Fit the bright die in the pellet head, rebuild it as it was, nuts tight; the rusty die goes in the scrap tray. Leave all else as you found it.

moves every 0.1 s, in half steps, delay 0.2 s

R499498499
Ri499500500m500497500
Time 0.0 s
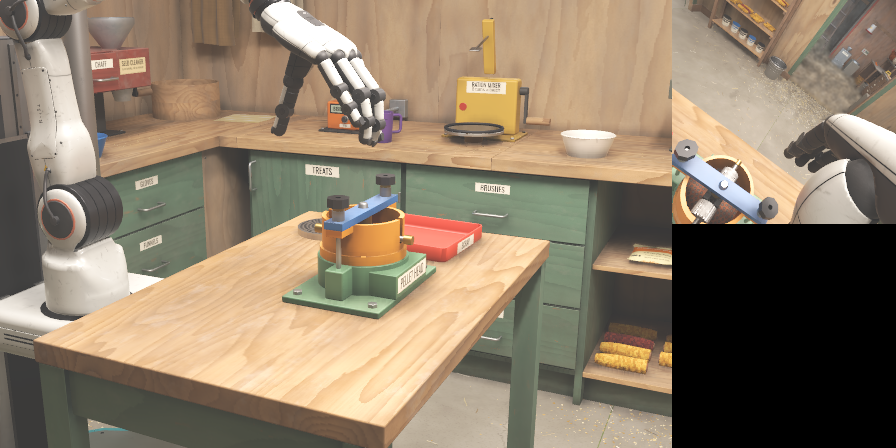C515 R498552566500600501590500457136t521485675i530648677m506649678r482650673l460647646e373508615

Ri497500500m500473498r500485502l500497502
Ri494500500m501438479r501441491l502469509
Ri493500499m502423446r502416458l509424494
Rm503445439r503430424l511414454
Rm502477457r501468434l507445436
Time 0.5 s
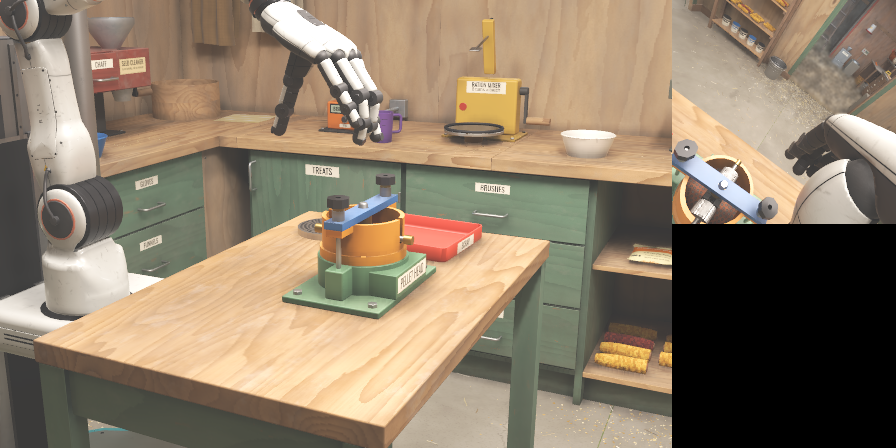C515 R498552566500600501590500457127t521485675i527648677m506617674r482626674l461638650e373508615

Rr501494465l501486451
Rm500498491r501500492l499502478
Rm500500493r501500498l500502493
R500496500l501500497
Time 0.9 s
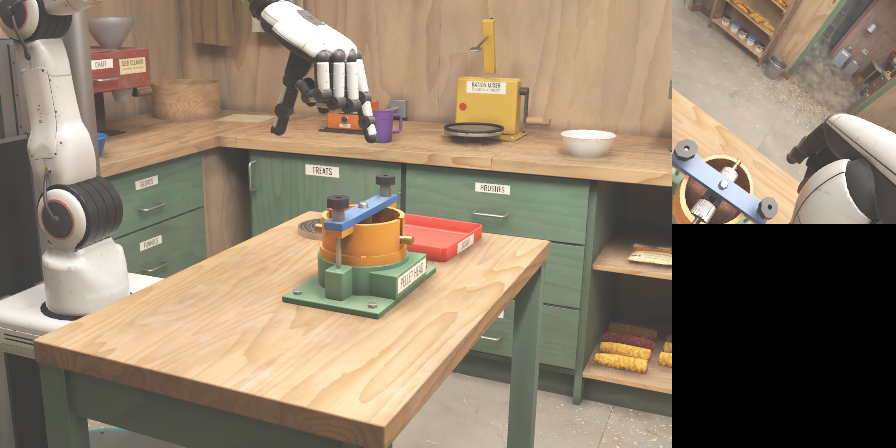C515 R498552566500600501590500457097t521484675i522643678m509562612r485557596l470554594e373508615

R500486500l501500498e500486500
R497474500r500500499l501500498e499472501
R497462500e499462501
R499452499e501460499
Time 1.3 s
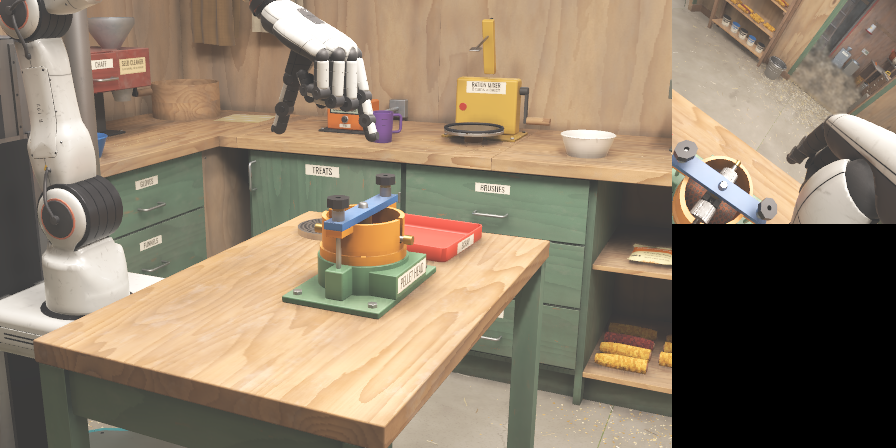C515 R498551566500600501590500457097t521484675i522643678m509562605r486557594l469555586e373507615

R500446500e503458500
R500456500e500458500
R499458499e500458500
R499458499e500458500
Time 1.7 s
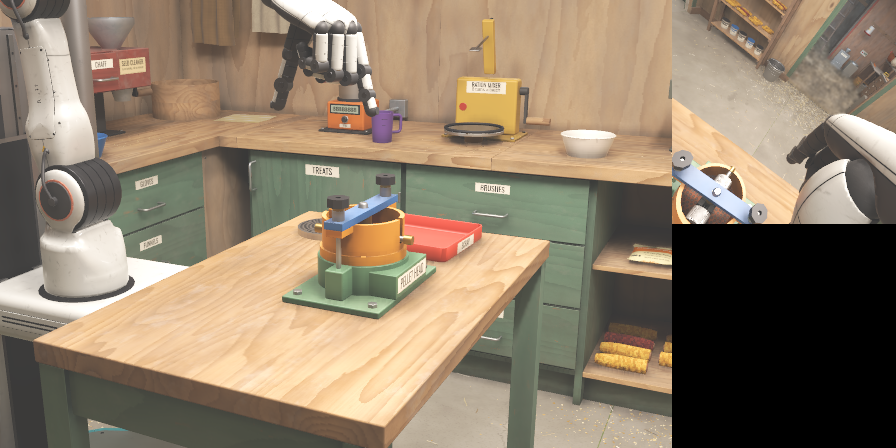C515 R498541566500600501590500457097t521484675i522643678m509562605r486557594l470556585e373499615

R499458499e500460500
R500460500e500460500
R499460501e500460500
R497462500e499460501
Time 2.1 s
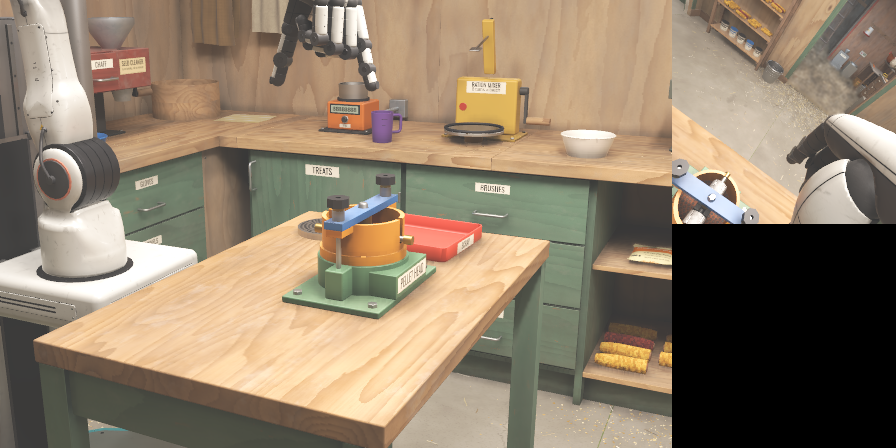C515 R498532566500600501590500457097t521484675i522643678m509562605r486557594l470556585e373490615

R499460499e499460501
R499460499e500460500
R500458500e500458500
R499464499e499460501
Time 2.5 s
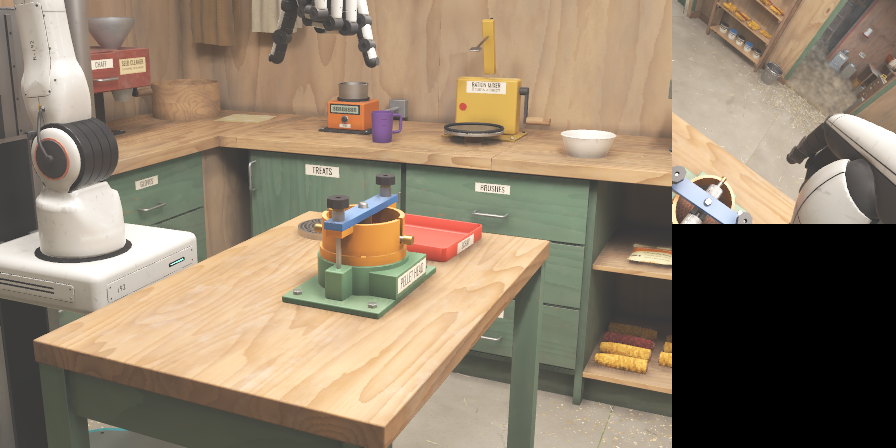C515 R498523566500600501590500457097t521484675i522643678m509562605r486557594l470556585e373481615

R499472499e497462500
R497486500e497476500
hold
R500498500
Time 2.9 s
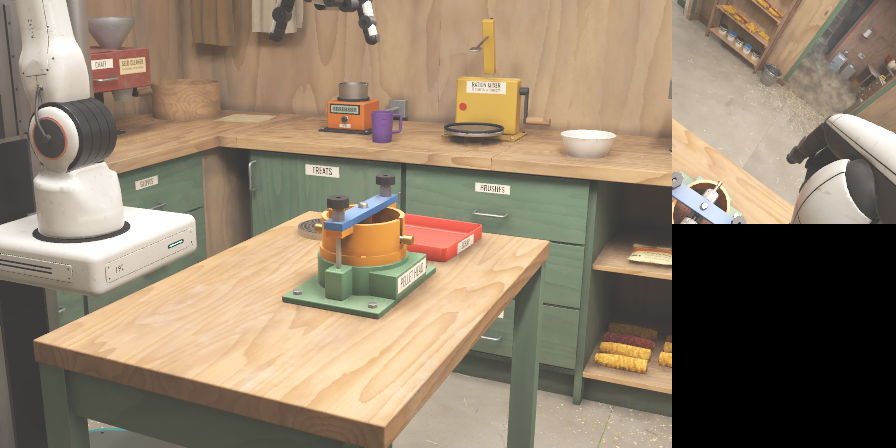C515 R498515566500600501590500457097t521484675i522643678m509562605r486557594l470556585e373472615

hold
hold
R499500499i500501500
R500514494500506500500t500506501i500496500
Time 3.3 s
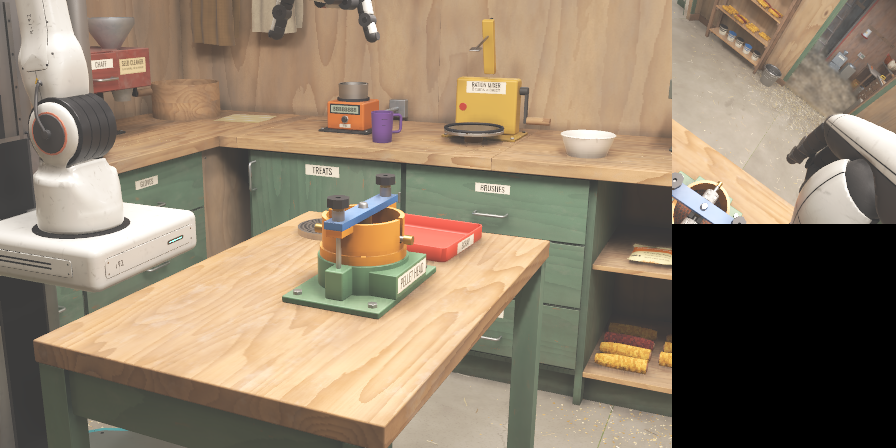C515 R498515566500600501590500457097t521484675i522643678m509562605r486557594l470556585e373471615

R500530489500514500500t500511501i500490500
R503546486500526500500t500513501i500488500
R504554484499540499500t500513500i500489499
R503560486499548499500t500512500i500488500
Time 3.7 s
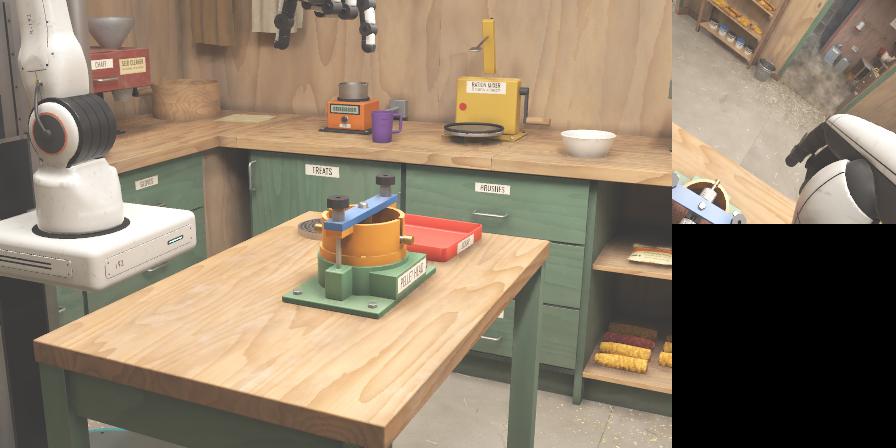C515 R498519565500600501587501450084t522493676i522635678m509562605r486557594l470556585e373471615

R503560486499550499500t499513500i499488500
R504562484499550501500t500513500i500487500
R504560484499550501500t500512500i500490500
R506560486499550501500t500510500i500495500
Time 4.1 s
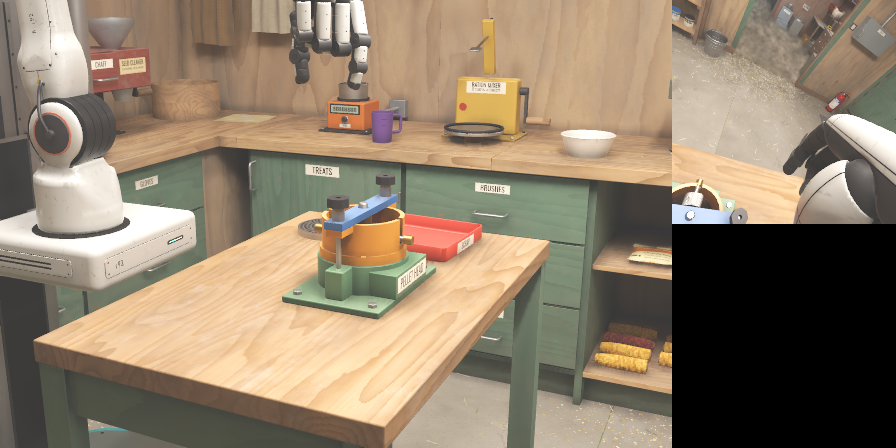C515 R499533561501600501563500422061t521509677i521620678m509562605r486557594l470556585e374471613

R503562486499550501500t500504500i500495500
R503564486499550501500t501519498i502478497m500500497r500501497l500500497
R503564486499550501500t500502500i500499500m500499500r500501500l500500499
R503562486499548501500m500500501r500500501l500500501
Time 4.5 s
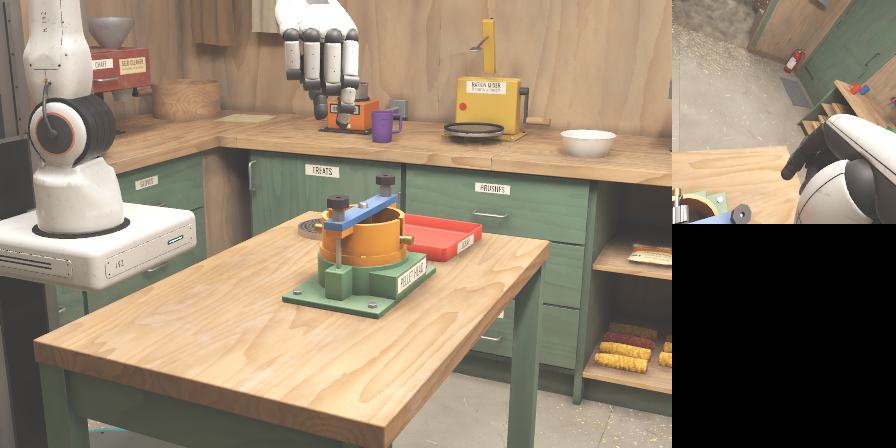C515 R500546558501600501529500404045t521520677i522610678m509562605r486557594l470556585e383470610

R503560486500544500500m500500502
R501552490500530500500i499504500
R500540494499514501500l501500500
R497522497
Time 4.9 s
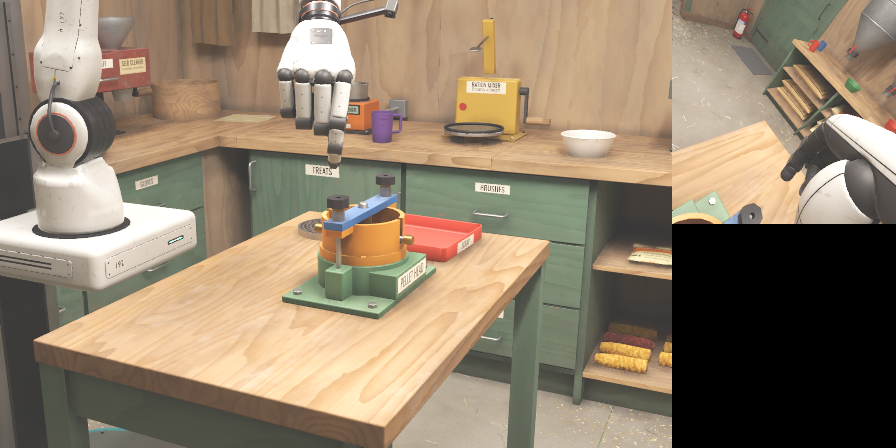C515 R501560555501600500495500400043t521522677i522611678m509562605r486557594l469556585e397470607

hold
hold
hold
hold
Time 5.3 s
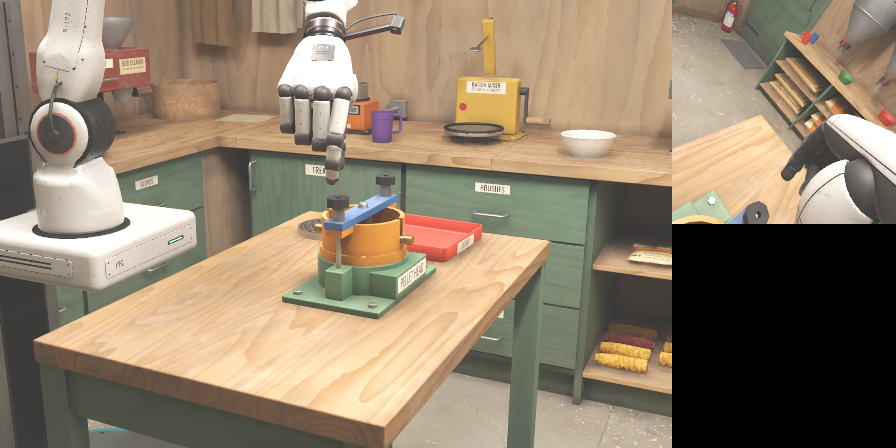C515 R501564554500600499491499400044t521521677i521611678m509562605r486557594l470556585e402471606

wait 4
R500514503t500506500i500495500
R501532507501500499500
R504542507t500506500i500495500
R503542506t500505500i500495500
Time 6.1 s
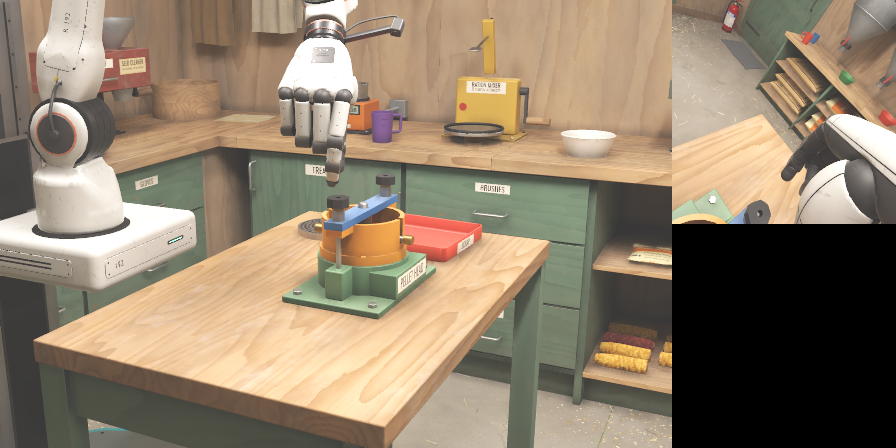C515 R501566555500600500491500400040t521524677i521609678m509562605r486557594l470556585e402471606

R500538503t500504500i500495500
R499526501t500504500i500495500
R497514500t500504500i500495500
Rt500504500i500495500
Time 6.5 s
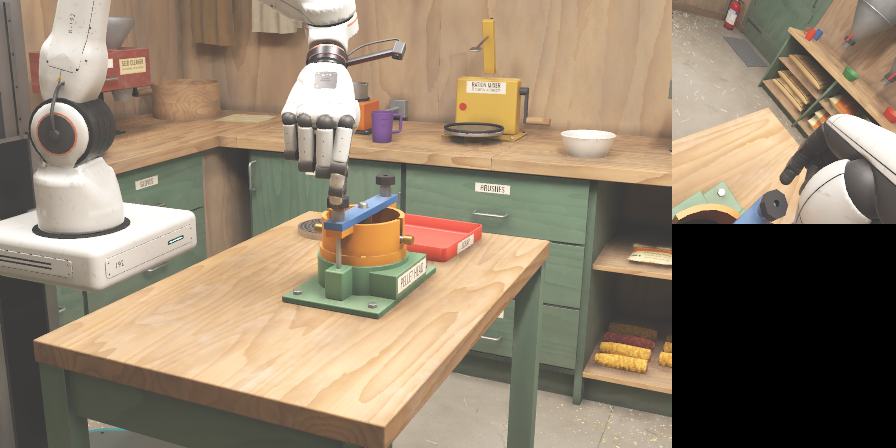C515 R502575556500600500491500400031t521530677i521604678m509562605r486557594l470556585e405472606

Rt500504500i500495500
Rt500504500i500495500
Rt500504500i500495500
Rt500504500i500495500
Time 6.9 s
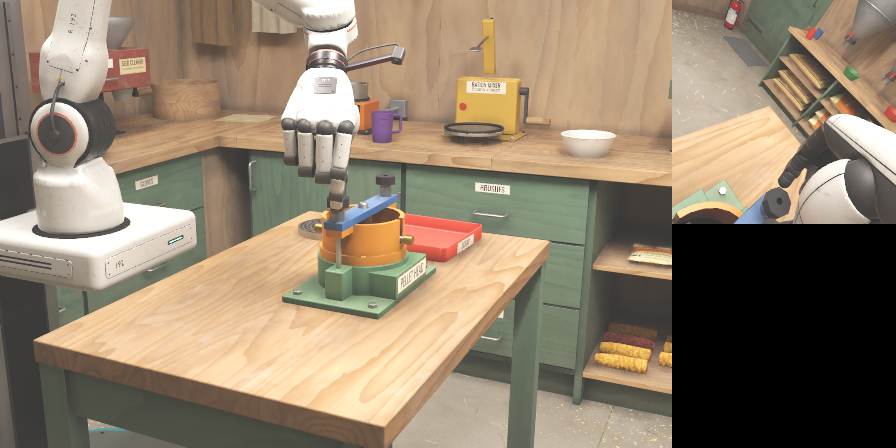C515 R502576556500600500491500400025t521534677i522599678m509562605r486557594l470556585e406472606

Rt500504500i500495500
Rt500504500i500495500
Rt500505500i500495500
Rt500501500i499499500
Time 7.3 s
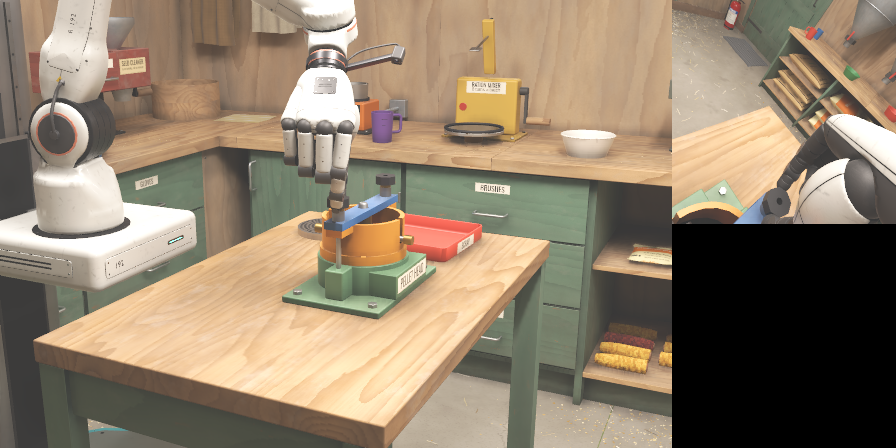C515 R502576556500600500491500400018t521539677i522593678m509562605r486557594l470556585e406472606

Rt501520494i502481494m500500498r500500498l500500498
R497498500500498500500t504539485i506462484m500499495r500500496l500500496
R497498500500490500500t506553476i510450474r500500496l501500496
R500498500500478500500i506450474m500500495r500500496l501501496
R501496499500470500500t513550477m500500495r500500496l501501496
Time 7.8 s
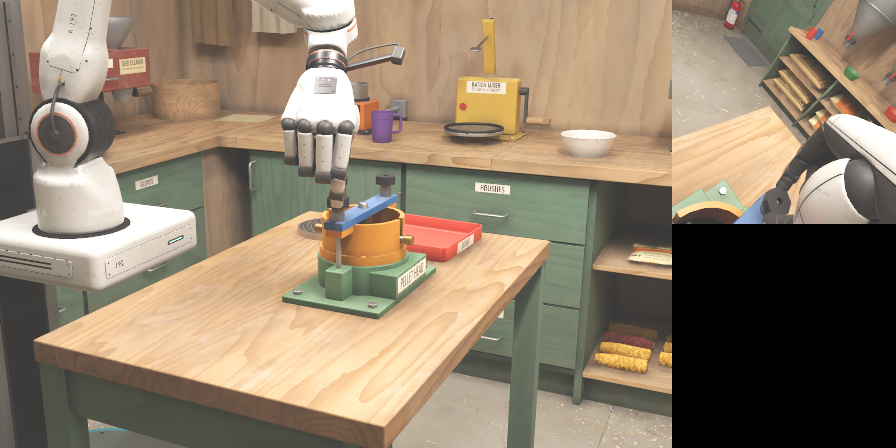C515 R502576556500600500492500400012t521542676i526590678m509562603r486557592l470556583e406472606

R494496500501466499500r500500496
R494496500501470499500m500500496r500501496l500501497
R496496499500474500500m500500496r500501496l500501497
R499496499499464499500
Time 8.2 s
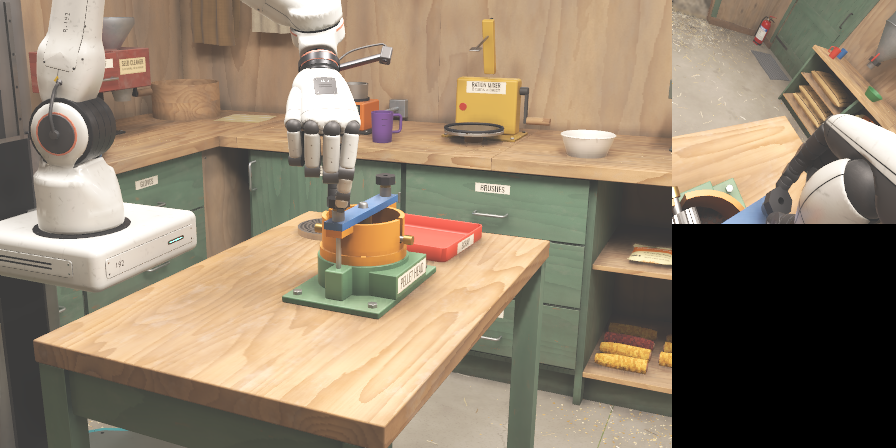C515 R502577556500600500513500401011t519544676i523590678m509561597r486557587l470557578e400471606

R499496499499454499500t508549477m500501496r499501496l500501497
R499496499501450499500
R499498499501448499500
R499498499500448497500t505549477m500502498r500502499l500501499
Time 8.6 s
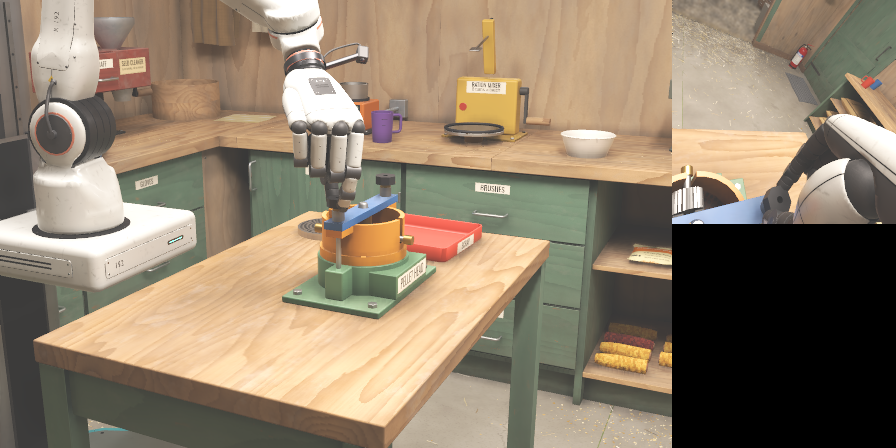C515 R502577556500600500540500408011t523544676i522591678m509562592r486558582l470558575e393470607

R499498501500452497500
R499496501500456497500
R499496499500462500500r499502499
R499498499500466500500
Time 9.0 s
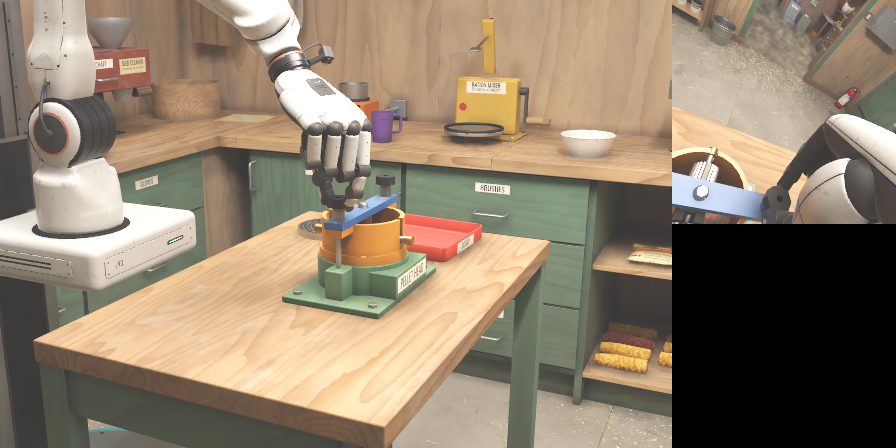C515 R502577556500600500572500430012t524544676i521591678m509564589r486559580l469559573e387470609

R499498499501468499500
R499496499501468499500
R499498499500466500500t504548478
R497498500500466500500
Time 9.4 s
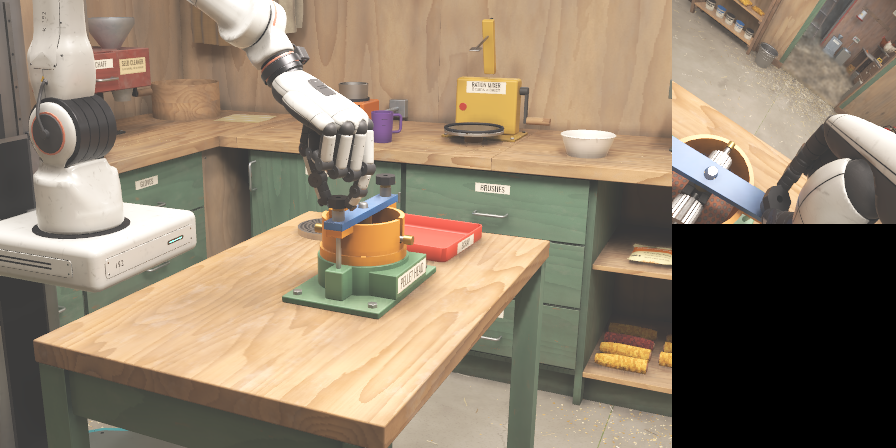C515 R502577556500600500587500450012t524544676i521591678m509564589r485561580l469560573e386470609

R497498500501466499500
R497498500503462500500
R497498500501458501500
R497498500501454501500t502547478i510448474
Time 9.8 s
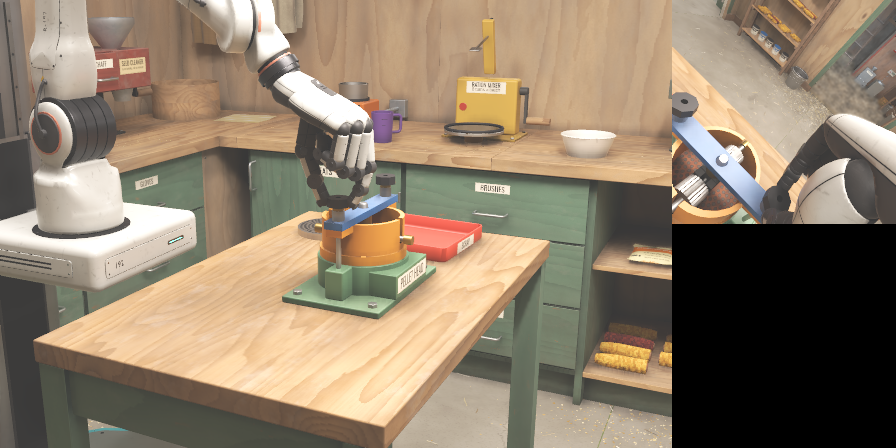C515 R502576556500600499597499477012t524544676i521591678m509564589r485561580l469560573e388470608

R497498500503452500500
R497498500503462500500
R497498500503474500500
R496498501501486501500
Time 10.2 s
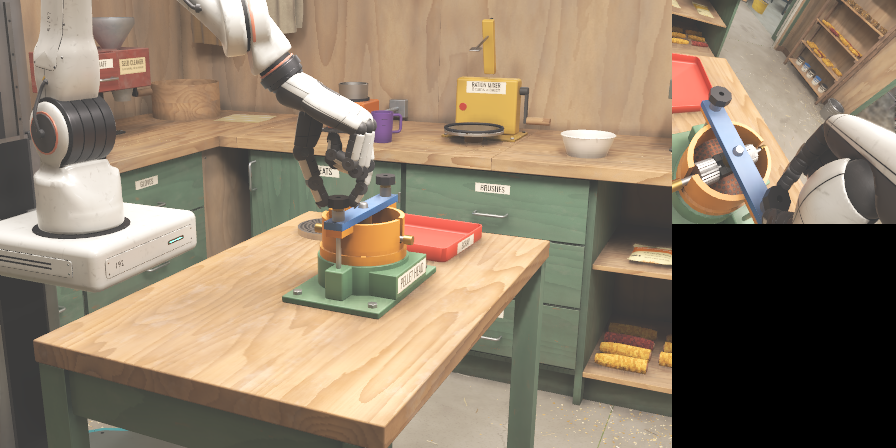C515 R502576556500600499600500506012t524544676i522591678m509564589r485561580l469560573e394470603

hold
hold
Rt502534487i507461484
R497496500t500510497i501488497
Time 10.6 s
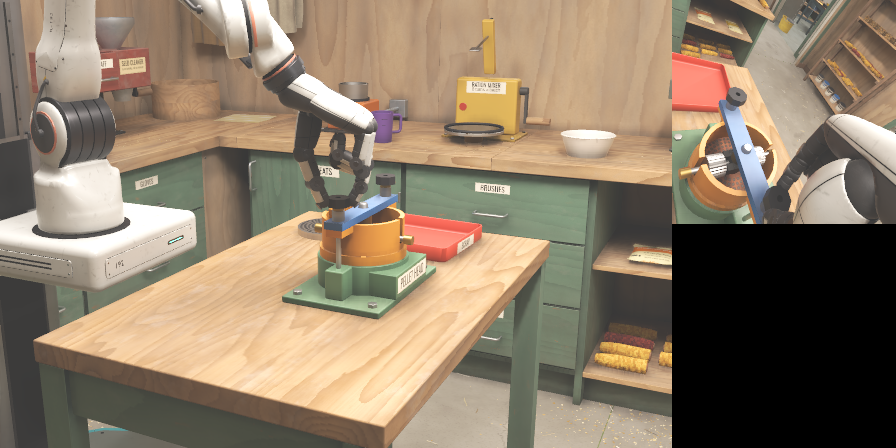C515 R502576556501600499597499522012t523545676i522592678m509564589r485561580l469560573e396470601

R496496499t500499500i501501500
R494496500t500499500i501502500
R489498506t500499500i501502500
R480500511503500500500t500498500i500501500
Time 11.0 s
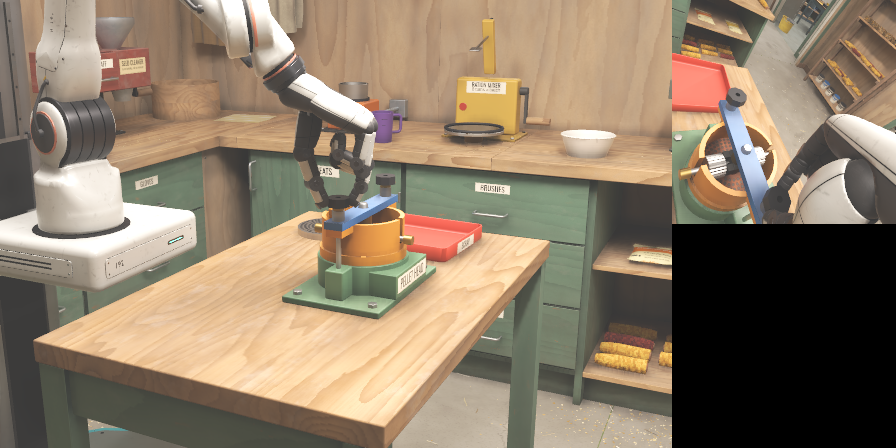C515 R502576556501600500597499522014t523543676i521593678m509564589r485561580l469560573e396470601

R465500518t499492500i500503500m500499503r500499502l500499502
R450502521t499487500i500508499m500498509r501496505l501497504
R445502515t499485500i501509498m500497511r500497509l501497508
R449502503m500499510r500499506l501499505
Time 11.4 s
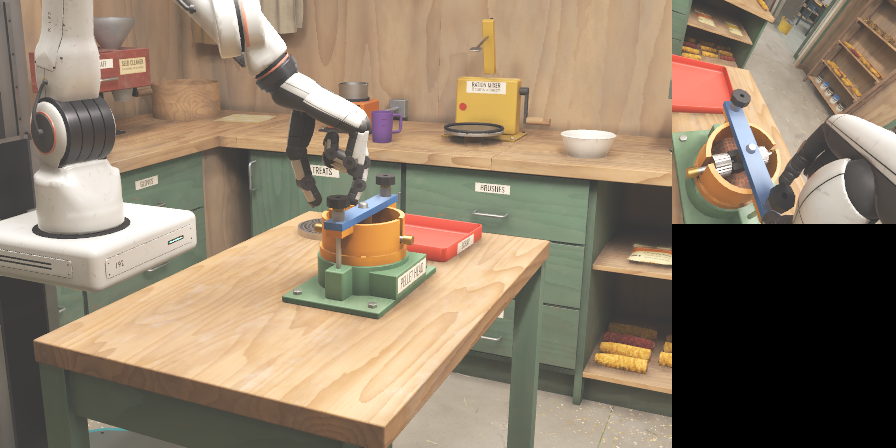C515 R499576558501600501598499522022t523540676i521604679m509564590r485561580l468559573e393470603

R460500483m500500507r500500504l501500504
R472500466i499496500m500501505r500500503l501500502
R492500449t500500501i498494500r500500503l500500502
R511500438i497492500r500500503l500500502
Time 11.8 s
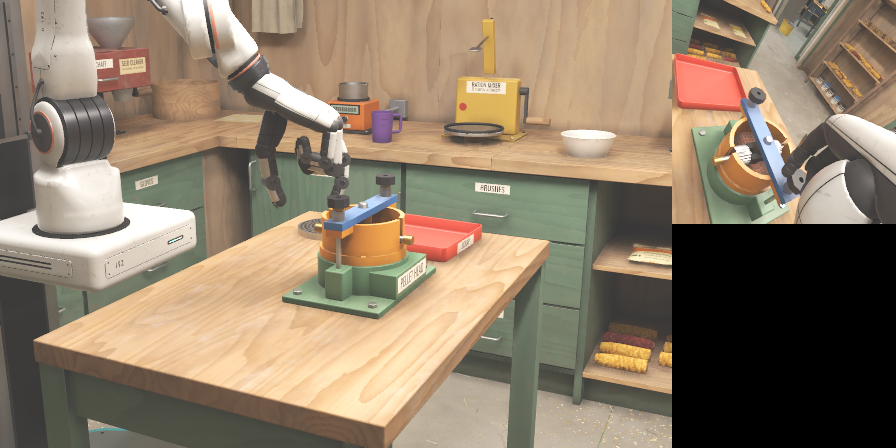C515 R489576559502600501597498523042t522526676i524616678m509562602r486558588l469557580e388470608

R531500438i493490499r500500503l500500502
R545502444i489491499
R551502460i484494499r500500502l501499501
R548500477i480500499l501499501
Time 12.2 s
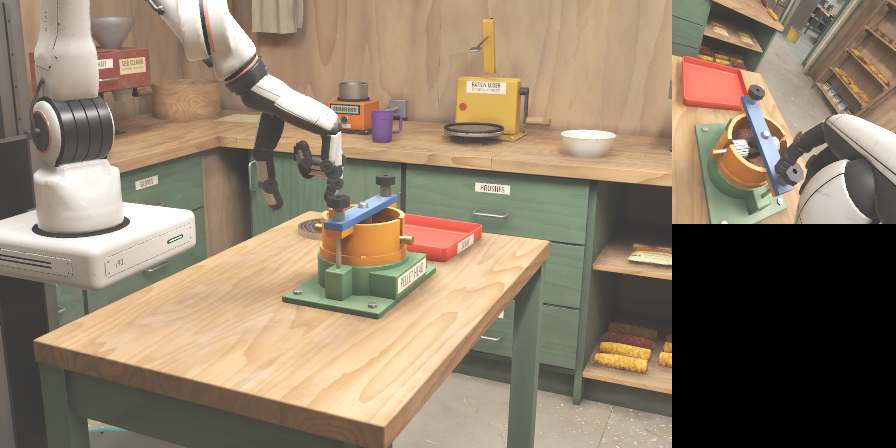C515 R490576554501600504596498529040t522525677i536611679m509562605r486557592l469556583e393470602

R534500492i477507499
R514500503i474501498
R482502535i489493498
R470498544i492494498
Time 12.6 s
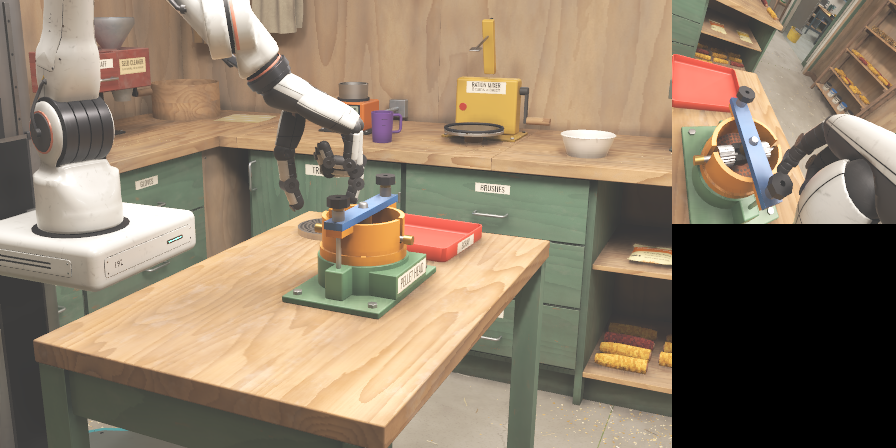C515 R498575553501600501596498527041t522526677i521613678m509562605r486557594l470555584e396471600

R460500531i493491498
R456500510i494487498
R458500483i495485498
R469500460i496483498
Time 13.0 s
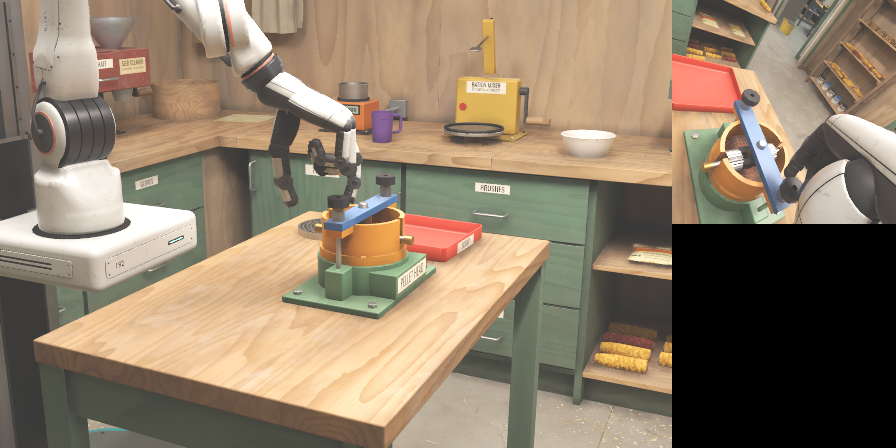C515 R494576559501600501597499523043t522526677i518618678m509562605r486557594l470555584e390470606

R489500438i497483498
R511500429i496493499
R531504455i495501500
R542502480i496504501
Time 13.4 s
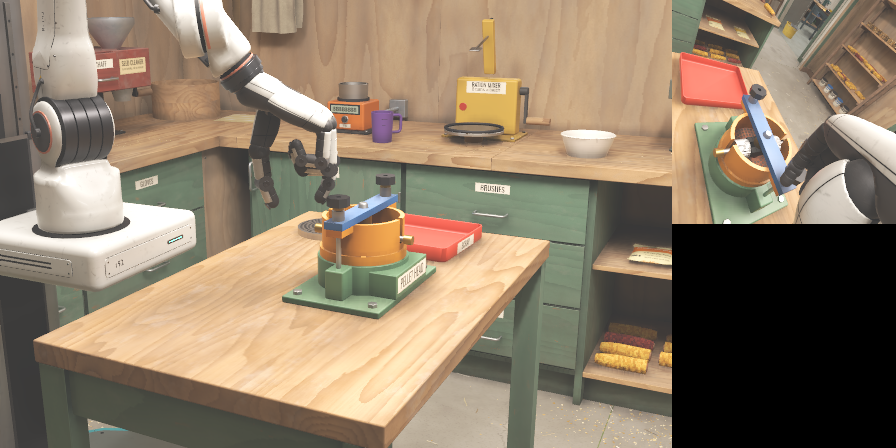C515 R488575554502600501597498524034t522526677i520599676m509562605r486557594l470555584e389470606

R541500504i500506501
R532498524i501505501
R514498537
R494498542i501501500
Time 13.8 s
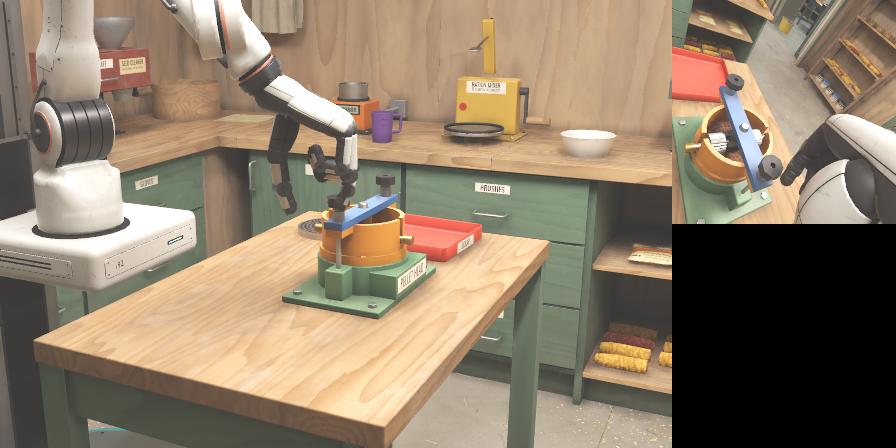C515 R496576548500600501597499523036t522526677i520604678m509562605r486557594l470555584e396471600

R480500545
R472500542i502495500
R460500528i502491500
R456500507i502489499
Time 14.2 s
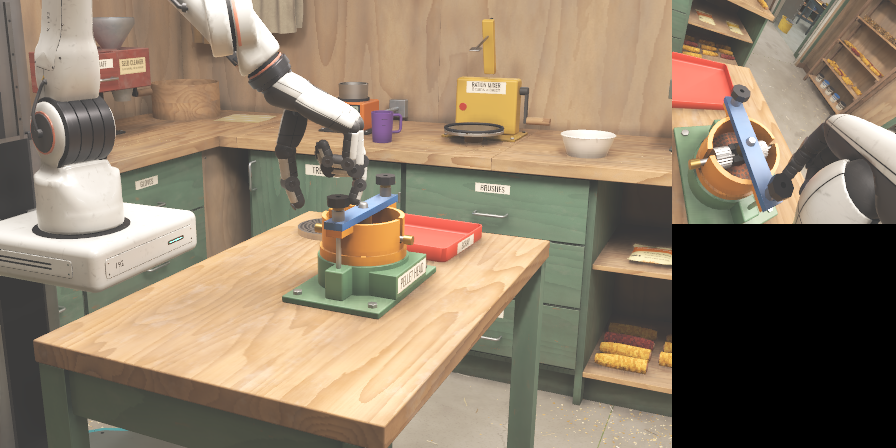C515 R497575556501600500598499522041t522526677i520615678m509562605r486557594l470555584e393470604

R460500483i501489499
R472500463i500490499
R492500449
R511500443i498500500
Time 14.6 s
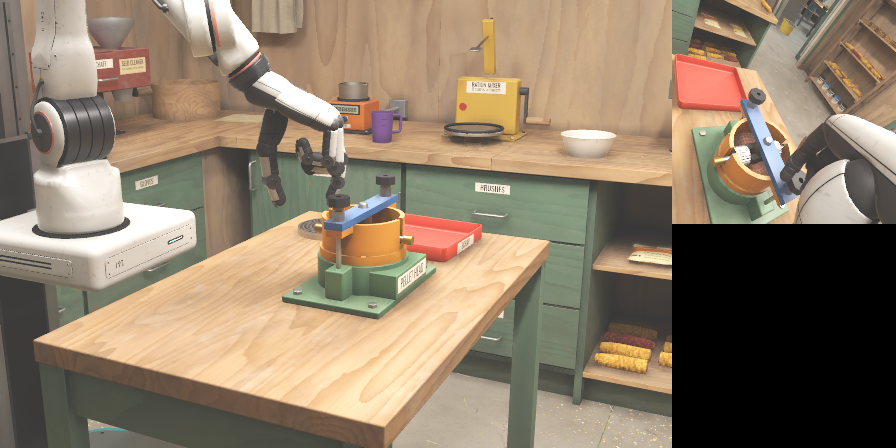C515 R489575559501600501597498523038t522526677i523607678m509562605r486557594l470555584e387470608

R531502458i498505500
R542502477i498507501
R542502503i498508501
R532500524i499509501
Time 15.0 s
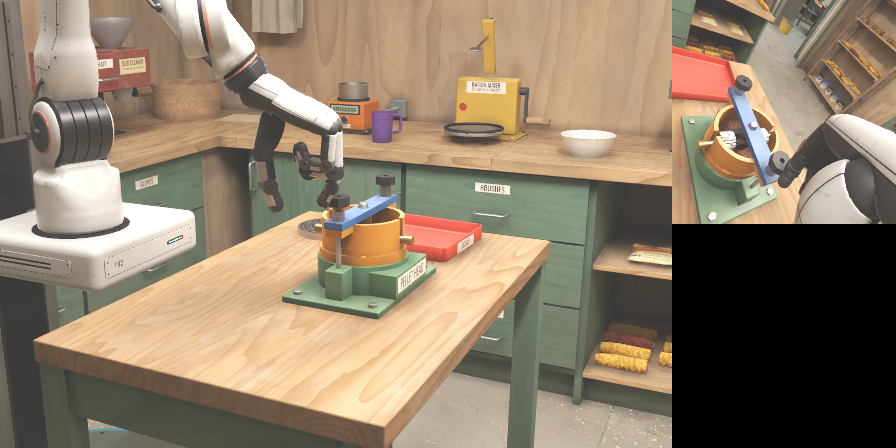C515 R491575548501600501597498523034t522526677i522599677m509562605r486557594l470555584e393470602

R514498537i500504500
R494498542
R480498545i501498500
R472500542
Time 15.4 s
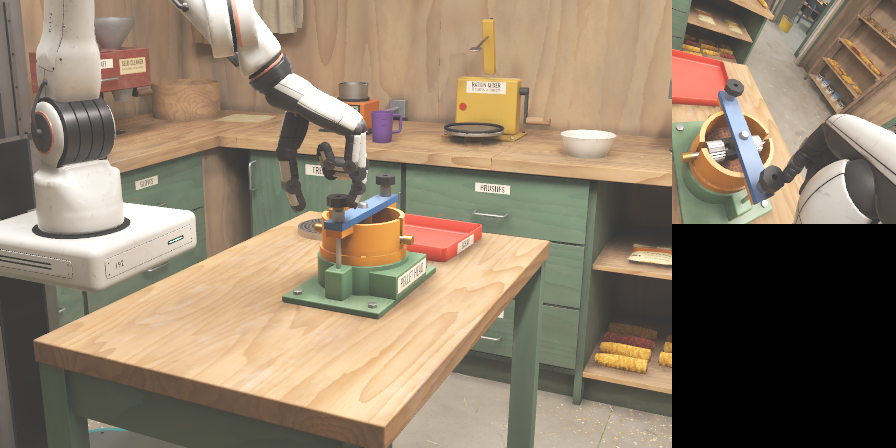C515 R498575551500600501598500522039t522526677i520610678m509562605r486557594l470555584e396470601

R462500527i502491500
R456500507i501489500
R460500483i501488499
R472500463i500489499
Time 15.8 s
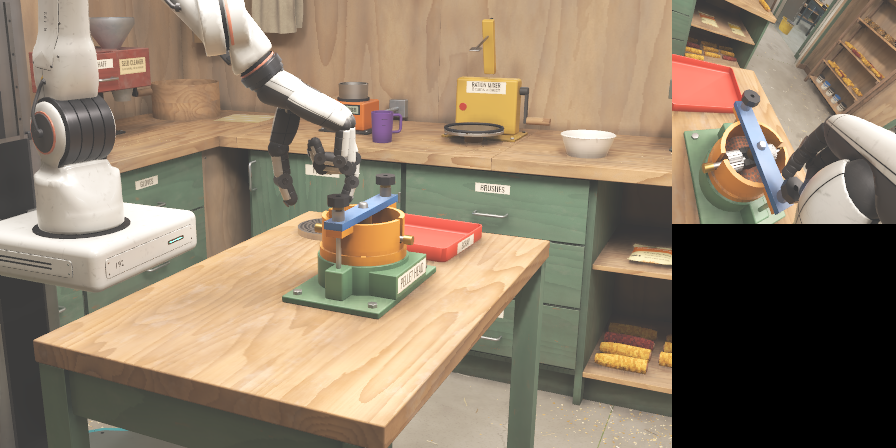C515 R493575559501600500598499522041t522526677i521614678m509562605r486557594l470555584e389470607

R492500449
R511500443i498500500
R530502456i498505500
R542502475i498508501
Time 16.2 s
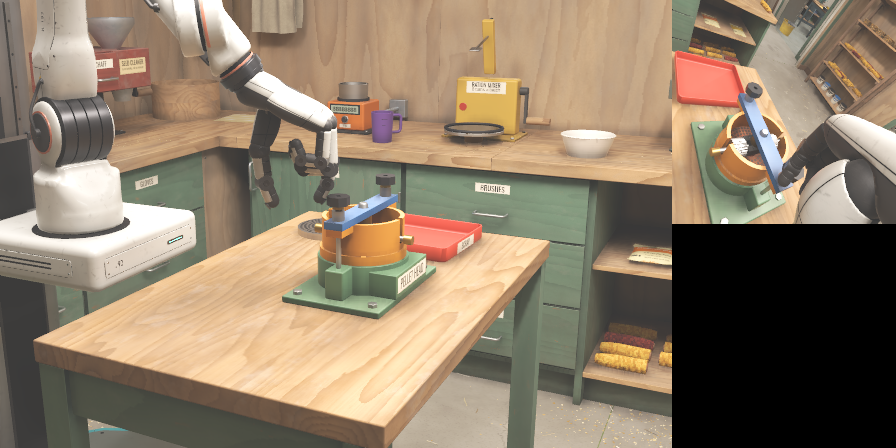C515 R488575554502600501597498523033t522526677i523598677m509562605r486557594l470555584e389470606

R542500503i498508501
R532498524i499508501
R514498537i500503500
R494498542
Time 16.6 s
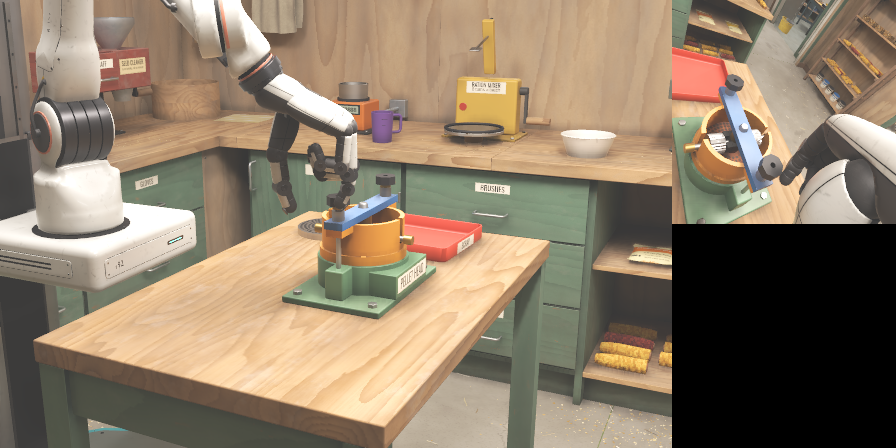C515 R495575547501600501597499522035t522526677i521603678m509562605r486557594l470555584e396471600

R482498544
R473500541i502495500
R462500527i502491500
R455500508i502489500
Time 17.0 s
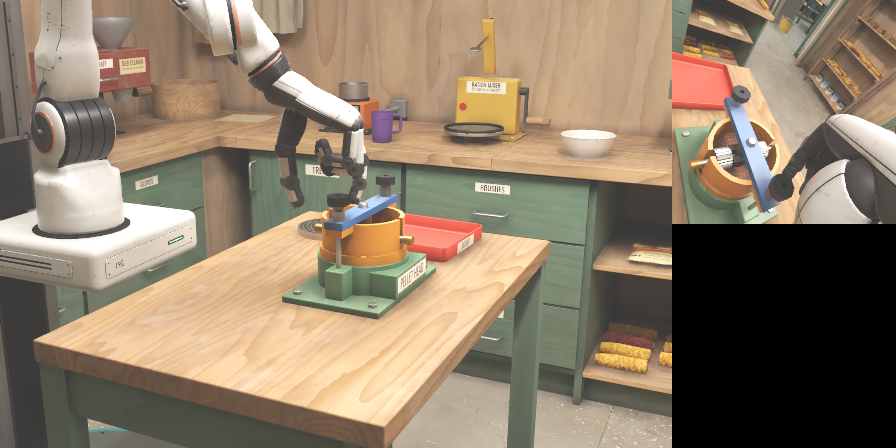C515 R497575556501600501598499522041t522526677i520615678m509562605r486557594l470555584e392470604

R460500483i501489499
R470500462i500491499
R490500448i499495499
R511500443i498500500
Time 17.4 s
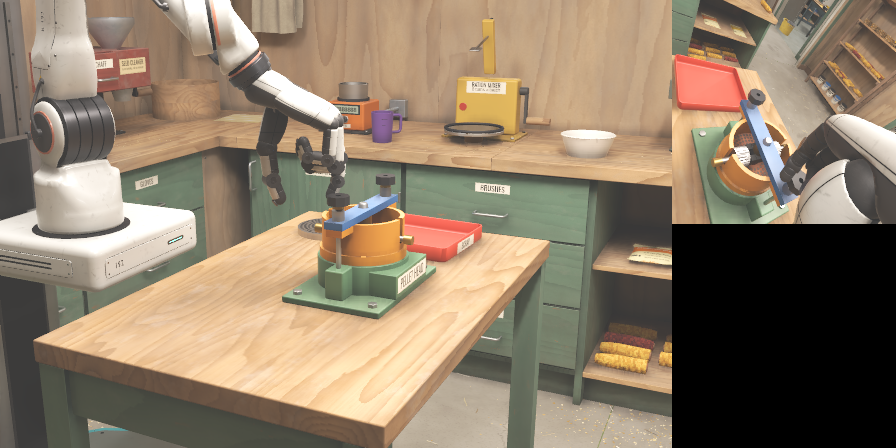C515 R489575559501600501597498523038t522526677i523607678m509562605r486557594l470555584e387470608

R531502458i497505500
R542502475i497507501
R544500501i498509501
R532500524i499508501
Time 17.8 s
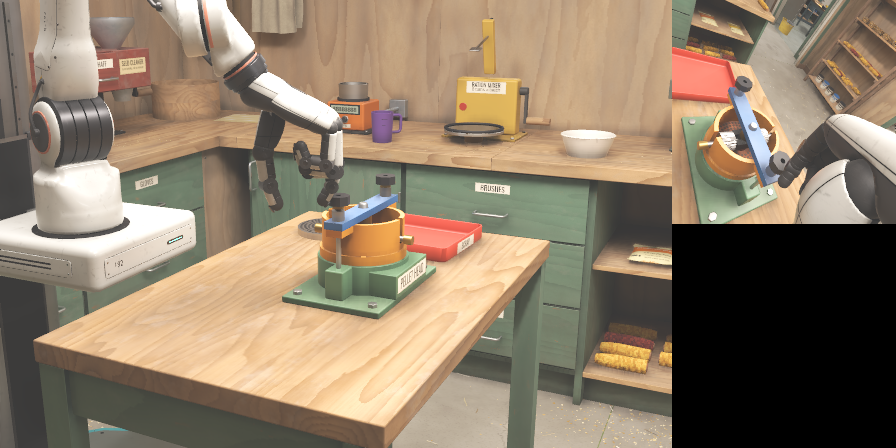C515 R491575548501600501597499523033t522526677i522598677m509562605r486557594l470555584e393470602

R513498535i500503500
R494498542i501501500
R482498544
R480500542i502495500
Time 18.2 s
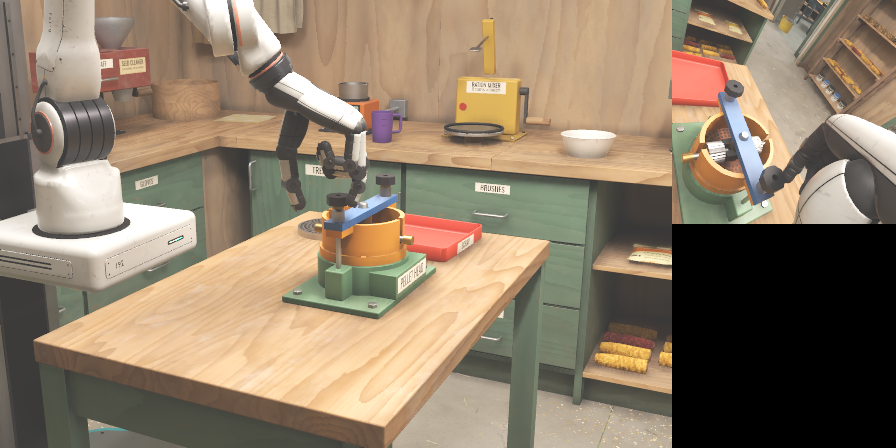C515 R498575551500600501597500522038t522526677i520609678m509562605r486557594l470555584e395470601

R508500523i502491500
R538500501i502491500
R533500493
R511500497i499500500
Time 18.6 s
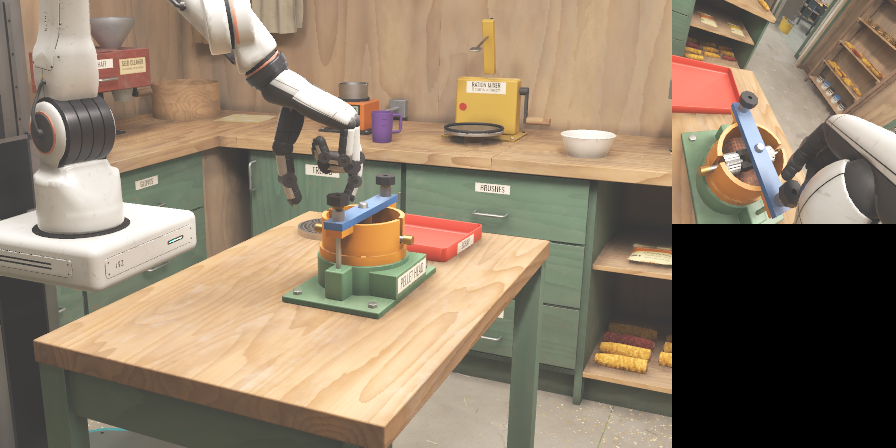C515 R497575559501600500598499522039t522526677i521609678m509562605r486557594l470555584e392470605

Ri499502500
hold
R494498497
R482500487
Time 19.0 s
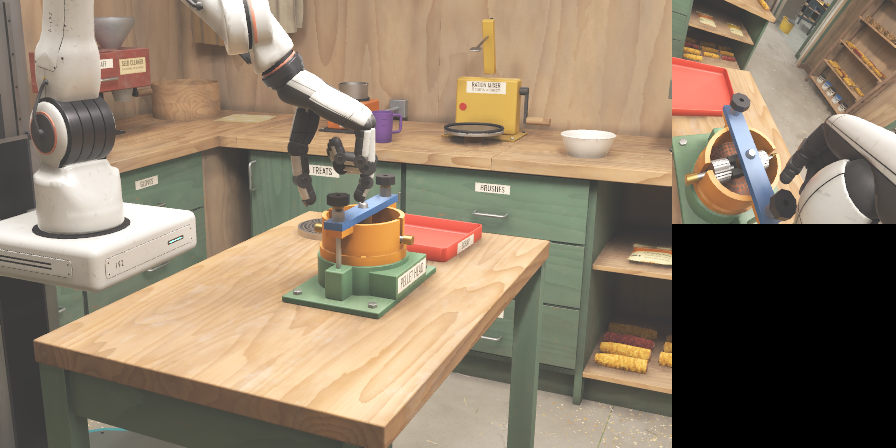C515 R502575558500600501597499522037t522526677i521606678m509562605r486557594l470555584e395470602

R468502482
R465500501
R466500523
R463500523i501493499
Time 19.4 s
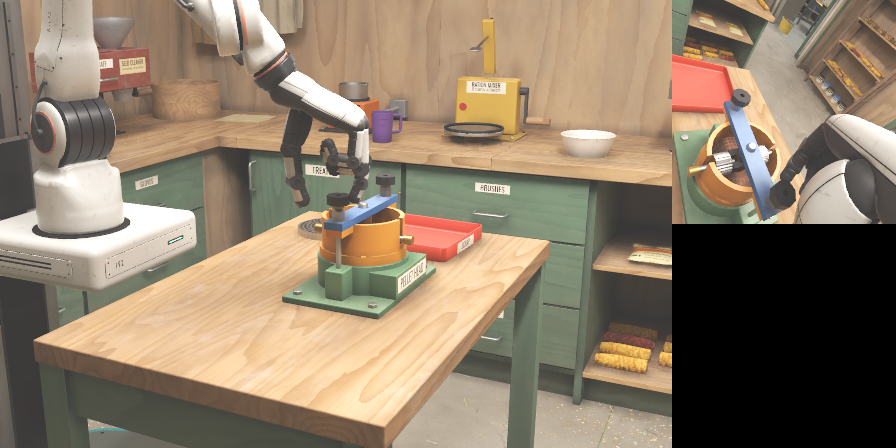C515 R498575556501600501597499522039t522526677i521609678m509562605r486557594l470555584e394470603

R459500507i501490499
R460500483i500490499
R472500463i499491499
R493498448i498494499
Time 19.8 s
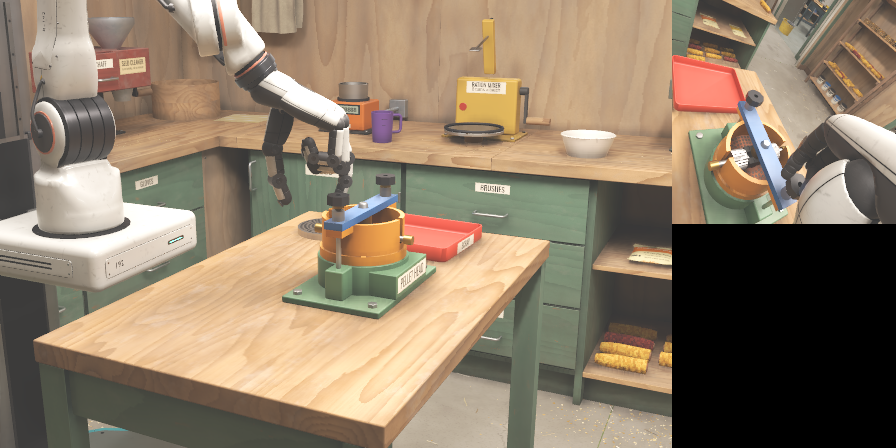C515 R491575560501600501597498522040t522526677i522612678m509562605r486557594l470555584e388470608

R513498442
R533502456i498505501
R544502476i498507501
R542500503i499507501
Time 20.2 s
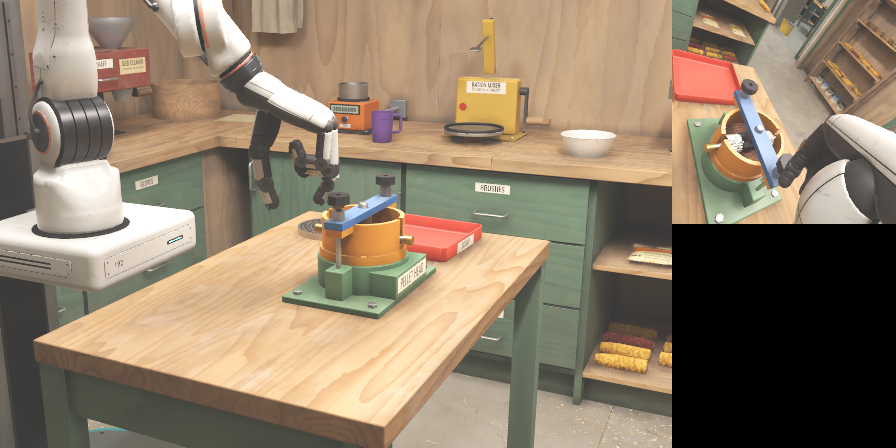C515 R489575550502600501597498523033t522526677i522598677m509562605r486557594l470555584e391470604

R535498524i499507501
R517498537i501503501
R497498542i501501500
R482498544
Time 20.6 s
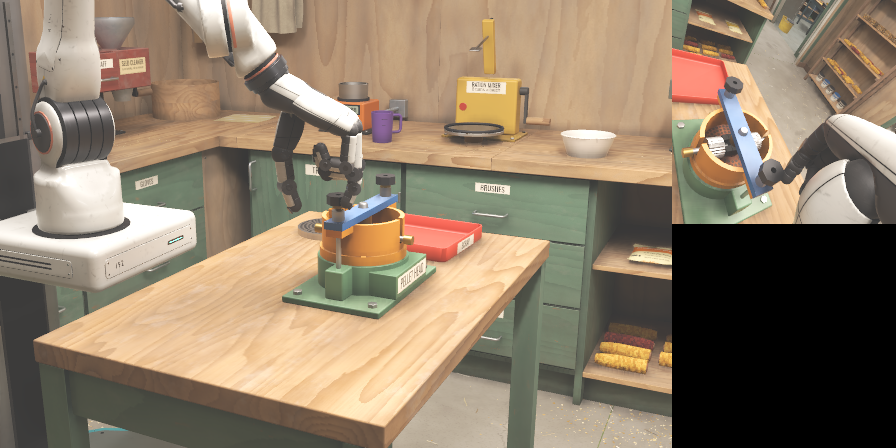C515 R496575549500600501597499522037t522526677i521606678m509562605r486557594l470555584e396471600

R472498542i502495499
R462498527i502490499
R456498507i501489499
R462500482i500489500
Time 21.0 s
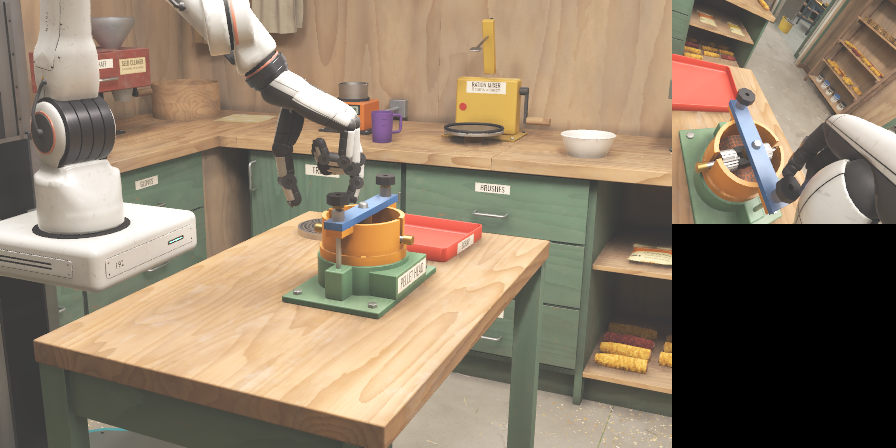C515 R495575558501600501598499522041t522526677i521615678m509562605r486557594l470555584e391470605

R473500462i500491500
R493500448
R513500445i498501500
R531502458i498506500
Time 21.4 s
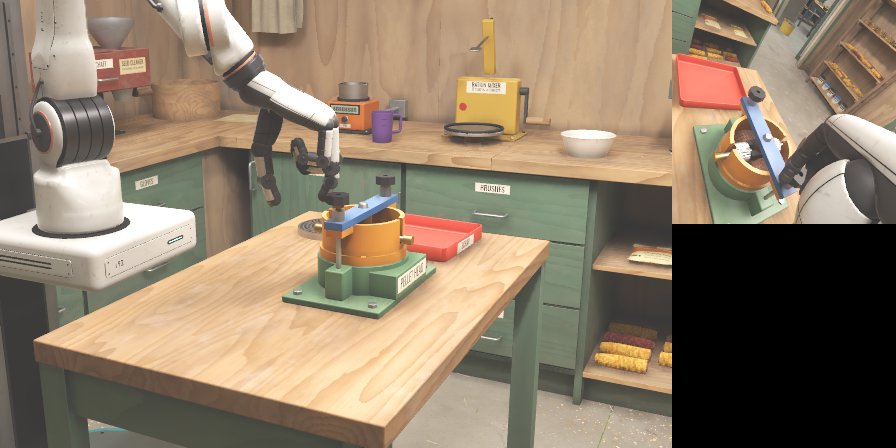C515 R488575556501600501597498523035t522525677i523601678m509562605r486557594l470555584e388470608

R542502477i498508500
R542500503i499507500
R534498523i500505500
R514498537i500502501
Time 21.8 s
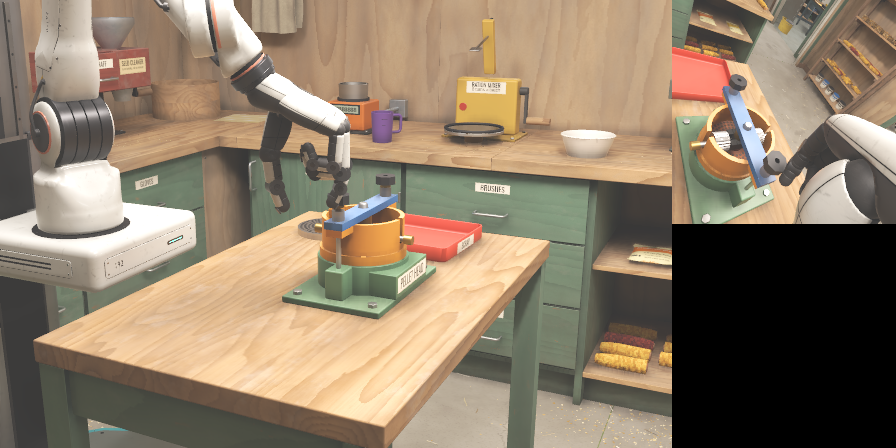C515 R493575547501600502597499522036t522526677i521603678m509562605r486557594l470555584e395470601

R496498541
R482498544
R480500540i502493500
R508500520i502491499
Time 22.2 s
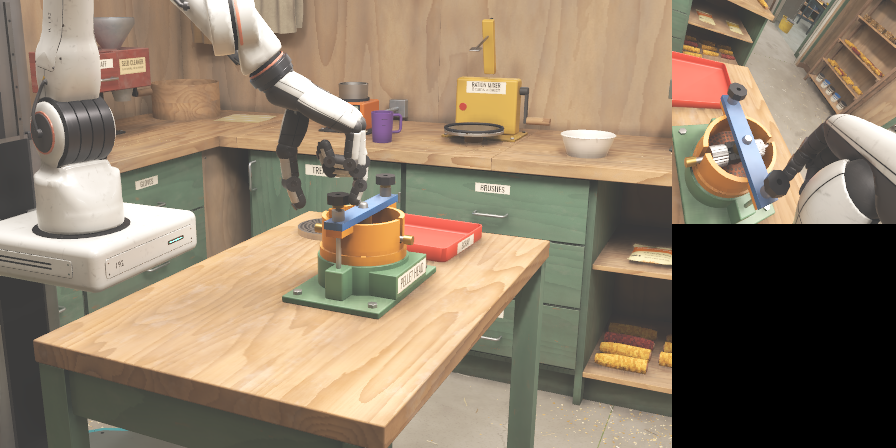C515 R498575553500600501597500522040t522526677i520611678m509562605r486557594l470555584e394470602

R538500499i501492499
R535500493i500498499
Ri499501500
Ri499502500
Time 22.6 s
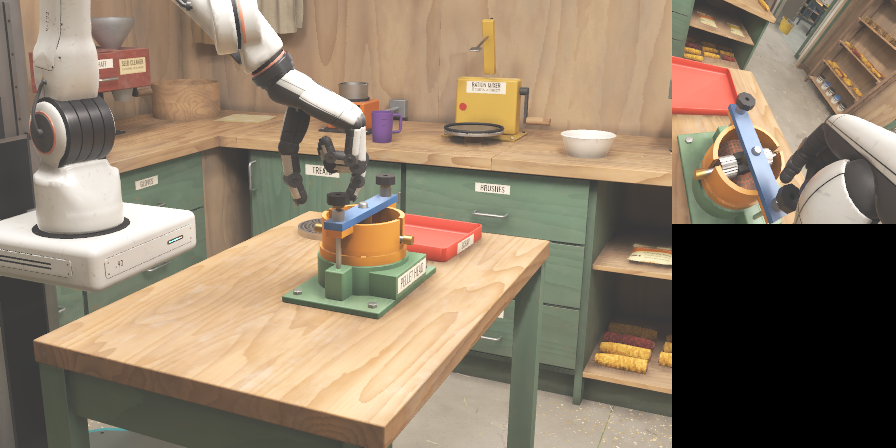C515 R500575559501600501597499522037t522526677i522605678m509562605r486557594l470555584e394470603

hold
R499500499t500504499i500498500
R503498492500498500500t500510499i500492500
R504498484499496499500t499513500i500489500
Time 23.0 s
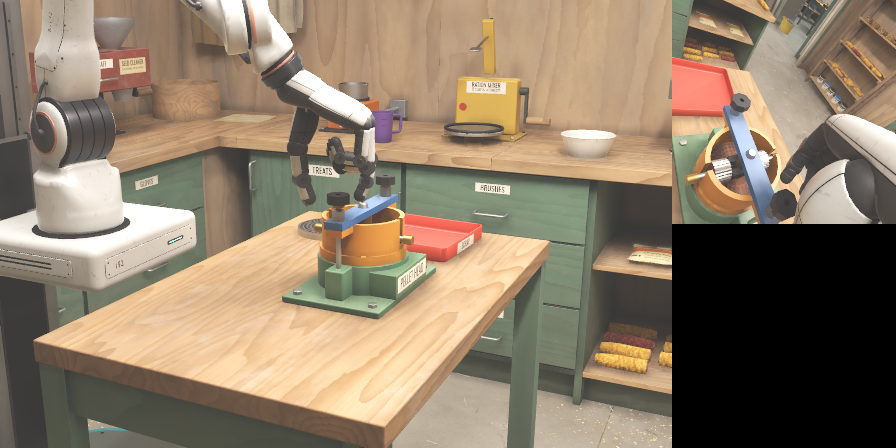C515 R502575558500600501597499522037t522526677i521606678m509562605r486557594l470555584e395470602

R504498487499496499500t500511500i500489500
Rt500509500i500489500
Rt500501500i500498500
Rt500508498i501491498m500500497r500500497l500500498
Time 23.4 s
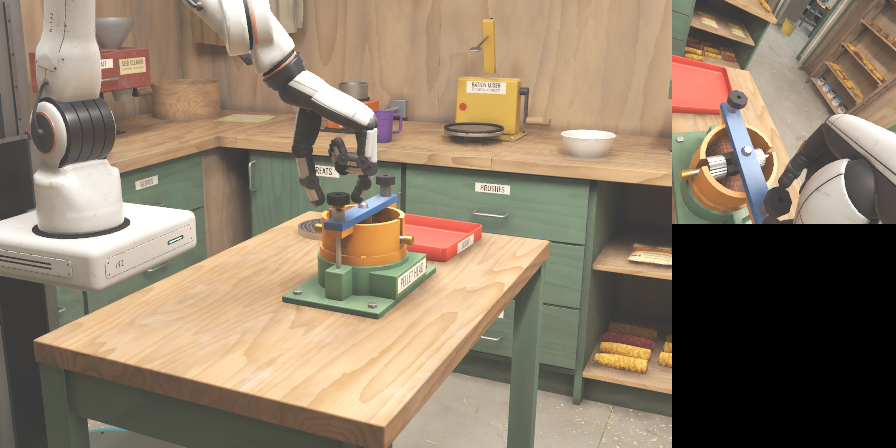C515 R503575556501600500597499524020t521538677i521596678m509562605r486557594l470555584e397471601

Rt502517495i503483495m500499495r500500496l501500496
Rt502523493i503477493r500500496l501501496
Rm500500495r500500496l501501496
Rt502523493i503477492m500500495r500500496l501501496
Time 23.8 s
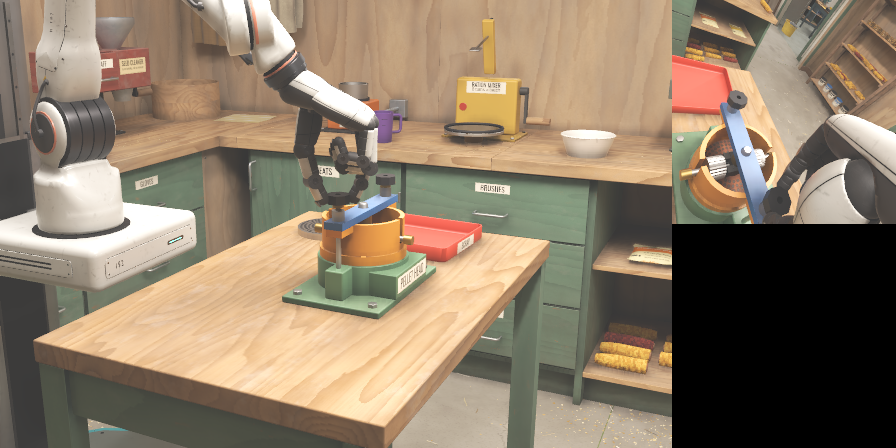C515 R503575556501600500597499525014t521541676i522592678m509562604r486557592l470555583e397471601

R497498500500492500500i504477493r500501496
R497498500500484500500m500500496r500501496l500501497
R499498499500474500500m500500496r500501496l500501497
R499498501501468501500
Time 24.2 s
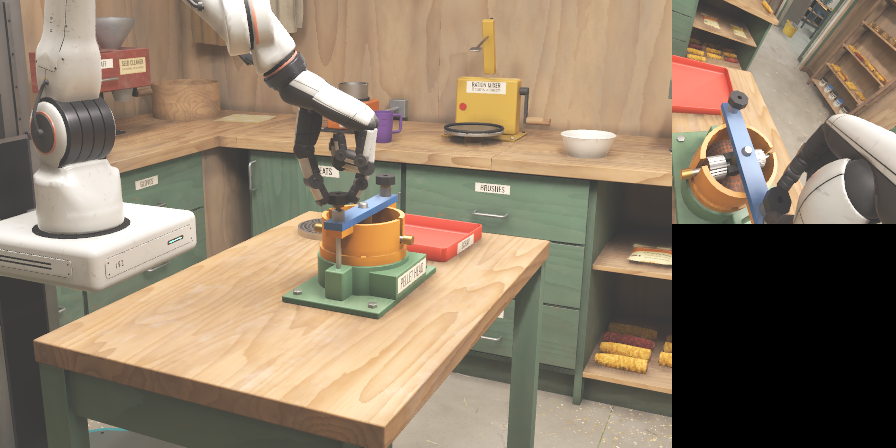C515 R503575556501600500596499527012t521543676i522591678m509562596r486557586l470557577e397471601

R497498500501470501500m500501496r499501496l500501497
R497496500500476500500
R497480500500486500500
R499466496m500501498r500502499l500501499
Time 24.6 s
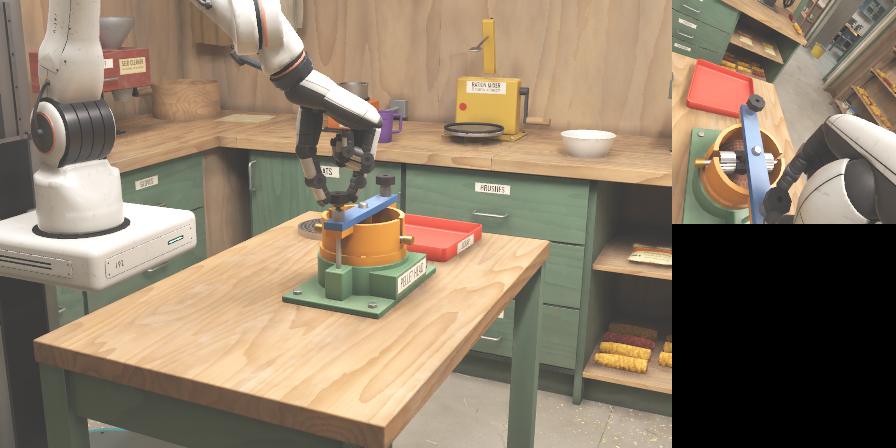C515 R503575556501600500590499544012t521543676i522591678m509562593r486558583l470558575e401472596

R499470482
R500486463501506501500
R503506438501514501500
R503520418501522499500
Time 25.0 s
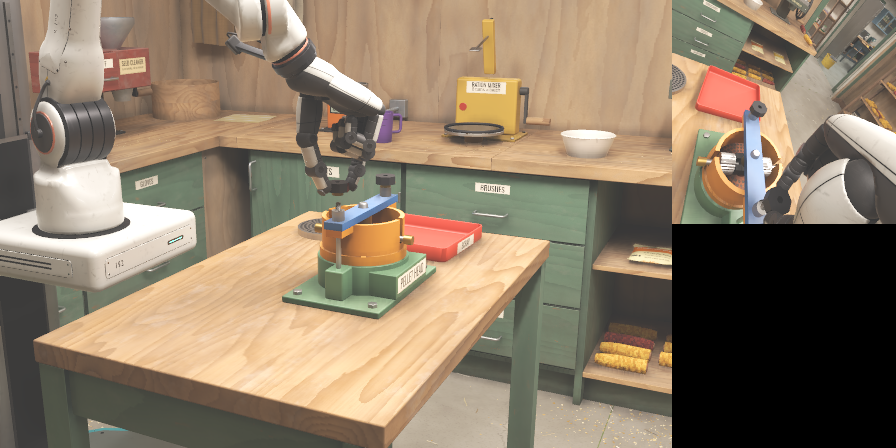C515 R503569554501600500585499552013t521543676i522591678m509564589r486560580l469559572e402472596

R503530409501526499500t504522493r499501499
R503534407500530500500
R504538408497532500500
R503540409496530499500
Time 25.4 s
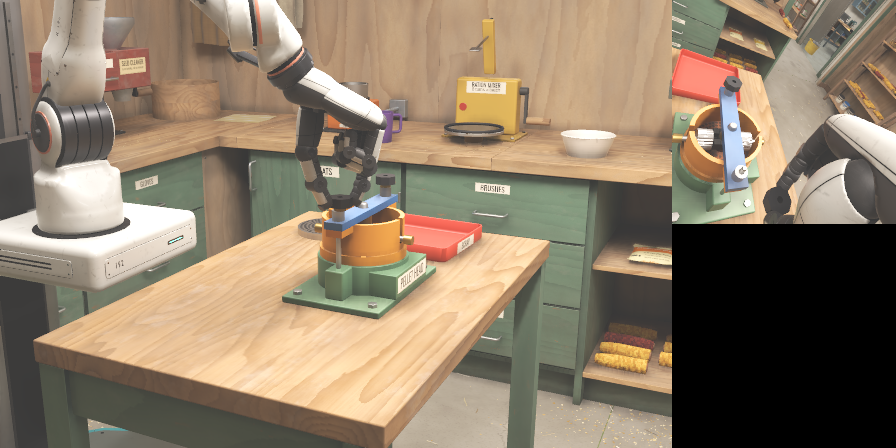C515 R504573538501600502592499539013t521543676i522591678m509564589r486560580l469560572e407474588

R503542412496530499500
R503544412497532500500
R503548415499532499500
R503552415497530497500
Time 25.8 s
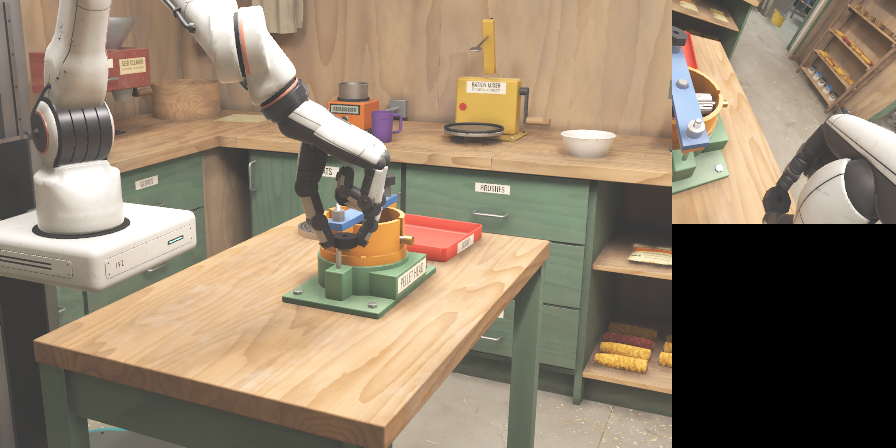C515 R505582518500600502599499517013t522543676i522591678m509564589r485561579l469560572e412479579

R503554418496530499500
R503558421496530499500
R503562432496526499500
R502566445496520499500
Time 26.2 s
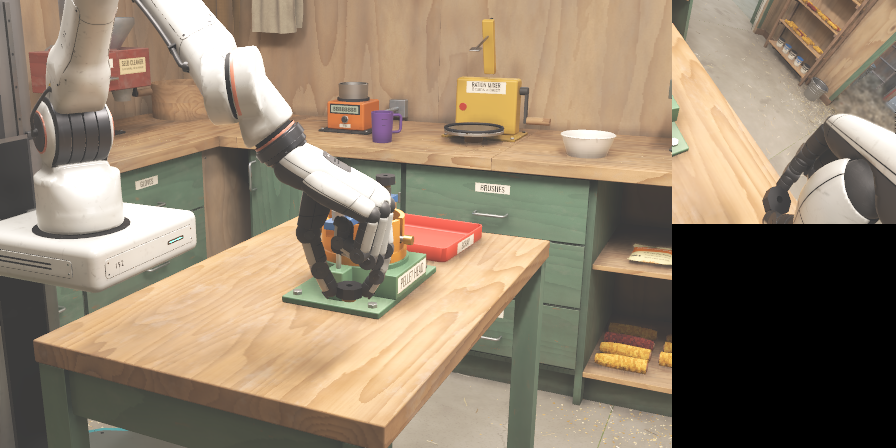C515 R506592501501600502600500497013t522543676i522591678m509564589r485561579l469560572e416485568

R501562467496512499500
R500550489
R500536500
R500526503
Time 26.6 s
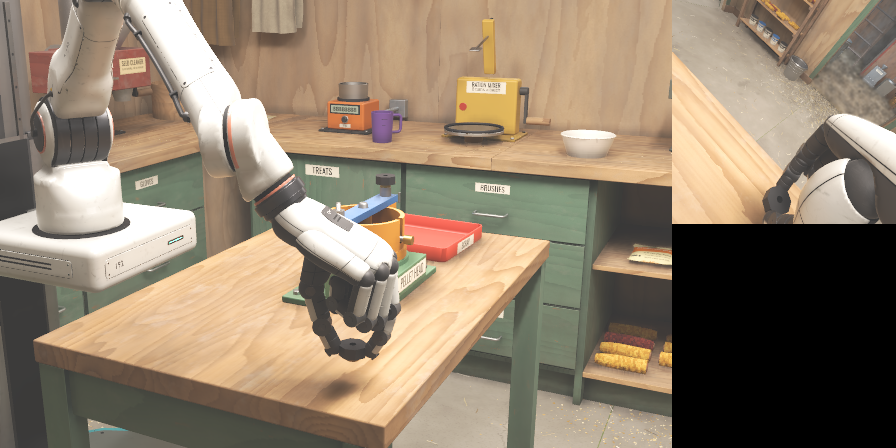C515 R507608487501600502598500479013t522543676i522591678m509564589r485561579l469560572e421493560

R499512504
hold
hold
hold
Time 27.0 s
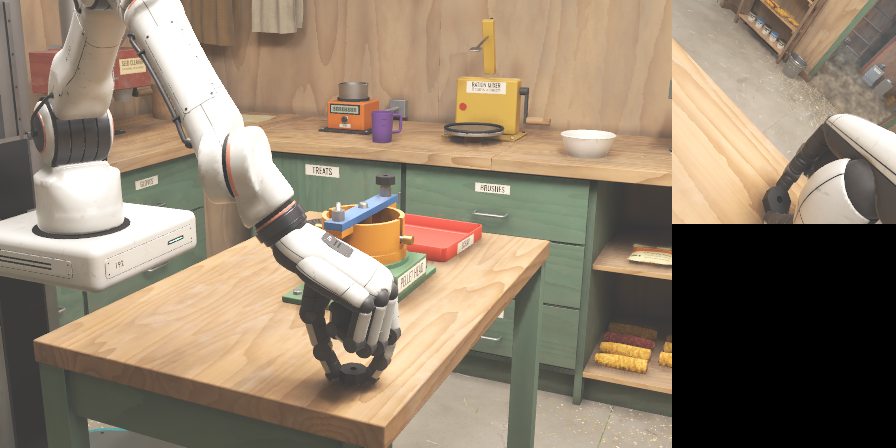C515 R507615486501600501598499479013t522543676i522591678m509564589r485561579l469560572e422495558

hold
R500498503
hold
R500498503
hold
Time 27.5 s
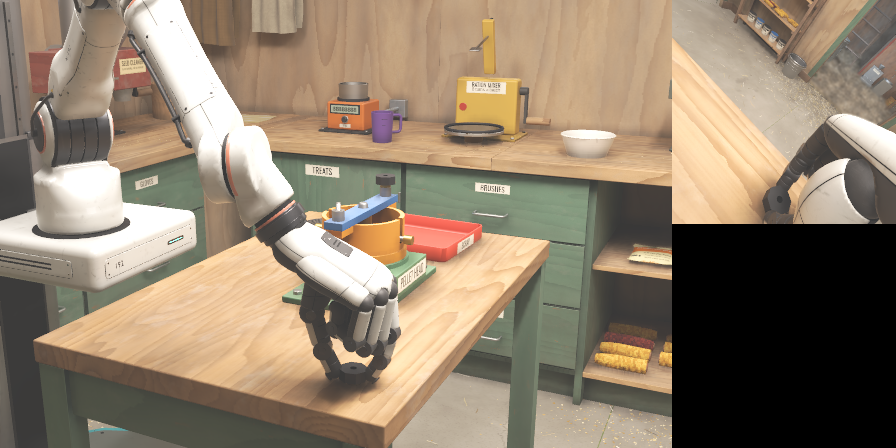C515 R507614487501600500598499479013t522543676i522591678m509564589r485561579l469560572e422495559

hold
R500500500t502517496i502482495
Rt501506499i501494499
R499500501t500499500i500501500
R499498501t500499500
R499486501t500499500i500502500
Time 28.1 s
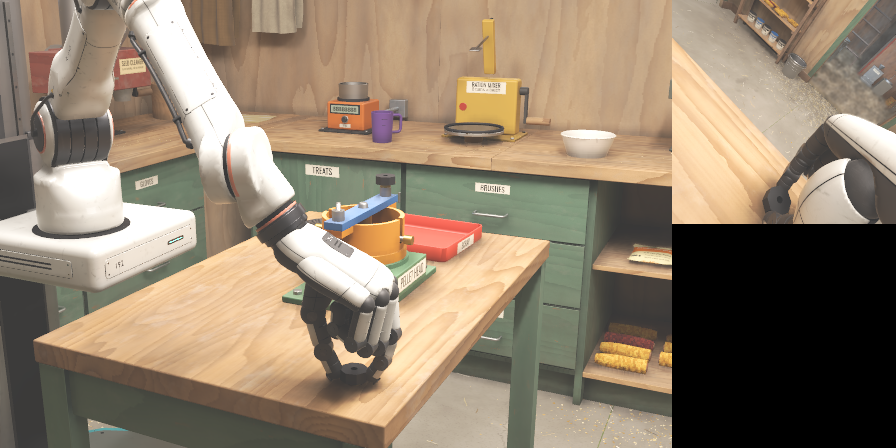C515 R507615486501600500598499479014t522542676i522591678m509564589r485561579l469560572e422495558

R499470501t500498500i500502500
R500446506500502500500t500494500i500506500m500499503r500499502l500499502
R500432514500504500500t500488500i500511500m500499508
R504424535500512500500t500488500i500512500m500497510r500497509l501497507
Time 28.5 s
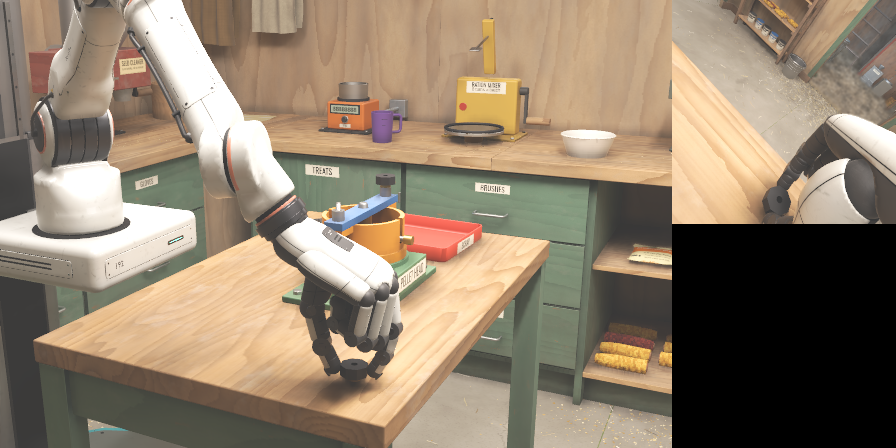C515 R507612487501600500598499479018t522540676i522594678m509564589r485561579l469560572e421493559

R507424558500520500500i499508500m499498510r500498506l502496506
R510432572501528501500m499500508l501498507
R510446575501532501500t500498500m500501506r500500503l501499505
R511456574500530503500l500501504
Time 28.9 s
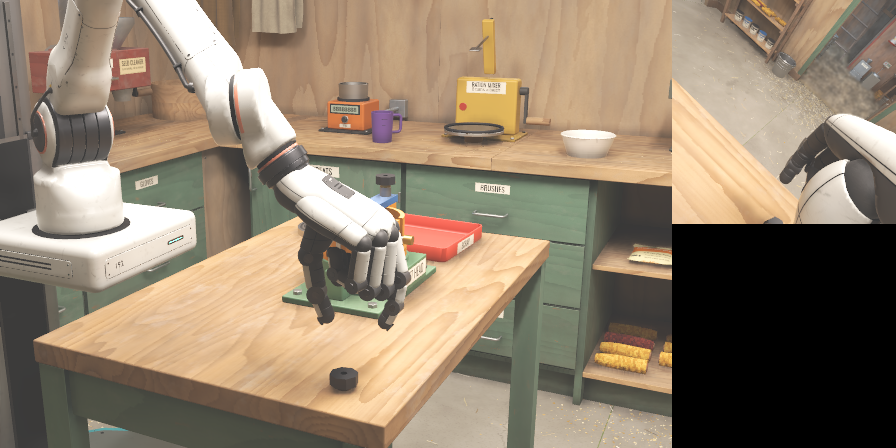C515 R508596494502600500595498470035t522528676i522607678m509561599r485558587l469556578e417484570

R508462565499526501500r500500503l501500503
R508466562500526500500r500500503
R508470559501524501500r500500503
R508472559501524501500r500500503
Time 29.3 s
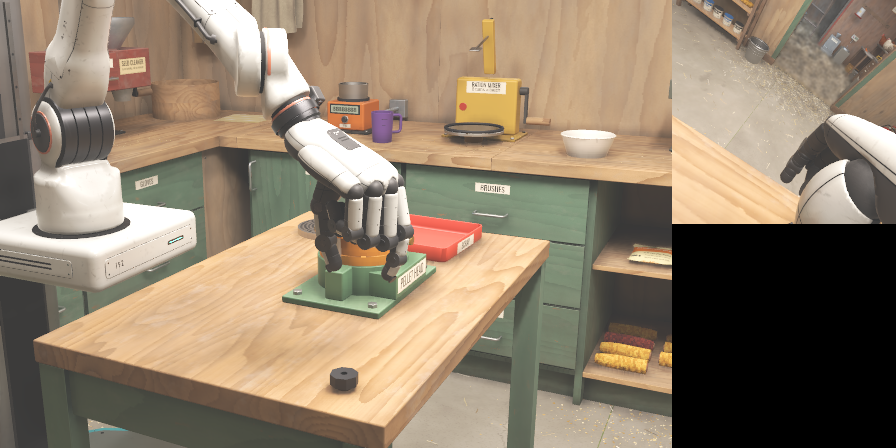C515 R510586509501600500586499449037t522526676i521607678m509562605r486558590l469556583e411476585

R507474561501524501500
R508472562501526501500
R510472569501528501500
R513470578501530501500
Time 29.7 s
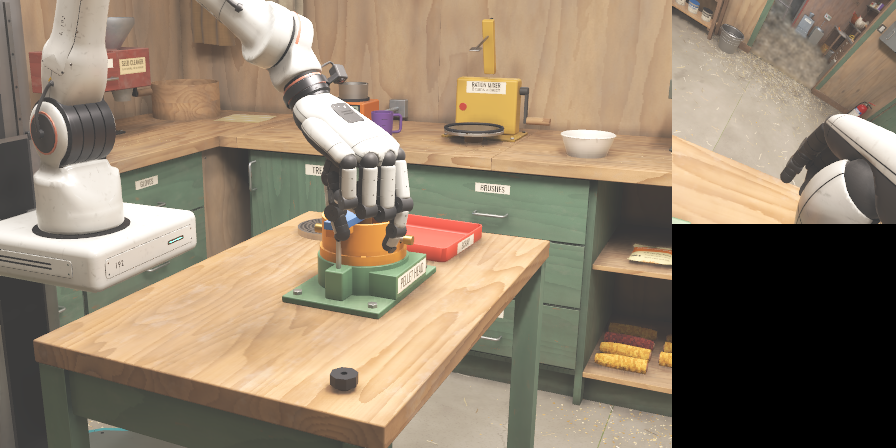C515 R512580522501600500575499434037t522526676i521607678m509562605r486558593l470555584e406473594

R513468583501534501500
R513468589501536501500
R513470589500536503500
R513472592500536503500
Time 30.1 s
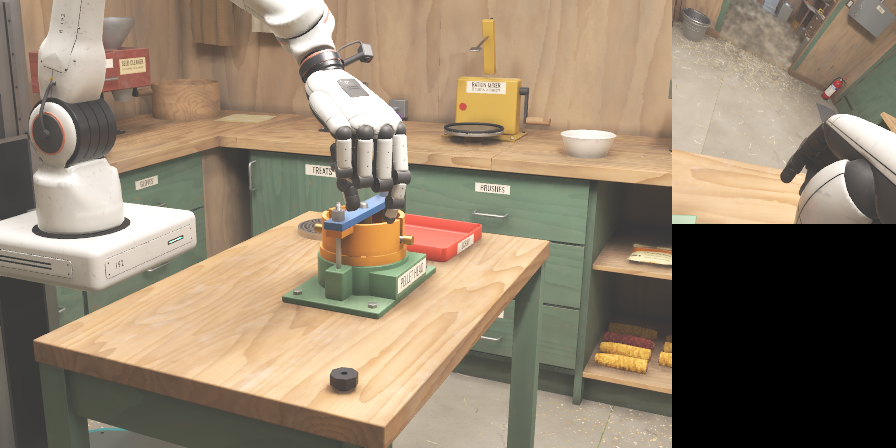C515 R514575536501600500560500420037t522526676i521607678m509562605r486558594l470555584e403471602

R514476593503536503500
R514478593504534501500
R513480595503534503500
R513482595503536503500
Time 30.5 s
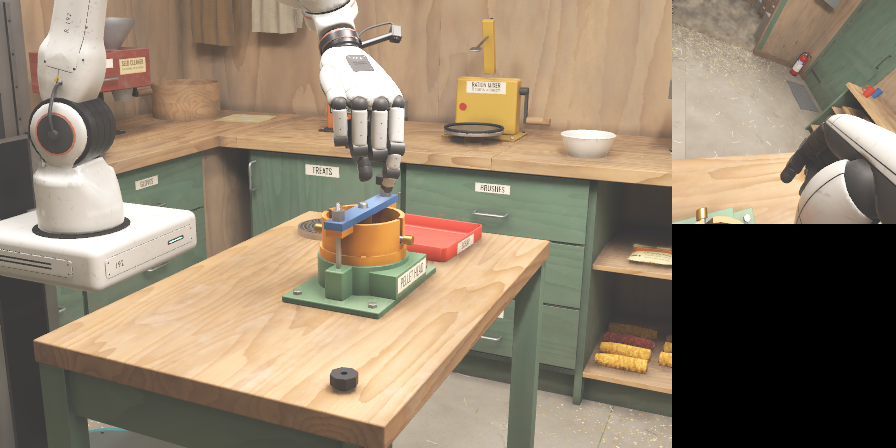C515 R517568556502600499536498407037t522526676i521607678m509562605r486558594l470555584e404471606

R514488596503536503500
R515494600506534503500
R513504592506528503500
R508516576503518503500
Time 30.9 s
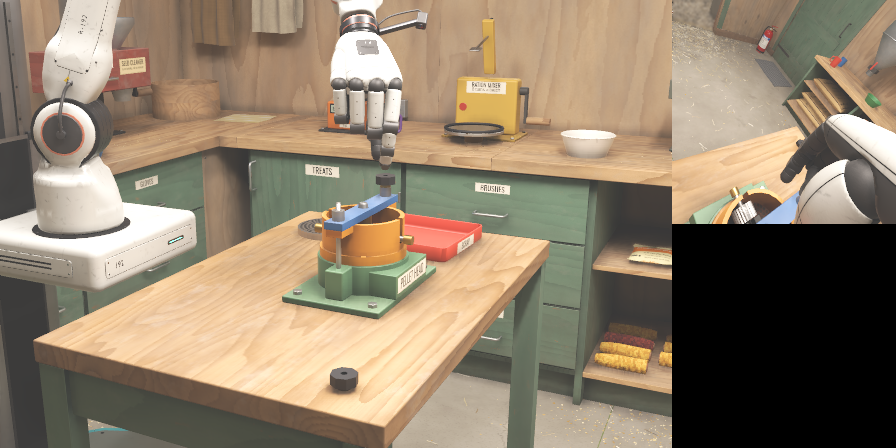C515 R520563576502600499509499400037t522526676i521607678m509562605r486558594l470555584e412473610

R504532555503508503500
R501550527
R499552504504500501500
R496544499
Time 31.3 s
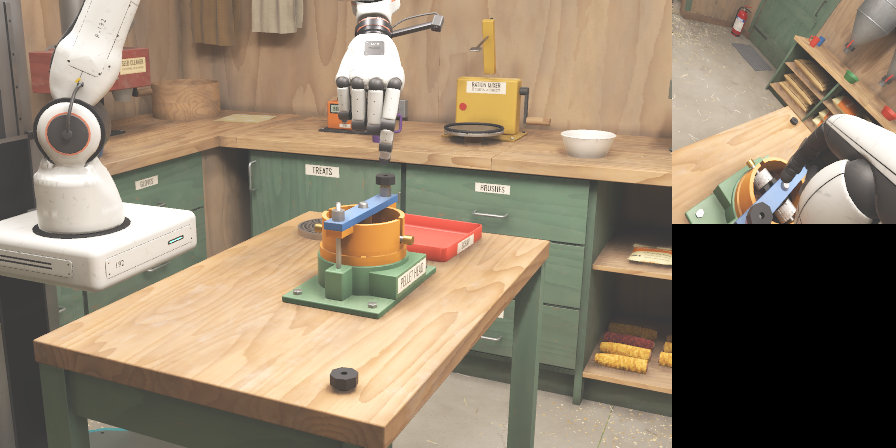C515 R523565594501600499491499400037t522526676i521607678m509562605r486558594l470555584e421477614

R497526500
R497512500
hold
hold
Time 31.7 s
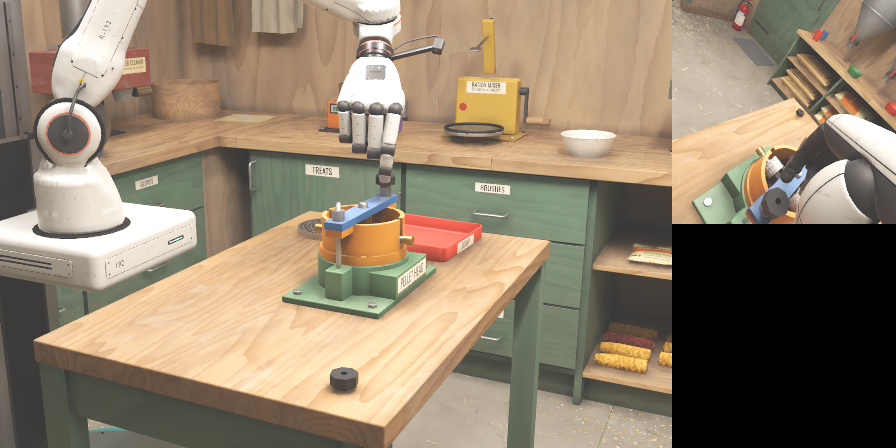C515 R523575596500600500491500400037t522526676i521607678m509562605r486558594l470555584e424478615

hold
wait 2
R496498496
hold
hold
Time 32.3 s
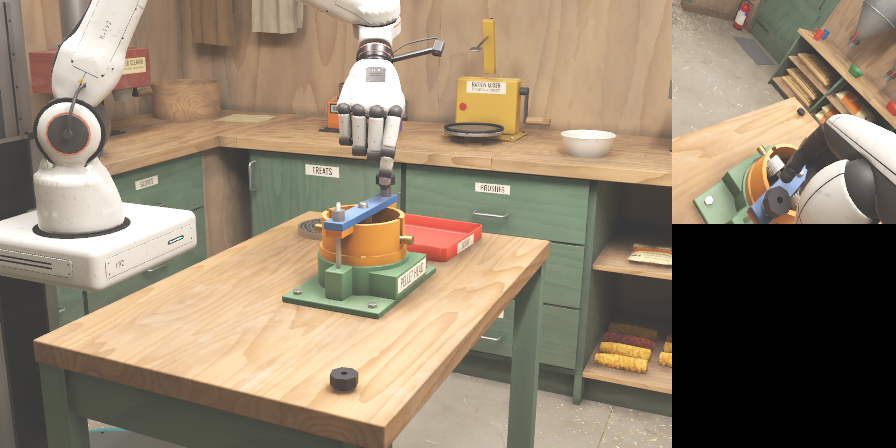C515 R523576596500600501491501400037t522526676i521607678m509562605r486558594l470555584e424478615

hold
R497500500t499505500i500494500
R497502500t499511500i500489500
Rt499512501i500487500
R499498499t500510501i500487500
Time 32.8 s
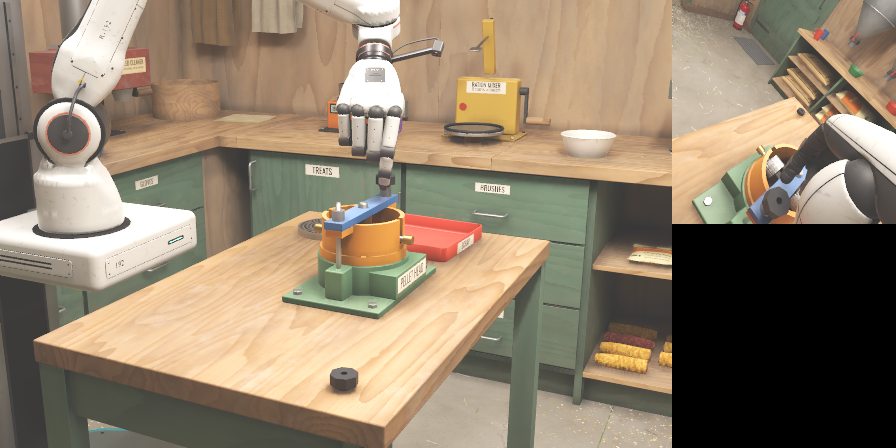C515 R523576596500600501491501400033t521528676i521604678m509562605r486558594l470555584e424478615

Rt500510500i501487500
Rt500511500i500494500
Rt501509498i501490497r500500499
Rt503528490i505470489m500500496r500500496l500501497
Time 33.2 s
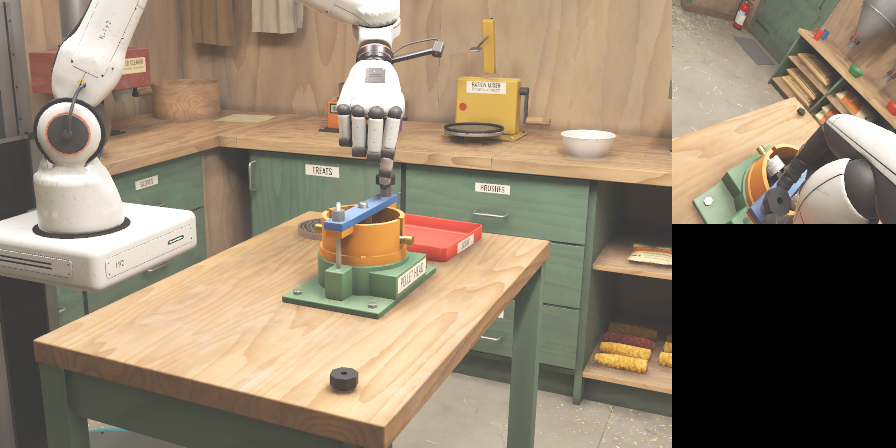C515 R523576596500600500491500400015t521540677i521592679m509562605r486558594l470555584e424478615

Rt506545480i509454478l501500496
Rt506548478i510452476m500500495r500500496l501501496
Rt506549477i510450474m500500495r500500496l501501496
R499498499500498500500t506550477r500501496
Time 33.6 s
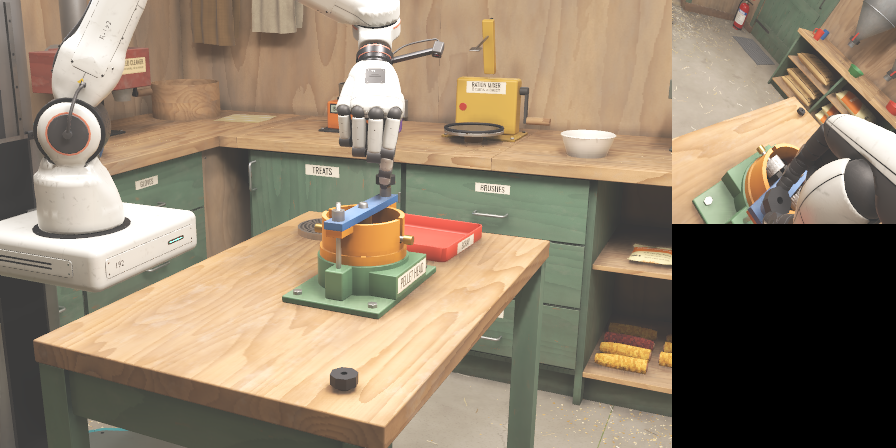C515 R523577596500600500491500400012t521543676i522590678m509562602r486557590l470556581e424478615

R499498499500490500500m500500496r500501496l501501497
R499496499500478500500m500500496r500501496l500501497
R499498499501470499500m500500496r500501496l500501497
R499498499501466499500m500500496r500501496l500501497
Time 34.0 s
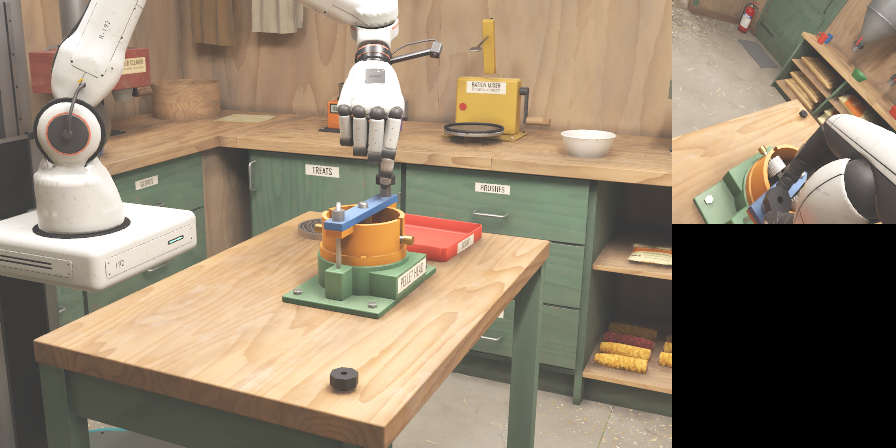C515 R523577596500600500496500400012t521543676i522590678m510562596r486558585l470557577e423478615

R497496497500470500500i510449474m500500496r500501497l500501497
R499498499500472500500
R499498499501464499500m499501497r499502498
R497496497500456497500
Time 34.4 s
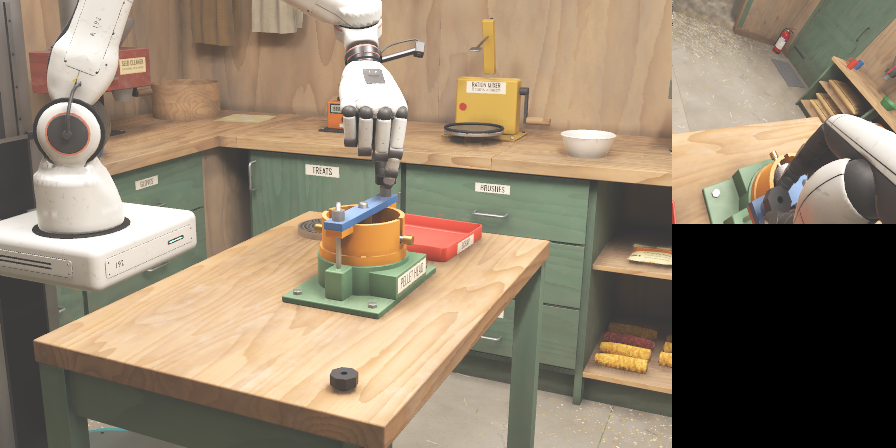C515 R523577596499600500520500402012t521543676i522590678m510562591r486559581l469559573e417475613

R497496497500450497500
R497496497501448499500
R499496499501446499500
R499496499501448499500
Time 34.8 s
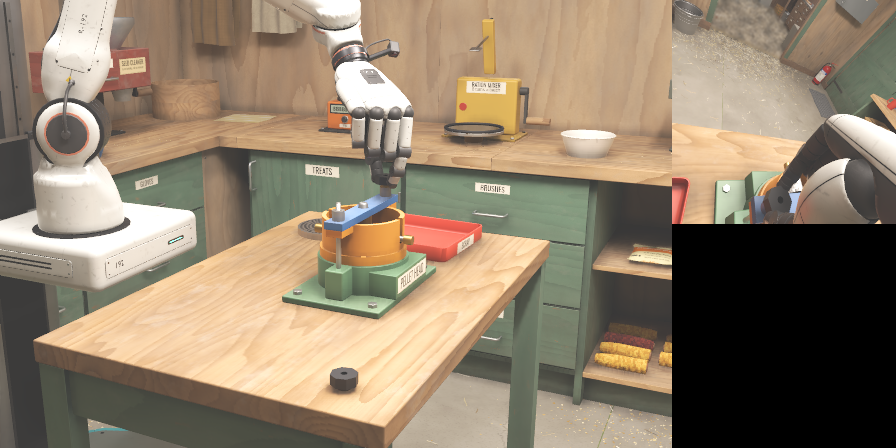C515 R523577596500600500552500415012t521543676i521590678m509563589r485561580l469559573e408472611

R497498500501448499500
R497498500501448499500
R497498500501450499500
R497498500501456499500
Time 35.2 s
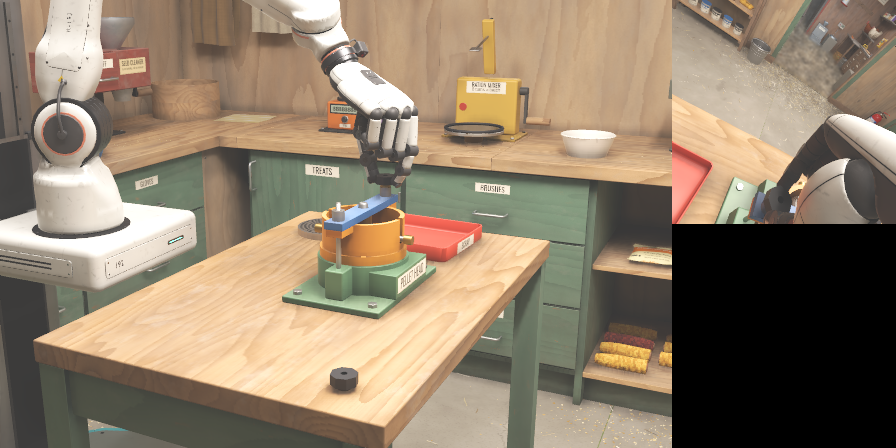C515 R523577596500600500582500442012t521544676i521591678m509563589r485561580l469559573e399471609

R497498500501460499500
R499498499503462500500
R499498499501466501500
R497498500500466500500
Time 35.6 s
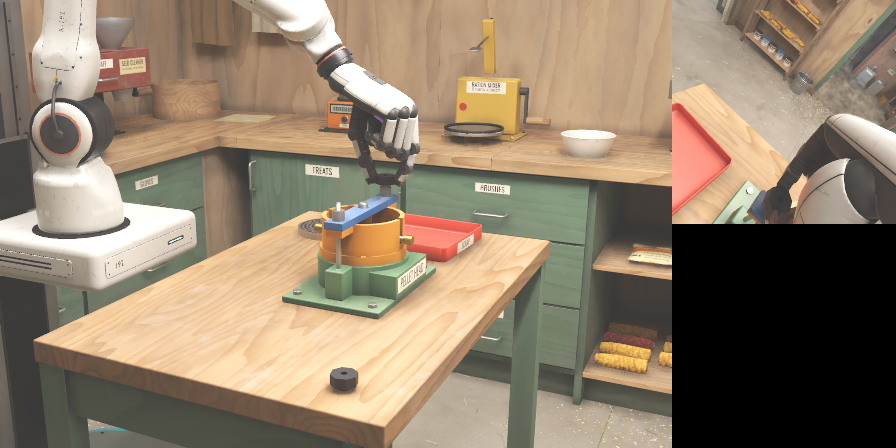C515 R523577596500600500595500469012t521544676i521591678m509563589r485561580l469559573e396470608

R497498500501466499500
R497498500503466500500
R497498500501464501500
R499496501501466501500
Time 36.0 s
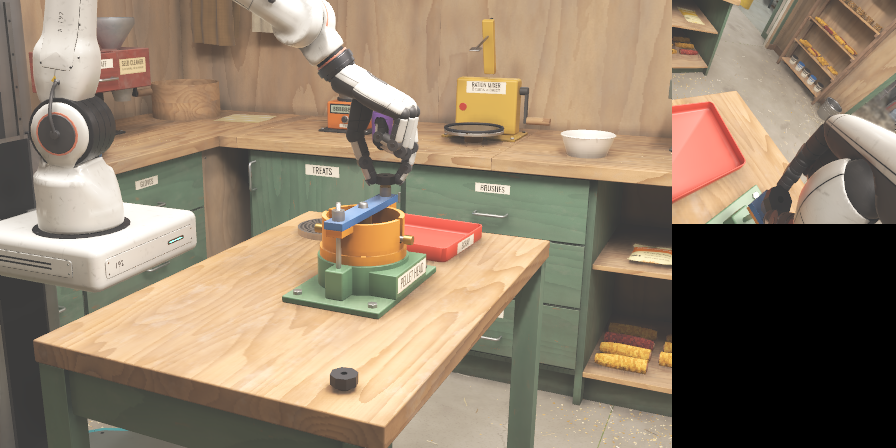C515 R523577596500600500600500495012t521544676i521591678m509563589r485561580l469559573e396470607

R499496501503474500500
R499496501501482499500
hold
hold
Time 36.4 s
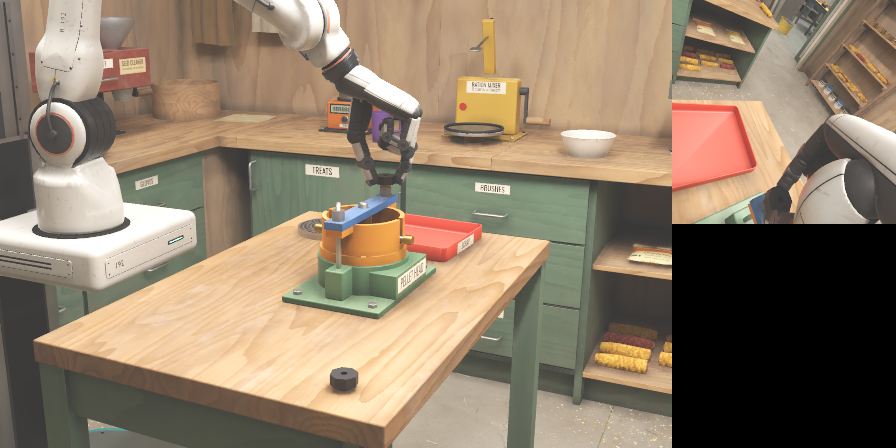C515 R523576596500600500598500519012t521544676i521591678m509563589r485561580l469559573e399471606

Rt506546480i510450476m500501500
Rt503523493i504474492
R497494500t500499500i500500501m500499500
Ri500501500m500499500
R496496501t500499499i500501499
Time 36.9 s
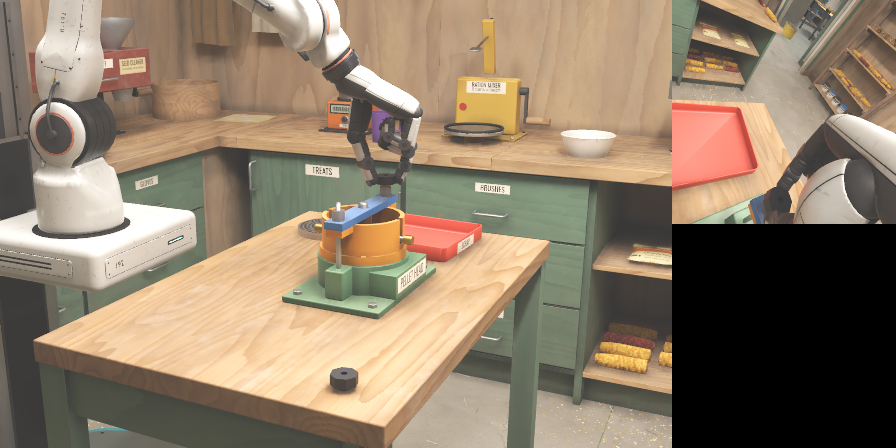C515 R523576596501600501597499523013t521543676i521591678m509564588r485561580l469559573e400471606

R489500503t500499499i500501499
R479502507t500498500i500502500
R462502513t501491501i501507500m500499506r500498505l500500503
R449500517t501486501i501511499m500499511l500499505
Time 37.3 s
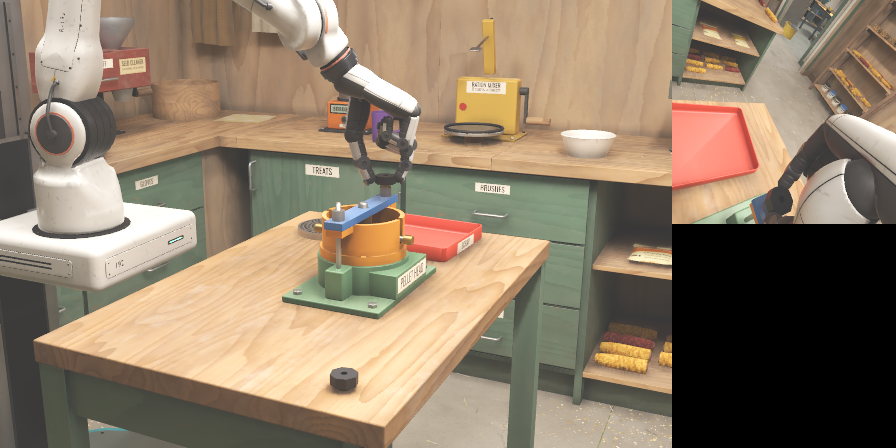C515 R522576597501600501597499523017t520541676i521597678m509563589r485561580l469559573e399471606

R445502513t501487500i502510498m500499512r501496506l501497508
R451502501t500492500i501504498m500500509r500499507l501498505
R460500483m500500506r500499506l500500504
R472498463i500495499r500501505l500500502
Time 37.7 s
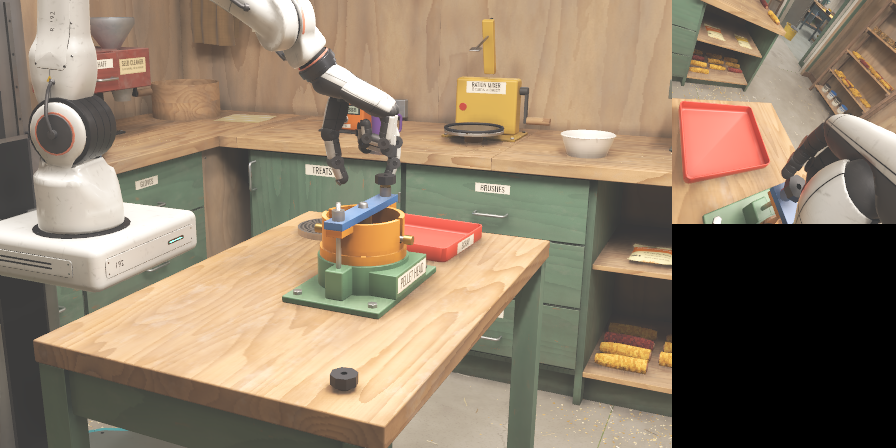C515 R514576600502600500597498523037t521529676i522614678m509561599r486558585l469558578e390470608

R492498446i498494500r500500503l501500502
R513500436i497492500r500500503
R534500438i493491500m500500501l501500502
R551502444i490497500l500499502
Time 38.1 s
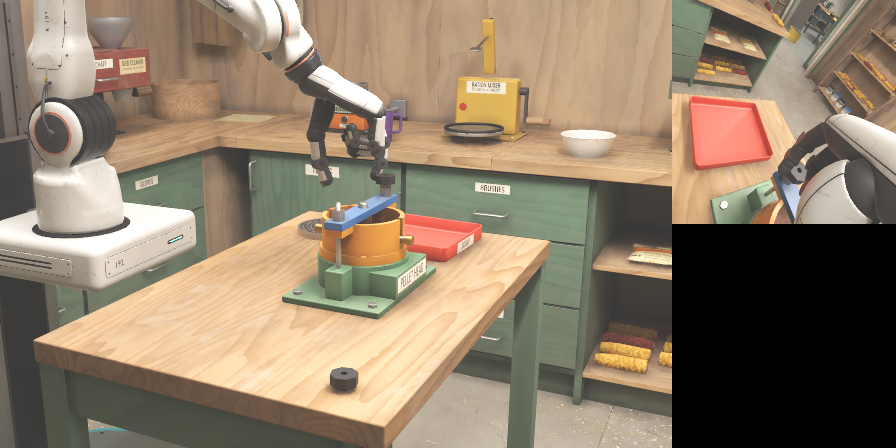C515 R508576596501600502597498525042t521525676i529616678m509561605r486557592l469557582e387470609

R552504485i493513502
R538506521i494512501
R514498537i497505500
R496498541i500503500l501500500
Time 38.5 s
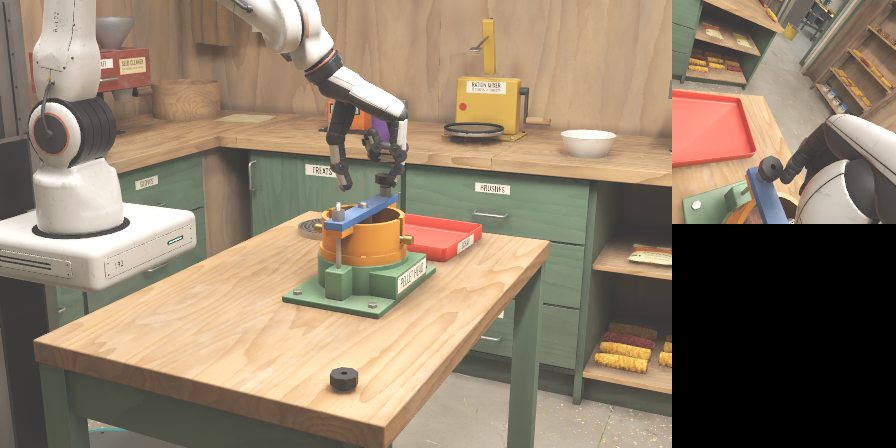C515 R516576588501600502597499524036t521525677i522605678m509561605r486557594l469556584e396470605

R482498541i502500500
R472500540i503496500
R462500524i503493500
R458498506i502491500
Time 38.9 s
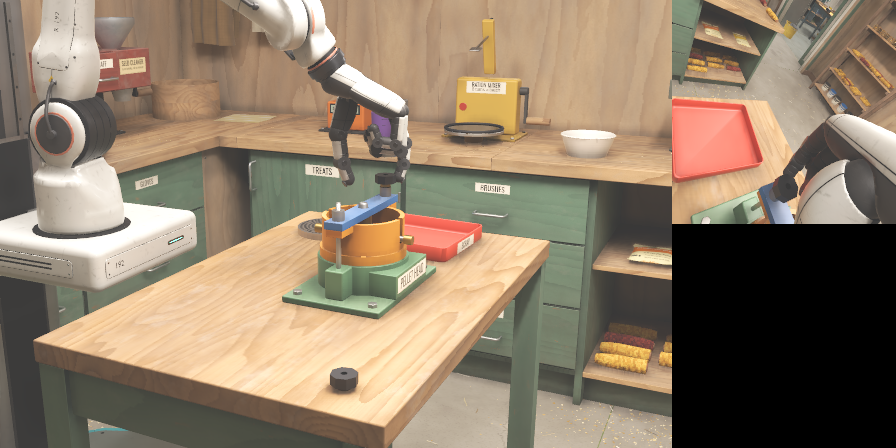C515 R517576596501600500597499523041t521526676i519615678m509561605r486557594l470556584e394470607

R460498483501500501500i501491500
R472500463i500491500
R493500448
R511500441
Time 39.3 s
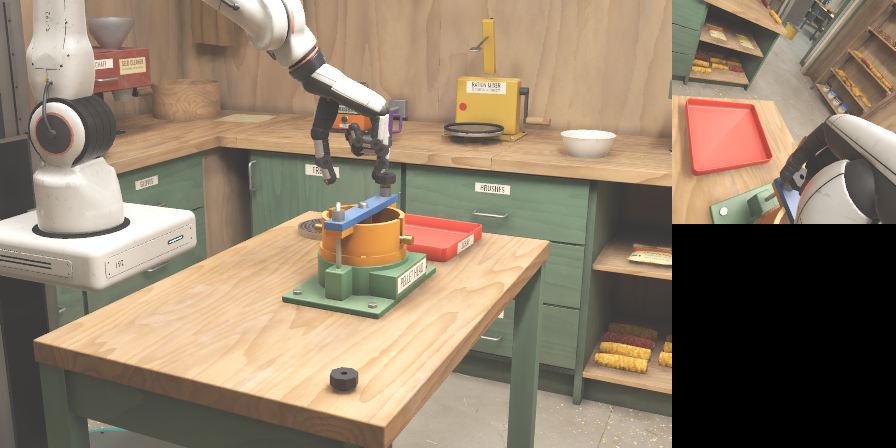C515 R509576598501600501597499523038t521525676i524608678m509561605r486557594l470556584e387470609

R533502453i497506500
R545502472i497510501
R544502499i497513501
R534500523i498513501
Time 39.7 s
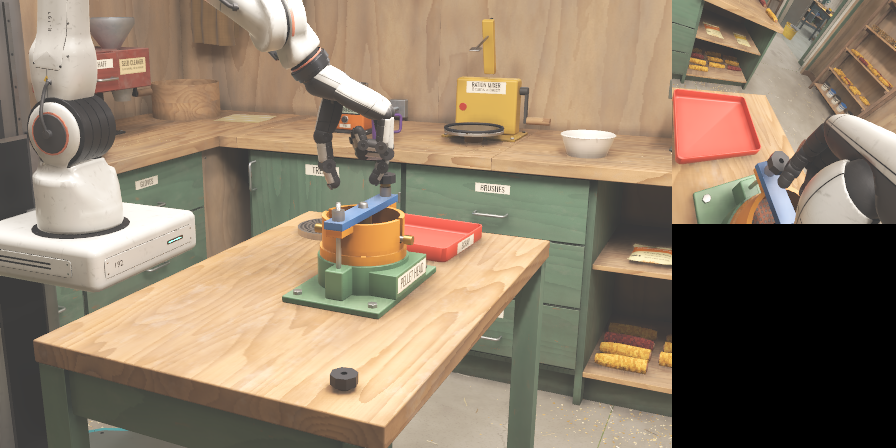C515 R512576588501600501597499523033t521525676i522598677m509561605r486557594l470556584e391470607

R515498535i499507500
R497498540i500503500
R482498541i501498500
R472498537
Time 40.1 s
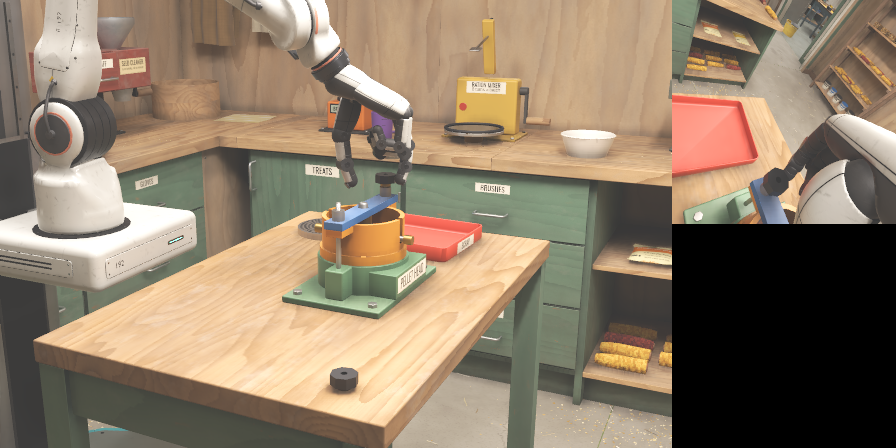C515 R518576593500600501597500523040t521526676i520613678m509561605r486557594l470556584e397470606

R463500523i502493500
R458500506i502491500
R460498483i501490499
R472498463i500490499
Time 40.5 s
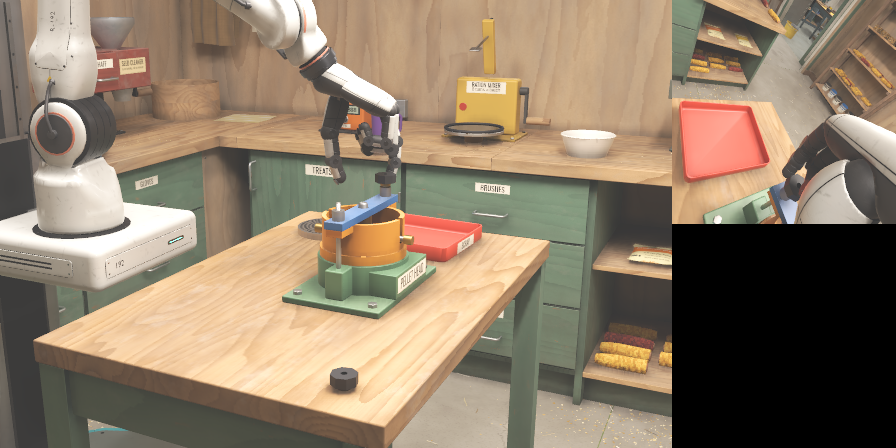C515 R512576600501600500597499523042t521525676i521616678m509561605r486557594l470556584e390470608

R493498448
R513500439
R534502452i497506501
R545502472i498510501
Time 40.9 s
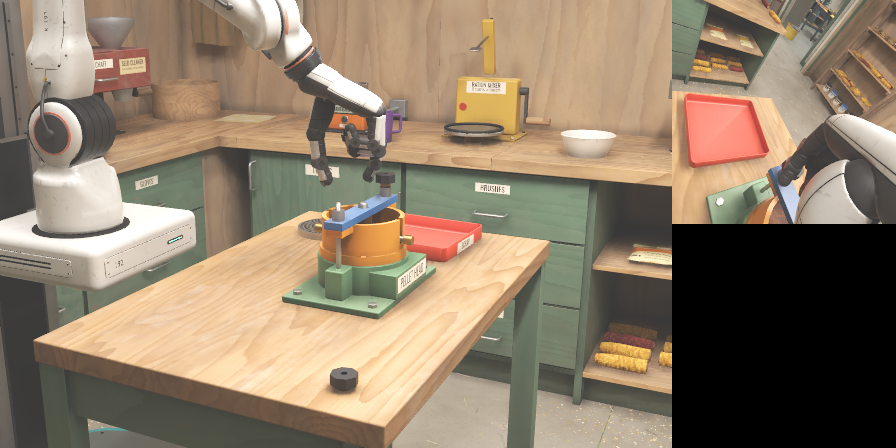C515 R508576594501600501597499524034t521525676i523600677m509561605r486557594l470556584e387470609

R544502499i498512501
R534500523i499511501
R514498534i499506501
R494498540
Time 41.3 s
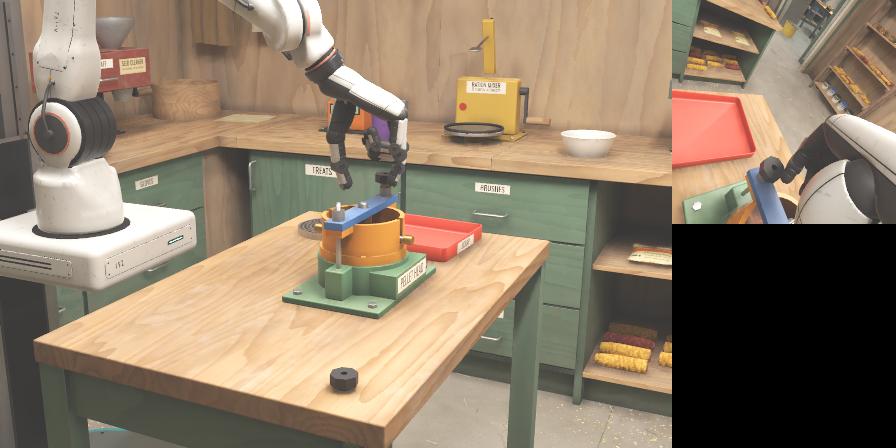C515 R517576589500600501597500523038t521526676i521608678m509561605r486557594l470556584e396470606

R482498541i500501500
R473498538i502497500
R463498525i502494500
R459498504i502492499
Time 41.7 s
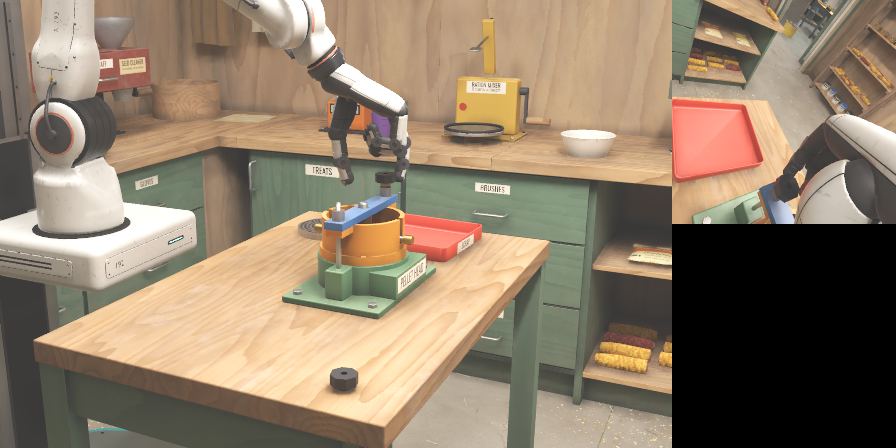C515 R516576597500600500597500522042t521526676i519617678m509561605r486557594l470556584e394470607

R463498480i501492499
R473500462i500493499
R492498446i499494500
R511498438
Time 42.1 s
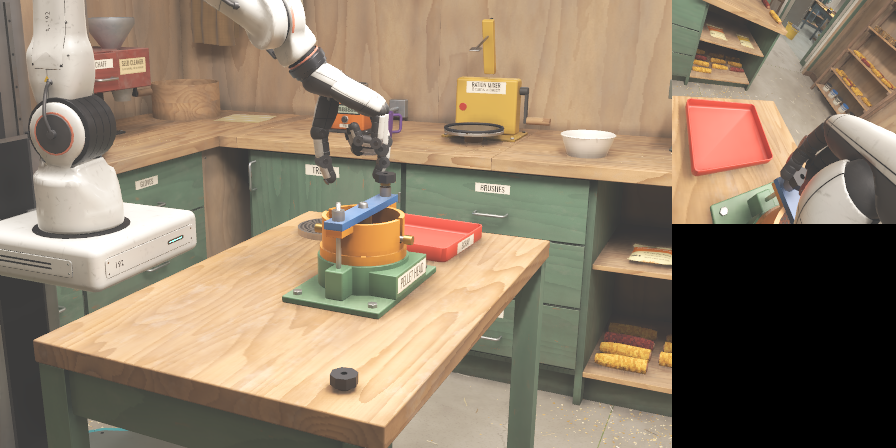C515 R509576599501600501597499523040t521525676i523612678m509561605r486557594l470556584e387470609

R534500449i497505500
R547502470i497510501
R545502500i497512501
R537502523i498511501
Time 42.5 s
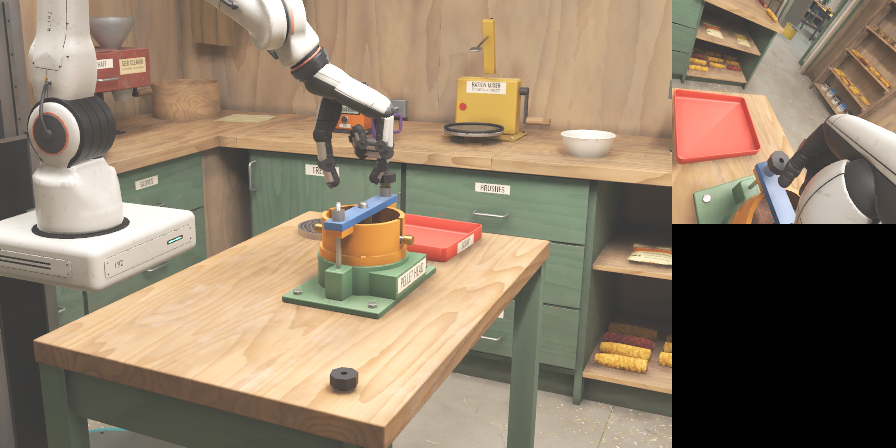C515 R511575589501600501597499523033t521525677i523598677m509561605r486557594l470556584e391470607

R514500534i499506500
R496498538
R482496541
R472498537i501497500
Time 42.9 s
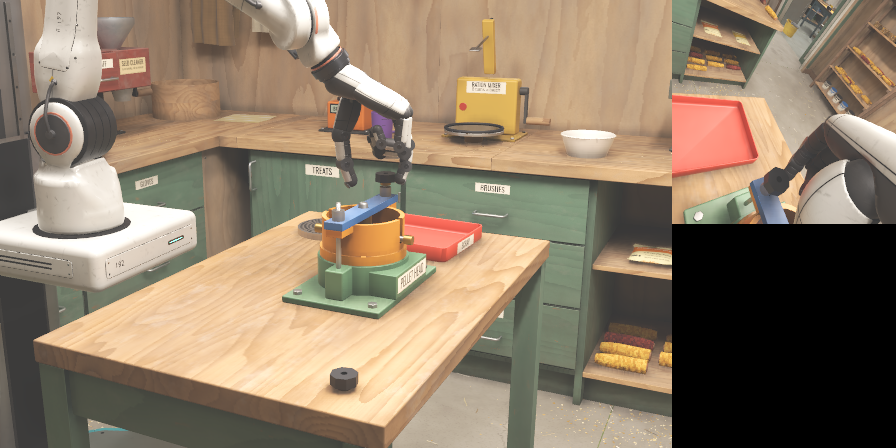C515 R518576593500600501597500523040t521526676i520613678m509561605r486557594l470556584e397470606

R463498525i502494500
R459498504i502492500
R462498482i502490500
R470500462i501490500
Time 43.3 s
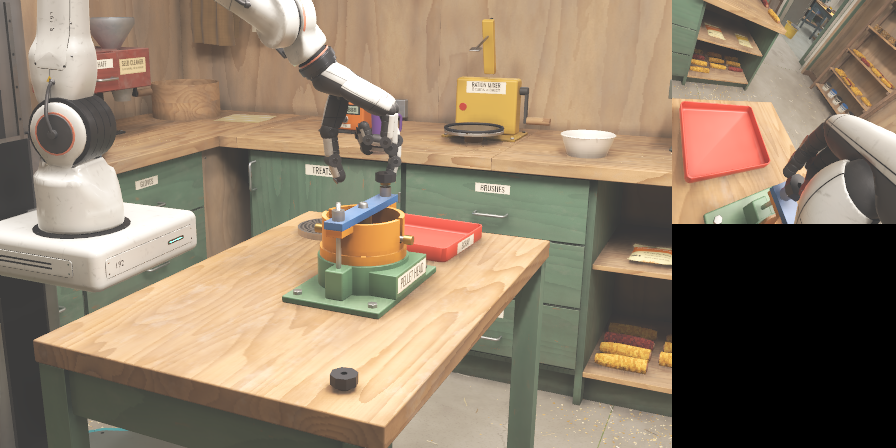C515 R513576600501600500597499522042t521525676i520617678m509561605r486557594l470556584e390470608

R492498446i499492500
R514498438i498496500
R535502451i497504500
R547502470i497509501
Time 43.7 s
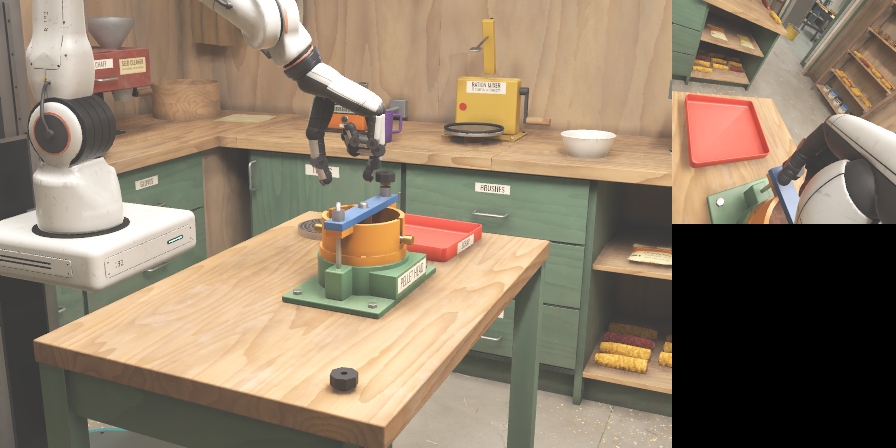C515 R508575593501600501597499524034t521525676i524599678m509561605r486557594l470556584e387470609

R544502499i498512501
R534500523i498511501
R514498534i499506500
R497498540i500503500
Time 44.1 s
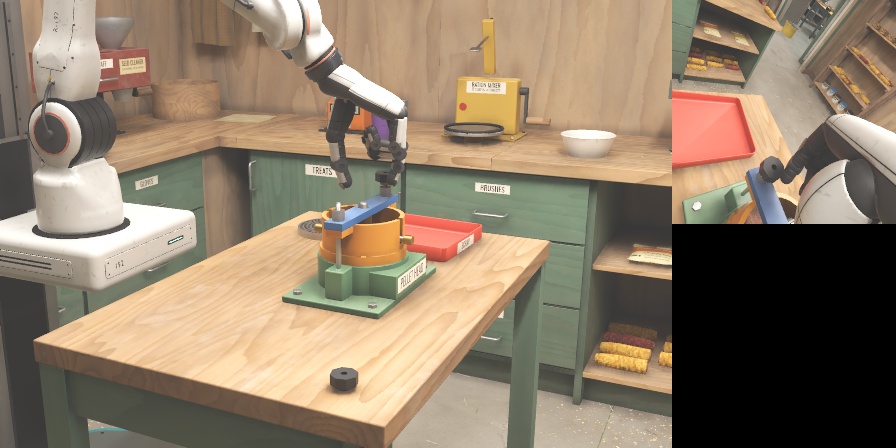C515 R516575588500600501597499523037t521526676i521606678m509561605r486557594l470556584e395470606

R482498541i501500500
R479498538i502497500
R508498520i502494499
R541498499i501494499
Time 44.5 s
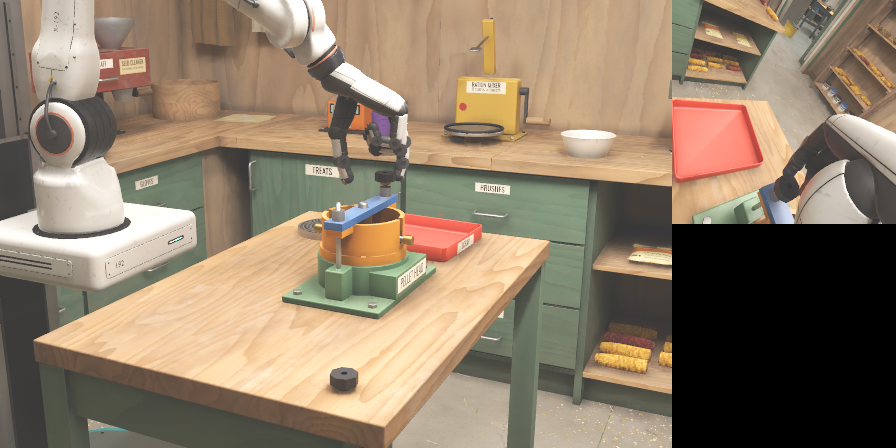C515 R517575596500600501597500522042t521526676i520616678m509561605r486557594l470556584e394470607

R537500492
Ri500498500
hold
hold
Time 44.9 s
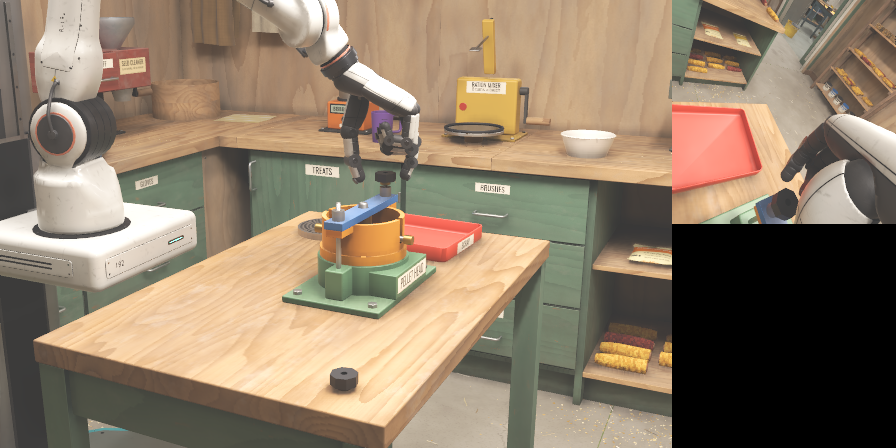C515 R522576598500600501597500523038t521525676i522609677m509561605r486557594l470556584e398470606

R500498497500494500500t500503500i500499500
R500498494500488500500t500505500i500496500
R501496493501482499500t500505500
R503496492501476499500t500505500
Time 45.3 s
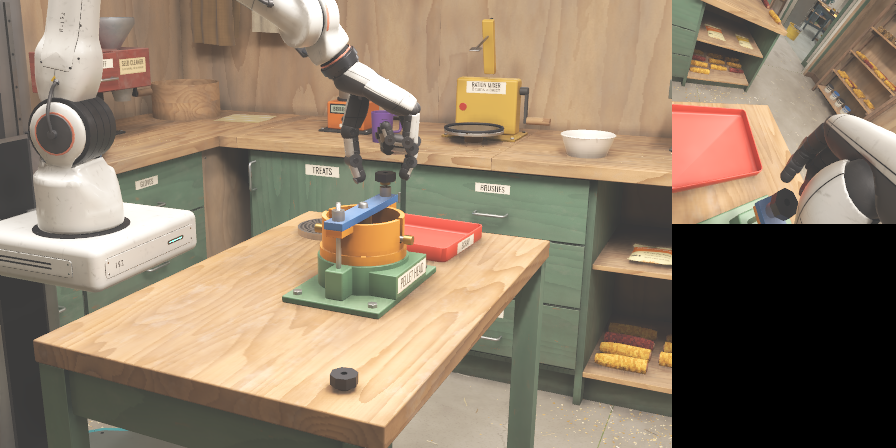C515 R522575598500600501597500526036t521527677i522607677m509561605r486557594l470556584e399471606

R503498492500478500500t500504500i500497500
R501498493500484500500t500504500
Rt500504500i499497500
Rt500504500i499497500
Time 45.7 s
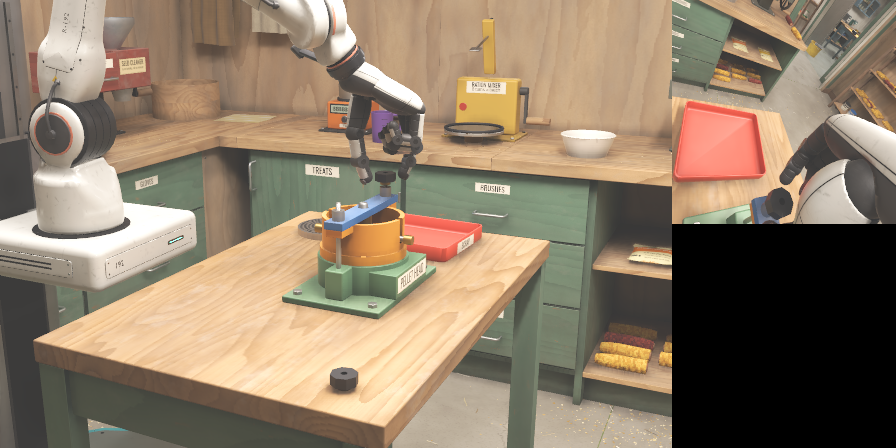C515 R523575597501600500591499541028t521533677i522603678m509561605r486557594l470556584e402471604

Rt500504500
Rt500504500i500497500
Rt500504500i500496500m500501500
Rt500504500
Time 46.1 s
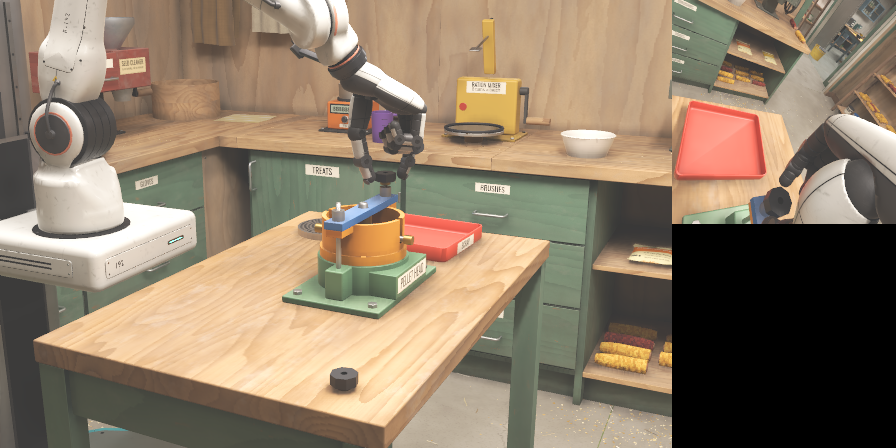C515 R523575596501600501591499542022t521537677i521601678m509561605r486557594l470556584e403471604

Rt500504500i500496500
Rt500504500i500496500
Rt500499500
R499498499500498500500i500496500
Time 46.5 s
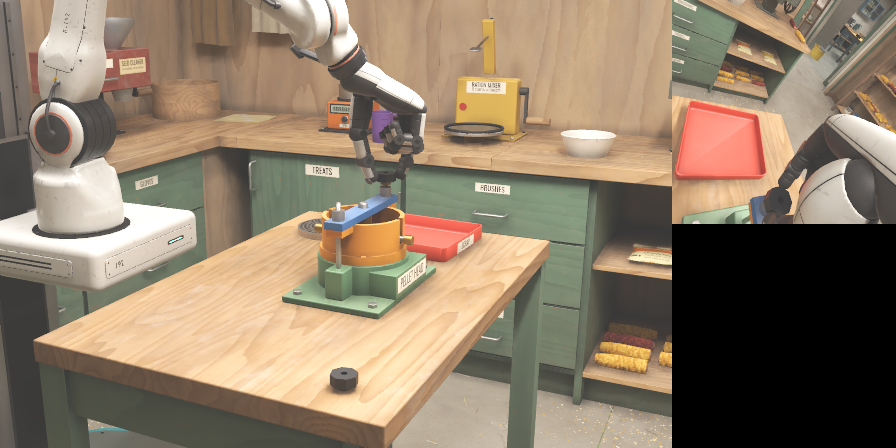C515 R523575596501600501591499542017t521541677i521597678m509562605r486557594l470556584e403471604

R499500499500492500500i500496500
R497500500500486500500i500496500
R497498500500476500500t500504499
R499498499500468500500t501514497i501489497m500500497r500500497l500500498
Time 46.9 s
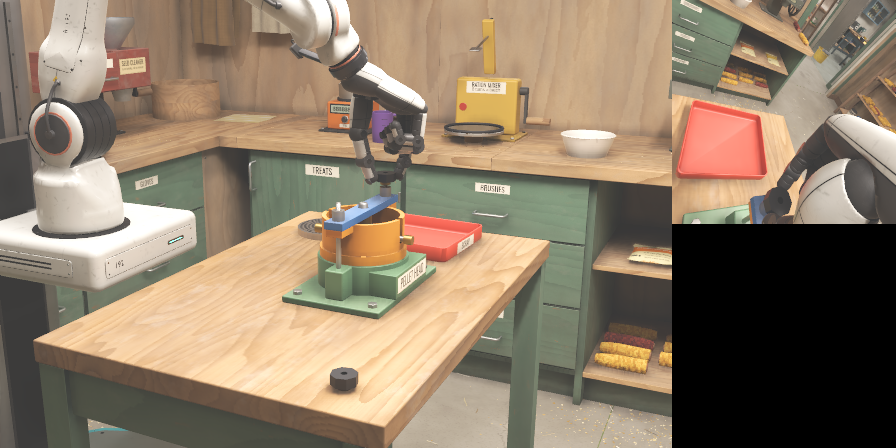C515 R523575596501600501589499546016t521540677i522593678m509562605r486557594l470556584e404472604

R499498499500468500500t502522494i503480494m500499495r500500496l501500496
R499494499501474501500t502524493i504477492r500500496
R497478500501486501500t502524492i504476492m500500495r500500496l501501496
R497466497t502524493m500500495r500500496l501501496
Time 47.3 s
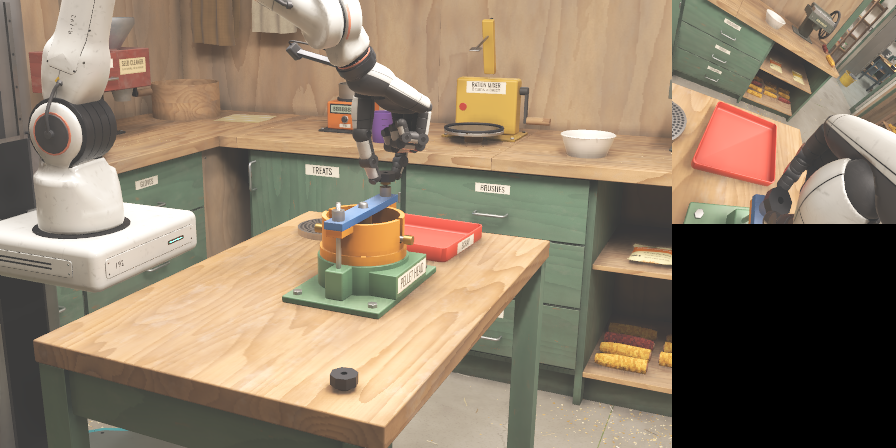C515 R523575596501600500576499565012t522543676i522592678m509562602r486557591l470556582e409473601

R493466479500502500500r500500496
R490476453500508500500m500500496r500501496l500501497
R487492425503518500500m500500496r500501496l500501497
R483504404501528499500
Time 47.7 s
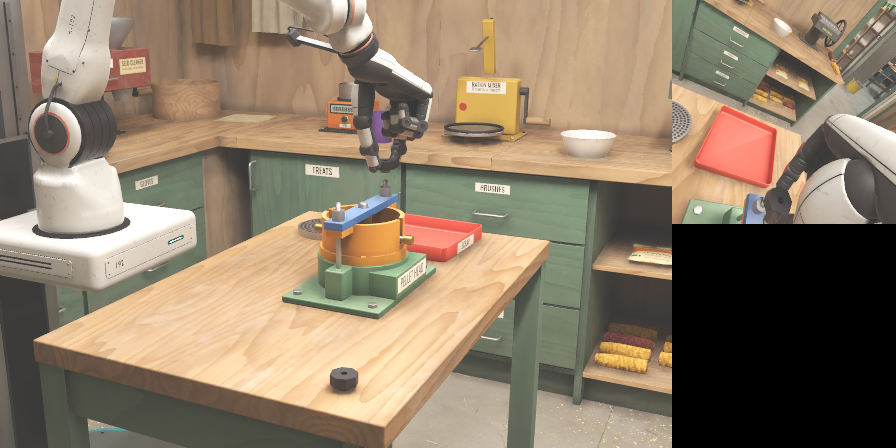C515 R522569593501600500575499566012t521543676i522591678m509561596r486557586l470557577e409473601

R482514397500534500500m500501496r499501496l500501497
R480520395499536501500
R483526398499536501500
R482532400497536500500i503477493m500502498r500502499l500501499
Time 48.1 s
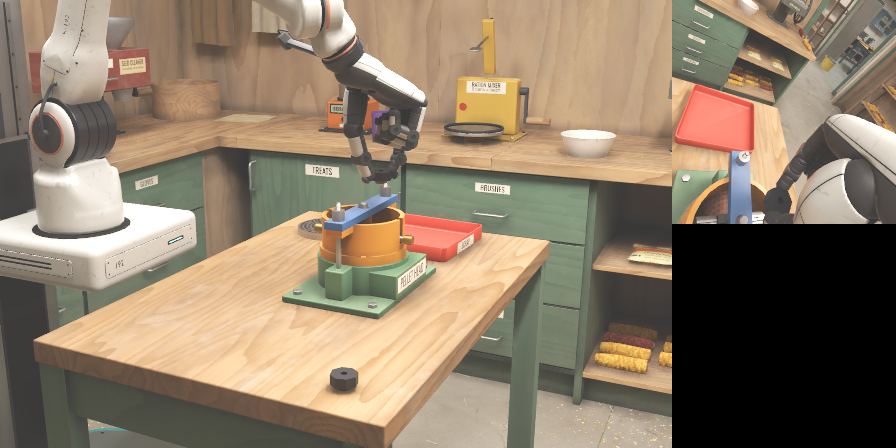C515 R519570572501600502587498549012t521543676i522591678m509562591r486558582l470558574e407473598

R482538400497538500500
R483542401497538500500
R485548405497536500500t503524493r499502499
R485554411497536500500
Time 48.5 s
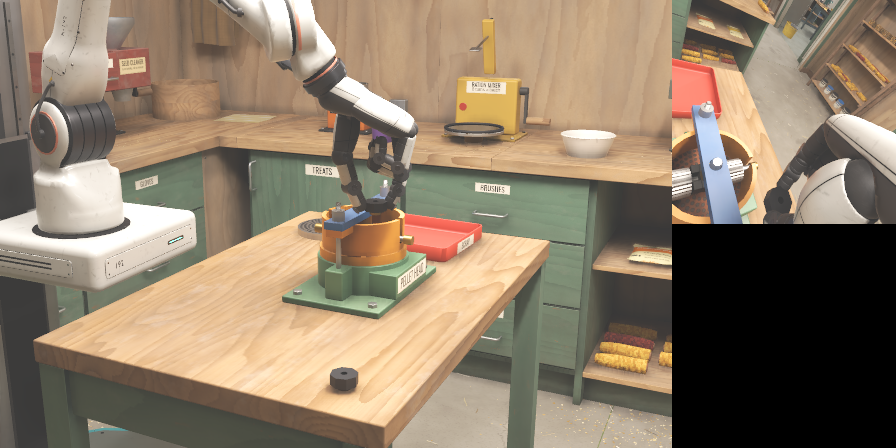C515 R516578550501600502597499522013t521543676i522592678m509564589r486560580l469560572e408474593

R486564418497538500500
R486572426497536500500
R489584441496532499500
R492590458496528499500
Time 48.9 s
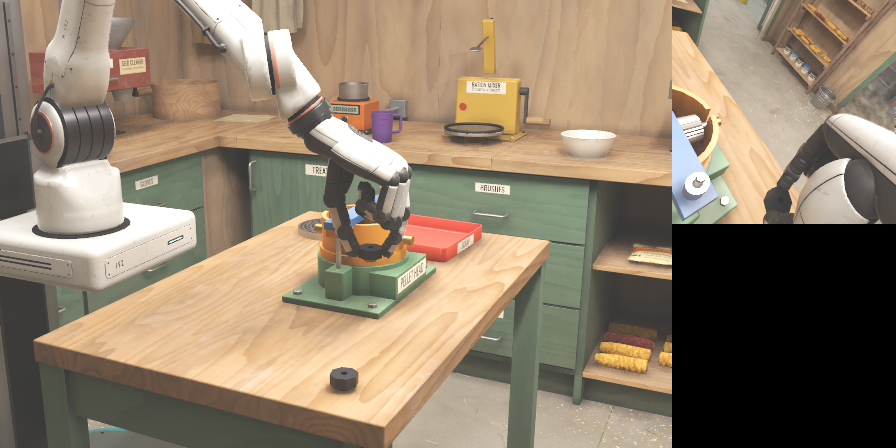C515 R513591531500600502600500495013t521544676i522592678m509565589r485561579l469560572e412476587

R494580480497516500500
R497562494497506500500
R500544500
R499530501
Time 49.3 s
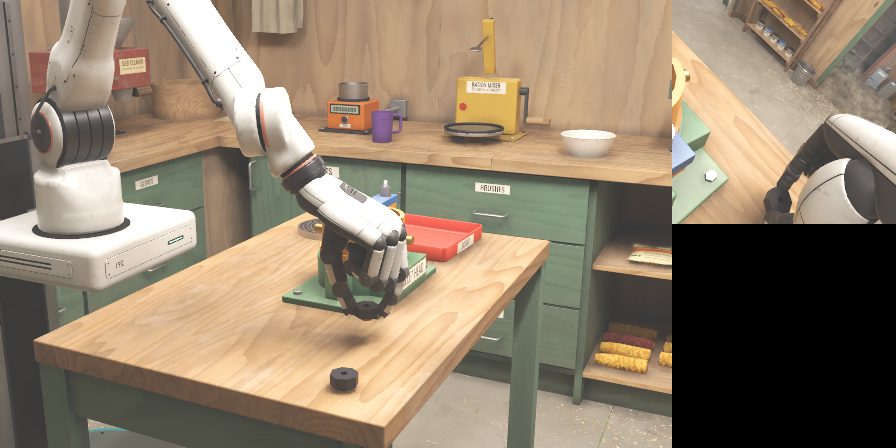C515 R512609522501600502598500479013t521544676i522592678m509565589r485561579l469560572e418481579

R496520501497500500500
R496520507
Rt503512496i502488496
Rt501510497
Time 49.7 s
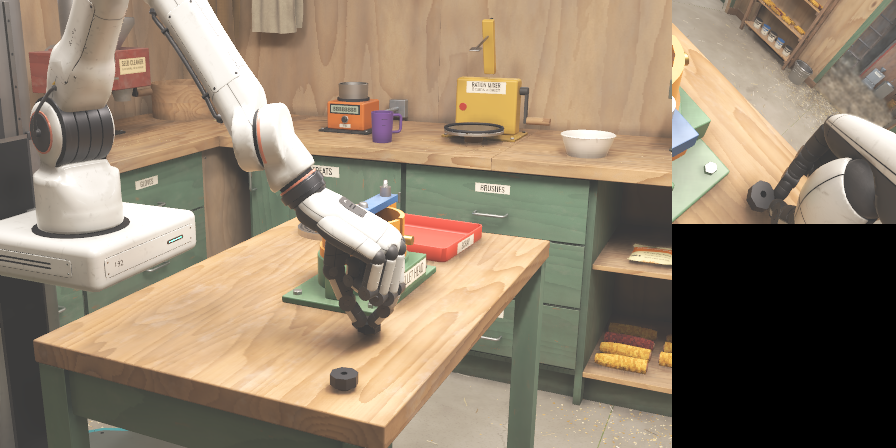C515 R512612521501600500598499478000t521557673i524578674m510564588r485561579l469560572e420482577

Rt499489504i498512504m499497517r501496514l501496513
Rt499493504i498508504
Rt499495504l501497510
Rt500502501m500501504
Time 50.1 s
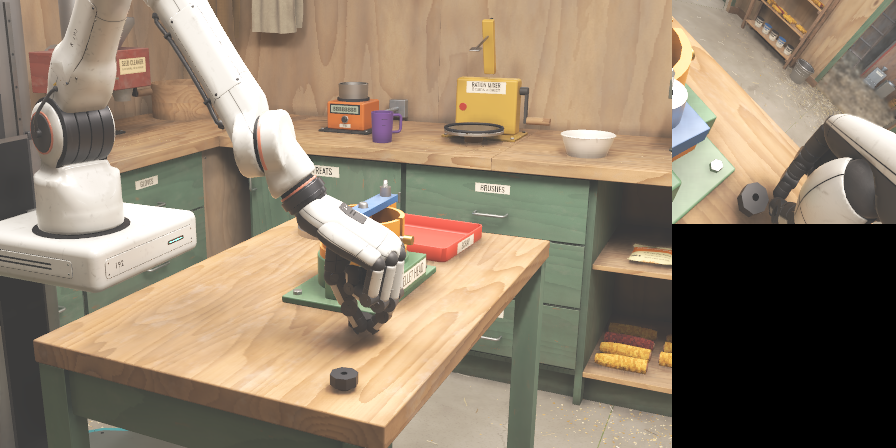C515 R512615522501600500598499478000t522556674i523581676m509561597r486558587l469556579e421483577

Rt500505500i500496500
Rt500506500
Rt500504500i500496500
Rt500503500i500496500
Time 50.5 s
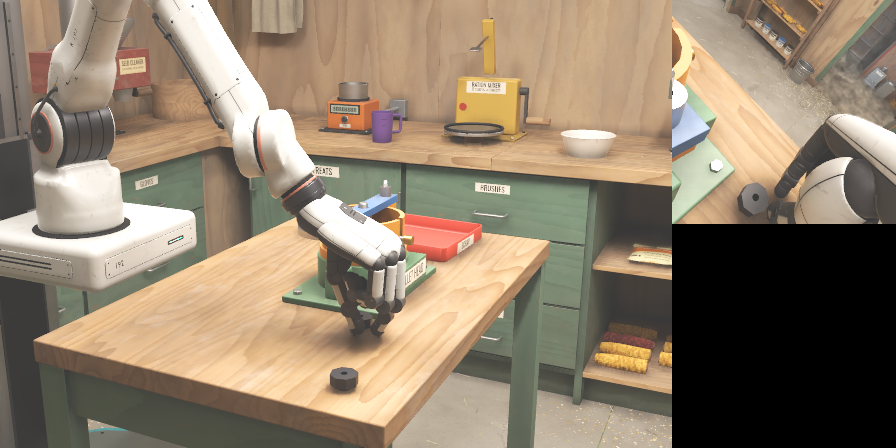C515 R512615522501600500598499478000t521556676i522582678m509562606r486557593l470555585e421483577

Ri500496500
R499492501t500491500i499504500
R499478501t500485500i499510500
R499458501t500481500i498516500
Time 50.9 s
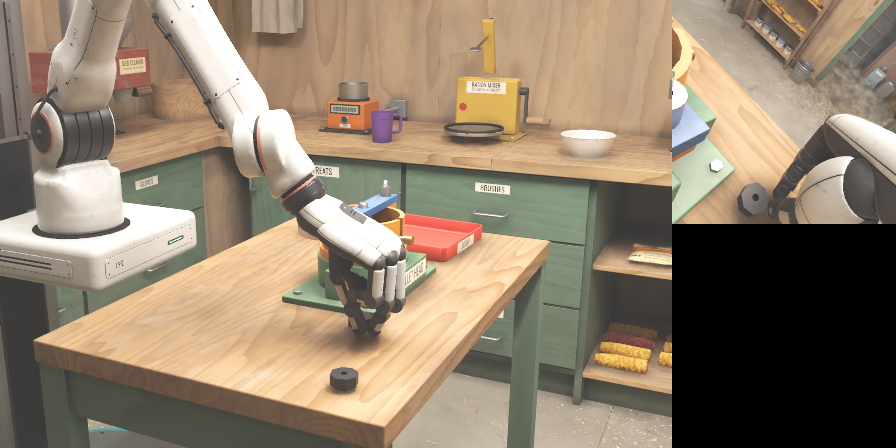C515 R512614522501600500598499478000t521559677i523579678m509562606r486557593l470555585e421483577

R497438503500502500500t500481500i499518500
R494422511500506500500t500486500
R491412525500510500500t500492500
R487410541501512501500
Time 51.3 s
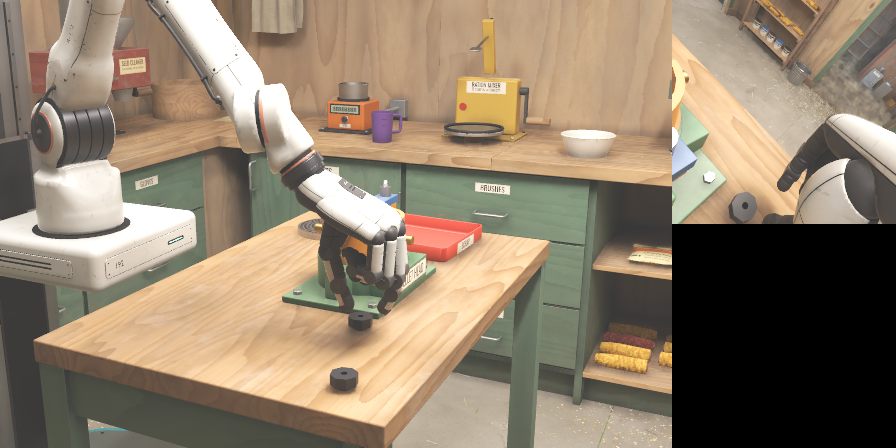C515 R512606523501600500597499478017t521540677i522593678m509562606r486557593l470555585e417480580

R484412555501514501500
R482420564500516503500
R480428571500516503500
R479434578501514501500
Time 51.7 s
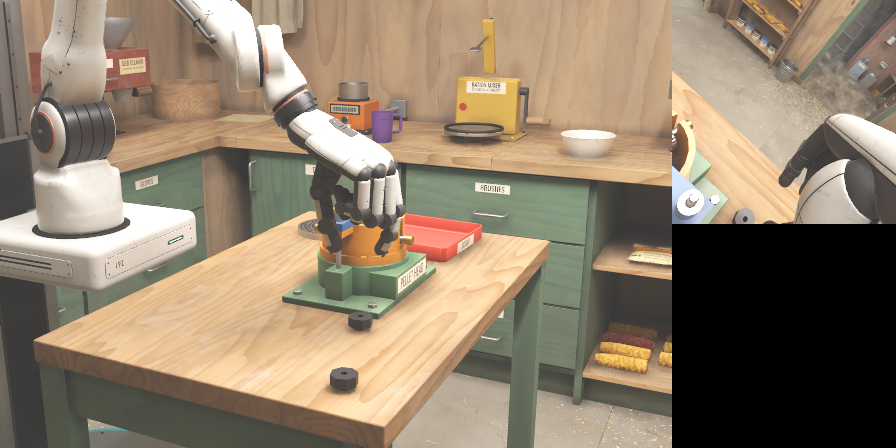C515 R509585532502600500594499467028t521532677i522600678m509562606r486557593l470555585e406473593

R476444581501514501500
R477460576501512501500
R482482561501508501500
R489508540503504503500
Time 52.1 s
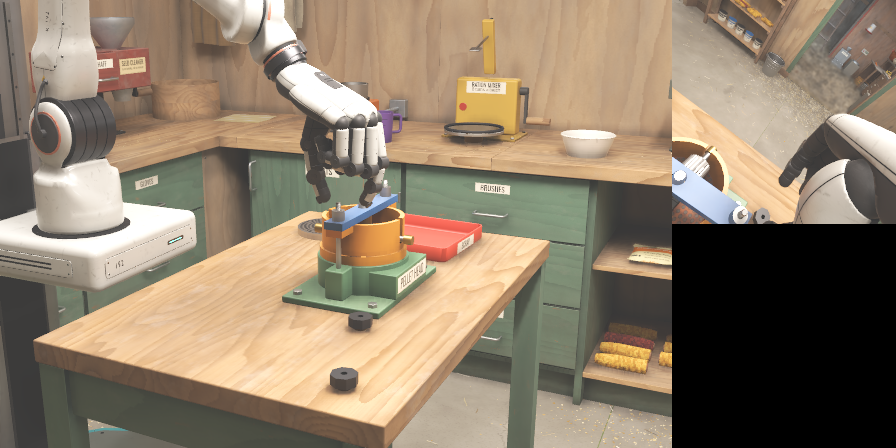C515 R504572549502600500590498456028t521532677i522600678m509562606r486557593l470555585e391470606

R494534520
R499546507
R499542501
R499528501
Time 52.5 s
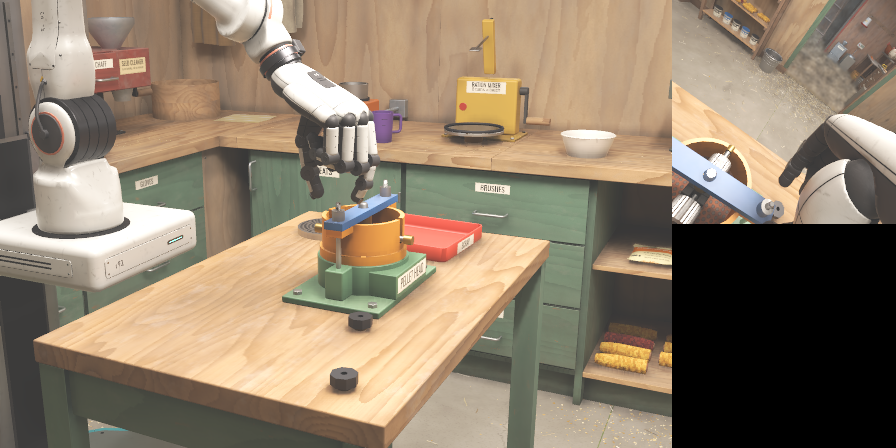C515 R502575556500600500589500453028t521532677i522600678m509562606r486557593l470555585e385470610

hold
R499500499
hold
hold
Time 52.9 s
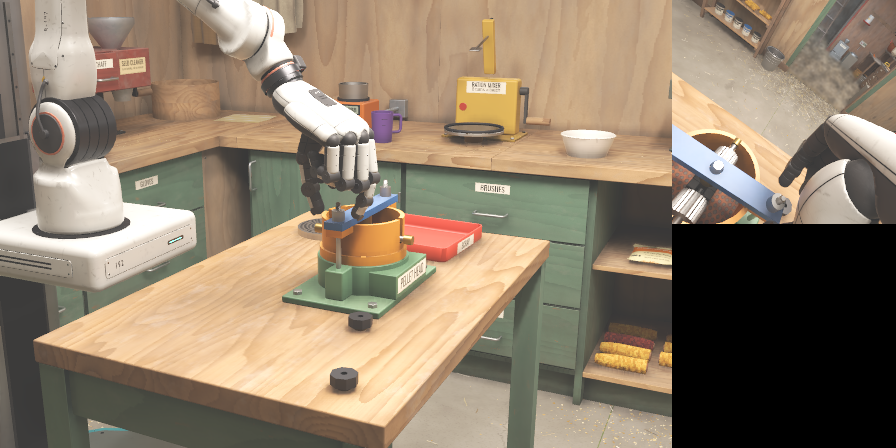C515 R502580556500600501589500454028t521532677i522600678m509562606r486557593l470555585e388470608

R500500500t500506500i499495500
R500502500t500512500i500490500
Rt500513500i500488500
Rt500512500i501487500
Rt500501499i500498499
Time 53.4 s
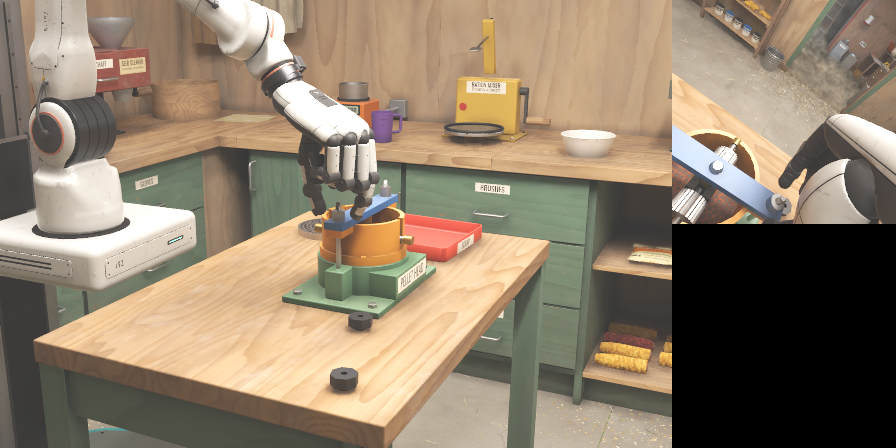C515 R502580556500600501589500454021t521537677i521596678m509562606r486557593l470555585e388470608

Rt501505498i501494498m500500498r499500499l500500498
Rt500501499i500497499m500500499r499500500l501500500
Rt501507499i501492499m500500497r500501498l500501498
Rt501511498i502489498m500500495r500500496l501501496
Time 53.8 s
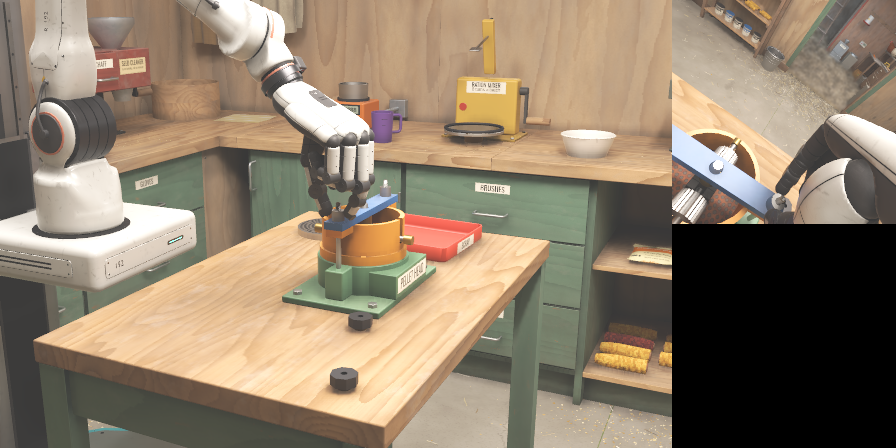C515 R502581556500600501589500454007t521546676i522586677m509562606r486557593l470555584e388470608

R497498500t501512497i502488497r500500496
R497486500m500500495r500500496l501501496
R497472500m500500496r500501496l501501497
R500454500m500500496r500501496l501501497
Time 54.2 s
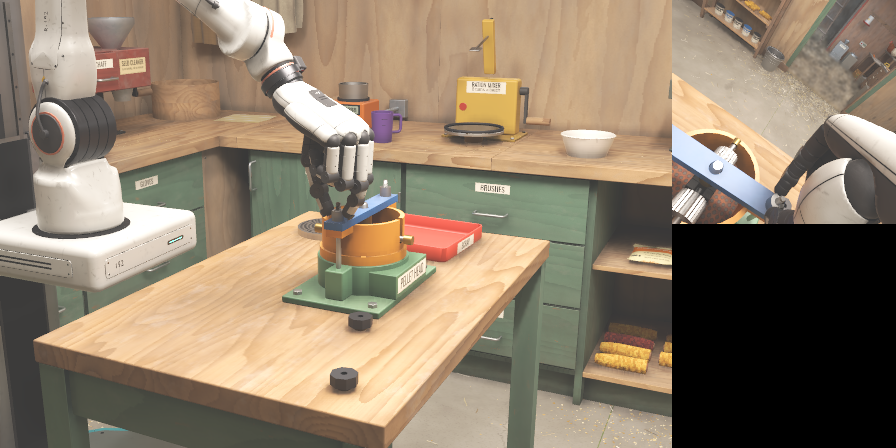C515 R502580556500600501589500454004t521548676i523584678m509562600r486557589l470556581e388470608

R500446503m500500496r500501496l500501497
R500456520m500500496r500501496l500501497
R501474541499502501500m500500496r500501496l500501497
R504494569499504501500m500500496l500501497
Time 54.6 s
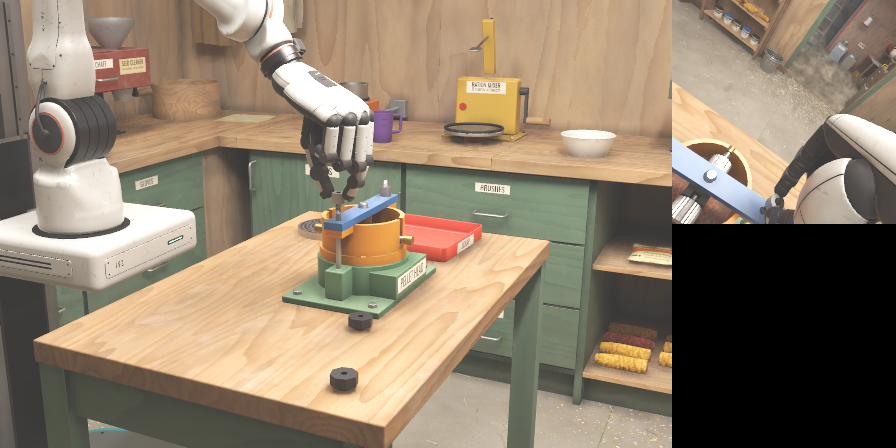C515 R502572556501600501589500454004t521548676i523584678m509562596r486558585l470558577e385470610

R504506589500508500500m500501496r499502498
R505516599501510501500
R505522599503510500500
R507528598503510500500r500502499
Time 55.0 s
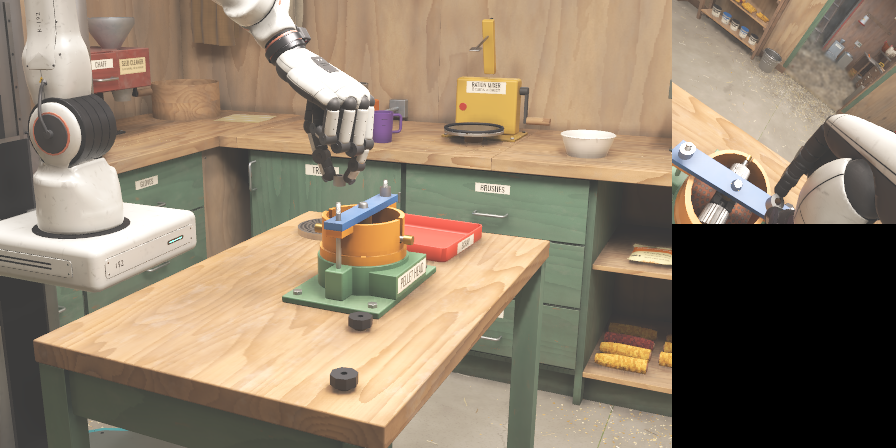C515 R503570570500600500587500450004t521548676i523584678m509563591r486559581l469559573e379470611

R505534593501510499500
R505540593501508501500
R504546592503508500500
R506552588503510500500
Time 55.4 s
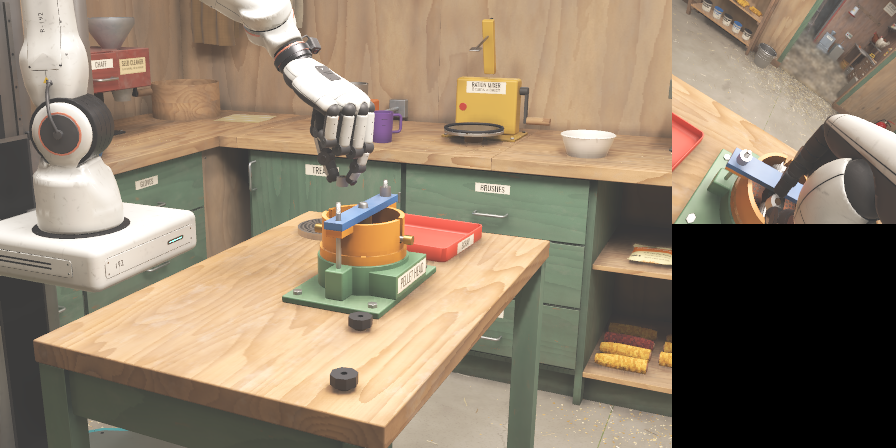C515 R504574589500600499583499444004t521548676i523584678m509564589r486561580l469559573e380470609

R506558582503510500500
R504568575503510500500
R503576562503510500500
R503584548503508500500
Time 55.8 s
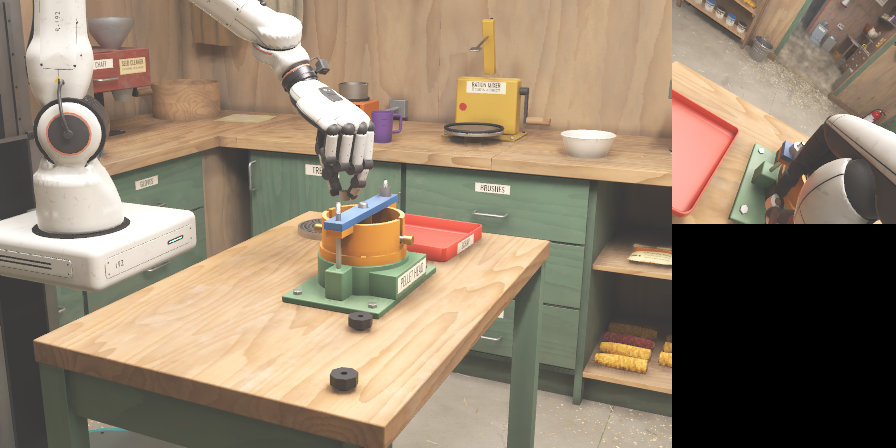C515 R506587611500600499578499437004t521548676i523584678m509564589r486561580l469559573e390470610

R503584531503506500500
R499572516
R497556503
R497536497
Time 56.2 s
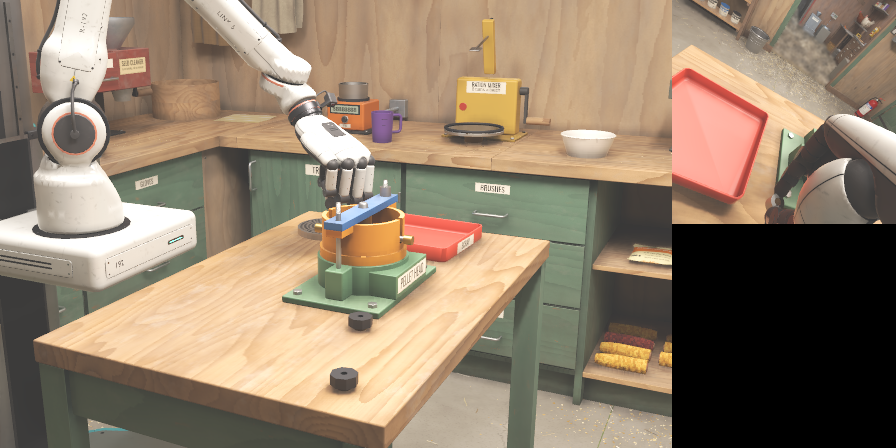C515 R507605622500600499574499432004t521548676i523584678m509564589r486561580l469559573e406472616

R497526497
R499512499
hold
R499500499
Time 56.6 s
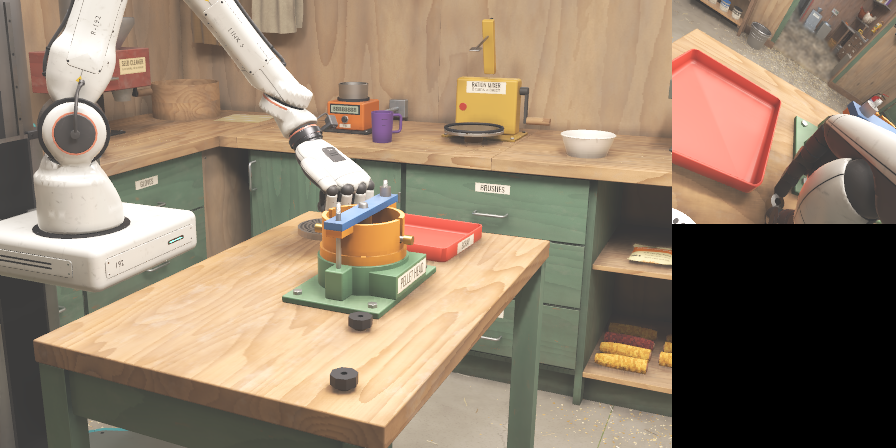C515 R507615623500600500574500432004t521548676i523584678m509564589r486561580l469559573e413474618

hold
Rt501508498i501491497
Rt500503499i500497499
R499498499t500499500i500501500
Rt500499500i500502500
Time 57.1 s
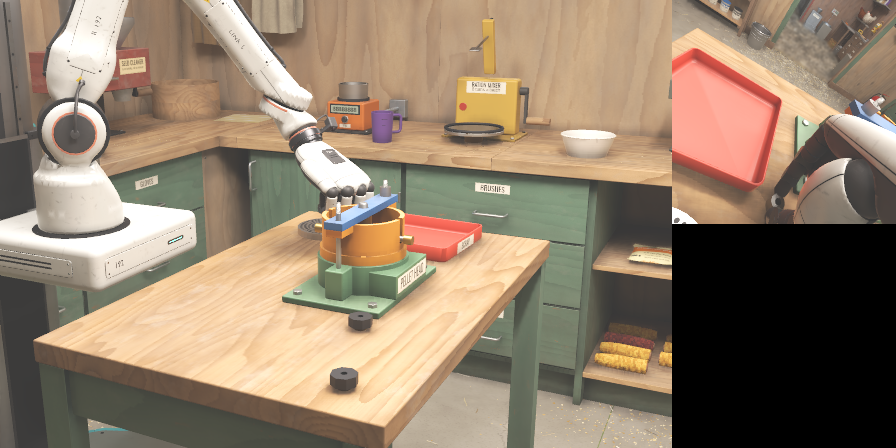C515 R507615623500600500574500432005t521548676i523584678m509564589r486561580l469559573e413474618

R499496499t500498500i500502500
R499484499t500498500i500502500
R499466499t500494500i499506500m500499502r500499502l500499502
R499440499t500494500i499508500m500500503r500500505l500499504
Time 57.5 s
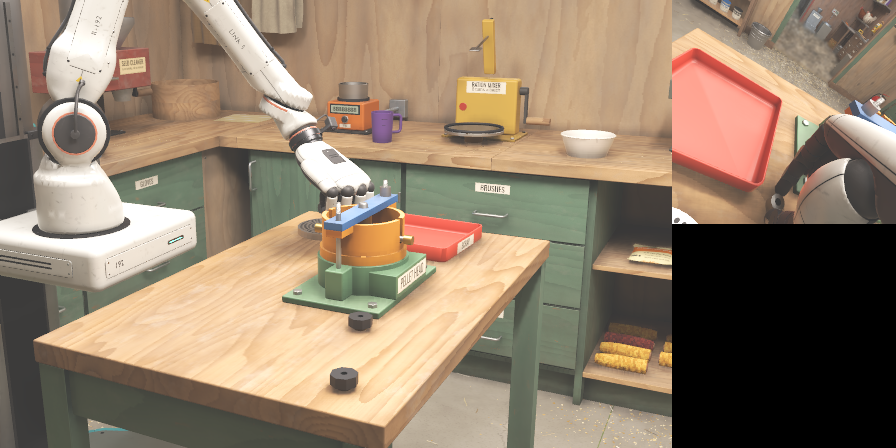C515 R507615623500600500574500432008t521546676i522586678m509564589r486561580l469559573e413474618

R500420497500496500500t500495500i499507500m500499510r500497508l500498504
R503406492500492500500m500499506r500499504l501498508
R509400483499488501500m499499510r500496506l501498506
R513400473499486501500t501499500m499500508r500497505l500501504
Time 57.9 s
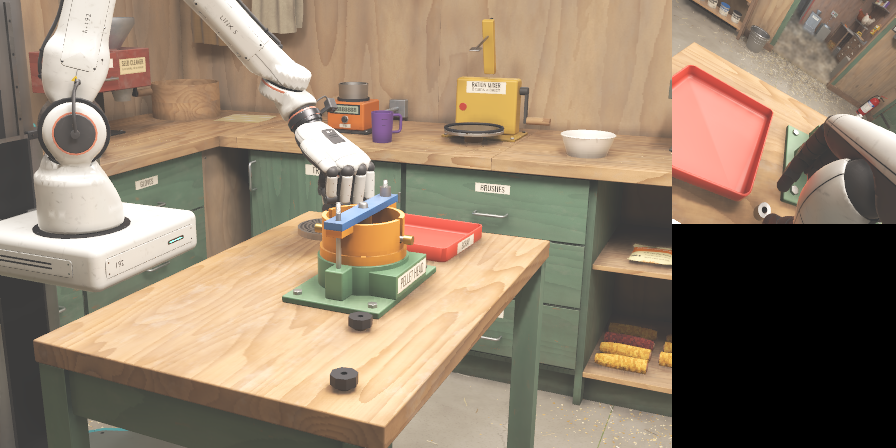C515 R507606623501600500574500433017t521540676i522593678m510563592r486561583l469558575e404472615

R518406465501486501500l500500503
R527412453501484501500r500500503
R533426442500484500500
R541442428499486499500m500500501r500501502l501499501
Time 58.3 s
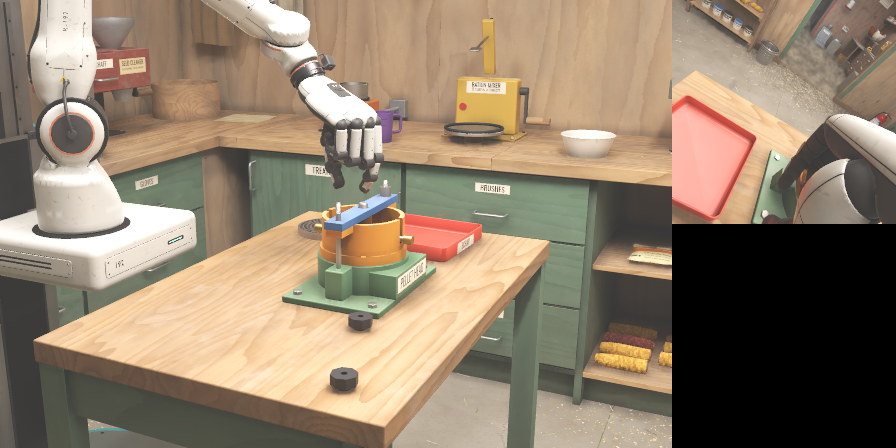C515 R510582617500600500581500441019t521538676i522595678m509562604r486556591l469557582e391470610

R545460421499486499500
R540488429500490500500
R528514446499494499500
R516538470
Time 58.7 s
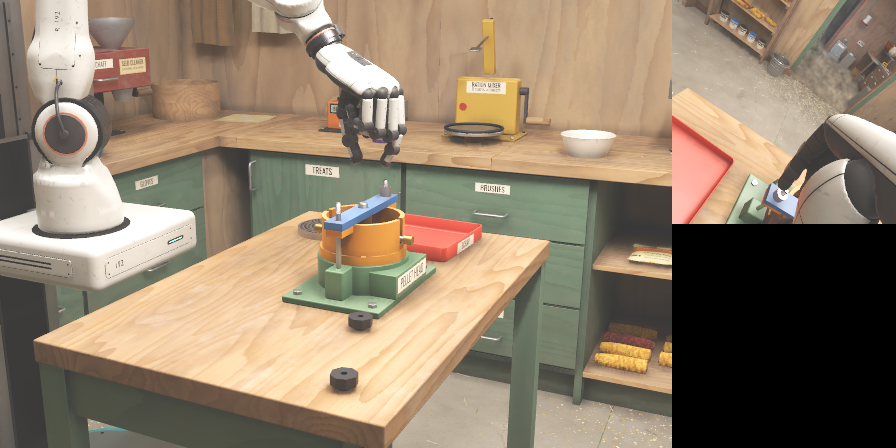C515 R518569603500600501587501451019t522538676i522595678m509561605r486557594l470556585e390470609

R503550489499498499500
R497548497
R497532500
R497518500
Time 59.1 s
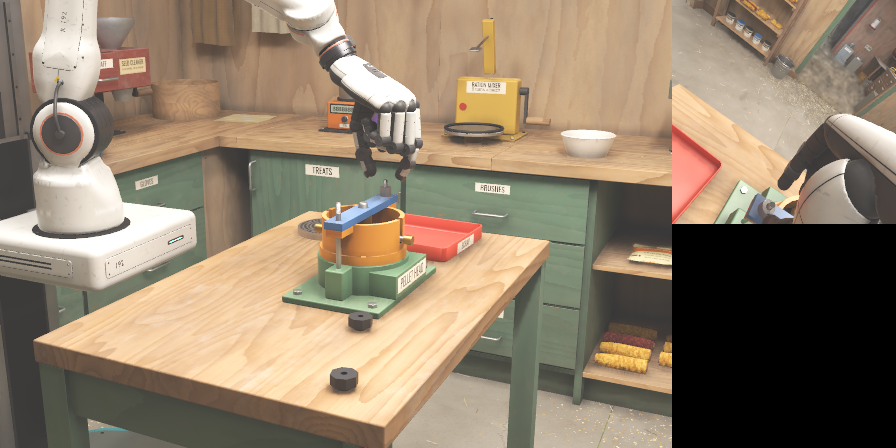C515 R523576596499600501589501454019t522538676i522595678m509561605r486557594l470555585e397470609

hold
hold
hold
Rt500504500i500495500
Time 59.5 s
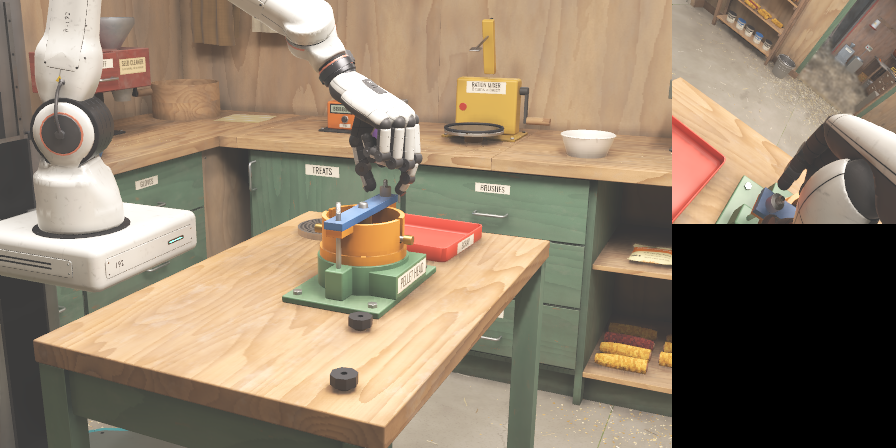C515 R523580596500600500589500454019t522538676i522595678m509561605r486557594l470555585e399470609

R499500501t500510500i501489500
Rt500510500i501488500
Rt500509501i500494500
Rt500498501
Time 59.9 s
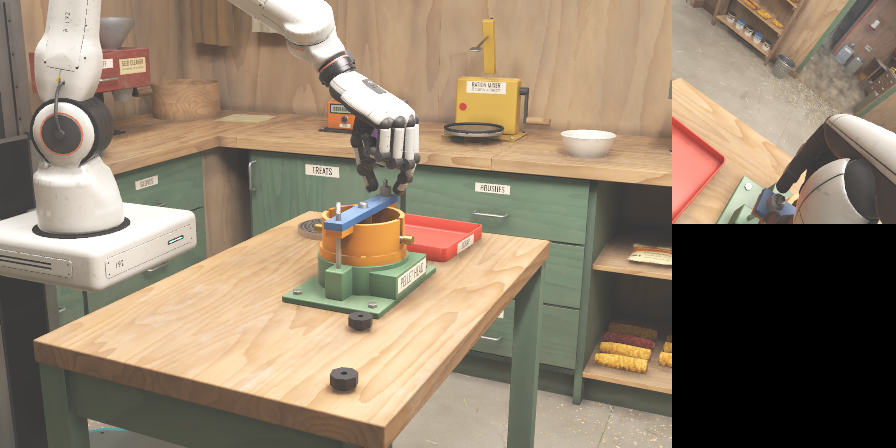C515 R523580596500600500589500454009t522544676i522588678m509562605r486557594l470555585e399470609

Rt500501499i500495498m500500499r500500499l500500499
Rt500506497i501490497m500500496r500500496l500501497
Rt501511496i502487496m500499495l501501496
Rm500500495r500500496l501501496
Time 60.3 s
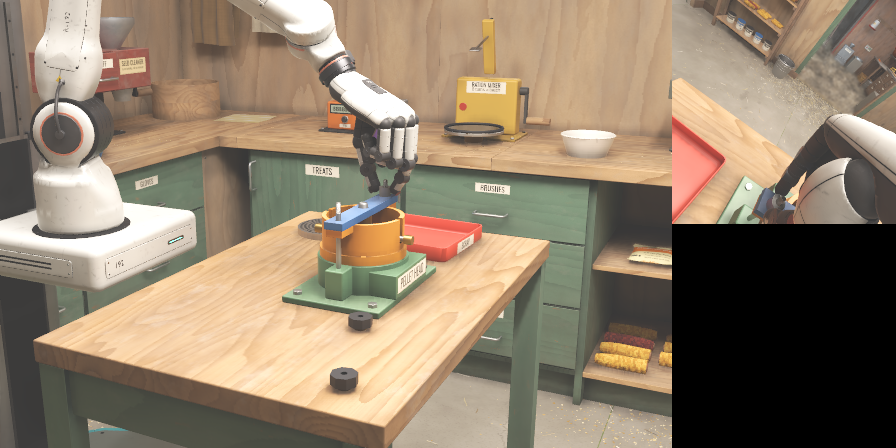C515 R523580596500600500589500454006t522546677i522585678m509562605r486557593l470555584e399470609

R496496499t501511497m500500495r500500496l501501496
R496486499m500500496r500500496
R497472500m500500496r500501496l500501497
R497454500i502488496m500500496r500501496l500501497
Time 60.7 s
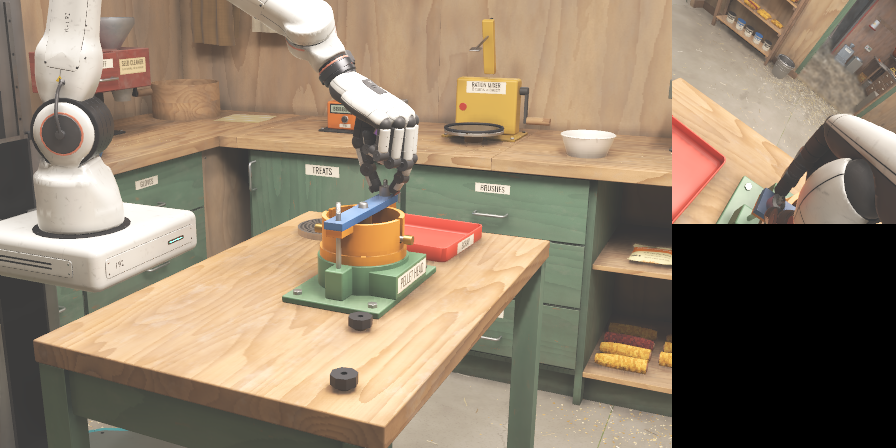C515 R523580596500600500589500454004t522548676i522584678m509562599r486557588l470557579e399470609

R499444499
R508450494m500500496r499501496l500501497
R521466490m500500496l500501497
R540498480
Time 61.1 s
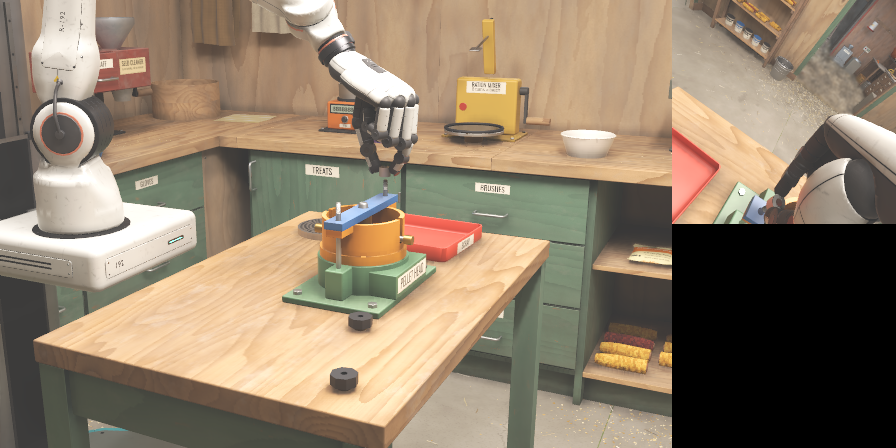C515 R523570596500600500589500454004t522547676i523583678m509562594r486558583l470558575e395470609

R554528472m500501497r500502498
R562552469
R564562468
R561572468m500501499r499502499
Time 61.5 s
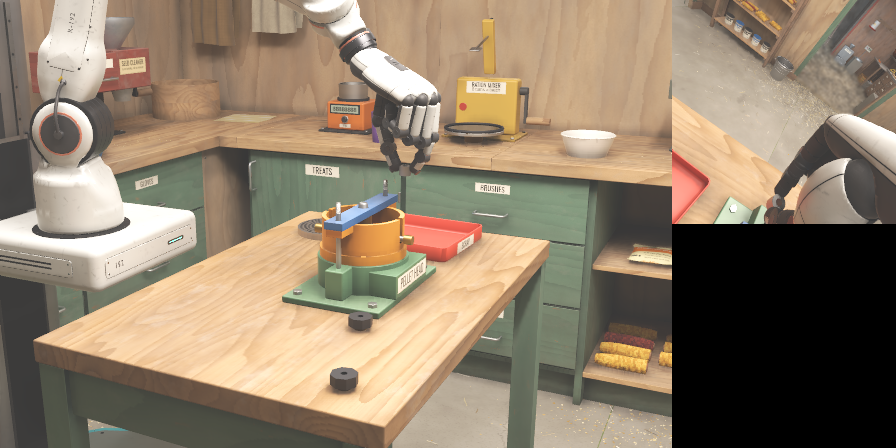C515 R533572591499600501589501454004t522547676i523583678m509563590r486559580l469559573e403471608

R558576470
R554580472
R548582475
R538582479
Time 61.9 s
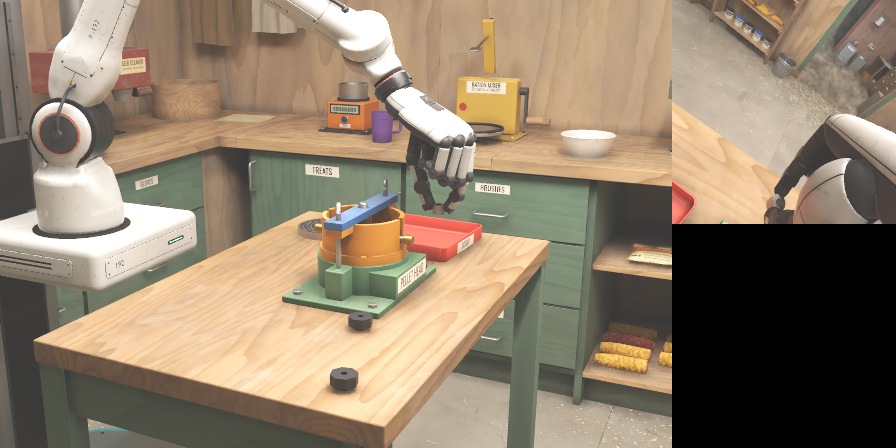C515 R547588585498600501589502454005t522547676i523583678m509564589r485561579l469559573e422477605

R530582484
R517570492
R504556496
R499538499
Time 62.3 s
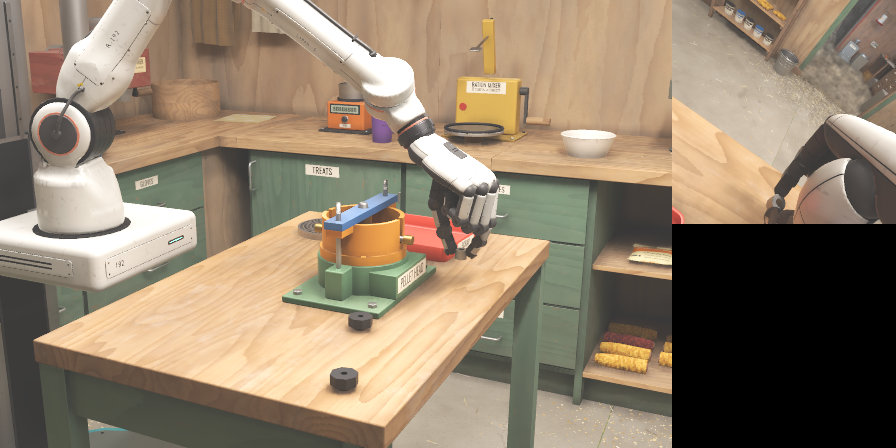C515 R555607581498600501589502454005t522547676i523583678m509564589r485561579l469559573e437485602

R497526500
R497512500
hold
hold
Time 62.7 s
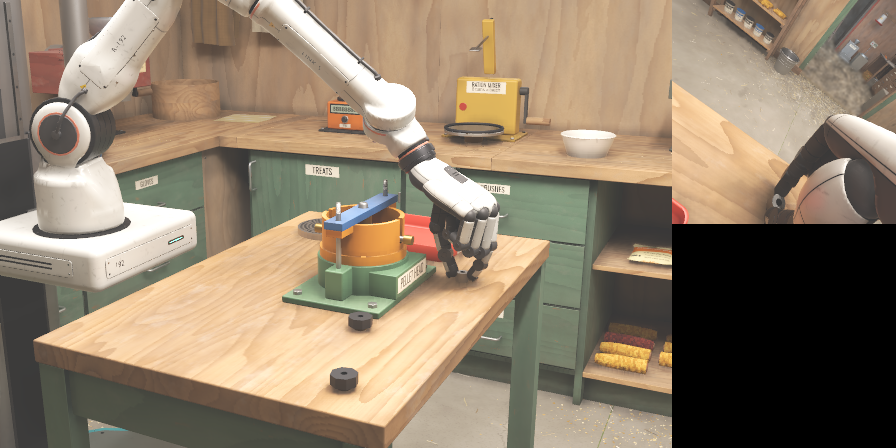C515 R556615580499600500589501454005t522547676i523583678m509564589r485561579l469559573e441489602

hold
hold
R500496500
hold
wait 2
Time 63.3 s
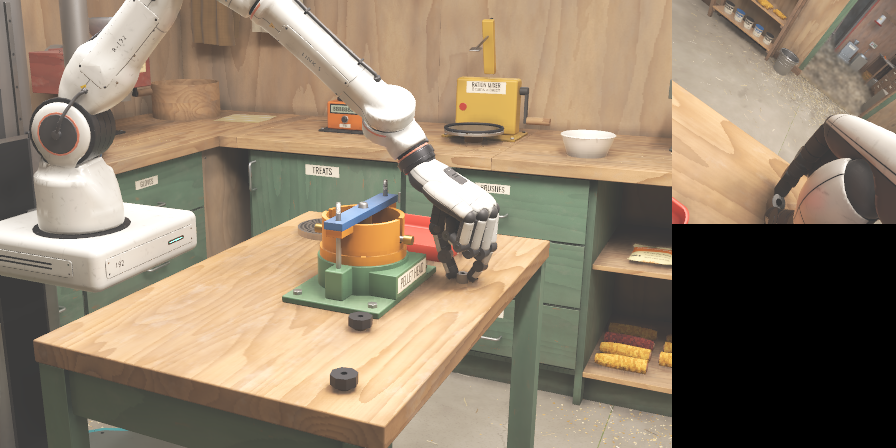C515 R556615580500600500589500454005t522547676i523583678m509564589r485561579l469559573e442489602

R499500499t501505499i501494499
R499502499t500501500i500499500
Rt500499500i500501500
R496498499t500499500i500502500
R496486499t500498500i500502500
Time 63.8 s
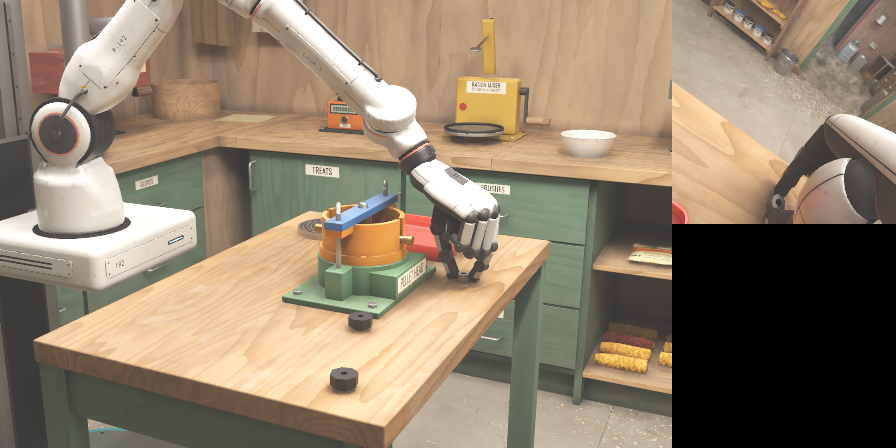C515 R556615580500600500589500454007t522546676i523584678m509564589r485561579l469559573e442489602

R497466500t500497500i499503500
R497440500t500491500i499509500m500498506r500498505l501498503
R493422499t500490500i499513500m500499506l501497505
R480406497m500498511r500498510l501497508
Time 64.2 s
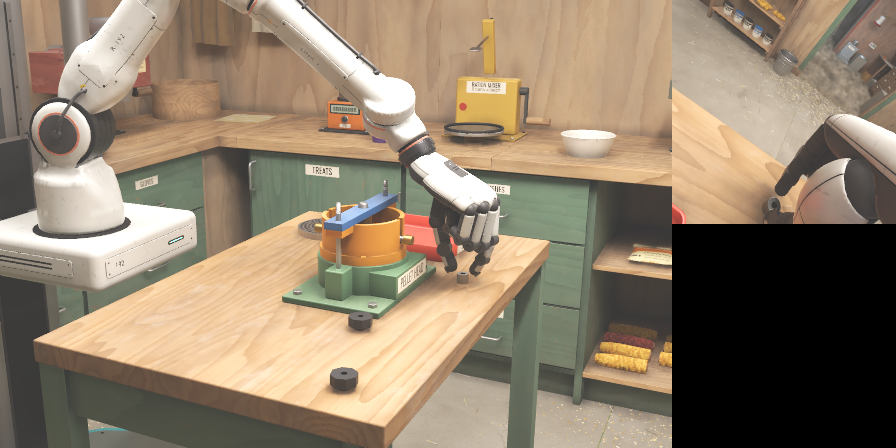C515 R556610580500600500589500454011t522543676i522587678m509564589r485561579l469559573e440488602

R463400497t500496500m499500507r500499507l500499505
R445406496m499501506r500500505
R429414491m500500503r500500503l501500502
R417430490m500500503r500500503l501500502
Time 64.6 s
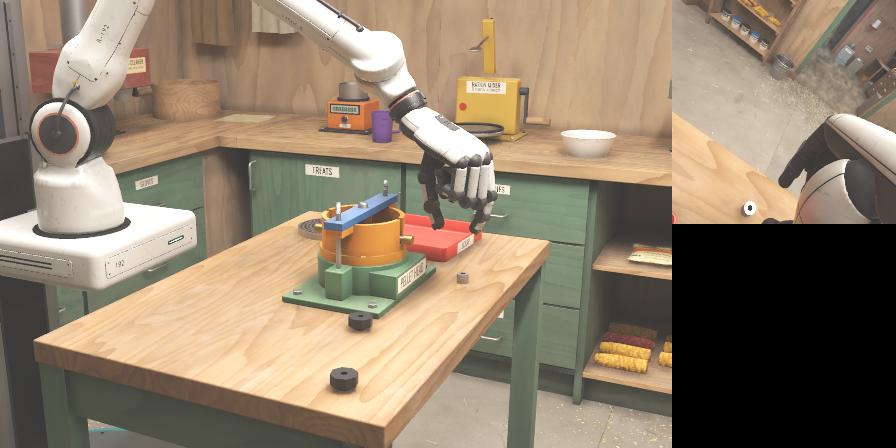C515 R550591580501600500589499454025t522534676i522599678m509562600r486558590l469556581e429481603

R405442490m500500503l501500502
R398460489m500500503r500499502l500500502
R395472489
R405490490500502503500
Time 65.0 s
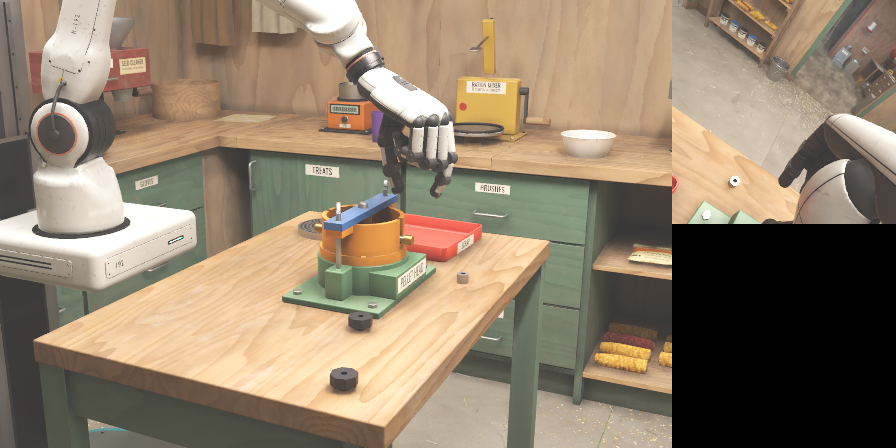C515 R532576578501600500589499454026t521534676i522600678m509562603r486558593l470556583e409473605

R422510493l501500501
R453536496
R482550496
R496548499
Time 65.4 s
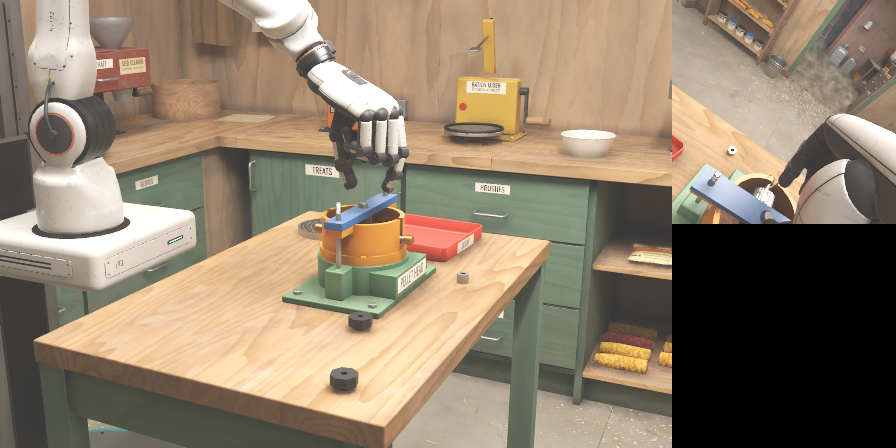C515 R514576576501600500588499453026t521534676i522600678m509562605r486557594l470556584e390470608

R499534499
R497518500
hold
hold
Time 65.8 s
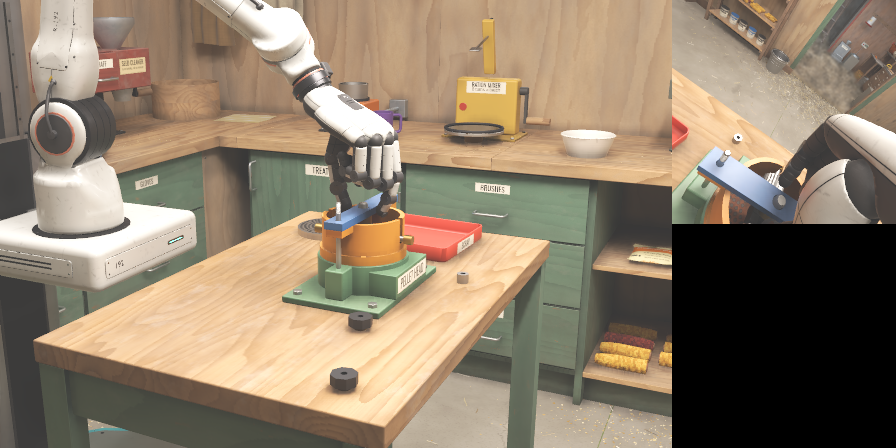C515 R513585576500600500588500453026t521534676i522600678m509562605r486557594l470556585e393470607

R497502500t500502500i500497500
R497504500t500508500i500491500
Rt500511500i500488500
R500500500t500511500i501488500
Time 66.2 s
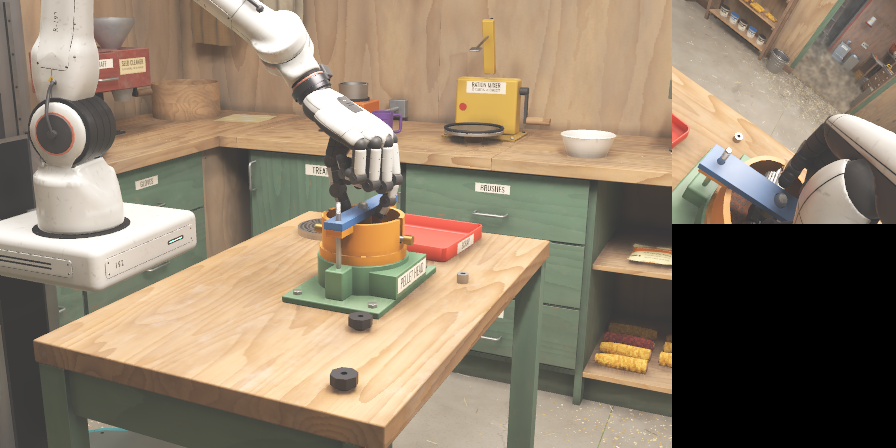C515 R513585576500600500588500453025t521534676i522599678m509562605r486557594l470556585e394470607

Rt500502500i500498499
Rt502517494i503481493m500500498r500500498l500500498
Rt504537485i506463483m500499495r500500496l500500496
Rt506550476i510450474r500500496l501501496
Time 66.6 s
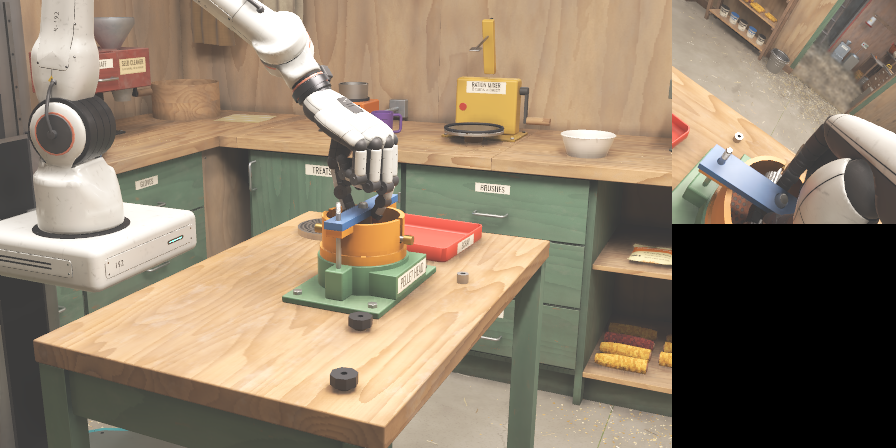C515 R513586576500600500588500453014t521541677i522591679m509562605r486557594l470556585e394470607

Rm500500495r500500496l501501496
Ri499451474m500500495r500500496l501501496
R497494497500498500500t509548478r500501496
R496488496i509451475m500500496r500501496l500501497
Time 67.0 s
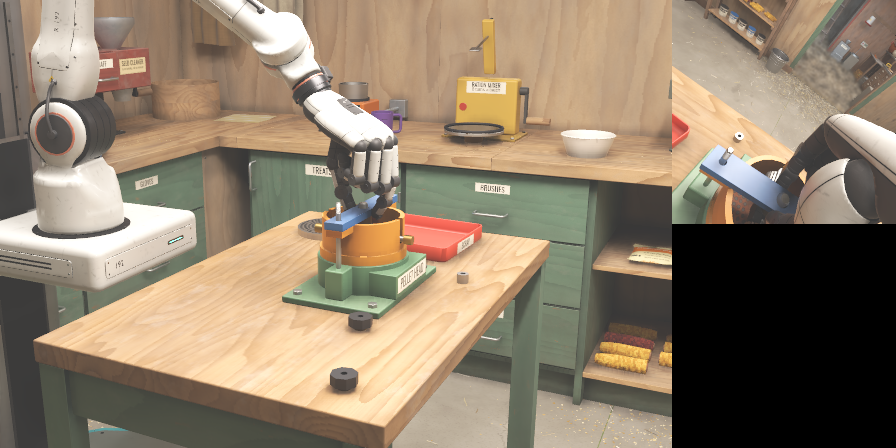C515 R513586576500600500588500453010t519544675i523590678m509561599r486557589l470557579e394470607

R497484497t511548477m500500496r500501496l500501497
R497480497
R499480496m500501496r500501496l500501497
R499480496
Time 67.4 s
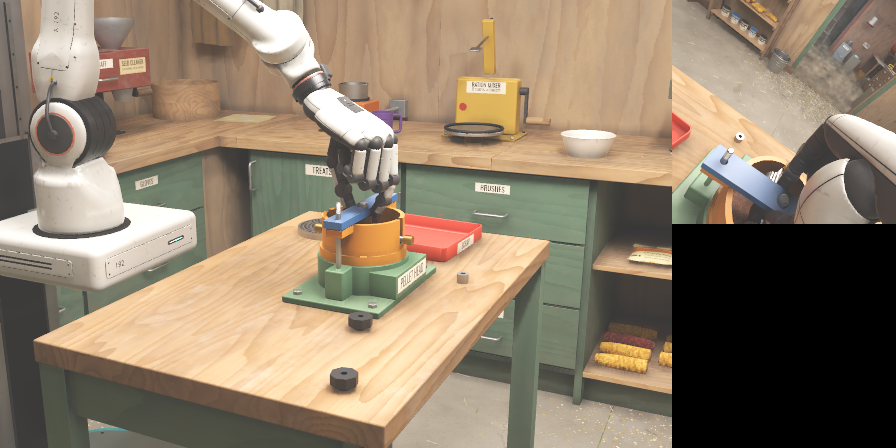C515 R513585576500600500589500453010t519544676i522590677m509561593r486558583l470558575e394470607

R499482499
R499482499m500502498r499502499l500501499
R497482497
R497484497
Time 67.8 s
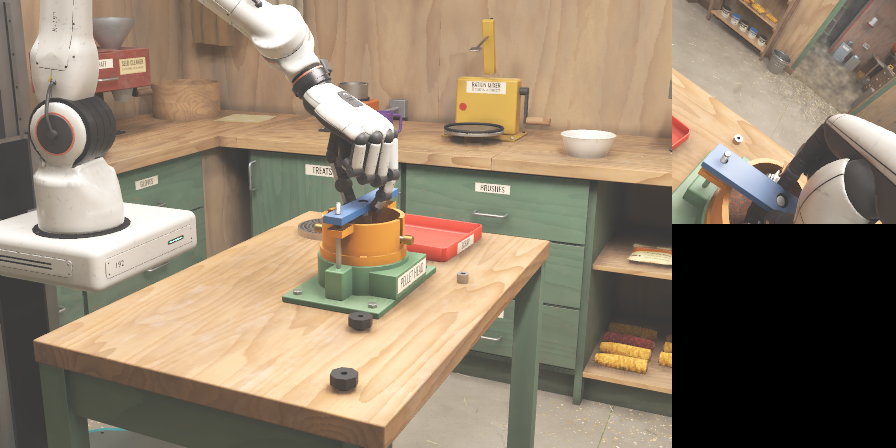C515 R513583576500600500589500454011t520544675i522590677m509562590r486558581l469559573e392470608

Rr500502499
hold
hold
R497486500496500499500
R499476501492498500500
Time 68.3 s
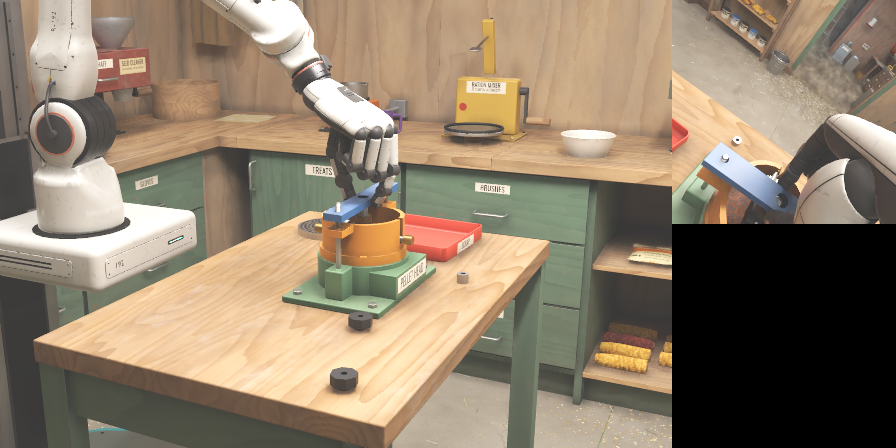C515 R513581576500600500589500454011t520544675i522590677m509564589r486561579l469560572e391470608

R499456501
R497442497
R496436482499500499500
R496446459499498499500
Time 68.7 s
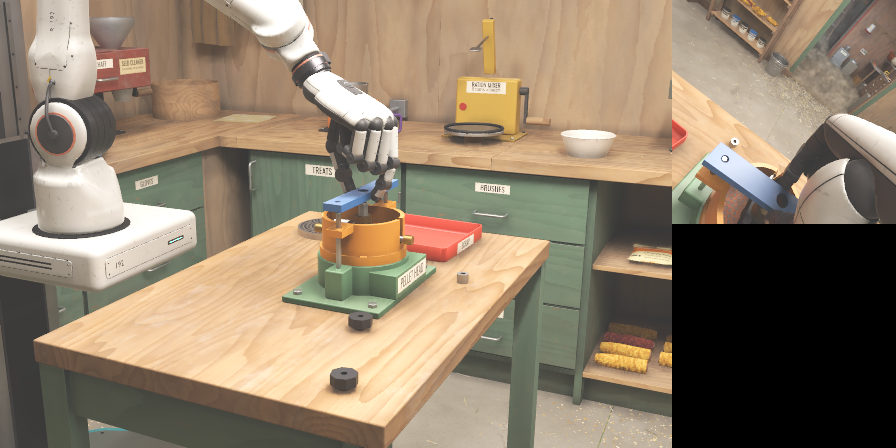C515 R513579576500600497589499455011t520544675i522590677m509564589r486561579l469560572e389470608

R492464426500494500500
R487484405501490501500
R489500395500488500500
R489510395499488499500t502547478i510451476
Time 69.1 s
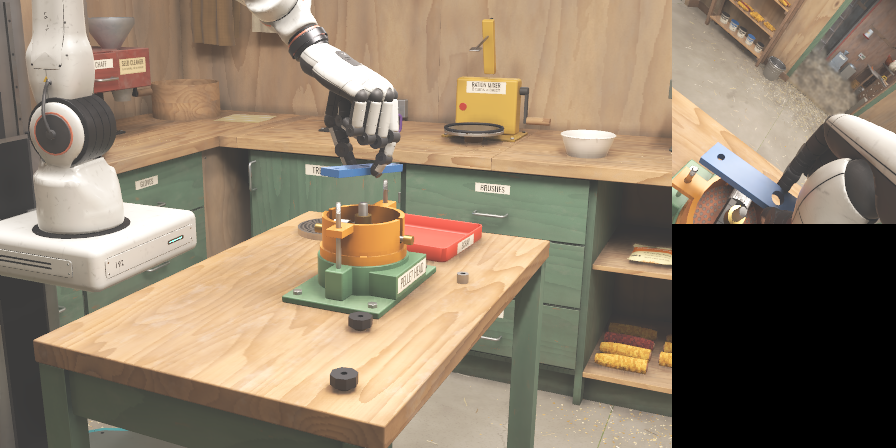C515 R512567568500600496590498457011t527545676i522590677m509564589r486561579l469560572e386470609

R487520397499488499500
R489526401499488499500
R489534404499488499500
R489540407497488500500
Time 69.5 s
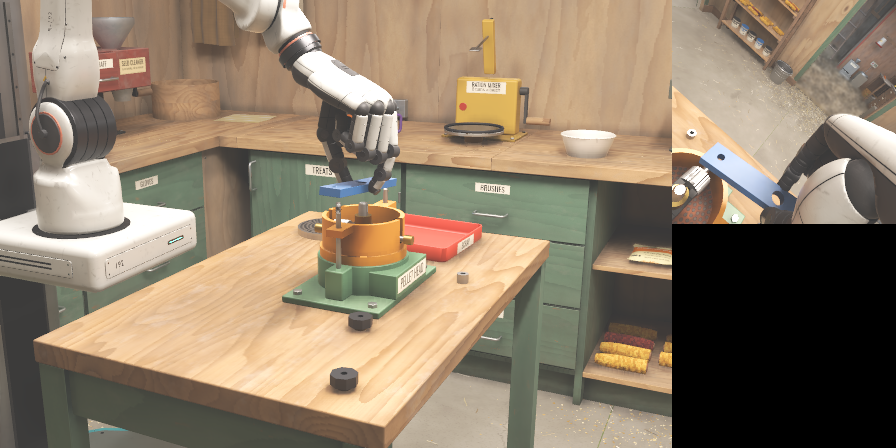C515 R510570546501600497594498466011t527545676i522590677m509564589r486561579l469560572e394470604

R489548409497486500500
R490554417499486499500t501547478i510451475
R490564422499488499500
R490570434499488499500
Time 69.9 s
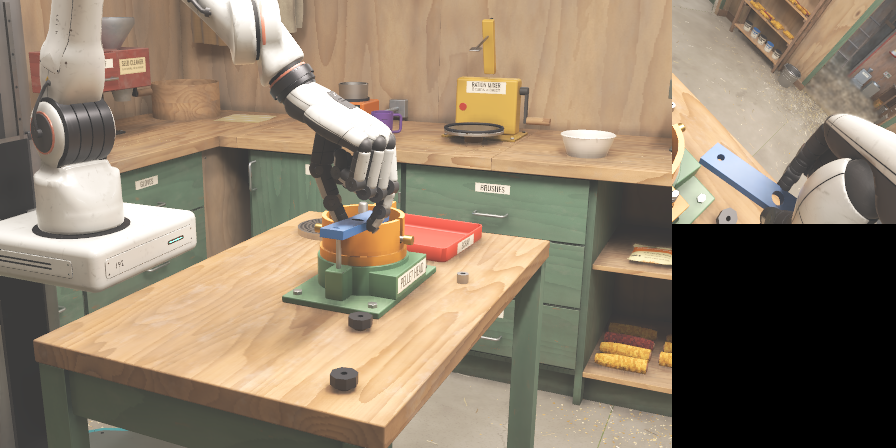C515 R509579525501600497597498476011t527545676i522590677m509564589r486561579l469560572e404473593

R492580449499490499500
R496582467499492499500
R497570486
R499556499t501547478i510450475
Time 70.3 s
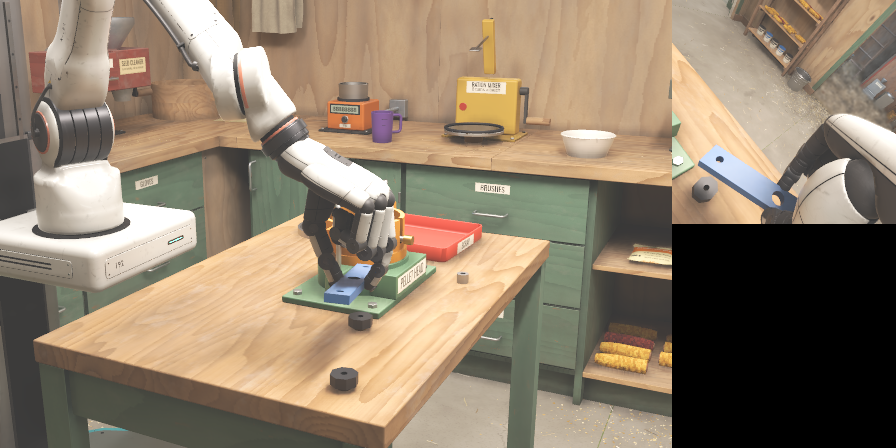C515 R507596509502600497599498485011t525545676i522590677m509564589r486561579l469560572e414480578

R499538504
R499526504
hold
R499498504
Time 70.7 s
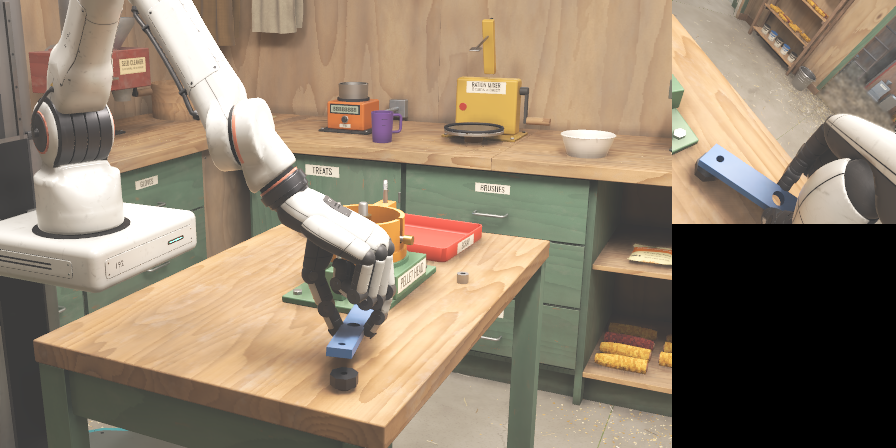C515 R507610507502600497599497486011t525545675i522590677m509564589r486561579l469560572e418485571

Rt500547478
R499496501
hold
hold
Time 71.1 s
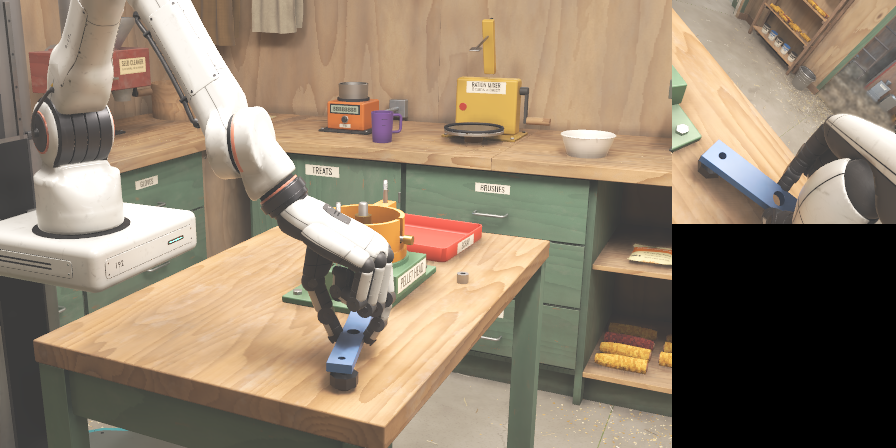C515 R507611507502600497599497486011t525545675i522590677m509564589r486561579l469560572e419485571

R500496503
hold
hold
R497496503
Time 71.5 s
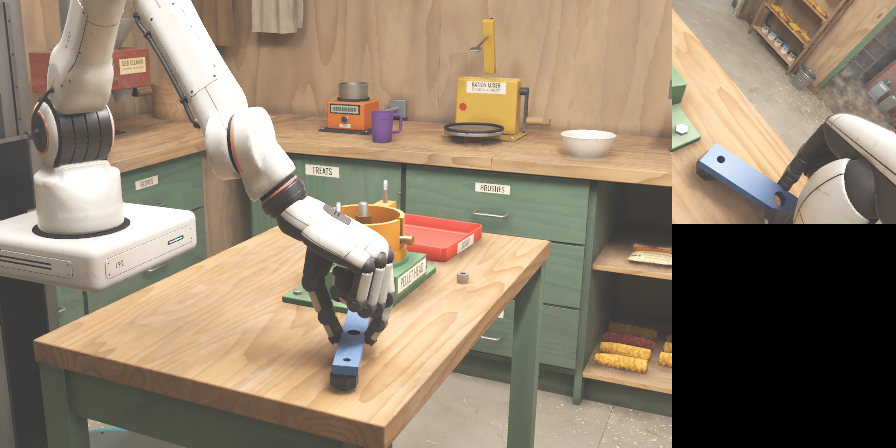C515 R507611507502600497599497486011t522545675i521591678m509564589r486561579l469560572e419485571

hold
hold
R499498501t502537485i508457481
R499502501t501515496i503483495
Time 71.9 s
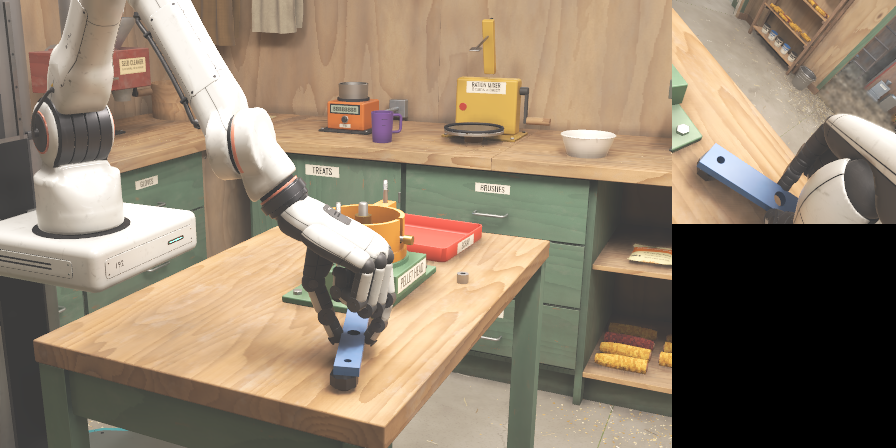C515 R507611507502600497599497486011t522545675i522591678m509564589r486561579l469560572e419485571

R499502501t500499500i500501500
Ri500502500
Rt500500499i500502500
R499496501t500499500i500502500
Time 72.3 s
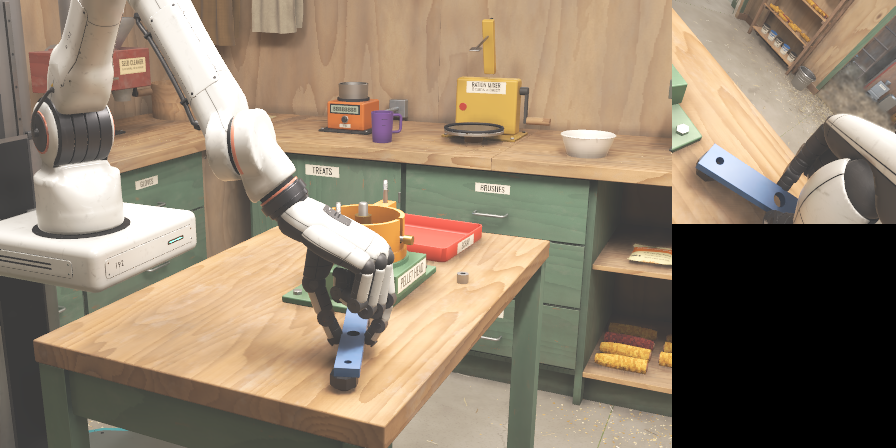C515 R507612507503600497599497486013t522543676i522591678m509564589r486561579l469560572e419485571

R499482501t500495500i500504500m500499502r500499501l500499501
R499466501t500490500i500509500m500499508r500496504l501497504
R499444501500502500500t500492501i500506500m500497510r500498504l502496506
R499428507500508500500i500502500m500498511r500498509l501499506
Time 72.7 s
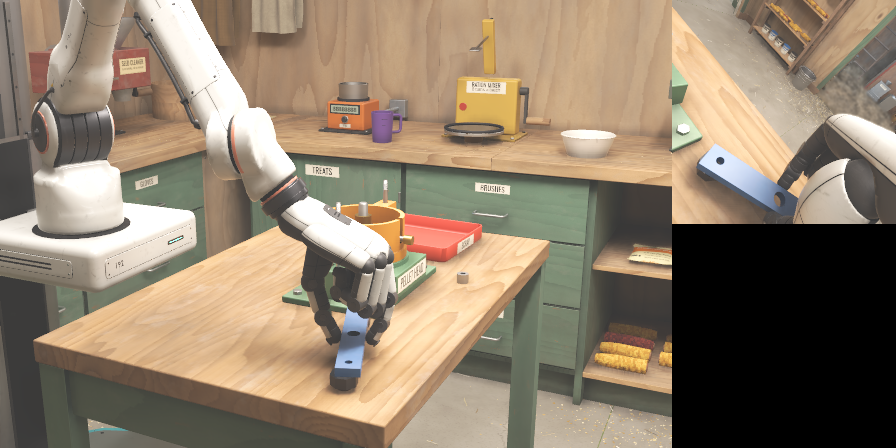C515 R507612507502600497599497486016t522541676i522594678m509564589r486561579l469560572e419485571

R500426517500520500500m499500508l500499504
R501434524501532501500t500501500m499501506r500499504
R501444527501536501500t500501500r500500503l500500502
R501456527500532500500m500500502r500500503l501500502
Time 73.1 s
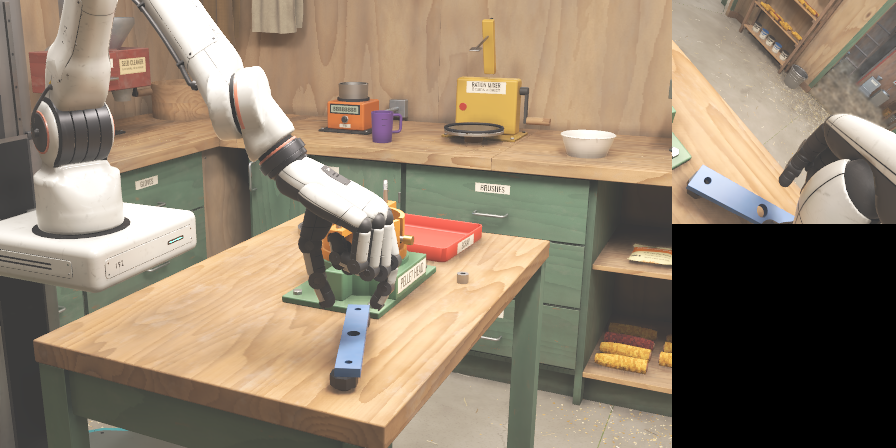C515 R507597509503600496598497479027t522533677i522600678m509561602r486558588l469557579e413479578

R500464528499528501500l501500502
R501468530500528503500r500500503l501500502
R503470528501528501500l500500502
R501472530501526501500l500500502
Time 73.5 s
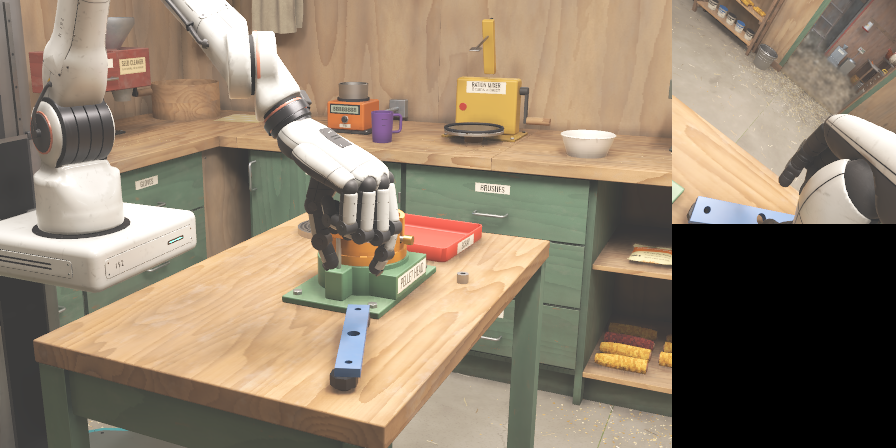C515 R507588514501600497590497457026t522534677i522600678m509562605r486557591l469556581e408475589

R501474533501526501500
R503474534500528500500
R503474537500530500500
R503476540501532501500
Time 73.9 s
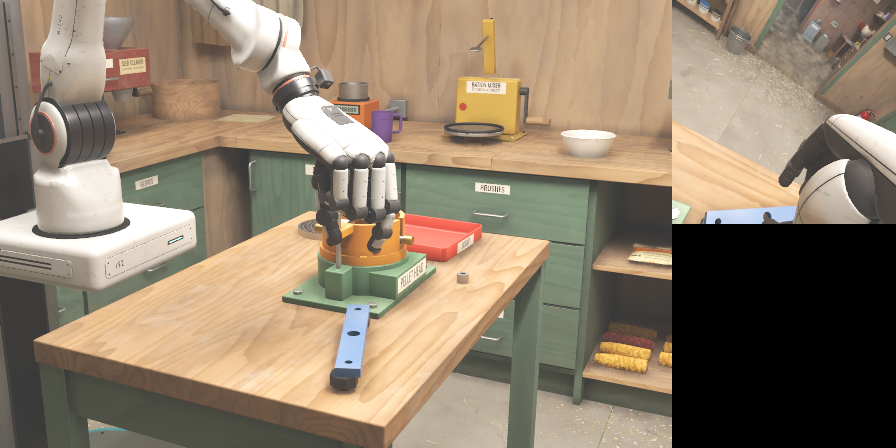C515 R508581521500600498578499438026t522534677i522600678m509562605r486557594l469556584e404472595

R504474547501538501500
R506470559501546501500
R506468568501550501500
R504472572501552501500
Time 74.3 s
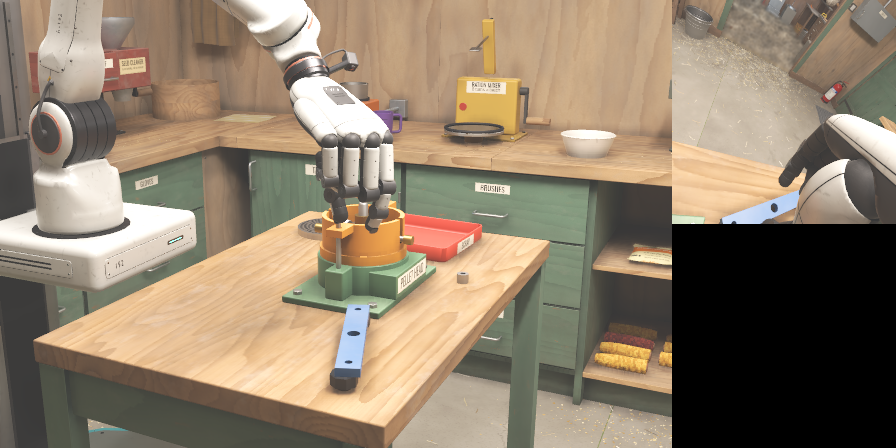C515 R508577529500600498563499422026t522534677i522600678m509562605r486557594l469556584e402471601

R506478576501554501500
R506482579501556501500
R507488581503556503500
R507496581504554501500
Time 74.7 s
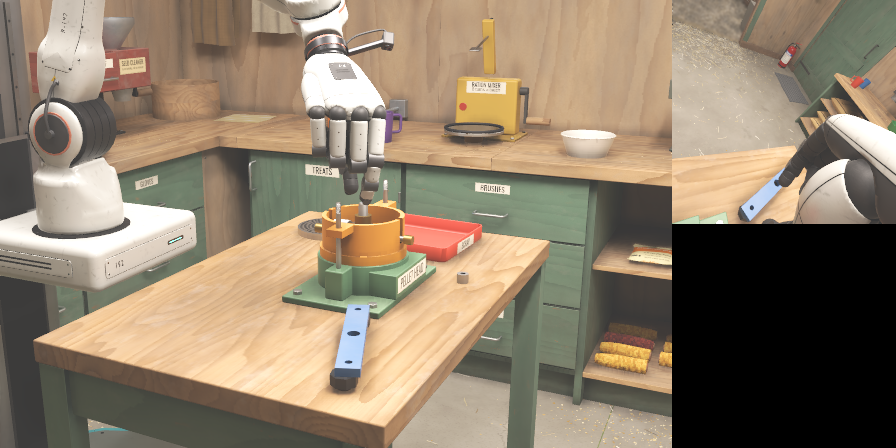C515 R510570543500600498529498404026t522534677i522600678m509562605r486557594l469556584e403471604

R506506582504554501500
R504514581504554501500
R504530572504548501500
R504550558506538503500
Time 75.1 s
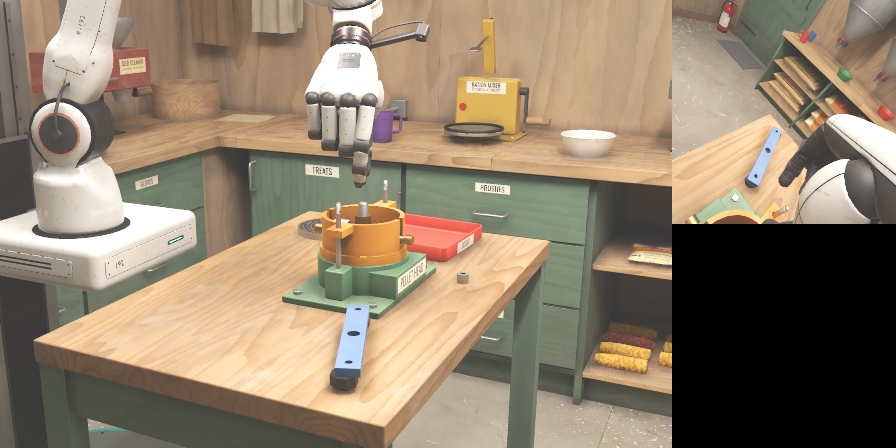C515 R511568563501600498482499402026t522534677i522600678m509562605r486557594l469556584e413474606

R501566541506526503500
R499568518
R497558506
R496544501503500500500
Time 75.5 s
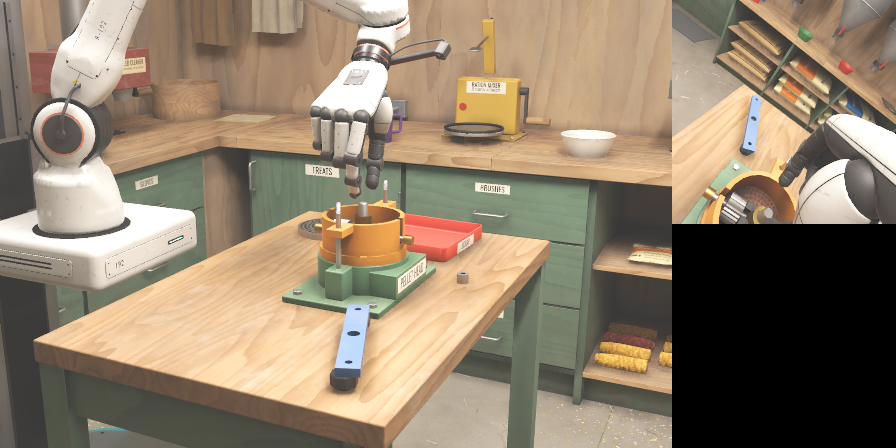C515 R513575575501600499455499410026t522534677i522600678m509562605r486557594l469556584e426479609

R497524500
R496508499
R496500499
hold
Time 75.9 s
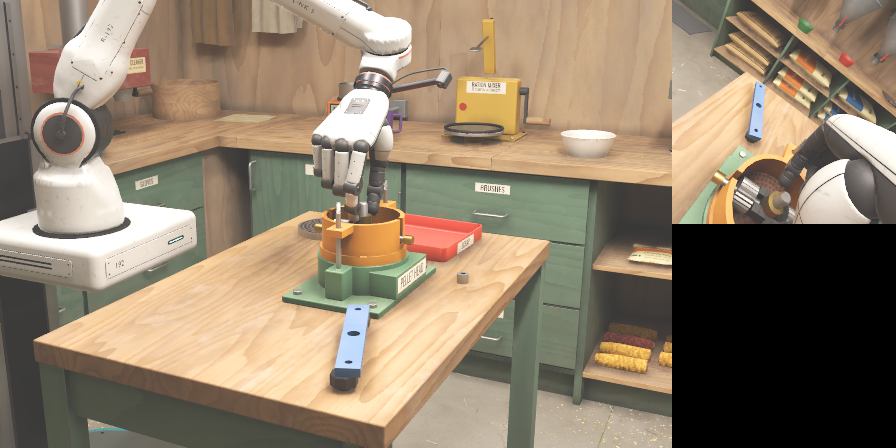C515 R513587576500600500453500412026t522534677i522600678m509562605r486557594l469556584e429481609

hold
hold
hold
R496498499
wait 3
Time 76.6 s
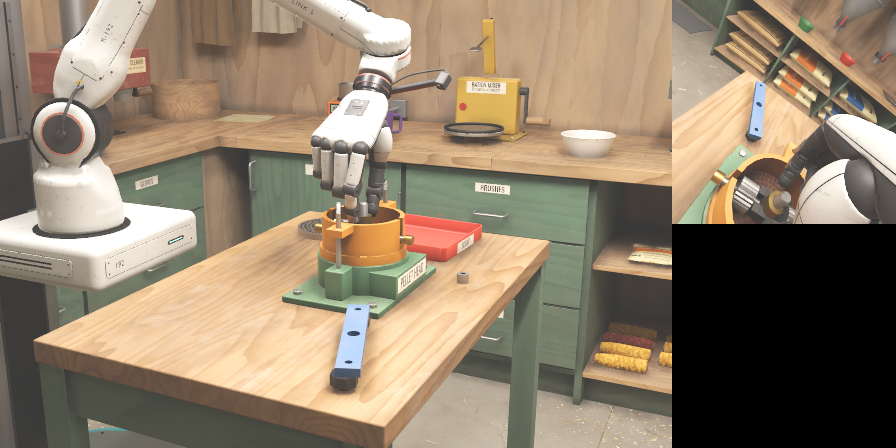C515 R512587576500600500453500412026t522534677i522600678m509562605r486557594l469556584e429481609

R497502500t500505500i500496500
R499504501t500511500i500490500
Rt500511500i500489500
Rt500510500i500489500
Rt500501499i500498499
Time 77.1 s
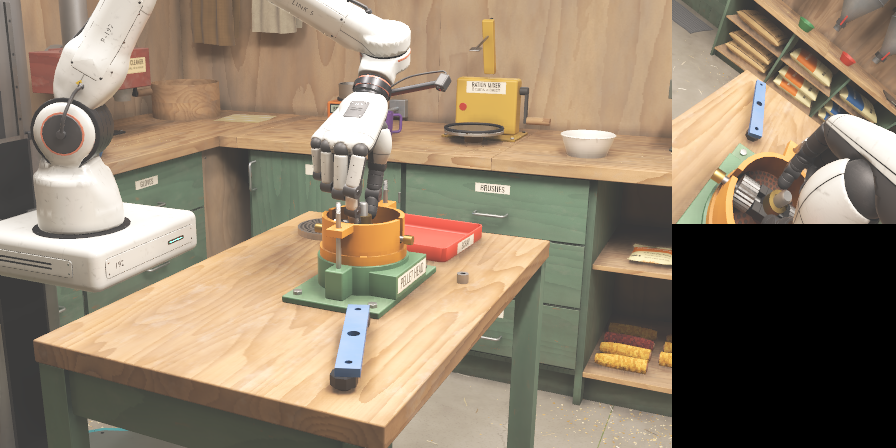C515 R512588576500600500453500412019t522538677i522597678m509562605r486557594l469556584e429481609

Rt500505498i500494498m500500497r500500497l501500498
Rt501511496i502489496m500500495r500500496l501501496
Rt501514496i502488496r500500496
Ri502488497m500500495r500500496l501501496
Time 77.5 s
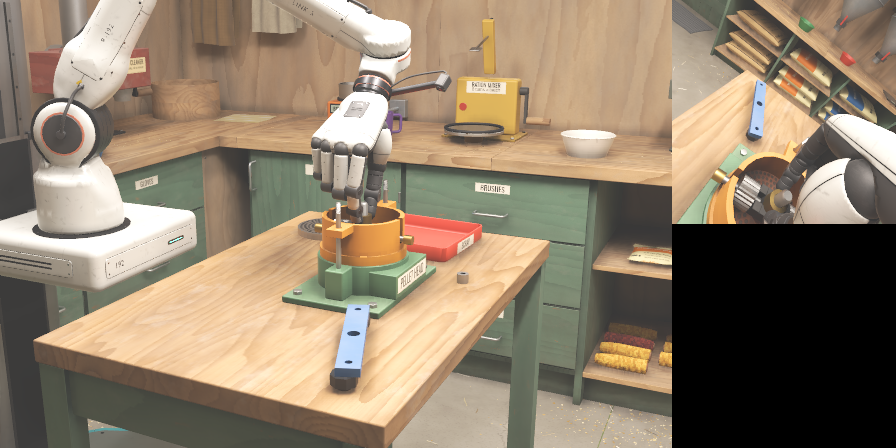C515 R513588576500600500453500412010t522544676i522589677m509562604r486557592l470556583e429481609

R499496499m500500496r500500496l501501497
R499480499m500500496r500500496l501501497
R496462499m500500496r499501496l500501497
R496442499m500500496r499501496l500500497
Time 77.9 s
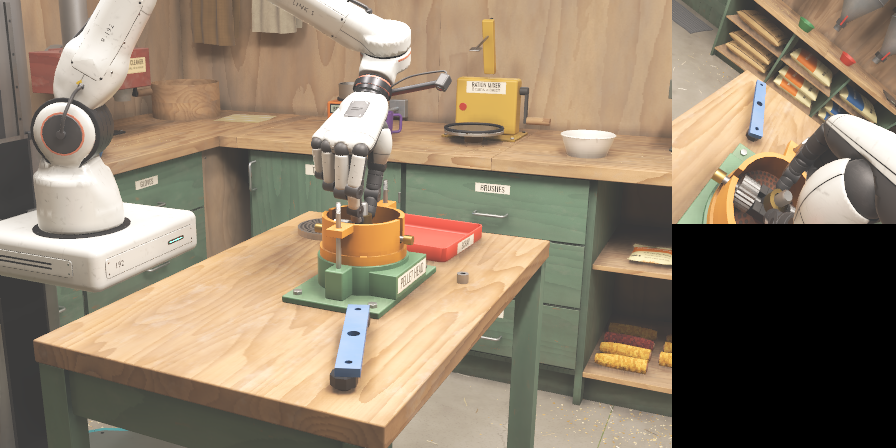C515 R513588576500600500453500412009t522545676i522589678m509562598r486557588l470557578e429481609

R496434501m500500496r500501496l500501497
R491446517m500500496r500501496l500501497
R483468537500496500500
R472492562499492501500m500501497r499502498
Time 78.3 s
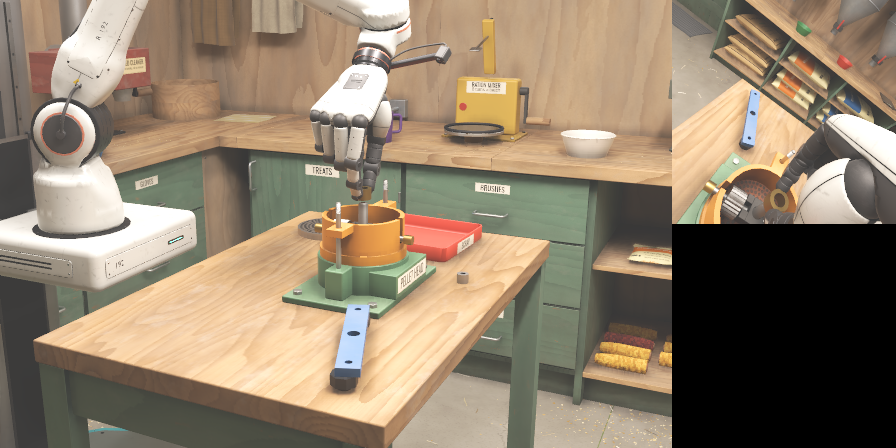C515 R512577576501600500453501412009t521545676i522589678m509562593r486558583l470558575e425479609

R462510581499490501500
R460526585500488500500
R462538583503486500500
R465552578501486501500
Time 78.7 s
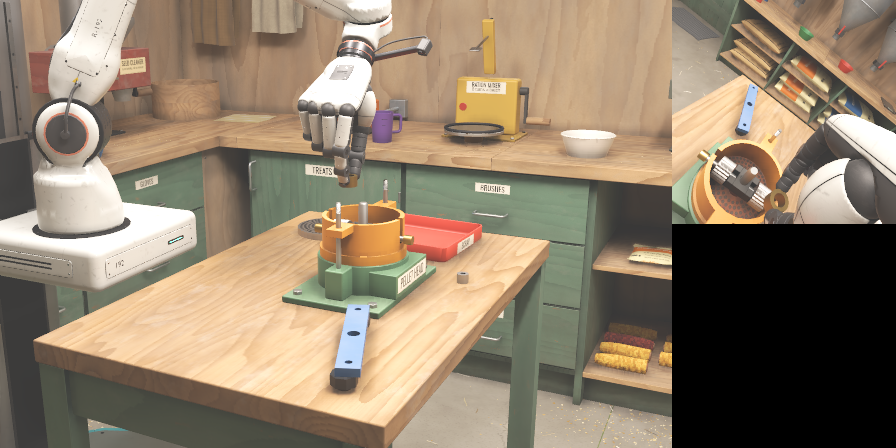C515 R506575591500600499459500409010t521545676i522589678m509563589r486560580l469559573e419476612

R467562572501486501500
R472574562503486500500
R476580549503486500500
R483586534503488500500
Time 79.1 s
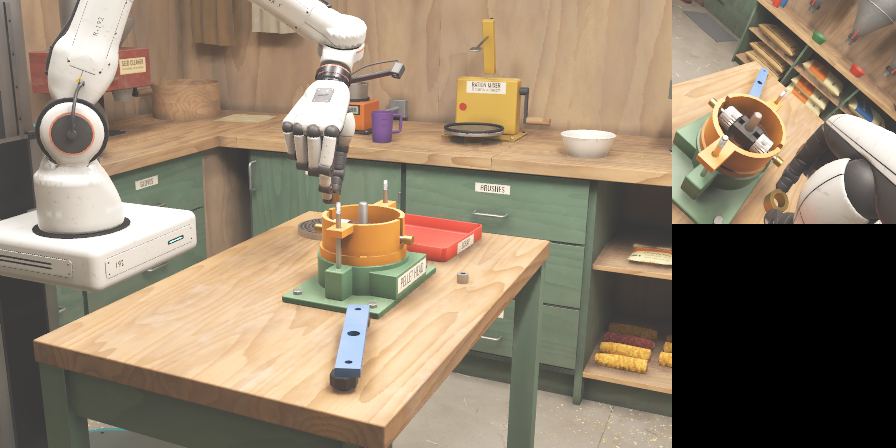C515 R499588608500600499469499405010t521545676i522589678m509563589r486560580l469559573e416475617

R489586520503490500500
R493572507503494500500
R496556501
R499538499
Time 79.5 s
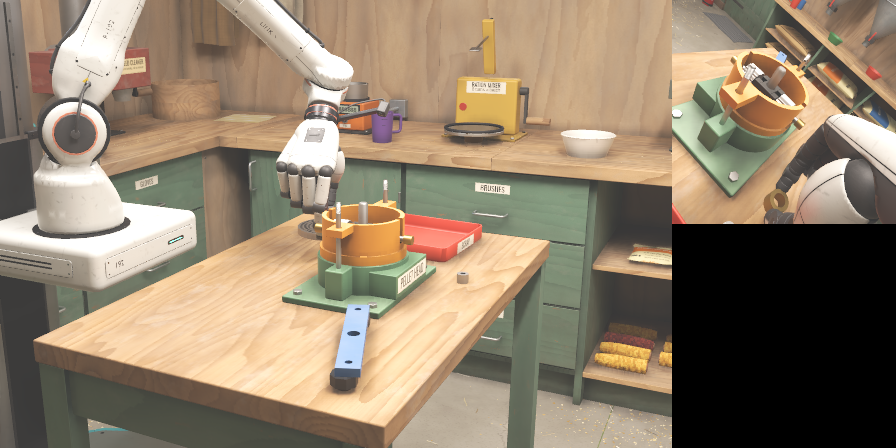C515 R496605615500600499477499403010t521545676i522589678m509563589r486560580l469559573e422478621

R499524499
R499510499
Rt502512497m500501500r500501499
hold
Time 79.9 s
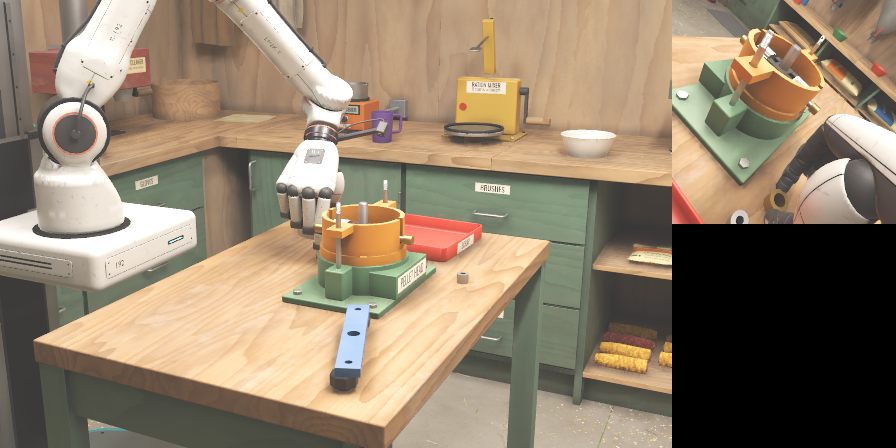C515 R495615615500600500477500403010t521545676i522589678m509563589r486560580l469559573e427480623

hold
R499500499t501506498i501494498
R499502499t499500500i500499500m500499500r500499500
R499502499t500499500i500501500
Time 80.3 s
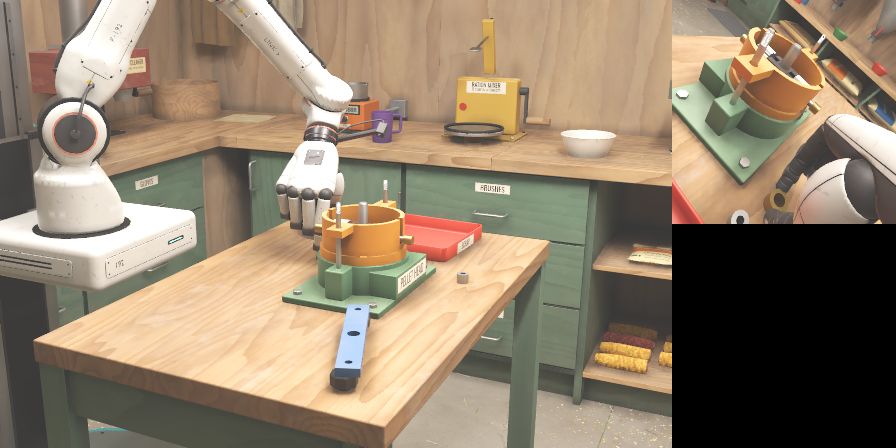C515 R495615615500600500477500403010t522545676i522589678m509564589r486561580l469559573e427481623

R499498499t500499500i500502500
R499486499t500498500i500502500
R499470499t500497500i500503500
R499448499t500494500i500506500m500499506r500500504l501498503
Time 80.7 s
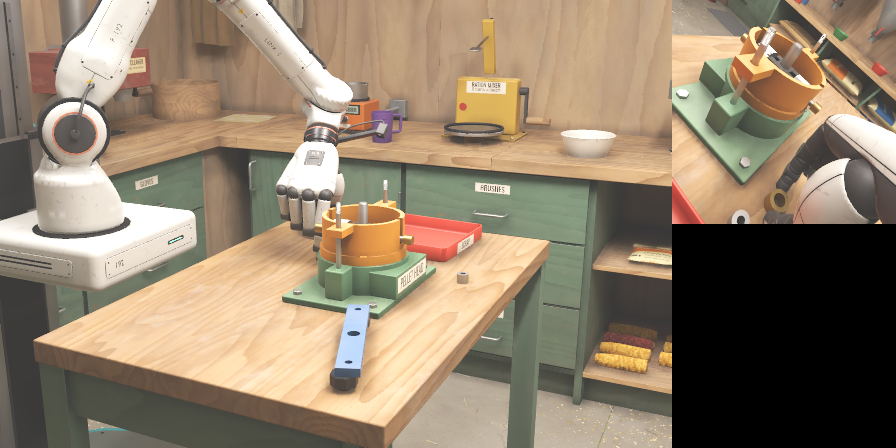C515 R496615615500600500477500403013t522543676i522591678m509563589r486560580l469559573e427481623

R497430497500502503500t500494500i499505500m500499508r500499505l501496505
R493414487504506510500m500501510r500496506l501498507
R490406473506510517500i499501500m500500509r500498508l500499505
R492408455507512521500m499500508
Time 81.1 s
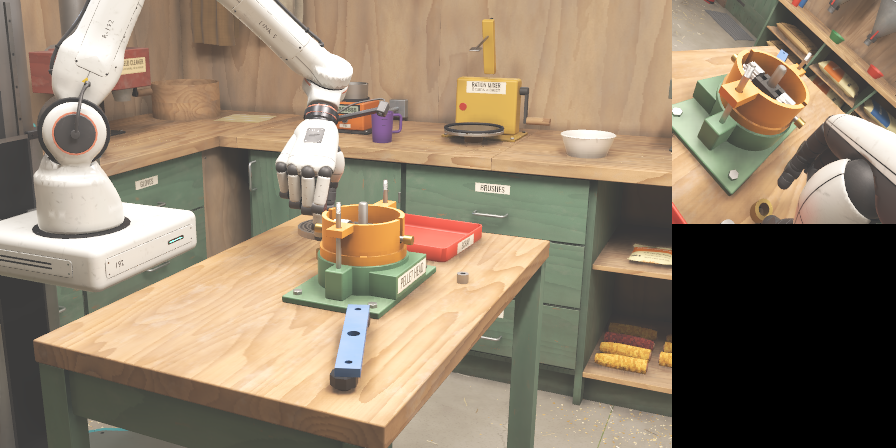C515 R495603615499600501476500403021t521537676i522597678m509562596r486559584l470556577e421478621

R493418439508514523500t500499500m499499505r500501505l500500502
R506438424508514523500t500499501r500500503l501500502
R523450410508514523500m500500501r500500503l501500502
R540472407508514523500l501500502
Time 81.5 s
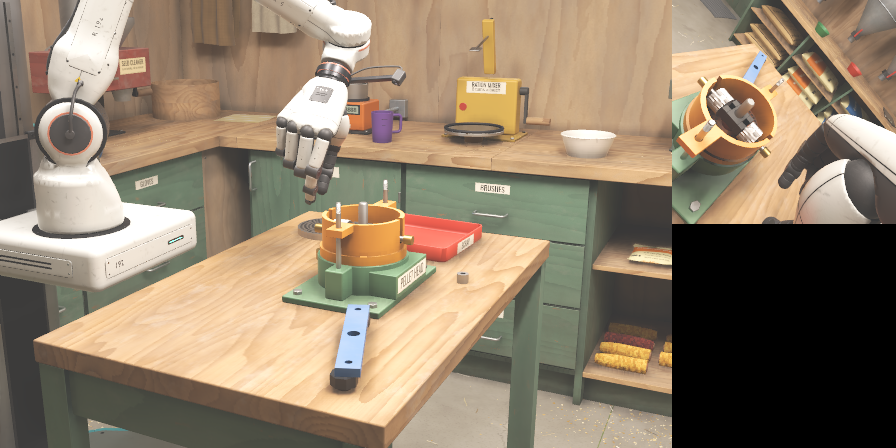C515 R493584605485598508467503406023t521536676i521598678m509562604r486557592l469556581e417475616

R551490407508514520500l500500502
R560510415508514520500
R560524427508512517500
R543538452506508511500
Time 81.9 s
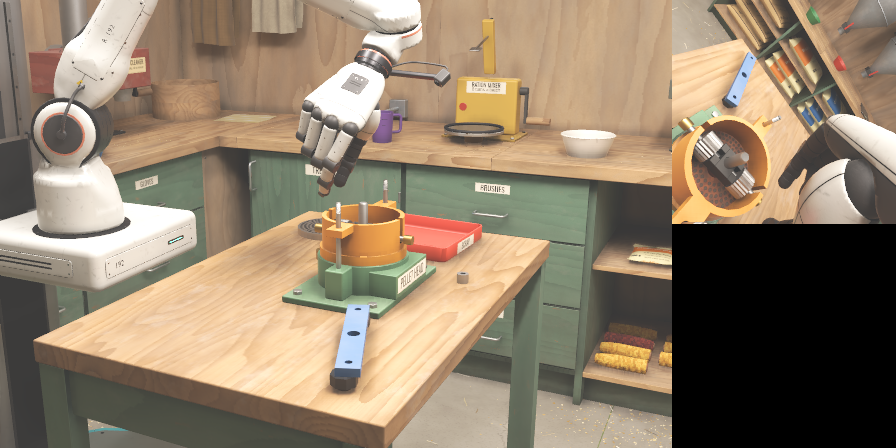C515 R501578588472595517458504409023t521535677i521598678m509561605r486557594l470556583e430481609

R518546476503504506500
R494550497
R483552506
R482544510
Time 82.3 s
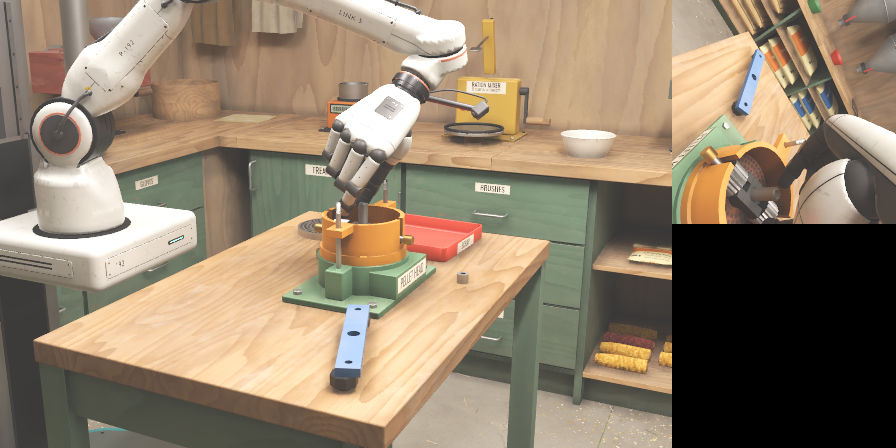C515 R510585578464590524452504412023t521535677i521598678m509561605r486557594l469556584e446493603

R486530508
R492512503
hold
R499498499
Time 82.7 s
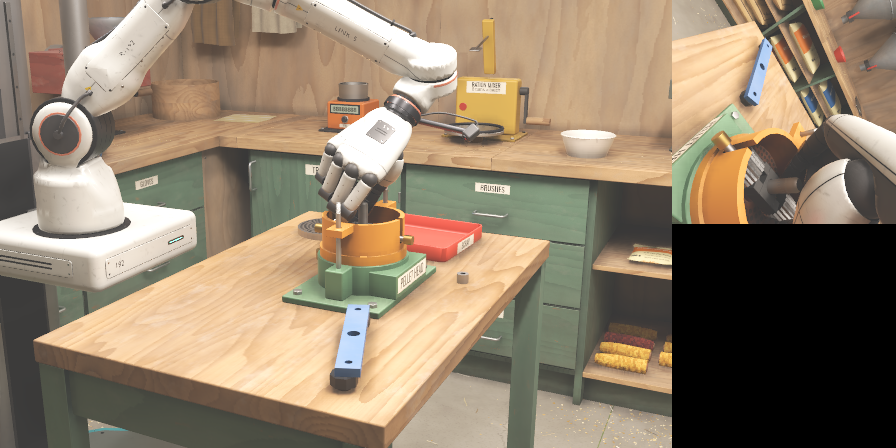C515 R507595580464590523452504412023t521535677i521598678m509561605r486557594l469556584e446493604

hold
Rt500504500i500498500
R499500499t500506500i500492500
R499502499t500506500i500490500
Rt500502500i500499500
Rt501511497i501493497m500500499r500500498l501500499
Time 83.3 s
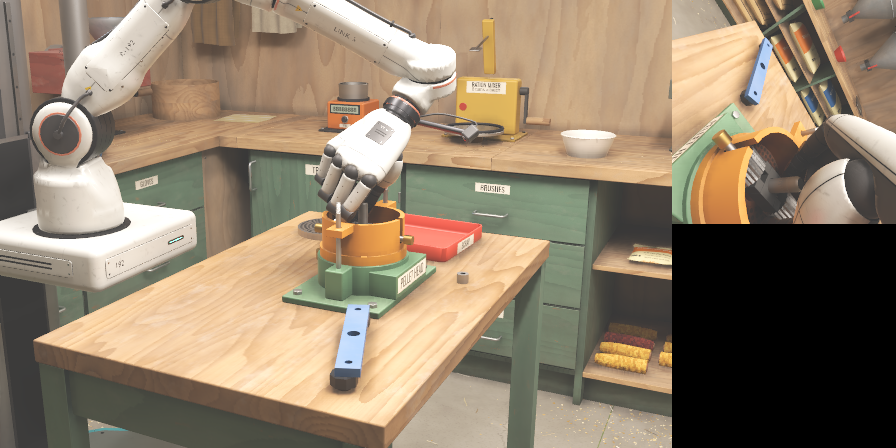C515 R507595580465591523452504412020t521538677i522596678m509561605r486557594l469556584e446493604

R497500500t503521494i503484495m500500496r500500496l501501496
Rt503527492i503477493r500500496
Rt503525493m500500495r500500496l501501496
Ri503476493m500500495r500500496l501501497
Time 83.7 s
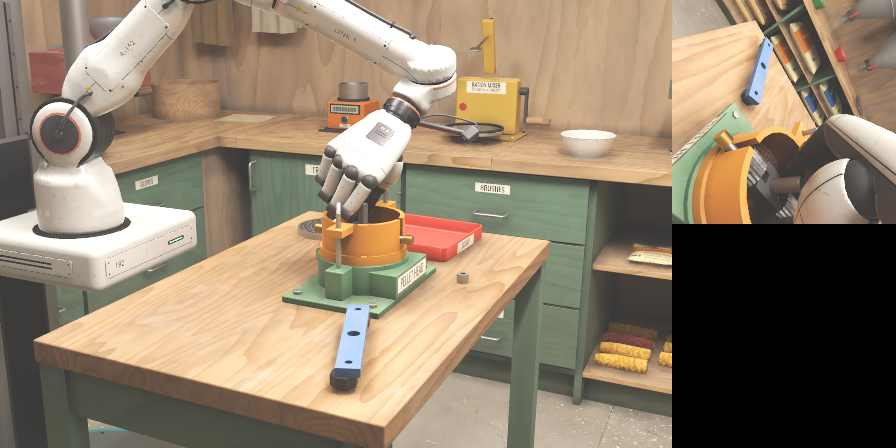C515 R507595580465591523452504412017t521540677i522595678m509562603r486557592l470556583e447493604

Rr500500496l500501497
R496496499m500500496r500501496l500501497
R496482499m500500496r500501496l500501497
R497462500
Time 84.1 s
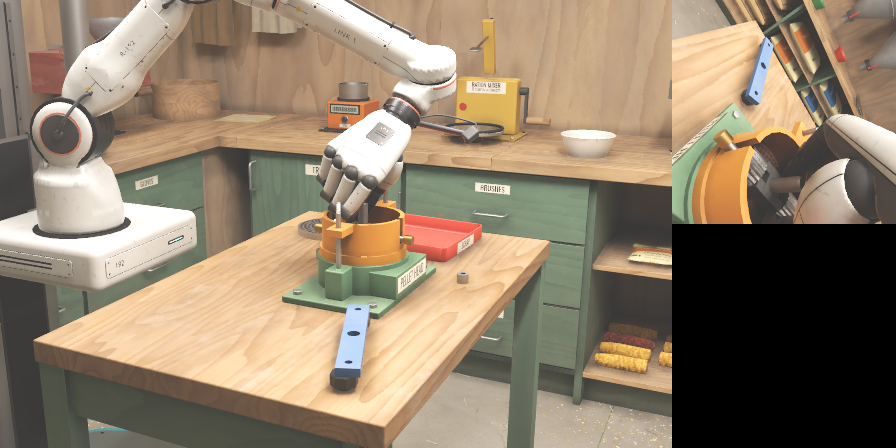C515 R507595580465591523452504412016t521540676i521595678m509562597r486557587l470558578e447493604

R499440499m500500496r499501496l500501497
R499424501500498500500
R490414510500488500500m500501497r499501497l500501498
R480412523500474500500
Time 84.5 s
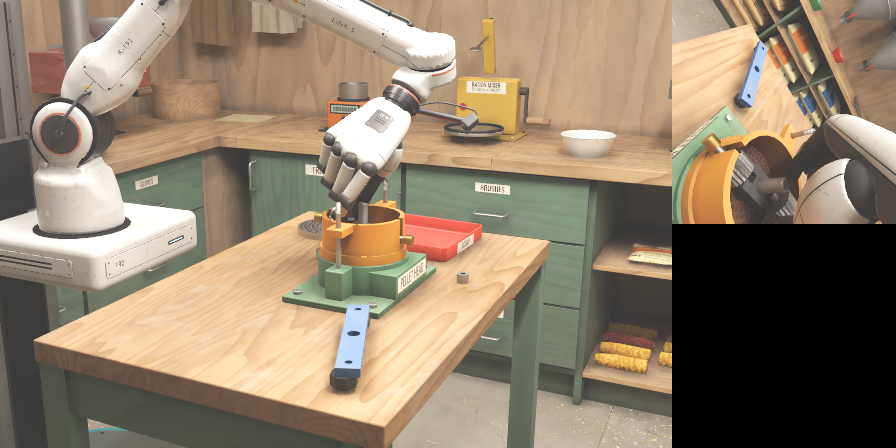C515 R507588580465591523452504412017t522540677i521595678m509562593r486558583l470559575e444491604

R467416538499458501500m500502498r500502499l500500499
R456426549500450503500
R448452558500448503500
R445482561499450501500t502524493r500502499
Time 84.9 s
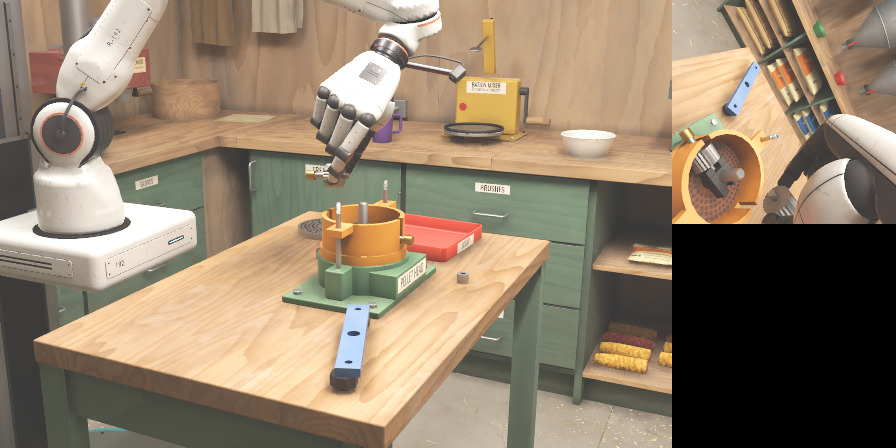C515 R503570584462591516470504405017t522540677i521595678m509563590r486559580l469560573e433482608

R448522561500450500500
R455554551501450501500
R463578540501448501500
R474590528501446499500
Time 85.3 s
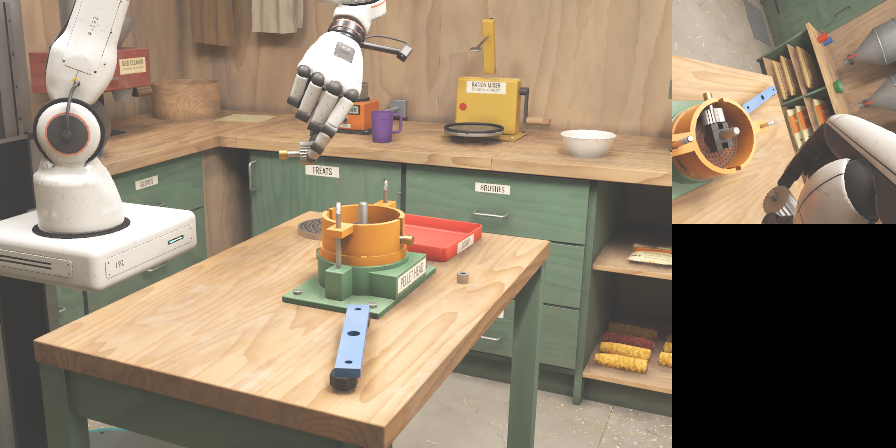C515 R491566596458591499509503400018t522540677i521595678m509564589r486561579l469560572e413474613

R482596521501446499500
R486596514501446499500
R490596510501450499500
R492594506503458497500
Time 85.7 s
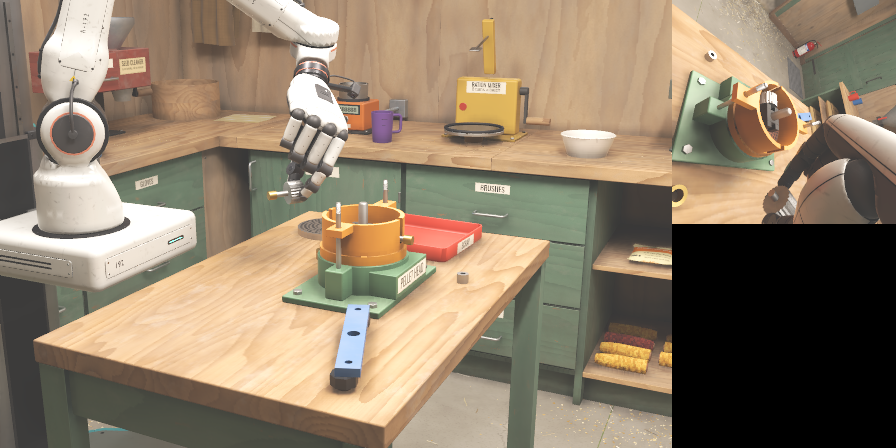C515 R485586602461590481548503412018t522540677i521595678m509564589r486561579l469560572e406472615

R496580501503474497500
R499562499
R501544499
R500528497
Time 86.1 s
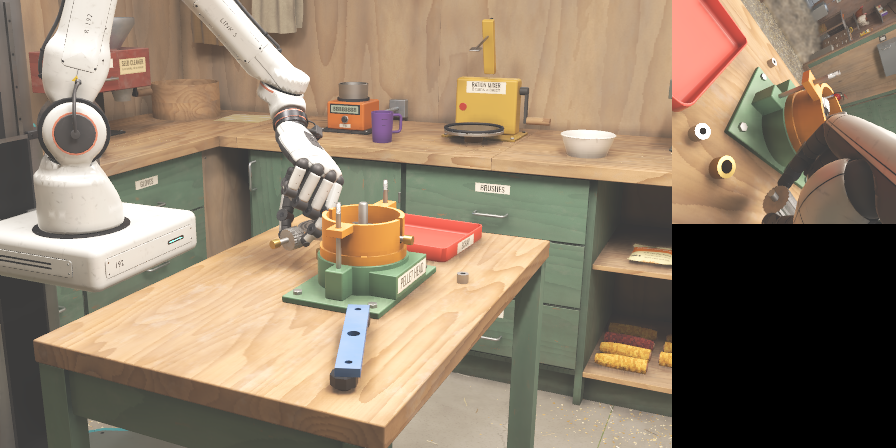C515 R484606603468590470573503432018t522540677i521595678m509564589r486561579l469560572e408473617

R499512499501500499500
hold
hold
hold
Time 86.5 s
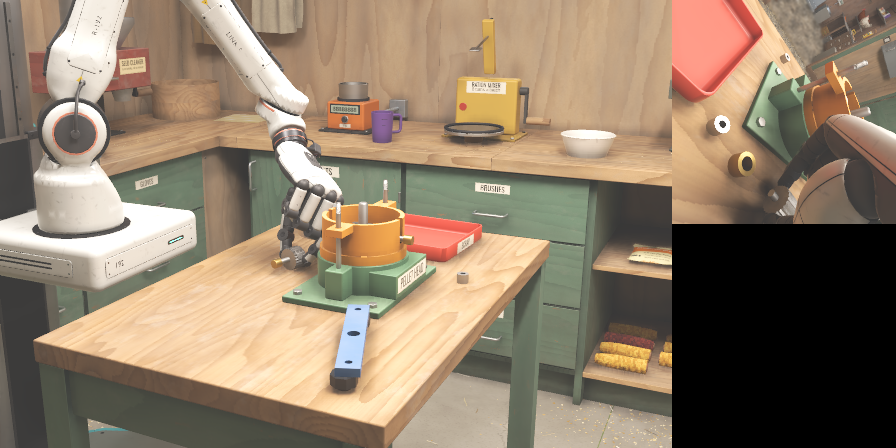C515 R484614603469590471573503432018t522540677i521595678m509564589r486561579l469560572e413474618

Rt501524493i504476493
hold
R500498497
hold
hold
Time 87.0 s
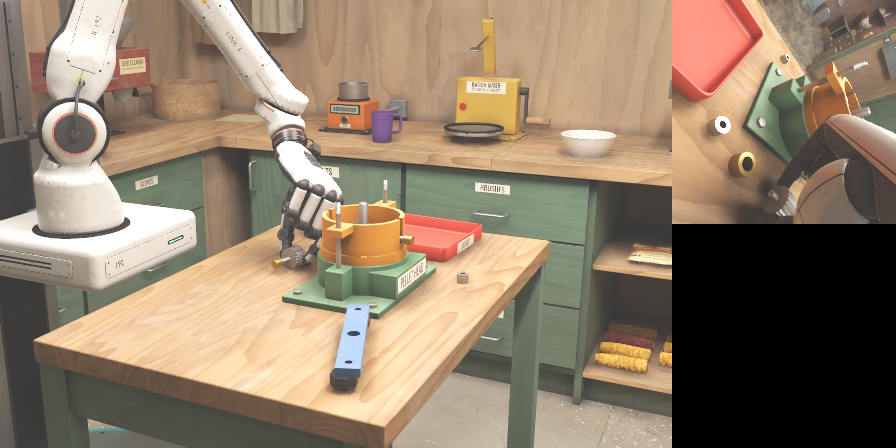C515 R484614603469591471573503432018t521540676i522595678m509564589r486561579l469560572e413474618

hold
R499502499t501512497i502488497
R497504497t501500500i500499500
Rt500499500i500501500
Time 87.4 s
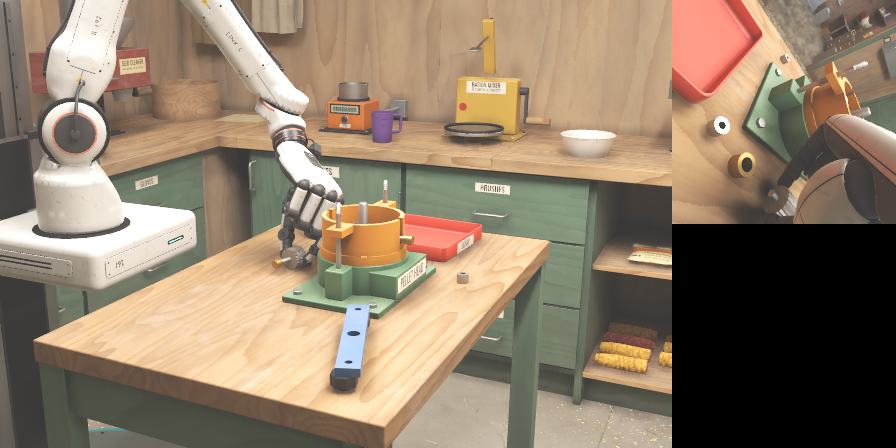C515 R485614603469591471573503432018t521540676i522595678m509564589r486561579l469560572e413474618

R499500499t501499500i500502500
R503488503t500499500i500502500
R507472507
R513452510500498500500t500499500
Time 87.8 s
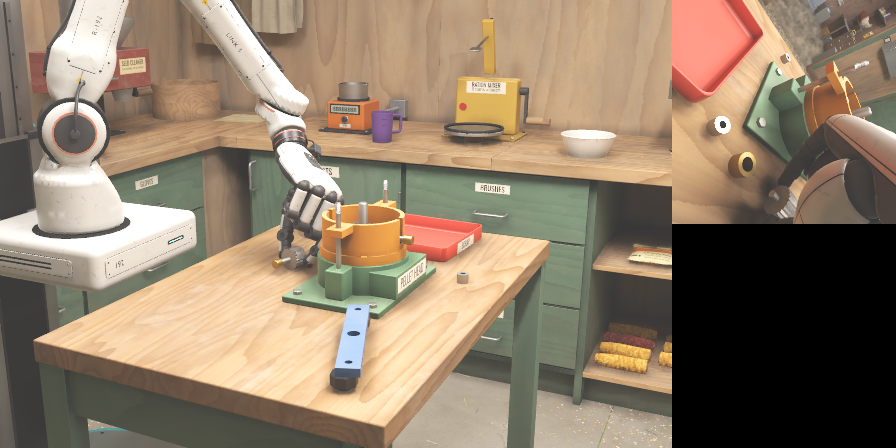C515 R484614603469591471573503432021t521538677i522597678m509564589r486561579l469560572e413474618

R516438510500494500500t500498500m500499505r500499502l500499502
R516426501500478500500i500499500m500499508r500497509l501497507
R511422492500460500500m500499508r500498506l501498505
R509426483500450500500i499500500m500500509r500496506l501498508
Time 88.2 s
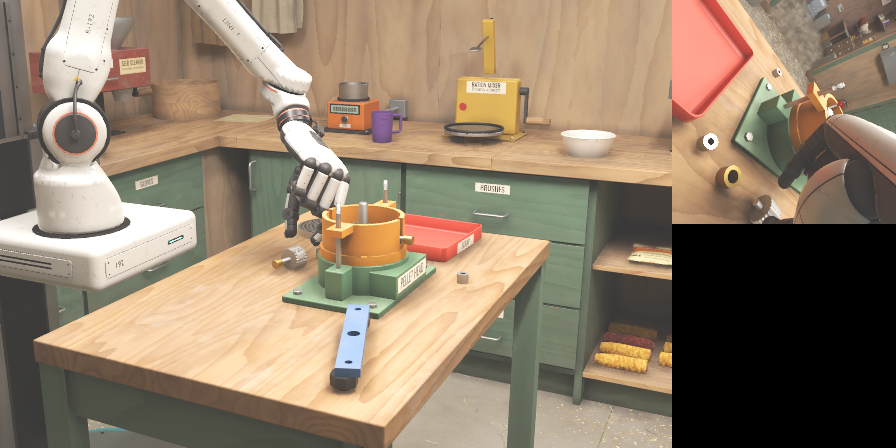C515 R488603605471591470576503435023t521537677i522598678m509563591r486561581l468559573e408473617

R507432482500446500500m499502505r500497505l501499506
R509434477500446500500m500500503
R510436476500446500500m500500503r500500503
R510444476503452500500r500501502l500500502
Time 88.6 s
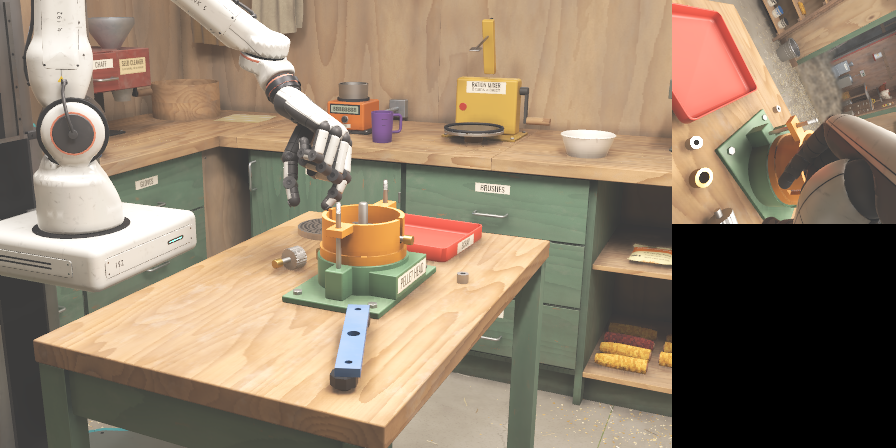C515 R491587602484590460595503469023t521536677i521598678m509563601r486556590l470556582e388470609

R510448473501454499500m500500503r500501502
R511456475500460500500r500501502
R513464476500466500500m500499502
R513472476501470499500
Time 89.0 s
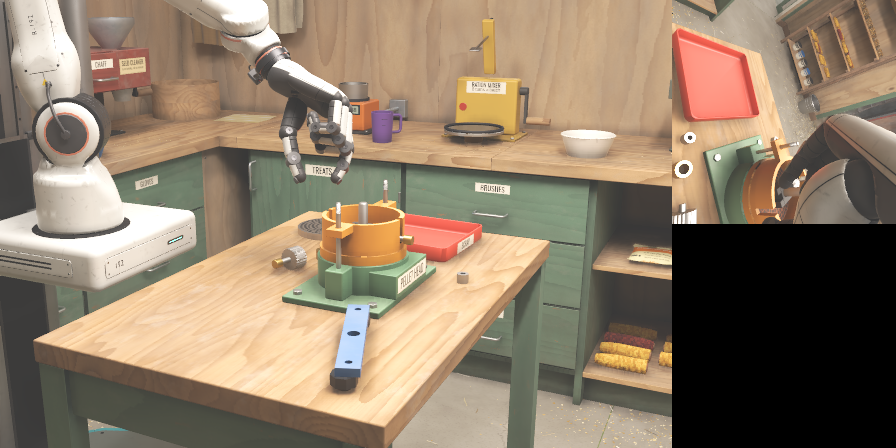C515 R494576597498591458600503502023t521536677i521598678m509563603r486557592l469556585e369471607

R511476477501474499500
R511480477500476500500
R514484477500476500500
R514490477500476500500
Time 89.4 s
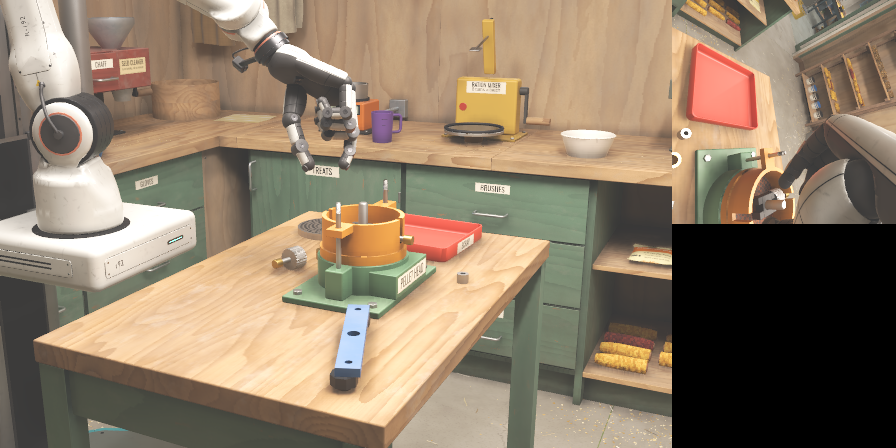C515 R498569592509591459596503528023t521536677i521598678m509562605r486557593l469556585e365472610

R516494476500476500500
R517500475500476500500
R520506475500474500500
R520512475501472499500
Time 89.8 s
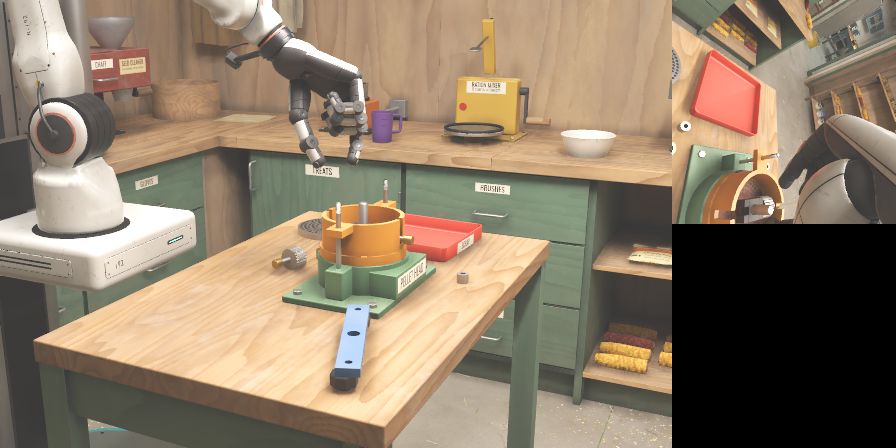C515 R502567587516591461589503545023t521536677i521598678m509562605r486557593l469556585e368472613

R518518476501470499500
R521524476500468500500
R523534475500462500500
R524542473500456500500
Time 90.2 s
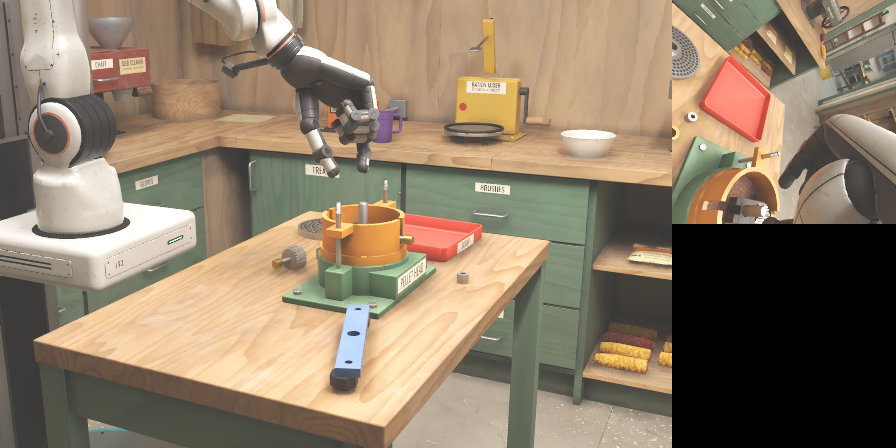C515 R507570582525591466577503564023t521536677i521598678m509562605r486557593l469556585e377470612

R525554475500458500500
R528568475500462500500
R527570476500476500500
R523562480
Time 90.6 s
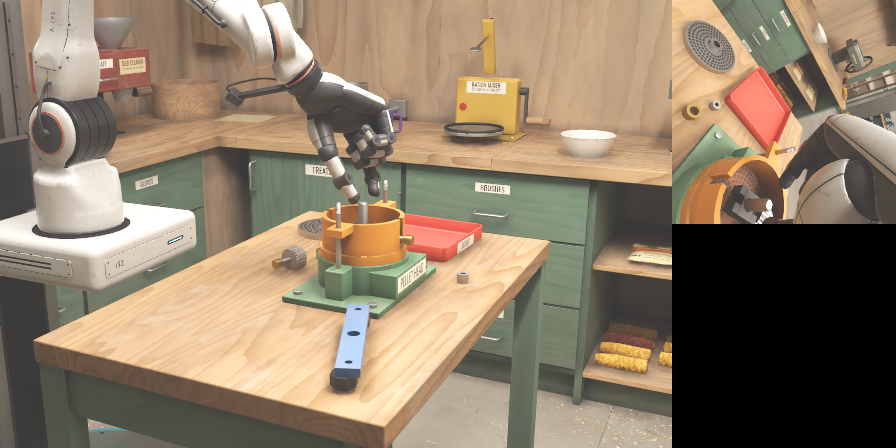C515 R513580577534591475554503584023t521536677i521598678m509562605r486557593l469556585e394470605

R517546489500498497500
R511534492
R506518494
hold
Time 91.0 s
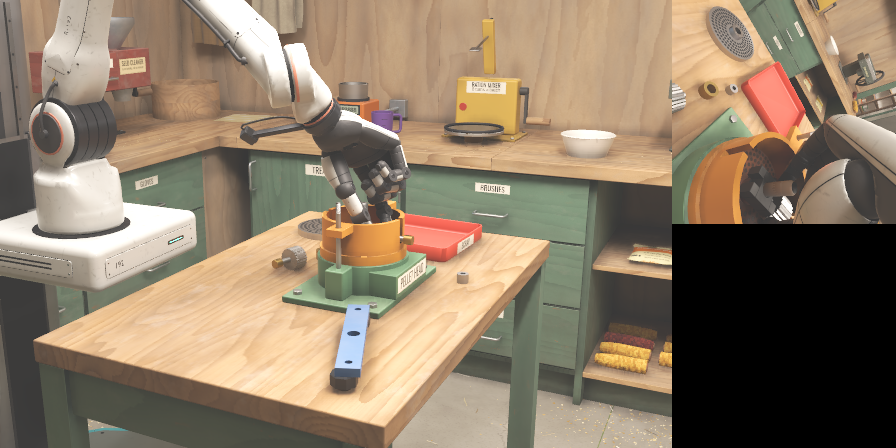C515 R519593574536591479547502588023t521536677i521598678m509562605r486557593l469556585e409473597

hold
hold
hold
hold
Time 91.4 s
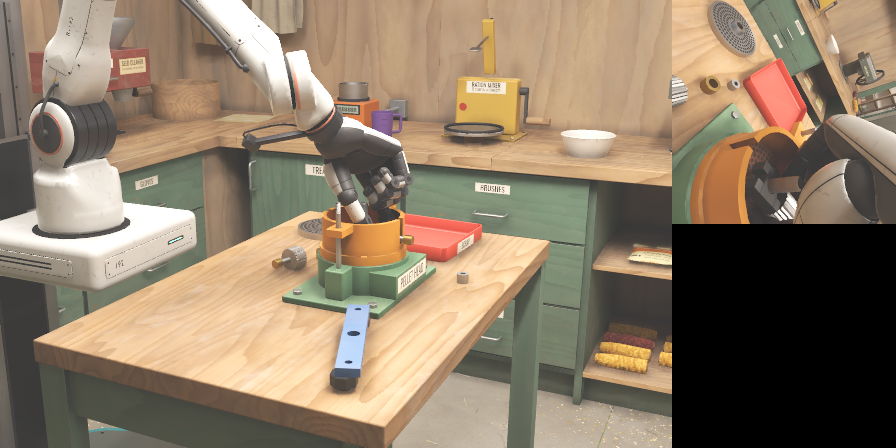C515 R520595573537591478547502588022t521536677i521598678m509562605r486557593l469556585e411474595

R499498501
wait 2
R499500501t500501500i500499500
R499502501t500505500i500495500
hold
R499500499t501500500i500495500
Rt501505499i501495499l501500499
Rt502515496i502486496m500500496r499501497l501500497
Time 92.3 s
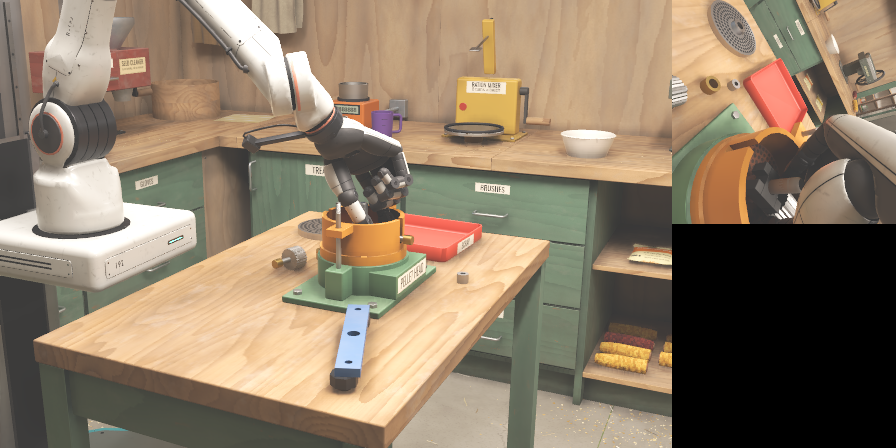C515 R520595573537590478547502588019t521538677i521595678m509562605r486557593l469556585e411474596

Rt502525493i503478493m500499495r500500496l501500496
Rt502526493i503477493r500500496
Rt502526493m500500495r500500496l501501496
R497496500i504477493m500500495r500500496
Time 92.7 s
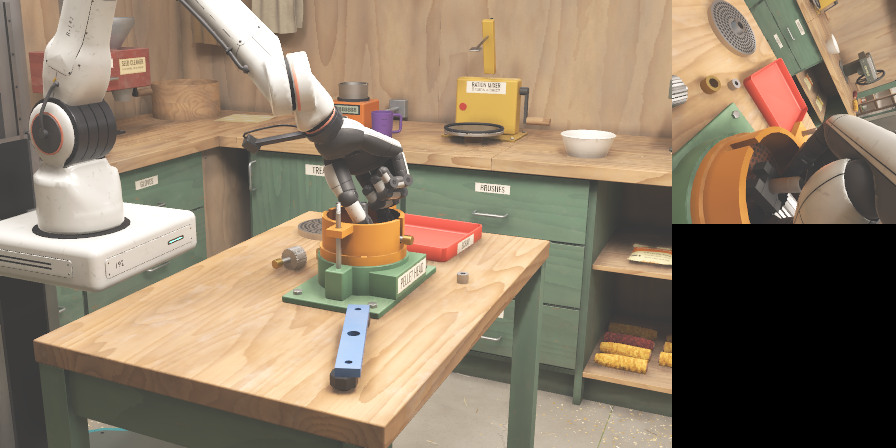C515 R520595573537590478547502588018t521538676i522593678m509561602r486558591l470556582e411474595

R497482500r500501496l501501497
R499462501m500500496r500501496l500501497
R500440500m500500496r499501496l500501497
R500426503
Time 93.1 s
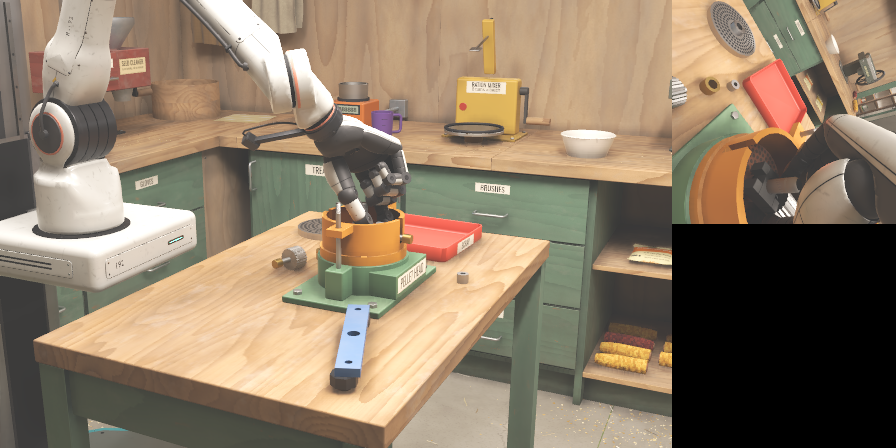C515 R519593573537590478547502588017t521539677i522593678m510561596r486558586l470557578e410474596

R511428509500502500500m500501497r499501497l500501497
R530440518500504500500
R558460535500508500500m500502498r500502498l500501497
R578482550500512500500
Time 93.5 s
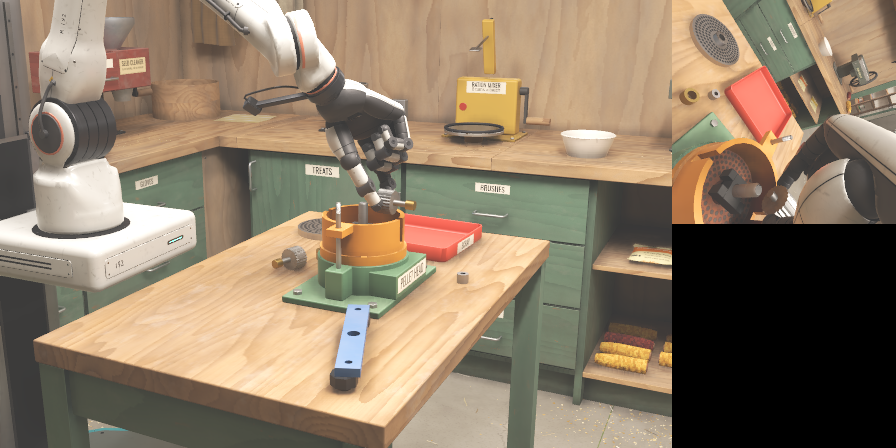C515 R520580574537590478548502588017t521539677i522593678m510561592r486558582l469558575e405472599

R586504555500512500500m500502498r500502499
R583520555499512499500
R581536552500512497500
R573548548500512494500
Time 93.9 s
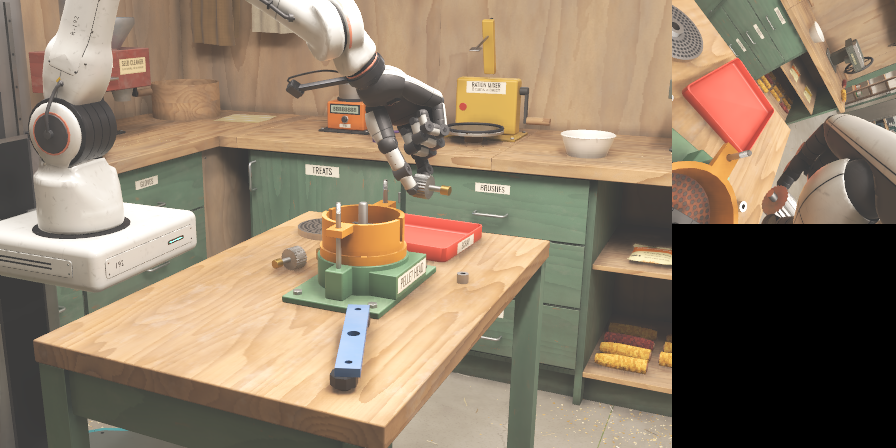C515 R538577585532591475555503583018t521539677i522593678m510564589r486560580l469559572e412474600

R565564543500512494500
R554576537500512494500
R540586526500510497500
R524590516500508497500
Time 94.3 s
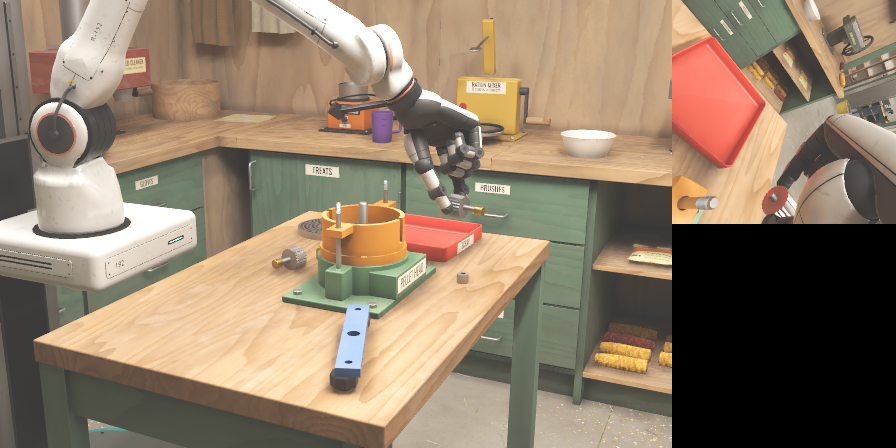C515 R554590595530591472563503577018t521539677i522593678m510564589r486561580l469559572e426479601

R511576509
R501558501499502496500
R496540499
R496528499
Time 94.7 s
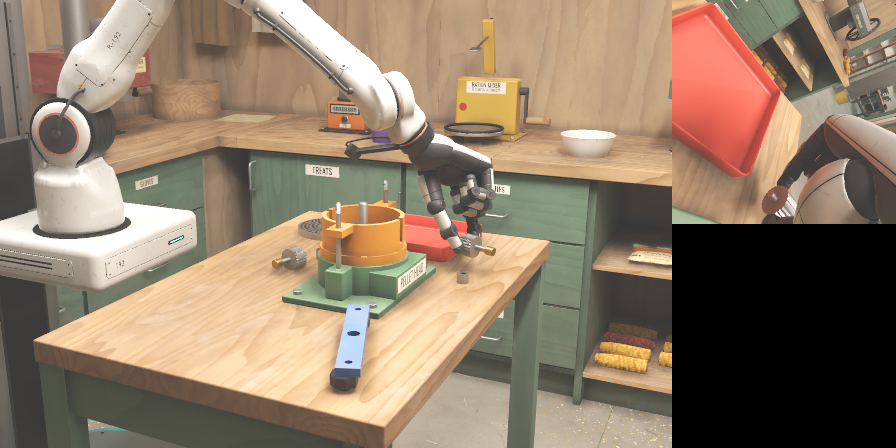C515 R559608598528591470567503574018t521539677i522593678m510564589r486561580l469559572e438486601

R499512499
R499500499501500499500
hold
R497498500
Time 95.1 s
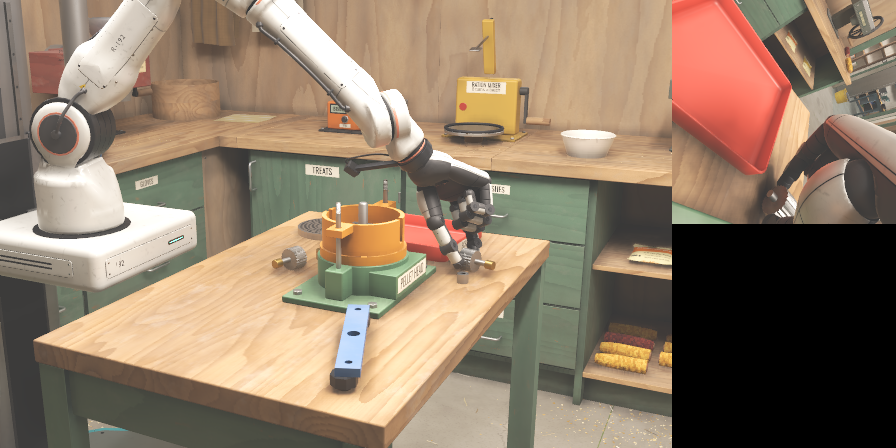C515 R559613598529591470567503574018t521539677i522593678m510564589r486561580l469559572e441489601

hold
R497500500t502519495i502482495
R499500499t501507499i501494499
R500502497t500499500i500501500
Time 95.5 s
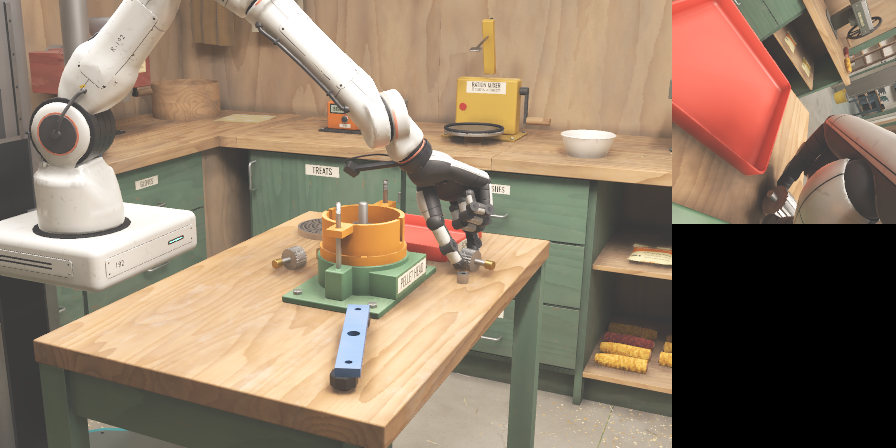C515 R559613598530591470568502574018t521539677i522593678m510564589r486561580l469559572e441489601

Rt500499500i500501500
R496500499t500498500i500502500
R493486504t500498500i500502500
R487468510t500495500i500504500m500499503r500499502l500499502
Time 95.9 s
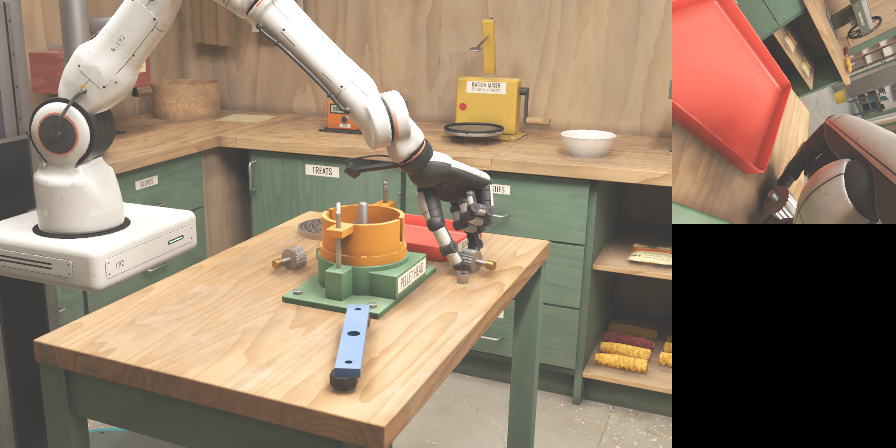C515 R560614598530591470567502574022t521537677i522595678m510564589r486561580l469559572e441489601

R480448514t500496500i500504500m500499508r500498506
R472432514503498503500t500498500m499499508r500498505l501497507
R459420501508494508500m499500509r500498510l501498504
R448410482516492516500m499499508r500499507l501498508
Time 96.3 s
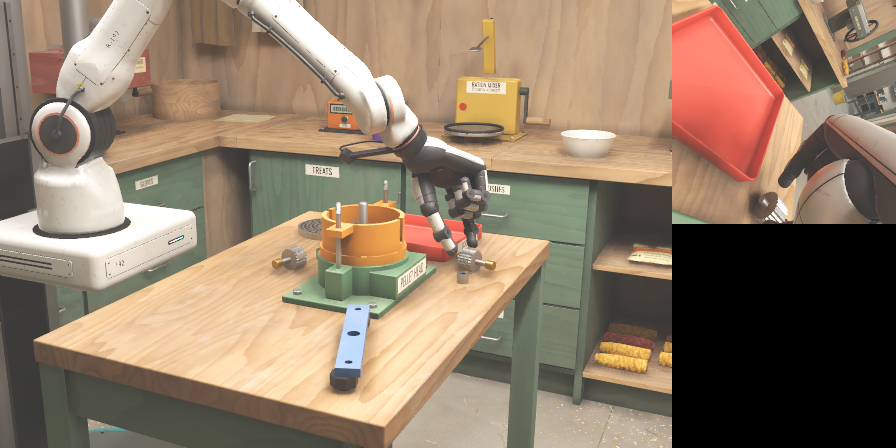C515 R557606600530591470567502574028t521533677i522600678m510563594r486559584l469558574e437485602

R438414466521490521500m500498506r500499506
R432418457521488524500i499499500m500499504r500500503l501499505
R429426452520488525500
R428428448521488527500m500501502l501500502
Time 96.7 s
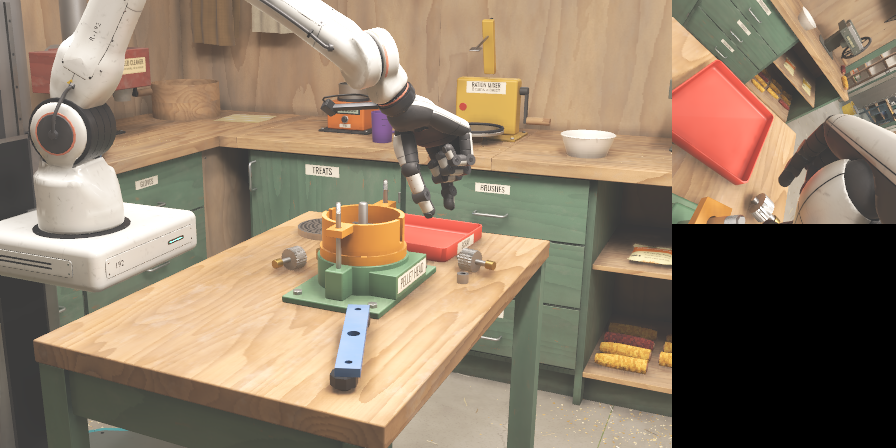C515 R545588597522596483561500579027t521533677i522601678m509561603r486557592l469556582e425479600

R424440443521488527500l500500501
R424452440520488528500
R425476442517488528500
R431502445516490527500
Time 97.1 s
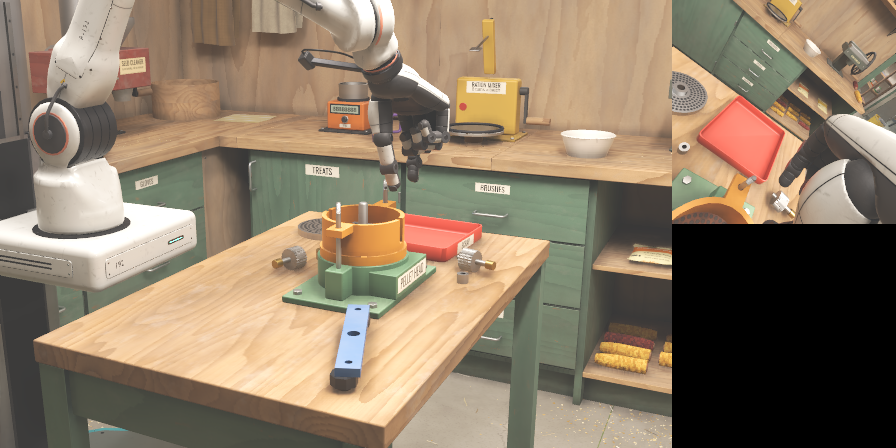C515 R528574587506600499554498584027t521533677i521601678m509562605r486557593l470555584e420477595

R449540457514492523500
R469568472510492518500
R483578486506494514500
R493568496
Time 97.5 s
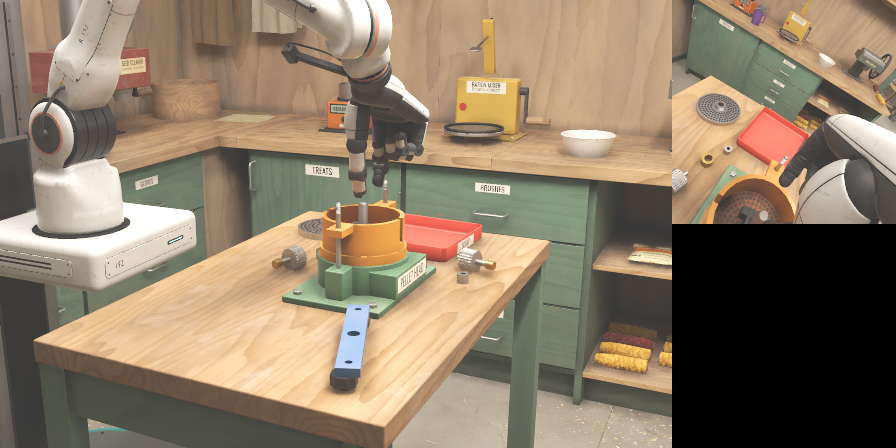C515 R515577577490599510548496588027t521533677i521601678m509562605r486557593l470555584e424480588

R497552500
R499534501
R497518500
hold
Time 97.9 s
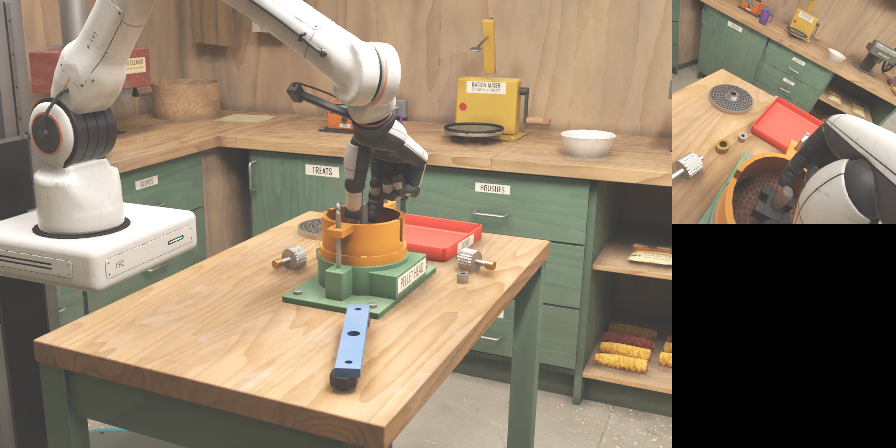C515 R513590576485598511546497589027t521533677i521601678m509562605r486557593l470555584e431486584

hold
hold
R499502499t500504500i500496500
R499502499500498497500t500509500i500490500
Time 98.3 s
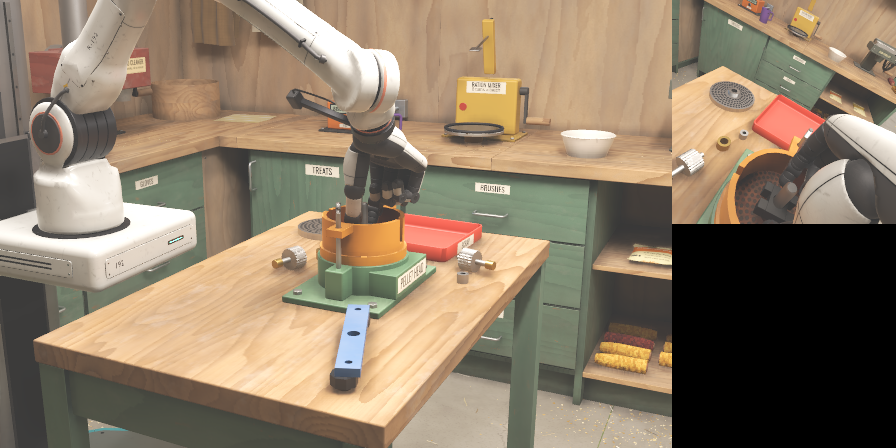C515 R513592576486598511546497589027t521533677i521601678m509562605r486557593l470555584e431486583

R499502499t500502500i500498500
R497500500500500500500t501507498i501492498m500500499r500500499l501500499
Rt501515496i502485496m500500495r500500496l501501496
Rt502524494i503477494
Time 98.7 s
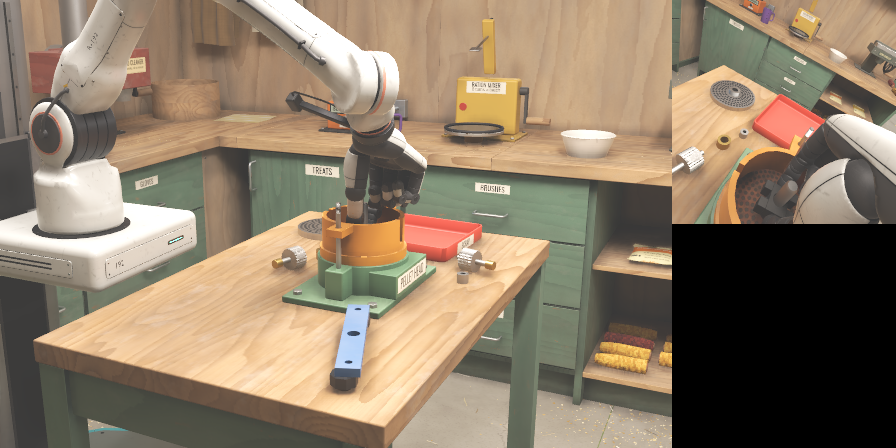C515 R514593576487599511546496589018t521539677i521595679m509562605r486557593l470555584e431486583

Ri503478494m500500495r500500496l501501496
R499494501m500500496r500500496l501501496
R499484501m500500496r500500496
R497468500m500500496r500501496l500501497
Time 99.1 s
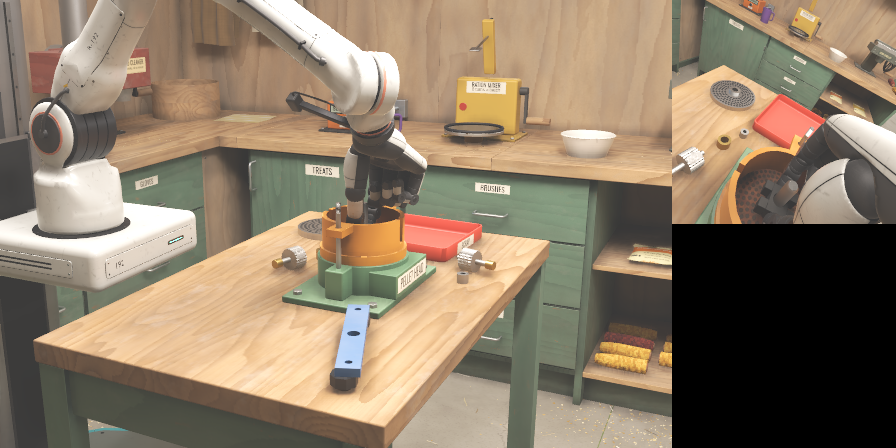C515 R513593576486598511546497589015t521541676i522592678m509562600r486557589l470556580e431486583

R499450499m500500496r500501496l500501497
R497436500m500500496r499501496l500501497
R499430501m500500496r499501496l500501497
R501432499m500500496
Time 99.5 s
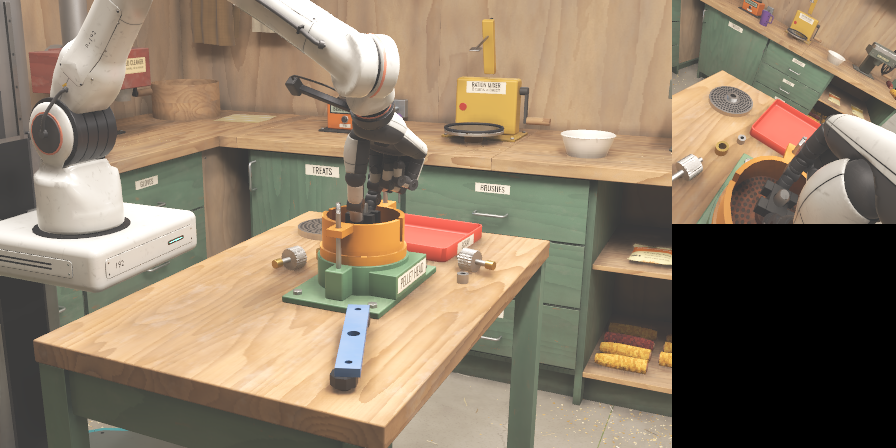C515 R513587576486598511546497589015t521541676i522592678m509562595r486558584l470558576e429485584

R510438490500504500500m500501497r500502498l500501498
R520444477500512500500
R537462463501522501500
R551484452501528501500t503522494m500501499r499502499
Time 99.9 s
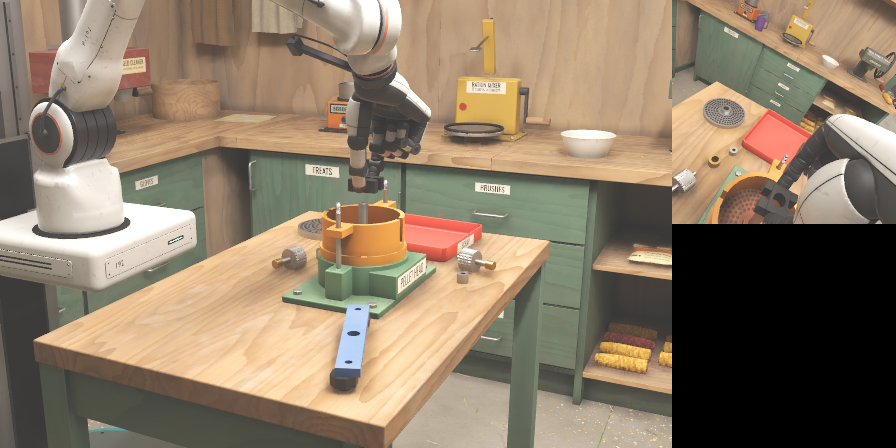C515 R515571575487599511548497588015t521541676i522592678m509563590r486559580l469559573e426482586

R558508445500532500500
R555528445499534499500
R551546449500536497500
R545558455499534496500
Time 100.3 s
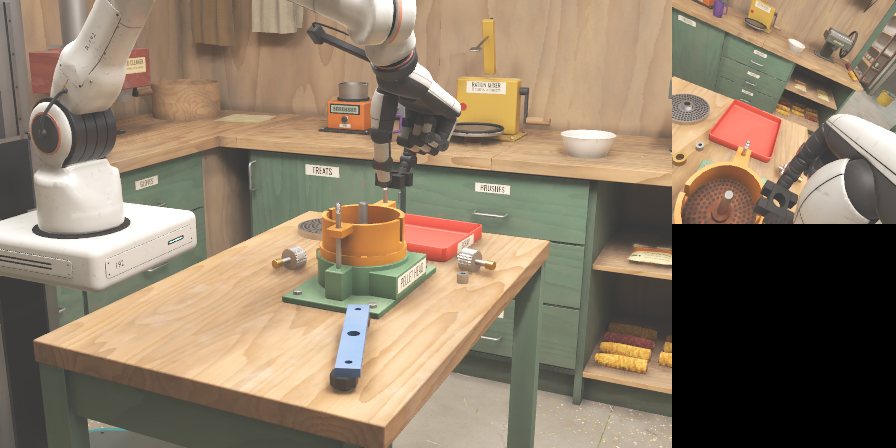C515 R525569566488598514563497578016t521541676i522592678m509564589r485561580l469559572e430486581

R538566462497534497500
R531574469497534497500
R524580476497536497500
R516584482497534497500
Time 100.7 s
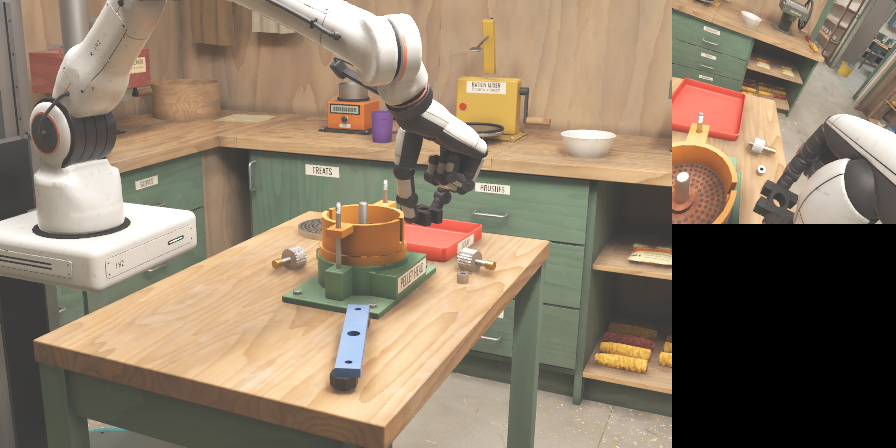C515 R536581556491598517581497559016t521541676i522592678m509564589r485561580l469559572e435492576

R509586489499532496500
R504584493497526497500
R500572497497516497500
R497556500
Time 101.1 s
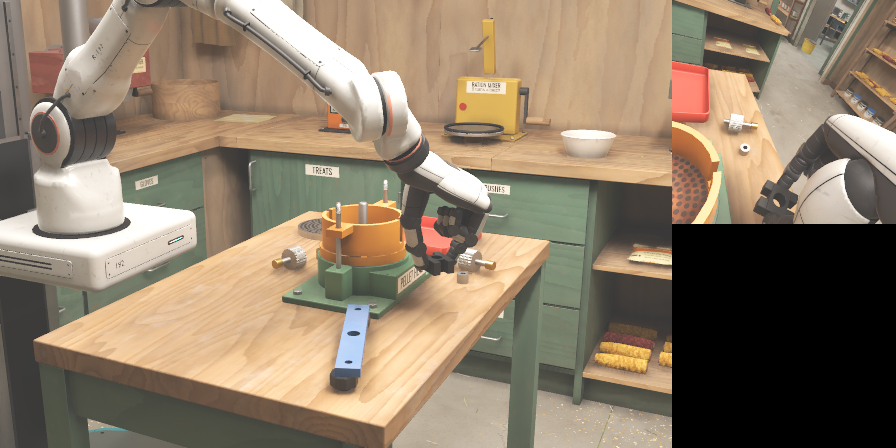C515 R541602552496598519594497535016t521541676i522592678m509564589r485561580l469559572e437494575

R497540500
R497526500
R499512501
hold
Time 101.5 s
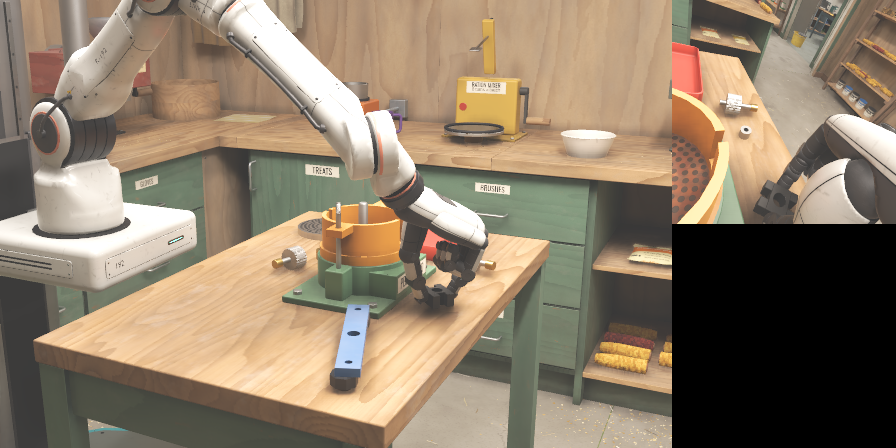C515 R541613551497598519595497530016t521541676i522592678m509564589r485561580l469559572e440497573

hold
hold
R497500500t501511497i501489497
Rt500499500i500499500
R499500499i500501500
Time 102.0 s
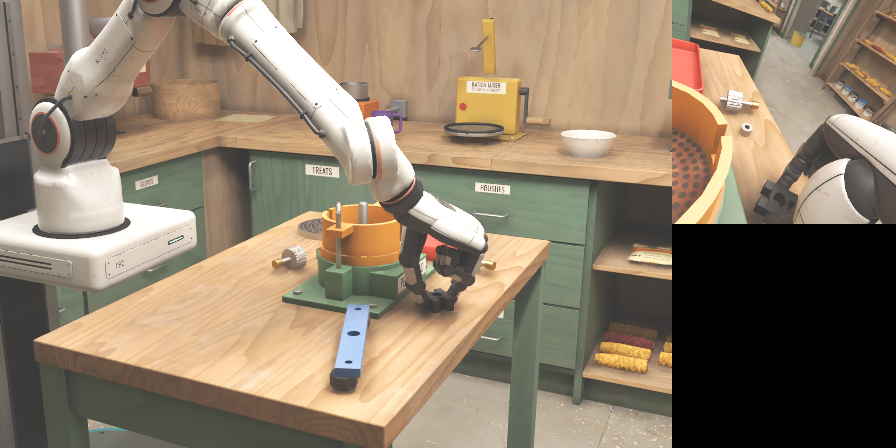C515 R541614551498598518595497530016t521541676i522592678m509564589r485561580l469559572e440498573

R499498499t500499500i500501500
R497486500t500499500i500502500
R499468501t500498500i500502500
R499446501499502499500t500493500i500506500m500498506r500497504l501498504
R496428501497506500500t500494500i500505500m500497510r501496505l500498504
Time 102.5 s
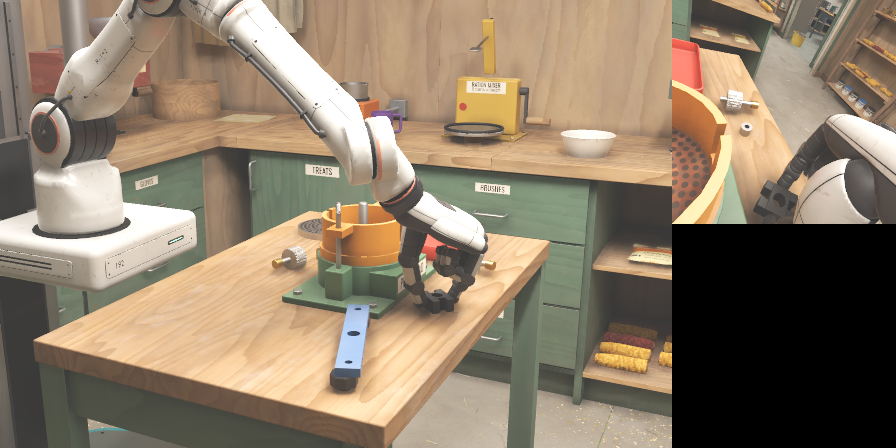C515 R541614551498598518595497530019t521539677i522594678m509564589r485561580l469559572e440497573

R492414506497516500500t500496500m500498512r500497509l501497508
R489410511494528500500m500500509r500499507l500499505
R483410517493534501500m499501506r500499505
R477416523493534501500r500500503l501500502
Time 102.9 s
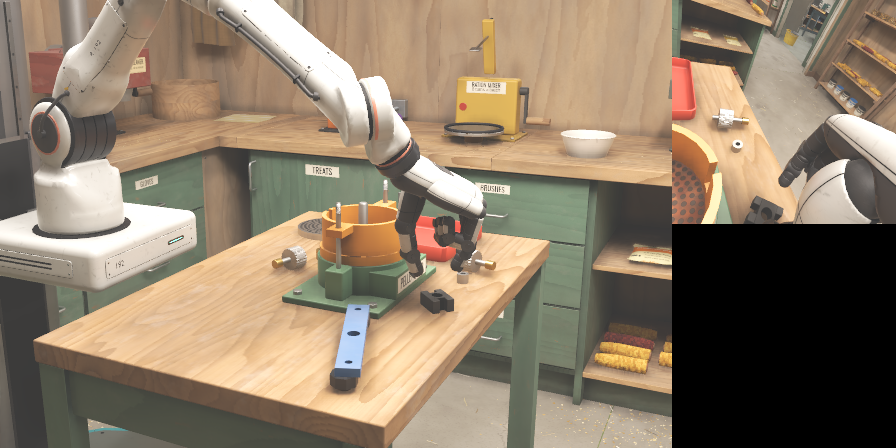C515 R541599551499599517597496524027t521533677i522600678m509561598r486557585l469557577e434490578

R469422528490534501500m500500502r500500503l501500502
R462426535492534503500r500500503l501500502
R458434540492532503500m500500501l500500503
R455446542492530503500
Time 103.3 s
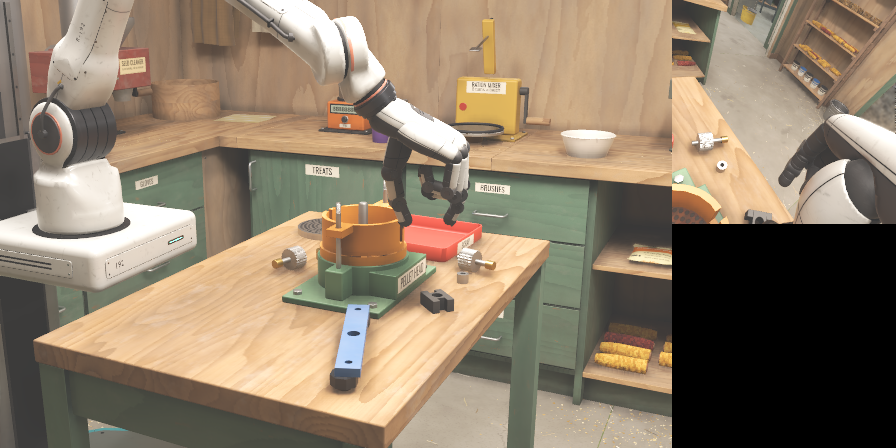C515 R536581556503599511600497498028t521532677i522601678m509562604r486557591l470556581e419478590

R450458547493530504500r500500501
R449470548494528506500l501499501
R446482551494528506500
R445494552494526506500
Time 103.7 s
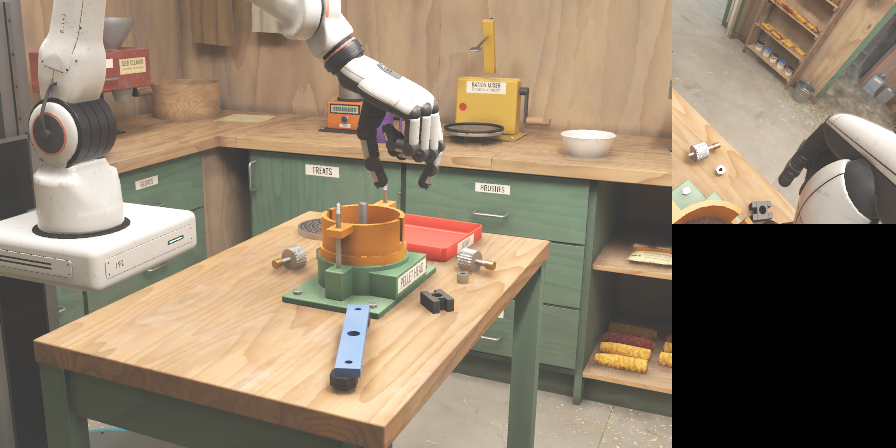C515 R528570563504600506597498477028t521532677i522601678m509562605r486557593l469556584e401471603

R453508544494520506500
R470524527497512506500
R484526513
hold
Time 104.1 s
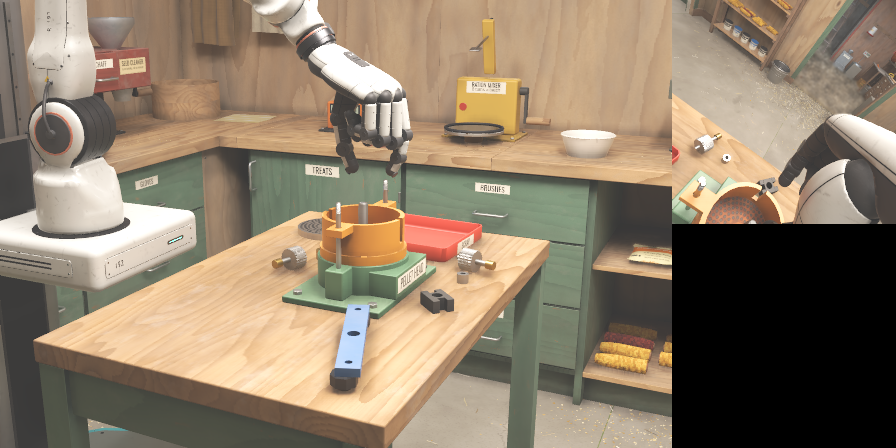C515 R515568575502600501589498455028t521532677i522601678m509562605r486557594l470555585e388470609

R497502500
hold
R497500500500500500500
hold
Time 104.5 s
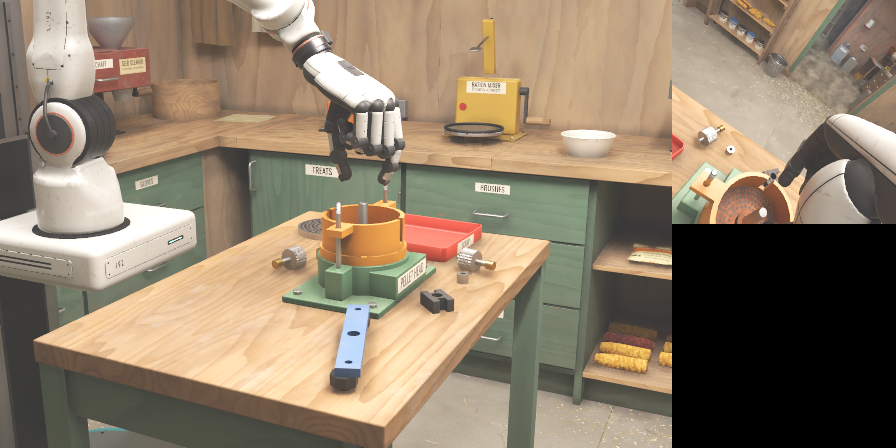C515 R513571576501600500588500453028t521532677i522601678m509562605r486557594l470555585e388470609

hold
Rt500498501i499504500m500500502
Rt500478502i500525498m499504513r499501507l500500502
Rt500447495i501550490m497537545r497516539l500500522
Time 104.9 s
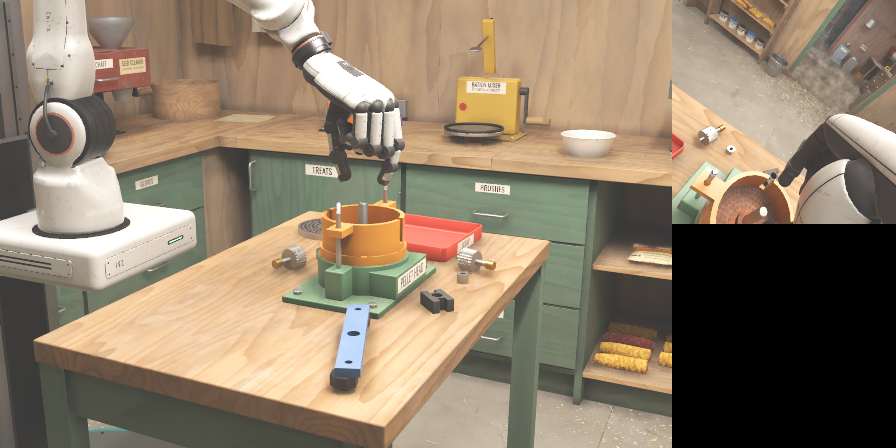C515 R513571576500600500588500453028t521532677i522601678m509562605r486557594l470555585e387470609

Rt500428479i505565478m496592550r493564563l495530557
Rt499440472i506553475m498614525r492613544l488591553
Rt498466477i506529483r499610508l485620507
Rt500488488i504516488l487590474
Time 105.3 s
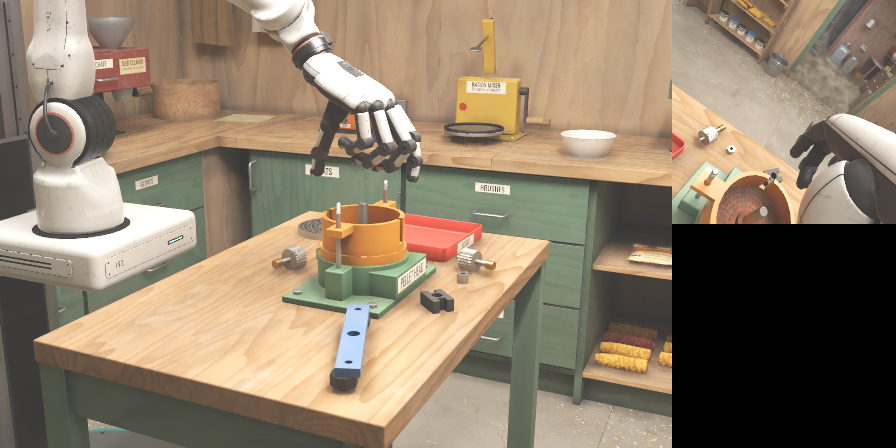C515 R513571576500600501589500453136t521469667i525661664m505623660r481593651l468567630e387470609

Rm500511495r504523488l498538470
Rm500504498r501507496l501510488
R500508500t500506503i500494507m500496505r500495506l506493508
R499526499t500509509i500488512m500489512r500489512l504491511
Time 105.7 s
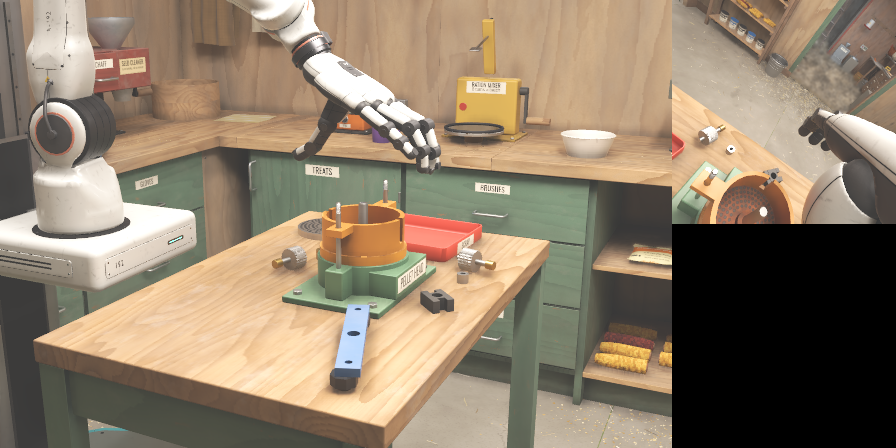C515 R513571576500600500589500453136t521448650i529683648m505683649r482683645l454676620e387470609

R499546499t500512511i500488512m500488512r500487512l503490511
R499560499t500512510i500487511m500488511r500488511l502491509
R499560499t500511507i500488510m500488510r500488510l501490509
R499552499t500510506i500488510m500488510r500488509l501490509
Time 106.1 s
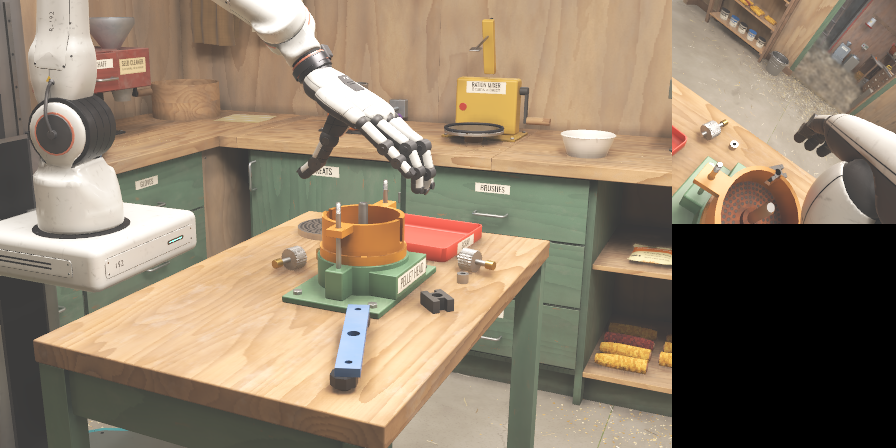C515 R513577576500600500588500453136t521457658i530674658m505675659r482675655l459669628e390470608

R497538500i500488509m500488509r500488509l500489509
R497530500i500487508m500487508r500488508l500489508
R500518500t500502501i500486507m500487506r500488506l500489507
R500508500t500503502i500486505m500487504r500487503l500490506
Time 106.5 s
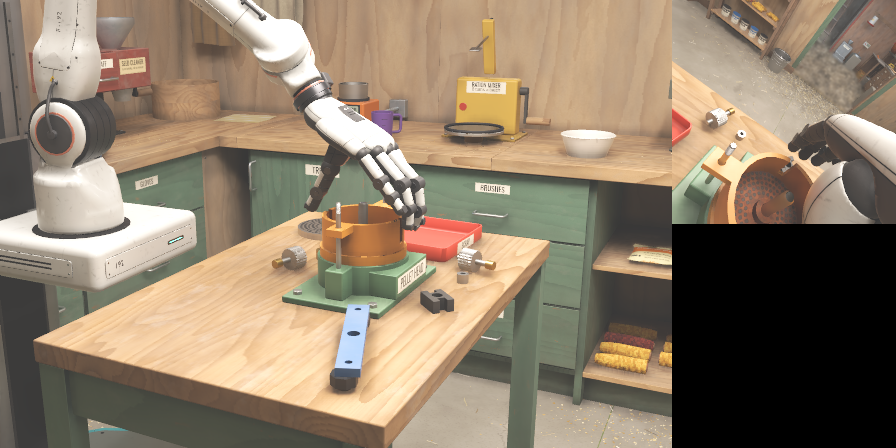C515 R513589576500600500588500453136t521470666i529660671m506660672r482660667l460657639e396470607

Rt500507504i500488502m500488501r500488501l500491505
R497498500t500510506i500495501m500489500r500494500
Rt500511506i500501500m500495500r500495500
Rt501511505m500499500r500496500
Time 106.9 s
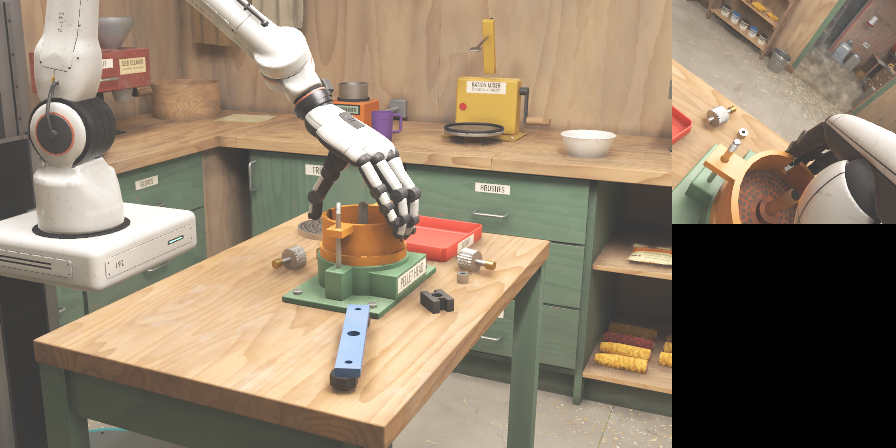C515 R513591576500600500588500453136t521476670i530642678m506642678r482642672l460642649e398470606

Rt501511503l500499501
Rt500503500i500499500r500498500
Rt500517504i500488503m500493501r500498500l501497502
Rt501538505i499476504m500486501
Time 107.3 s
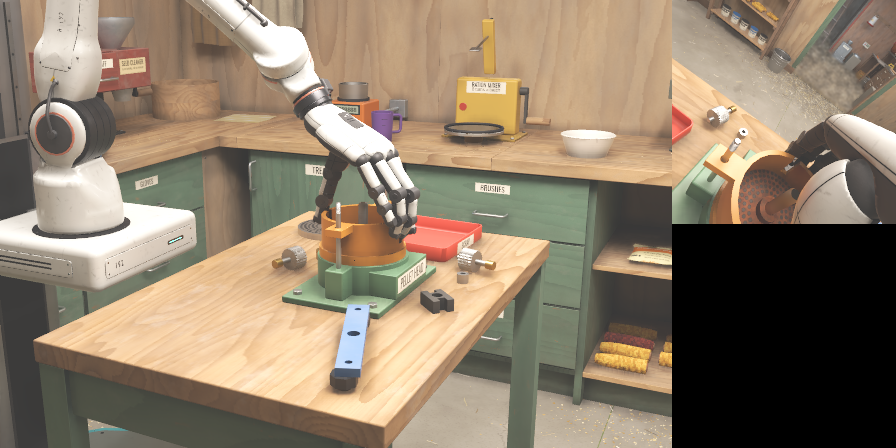C515 R513591576500600500588500453135t521487675i530645678m506640678r482638672l460640650e397470606

Rt502557503i499468504m500481500
Rt504556502
R499498499t504559502i499466501m501478498r500496500l500497502
R499494499r500495500
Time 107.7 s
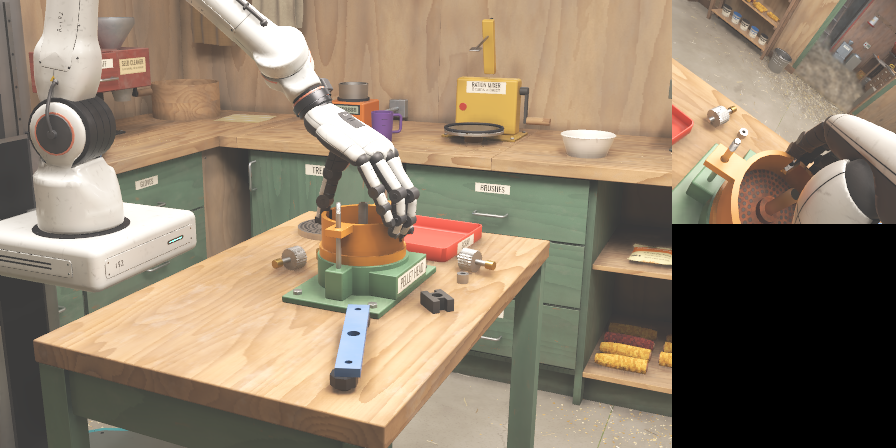C515 R513591576500600500589500454128t519490676i530640679m505638678r482636672l461637651e397470606

R499488499t504558502m501477499
R499478499t504557502i498469502
R499470499t503555502r500492501
R499470499
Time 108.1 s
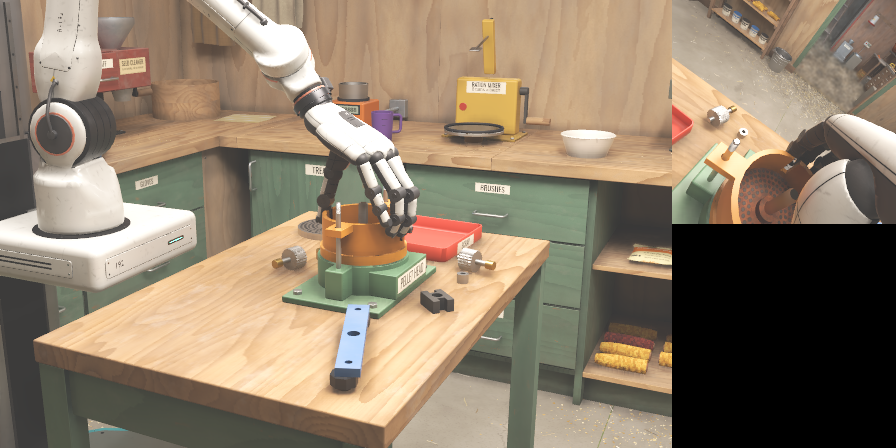C515 R513591576500600501589501454126t521492677i530639678m505639678r482633672l461632653e397470606

R499472499i498467502r500495500
R499476499t503556502r501498500
R499480499
R499486499r501501500
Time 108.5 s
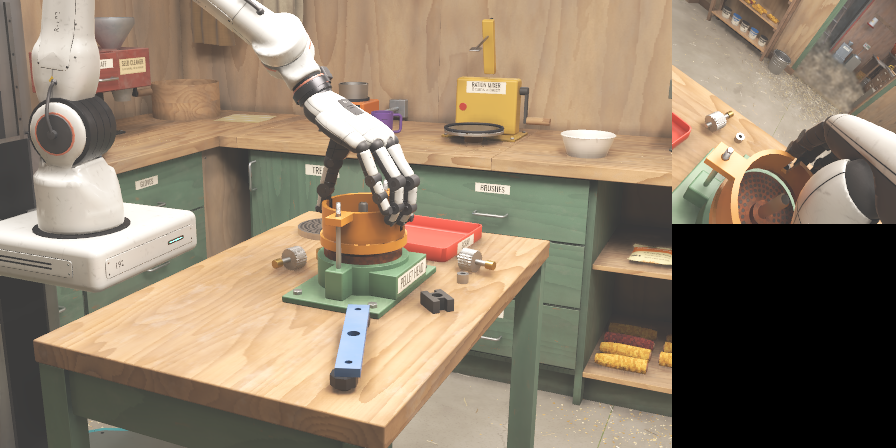C515 R513586576500600500589500454127t521491677i531640678m505639678r482630673l461632653e394470607

R499486499500502500500r501499500
R500486500r501497500
R500488500
hold
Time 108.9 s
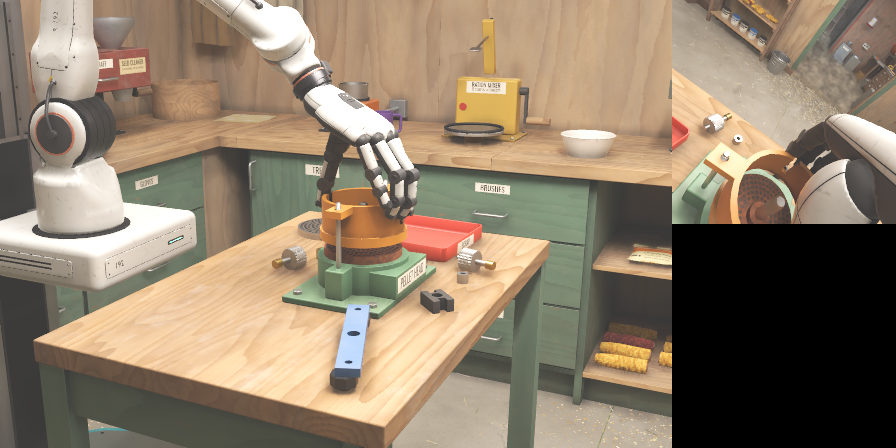C515 R513583576500600500589500454127t521491677i531639678m505639678r482631673l461632653e393470607

Rr500499500
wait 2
R497488497
R497478497501500501500
R499460499
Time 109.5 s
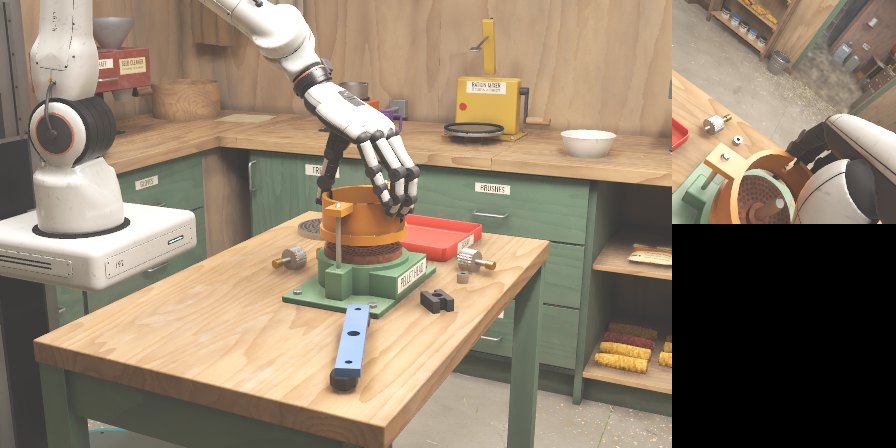C515 R513583576500600500589500454127t521491677i531639678m505638678r482631673l461632653e393470607

R499444499
R497422497500498500500t502555503i497467502r501498500
R494408497500496500500
R490400493500492500500
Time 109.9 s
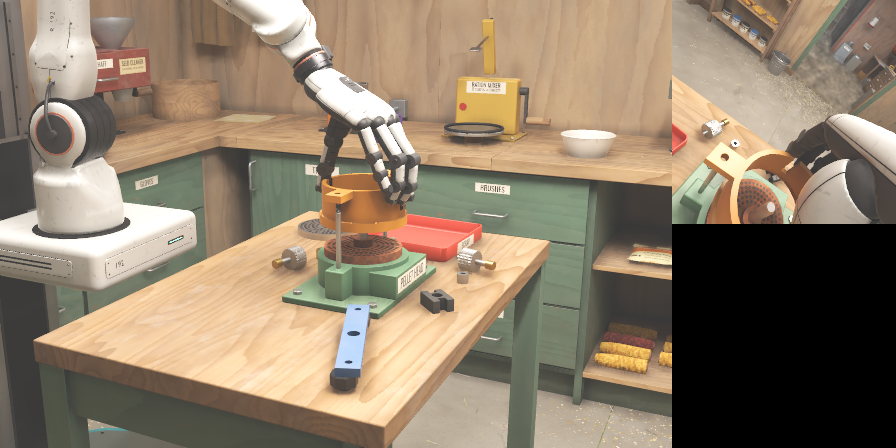C515 R513576576500600501589501454127t522491677i531640678m505638678r482631672l461632653e390470608

R486396489500488500500t501557502i498466502r501500500
R477396480501486501500
R468404470501486501500
R455420457500486500500t500556502m502477499r501497501
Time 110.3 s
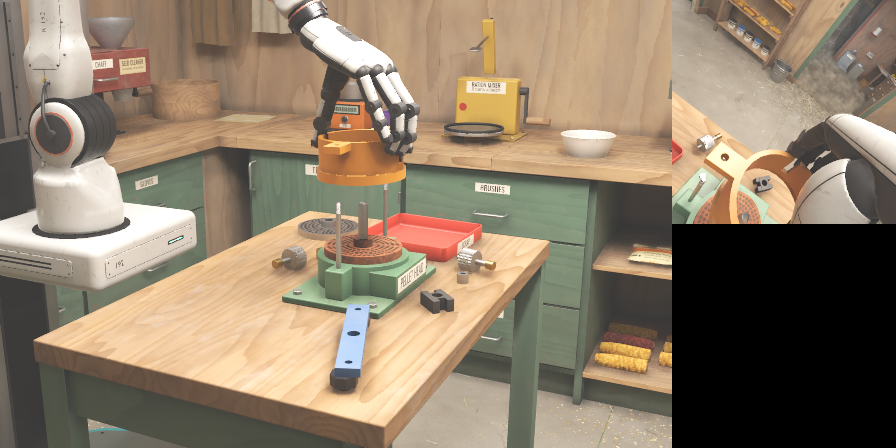C515 R511555575500600501591500459127t522491677i530639678m505638678r482631672l461632653e382470610

R444440446500486500500
R434472436501486501500t499556502r501495500
R429506432501486501500r501494500
R432536435500488503500
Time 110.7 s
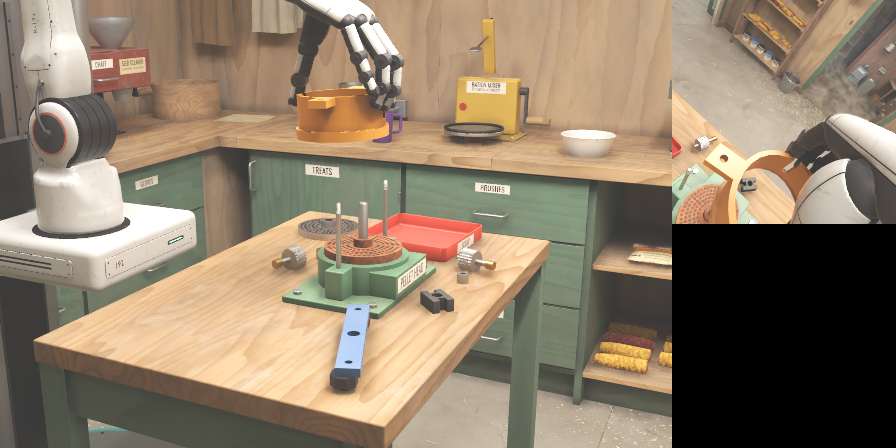C515 R503538566500600501595500470126t522491677i530639678m505638678r483631673l461632653e376470614

R436552439499488501500r500498500
R442568445499486501500
R451574453500486503500
R456580459500488503500
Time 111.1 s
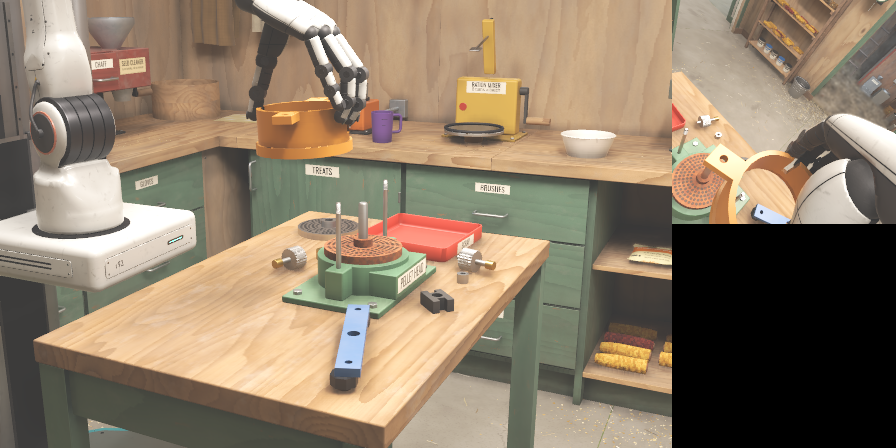C515 R488545552501600501598500481126t522491677i530639678m505638678r483630673l461632653e375471618

R460584463499488501500
R465590470499486501500
R470592473499486501500
R476594479499486501500t499555502i497466502r501497500
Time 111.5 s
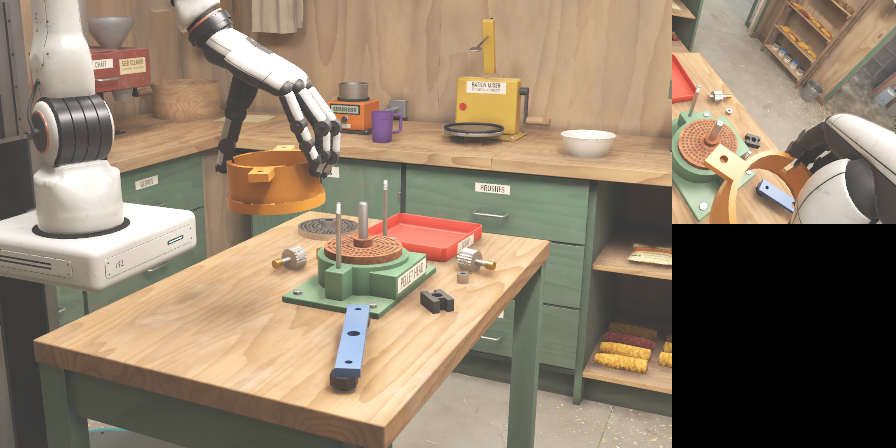C515 R479563543501600501600500491126t521491677i530639678m505638678r482631673l461632653e381470615

R482592484499488501500
R486594489499490501500
R490590493499492501500
R494572497
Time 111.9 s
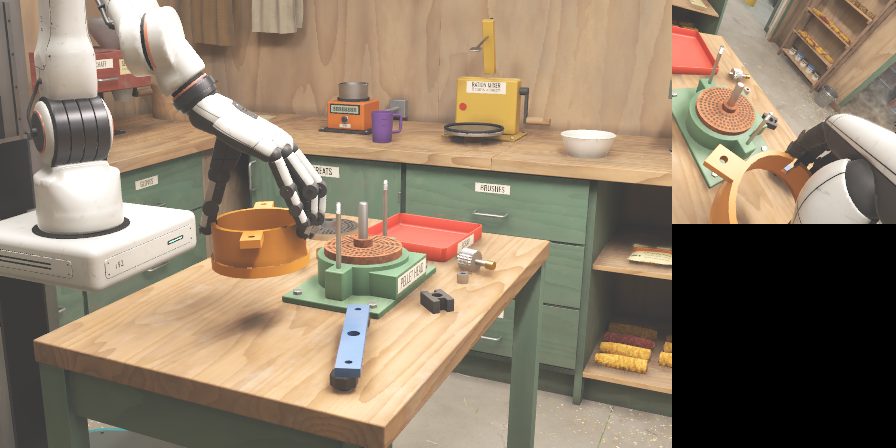C515 R474582538500600501600500500127t521491677i530639678m505638678r482631673l461632653e389470605

R497552500
R499536501499500499500
R500524503
R499508501
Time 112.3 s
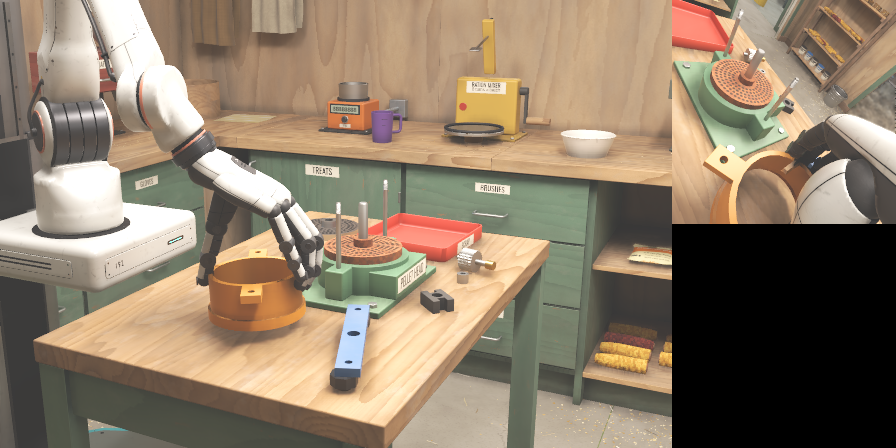C515 R473602536499600501600501505126t521491677i530639678m505638678r482631673l461632653e396471594

hold
hold
R499502501500498497500t500527504i498483502m502488500r500498500l500501500
Rt501500500i500499500m500499500r500499500l500501500
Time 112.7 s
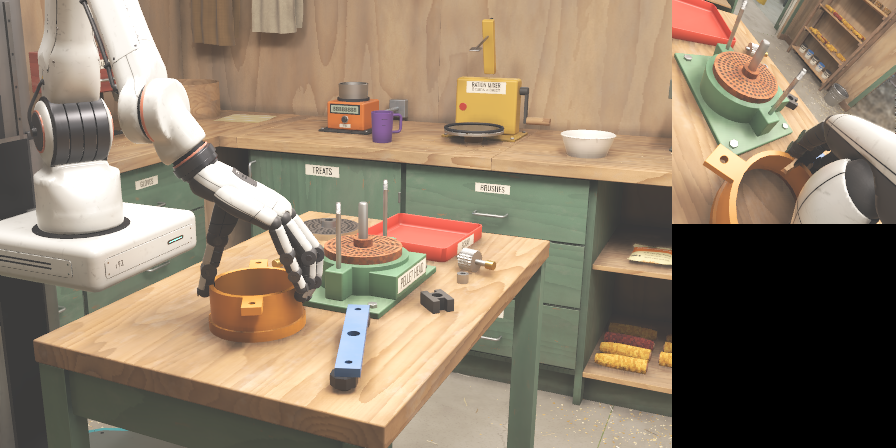C515 R473605536499600500600501505127t521491677i530639678m505638678r482631673l461632653e397472593

Rt500499500i500501500m500501500r500501500
Ri500502500m500502500r500502500l500501500
Rt499500500i500502500m500502500r500503500l500503499
R499494501i500502500m500502500r500503500l500504498
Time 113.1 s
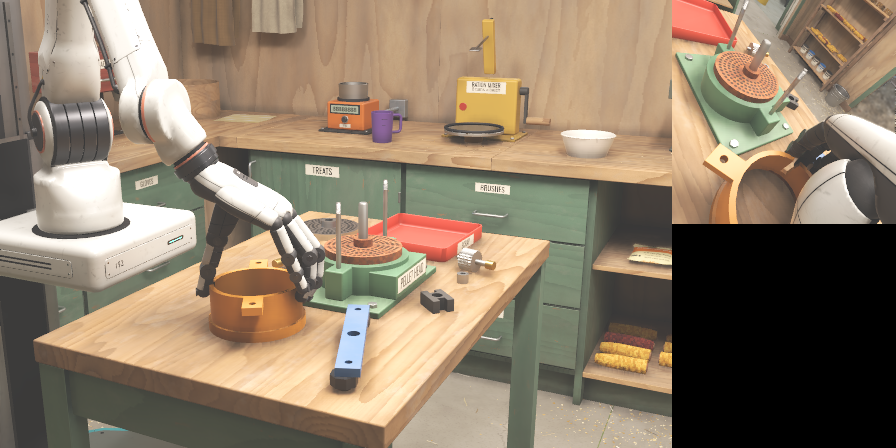C515 R473605536499600500600501506131t521487676i531641678m505639678r482631673l461632653e398472592

R499480501t500492496i499509498m500512499r500512500l500510495
R500464500t500485493i499513496m501515497r500521498l499515492
R504452501t501489494i500509496m501511497r500519497l499515492
R513446504t500498499i500503498
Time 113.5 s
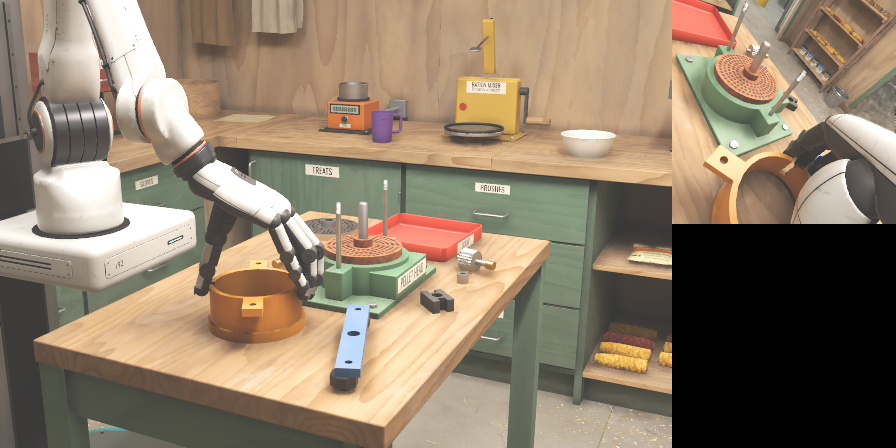C515 R473604536500600500600500506135t520487676i531644678m505642678r482635673l462633653e397472593

R537452514
R564464527500498500500t500503502l499506497
R582470540501496499500
R585476548501496499500
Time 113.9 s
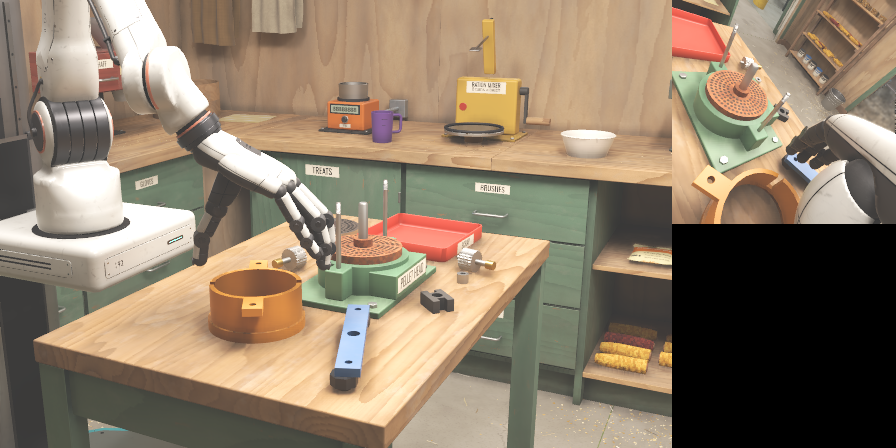C515 R476593538500600500600500506136t521477671i530654674m506655675r482656670l462644647e394470599

R586478558500496497500l499505497
R580482567499496496500l499505497
R573484576500496494500
R563490584501494496500
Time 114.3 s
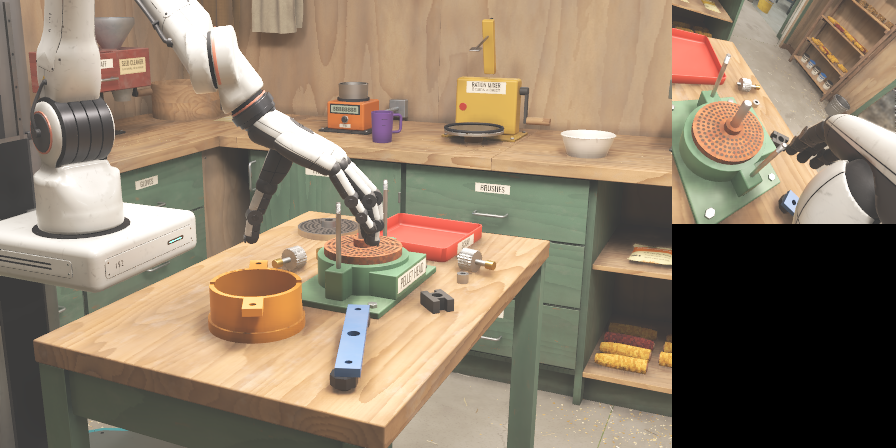C515 R495588548499600501600501508136t521479672i530654674m506655675r482656670l461649645e397471599

R551496588
R539504588501496496500
R523514571
R506530542
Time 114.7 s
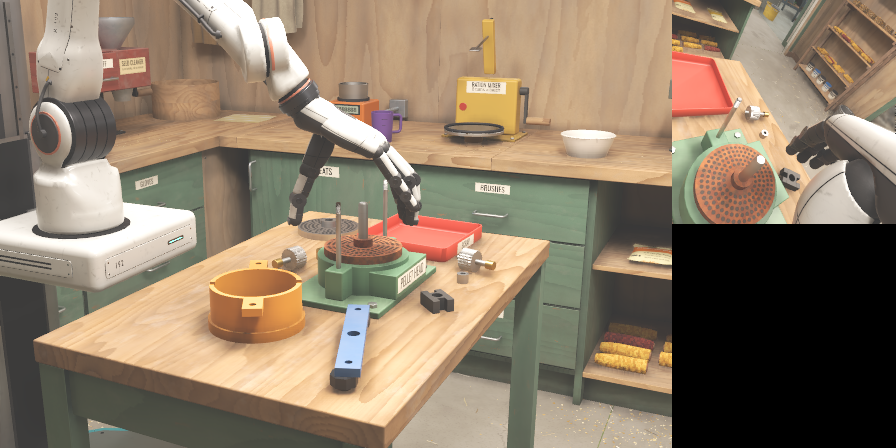C515 R509586566500600500599500512136t521478672i530654674m506655675r482656670l460653642e399471601

R499546521
R497556506
R499550499
R499534499
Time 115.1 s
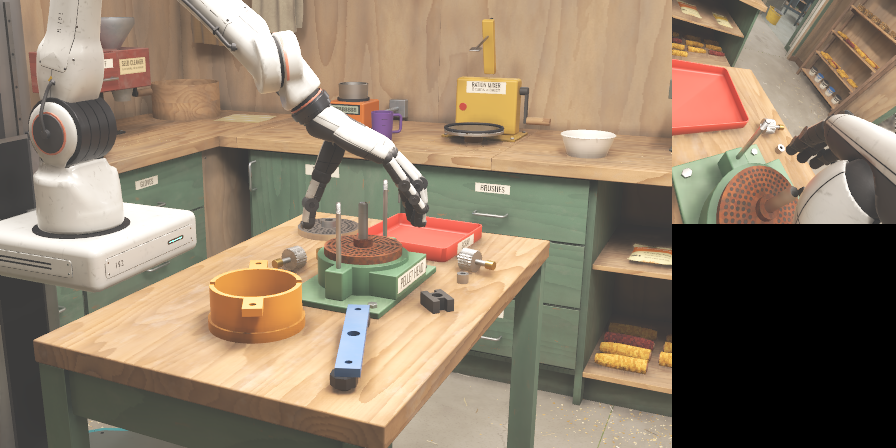C515 R512592577501600501599498513136t521478672i530654674m506655675r482656670l460653642e401471602

R497516500
R497504500
hold
hold
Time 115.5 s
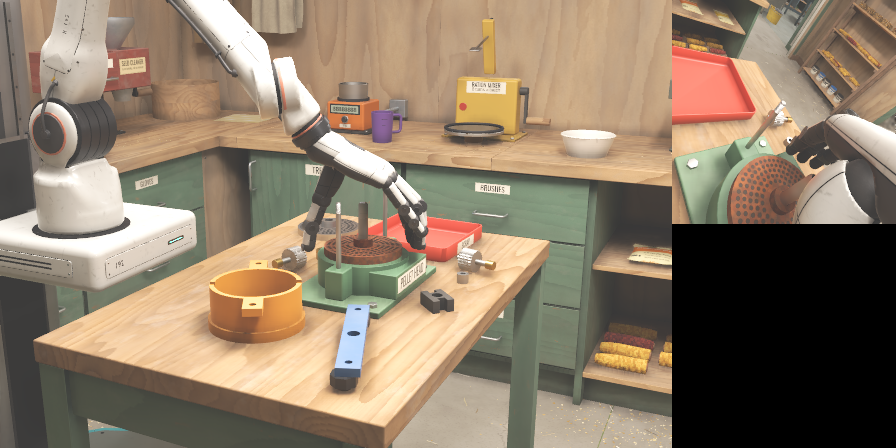C515 R513600577502600501599498513136t521478672i530654674m506655675r482656670l460653642e406472600

R497502500t500507503i500495503m500494503r500493503l500491505
R497504500t500512504i500489504m500488503r500487503l500487508
Rt500512504i500487504m500487503r500487502
R499500499t500509502i500489502m500489501r500490500l500496502
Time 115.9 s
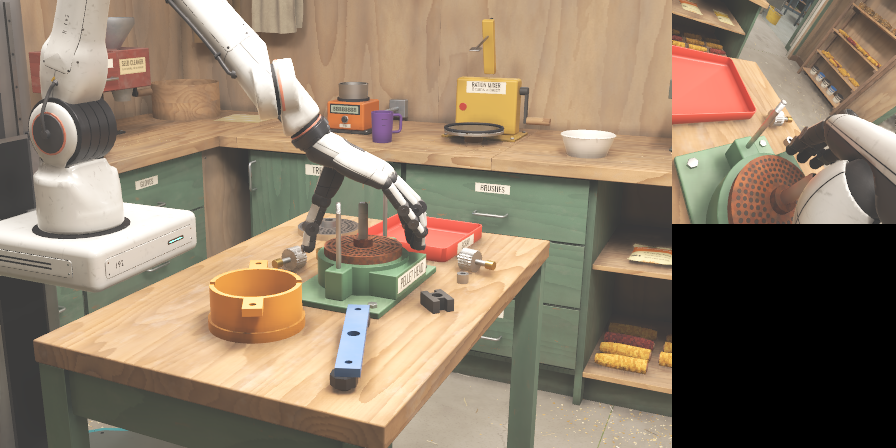C515 R512601577502600501599498513136t521479673i530654674m506654675r482654670l460651644e406472600

Rt500504501m500488500r500489500l500498501
Rt500492498i500499500m500501500r500496500l500498501
Rt500513502i500490502m500495500
Rt501537503i499478503m500490500
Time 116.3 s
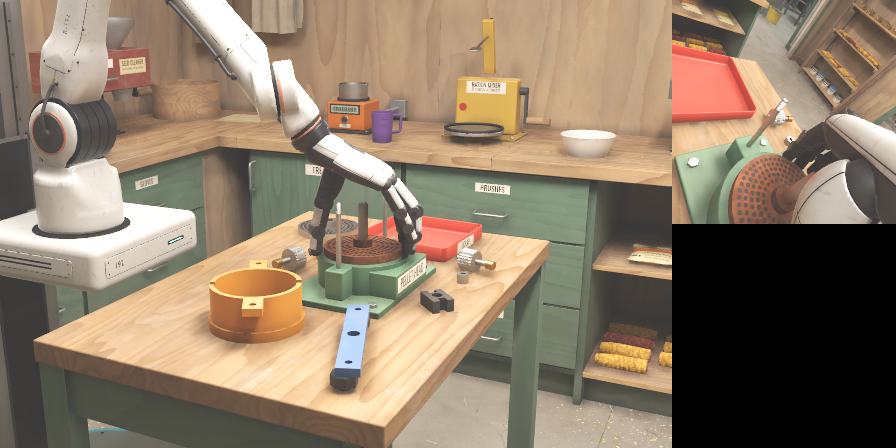C515 R513601577502600501599498513130t521490676i530641678m506642678r482638672l460640649e406472600

Rt502556501i499469503m500484500
Rt502550500i499470503
Rt502554500i499463500m500477499r500496500l501497501
R497498500r500494500l501495502
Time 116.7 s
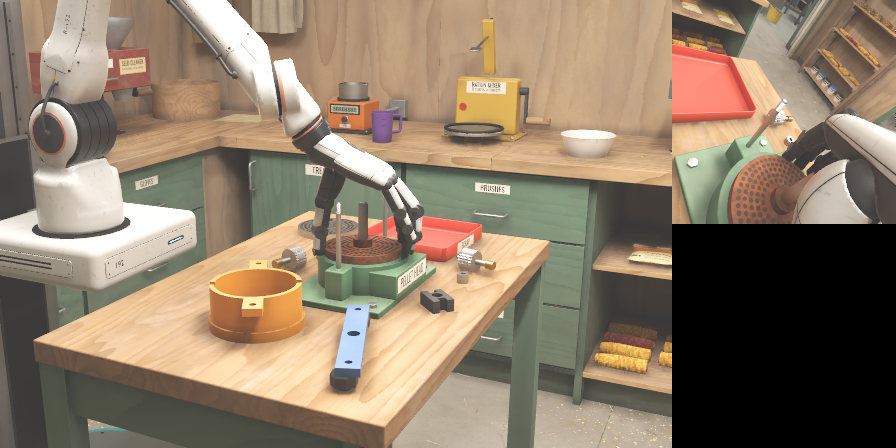C515 R513601577502600501599498513122t521497677i530640678m506642678r482637672l460638651e407472600

R497486500t503553500
R494468500500500497500
R496444499
R497422500t503555499i498464501m501480499r500492501
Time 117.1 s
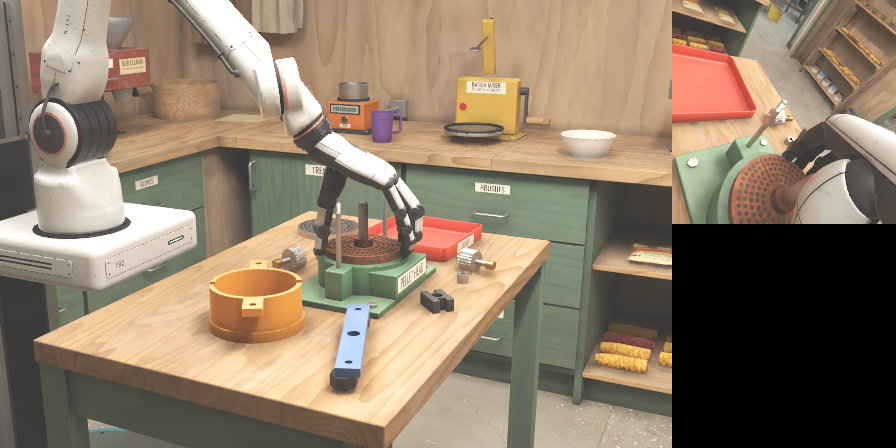C515 R513601577501600501599499513121t520498678i531640678m505641678r482632672l461634652e406472600

R497416500
R497418500
R497416500r501498500
R499430501t502521490i500490499m500492500r501500500l500501500
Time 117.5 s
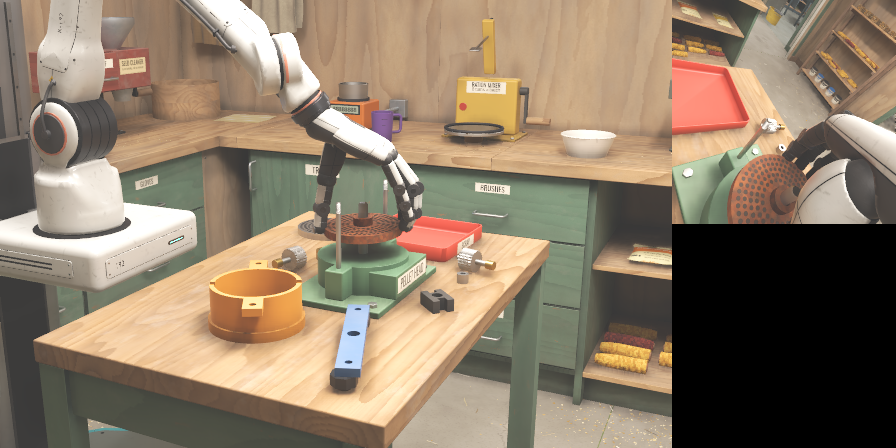C515 R512590577501600501599499513119t521499679i530640677m505640678r482629673l461633653e399471603

R508428514500506500500t498479498i501499499m499484501r500480499l500475502
R511440523500510500500t498469500i501506499m499491501r500485499l500480503
R507468516500508500500t498465503i501513500m500501501r500495499l500492501
Rt499476501i500517500m500512500r500511500l500509500
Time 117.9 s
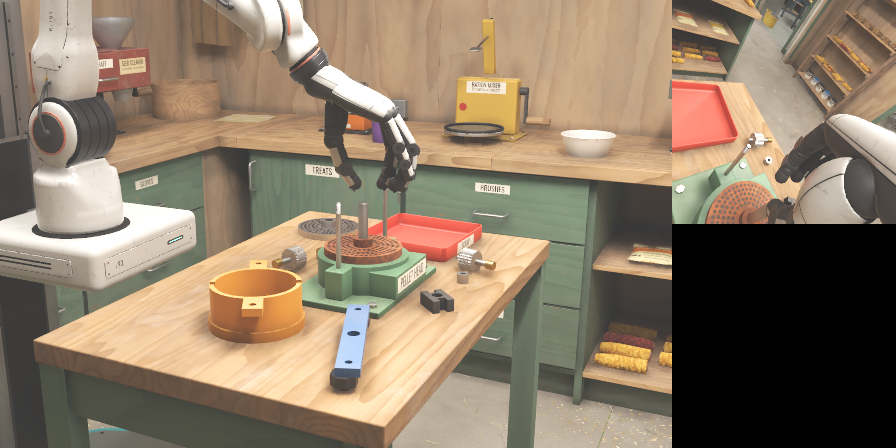C515 R513573578502600501599498511034t524553674i529602678m506614677r483621673l461627654e392470607

Rt500481500i500517500m500516500r500516500l501511500
Rt500483500i500516500m500516500r500516500l501511498
hold
Rl499507498
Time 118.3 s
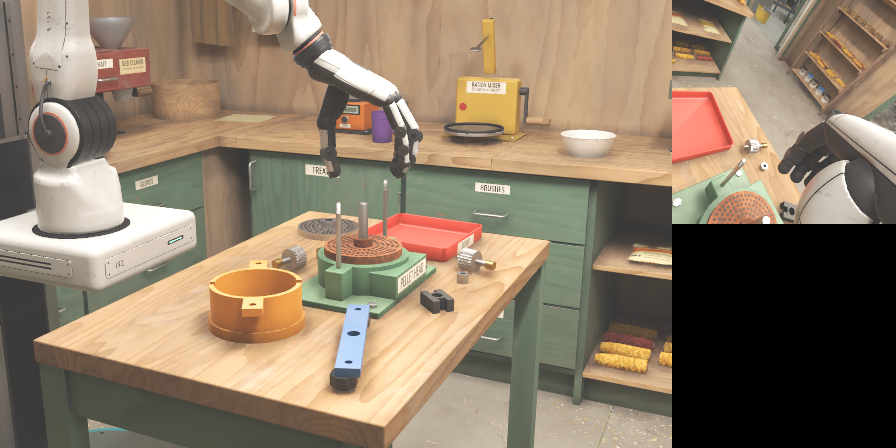C515 R514569580502600500600498507086t521513677i530621678m505620678r483621673l461623656e390470607

hold
hold
hold
R497516497t500498500i500502500m500502500r500502500l500502499
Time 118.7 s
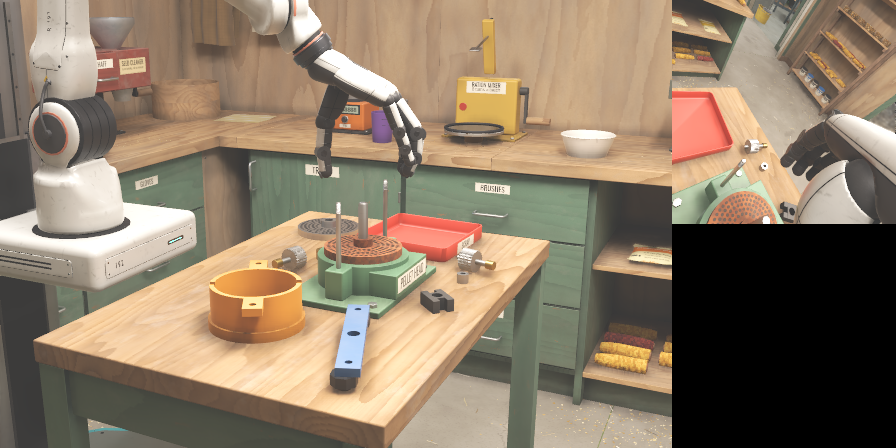C515 R514569580502600500600498508107t521502677i530630678m506631678r483631673l461632653e390470607

R496536493500498500500t500493500i500508500m500508500r500508500l500506498
R493560490500494500500t500488500i500513500m500513500r500512500l500509496
R490576487500492500500t500485499i500512500m500516500r500516500l500512494
R493578487500494500500t500486497i500513497m500514498r500514498l500510494
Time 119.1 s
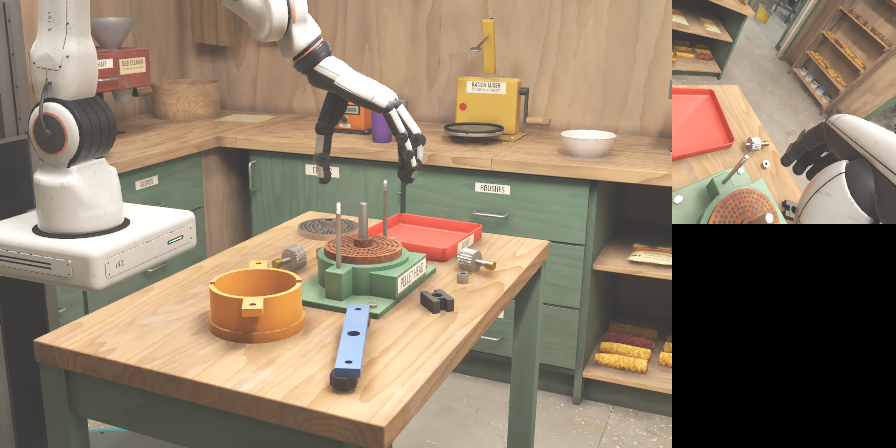C515 R514572579502600500600498508110t521501677i530632678m506632678r483633673l460634652e392470607

R494574492i500508497
R496564496t500496498l499506497
R496556499l499504498
R497540500l499505497
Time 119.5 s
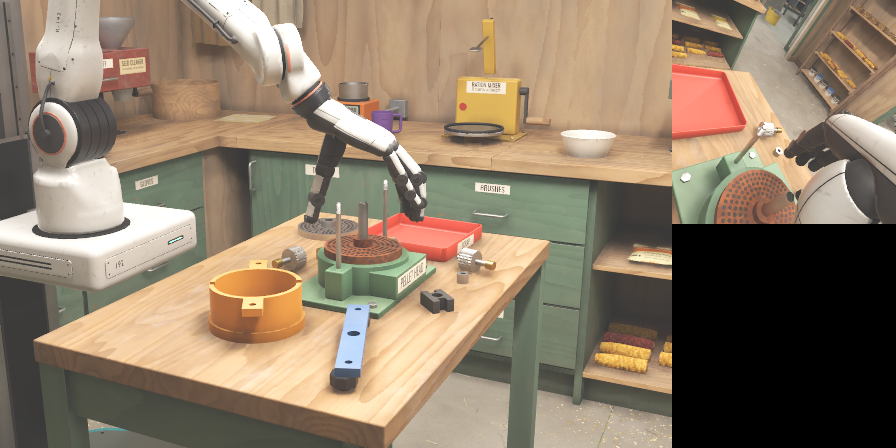C515 R513590577502600501599498513136t521482674i530650676m505652677r482652671l461645647e400471603

R497528500l500501499
R497514500
Rl500501499
Rl499503498
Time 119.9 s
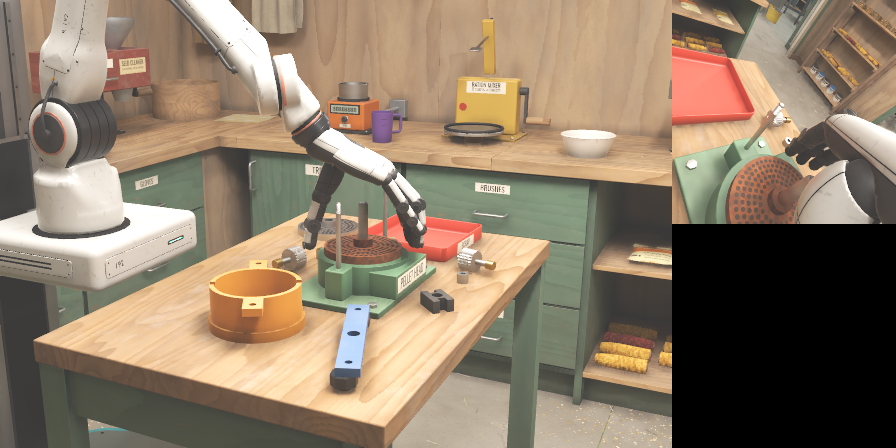C515 R512600577502600501599498513136t521481673i530652675m505653676r482653671l460650644e406472600

hold
R500498500t500503502i500497502m500497502r500498501l499496502
R500502500500498500500t500509503i500492503m500491502r500492502l500492504
R499504501t500512503i500488503m500488501r500489502l500489505
R499502501t500511502i500490501m500488500r500490501
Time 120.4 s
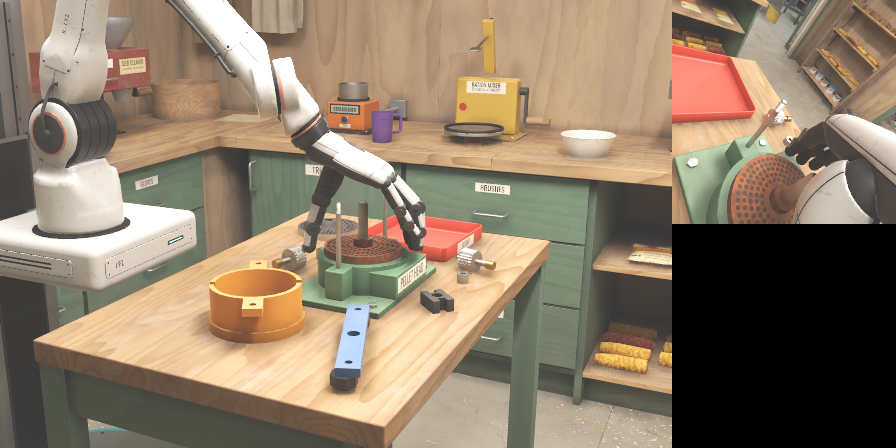C515 R512600577502600500599498512136t521481674i530652675m505652677r482653671l461645647e406472600

R499500501501500499500t500505501i500491500m500488500r500489500
Rt500506500i500501500m501500500r500489500l499503499
Rt500506500m500501500r500495500
Rr500497500
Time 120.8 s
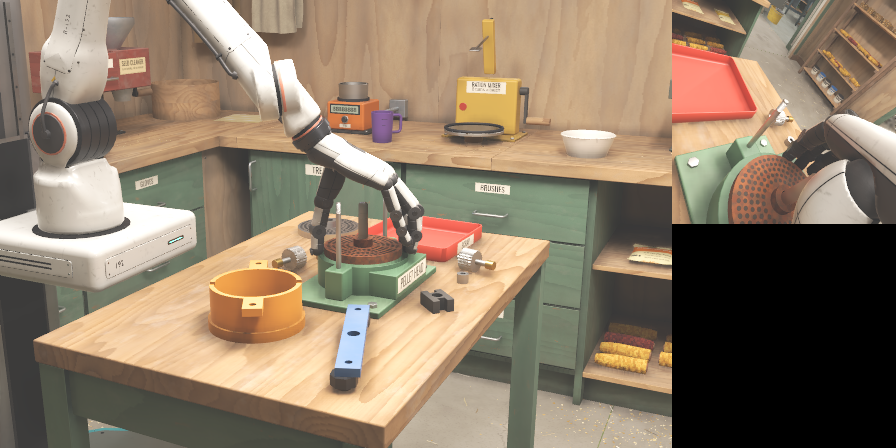C515 R513601577502600501599498513127t521492676i530640678m505641678r483640673l462629654e407472600

Rt500507500i500501500
Rt501512502i500494501m500496500r500503500l499505498
Rt501534502i499482503m501489501r500503500
Rt503555497i499471503m501483500
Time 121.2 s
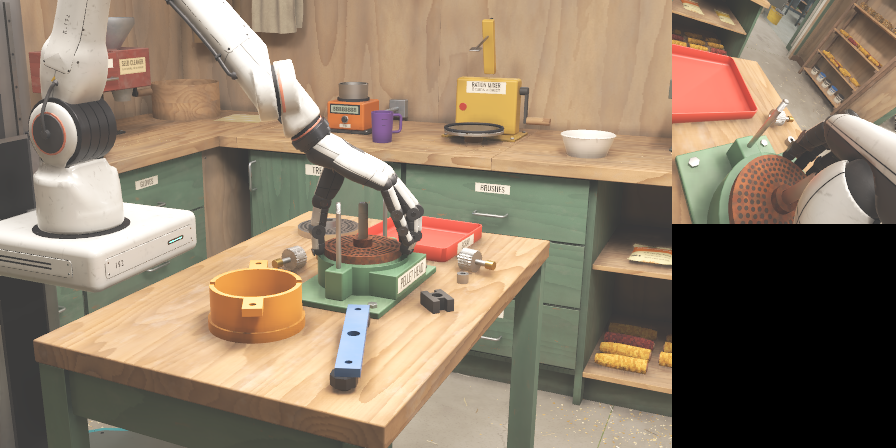C515 R512601577502600501599498513125t521496676i530643678m505642678r483633673l461632653e406472600

R500496500t503561495i499469503m501480500
R500484500t503560494i499468503m501479500
R500466500i499467503r500499500
R501442501t504558494m501478500
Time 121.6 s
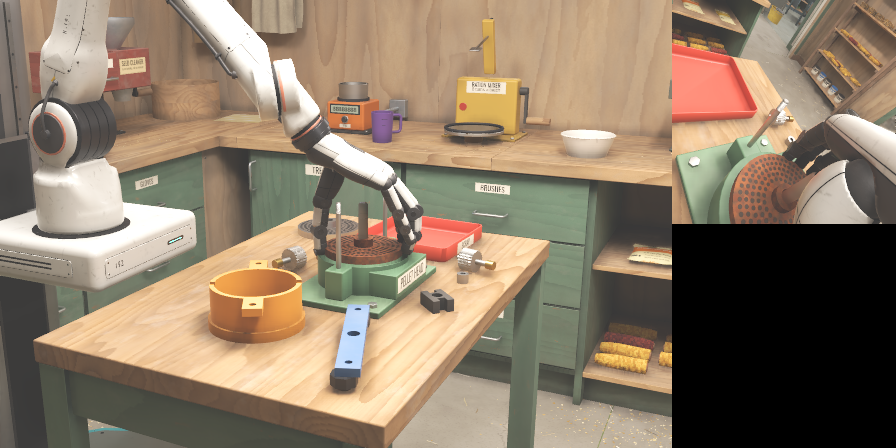C515 R512601577501600501599499513121t521500677i530641678m505643678r482636673l460637651e406472600

R501422501t504559494m500481500
R503418500
R503412500
R503412500
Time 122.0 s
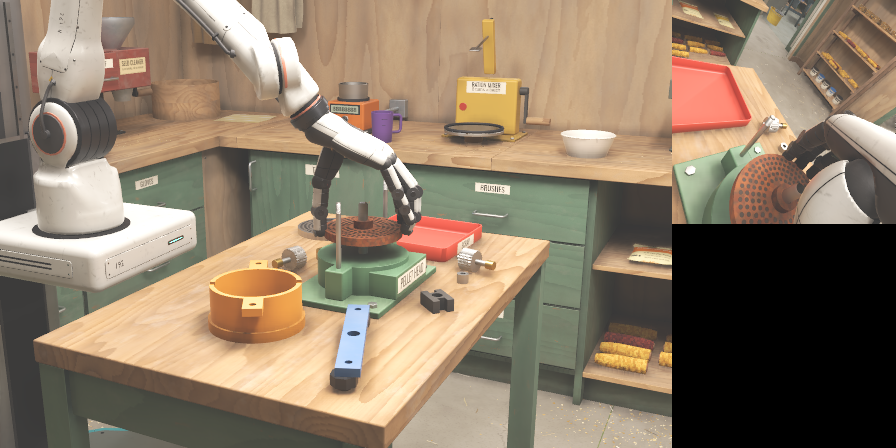C515 R512591577502600501599498513120t520500677i530641678m505642678r482635673l460637651e401471602

R503414503
R510414516499508499500
R517414531499516499500
R520434542500522500500
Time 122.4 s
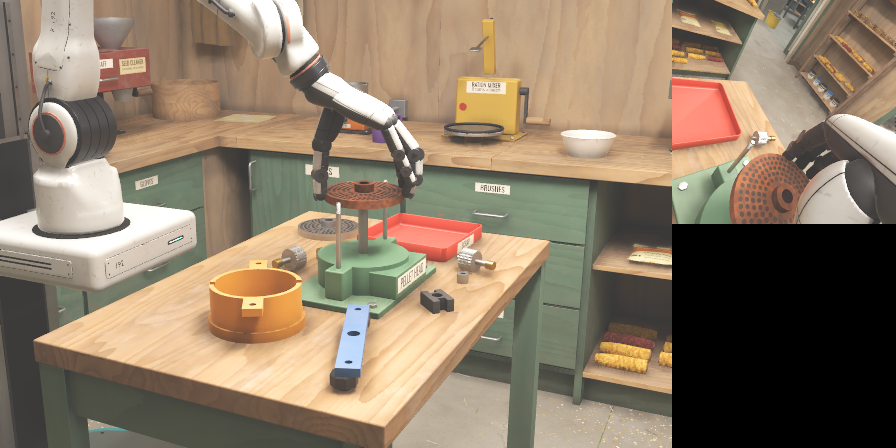C515 R512578577502600501599498513120t520500677i530642678m505642678r483635673l460637651e394470605

R523456545500526500500
R524470550500528500500
R524476550500528497500
R525480551500528497500
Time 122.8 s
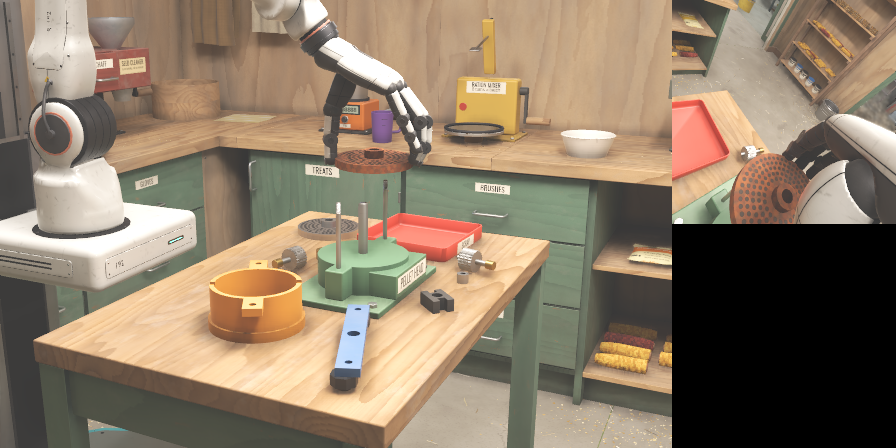C515 R517565586501600500600499495120t520500677i531642678m505642678r482635673l460637651e388470608

R525486551500526497500
R527492552501528499500
R528496557500530500500
R532500564499534499500
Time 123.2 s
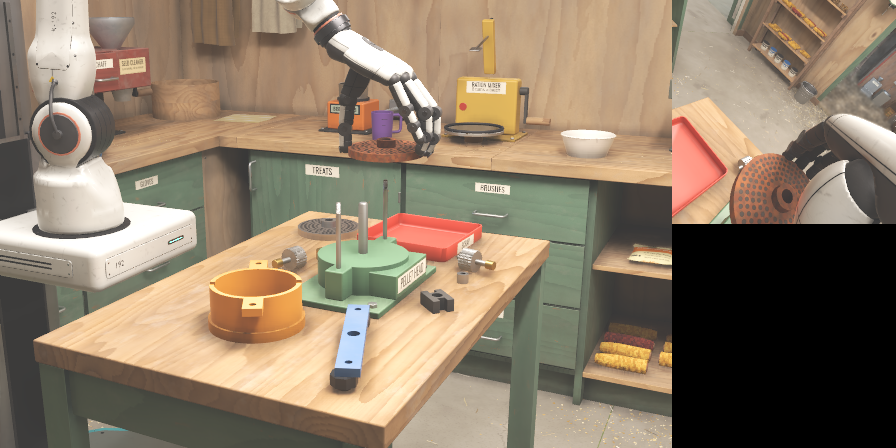C515 R523563598501600500596499473120t520500677i531642678m505642678r482635673l460637651e389470609

R532506567500536497500
R531510565500538497500
R532516564501538499500
R530522561500536500500
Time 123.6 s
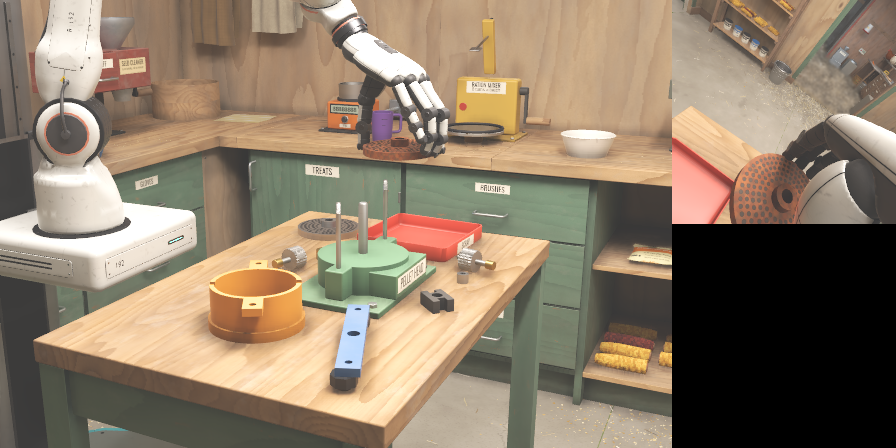C515 R529565609501600499588499452120t520500677i531642678m505642678r482635673l460637651e399470610

R530528558500536500500
R527532555500534500500
R525538554500536500500
R523544548501536499500
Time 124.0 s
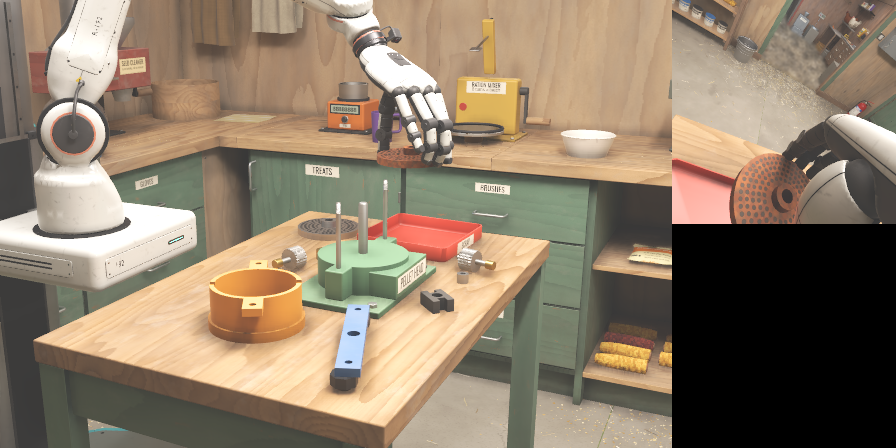C515 R536571623501600499570498428120t520500677i531642678m505642678r482635673l460637651e415475617

R521548544501534499500
R517552537500534500500
R513562530500534500500
R511572523500534500500
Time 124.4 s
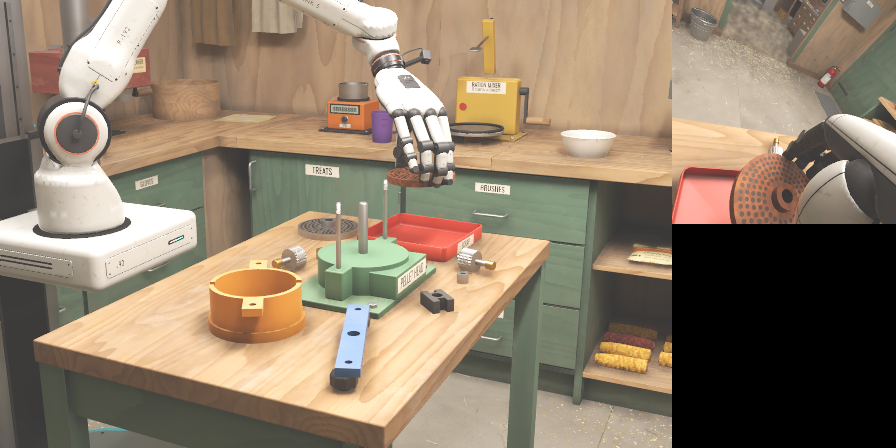C515 R542582635501600499547499412120t520500677i531642678m505642678r482635673l460637651e431483626

R507568516501524499500
R501552507501510499500t503559493m502481500
R497526500
R497504497500500500500
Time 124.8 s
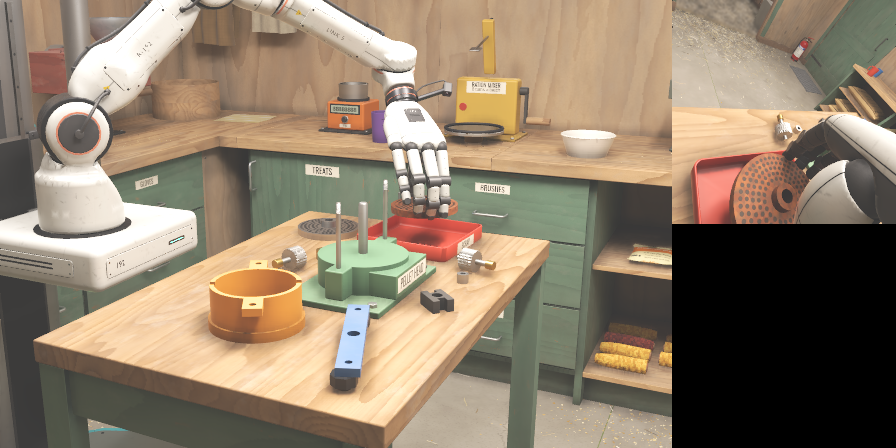C515 R545599640500600498524498403120t520500677i531642678m505642678r482635673l460637651e444496634

hold
hold
hold
hold
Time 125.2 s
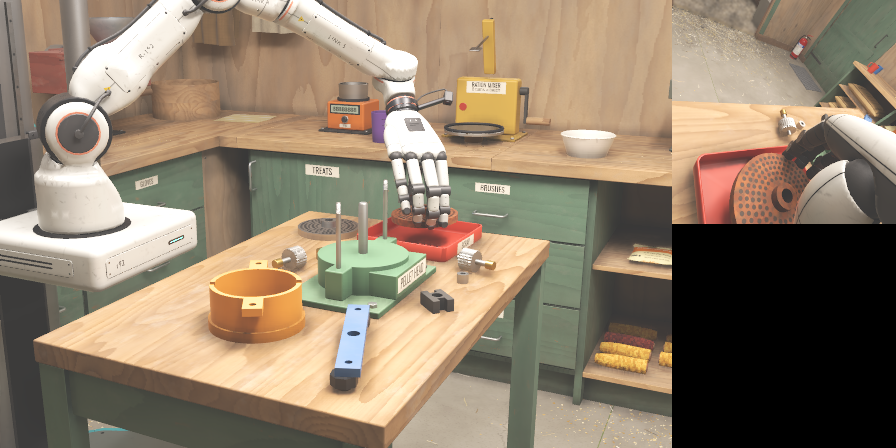C515 R545604640500600499523499403120t520501677i531642678m506642678r482635673l460637651e446497635

hold
R497490497
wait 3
R497506503500500503500
R497522506500500506500
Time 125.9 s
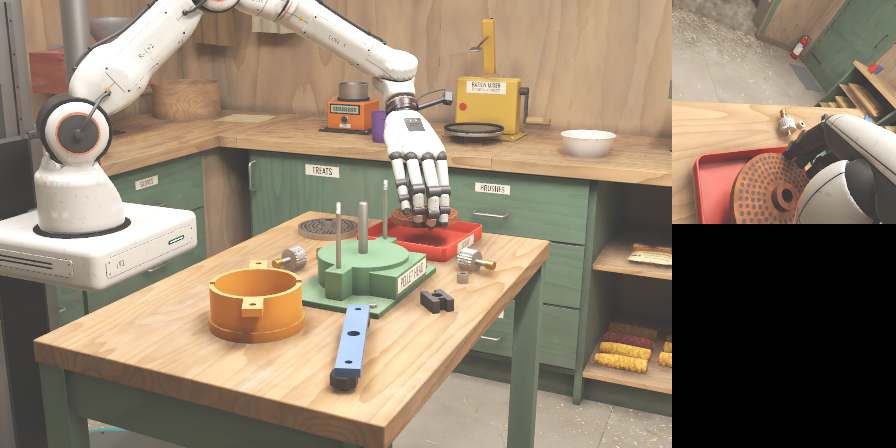C515 R545604640500600499523499403120t520501677i531642678m506642678r482635673l460637651e446497634

R497534503
R499530501
R497522500
R497514500
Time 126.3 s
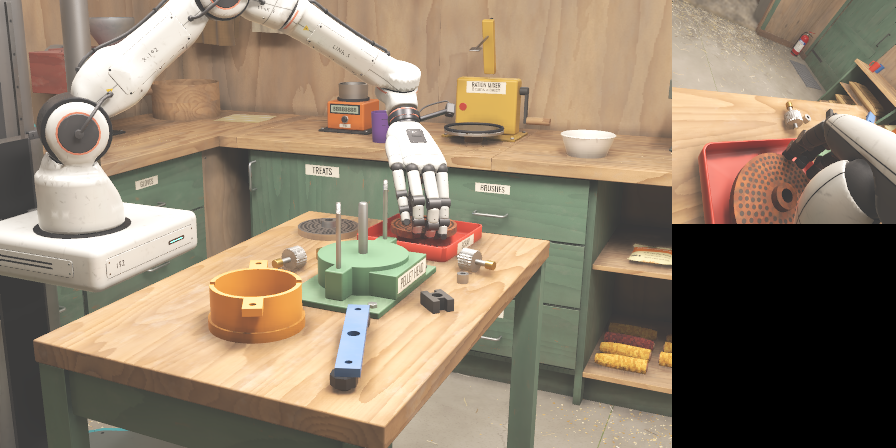C515 R545611641497600499523499403120t520501677i531642678m506642678r482635673l460637651e448500636

hold
R497494497
hold
hold
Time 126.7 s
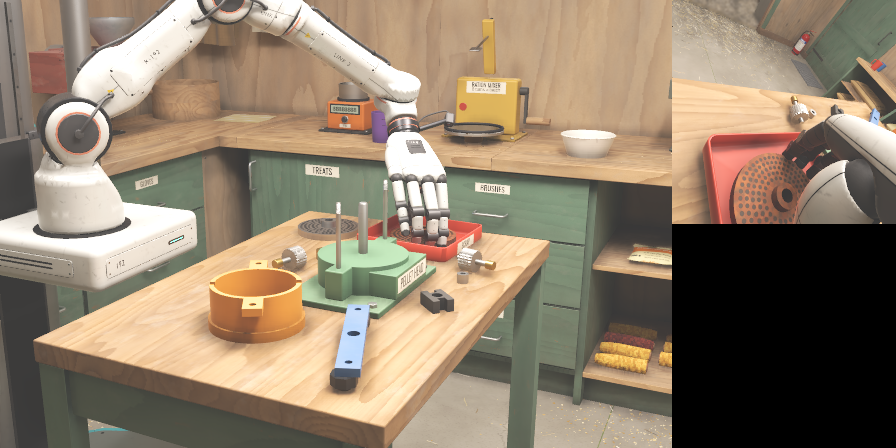C515 R545615641498600499523500403120t520501677i531642678m506642678r482635673l460637651e450502636

R497500500t502544498i498474503m501485500
Rt500515501i499491502m500495500
R497502500t500499500i500501500m500501500r500501500
Rt500499500i500501500r500502500l500501499
R497500500t501499500i500502500m500502500r500503500l500502499
R497496500t501499500i500502500m500502500r500503500l500503498
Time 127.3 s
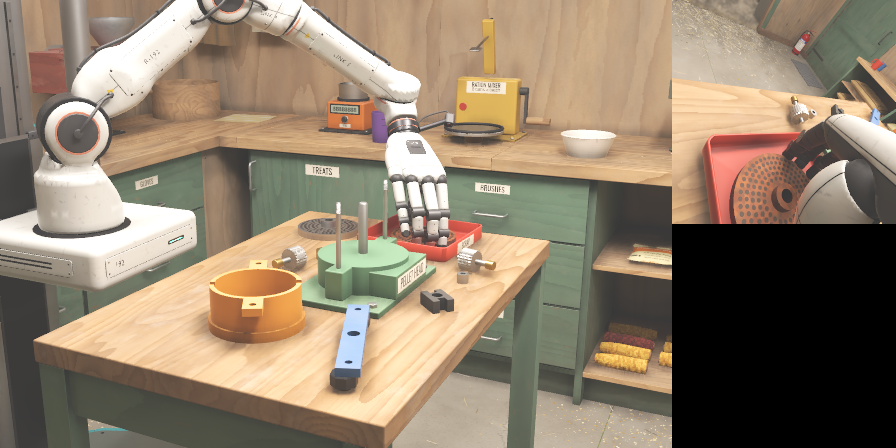C515 R545615641498600499523500403123t520499677i531643678m505643678r482635673l460637651e450502636

R496486499t501493500i500504499m500506500r500507500l499509496
R496470499t501485498i499508497m500510497r500512499l500507496
R497452500i499506498m500508498r500512499l500507496
R494442500i499502499m500502499l500507496
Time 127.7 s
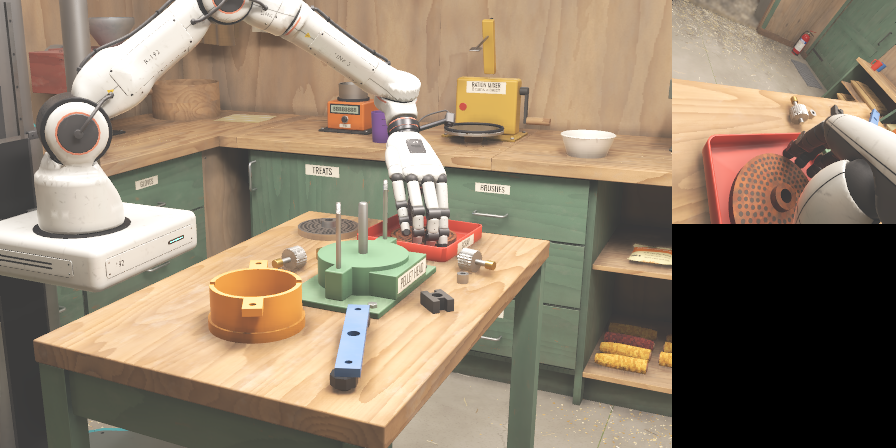C515 R545614641498600499523499403127t520497677i531646678m505646678r482639673l461636652e449502636

R476448507500492500500i499498501m500498501l499506497
R452462517500480500500m500497502l499506497
R428472530499466499500m500498501l499506497
R412478537499454499500l499505497
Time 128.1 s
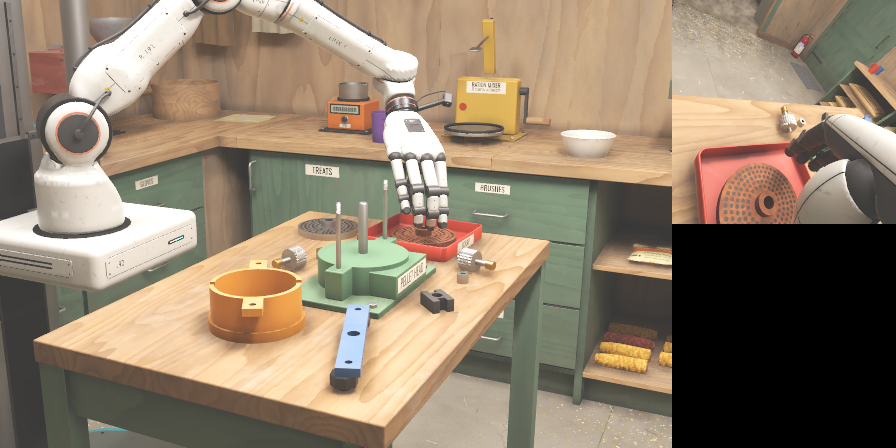C515 R544604641498600499524499403136t521483675i530652676m505653676r482651672l462641649e445497635

R404486539501448499500
R401492539501448499500
R404498537500450500500
R407502537501450501500
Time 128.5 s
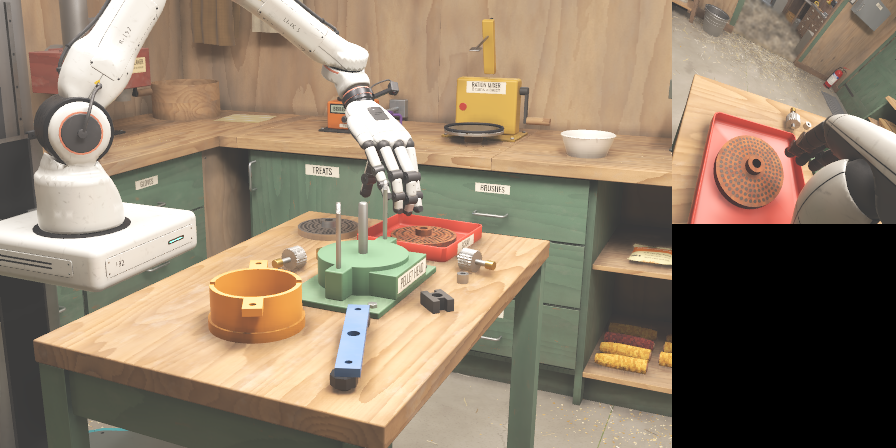C515 R526599649500600498555498417136t521482675i530651676m505651677r482652672l460648645e426482631

R411508535501454501500
R421516531501460501500
R445524521501476501500
R470526510501490501500
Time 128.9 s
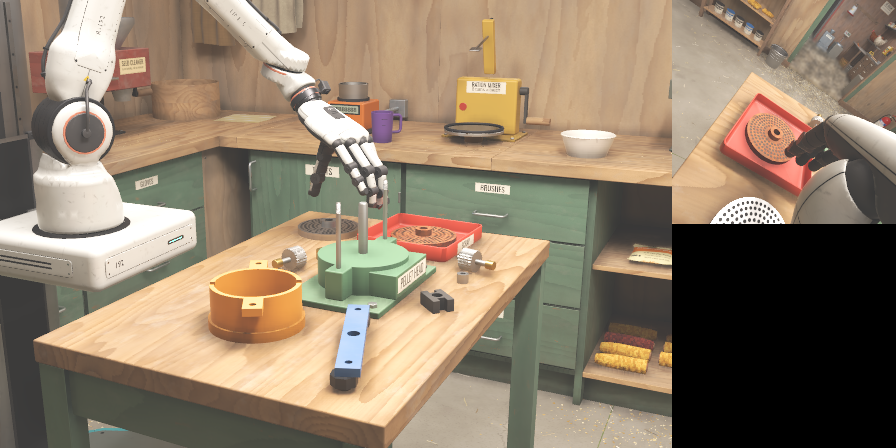C515 R505600657502600498583497444136t521482675i530651676m505651677r482652672l460648645e408474625

R492516503
R499506499
hold
hold
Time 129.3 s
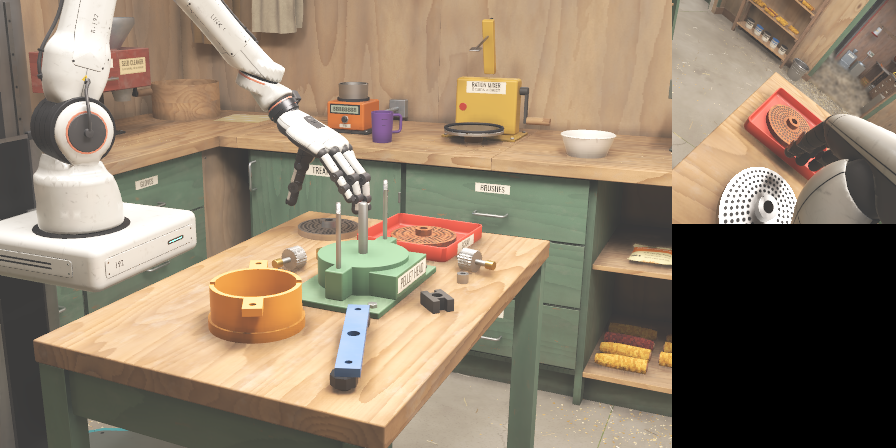C515 R498604661502600498589497454136t521482675i530650676m505651677r482652672l460648645e404473624

hold
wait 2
R500500500
hold
hold
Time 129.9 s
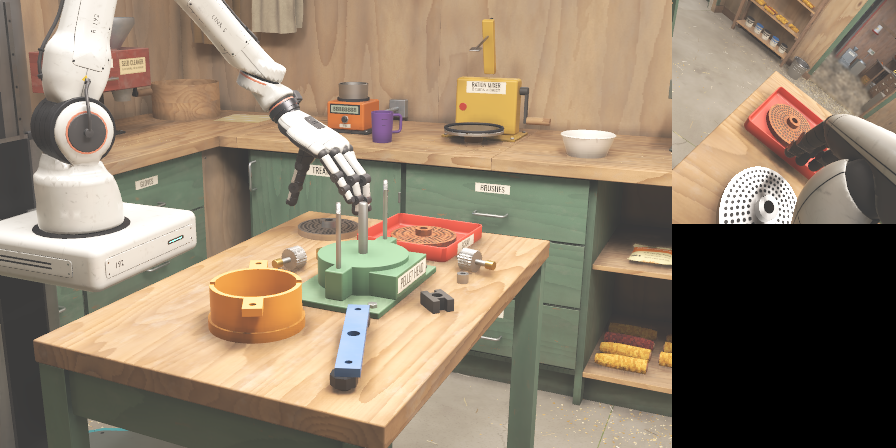C515 R498605661502600499589498454136t521482675i530650676m505651677r482652672l460648645e405473624

R500498497
hold
R499506499
R499518499
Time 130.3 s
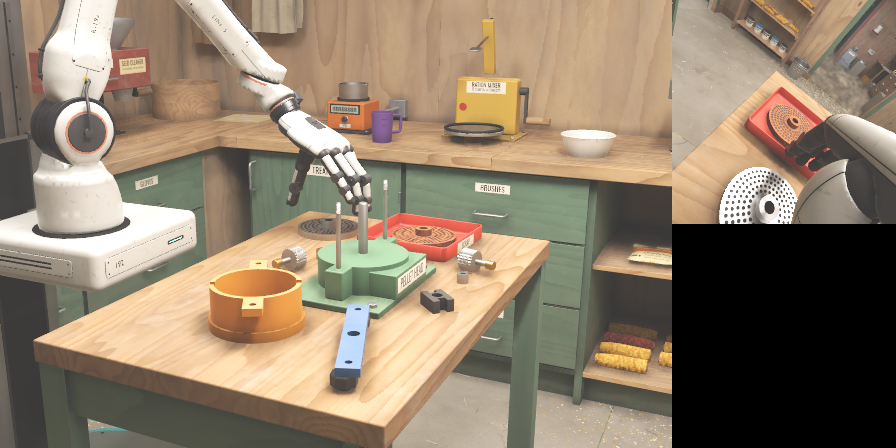C515 R498605661502600499589498454136t521482675i530650676m505651677r482652672l460648645e405473624

R500530497
R500536497
R499536499
R497530497
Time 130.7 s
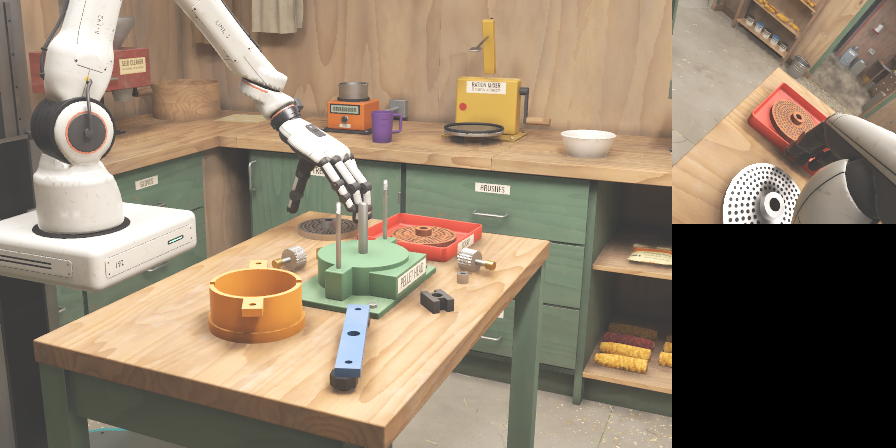C515 R498610660502600499589498454136t521482675i530650676m505651677r482652672l460648645e407474626

R499516499
R499506499
hold
hold
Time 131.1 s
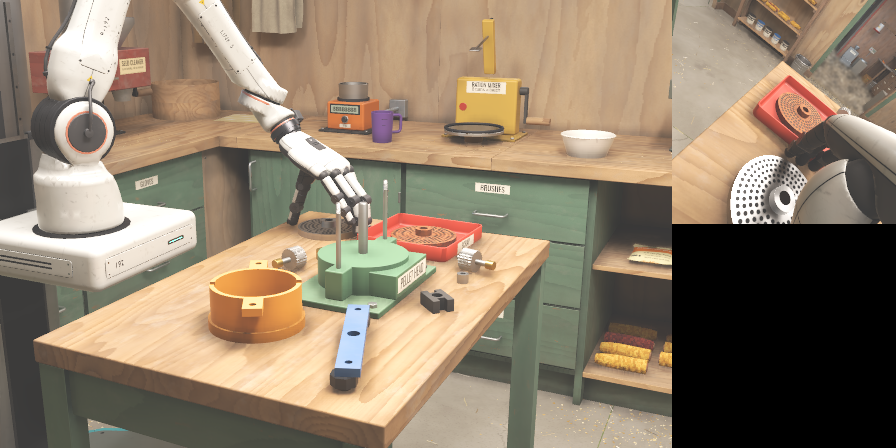C515 R498615660502600499589498454136t521482675i530650676m505651677r482652672l460648645e411475629

R499502499t500506502i500493502m500494501r500494501l500497502
R500504500t500512502i500487502m500489501r500489501l500493504
R500504500t500512501m500489500r500489501l500492504
R499500499503500500500t500510501i500491500m500488500r500489500l500494503
Ri500502500m500490500r500495500l500498501
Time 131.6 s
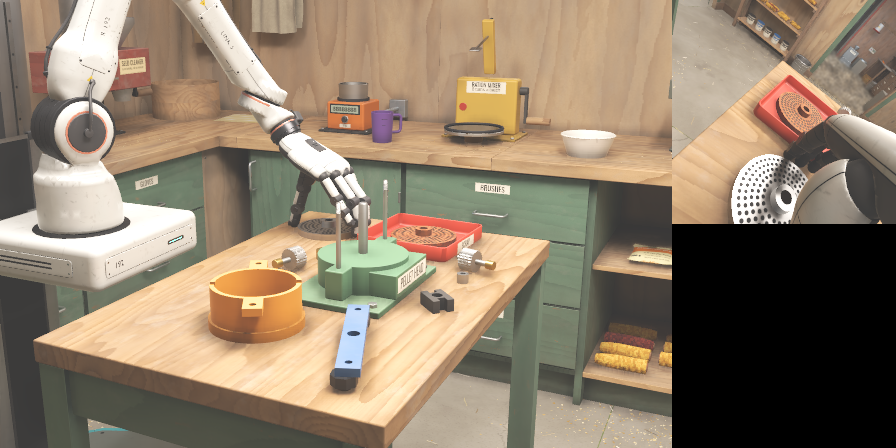C515 R498616660502600499589498454135t521487676i530643678m505646678r482646673l460645647e411476629

R496502499500500500500t500503501i500501501m500499501r500495500
R497502500t500524502i500488502m500495501l500496502
Rt501546500i499475502m500488500
Rt503563495i499467501m501482500
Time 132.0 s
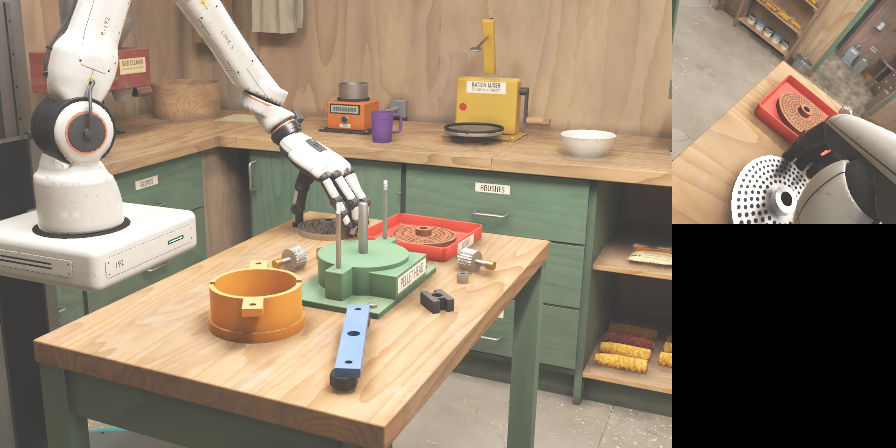C515 R498616661502600500589498454125t521494676i530641678m505639678r483636673l460640650e411475629

Rm501481500
Ri499467502
R500500497
R500486497t503559495
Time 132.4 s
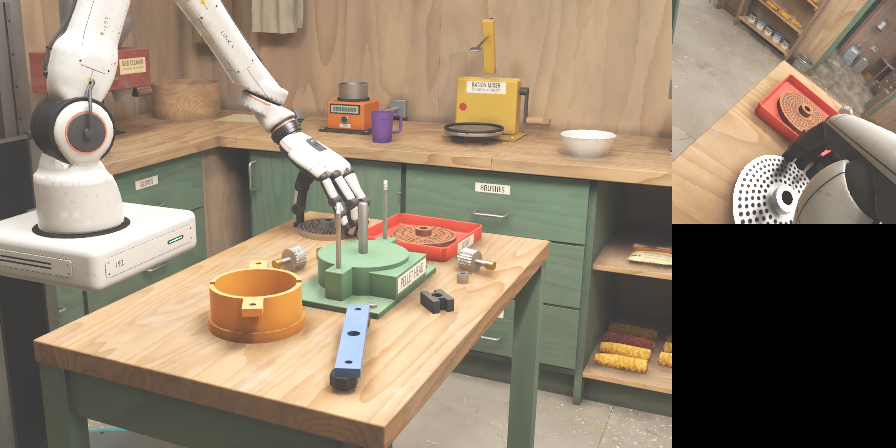C515 R498616661501600500589499454120t521498677i530639678m505640677r483634673l460636652e411475629

R499466496
R501436490500498497500
R503412480500494497500
R506398460500488500500
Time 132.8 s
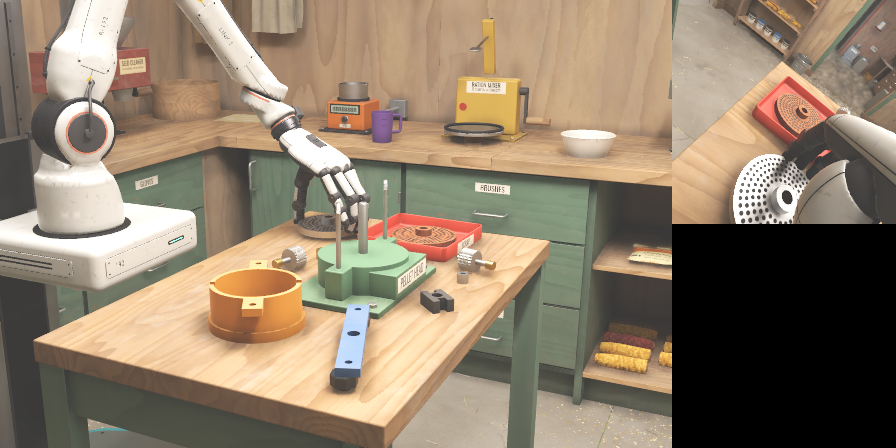C515 R498614660501600500589499453120t521498677i531640678m506640678r483634673l460636652e410475627

R507402445500484500500
R511412432500482500500
R513424425500482500500
R511430418499482499500
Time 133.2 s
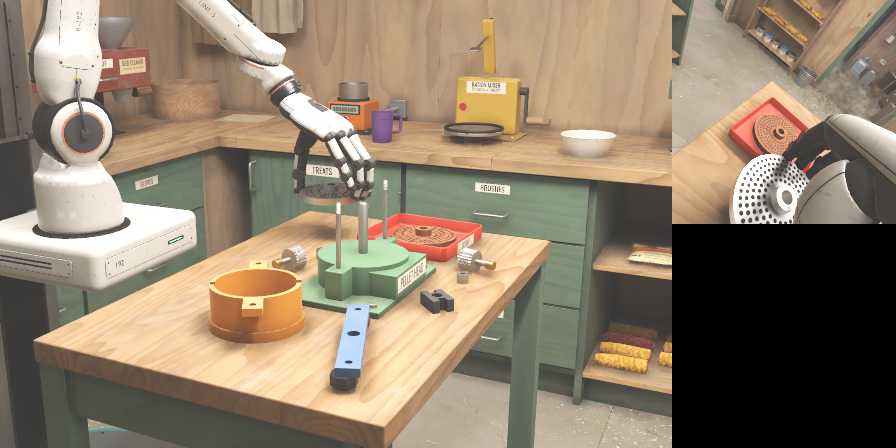C515 R499593651502600500593498463120t521498677i531640678m506640678r483634673l460636652e396470615

R511436415499482499500
R511442415499482499500
R513446414497484500500
R511454418496484499500
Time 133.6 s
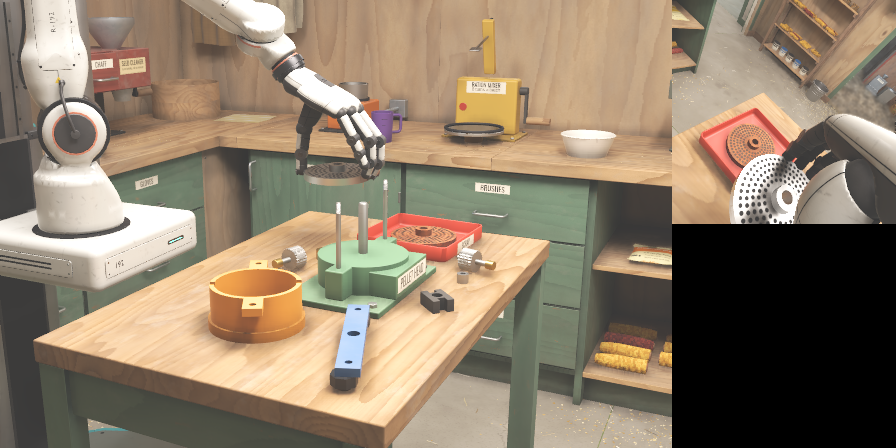C515 R502581636501600501597499475120t521498677i531640678m506640678r483634673l460636652e382470607

R511460424497484497500
R510464422499486499500
R511466421499486499500i498465502m501480500
R511470421499486499500
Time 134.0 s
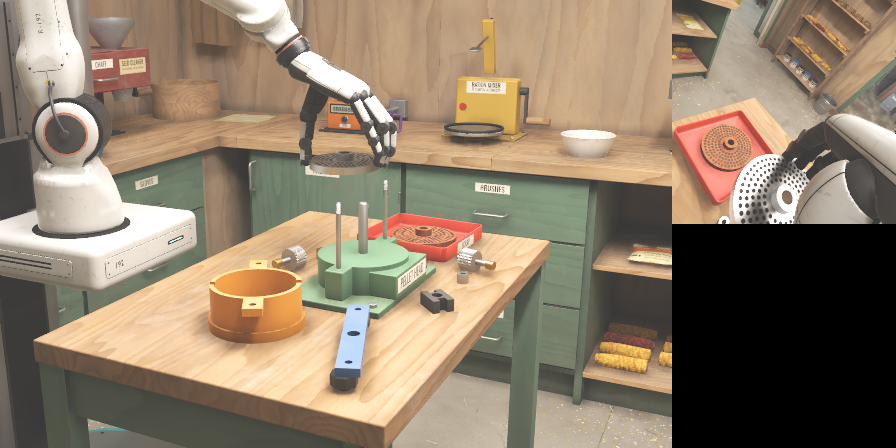C515 R505572616502600501599498489120t521498677i531640678m506641678r483634673l460636652e375470608

R510474417497486500500
R511476412497484500500
R513484408499484499500
R514496401499482499500
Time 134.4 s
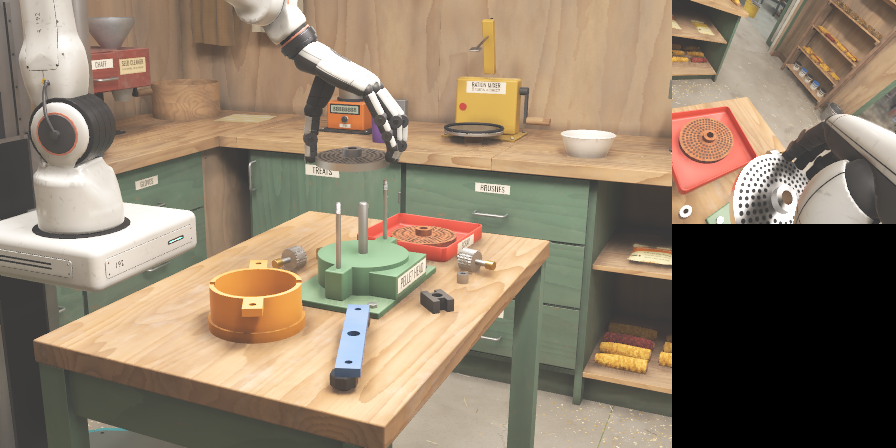C515 R508567598502600501600498500120t521498677i531640678m506640678r483634673l460636652e377470610

R511516415497486500500
R507534436497492500500
R501540467
R499536487t504558495
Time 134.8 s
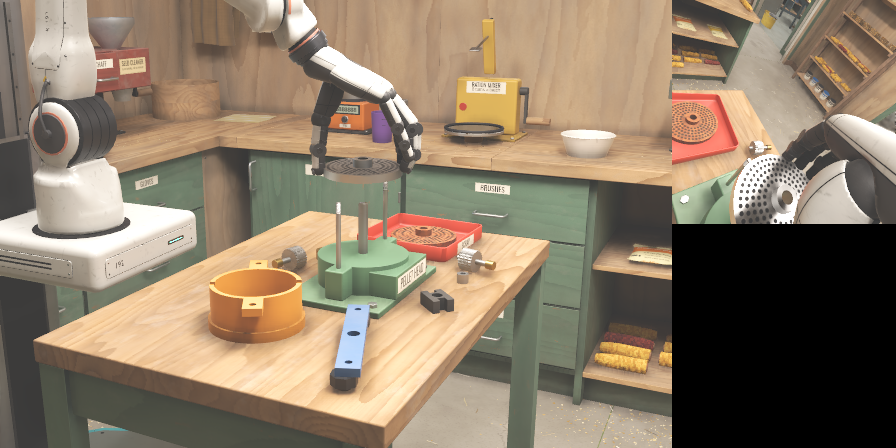C515 R512568581502600501599498511120t521498677i531640678m506641678r482634673l460636652e388470608

R497520500
hold
hold
hold
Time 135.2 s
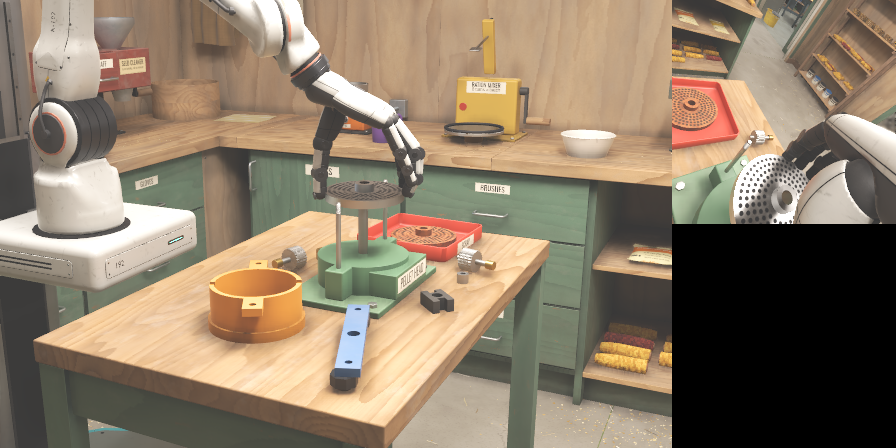C515 R512577576502600501599498512120t521498677i531640678m506641678r482634673l460636652e394470605

hold
hold
R496492501501498499500
hold
hold
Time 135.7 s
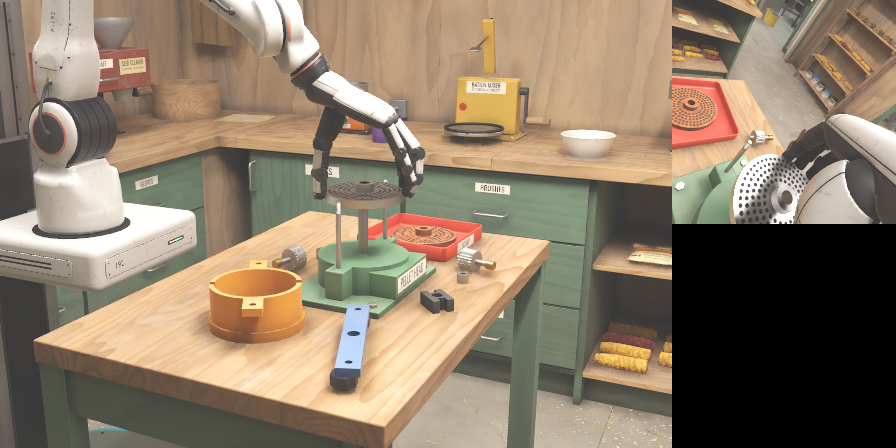C515 R512577576502600501599498513120t521498677i531640678m506641678r482634673l460636652e394470605

hold
R497494503497500500500
R496498504493500501500
R496502504
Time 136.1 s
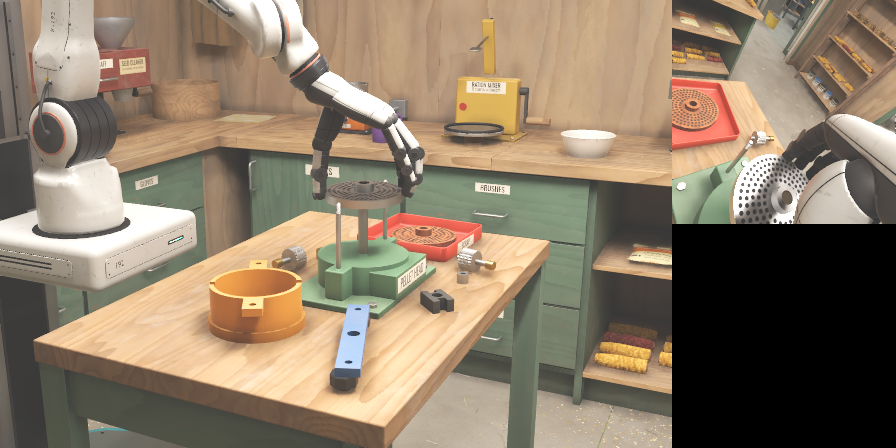C515 R512577577502600501599498513120t521498677i531640678m506640678r482634673l460636652e394470605

R497502503t504558495i497464502
R497502500499500499500
R497504500
R497504500
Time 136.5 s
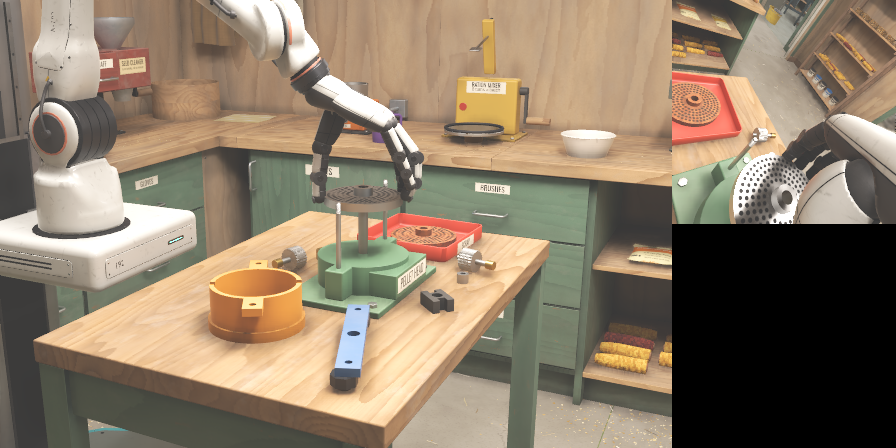C515 R512579577501600498599499513120t522498677i530640678m506640678r482634673l460636652e394470606

R497504500
R497502500
hold
hold
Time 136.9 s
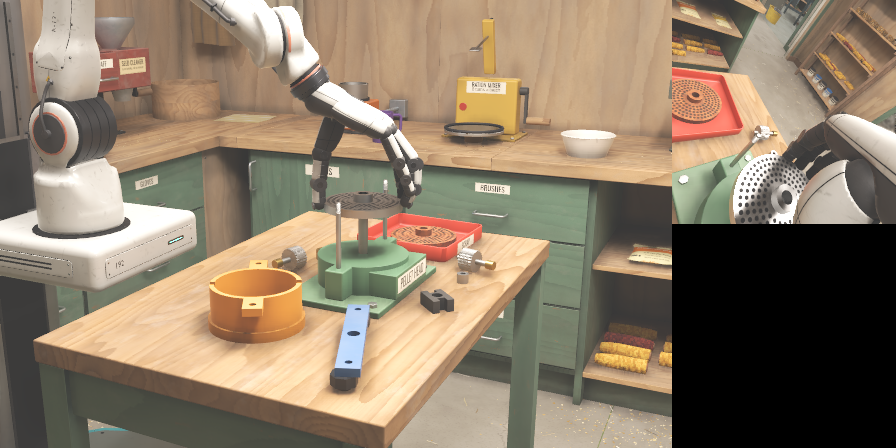C515 R512582577501600498599499513120t522498677i530640678m505640678r482634673l460636652e395470605

hold
R497510500
R497528500
R497542500
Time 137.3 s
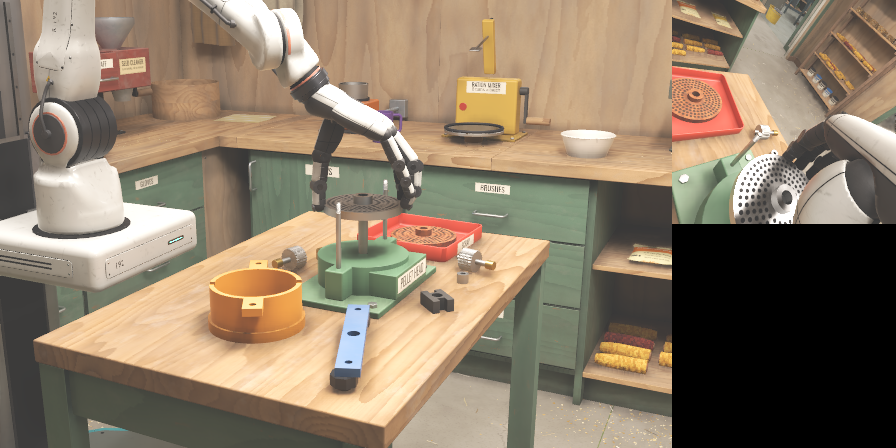C515 R512583577502600498599499513120t522498677i530640678m505640678r482634673l460636652e395470605

R497544500t502557495
R497542500
R497538500
R497526500
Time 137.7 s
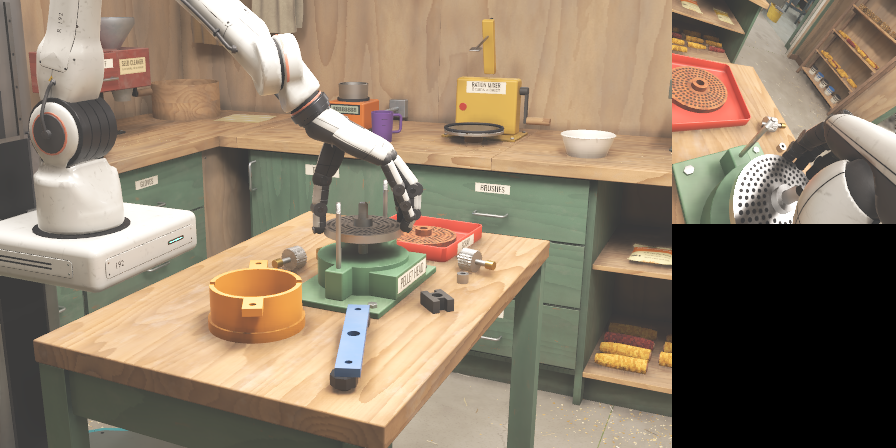C515 R512593577501600498599499513120t522498677i530640678m505640678r482634673l460636652e400471603

R497514500
R497502500
R497496500
hold
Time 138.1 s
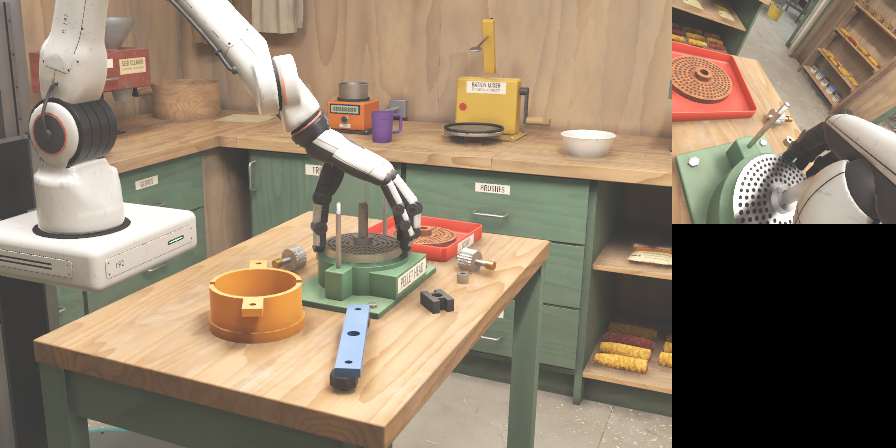C515 R512600577501600498599499513120t522498677i530640678m505640678r482634673l460636652e405472601

Rt501557495i499463502
R497498500t500543499i499472502m501485500
R497500500t500515501i499491501m500495500
R497498500t501500500i499501500m500501500r500501500
Rt501499500i499501500m500501500r500502500l500501499
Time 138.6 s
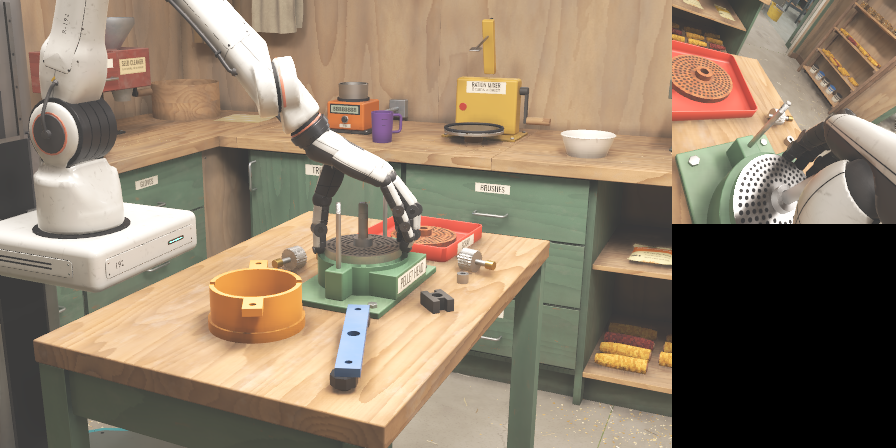C515 R512600577502600498599499513120t522498677i530640678m505640678r482634673l460636652e405472601

Rt500499500i500502500m500502500r500503500l500502499
Rt500499500i500502500m500502500r500503500l500503499
R497496500t500495500i500504500m500505500r500507500l500506498
R497484500t499486497i500509497m500510498r500514499l500510495
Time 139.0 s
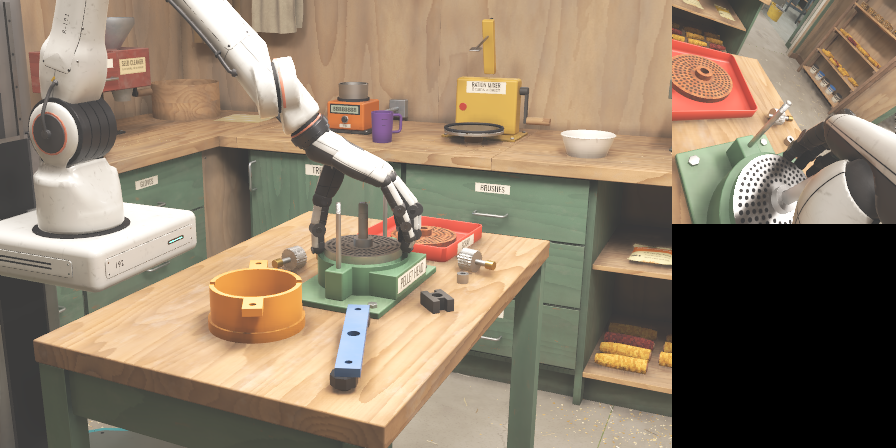C515 R512601577502600498599498513126t523495677i530643678m505643678r482636673l460637651e405472601

R497470500t499485496i500510496m500511497r500517497l501507496
R499454499t499489496i500507497l501506496
R499446496l500506496
R494454477l499509495
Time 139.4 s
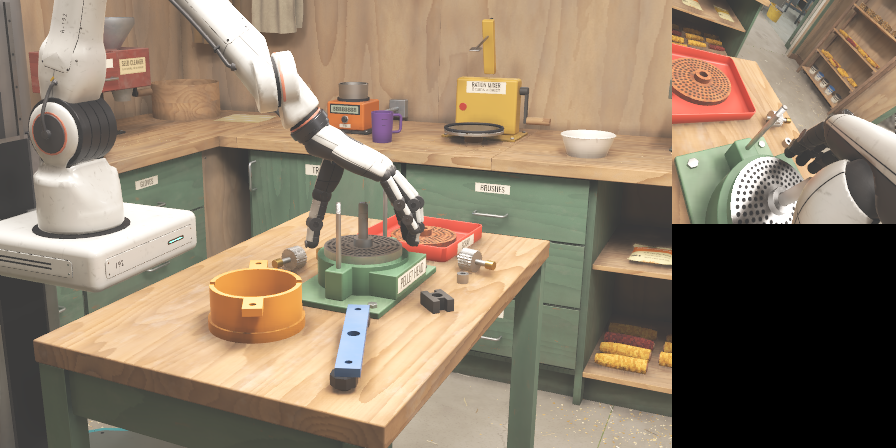C515 R512597577502600498599498513136t522484675i530651675m505652676r482650672l460645647e403471602

R489468455501500501500
R477480432501502501500l499505497
R463488418501504501500
R449494415501506501500
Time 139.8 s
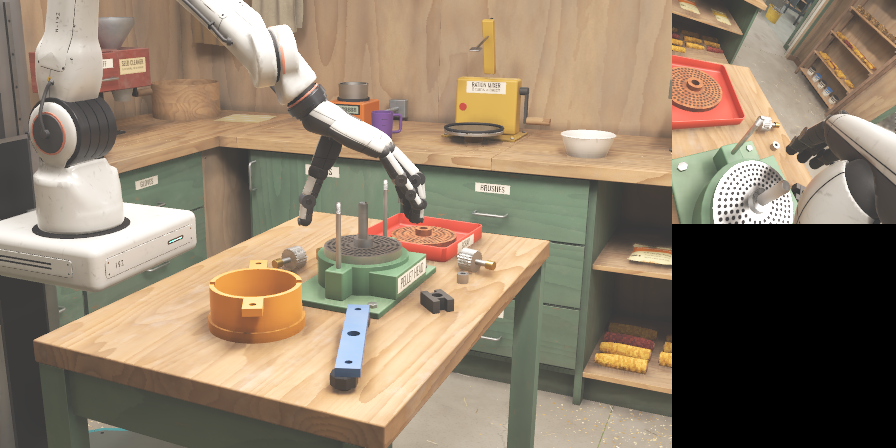C515 R511588572502600498599498513136t521479672i530655674m505656675r482655670l461652643e398471603

R439500419501506501500
R431504428501504501500
R425508433500504503500
R421512443500504503500
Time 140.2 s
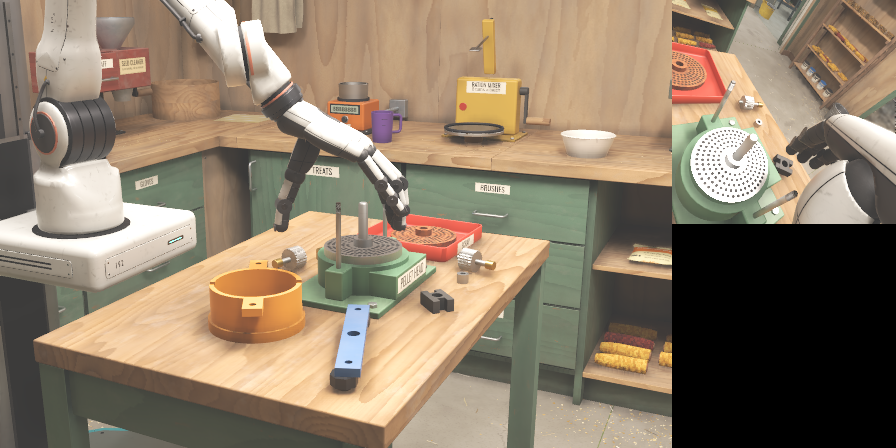C515 R501586554502600499600498510136t521478672i530655674m505656675r482656670l460653642e397471601

R417514450500506503500
R417518459
R424524469500504503500
R448526482
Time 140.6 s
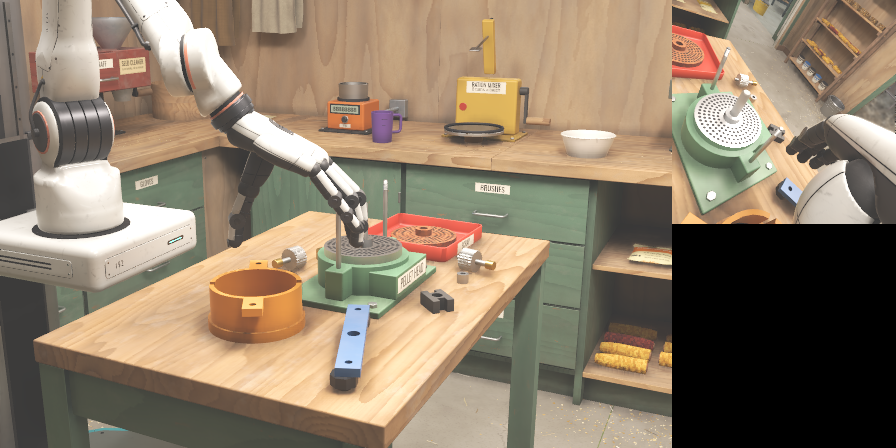C515 R484588541502600500600498506136t521478672i530655674m505656675r482656670l460653642e394470600

R469526491
R487518499
R497506500500500503500
hold
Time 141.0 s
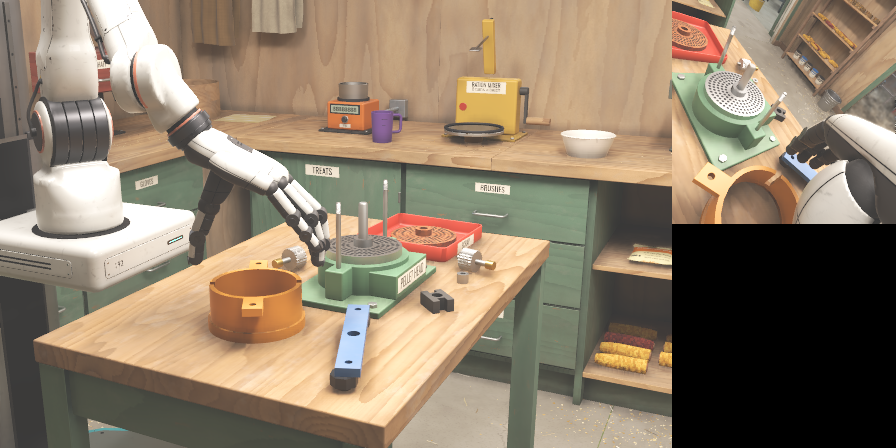C515 R472594536502600500600498504136t521478672i530655674m505656675r482656670l460653642e393470599

hold
hold
hold
R499514501
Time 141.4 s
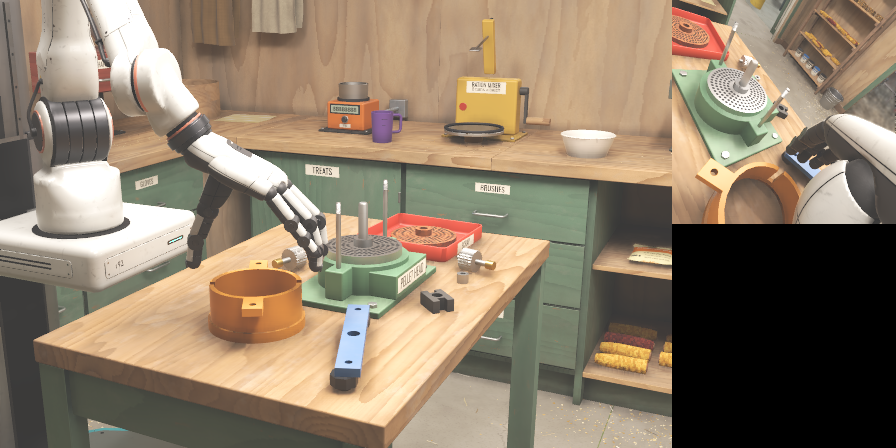C515 R472595536501600500600499504136t521478672i530655674m505656675r482656670l460653642e393470599

R501528501
R501538501
R500538500
R499532501
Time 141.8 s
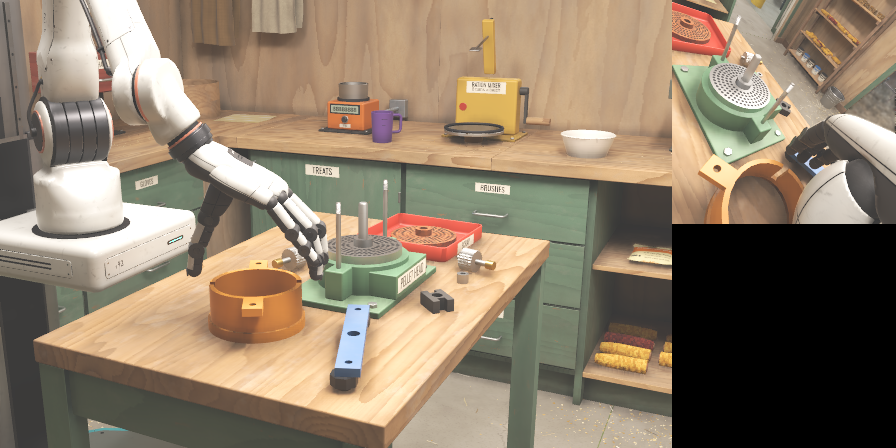C515 R472599536501600500600499504136t521478672i530655674m505656675r482656670l460653642e394471597

R499524501
R499512501
R499504501
hold
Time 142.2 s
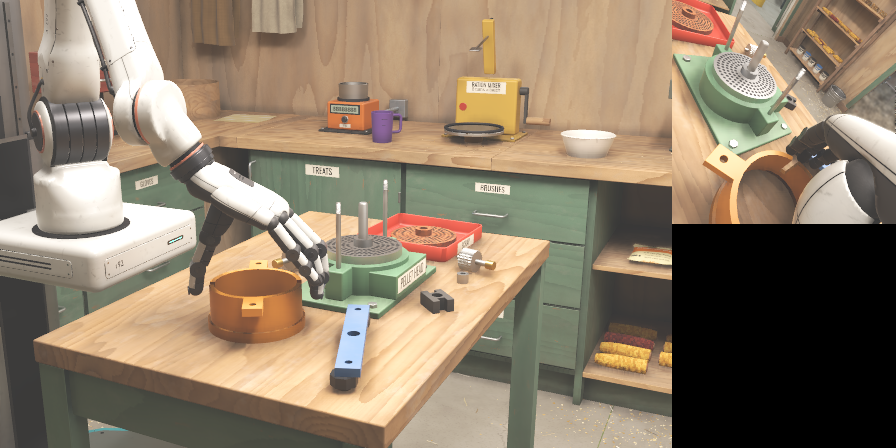C515 R472605536501600500600499504136t521478672i530655674m505656675r482656670l460653642e397472593

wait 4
R500500500
hold
hold
hold
Rt500507503i500493503m501493503r500493503l500491505
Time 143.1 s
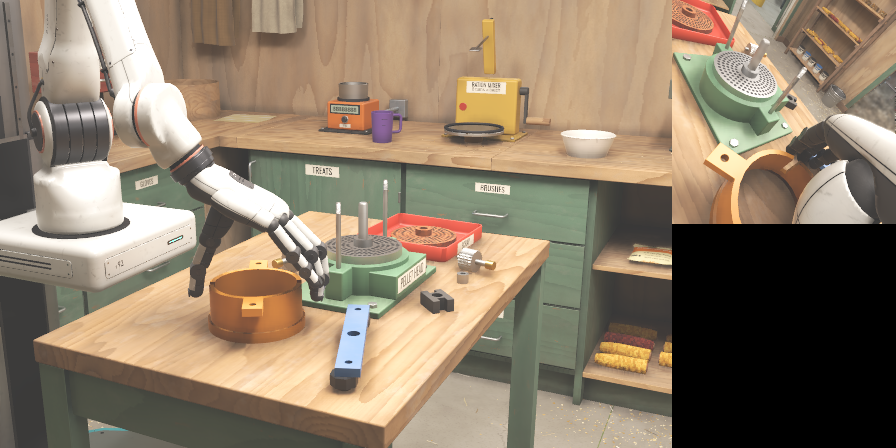C515 R472606536501600500600499504136t521478672i530655674m505656675r482656670l460653642e397472592

R500500500t500512504i500487504m501488503r500488503l500487507
Rt500512504i500487504m500487503r500487502l500489506
Rt500509502m500490501r500489500l500496502
R499500501t500493497i500499500r500495500
Rt500492497m500496499r500496500
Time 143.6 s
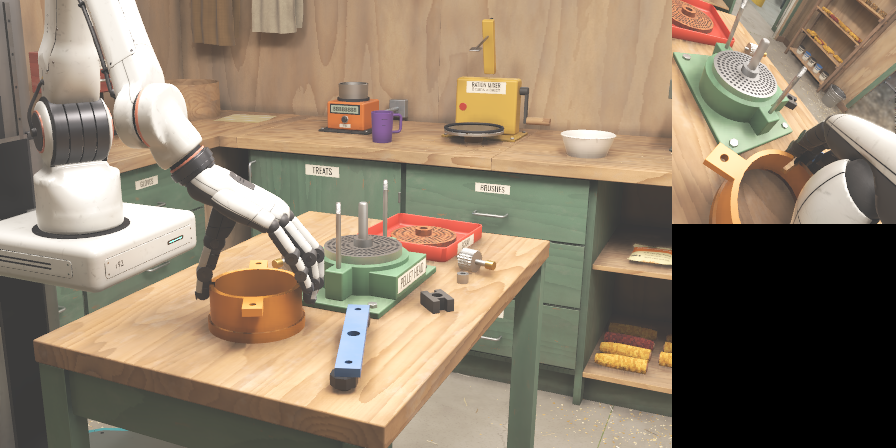C515 R473606536501600500600499504134t521488676i530643678m506643678r482643673l460640649e397472592

Rt500505501i500494501m500499500l500498502
Rt500531506i499482504m500493501
Rt501553505i499472504m500487501
Rt502553502i499470503m500485500
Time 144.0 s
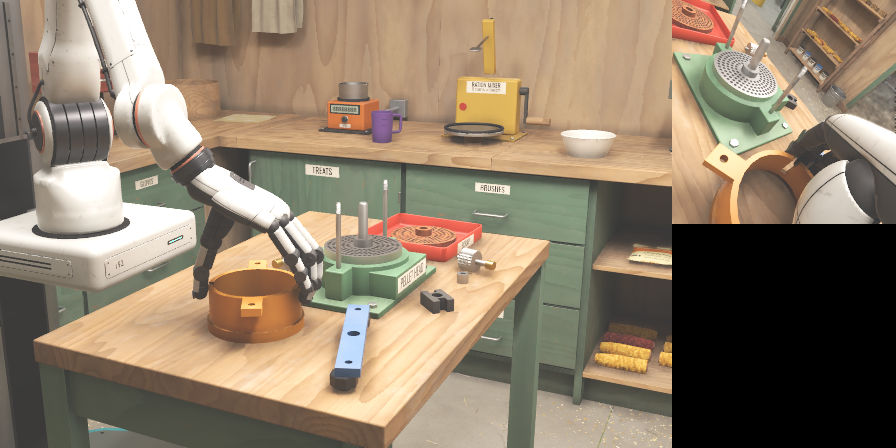C515 R473606536501600500600499504132t521487675i530641678m506640678r483637672l460639650e398472592

Rt503555502i499464501m500480499r500498500l500499501
R500498500t503558502i499463500m501479498r500494500l500495502
R500486500t503557503i499465501m501479499
R499466501t502555502i498467501m501480499
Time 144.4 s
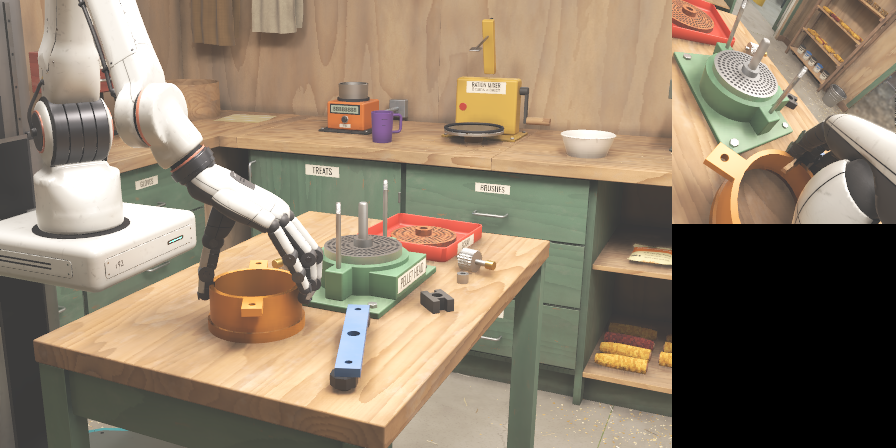C515 R472606536500600500600500504126t521492677i530639678m505639678r483637672l460638651e397472592

R500436503499502499500t502553502
R504410504499506499500t501557502i498465501m501479499r500492501
R510396510500510500500
R514392514500512500500
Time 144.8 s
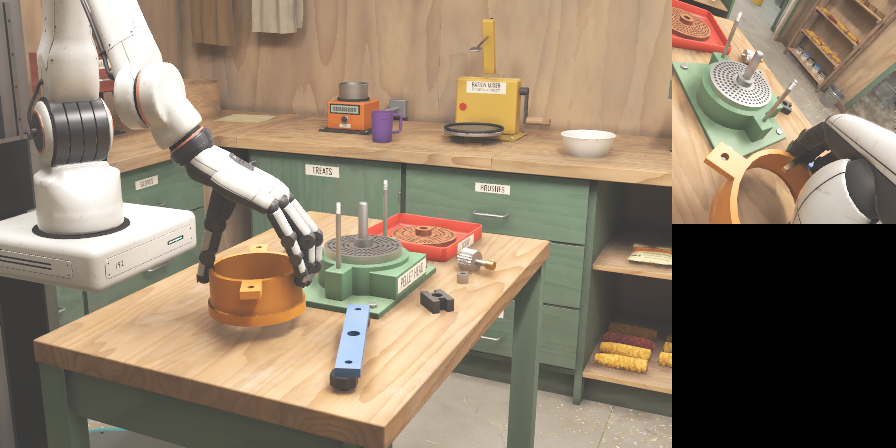C515 R473597537500600500600500503127t522491677i530640678m505639678r482632672l460633652e394471597

R520394520500514500500i498464501r501495500
R527396524501516499500
R534400531501516499500
R537406537500514500500t501556502r501497500
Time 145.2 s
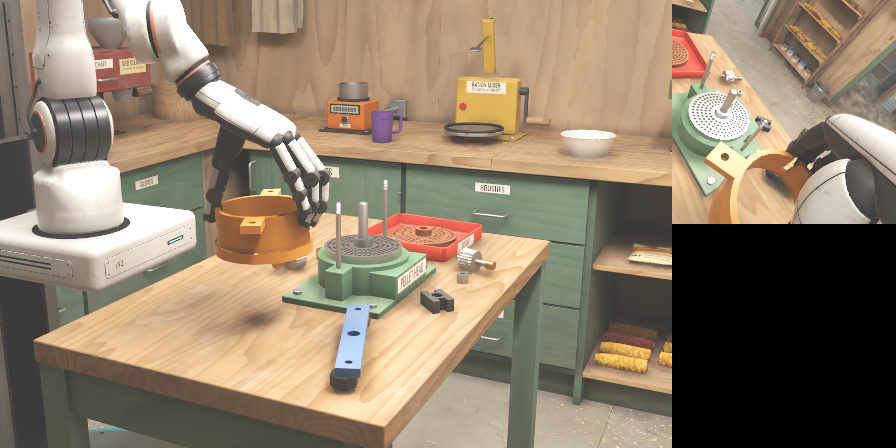C515 R476575540500600500600499493127t522491677i531640678m505639678r482630673l460633652e385470610

R544410544500514500500
R551416548501516499500
R556428554501516499500t500555502
R562438560501514499500
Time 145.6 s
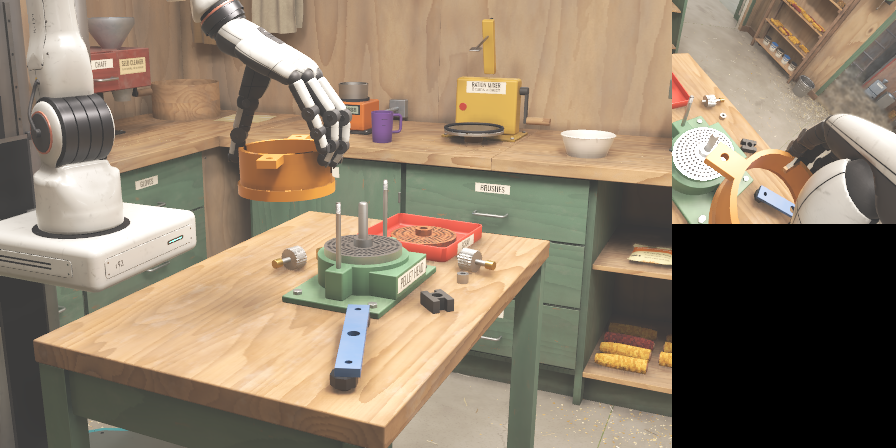C515 R485555549500600500598500482127t522491677i531640678m505639678r482630673l460633652e377471618

R565458565501514499500
R569478569501516499500
R568512568501516499500t500554503m501480500
R562542560500514497500
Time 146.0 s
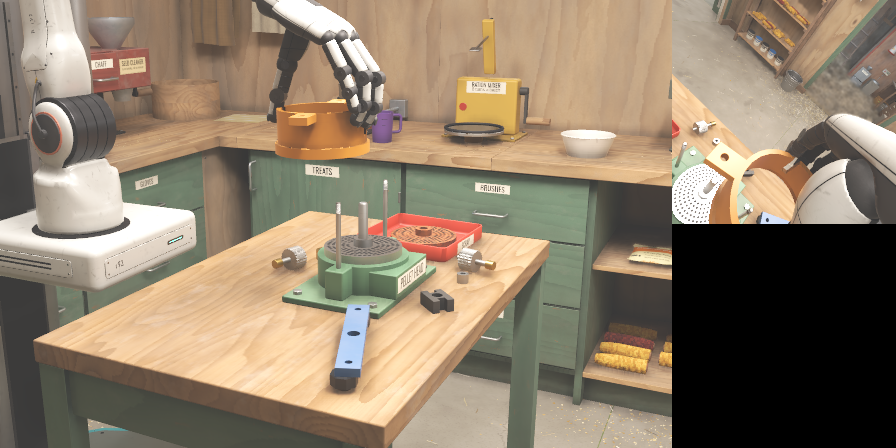C515 R499545563499600500595501470127t522491677i531639678m505639678r482630673l460633652e375471616

R547568547500514497500
R532586533503514497500
R517594517503512497500t500556502i498464501
R507592510501508499500
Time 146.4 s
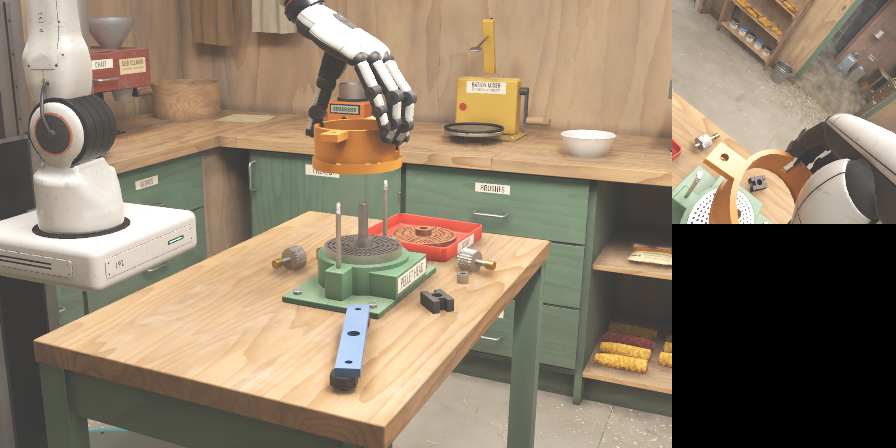C515 R510554574499600499592501460127t521490677i531639678m505638678r482630673l460633652e381470611

R500572503
R497548500500502497500t500557502i497463501m501479499
R494520497
R496504499
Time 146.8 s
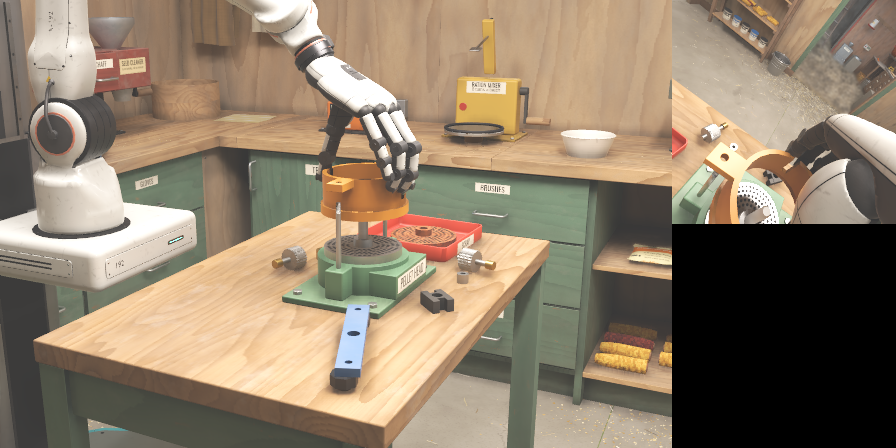C515 R513573577499600500589501455127t521490677i531639678m505639678r482630673l460633652e389470608

R497496497
hold
hold
R497498497500498503500
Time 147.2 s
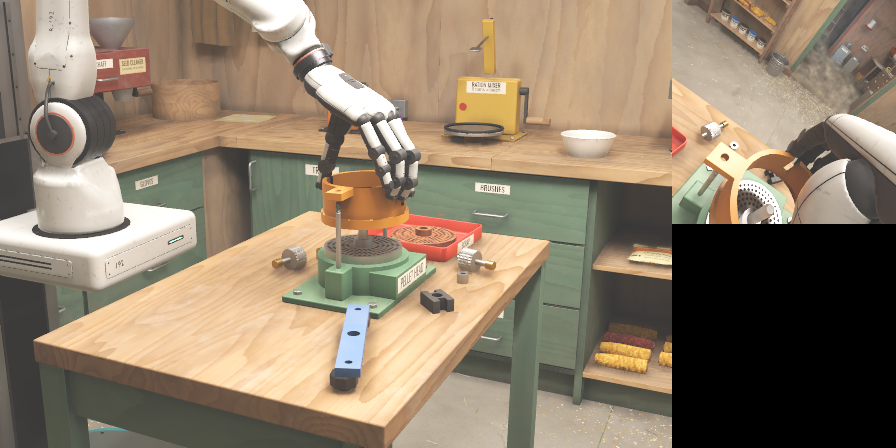C515 R513576576500600500589500454127t521490677i530639678m505638678r482630673l460633652e390470608

R499504496501498504500
R499506496501498504500
R499506499
R497506500
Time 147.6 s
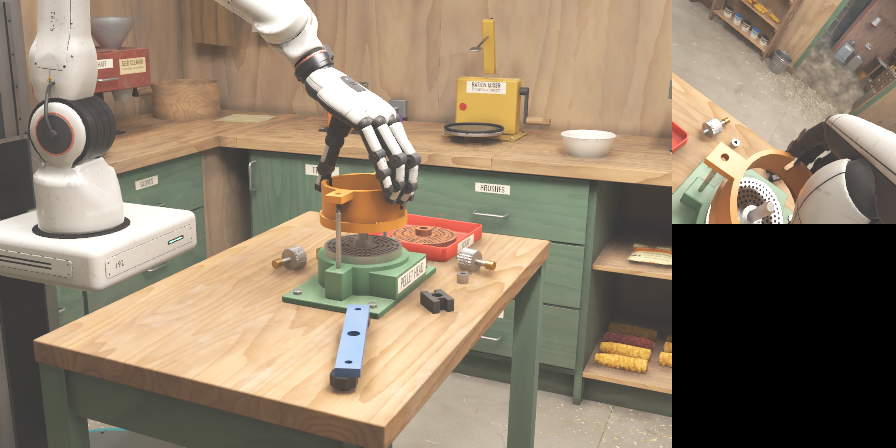C515 R513577576498600500589502455127t521491677i530639678m505638678r482630673l460633652e391470608

R497506500
R497506500
R497506500
R497506500t499556502i498462501m502479499
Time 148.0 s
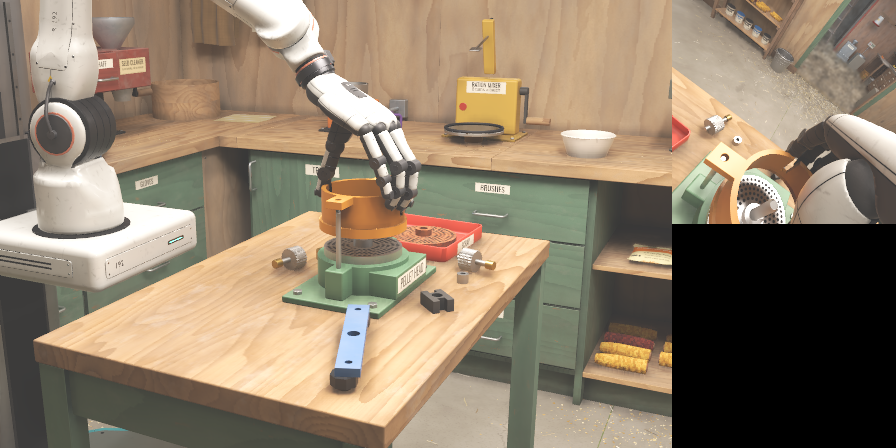C515 R513580576497600501589503455127t521491677i530639678m505638678r482630673l460633652e392470607

R499506499
R499506499
R497506500
R497508500
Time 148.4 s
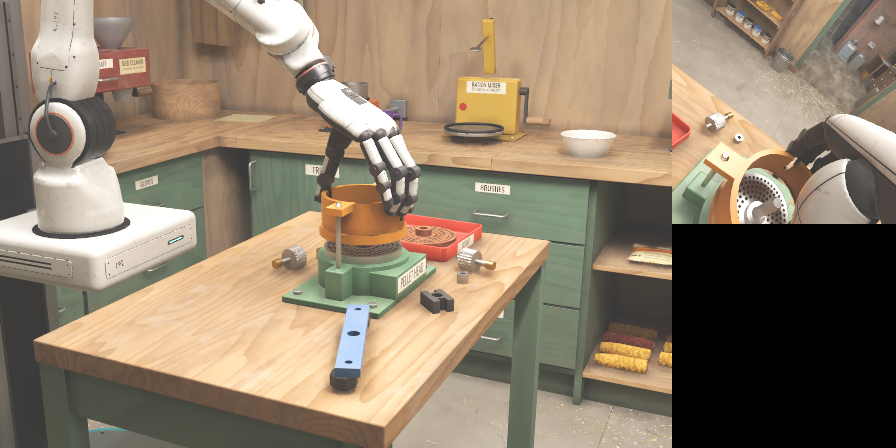C515 R513582576497600500589503455127t521490677i531639678m506638678r482630673l460633652e393470607

R497508500
R497508500
R499506499
R499506499
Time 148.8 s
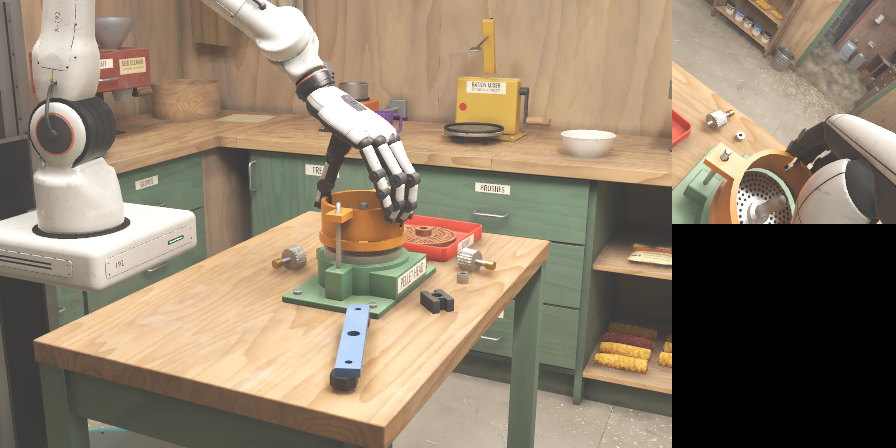C515 R513585576497600501589503455127t521490677i531639678m506639678r482630673l460633652e395470607

R497506500
R497506500
R497506500t500555502i497462501r501496500
R497508500
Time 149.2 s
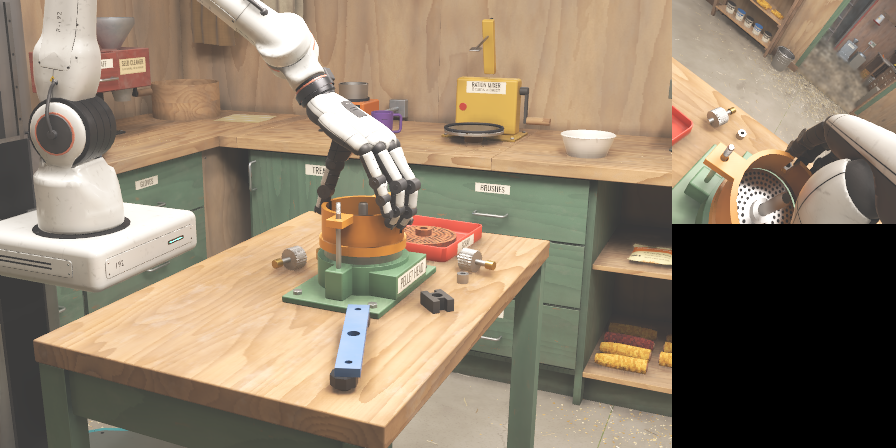C515 R513587576497600500589503455127t521490677i531639678m506639678r482630673l460633652e396470607

R497508500
R497508500
R497506500
hold
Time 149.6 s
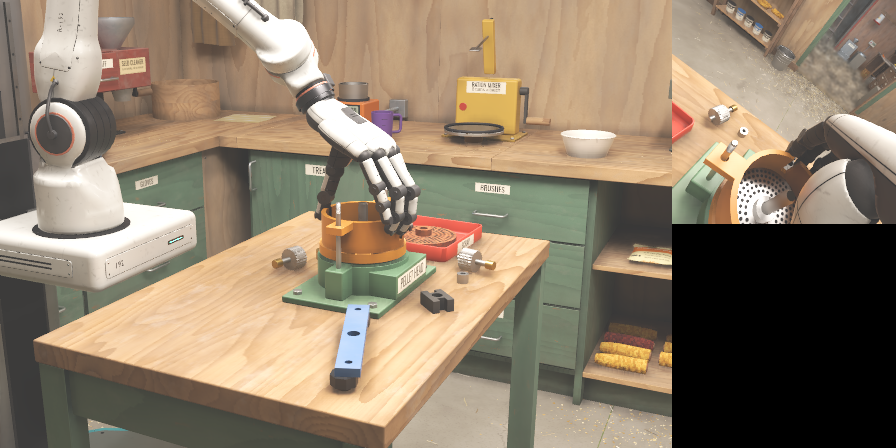C515 R513590576497600500589503455127t521490677i531639678m506638678r482630673l460633652e397470606

hold
Rt500554503i497461501r501498500
hold
R497500500t500541504i497471502m501484500
Rt500514503i499490502m500495501r500499500
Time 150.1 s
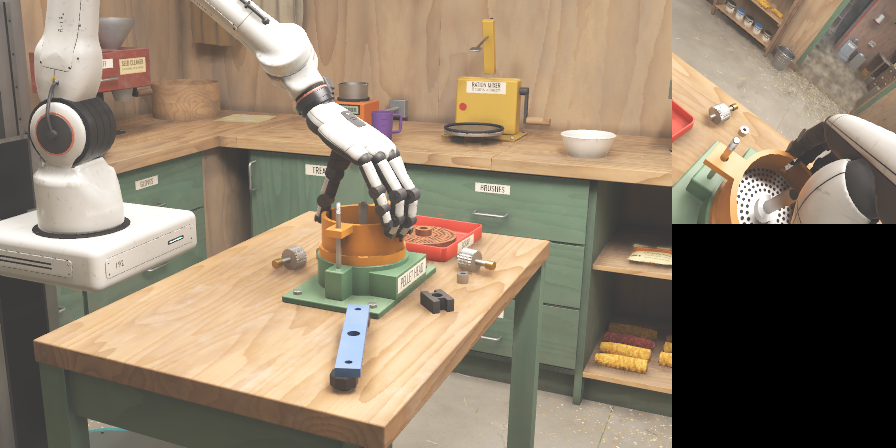C515 R513591576497600500589502455127t521490677i531639678m506638678r482630673l460633652e398470606

R499502499t500500499i500501500m500501500r500501500
Rt500499499i500501500m500501500l500501500
Rt500499499i500502500m500502500r500502500
R497498500t500499499i500502500m500502500r500503500l501501500
R497496500t499493497i500506500m500507500r500508500l500505498
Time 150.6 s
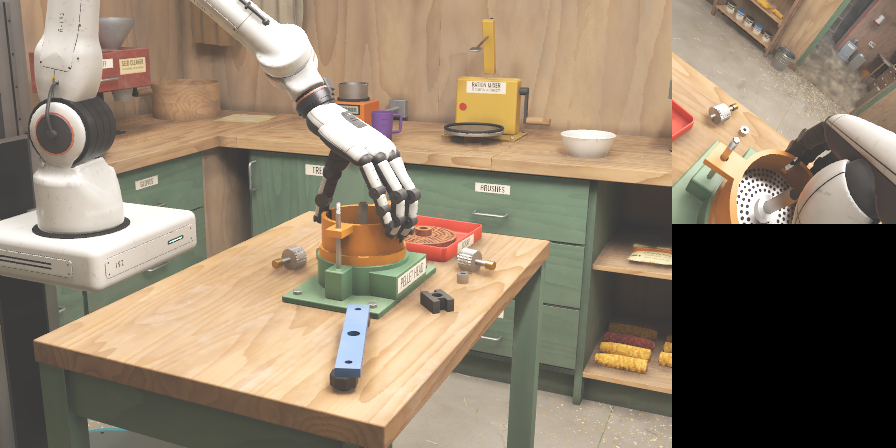C515 R513591576498600500589502455132t521487675i531641677m505640678r482631673l460634652e398470606

R499486501t499485493i499514496m500514497r500513500l500509495
R500474500t500489495i499510496r500518498l500511494
R499460499t501495497r500516497l501508496
R497448500t501502501i500505497r500510497l499513493
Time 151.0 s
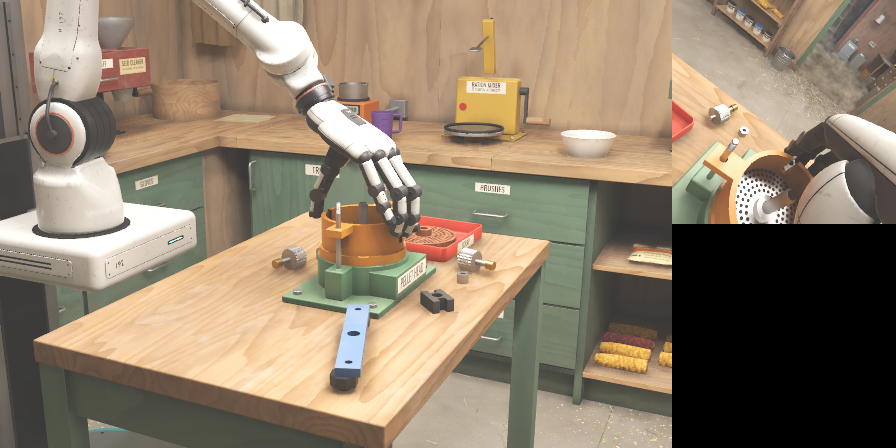C515 R513589576497600500589502455136t521477671i530651676m505651677r482643673l461639650e398470606

R499438501t500503502
R500436500t500503502l499508495
R499446499
R499462499i500507497
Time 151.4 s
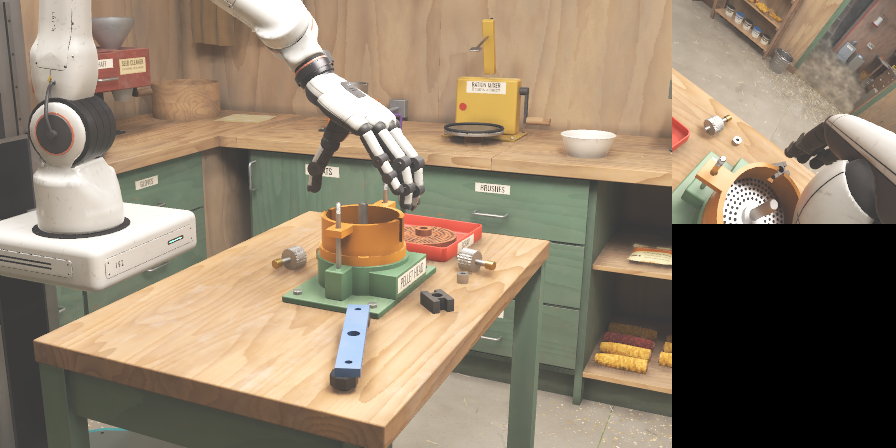C515 R513578576498600500589502455136t521477671i530650676m505655675r482656670l461650644e392470608

R499482499
R499494499
hold
hold
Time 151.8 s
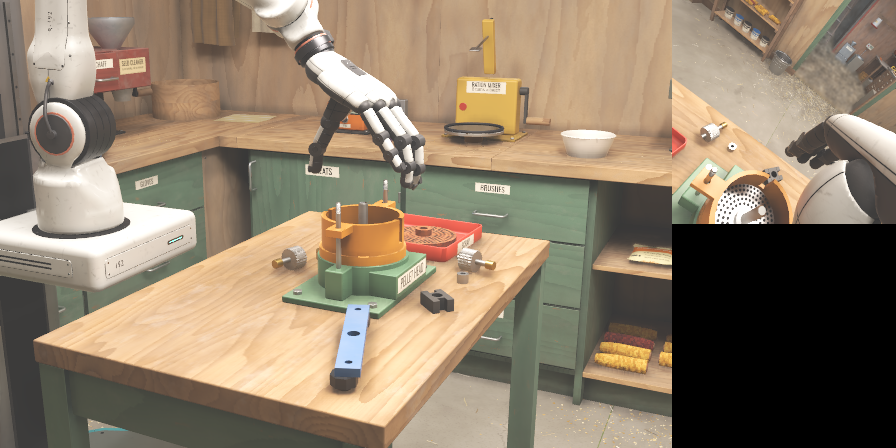C515 R513571576498600500589502455136t522478672i530652675m505655675r482656670l461651643e389470608

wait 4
Ri500504498m500498500
Rt500501501i498502499m500476499r500488502l499501499
Rt500503503i495499500m501433482r500443496l501471510
Rt500505503i493498500m503417450r502413465l507426498
Rt500505502i494498500m503440439r504421432l510409459
Rm503474453r503461432l507440433
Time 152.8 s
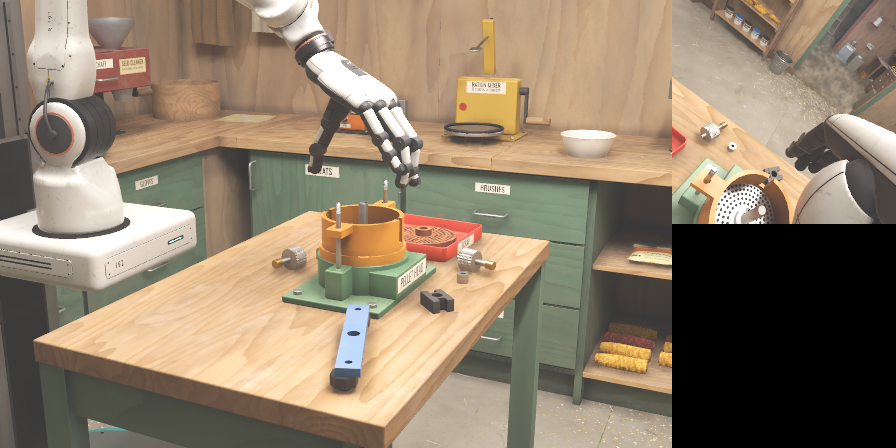C515 R513571576497600501589503455136t521479673i527650676m505624673r482635672l461644647e389470608

Ri499502499r501490461l502480450
Rm500498491r501500488l500499480
Rr500500497l501500497
R499498499t500508502i500499501m500500498r500500498l501501495
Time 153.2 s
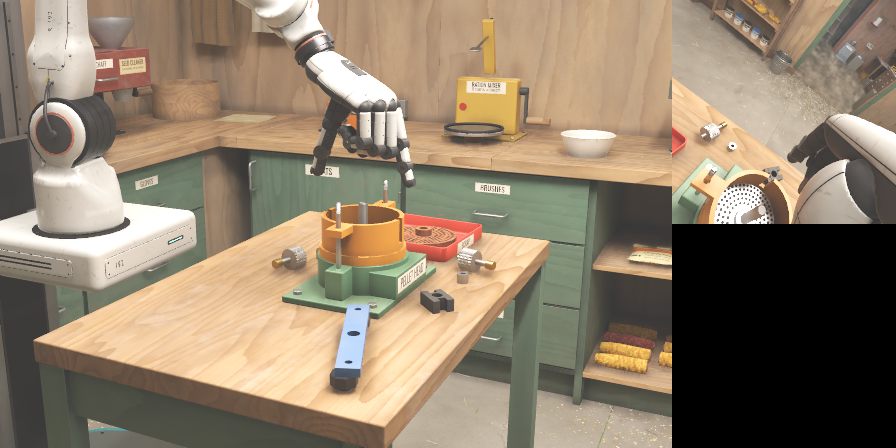C515 R513571576497600500589503455099t521484675i521645677m509563611r485557601l470554597e389470608

R506488492501498499500t500514502i500494501
R516478482501496499500t500517501i500489500r500500499
R531480469503486497500t500512500i500488500
R547490456506476497500t500510500i500490500
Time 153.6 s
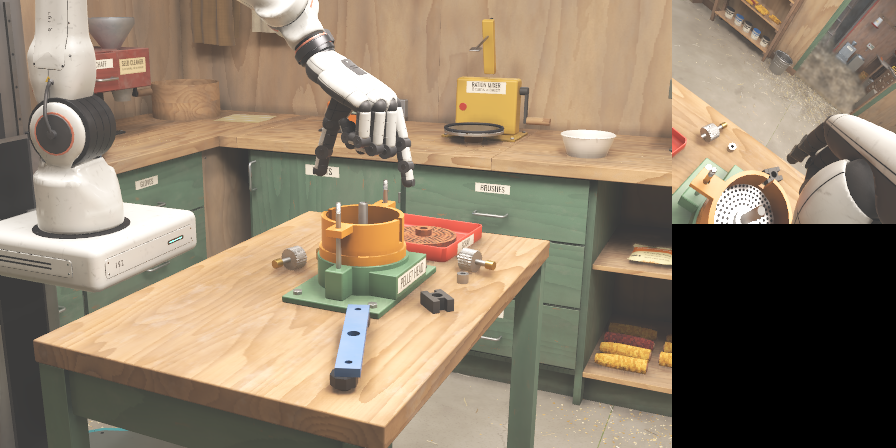C515 R513570575498600501590502456089t522491676i521642678m509562606r486557594l470555586e389470608

R552502448507472496500t500512500i500489500
R552516448506470494500t500514500i500489500
R550528451506470494500t500511500i500490500
R548542452508468494500t500510500i500489500
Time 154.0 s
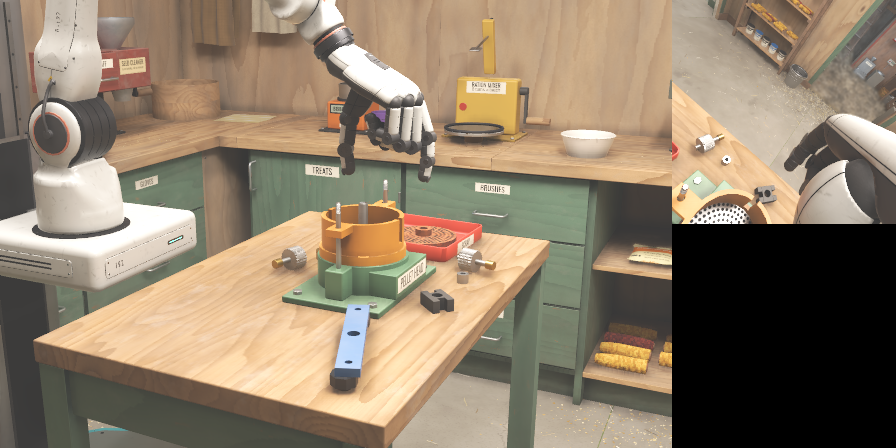C515 R521568568498600503595503468069t522505677i522629678m509562606r486557594l470555585e399471604

R544554456508468494500t500510500i500489500
R538564459508466494500t500509500i500488500
R531572466508466494500t500509500i500489500
R523578475510466496500t500507500i500494500
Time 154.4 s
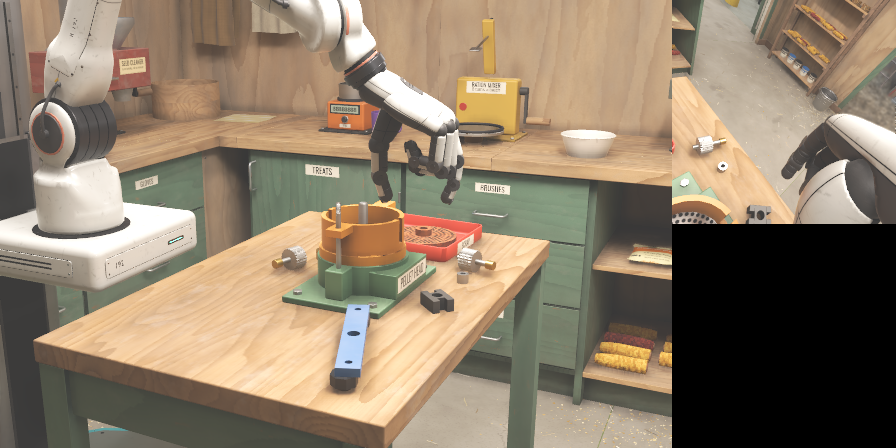C515 R533575558499600508600501492047t522520677i522614678m509562606r486557594l470555585e416476593

R516582484510468496500t500502500i500496500
R510588490508472497500t500498500
R504584493506478497500t500504499i500492499m500500499r500500499l500500499
R500574497t500501500i500499500m499500500r500501500
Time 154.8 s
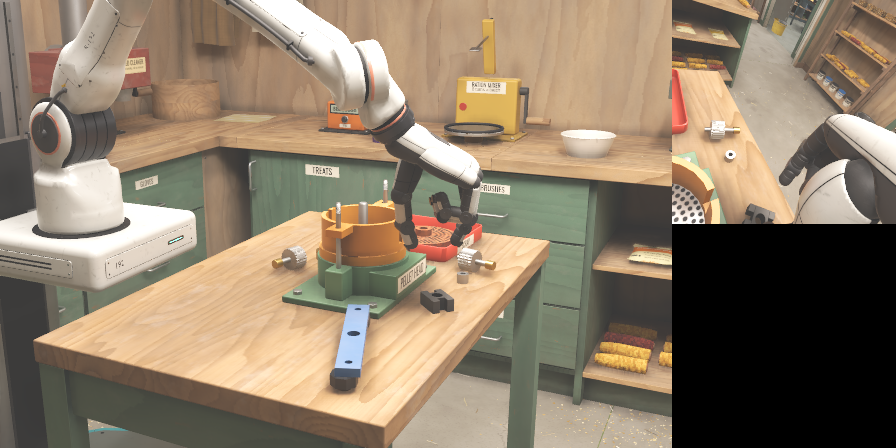C515 R540594552498599515598499521030t522530677i522603678m509562606r486557594l470555585e431487580

R499560499t500504499i500496499m500500499
R497544500t499500500i499503500m500500501r500500501l501500500
R499528501
R499510501
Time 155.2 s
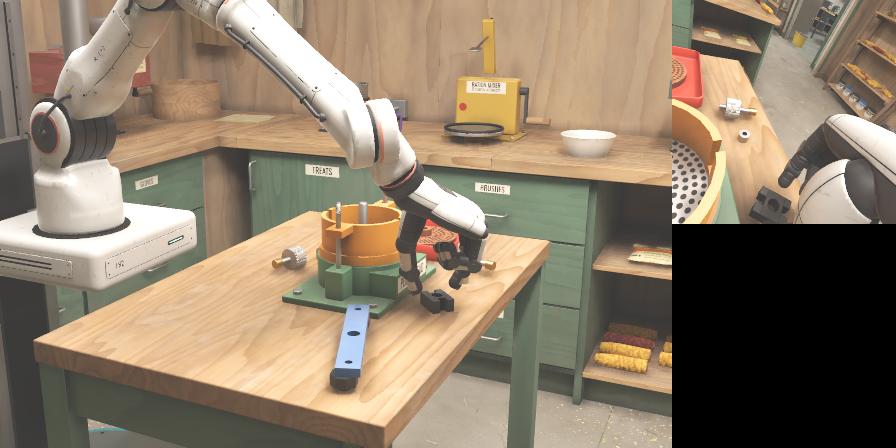C515 R541610551497598518595497531027t522532676i522599678m508562605r486557593l469556584e439496573

Ri500501500
R497498500
hold
Rt501504500i500496500
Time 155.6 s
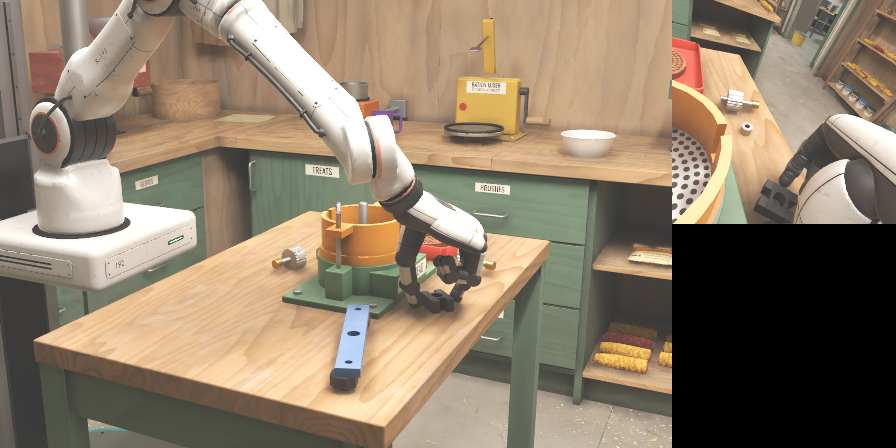C515 R541614551498598518595497531028t521532676i521601678m509562606r486557594l470556584e440497573

R499500501t501509500i500490500
Rt500511500i500489500
R499500501t500506500i500494500
Rt500501499i500498498m500500499r500500499
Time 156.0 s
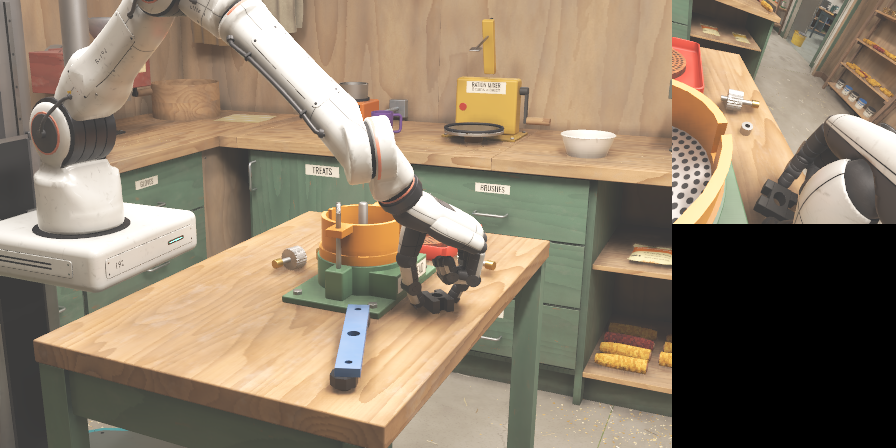C515 R541614551498598518595497530019t522538676i522595678m509562606r486557594l470556584e440497573

Rt501509497i502490496m500500496r500500496l500501497
Rt502517495i503482494m500499495l501500496
Rt502518495m500500495r500500496l501501496
R500492500t502519495i502481495m500500495r500500496l501501496
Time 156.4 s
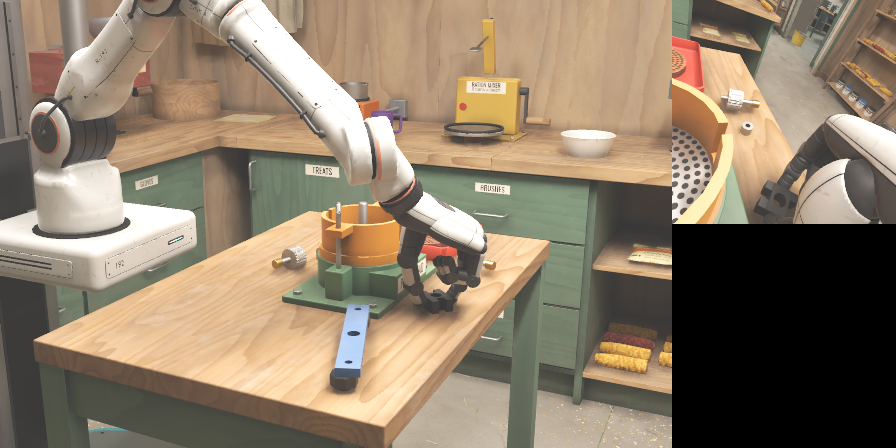C515 R541615551498598518595497530016t522540676i522592677m509562603r486557592l470556583e440498573

R500478500m500500495r500500496
R499458501500496500500m500500496r500501496l500501497
R496434501500490500500m500500496r500501496l500501497
R493416504500482500500m500500496r500501496l500501497
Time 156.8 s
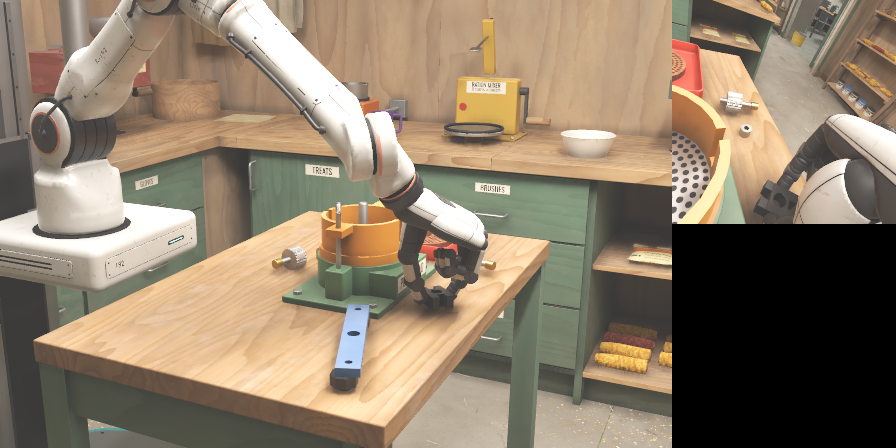C515 R541612551497598518595497531015t522540676i522592677m509561597r486557587l470557578e440497573

R487406510501474501500m500500496r500501496l500501497
R484406516501468501500m500501496l500501497
R477408523501464501500r499501497
R469414528501464501500
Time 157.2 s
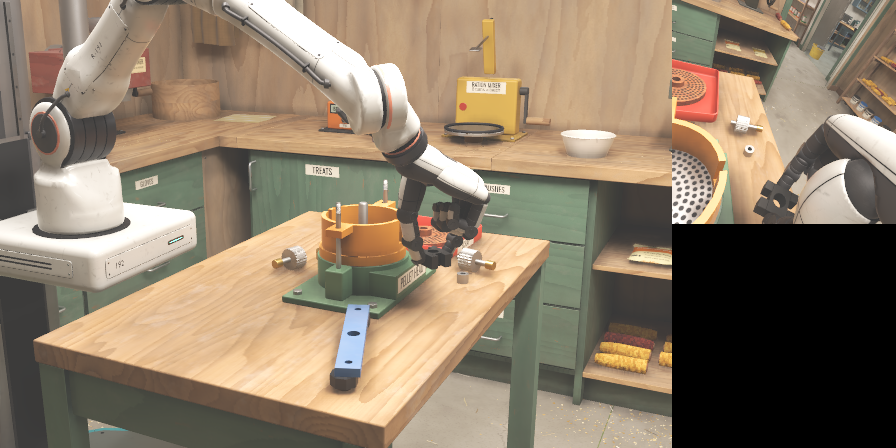C515 R539594553495598517589497545015t522540676i522592677m509562592r486558582l469559574e436493575

R462418535501466501500m500502499r499502499
R456426541503466503500
R448434549503464503500
R441448554503464503500
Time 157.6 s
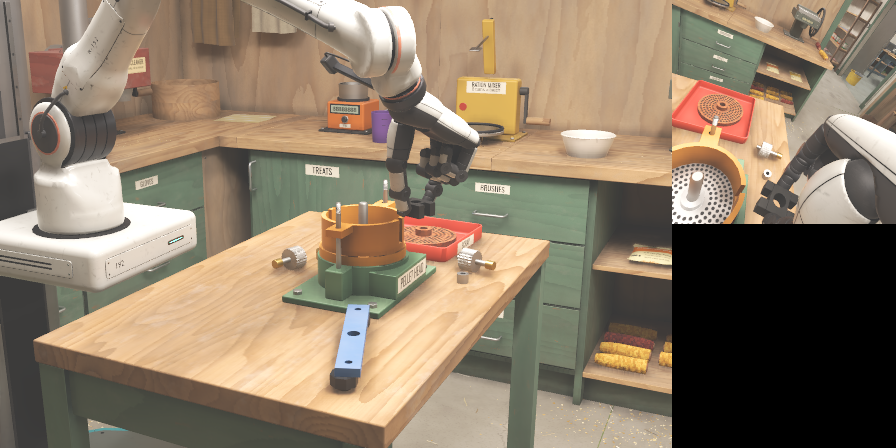C515 R532577559492599514574497567016t522540676i522592677m509564589r486560580l469559573e433489578

R436466558503466503500
R439488555503468503500
R452516545501476504500
R467536530501484504500
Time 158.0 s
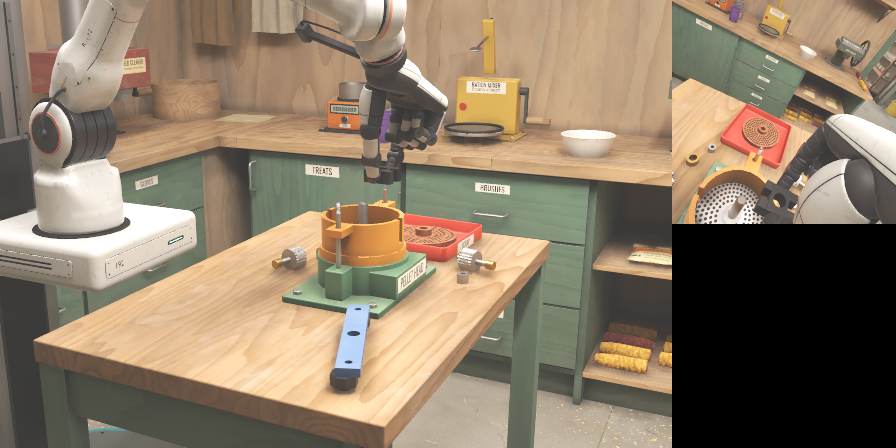C515 R521568569489599512557497582016t522540676i522592677m509564589r485560580l469559573e427484584

R483542514
R493532504
R496516501
hold
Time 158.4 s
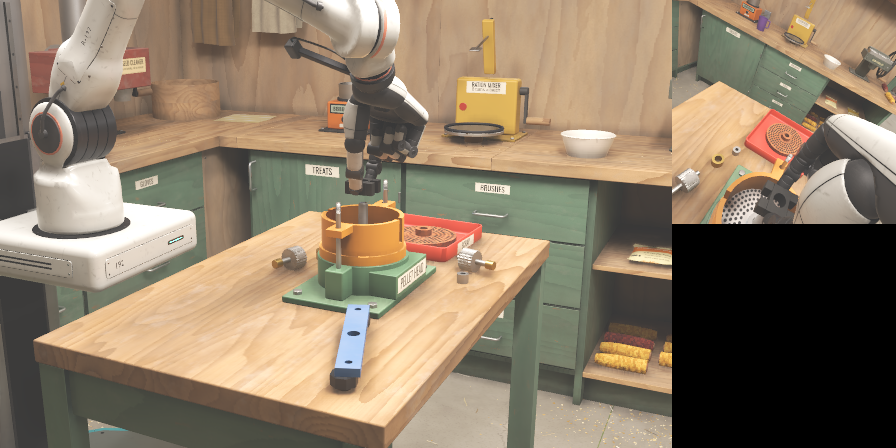C515 R513575576486598511546497589016t522540676i522592677m509564589r485560580l469559573e426482586

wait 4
R499496501
hold
hold
hold
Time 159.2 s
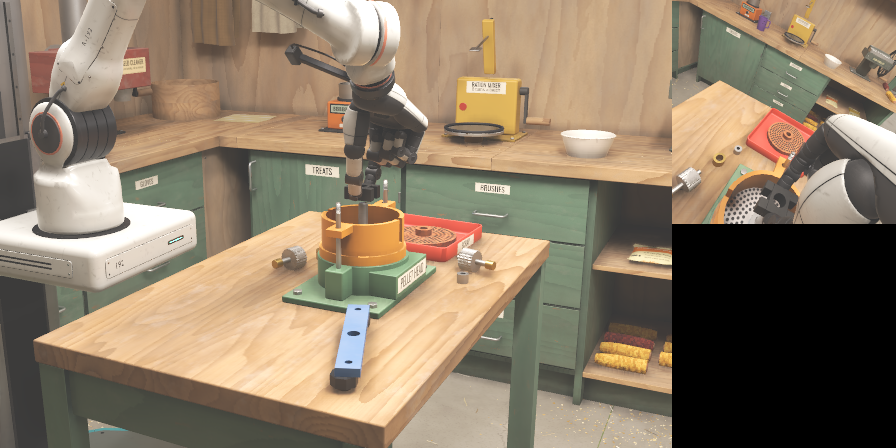C515 R513576576486598511546497588016t522540676i522592677m509564589r485560580l469559573e427483586

hold
R500502500499500499500
R501508501499502499500
R500510503
R497508500
R497508500
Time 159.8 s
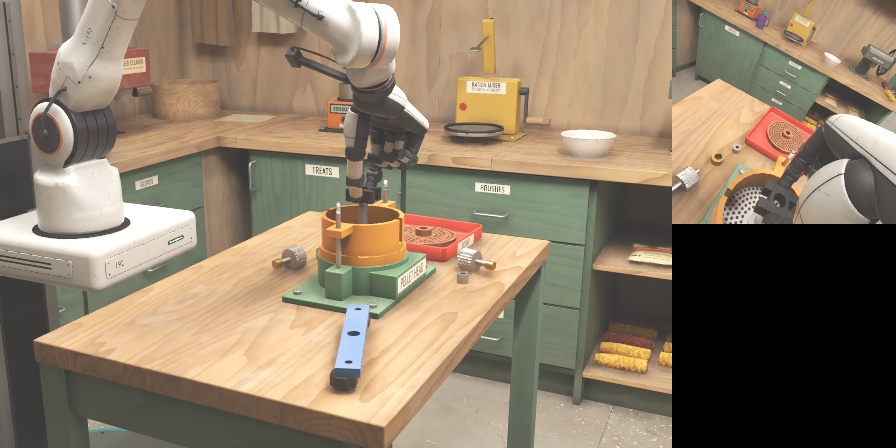C515 R514578576486598511547497588016t522540676i522592677m509564589r485560580l469559573e427483586

R497508500
R497508500
R497508500
R499508501
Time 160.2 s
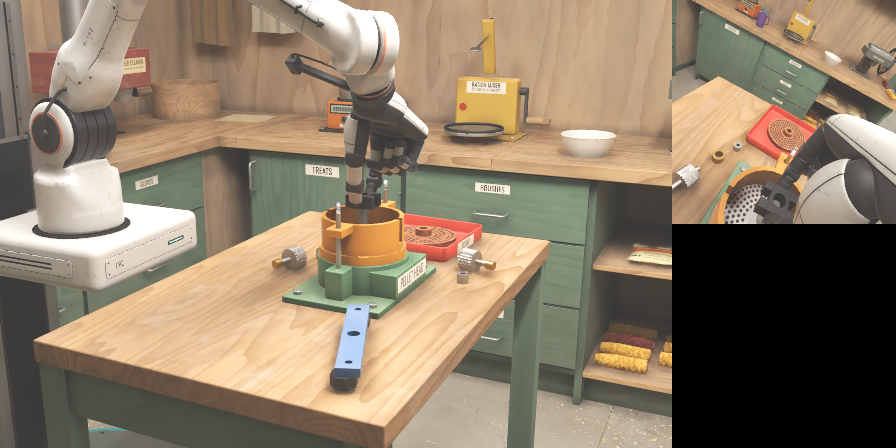C515 R514580576486598511547497588016t522540676i522592677m509564589r485560580l469559573e427483586

hold
hold
R499496499
hold
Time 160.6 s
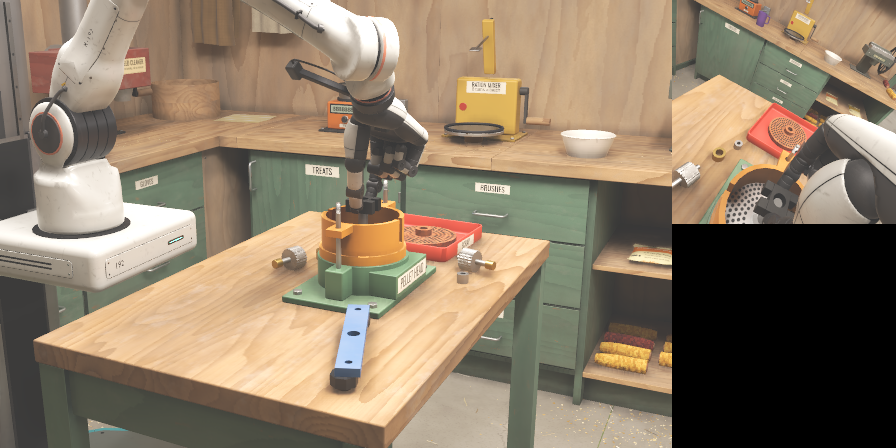C515 R514582576486598511547497588016t522540676i522592677m509564589r485560580l469559573e428483585

R497504500
R497522500
R497536500
R499540499
R499534501
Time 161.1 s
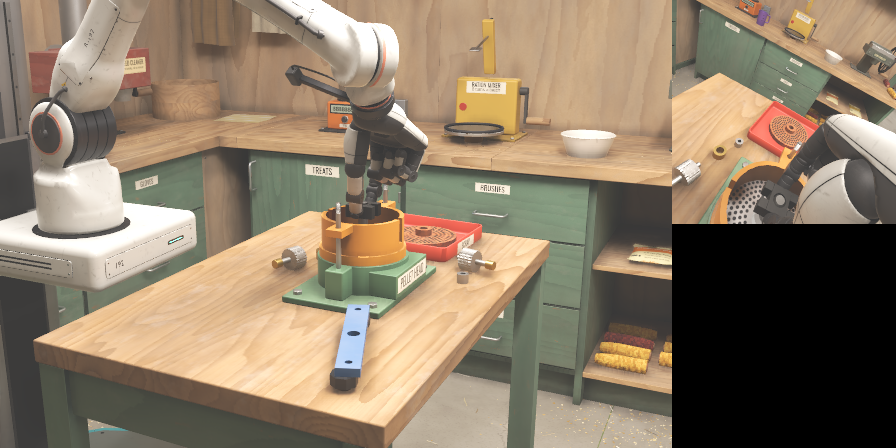C515 R514585576486598511547497588016t522540676i522592677m509564589r485560580l469559573e428484585

R499526501
R497514500
R497504500
hold
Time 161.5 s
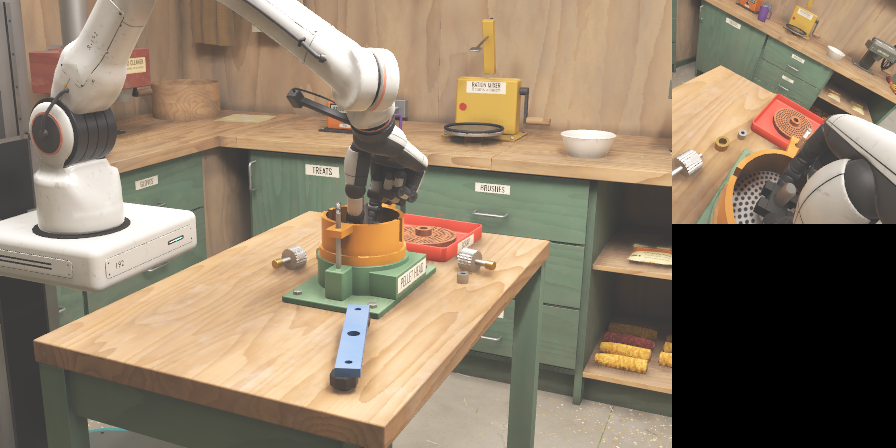C515 R514592576486598511547497588016t522540676i522592677m509564589r485560580l469559573e431486583

hold
R499498499t502516496i502486496r500501499
R499500499t501506499i501495499
Rt500499500i500501500r500499500
R499496501t500499500i500501500r500499500
R499486501t500498500i500501500
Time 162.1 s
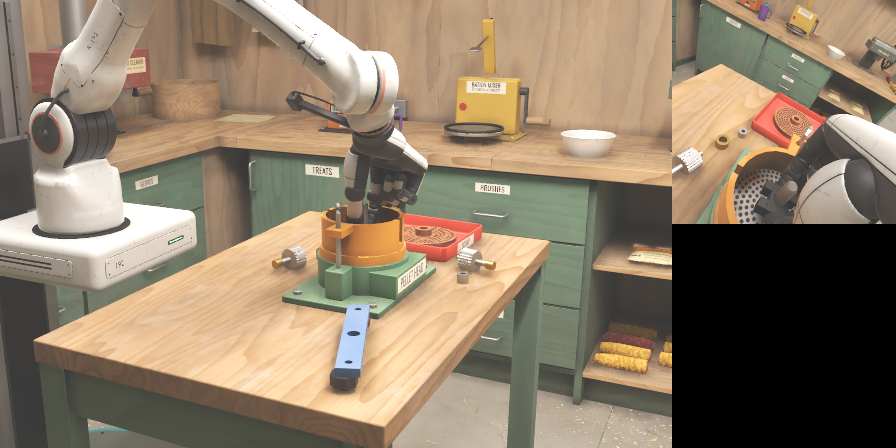C515 R514593576486598511547497588017t522540676i522592677m509564589r486561580l469559572e431486583

R497470500t500498500i500502500
R497448500t500495500i500505500m500499502r500500501l500499501
R499432501497500497500t500495500i500506500m500499507r500499506l501498505
R507418510494504492500t500496500i500505500m500497511r500499505l500498504
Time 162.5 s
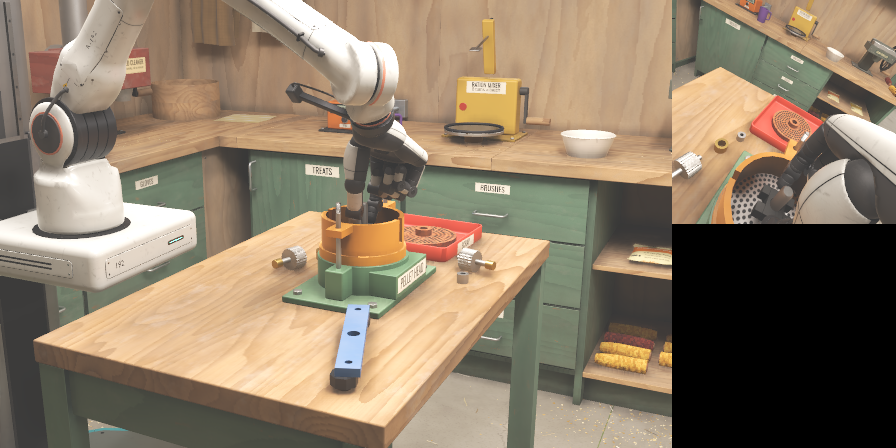C515 R514589576486599511547497588021t522537676i522595678m509564589r486560580l469559572e430485584

R517416517492508486500t500498500m500498511r500498510l501498508
R532438527489508483500m500500508r500499507l500500505
R547468538487508484500t500499501i500501501m500500503r500499506l500500504
R561504547486510483500m499500503r500500503l501500502
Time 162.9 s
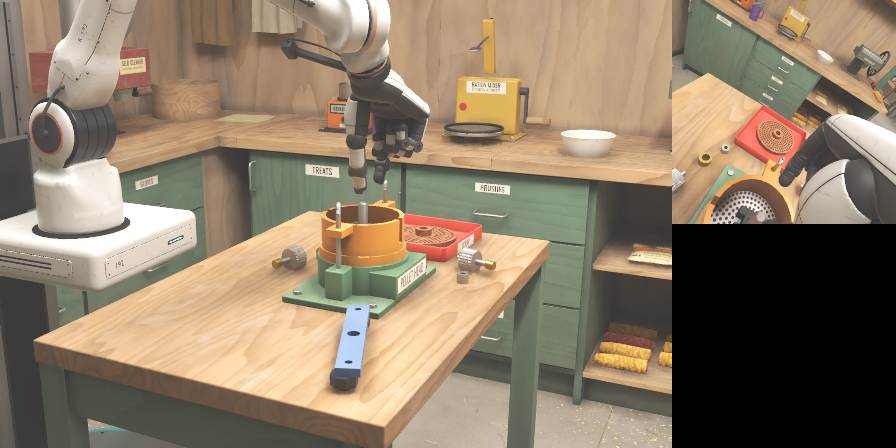C515 R516574578493600507550498587027t522533676i522600678m509561600r486558586l469557578e422480589

R568530551484512479500r500500502l501500502
R568548551483512477500l501500502
R565556548482510476500r500500501l500499502
R561566544480510475500
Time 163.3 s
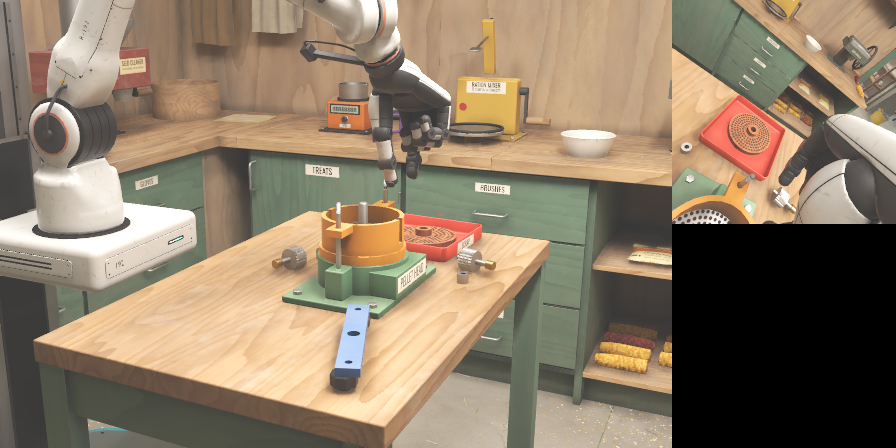C515 R532574588507600495557501582029t522532677i522602679m508561605r486557593l470556583e421478595

R556570543482512476500
R554576540482512476500
R551576534482510476500l501500500
R544576524484506482500
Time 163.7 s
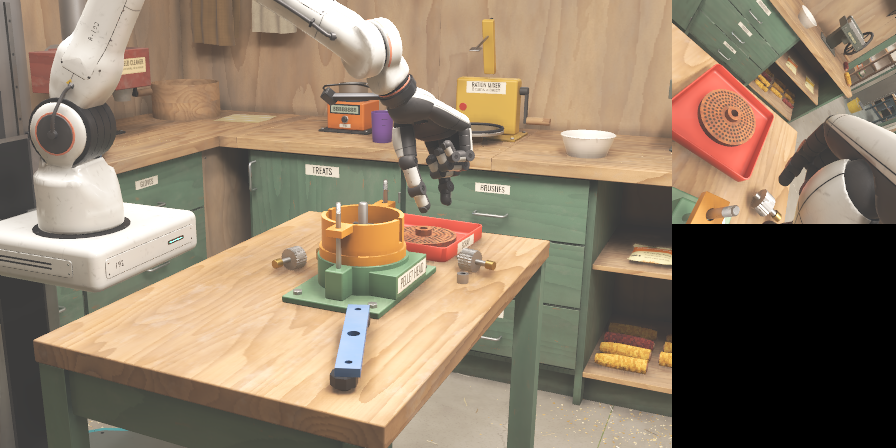C515 R545587596519596482563503577029t522532677i522602679m508561605r486557594l469555585e425479600

R537570511490504487500
R527560496496502493500
R520554486
R513540484
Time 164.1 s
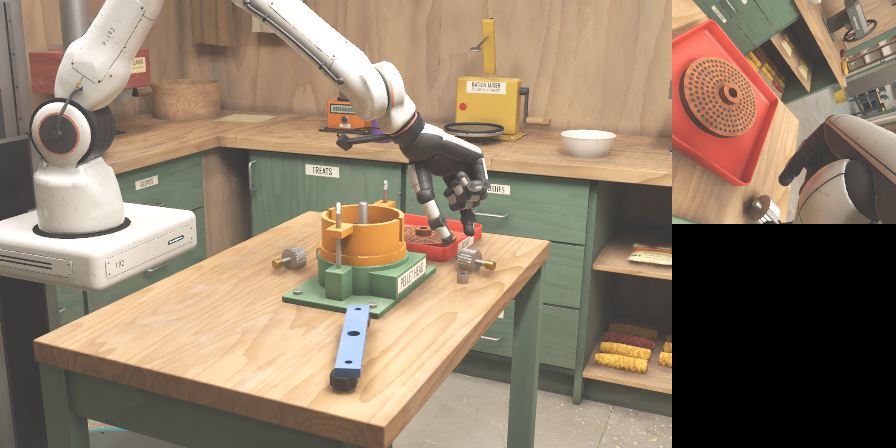C515 R556604601528591470568503573029t522532677i522602679m508561605r486557594l470555585e433483603

R507528487
R501512493
R500504497
hold
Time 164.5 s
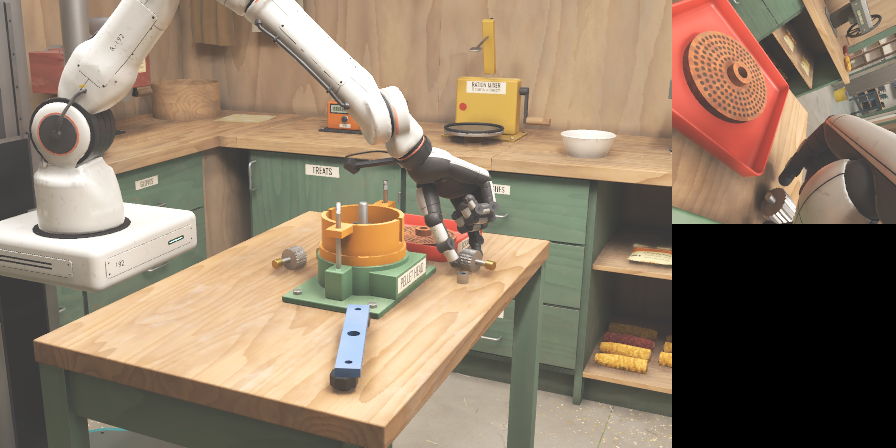C515 R559612598529591470568503573029t522532677i522602679m508561605r486557594l470555585e440488601

hold
R497500497t500504500i499496500
R497502497t499509500i499490500
Rt500513500i500486500
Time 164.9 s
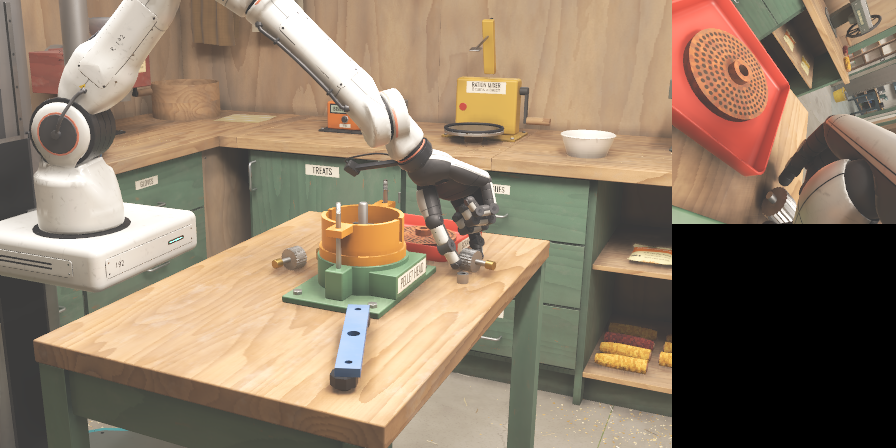C515 R560613598529591470568502573029t522532677i522602679m508561605r486557594l470555585e441488601

Rt500507498i500492498m500501499r500500499l500500499
Rt501514496i502486496m500500496r500500496l500501497
Rt502523493i503478492m501500495l501500496
R499496499t502525493i503477493m500500495r500500496l501501496
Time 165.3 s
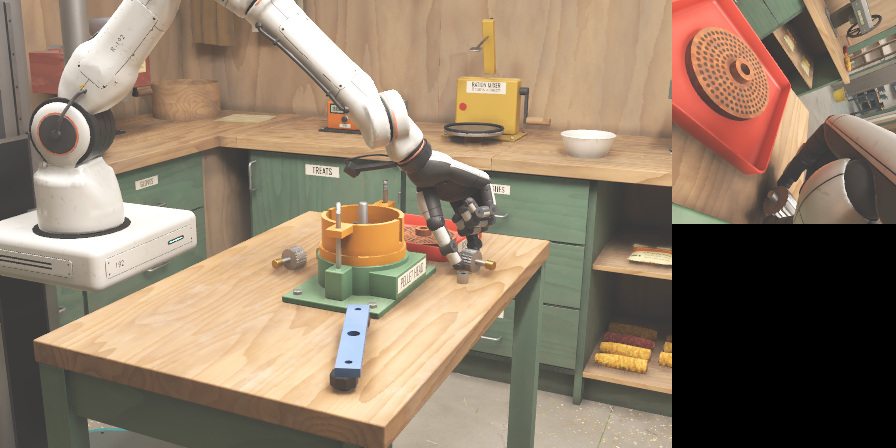C515 R559613598529591470568502573019t521538677i521594679m509562604r486557593l470555584e441489601

Rt502526493i503476493m500500495r500500496l501501496
Rm500500496r500500496
R499494499m500500496r500501496l500501497
R497480500i504475492m500500496r500501496l500501497
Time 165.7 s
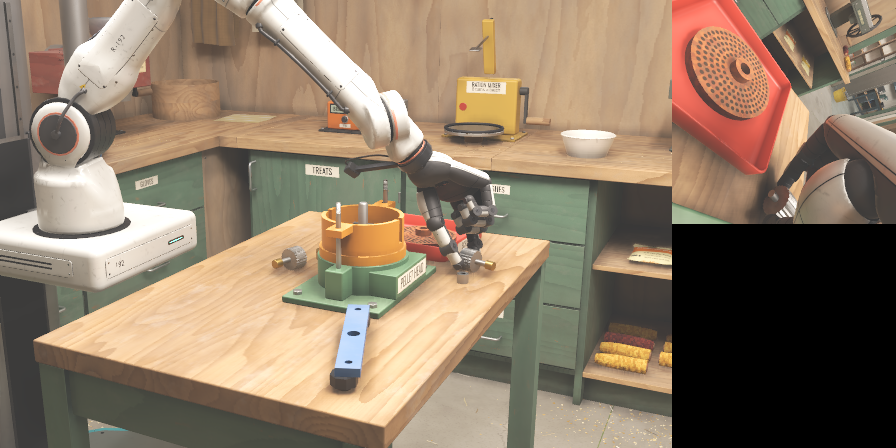C515 R559614598529591470568502573017t521539676i521594678m509562598r486557588l470557579e441489601

R496462499m500500496r500501496l500501497
R483436491500496500500m500500496r499501496l500501497
R468418482500494500500
R452410469500490500500m500501497r499502498l500501498
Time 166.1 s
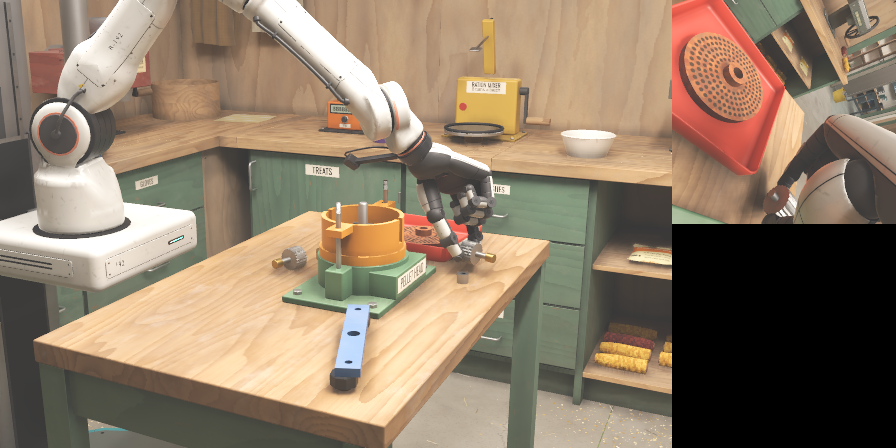C515 R559609598529591470568502573017t522540677i521594678m509562593r486558583l470558575e439487601

R439414462500488500500
R431420456501486501500
R427426455500486503500m500501499r500502498
R424434452500486503500
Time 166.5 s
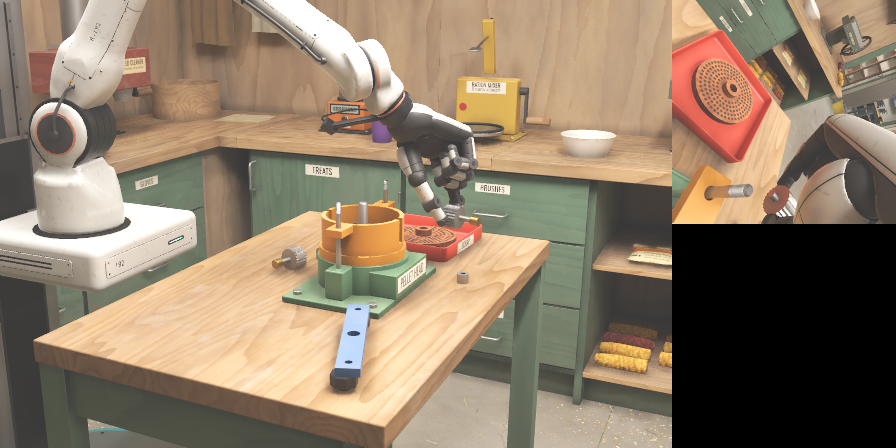C515 R548590591533590472562502579017t522540677i521594678m509563589r486560581l469559573e425479600

R419440450500488503500
R417456448500488503500
R415472449499488504500
R432504460499490504500
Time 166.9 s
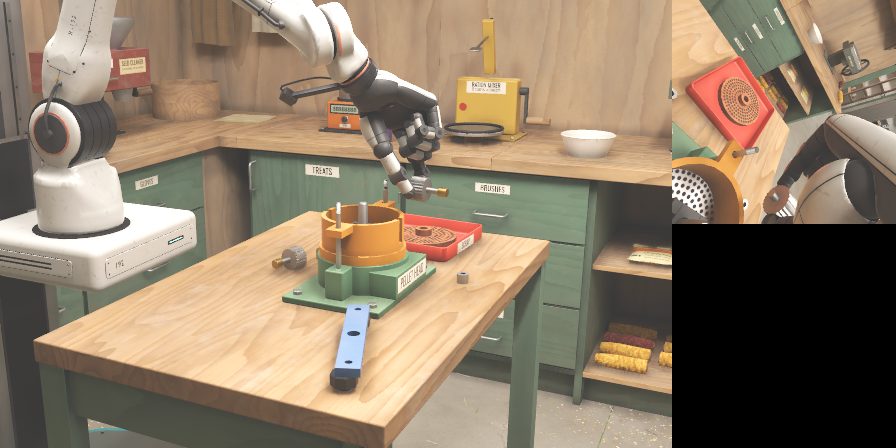C515 R532576581536590476553501585018t522540677i521594678m509564589r486561579l469559572e410473600

R455530472500494503500
R476546484
R489544494
R496524499
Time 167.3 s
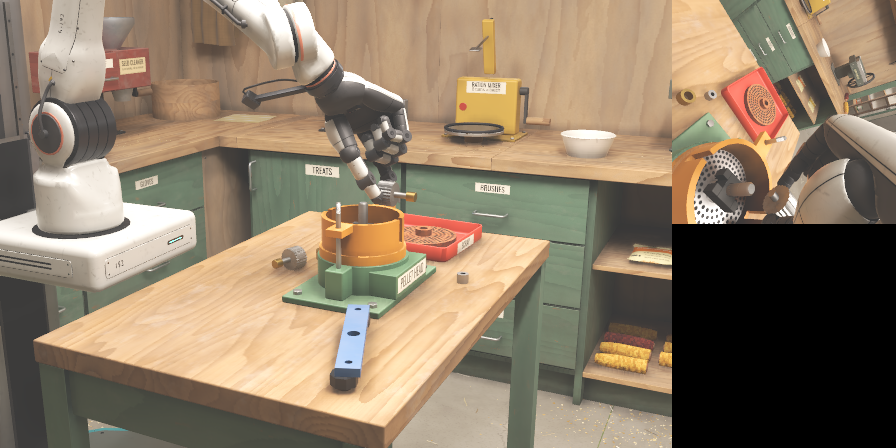C515 R520579573538590478547502588018t522539677i521594678m509564589r486561579l469559572e403472600

R497504500
hold
hold
R497498500
R500502500499498499500
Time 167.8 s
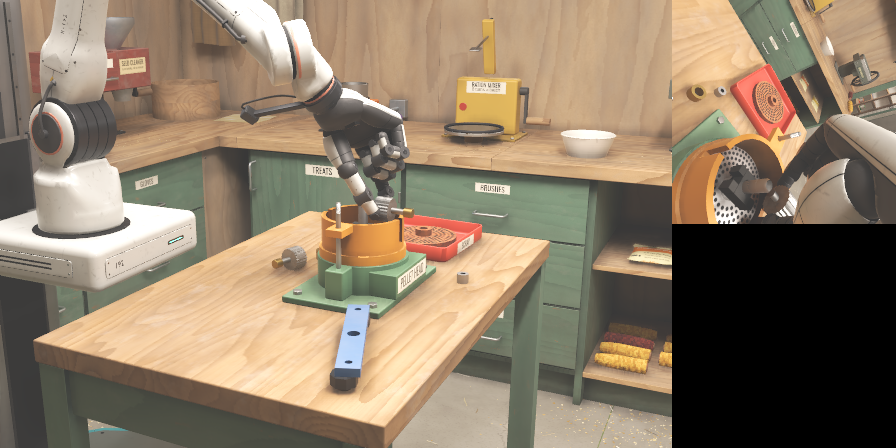C515 R519584573537590478547502588018t522540677i521594678m509564589r486561579l469559572e405472598

R500506500
R500508500
R499508501
R497508500
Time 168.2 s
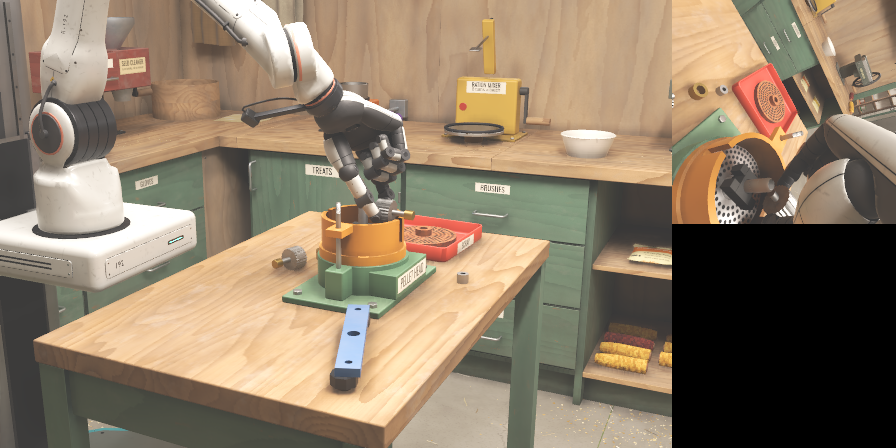C515 R520585573537590478547503588018t522540677i521594678m509564589r486561579l469559572e406472598

R497508500
R497508500
R497508500
R497508500
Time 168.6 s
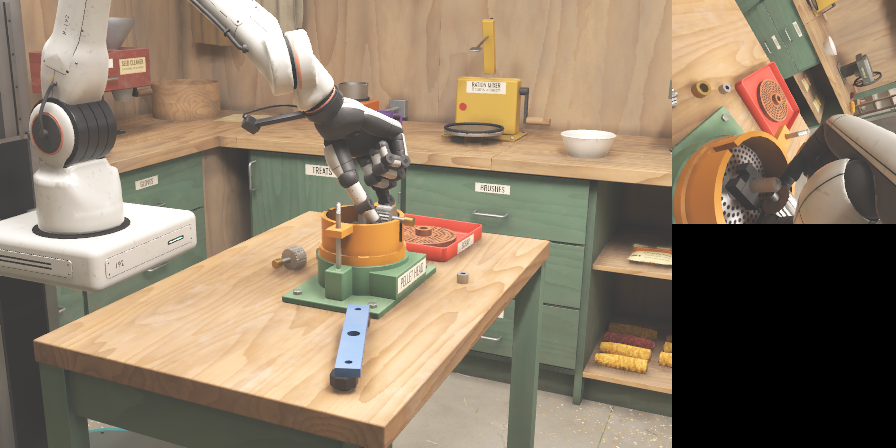C515 R520588573537590478547503588018t522540677i521594678m509564589r486561579l469559572e407473598

R499506499t501525492
R499504499499500499500
R497504500
R497508503
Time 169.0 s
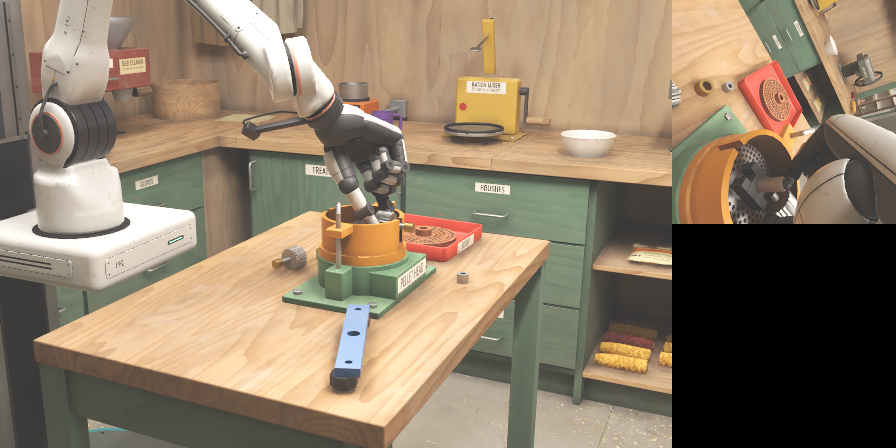C515 R520590573537590478547503588018t521540676i521594678m509564589r486561579l469559572e408473597

R497508503
R496508501
R496508501
R497508500
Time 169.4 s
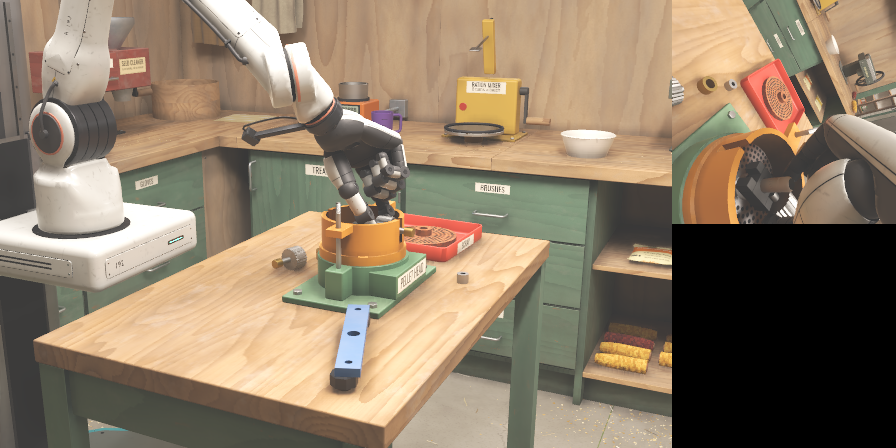C515 R520592573538590477547503588018t521540676i521594678m509564589r486561579l469559572e409473597

R497508500
R496508501
R496504501
R497500500
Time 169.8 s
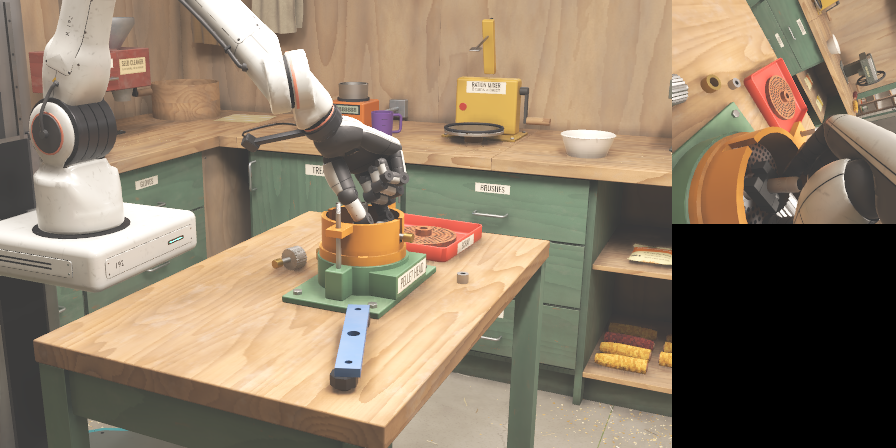C515 R520594573538590477547503588018t521540676i521594678m509564589r486561579l469559572e410474596

hold
hold
Rt501523494i504476493
R499498499t500511497i502488497
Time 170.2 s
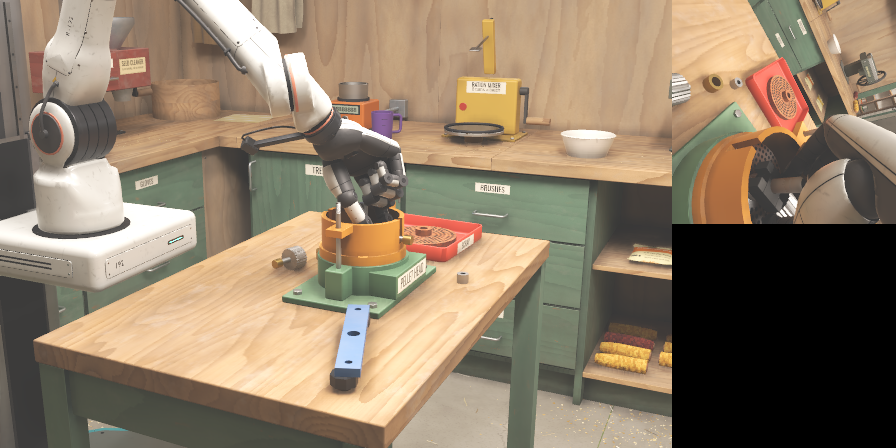C515 R519595573538590477547503588018t521540676i521594678m509564589r486561579l469559572e411474596

R499500499t500499500i499500500
Ri499501500
R499496501t500499500i500502500
R493486504t500499500i500502500
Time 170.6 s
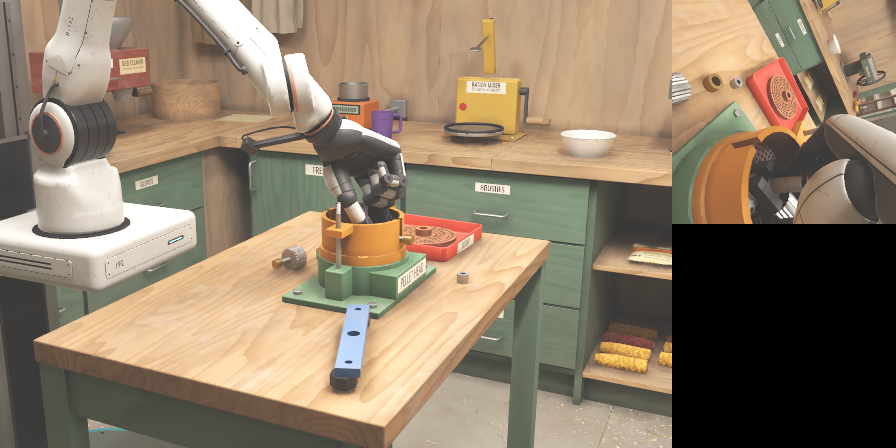C515 R519595573538590477547503588020t521538676i521595678m509564589r486561579l469559572e411474596

R486470508t500497500i500503500
R477450514500504500500t500494500i500505500m500498507r500499502l500499502
R472434520500510500500m500497510r500497509l501497507
R467436527501528501500m500497511r500498506l500498505
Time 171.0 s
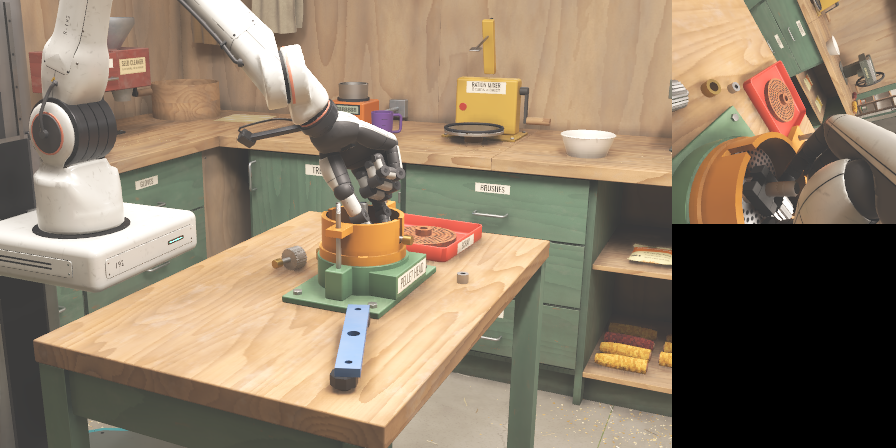C515 R518591574538590477547503588024t521536677i521598678m509564589r486561579l469559572e408473597

R470444532501544501500m500500509r500499504l501498508
R476460532500546500500m500502505r500497505l501499506
R479472530500540500500m500501503
R480480528501534501500m499501503r500498504
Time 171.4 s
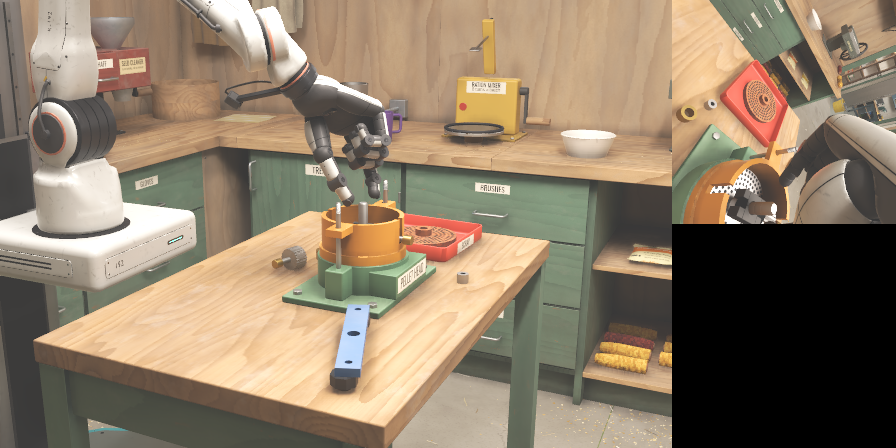C515 R512580579532590471563503577028t521531676i521602678m509560601r486559586l469556579e391470607

R483486525500528500500r500501502l501500501
R486490523500526500500r500501502
R487494521500524500500m500500501r500501502
R487498521500522500500
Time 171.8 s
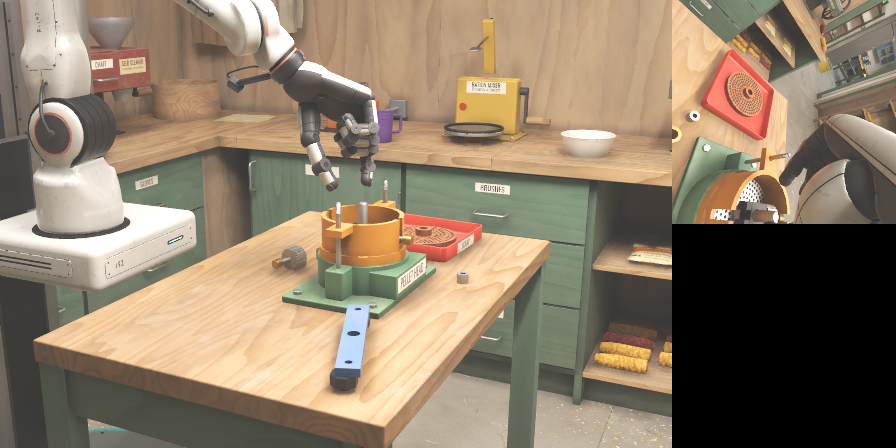C515 R506575585522590463583503556030t521531676i521602678m509562605r486556592l470556584e379470611

R489500520500520500500
R490500518500520500500
R490502518501520501500
R489506520501520501500
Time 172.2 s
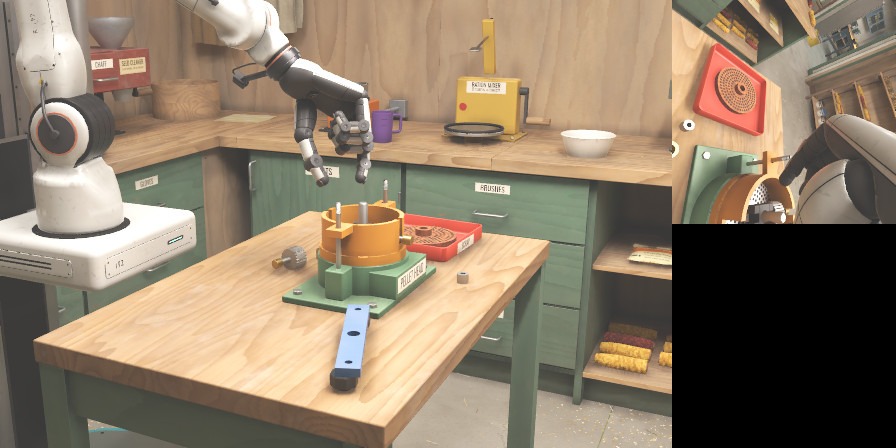C515 R504575589515590459591503541030t521531676i521602678m509562605r486557593l470556584e374471611

R490506518500520500500
R489508520500524500500
R487510521500526500500
R487514524500530500500
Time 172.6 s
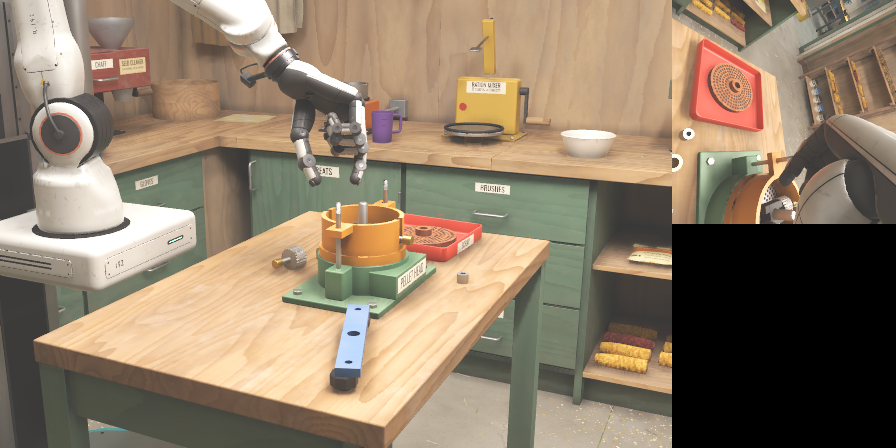C515 R501576593508590458596504526030t521531677i521602678m509562606r486557593l470556584e372471610

R487520524500534500500
R484530530500544500500
R482538532500552500500
R482544530499556499500
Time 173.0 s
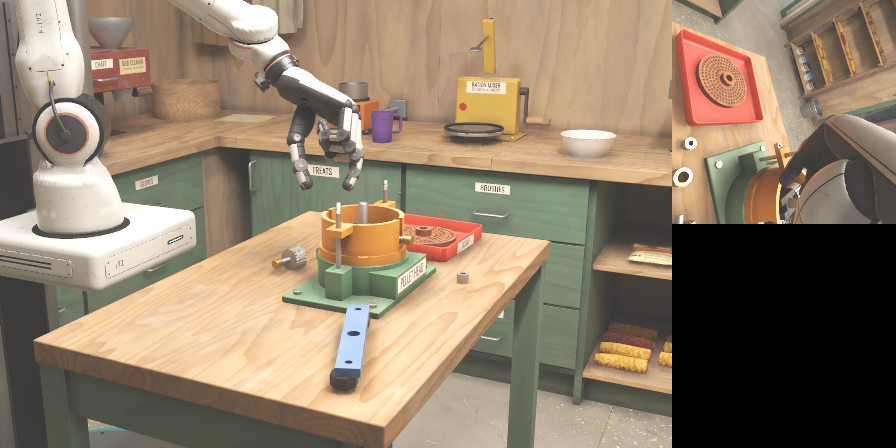C515 R498579598499590457600504505030t521531677i521602678m509562606r486557593l470556584e375470608

R482548524500556500500
R482554518500556500500
R480558511501556501500
R479566501501550501500
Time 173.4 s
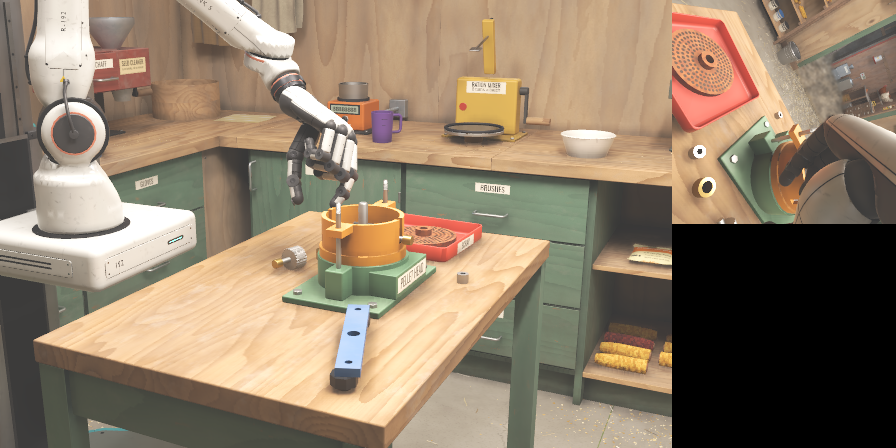C515 R493590605481591462592503460030t521531677i521602678m509562606r486557593l470556584e390470610

R477568491499538501500
R476566484499520501500
R479556482
R483542483
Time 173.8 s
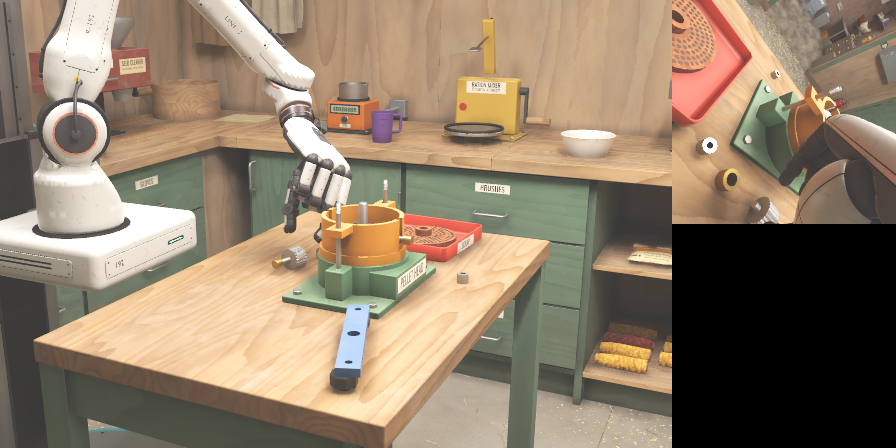C515 R488603606470591470574503433030t521531677i521602678m509562606r486557593l470556584e408473617

R489526489
R493512496
R496502499
hold
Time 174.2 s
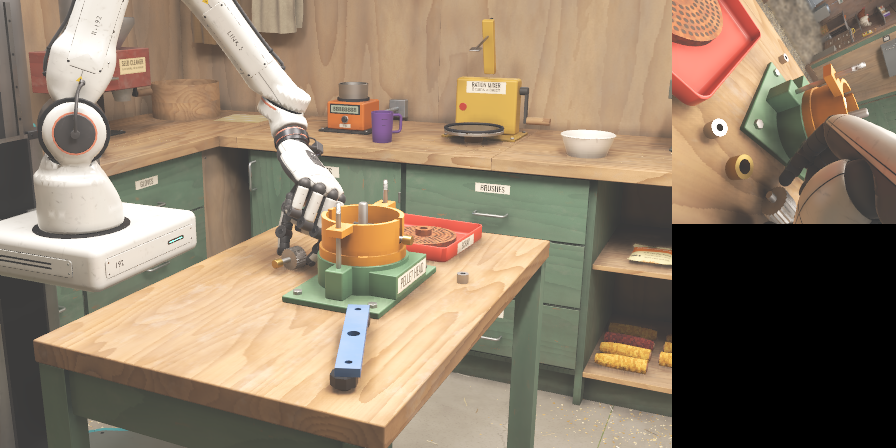C515 R485613603468590471573503431030t521531677i521602678m509562606r486557593l470556584e413474618

hold
R499500499501498499500t500504500i500495500
R499502496t500509500i500489500
R499500496500498500500t500512500i500486500
Rt500510500i500493499
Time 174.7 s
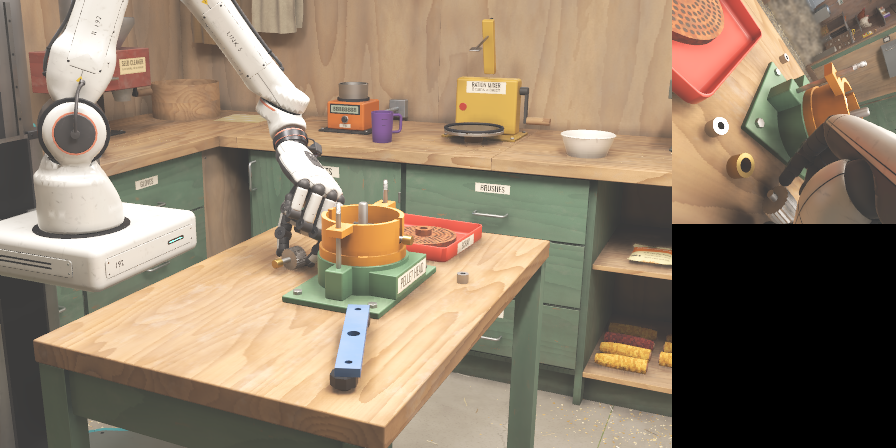C515 R485613603469591471573503432029t521532677i521601678m509562606r486557593l470556584e413474618

Rt500503499i500494498
Rt501512496i502485495m500500496r500501497l500500497
Rt502521493i504476492r500500496
Rt503525493i504475492m500500495r500500496l501501496
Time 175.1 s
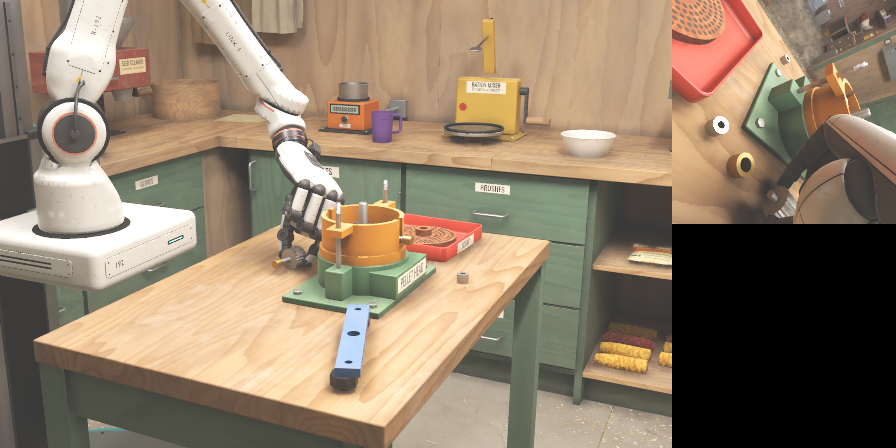C515 R485614603469591471574503433019t521538677i521594679m509562606r486557593l470556584e413474618

Rt502525493m500500495r500500496l501501496
R499496499r500500496
R499484499m500500496r500501496l500501497
R499466499500502500500m500500496r500501496l500501497
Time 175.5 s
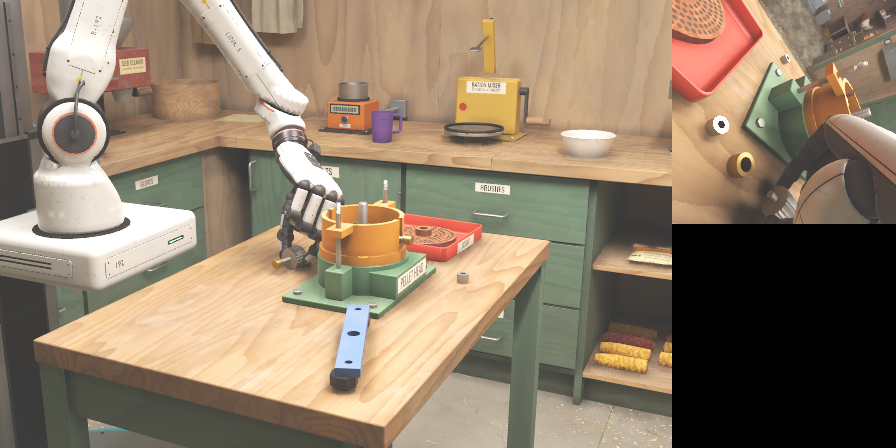C515 R485614603469591471574503433018t521538676i522592678m509562600r486557588l470556580e413474618

R499438499500508500500
R500412497500516500500m500500496r499501496l500501497
R497398494500528500500m500500496l500501497
R496392493501540501500
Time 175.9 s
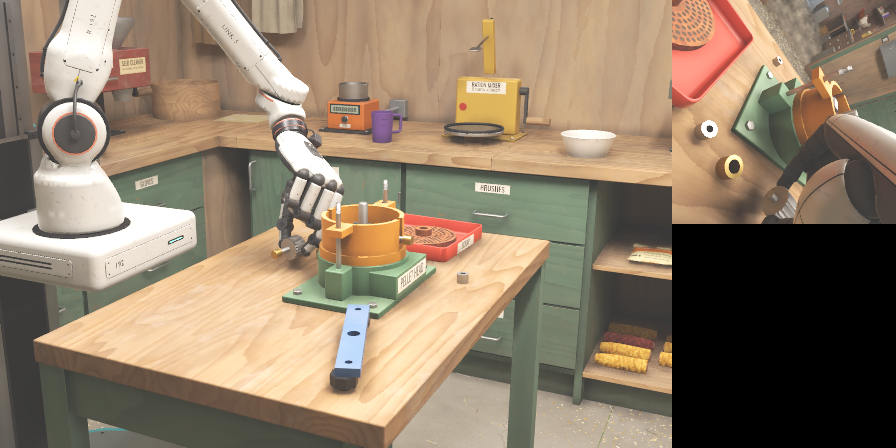C515 R484607602469591471572503431018t521538676i522592678m509562595r487558584l470558576e408473616

R494392489500546503500m500501497r500502498l500501498
R493392484500546503500
R494390480500546503500
R496394476499546504500m500501499r499502499
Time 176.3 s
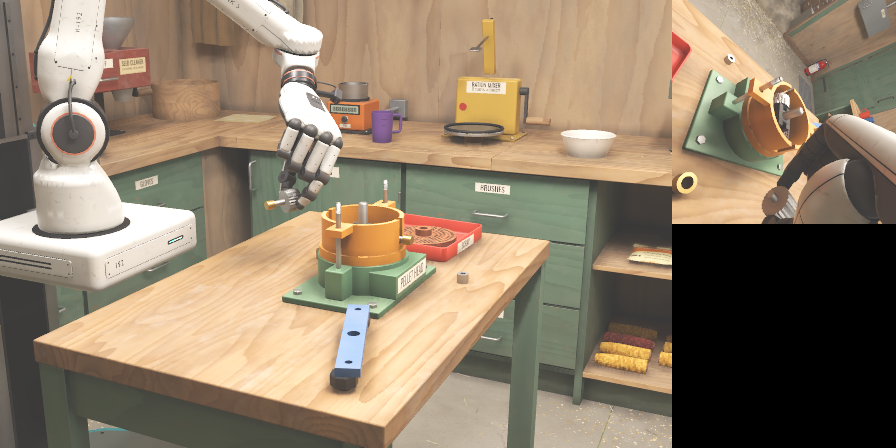C515 R483584602463591482551503414018t521538676i522592678m509562591r486559581l469559573e401471613

R506400466499546504500
R517410458499542504500
R534438449499540504500
R548472444497538503500
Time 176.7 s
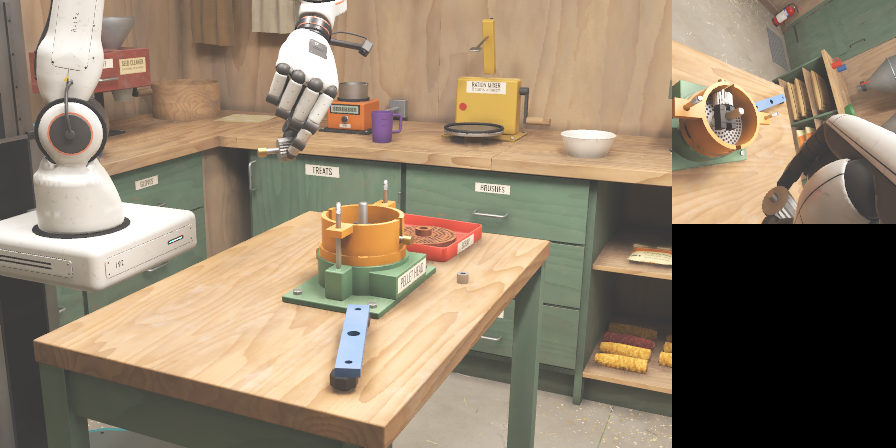C515 R483562598459591496519504402019t521538676i522592678m509564589r486561579l469559572e401471612

R561514442497540503500
R568544444499544501500
R564570453501544501500
R550582465500542500500
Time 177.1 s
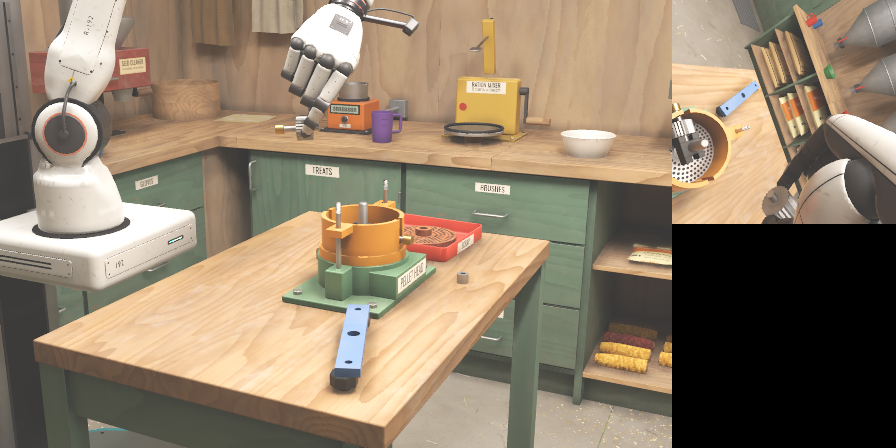C515 R493555588459591508489504401019t521538676i522592678m509564589r485561579l469560572e417475610

R533588476499536499500
R520590483499526499500
R508570492499514499500
R501546499
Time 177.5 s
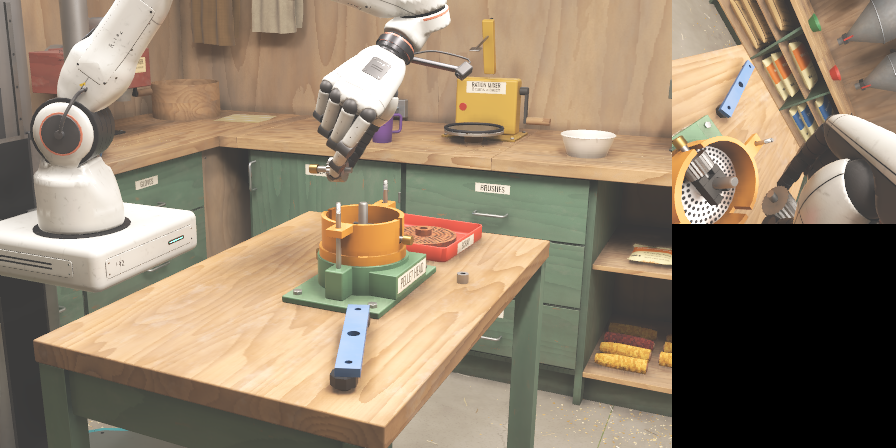C515 R505572580462590521458504409019t521538676i522592678m509564589r485561579l469560572e439487605

R497520500
hold
hold
hold
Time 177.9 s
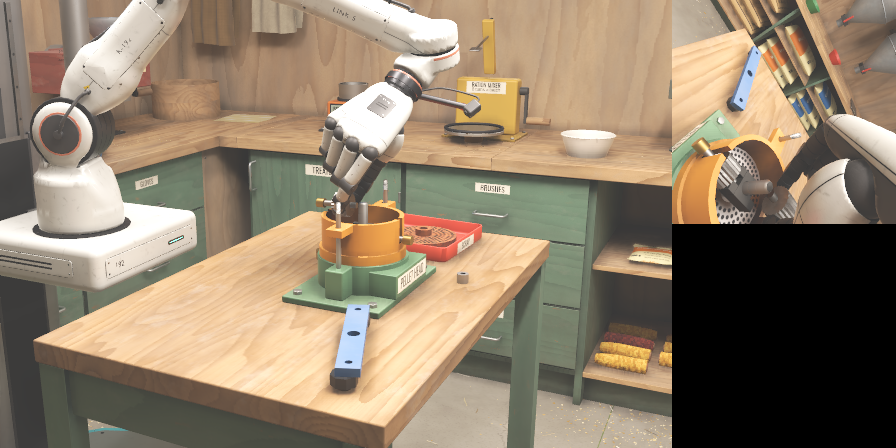C515 R507584580463590523452503412019t521538676i522592678m509564589r485561579l469560572e444491604

hold
R497498500
R494502500501500501500
R493506501503500503500
R494508500
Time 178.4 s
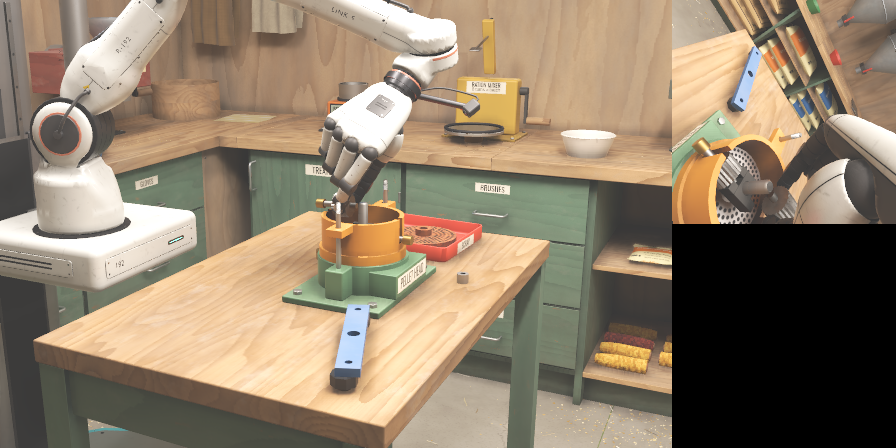C515 R507584580464590523453503412019t521538676i522592678m509564589r485561579l469560572e443490604

R496508499
R499508499
R499508499
R499508499
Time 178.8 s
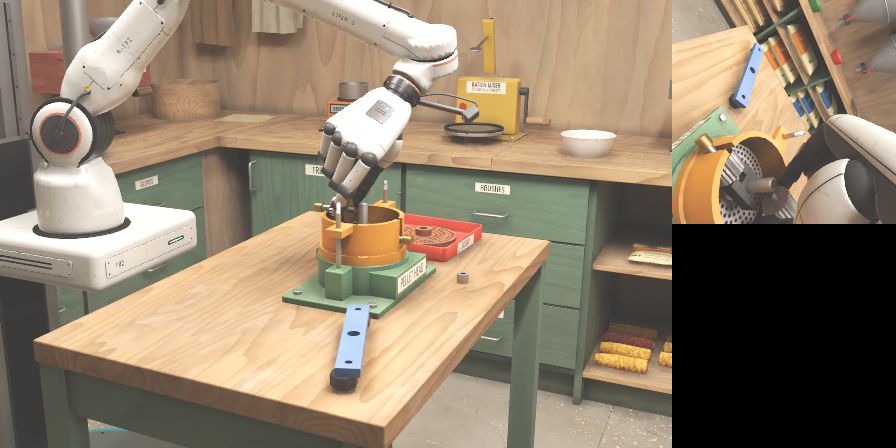C515 R506586580463590524453504412019t521538676i522592678m509564589r485561579l469560572e444491604

R497508500
R497508500
R497506500
R497506500
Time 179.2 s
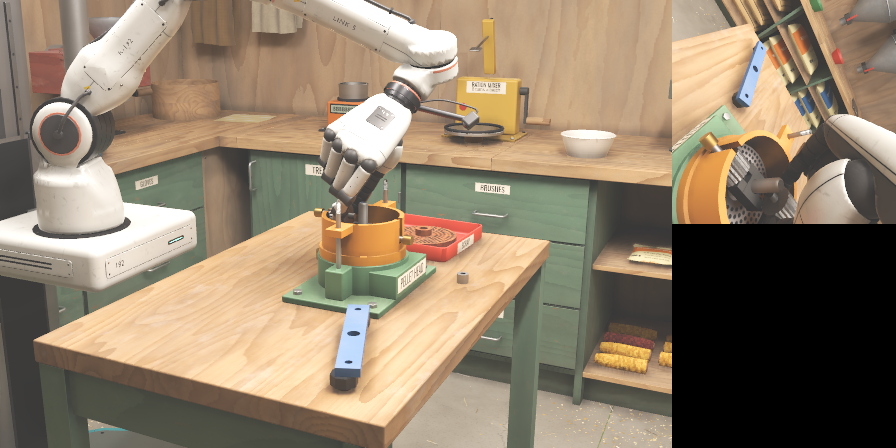C515 R506589580463590524453504412019t521538676i522592678m509564589r485561579l469560572e445492604

R499506499
R499506499
R499508499
R499508499
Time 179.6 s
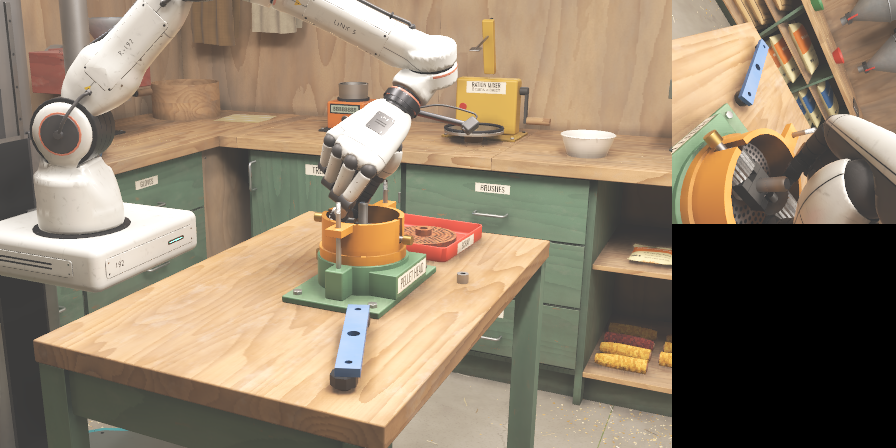C515 R506591580463590524453504412019t521538676i522592678m509564589r485561579l469560572e446492604

R500508497
R500506497
R499508499
R499506499
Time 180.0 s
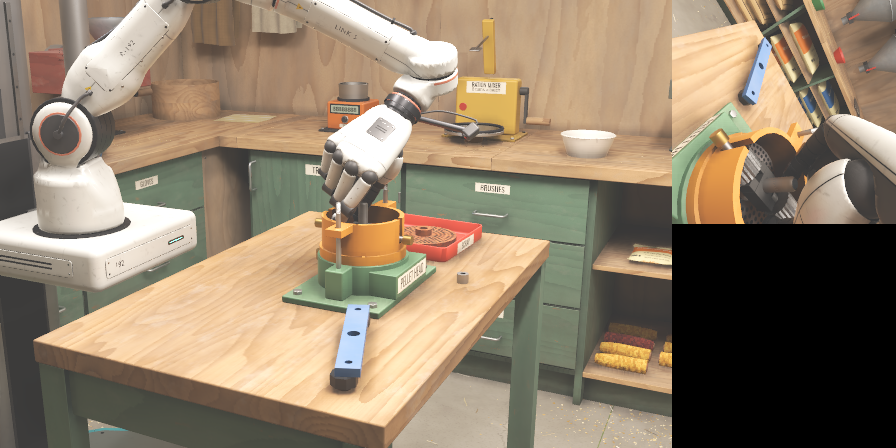C515 R506593580463590524453504412019t521538676i522592678m509564589r485561579l469560572e447493604

hold
R497498500
hold
hold
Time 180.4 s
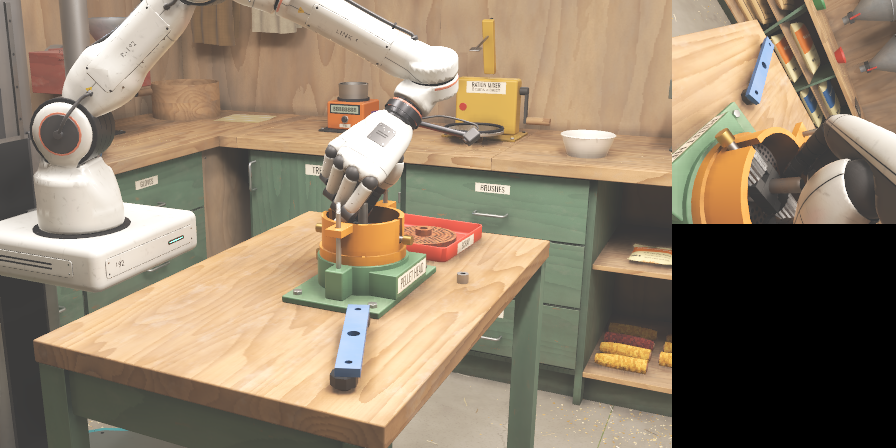C515 R507595579463590524453504412019t521538676i522592678m509564589r485561579l469560572e447494604

R499498499t502515496i502485496
R497500500t500503500i500497500
Rt500499500i500501500
R499496499t500498500i500501500
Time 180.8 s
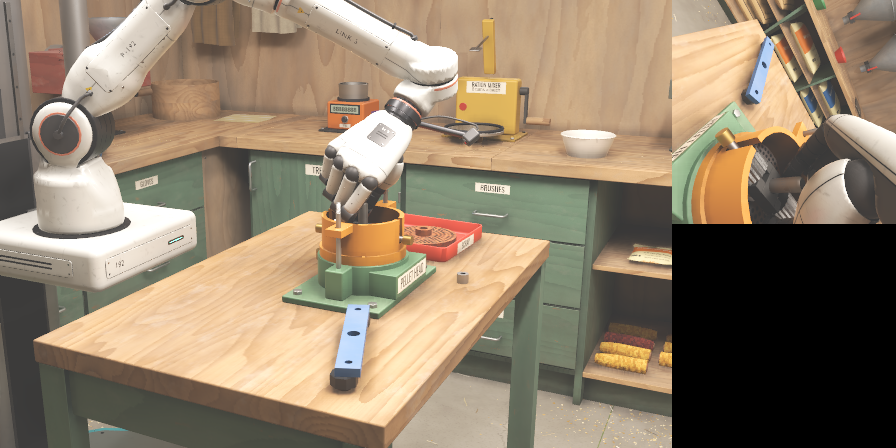C515 R506595580463590524453504412019t521538676i522593678m509564589r485561579l469560572e447494604

R503484494t500498500i500501500
R508470492i500501500
R513456493
R513446499499500499500i500502500m500498507r500499502l500499502
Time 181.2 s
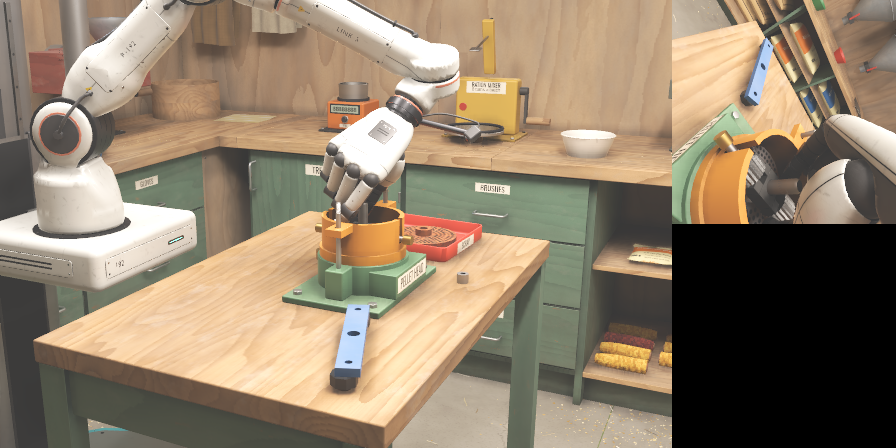C515 R507593579463590524453504412023t521535676i521595678m509564589r485561579l469560572e447494604

R499444527496496493500i500502500m500497510r500497509l501497508
R480448559493492487500m500499512r500498506l501498505
R466460585490488482500i500501500r501496506l501498508
R459476598487484479500m500501506r501497505l501499506
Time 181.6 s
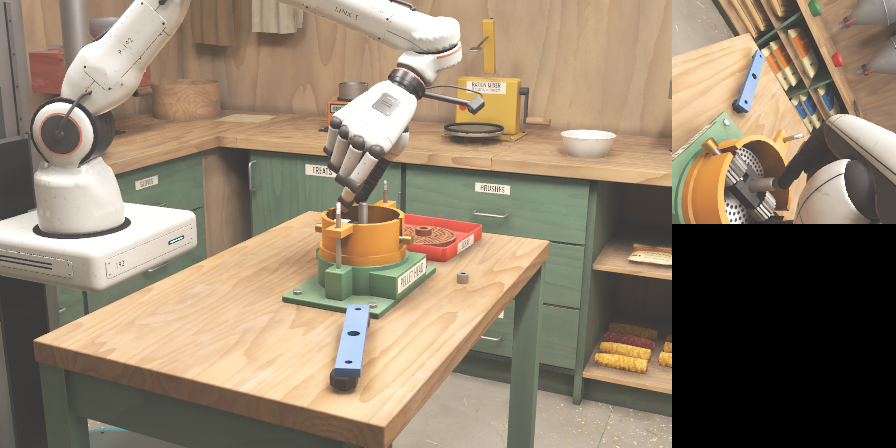C515 R509582582466592521454504411023t521535677i522597678m509561597r486559585l469557577e444491605

R455500602489484477500
R456524598490484476500m500500503r500500503
R463554579492486477500r499501502
R469578562492486477500l500500501
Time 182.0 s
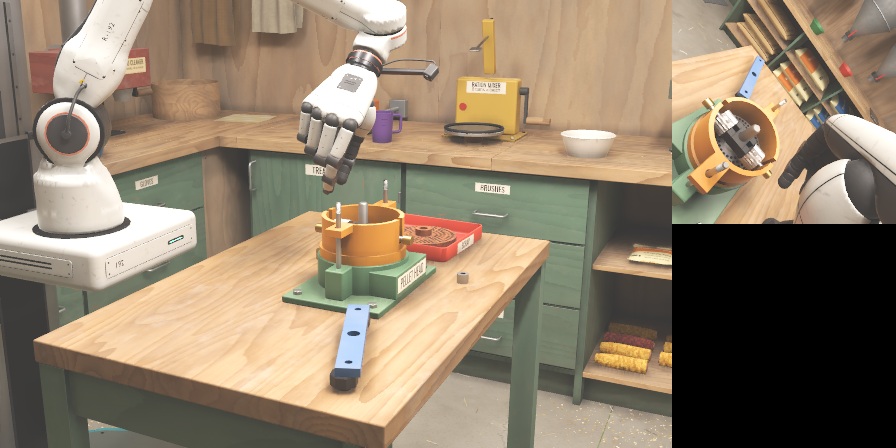C515 R501580603480598509465502406024t521535677i522598678m509562604r487555591l470556584e427479614

R476594541493486479500r500501502
R484598524496488482500r500501502
R493588507499492487500
R497572500
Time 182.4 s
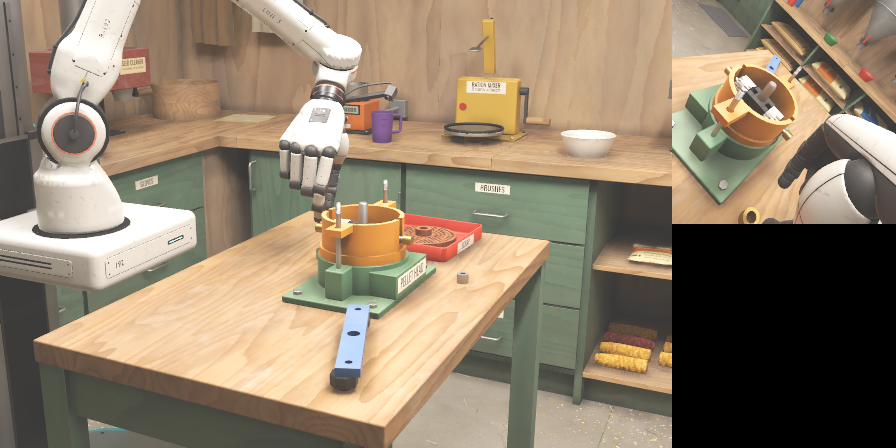C515 R496598615496600500476499403024t521535677i522598678m509562605r486557593l469556585e420477620

R500550497
R499536499
R499518499
hold
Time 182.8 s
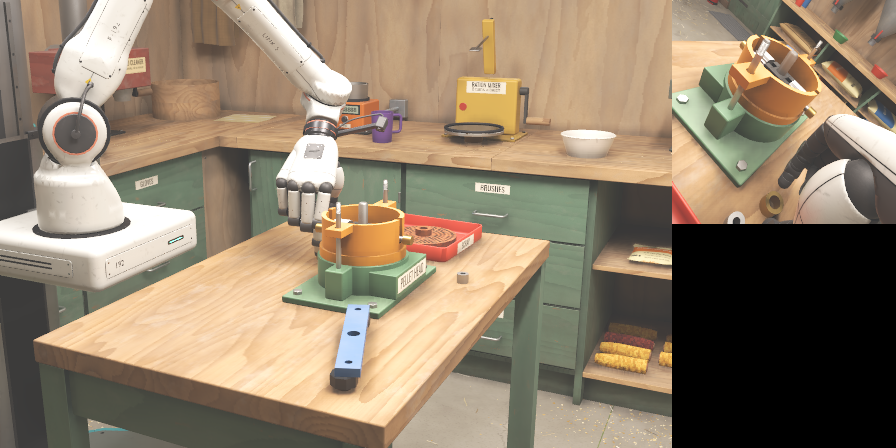C515 R496613615500600500478500402024t521535677i522598678m509562605r486557594l469556585e425480623

hold
R499500496t501503500i500496500
Rt500508500i500490500
Rt500512500i500487500
Rt500511500i500493500
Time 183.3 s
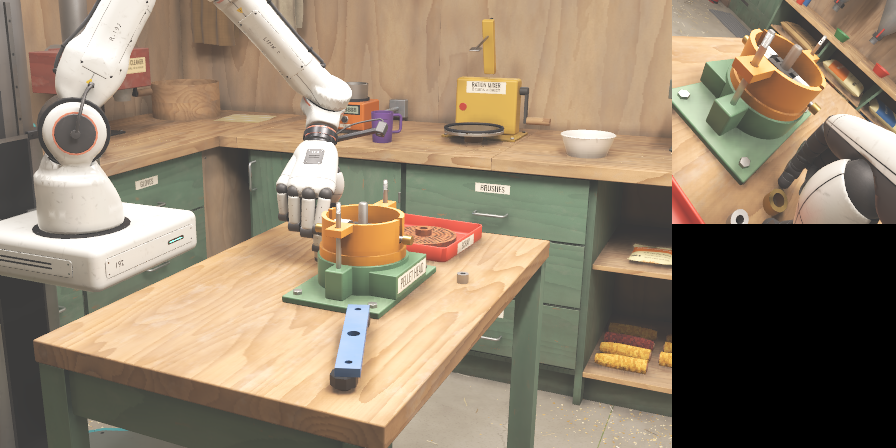C515 R495615615500600500478500402024t521535677i522598678m509562605r486557594l469556585e426480623

Rt500499500
Rt501503498i501492497m499500499r500500499l501500499
R499500499t501508497i502486496m500500496r500500496l501500496
R499498499t502515496i503484495m500499495
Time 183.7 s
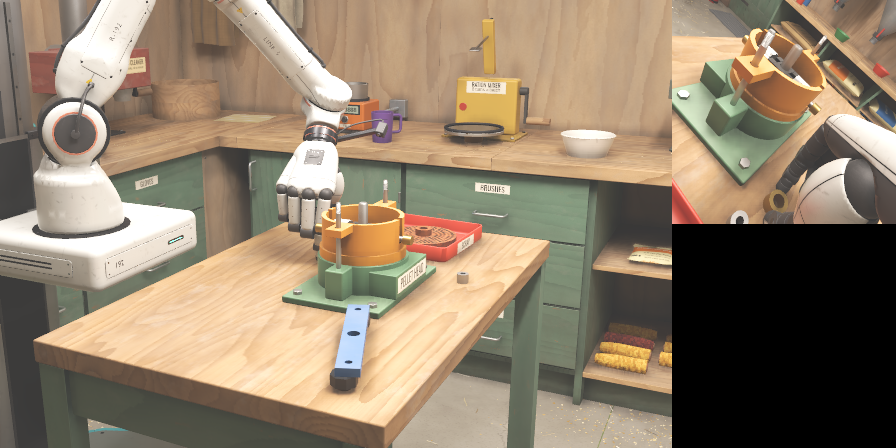C515 R495615615500600500478500402011t521543677i521590679m509562605r486557594l469556585e426480623

R499484499t501516496i502486496m500500495r500500496l501501496
R499466499m500500495r500500496l501501496
R501438493500504500500m500500496r500500496
R503418486500508500500t502516496m500500496r500501496l500501497
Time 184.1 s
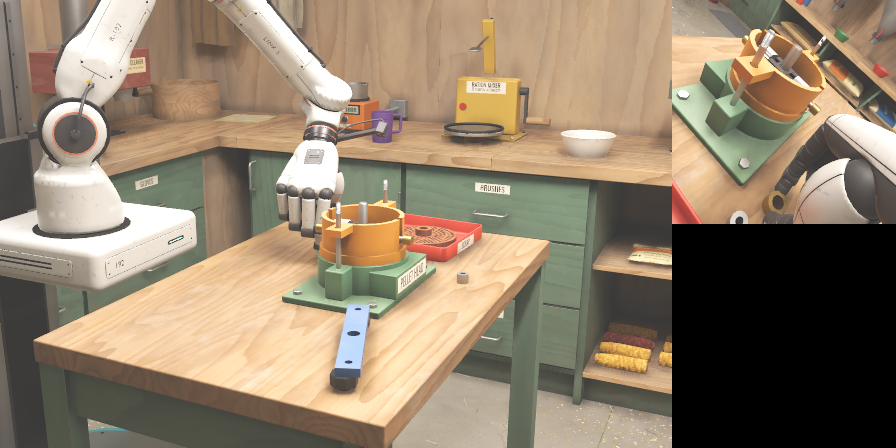C515 R495614615500600500478500402010t521542676i522586678m509562601r486557590l470556581e426480623

R510406473500510500500m500500496r500501496l500501497
R514408460500512500500
R521414448501514501500t502515496m500500496r500501496l500501497
R526420435500516500500
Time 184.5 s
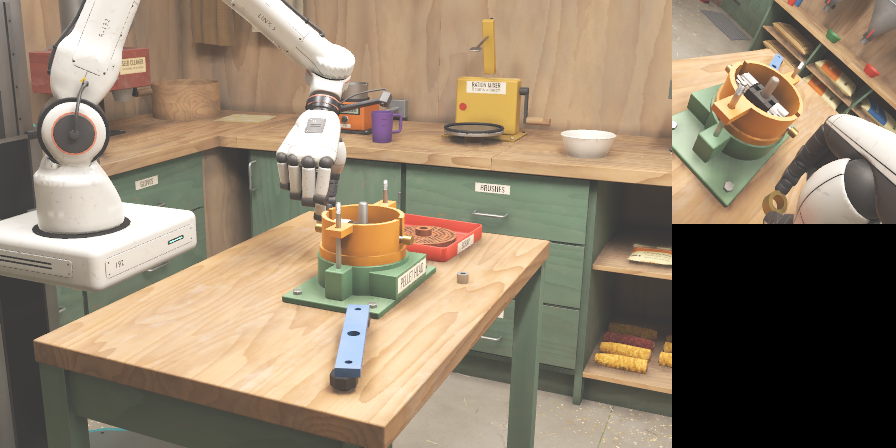C515 R497597612500600500474500404010t521543676i522586678m509562595r486558585l470558577e418476619

R530432425499514501500m500501496r499501497l500501497
R534440418499514501500
R536452414499514501500m500501498r499502499
R537462410497514500500
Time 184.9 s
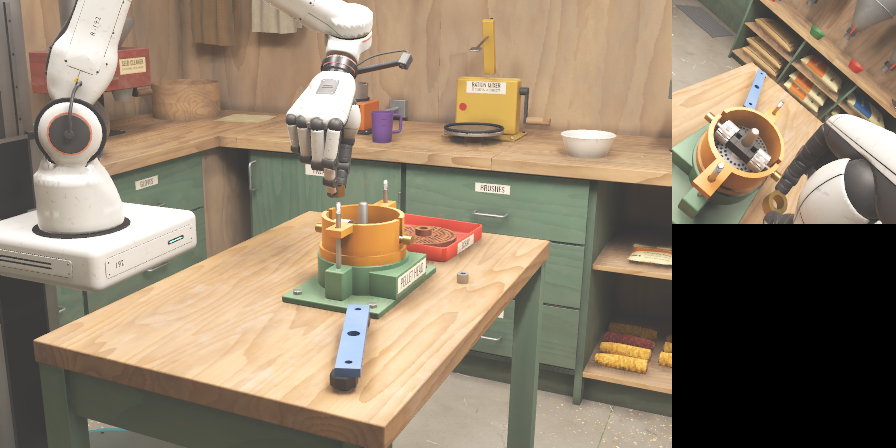C515 R502580599500600501464501407010t521543676i522586678m509563591r486558581l469559573e416475614

R531484421499510499500
R524502436499506499500r500502499
R511518466
R503526489
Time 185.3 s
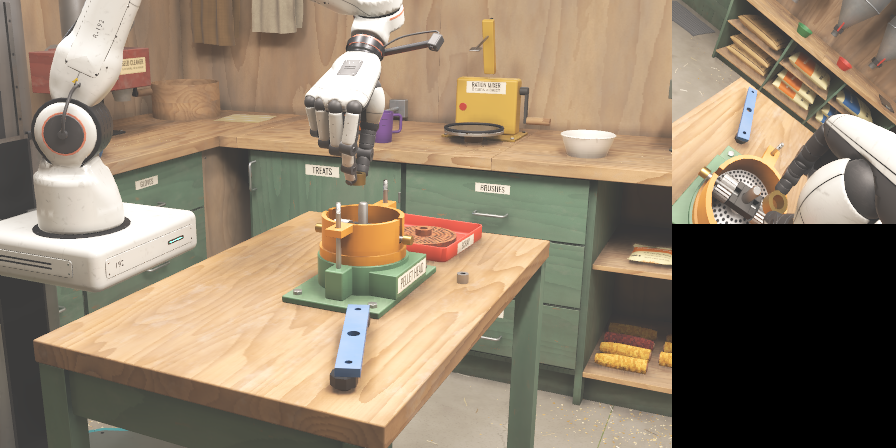C515 R511572581500600502455502411011t521543676i522586678m510564589r486560580l469559572e422477610

R497520500
R497506500
hold
hold
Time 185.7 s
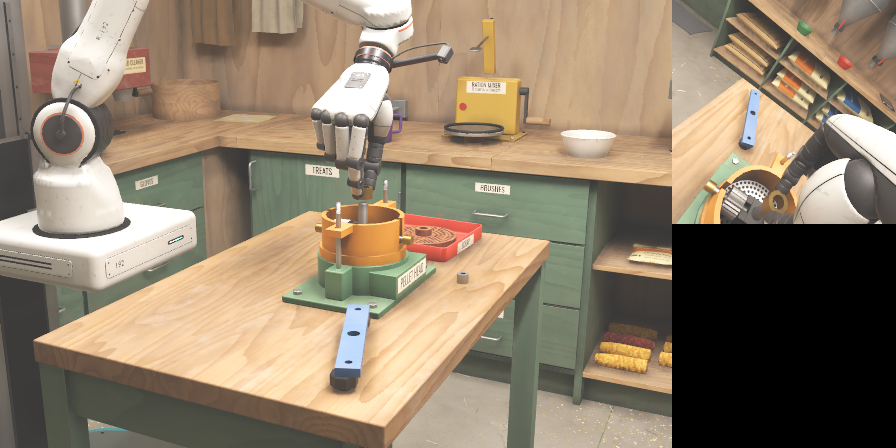C515 R512577576499600501454501411011t521543676i522586678m510564589r486561579l469559572e426479608

R497498500
R496502499
R494504500499500499500
R496506499
R496508499
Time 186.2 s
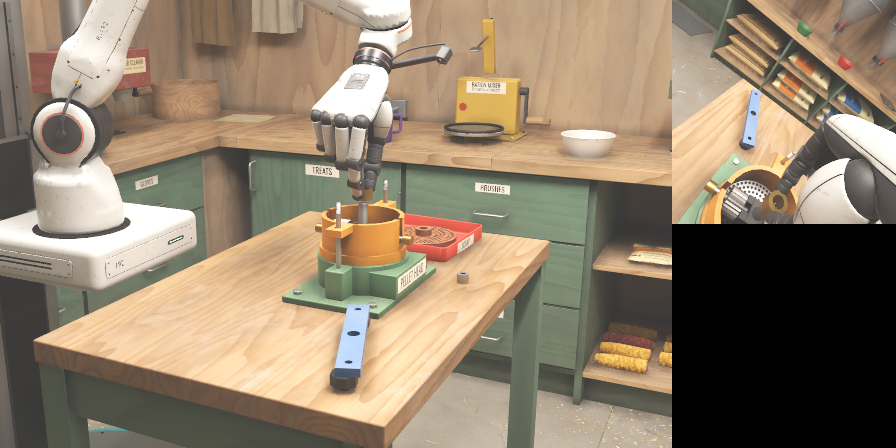C515 R512577576500600501454501411011t521543676i522586678m510564589r486561579l469559572e426479608

R496510499
R497510500
R499510499
R499510499
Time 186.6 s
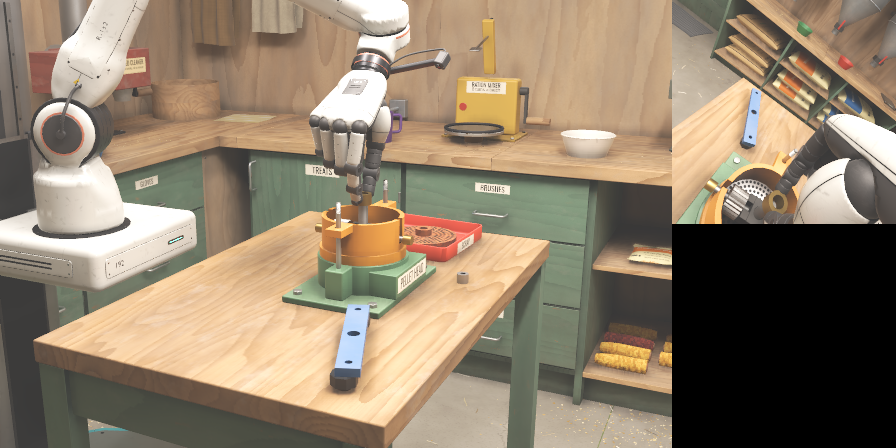C515 R512579576500600500454500411011t521543676i522586678m510564589r486561579l469559572e426479609

R497510500
R497508500
R497508500
R497510500
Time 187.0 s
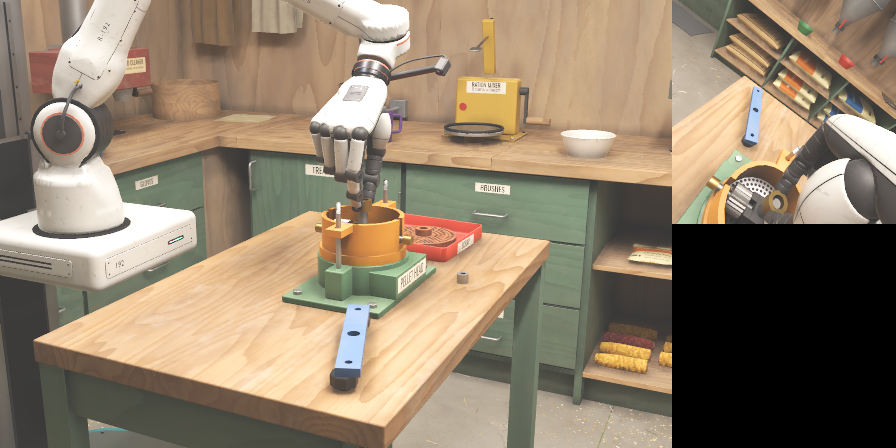C515 R512582576500600500454500411011t521543676i522586678m510564589r486561579l469559572e427479609

R497510500
R499508499
R499508499
R496510499
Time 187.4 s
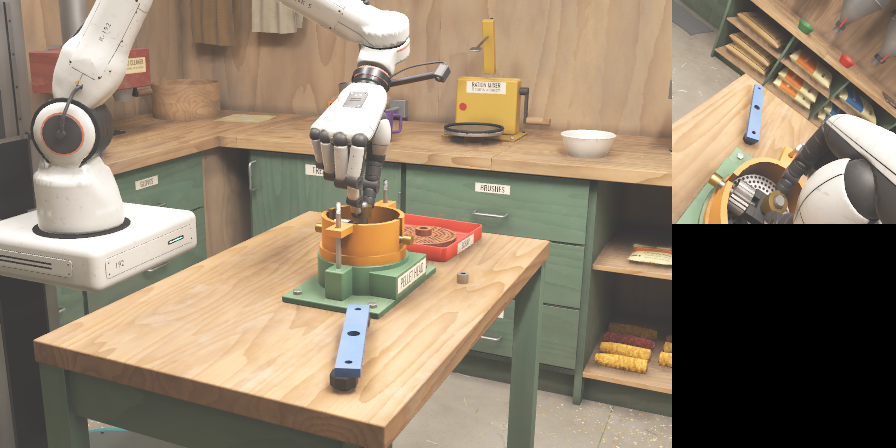C515 R512585576500600500454500411011t521543676i522586678m510564589r486561579l469559572e428480609

R496510499
R499508499
R499506499
hold
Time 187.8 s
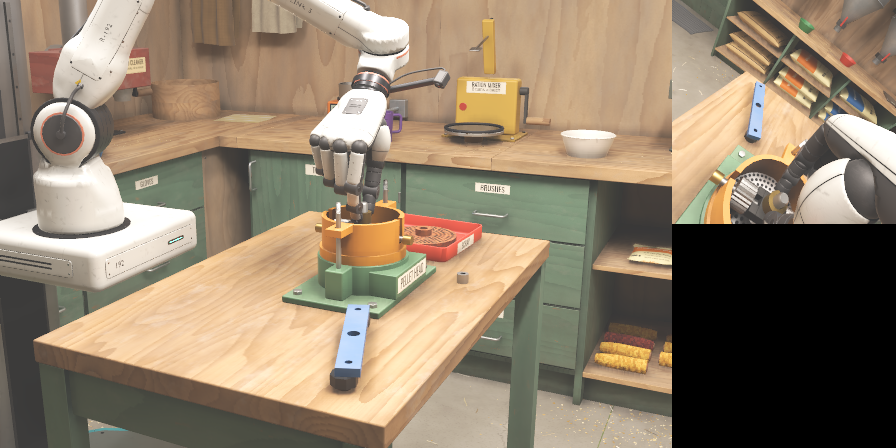C515 R512587576500600500454500411011t521543676i522586678m510564589r486561579l469559572e429480609

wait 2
R497500500t501509498i501492498
Rt500501500i500499500
Rt500499500i500501500
R499498499t500498500i500501500
R499486499t500498500i500502500
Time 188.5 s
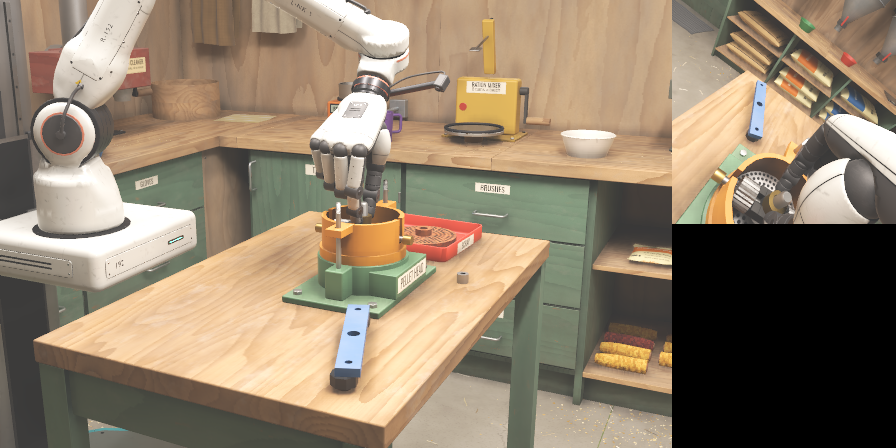C515 R512588576500600500454500411012t521542677i522587679m510564589r486561579l469559572e429480609

R499468499t500498500i499502500
R497446497t500493500i499509500m500500503r500499502l500499502
R496434490500494500500t501493500i500510500m500498510r500497509l501497508
R494436469500478500500t501495500m499500508r500498506l500499506
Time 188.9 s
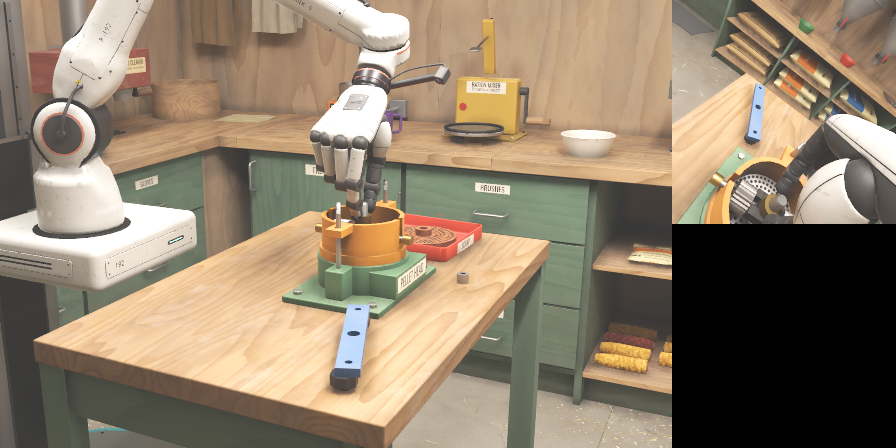C515 R512584576501600500454500411016t521539677i521590679m510564589r486561579l469559572e428480609

R493446448500462500500m499500504r500496506l501499504
R490462434500454500500m500498505r500497505l501498504
R490476428500450500500m500498506l501498504
R490490425500448500500r500500503l501499505
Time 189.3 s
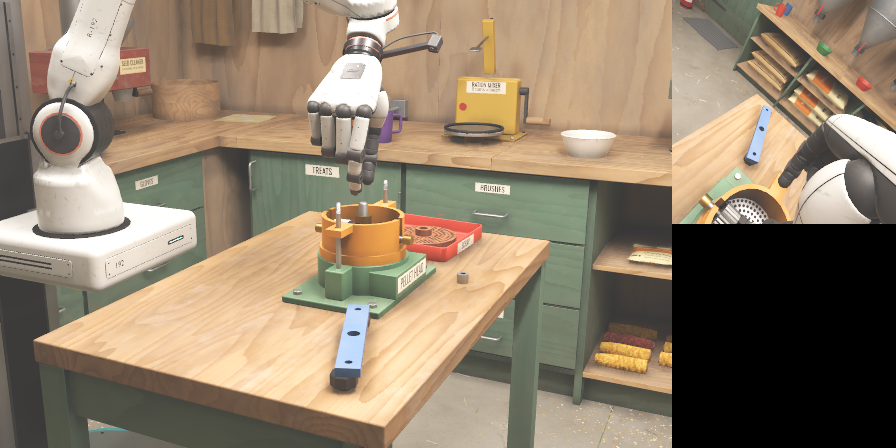C515 R512571568500600501473501404026t521533677i522599679m509563598r486557587l469557579e419476607

R492498424499446499500m500501503r500501502
R492504424497446497500m500501502r500501502
R490508425497446497500m500501502r500501502
R490516425500446497500
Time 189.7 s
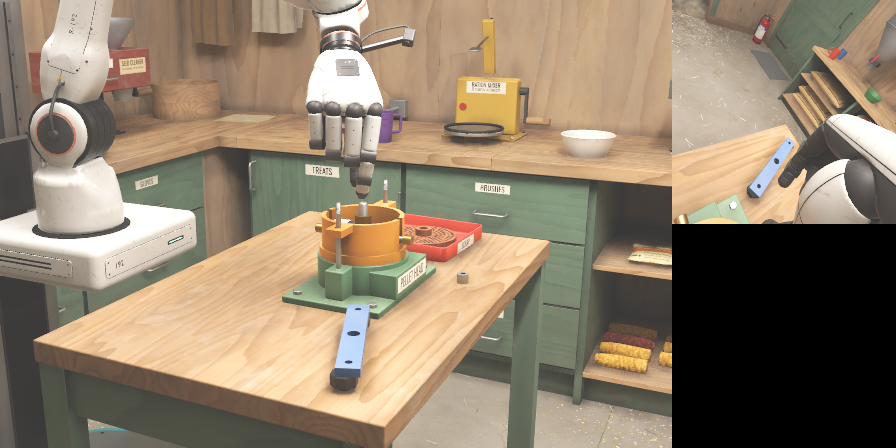C515 R510570551499600501513501401026t521533677i522600679m509561604r486556592l470555584e407472605

R492520429500448497500
R492520435499452496500
R493522442499458496500
R494522449499462496500
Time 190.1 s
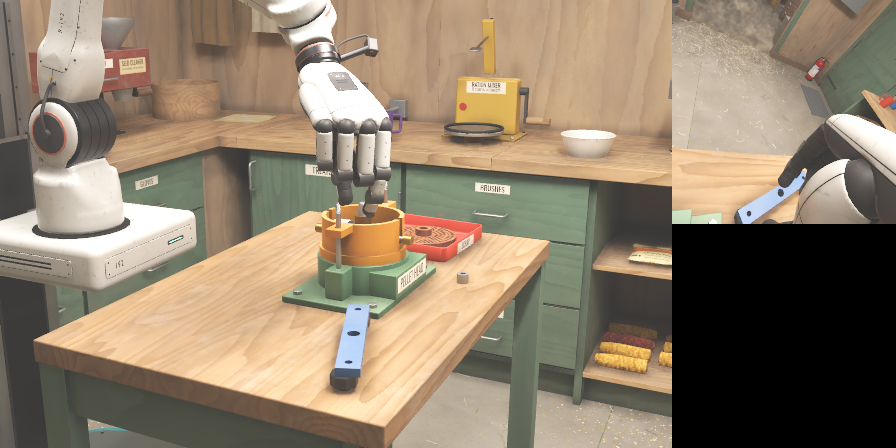C515 R509574536499600501552502414026t521533677i522600679m509562605r486557594l470555584e402471602

R494520455497466497500
R494518460499470499500
R494522463500472497500
R496524465500472497500
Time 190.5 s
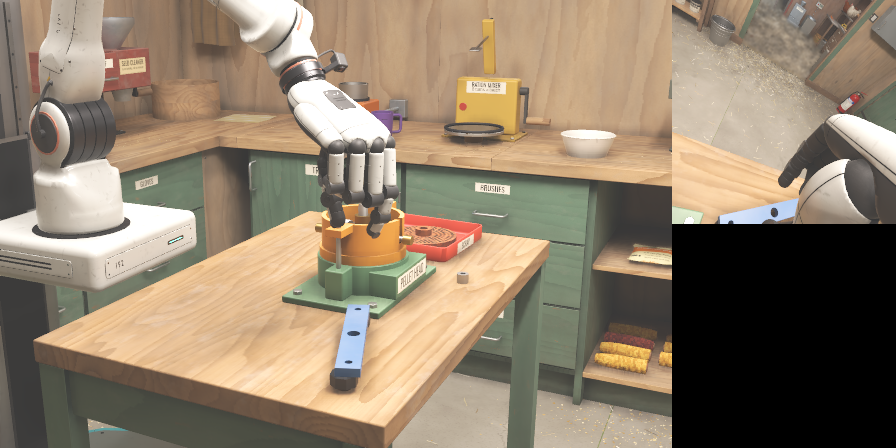C515 R508578525499600500574501432026t521533677i522600679m509562605r486557594l470555584e403472598

R496526467500472497500
R494526469501472499500
R494530469501470499500
R496536470500466497500
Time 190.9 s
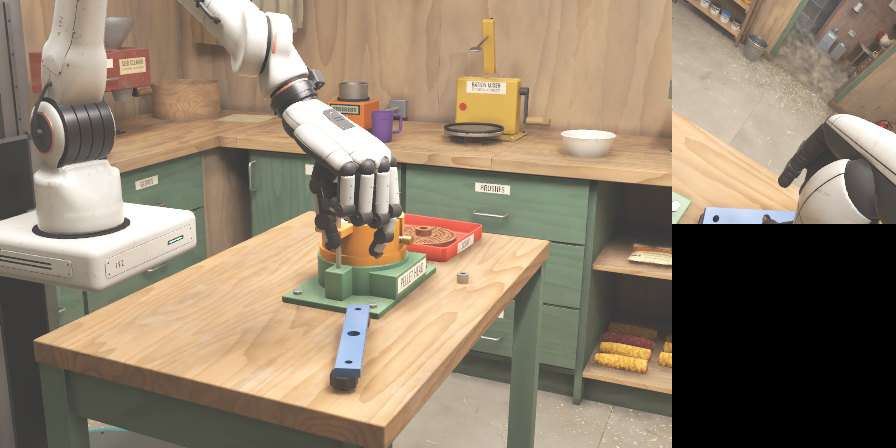C515 R508583518500600500586500448026t521533677i522600679m509562605r486557594l470555584e407474591

R496542470499464499500
R496558470499462499500
R497574475501462499500
R497578483501474499500
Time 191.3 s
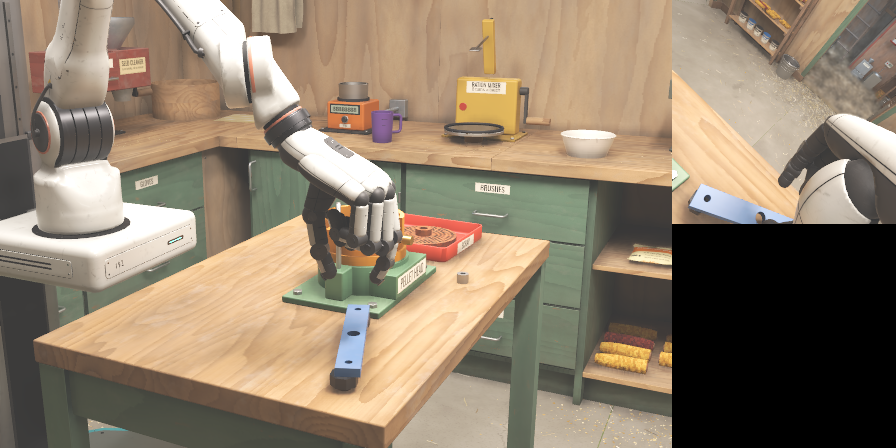C515 R507592511500600500597500475026t521533677i522600679m509562605r486557594l470555584e412478582

R497568494
R499552501
R499536501499500499500
R499520501
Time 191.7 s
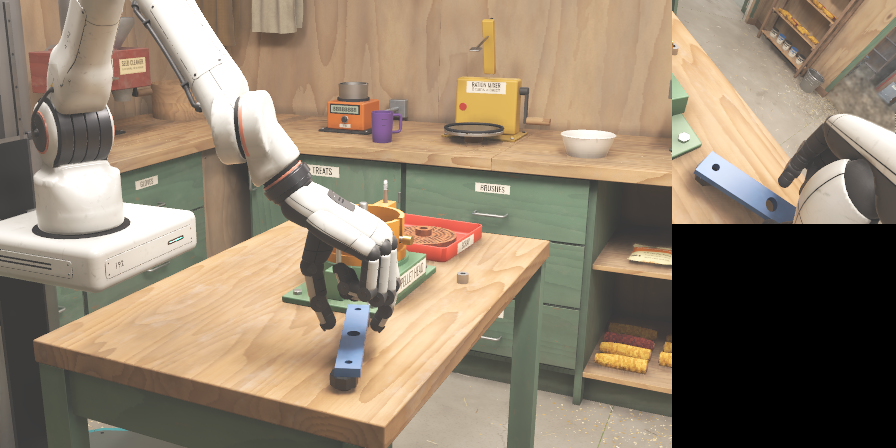C515 R507608507500600501600500490026t521533677i522600679m509562605r486557594l470555584e418485571

hold
hold
hold
R499500504t500505500i500494499
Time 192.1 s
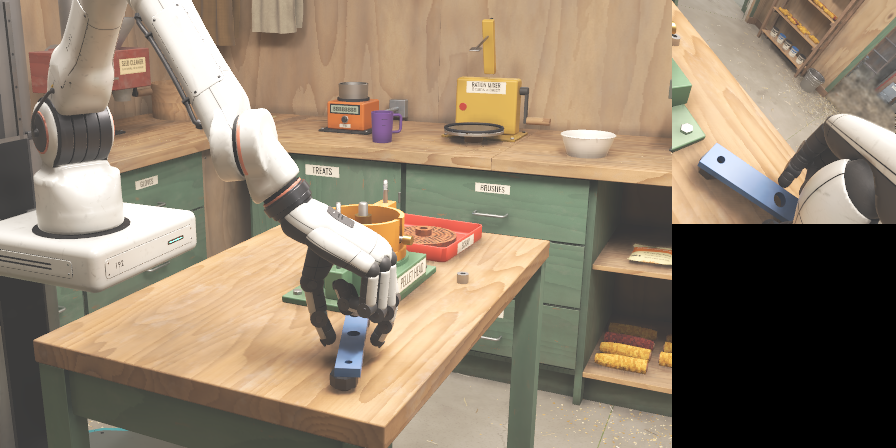C515 R507612507501600500600499490026t521533677i522600679m509562605r486557594l470555584e420487569

Rt500510500i500488500
Rt500512500i500487500
Rt500511500i500493500
R499500501t500507498i501490497
Rt503527490i505470488m500500496r500501497l500501497
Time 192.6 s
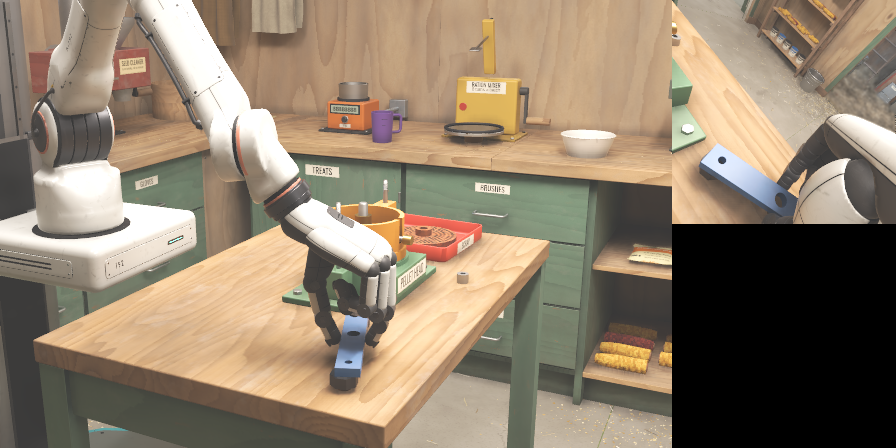C515 R507612508501600500600499490016t522540677i522592679m509562605r486557594l470555584e420486569

Rt505543480i509454478r500500496l501500496
Rt506548478i510452476m500500495r500500496l501501496
Rt506549477i510451475m500500495r500500496l501501496
R499494501r500500496l501501496
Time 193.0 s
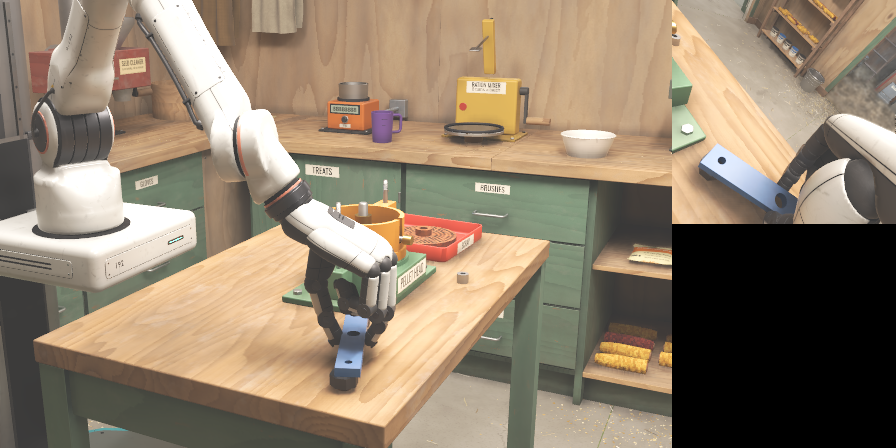C515 R508612508501600500600499490012t522543676i522589678m509562603r486557592l470556583e420487569

R499482501i510450474m500500496r500501496
R499464501m500500496r499501496l500501497
R500434508500502500500m500500496r499501496l500501497
R500408520500506500500m500500496r499501496l500501497
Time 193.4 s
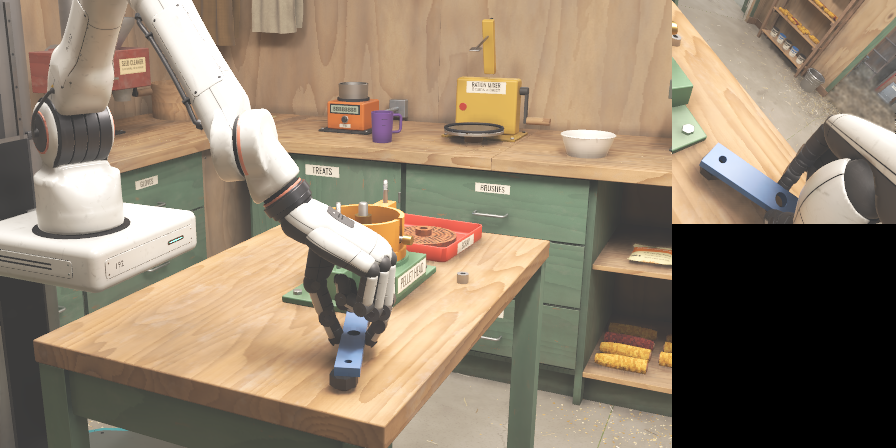C515 R507611508501600500600499490010t522545676i522590678m509562597r487557586l470557577e420486569

R503402540500510500500m500500496r500501497l500501497
R504406555500512500500
R507414569500514500500m500501497r500502498l500501499
R508422579501514501500
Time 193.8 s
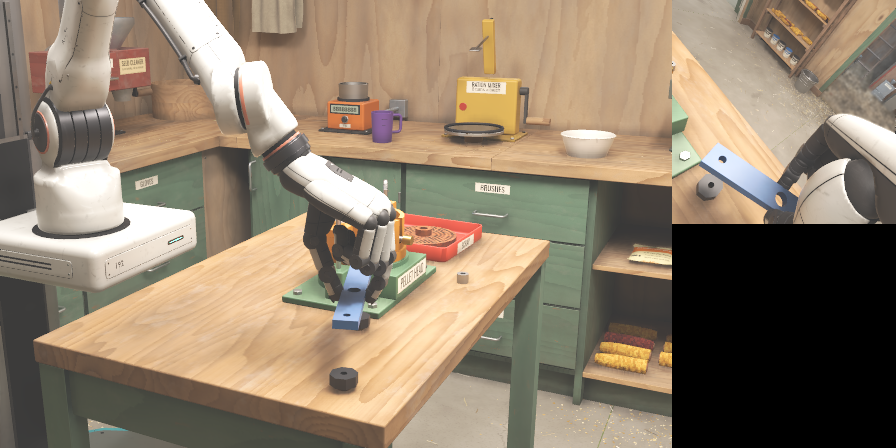C515 R507598511501600500599499487010t522545675i522591678m509562593r486558582l470558574e414480578

R508430588501514501500
R507438589500514500500
R507444595500514500500
R507450598501514501500
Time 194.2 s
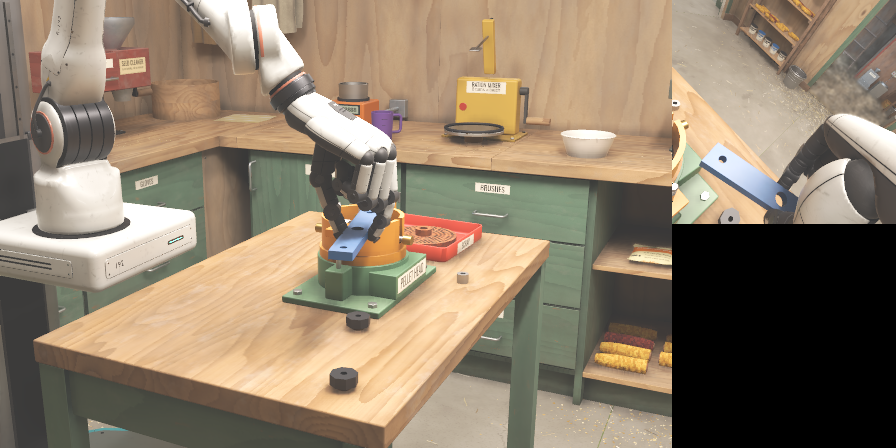C515 R509579529501600500597499475011t522545675i522591678m510563589r486560580l469559573e404473594

R508458599501514501500
R508464602501514501500
R508474605501514501500
R508484605503514500500
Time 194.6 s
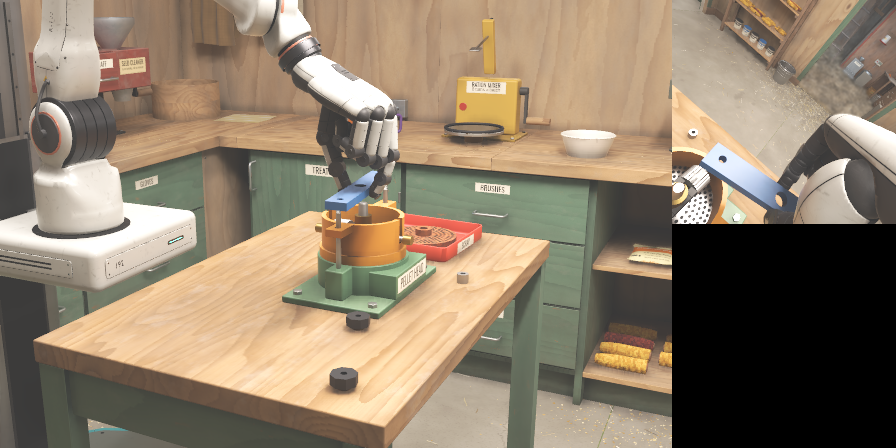C515 R510569550501600500593499464011t522545675i522591678m510563589r486560580l469559573e393470605

R508502588503510500500
R506520565503506500500
R501534535
R499534513
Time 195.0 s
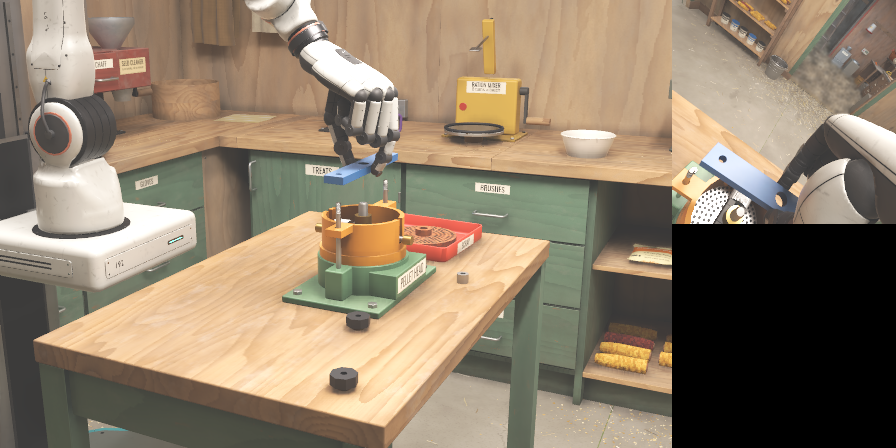C515 R512567572500600500589499455011t522545675i522591678m510563589r486560580l469559573e386470609

R499520501
hold
R499494499
hold
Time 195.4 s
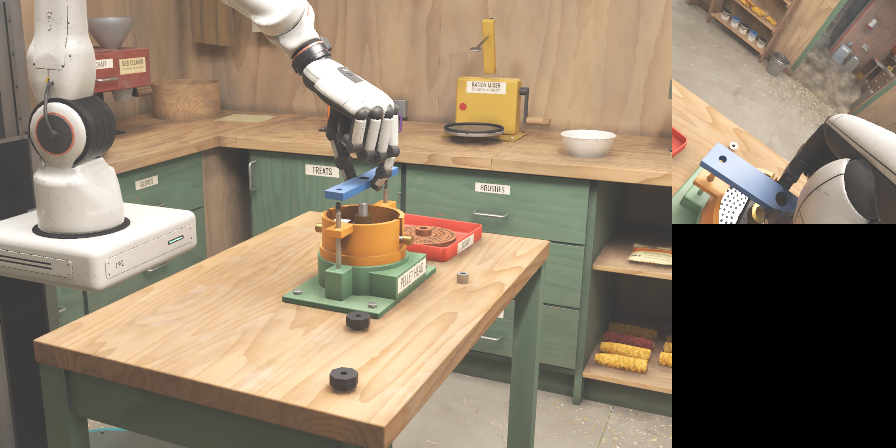C515 R513574577500600500589500454011t522545675i522591678m510563589r486560580l469559573e388470608

hold
hold
R496498499499502499500
R494502497496502496500
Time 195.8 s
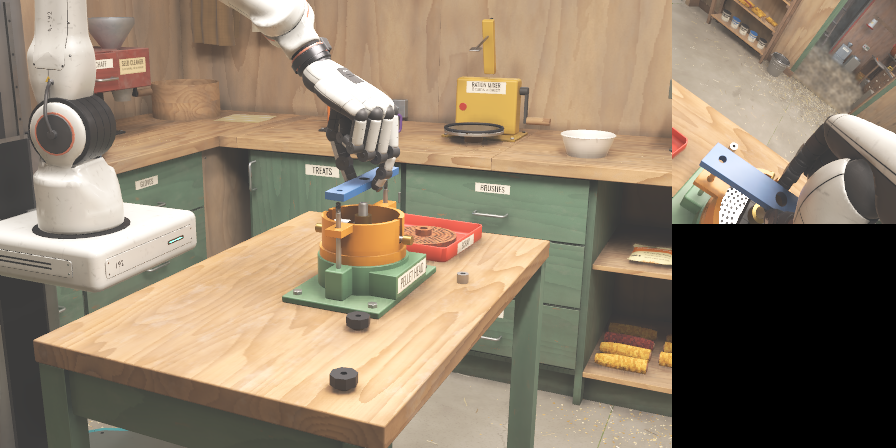C515 R513574576500600501589500454011t522545675i522591678m510563589r486560580l469559573e388470608

R496504499
R497506500
R497506500
R497506500
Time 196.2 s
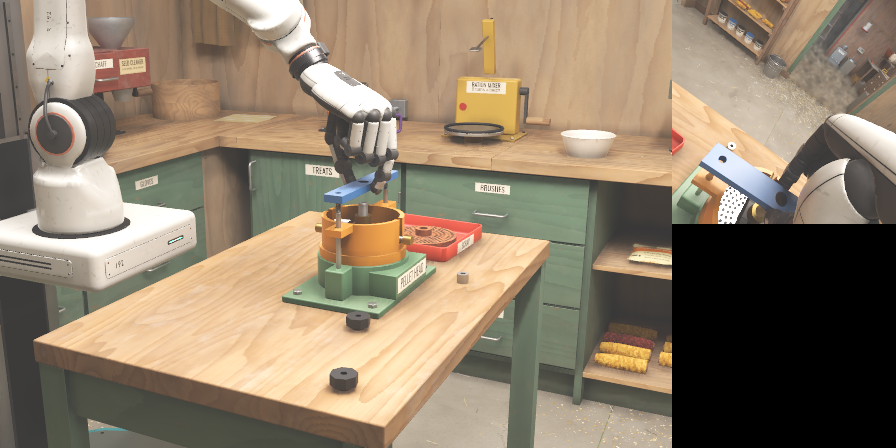C515 R512575576502600499588498453011t522545675i522591678m510563589r486560580l469559573e388470609

R497506500
R497508500
R499508499
R499506499
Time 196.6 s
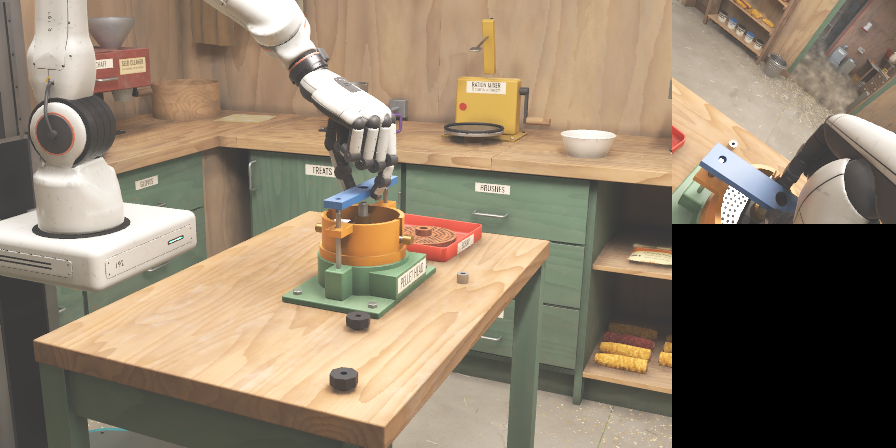C515 R512578576502600499588498453011t522545675i522591678m510563589r486560580l469559573e389470608

R497506500
R497506500
R500506500
R500506500
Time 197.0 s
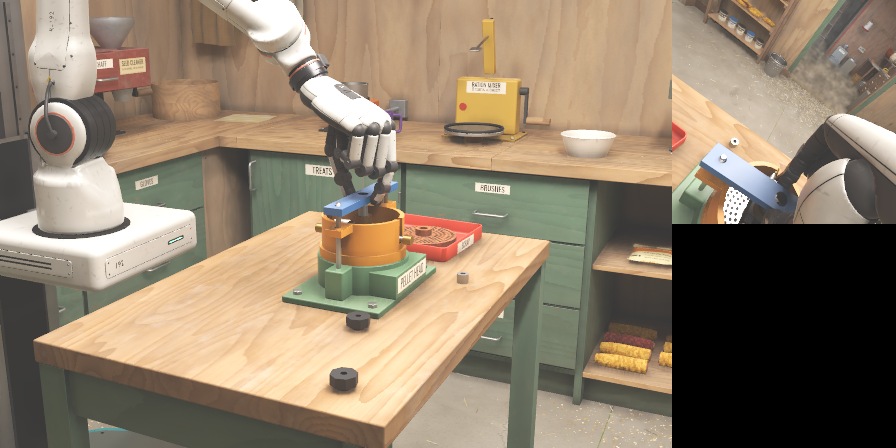C515 R512580576502600499588498453011t522545675i522591678m510563589r486560580l469559573e390470608

R497506500
R497506500t505546479i510448473m500501500r499501499
R499506499
R497508500
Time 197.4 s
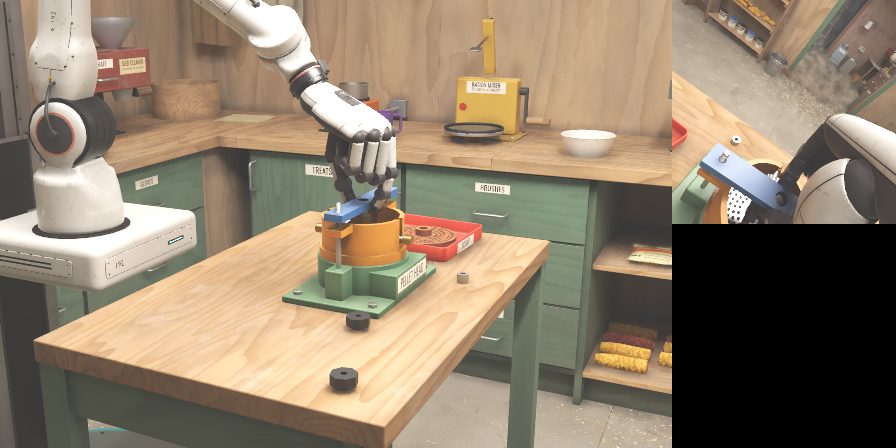C515 R512583576502600499588498453011t522545675i522591678m510563589r486560580l469559573e391470608

R497506500
R497504500
hold
hold
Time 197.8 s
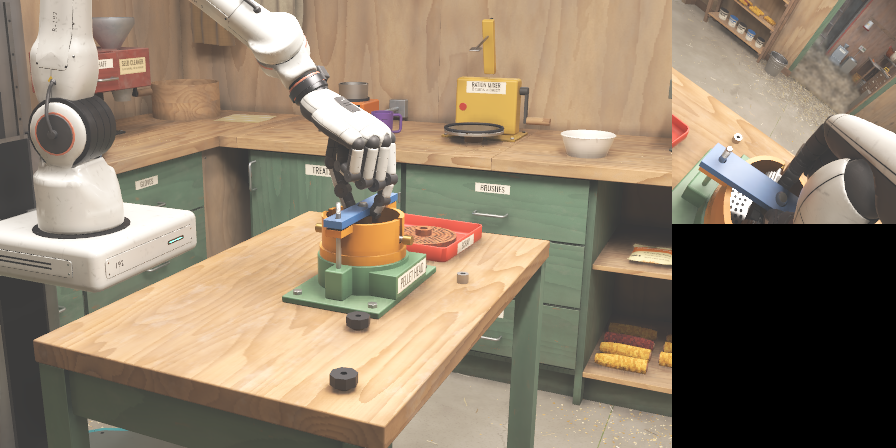C515 R512585576502600499588498453011t522545676i522591678m510564589r485561579l469559572e392470608

hold
R499500499t503529489i506467487
Rt501505499i501494499
Rt500499500i499501500
Rt499499500i498502500
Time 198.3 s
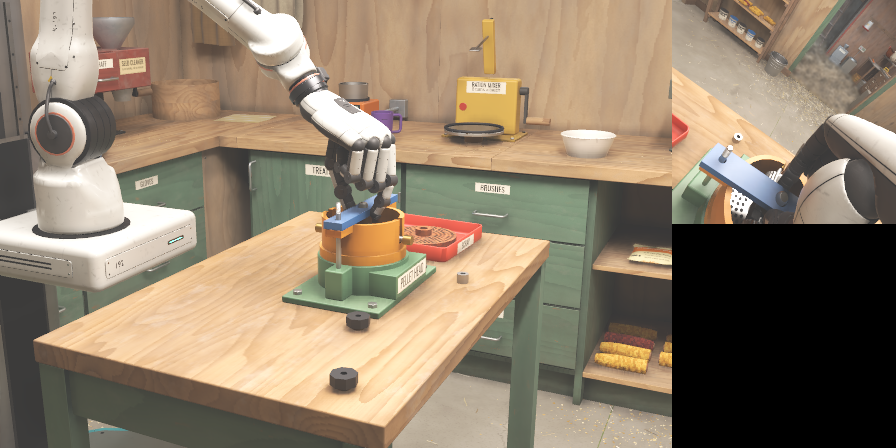C515 R512586576502600499588498453011t522544676i522590678m510564589r485561579l469559572e393470607

Rt499499500i499502500
R497496500t500499500i500502500
R497482500t500492500i500507500m500498504r500499502l501498503
R500466500t500491500i500508499m500499505r500499505l501497504
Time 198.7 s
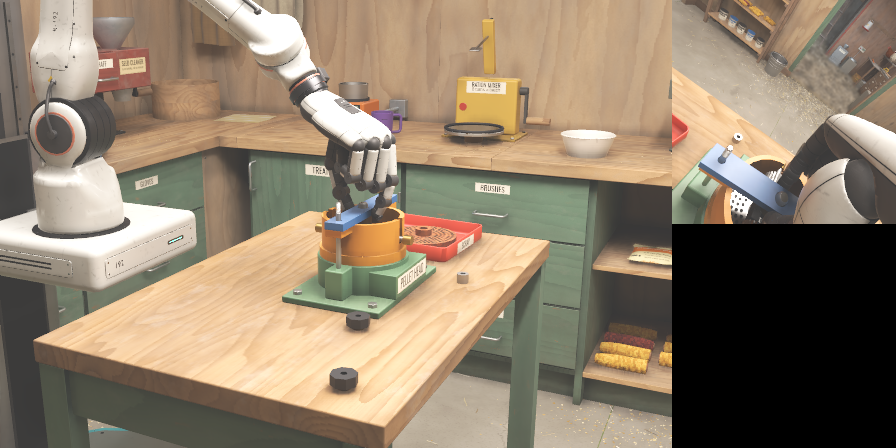C515 R512586576502600499588498453016t522542676i521593679m510564589r485561579l469559572e393470607

R506450500t500493500i500505499m500497511r501496507l501497508
R518440501i500500499m499498510r500498508l500499505
R547450504i500499500m499500509r500500506l501500503
R578474507r500500506l501500502
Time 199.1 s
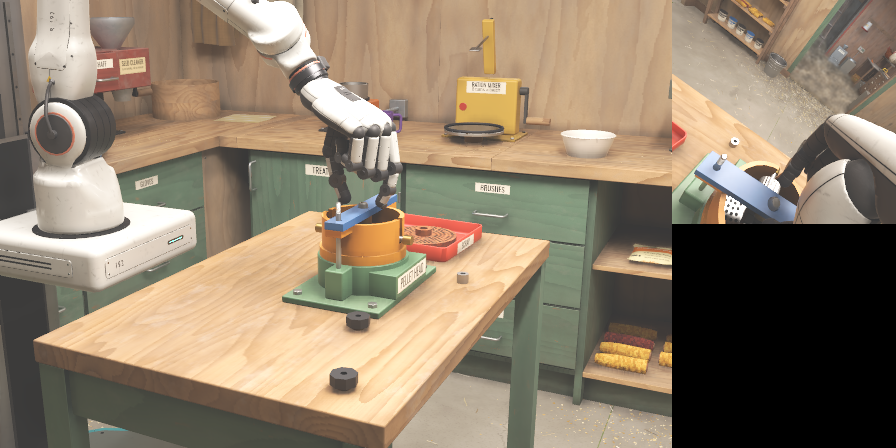C515 R513579576502600499588498453027t521534676i521601678m510562595r486558584l469556577e390470608

R596502509501500501500m500501503r500500503l501500502
R602524509i500499500r500500503l500500502
R596544506m500500502r500500502l500500503
R589558507
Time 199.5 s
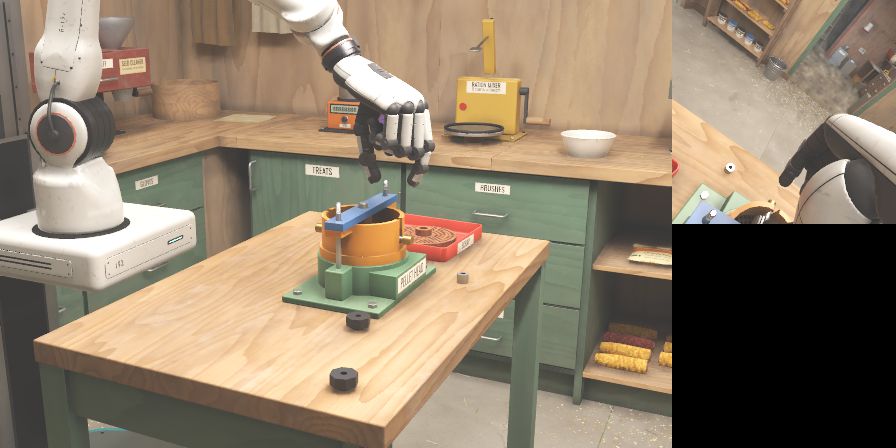C515 R525572577501600499588498453027t521533676i522601678m509562603r486557592l470556581e401471606

R575572507501500499500
R564584504
R545594503
R530598501
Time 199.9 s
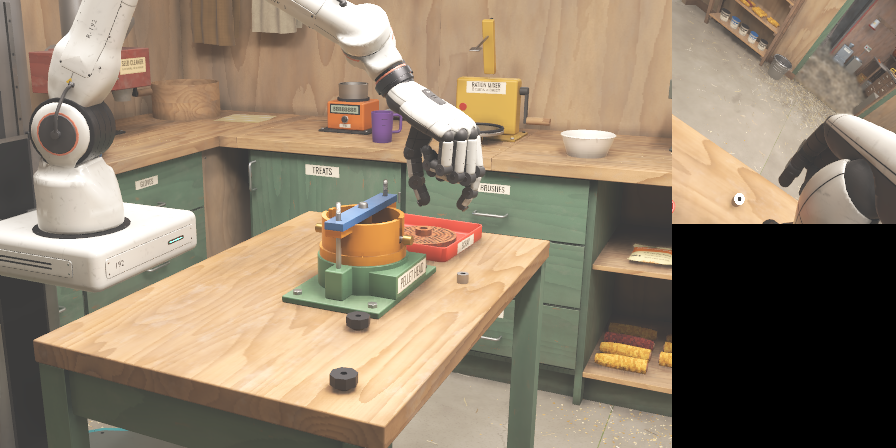C515 R548585580499600500588501453027t521533676i522600678m509561605r486557594l469556584e423478604

R511588500
R501572499500500497500
R497552500
R496536499
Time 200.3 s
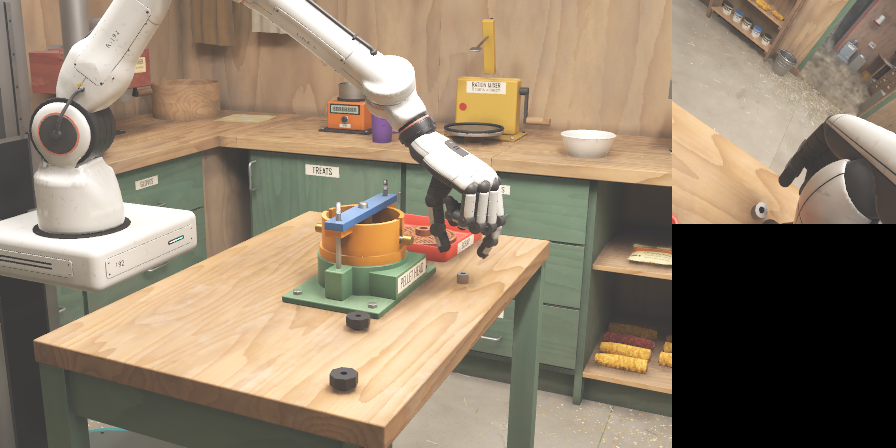C515 R555606580499600500588501453027t521533676i522600678m509561605r486557594l469556584e438486602

R496516499
R499504499
hold
hold
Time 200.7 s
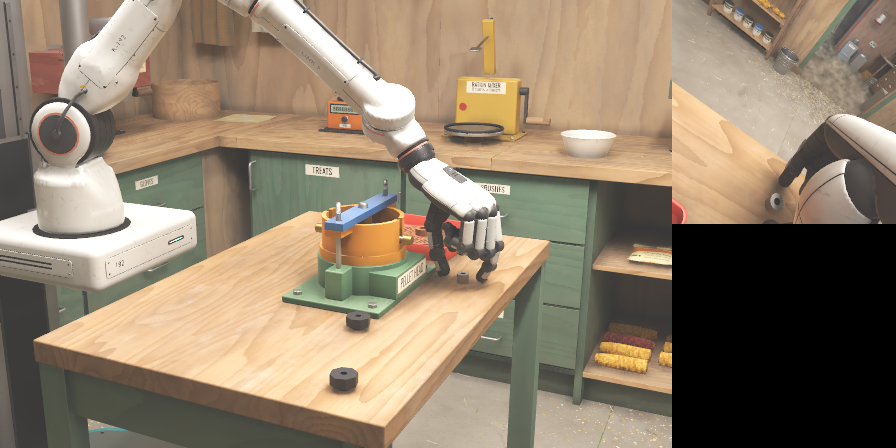C515 R555615580500600500588500453027t521533676i522600678m509561605r486557594l469556584e441489602

R497500500t500501500i500498500
R496500501t500507500i500493500
Rt500510500i500489500
Rt500510500i500489500
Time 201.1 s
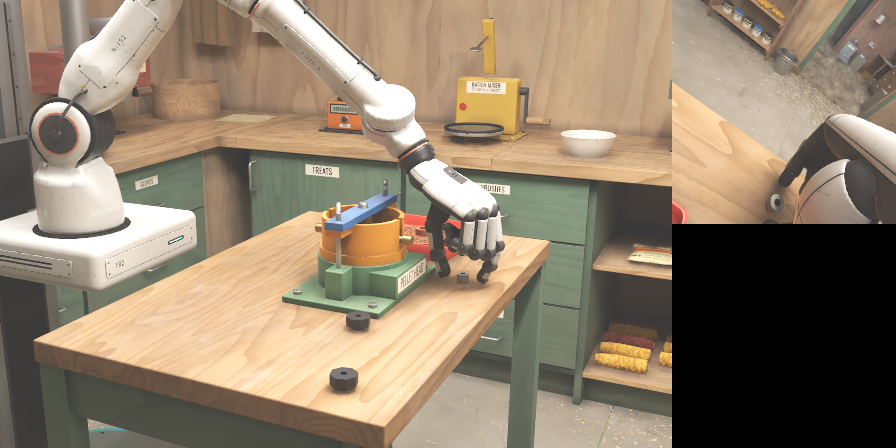C515 R556615580500600500588500453027t521533676i522600678m509561605r486557594l469556584e441489602

Rt500509500i501489500
Rt500508500i500495500
Rt500506500i500495500
Rt500498500i500498499
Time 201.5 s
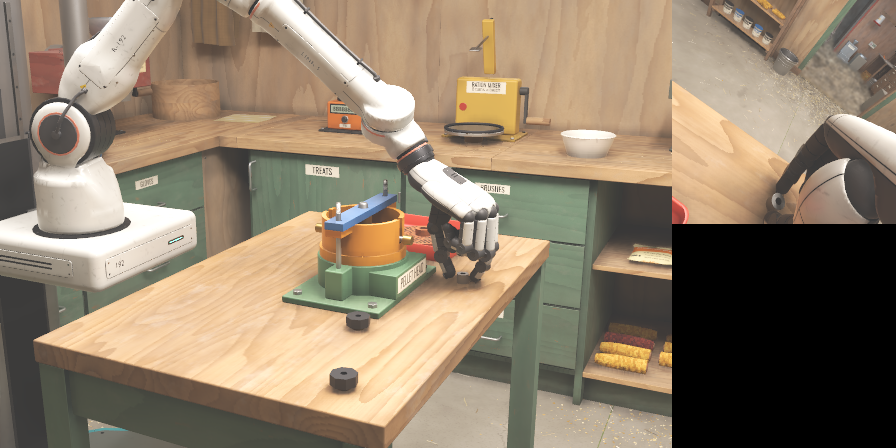C515 R555615580500600500588500453011t522543676i522589678m509562606r486557594l469556584e441489602

Rt500501499i501493498m500500498r500500498l501500499
Rt501507497i502489496m500499495r500500496l501501496
R499484499t501511497i501490497r500500496
R497466500t501512497i501490497m500500495r500500496l501501496
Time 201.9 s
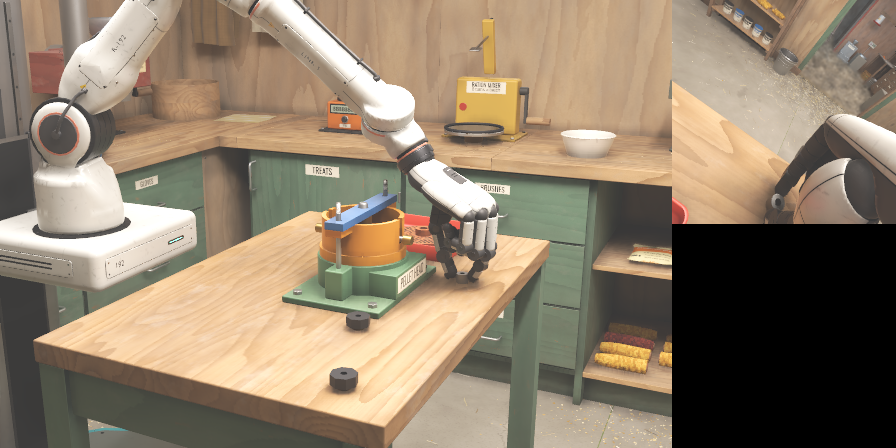C515 R555615580500600500588500453006t521546676i522585678m509562606r486557594l469556584e441489602

R493438501m500500495r500500496l501501497
R487420504r500500496l501501497
R479406510m500500496r500501496l500501497
R469404514m500500496r500501496l500500497
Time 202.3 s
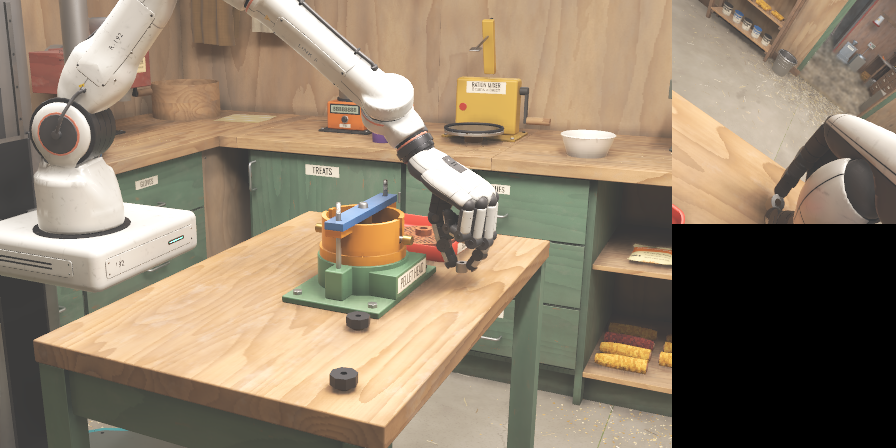C515 R555610580500600500588500453004t522547676i522583677m509562600r486557589l470557580e438486602

R456406518m500500496r500501496l500501497
R445410524m500500496r499501496l500501497
R438418528m500501496r499501497l500501497
R432426534
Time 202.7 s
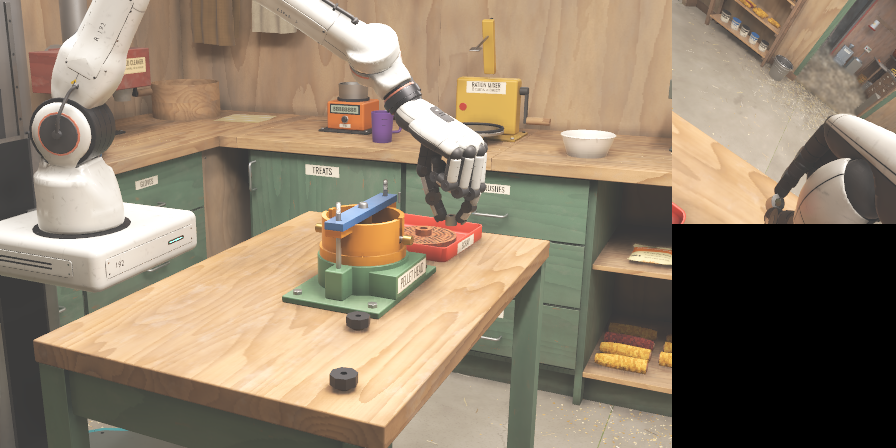C515 R549588583501600500588499453004t521547676i522583678m509562594r486558583l470558575e424478605

R425436535m500502498r500502498
R422448535
R431470532
R443492525
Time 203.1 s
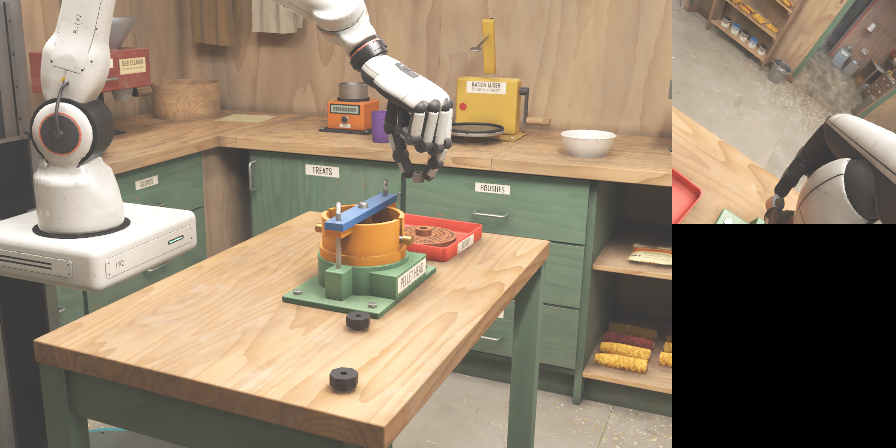C515 R534572590501600500588499453005t521547676i522583678m509563590r486559580l469559572e405472608

R469514514
R487526504
R497522500
hold
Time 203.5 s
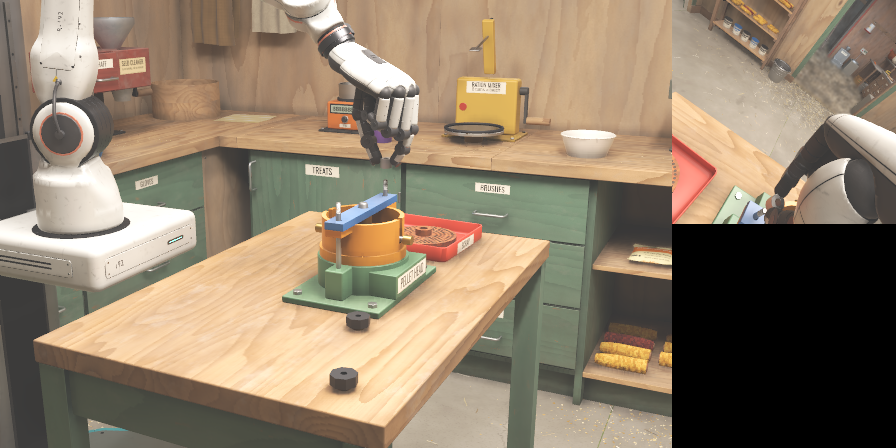C515 R523569596501600500588499453005t521547676i522583678m509564590r486560580l469559572e394470609

hold
hold
hold
hold
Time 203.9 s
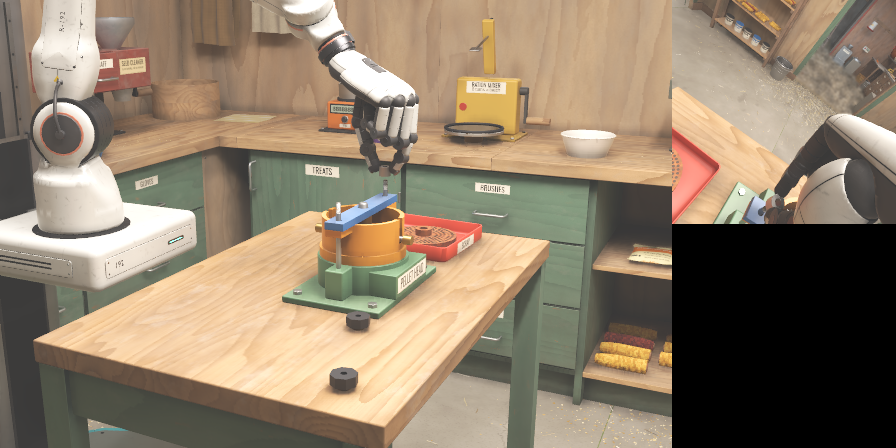C515 R523572596500600500588500453005t521547676i522583678m509564590r486560580l469559572e395470609

R499500499
R500504497
R501508496
R499510496
R497510497
R497508500
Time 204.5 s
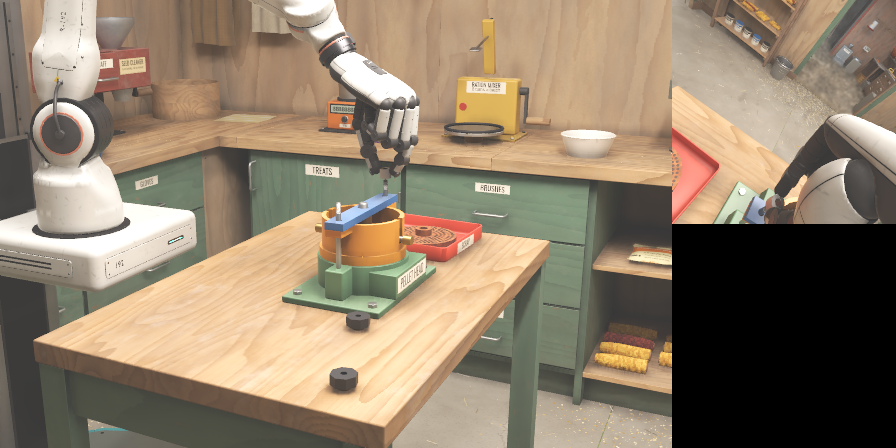C515 R523573596500600500588500453005t521547676i522583678m509564590r486560580l469559572e396470609

R499508501
R499510499
R499510499
R499510499
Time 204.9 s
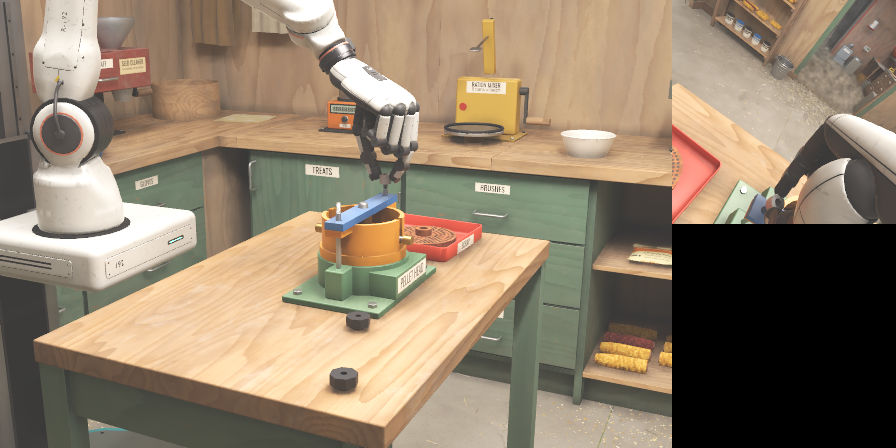C515 R523575596500600500588500453005t521547676i522583678m509564590r486560580l469559572e397470609

R497510500
R497510500
R497510500
R499510499
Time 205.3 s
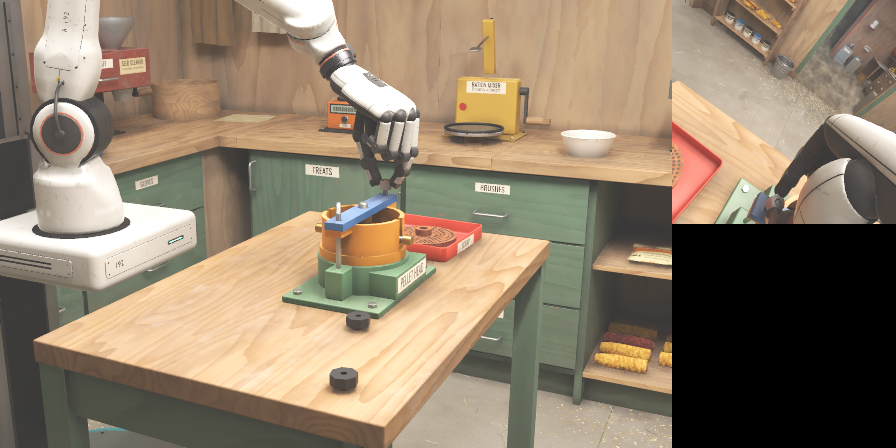C515 R523578595500600500588500453005t521547676i522583678m509564590r486560580l469559572e398470609

R499508499
hold
hold
Rt501510497i502491497m500500499r499501499
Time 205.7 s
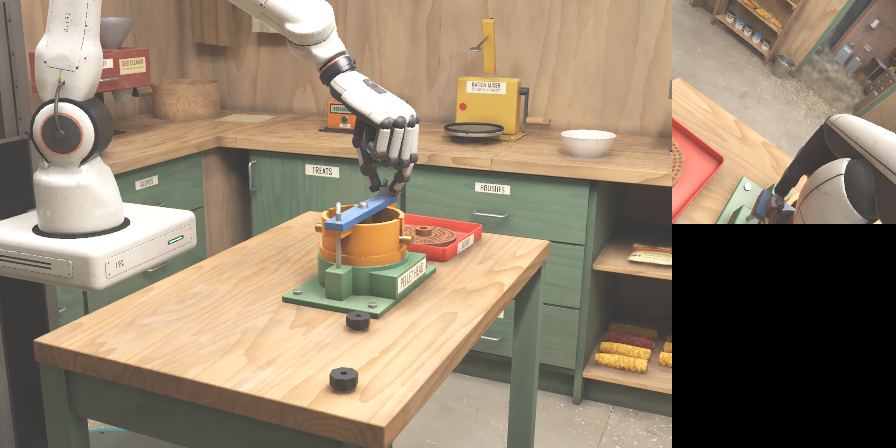C515 R523580595500600500588500453005t521547676i522583678m509564590r486560580l469559572e399470609

R499500499t501505499i501496499r500501500
Rt500499500i499500500m500500501r500499500
Ri499501500m500500501r500499500
Rt500498500i500501500
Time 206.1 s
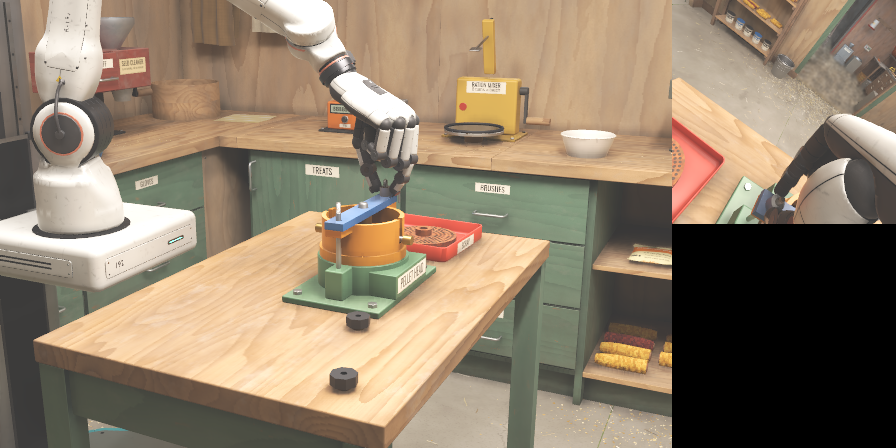C515 R523581595500600500588500453005t522547676i523583678m509564589r486561579l469559572e399470609

R497486500t500498500i500502500
R497470500t500497500i500503500
R496454504t500493500i499509500m500497505r500499502l500499502
R491452511t500495500m500499505r500498509l501497508
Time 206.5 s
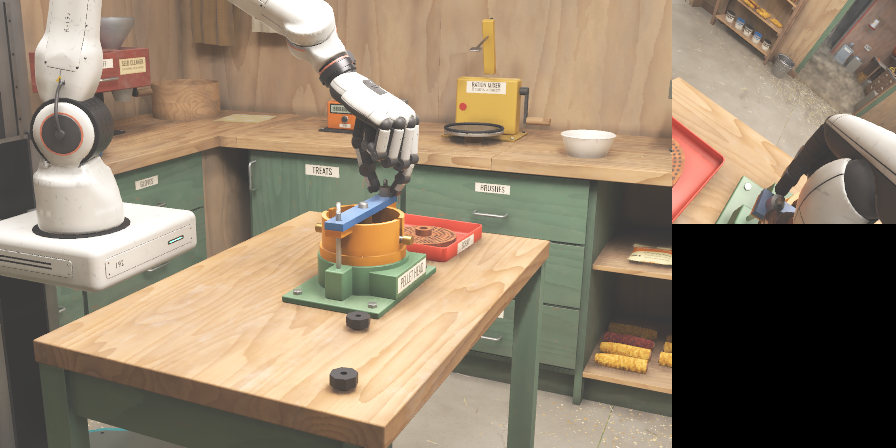C515 R523580595500600500588500453009t521544676i522585678m509564590r486560580l469559572e399470609

R476462535500504500500t500496500i499506500m499499510r500500507l500498506
R460480559501510501500m499500508r500499505
R452506573500512503500m499501506r500500503l501498504
R452532576499514501500m500500503
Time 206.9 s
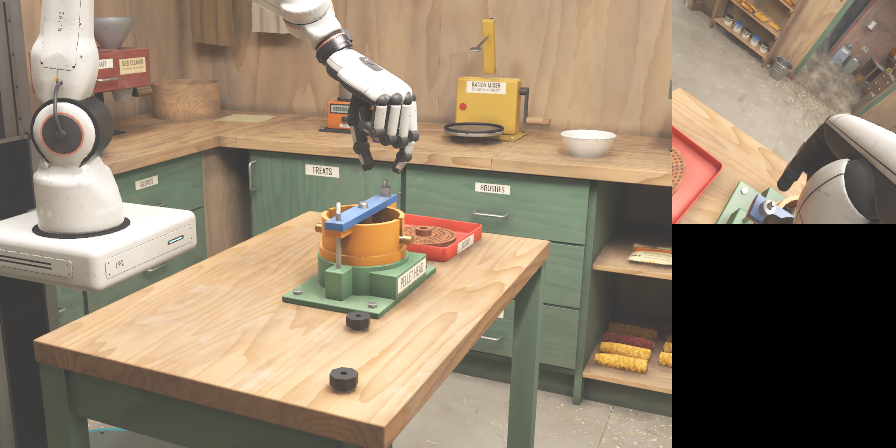C515 R521571599500600500588500452018t521539676i522594678m509562596r486558587l469556578e392470609

R457560571500514500500m500500503r500500503l501499504
R465576558501514501500m500500503r500500503
R472592542501514501500m500500503r500500503l500501502
R480596528501514501500
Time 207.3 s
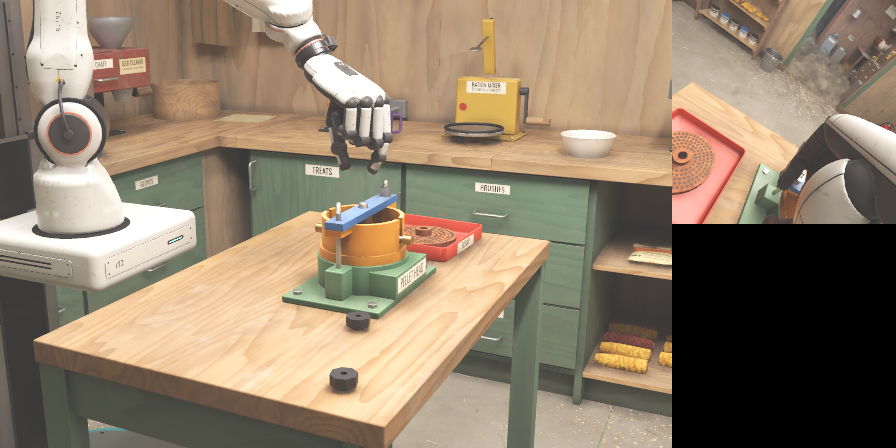C515 R511576615501600499582499443019t521538676i521595678m509562602r486558590l470555582e389470609

R486600517501514501500r500499502
R493594510501512501500
R496580504
R496566501
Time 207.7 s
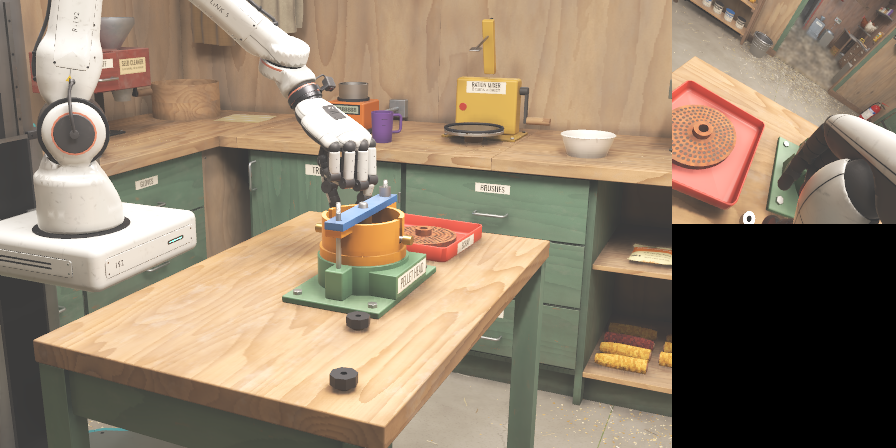C515 R507595622500600499576500435019t521538676i521595678m509561605r486558593l470555584e401471614

R496548499
R499532499
R499514499
hold
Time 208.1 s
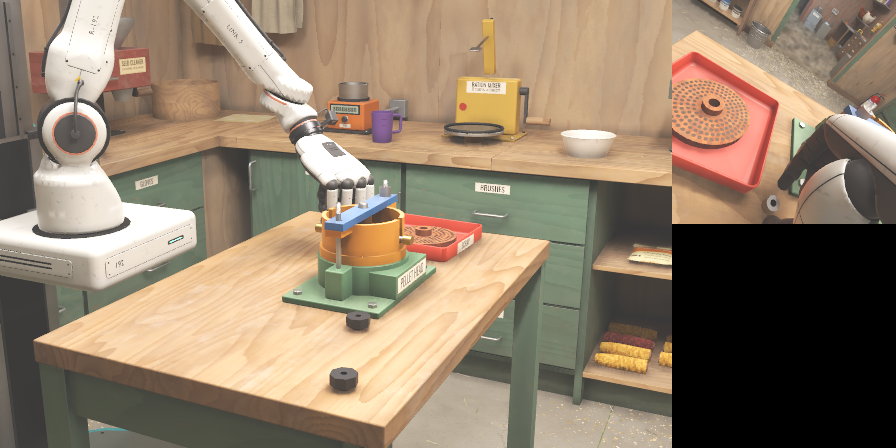C515 R506613623499600500574500432019t521538676i521595678m509561605r486557594l470556584e412474618

hold
hold
Rt500501501i500497500
R500500500t500507500i500492500
R501500499500500497500t500511500i501488500
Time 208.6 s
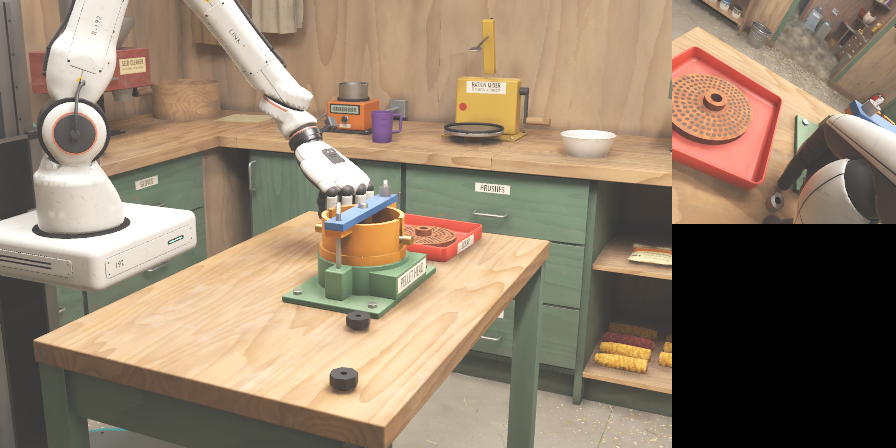C515 R506615623500600500574500432019t521538676i521595678m509561605r486557594l470556584e413474618

Rt500505500i500495500
Rt500504499i500496499m500500499r500500499l501500499
Rt501508498i501493498m500500496r500500496l501501497
Rt501513497i502488497m500499495l501501496
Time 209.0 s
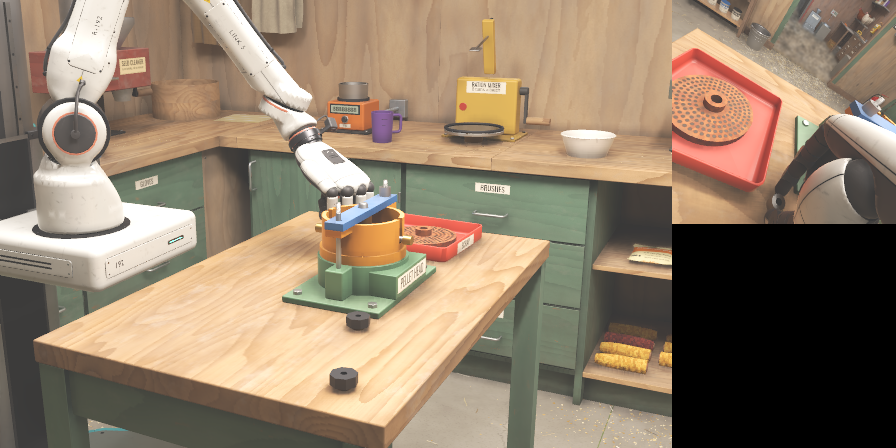C515 R507615623501600500574499432007t521546677i522586678m509562605r486557594l470556584e413474619

Ri502489497m500500495r500500496
Rm500500495r500500496l501501497
R497496500i501489496m500500496r500500496l501501497
R497484500m500500496r500500496l500501497
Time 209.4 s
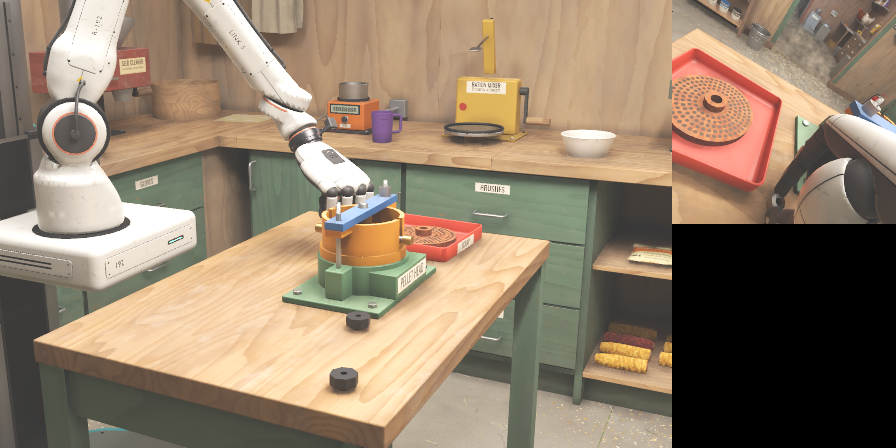C515 R507615623501600500574499432004t521548676i523584678m509561601r486557590l470557580e413474619

R497466497m500500496r499501496l500500497
R497442489m500500496r499501496l500500497
R499420479501496501500t502512497m500500496r500501496l500501497
R497412463501492501500m500500496r500501497l500501497
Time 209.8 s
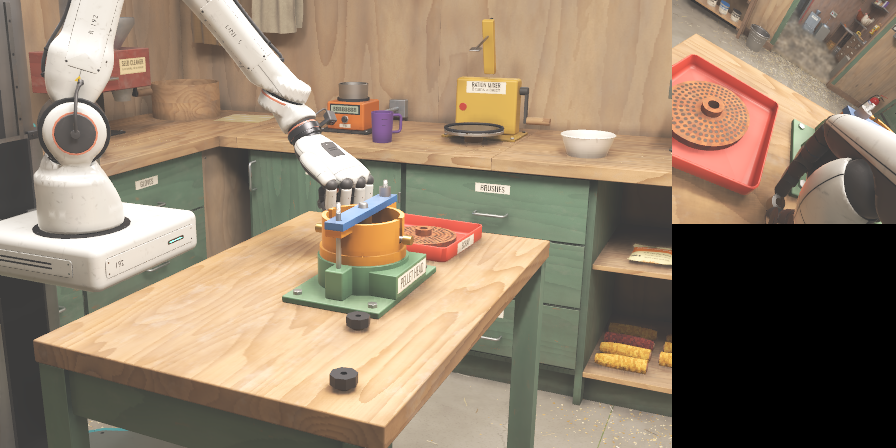C515 R506610623501600500574499432004t521548676i522584677m509562595r486557584l470558576e411473618

R494412446500490500500
R493420434500490500500m500501497r499502498l500501498
R493426422499490501500
R493438414499490501500
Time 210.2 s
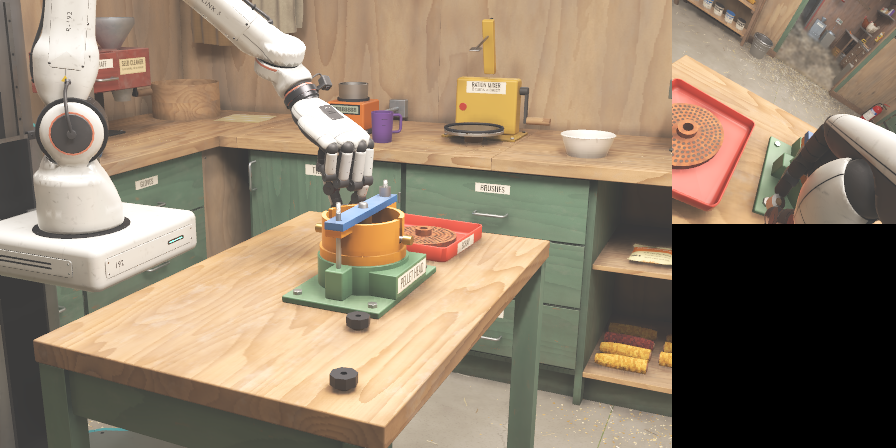C515 R506591613501600500578500437004t521548676i522584678m509562590r486558581l469559573e395470611

R493442411500490500500i502489497m500501500r500502499
R493448405499490499500
R492452404497490500500
R492458404497490500500
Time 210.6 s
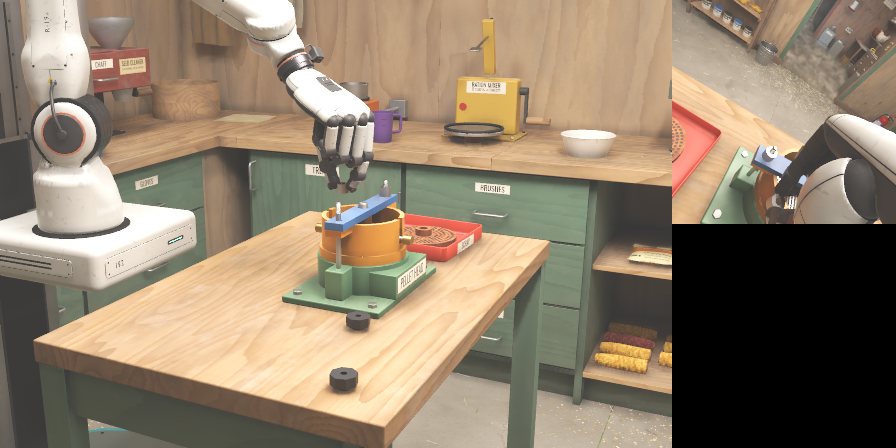C515 R505579598500600501582501442004t521548676i522584678m509563589r486560580l469560572e382470609

R492464401497490500500
R492472398499490501500
R492478401499492501500
R493488414497494500500
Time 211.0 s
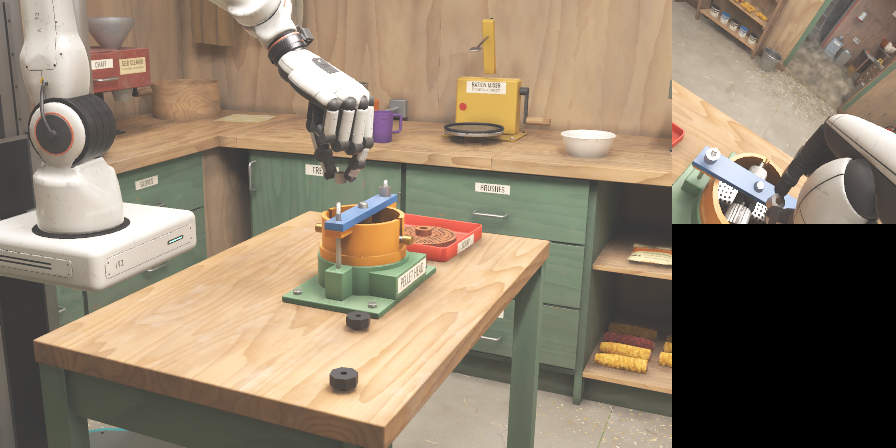C515 R503570576500600501586500449004t522548676i523585678m509564589r486561579l469560572e378470611

R493502434
R496518462497498500500
R497526486
R499520499
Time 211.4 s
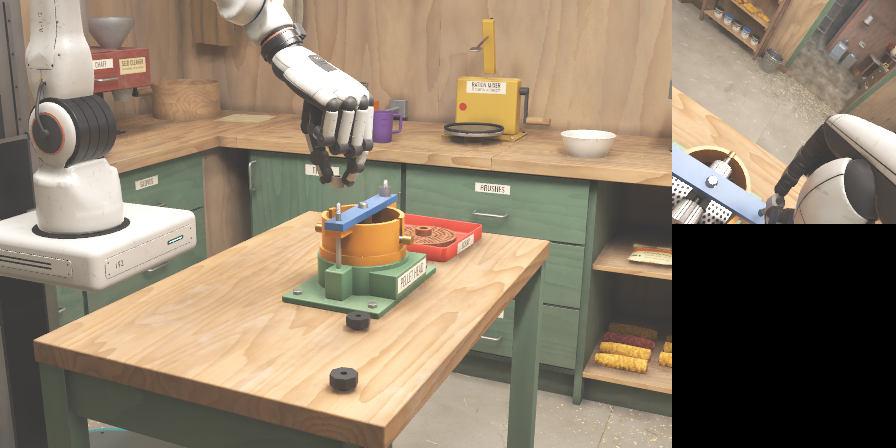C515 R502568557500600501589501453004t522548676i523585678m509564589r486561579l469560572e383470611

hold
hold
hold
R497502500
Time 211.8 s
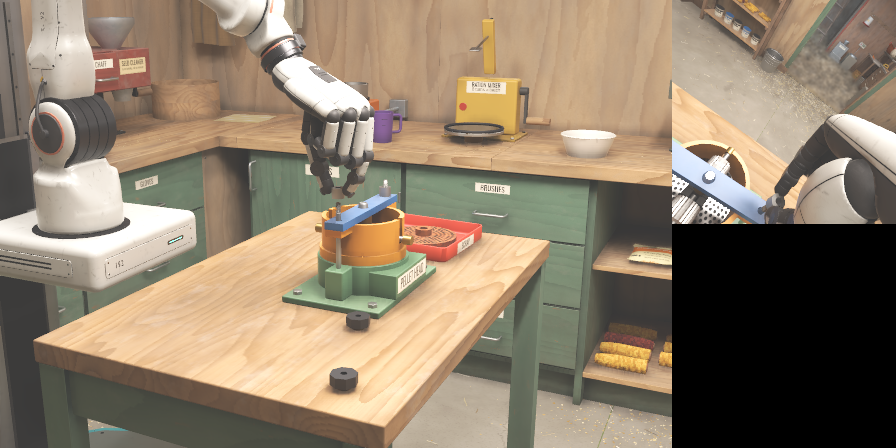C515 R502572556500600500589500454004t522548676i523585678m509564589r486561579l469560572e385470610

R499506501
R499510501499500499500
R500510500
R500510500
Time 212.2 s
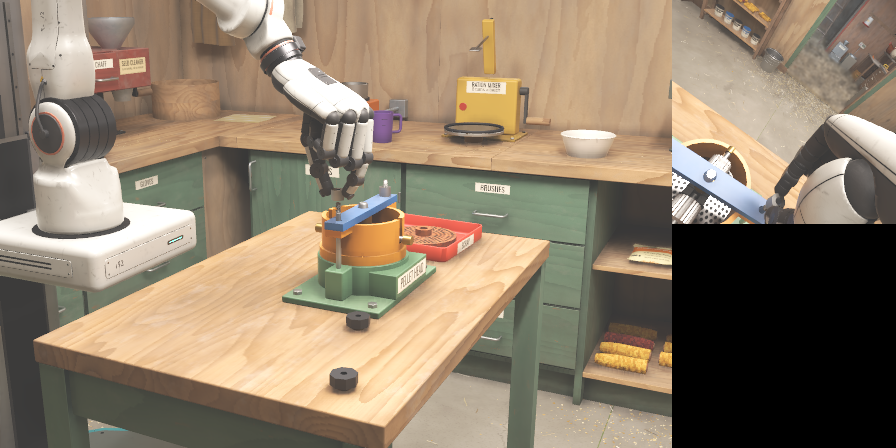C515 R502573556500600500589500454004t522548676i523585678m509564589r486561579l469560572e385470610

R500510500
R497510500
R497510500
R497510500
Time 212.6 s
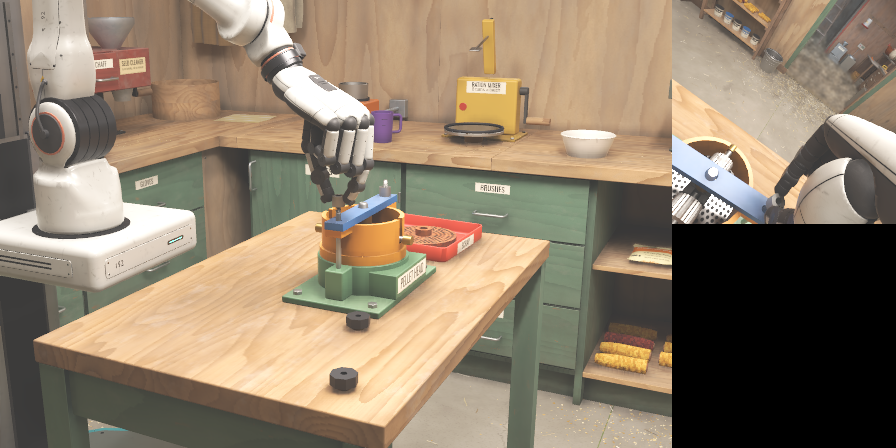C515 R502575556501600499589499454004t522548676i523585678m509564589r486561579l469560572e386470609

R499510499
R500510500
R500510500
R497510500
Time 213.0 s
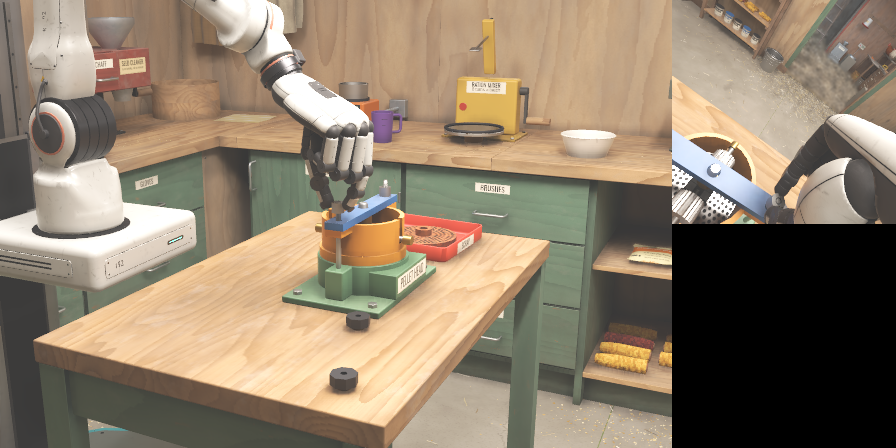C515 R502578556500600499589499454004t522548676i523585678m509564589r486561579l469560572e387470609

R497510500
R499508499
hold
hold
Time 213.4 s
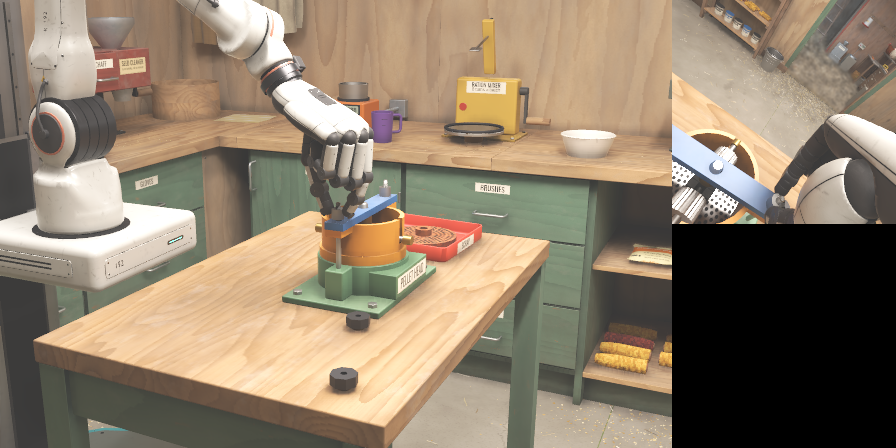C515 R502580556500600499589499454004t522548676i523585678m509564589r486561579l469560572e388470608

Rt501510497i501489497
R499500501t501505499i501495499
Rt500499500i501500500
Ri500501500
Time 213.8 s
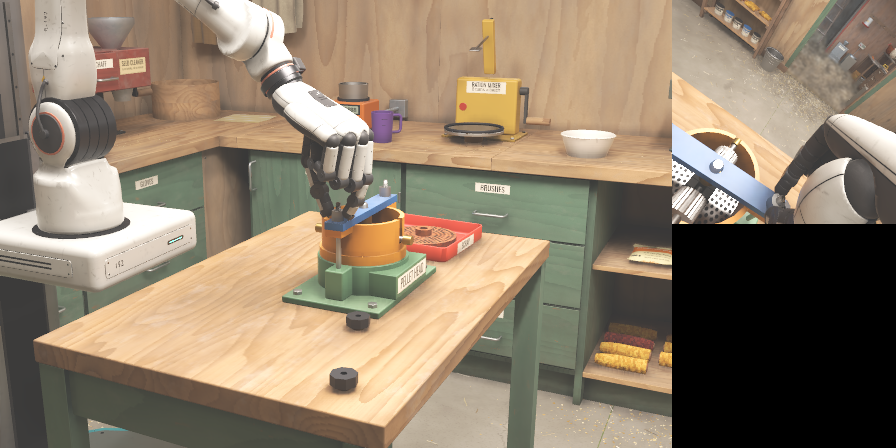C515 R502581556500600499589499454004t522548676i523585678m509564589r486561579l469560572e388470608

Rt500498500i499502500
R499486499t500498500i499502500
R499470499t500497500i499503500
R500456494t500491500i499509500m500501504r500499502l500499502
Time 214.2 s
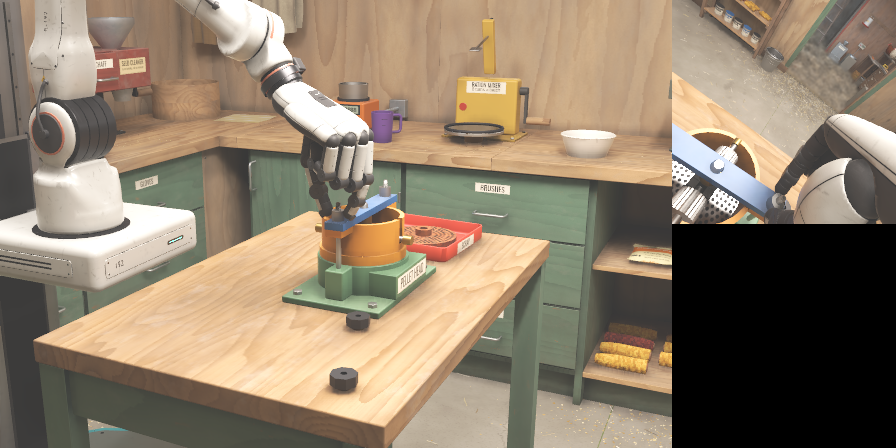C515 R502581556500600500589499454008t521546677i522587678m509564589r486561579l469560572e388470608

R504456484t500487500i499513500m500498509r500497509l501497507
R510480459501494501500m500499506r500498507l501498505
R517508435501488501500m499498509l501498508
R520542424501486499500m499499507r500498505
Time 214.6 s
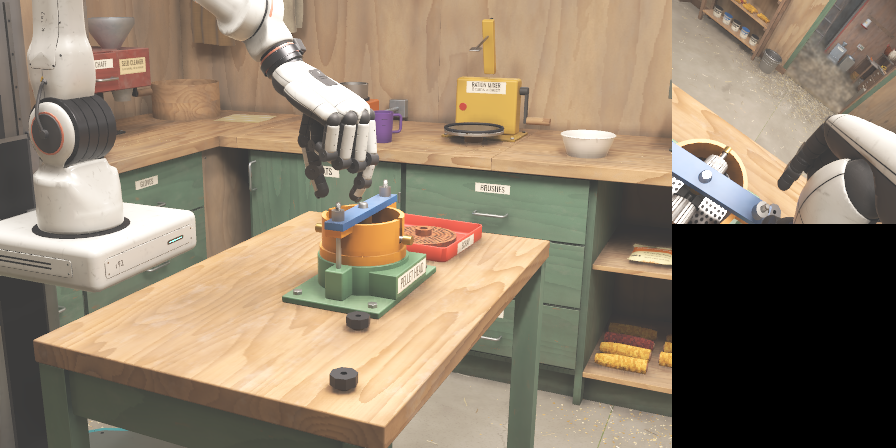C515 R503572554501600499589499454023t521536677i521598678m510563595r486558585l469557576e386470609

R520564424500484497500m499499507l501499506
R516582434500484500500r500498504l500500503
R511594449499484499500m500501503r500500503l501500502
R507600467499484499500
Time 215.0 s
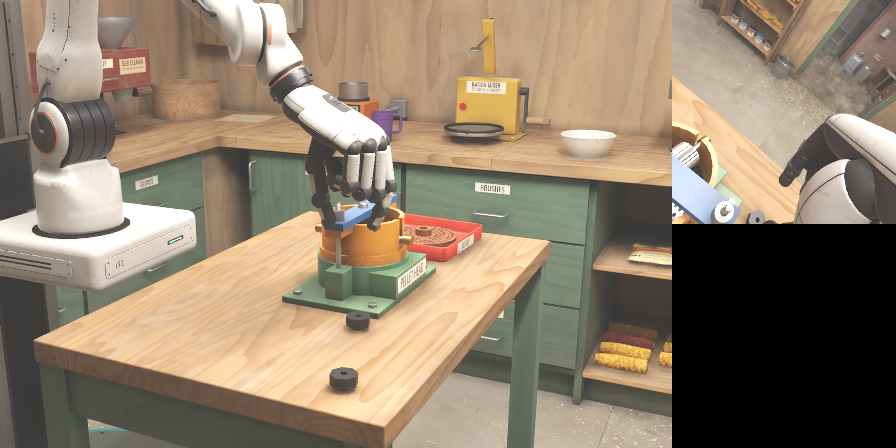C515 R508582538500600501594500466028t521532677i521602678m509561603r486556591l470556583e399471600

R503598480499486499500r500501502
R500586492
R497574500
R497552503
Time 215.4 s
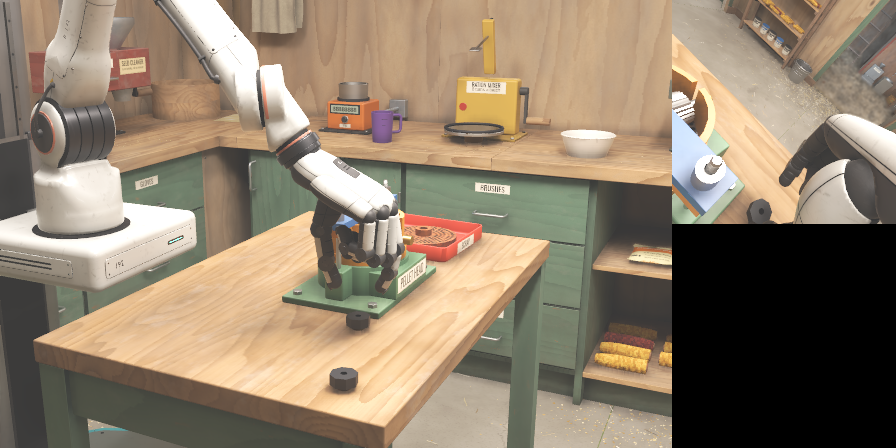C515 R510601531500600501597501476028t521532677i521602678m509562605r486556593l470556584e412476587

R497534503499500499500
R499516501
hold
hold
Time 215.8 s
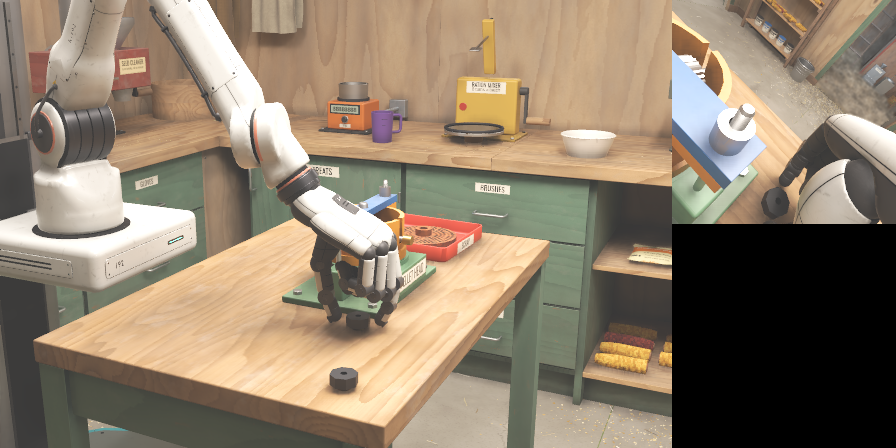C515 R510614531500600501597500477029t521532677i521602678m509562605r486557594l470556585e418480582

hold
Rt500503500i500496500
R500500503t500508500i500490500
Rt500512500i500487500
Rt500502500i500496499
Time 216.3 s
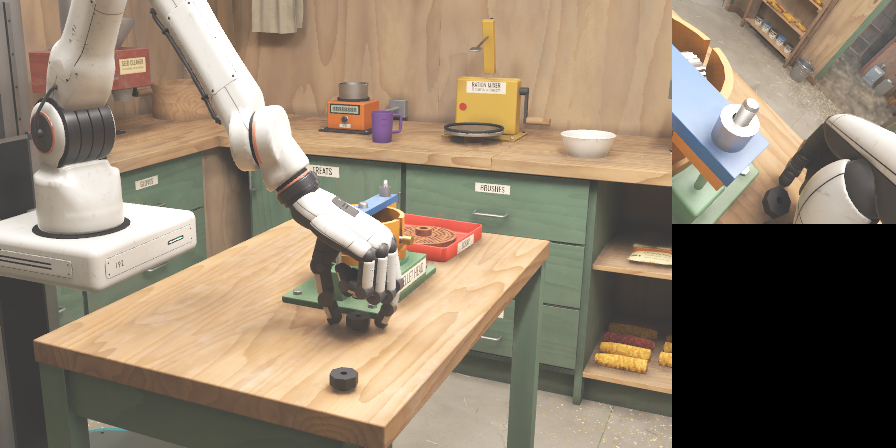C515 R510614531501600500597500476028t521532677i521602678m509562605r486557594l470556585e418480582

Rt501510498i501489497m500500497r500501498l500500498
Rt502518495i503481494m500499495r500500496l500500496
Rt502526492i503476492m500499495r500500496l501500496
R497496500i503478493m500500495r500500496l501501496
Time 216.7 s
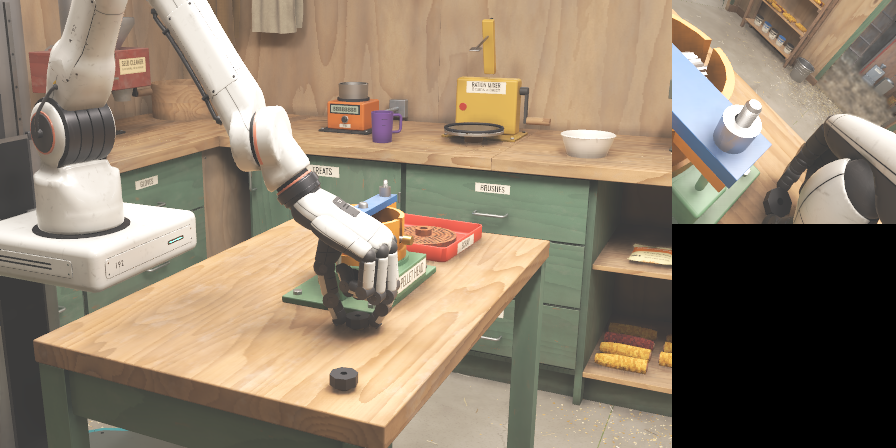C515 R510615531500600500597500476017t521539677i522592678m509562606r486557594l470556584e418480582

R497482500m500500495r500500496l501501496
R497462503499498499500i504477493r500500496
R500434506499496499500m500500496r499501496l500501497
R500412511500496500500m500500496r499501496l500501497
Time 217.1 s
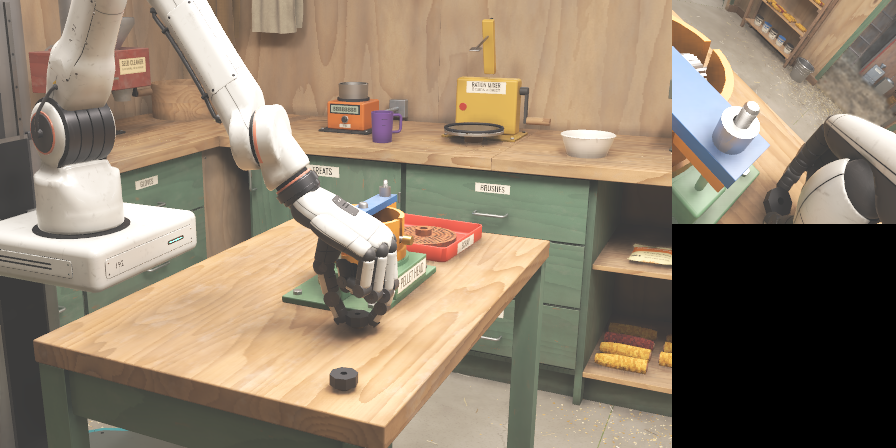C515 R510613531501600500597500476013t521542676i522590678m509562598r486557588l470557579e418480582

R503398520501494501500
R504396533501490501500t503523493m500500496r500501497l500501497
R508400545501488501500
R511406559501488501500m500501497r500502498l500501498
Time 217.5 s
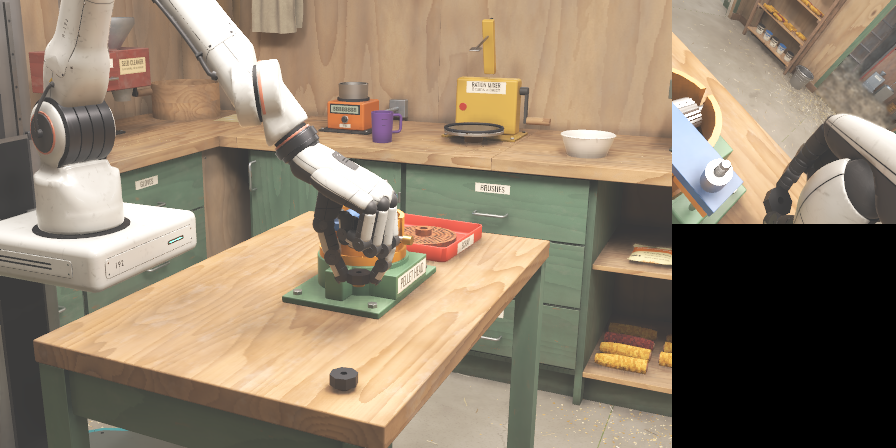C515 R510596534501600500598499480013t521542676i522590678m509562594r486558583l470558575e410475590

R514418574501490501500
R517428585501490501500m500502498r499502498
R518442595501488501500
R520454599501488501500
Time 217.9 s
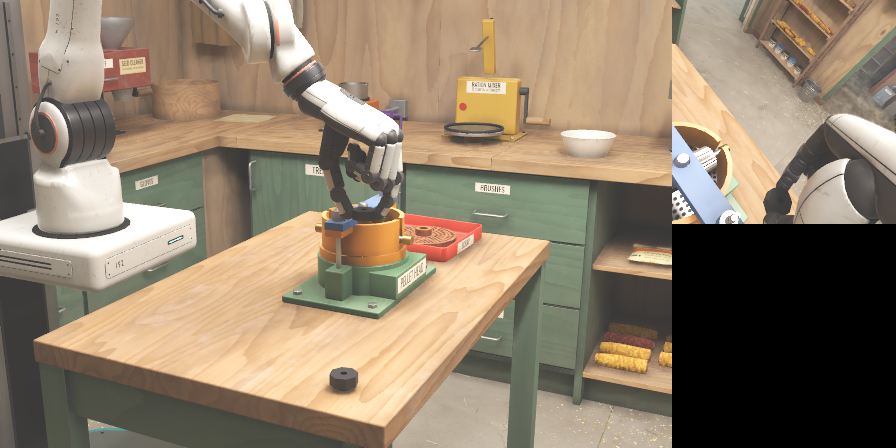C515 R512576546501600500599499488013t521542676i522590678m509563590r486559581l469559573e401471599

R521466603501488499500
R522476608501490499500
R522488608503490500500
R524498606503488500500
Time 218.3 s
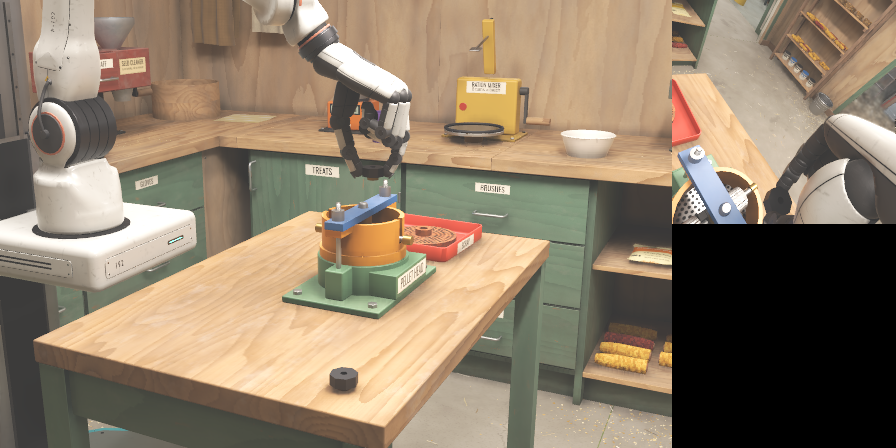C515 R516566565500600499600500495014t521542676i522590678m509564589r485560580l469559572e394470605

R520510593
R514522576503496500500
R507530547
R503532517501498499500
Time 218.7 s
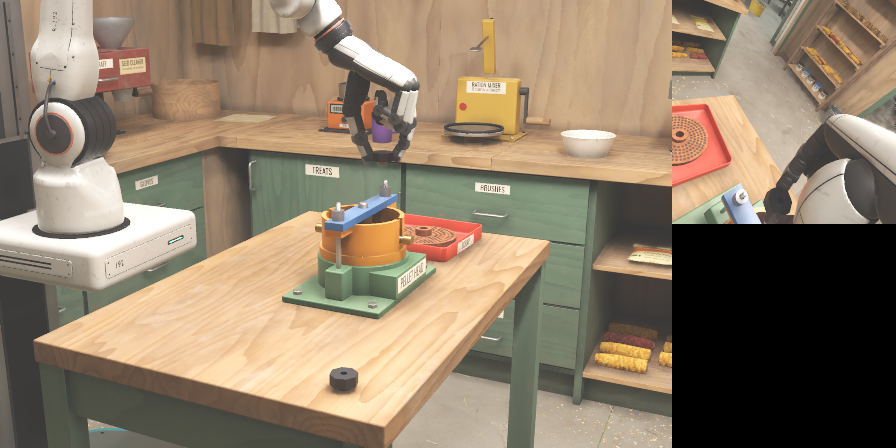C515 R522565590500600499600500503014t521542676i522590678m509564589r485560580l469559572e393470607

R499520501
hold
hold
R499500499
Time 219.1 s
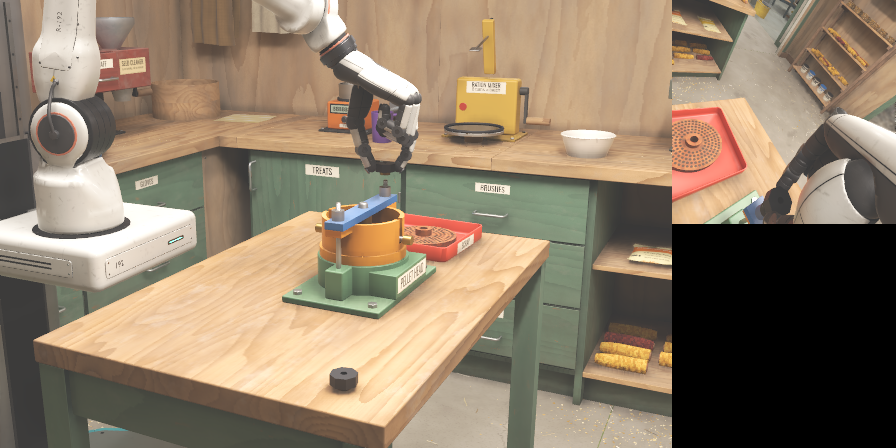C515 R523572597500600499600500505014t521542676i522590678m509564589r485560580l469559572e395470607

hold
R500504497
R500506494
R499508496501500499500
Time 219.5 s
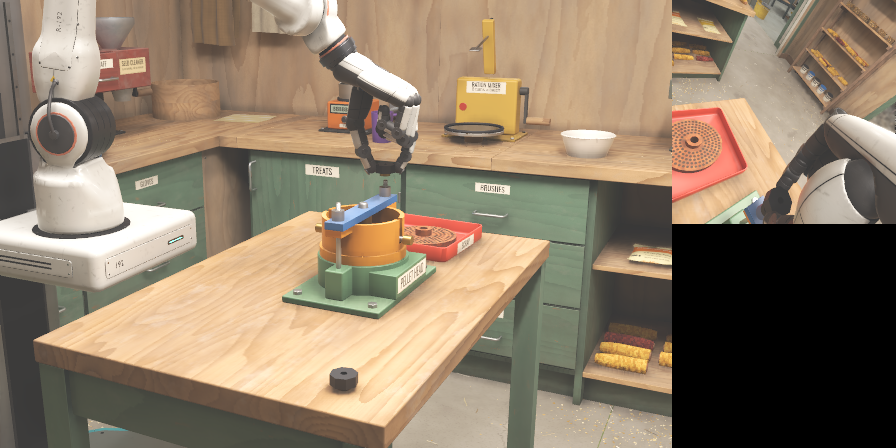C515 R523572597500600500600500504014t521542676i522590678m509564589r485560580l469559572e395470607

R499508499
R499510499
R497510500
R497506500
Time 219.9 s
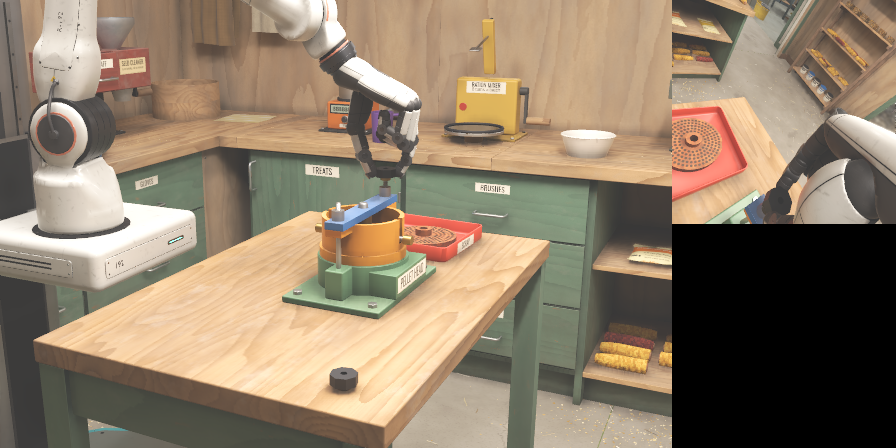C515 R523574596501600500600499504014t521542676i522590678m509564589r485560580l469559572e396470607

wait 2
R499500499t502515496i502484495
Rt500504499i500496499
Rt500499500i500501500
Rt500499500i500501500
R492500494t500498500i500502500
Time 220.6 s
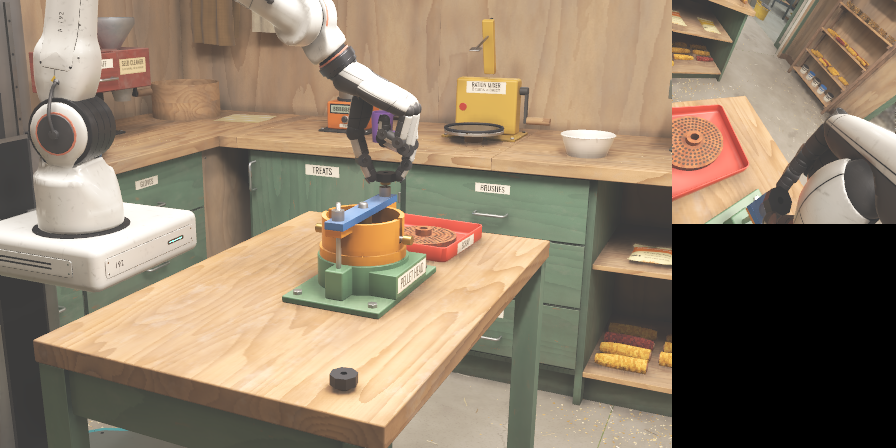C515 R523575596501600500600499505015t521541676i522591678m509564589r485560580l469559572e397470607

R482500487t500498500i500502500
R466500477501500501500t500493500i500507500m500499504r500499502l500499502
R456500470t500488500i500511499m500499508r501496505l500499505
R451500473t500488500i500509498m500499508r500498508l500498505
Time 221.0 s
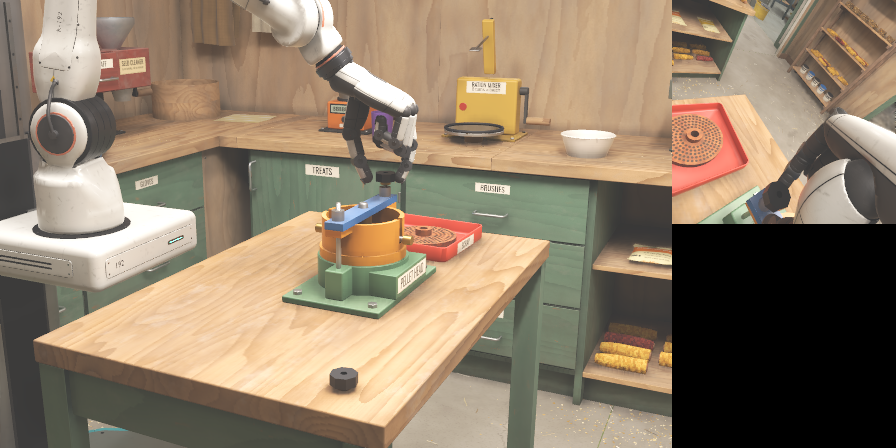C515 R521576594501600500600499505021t521539676i521599679m509564589r485560580l469559572e396470607

R452500486m500500509l501498508
R456500507m500499508r500500504
R465500527i501496500m500499507r500500503l500501504
R479498547i503493500r500500503l501500502
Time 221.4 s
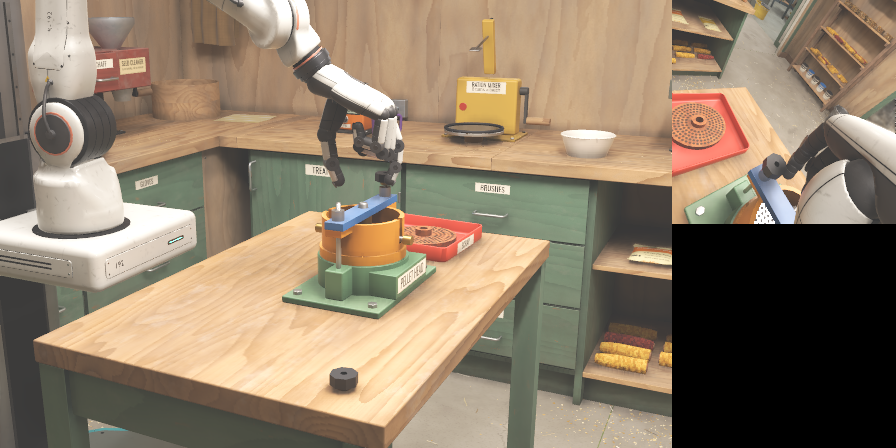C515 R512576590501600501600499504041t521526676i520615677m509563600r486558588l469556580e389470608

R494500565i504490500r500500503
R515502572i504493500r500500503l501498502
R540504554t500500501i503506502r500500503
R547504516i501508502
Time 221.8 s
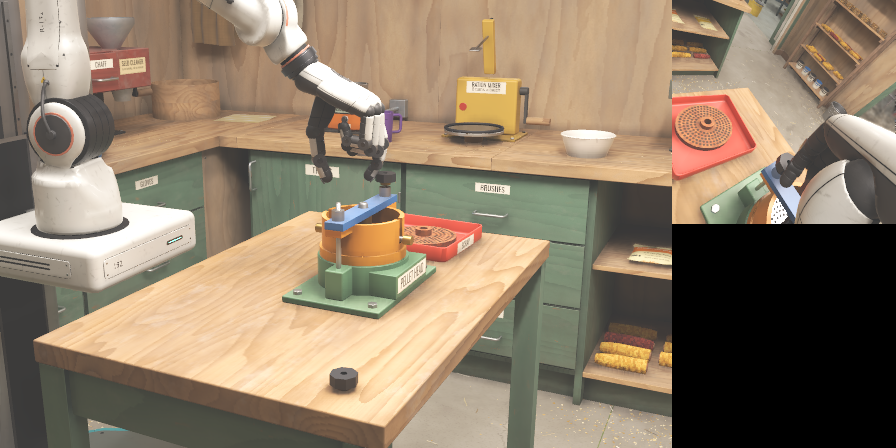C515 R508575598501600501600499501033t521526676i522598676m509562605r486557591l470556583e382470610

R541500487i500505501
R523498469i498502501
R506498460i498501500
R494498455i498499500
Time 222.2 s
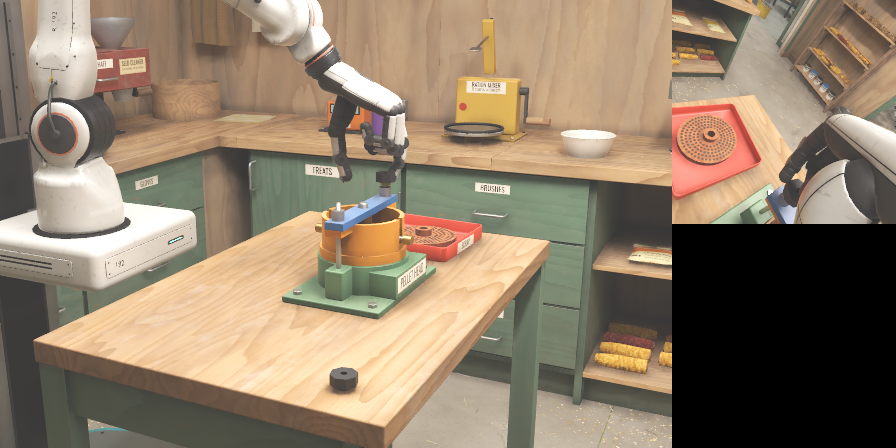C515 R517576600499600501600501504038t521526677i523607678m509562605r486557594l469555585e391470608

R485500453
R469500466i499492499
R460498483i500492499
R458498506i500491499
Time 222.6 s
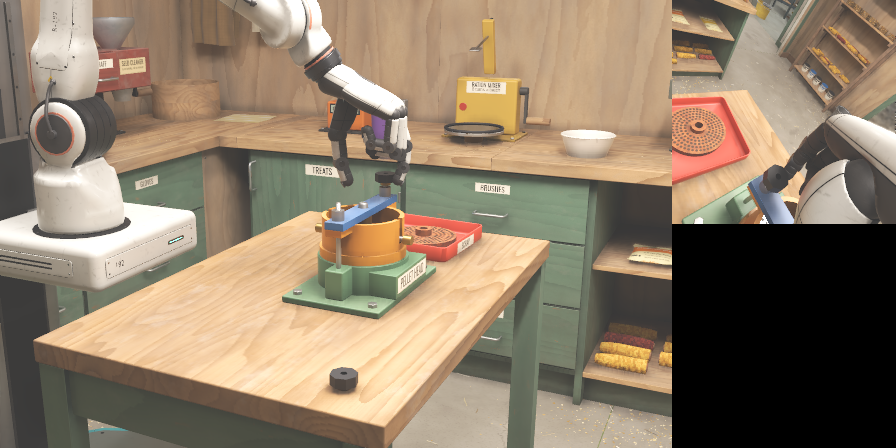C515 R516576591500600501600500505040t521526677i521613678m509562605r486557594l469555585e392470607

R463498528
R479500547i502493500
R496502561
R520504554i501505501m499500501
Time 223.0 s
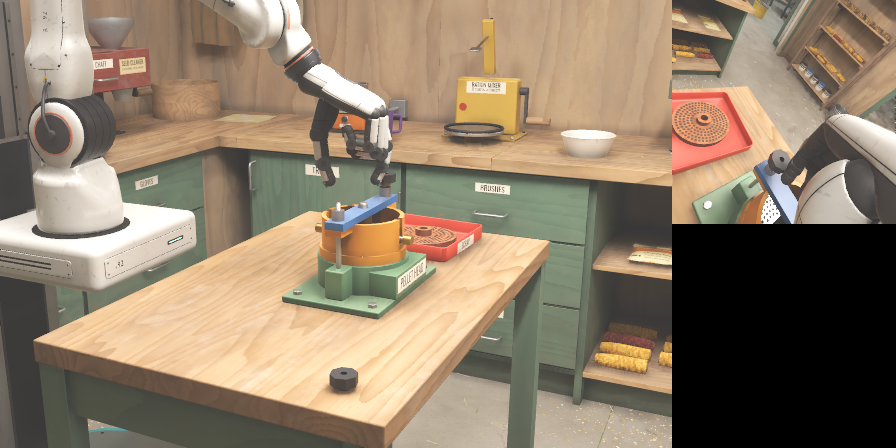C515 R508576592501600501600499503035t521525677i520602677m509562605r486557594l469555585e385470609

R537502540i501509501
R542502511i500510501
R538500487i499509501
R523498469i499503501
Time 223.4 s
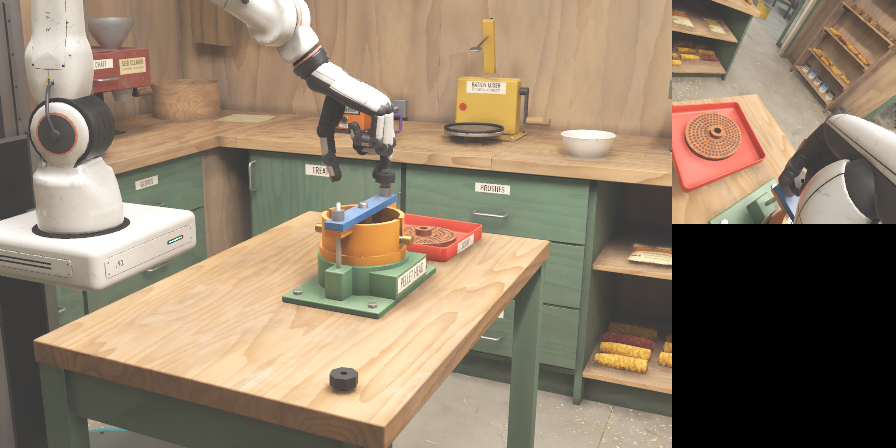C515 R513576602500600500600500504035t521526677i522603678m509562605r486557594l469555585e386470609

R507496459i499502500
R493498453
R485500453i499496499
R472500466i499493500
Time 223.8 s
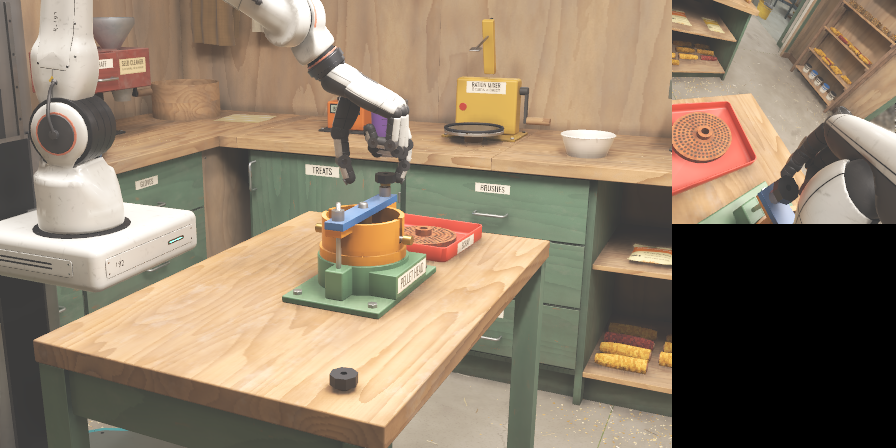C515 R518576596500600501600500505040t521526677i522613679m508562606r486557594l469555585e393470608

R459498484i500492500
R456498507i500492500
R465500527i501492499
R479500547
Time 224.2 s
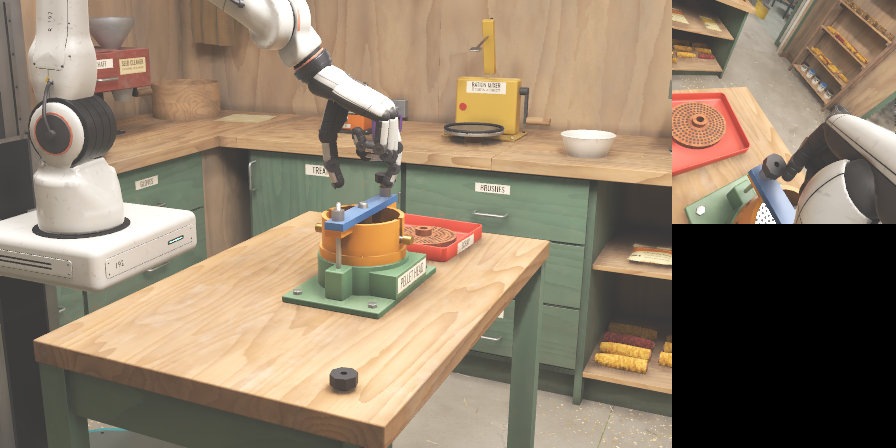C515 R512576590501600501600499504039t521526677i520611678m508562605r486557594l469555585e389470608

R494502562i502495500
R518502558499496501500i502503501
R537504540i501508501
R544502513i500509501
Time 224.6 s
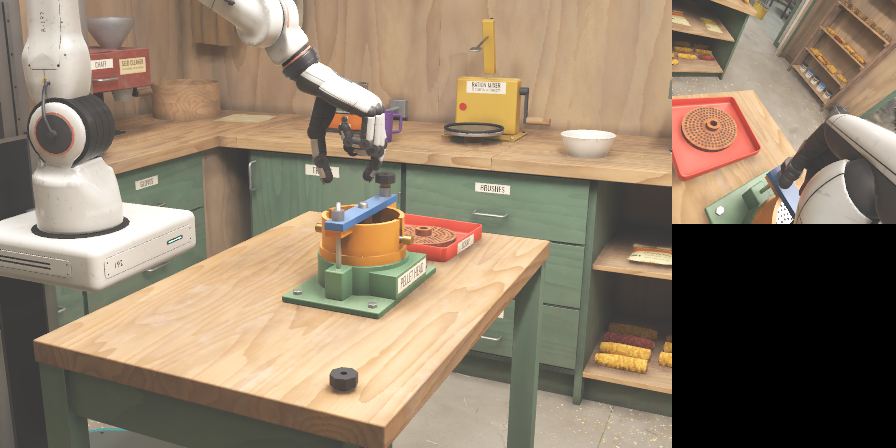C515 R509576599501600501600499503033t521525677i522598677m509561605r486557594l469555585e383470610

R538500487i499507501
R523498469
R507498459
R493498453
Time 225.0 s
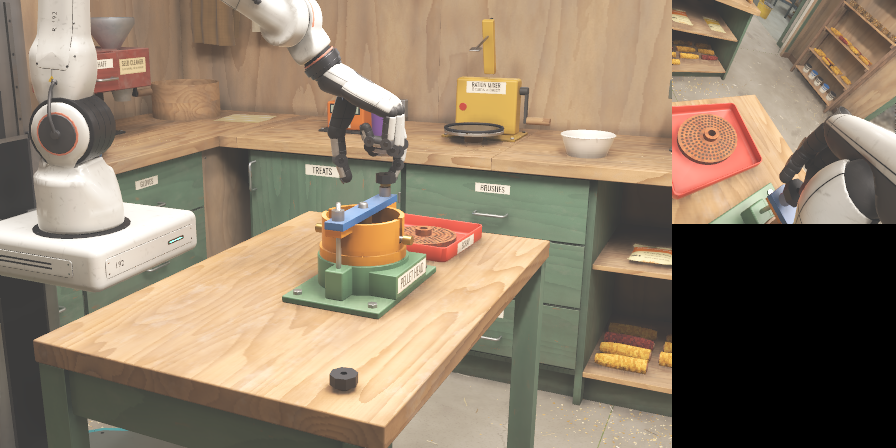C515 R517577600500600500600500505037t521526677i522608678m508562606r486557594l469555585e391470608

R482498453i498496499
R469500466i499493499
R459500484i499492499
R456500507i500492499
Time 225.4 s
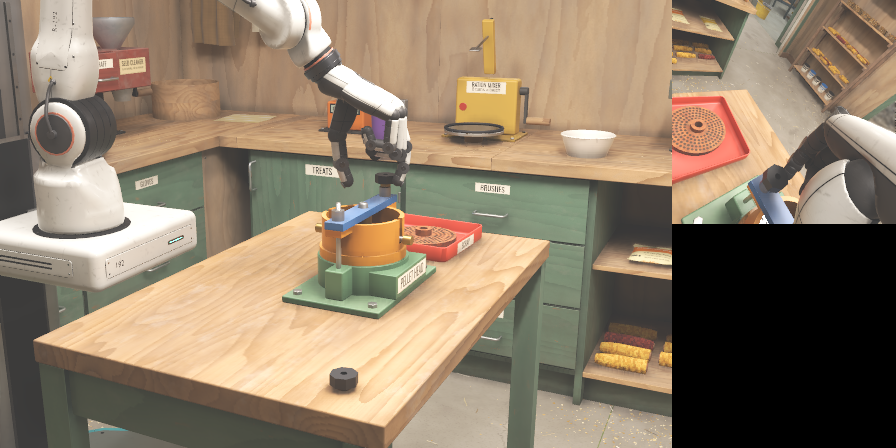C515 R516576591500600501600500505040t521526677i521612678m508562606r486557594l469555585e392470607

R463498528i501493500
R479500547i502494500
R496502561
R520504557i501504501
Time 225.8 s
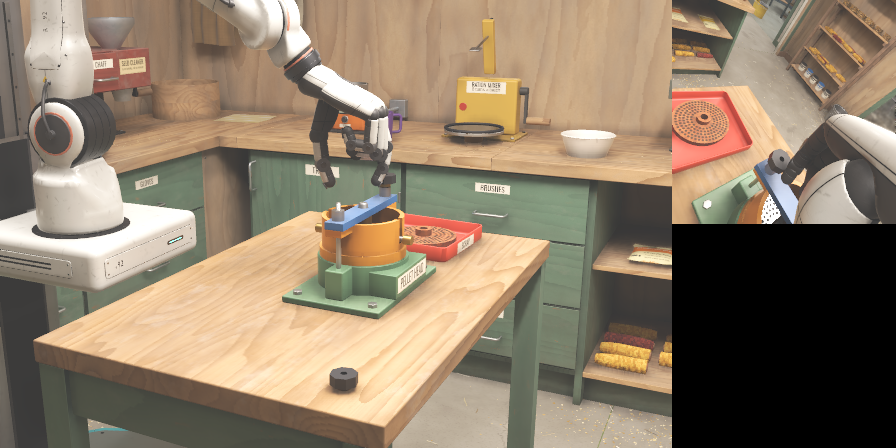C515 R509576592501600500600499503035t521525677i520603677m509561605r486557594l469555585e385470609

R537504540i500509501
R541502510i500510501
R538498485i500508501
R523498469i499503500
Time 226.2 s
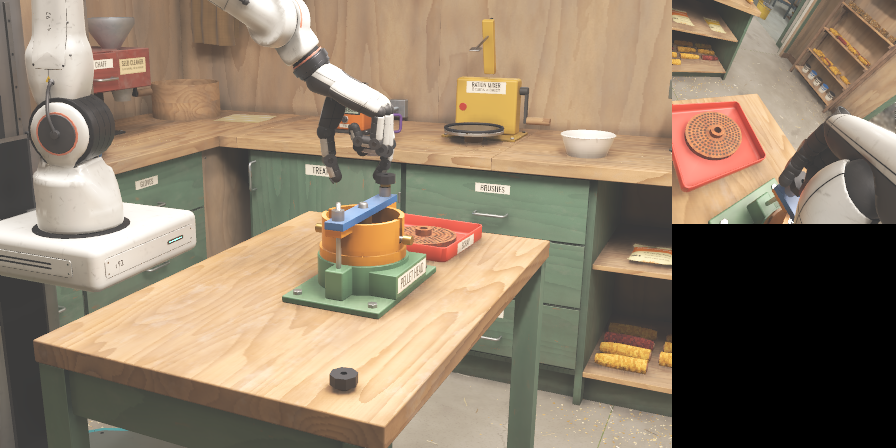C515 R513577602500600500600500504035t521526677i522603678m509562605r486557594l469555585e386470609

R507498459
R493498453
R482498453
R469500466i499494500
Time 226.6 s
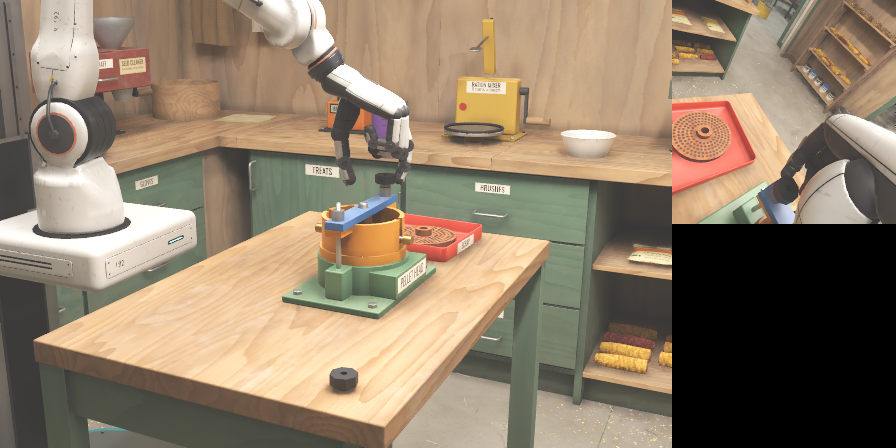C515 R518577597500600501600500505039t521526677i522611678m508562606r486557594l469555585e393470608

R468500482i500493500
R504500496i500494500
R542498506i501495500
R544500535
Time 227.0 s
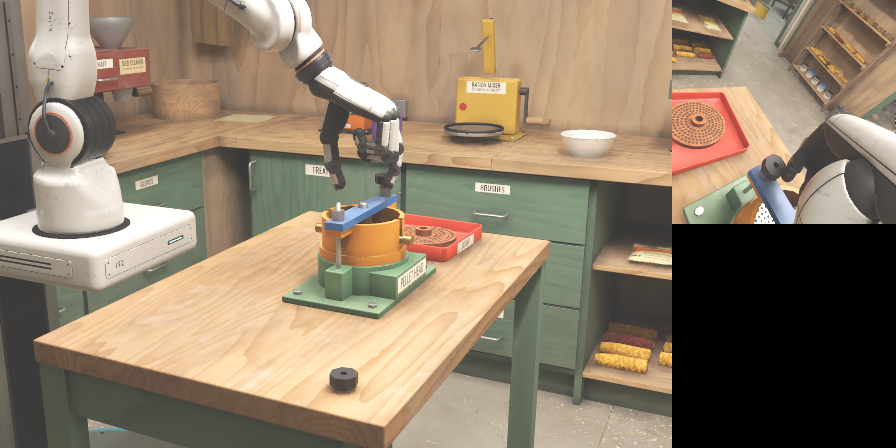C515 R514577590501600501600499505038t521525677i520609678m508562605r486557594l469555585e390470608

R520500559i501500500
R487498552i500501500
R469496528
R477498494
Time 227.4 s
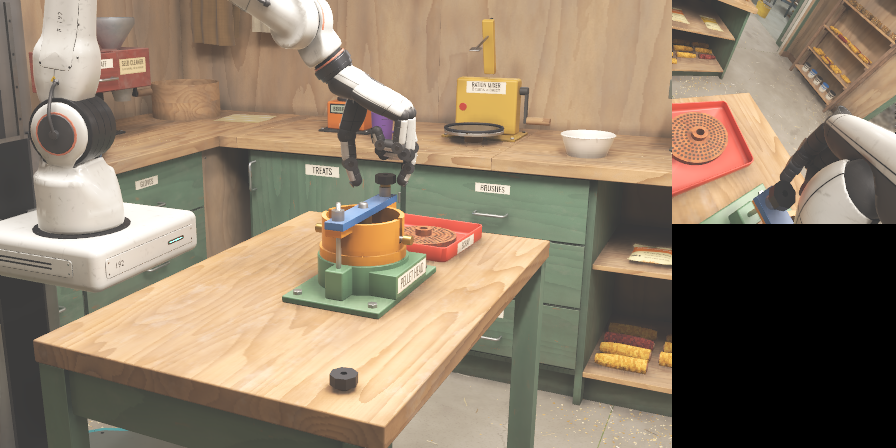C515 R520577598500600500600500505037t521526677i522606678m508562605r486557594l469555585e396470607

R496500467
R497500452i499495499
R485500450i499493499
R470500465i500491499
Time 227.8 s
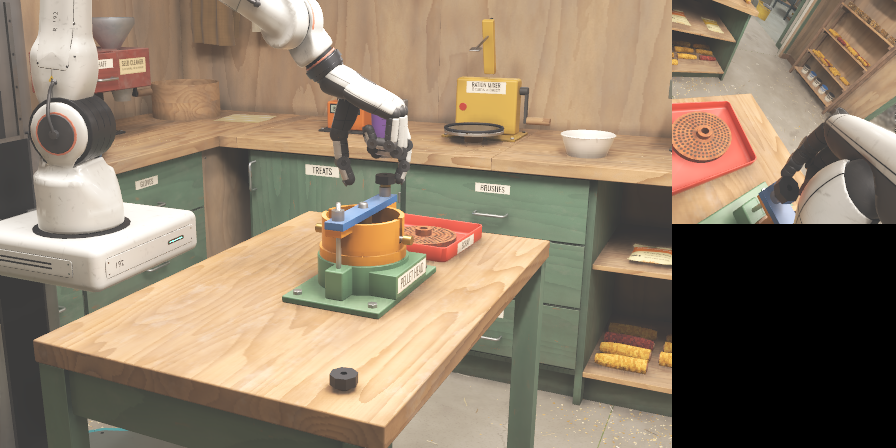C515 R518577596501600500600499505040t521526677i522613679m508562606r486557594l469555585e392470608

R469500480i500491499
R510500496i501491499
R554500503i501492500
R549500504
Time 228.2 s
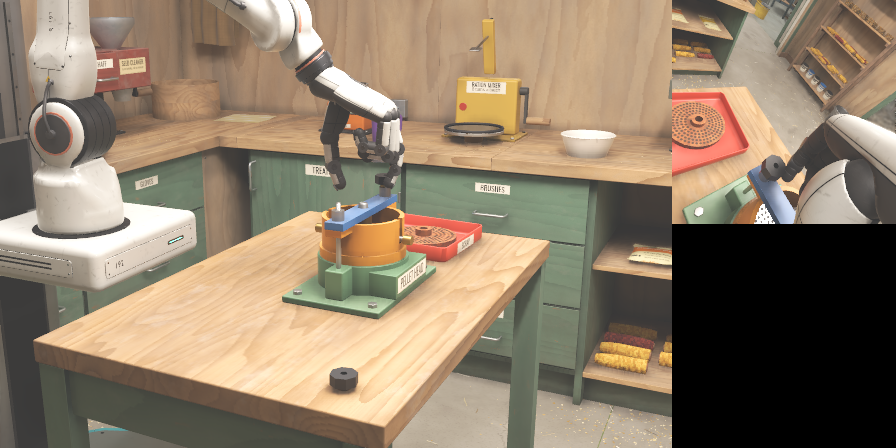C515 R514577590501600501600499504038t521525677i520608678m508562605r486557594l469555585e390470608

R518500501i500501501
Ri500504500
hold
R499498504
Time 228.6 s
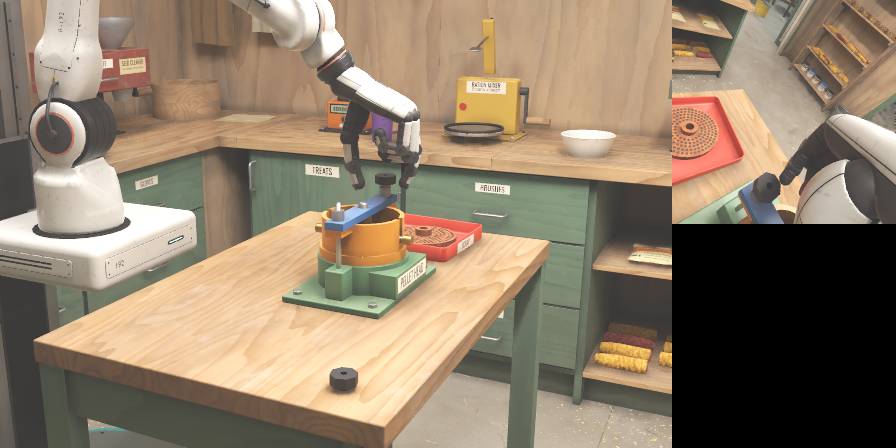C515 R522577591500600500600500505036t521526677i522603678m508561605r486557594l469555585e398470606

R496496530
R491496554
R476496549
R467498527
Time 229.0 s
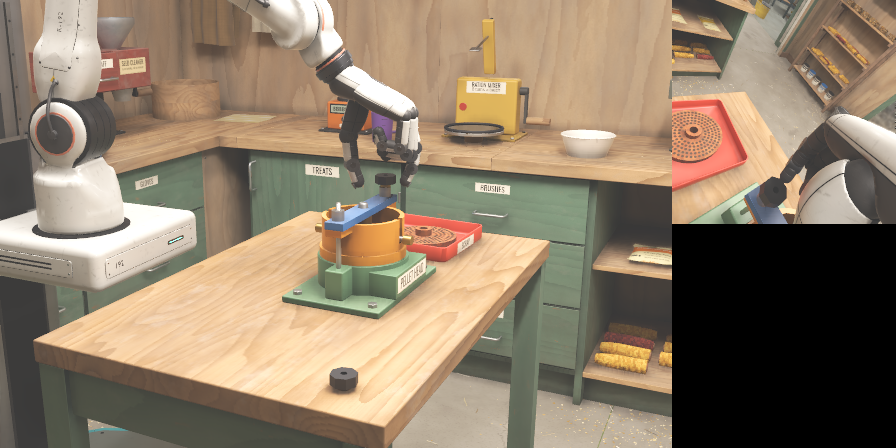C515 R521577595500600501600500505037t521526677i522607678m508562606r486557594l469555585e397470607

R479498493
R496500467
R497500452i499495500
R486500452i499493500
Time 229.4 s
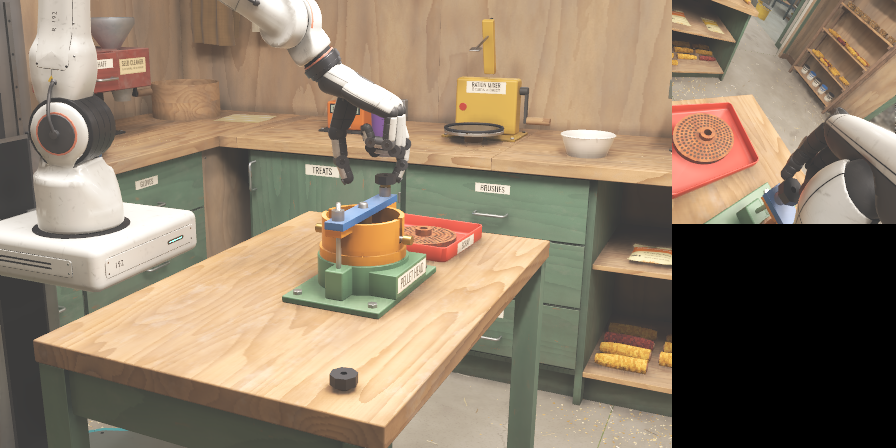C515 R517576599501600500600499505040t521526677i522612678m508562606r486557594l469555585e391470608

R469500463i499491500
R468500479i500490499
R503500492i501490499
R544500504
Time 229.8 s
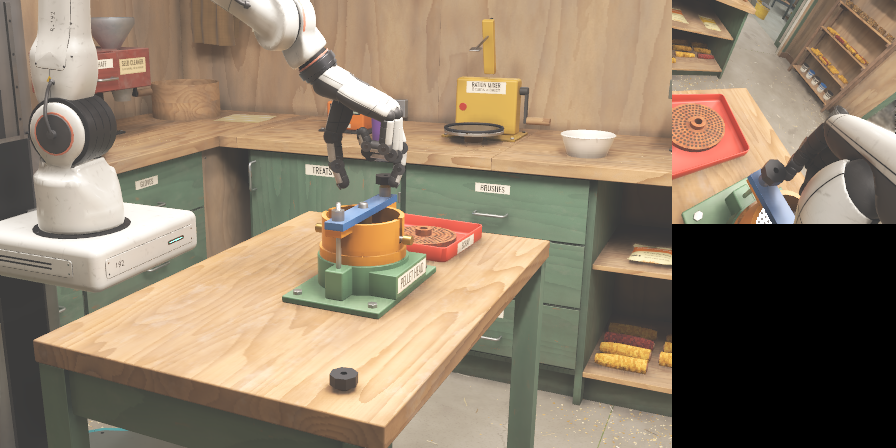C515 R515577591501600501600499505040t521526677i520612678m508562606r486557594l469555585e391470608

R545500534i501496500
R520500559i500501500
R487496552i500503500
R469496528i500503500
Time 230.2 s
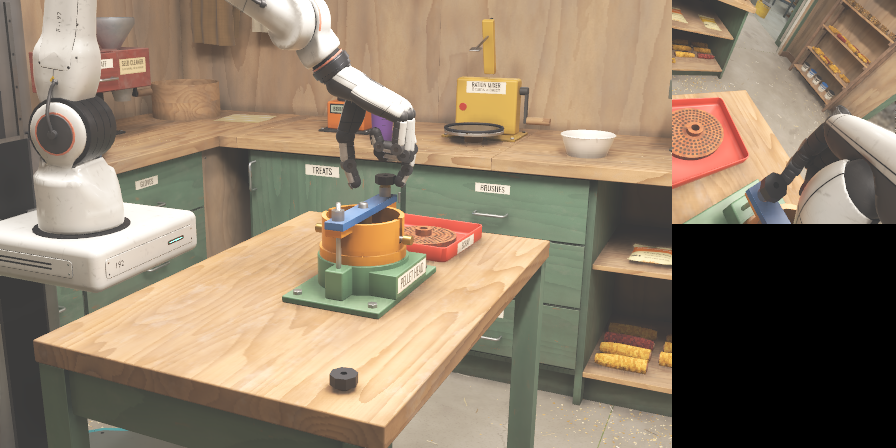C515 R521577595499600501600500505036t521526677i522603678m508561605r486557594l469555585e396470607

R477498494
R496500467
R497500452
R486500449i499493500
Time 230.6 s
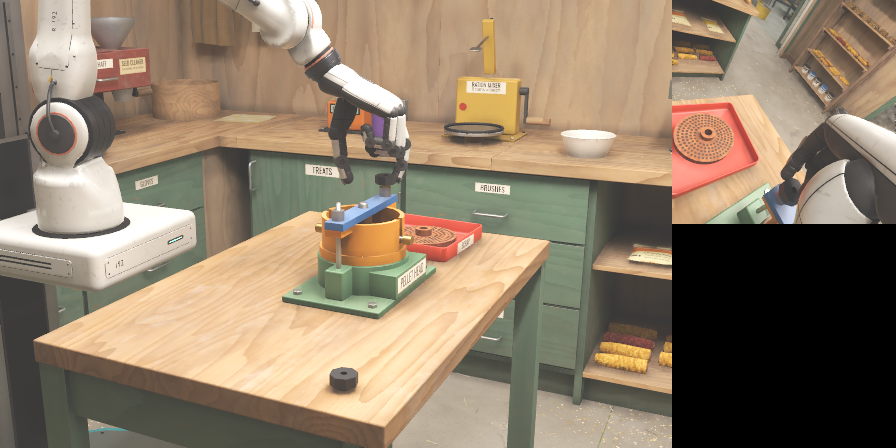C515 R517577599501600500600499505040t521526677i522612678m508562606r486557594l469555585e391470608

R469500463i499491500
R468500479i500490500
R503500492
R542500503i501491499
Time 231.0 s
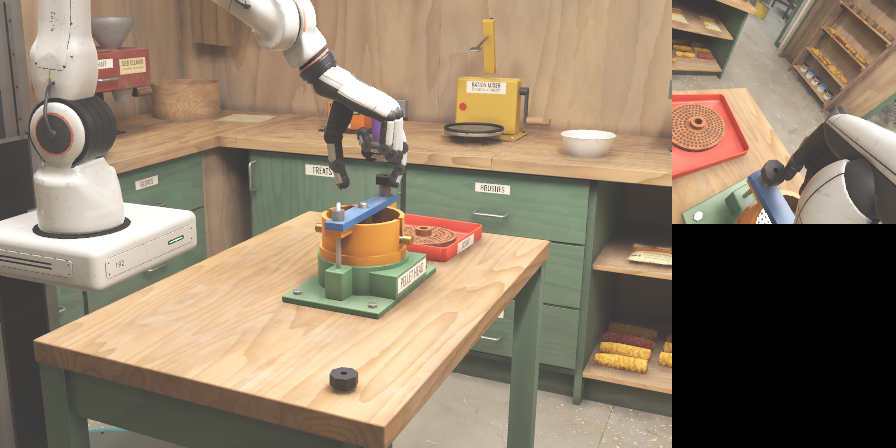C515 R514577590501600501600499505040t521526677i520612679m508562605r486557594l469555585e391470608

R551500526
R538498541i500501500
R517496531i500504500
hold
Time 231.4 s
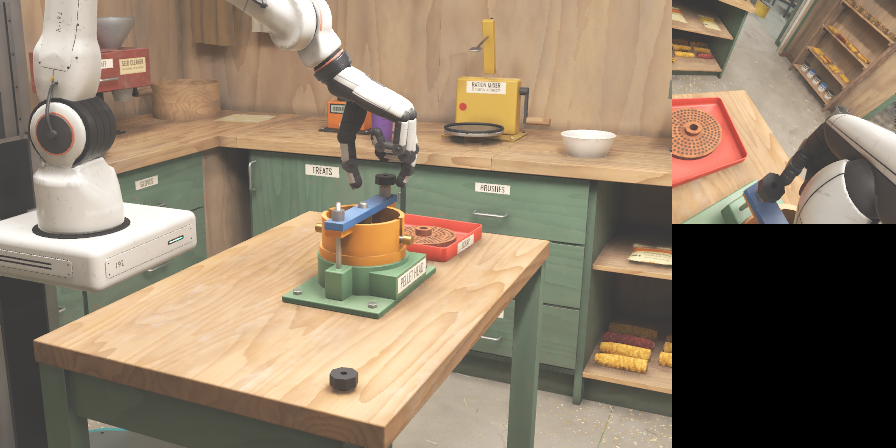C515 R522577593500600501600500505035t521526677i521603678m508561605r486557594l469555585e396470607

hold
hold
R499500499
hold
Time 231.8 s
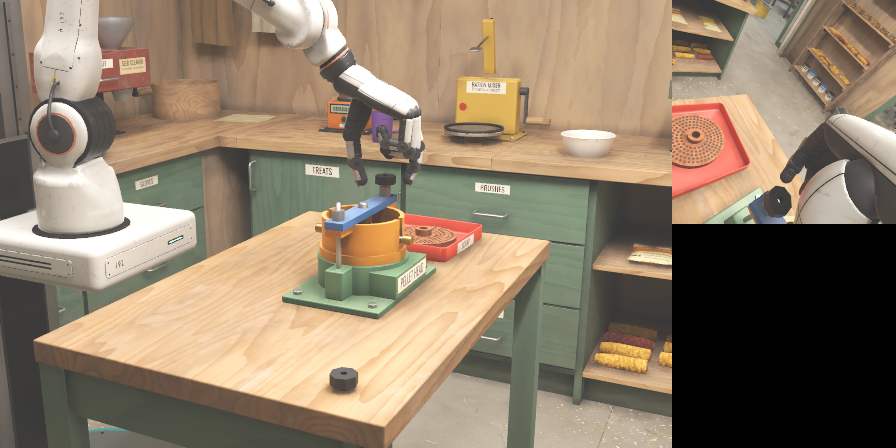C515 R523577596500600500600500505037t521526677i521607678m508562606r486557594l469555585e398470607

hold
R499500499
hold
hold
hold
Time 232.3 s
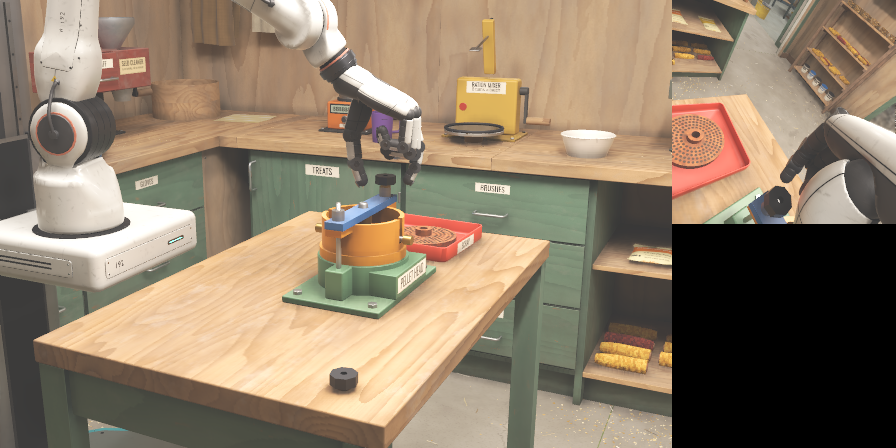C515 R523577596500600500600500505037t521526677i521607678m508562606r486557594l469555585e398470607

R497484500t500506499i500496500
R499468499
R497454494t500505500i500496500
R496450484t501500500i500499500
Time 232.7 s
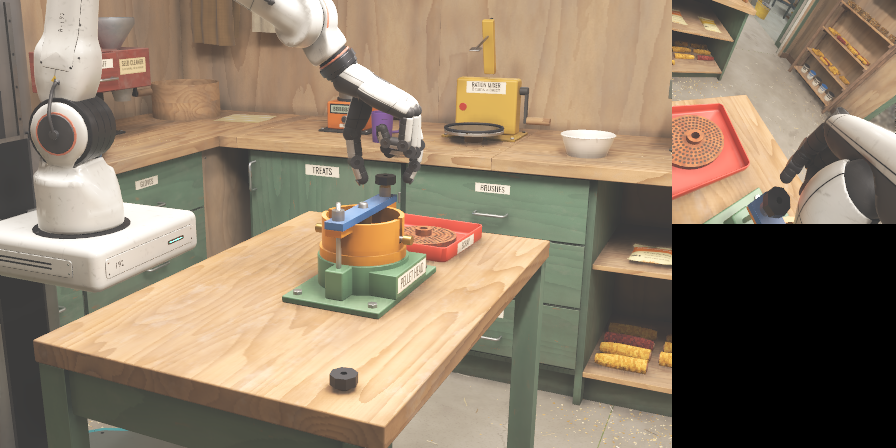C515 R523576596500600501600500505036t521527677i522606678m508562606r486557594l469555585e397470607

R490458456500502500500t500506499i500494499m500500498r500500499l501501499
R486476429t500501500i500499500m501500500r500499500l501500500
R482492408501504501500t500504500i500496500r500500499
R480504398501508501500t501512498i501488498m500500497r500501497l500500497
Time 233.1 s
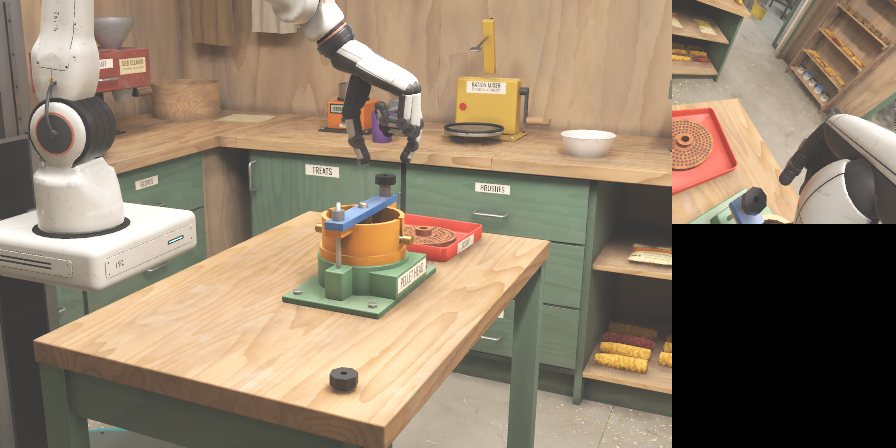C515 R522567592501600500600499504029t522532676i522603678m508562605r486557594l470555584e394470607

R480510398500508500500t500501500i500499500m499500501r500500501l500501500
R480514398499508501500t499495501i499503501l500500501
R479518400497508500500
R479522400497510500500
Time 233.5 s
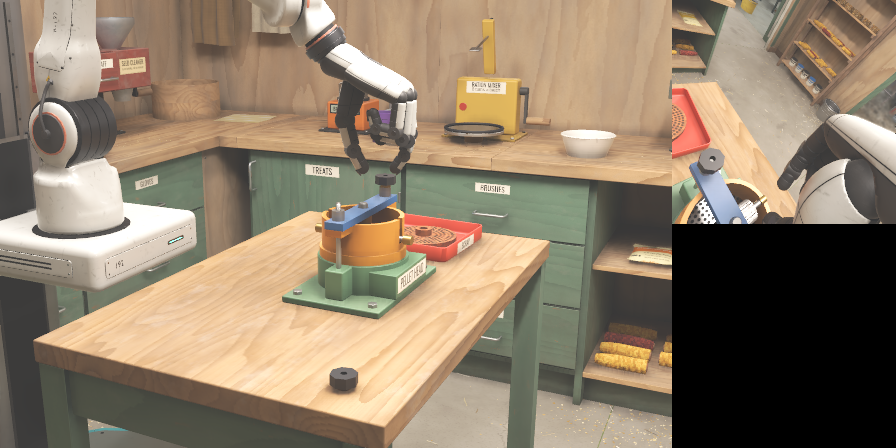C515 R519567570501600502600499500015t522541675i523594677m509561603r486557592l470556583e396470605

R480522401499510501500
R482524402499508501500
R480526401499508499500
R480528401497508500500
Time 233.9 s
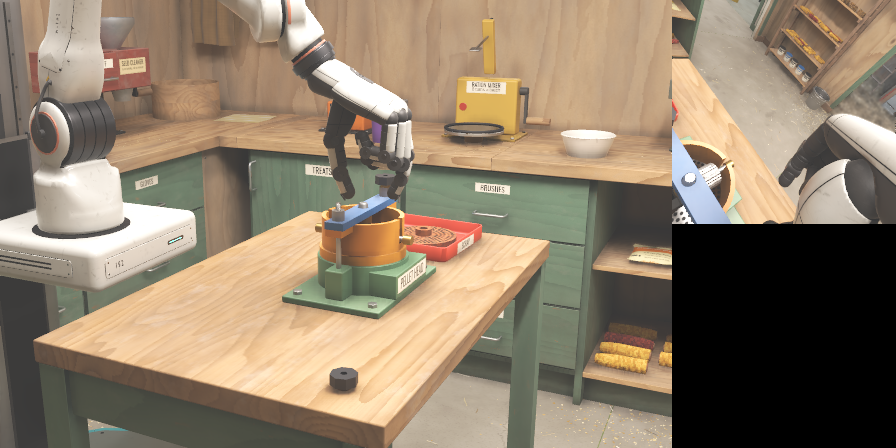C515 R515571548500600501600500493027t521532677i522601678m509561606r486557594l470555585e401471599

R482532402497508500500
R482534402497508500500
R480534407497510500500
R480536407499510499500
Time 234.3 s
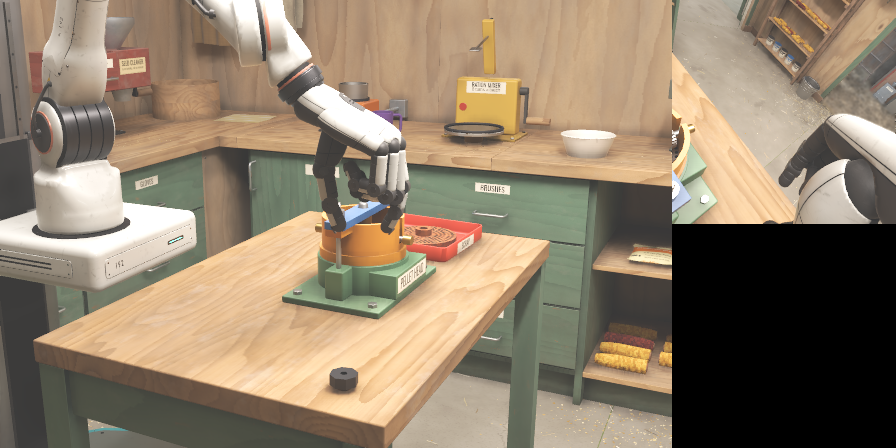C515 R511579524500600502599500487027t521532677i522601678m509561606r486557594l470555585e407474589

R482540408499508499500
R482544411497508500500
R483550415497508500500
R485556419497508500500
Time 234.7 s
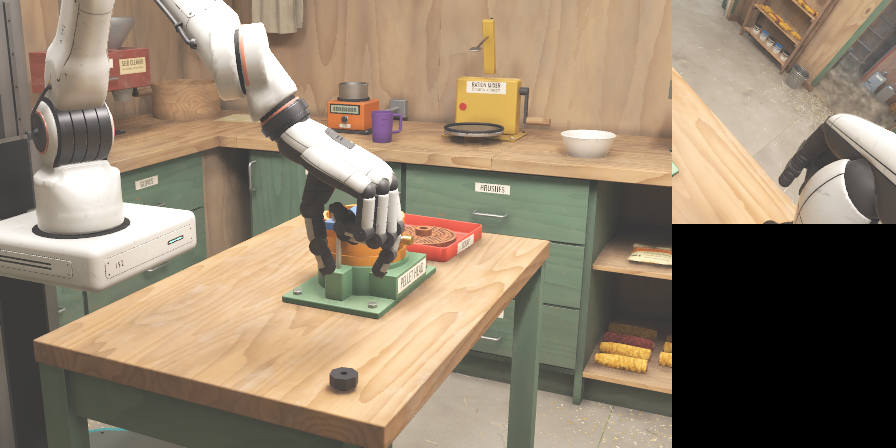C515 R507587503501600502598500481027t521532677i522601678m509561606r486557594l470555585e413480577

R487566431497508500500
R490570448
R494570472t501500500
R499560493
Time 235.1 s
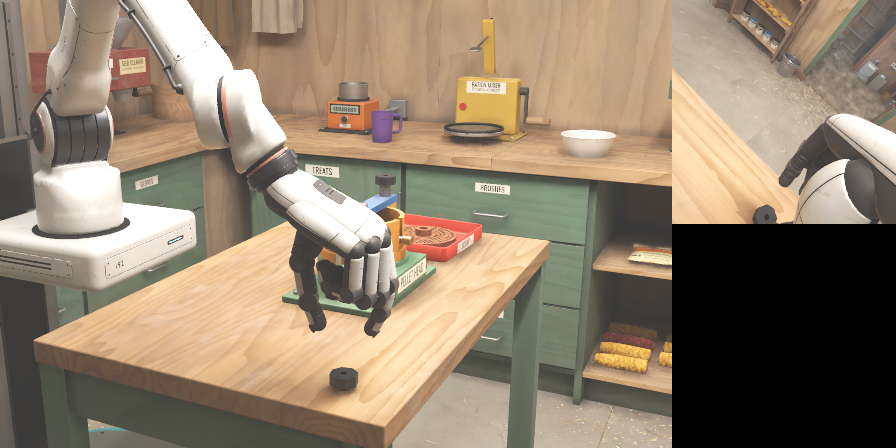C515 R504599487500600502597500476027t521532677i522601678m509561606r486557594l470555585e418488565

R500546503
R500532506
R499516504
hold
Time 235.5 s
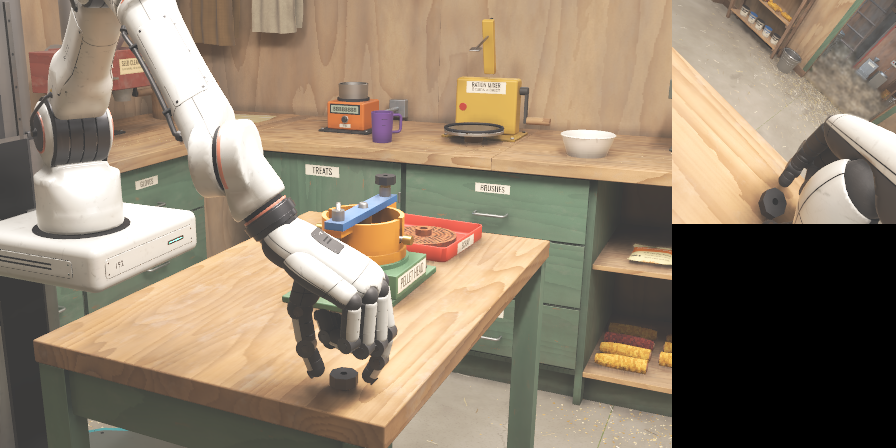C515 R504613483500600501597500475027t521532677i522601678m509561606r486557594l470555585e421494558

hold
hold
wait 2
R500496503
hold
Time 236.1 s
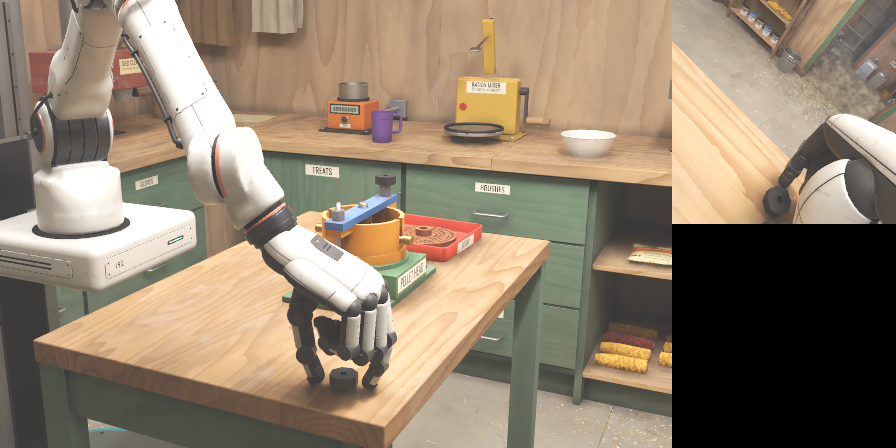C515 R504615483501600500597500475027t521532677i522601678m509561606r486557594l470555585e421494558

R500496503
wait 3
R499500501t500506500i500493500
R499502501t500512500i500488500
Rt500504499i500495499m500500499r500500499
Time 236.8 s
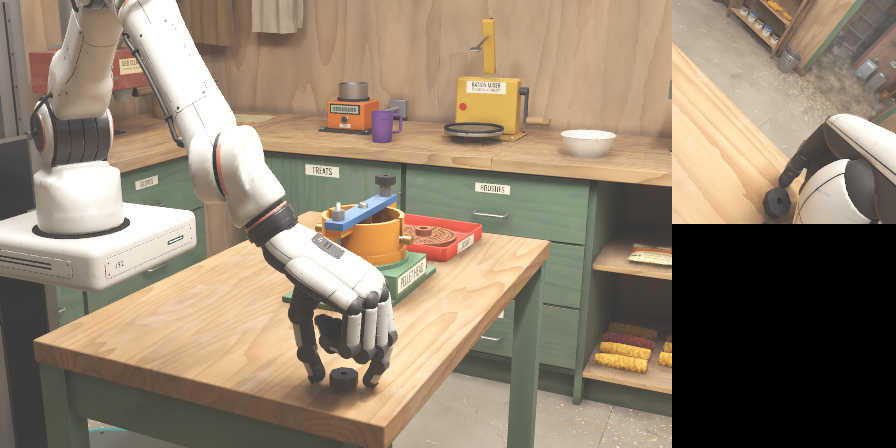C515 R504614484500600500597500475027t521532677i522601678m509561606r486557594l470555585e421494558

R499498501500502500500t500512497i501488497m500501497r500501497l500501497
Rt500505498i500492498m500501499r500500499l500500499
Rt501514497i502485497m500500497r500501497l501500497
Rt502523494i503477493m500500495r500500496l501501496
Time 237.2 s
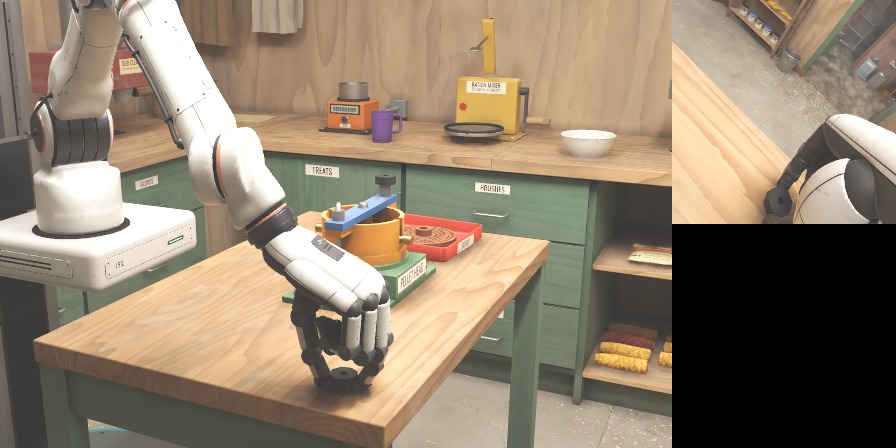C515 R504615483500600500597500474015t522540676i522592678m509562605r486557593l470556584e421494558

R499496501t503525493i504476492l501501496
R499484501m500500496r500500496l501501497
R499468507m500500496r500501496l501501497
R499452524500498500500t502524493m500500496r500501496l500501497
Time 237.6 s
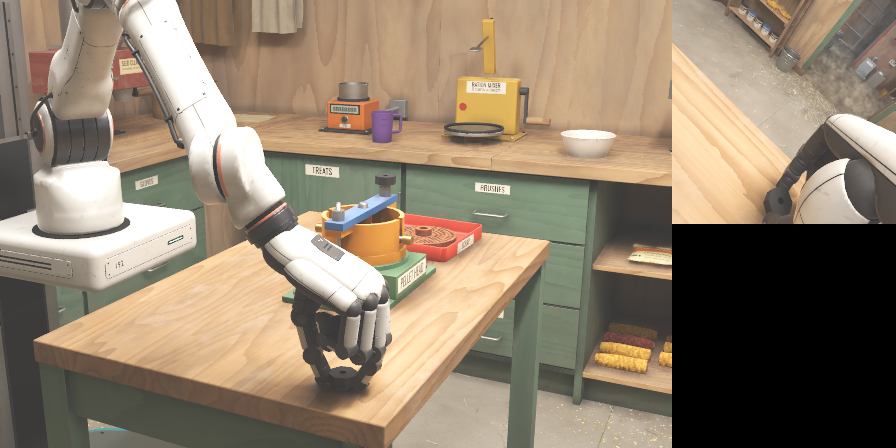C515 R504615484500600500597500474013t521541676i522590678m509562600r486557589l470556580e421494558

R499442547500494500500m500500496r500501496l500501497
R498436569500492500500m500500496r499501496l500501497
R498436583501490501500m500500496r499501496l500501497
R498438589501488501500t503524493m500501496r499501497
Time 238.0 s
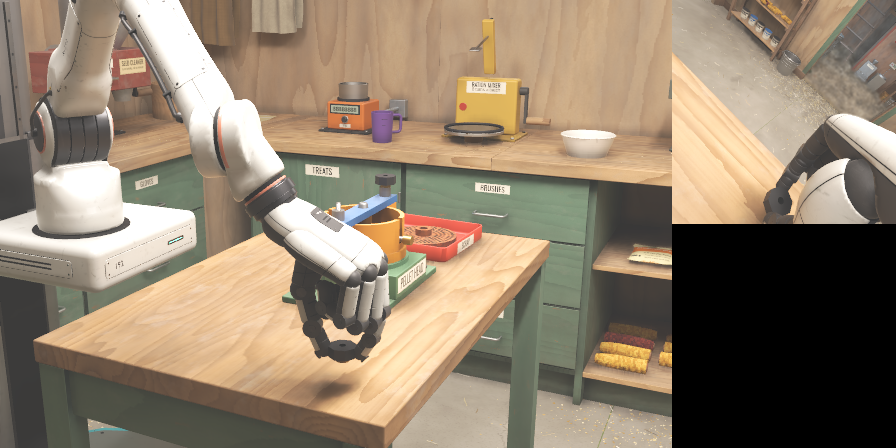C515 R504605489501600500597499476013t521542676i522590678m509562595r486558584l470558576e418489564

R498440589501486501500
R498442592503486500500m500501498r500502499l500501499
R498442592503488500500
R498442595503488500500
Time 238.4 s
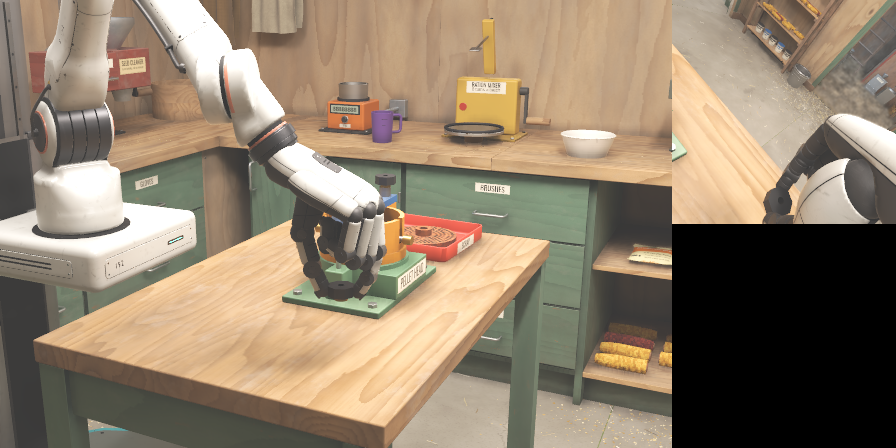C515 R503592507501600499599499484014t521542676i522590678m509563590r486559580l469559573e412479578

R498444595501486501500
R498448595503486503500
R498450595504486501500
R498452595503488500500
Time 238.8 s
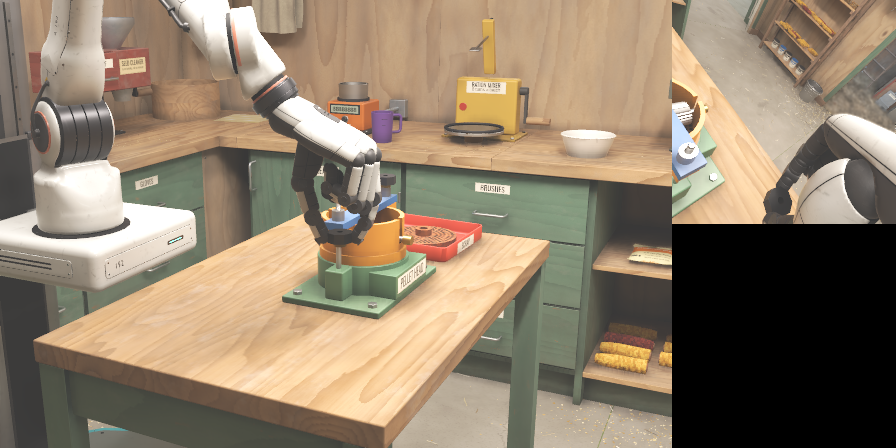C515 R503580527501600499600499493014t521542676i522590678m509564589r486561580l469560572e403473592

R498456595503488500500
R498470581
R497486562503496503500
R499506535
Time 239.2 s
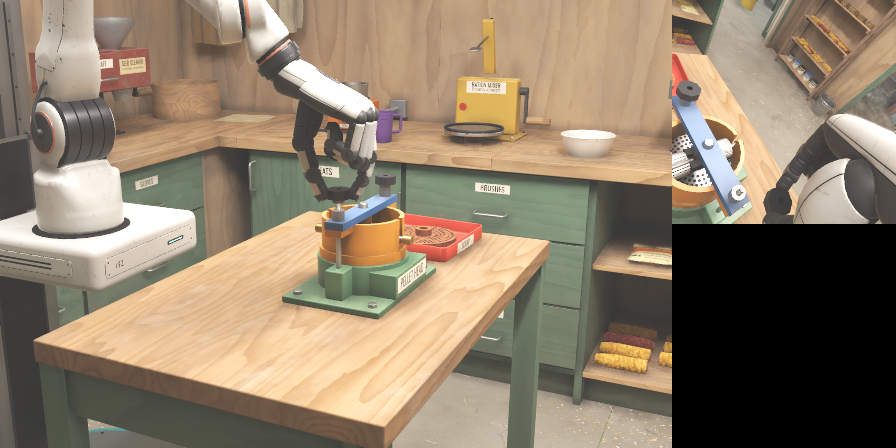C515 R503570548501600500600499502014t521542676i522590678m509564589r486561580l469560572e394470603

R500522511503498500500
R500520503
hold
hold
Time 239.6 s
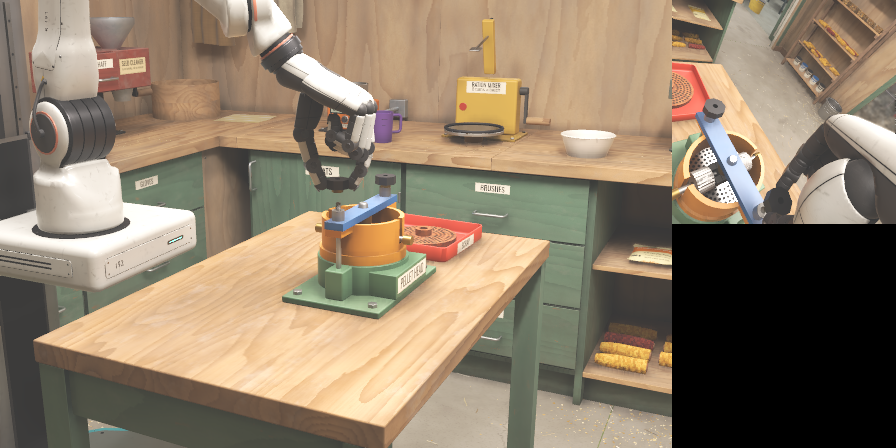C515 R503570556500600500600500504014t521542676i522590678m509564589r486561580l469560572e391470605

R499498499
R499498499
hold
hold
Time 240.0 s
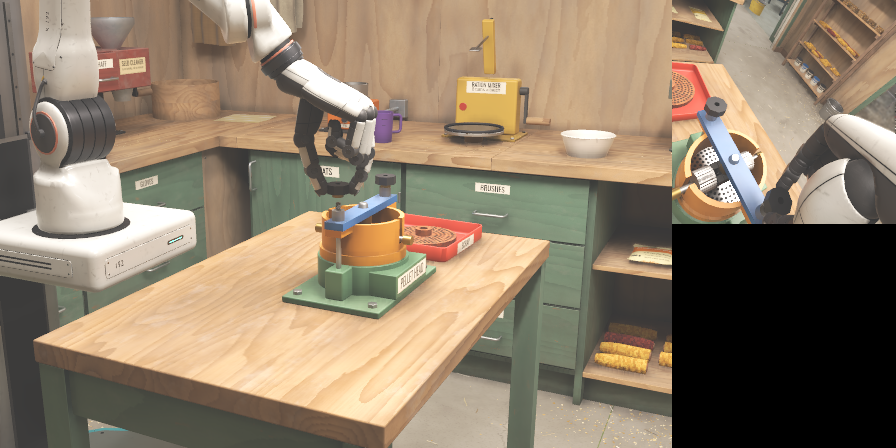C515 R503571556500600501600500504014t521542676i522590678m509564589r486561580l469560572e392470605

R499498499
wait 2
R497500500
hold
R499502499
R500506500
R500508500
R497510500
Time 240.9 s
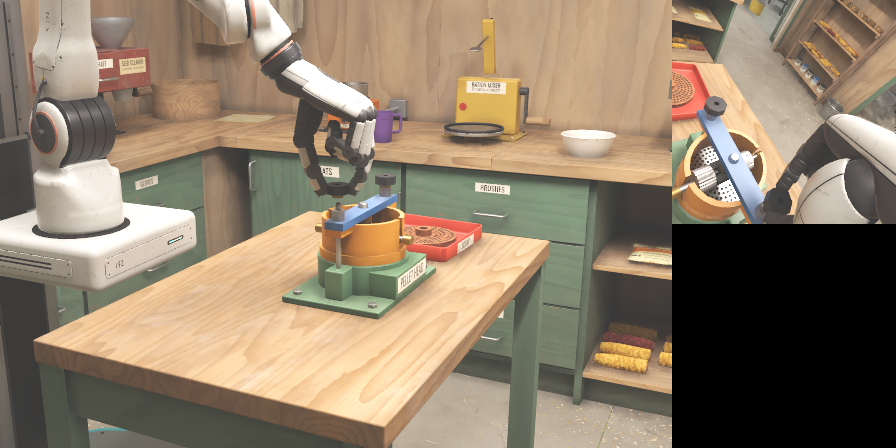C515 R503572556500600501600500504014t521542676i522590678m509564589r486561580l469560572e392470605

R497510500497500500500
R500510500
R499510501500500500500
hold
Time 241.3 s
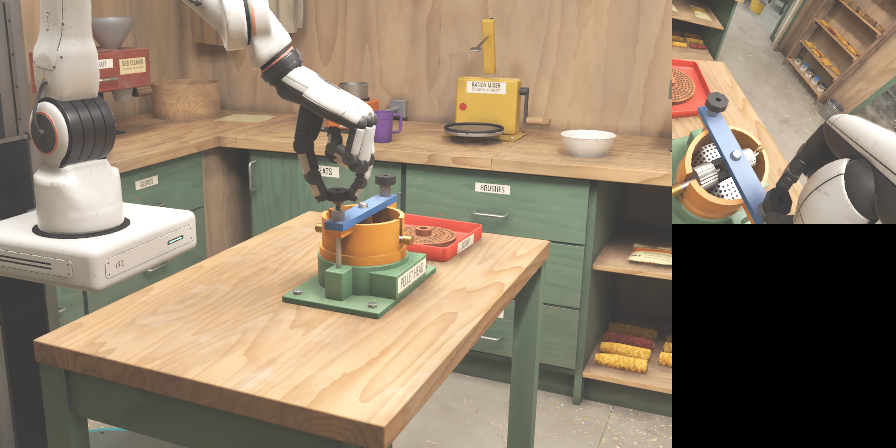C515 R503574556500600500600500504014t522542676i522590678m509564589r486561580l469560572e392470605

R499500499t504524493r500501499
hold
hold
R497500500t503518495i502482495
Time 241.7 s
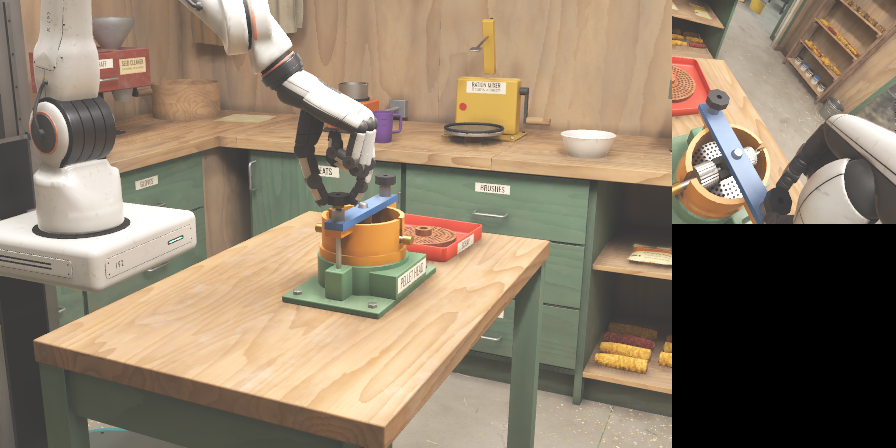C515 R503576556500600500600500505014t522542676i522590678m509564589r486561580l469560572e393470604

Rt501506499i501494499
Rt500499500i500501500
Rt500499500
R490500496t500498500i500501500
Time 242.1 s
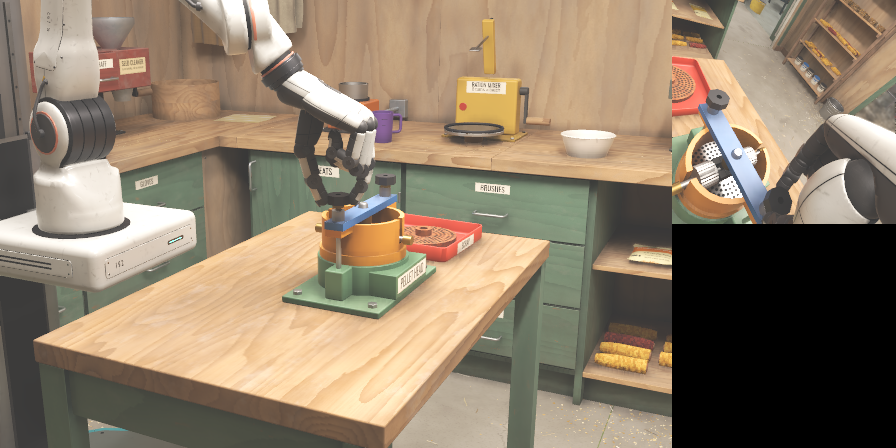C515 R503575556500600500600500505014t522541676i522591678m509564589r486561579l469560572e393470604

R480500489t500498500i500502500
R466500477t500494500i500504499m500499503r500499502l500499502
R456500470t500489500i500508499m500499508l501496504
R451500473t499488500i500507498m500497510r500497508l500498504
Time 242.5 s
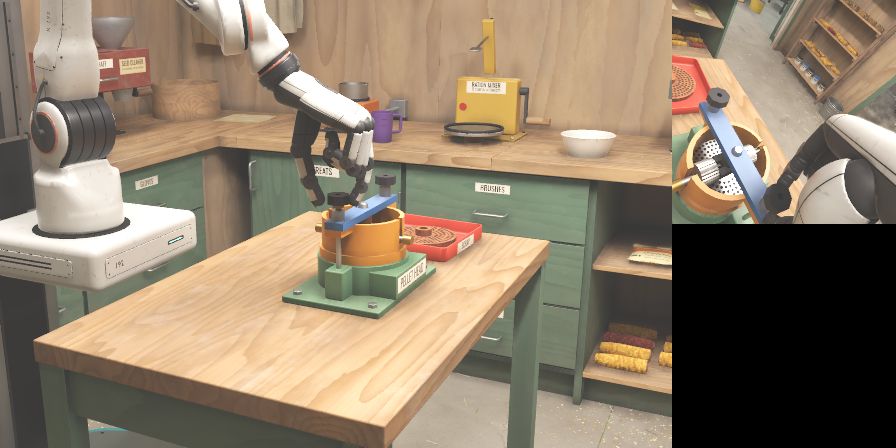C515 R501575555501600500600499504020t522539676i522597679m509564589r486561579l469560572e392470605

R453500487i501503498m500499510r500498505l501498507
R458500508m500500508r500496506
R466498528i501497499r500499507l501500503
R480498548i502494500m500500503l501500502
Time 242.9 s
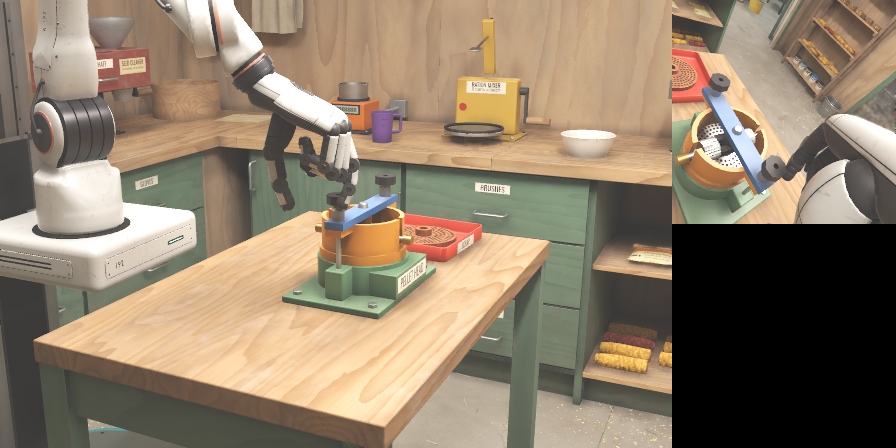C515 R493576550501600500600499504037t521528676i521611678m509561598r486559585l469557576e389470606

R497500565i503493501r500501505l500500502
R521504564i503502502m500500501l500500502
R540504542i502508502l500500502
R545502511i500508502
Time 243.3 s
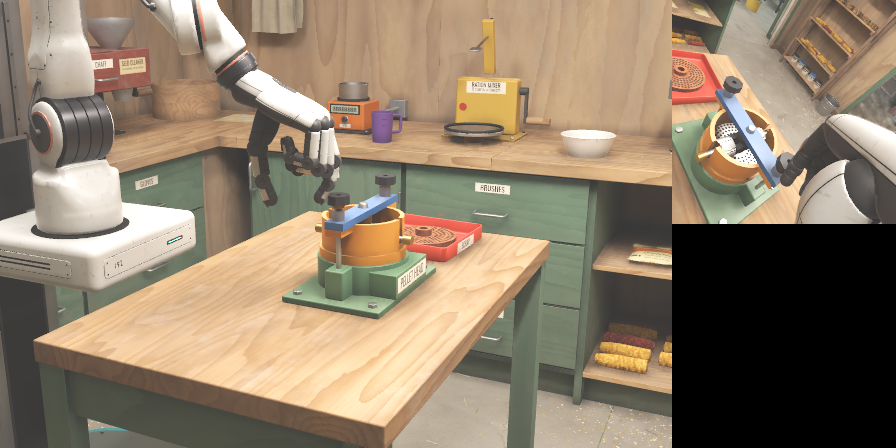C515 R487575557501600500600499502033t521526676i521600676m509561605r486557593l470556582e382470612

R540500486l501499501
R523500469i498500500l501499501
R507498459
R494498455
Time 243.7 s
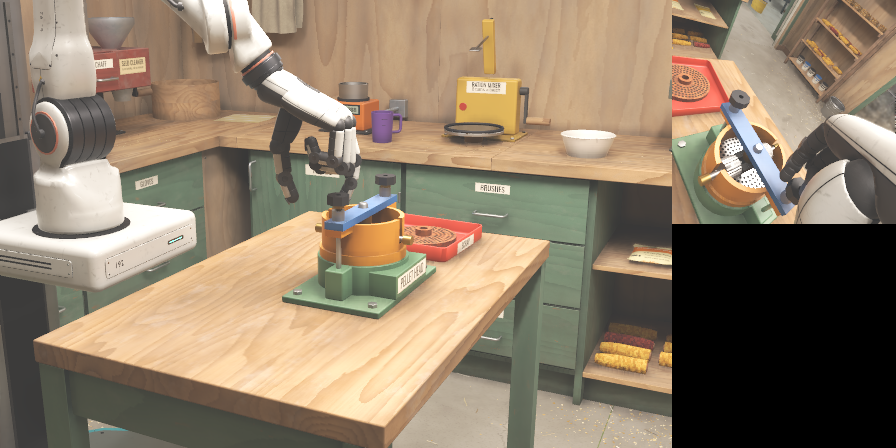C515 R495576562500600500600500504038t521526676i523608678m509562605r486557594l469556584e386470609

R485498453i499494499
R470498467i499491499
R459498484i500491499
R459498507i501491499
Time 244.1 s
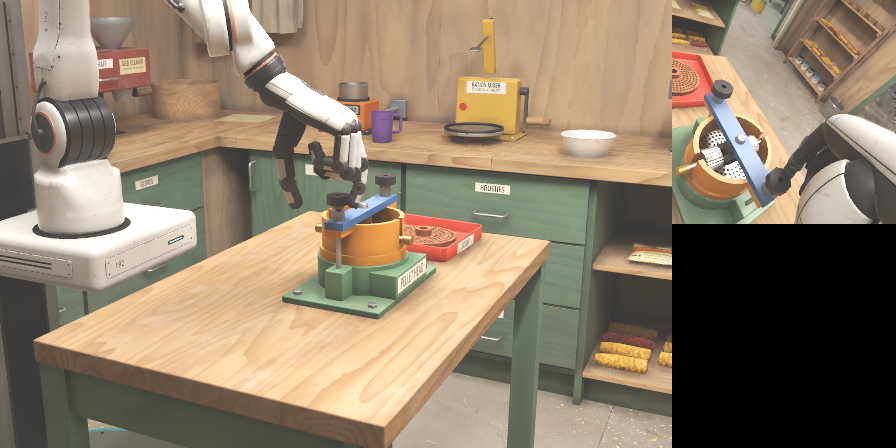C515 R496576552500600500600500505040t521526676i521613678m509562605r486557594l470555584e391470605

R463500528i502492500
R479500547
R497500559
R521502552i501504501
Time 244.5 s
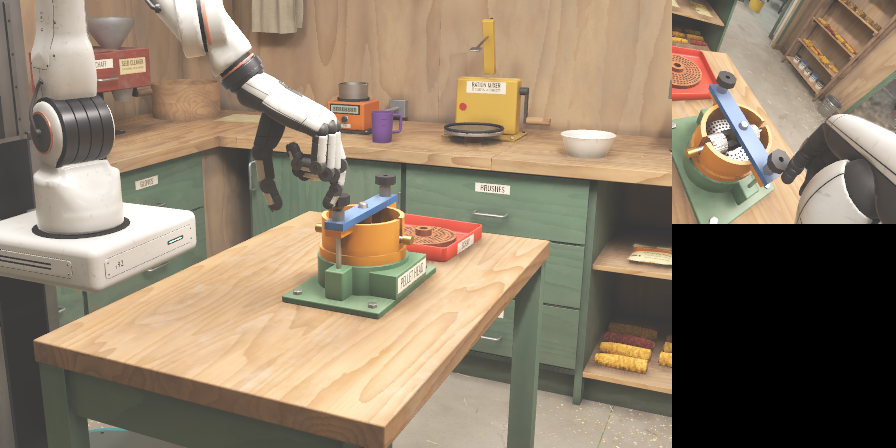C515 R488576551501600500600499504036t521526676i520604677m509561605r486557594l470555584e386470609

R537502537i500507501
R544502513i500509501
R541500487i500508501
R523500469i499503500
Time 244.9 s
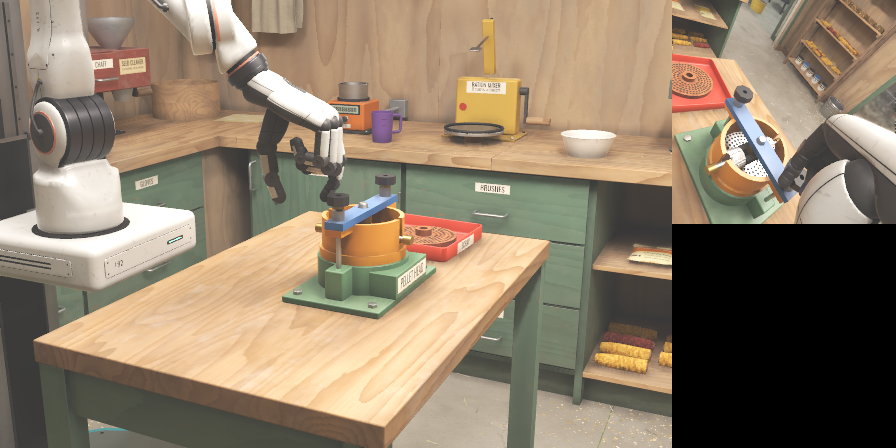C515 R490576561501600500600499504033t521526676i522599677m509561605r486557594l470555584e383470612

R506498458i499503500
R493498453
R483498452i498496499
R470498465i499493499
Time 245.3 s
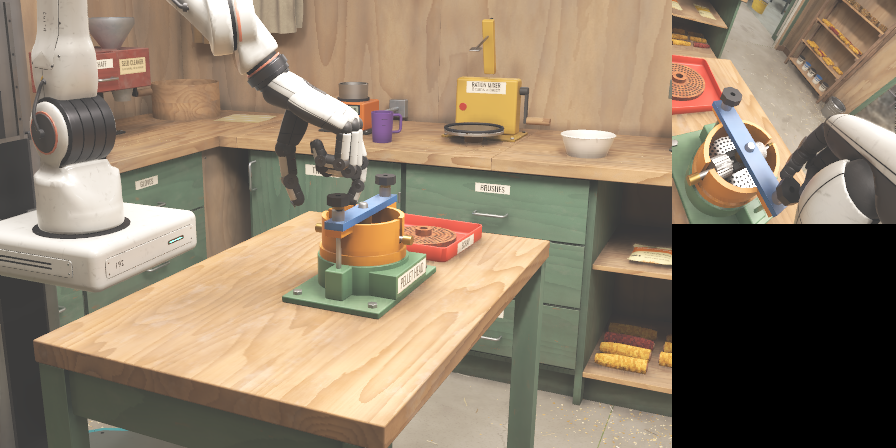C515 R497576559500600501600500505038t521526676i522610678m509562605r486557594l470555584e389470607

R460500483i499492499
R458500508i501492500
R463500528
R479500547i502494500
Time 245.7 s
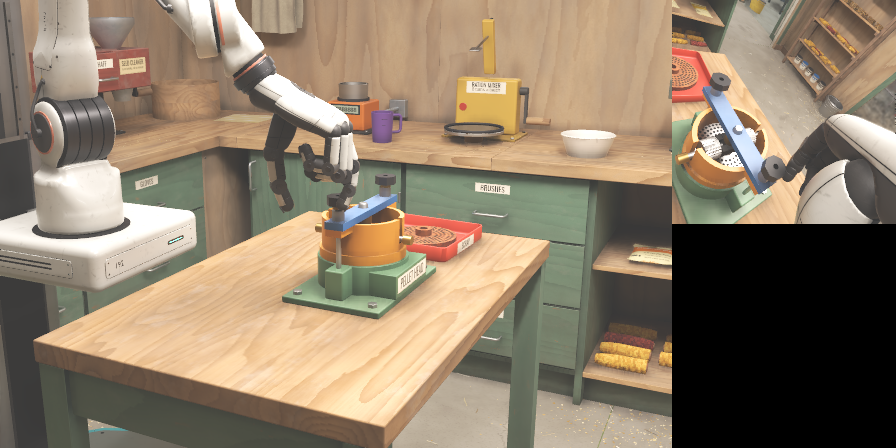C515 R492576550501600501600499504038t521526676i520610678m509562605r486557594l470555584e390470606

R498500561i502498500
R521502555i501504501
R538502538i501508501
R544502510i500509501
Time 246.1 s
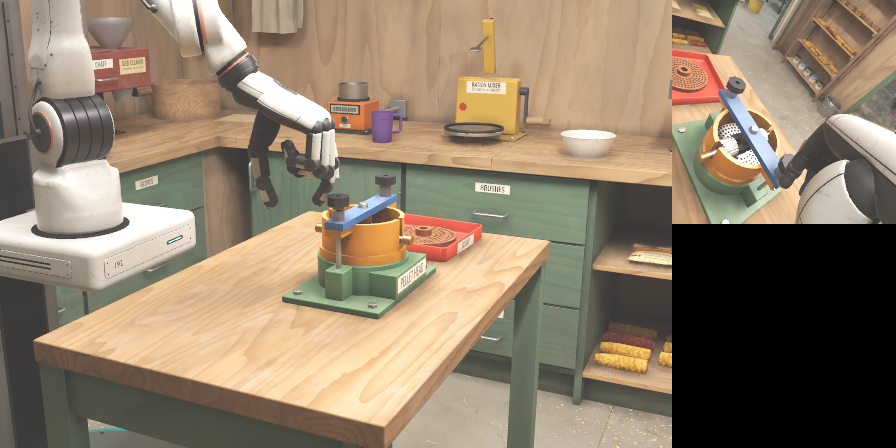C515 R487576556501600500600499503033t521526676i521598677m509561605r486557594l470555584e383470612

R540500486i500508501
R521500470i499503500
R507498459
R493498453
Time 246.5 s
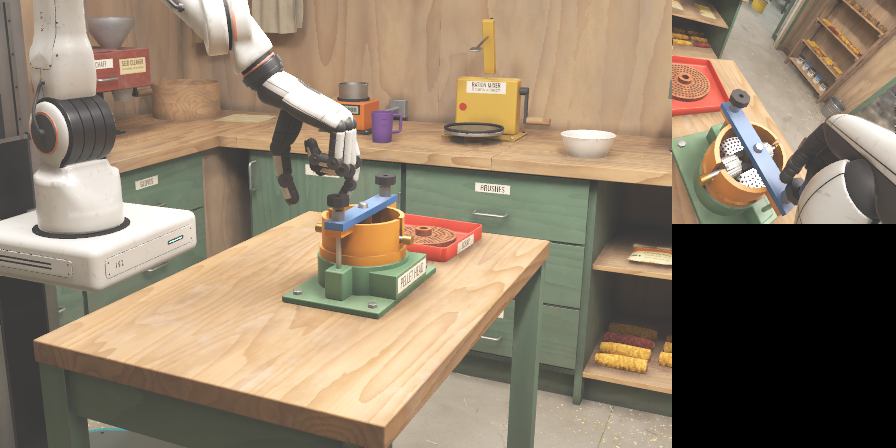C515 R495576562500600500600500504036t521526676i522606678m509562605r486557594l470555584e387470609

R485498453i499495500
R470498465i499492500
R459500484i500492499
R456500507i500492499
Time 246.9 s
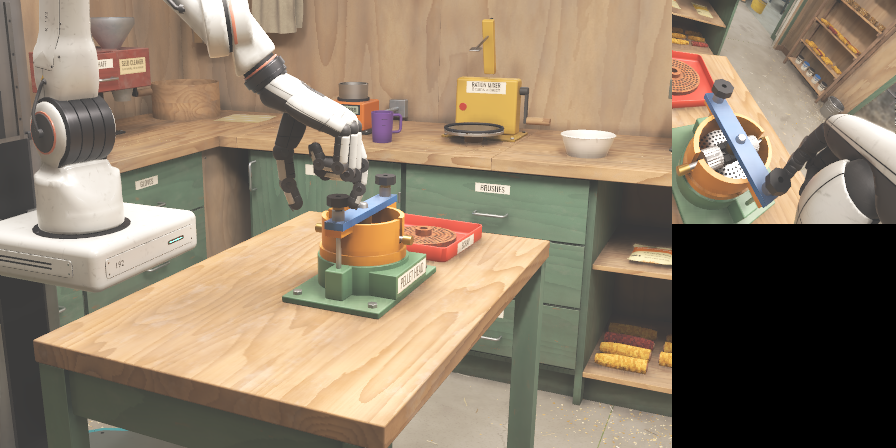C515 R496576552500600500600500505040t521526676i521613678m509562605r486557594l470555584e391470605

R463500528i501492499
R479500547
R497500562i502497500
R520502557
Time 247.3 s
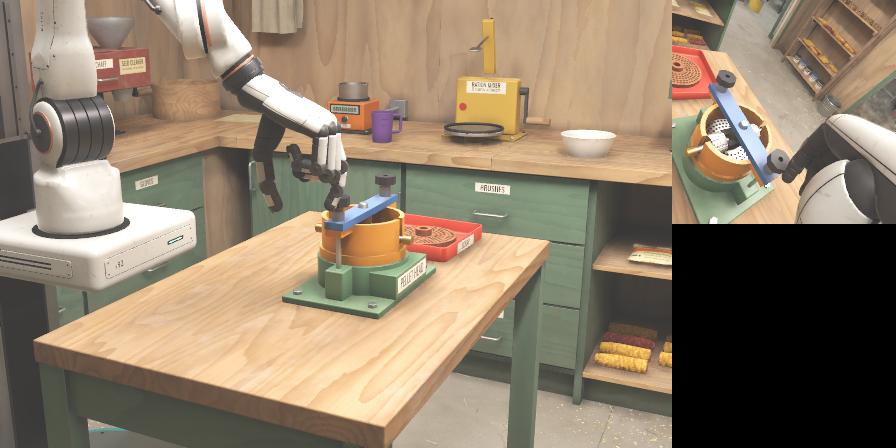C515 R489576551501600500600499503036t521526676i520606677m509561605r486557594l470555584e386470609

R538502538i501508502
R542502511i500509502
R538500487i500507501
R523500469i499503500
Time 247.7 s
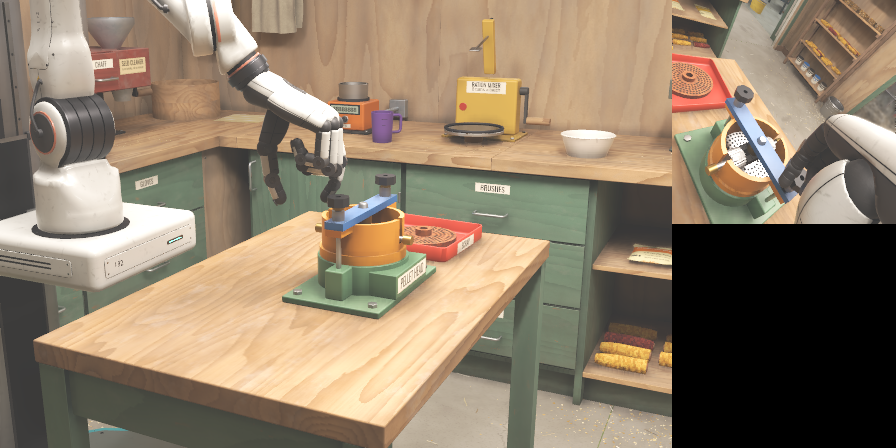C515 R492576562500600500600500504034t521526676i522601677m509561605r486557594l470555584e383470611

R506498458
R493498453
R485498453
R470498465i499492499
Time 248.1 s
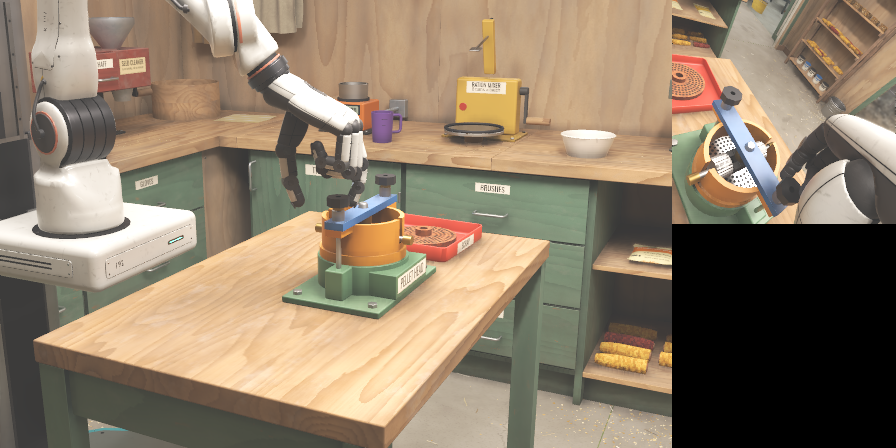C515 R497577557500600501600500505039t521526676i522612679m509562605r486557594l470555584e390470607

R466500480i500492499
R503500497i501492499
R544500507
R544500535
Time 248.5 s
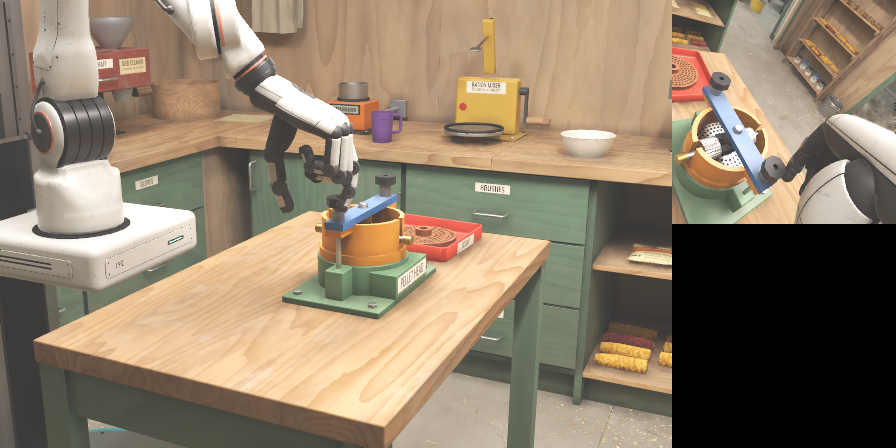C515 R493576550501600501600499504038t521526676i520608678m509562605r486557594l470555584e390470606

R520498559i500500501
R489496557i500502500
R470498530i500502500
R479498493i500502500
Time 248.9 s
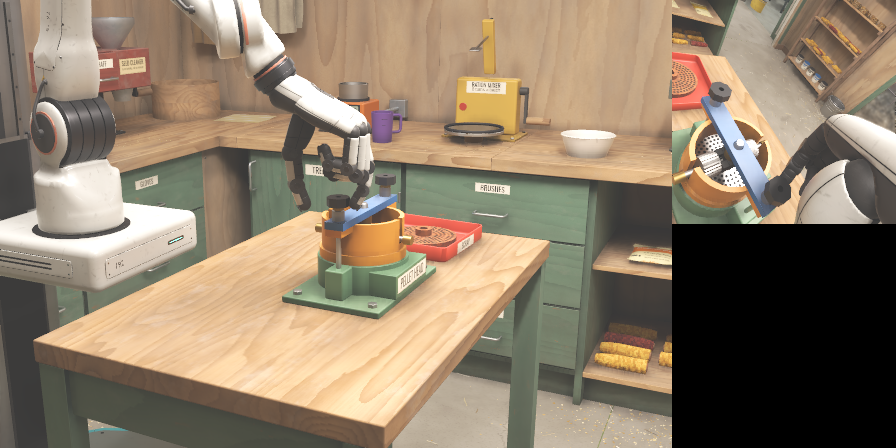C515 R500577556500600500600500504036t521526676i521605678m509562605r486557594l470555584e392470605

R496500467
R497500452
R486500449i499493499
R472500463i500491499
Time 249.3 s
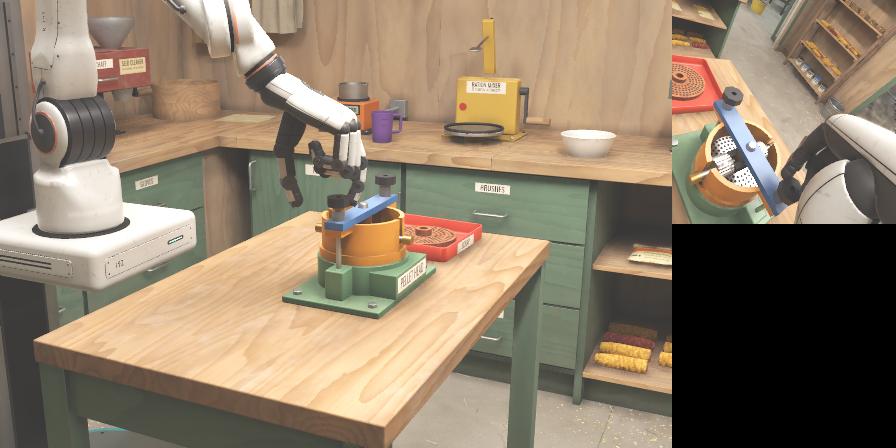C515 R497577558501600500600499505040t521526676i522613678m509562605r486557594l470555584e389470607

R469500483i500490499
R510500496i501491500
R555500504i501492500
R551500506
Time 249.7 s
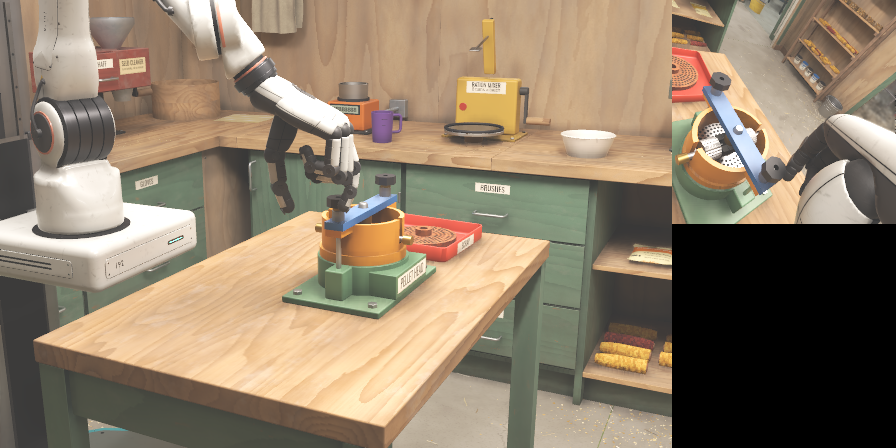C515 R493577550501600500600499504039t521526676i520610678m509562605r486557594l470555584e390470606

R520498503i500502500
Ri500504500
Ri500504500
R497500506
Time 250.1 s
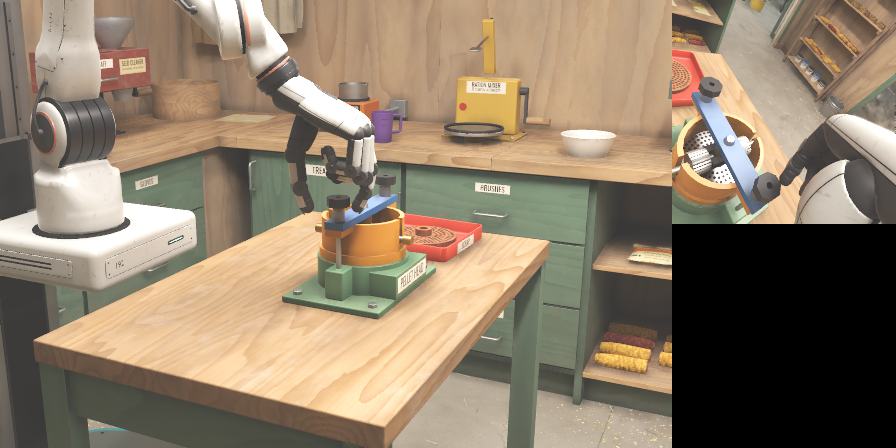C515 R501577551500600500600500504035t521526676i521603678m509562605r486557594l470555584e395470602

R496498530
R493496555
R479496552
R467498527
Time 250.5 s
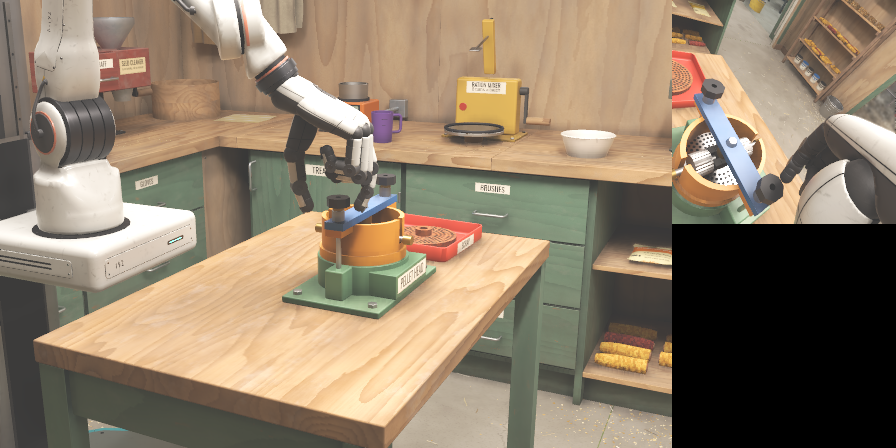C515 R501577553500600501600500504037t521526676i521607678m509562605r486557594l470555584e393470603

R479500493
R497500466
R499500451
R486500449i499494500
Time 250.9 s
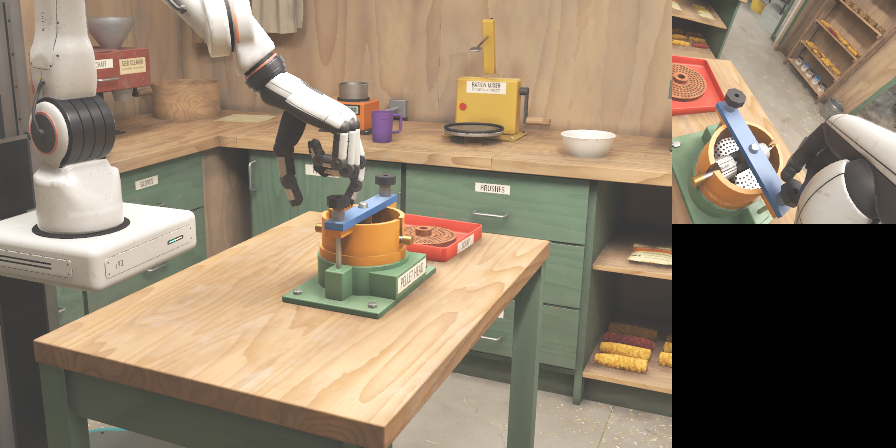C515 R497576560501600500600499504038t521526676i522610678m509562605r486557594l470555584e388470608

R469500463i499492500
R466502480i500491500
R504502493i501491499
R545500506i501492499
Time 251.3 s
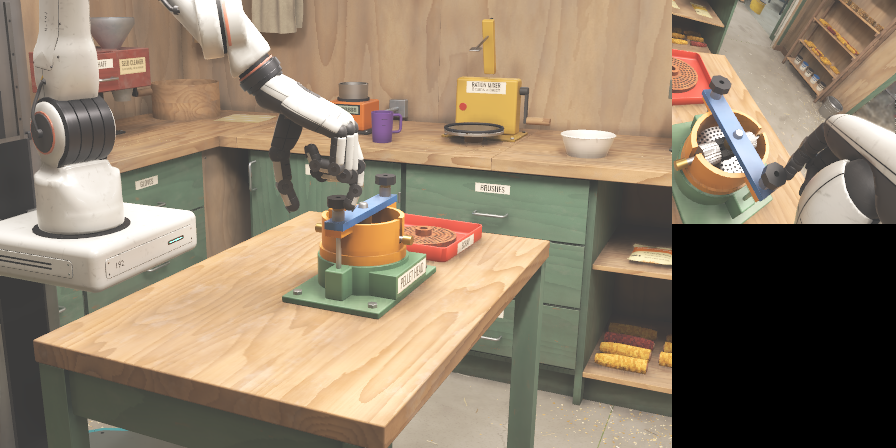C515 R495576551501600500600499505040t521526676i520612678m509562605r486557594l470555584e390470605

R547500535
R520498559
R487498552i500503500
R470498530
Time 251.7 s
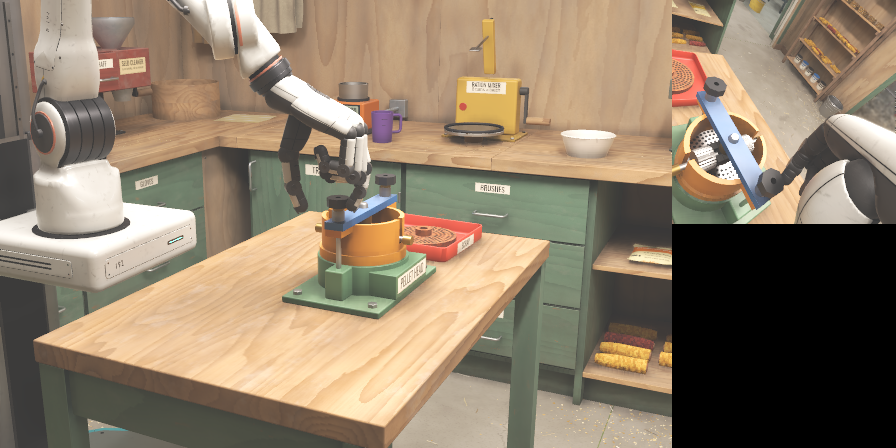C515 R500577553500600501600500504035t521526676i521603677m509562605r486557594l470555584e393470604

R479498493i500503500
R496498467
R499500451i500496500
R486500449500500500500i500493500
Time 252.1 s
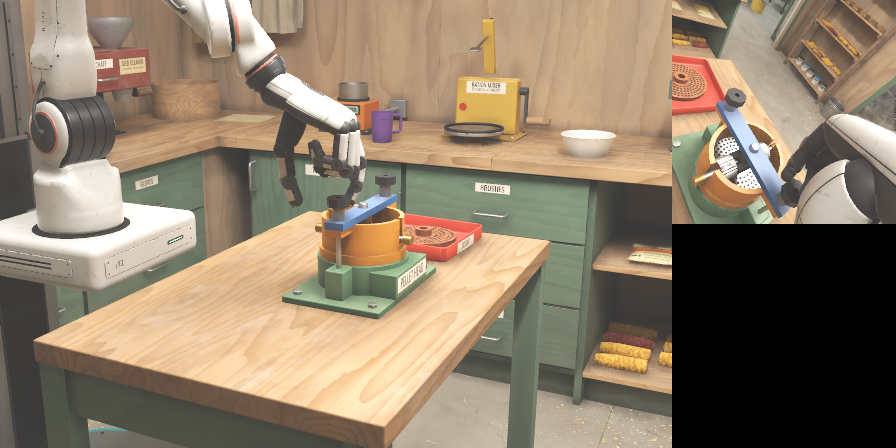C515 R497577560500600500600500504038t521526676i521609678m509562605r486557594l470555584e388470608

R470498465i500491500
R469500480i500489500
R504500493i501488499
R542500506i502488499
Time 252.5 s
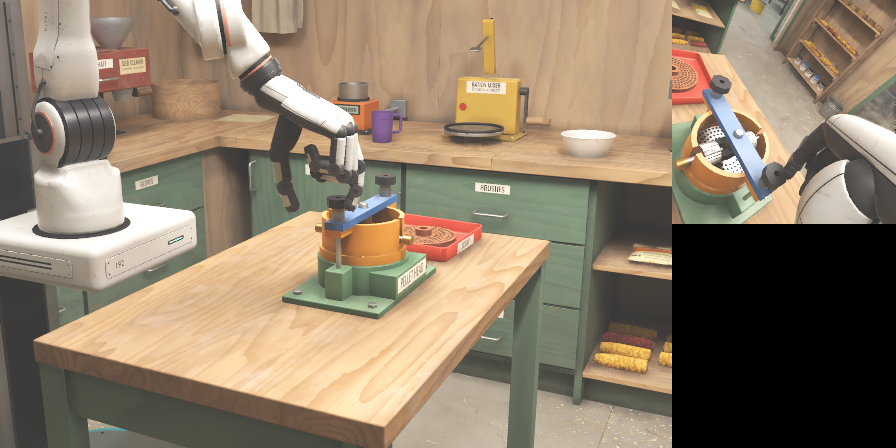C515 R495576551501600501600499505041t521526676i521614678m509562605r486557594l470555584e390470605

R552500527
R540498542i500499500
R520498531i499504500
Ri499505500
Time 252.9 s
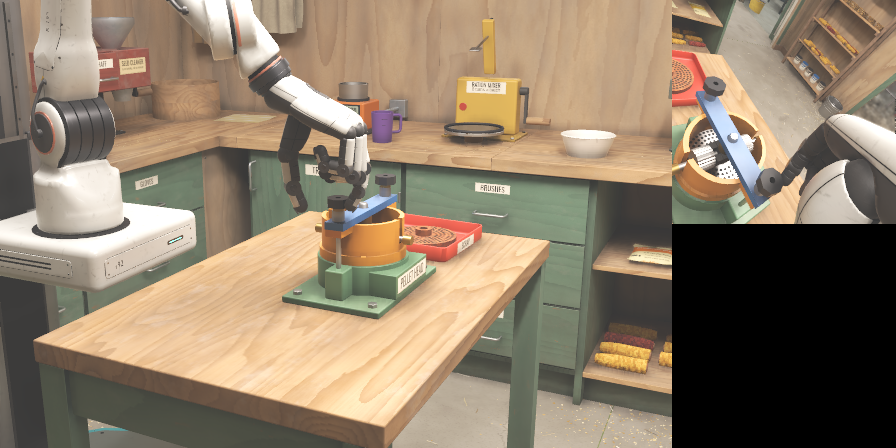C515 R500577552500600501600500504034t521526676i522602677m509562605r486557594l470555584e393470603

Ri500505500
R497498500
Rt500503500i500498500
R500496500500504500500t501509500i500492500
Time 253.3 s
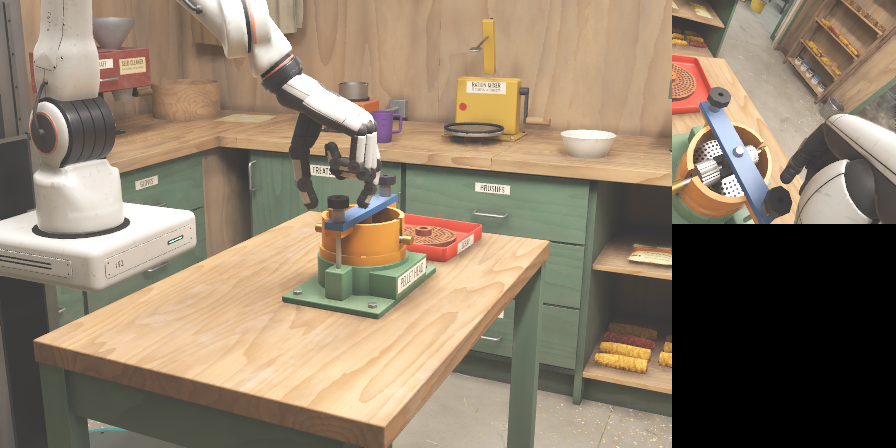C515 R503577556500600500600500505037t521526676i521606678m509562605r486557594l470555584e393470604

R500496500500506500500t501512500i500489500
Rt500511500i500489500
R497500500t500510500i500490500
Rt499509500i500490500
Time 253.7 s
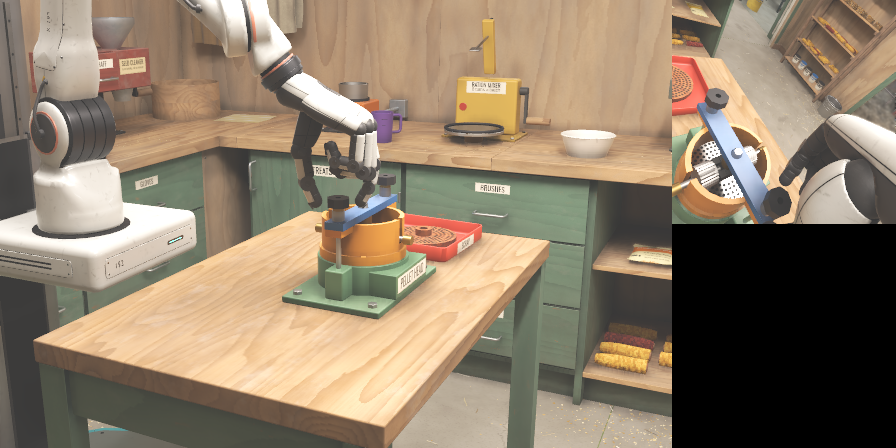C515 R503576556500600500600500502026t522534676i522600678m509562605r486557594l470555584e393470604

Rt500505500
Rt502516495i503483495m500500498r499500498l500500499
Rt504535486i506465485m500500495r500500496l500500496
Rt506550476i509452475r500500496l501501496
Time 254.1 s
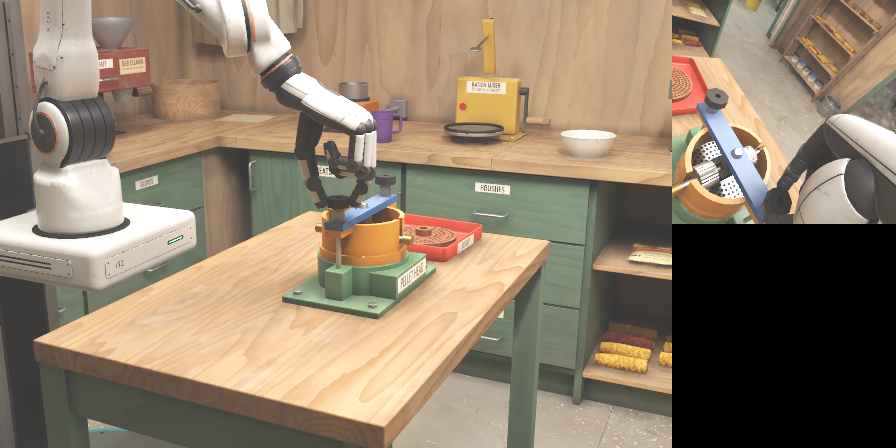C515 R503576556501600500600499502014t521541677i521592679m509562605r486557594l470555584e393470605

Rt506549477m500500495r500500496l501501496
Rt506551476i510451475m500500495r500500496l501501496
Rr500500496
R500498500500502500500t506550477m500500496r500501496l500501497
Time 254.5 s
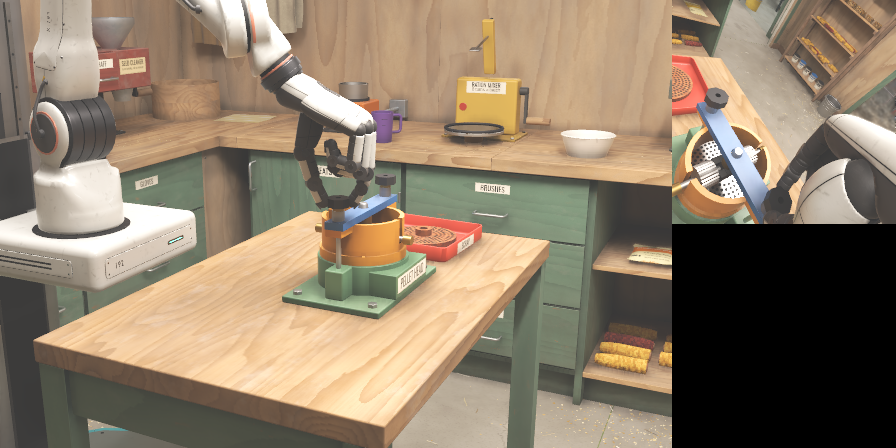C515 R503577556500600500600500502011t522543676i522590677m509562601r486557590l470556581e393470604

R500498500500510500500i510449475m500500496r500501496l500501497
R500498500500520500500
R500498500500528500500m500500496r499501496l500501497
R500498500500534500500
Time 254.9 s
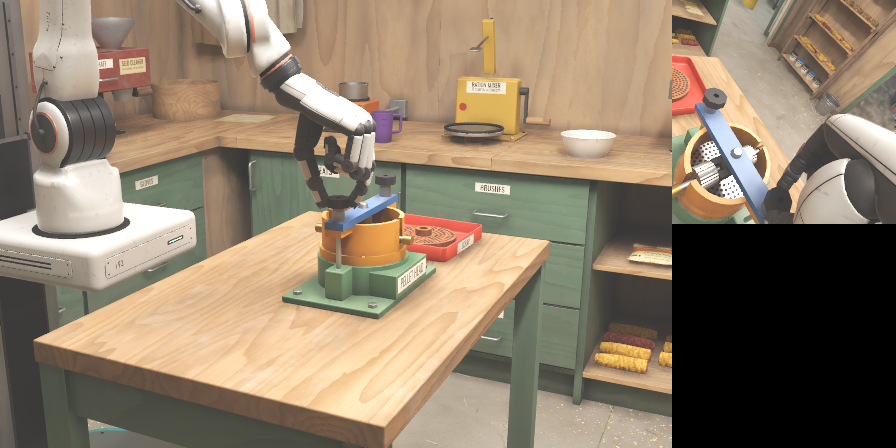C515 R502577556500600500600500499011t521544676i522591677m510562594r486558585l470558576e392470605

R499498499500536500500m500501497r499501497l500501498
R499498499499536499500m500502498r500502498l500501499
R499498499497536500500
R499498499499534501500
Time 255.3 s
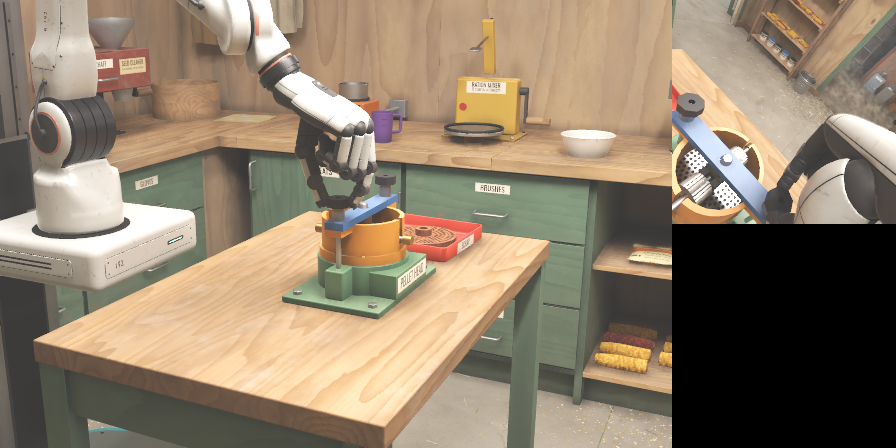C515 R502577556500600501597500475011t520544676i522591678m510562590r486558581l469559573e389470607

R499498499500534500500r499502499
R499498499500534500500
R499498499499534501500
R499498499499536501500
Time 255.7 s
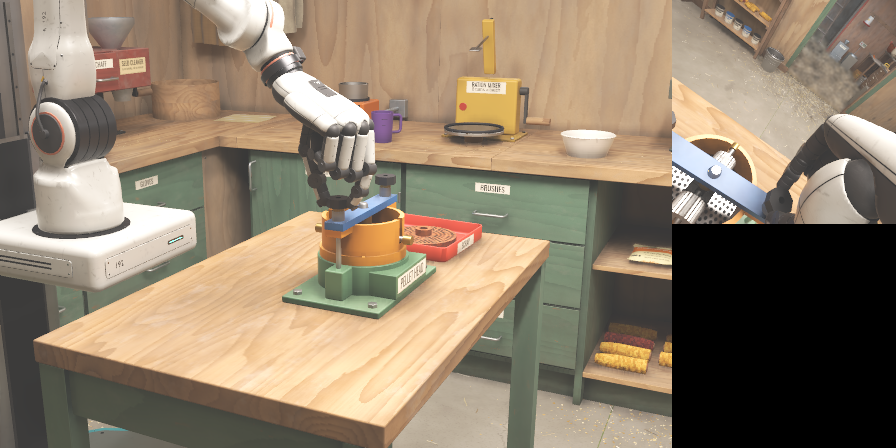C515 R502577557501600501587500451012t518544676i522591678m510564589r486560580l469560572e386470609

R497498497500538500500t512550477
R499498496500538500500
R499498496499538501500
R497498497499538501500t514550477i509450475
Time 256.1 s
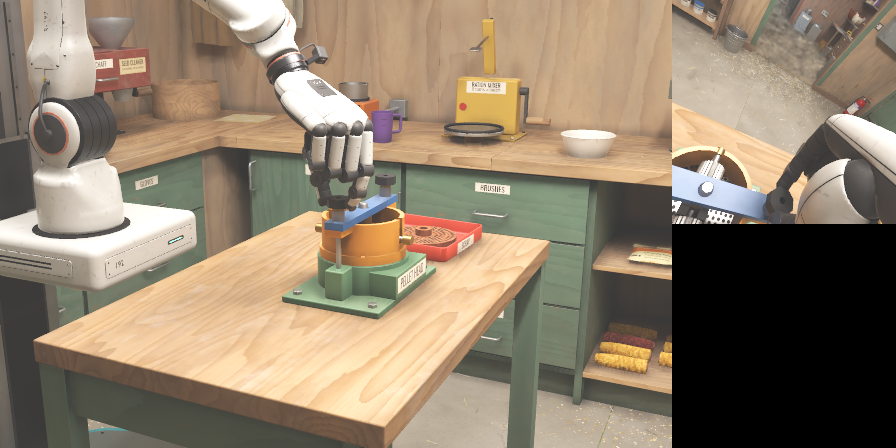C515 R502577557501600501574500432012t516544675i522591678m510564589r485561579l469560572e387470609

R497498497500534503500
R496498496500524503500
R496498496500516500500t516550477
R496498496500514500500
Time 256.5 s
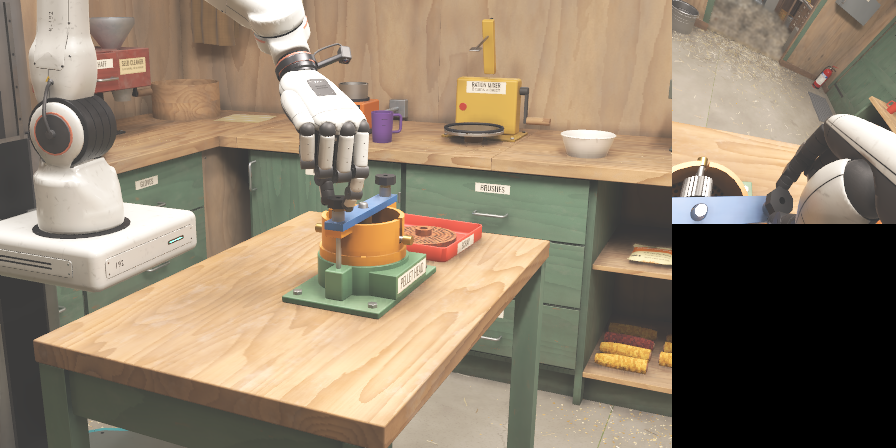C515 R503577556501600500550500414012t516544675i523591678m510564589r485561579l469560572e390470608

R497498497501514501500
R499498499500496500500
Rt517550476
hold
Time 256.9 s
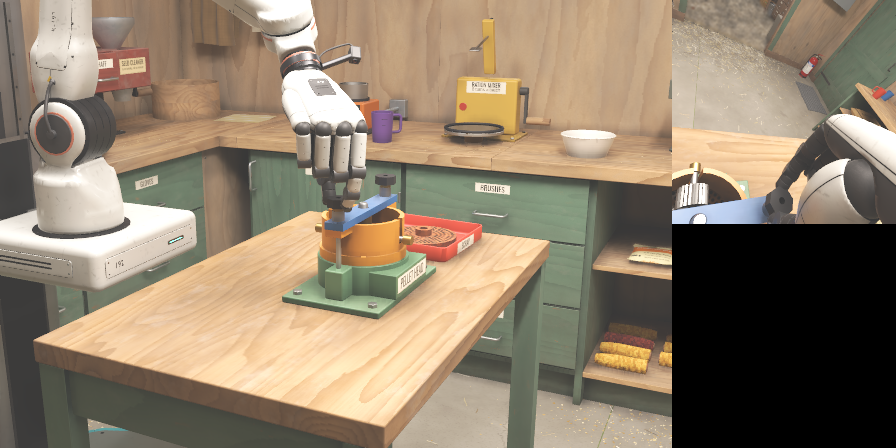C515 R503577556501600500542500409012t516544675i523591678m510564589r485561579l469560572e392470607

hold
hold
Rt511535487i504466487
R499496499t503508498i501492498
Rt500499500i501501500
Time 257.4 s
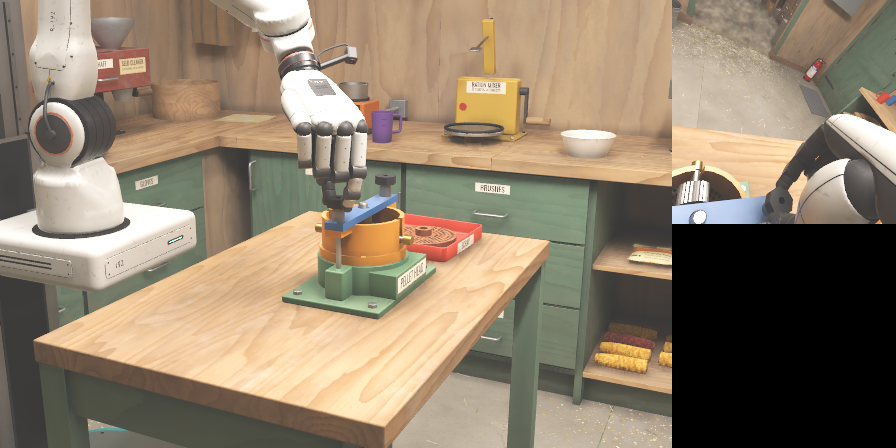C515 R502577556501600500546499411012t517544676i523591678m510564589r485561579l469560572e391470608

Rt501499500i502502500
Rt501499500i500502500
R497494500t501499500i500502500
R497480500t502492500i500507500m500499504r500499502l500499502
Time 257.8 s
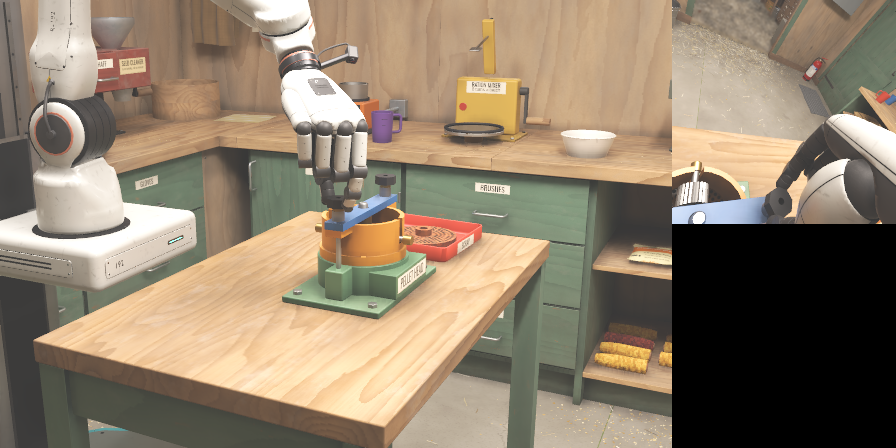C515 R503577556501600500545499411016t516541676i523593678m510564589r485561579l469560572e391470608

R499466501t503485500i499513500m500498509r501495505l501497507
R501458507500496500500t503486500i498514500m499497511r500499507l501498505
R507456516500490500500i498508500m499499510r500499505l501498507
R514462525500474500500t501498500i499502500m499500507r500502506l501499506
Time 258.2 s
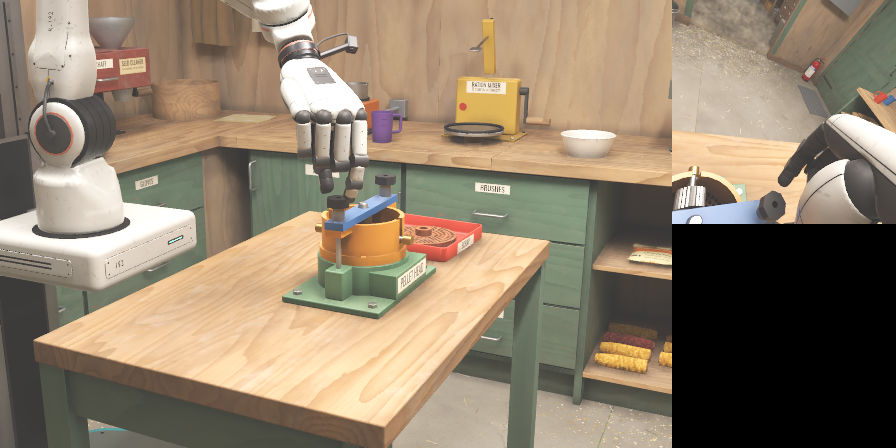C515 R502571556501600500546499411031t519530676i523603678m510562595r486558583l469557577e390470608

R518474535501460501500r500501505
R520484540501452501500m500501502r500500503
R521488541501448499500t501500500r500499502l501499502
R521490544501446499500m500500501r500499502
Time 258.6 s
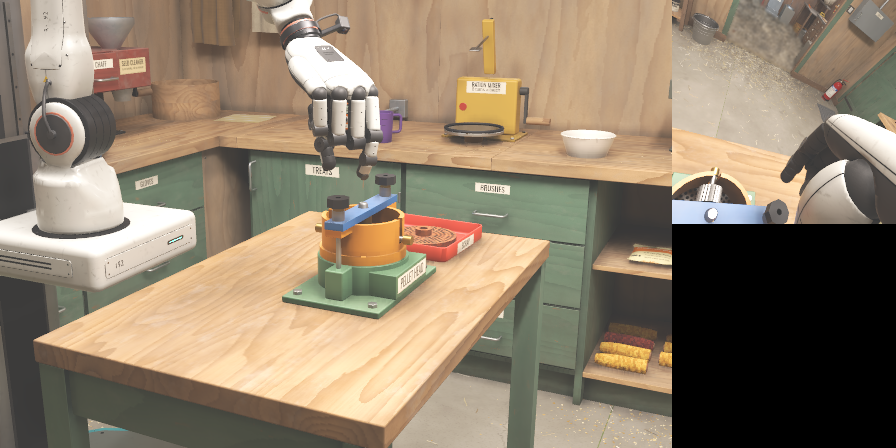C515 R506565563500600500564500423038t521525676i521608678m508561604r486559590l469556583e385470609

R521492544501446499500m500500501r500499502
R523494542501448499500r500499502
R524496541503448500500
R523498542504450499500
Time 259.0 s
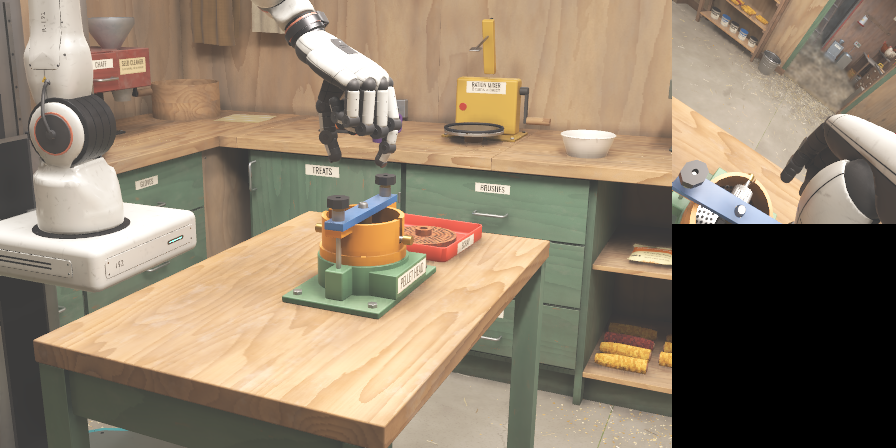C515 R510563572500600500587500451038t521525676i521608678m509562605r486558592l470555585e383470610

R523498542504450499500
R523498542503448497500
R523502542503446497500
R524506544504446499500
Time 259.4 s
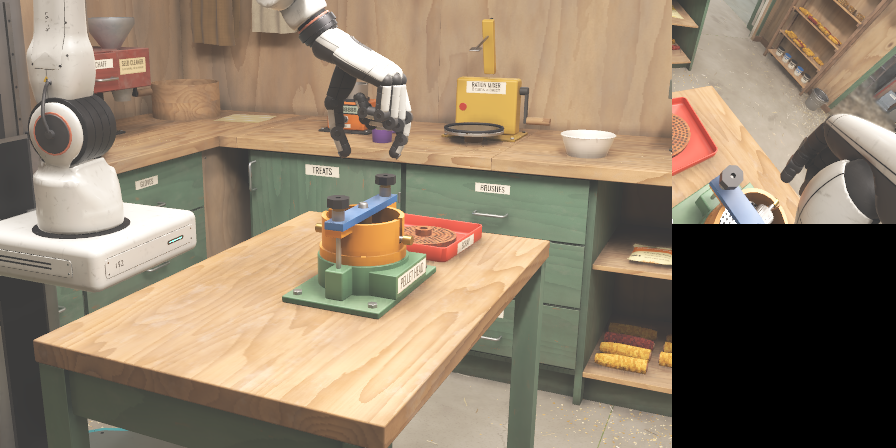C515 R516562582500600500600500493038t521525676i521608678m509562605r486557593l470555585e387470609

R523508542503450500500
R520516540503458500500
R517524534504468499500
R510540521504482499500
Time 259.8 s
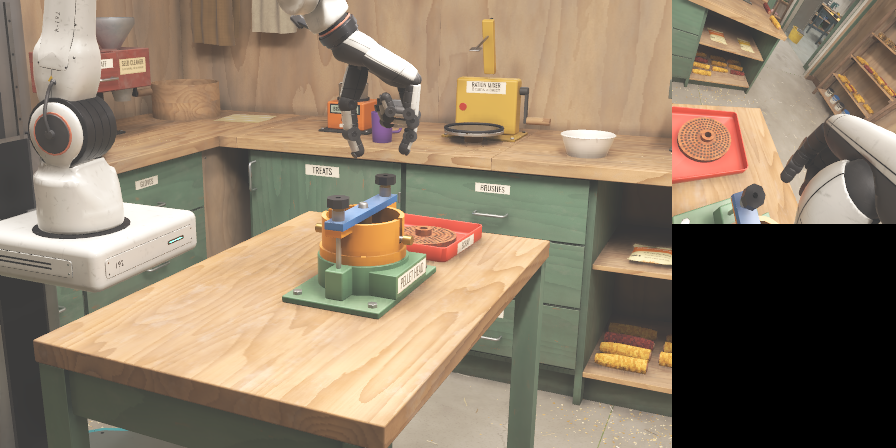C515 R522563592500600499595500532038t521525676i521608678m509562605r486557593l470555585e396470606

R501550507
R497548500
R496534499
R497516500
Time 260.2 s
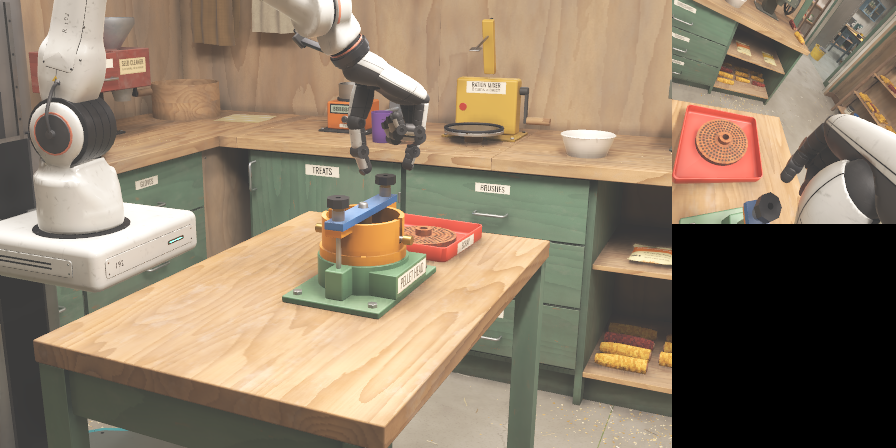C515 R524572596500600501591500542038t521525676i521608678m509562605r486557593l470555585e403471604

R497504500
hold
R499498499
Rt500502500i500498500
R497502500t500508500i500493500
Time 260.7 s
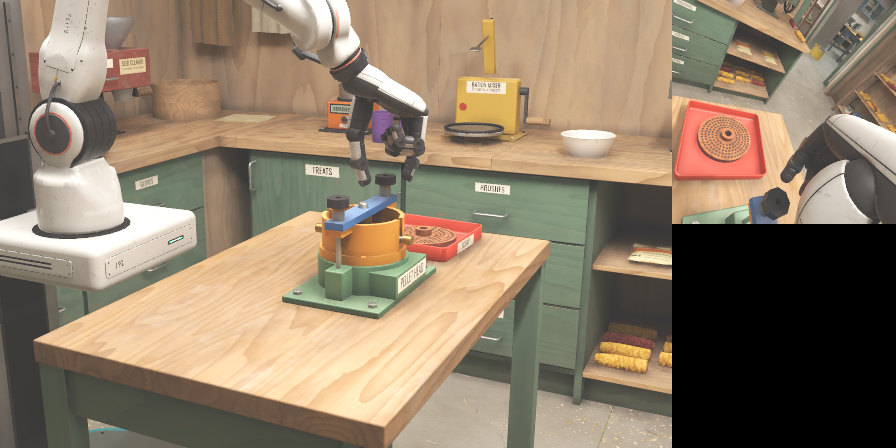C515 R524576596500600501591499542038t521525676i521608678m509562605r486557593l470555585e404472603

R496504501499498501500t500512500i500488500
Rt500511500i500488500
R499500499t500510500i500488500
Rt500509500i501488500
Rt500508500i501490500
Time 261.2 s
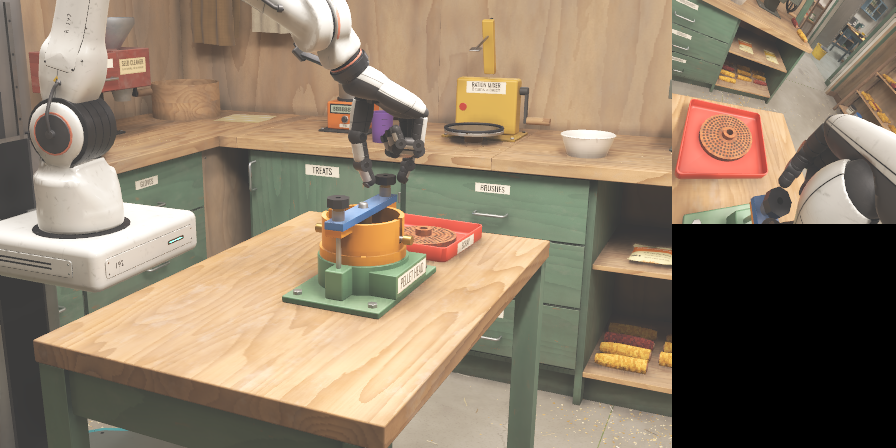C515 R523576596500600501590500543025t521534676i521599678m509562605r486557593l470555585e405472603

R497498500t500504499i500493498l500501499
Rt502524492i504474490m500500497r500500497l500501497
Rt505543482i508457479m500499495r500500496l501500496
Rt506550477i510451474m500500495r500500496l501501496
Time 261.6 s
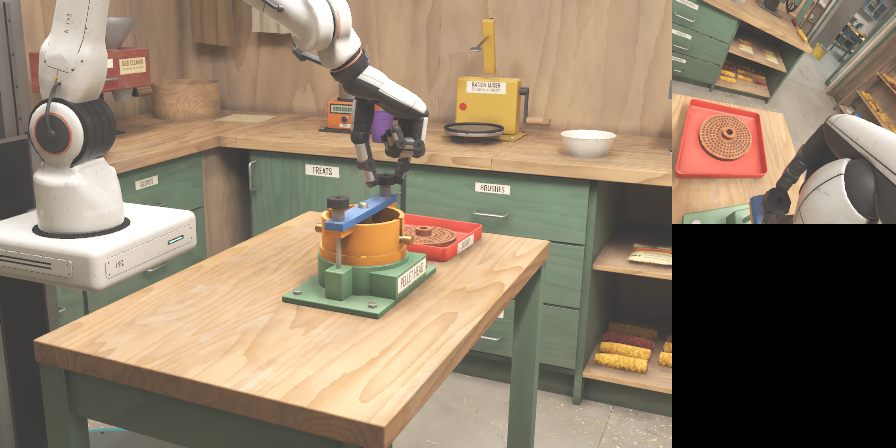C515 R524576596500600501590500543014t521541677i522591679m509562605r486557593l470555585e405472603

Rt506552477i510449474m500500495r500500496l501501496
Rm500500496r500500496l501501496
Rm500500496r500501496
R497498500500510500500t506550477m500500496r500501496l500501497
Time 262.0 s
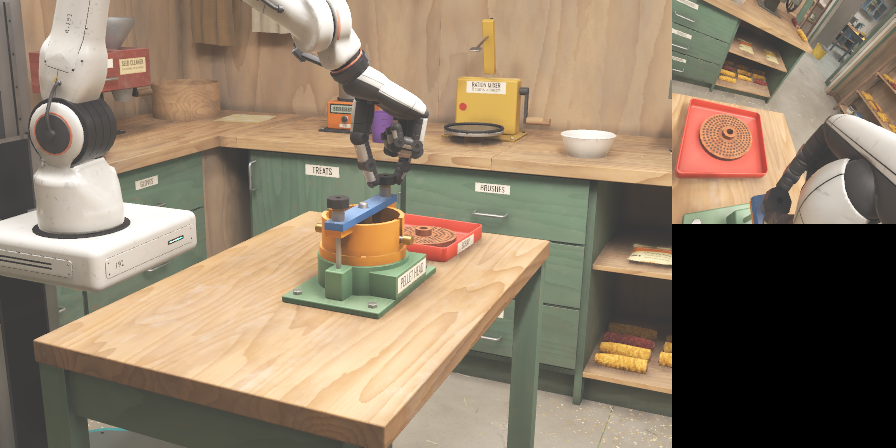C515 R523577596500600501590500543012t521543676i522590678m509562600r486557589l470556580e405472603

R497498500500520500500m500500496r499501496l500501497
R499498499499528499500m500500496r499501496l500501497
R499498499499534499500t508550477m500500496l500501497
R499498499499536499500
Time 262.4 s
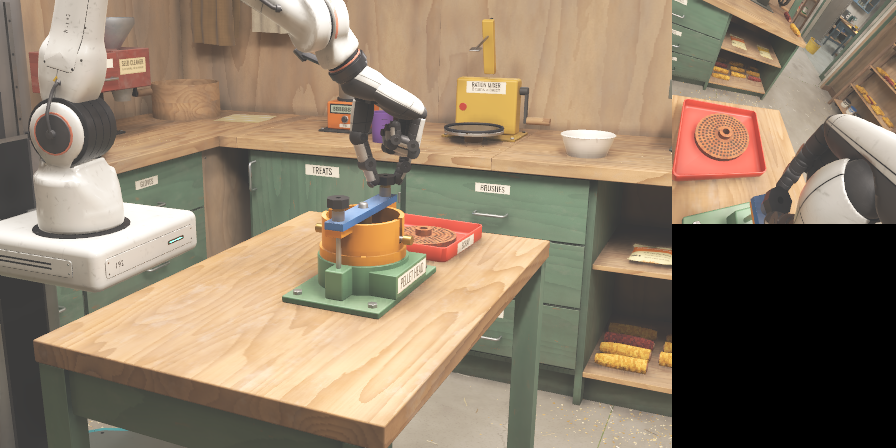C515 R523577596500600501592500538012t520543676i522590678m509562595r486558584l470557576e403471604

R499498499500536500500t511550477m500501497r500502498l500501498
R499498499500536500500
R499498499499536499500
R499498499499534499500m500501499r499502499
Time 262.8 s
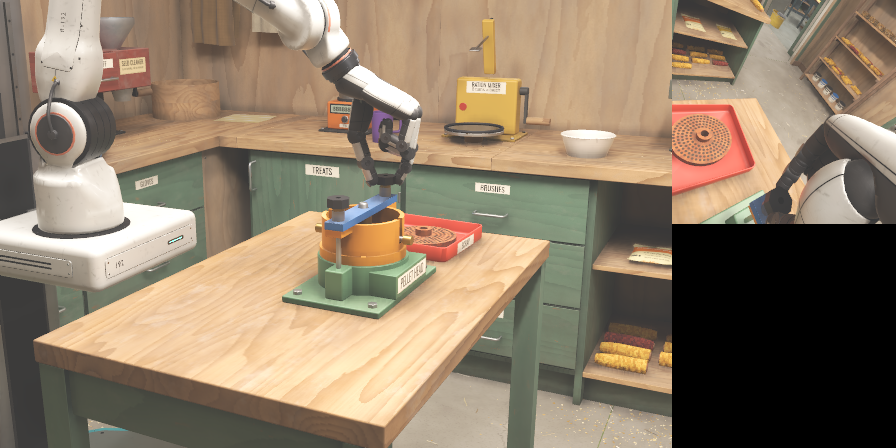C515 R523577596500600501599500510012t518543676i522590678m509562590r486559581l469559573e399471606

R499498499500534500500
R499498499499536501500
R499498499499538501500
R499498499500538500500
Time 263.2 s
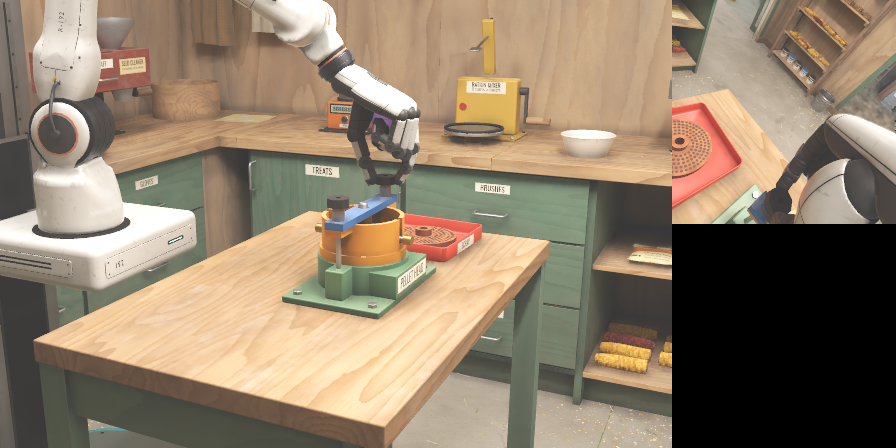C515 R523577596500600501599500484012t518543676i523590678m509564589r485561579l469559572e396470608

R499498499499538499500t513550477
R499496499497538500500
R500496497499538501500
R500498497500538500500
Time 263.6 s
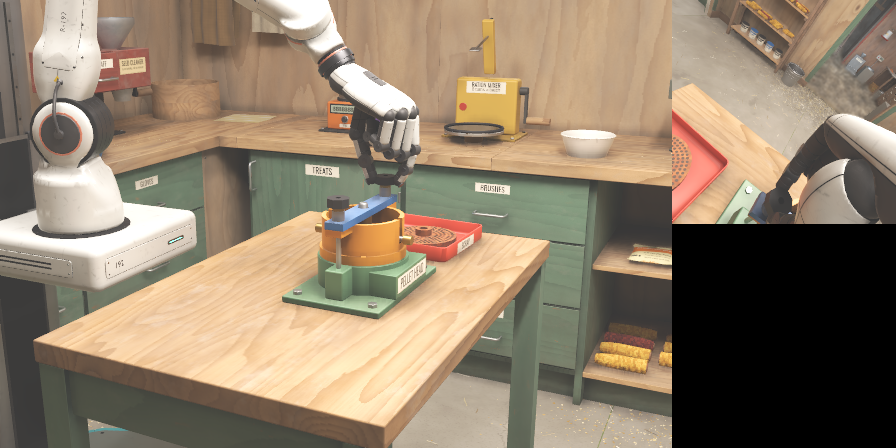C515 R523577596500600501591500458012t517543676i523590678m509564589r485561579l469559572e397470608

R499496499500538500500
R499496499499538501500t514551476
R500498497499538501500
R499496499499532501500
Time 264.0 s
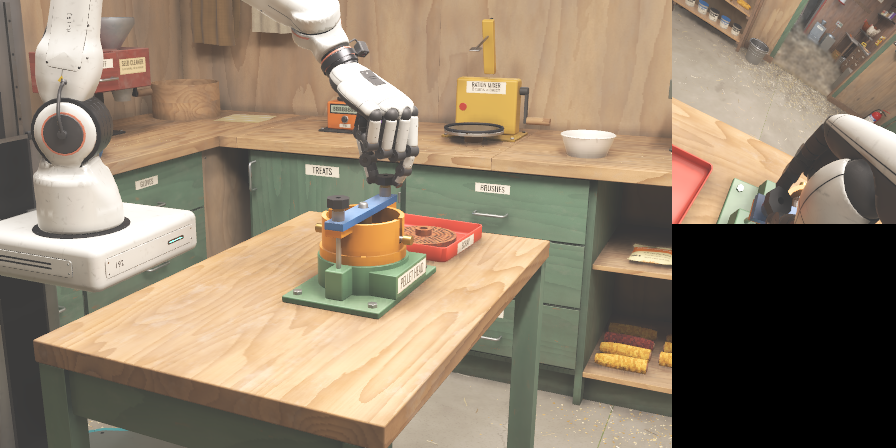C515 R523577596501600501578500437012t518543676i523590678m509564589r485561579l469559572e400471609

R499496499500522500500
R499498499500516500500t516551476
R497496497500514500500
R497496497501514501500
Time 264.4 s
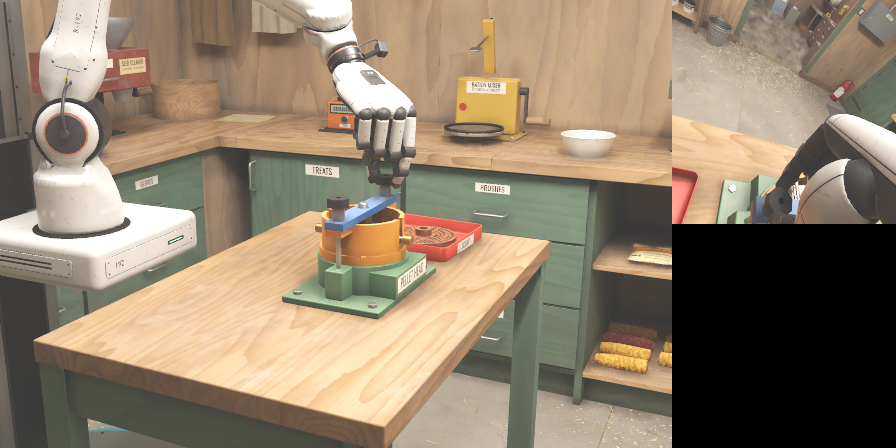C515 R523577596500600500560500420012t516543676i523590678m509564589r485561579l469559572e405471611

R500496497501514501500t518550476i509450475
R499498499500498500500
hold
Rt519551476
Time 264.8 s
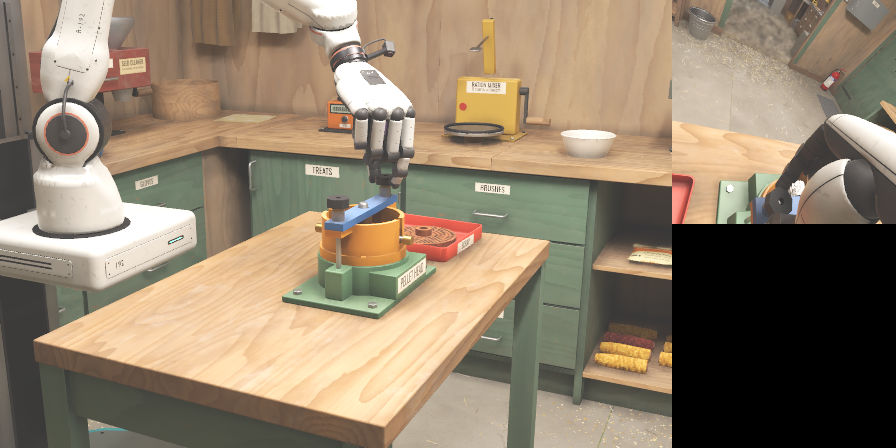C515 R523577596500600501553500415012t516543676i523590678m509564589r485561579l469559572e407472611

hold
hold
Rt515539485i507461484
R499496499t505514496i501486496
Rt499500500i501501500
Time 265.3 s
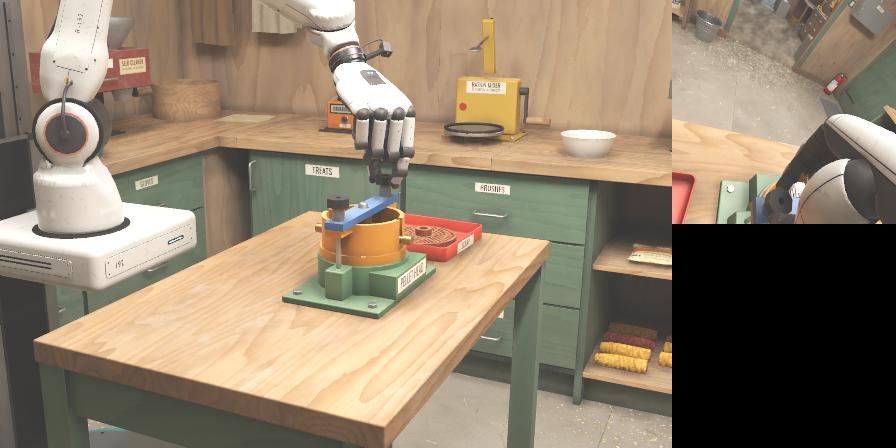C515 R523577596501600500555500417012t517543676i522590678m509564589r485561579l469559572e406472611

Rt500499500i501501500
R496496499t501499500i501502500
R496492499t501499500i500502500
R497480500t502494500i500505500m500499503r500499502l500499502
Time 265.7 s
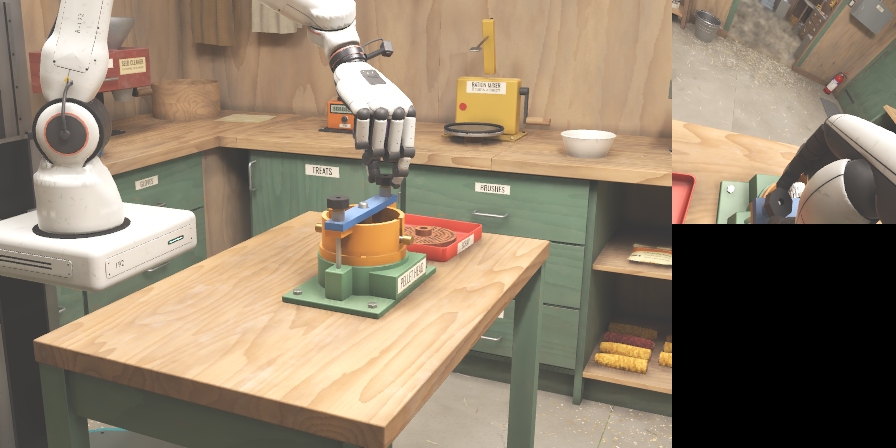C515 R523577596501600501555500416016t516540676i522592678m509564589r485561579l469559572e406472611

R497466500t503489500i499511500m500499508
R492448503t504486500i499515500m500499508r500497508l500499506
R483432506t503485501i499517500m500500509r500498505l502496506
R470418513t502485501i500517500m500500508r501496506l502498508
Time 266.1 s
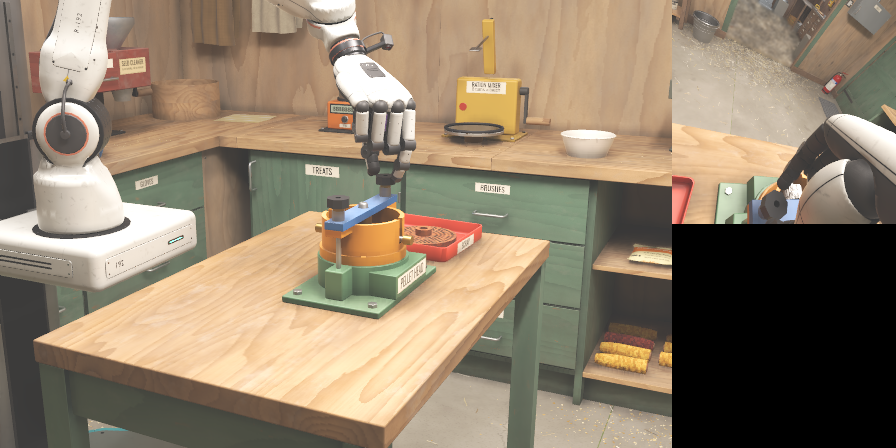C515 R523574596501600501554500416021t517537676i522595678m509563590r485560580l468559573e404471611

R460414520t501484500i500517500m500499507r501497505
R455416523t500485500i500514500l500501504
R458428520i500508500m500500502r500500503l500500503
R466450517500500503500t500495500
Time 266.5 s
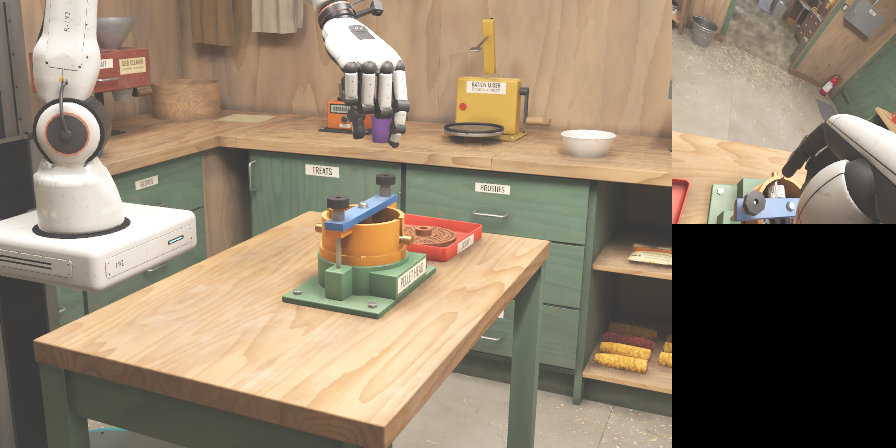C515 R517556599501600501555500416054t521515677i521620678m509562603r486556589l470556582e394470610

R476472513r500501502
R486488506
Rr499501502
hold
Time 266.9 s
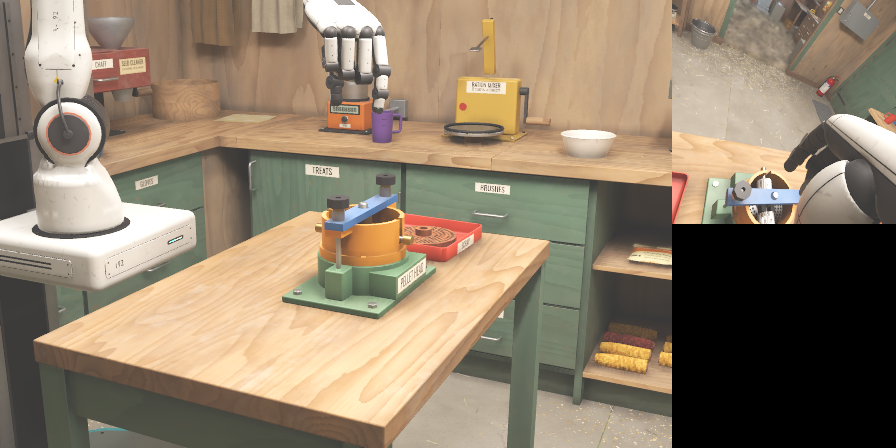C515 R510545603501600500554500416068t521505677i521628678m509562605r486556592l470556584e386470609

hold
hold
hold
hold
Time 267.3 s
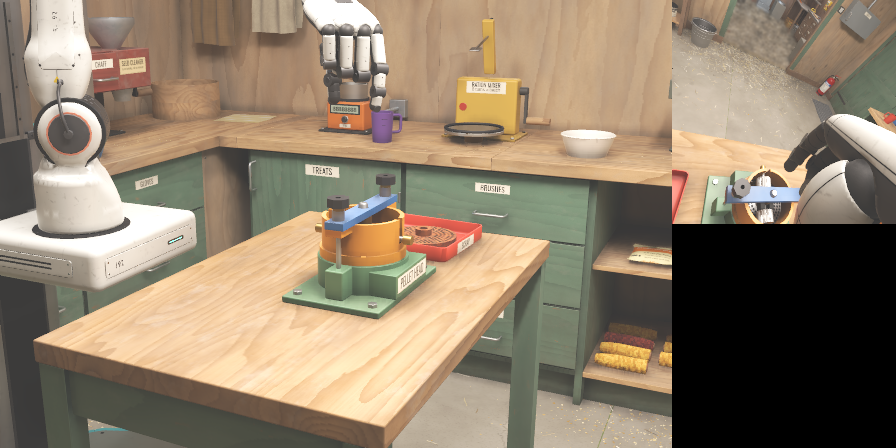C515 R510544603500600500554500416068t521505677i521628678m509562605r486557594l470556585e386470609

hold
hold
hold
hold
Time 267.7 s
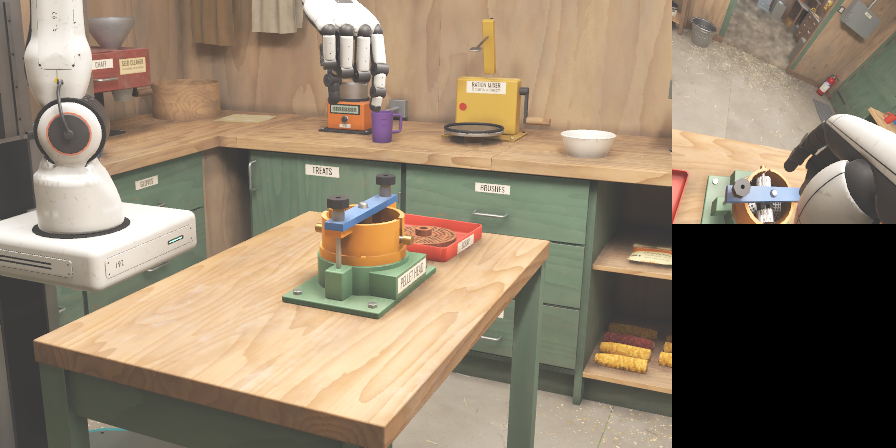C515 R510544603500600500554500416068t521505677i521628678m509562605r486557594l469556585e386470609

hold
hold
hold
hold
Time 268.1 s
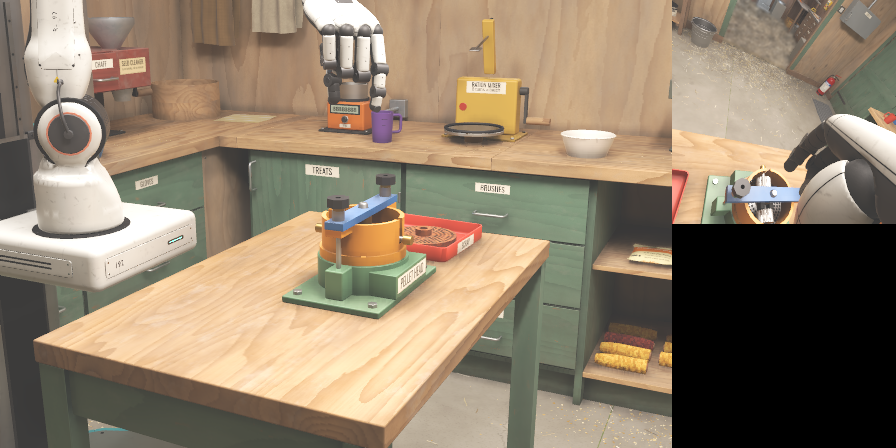C515 R510544603500600500554500416068t521505677i521628678m509562605r486557594l469556585e386470609

done
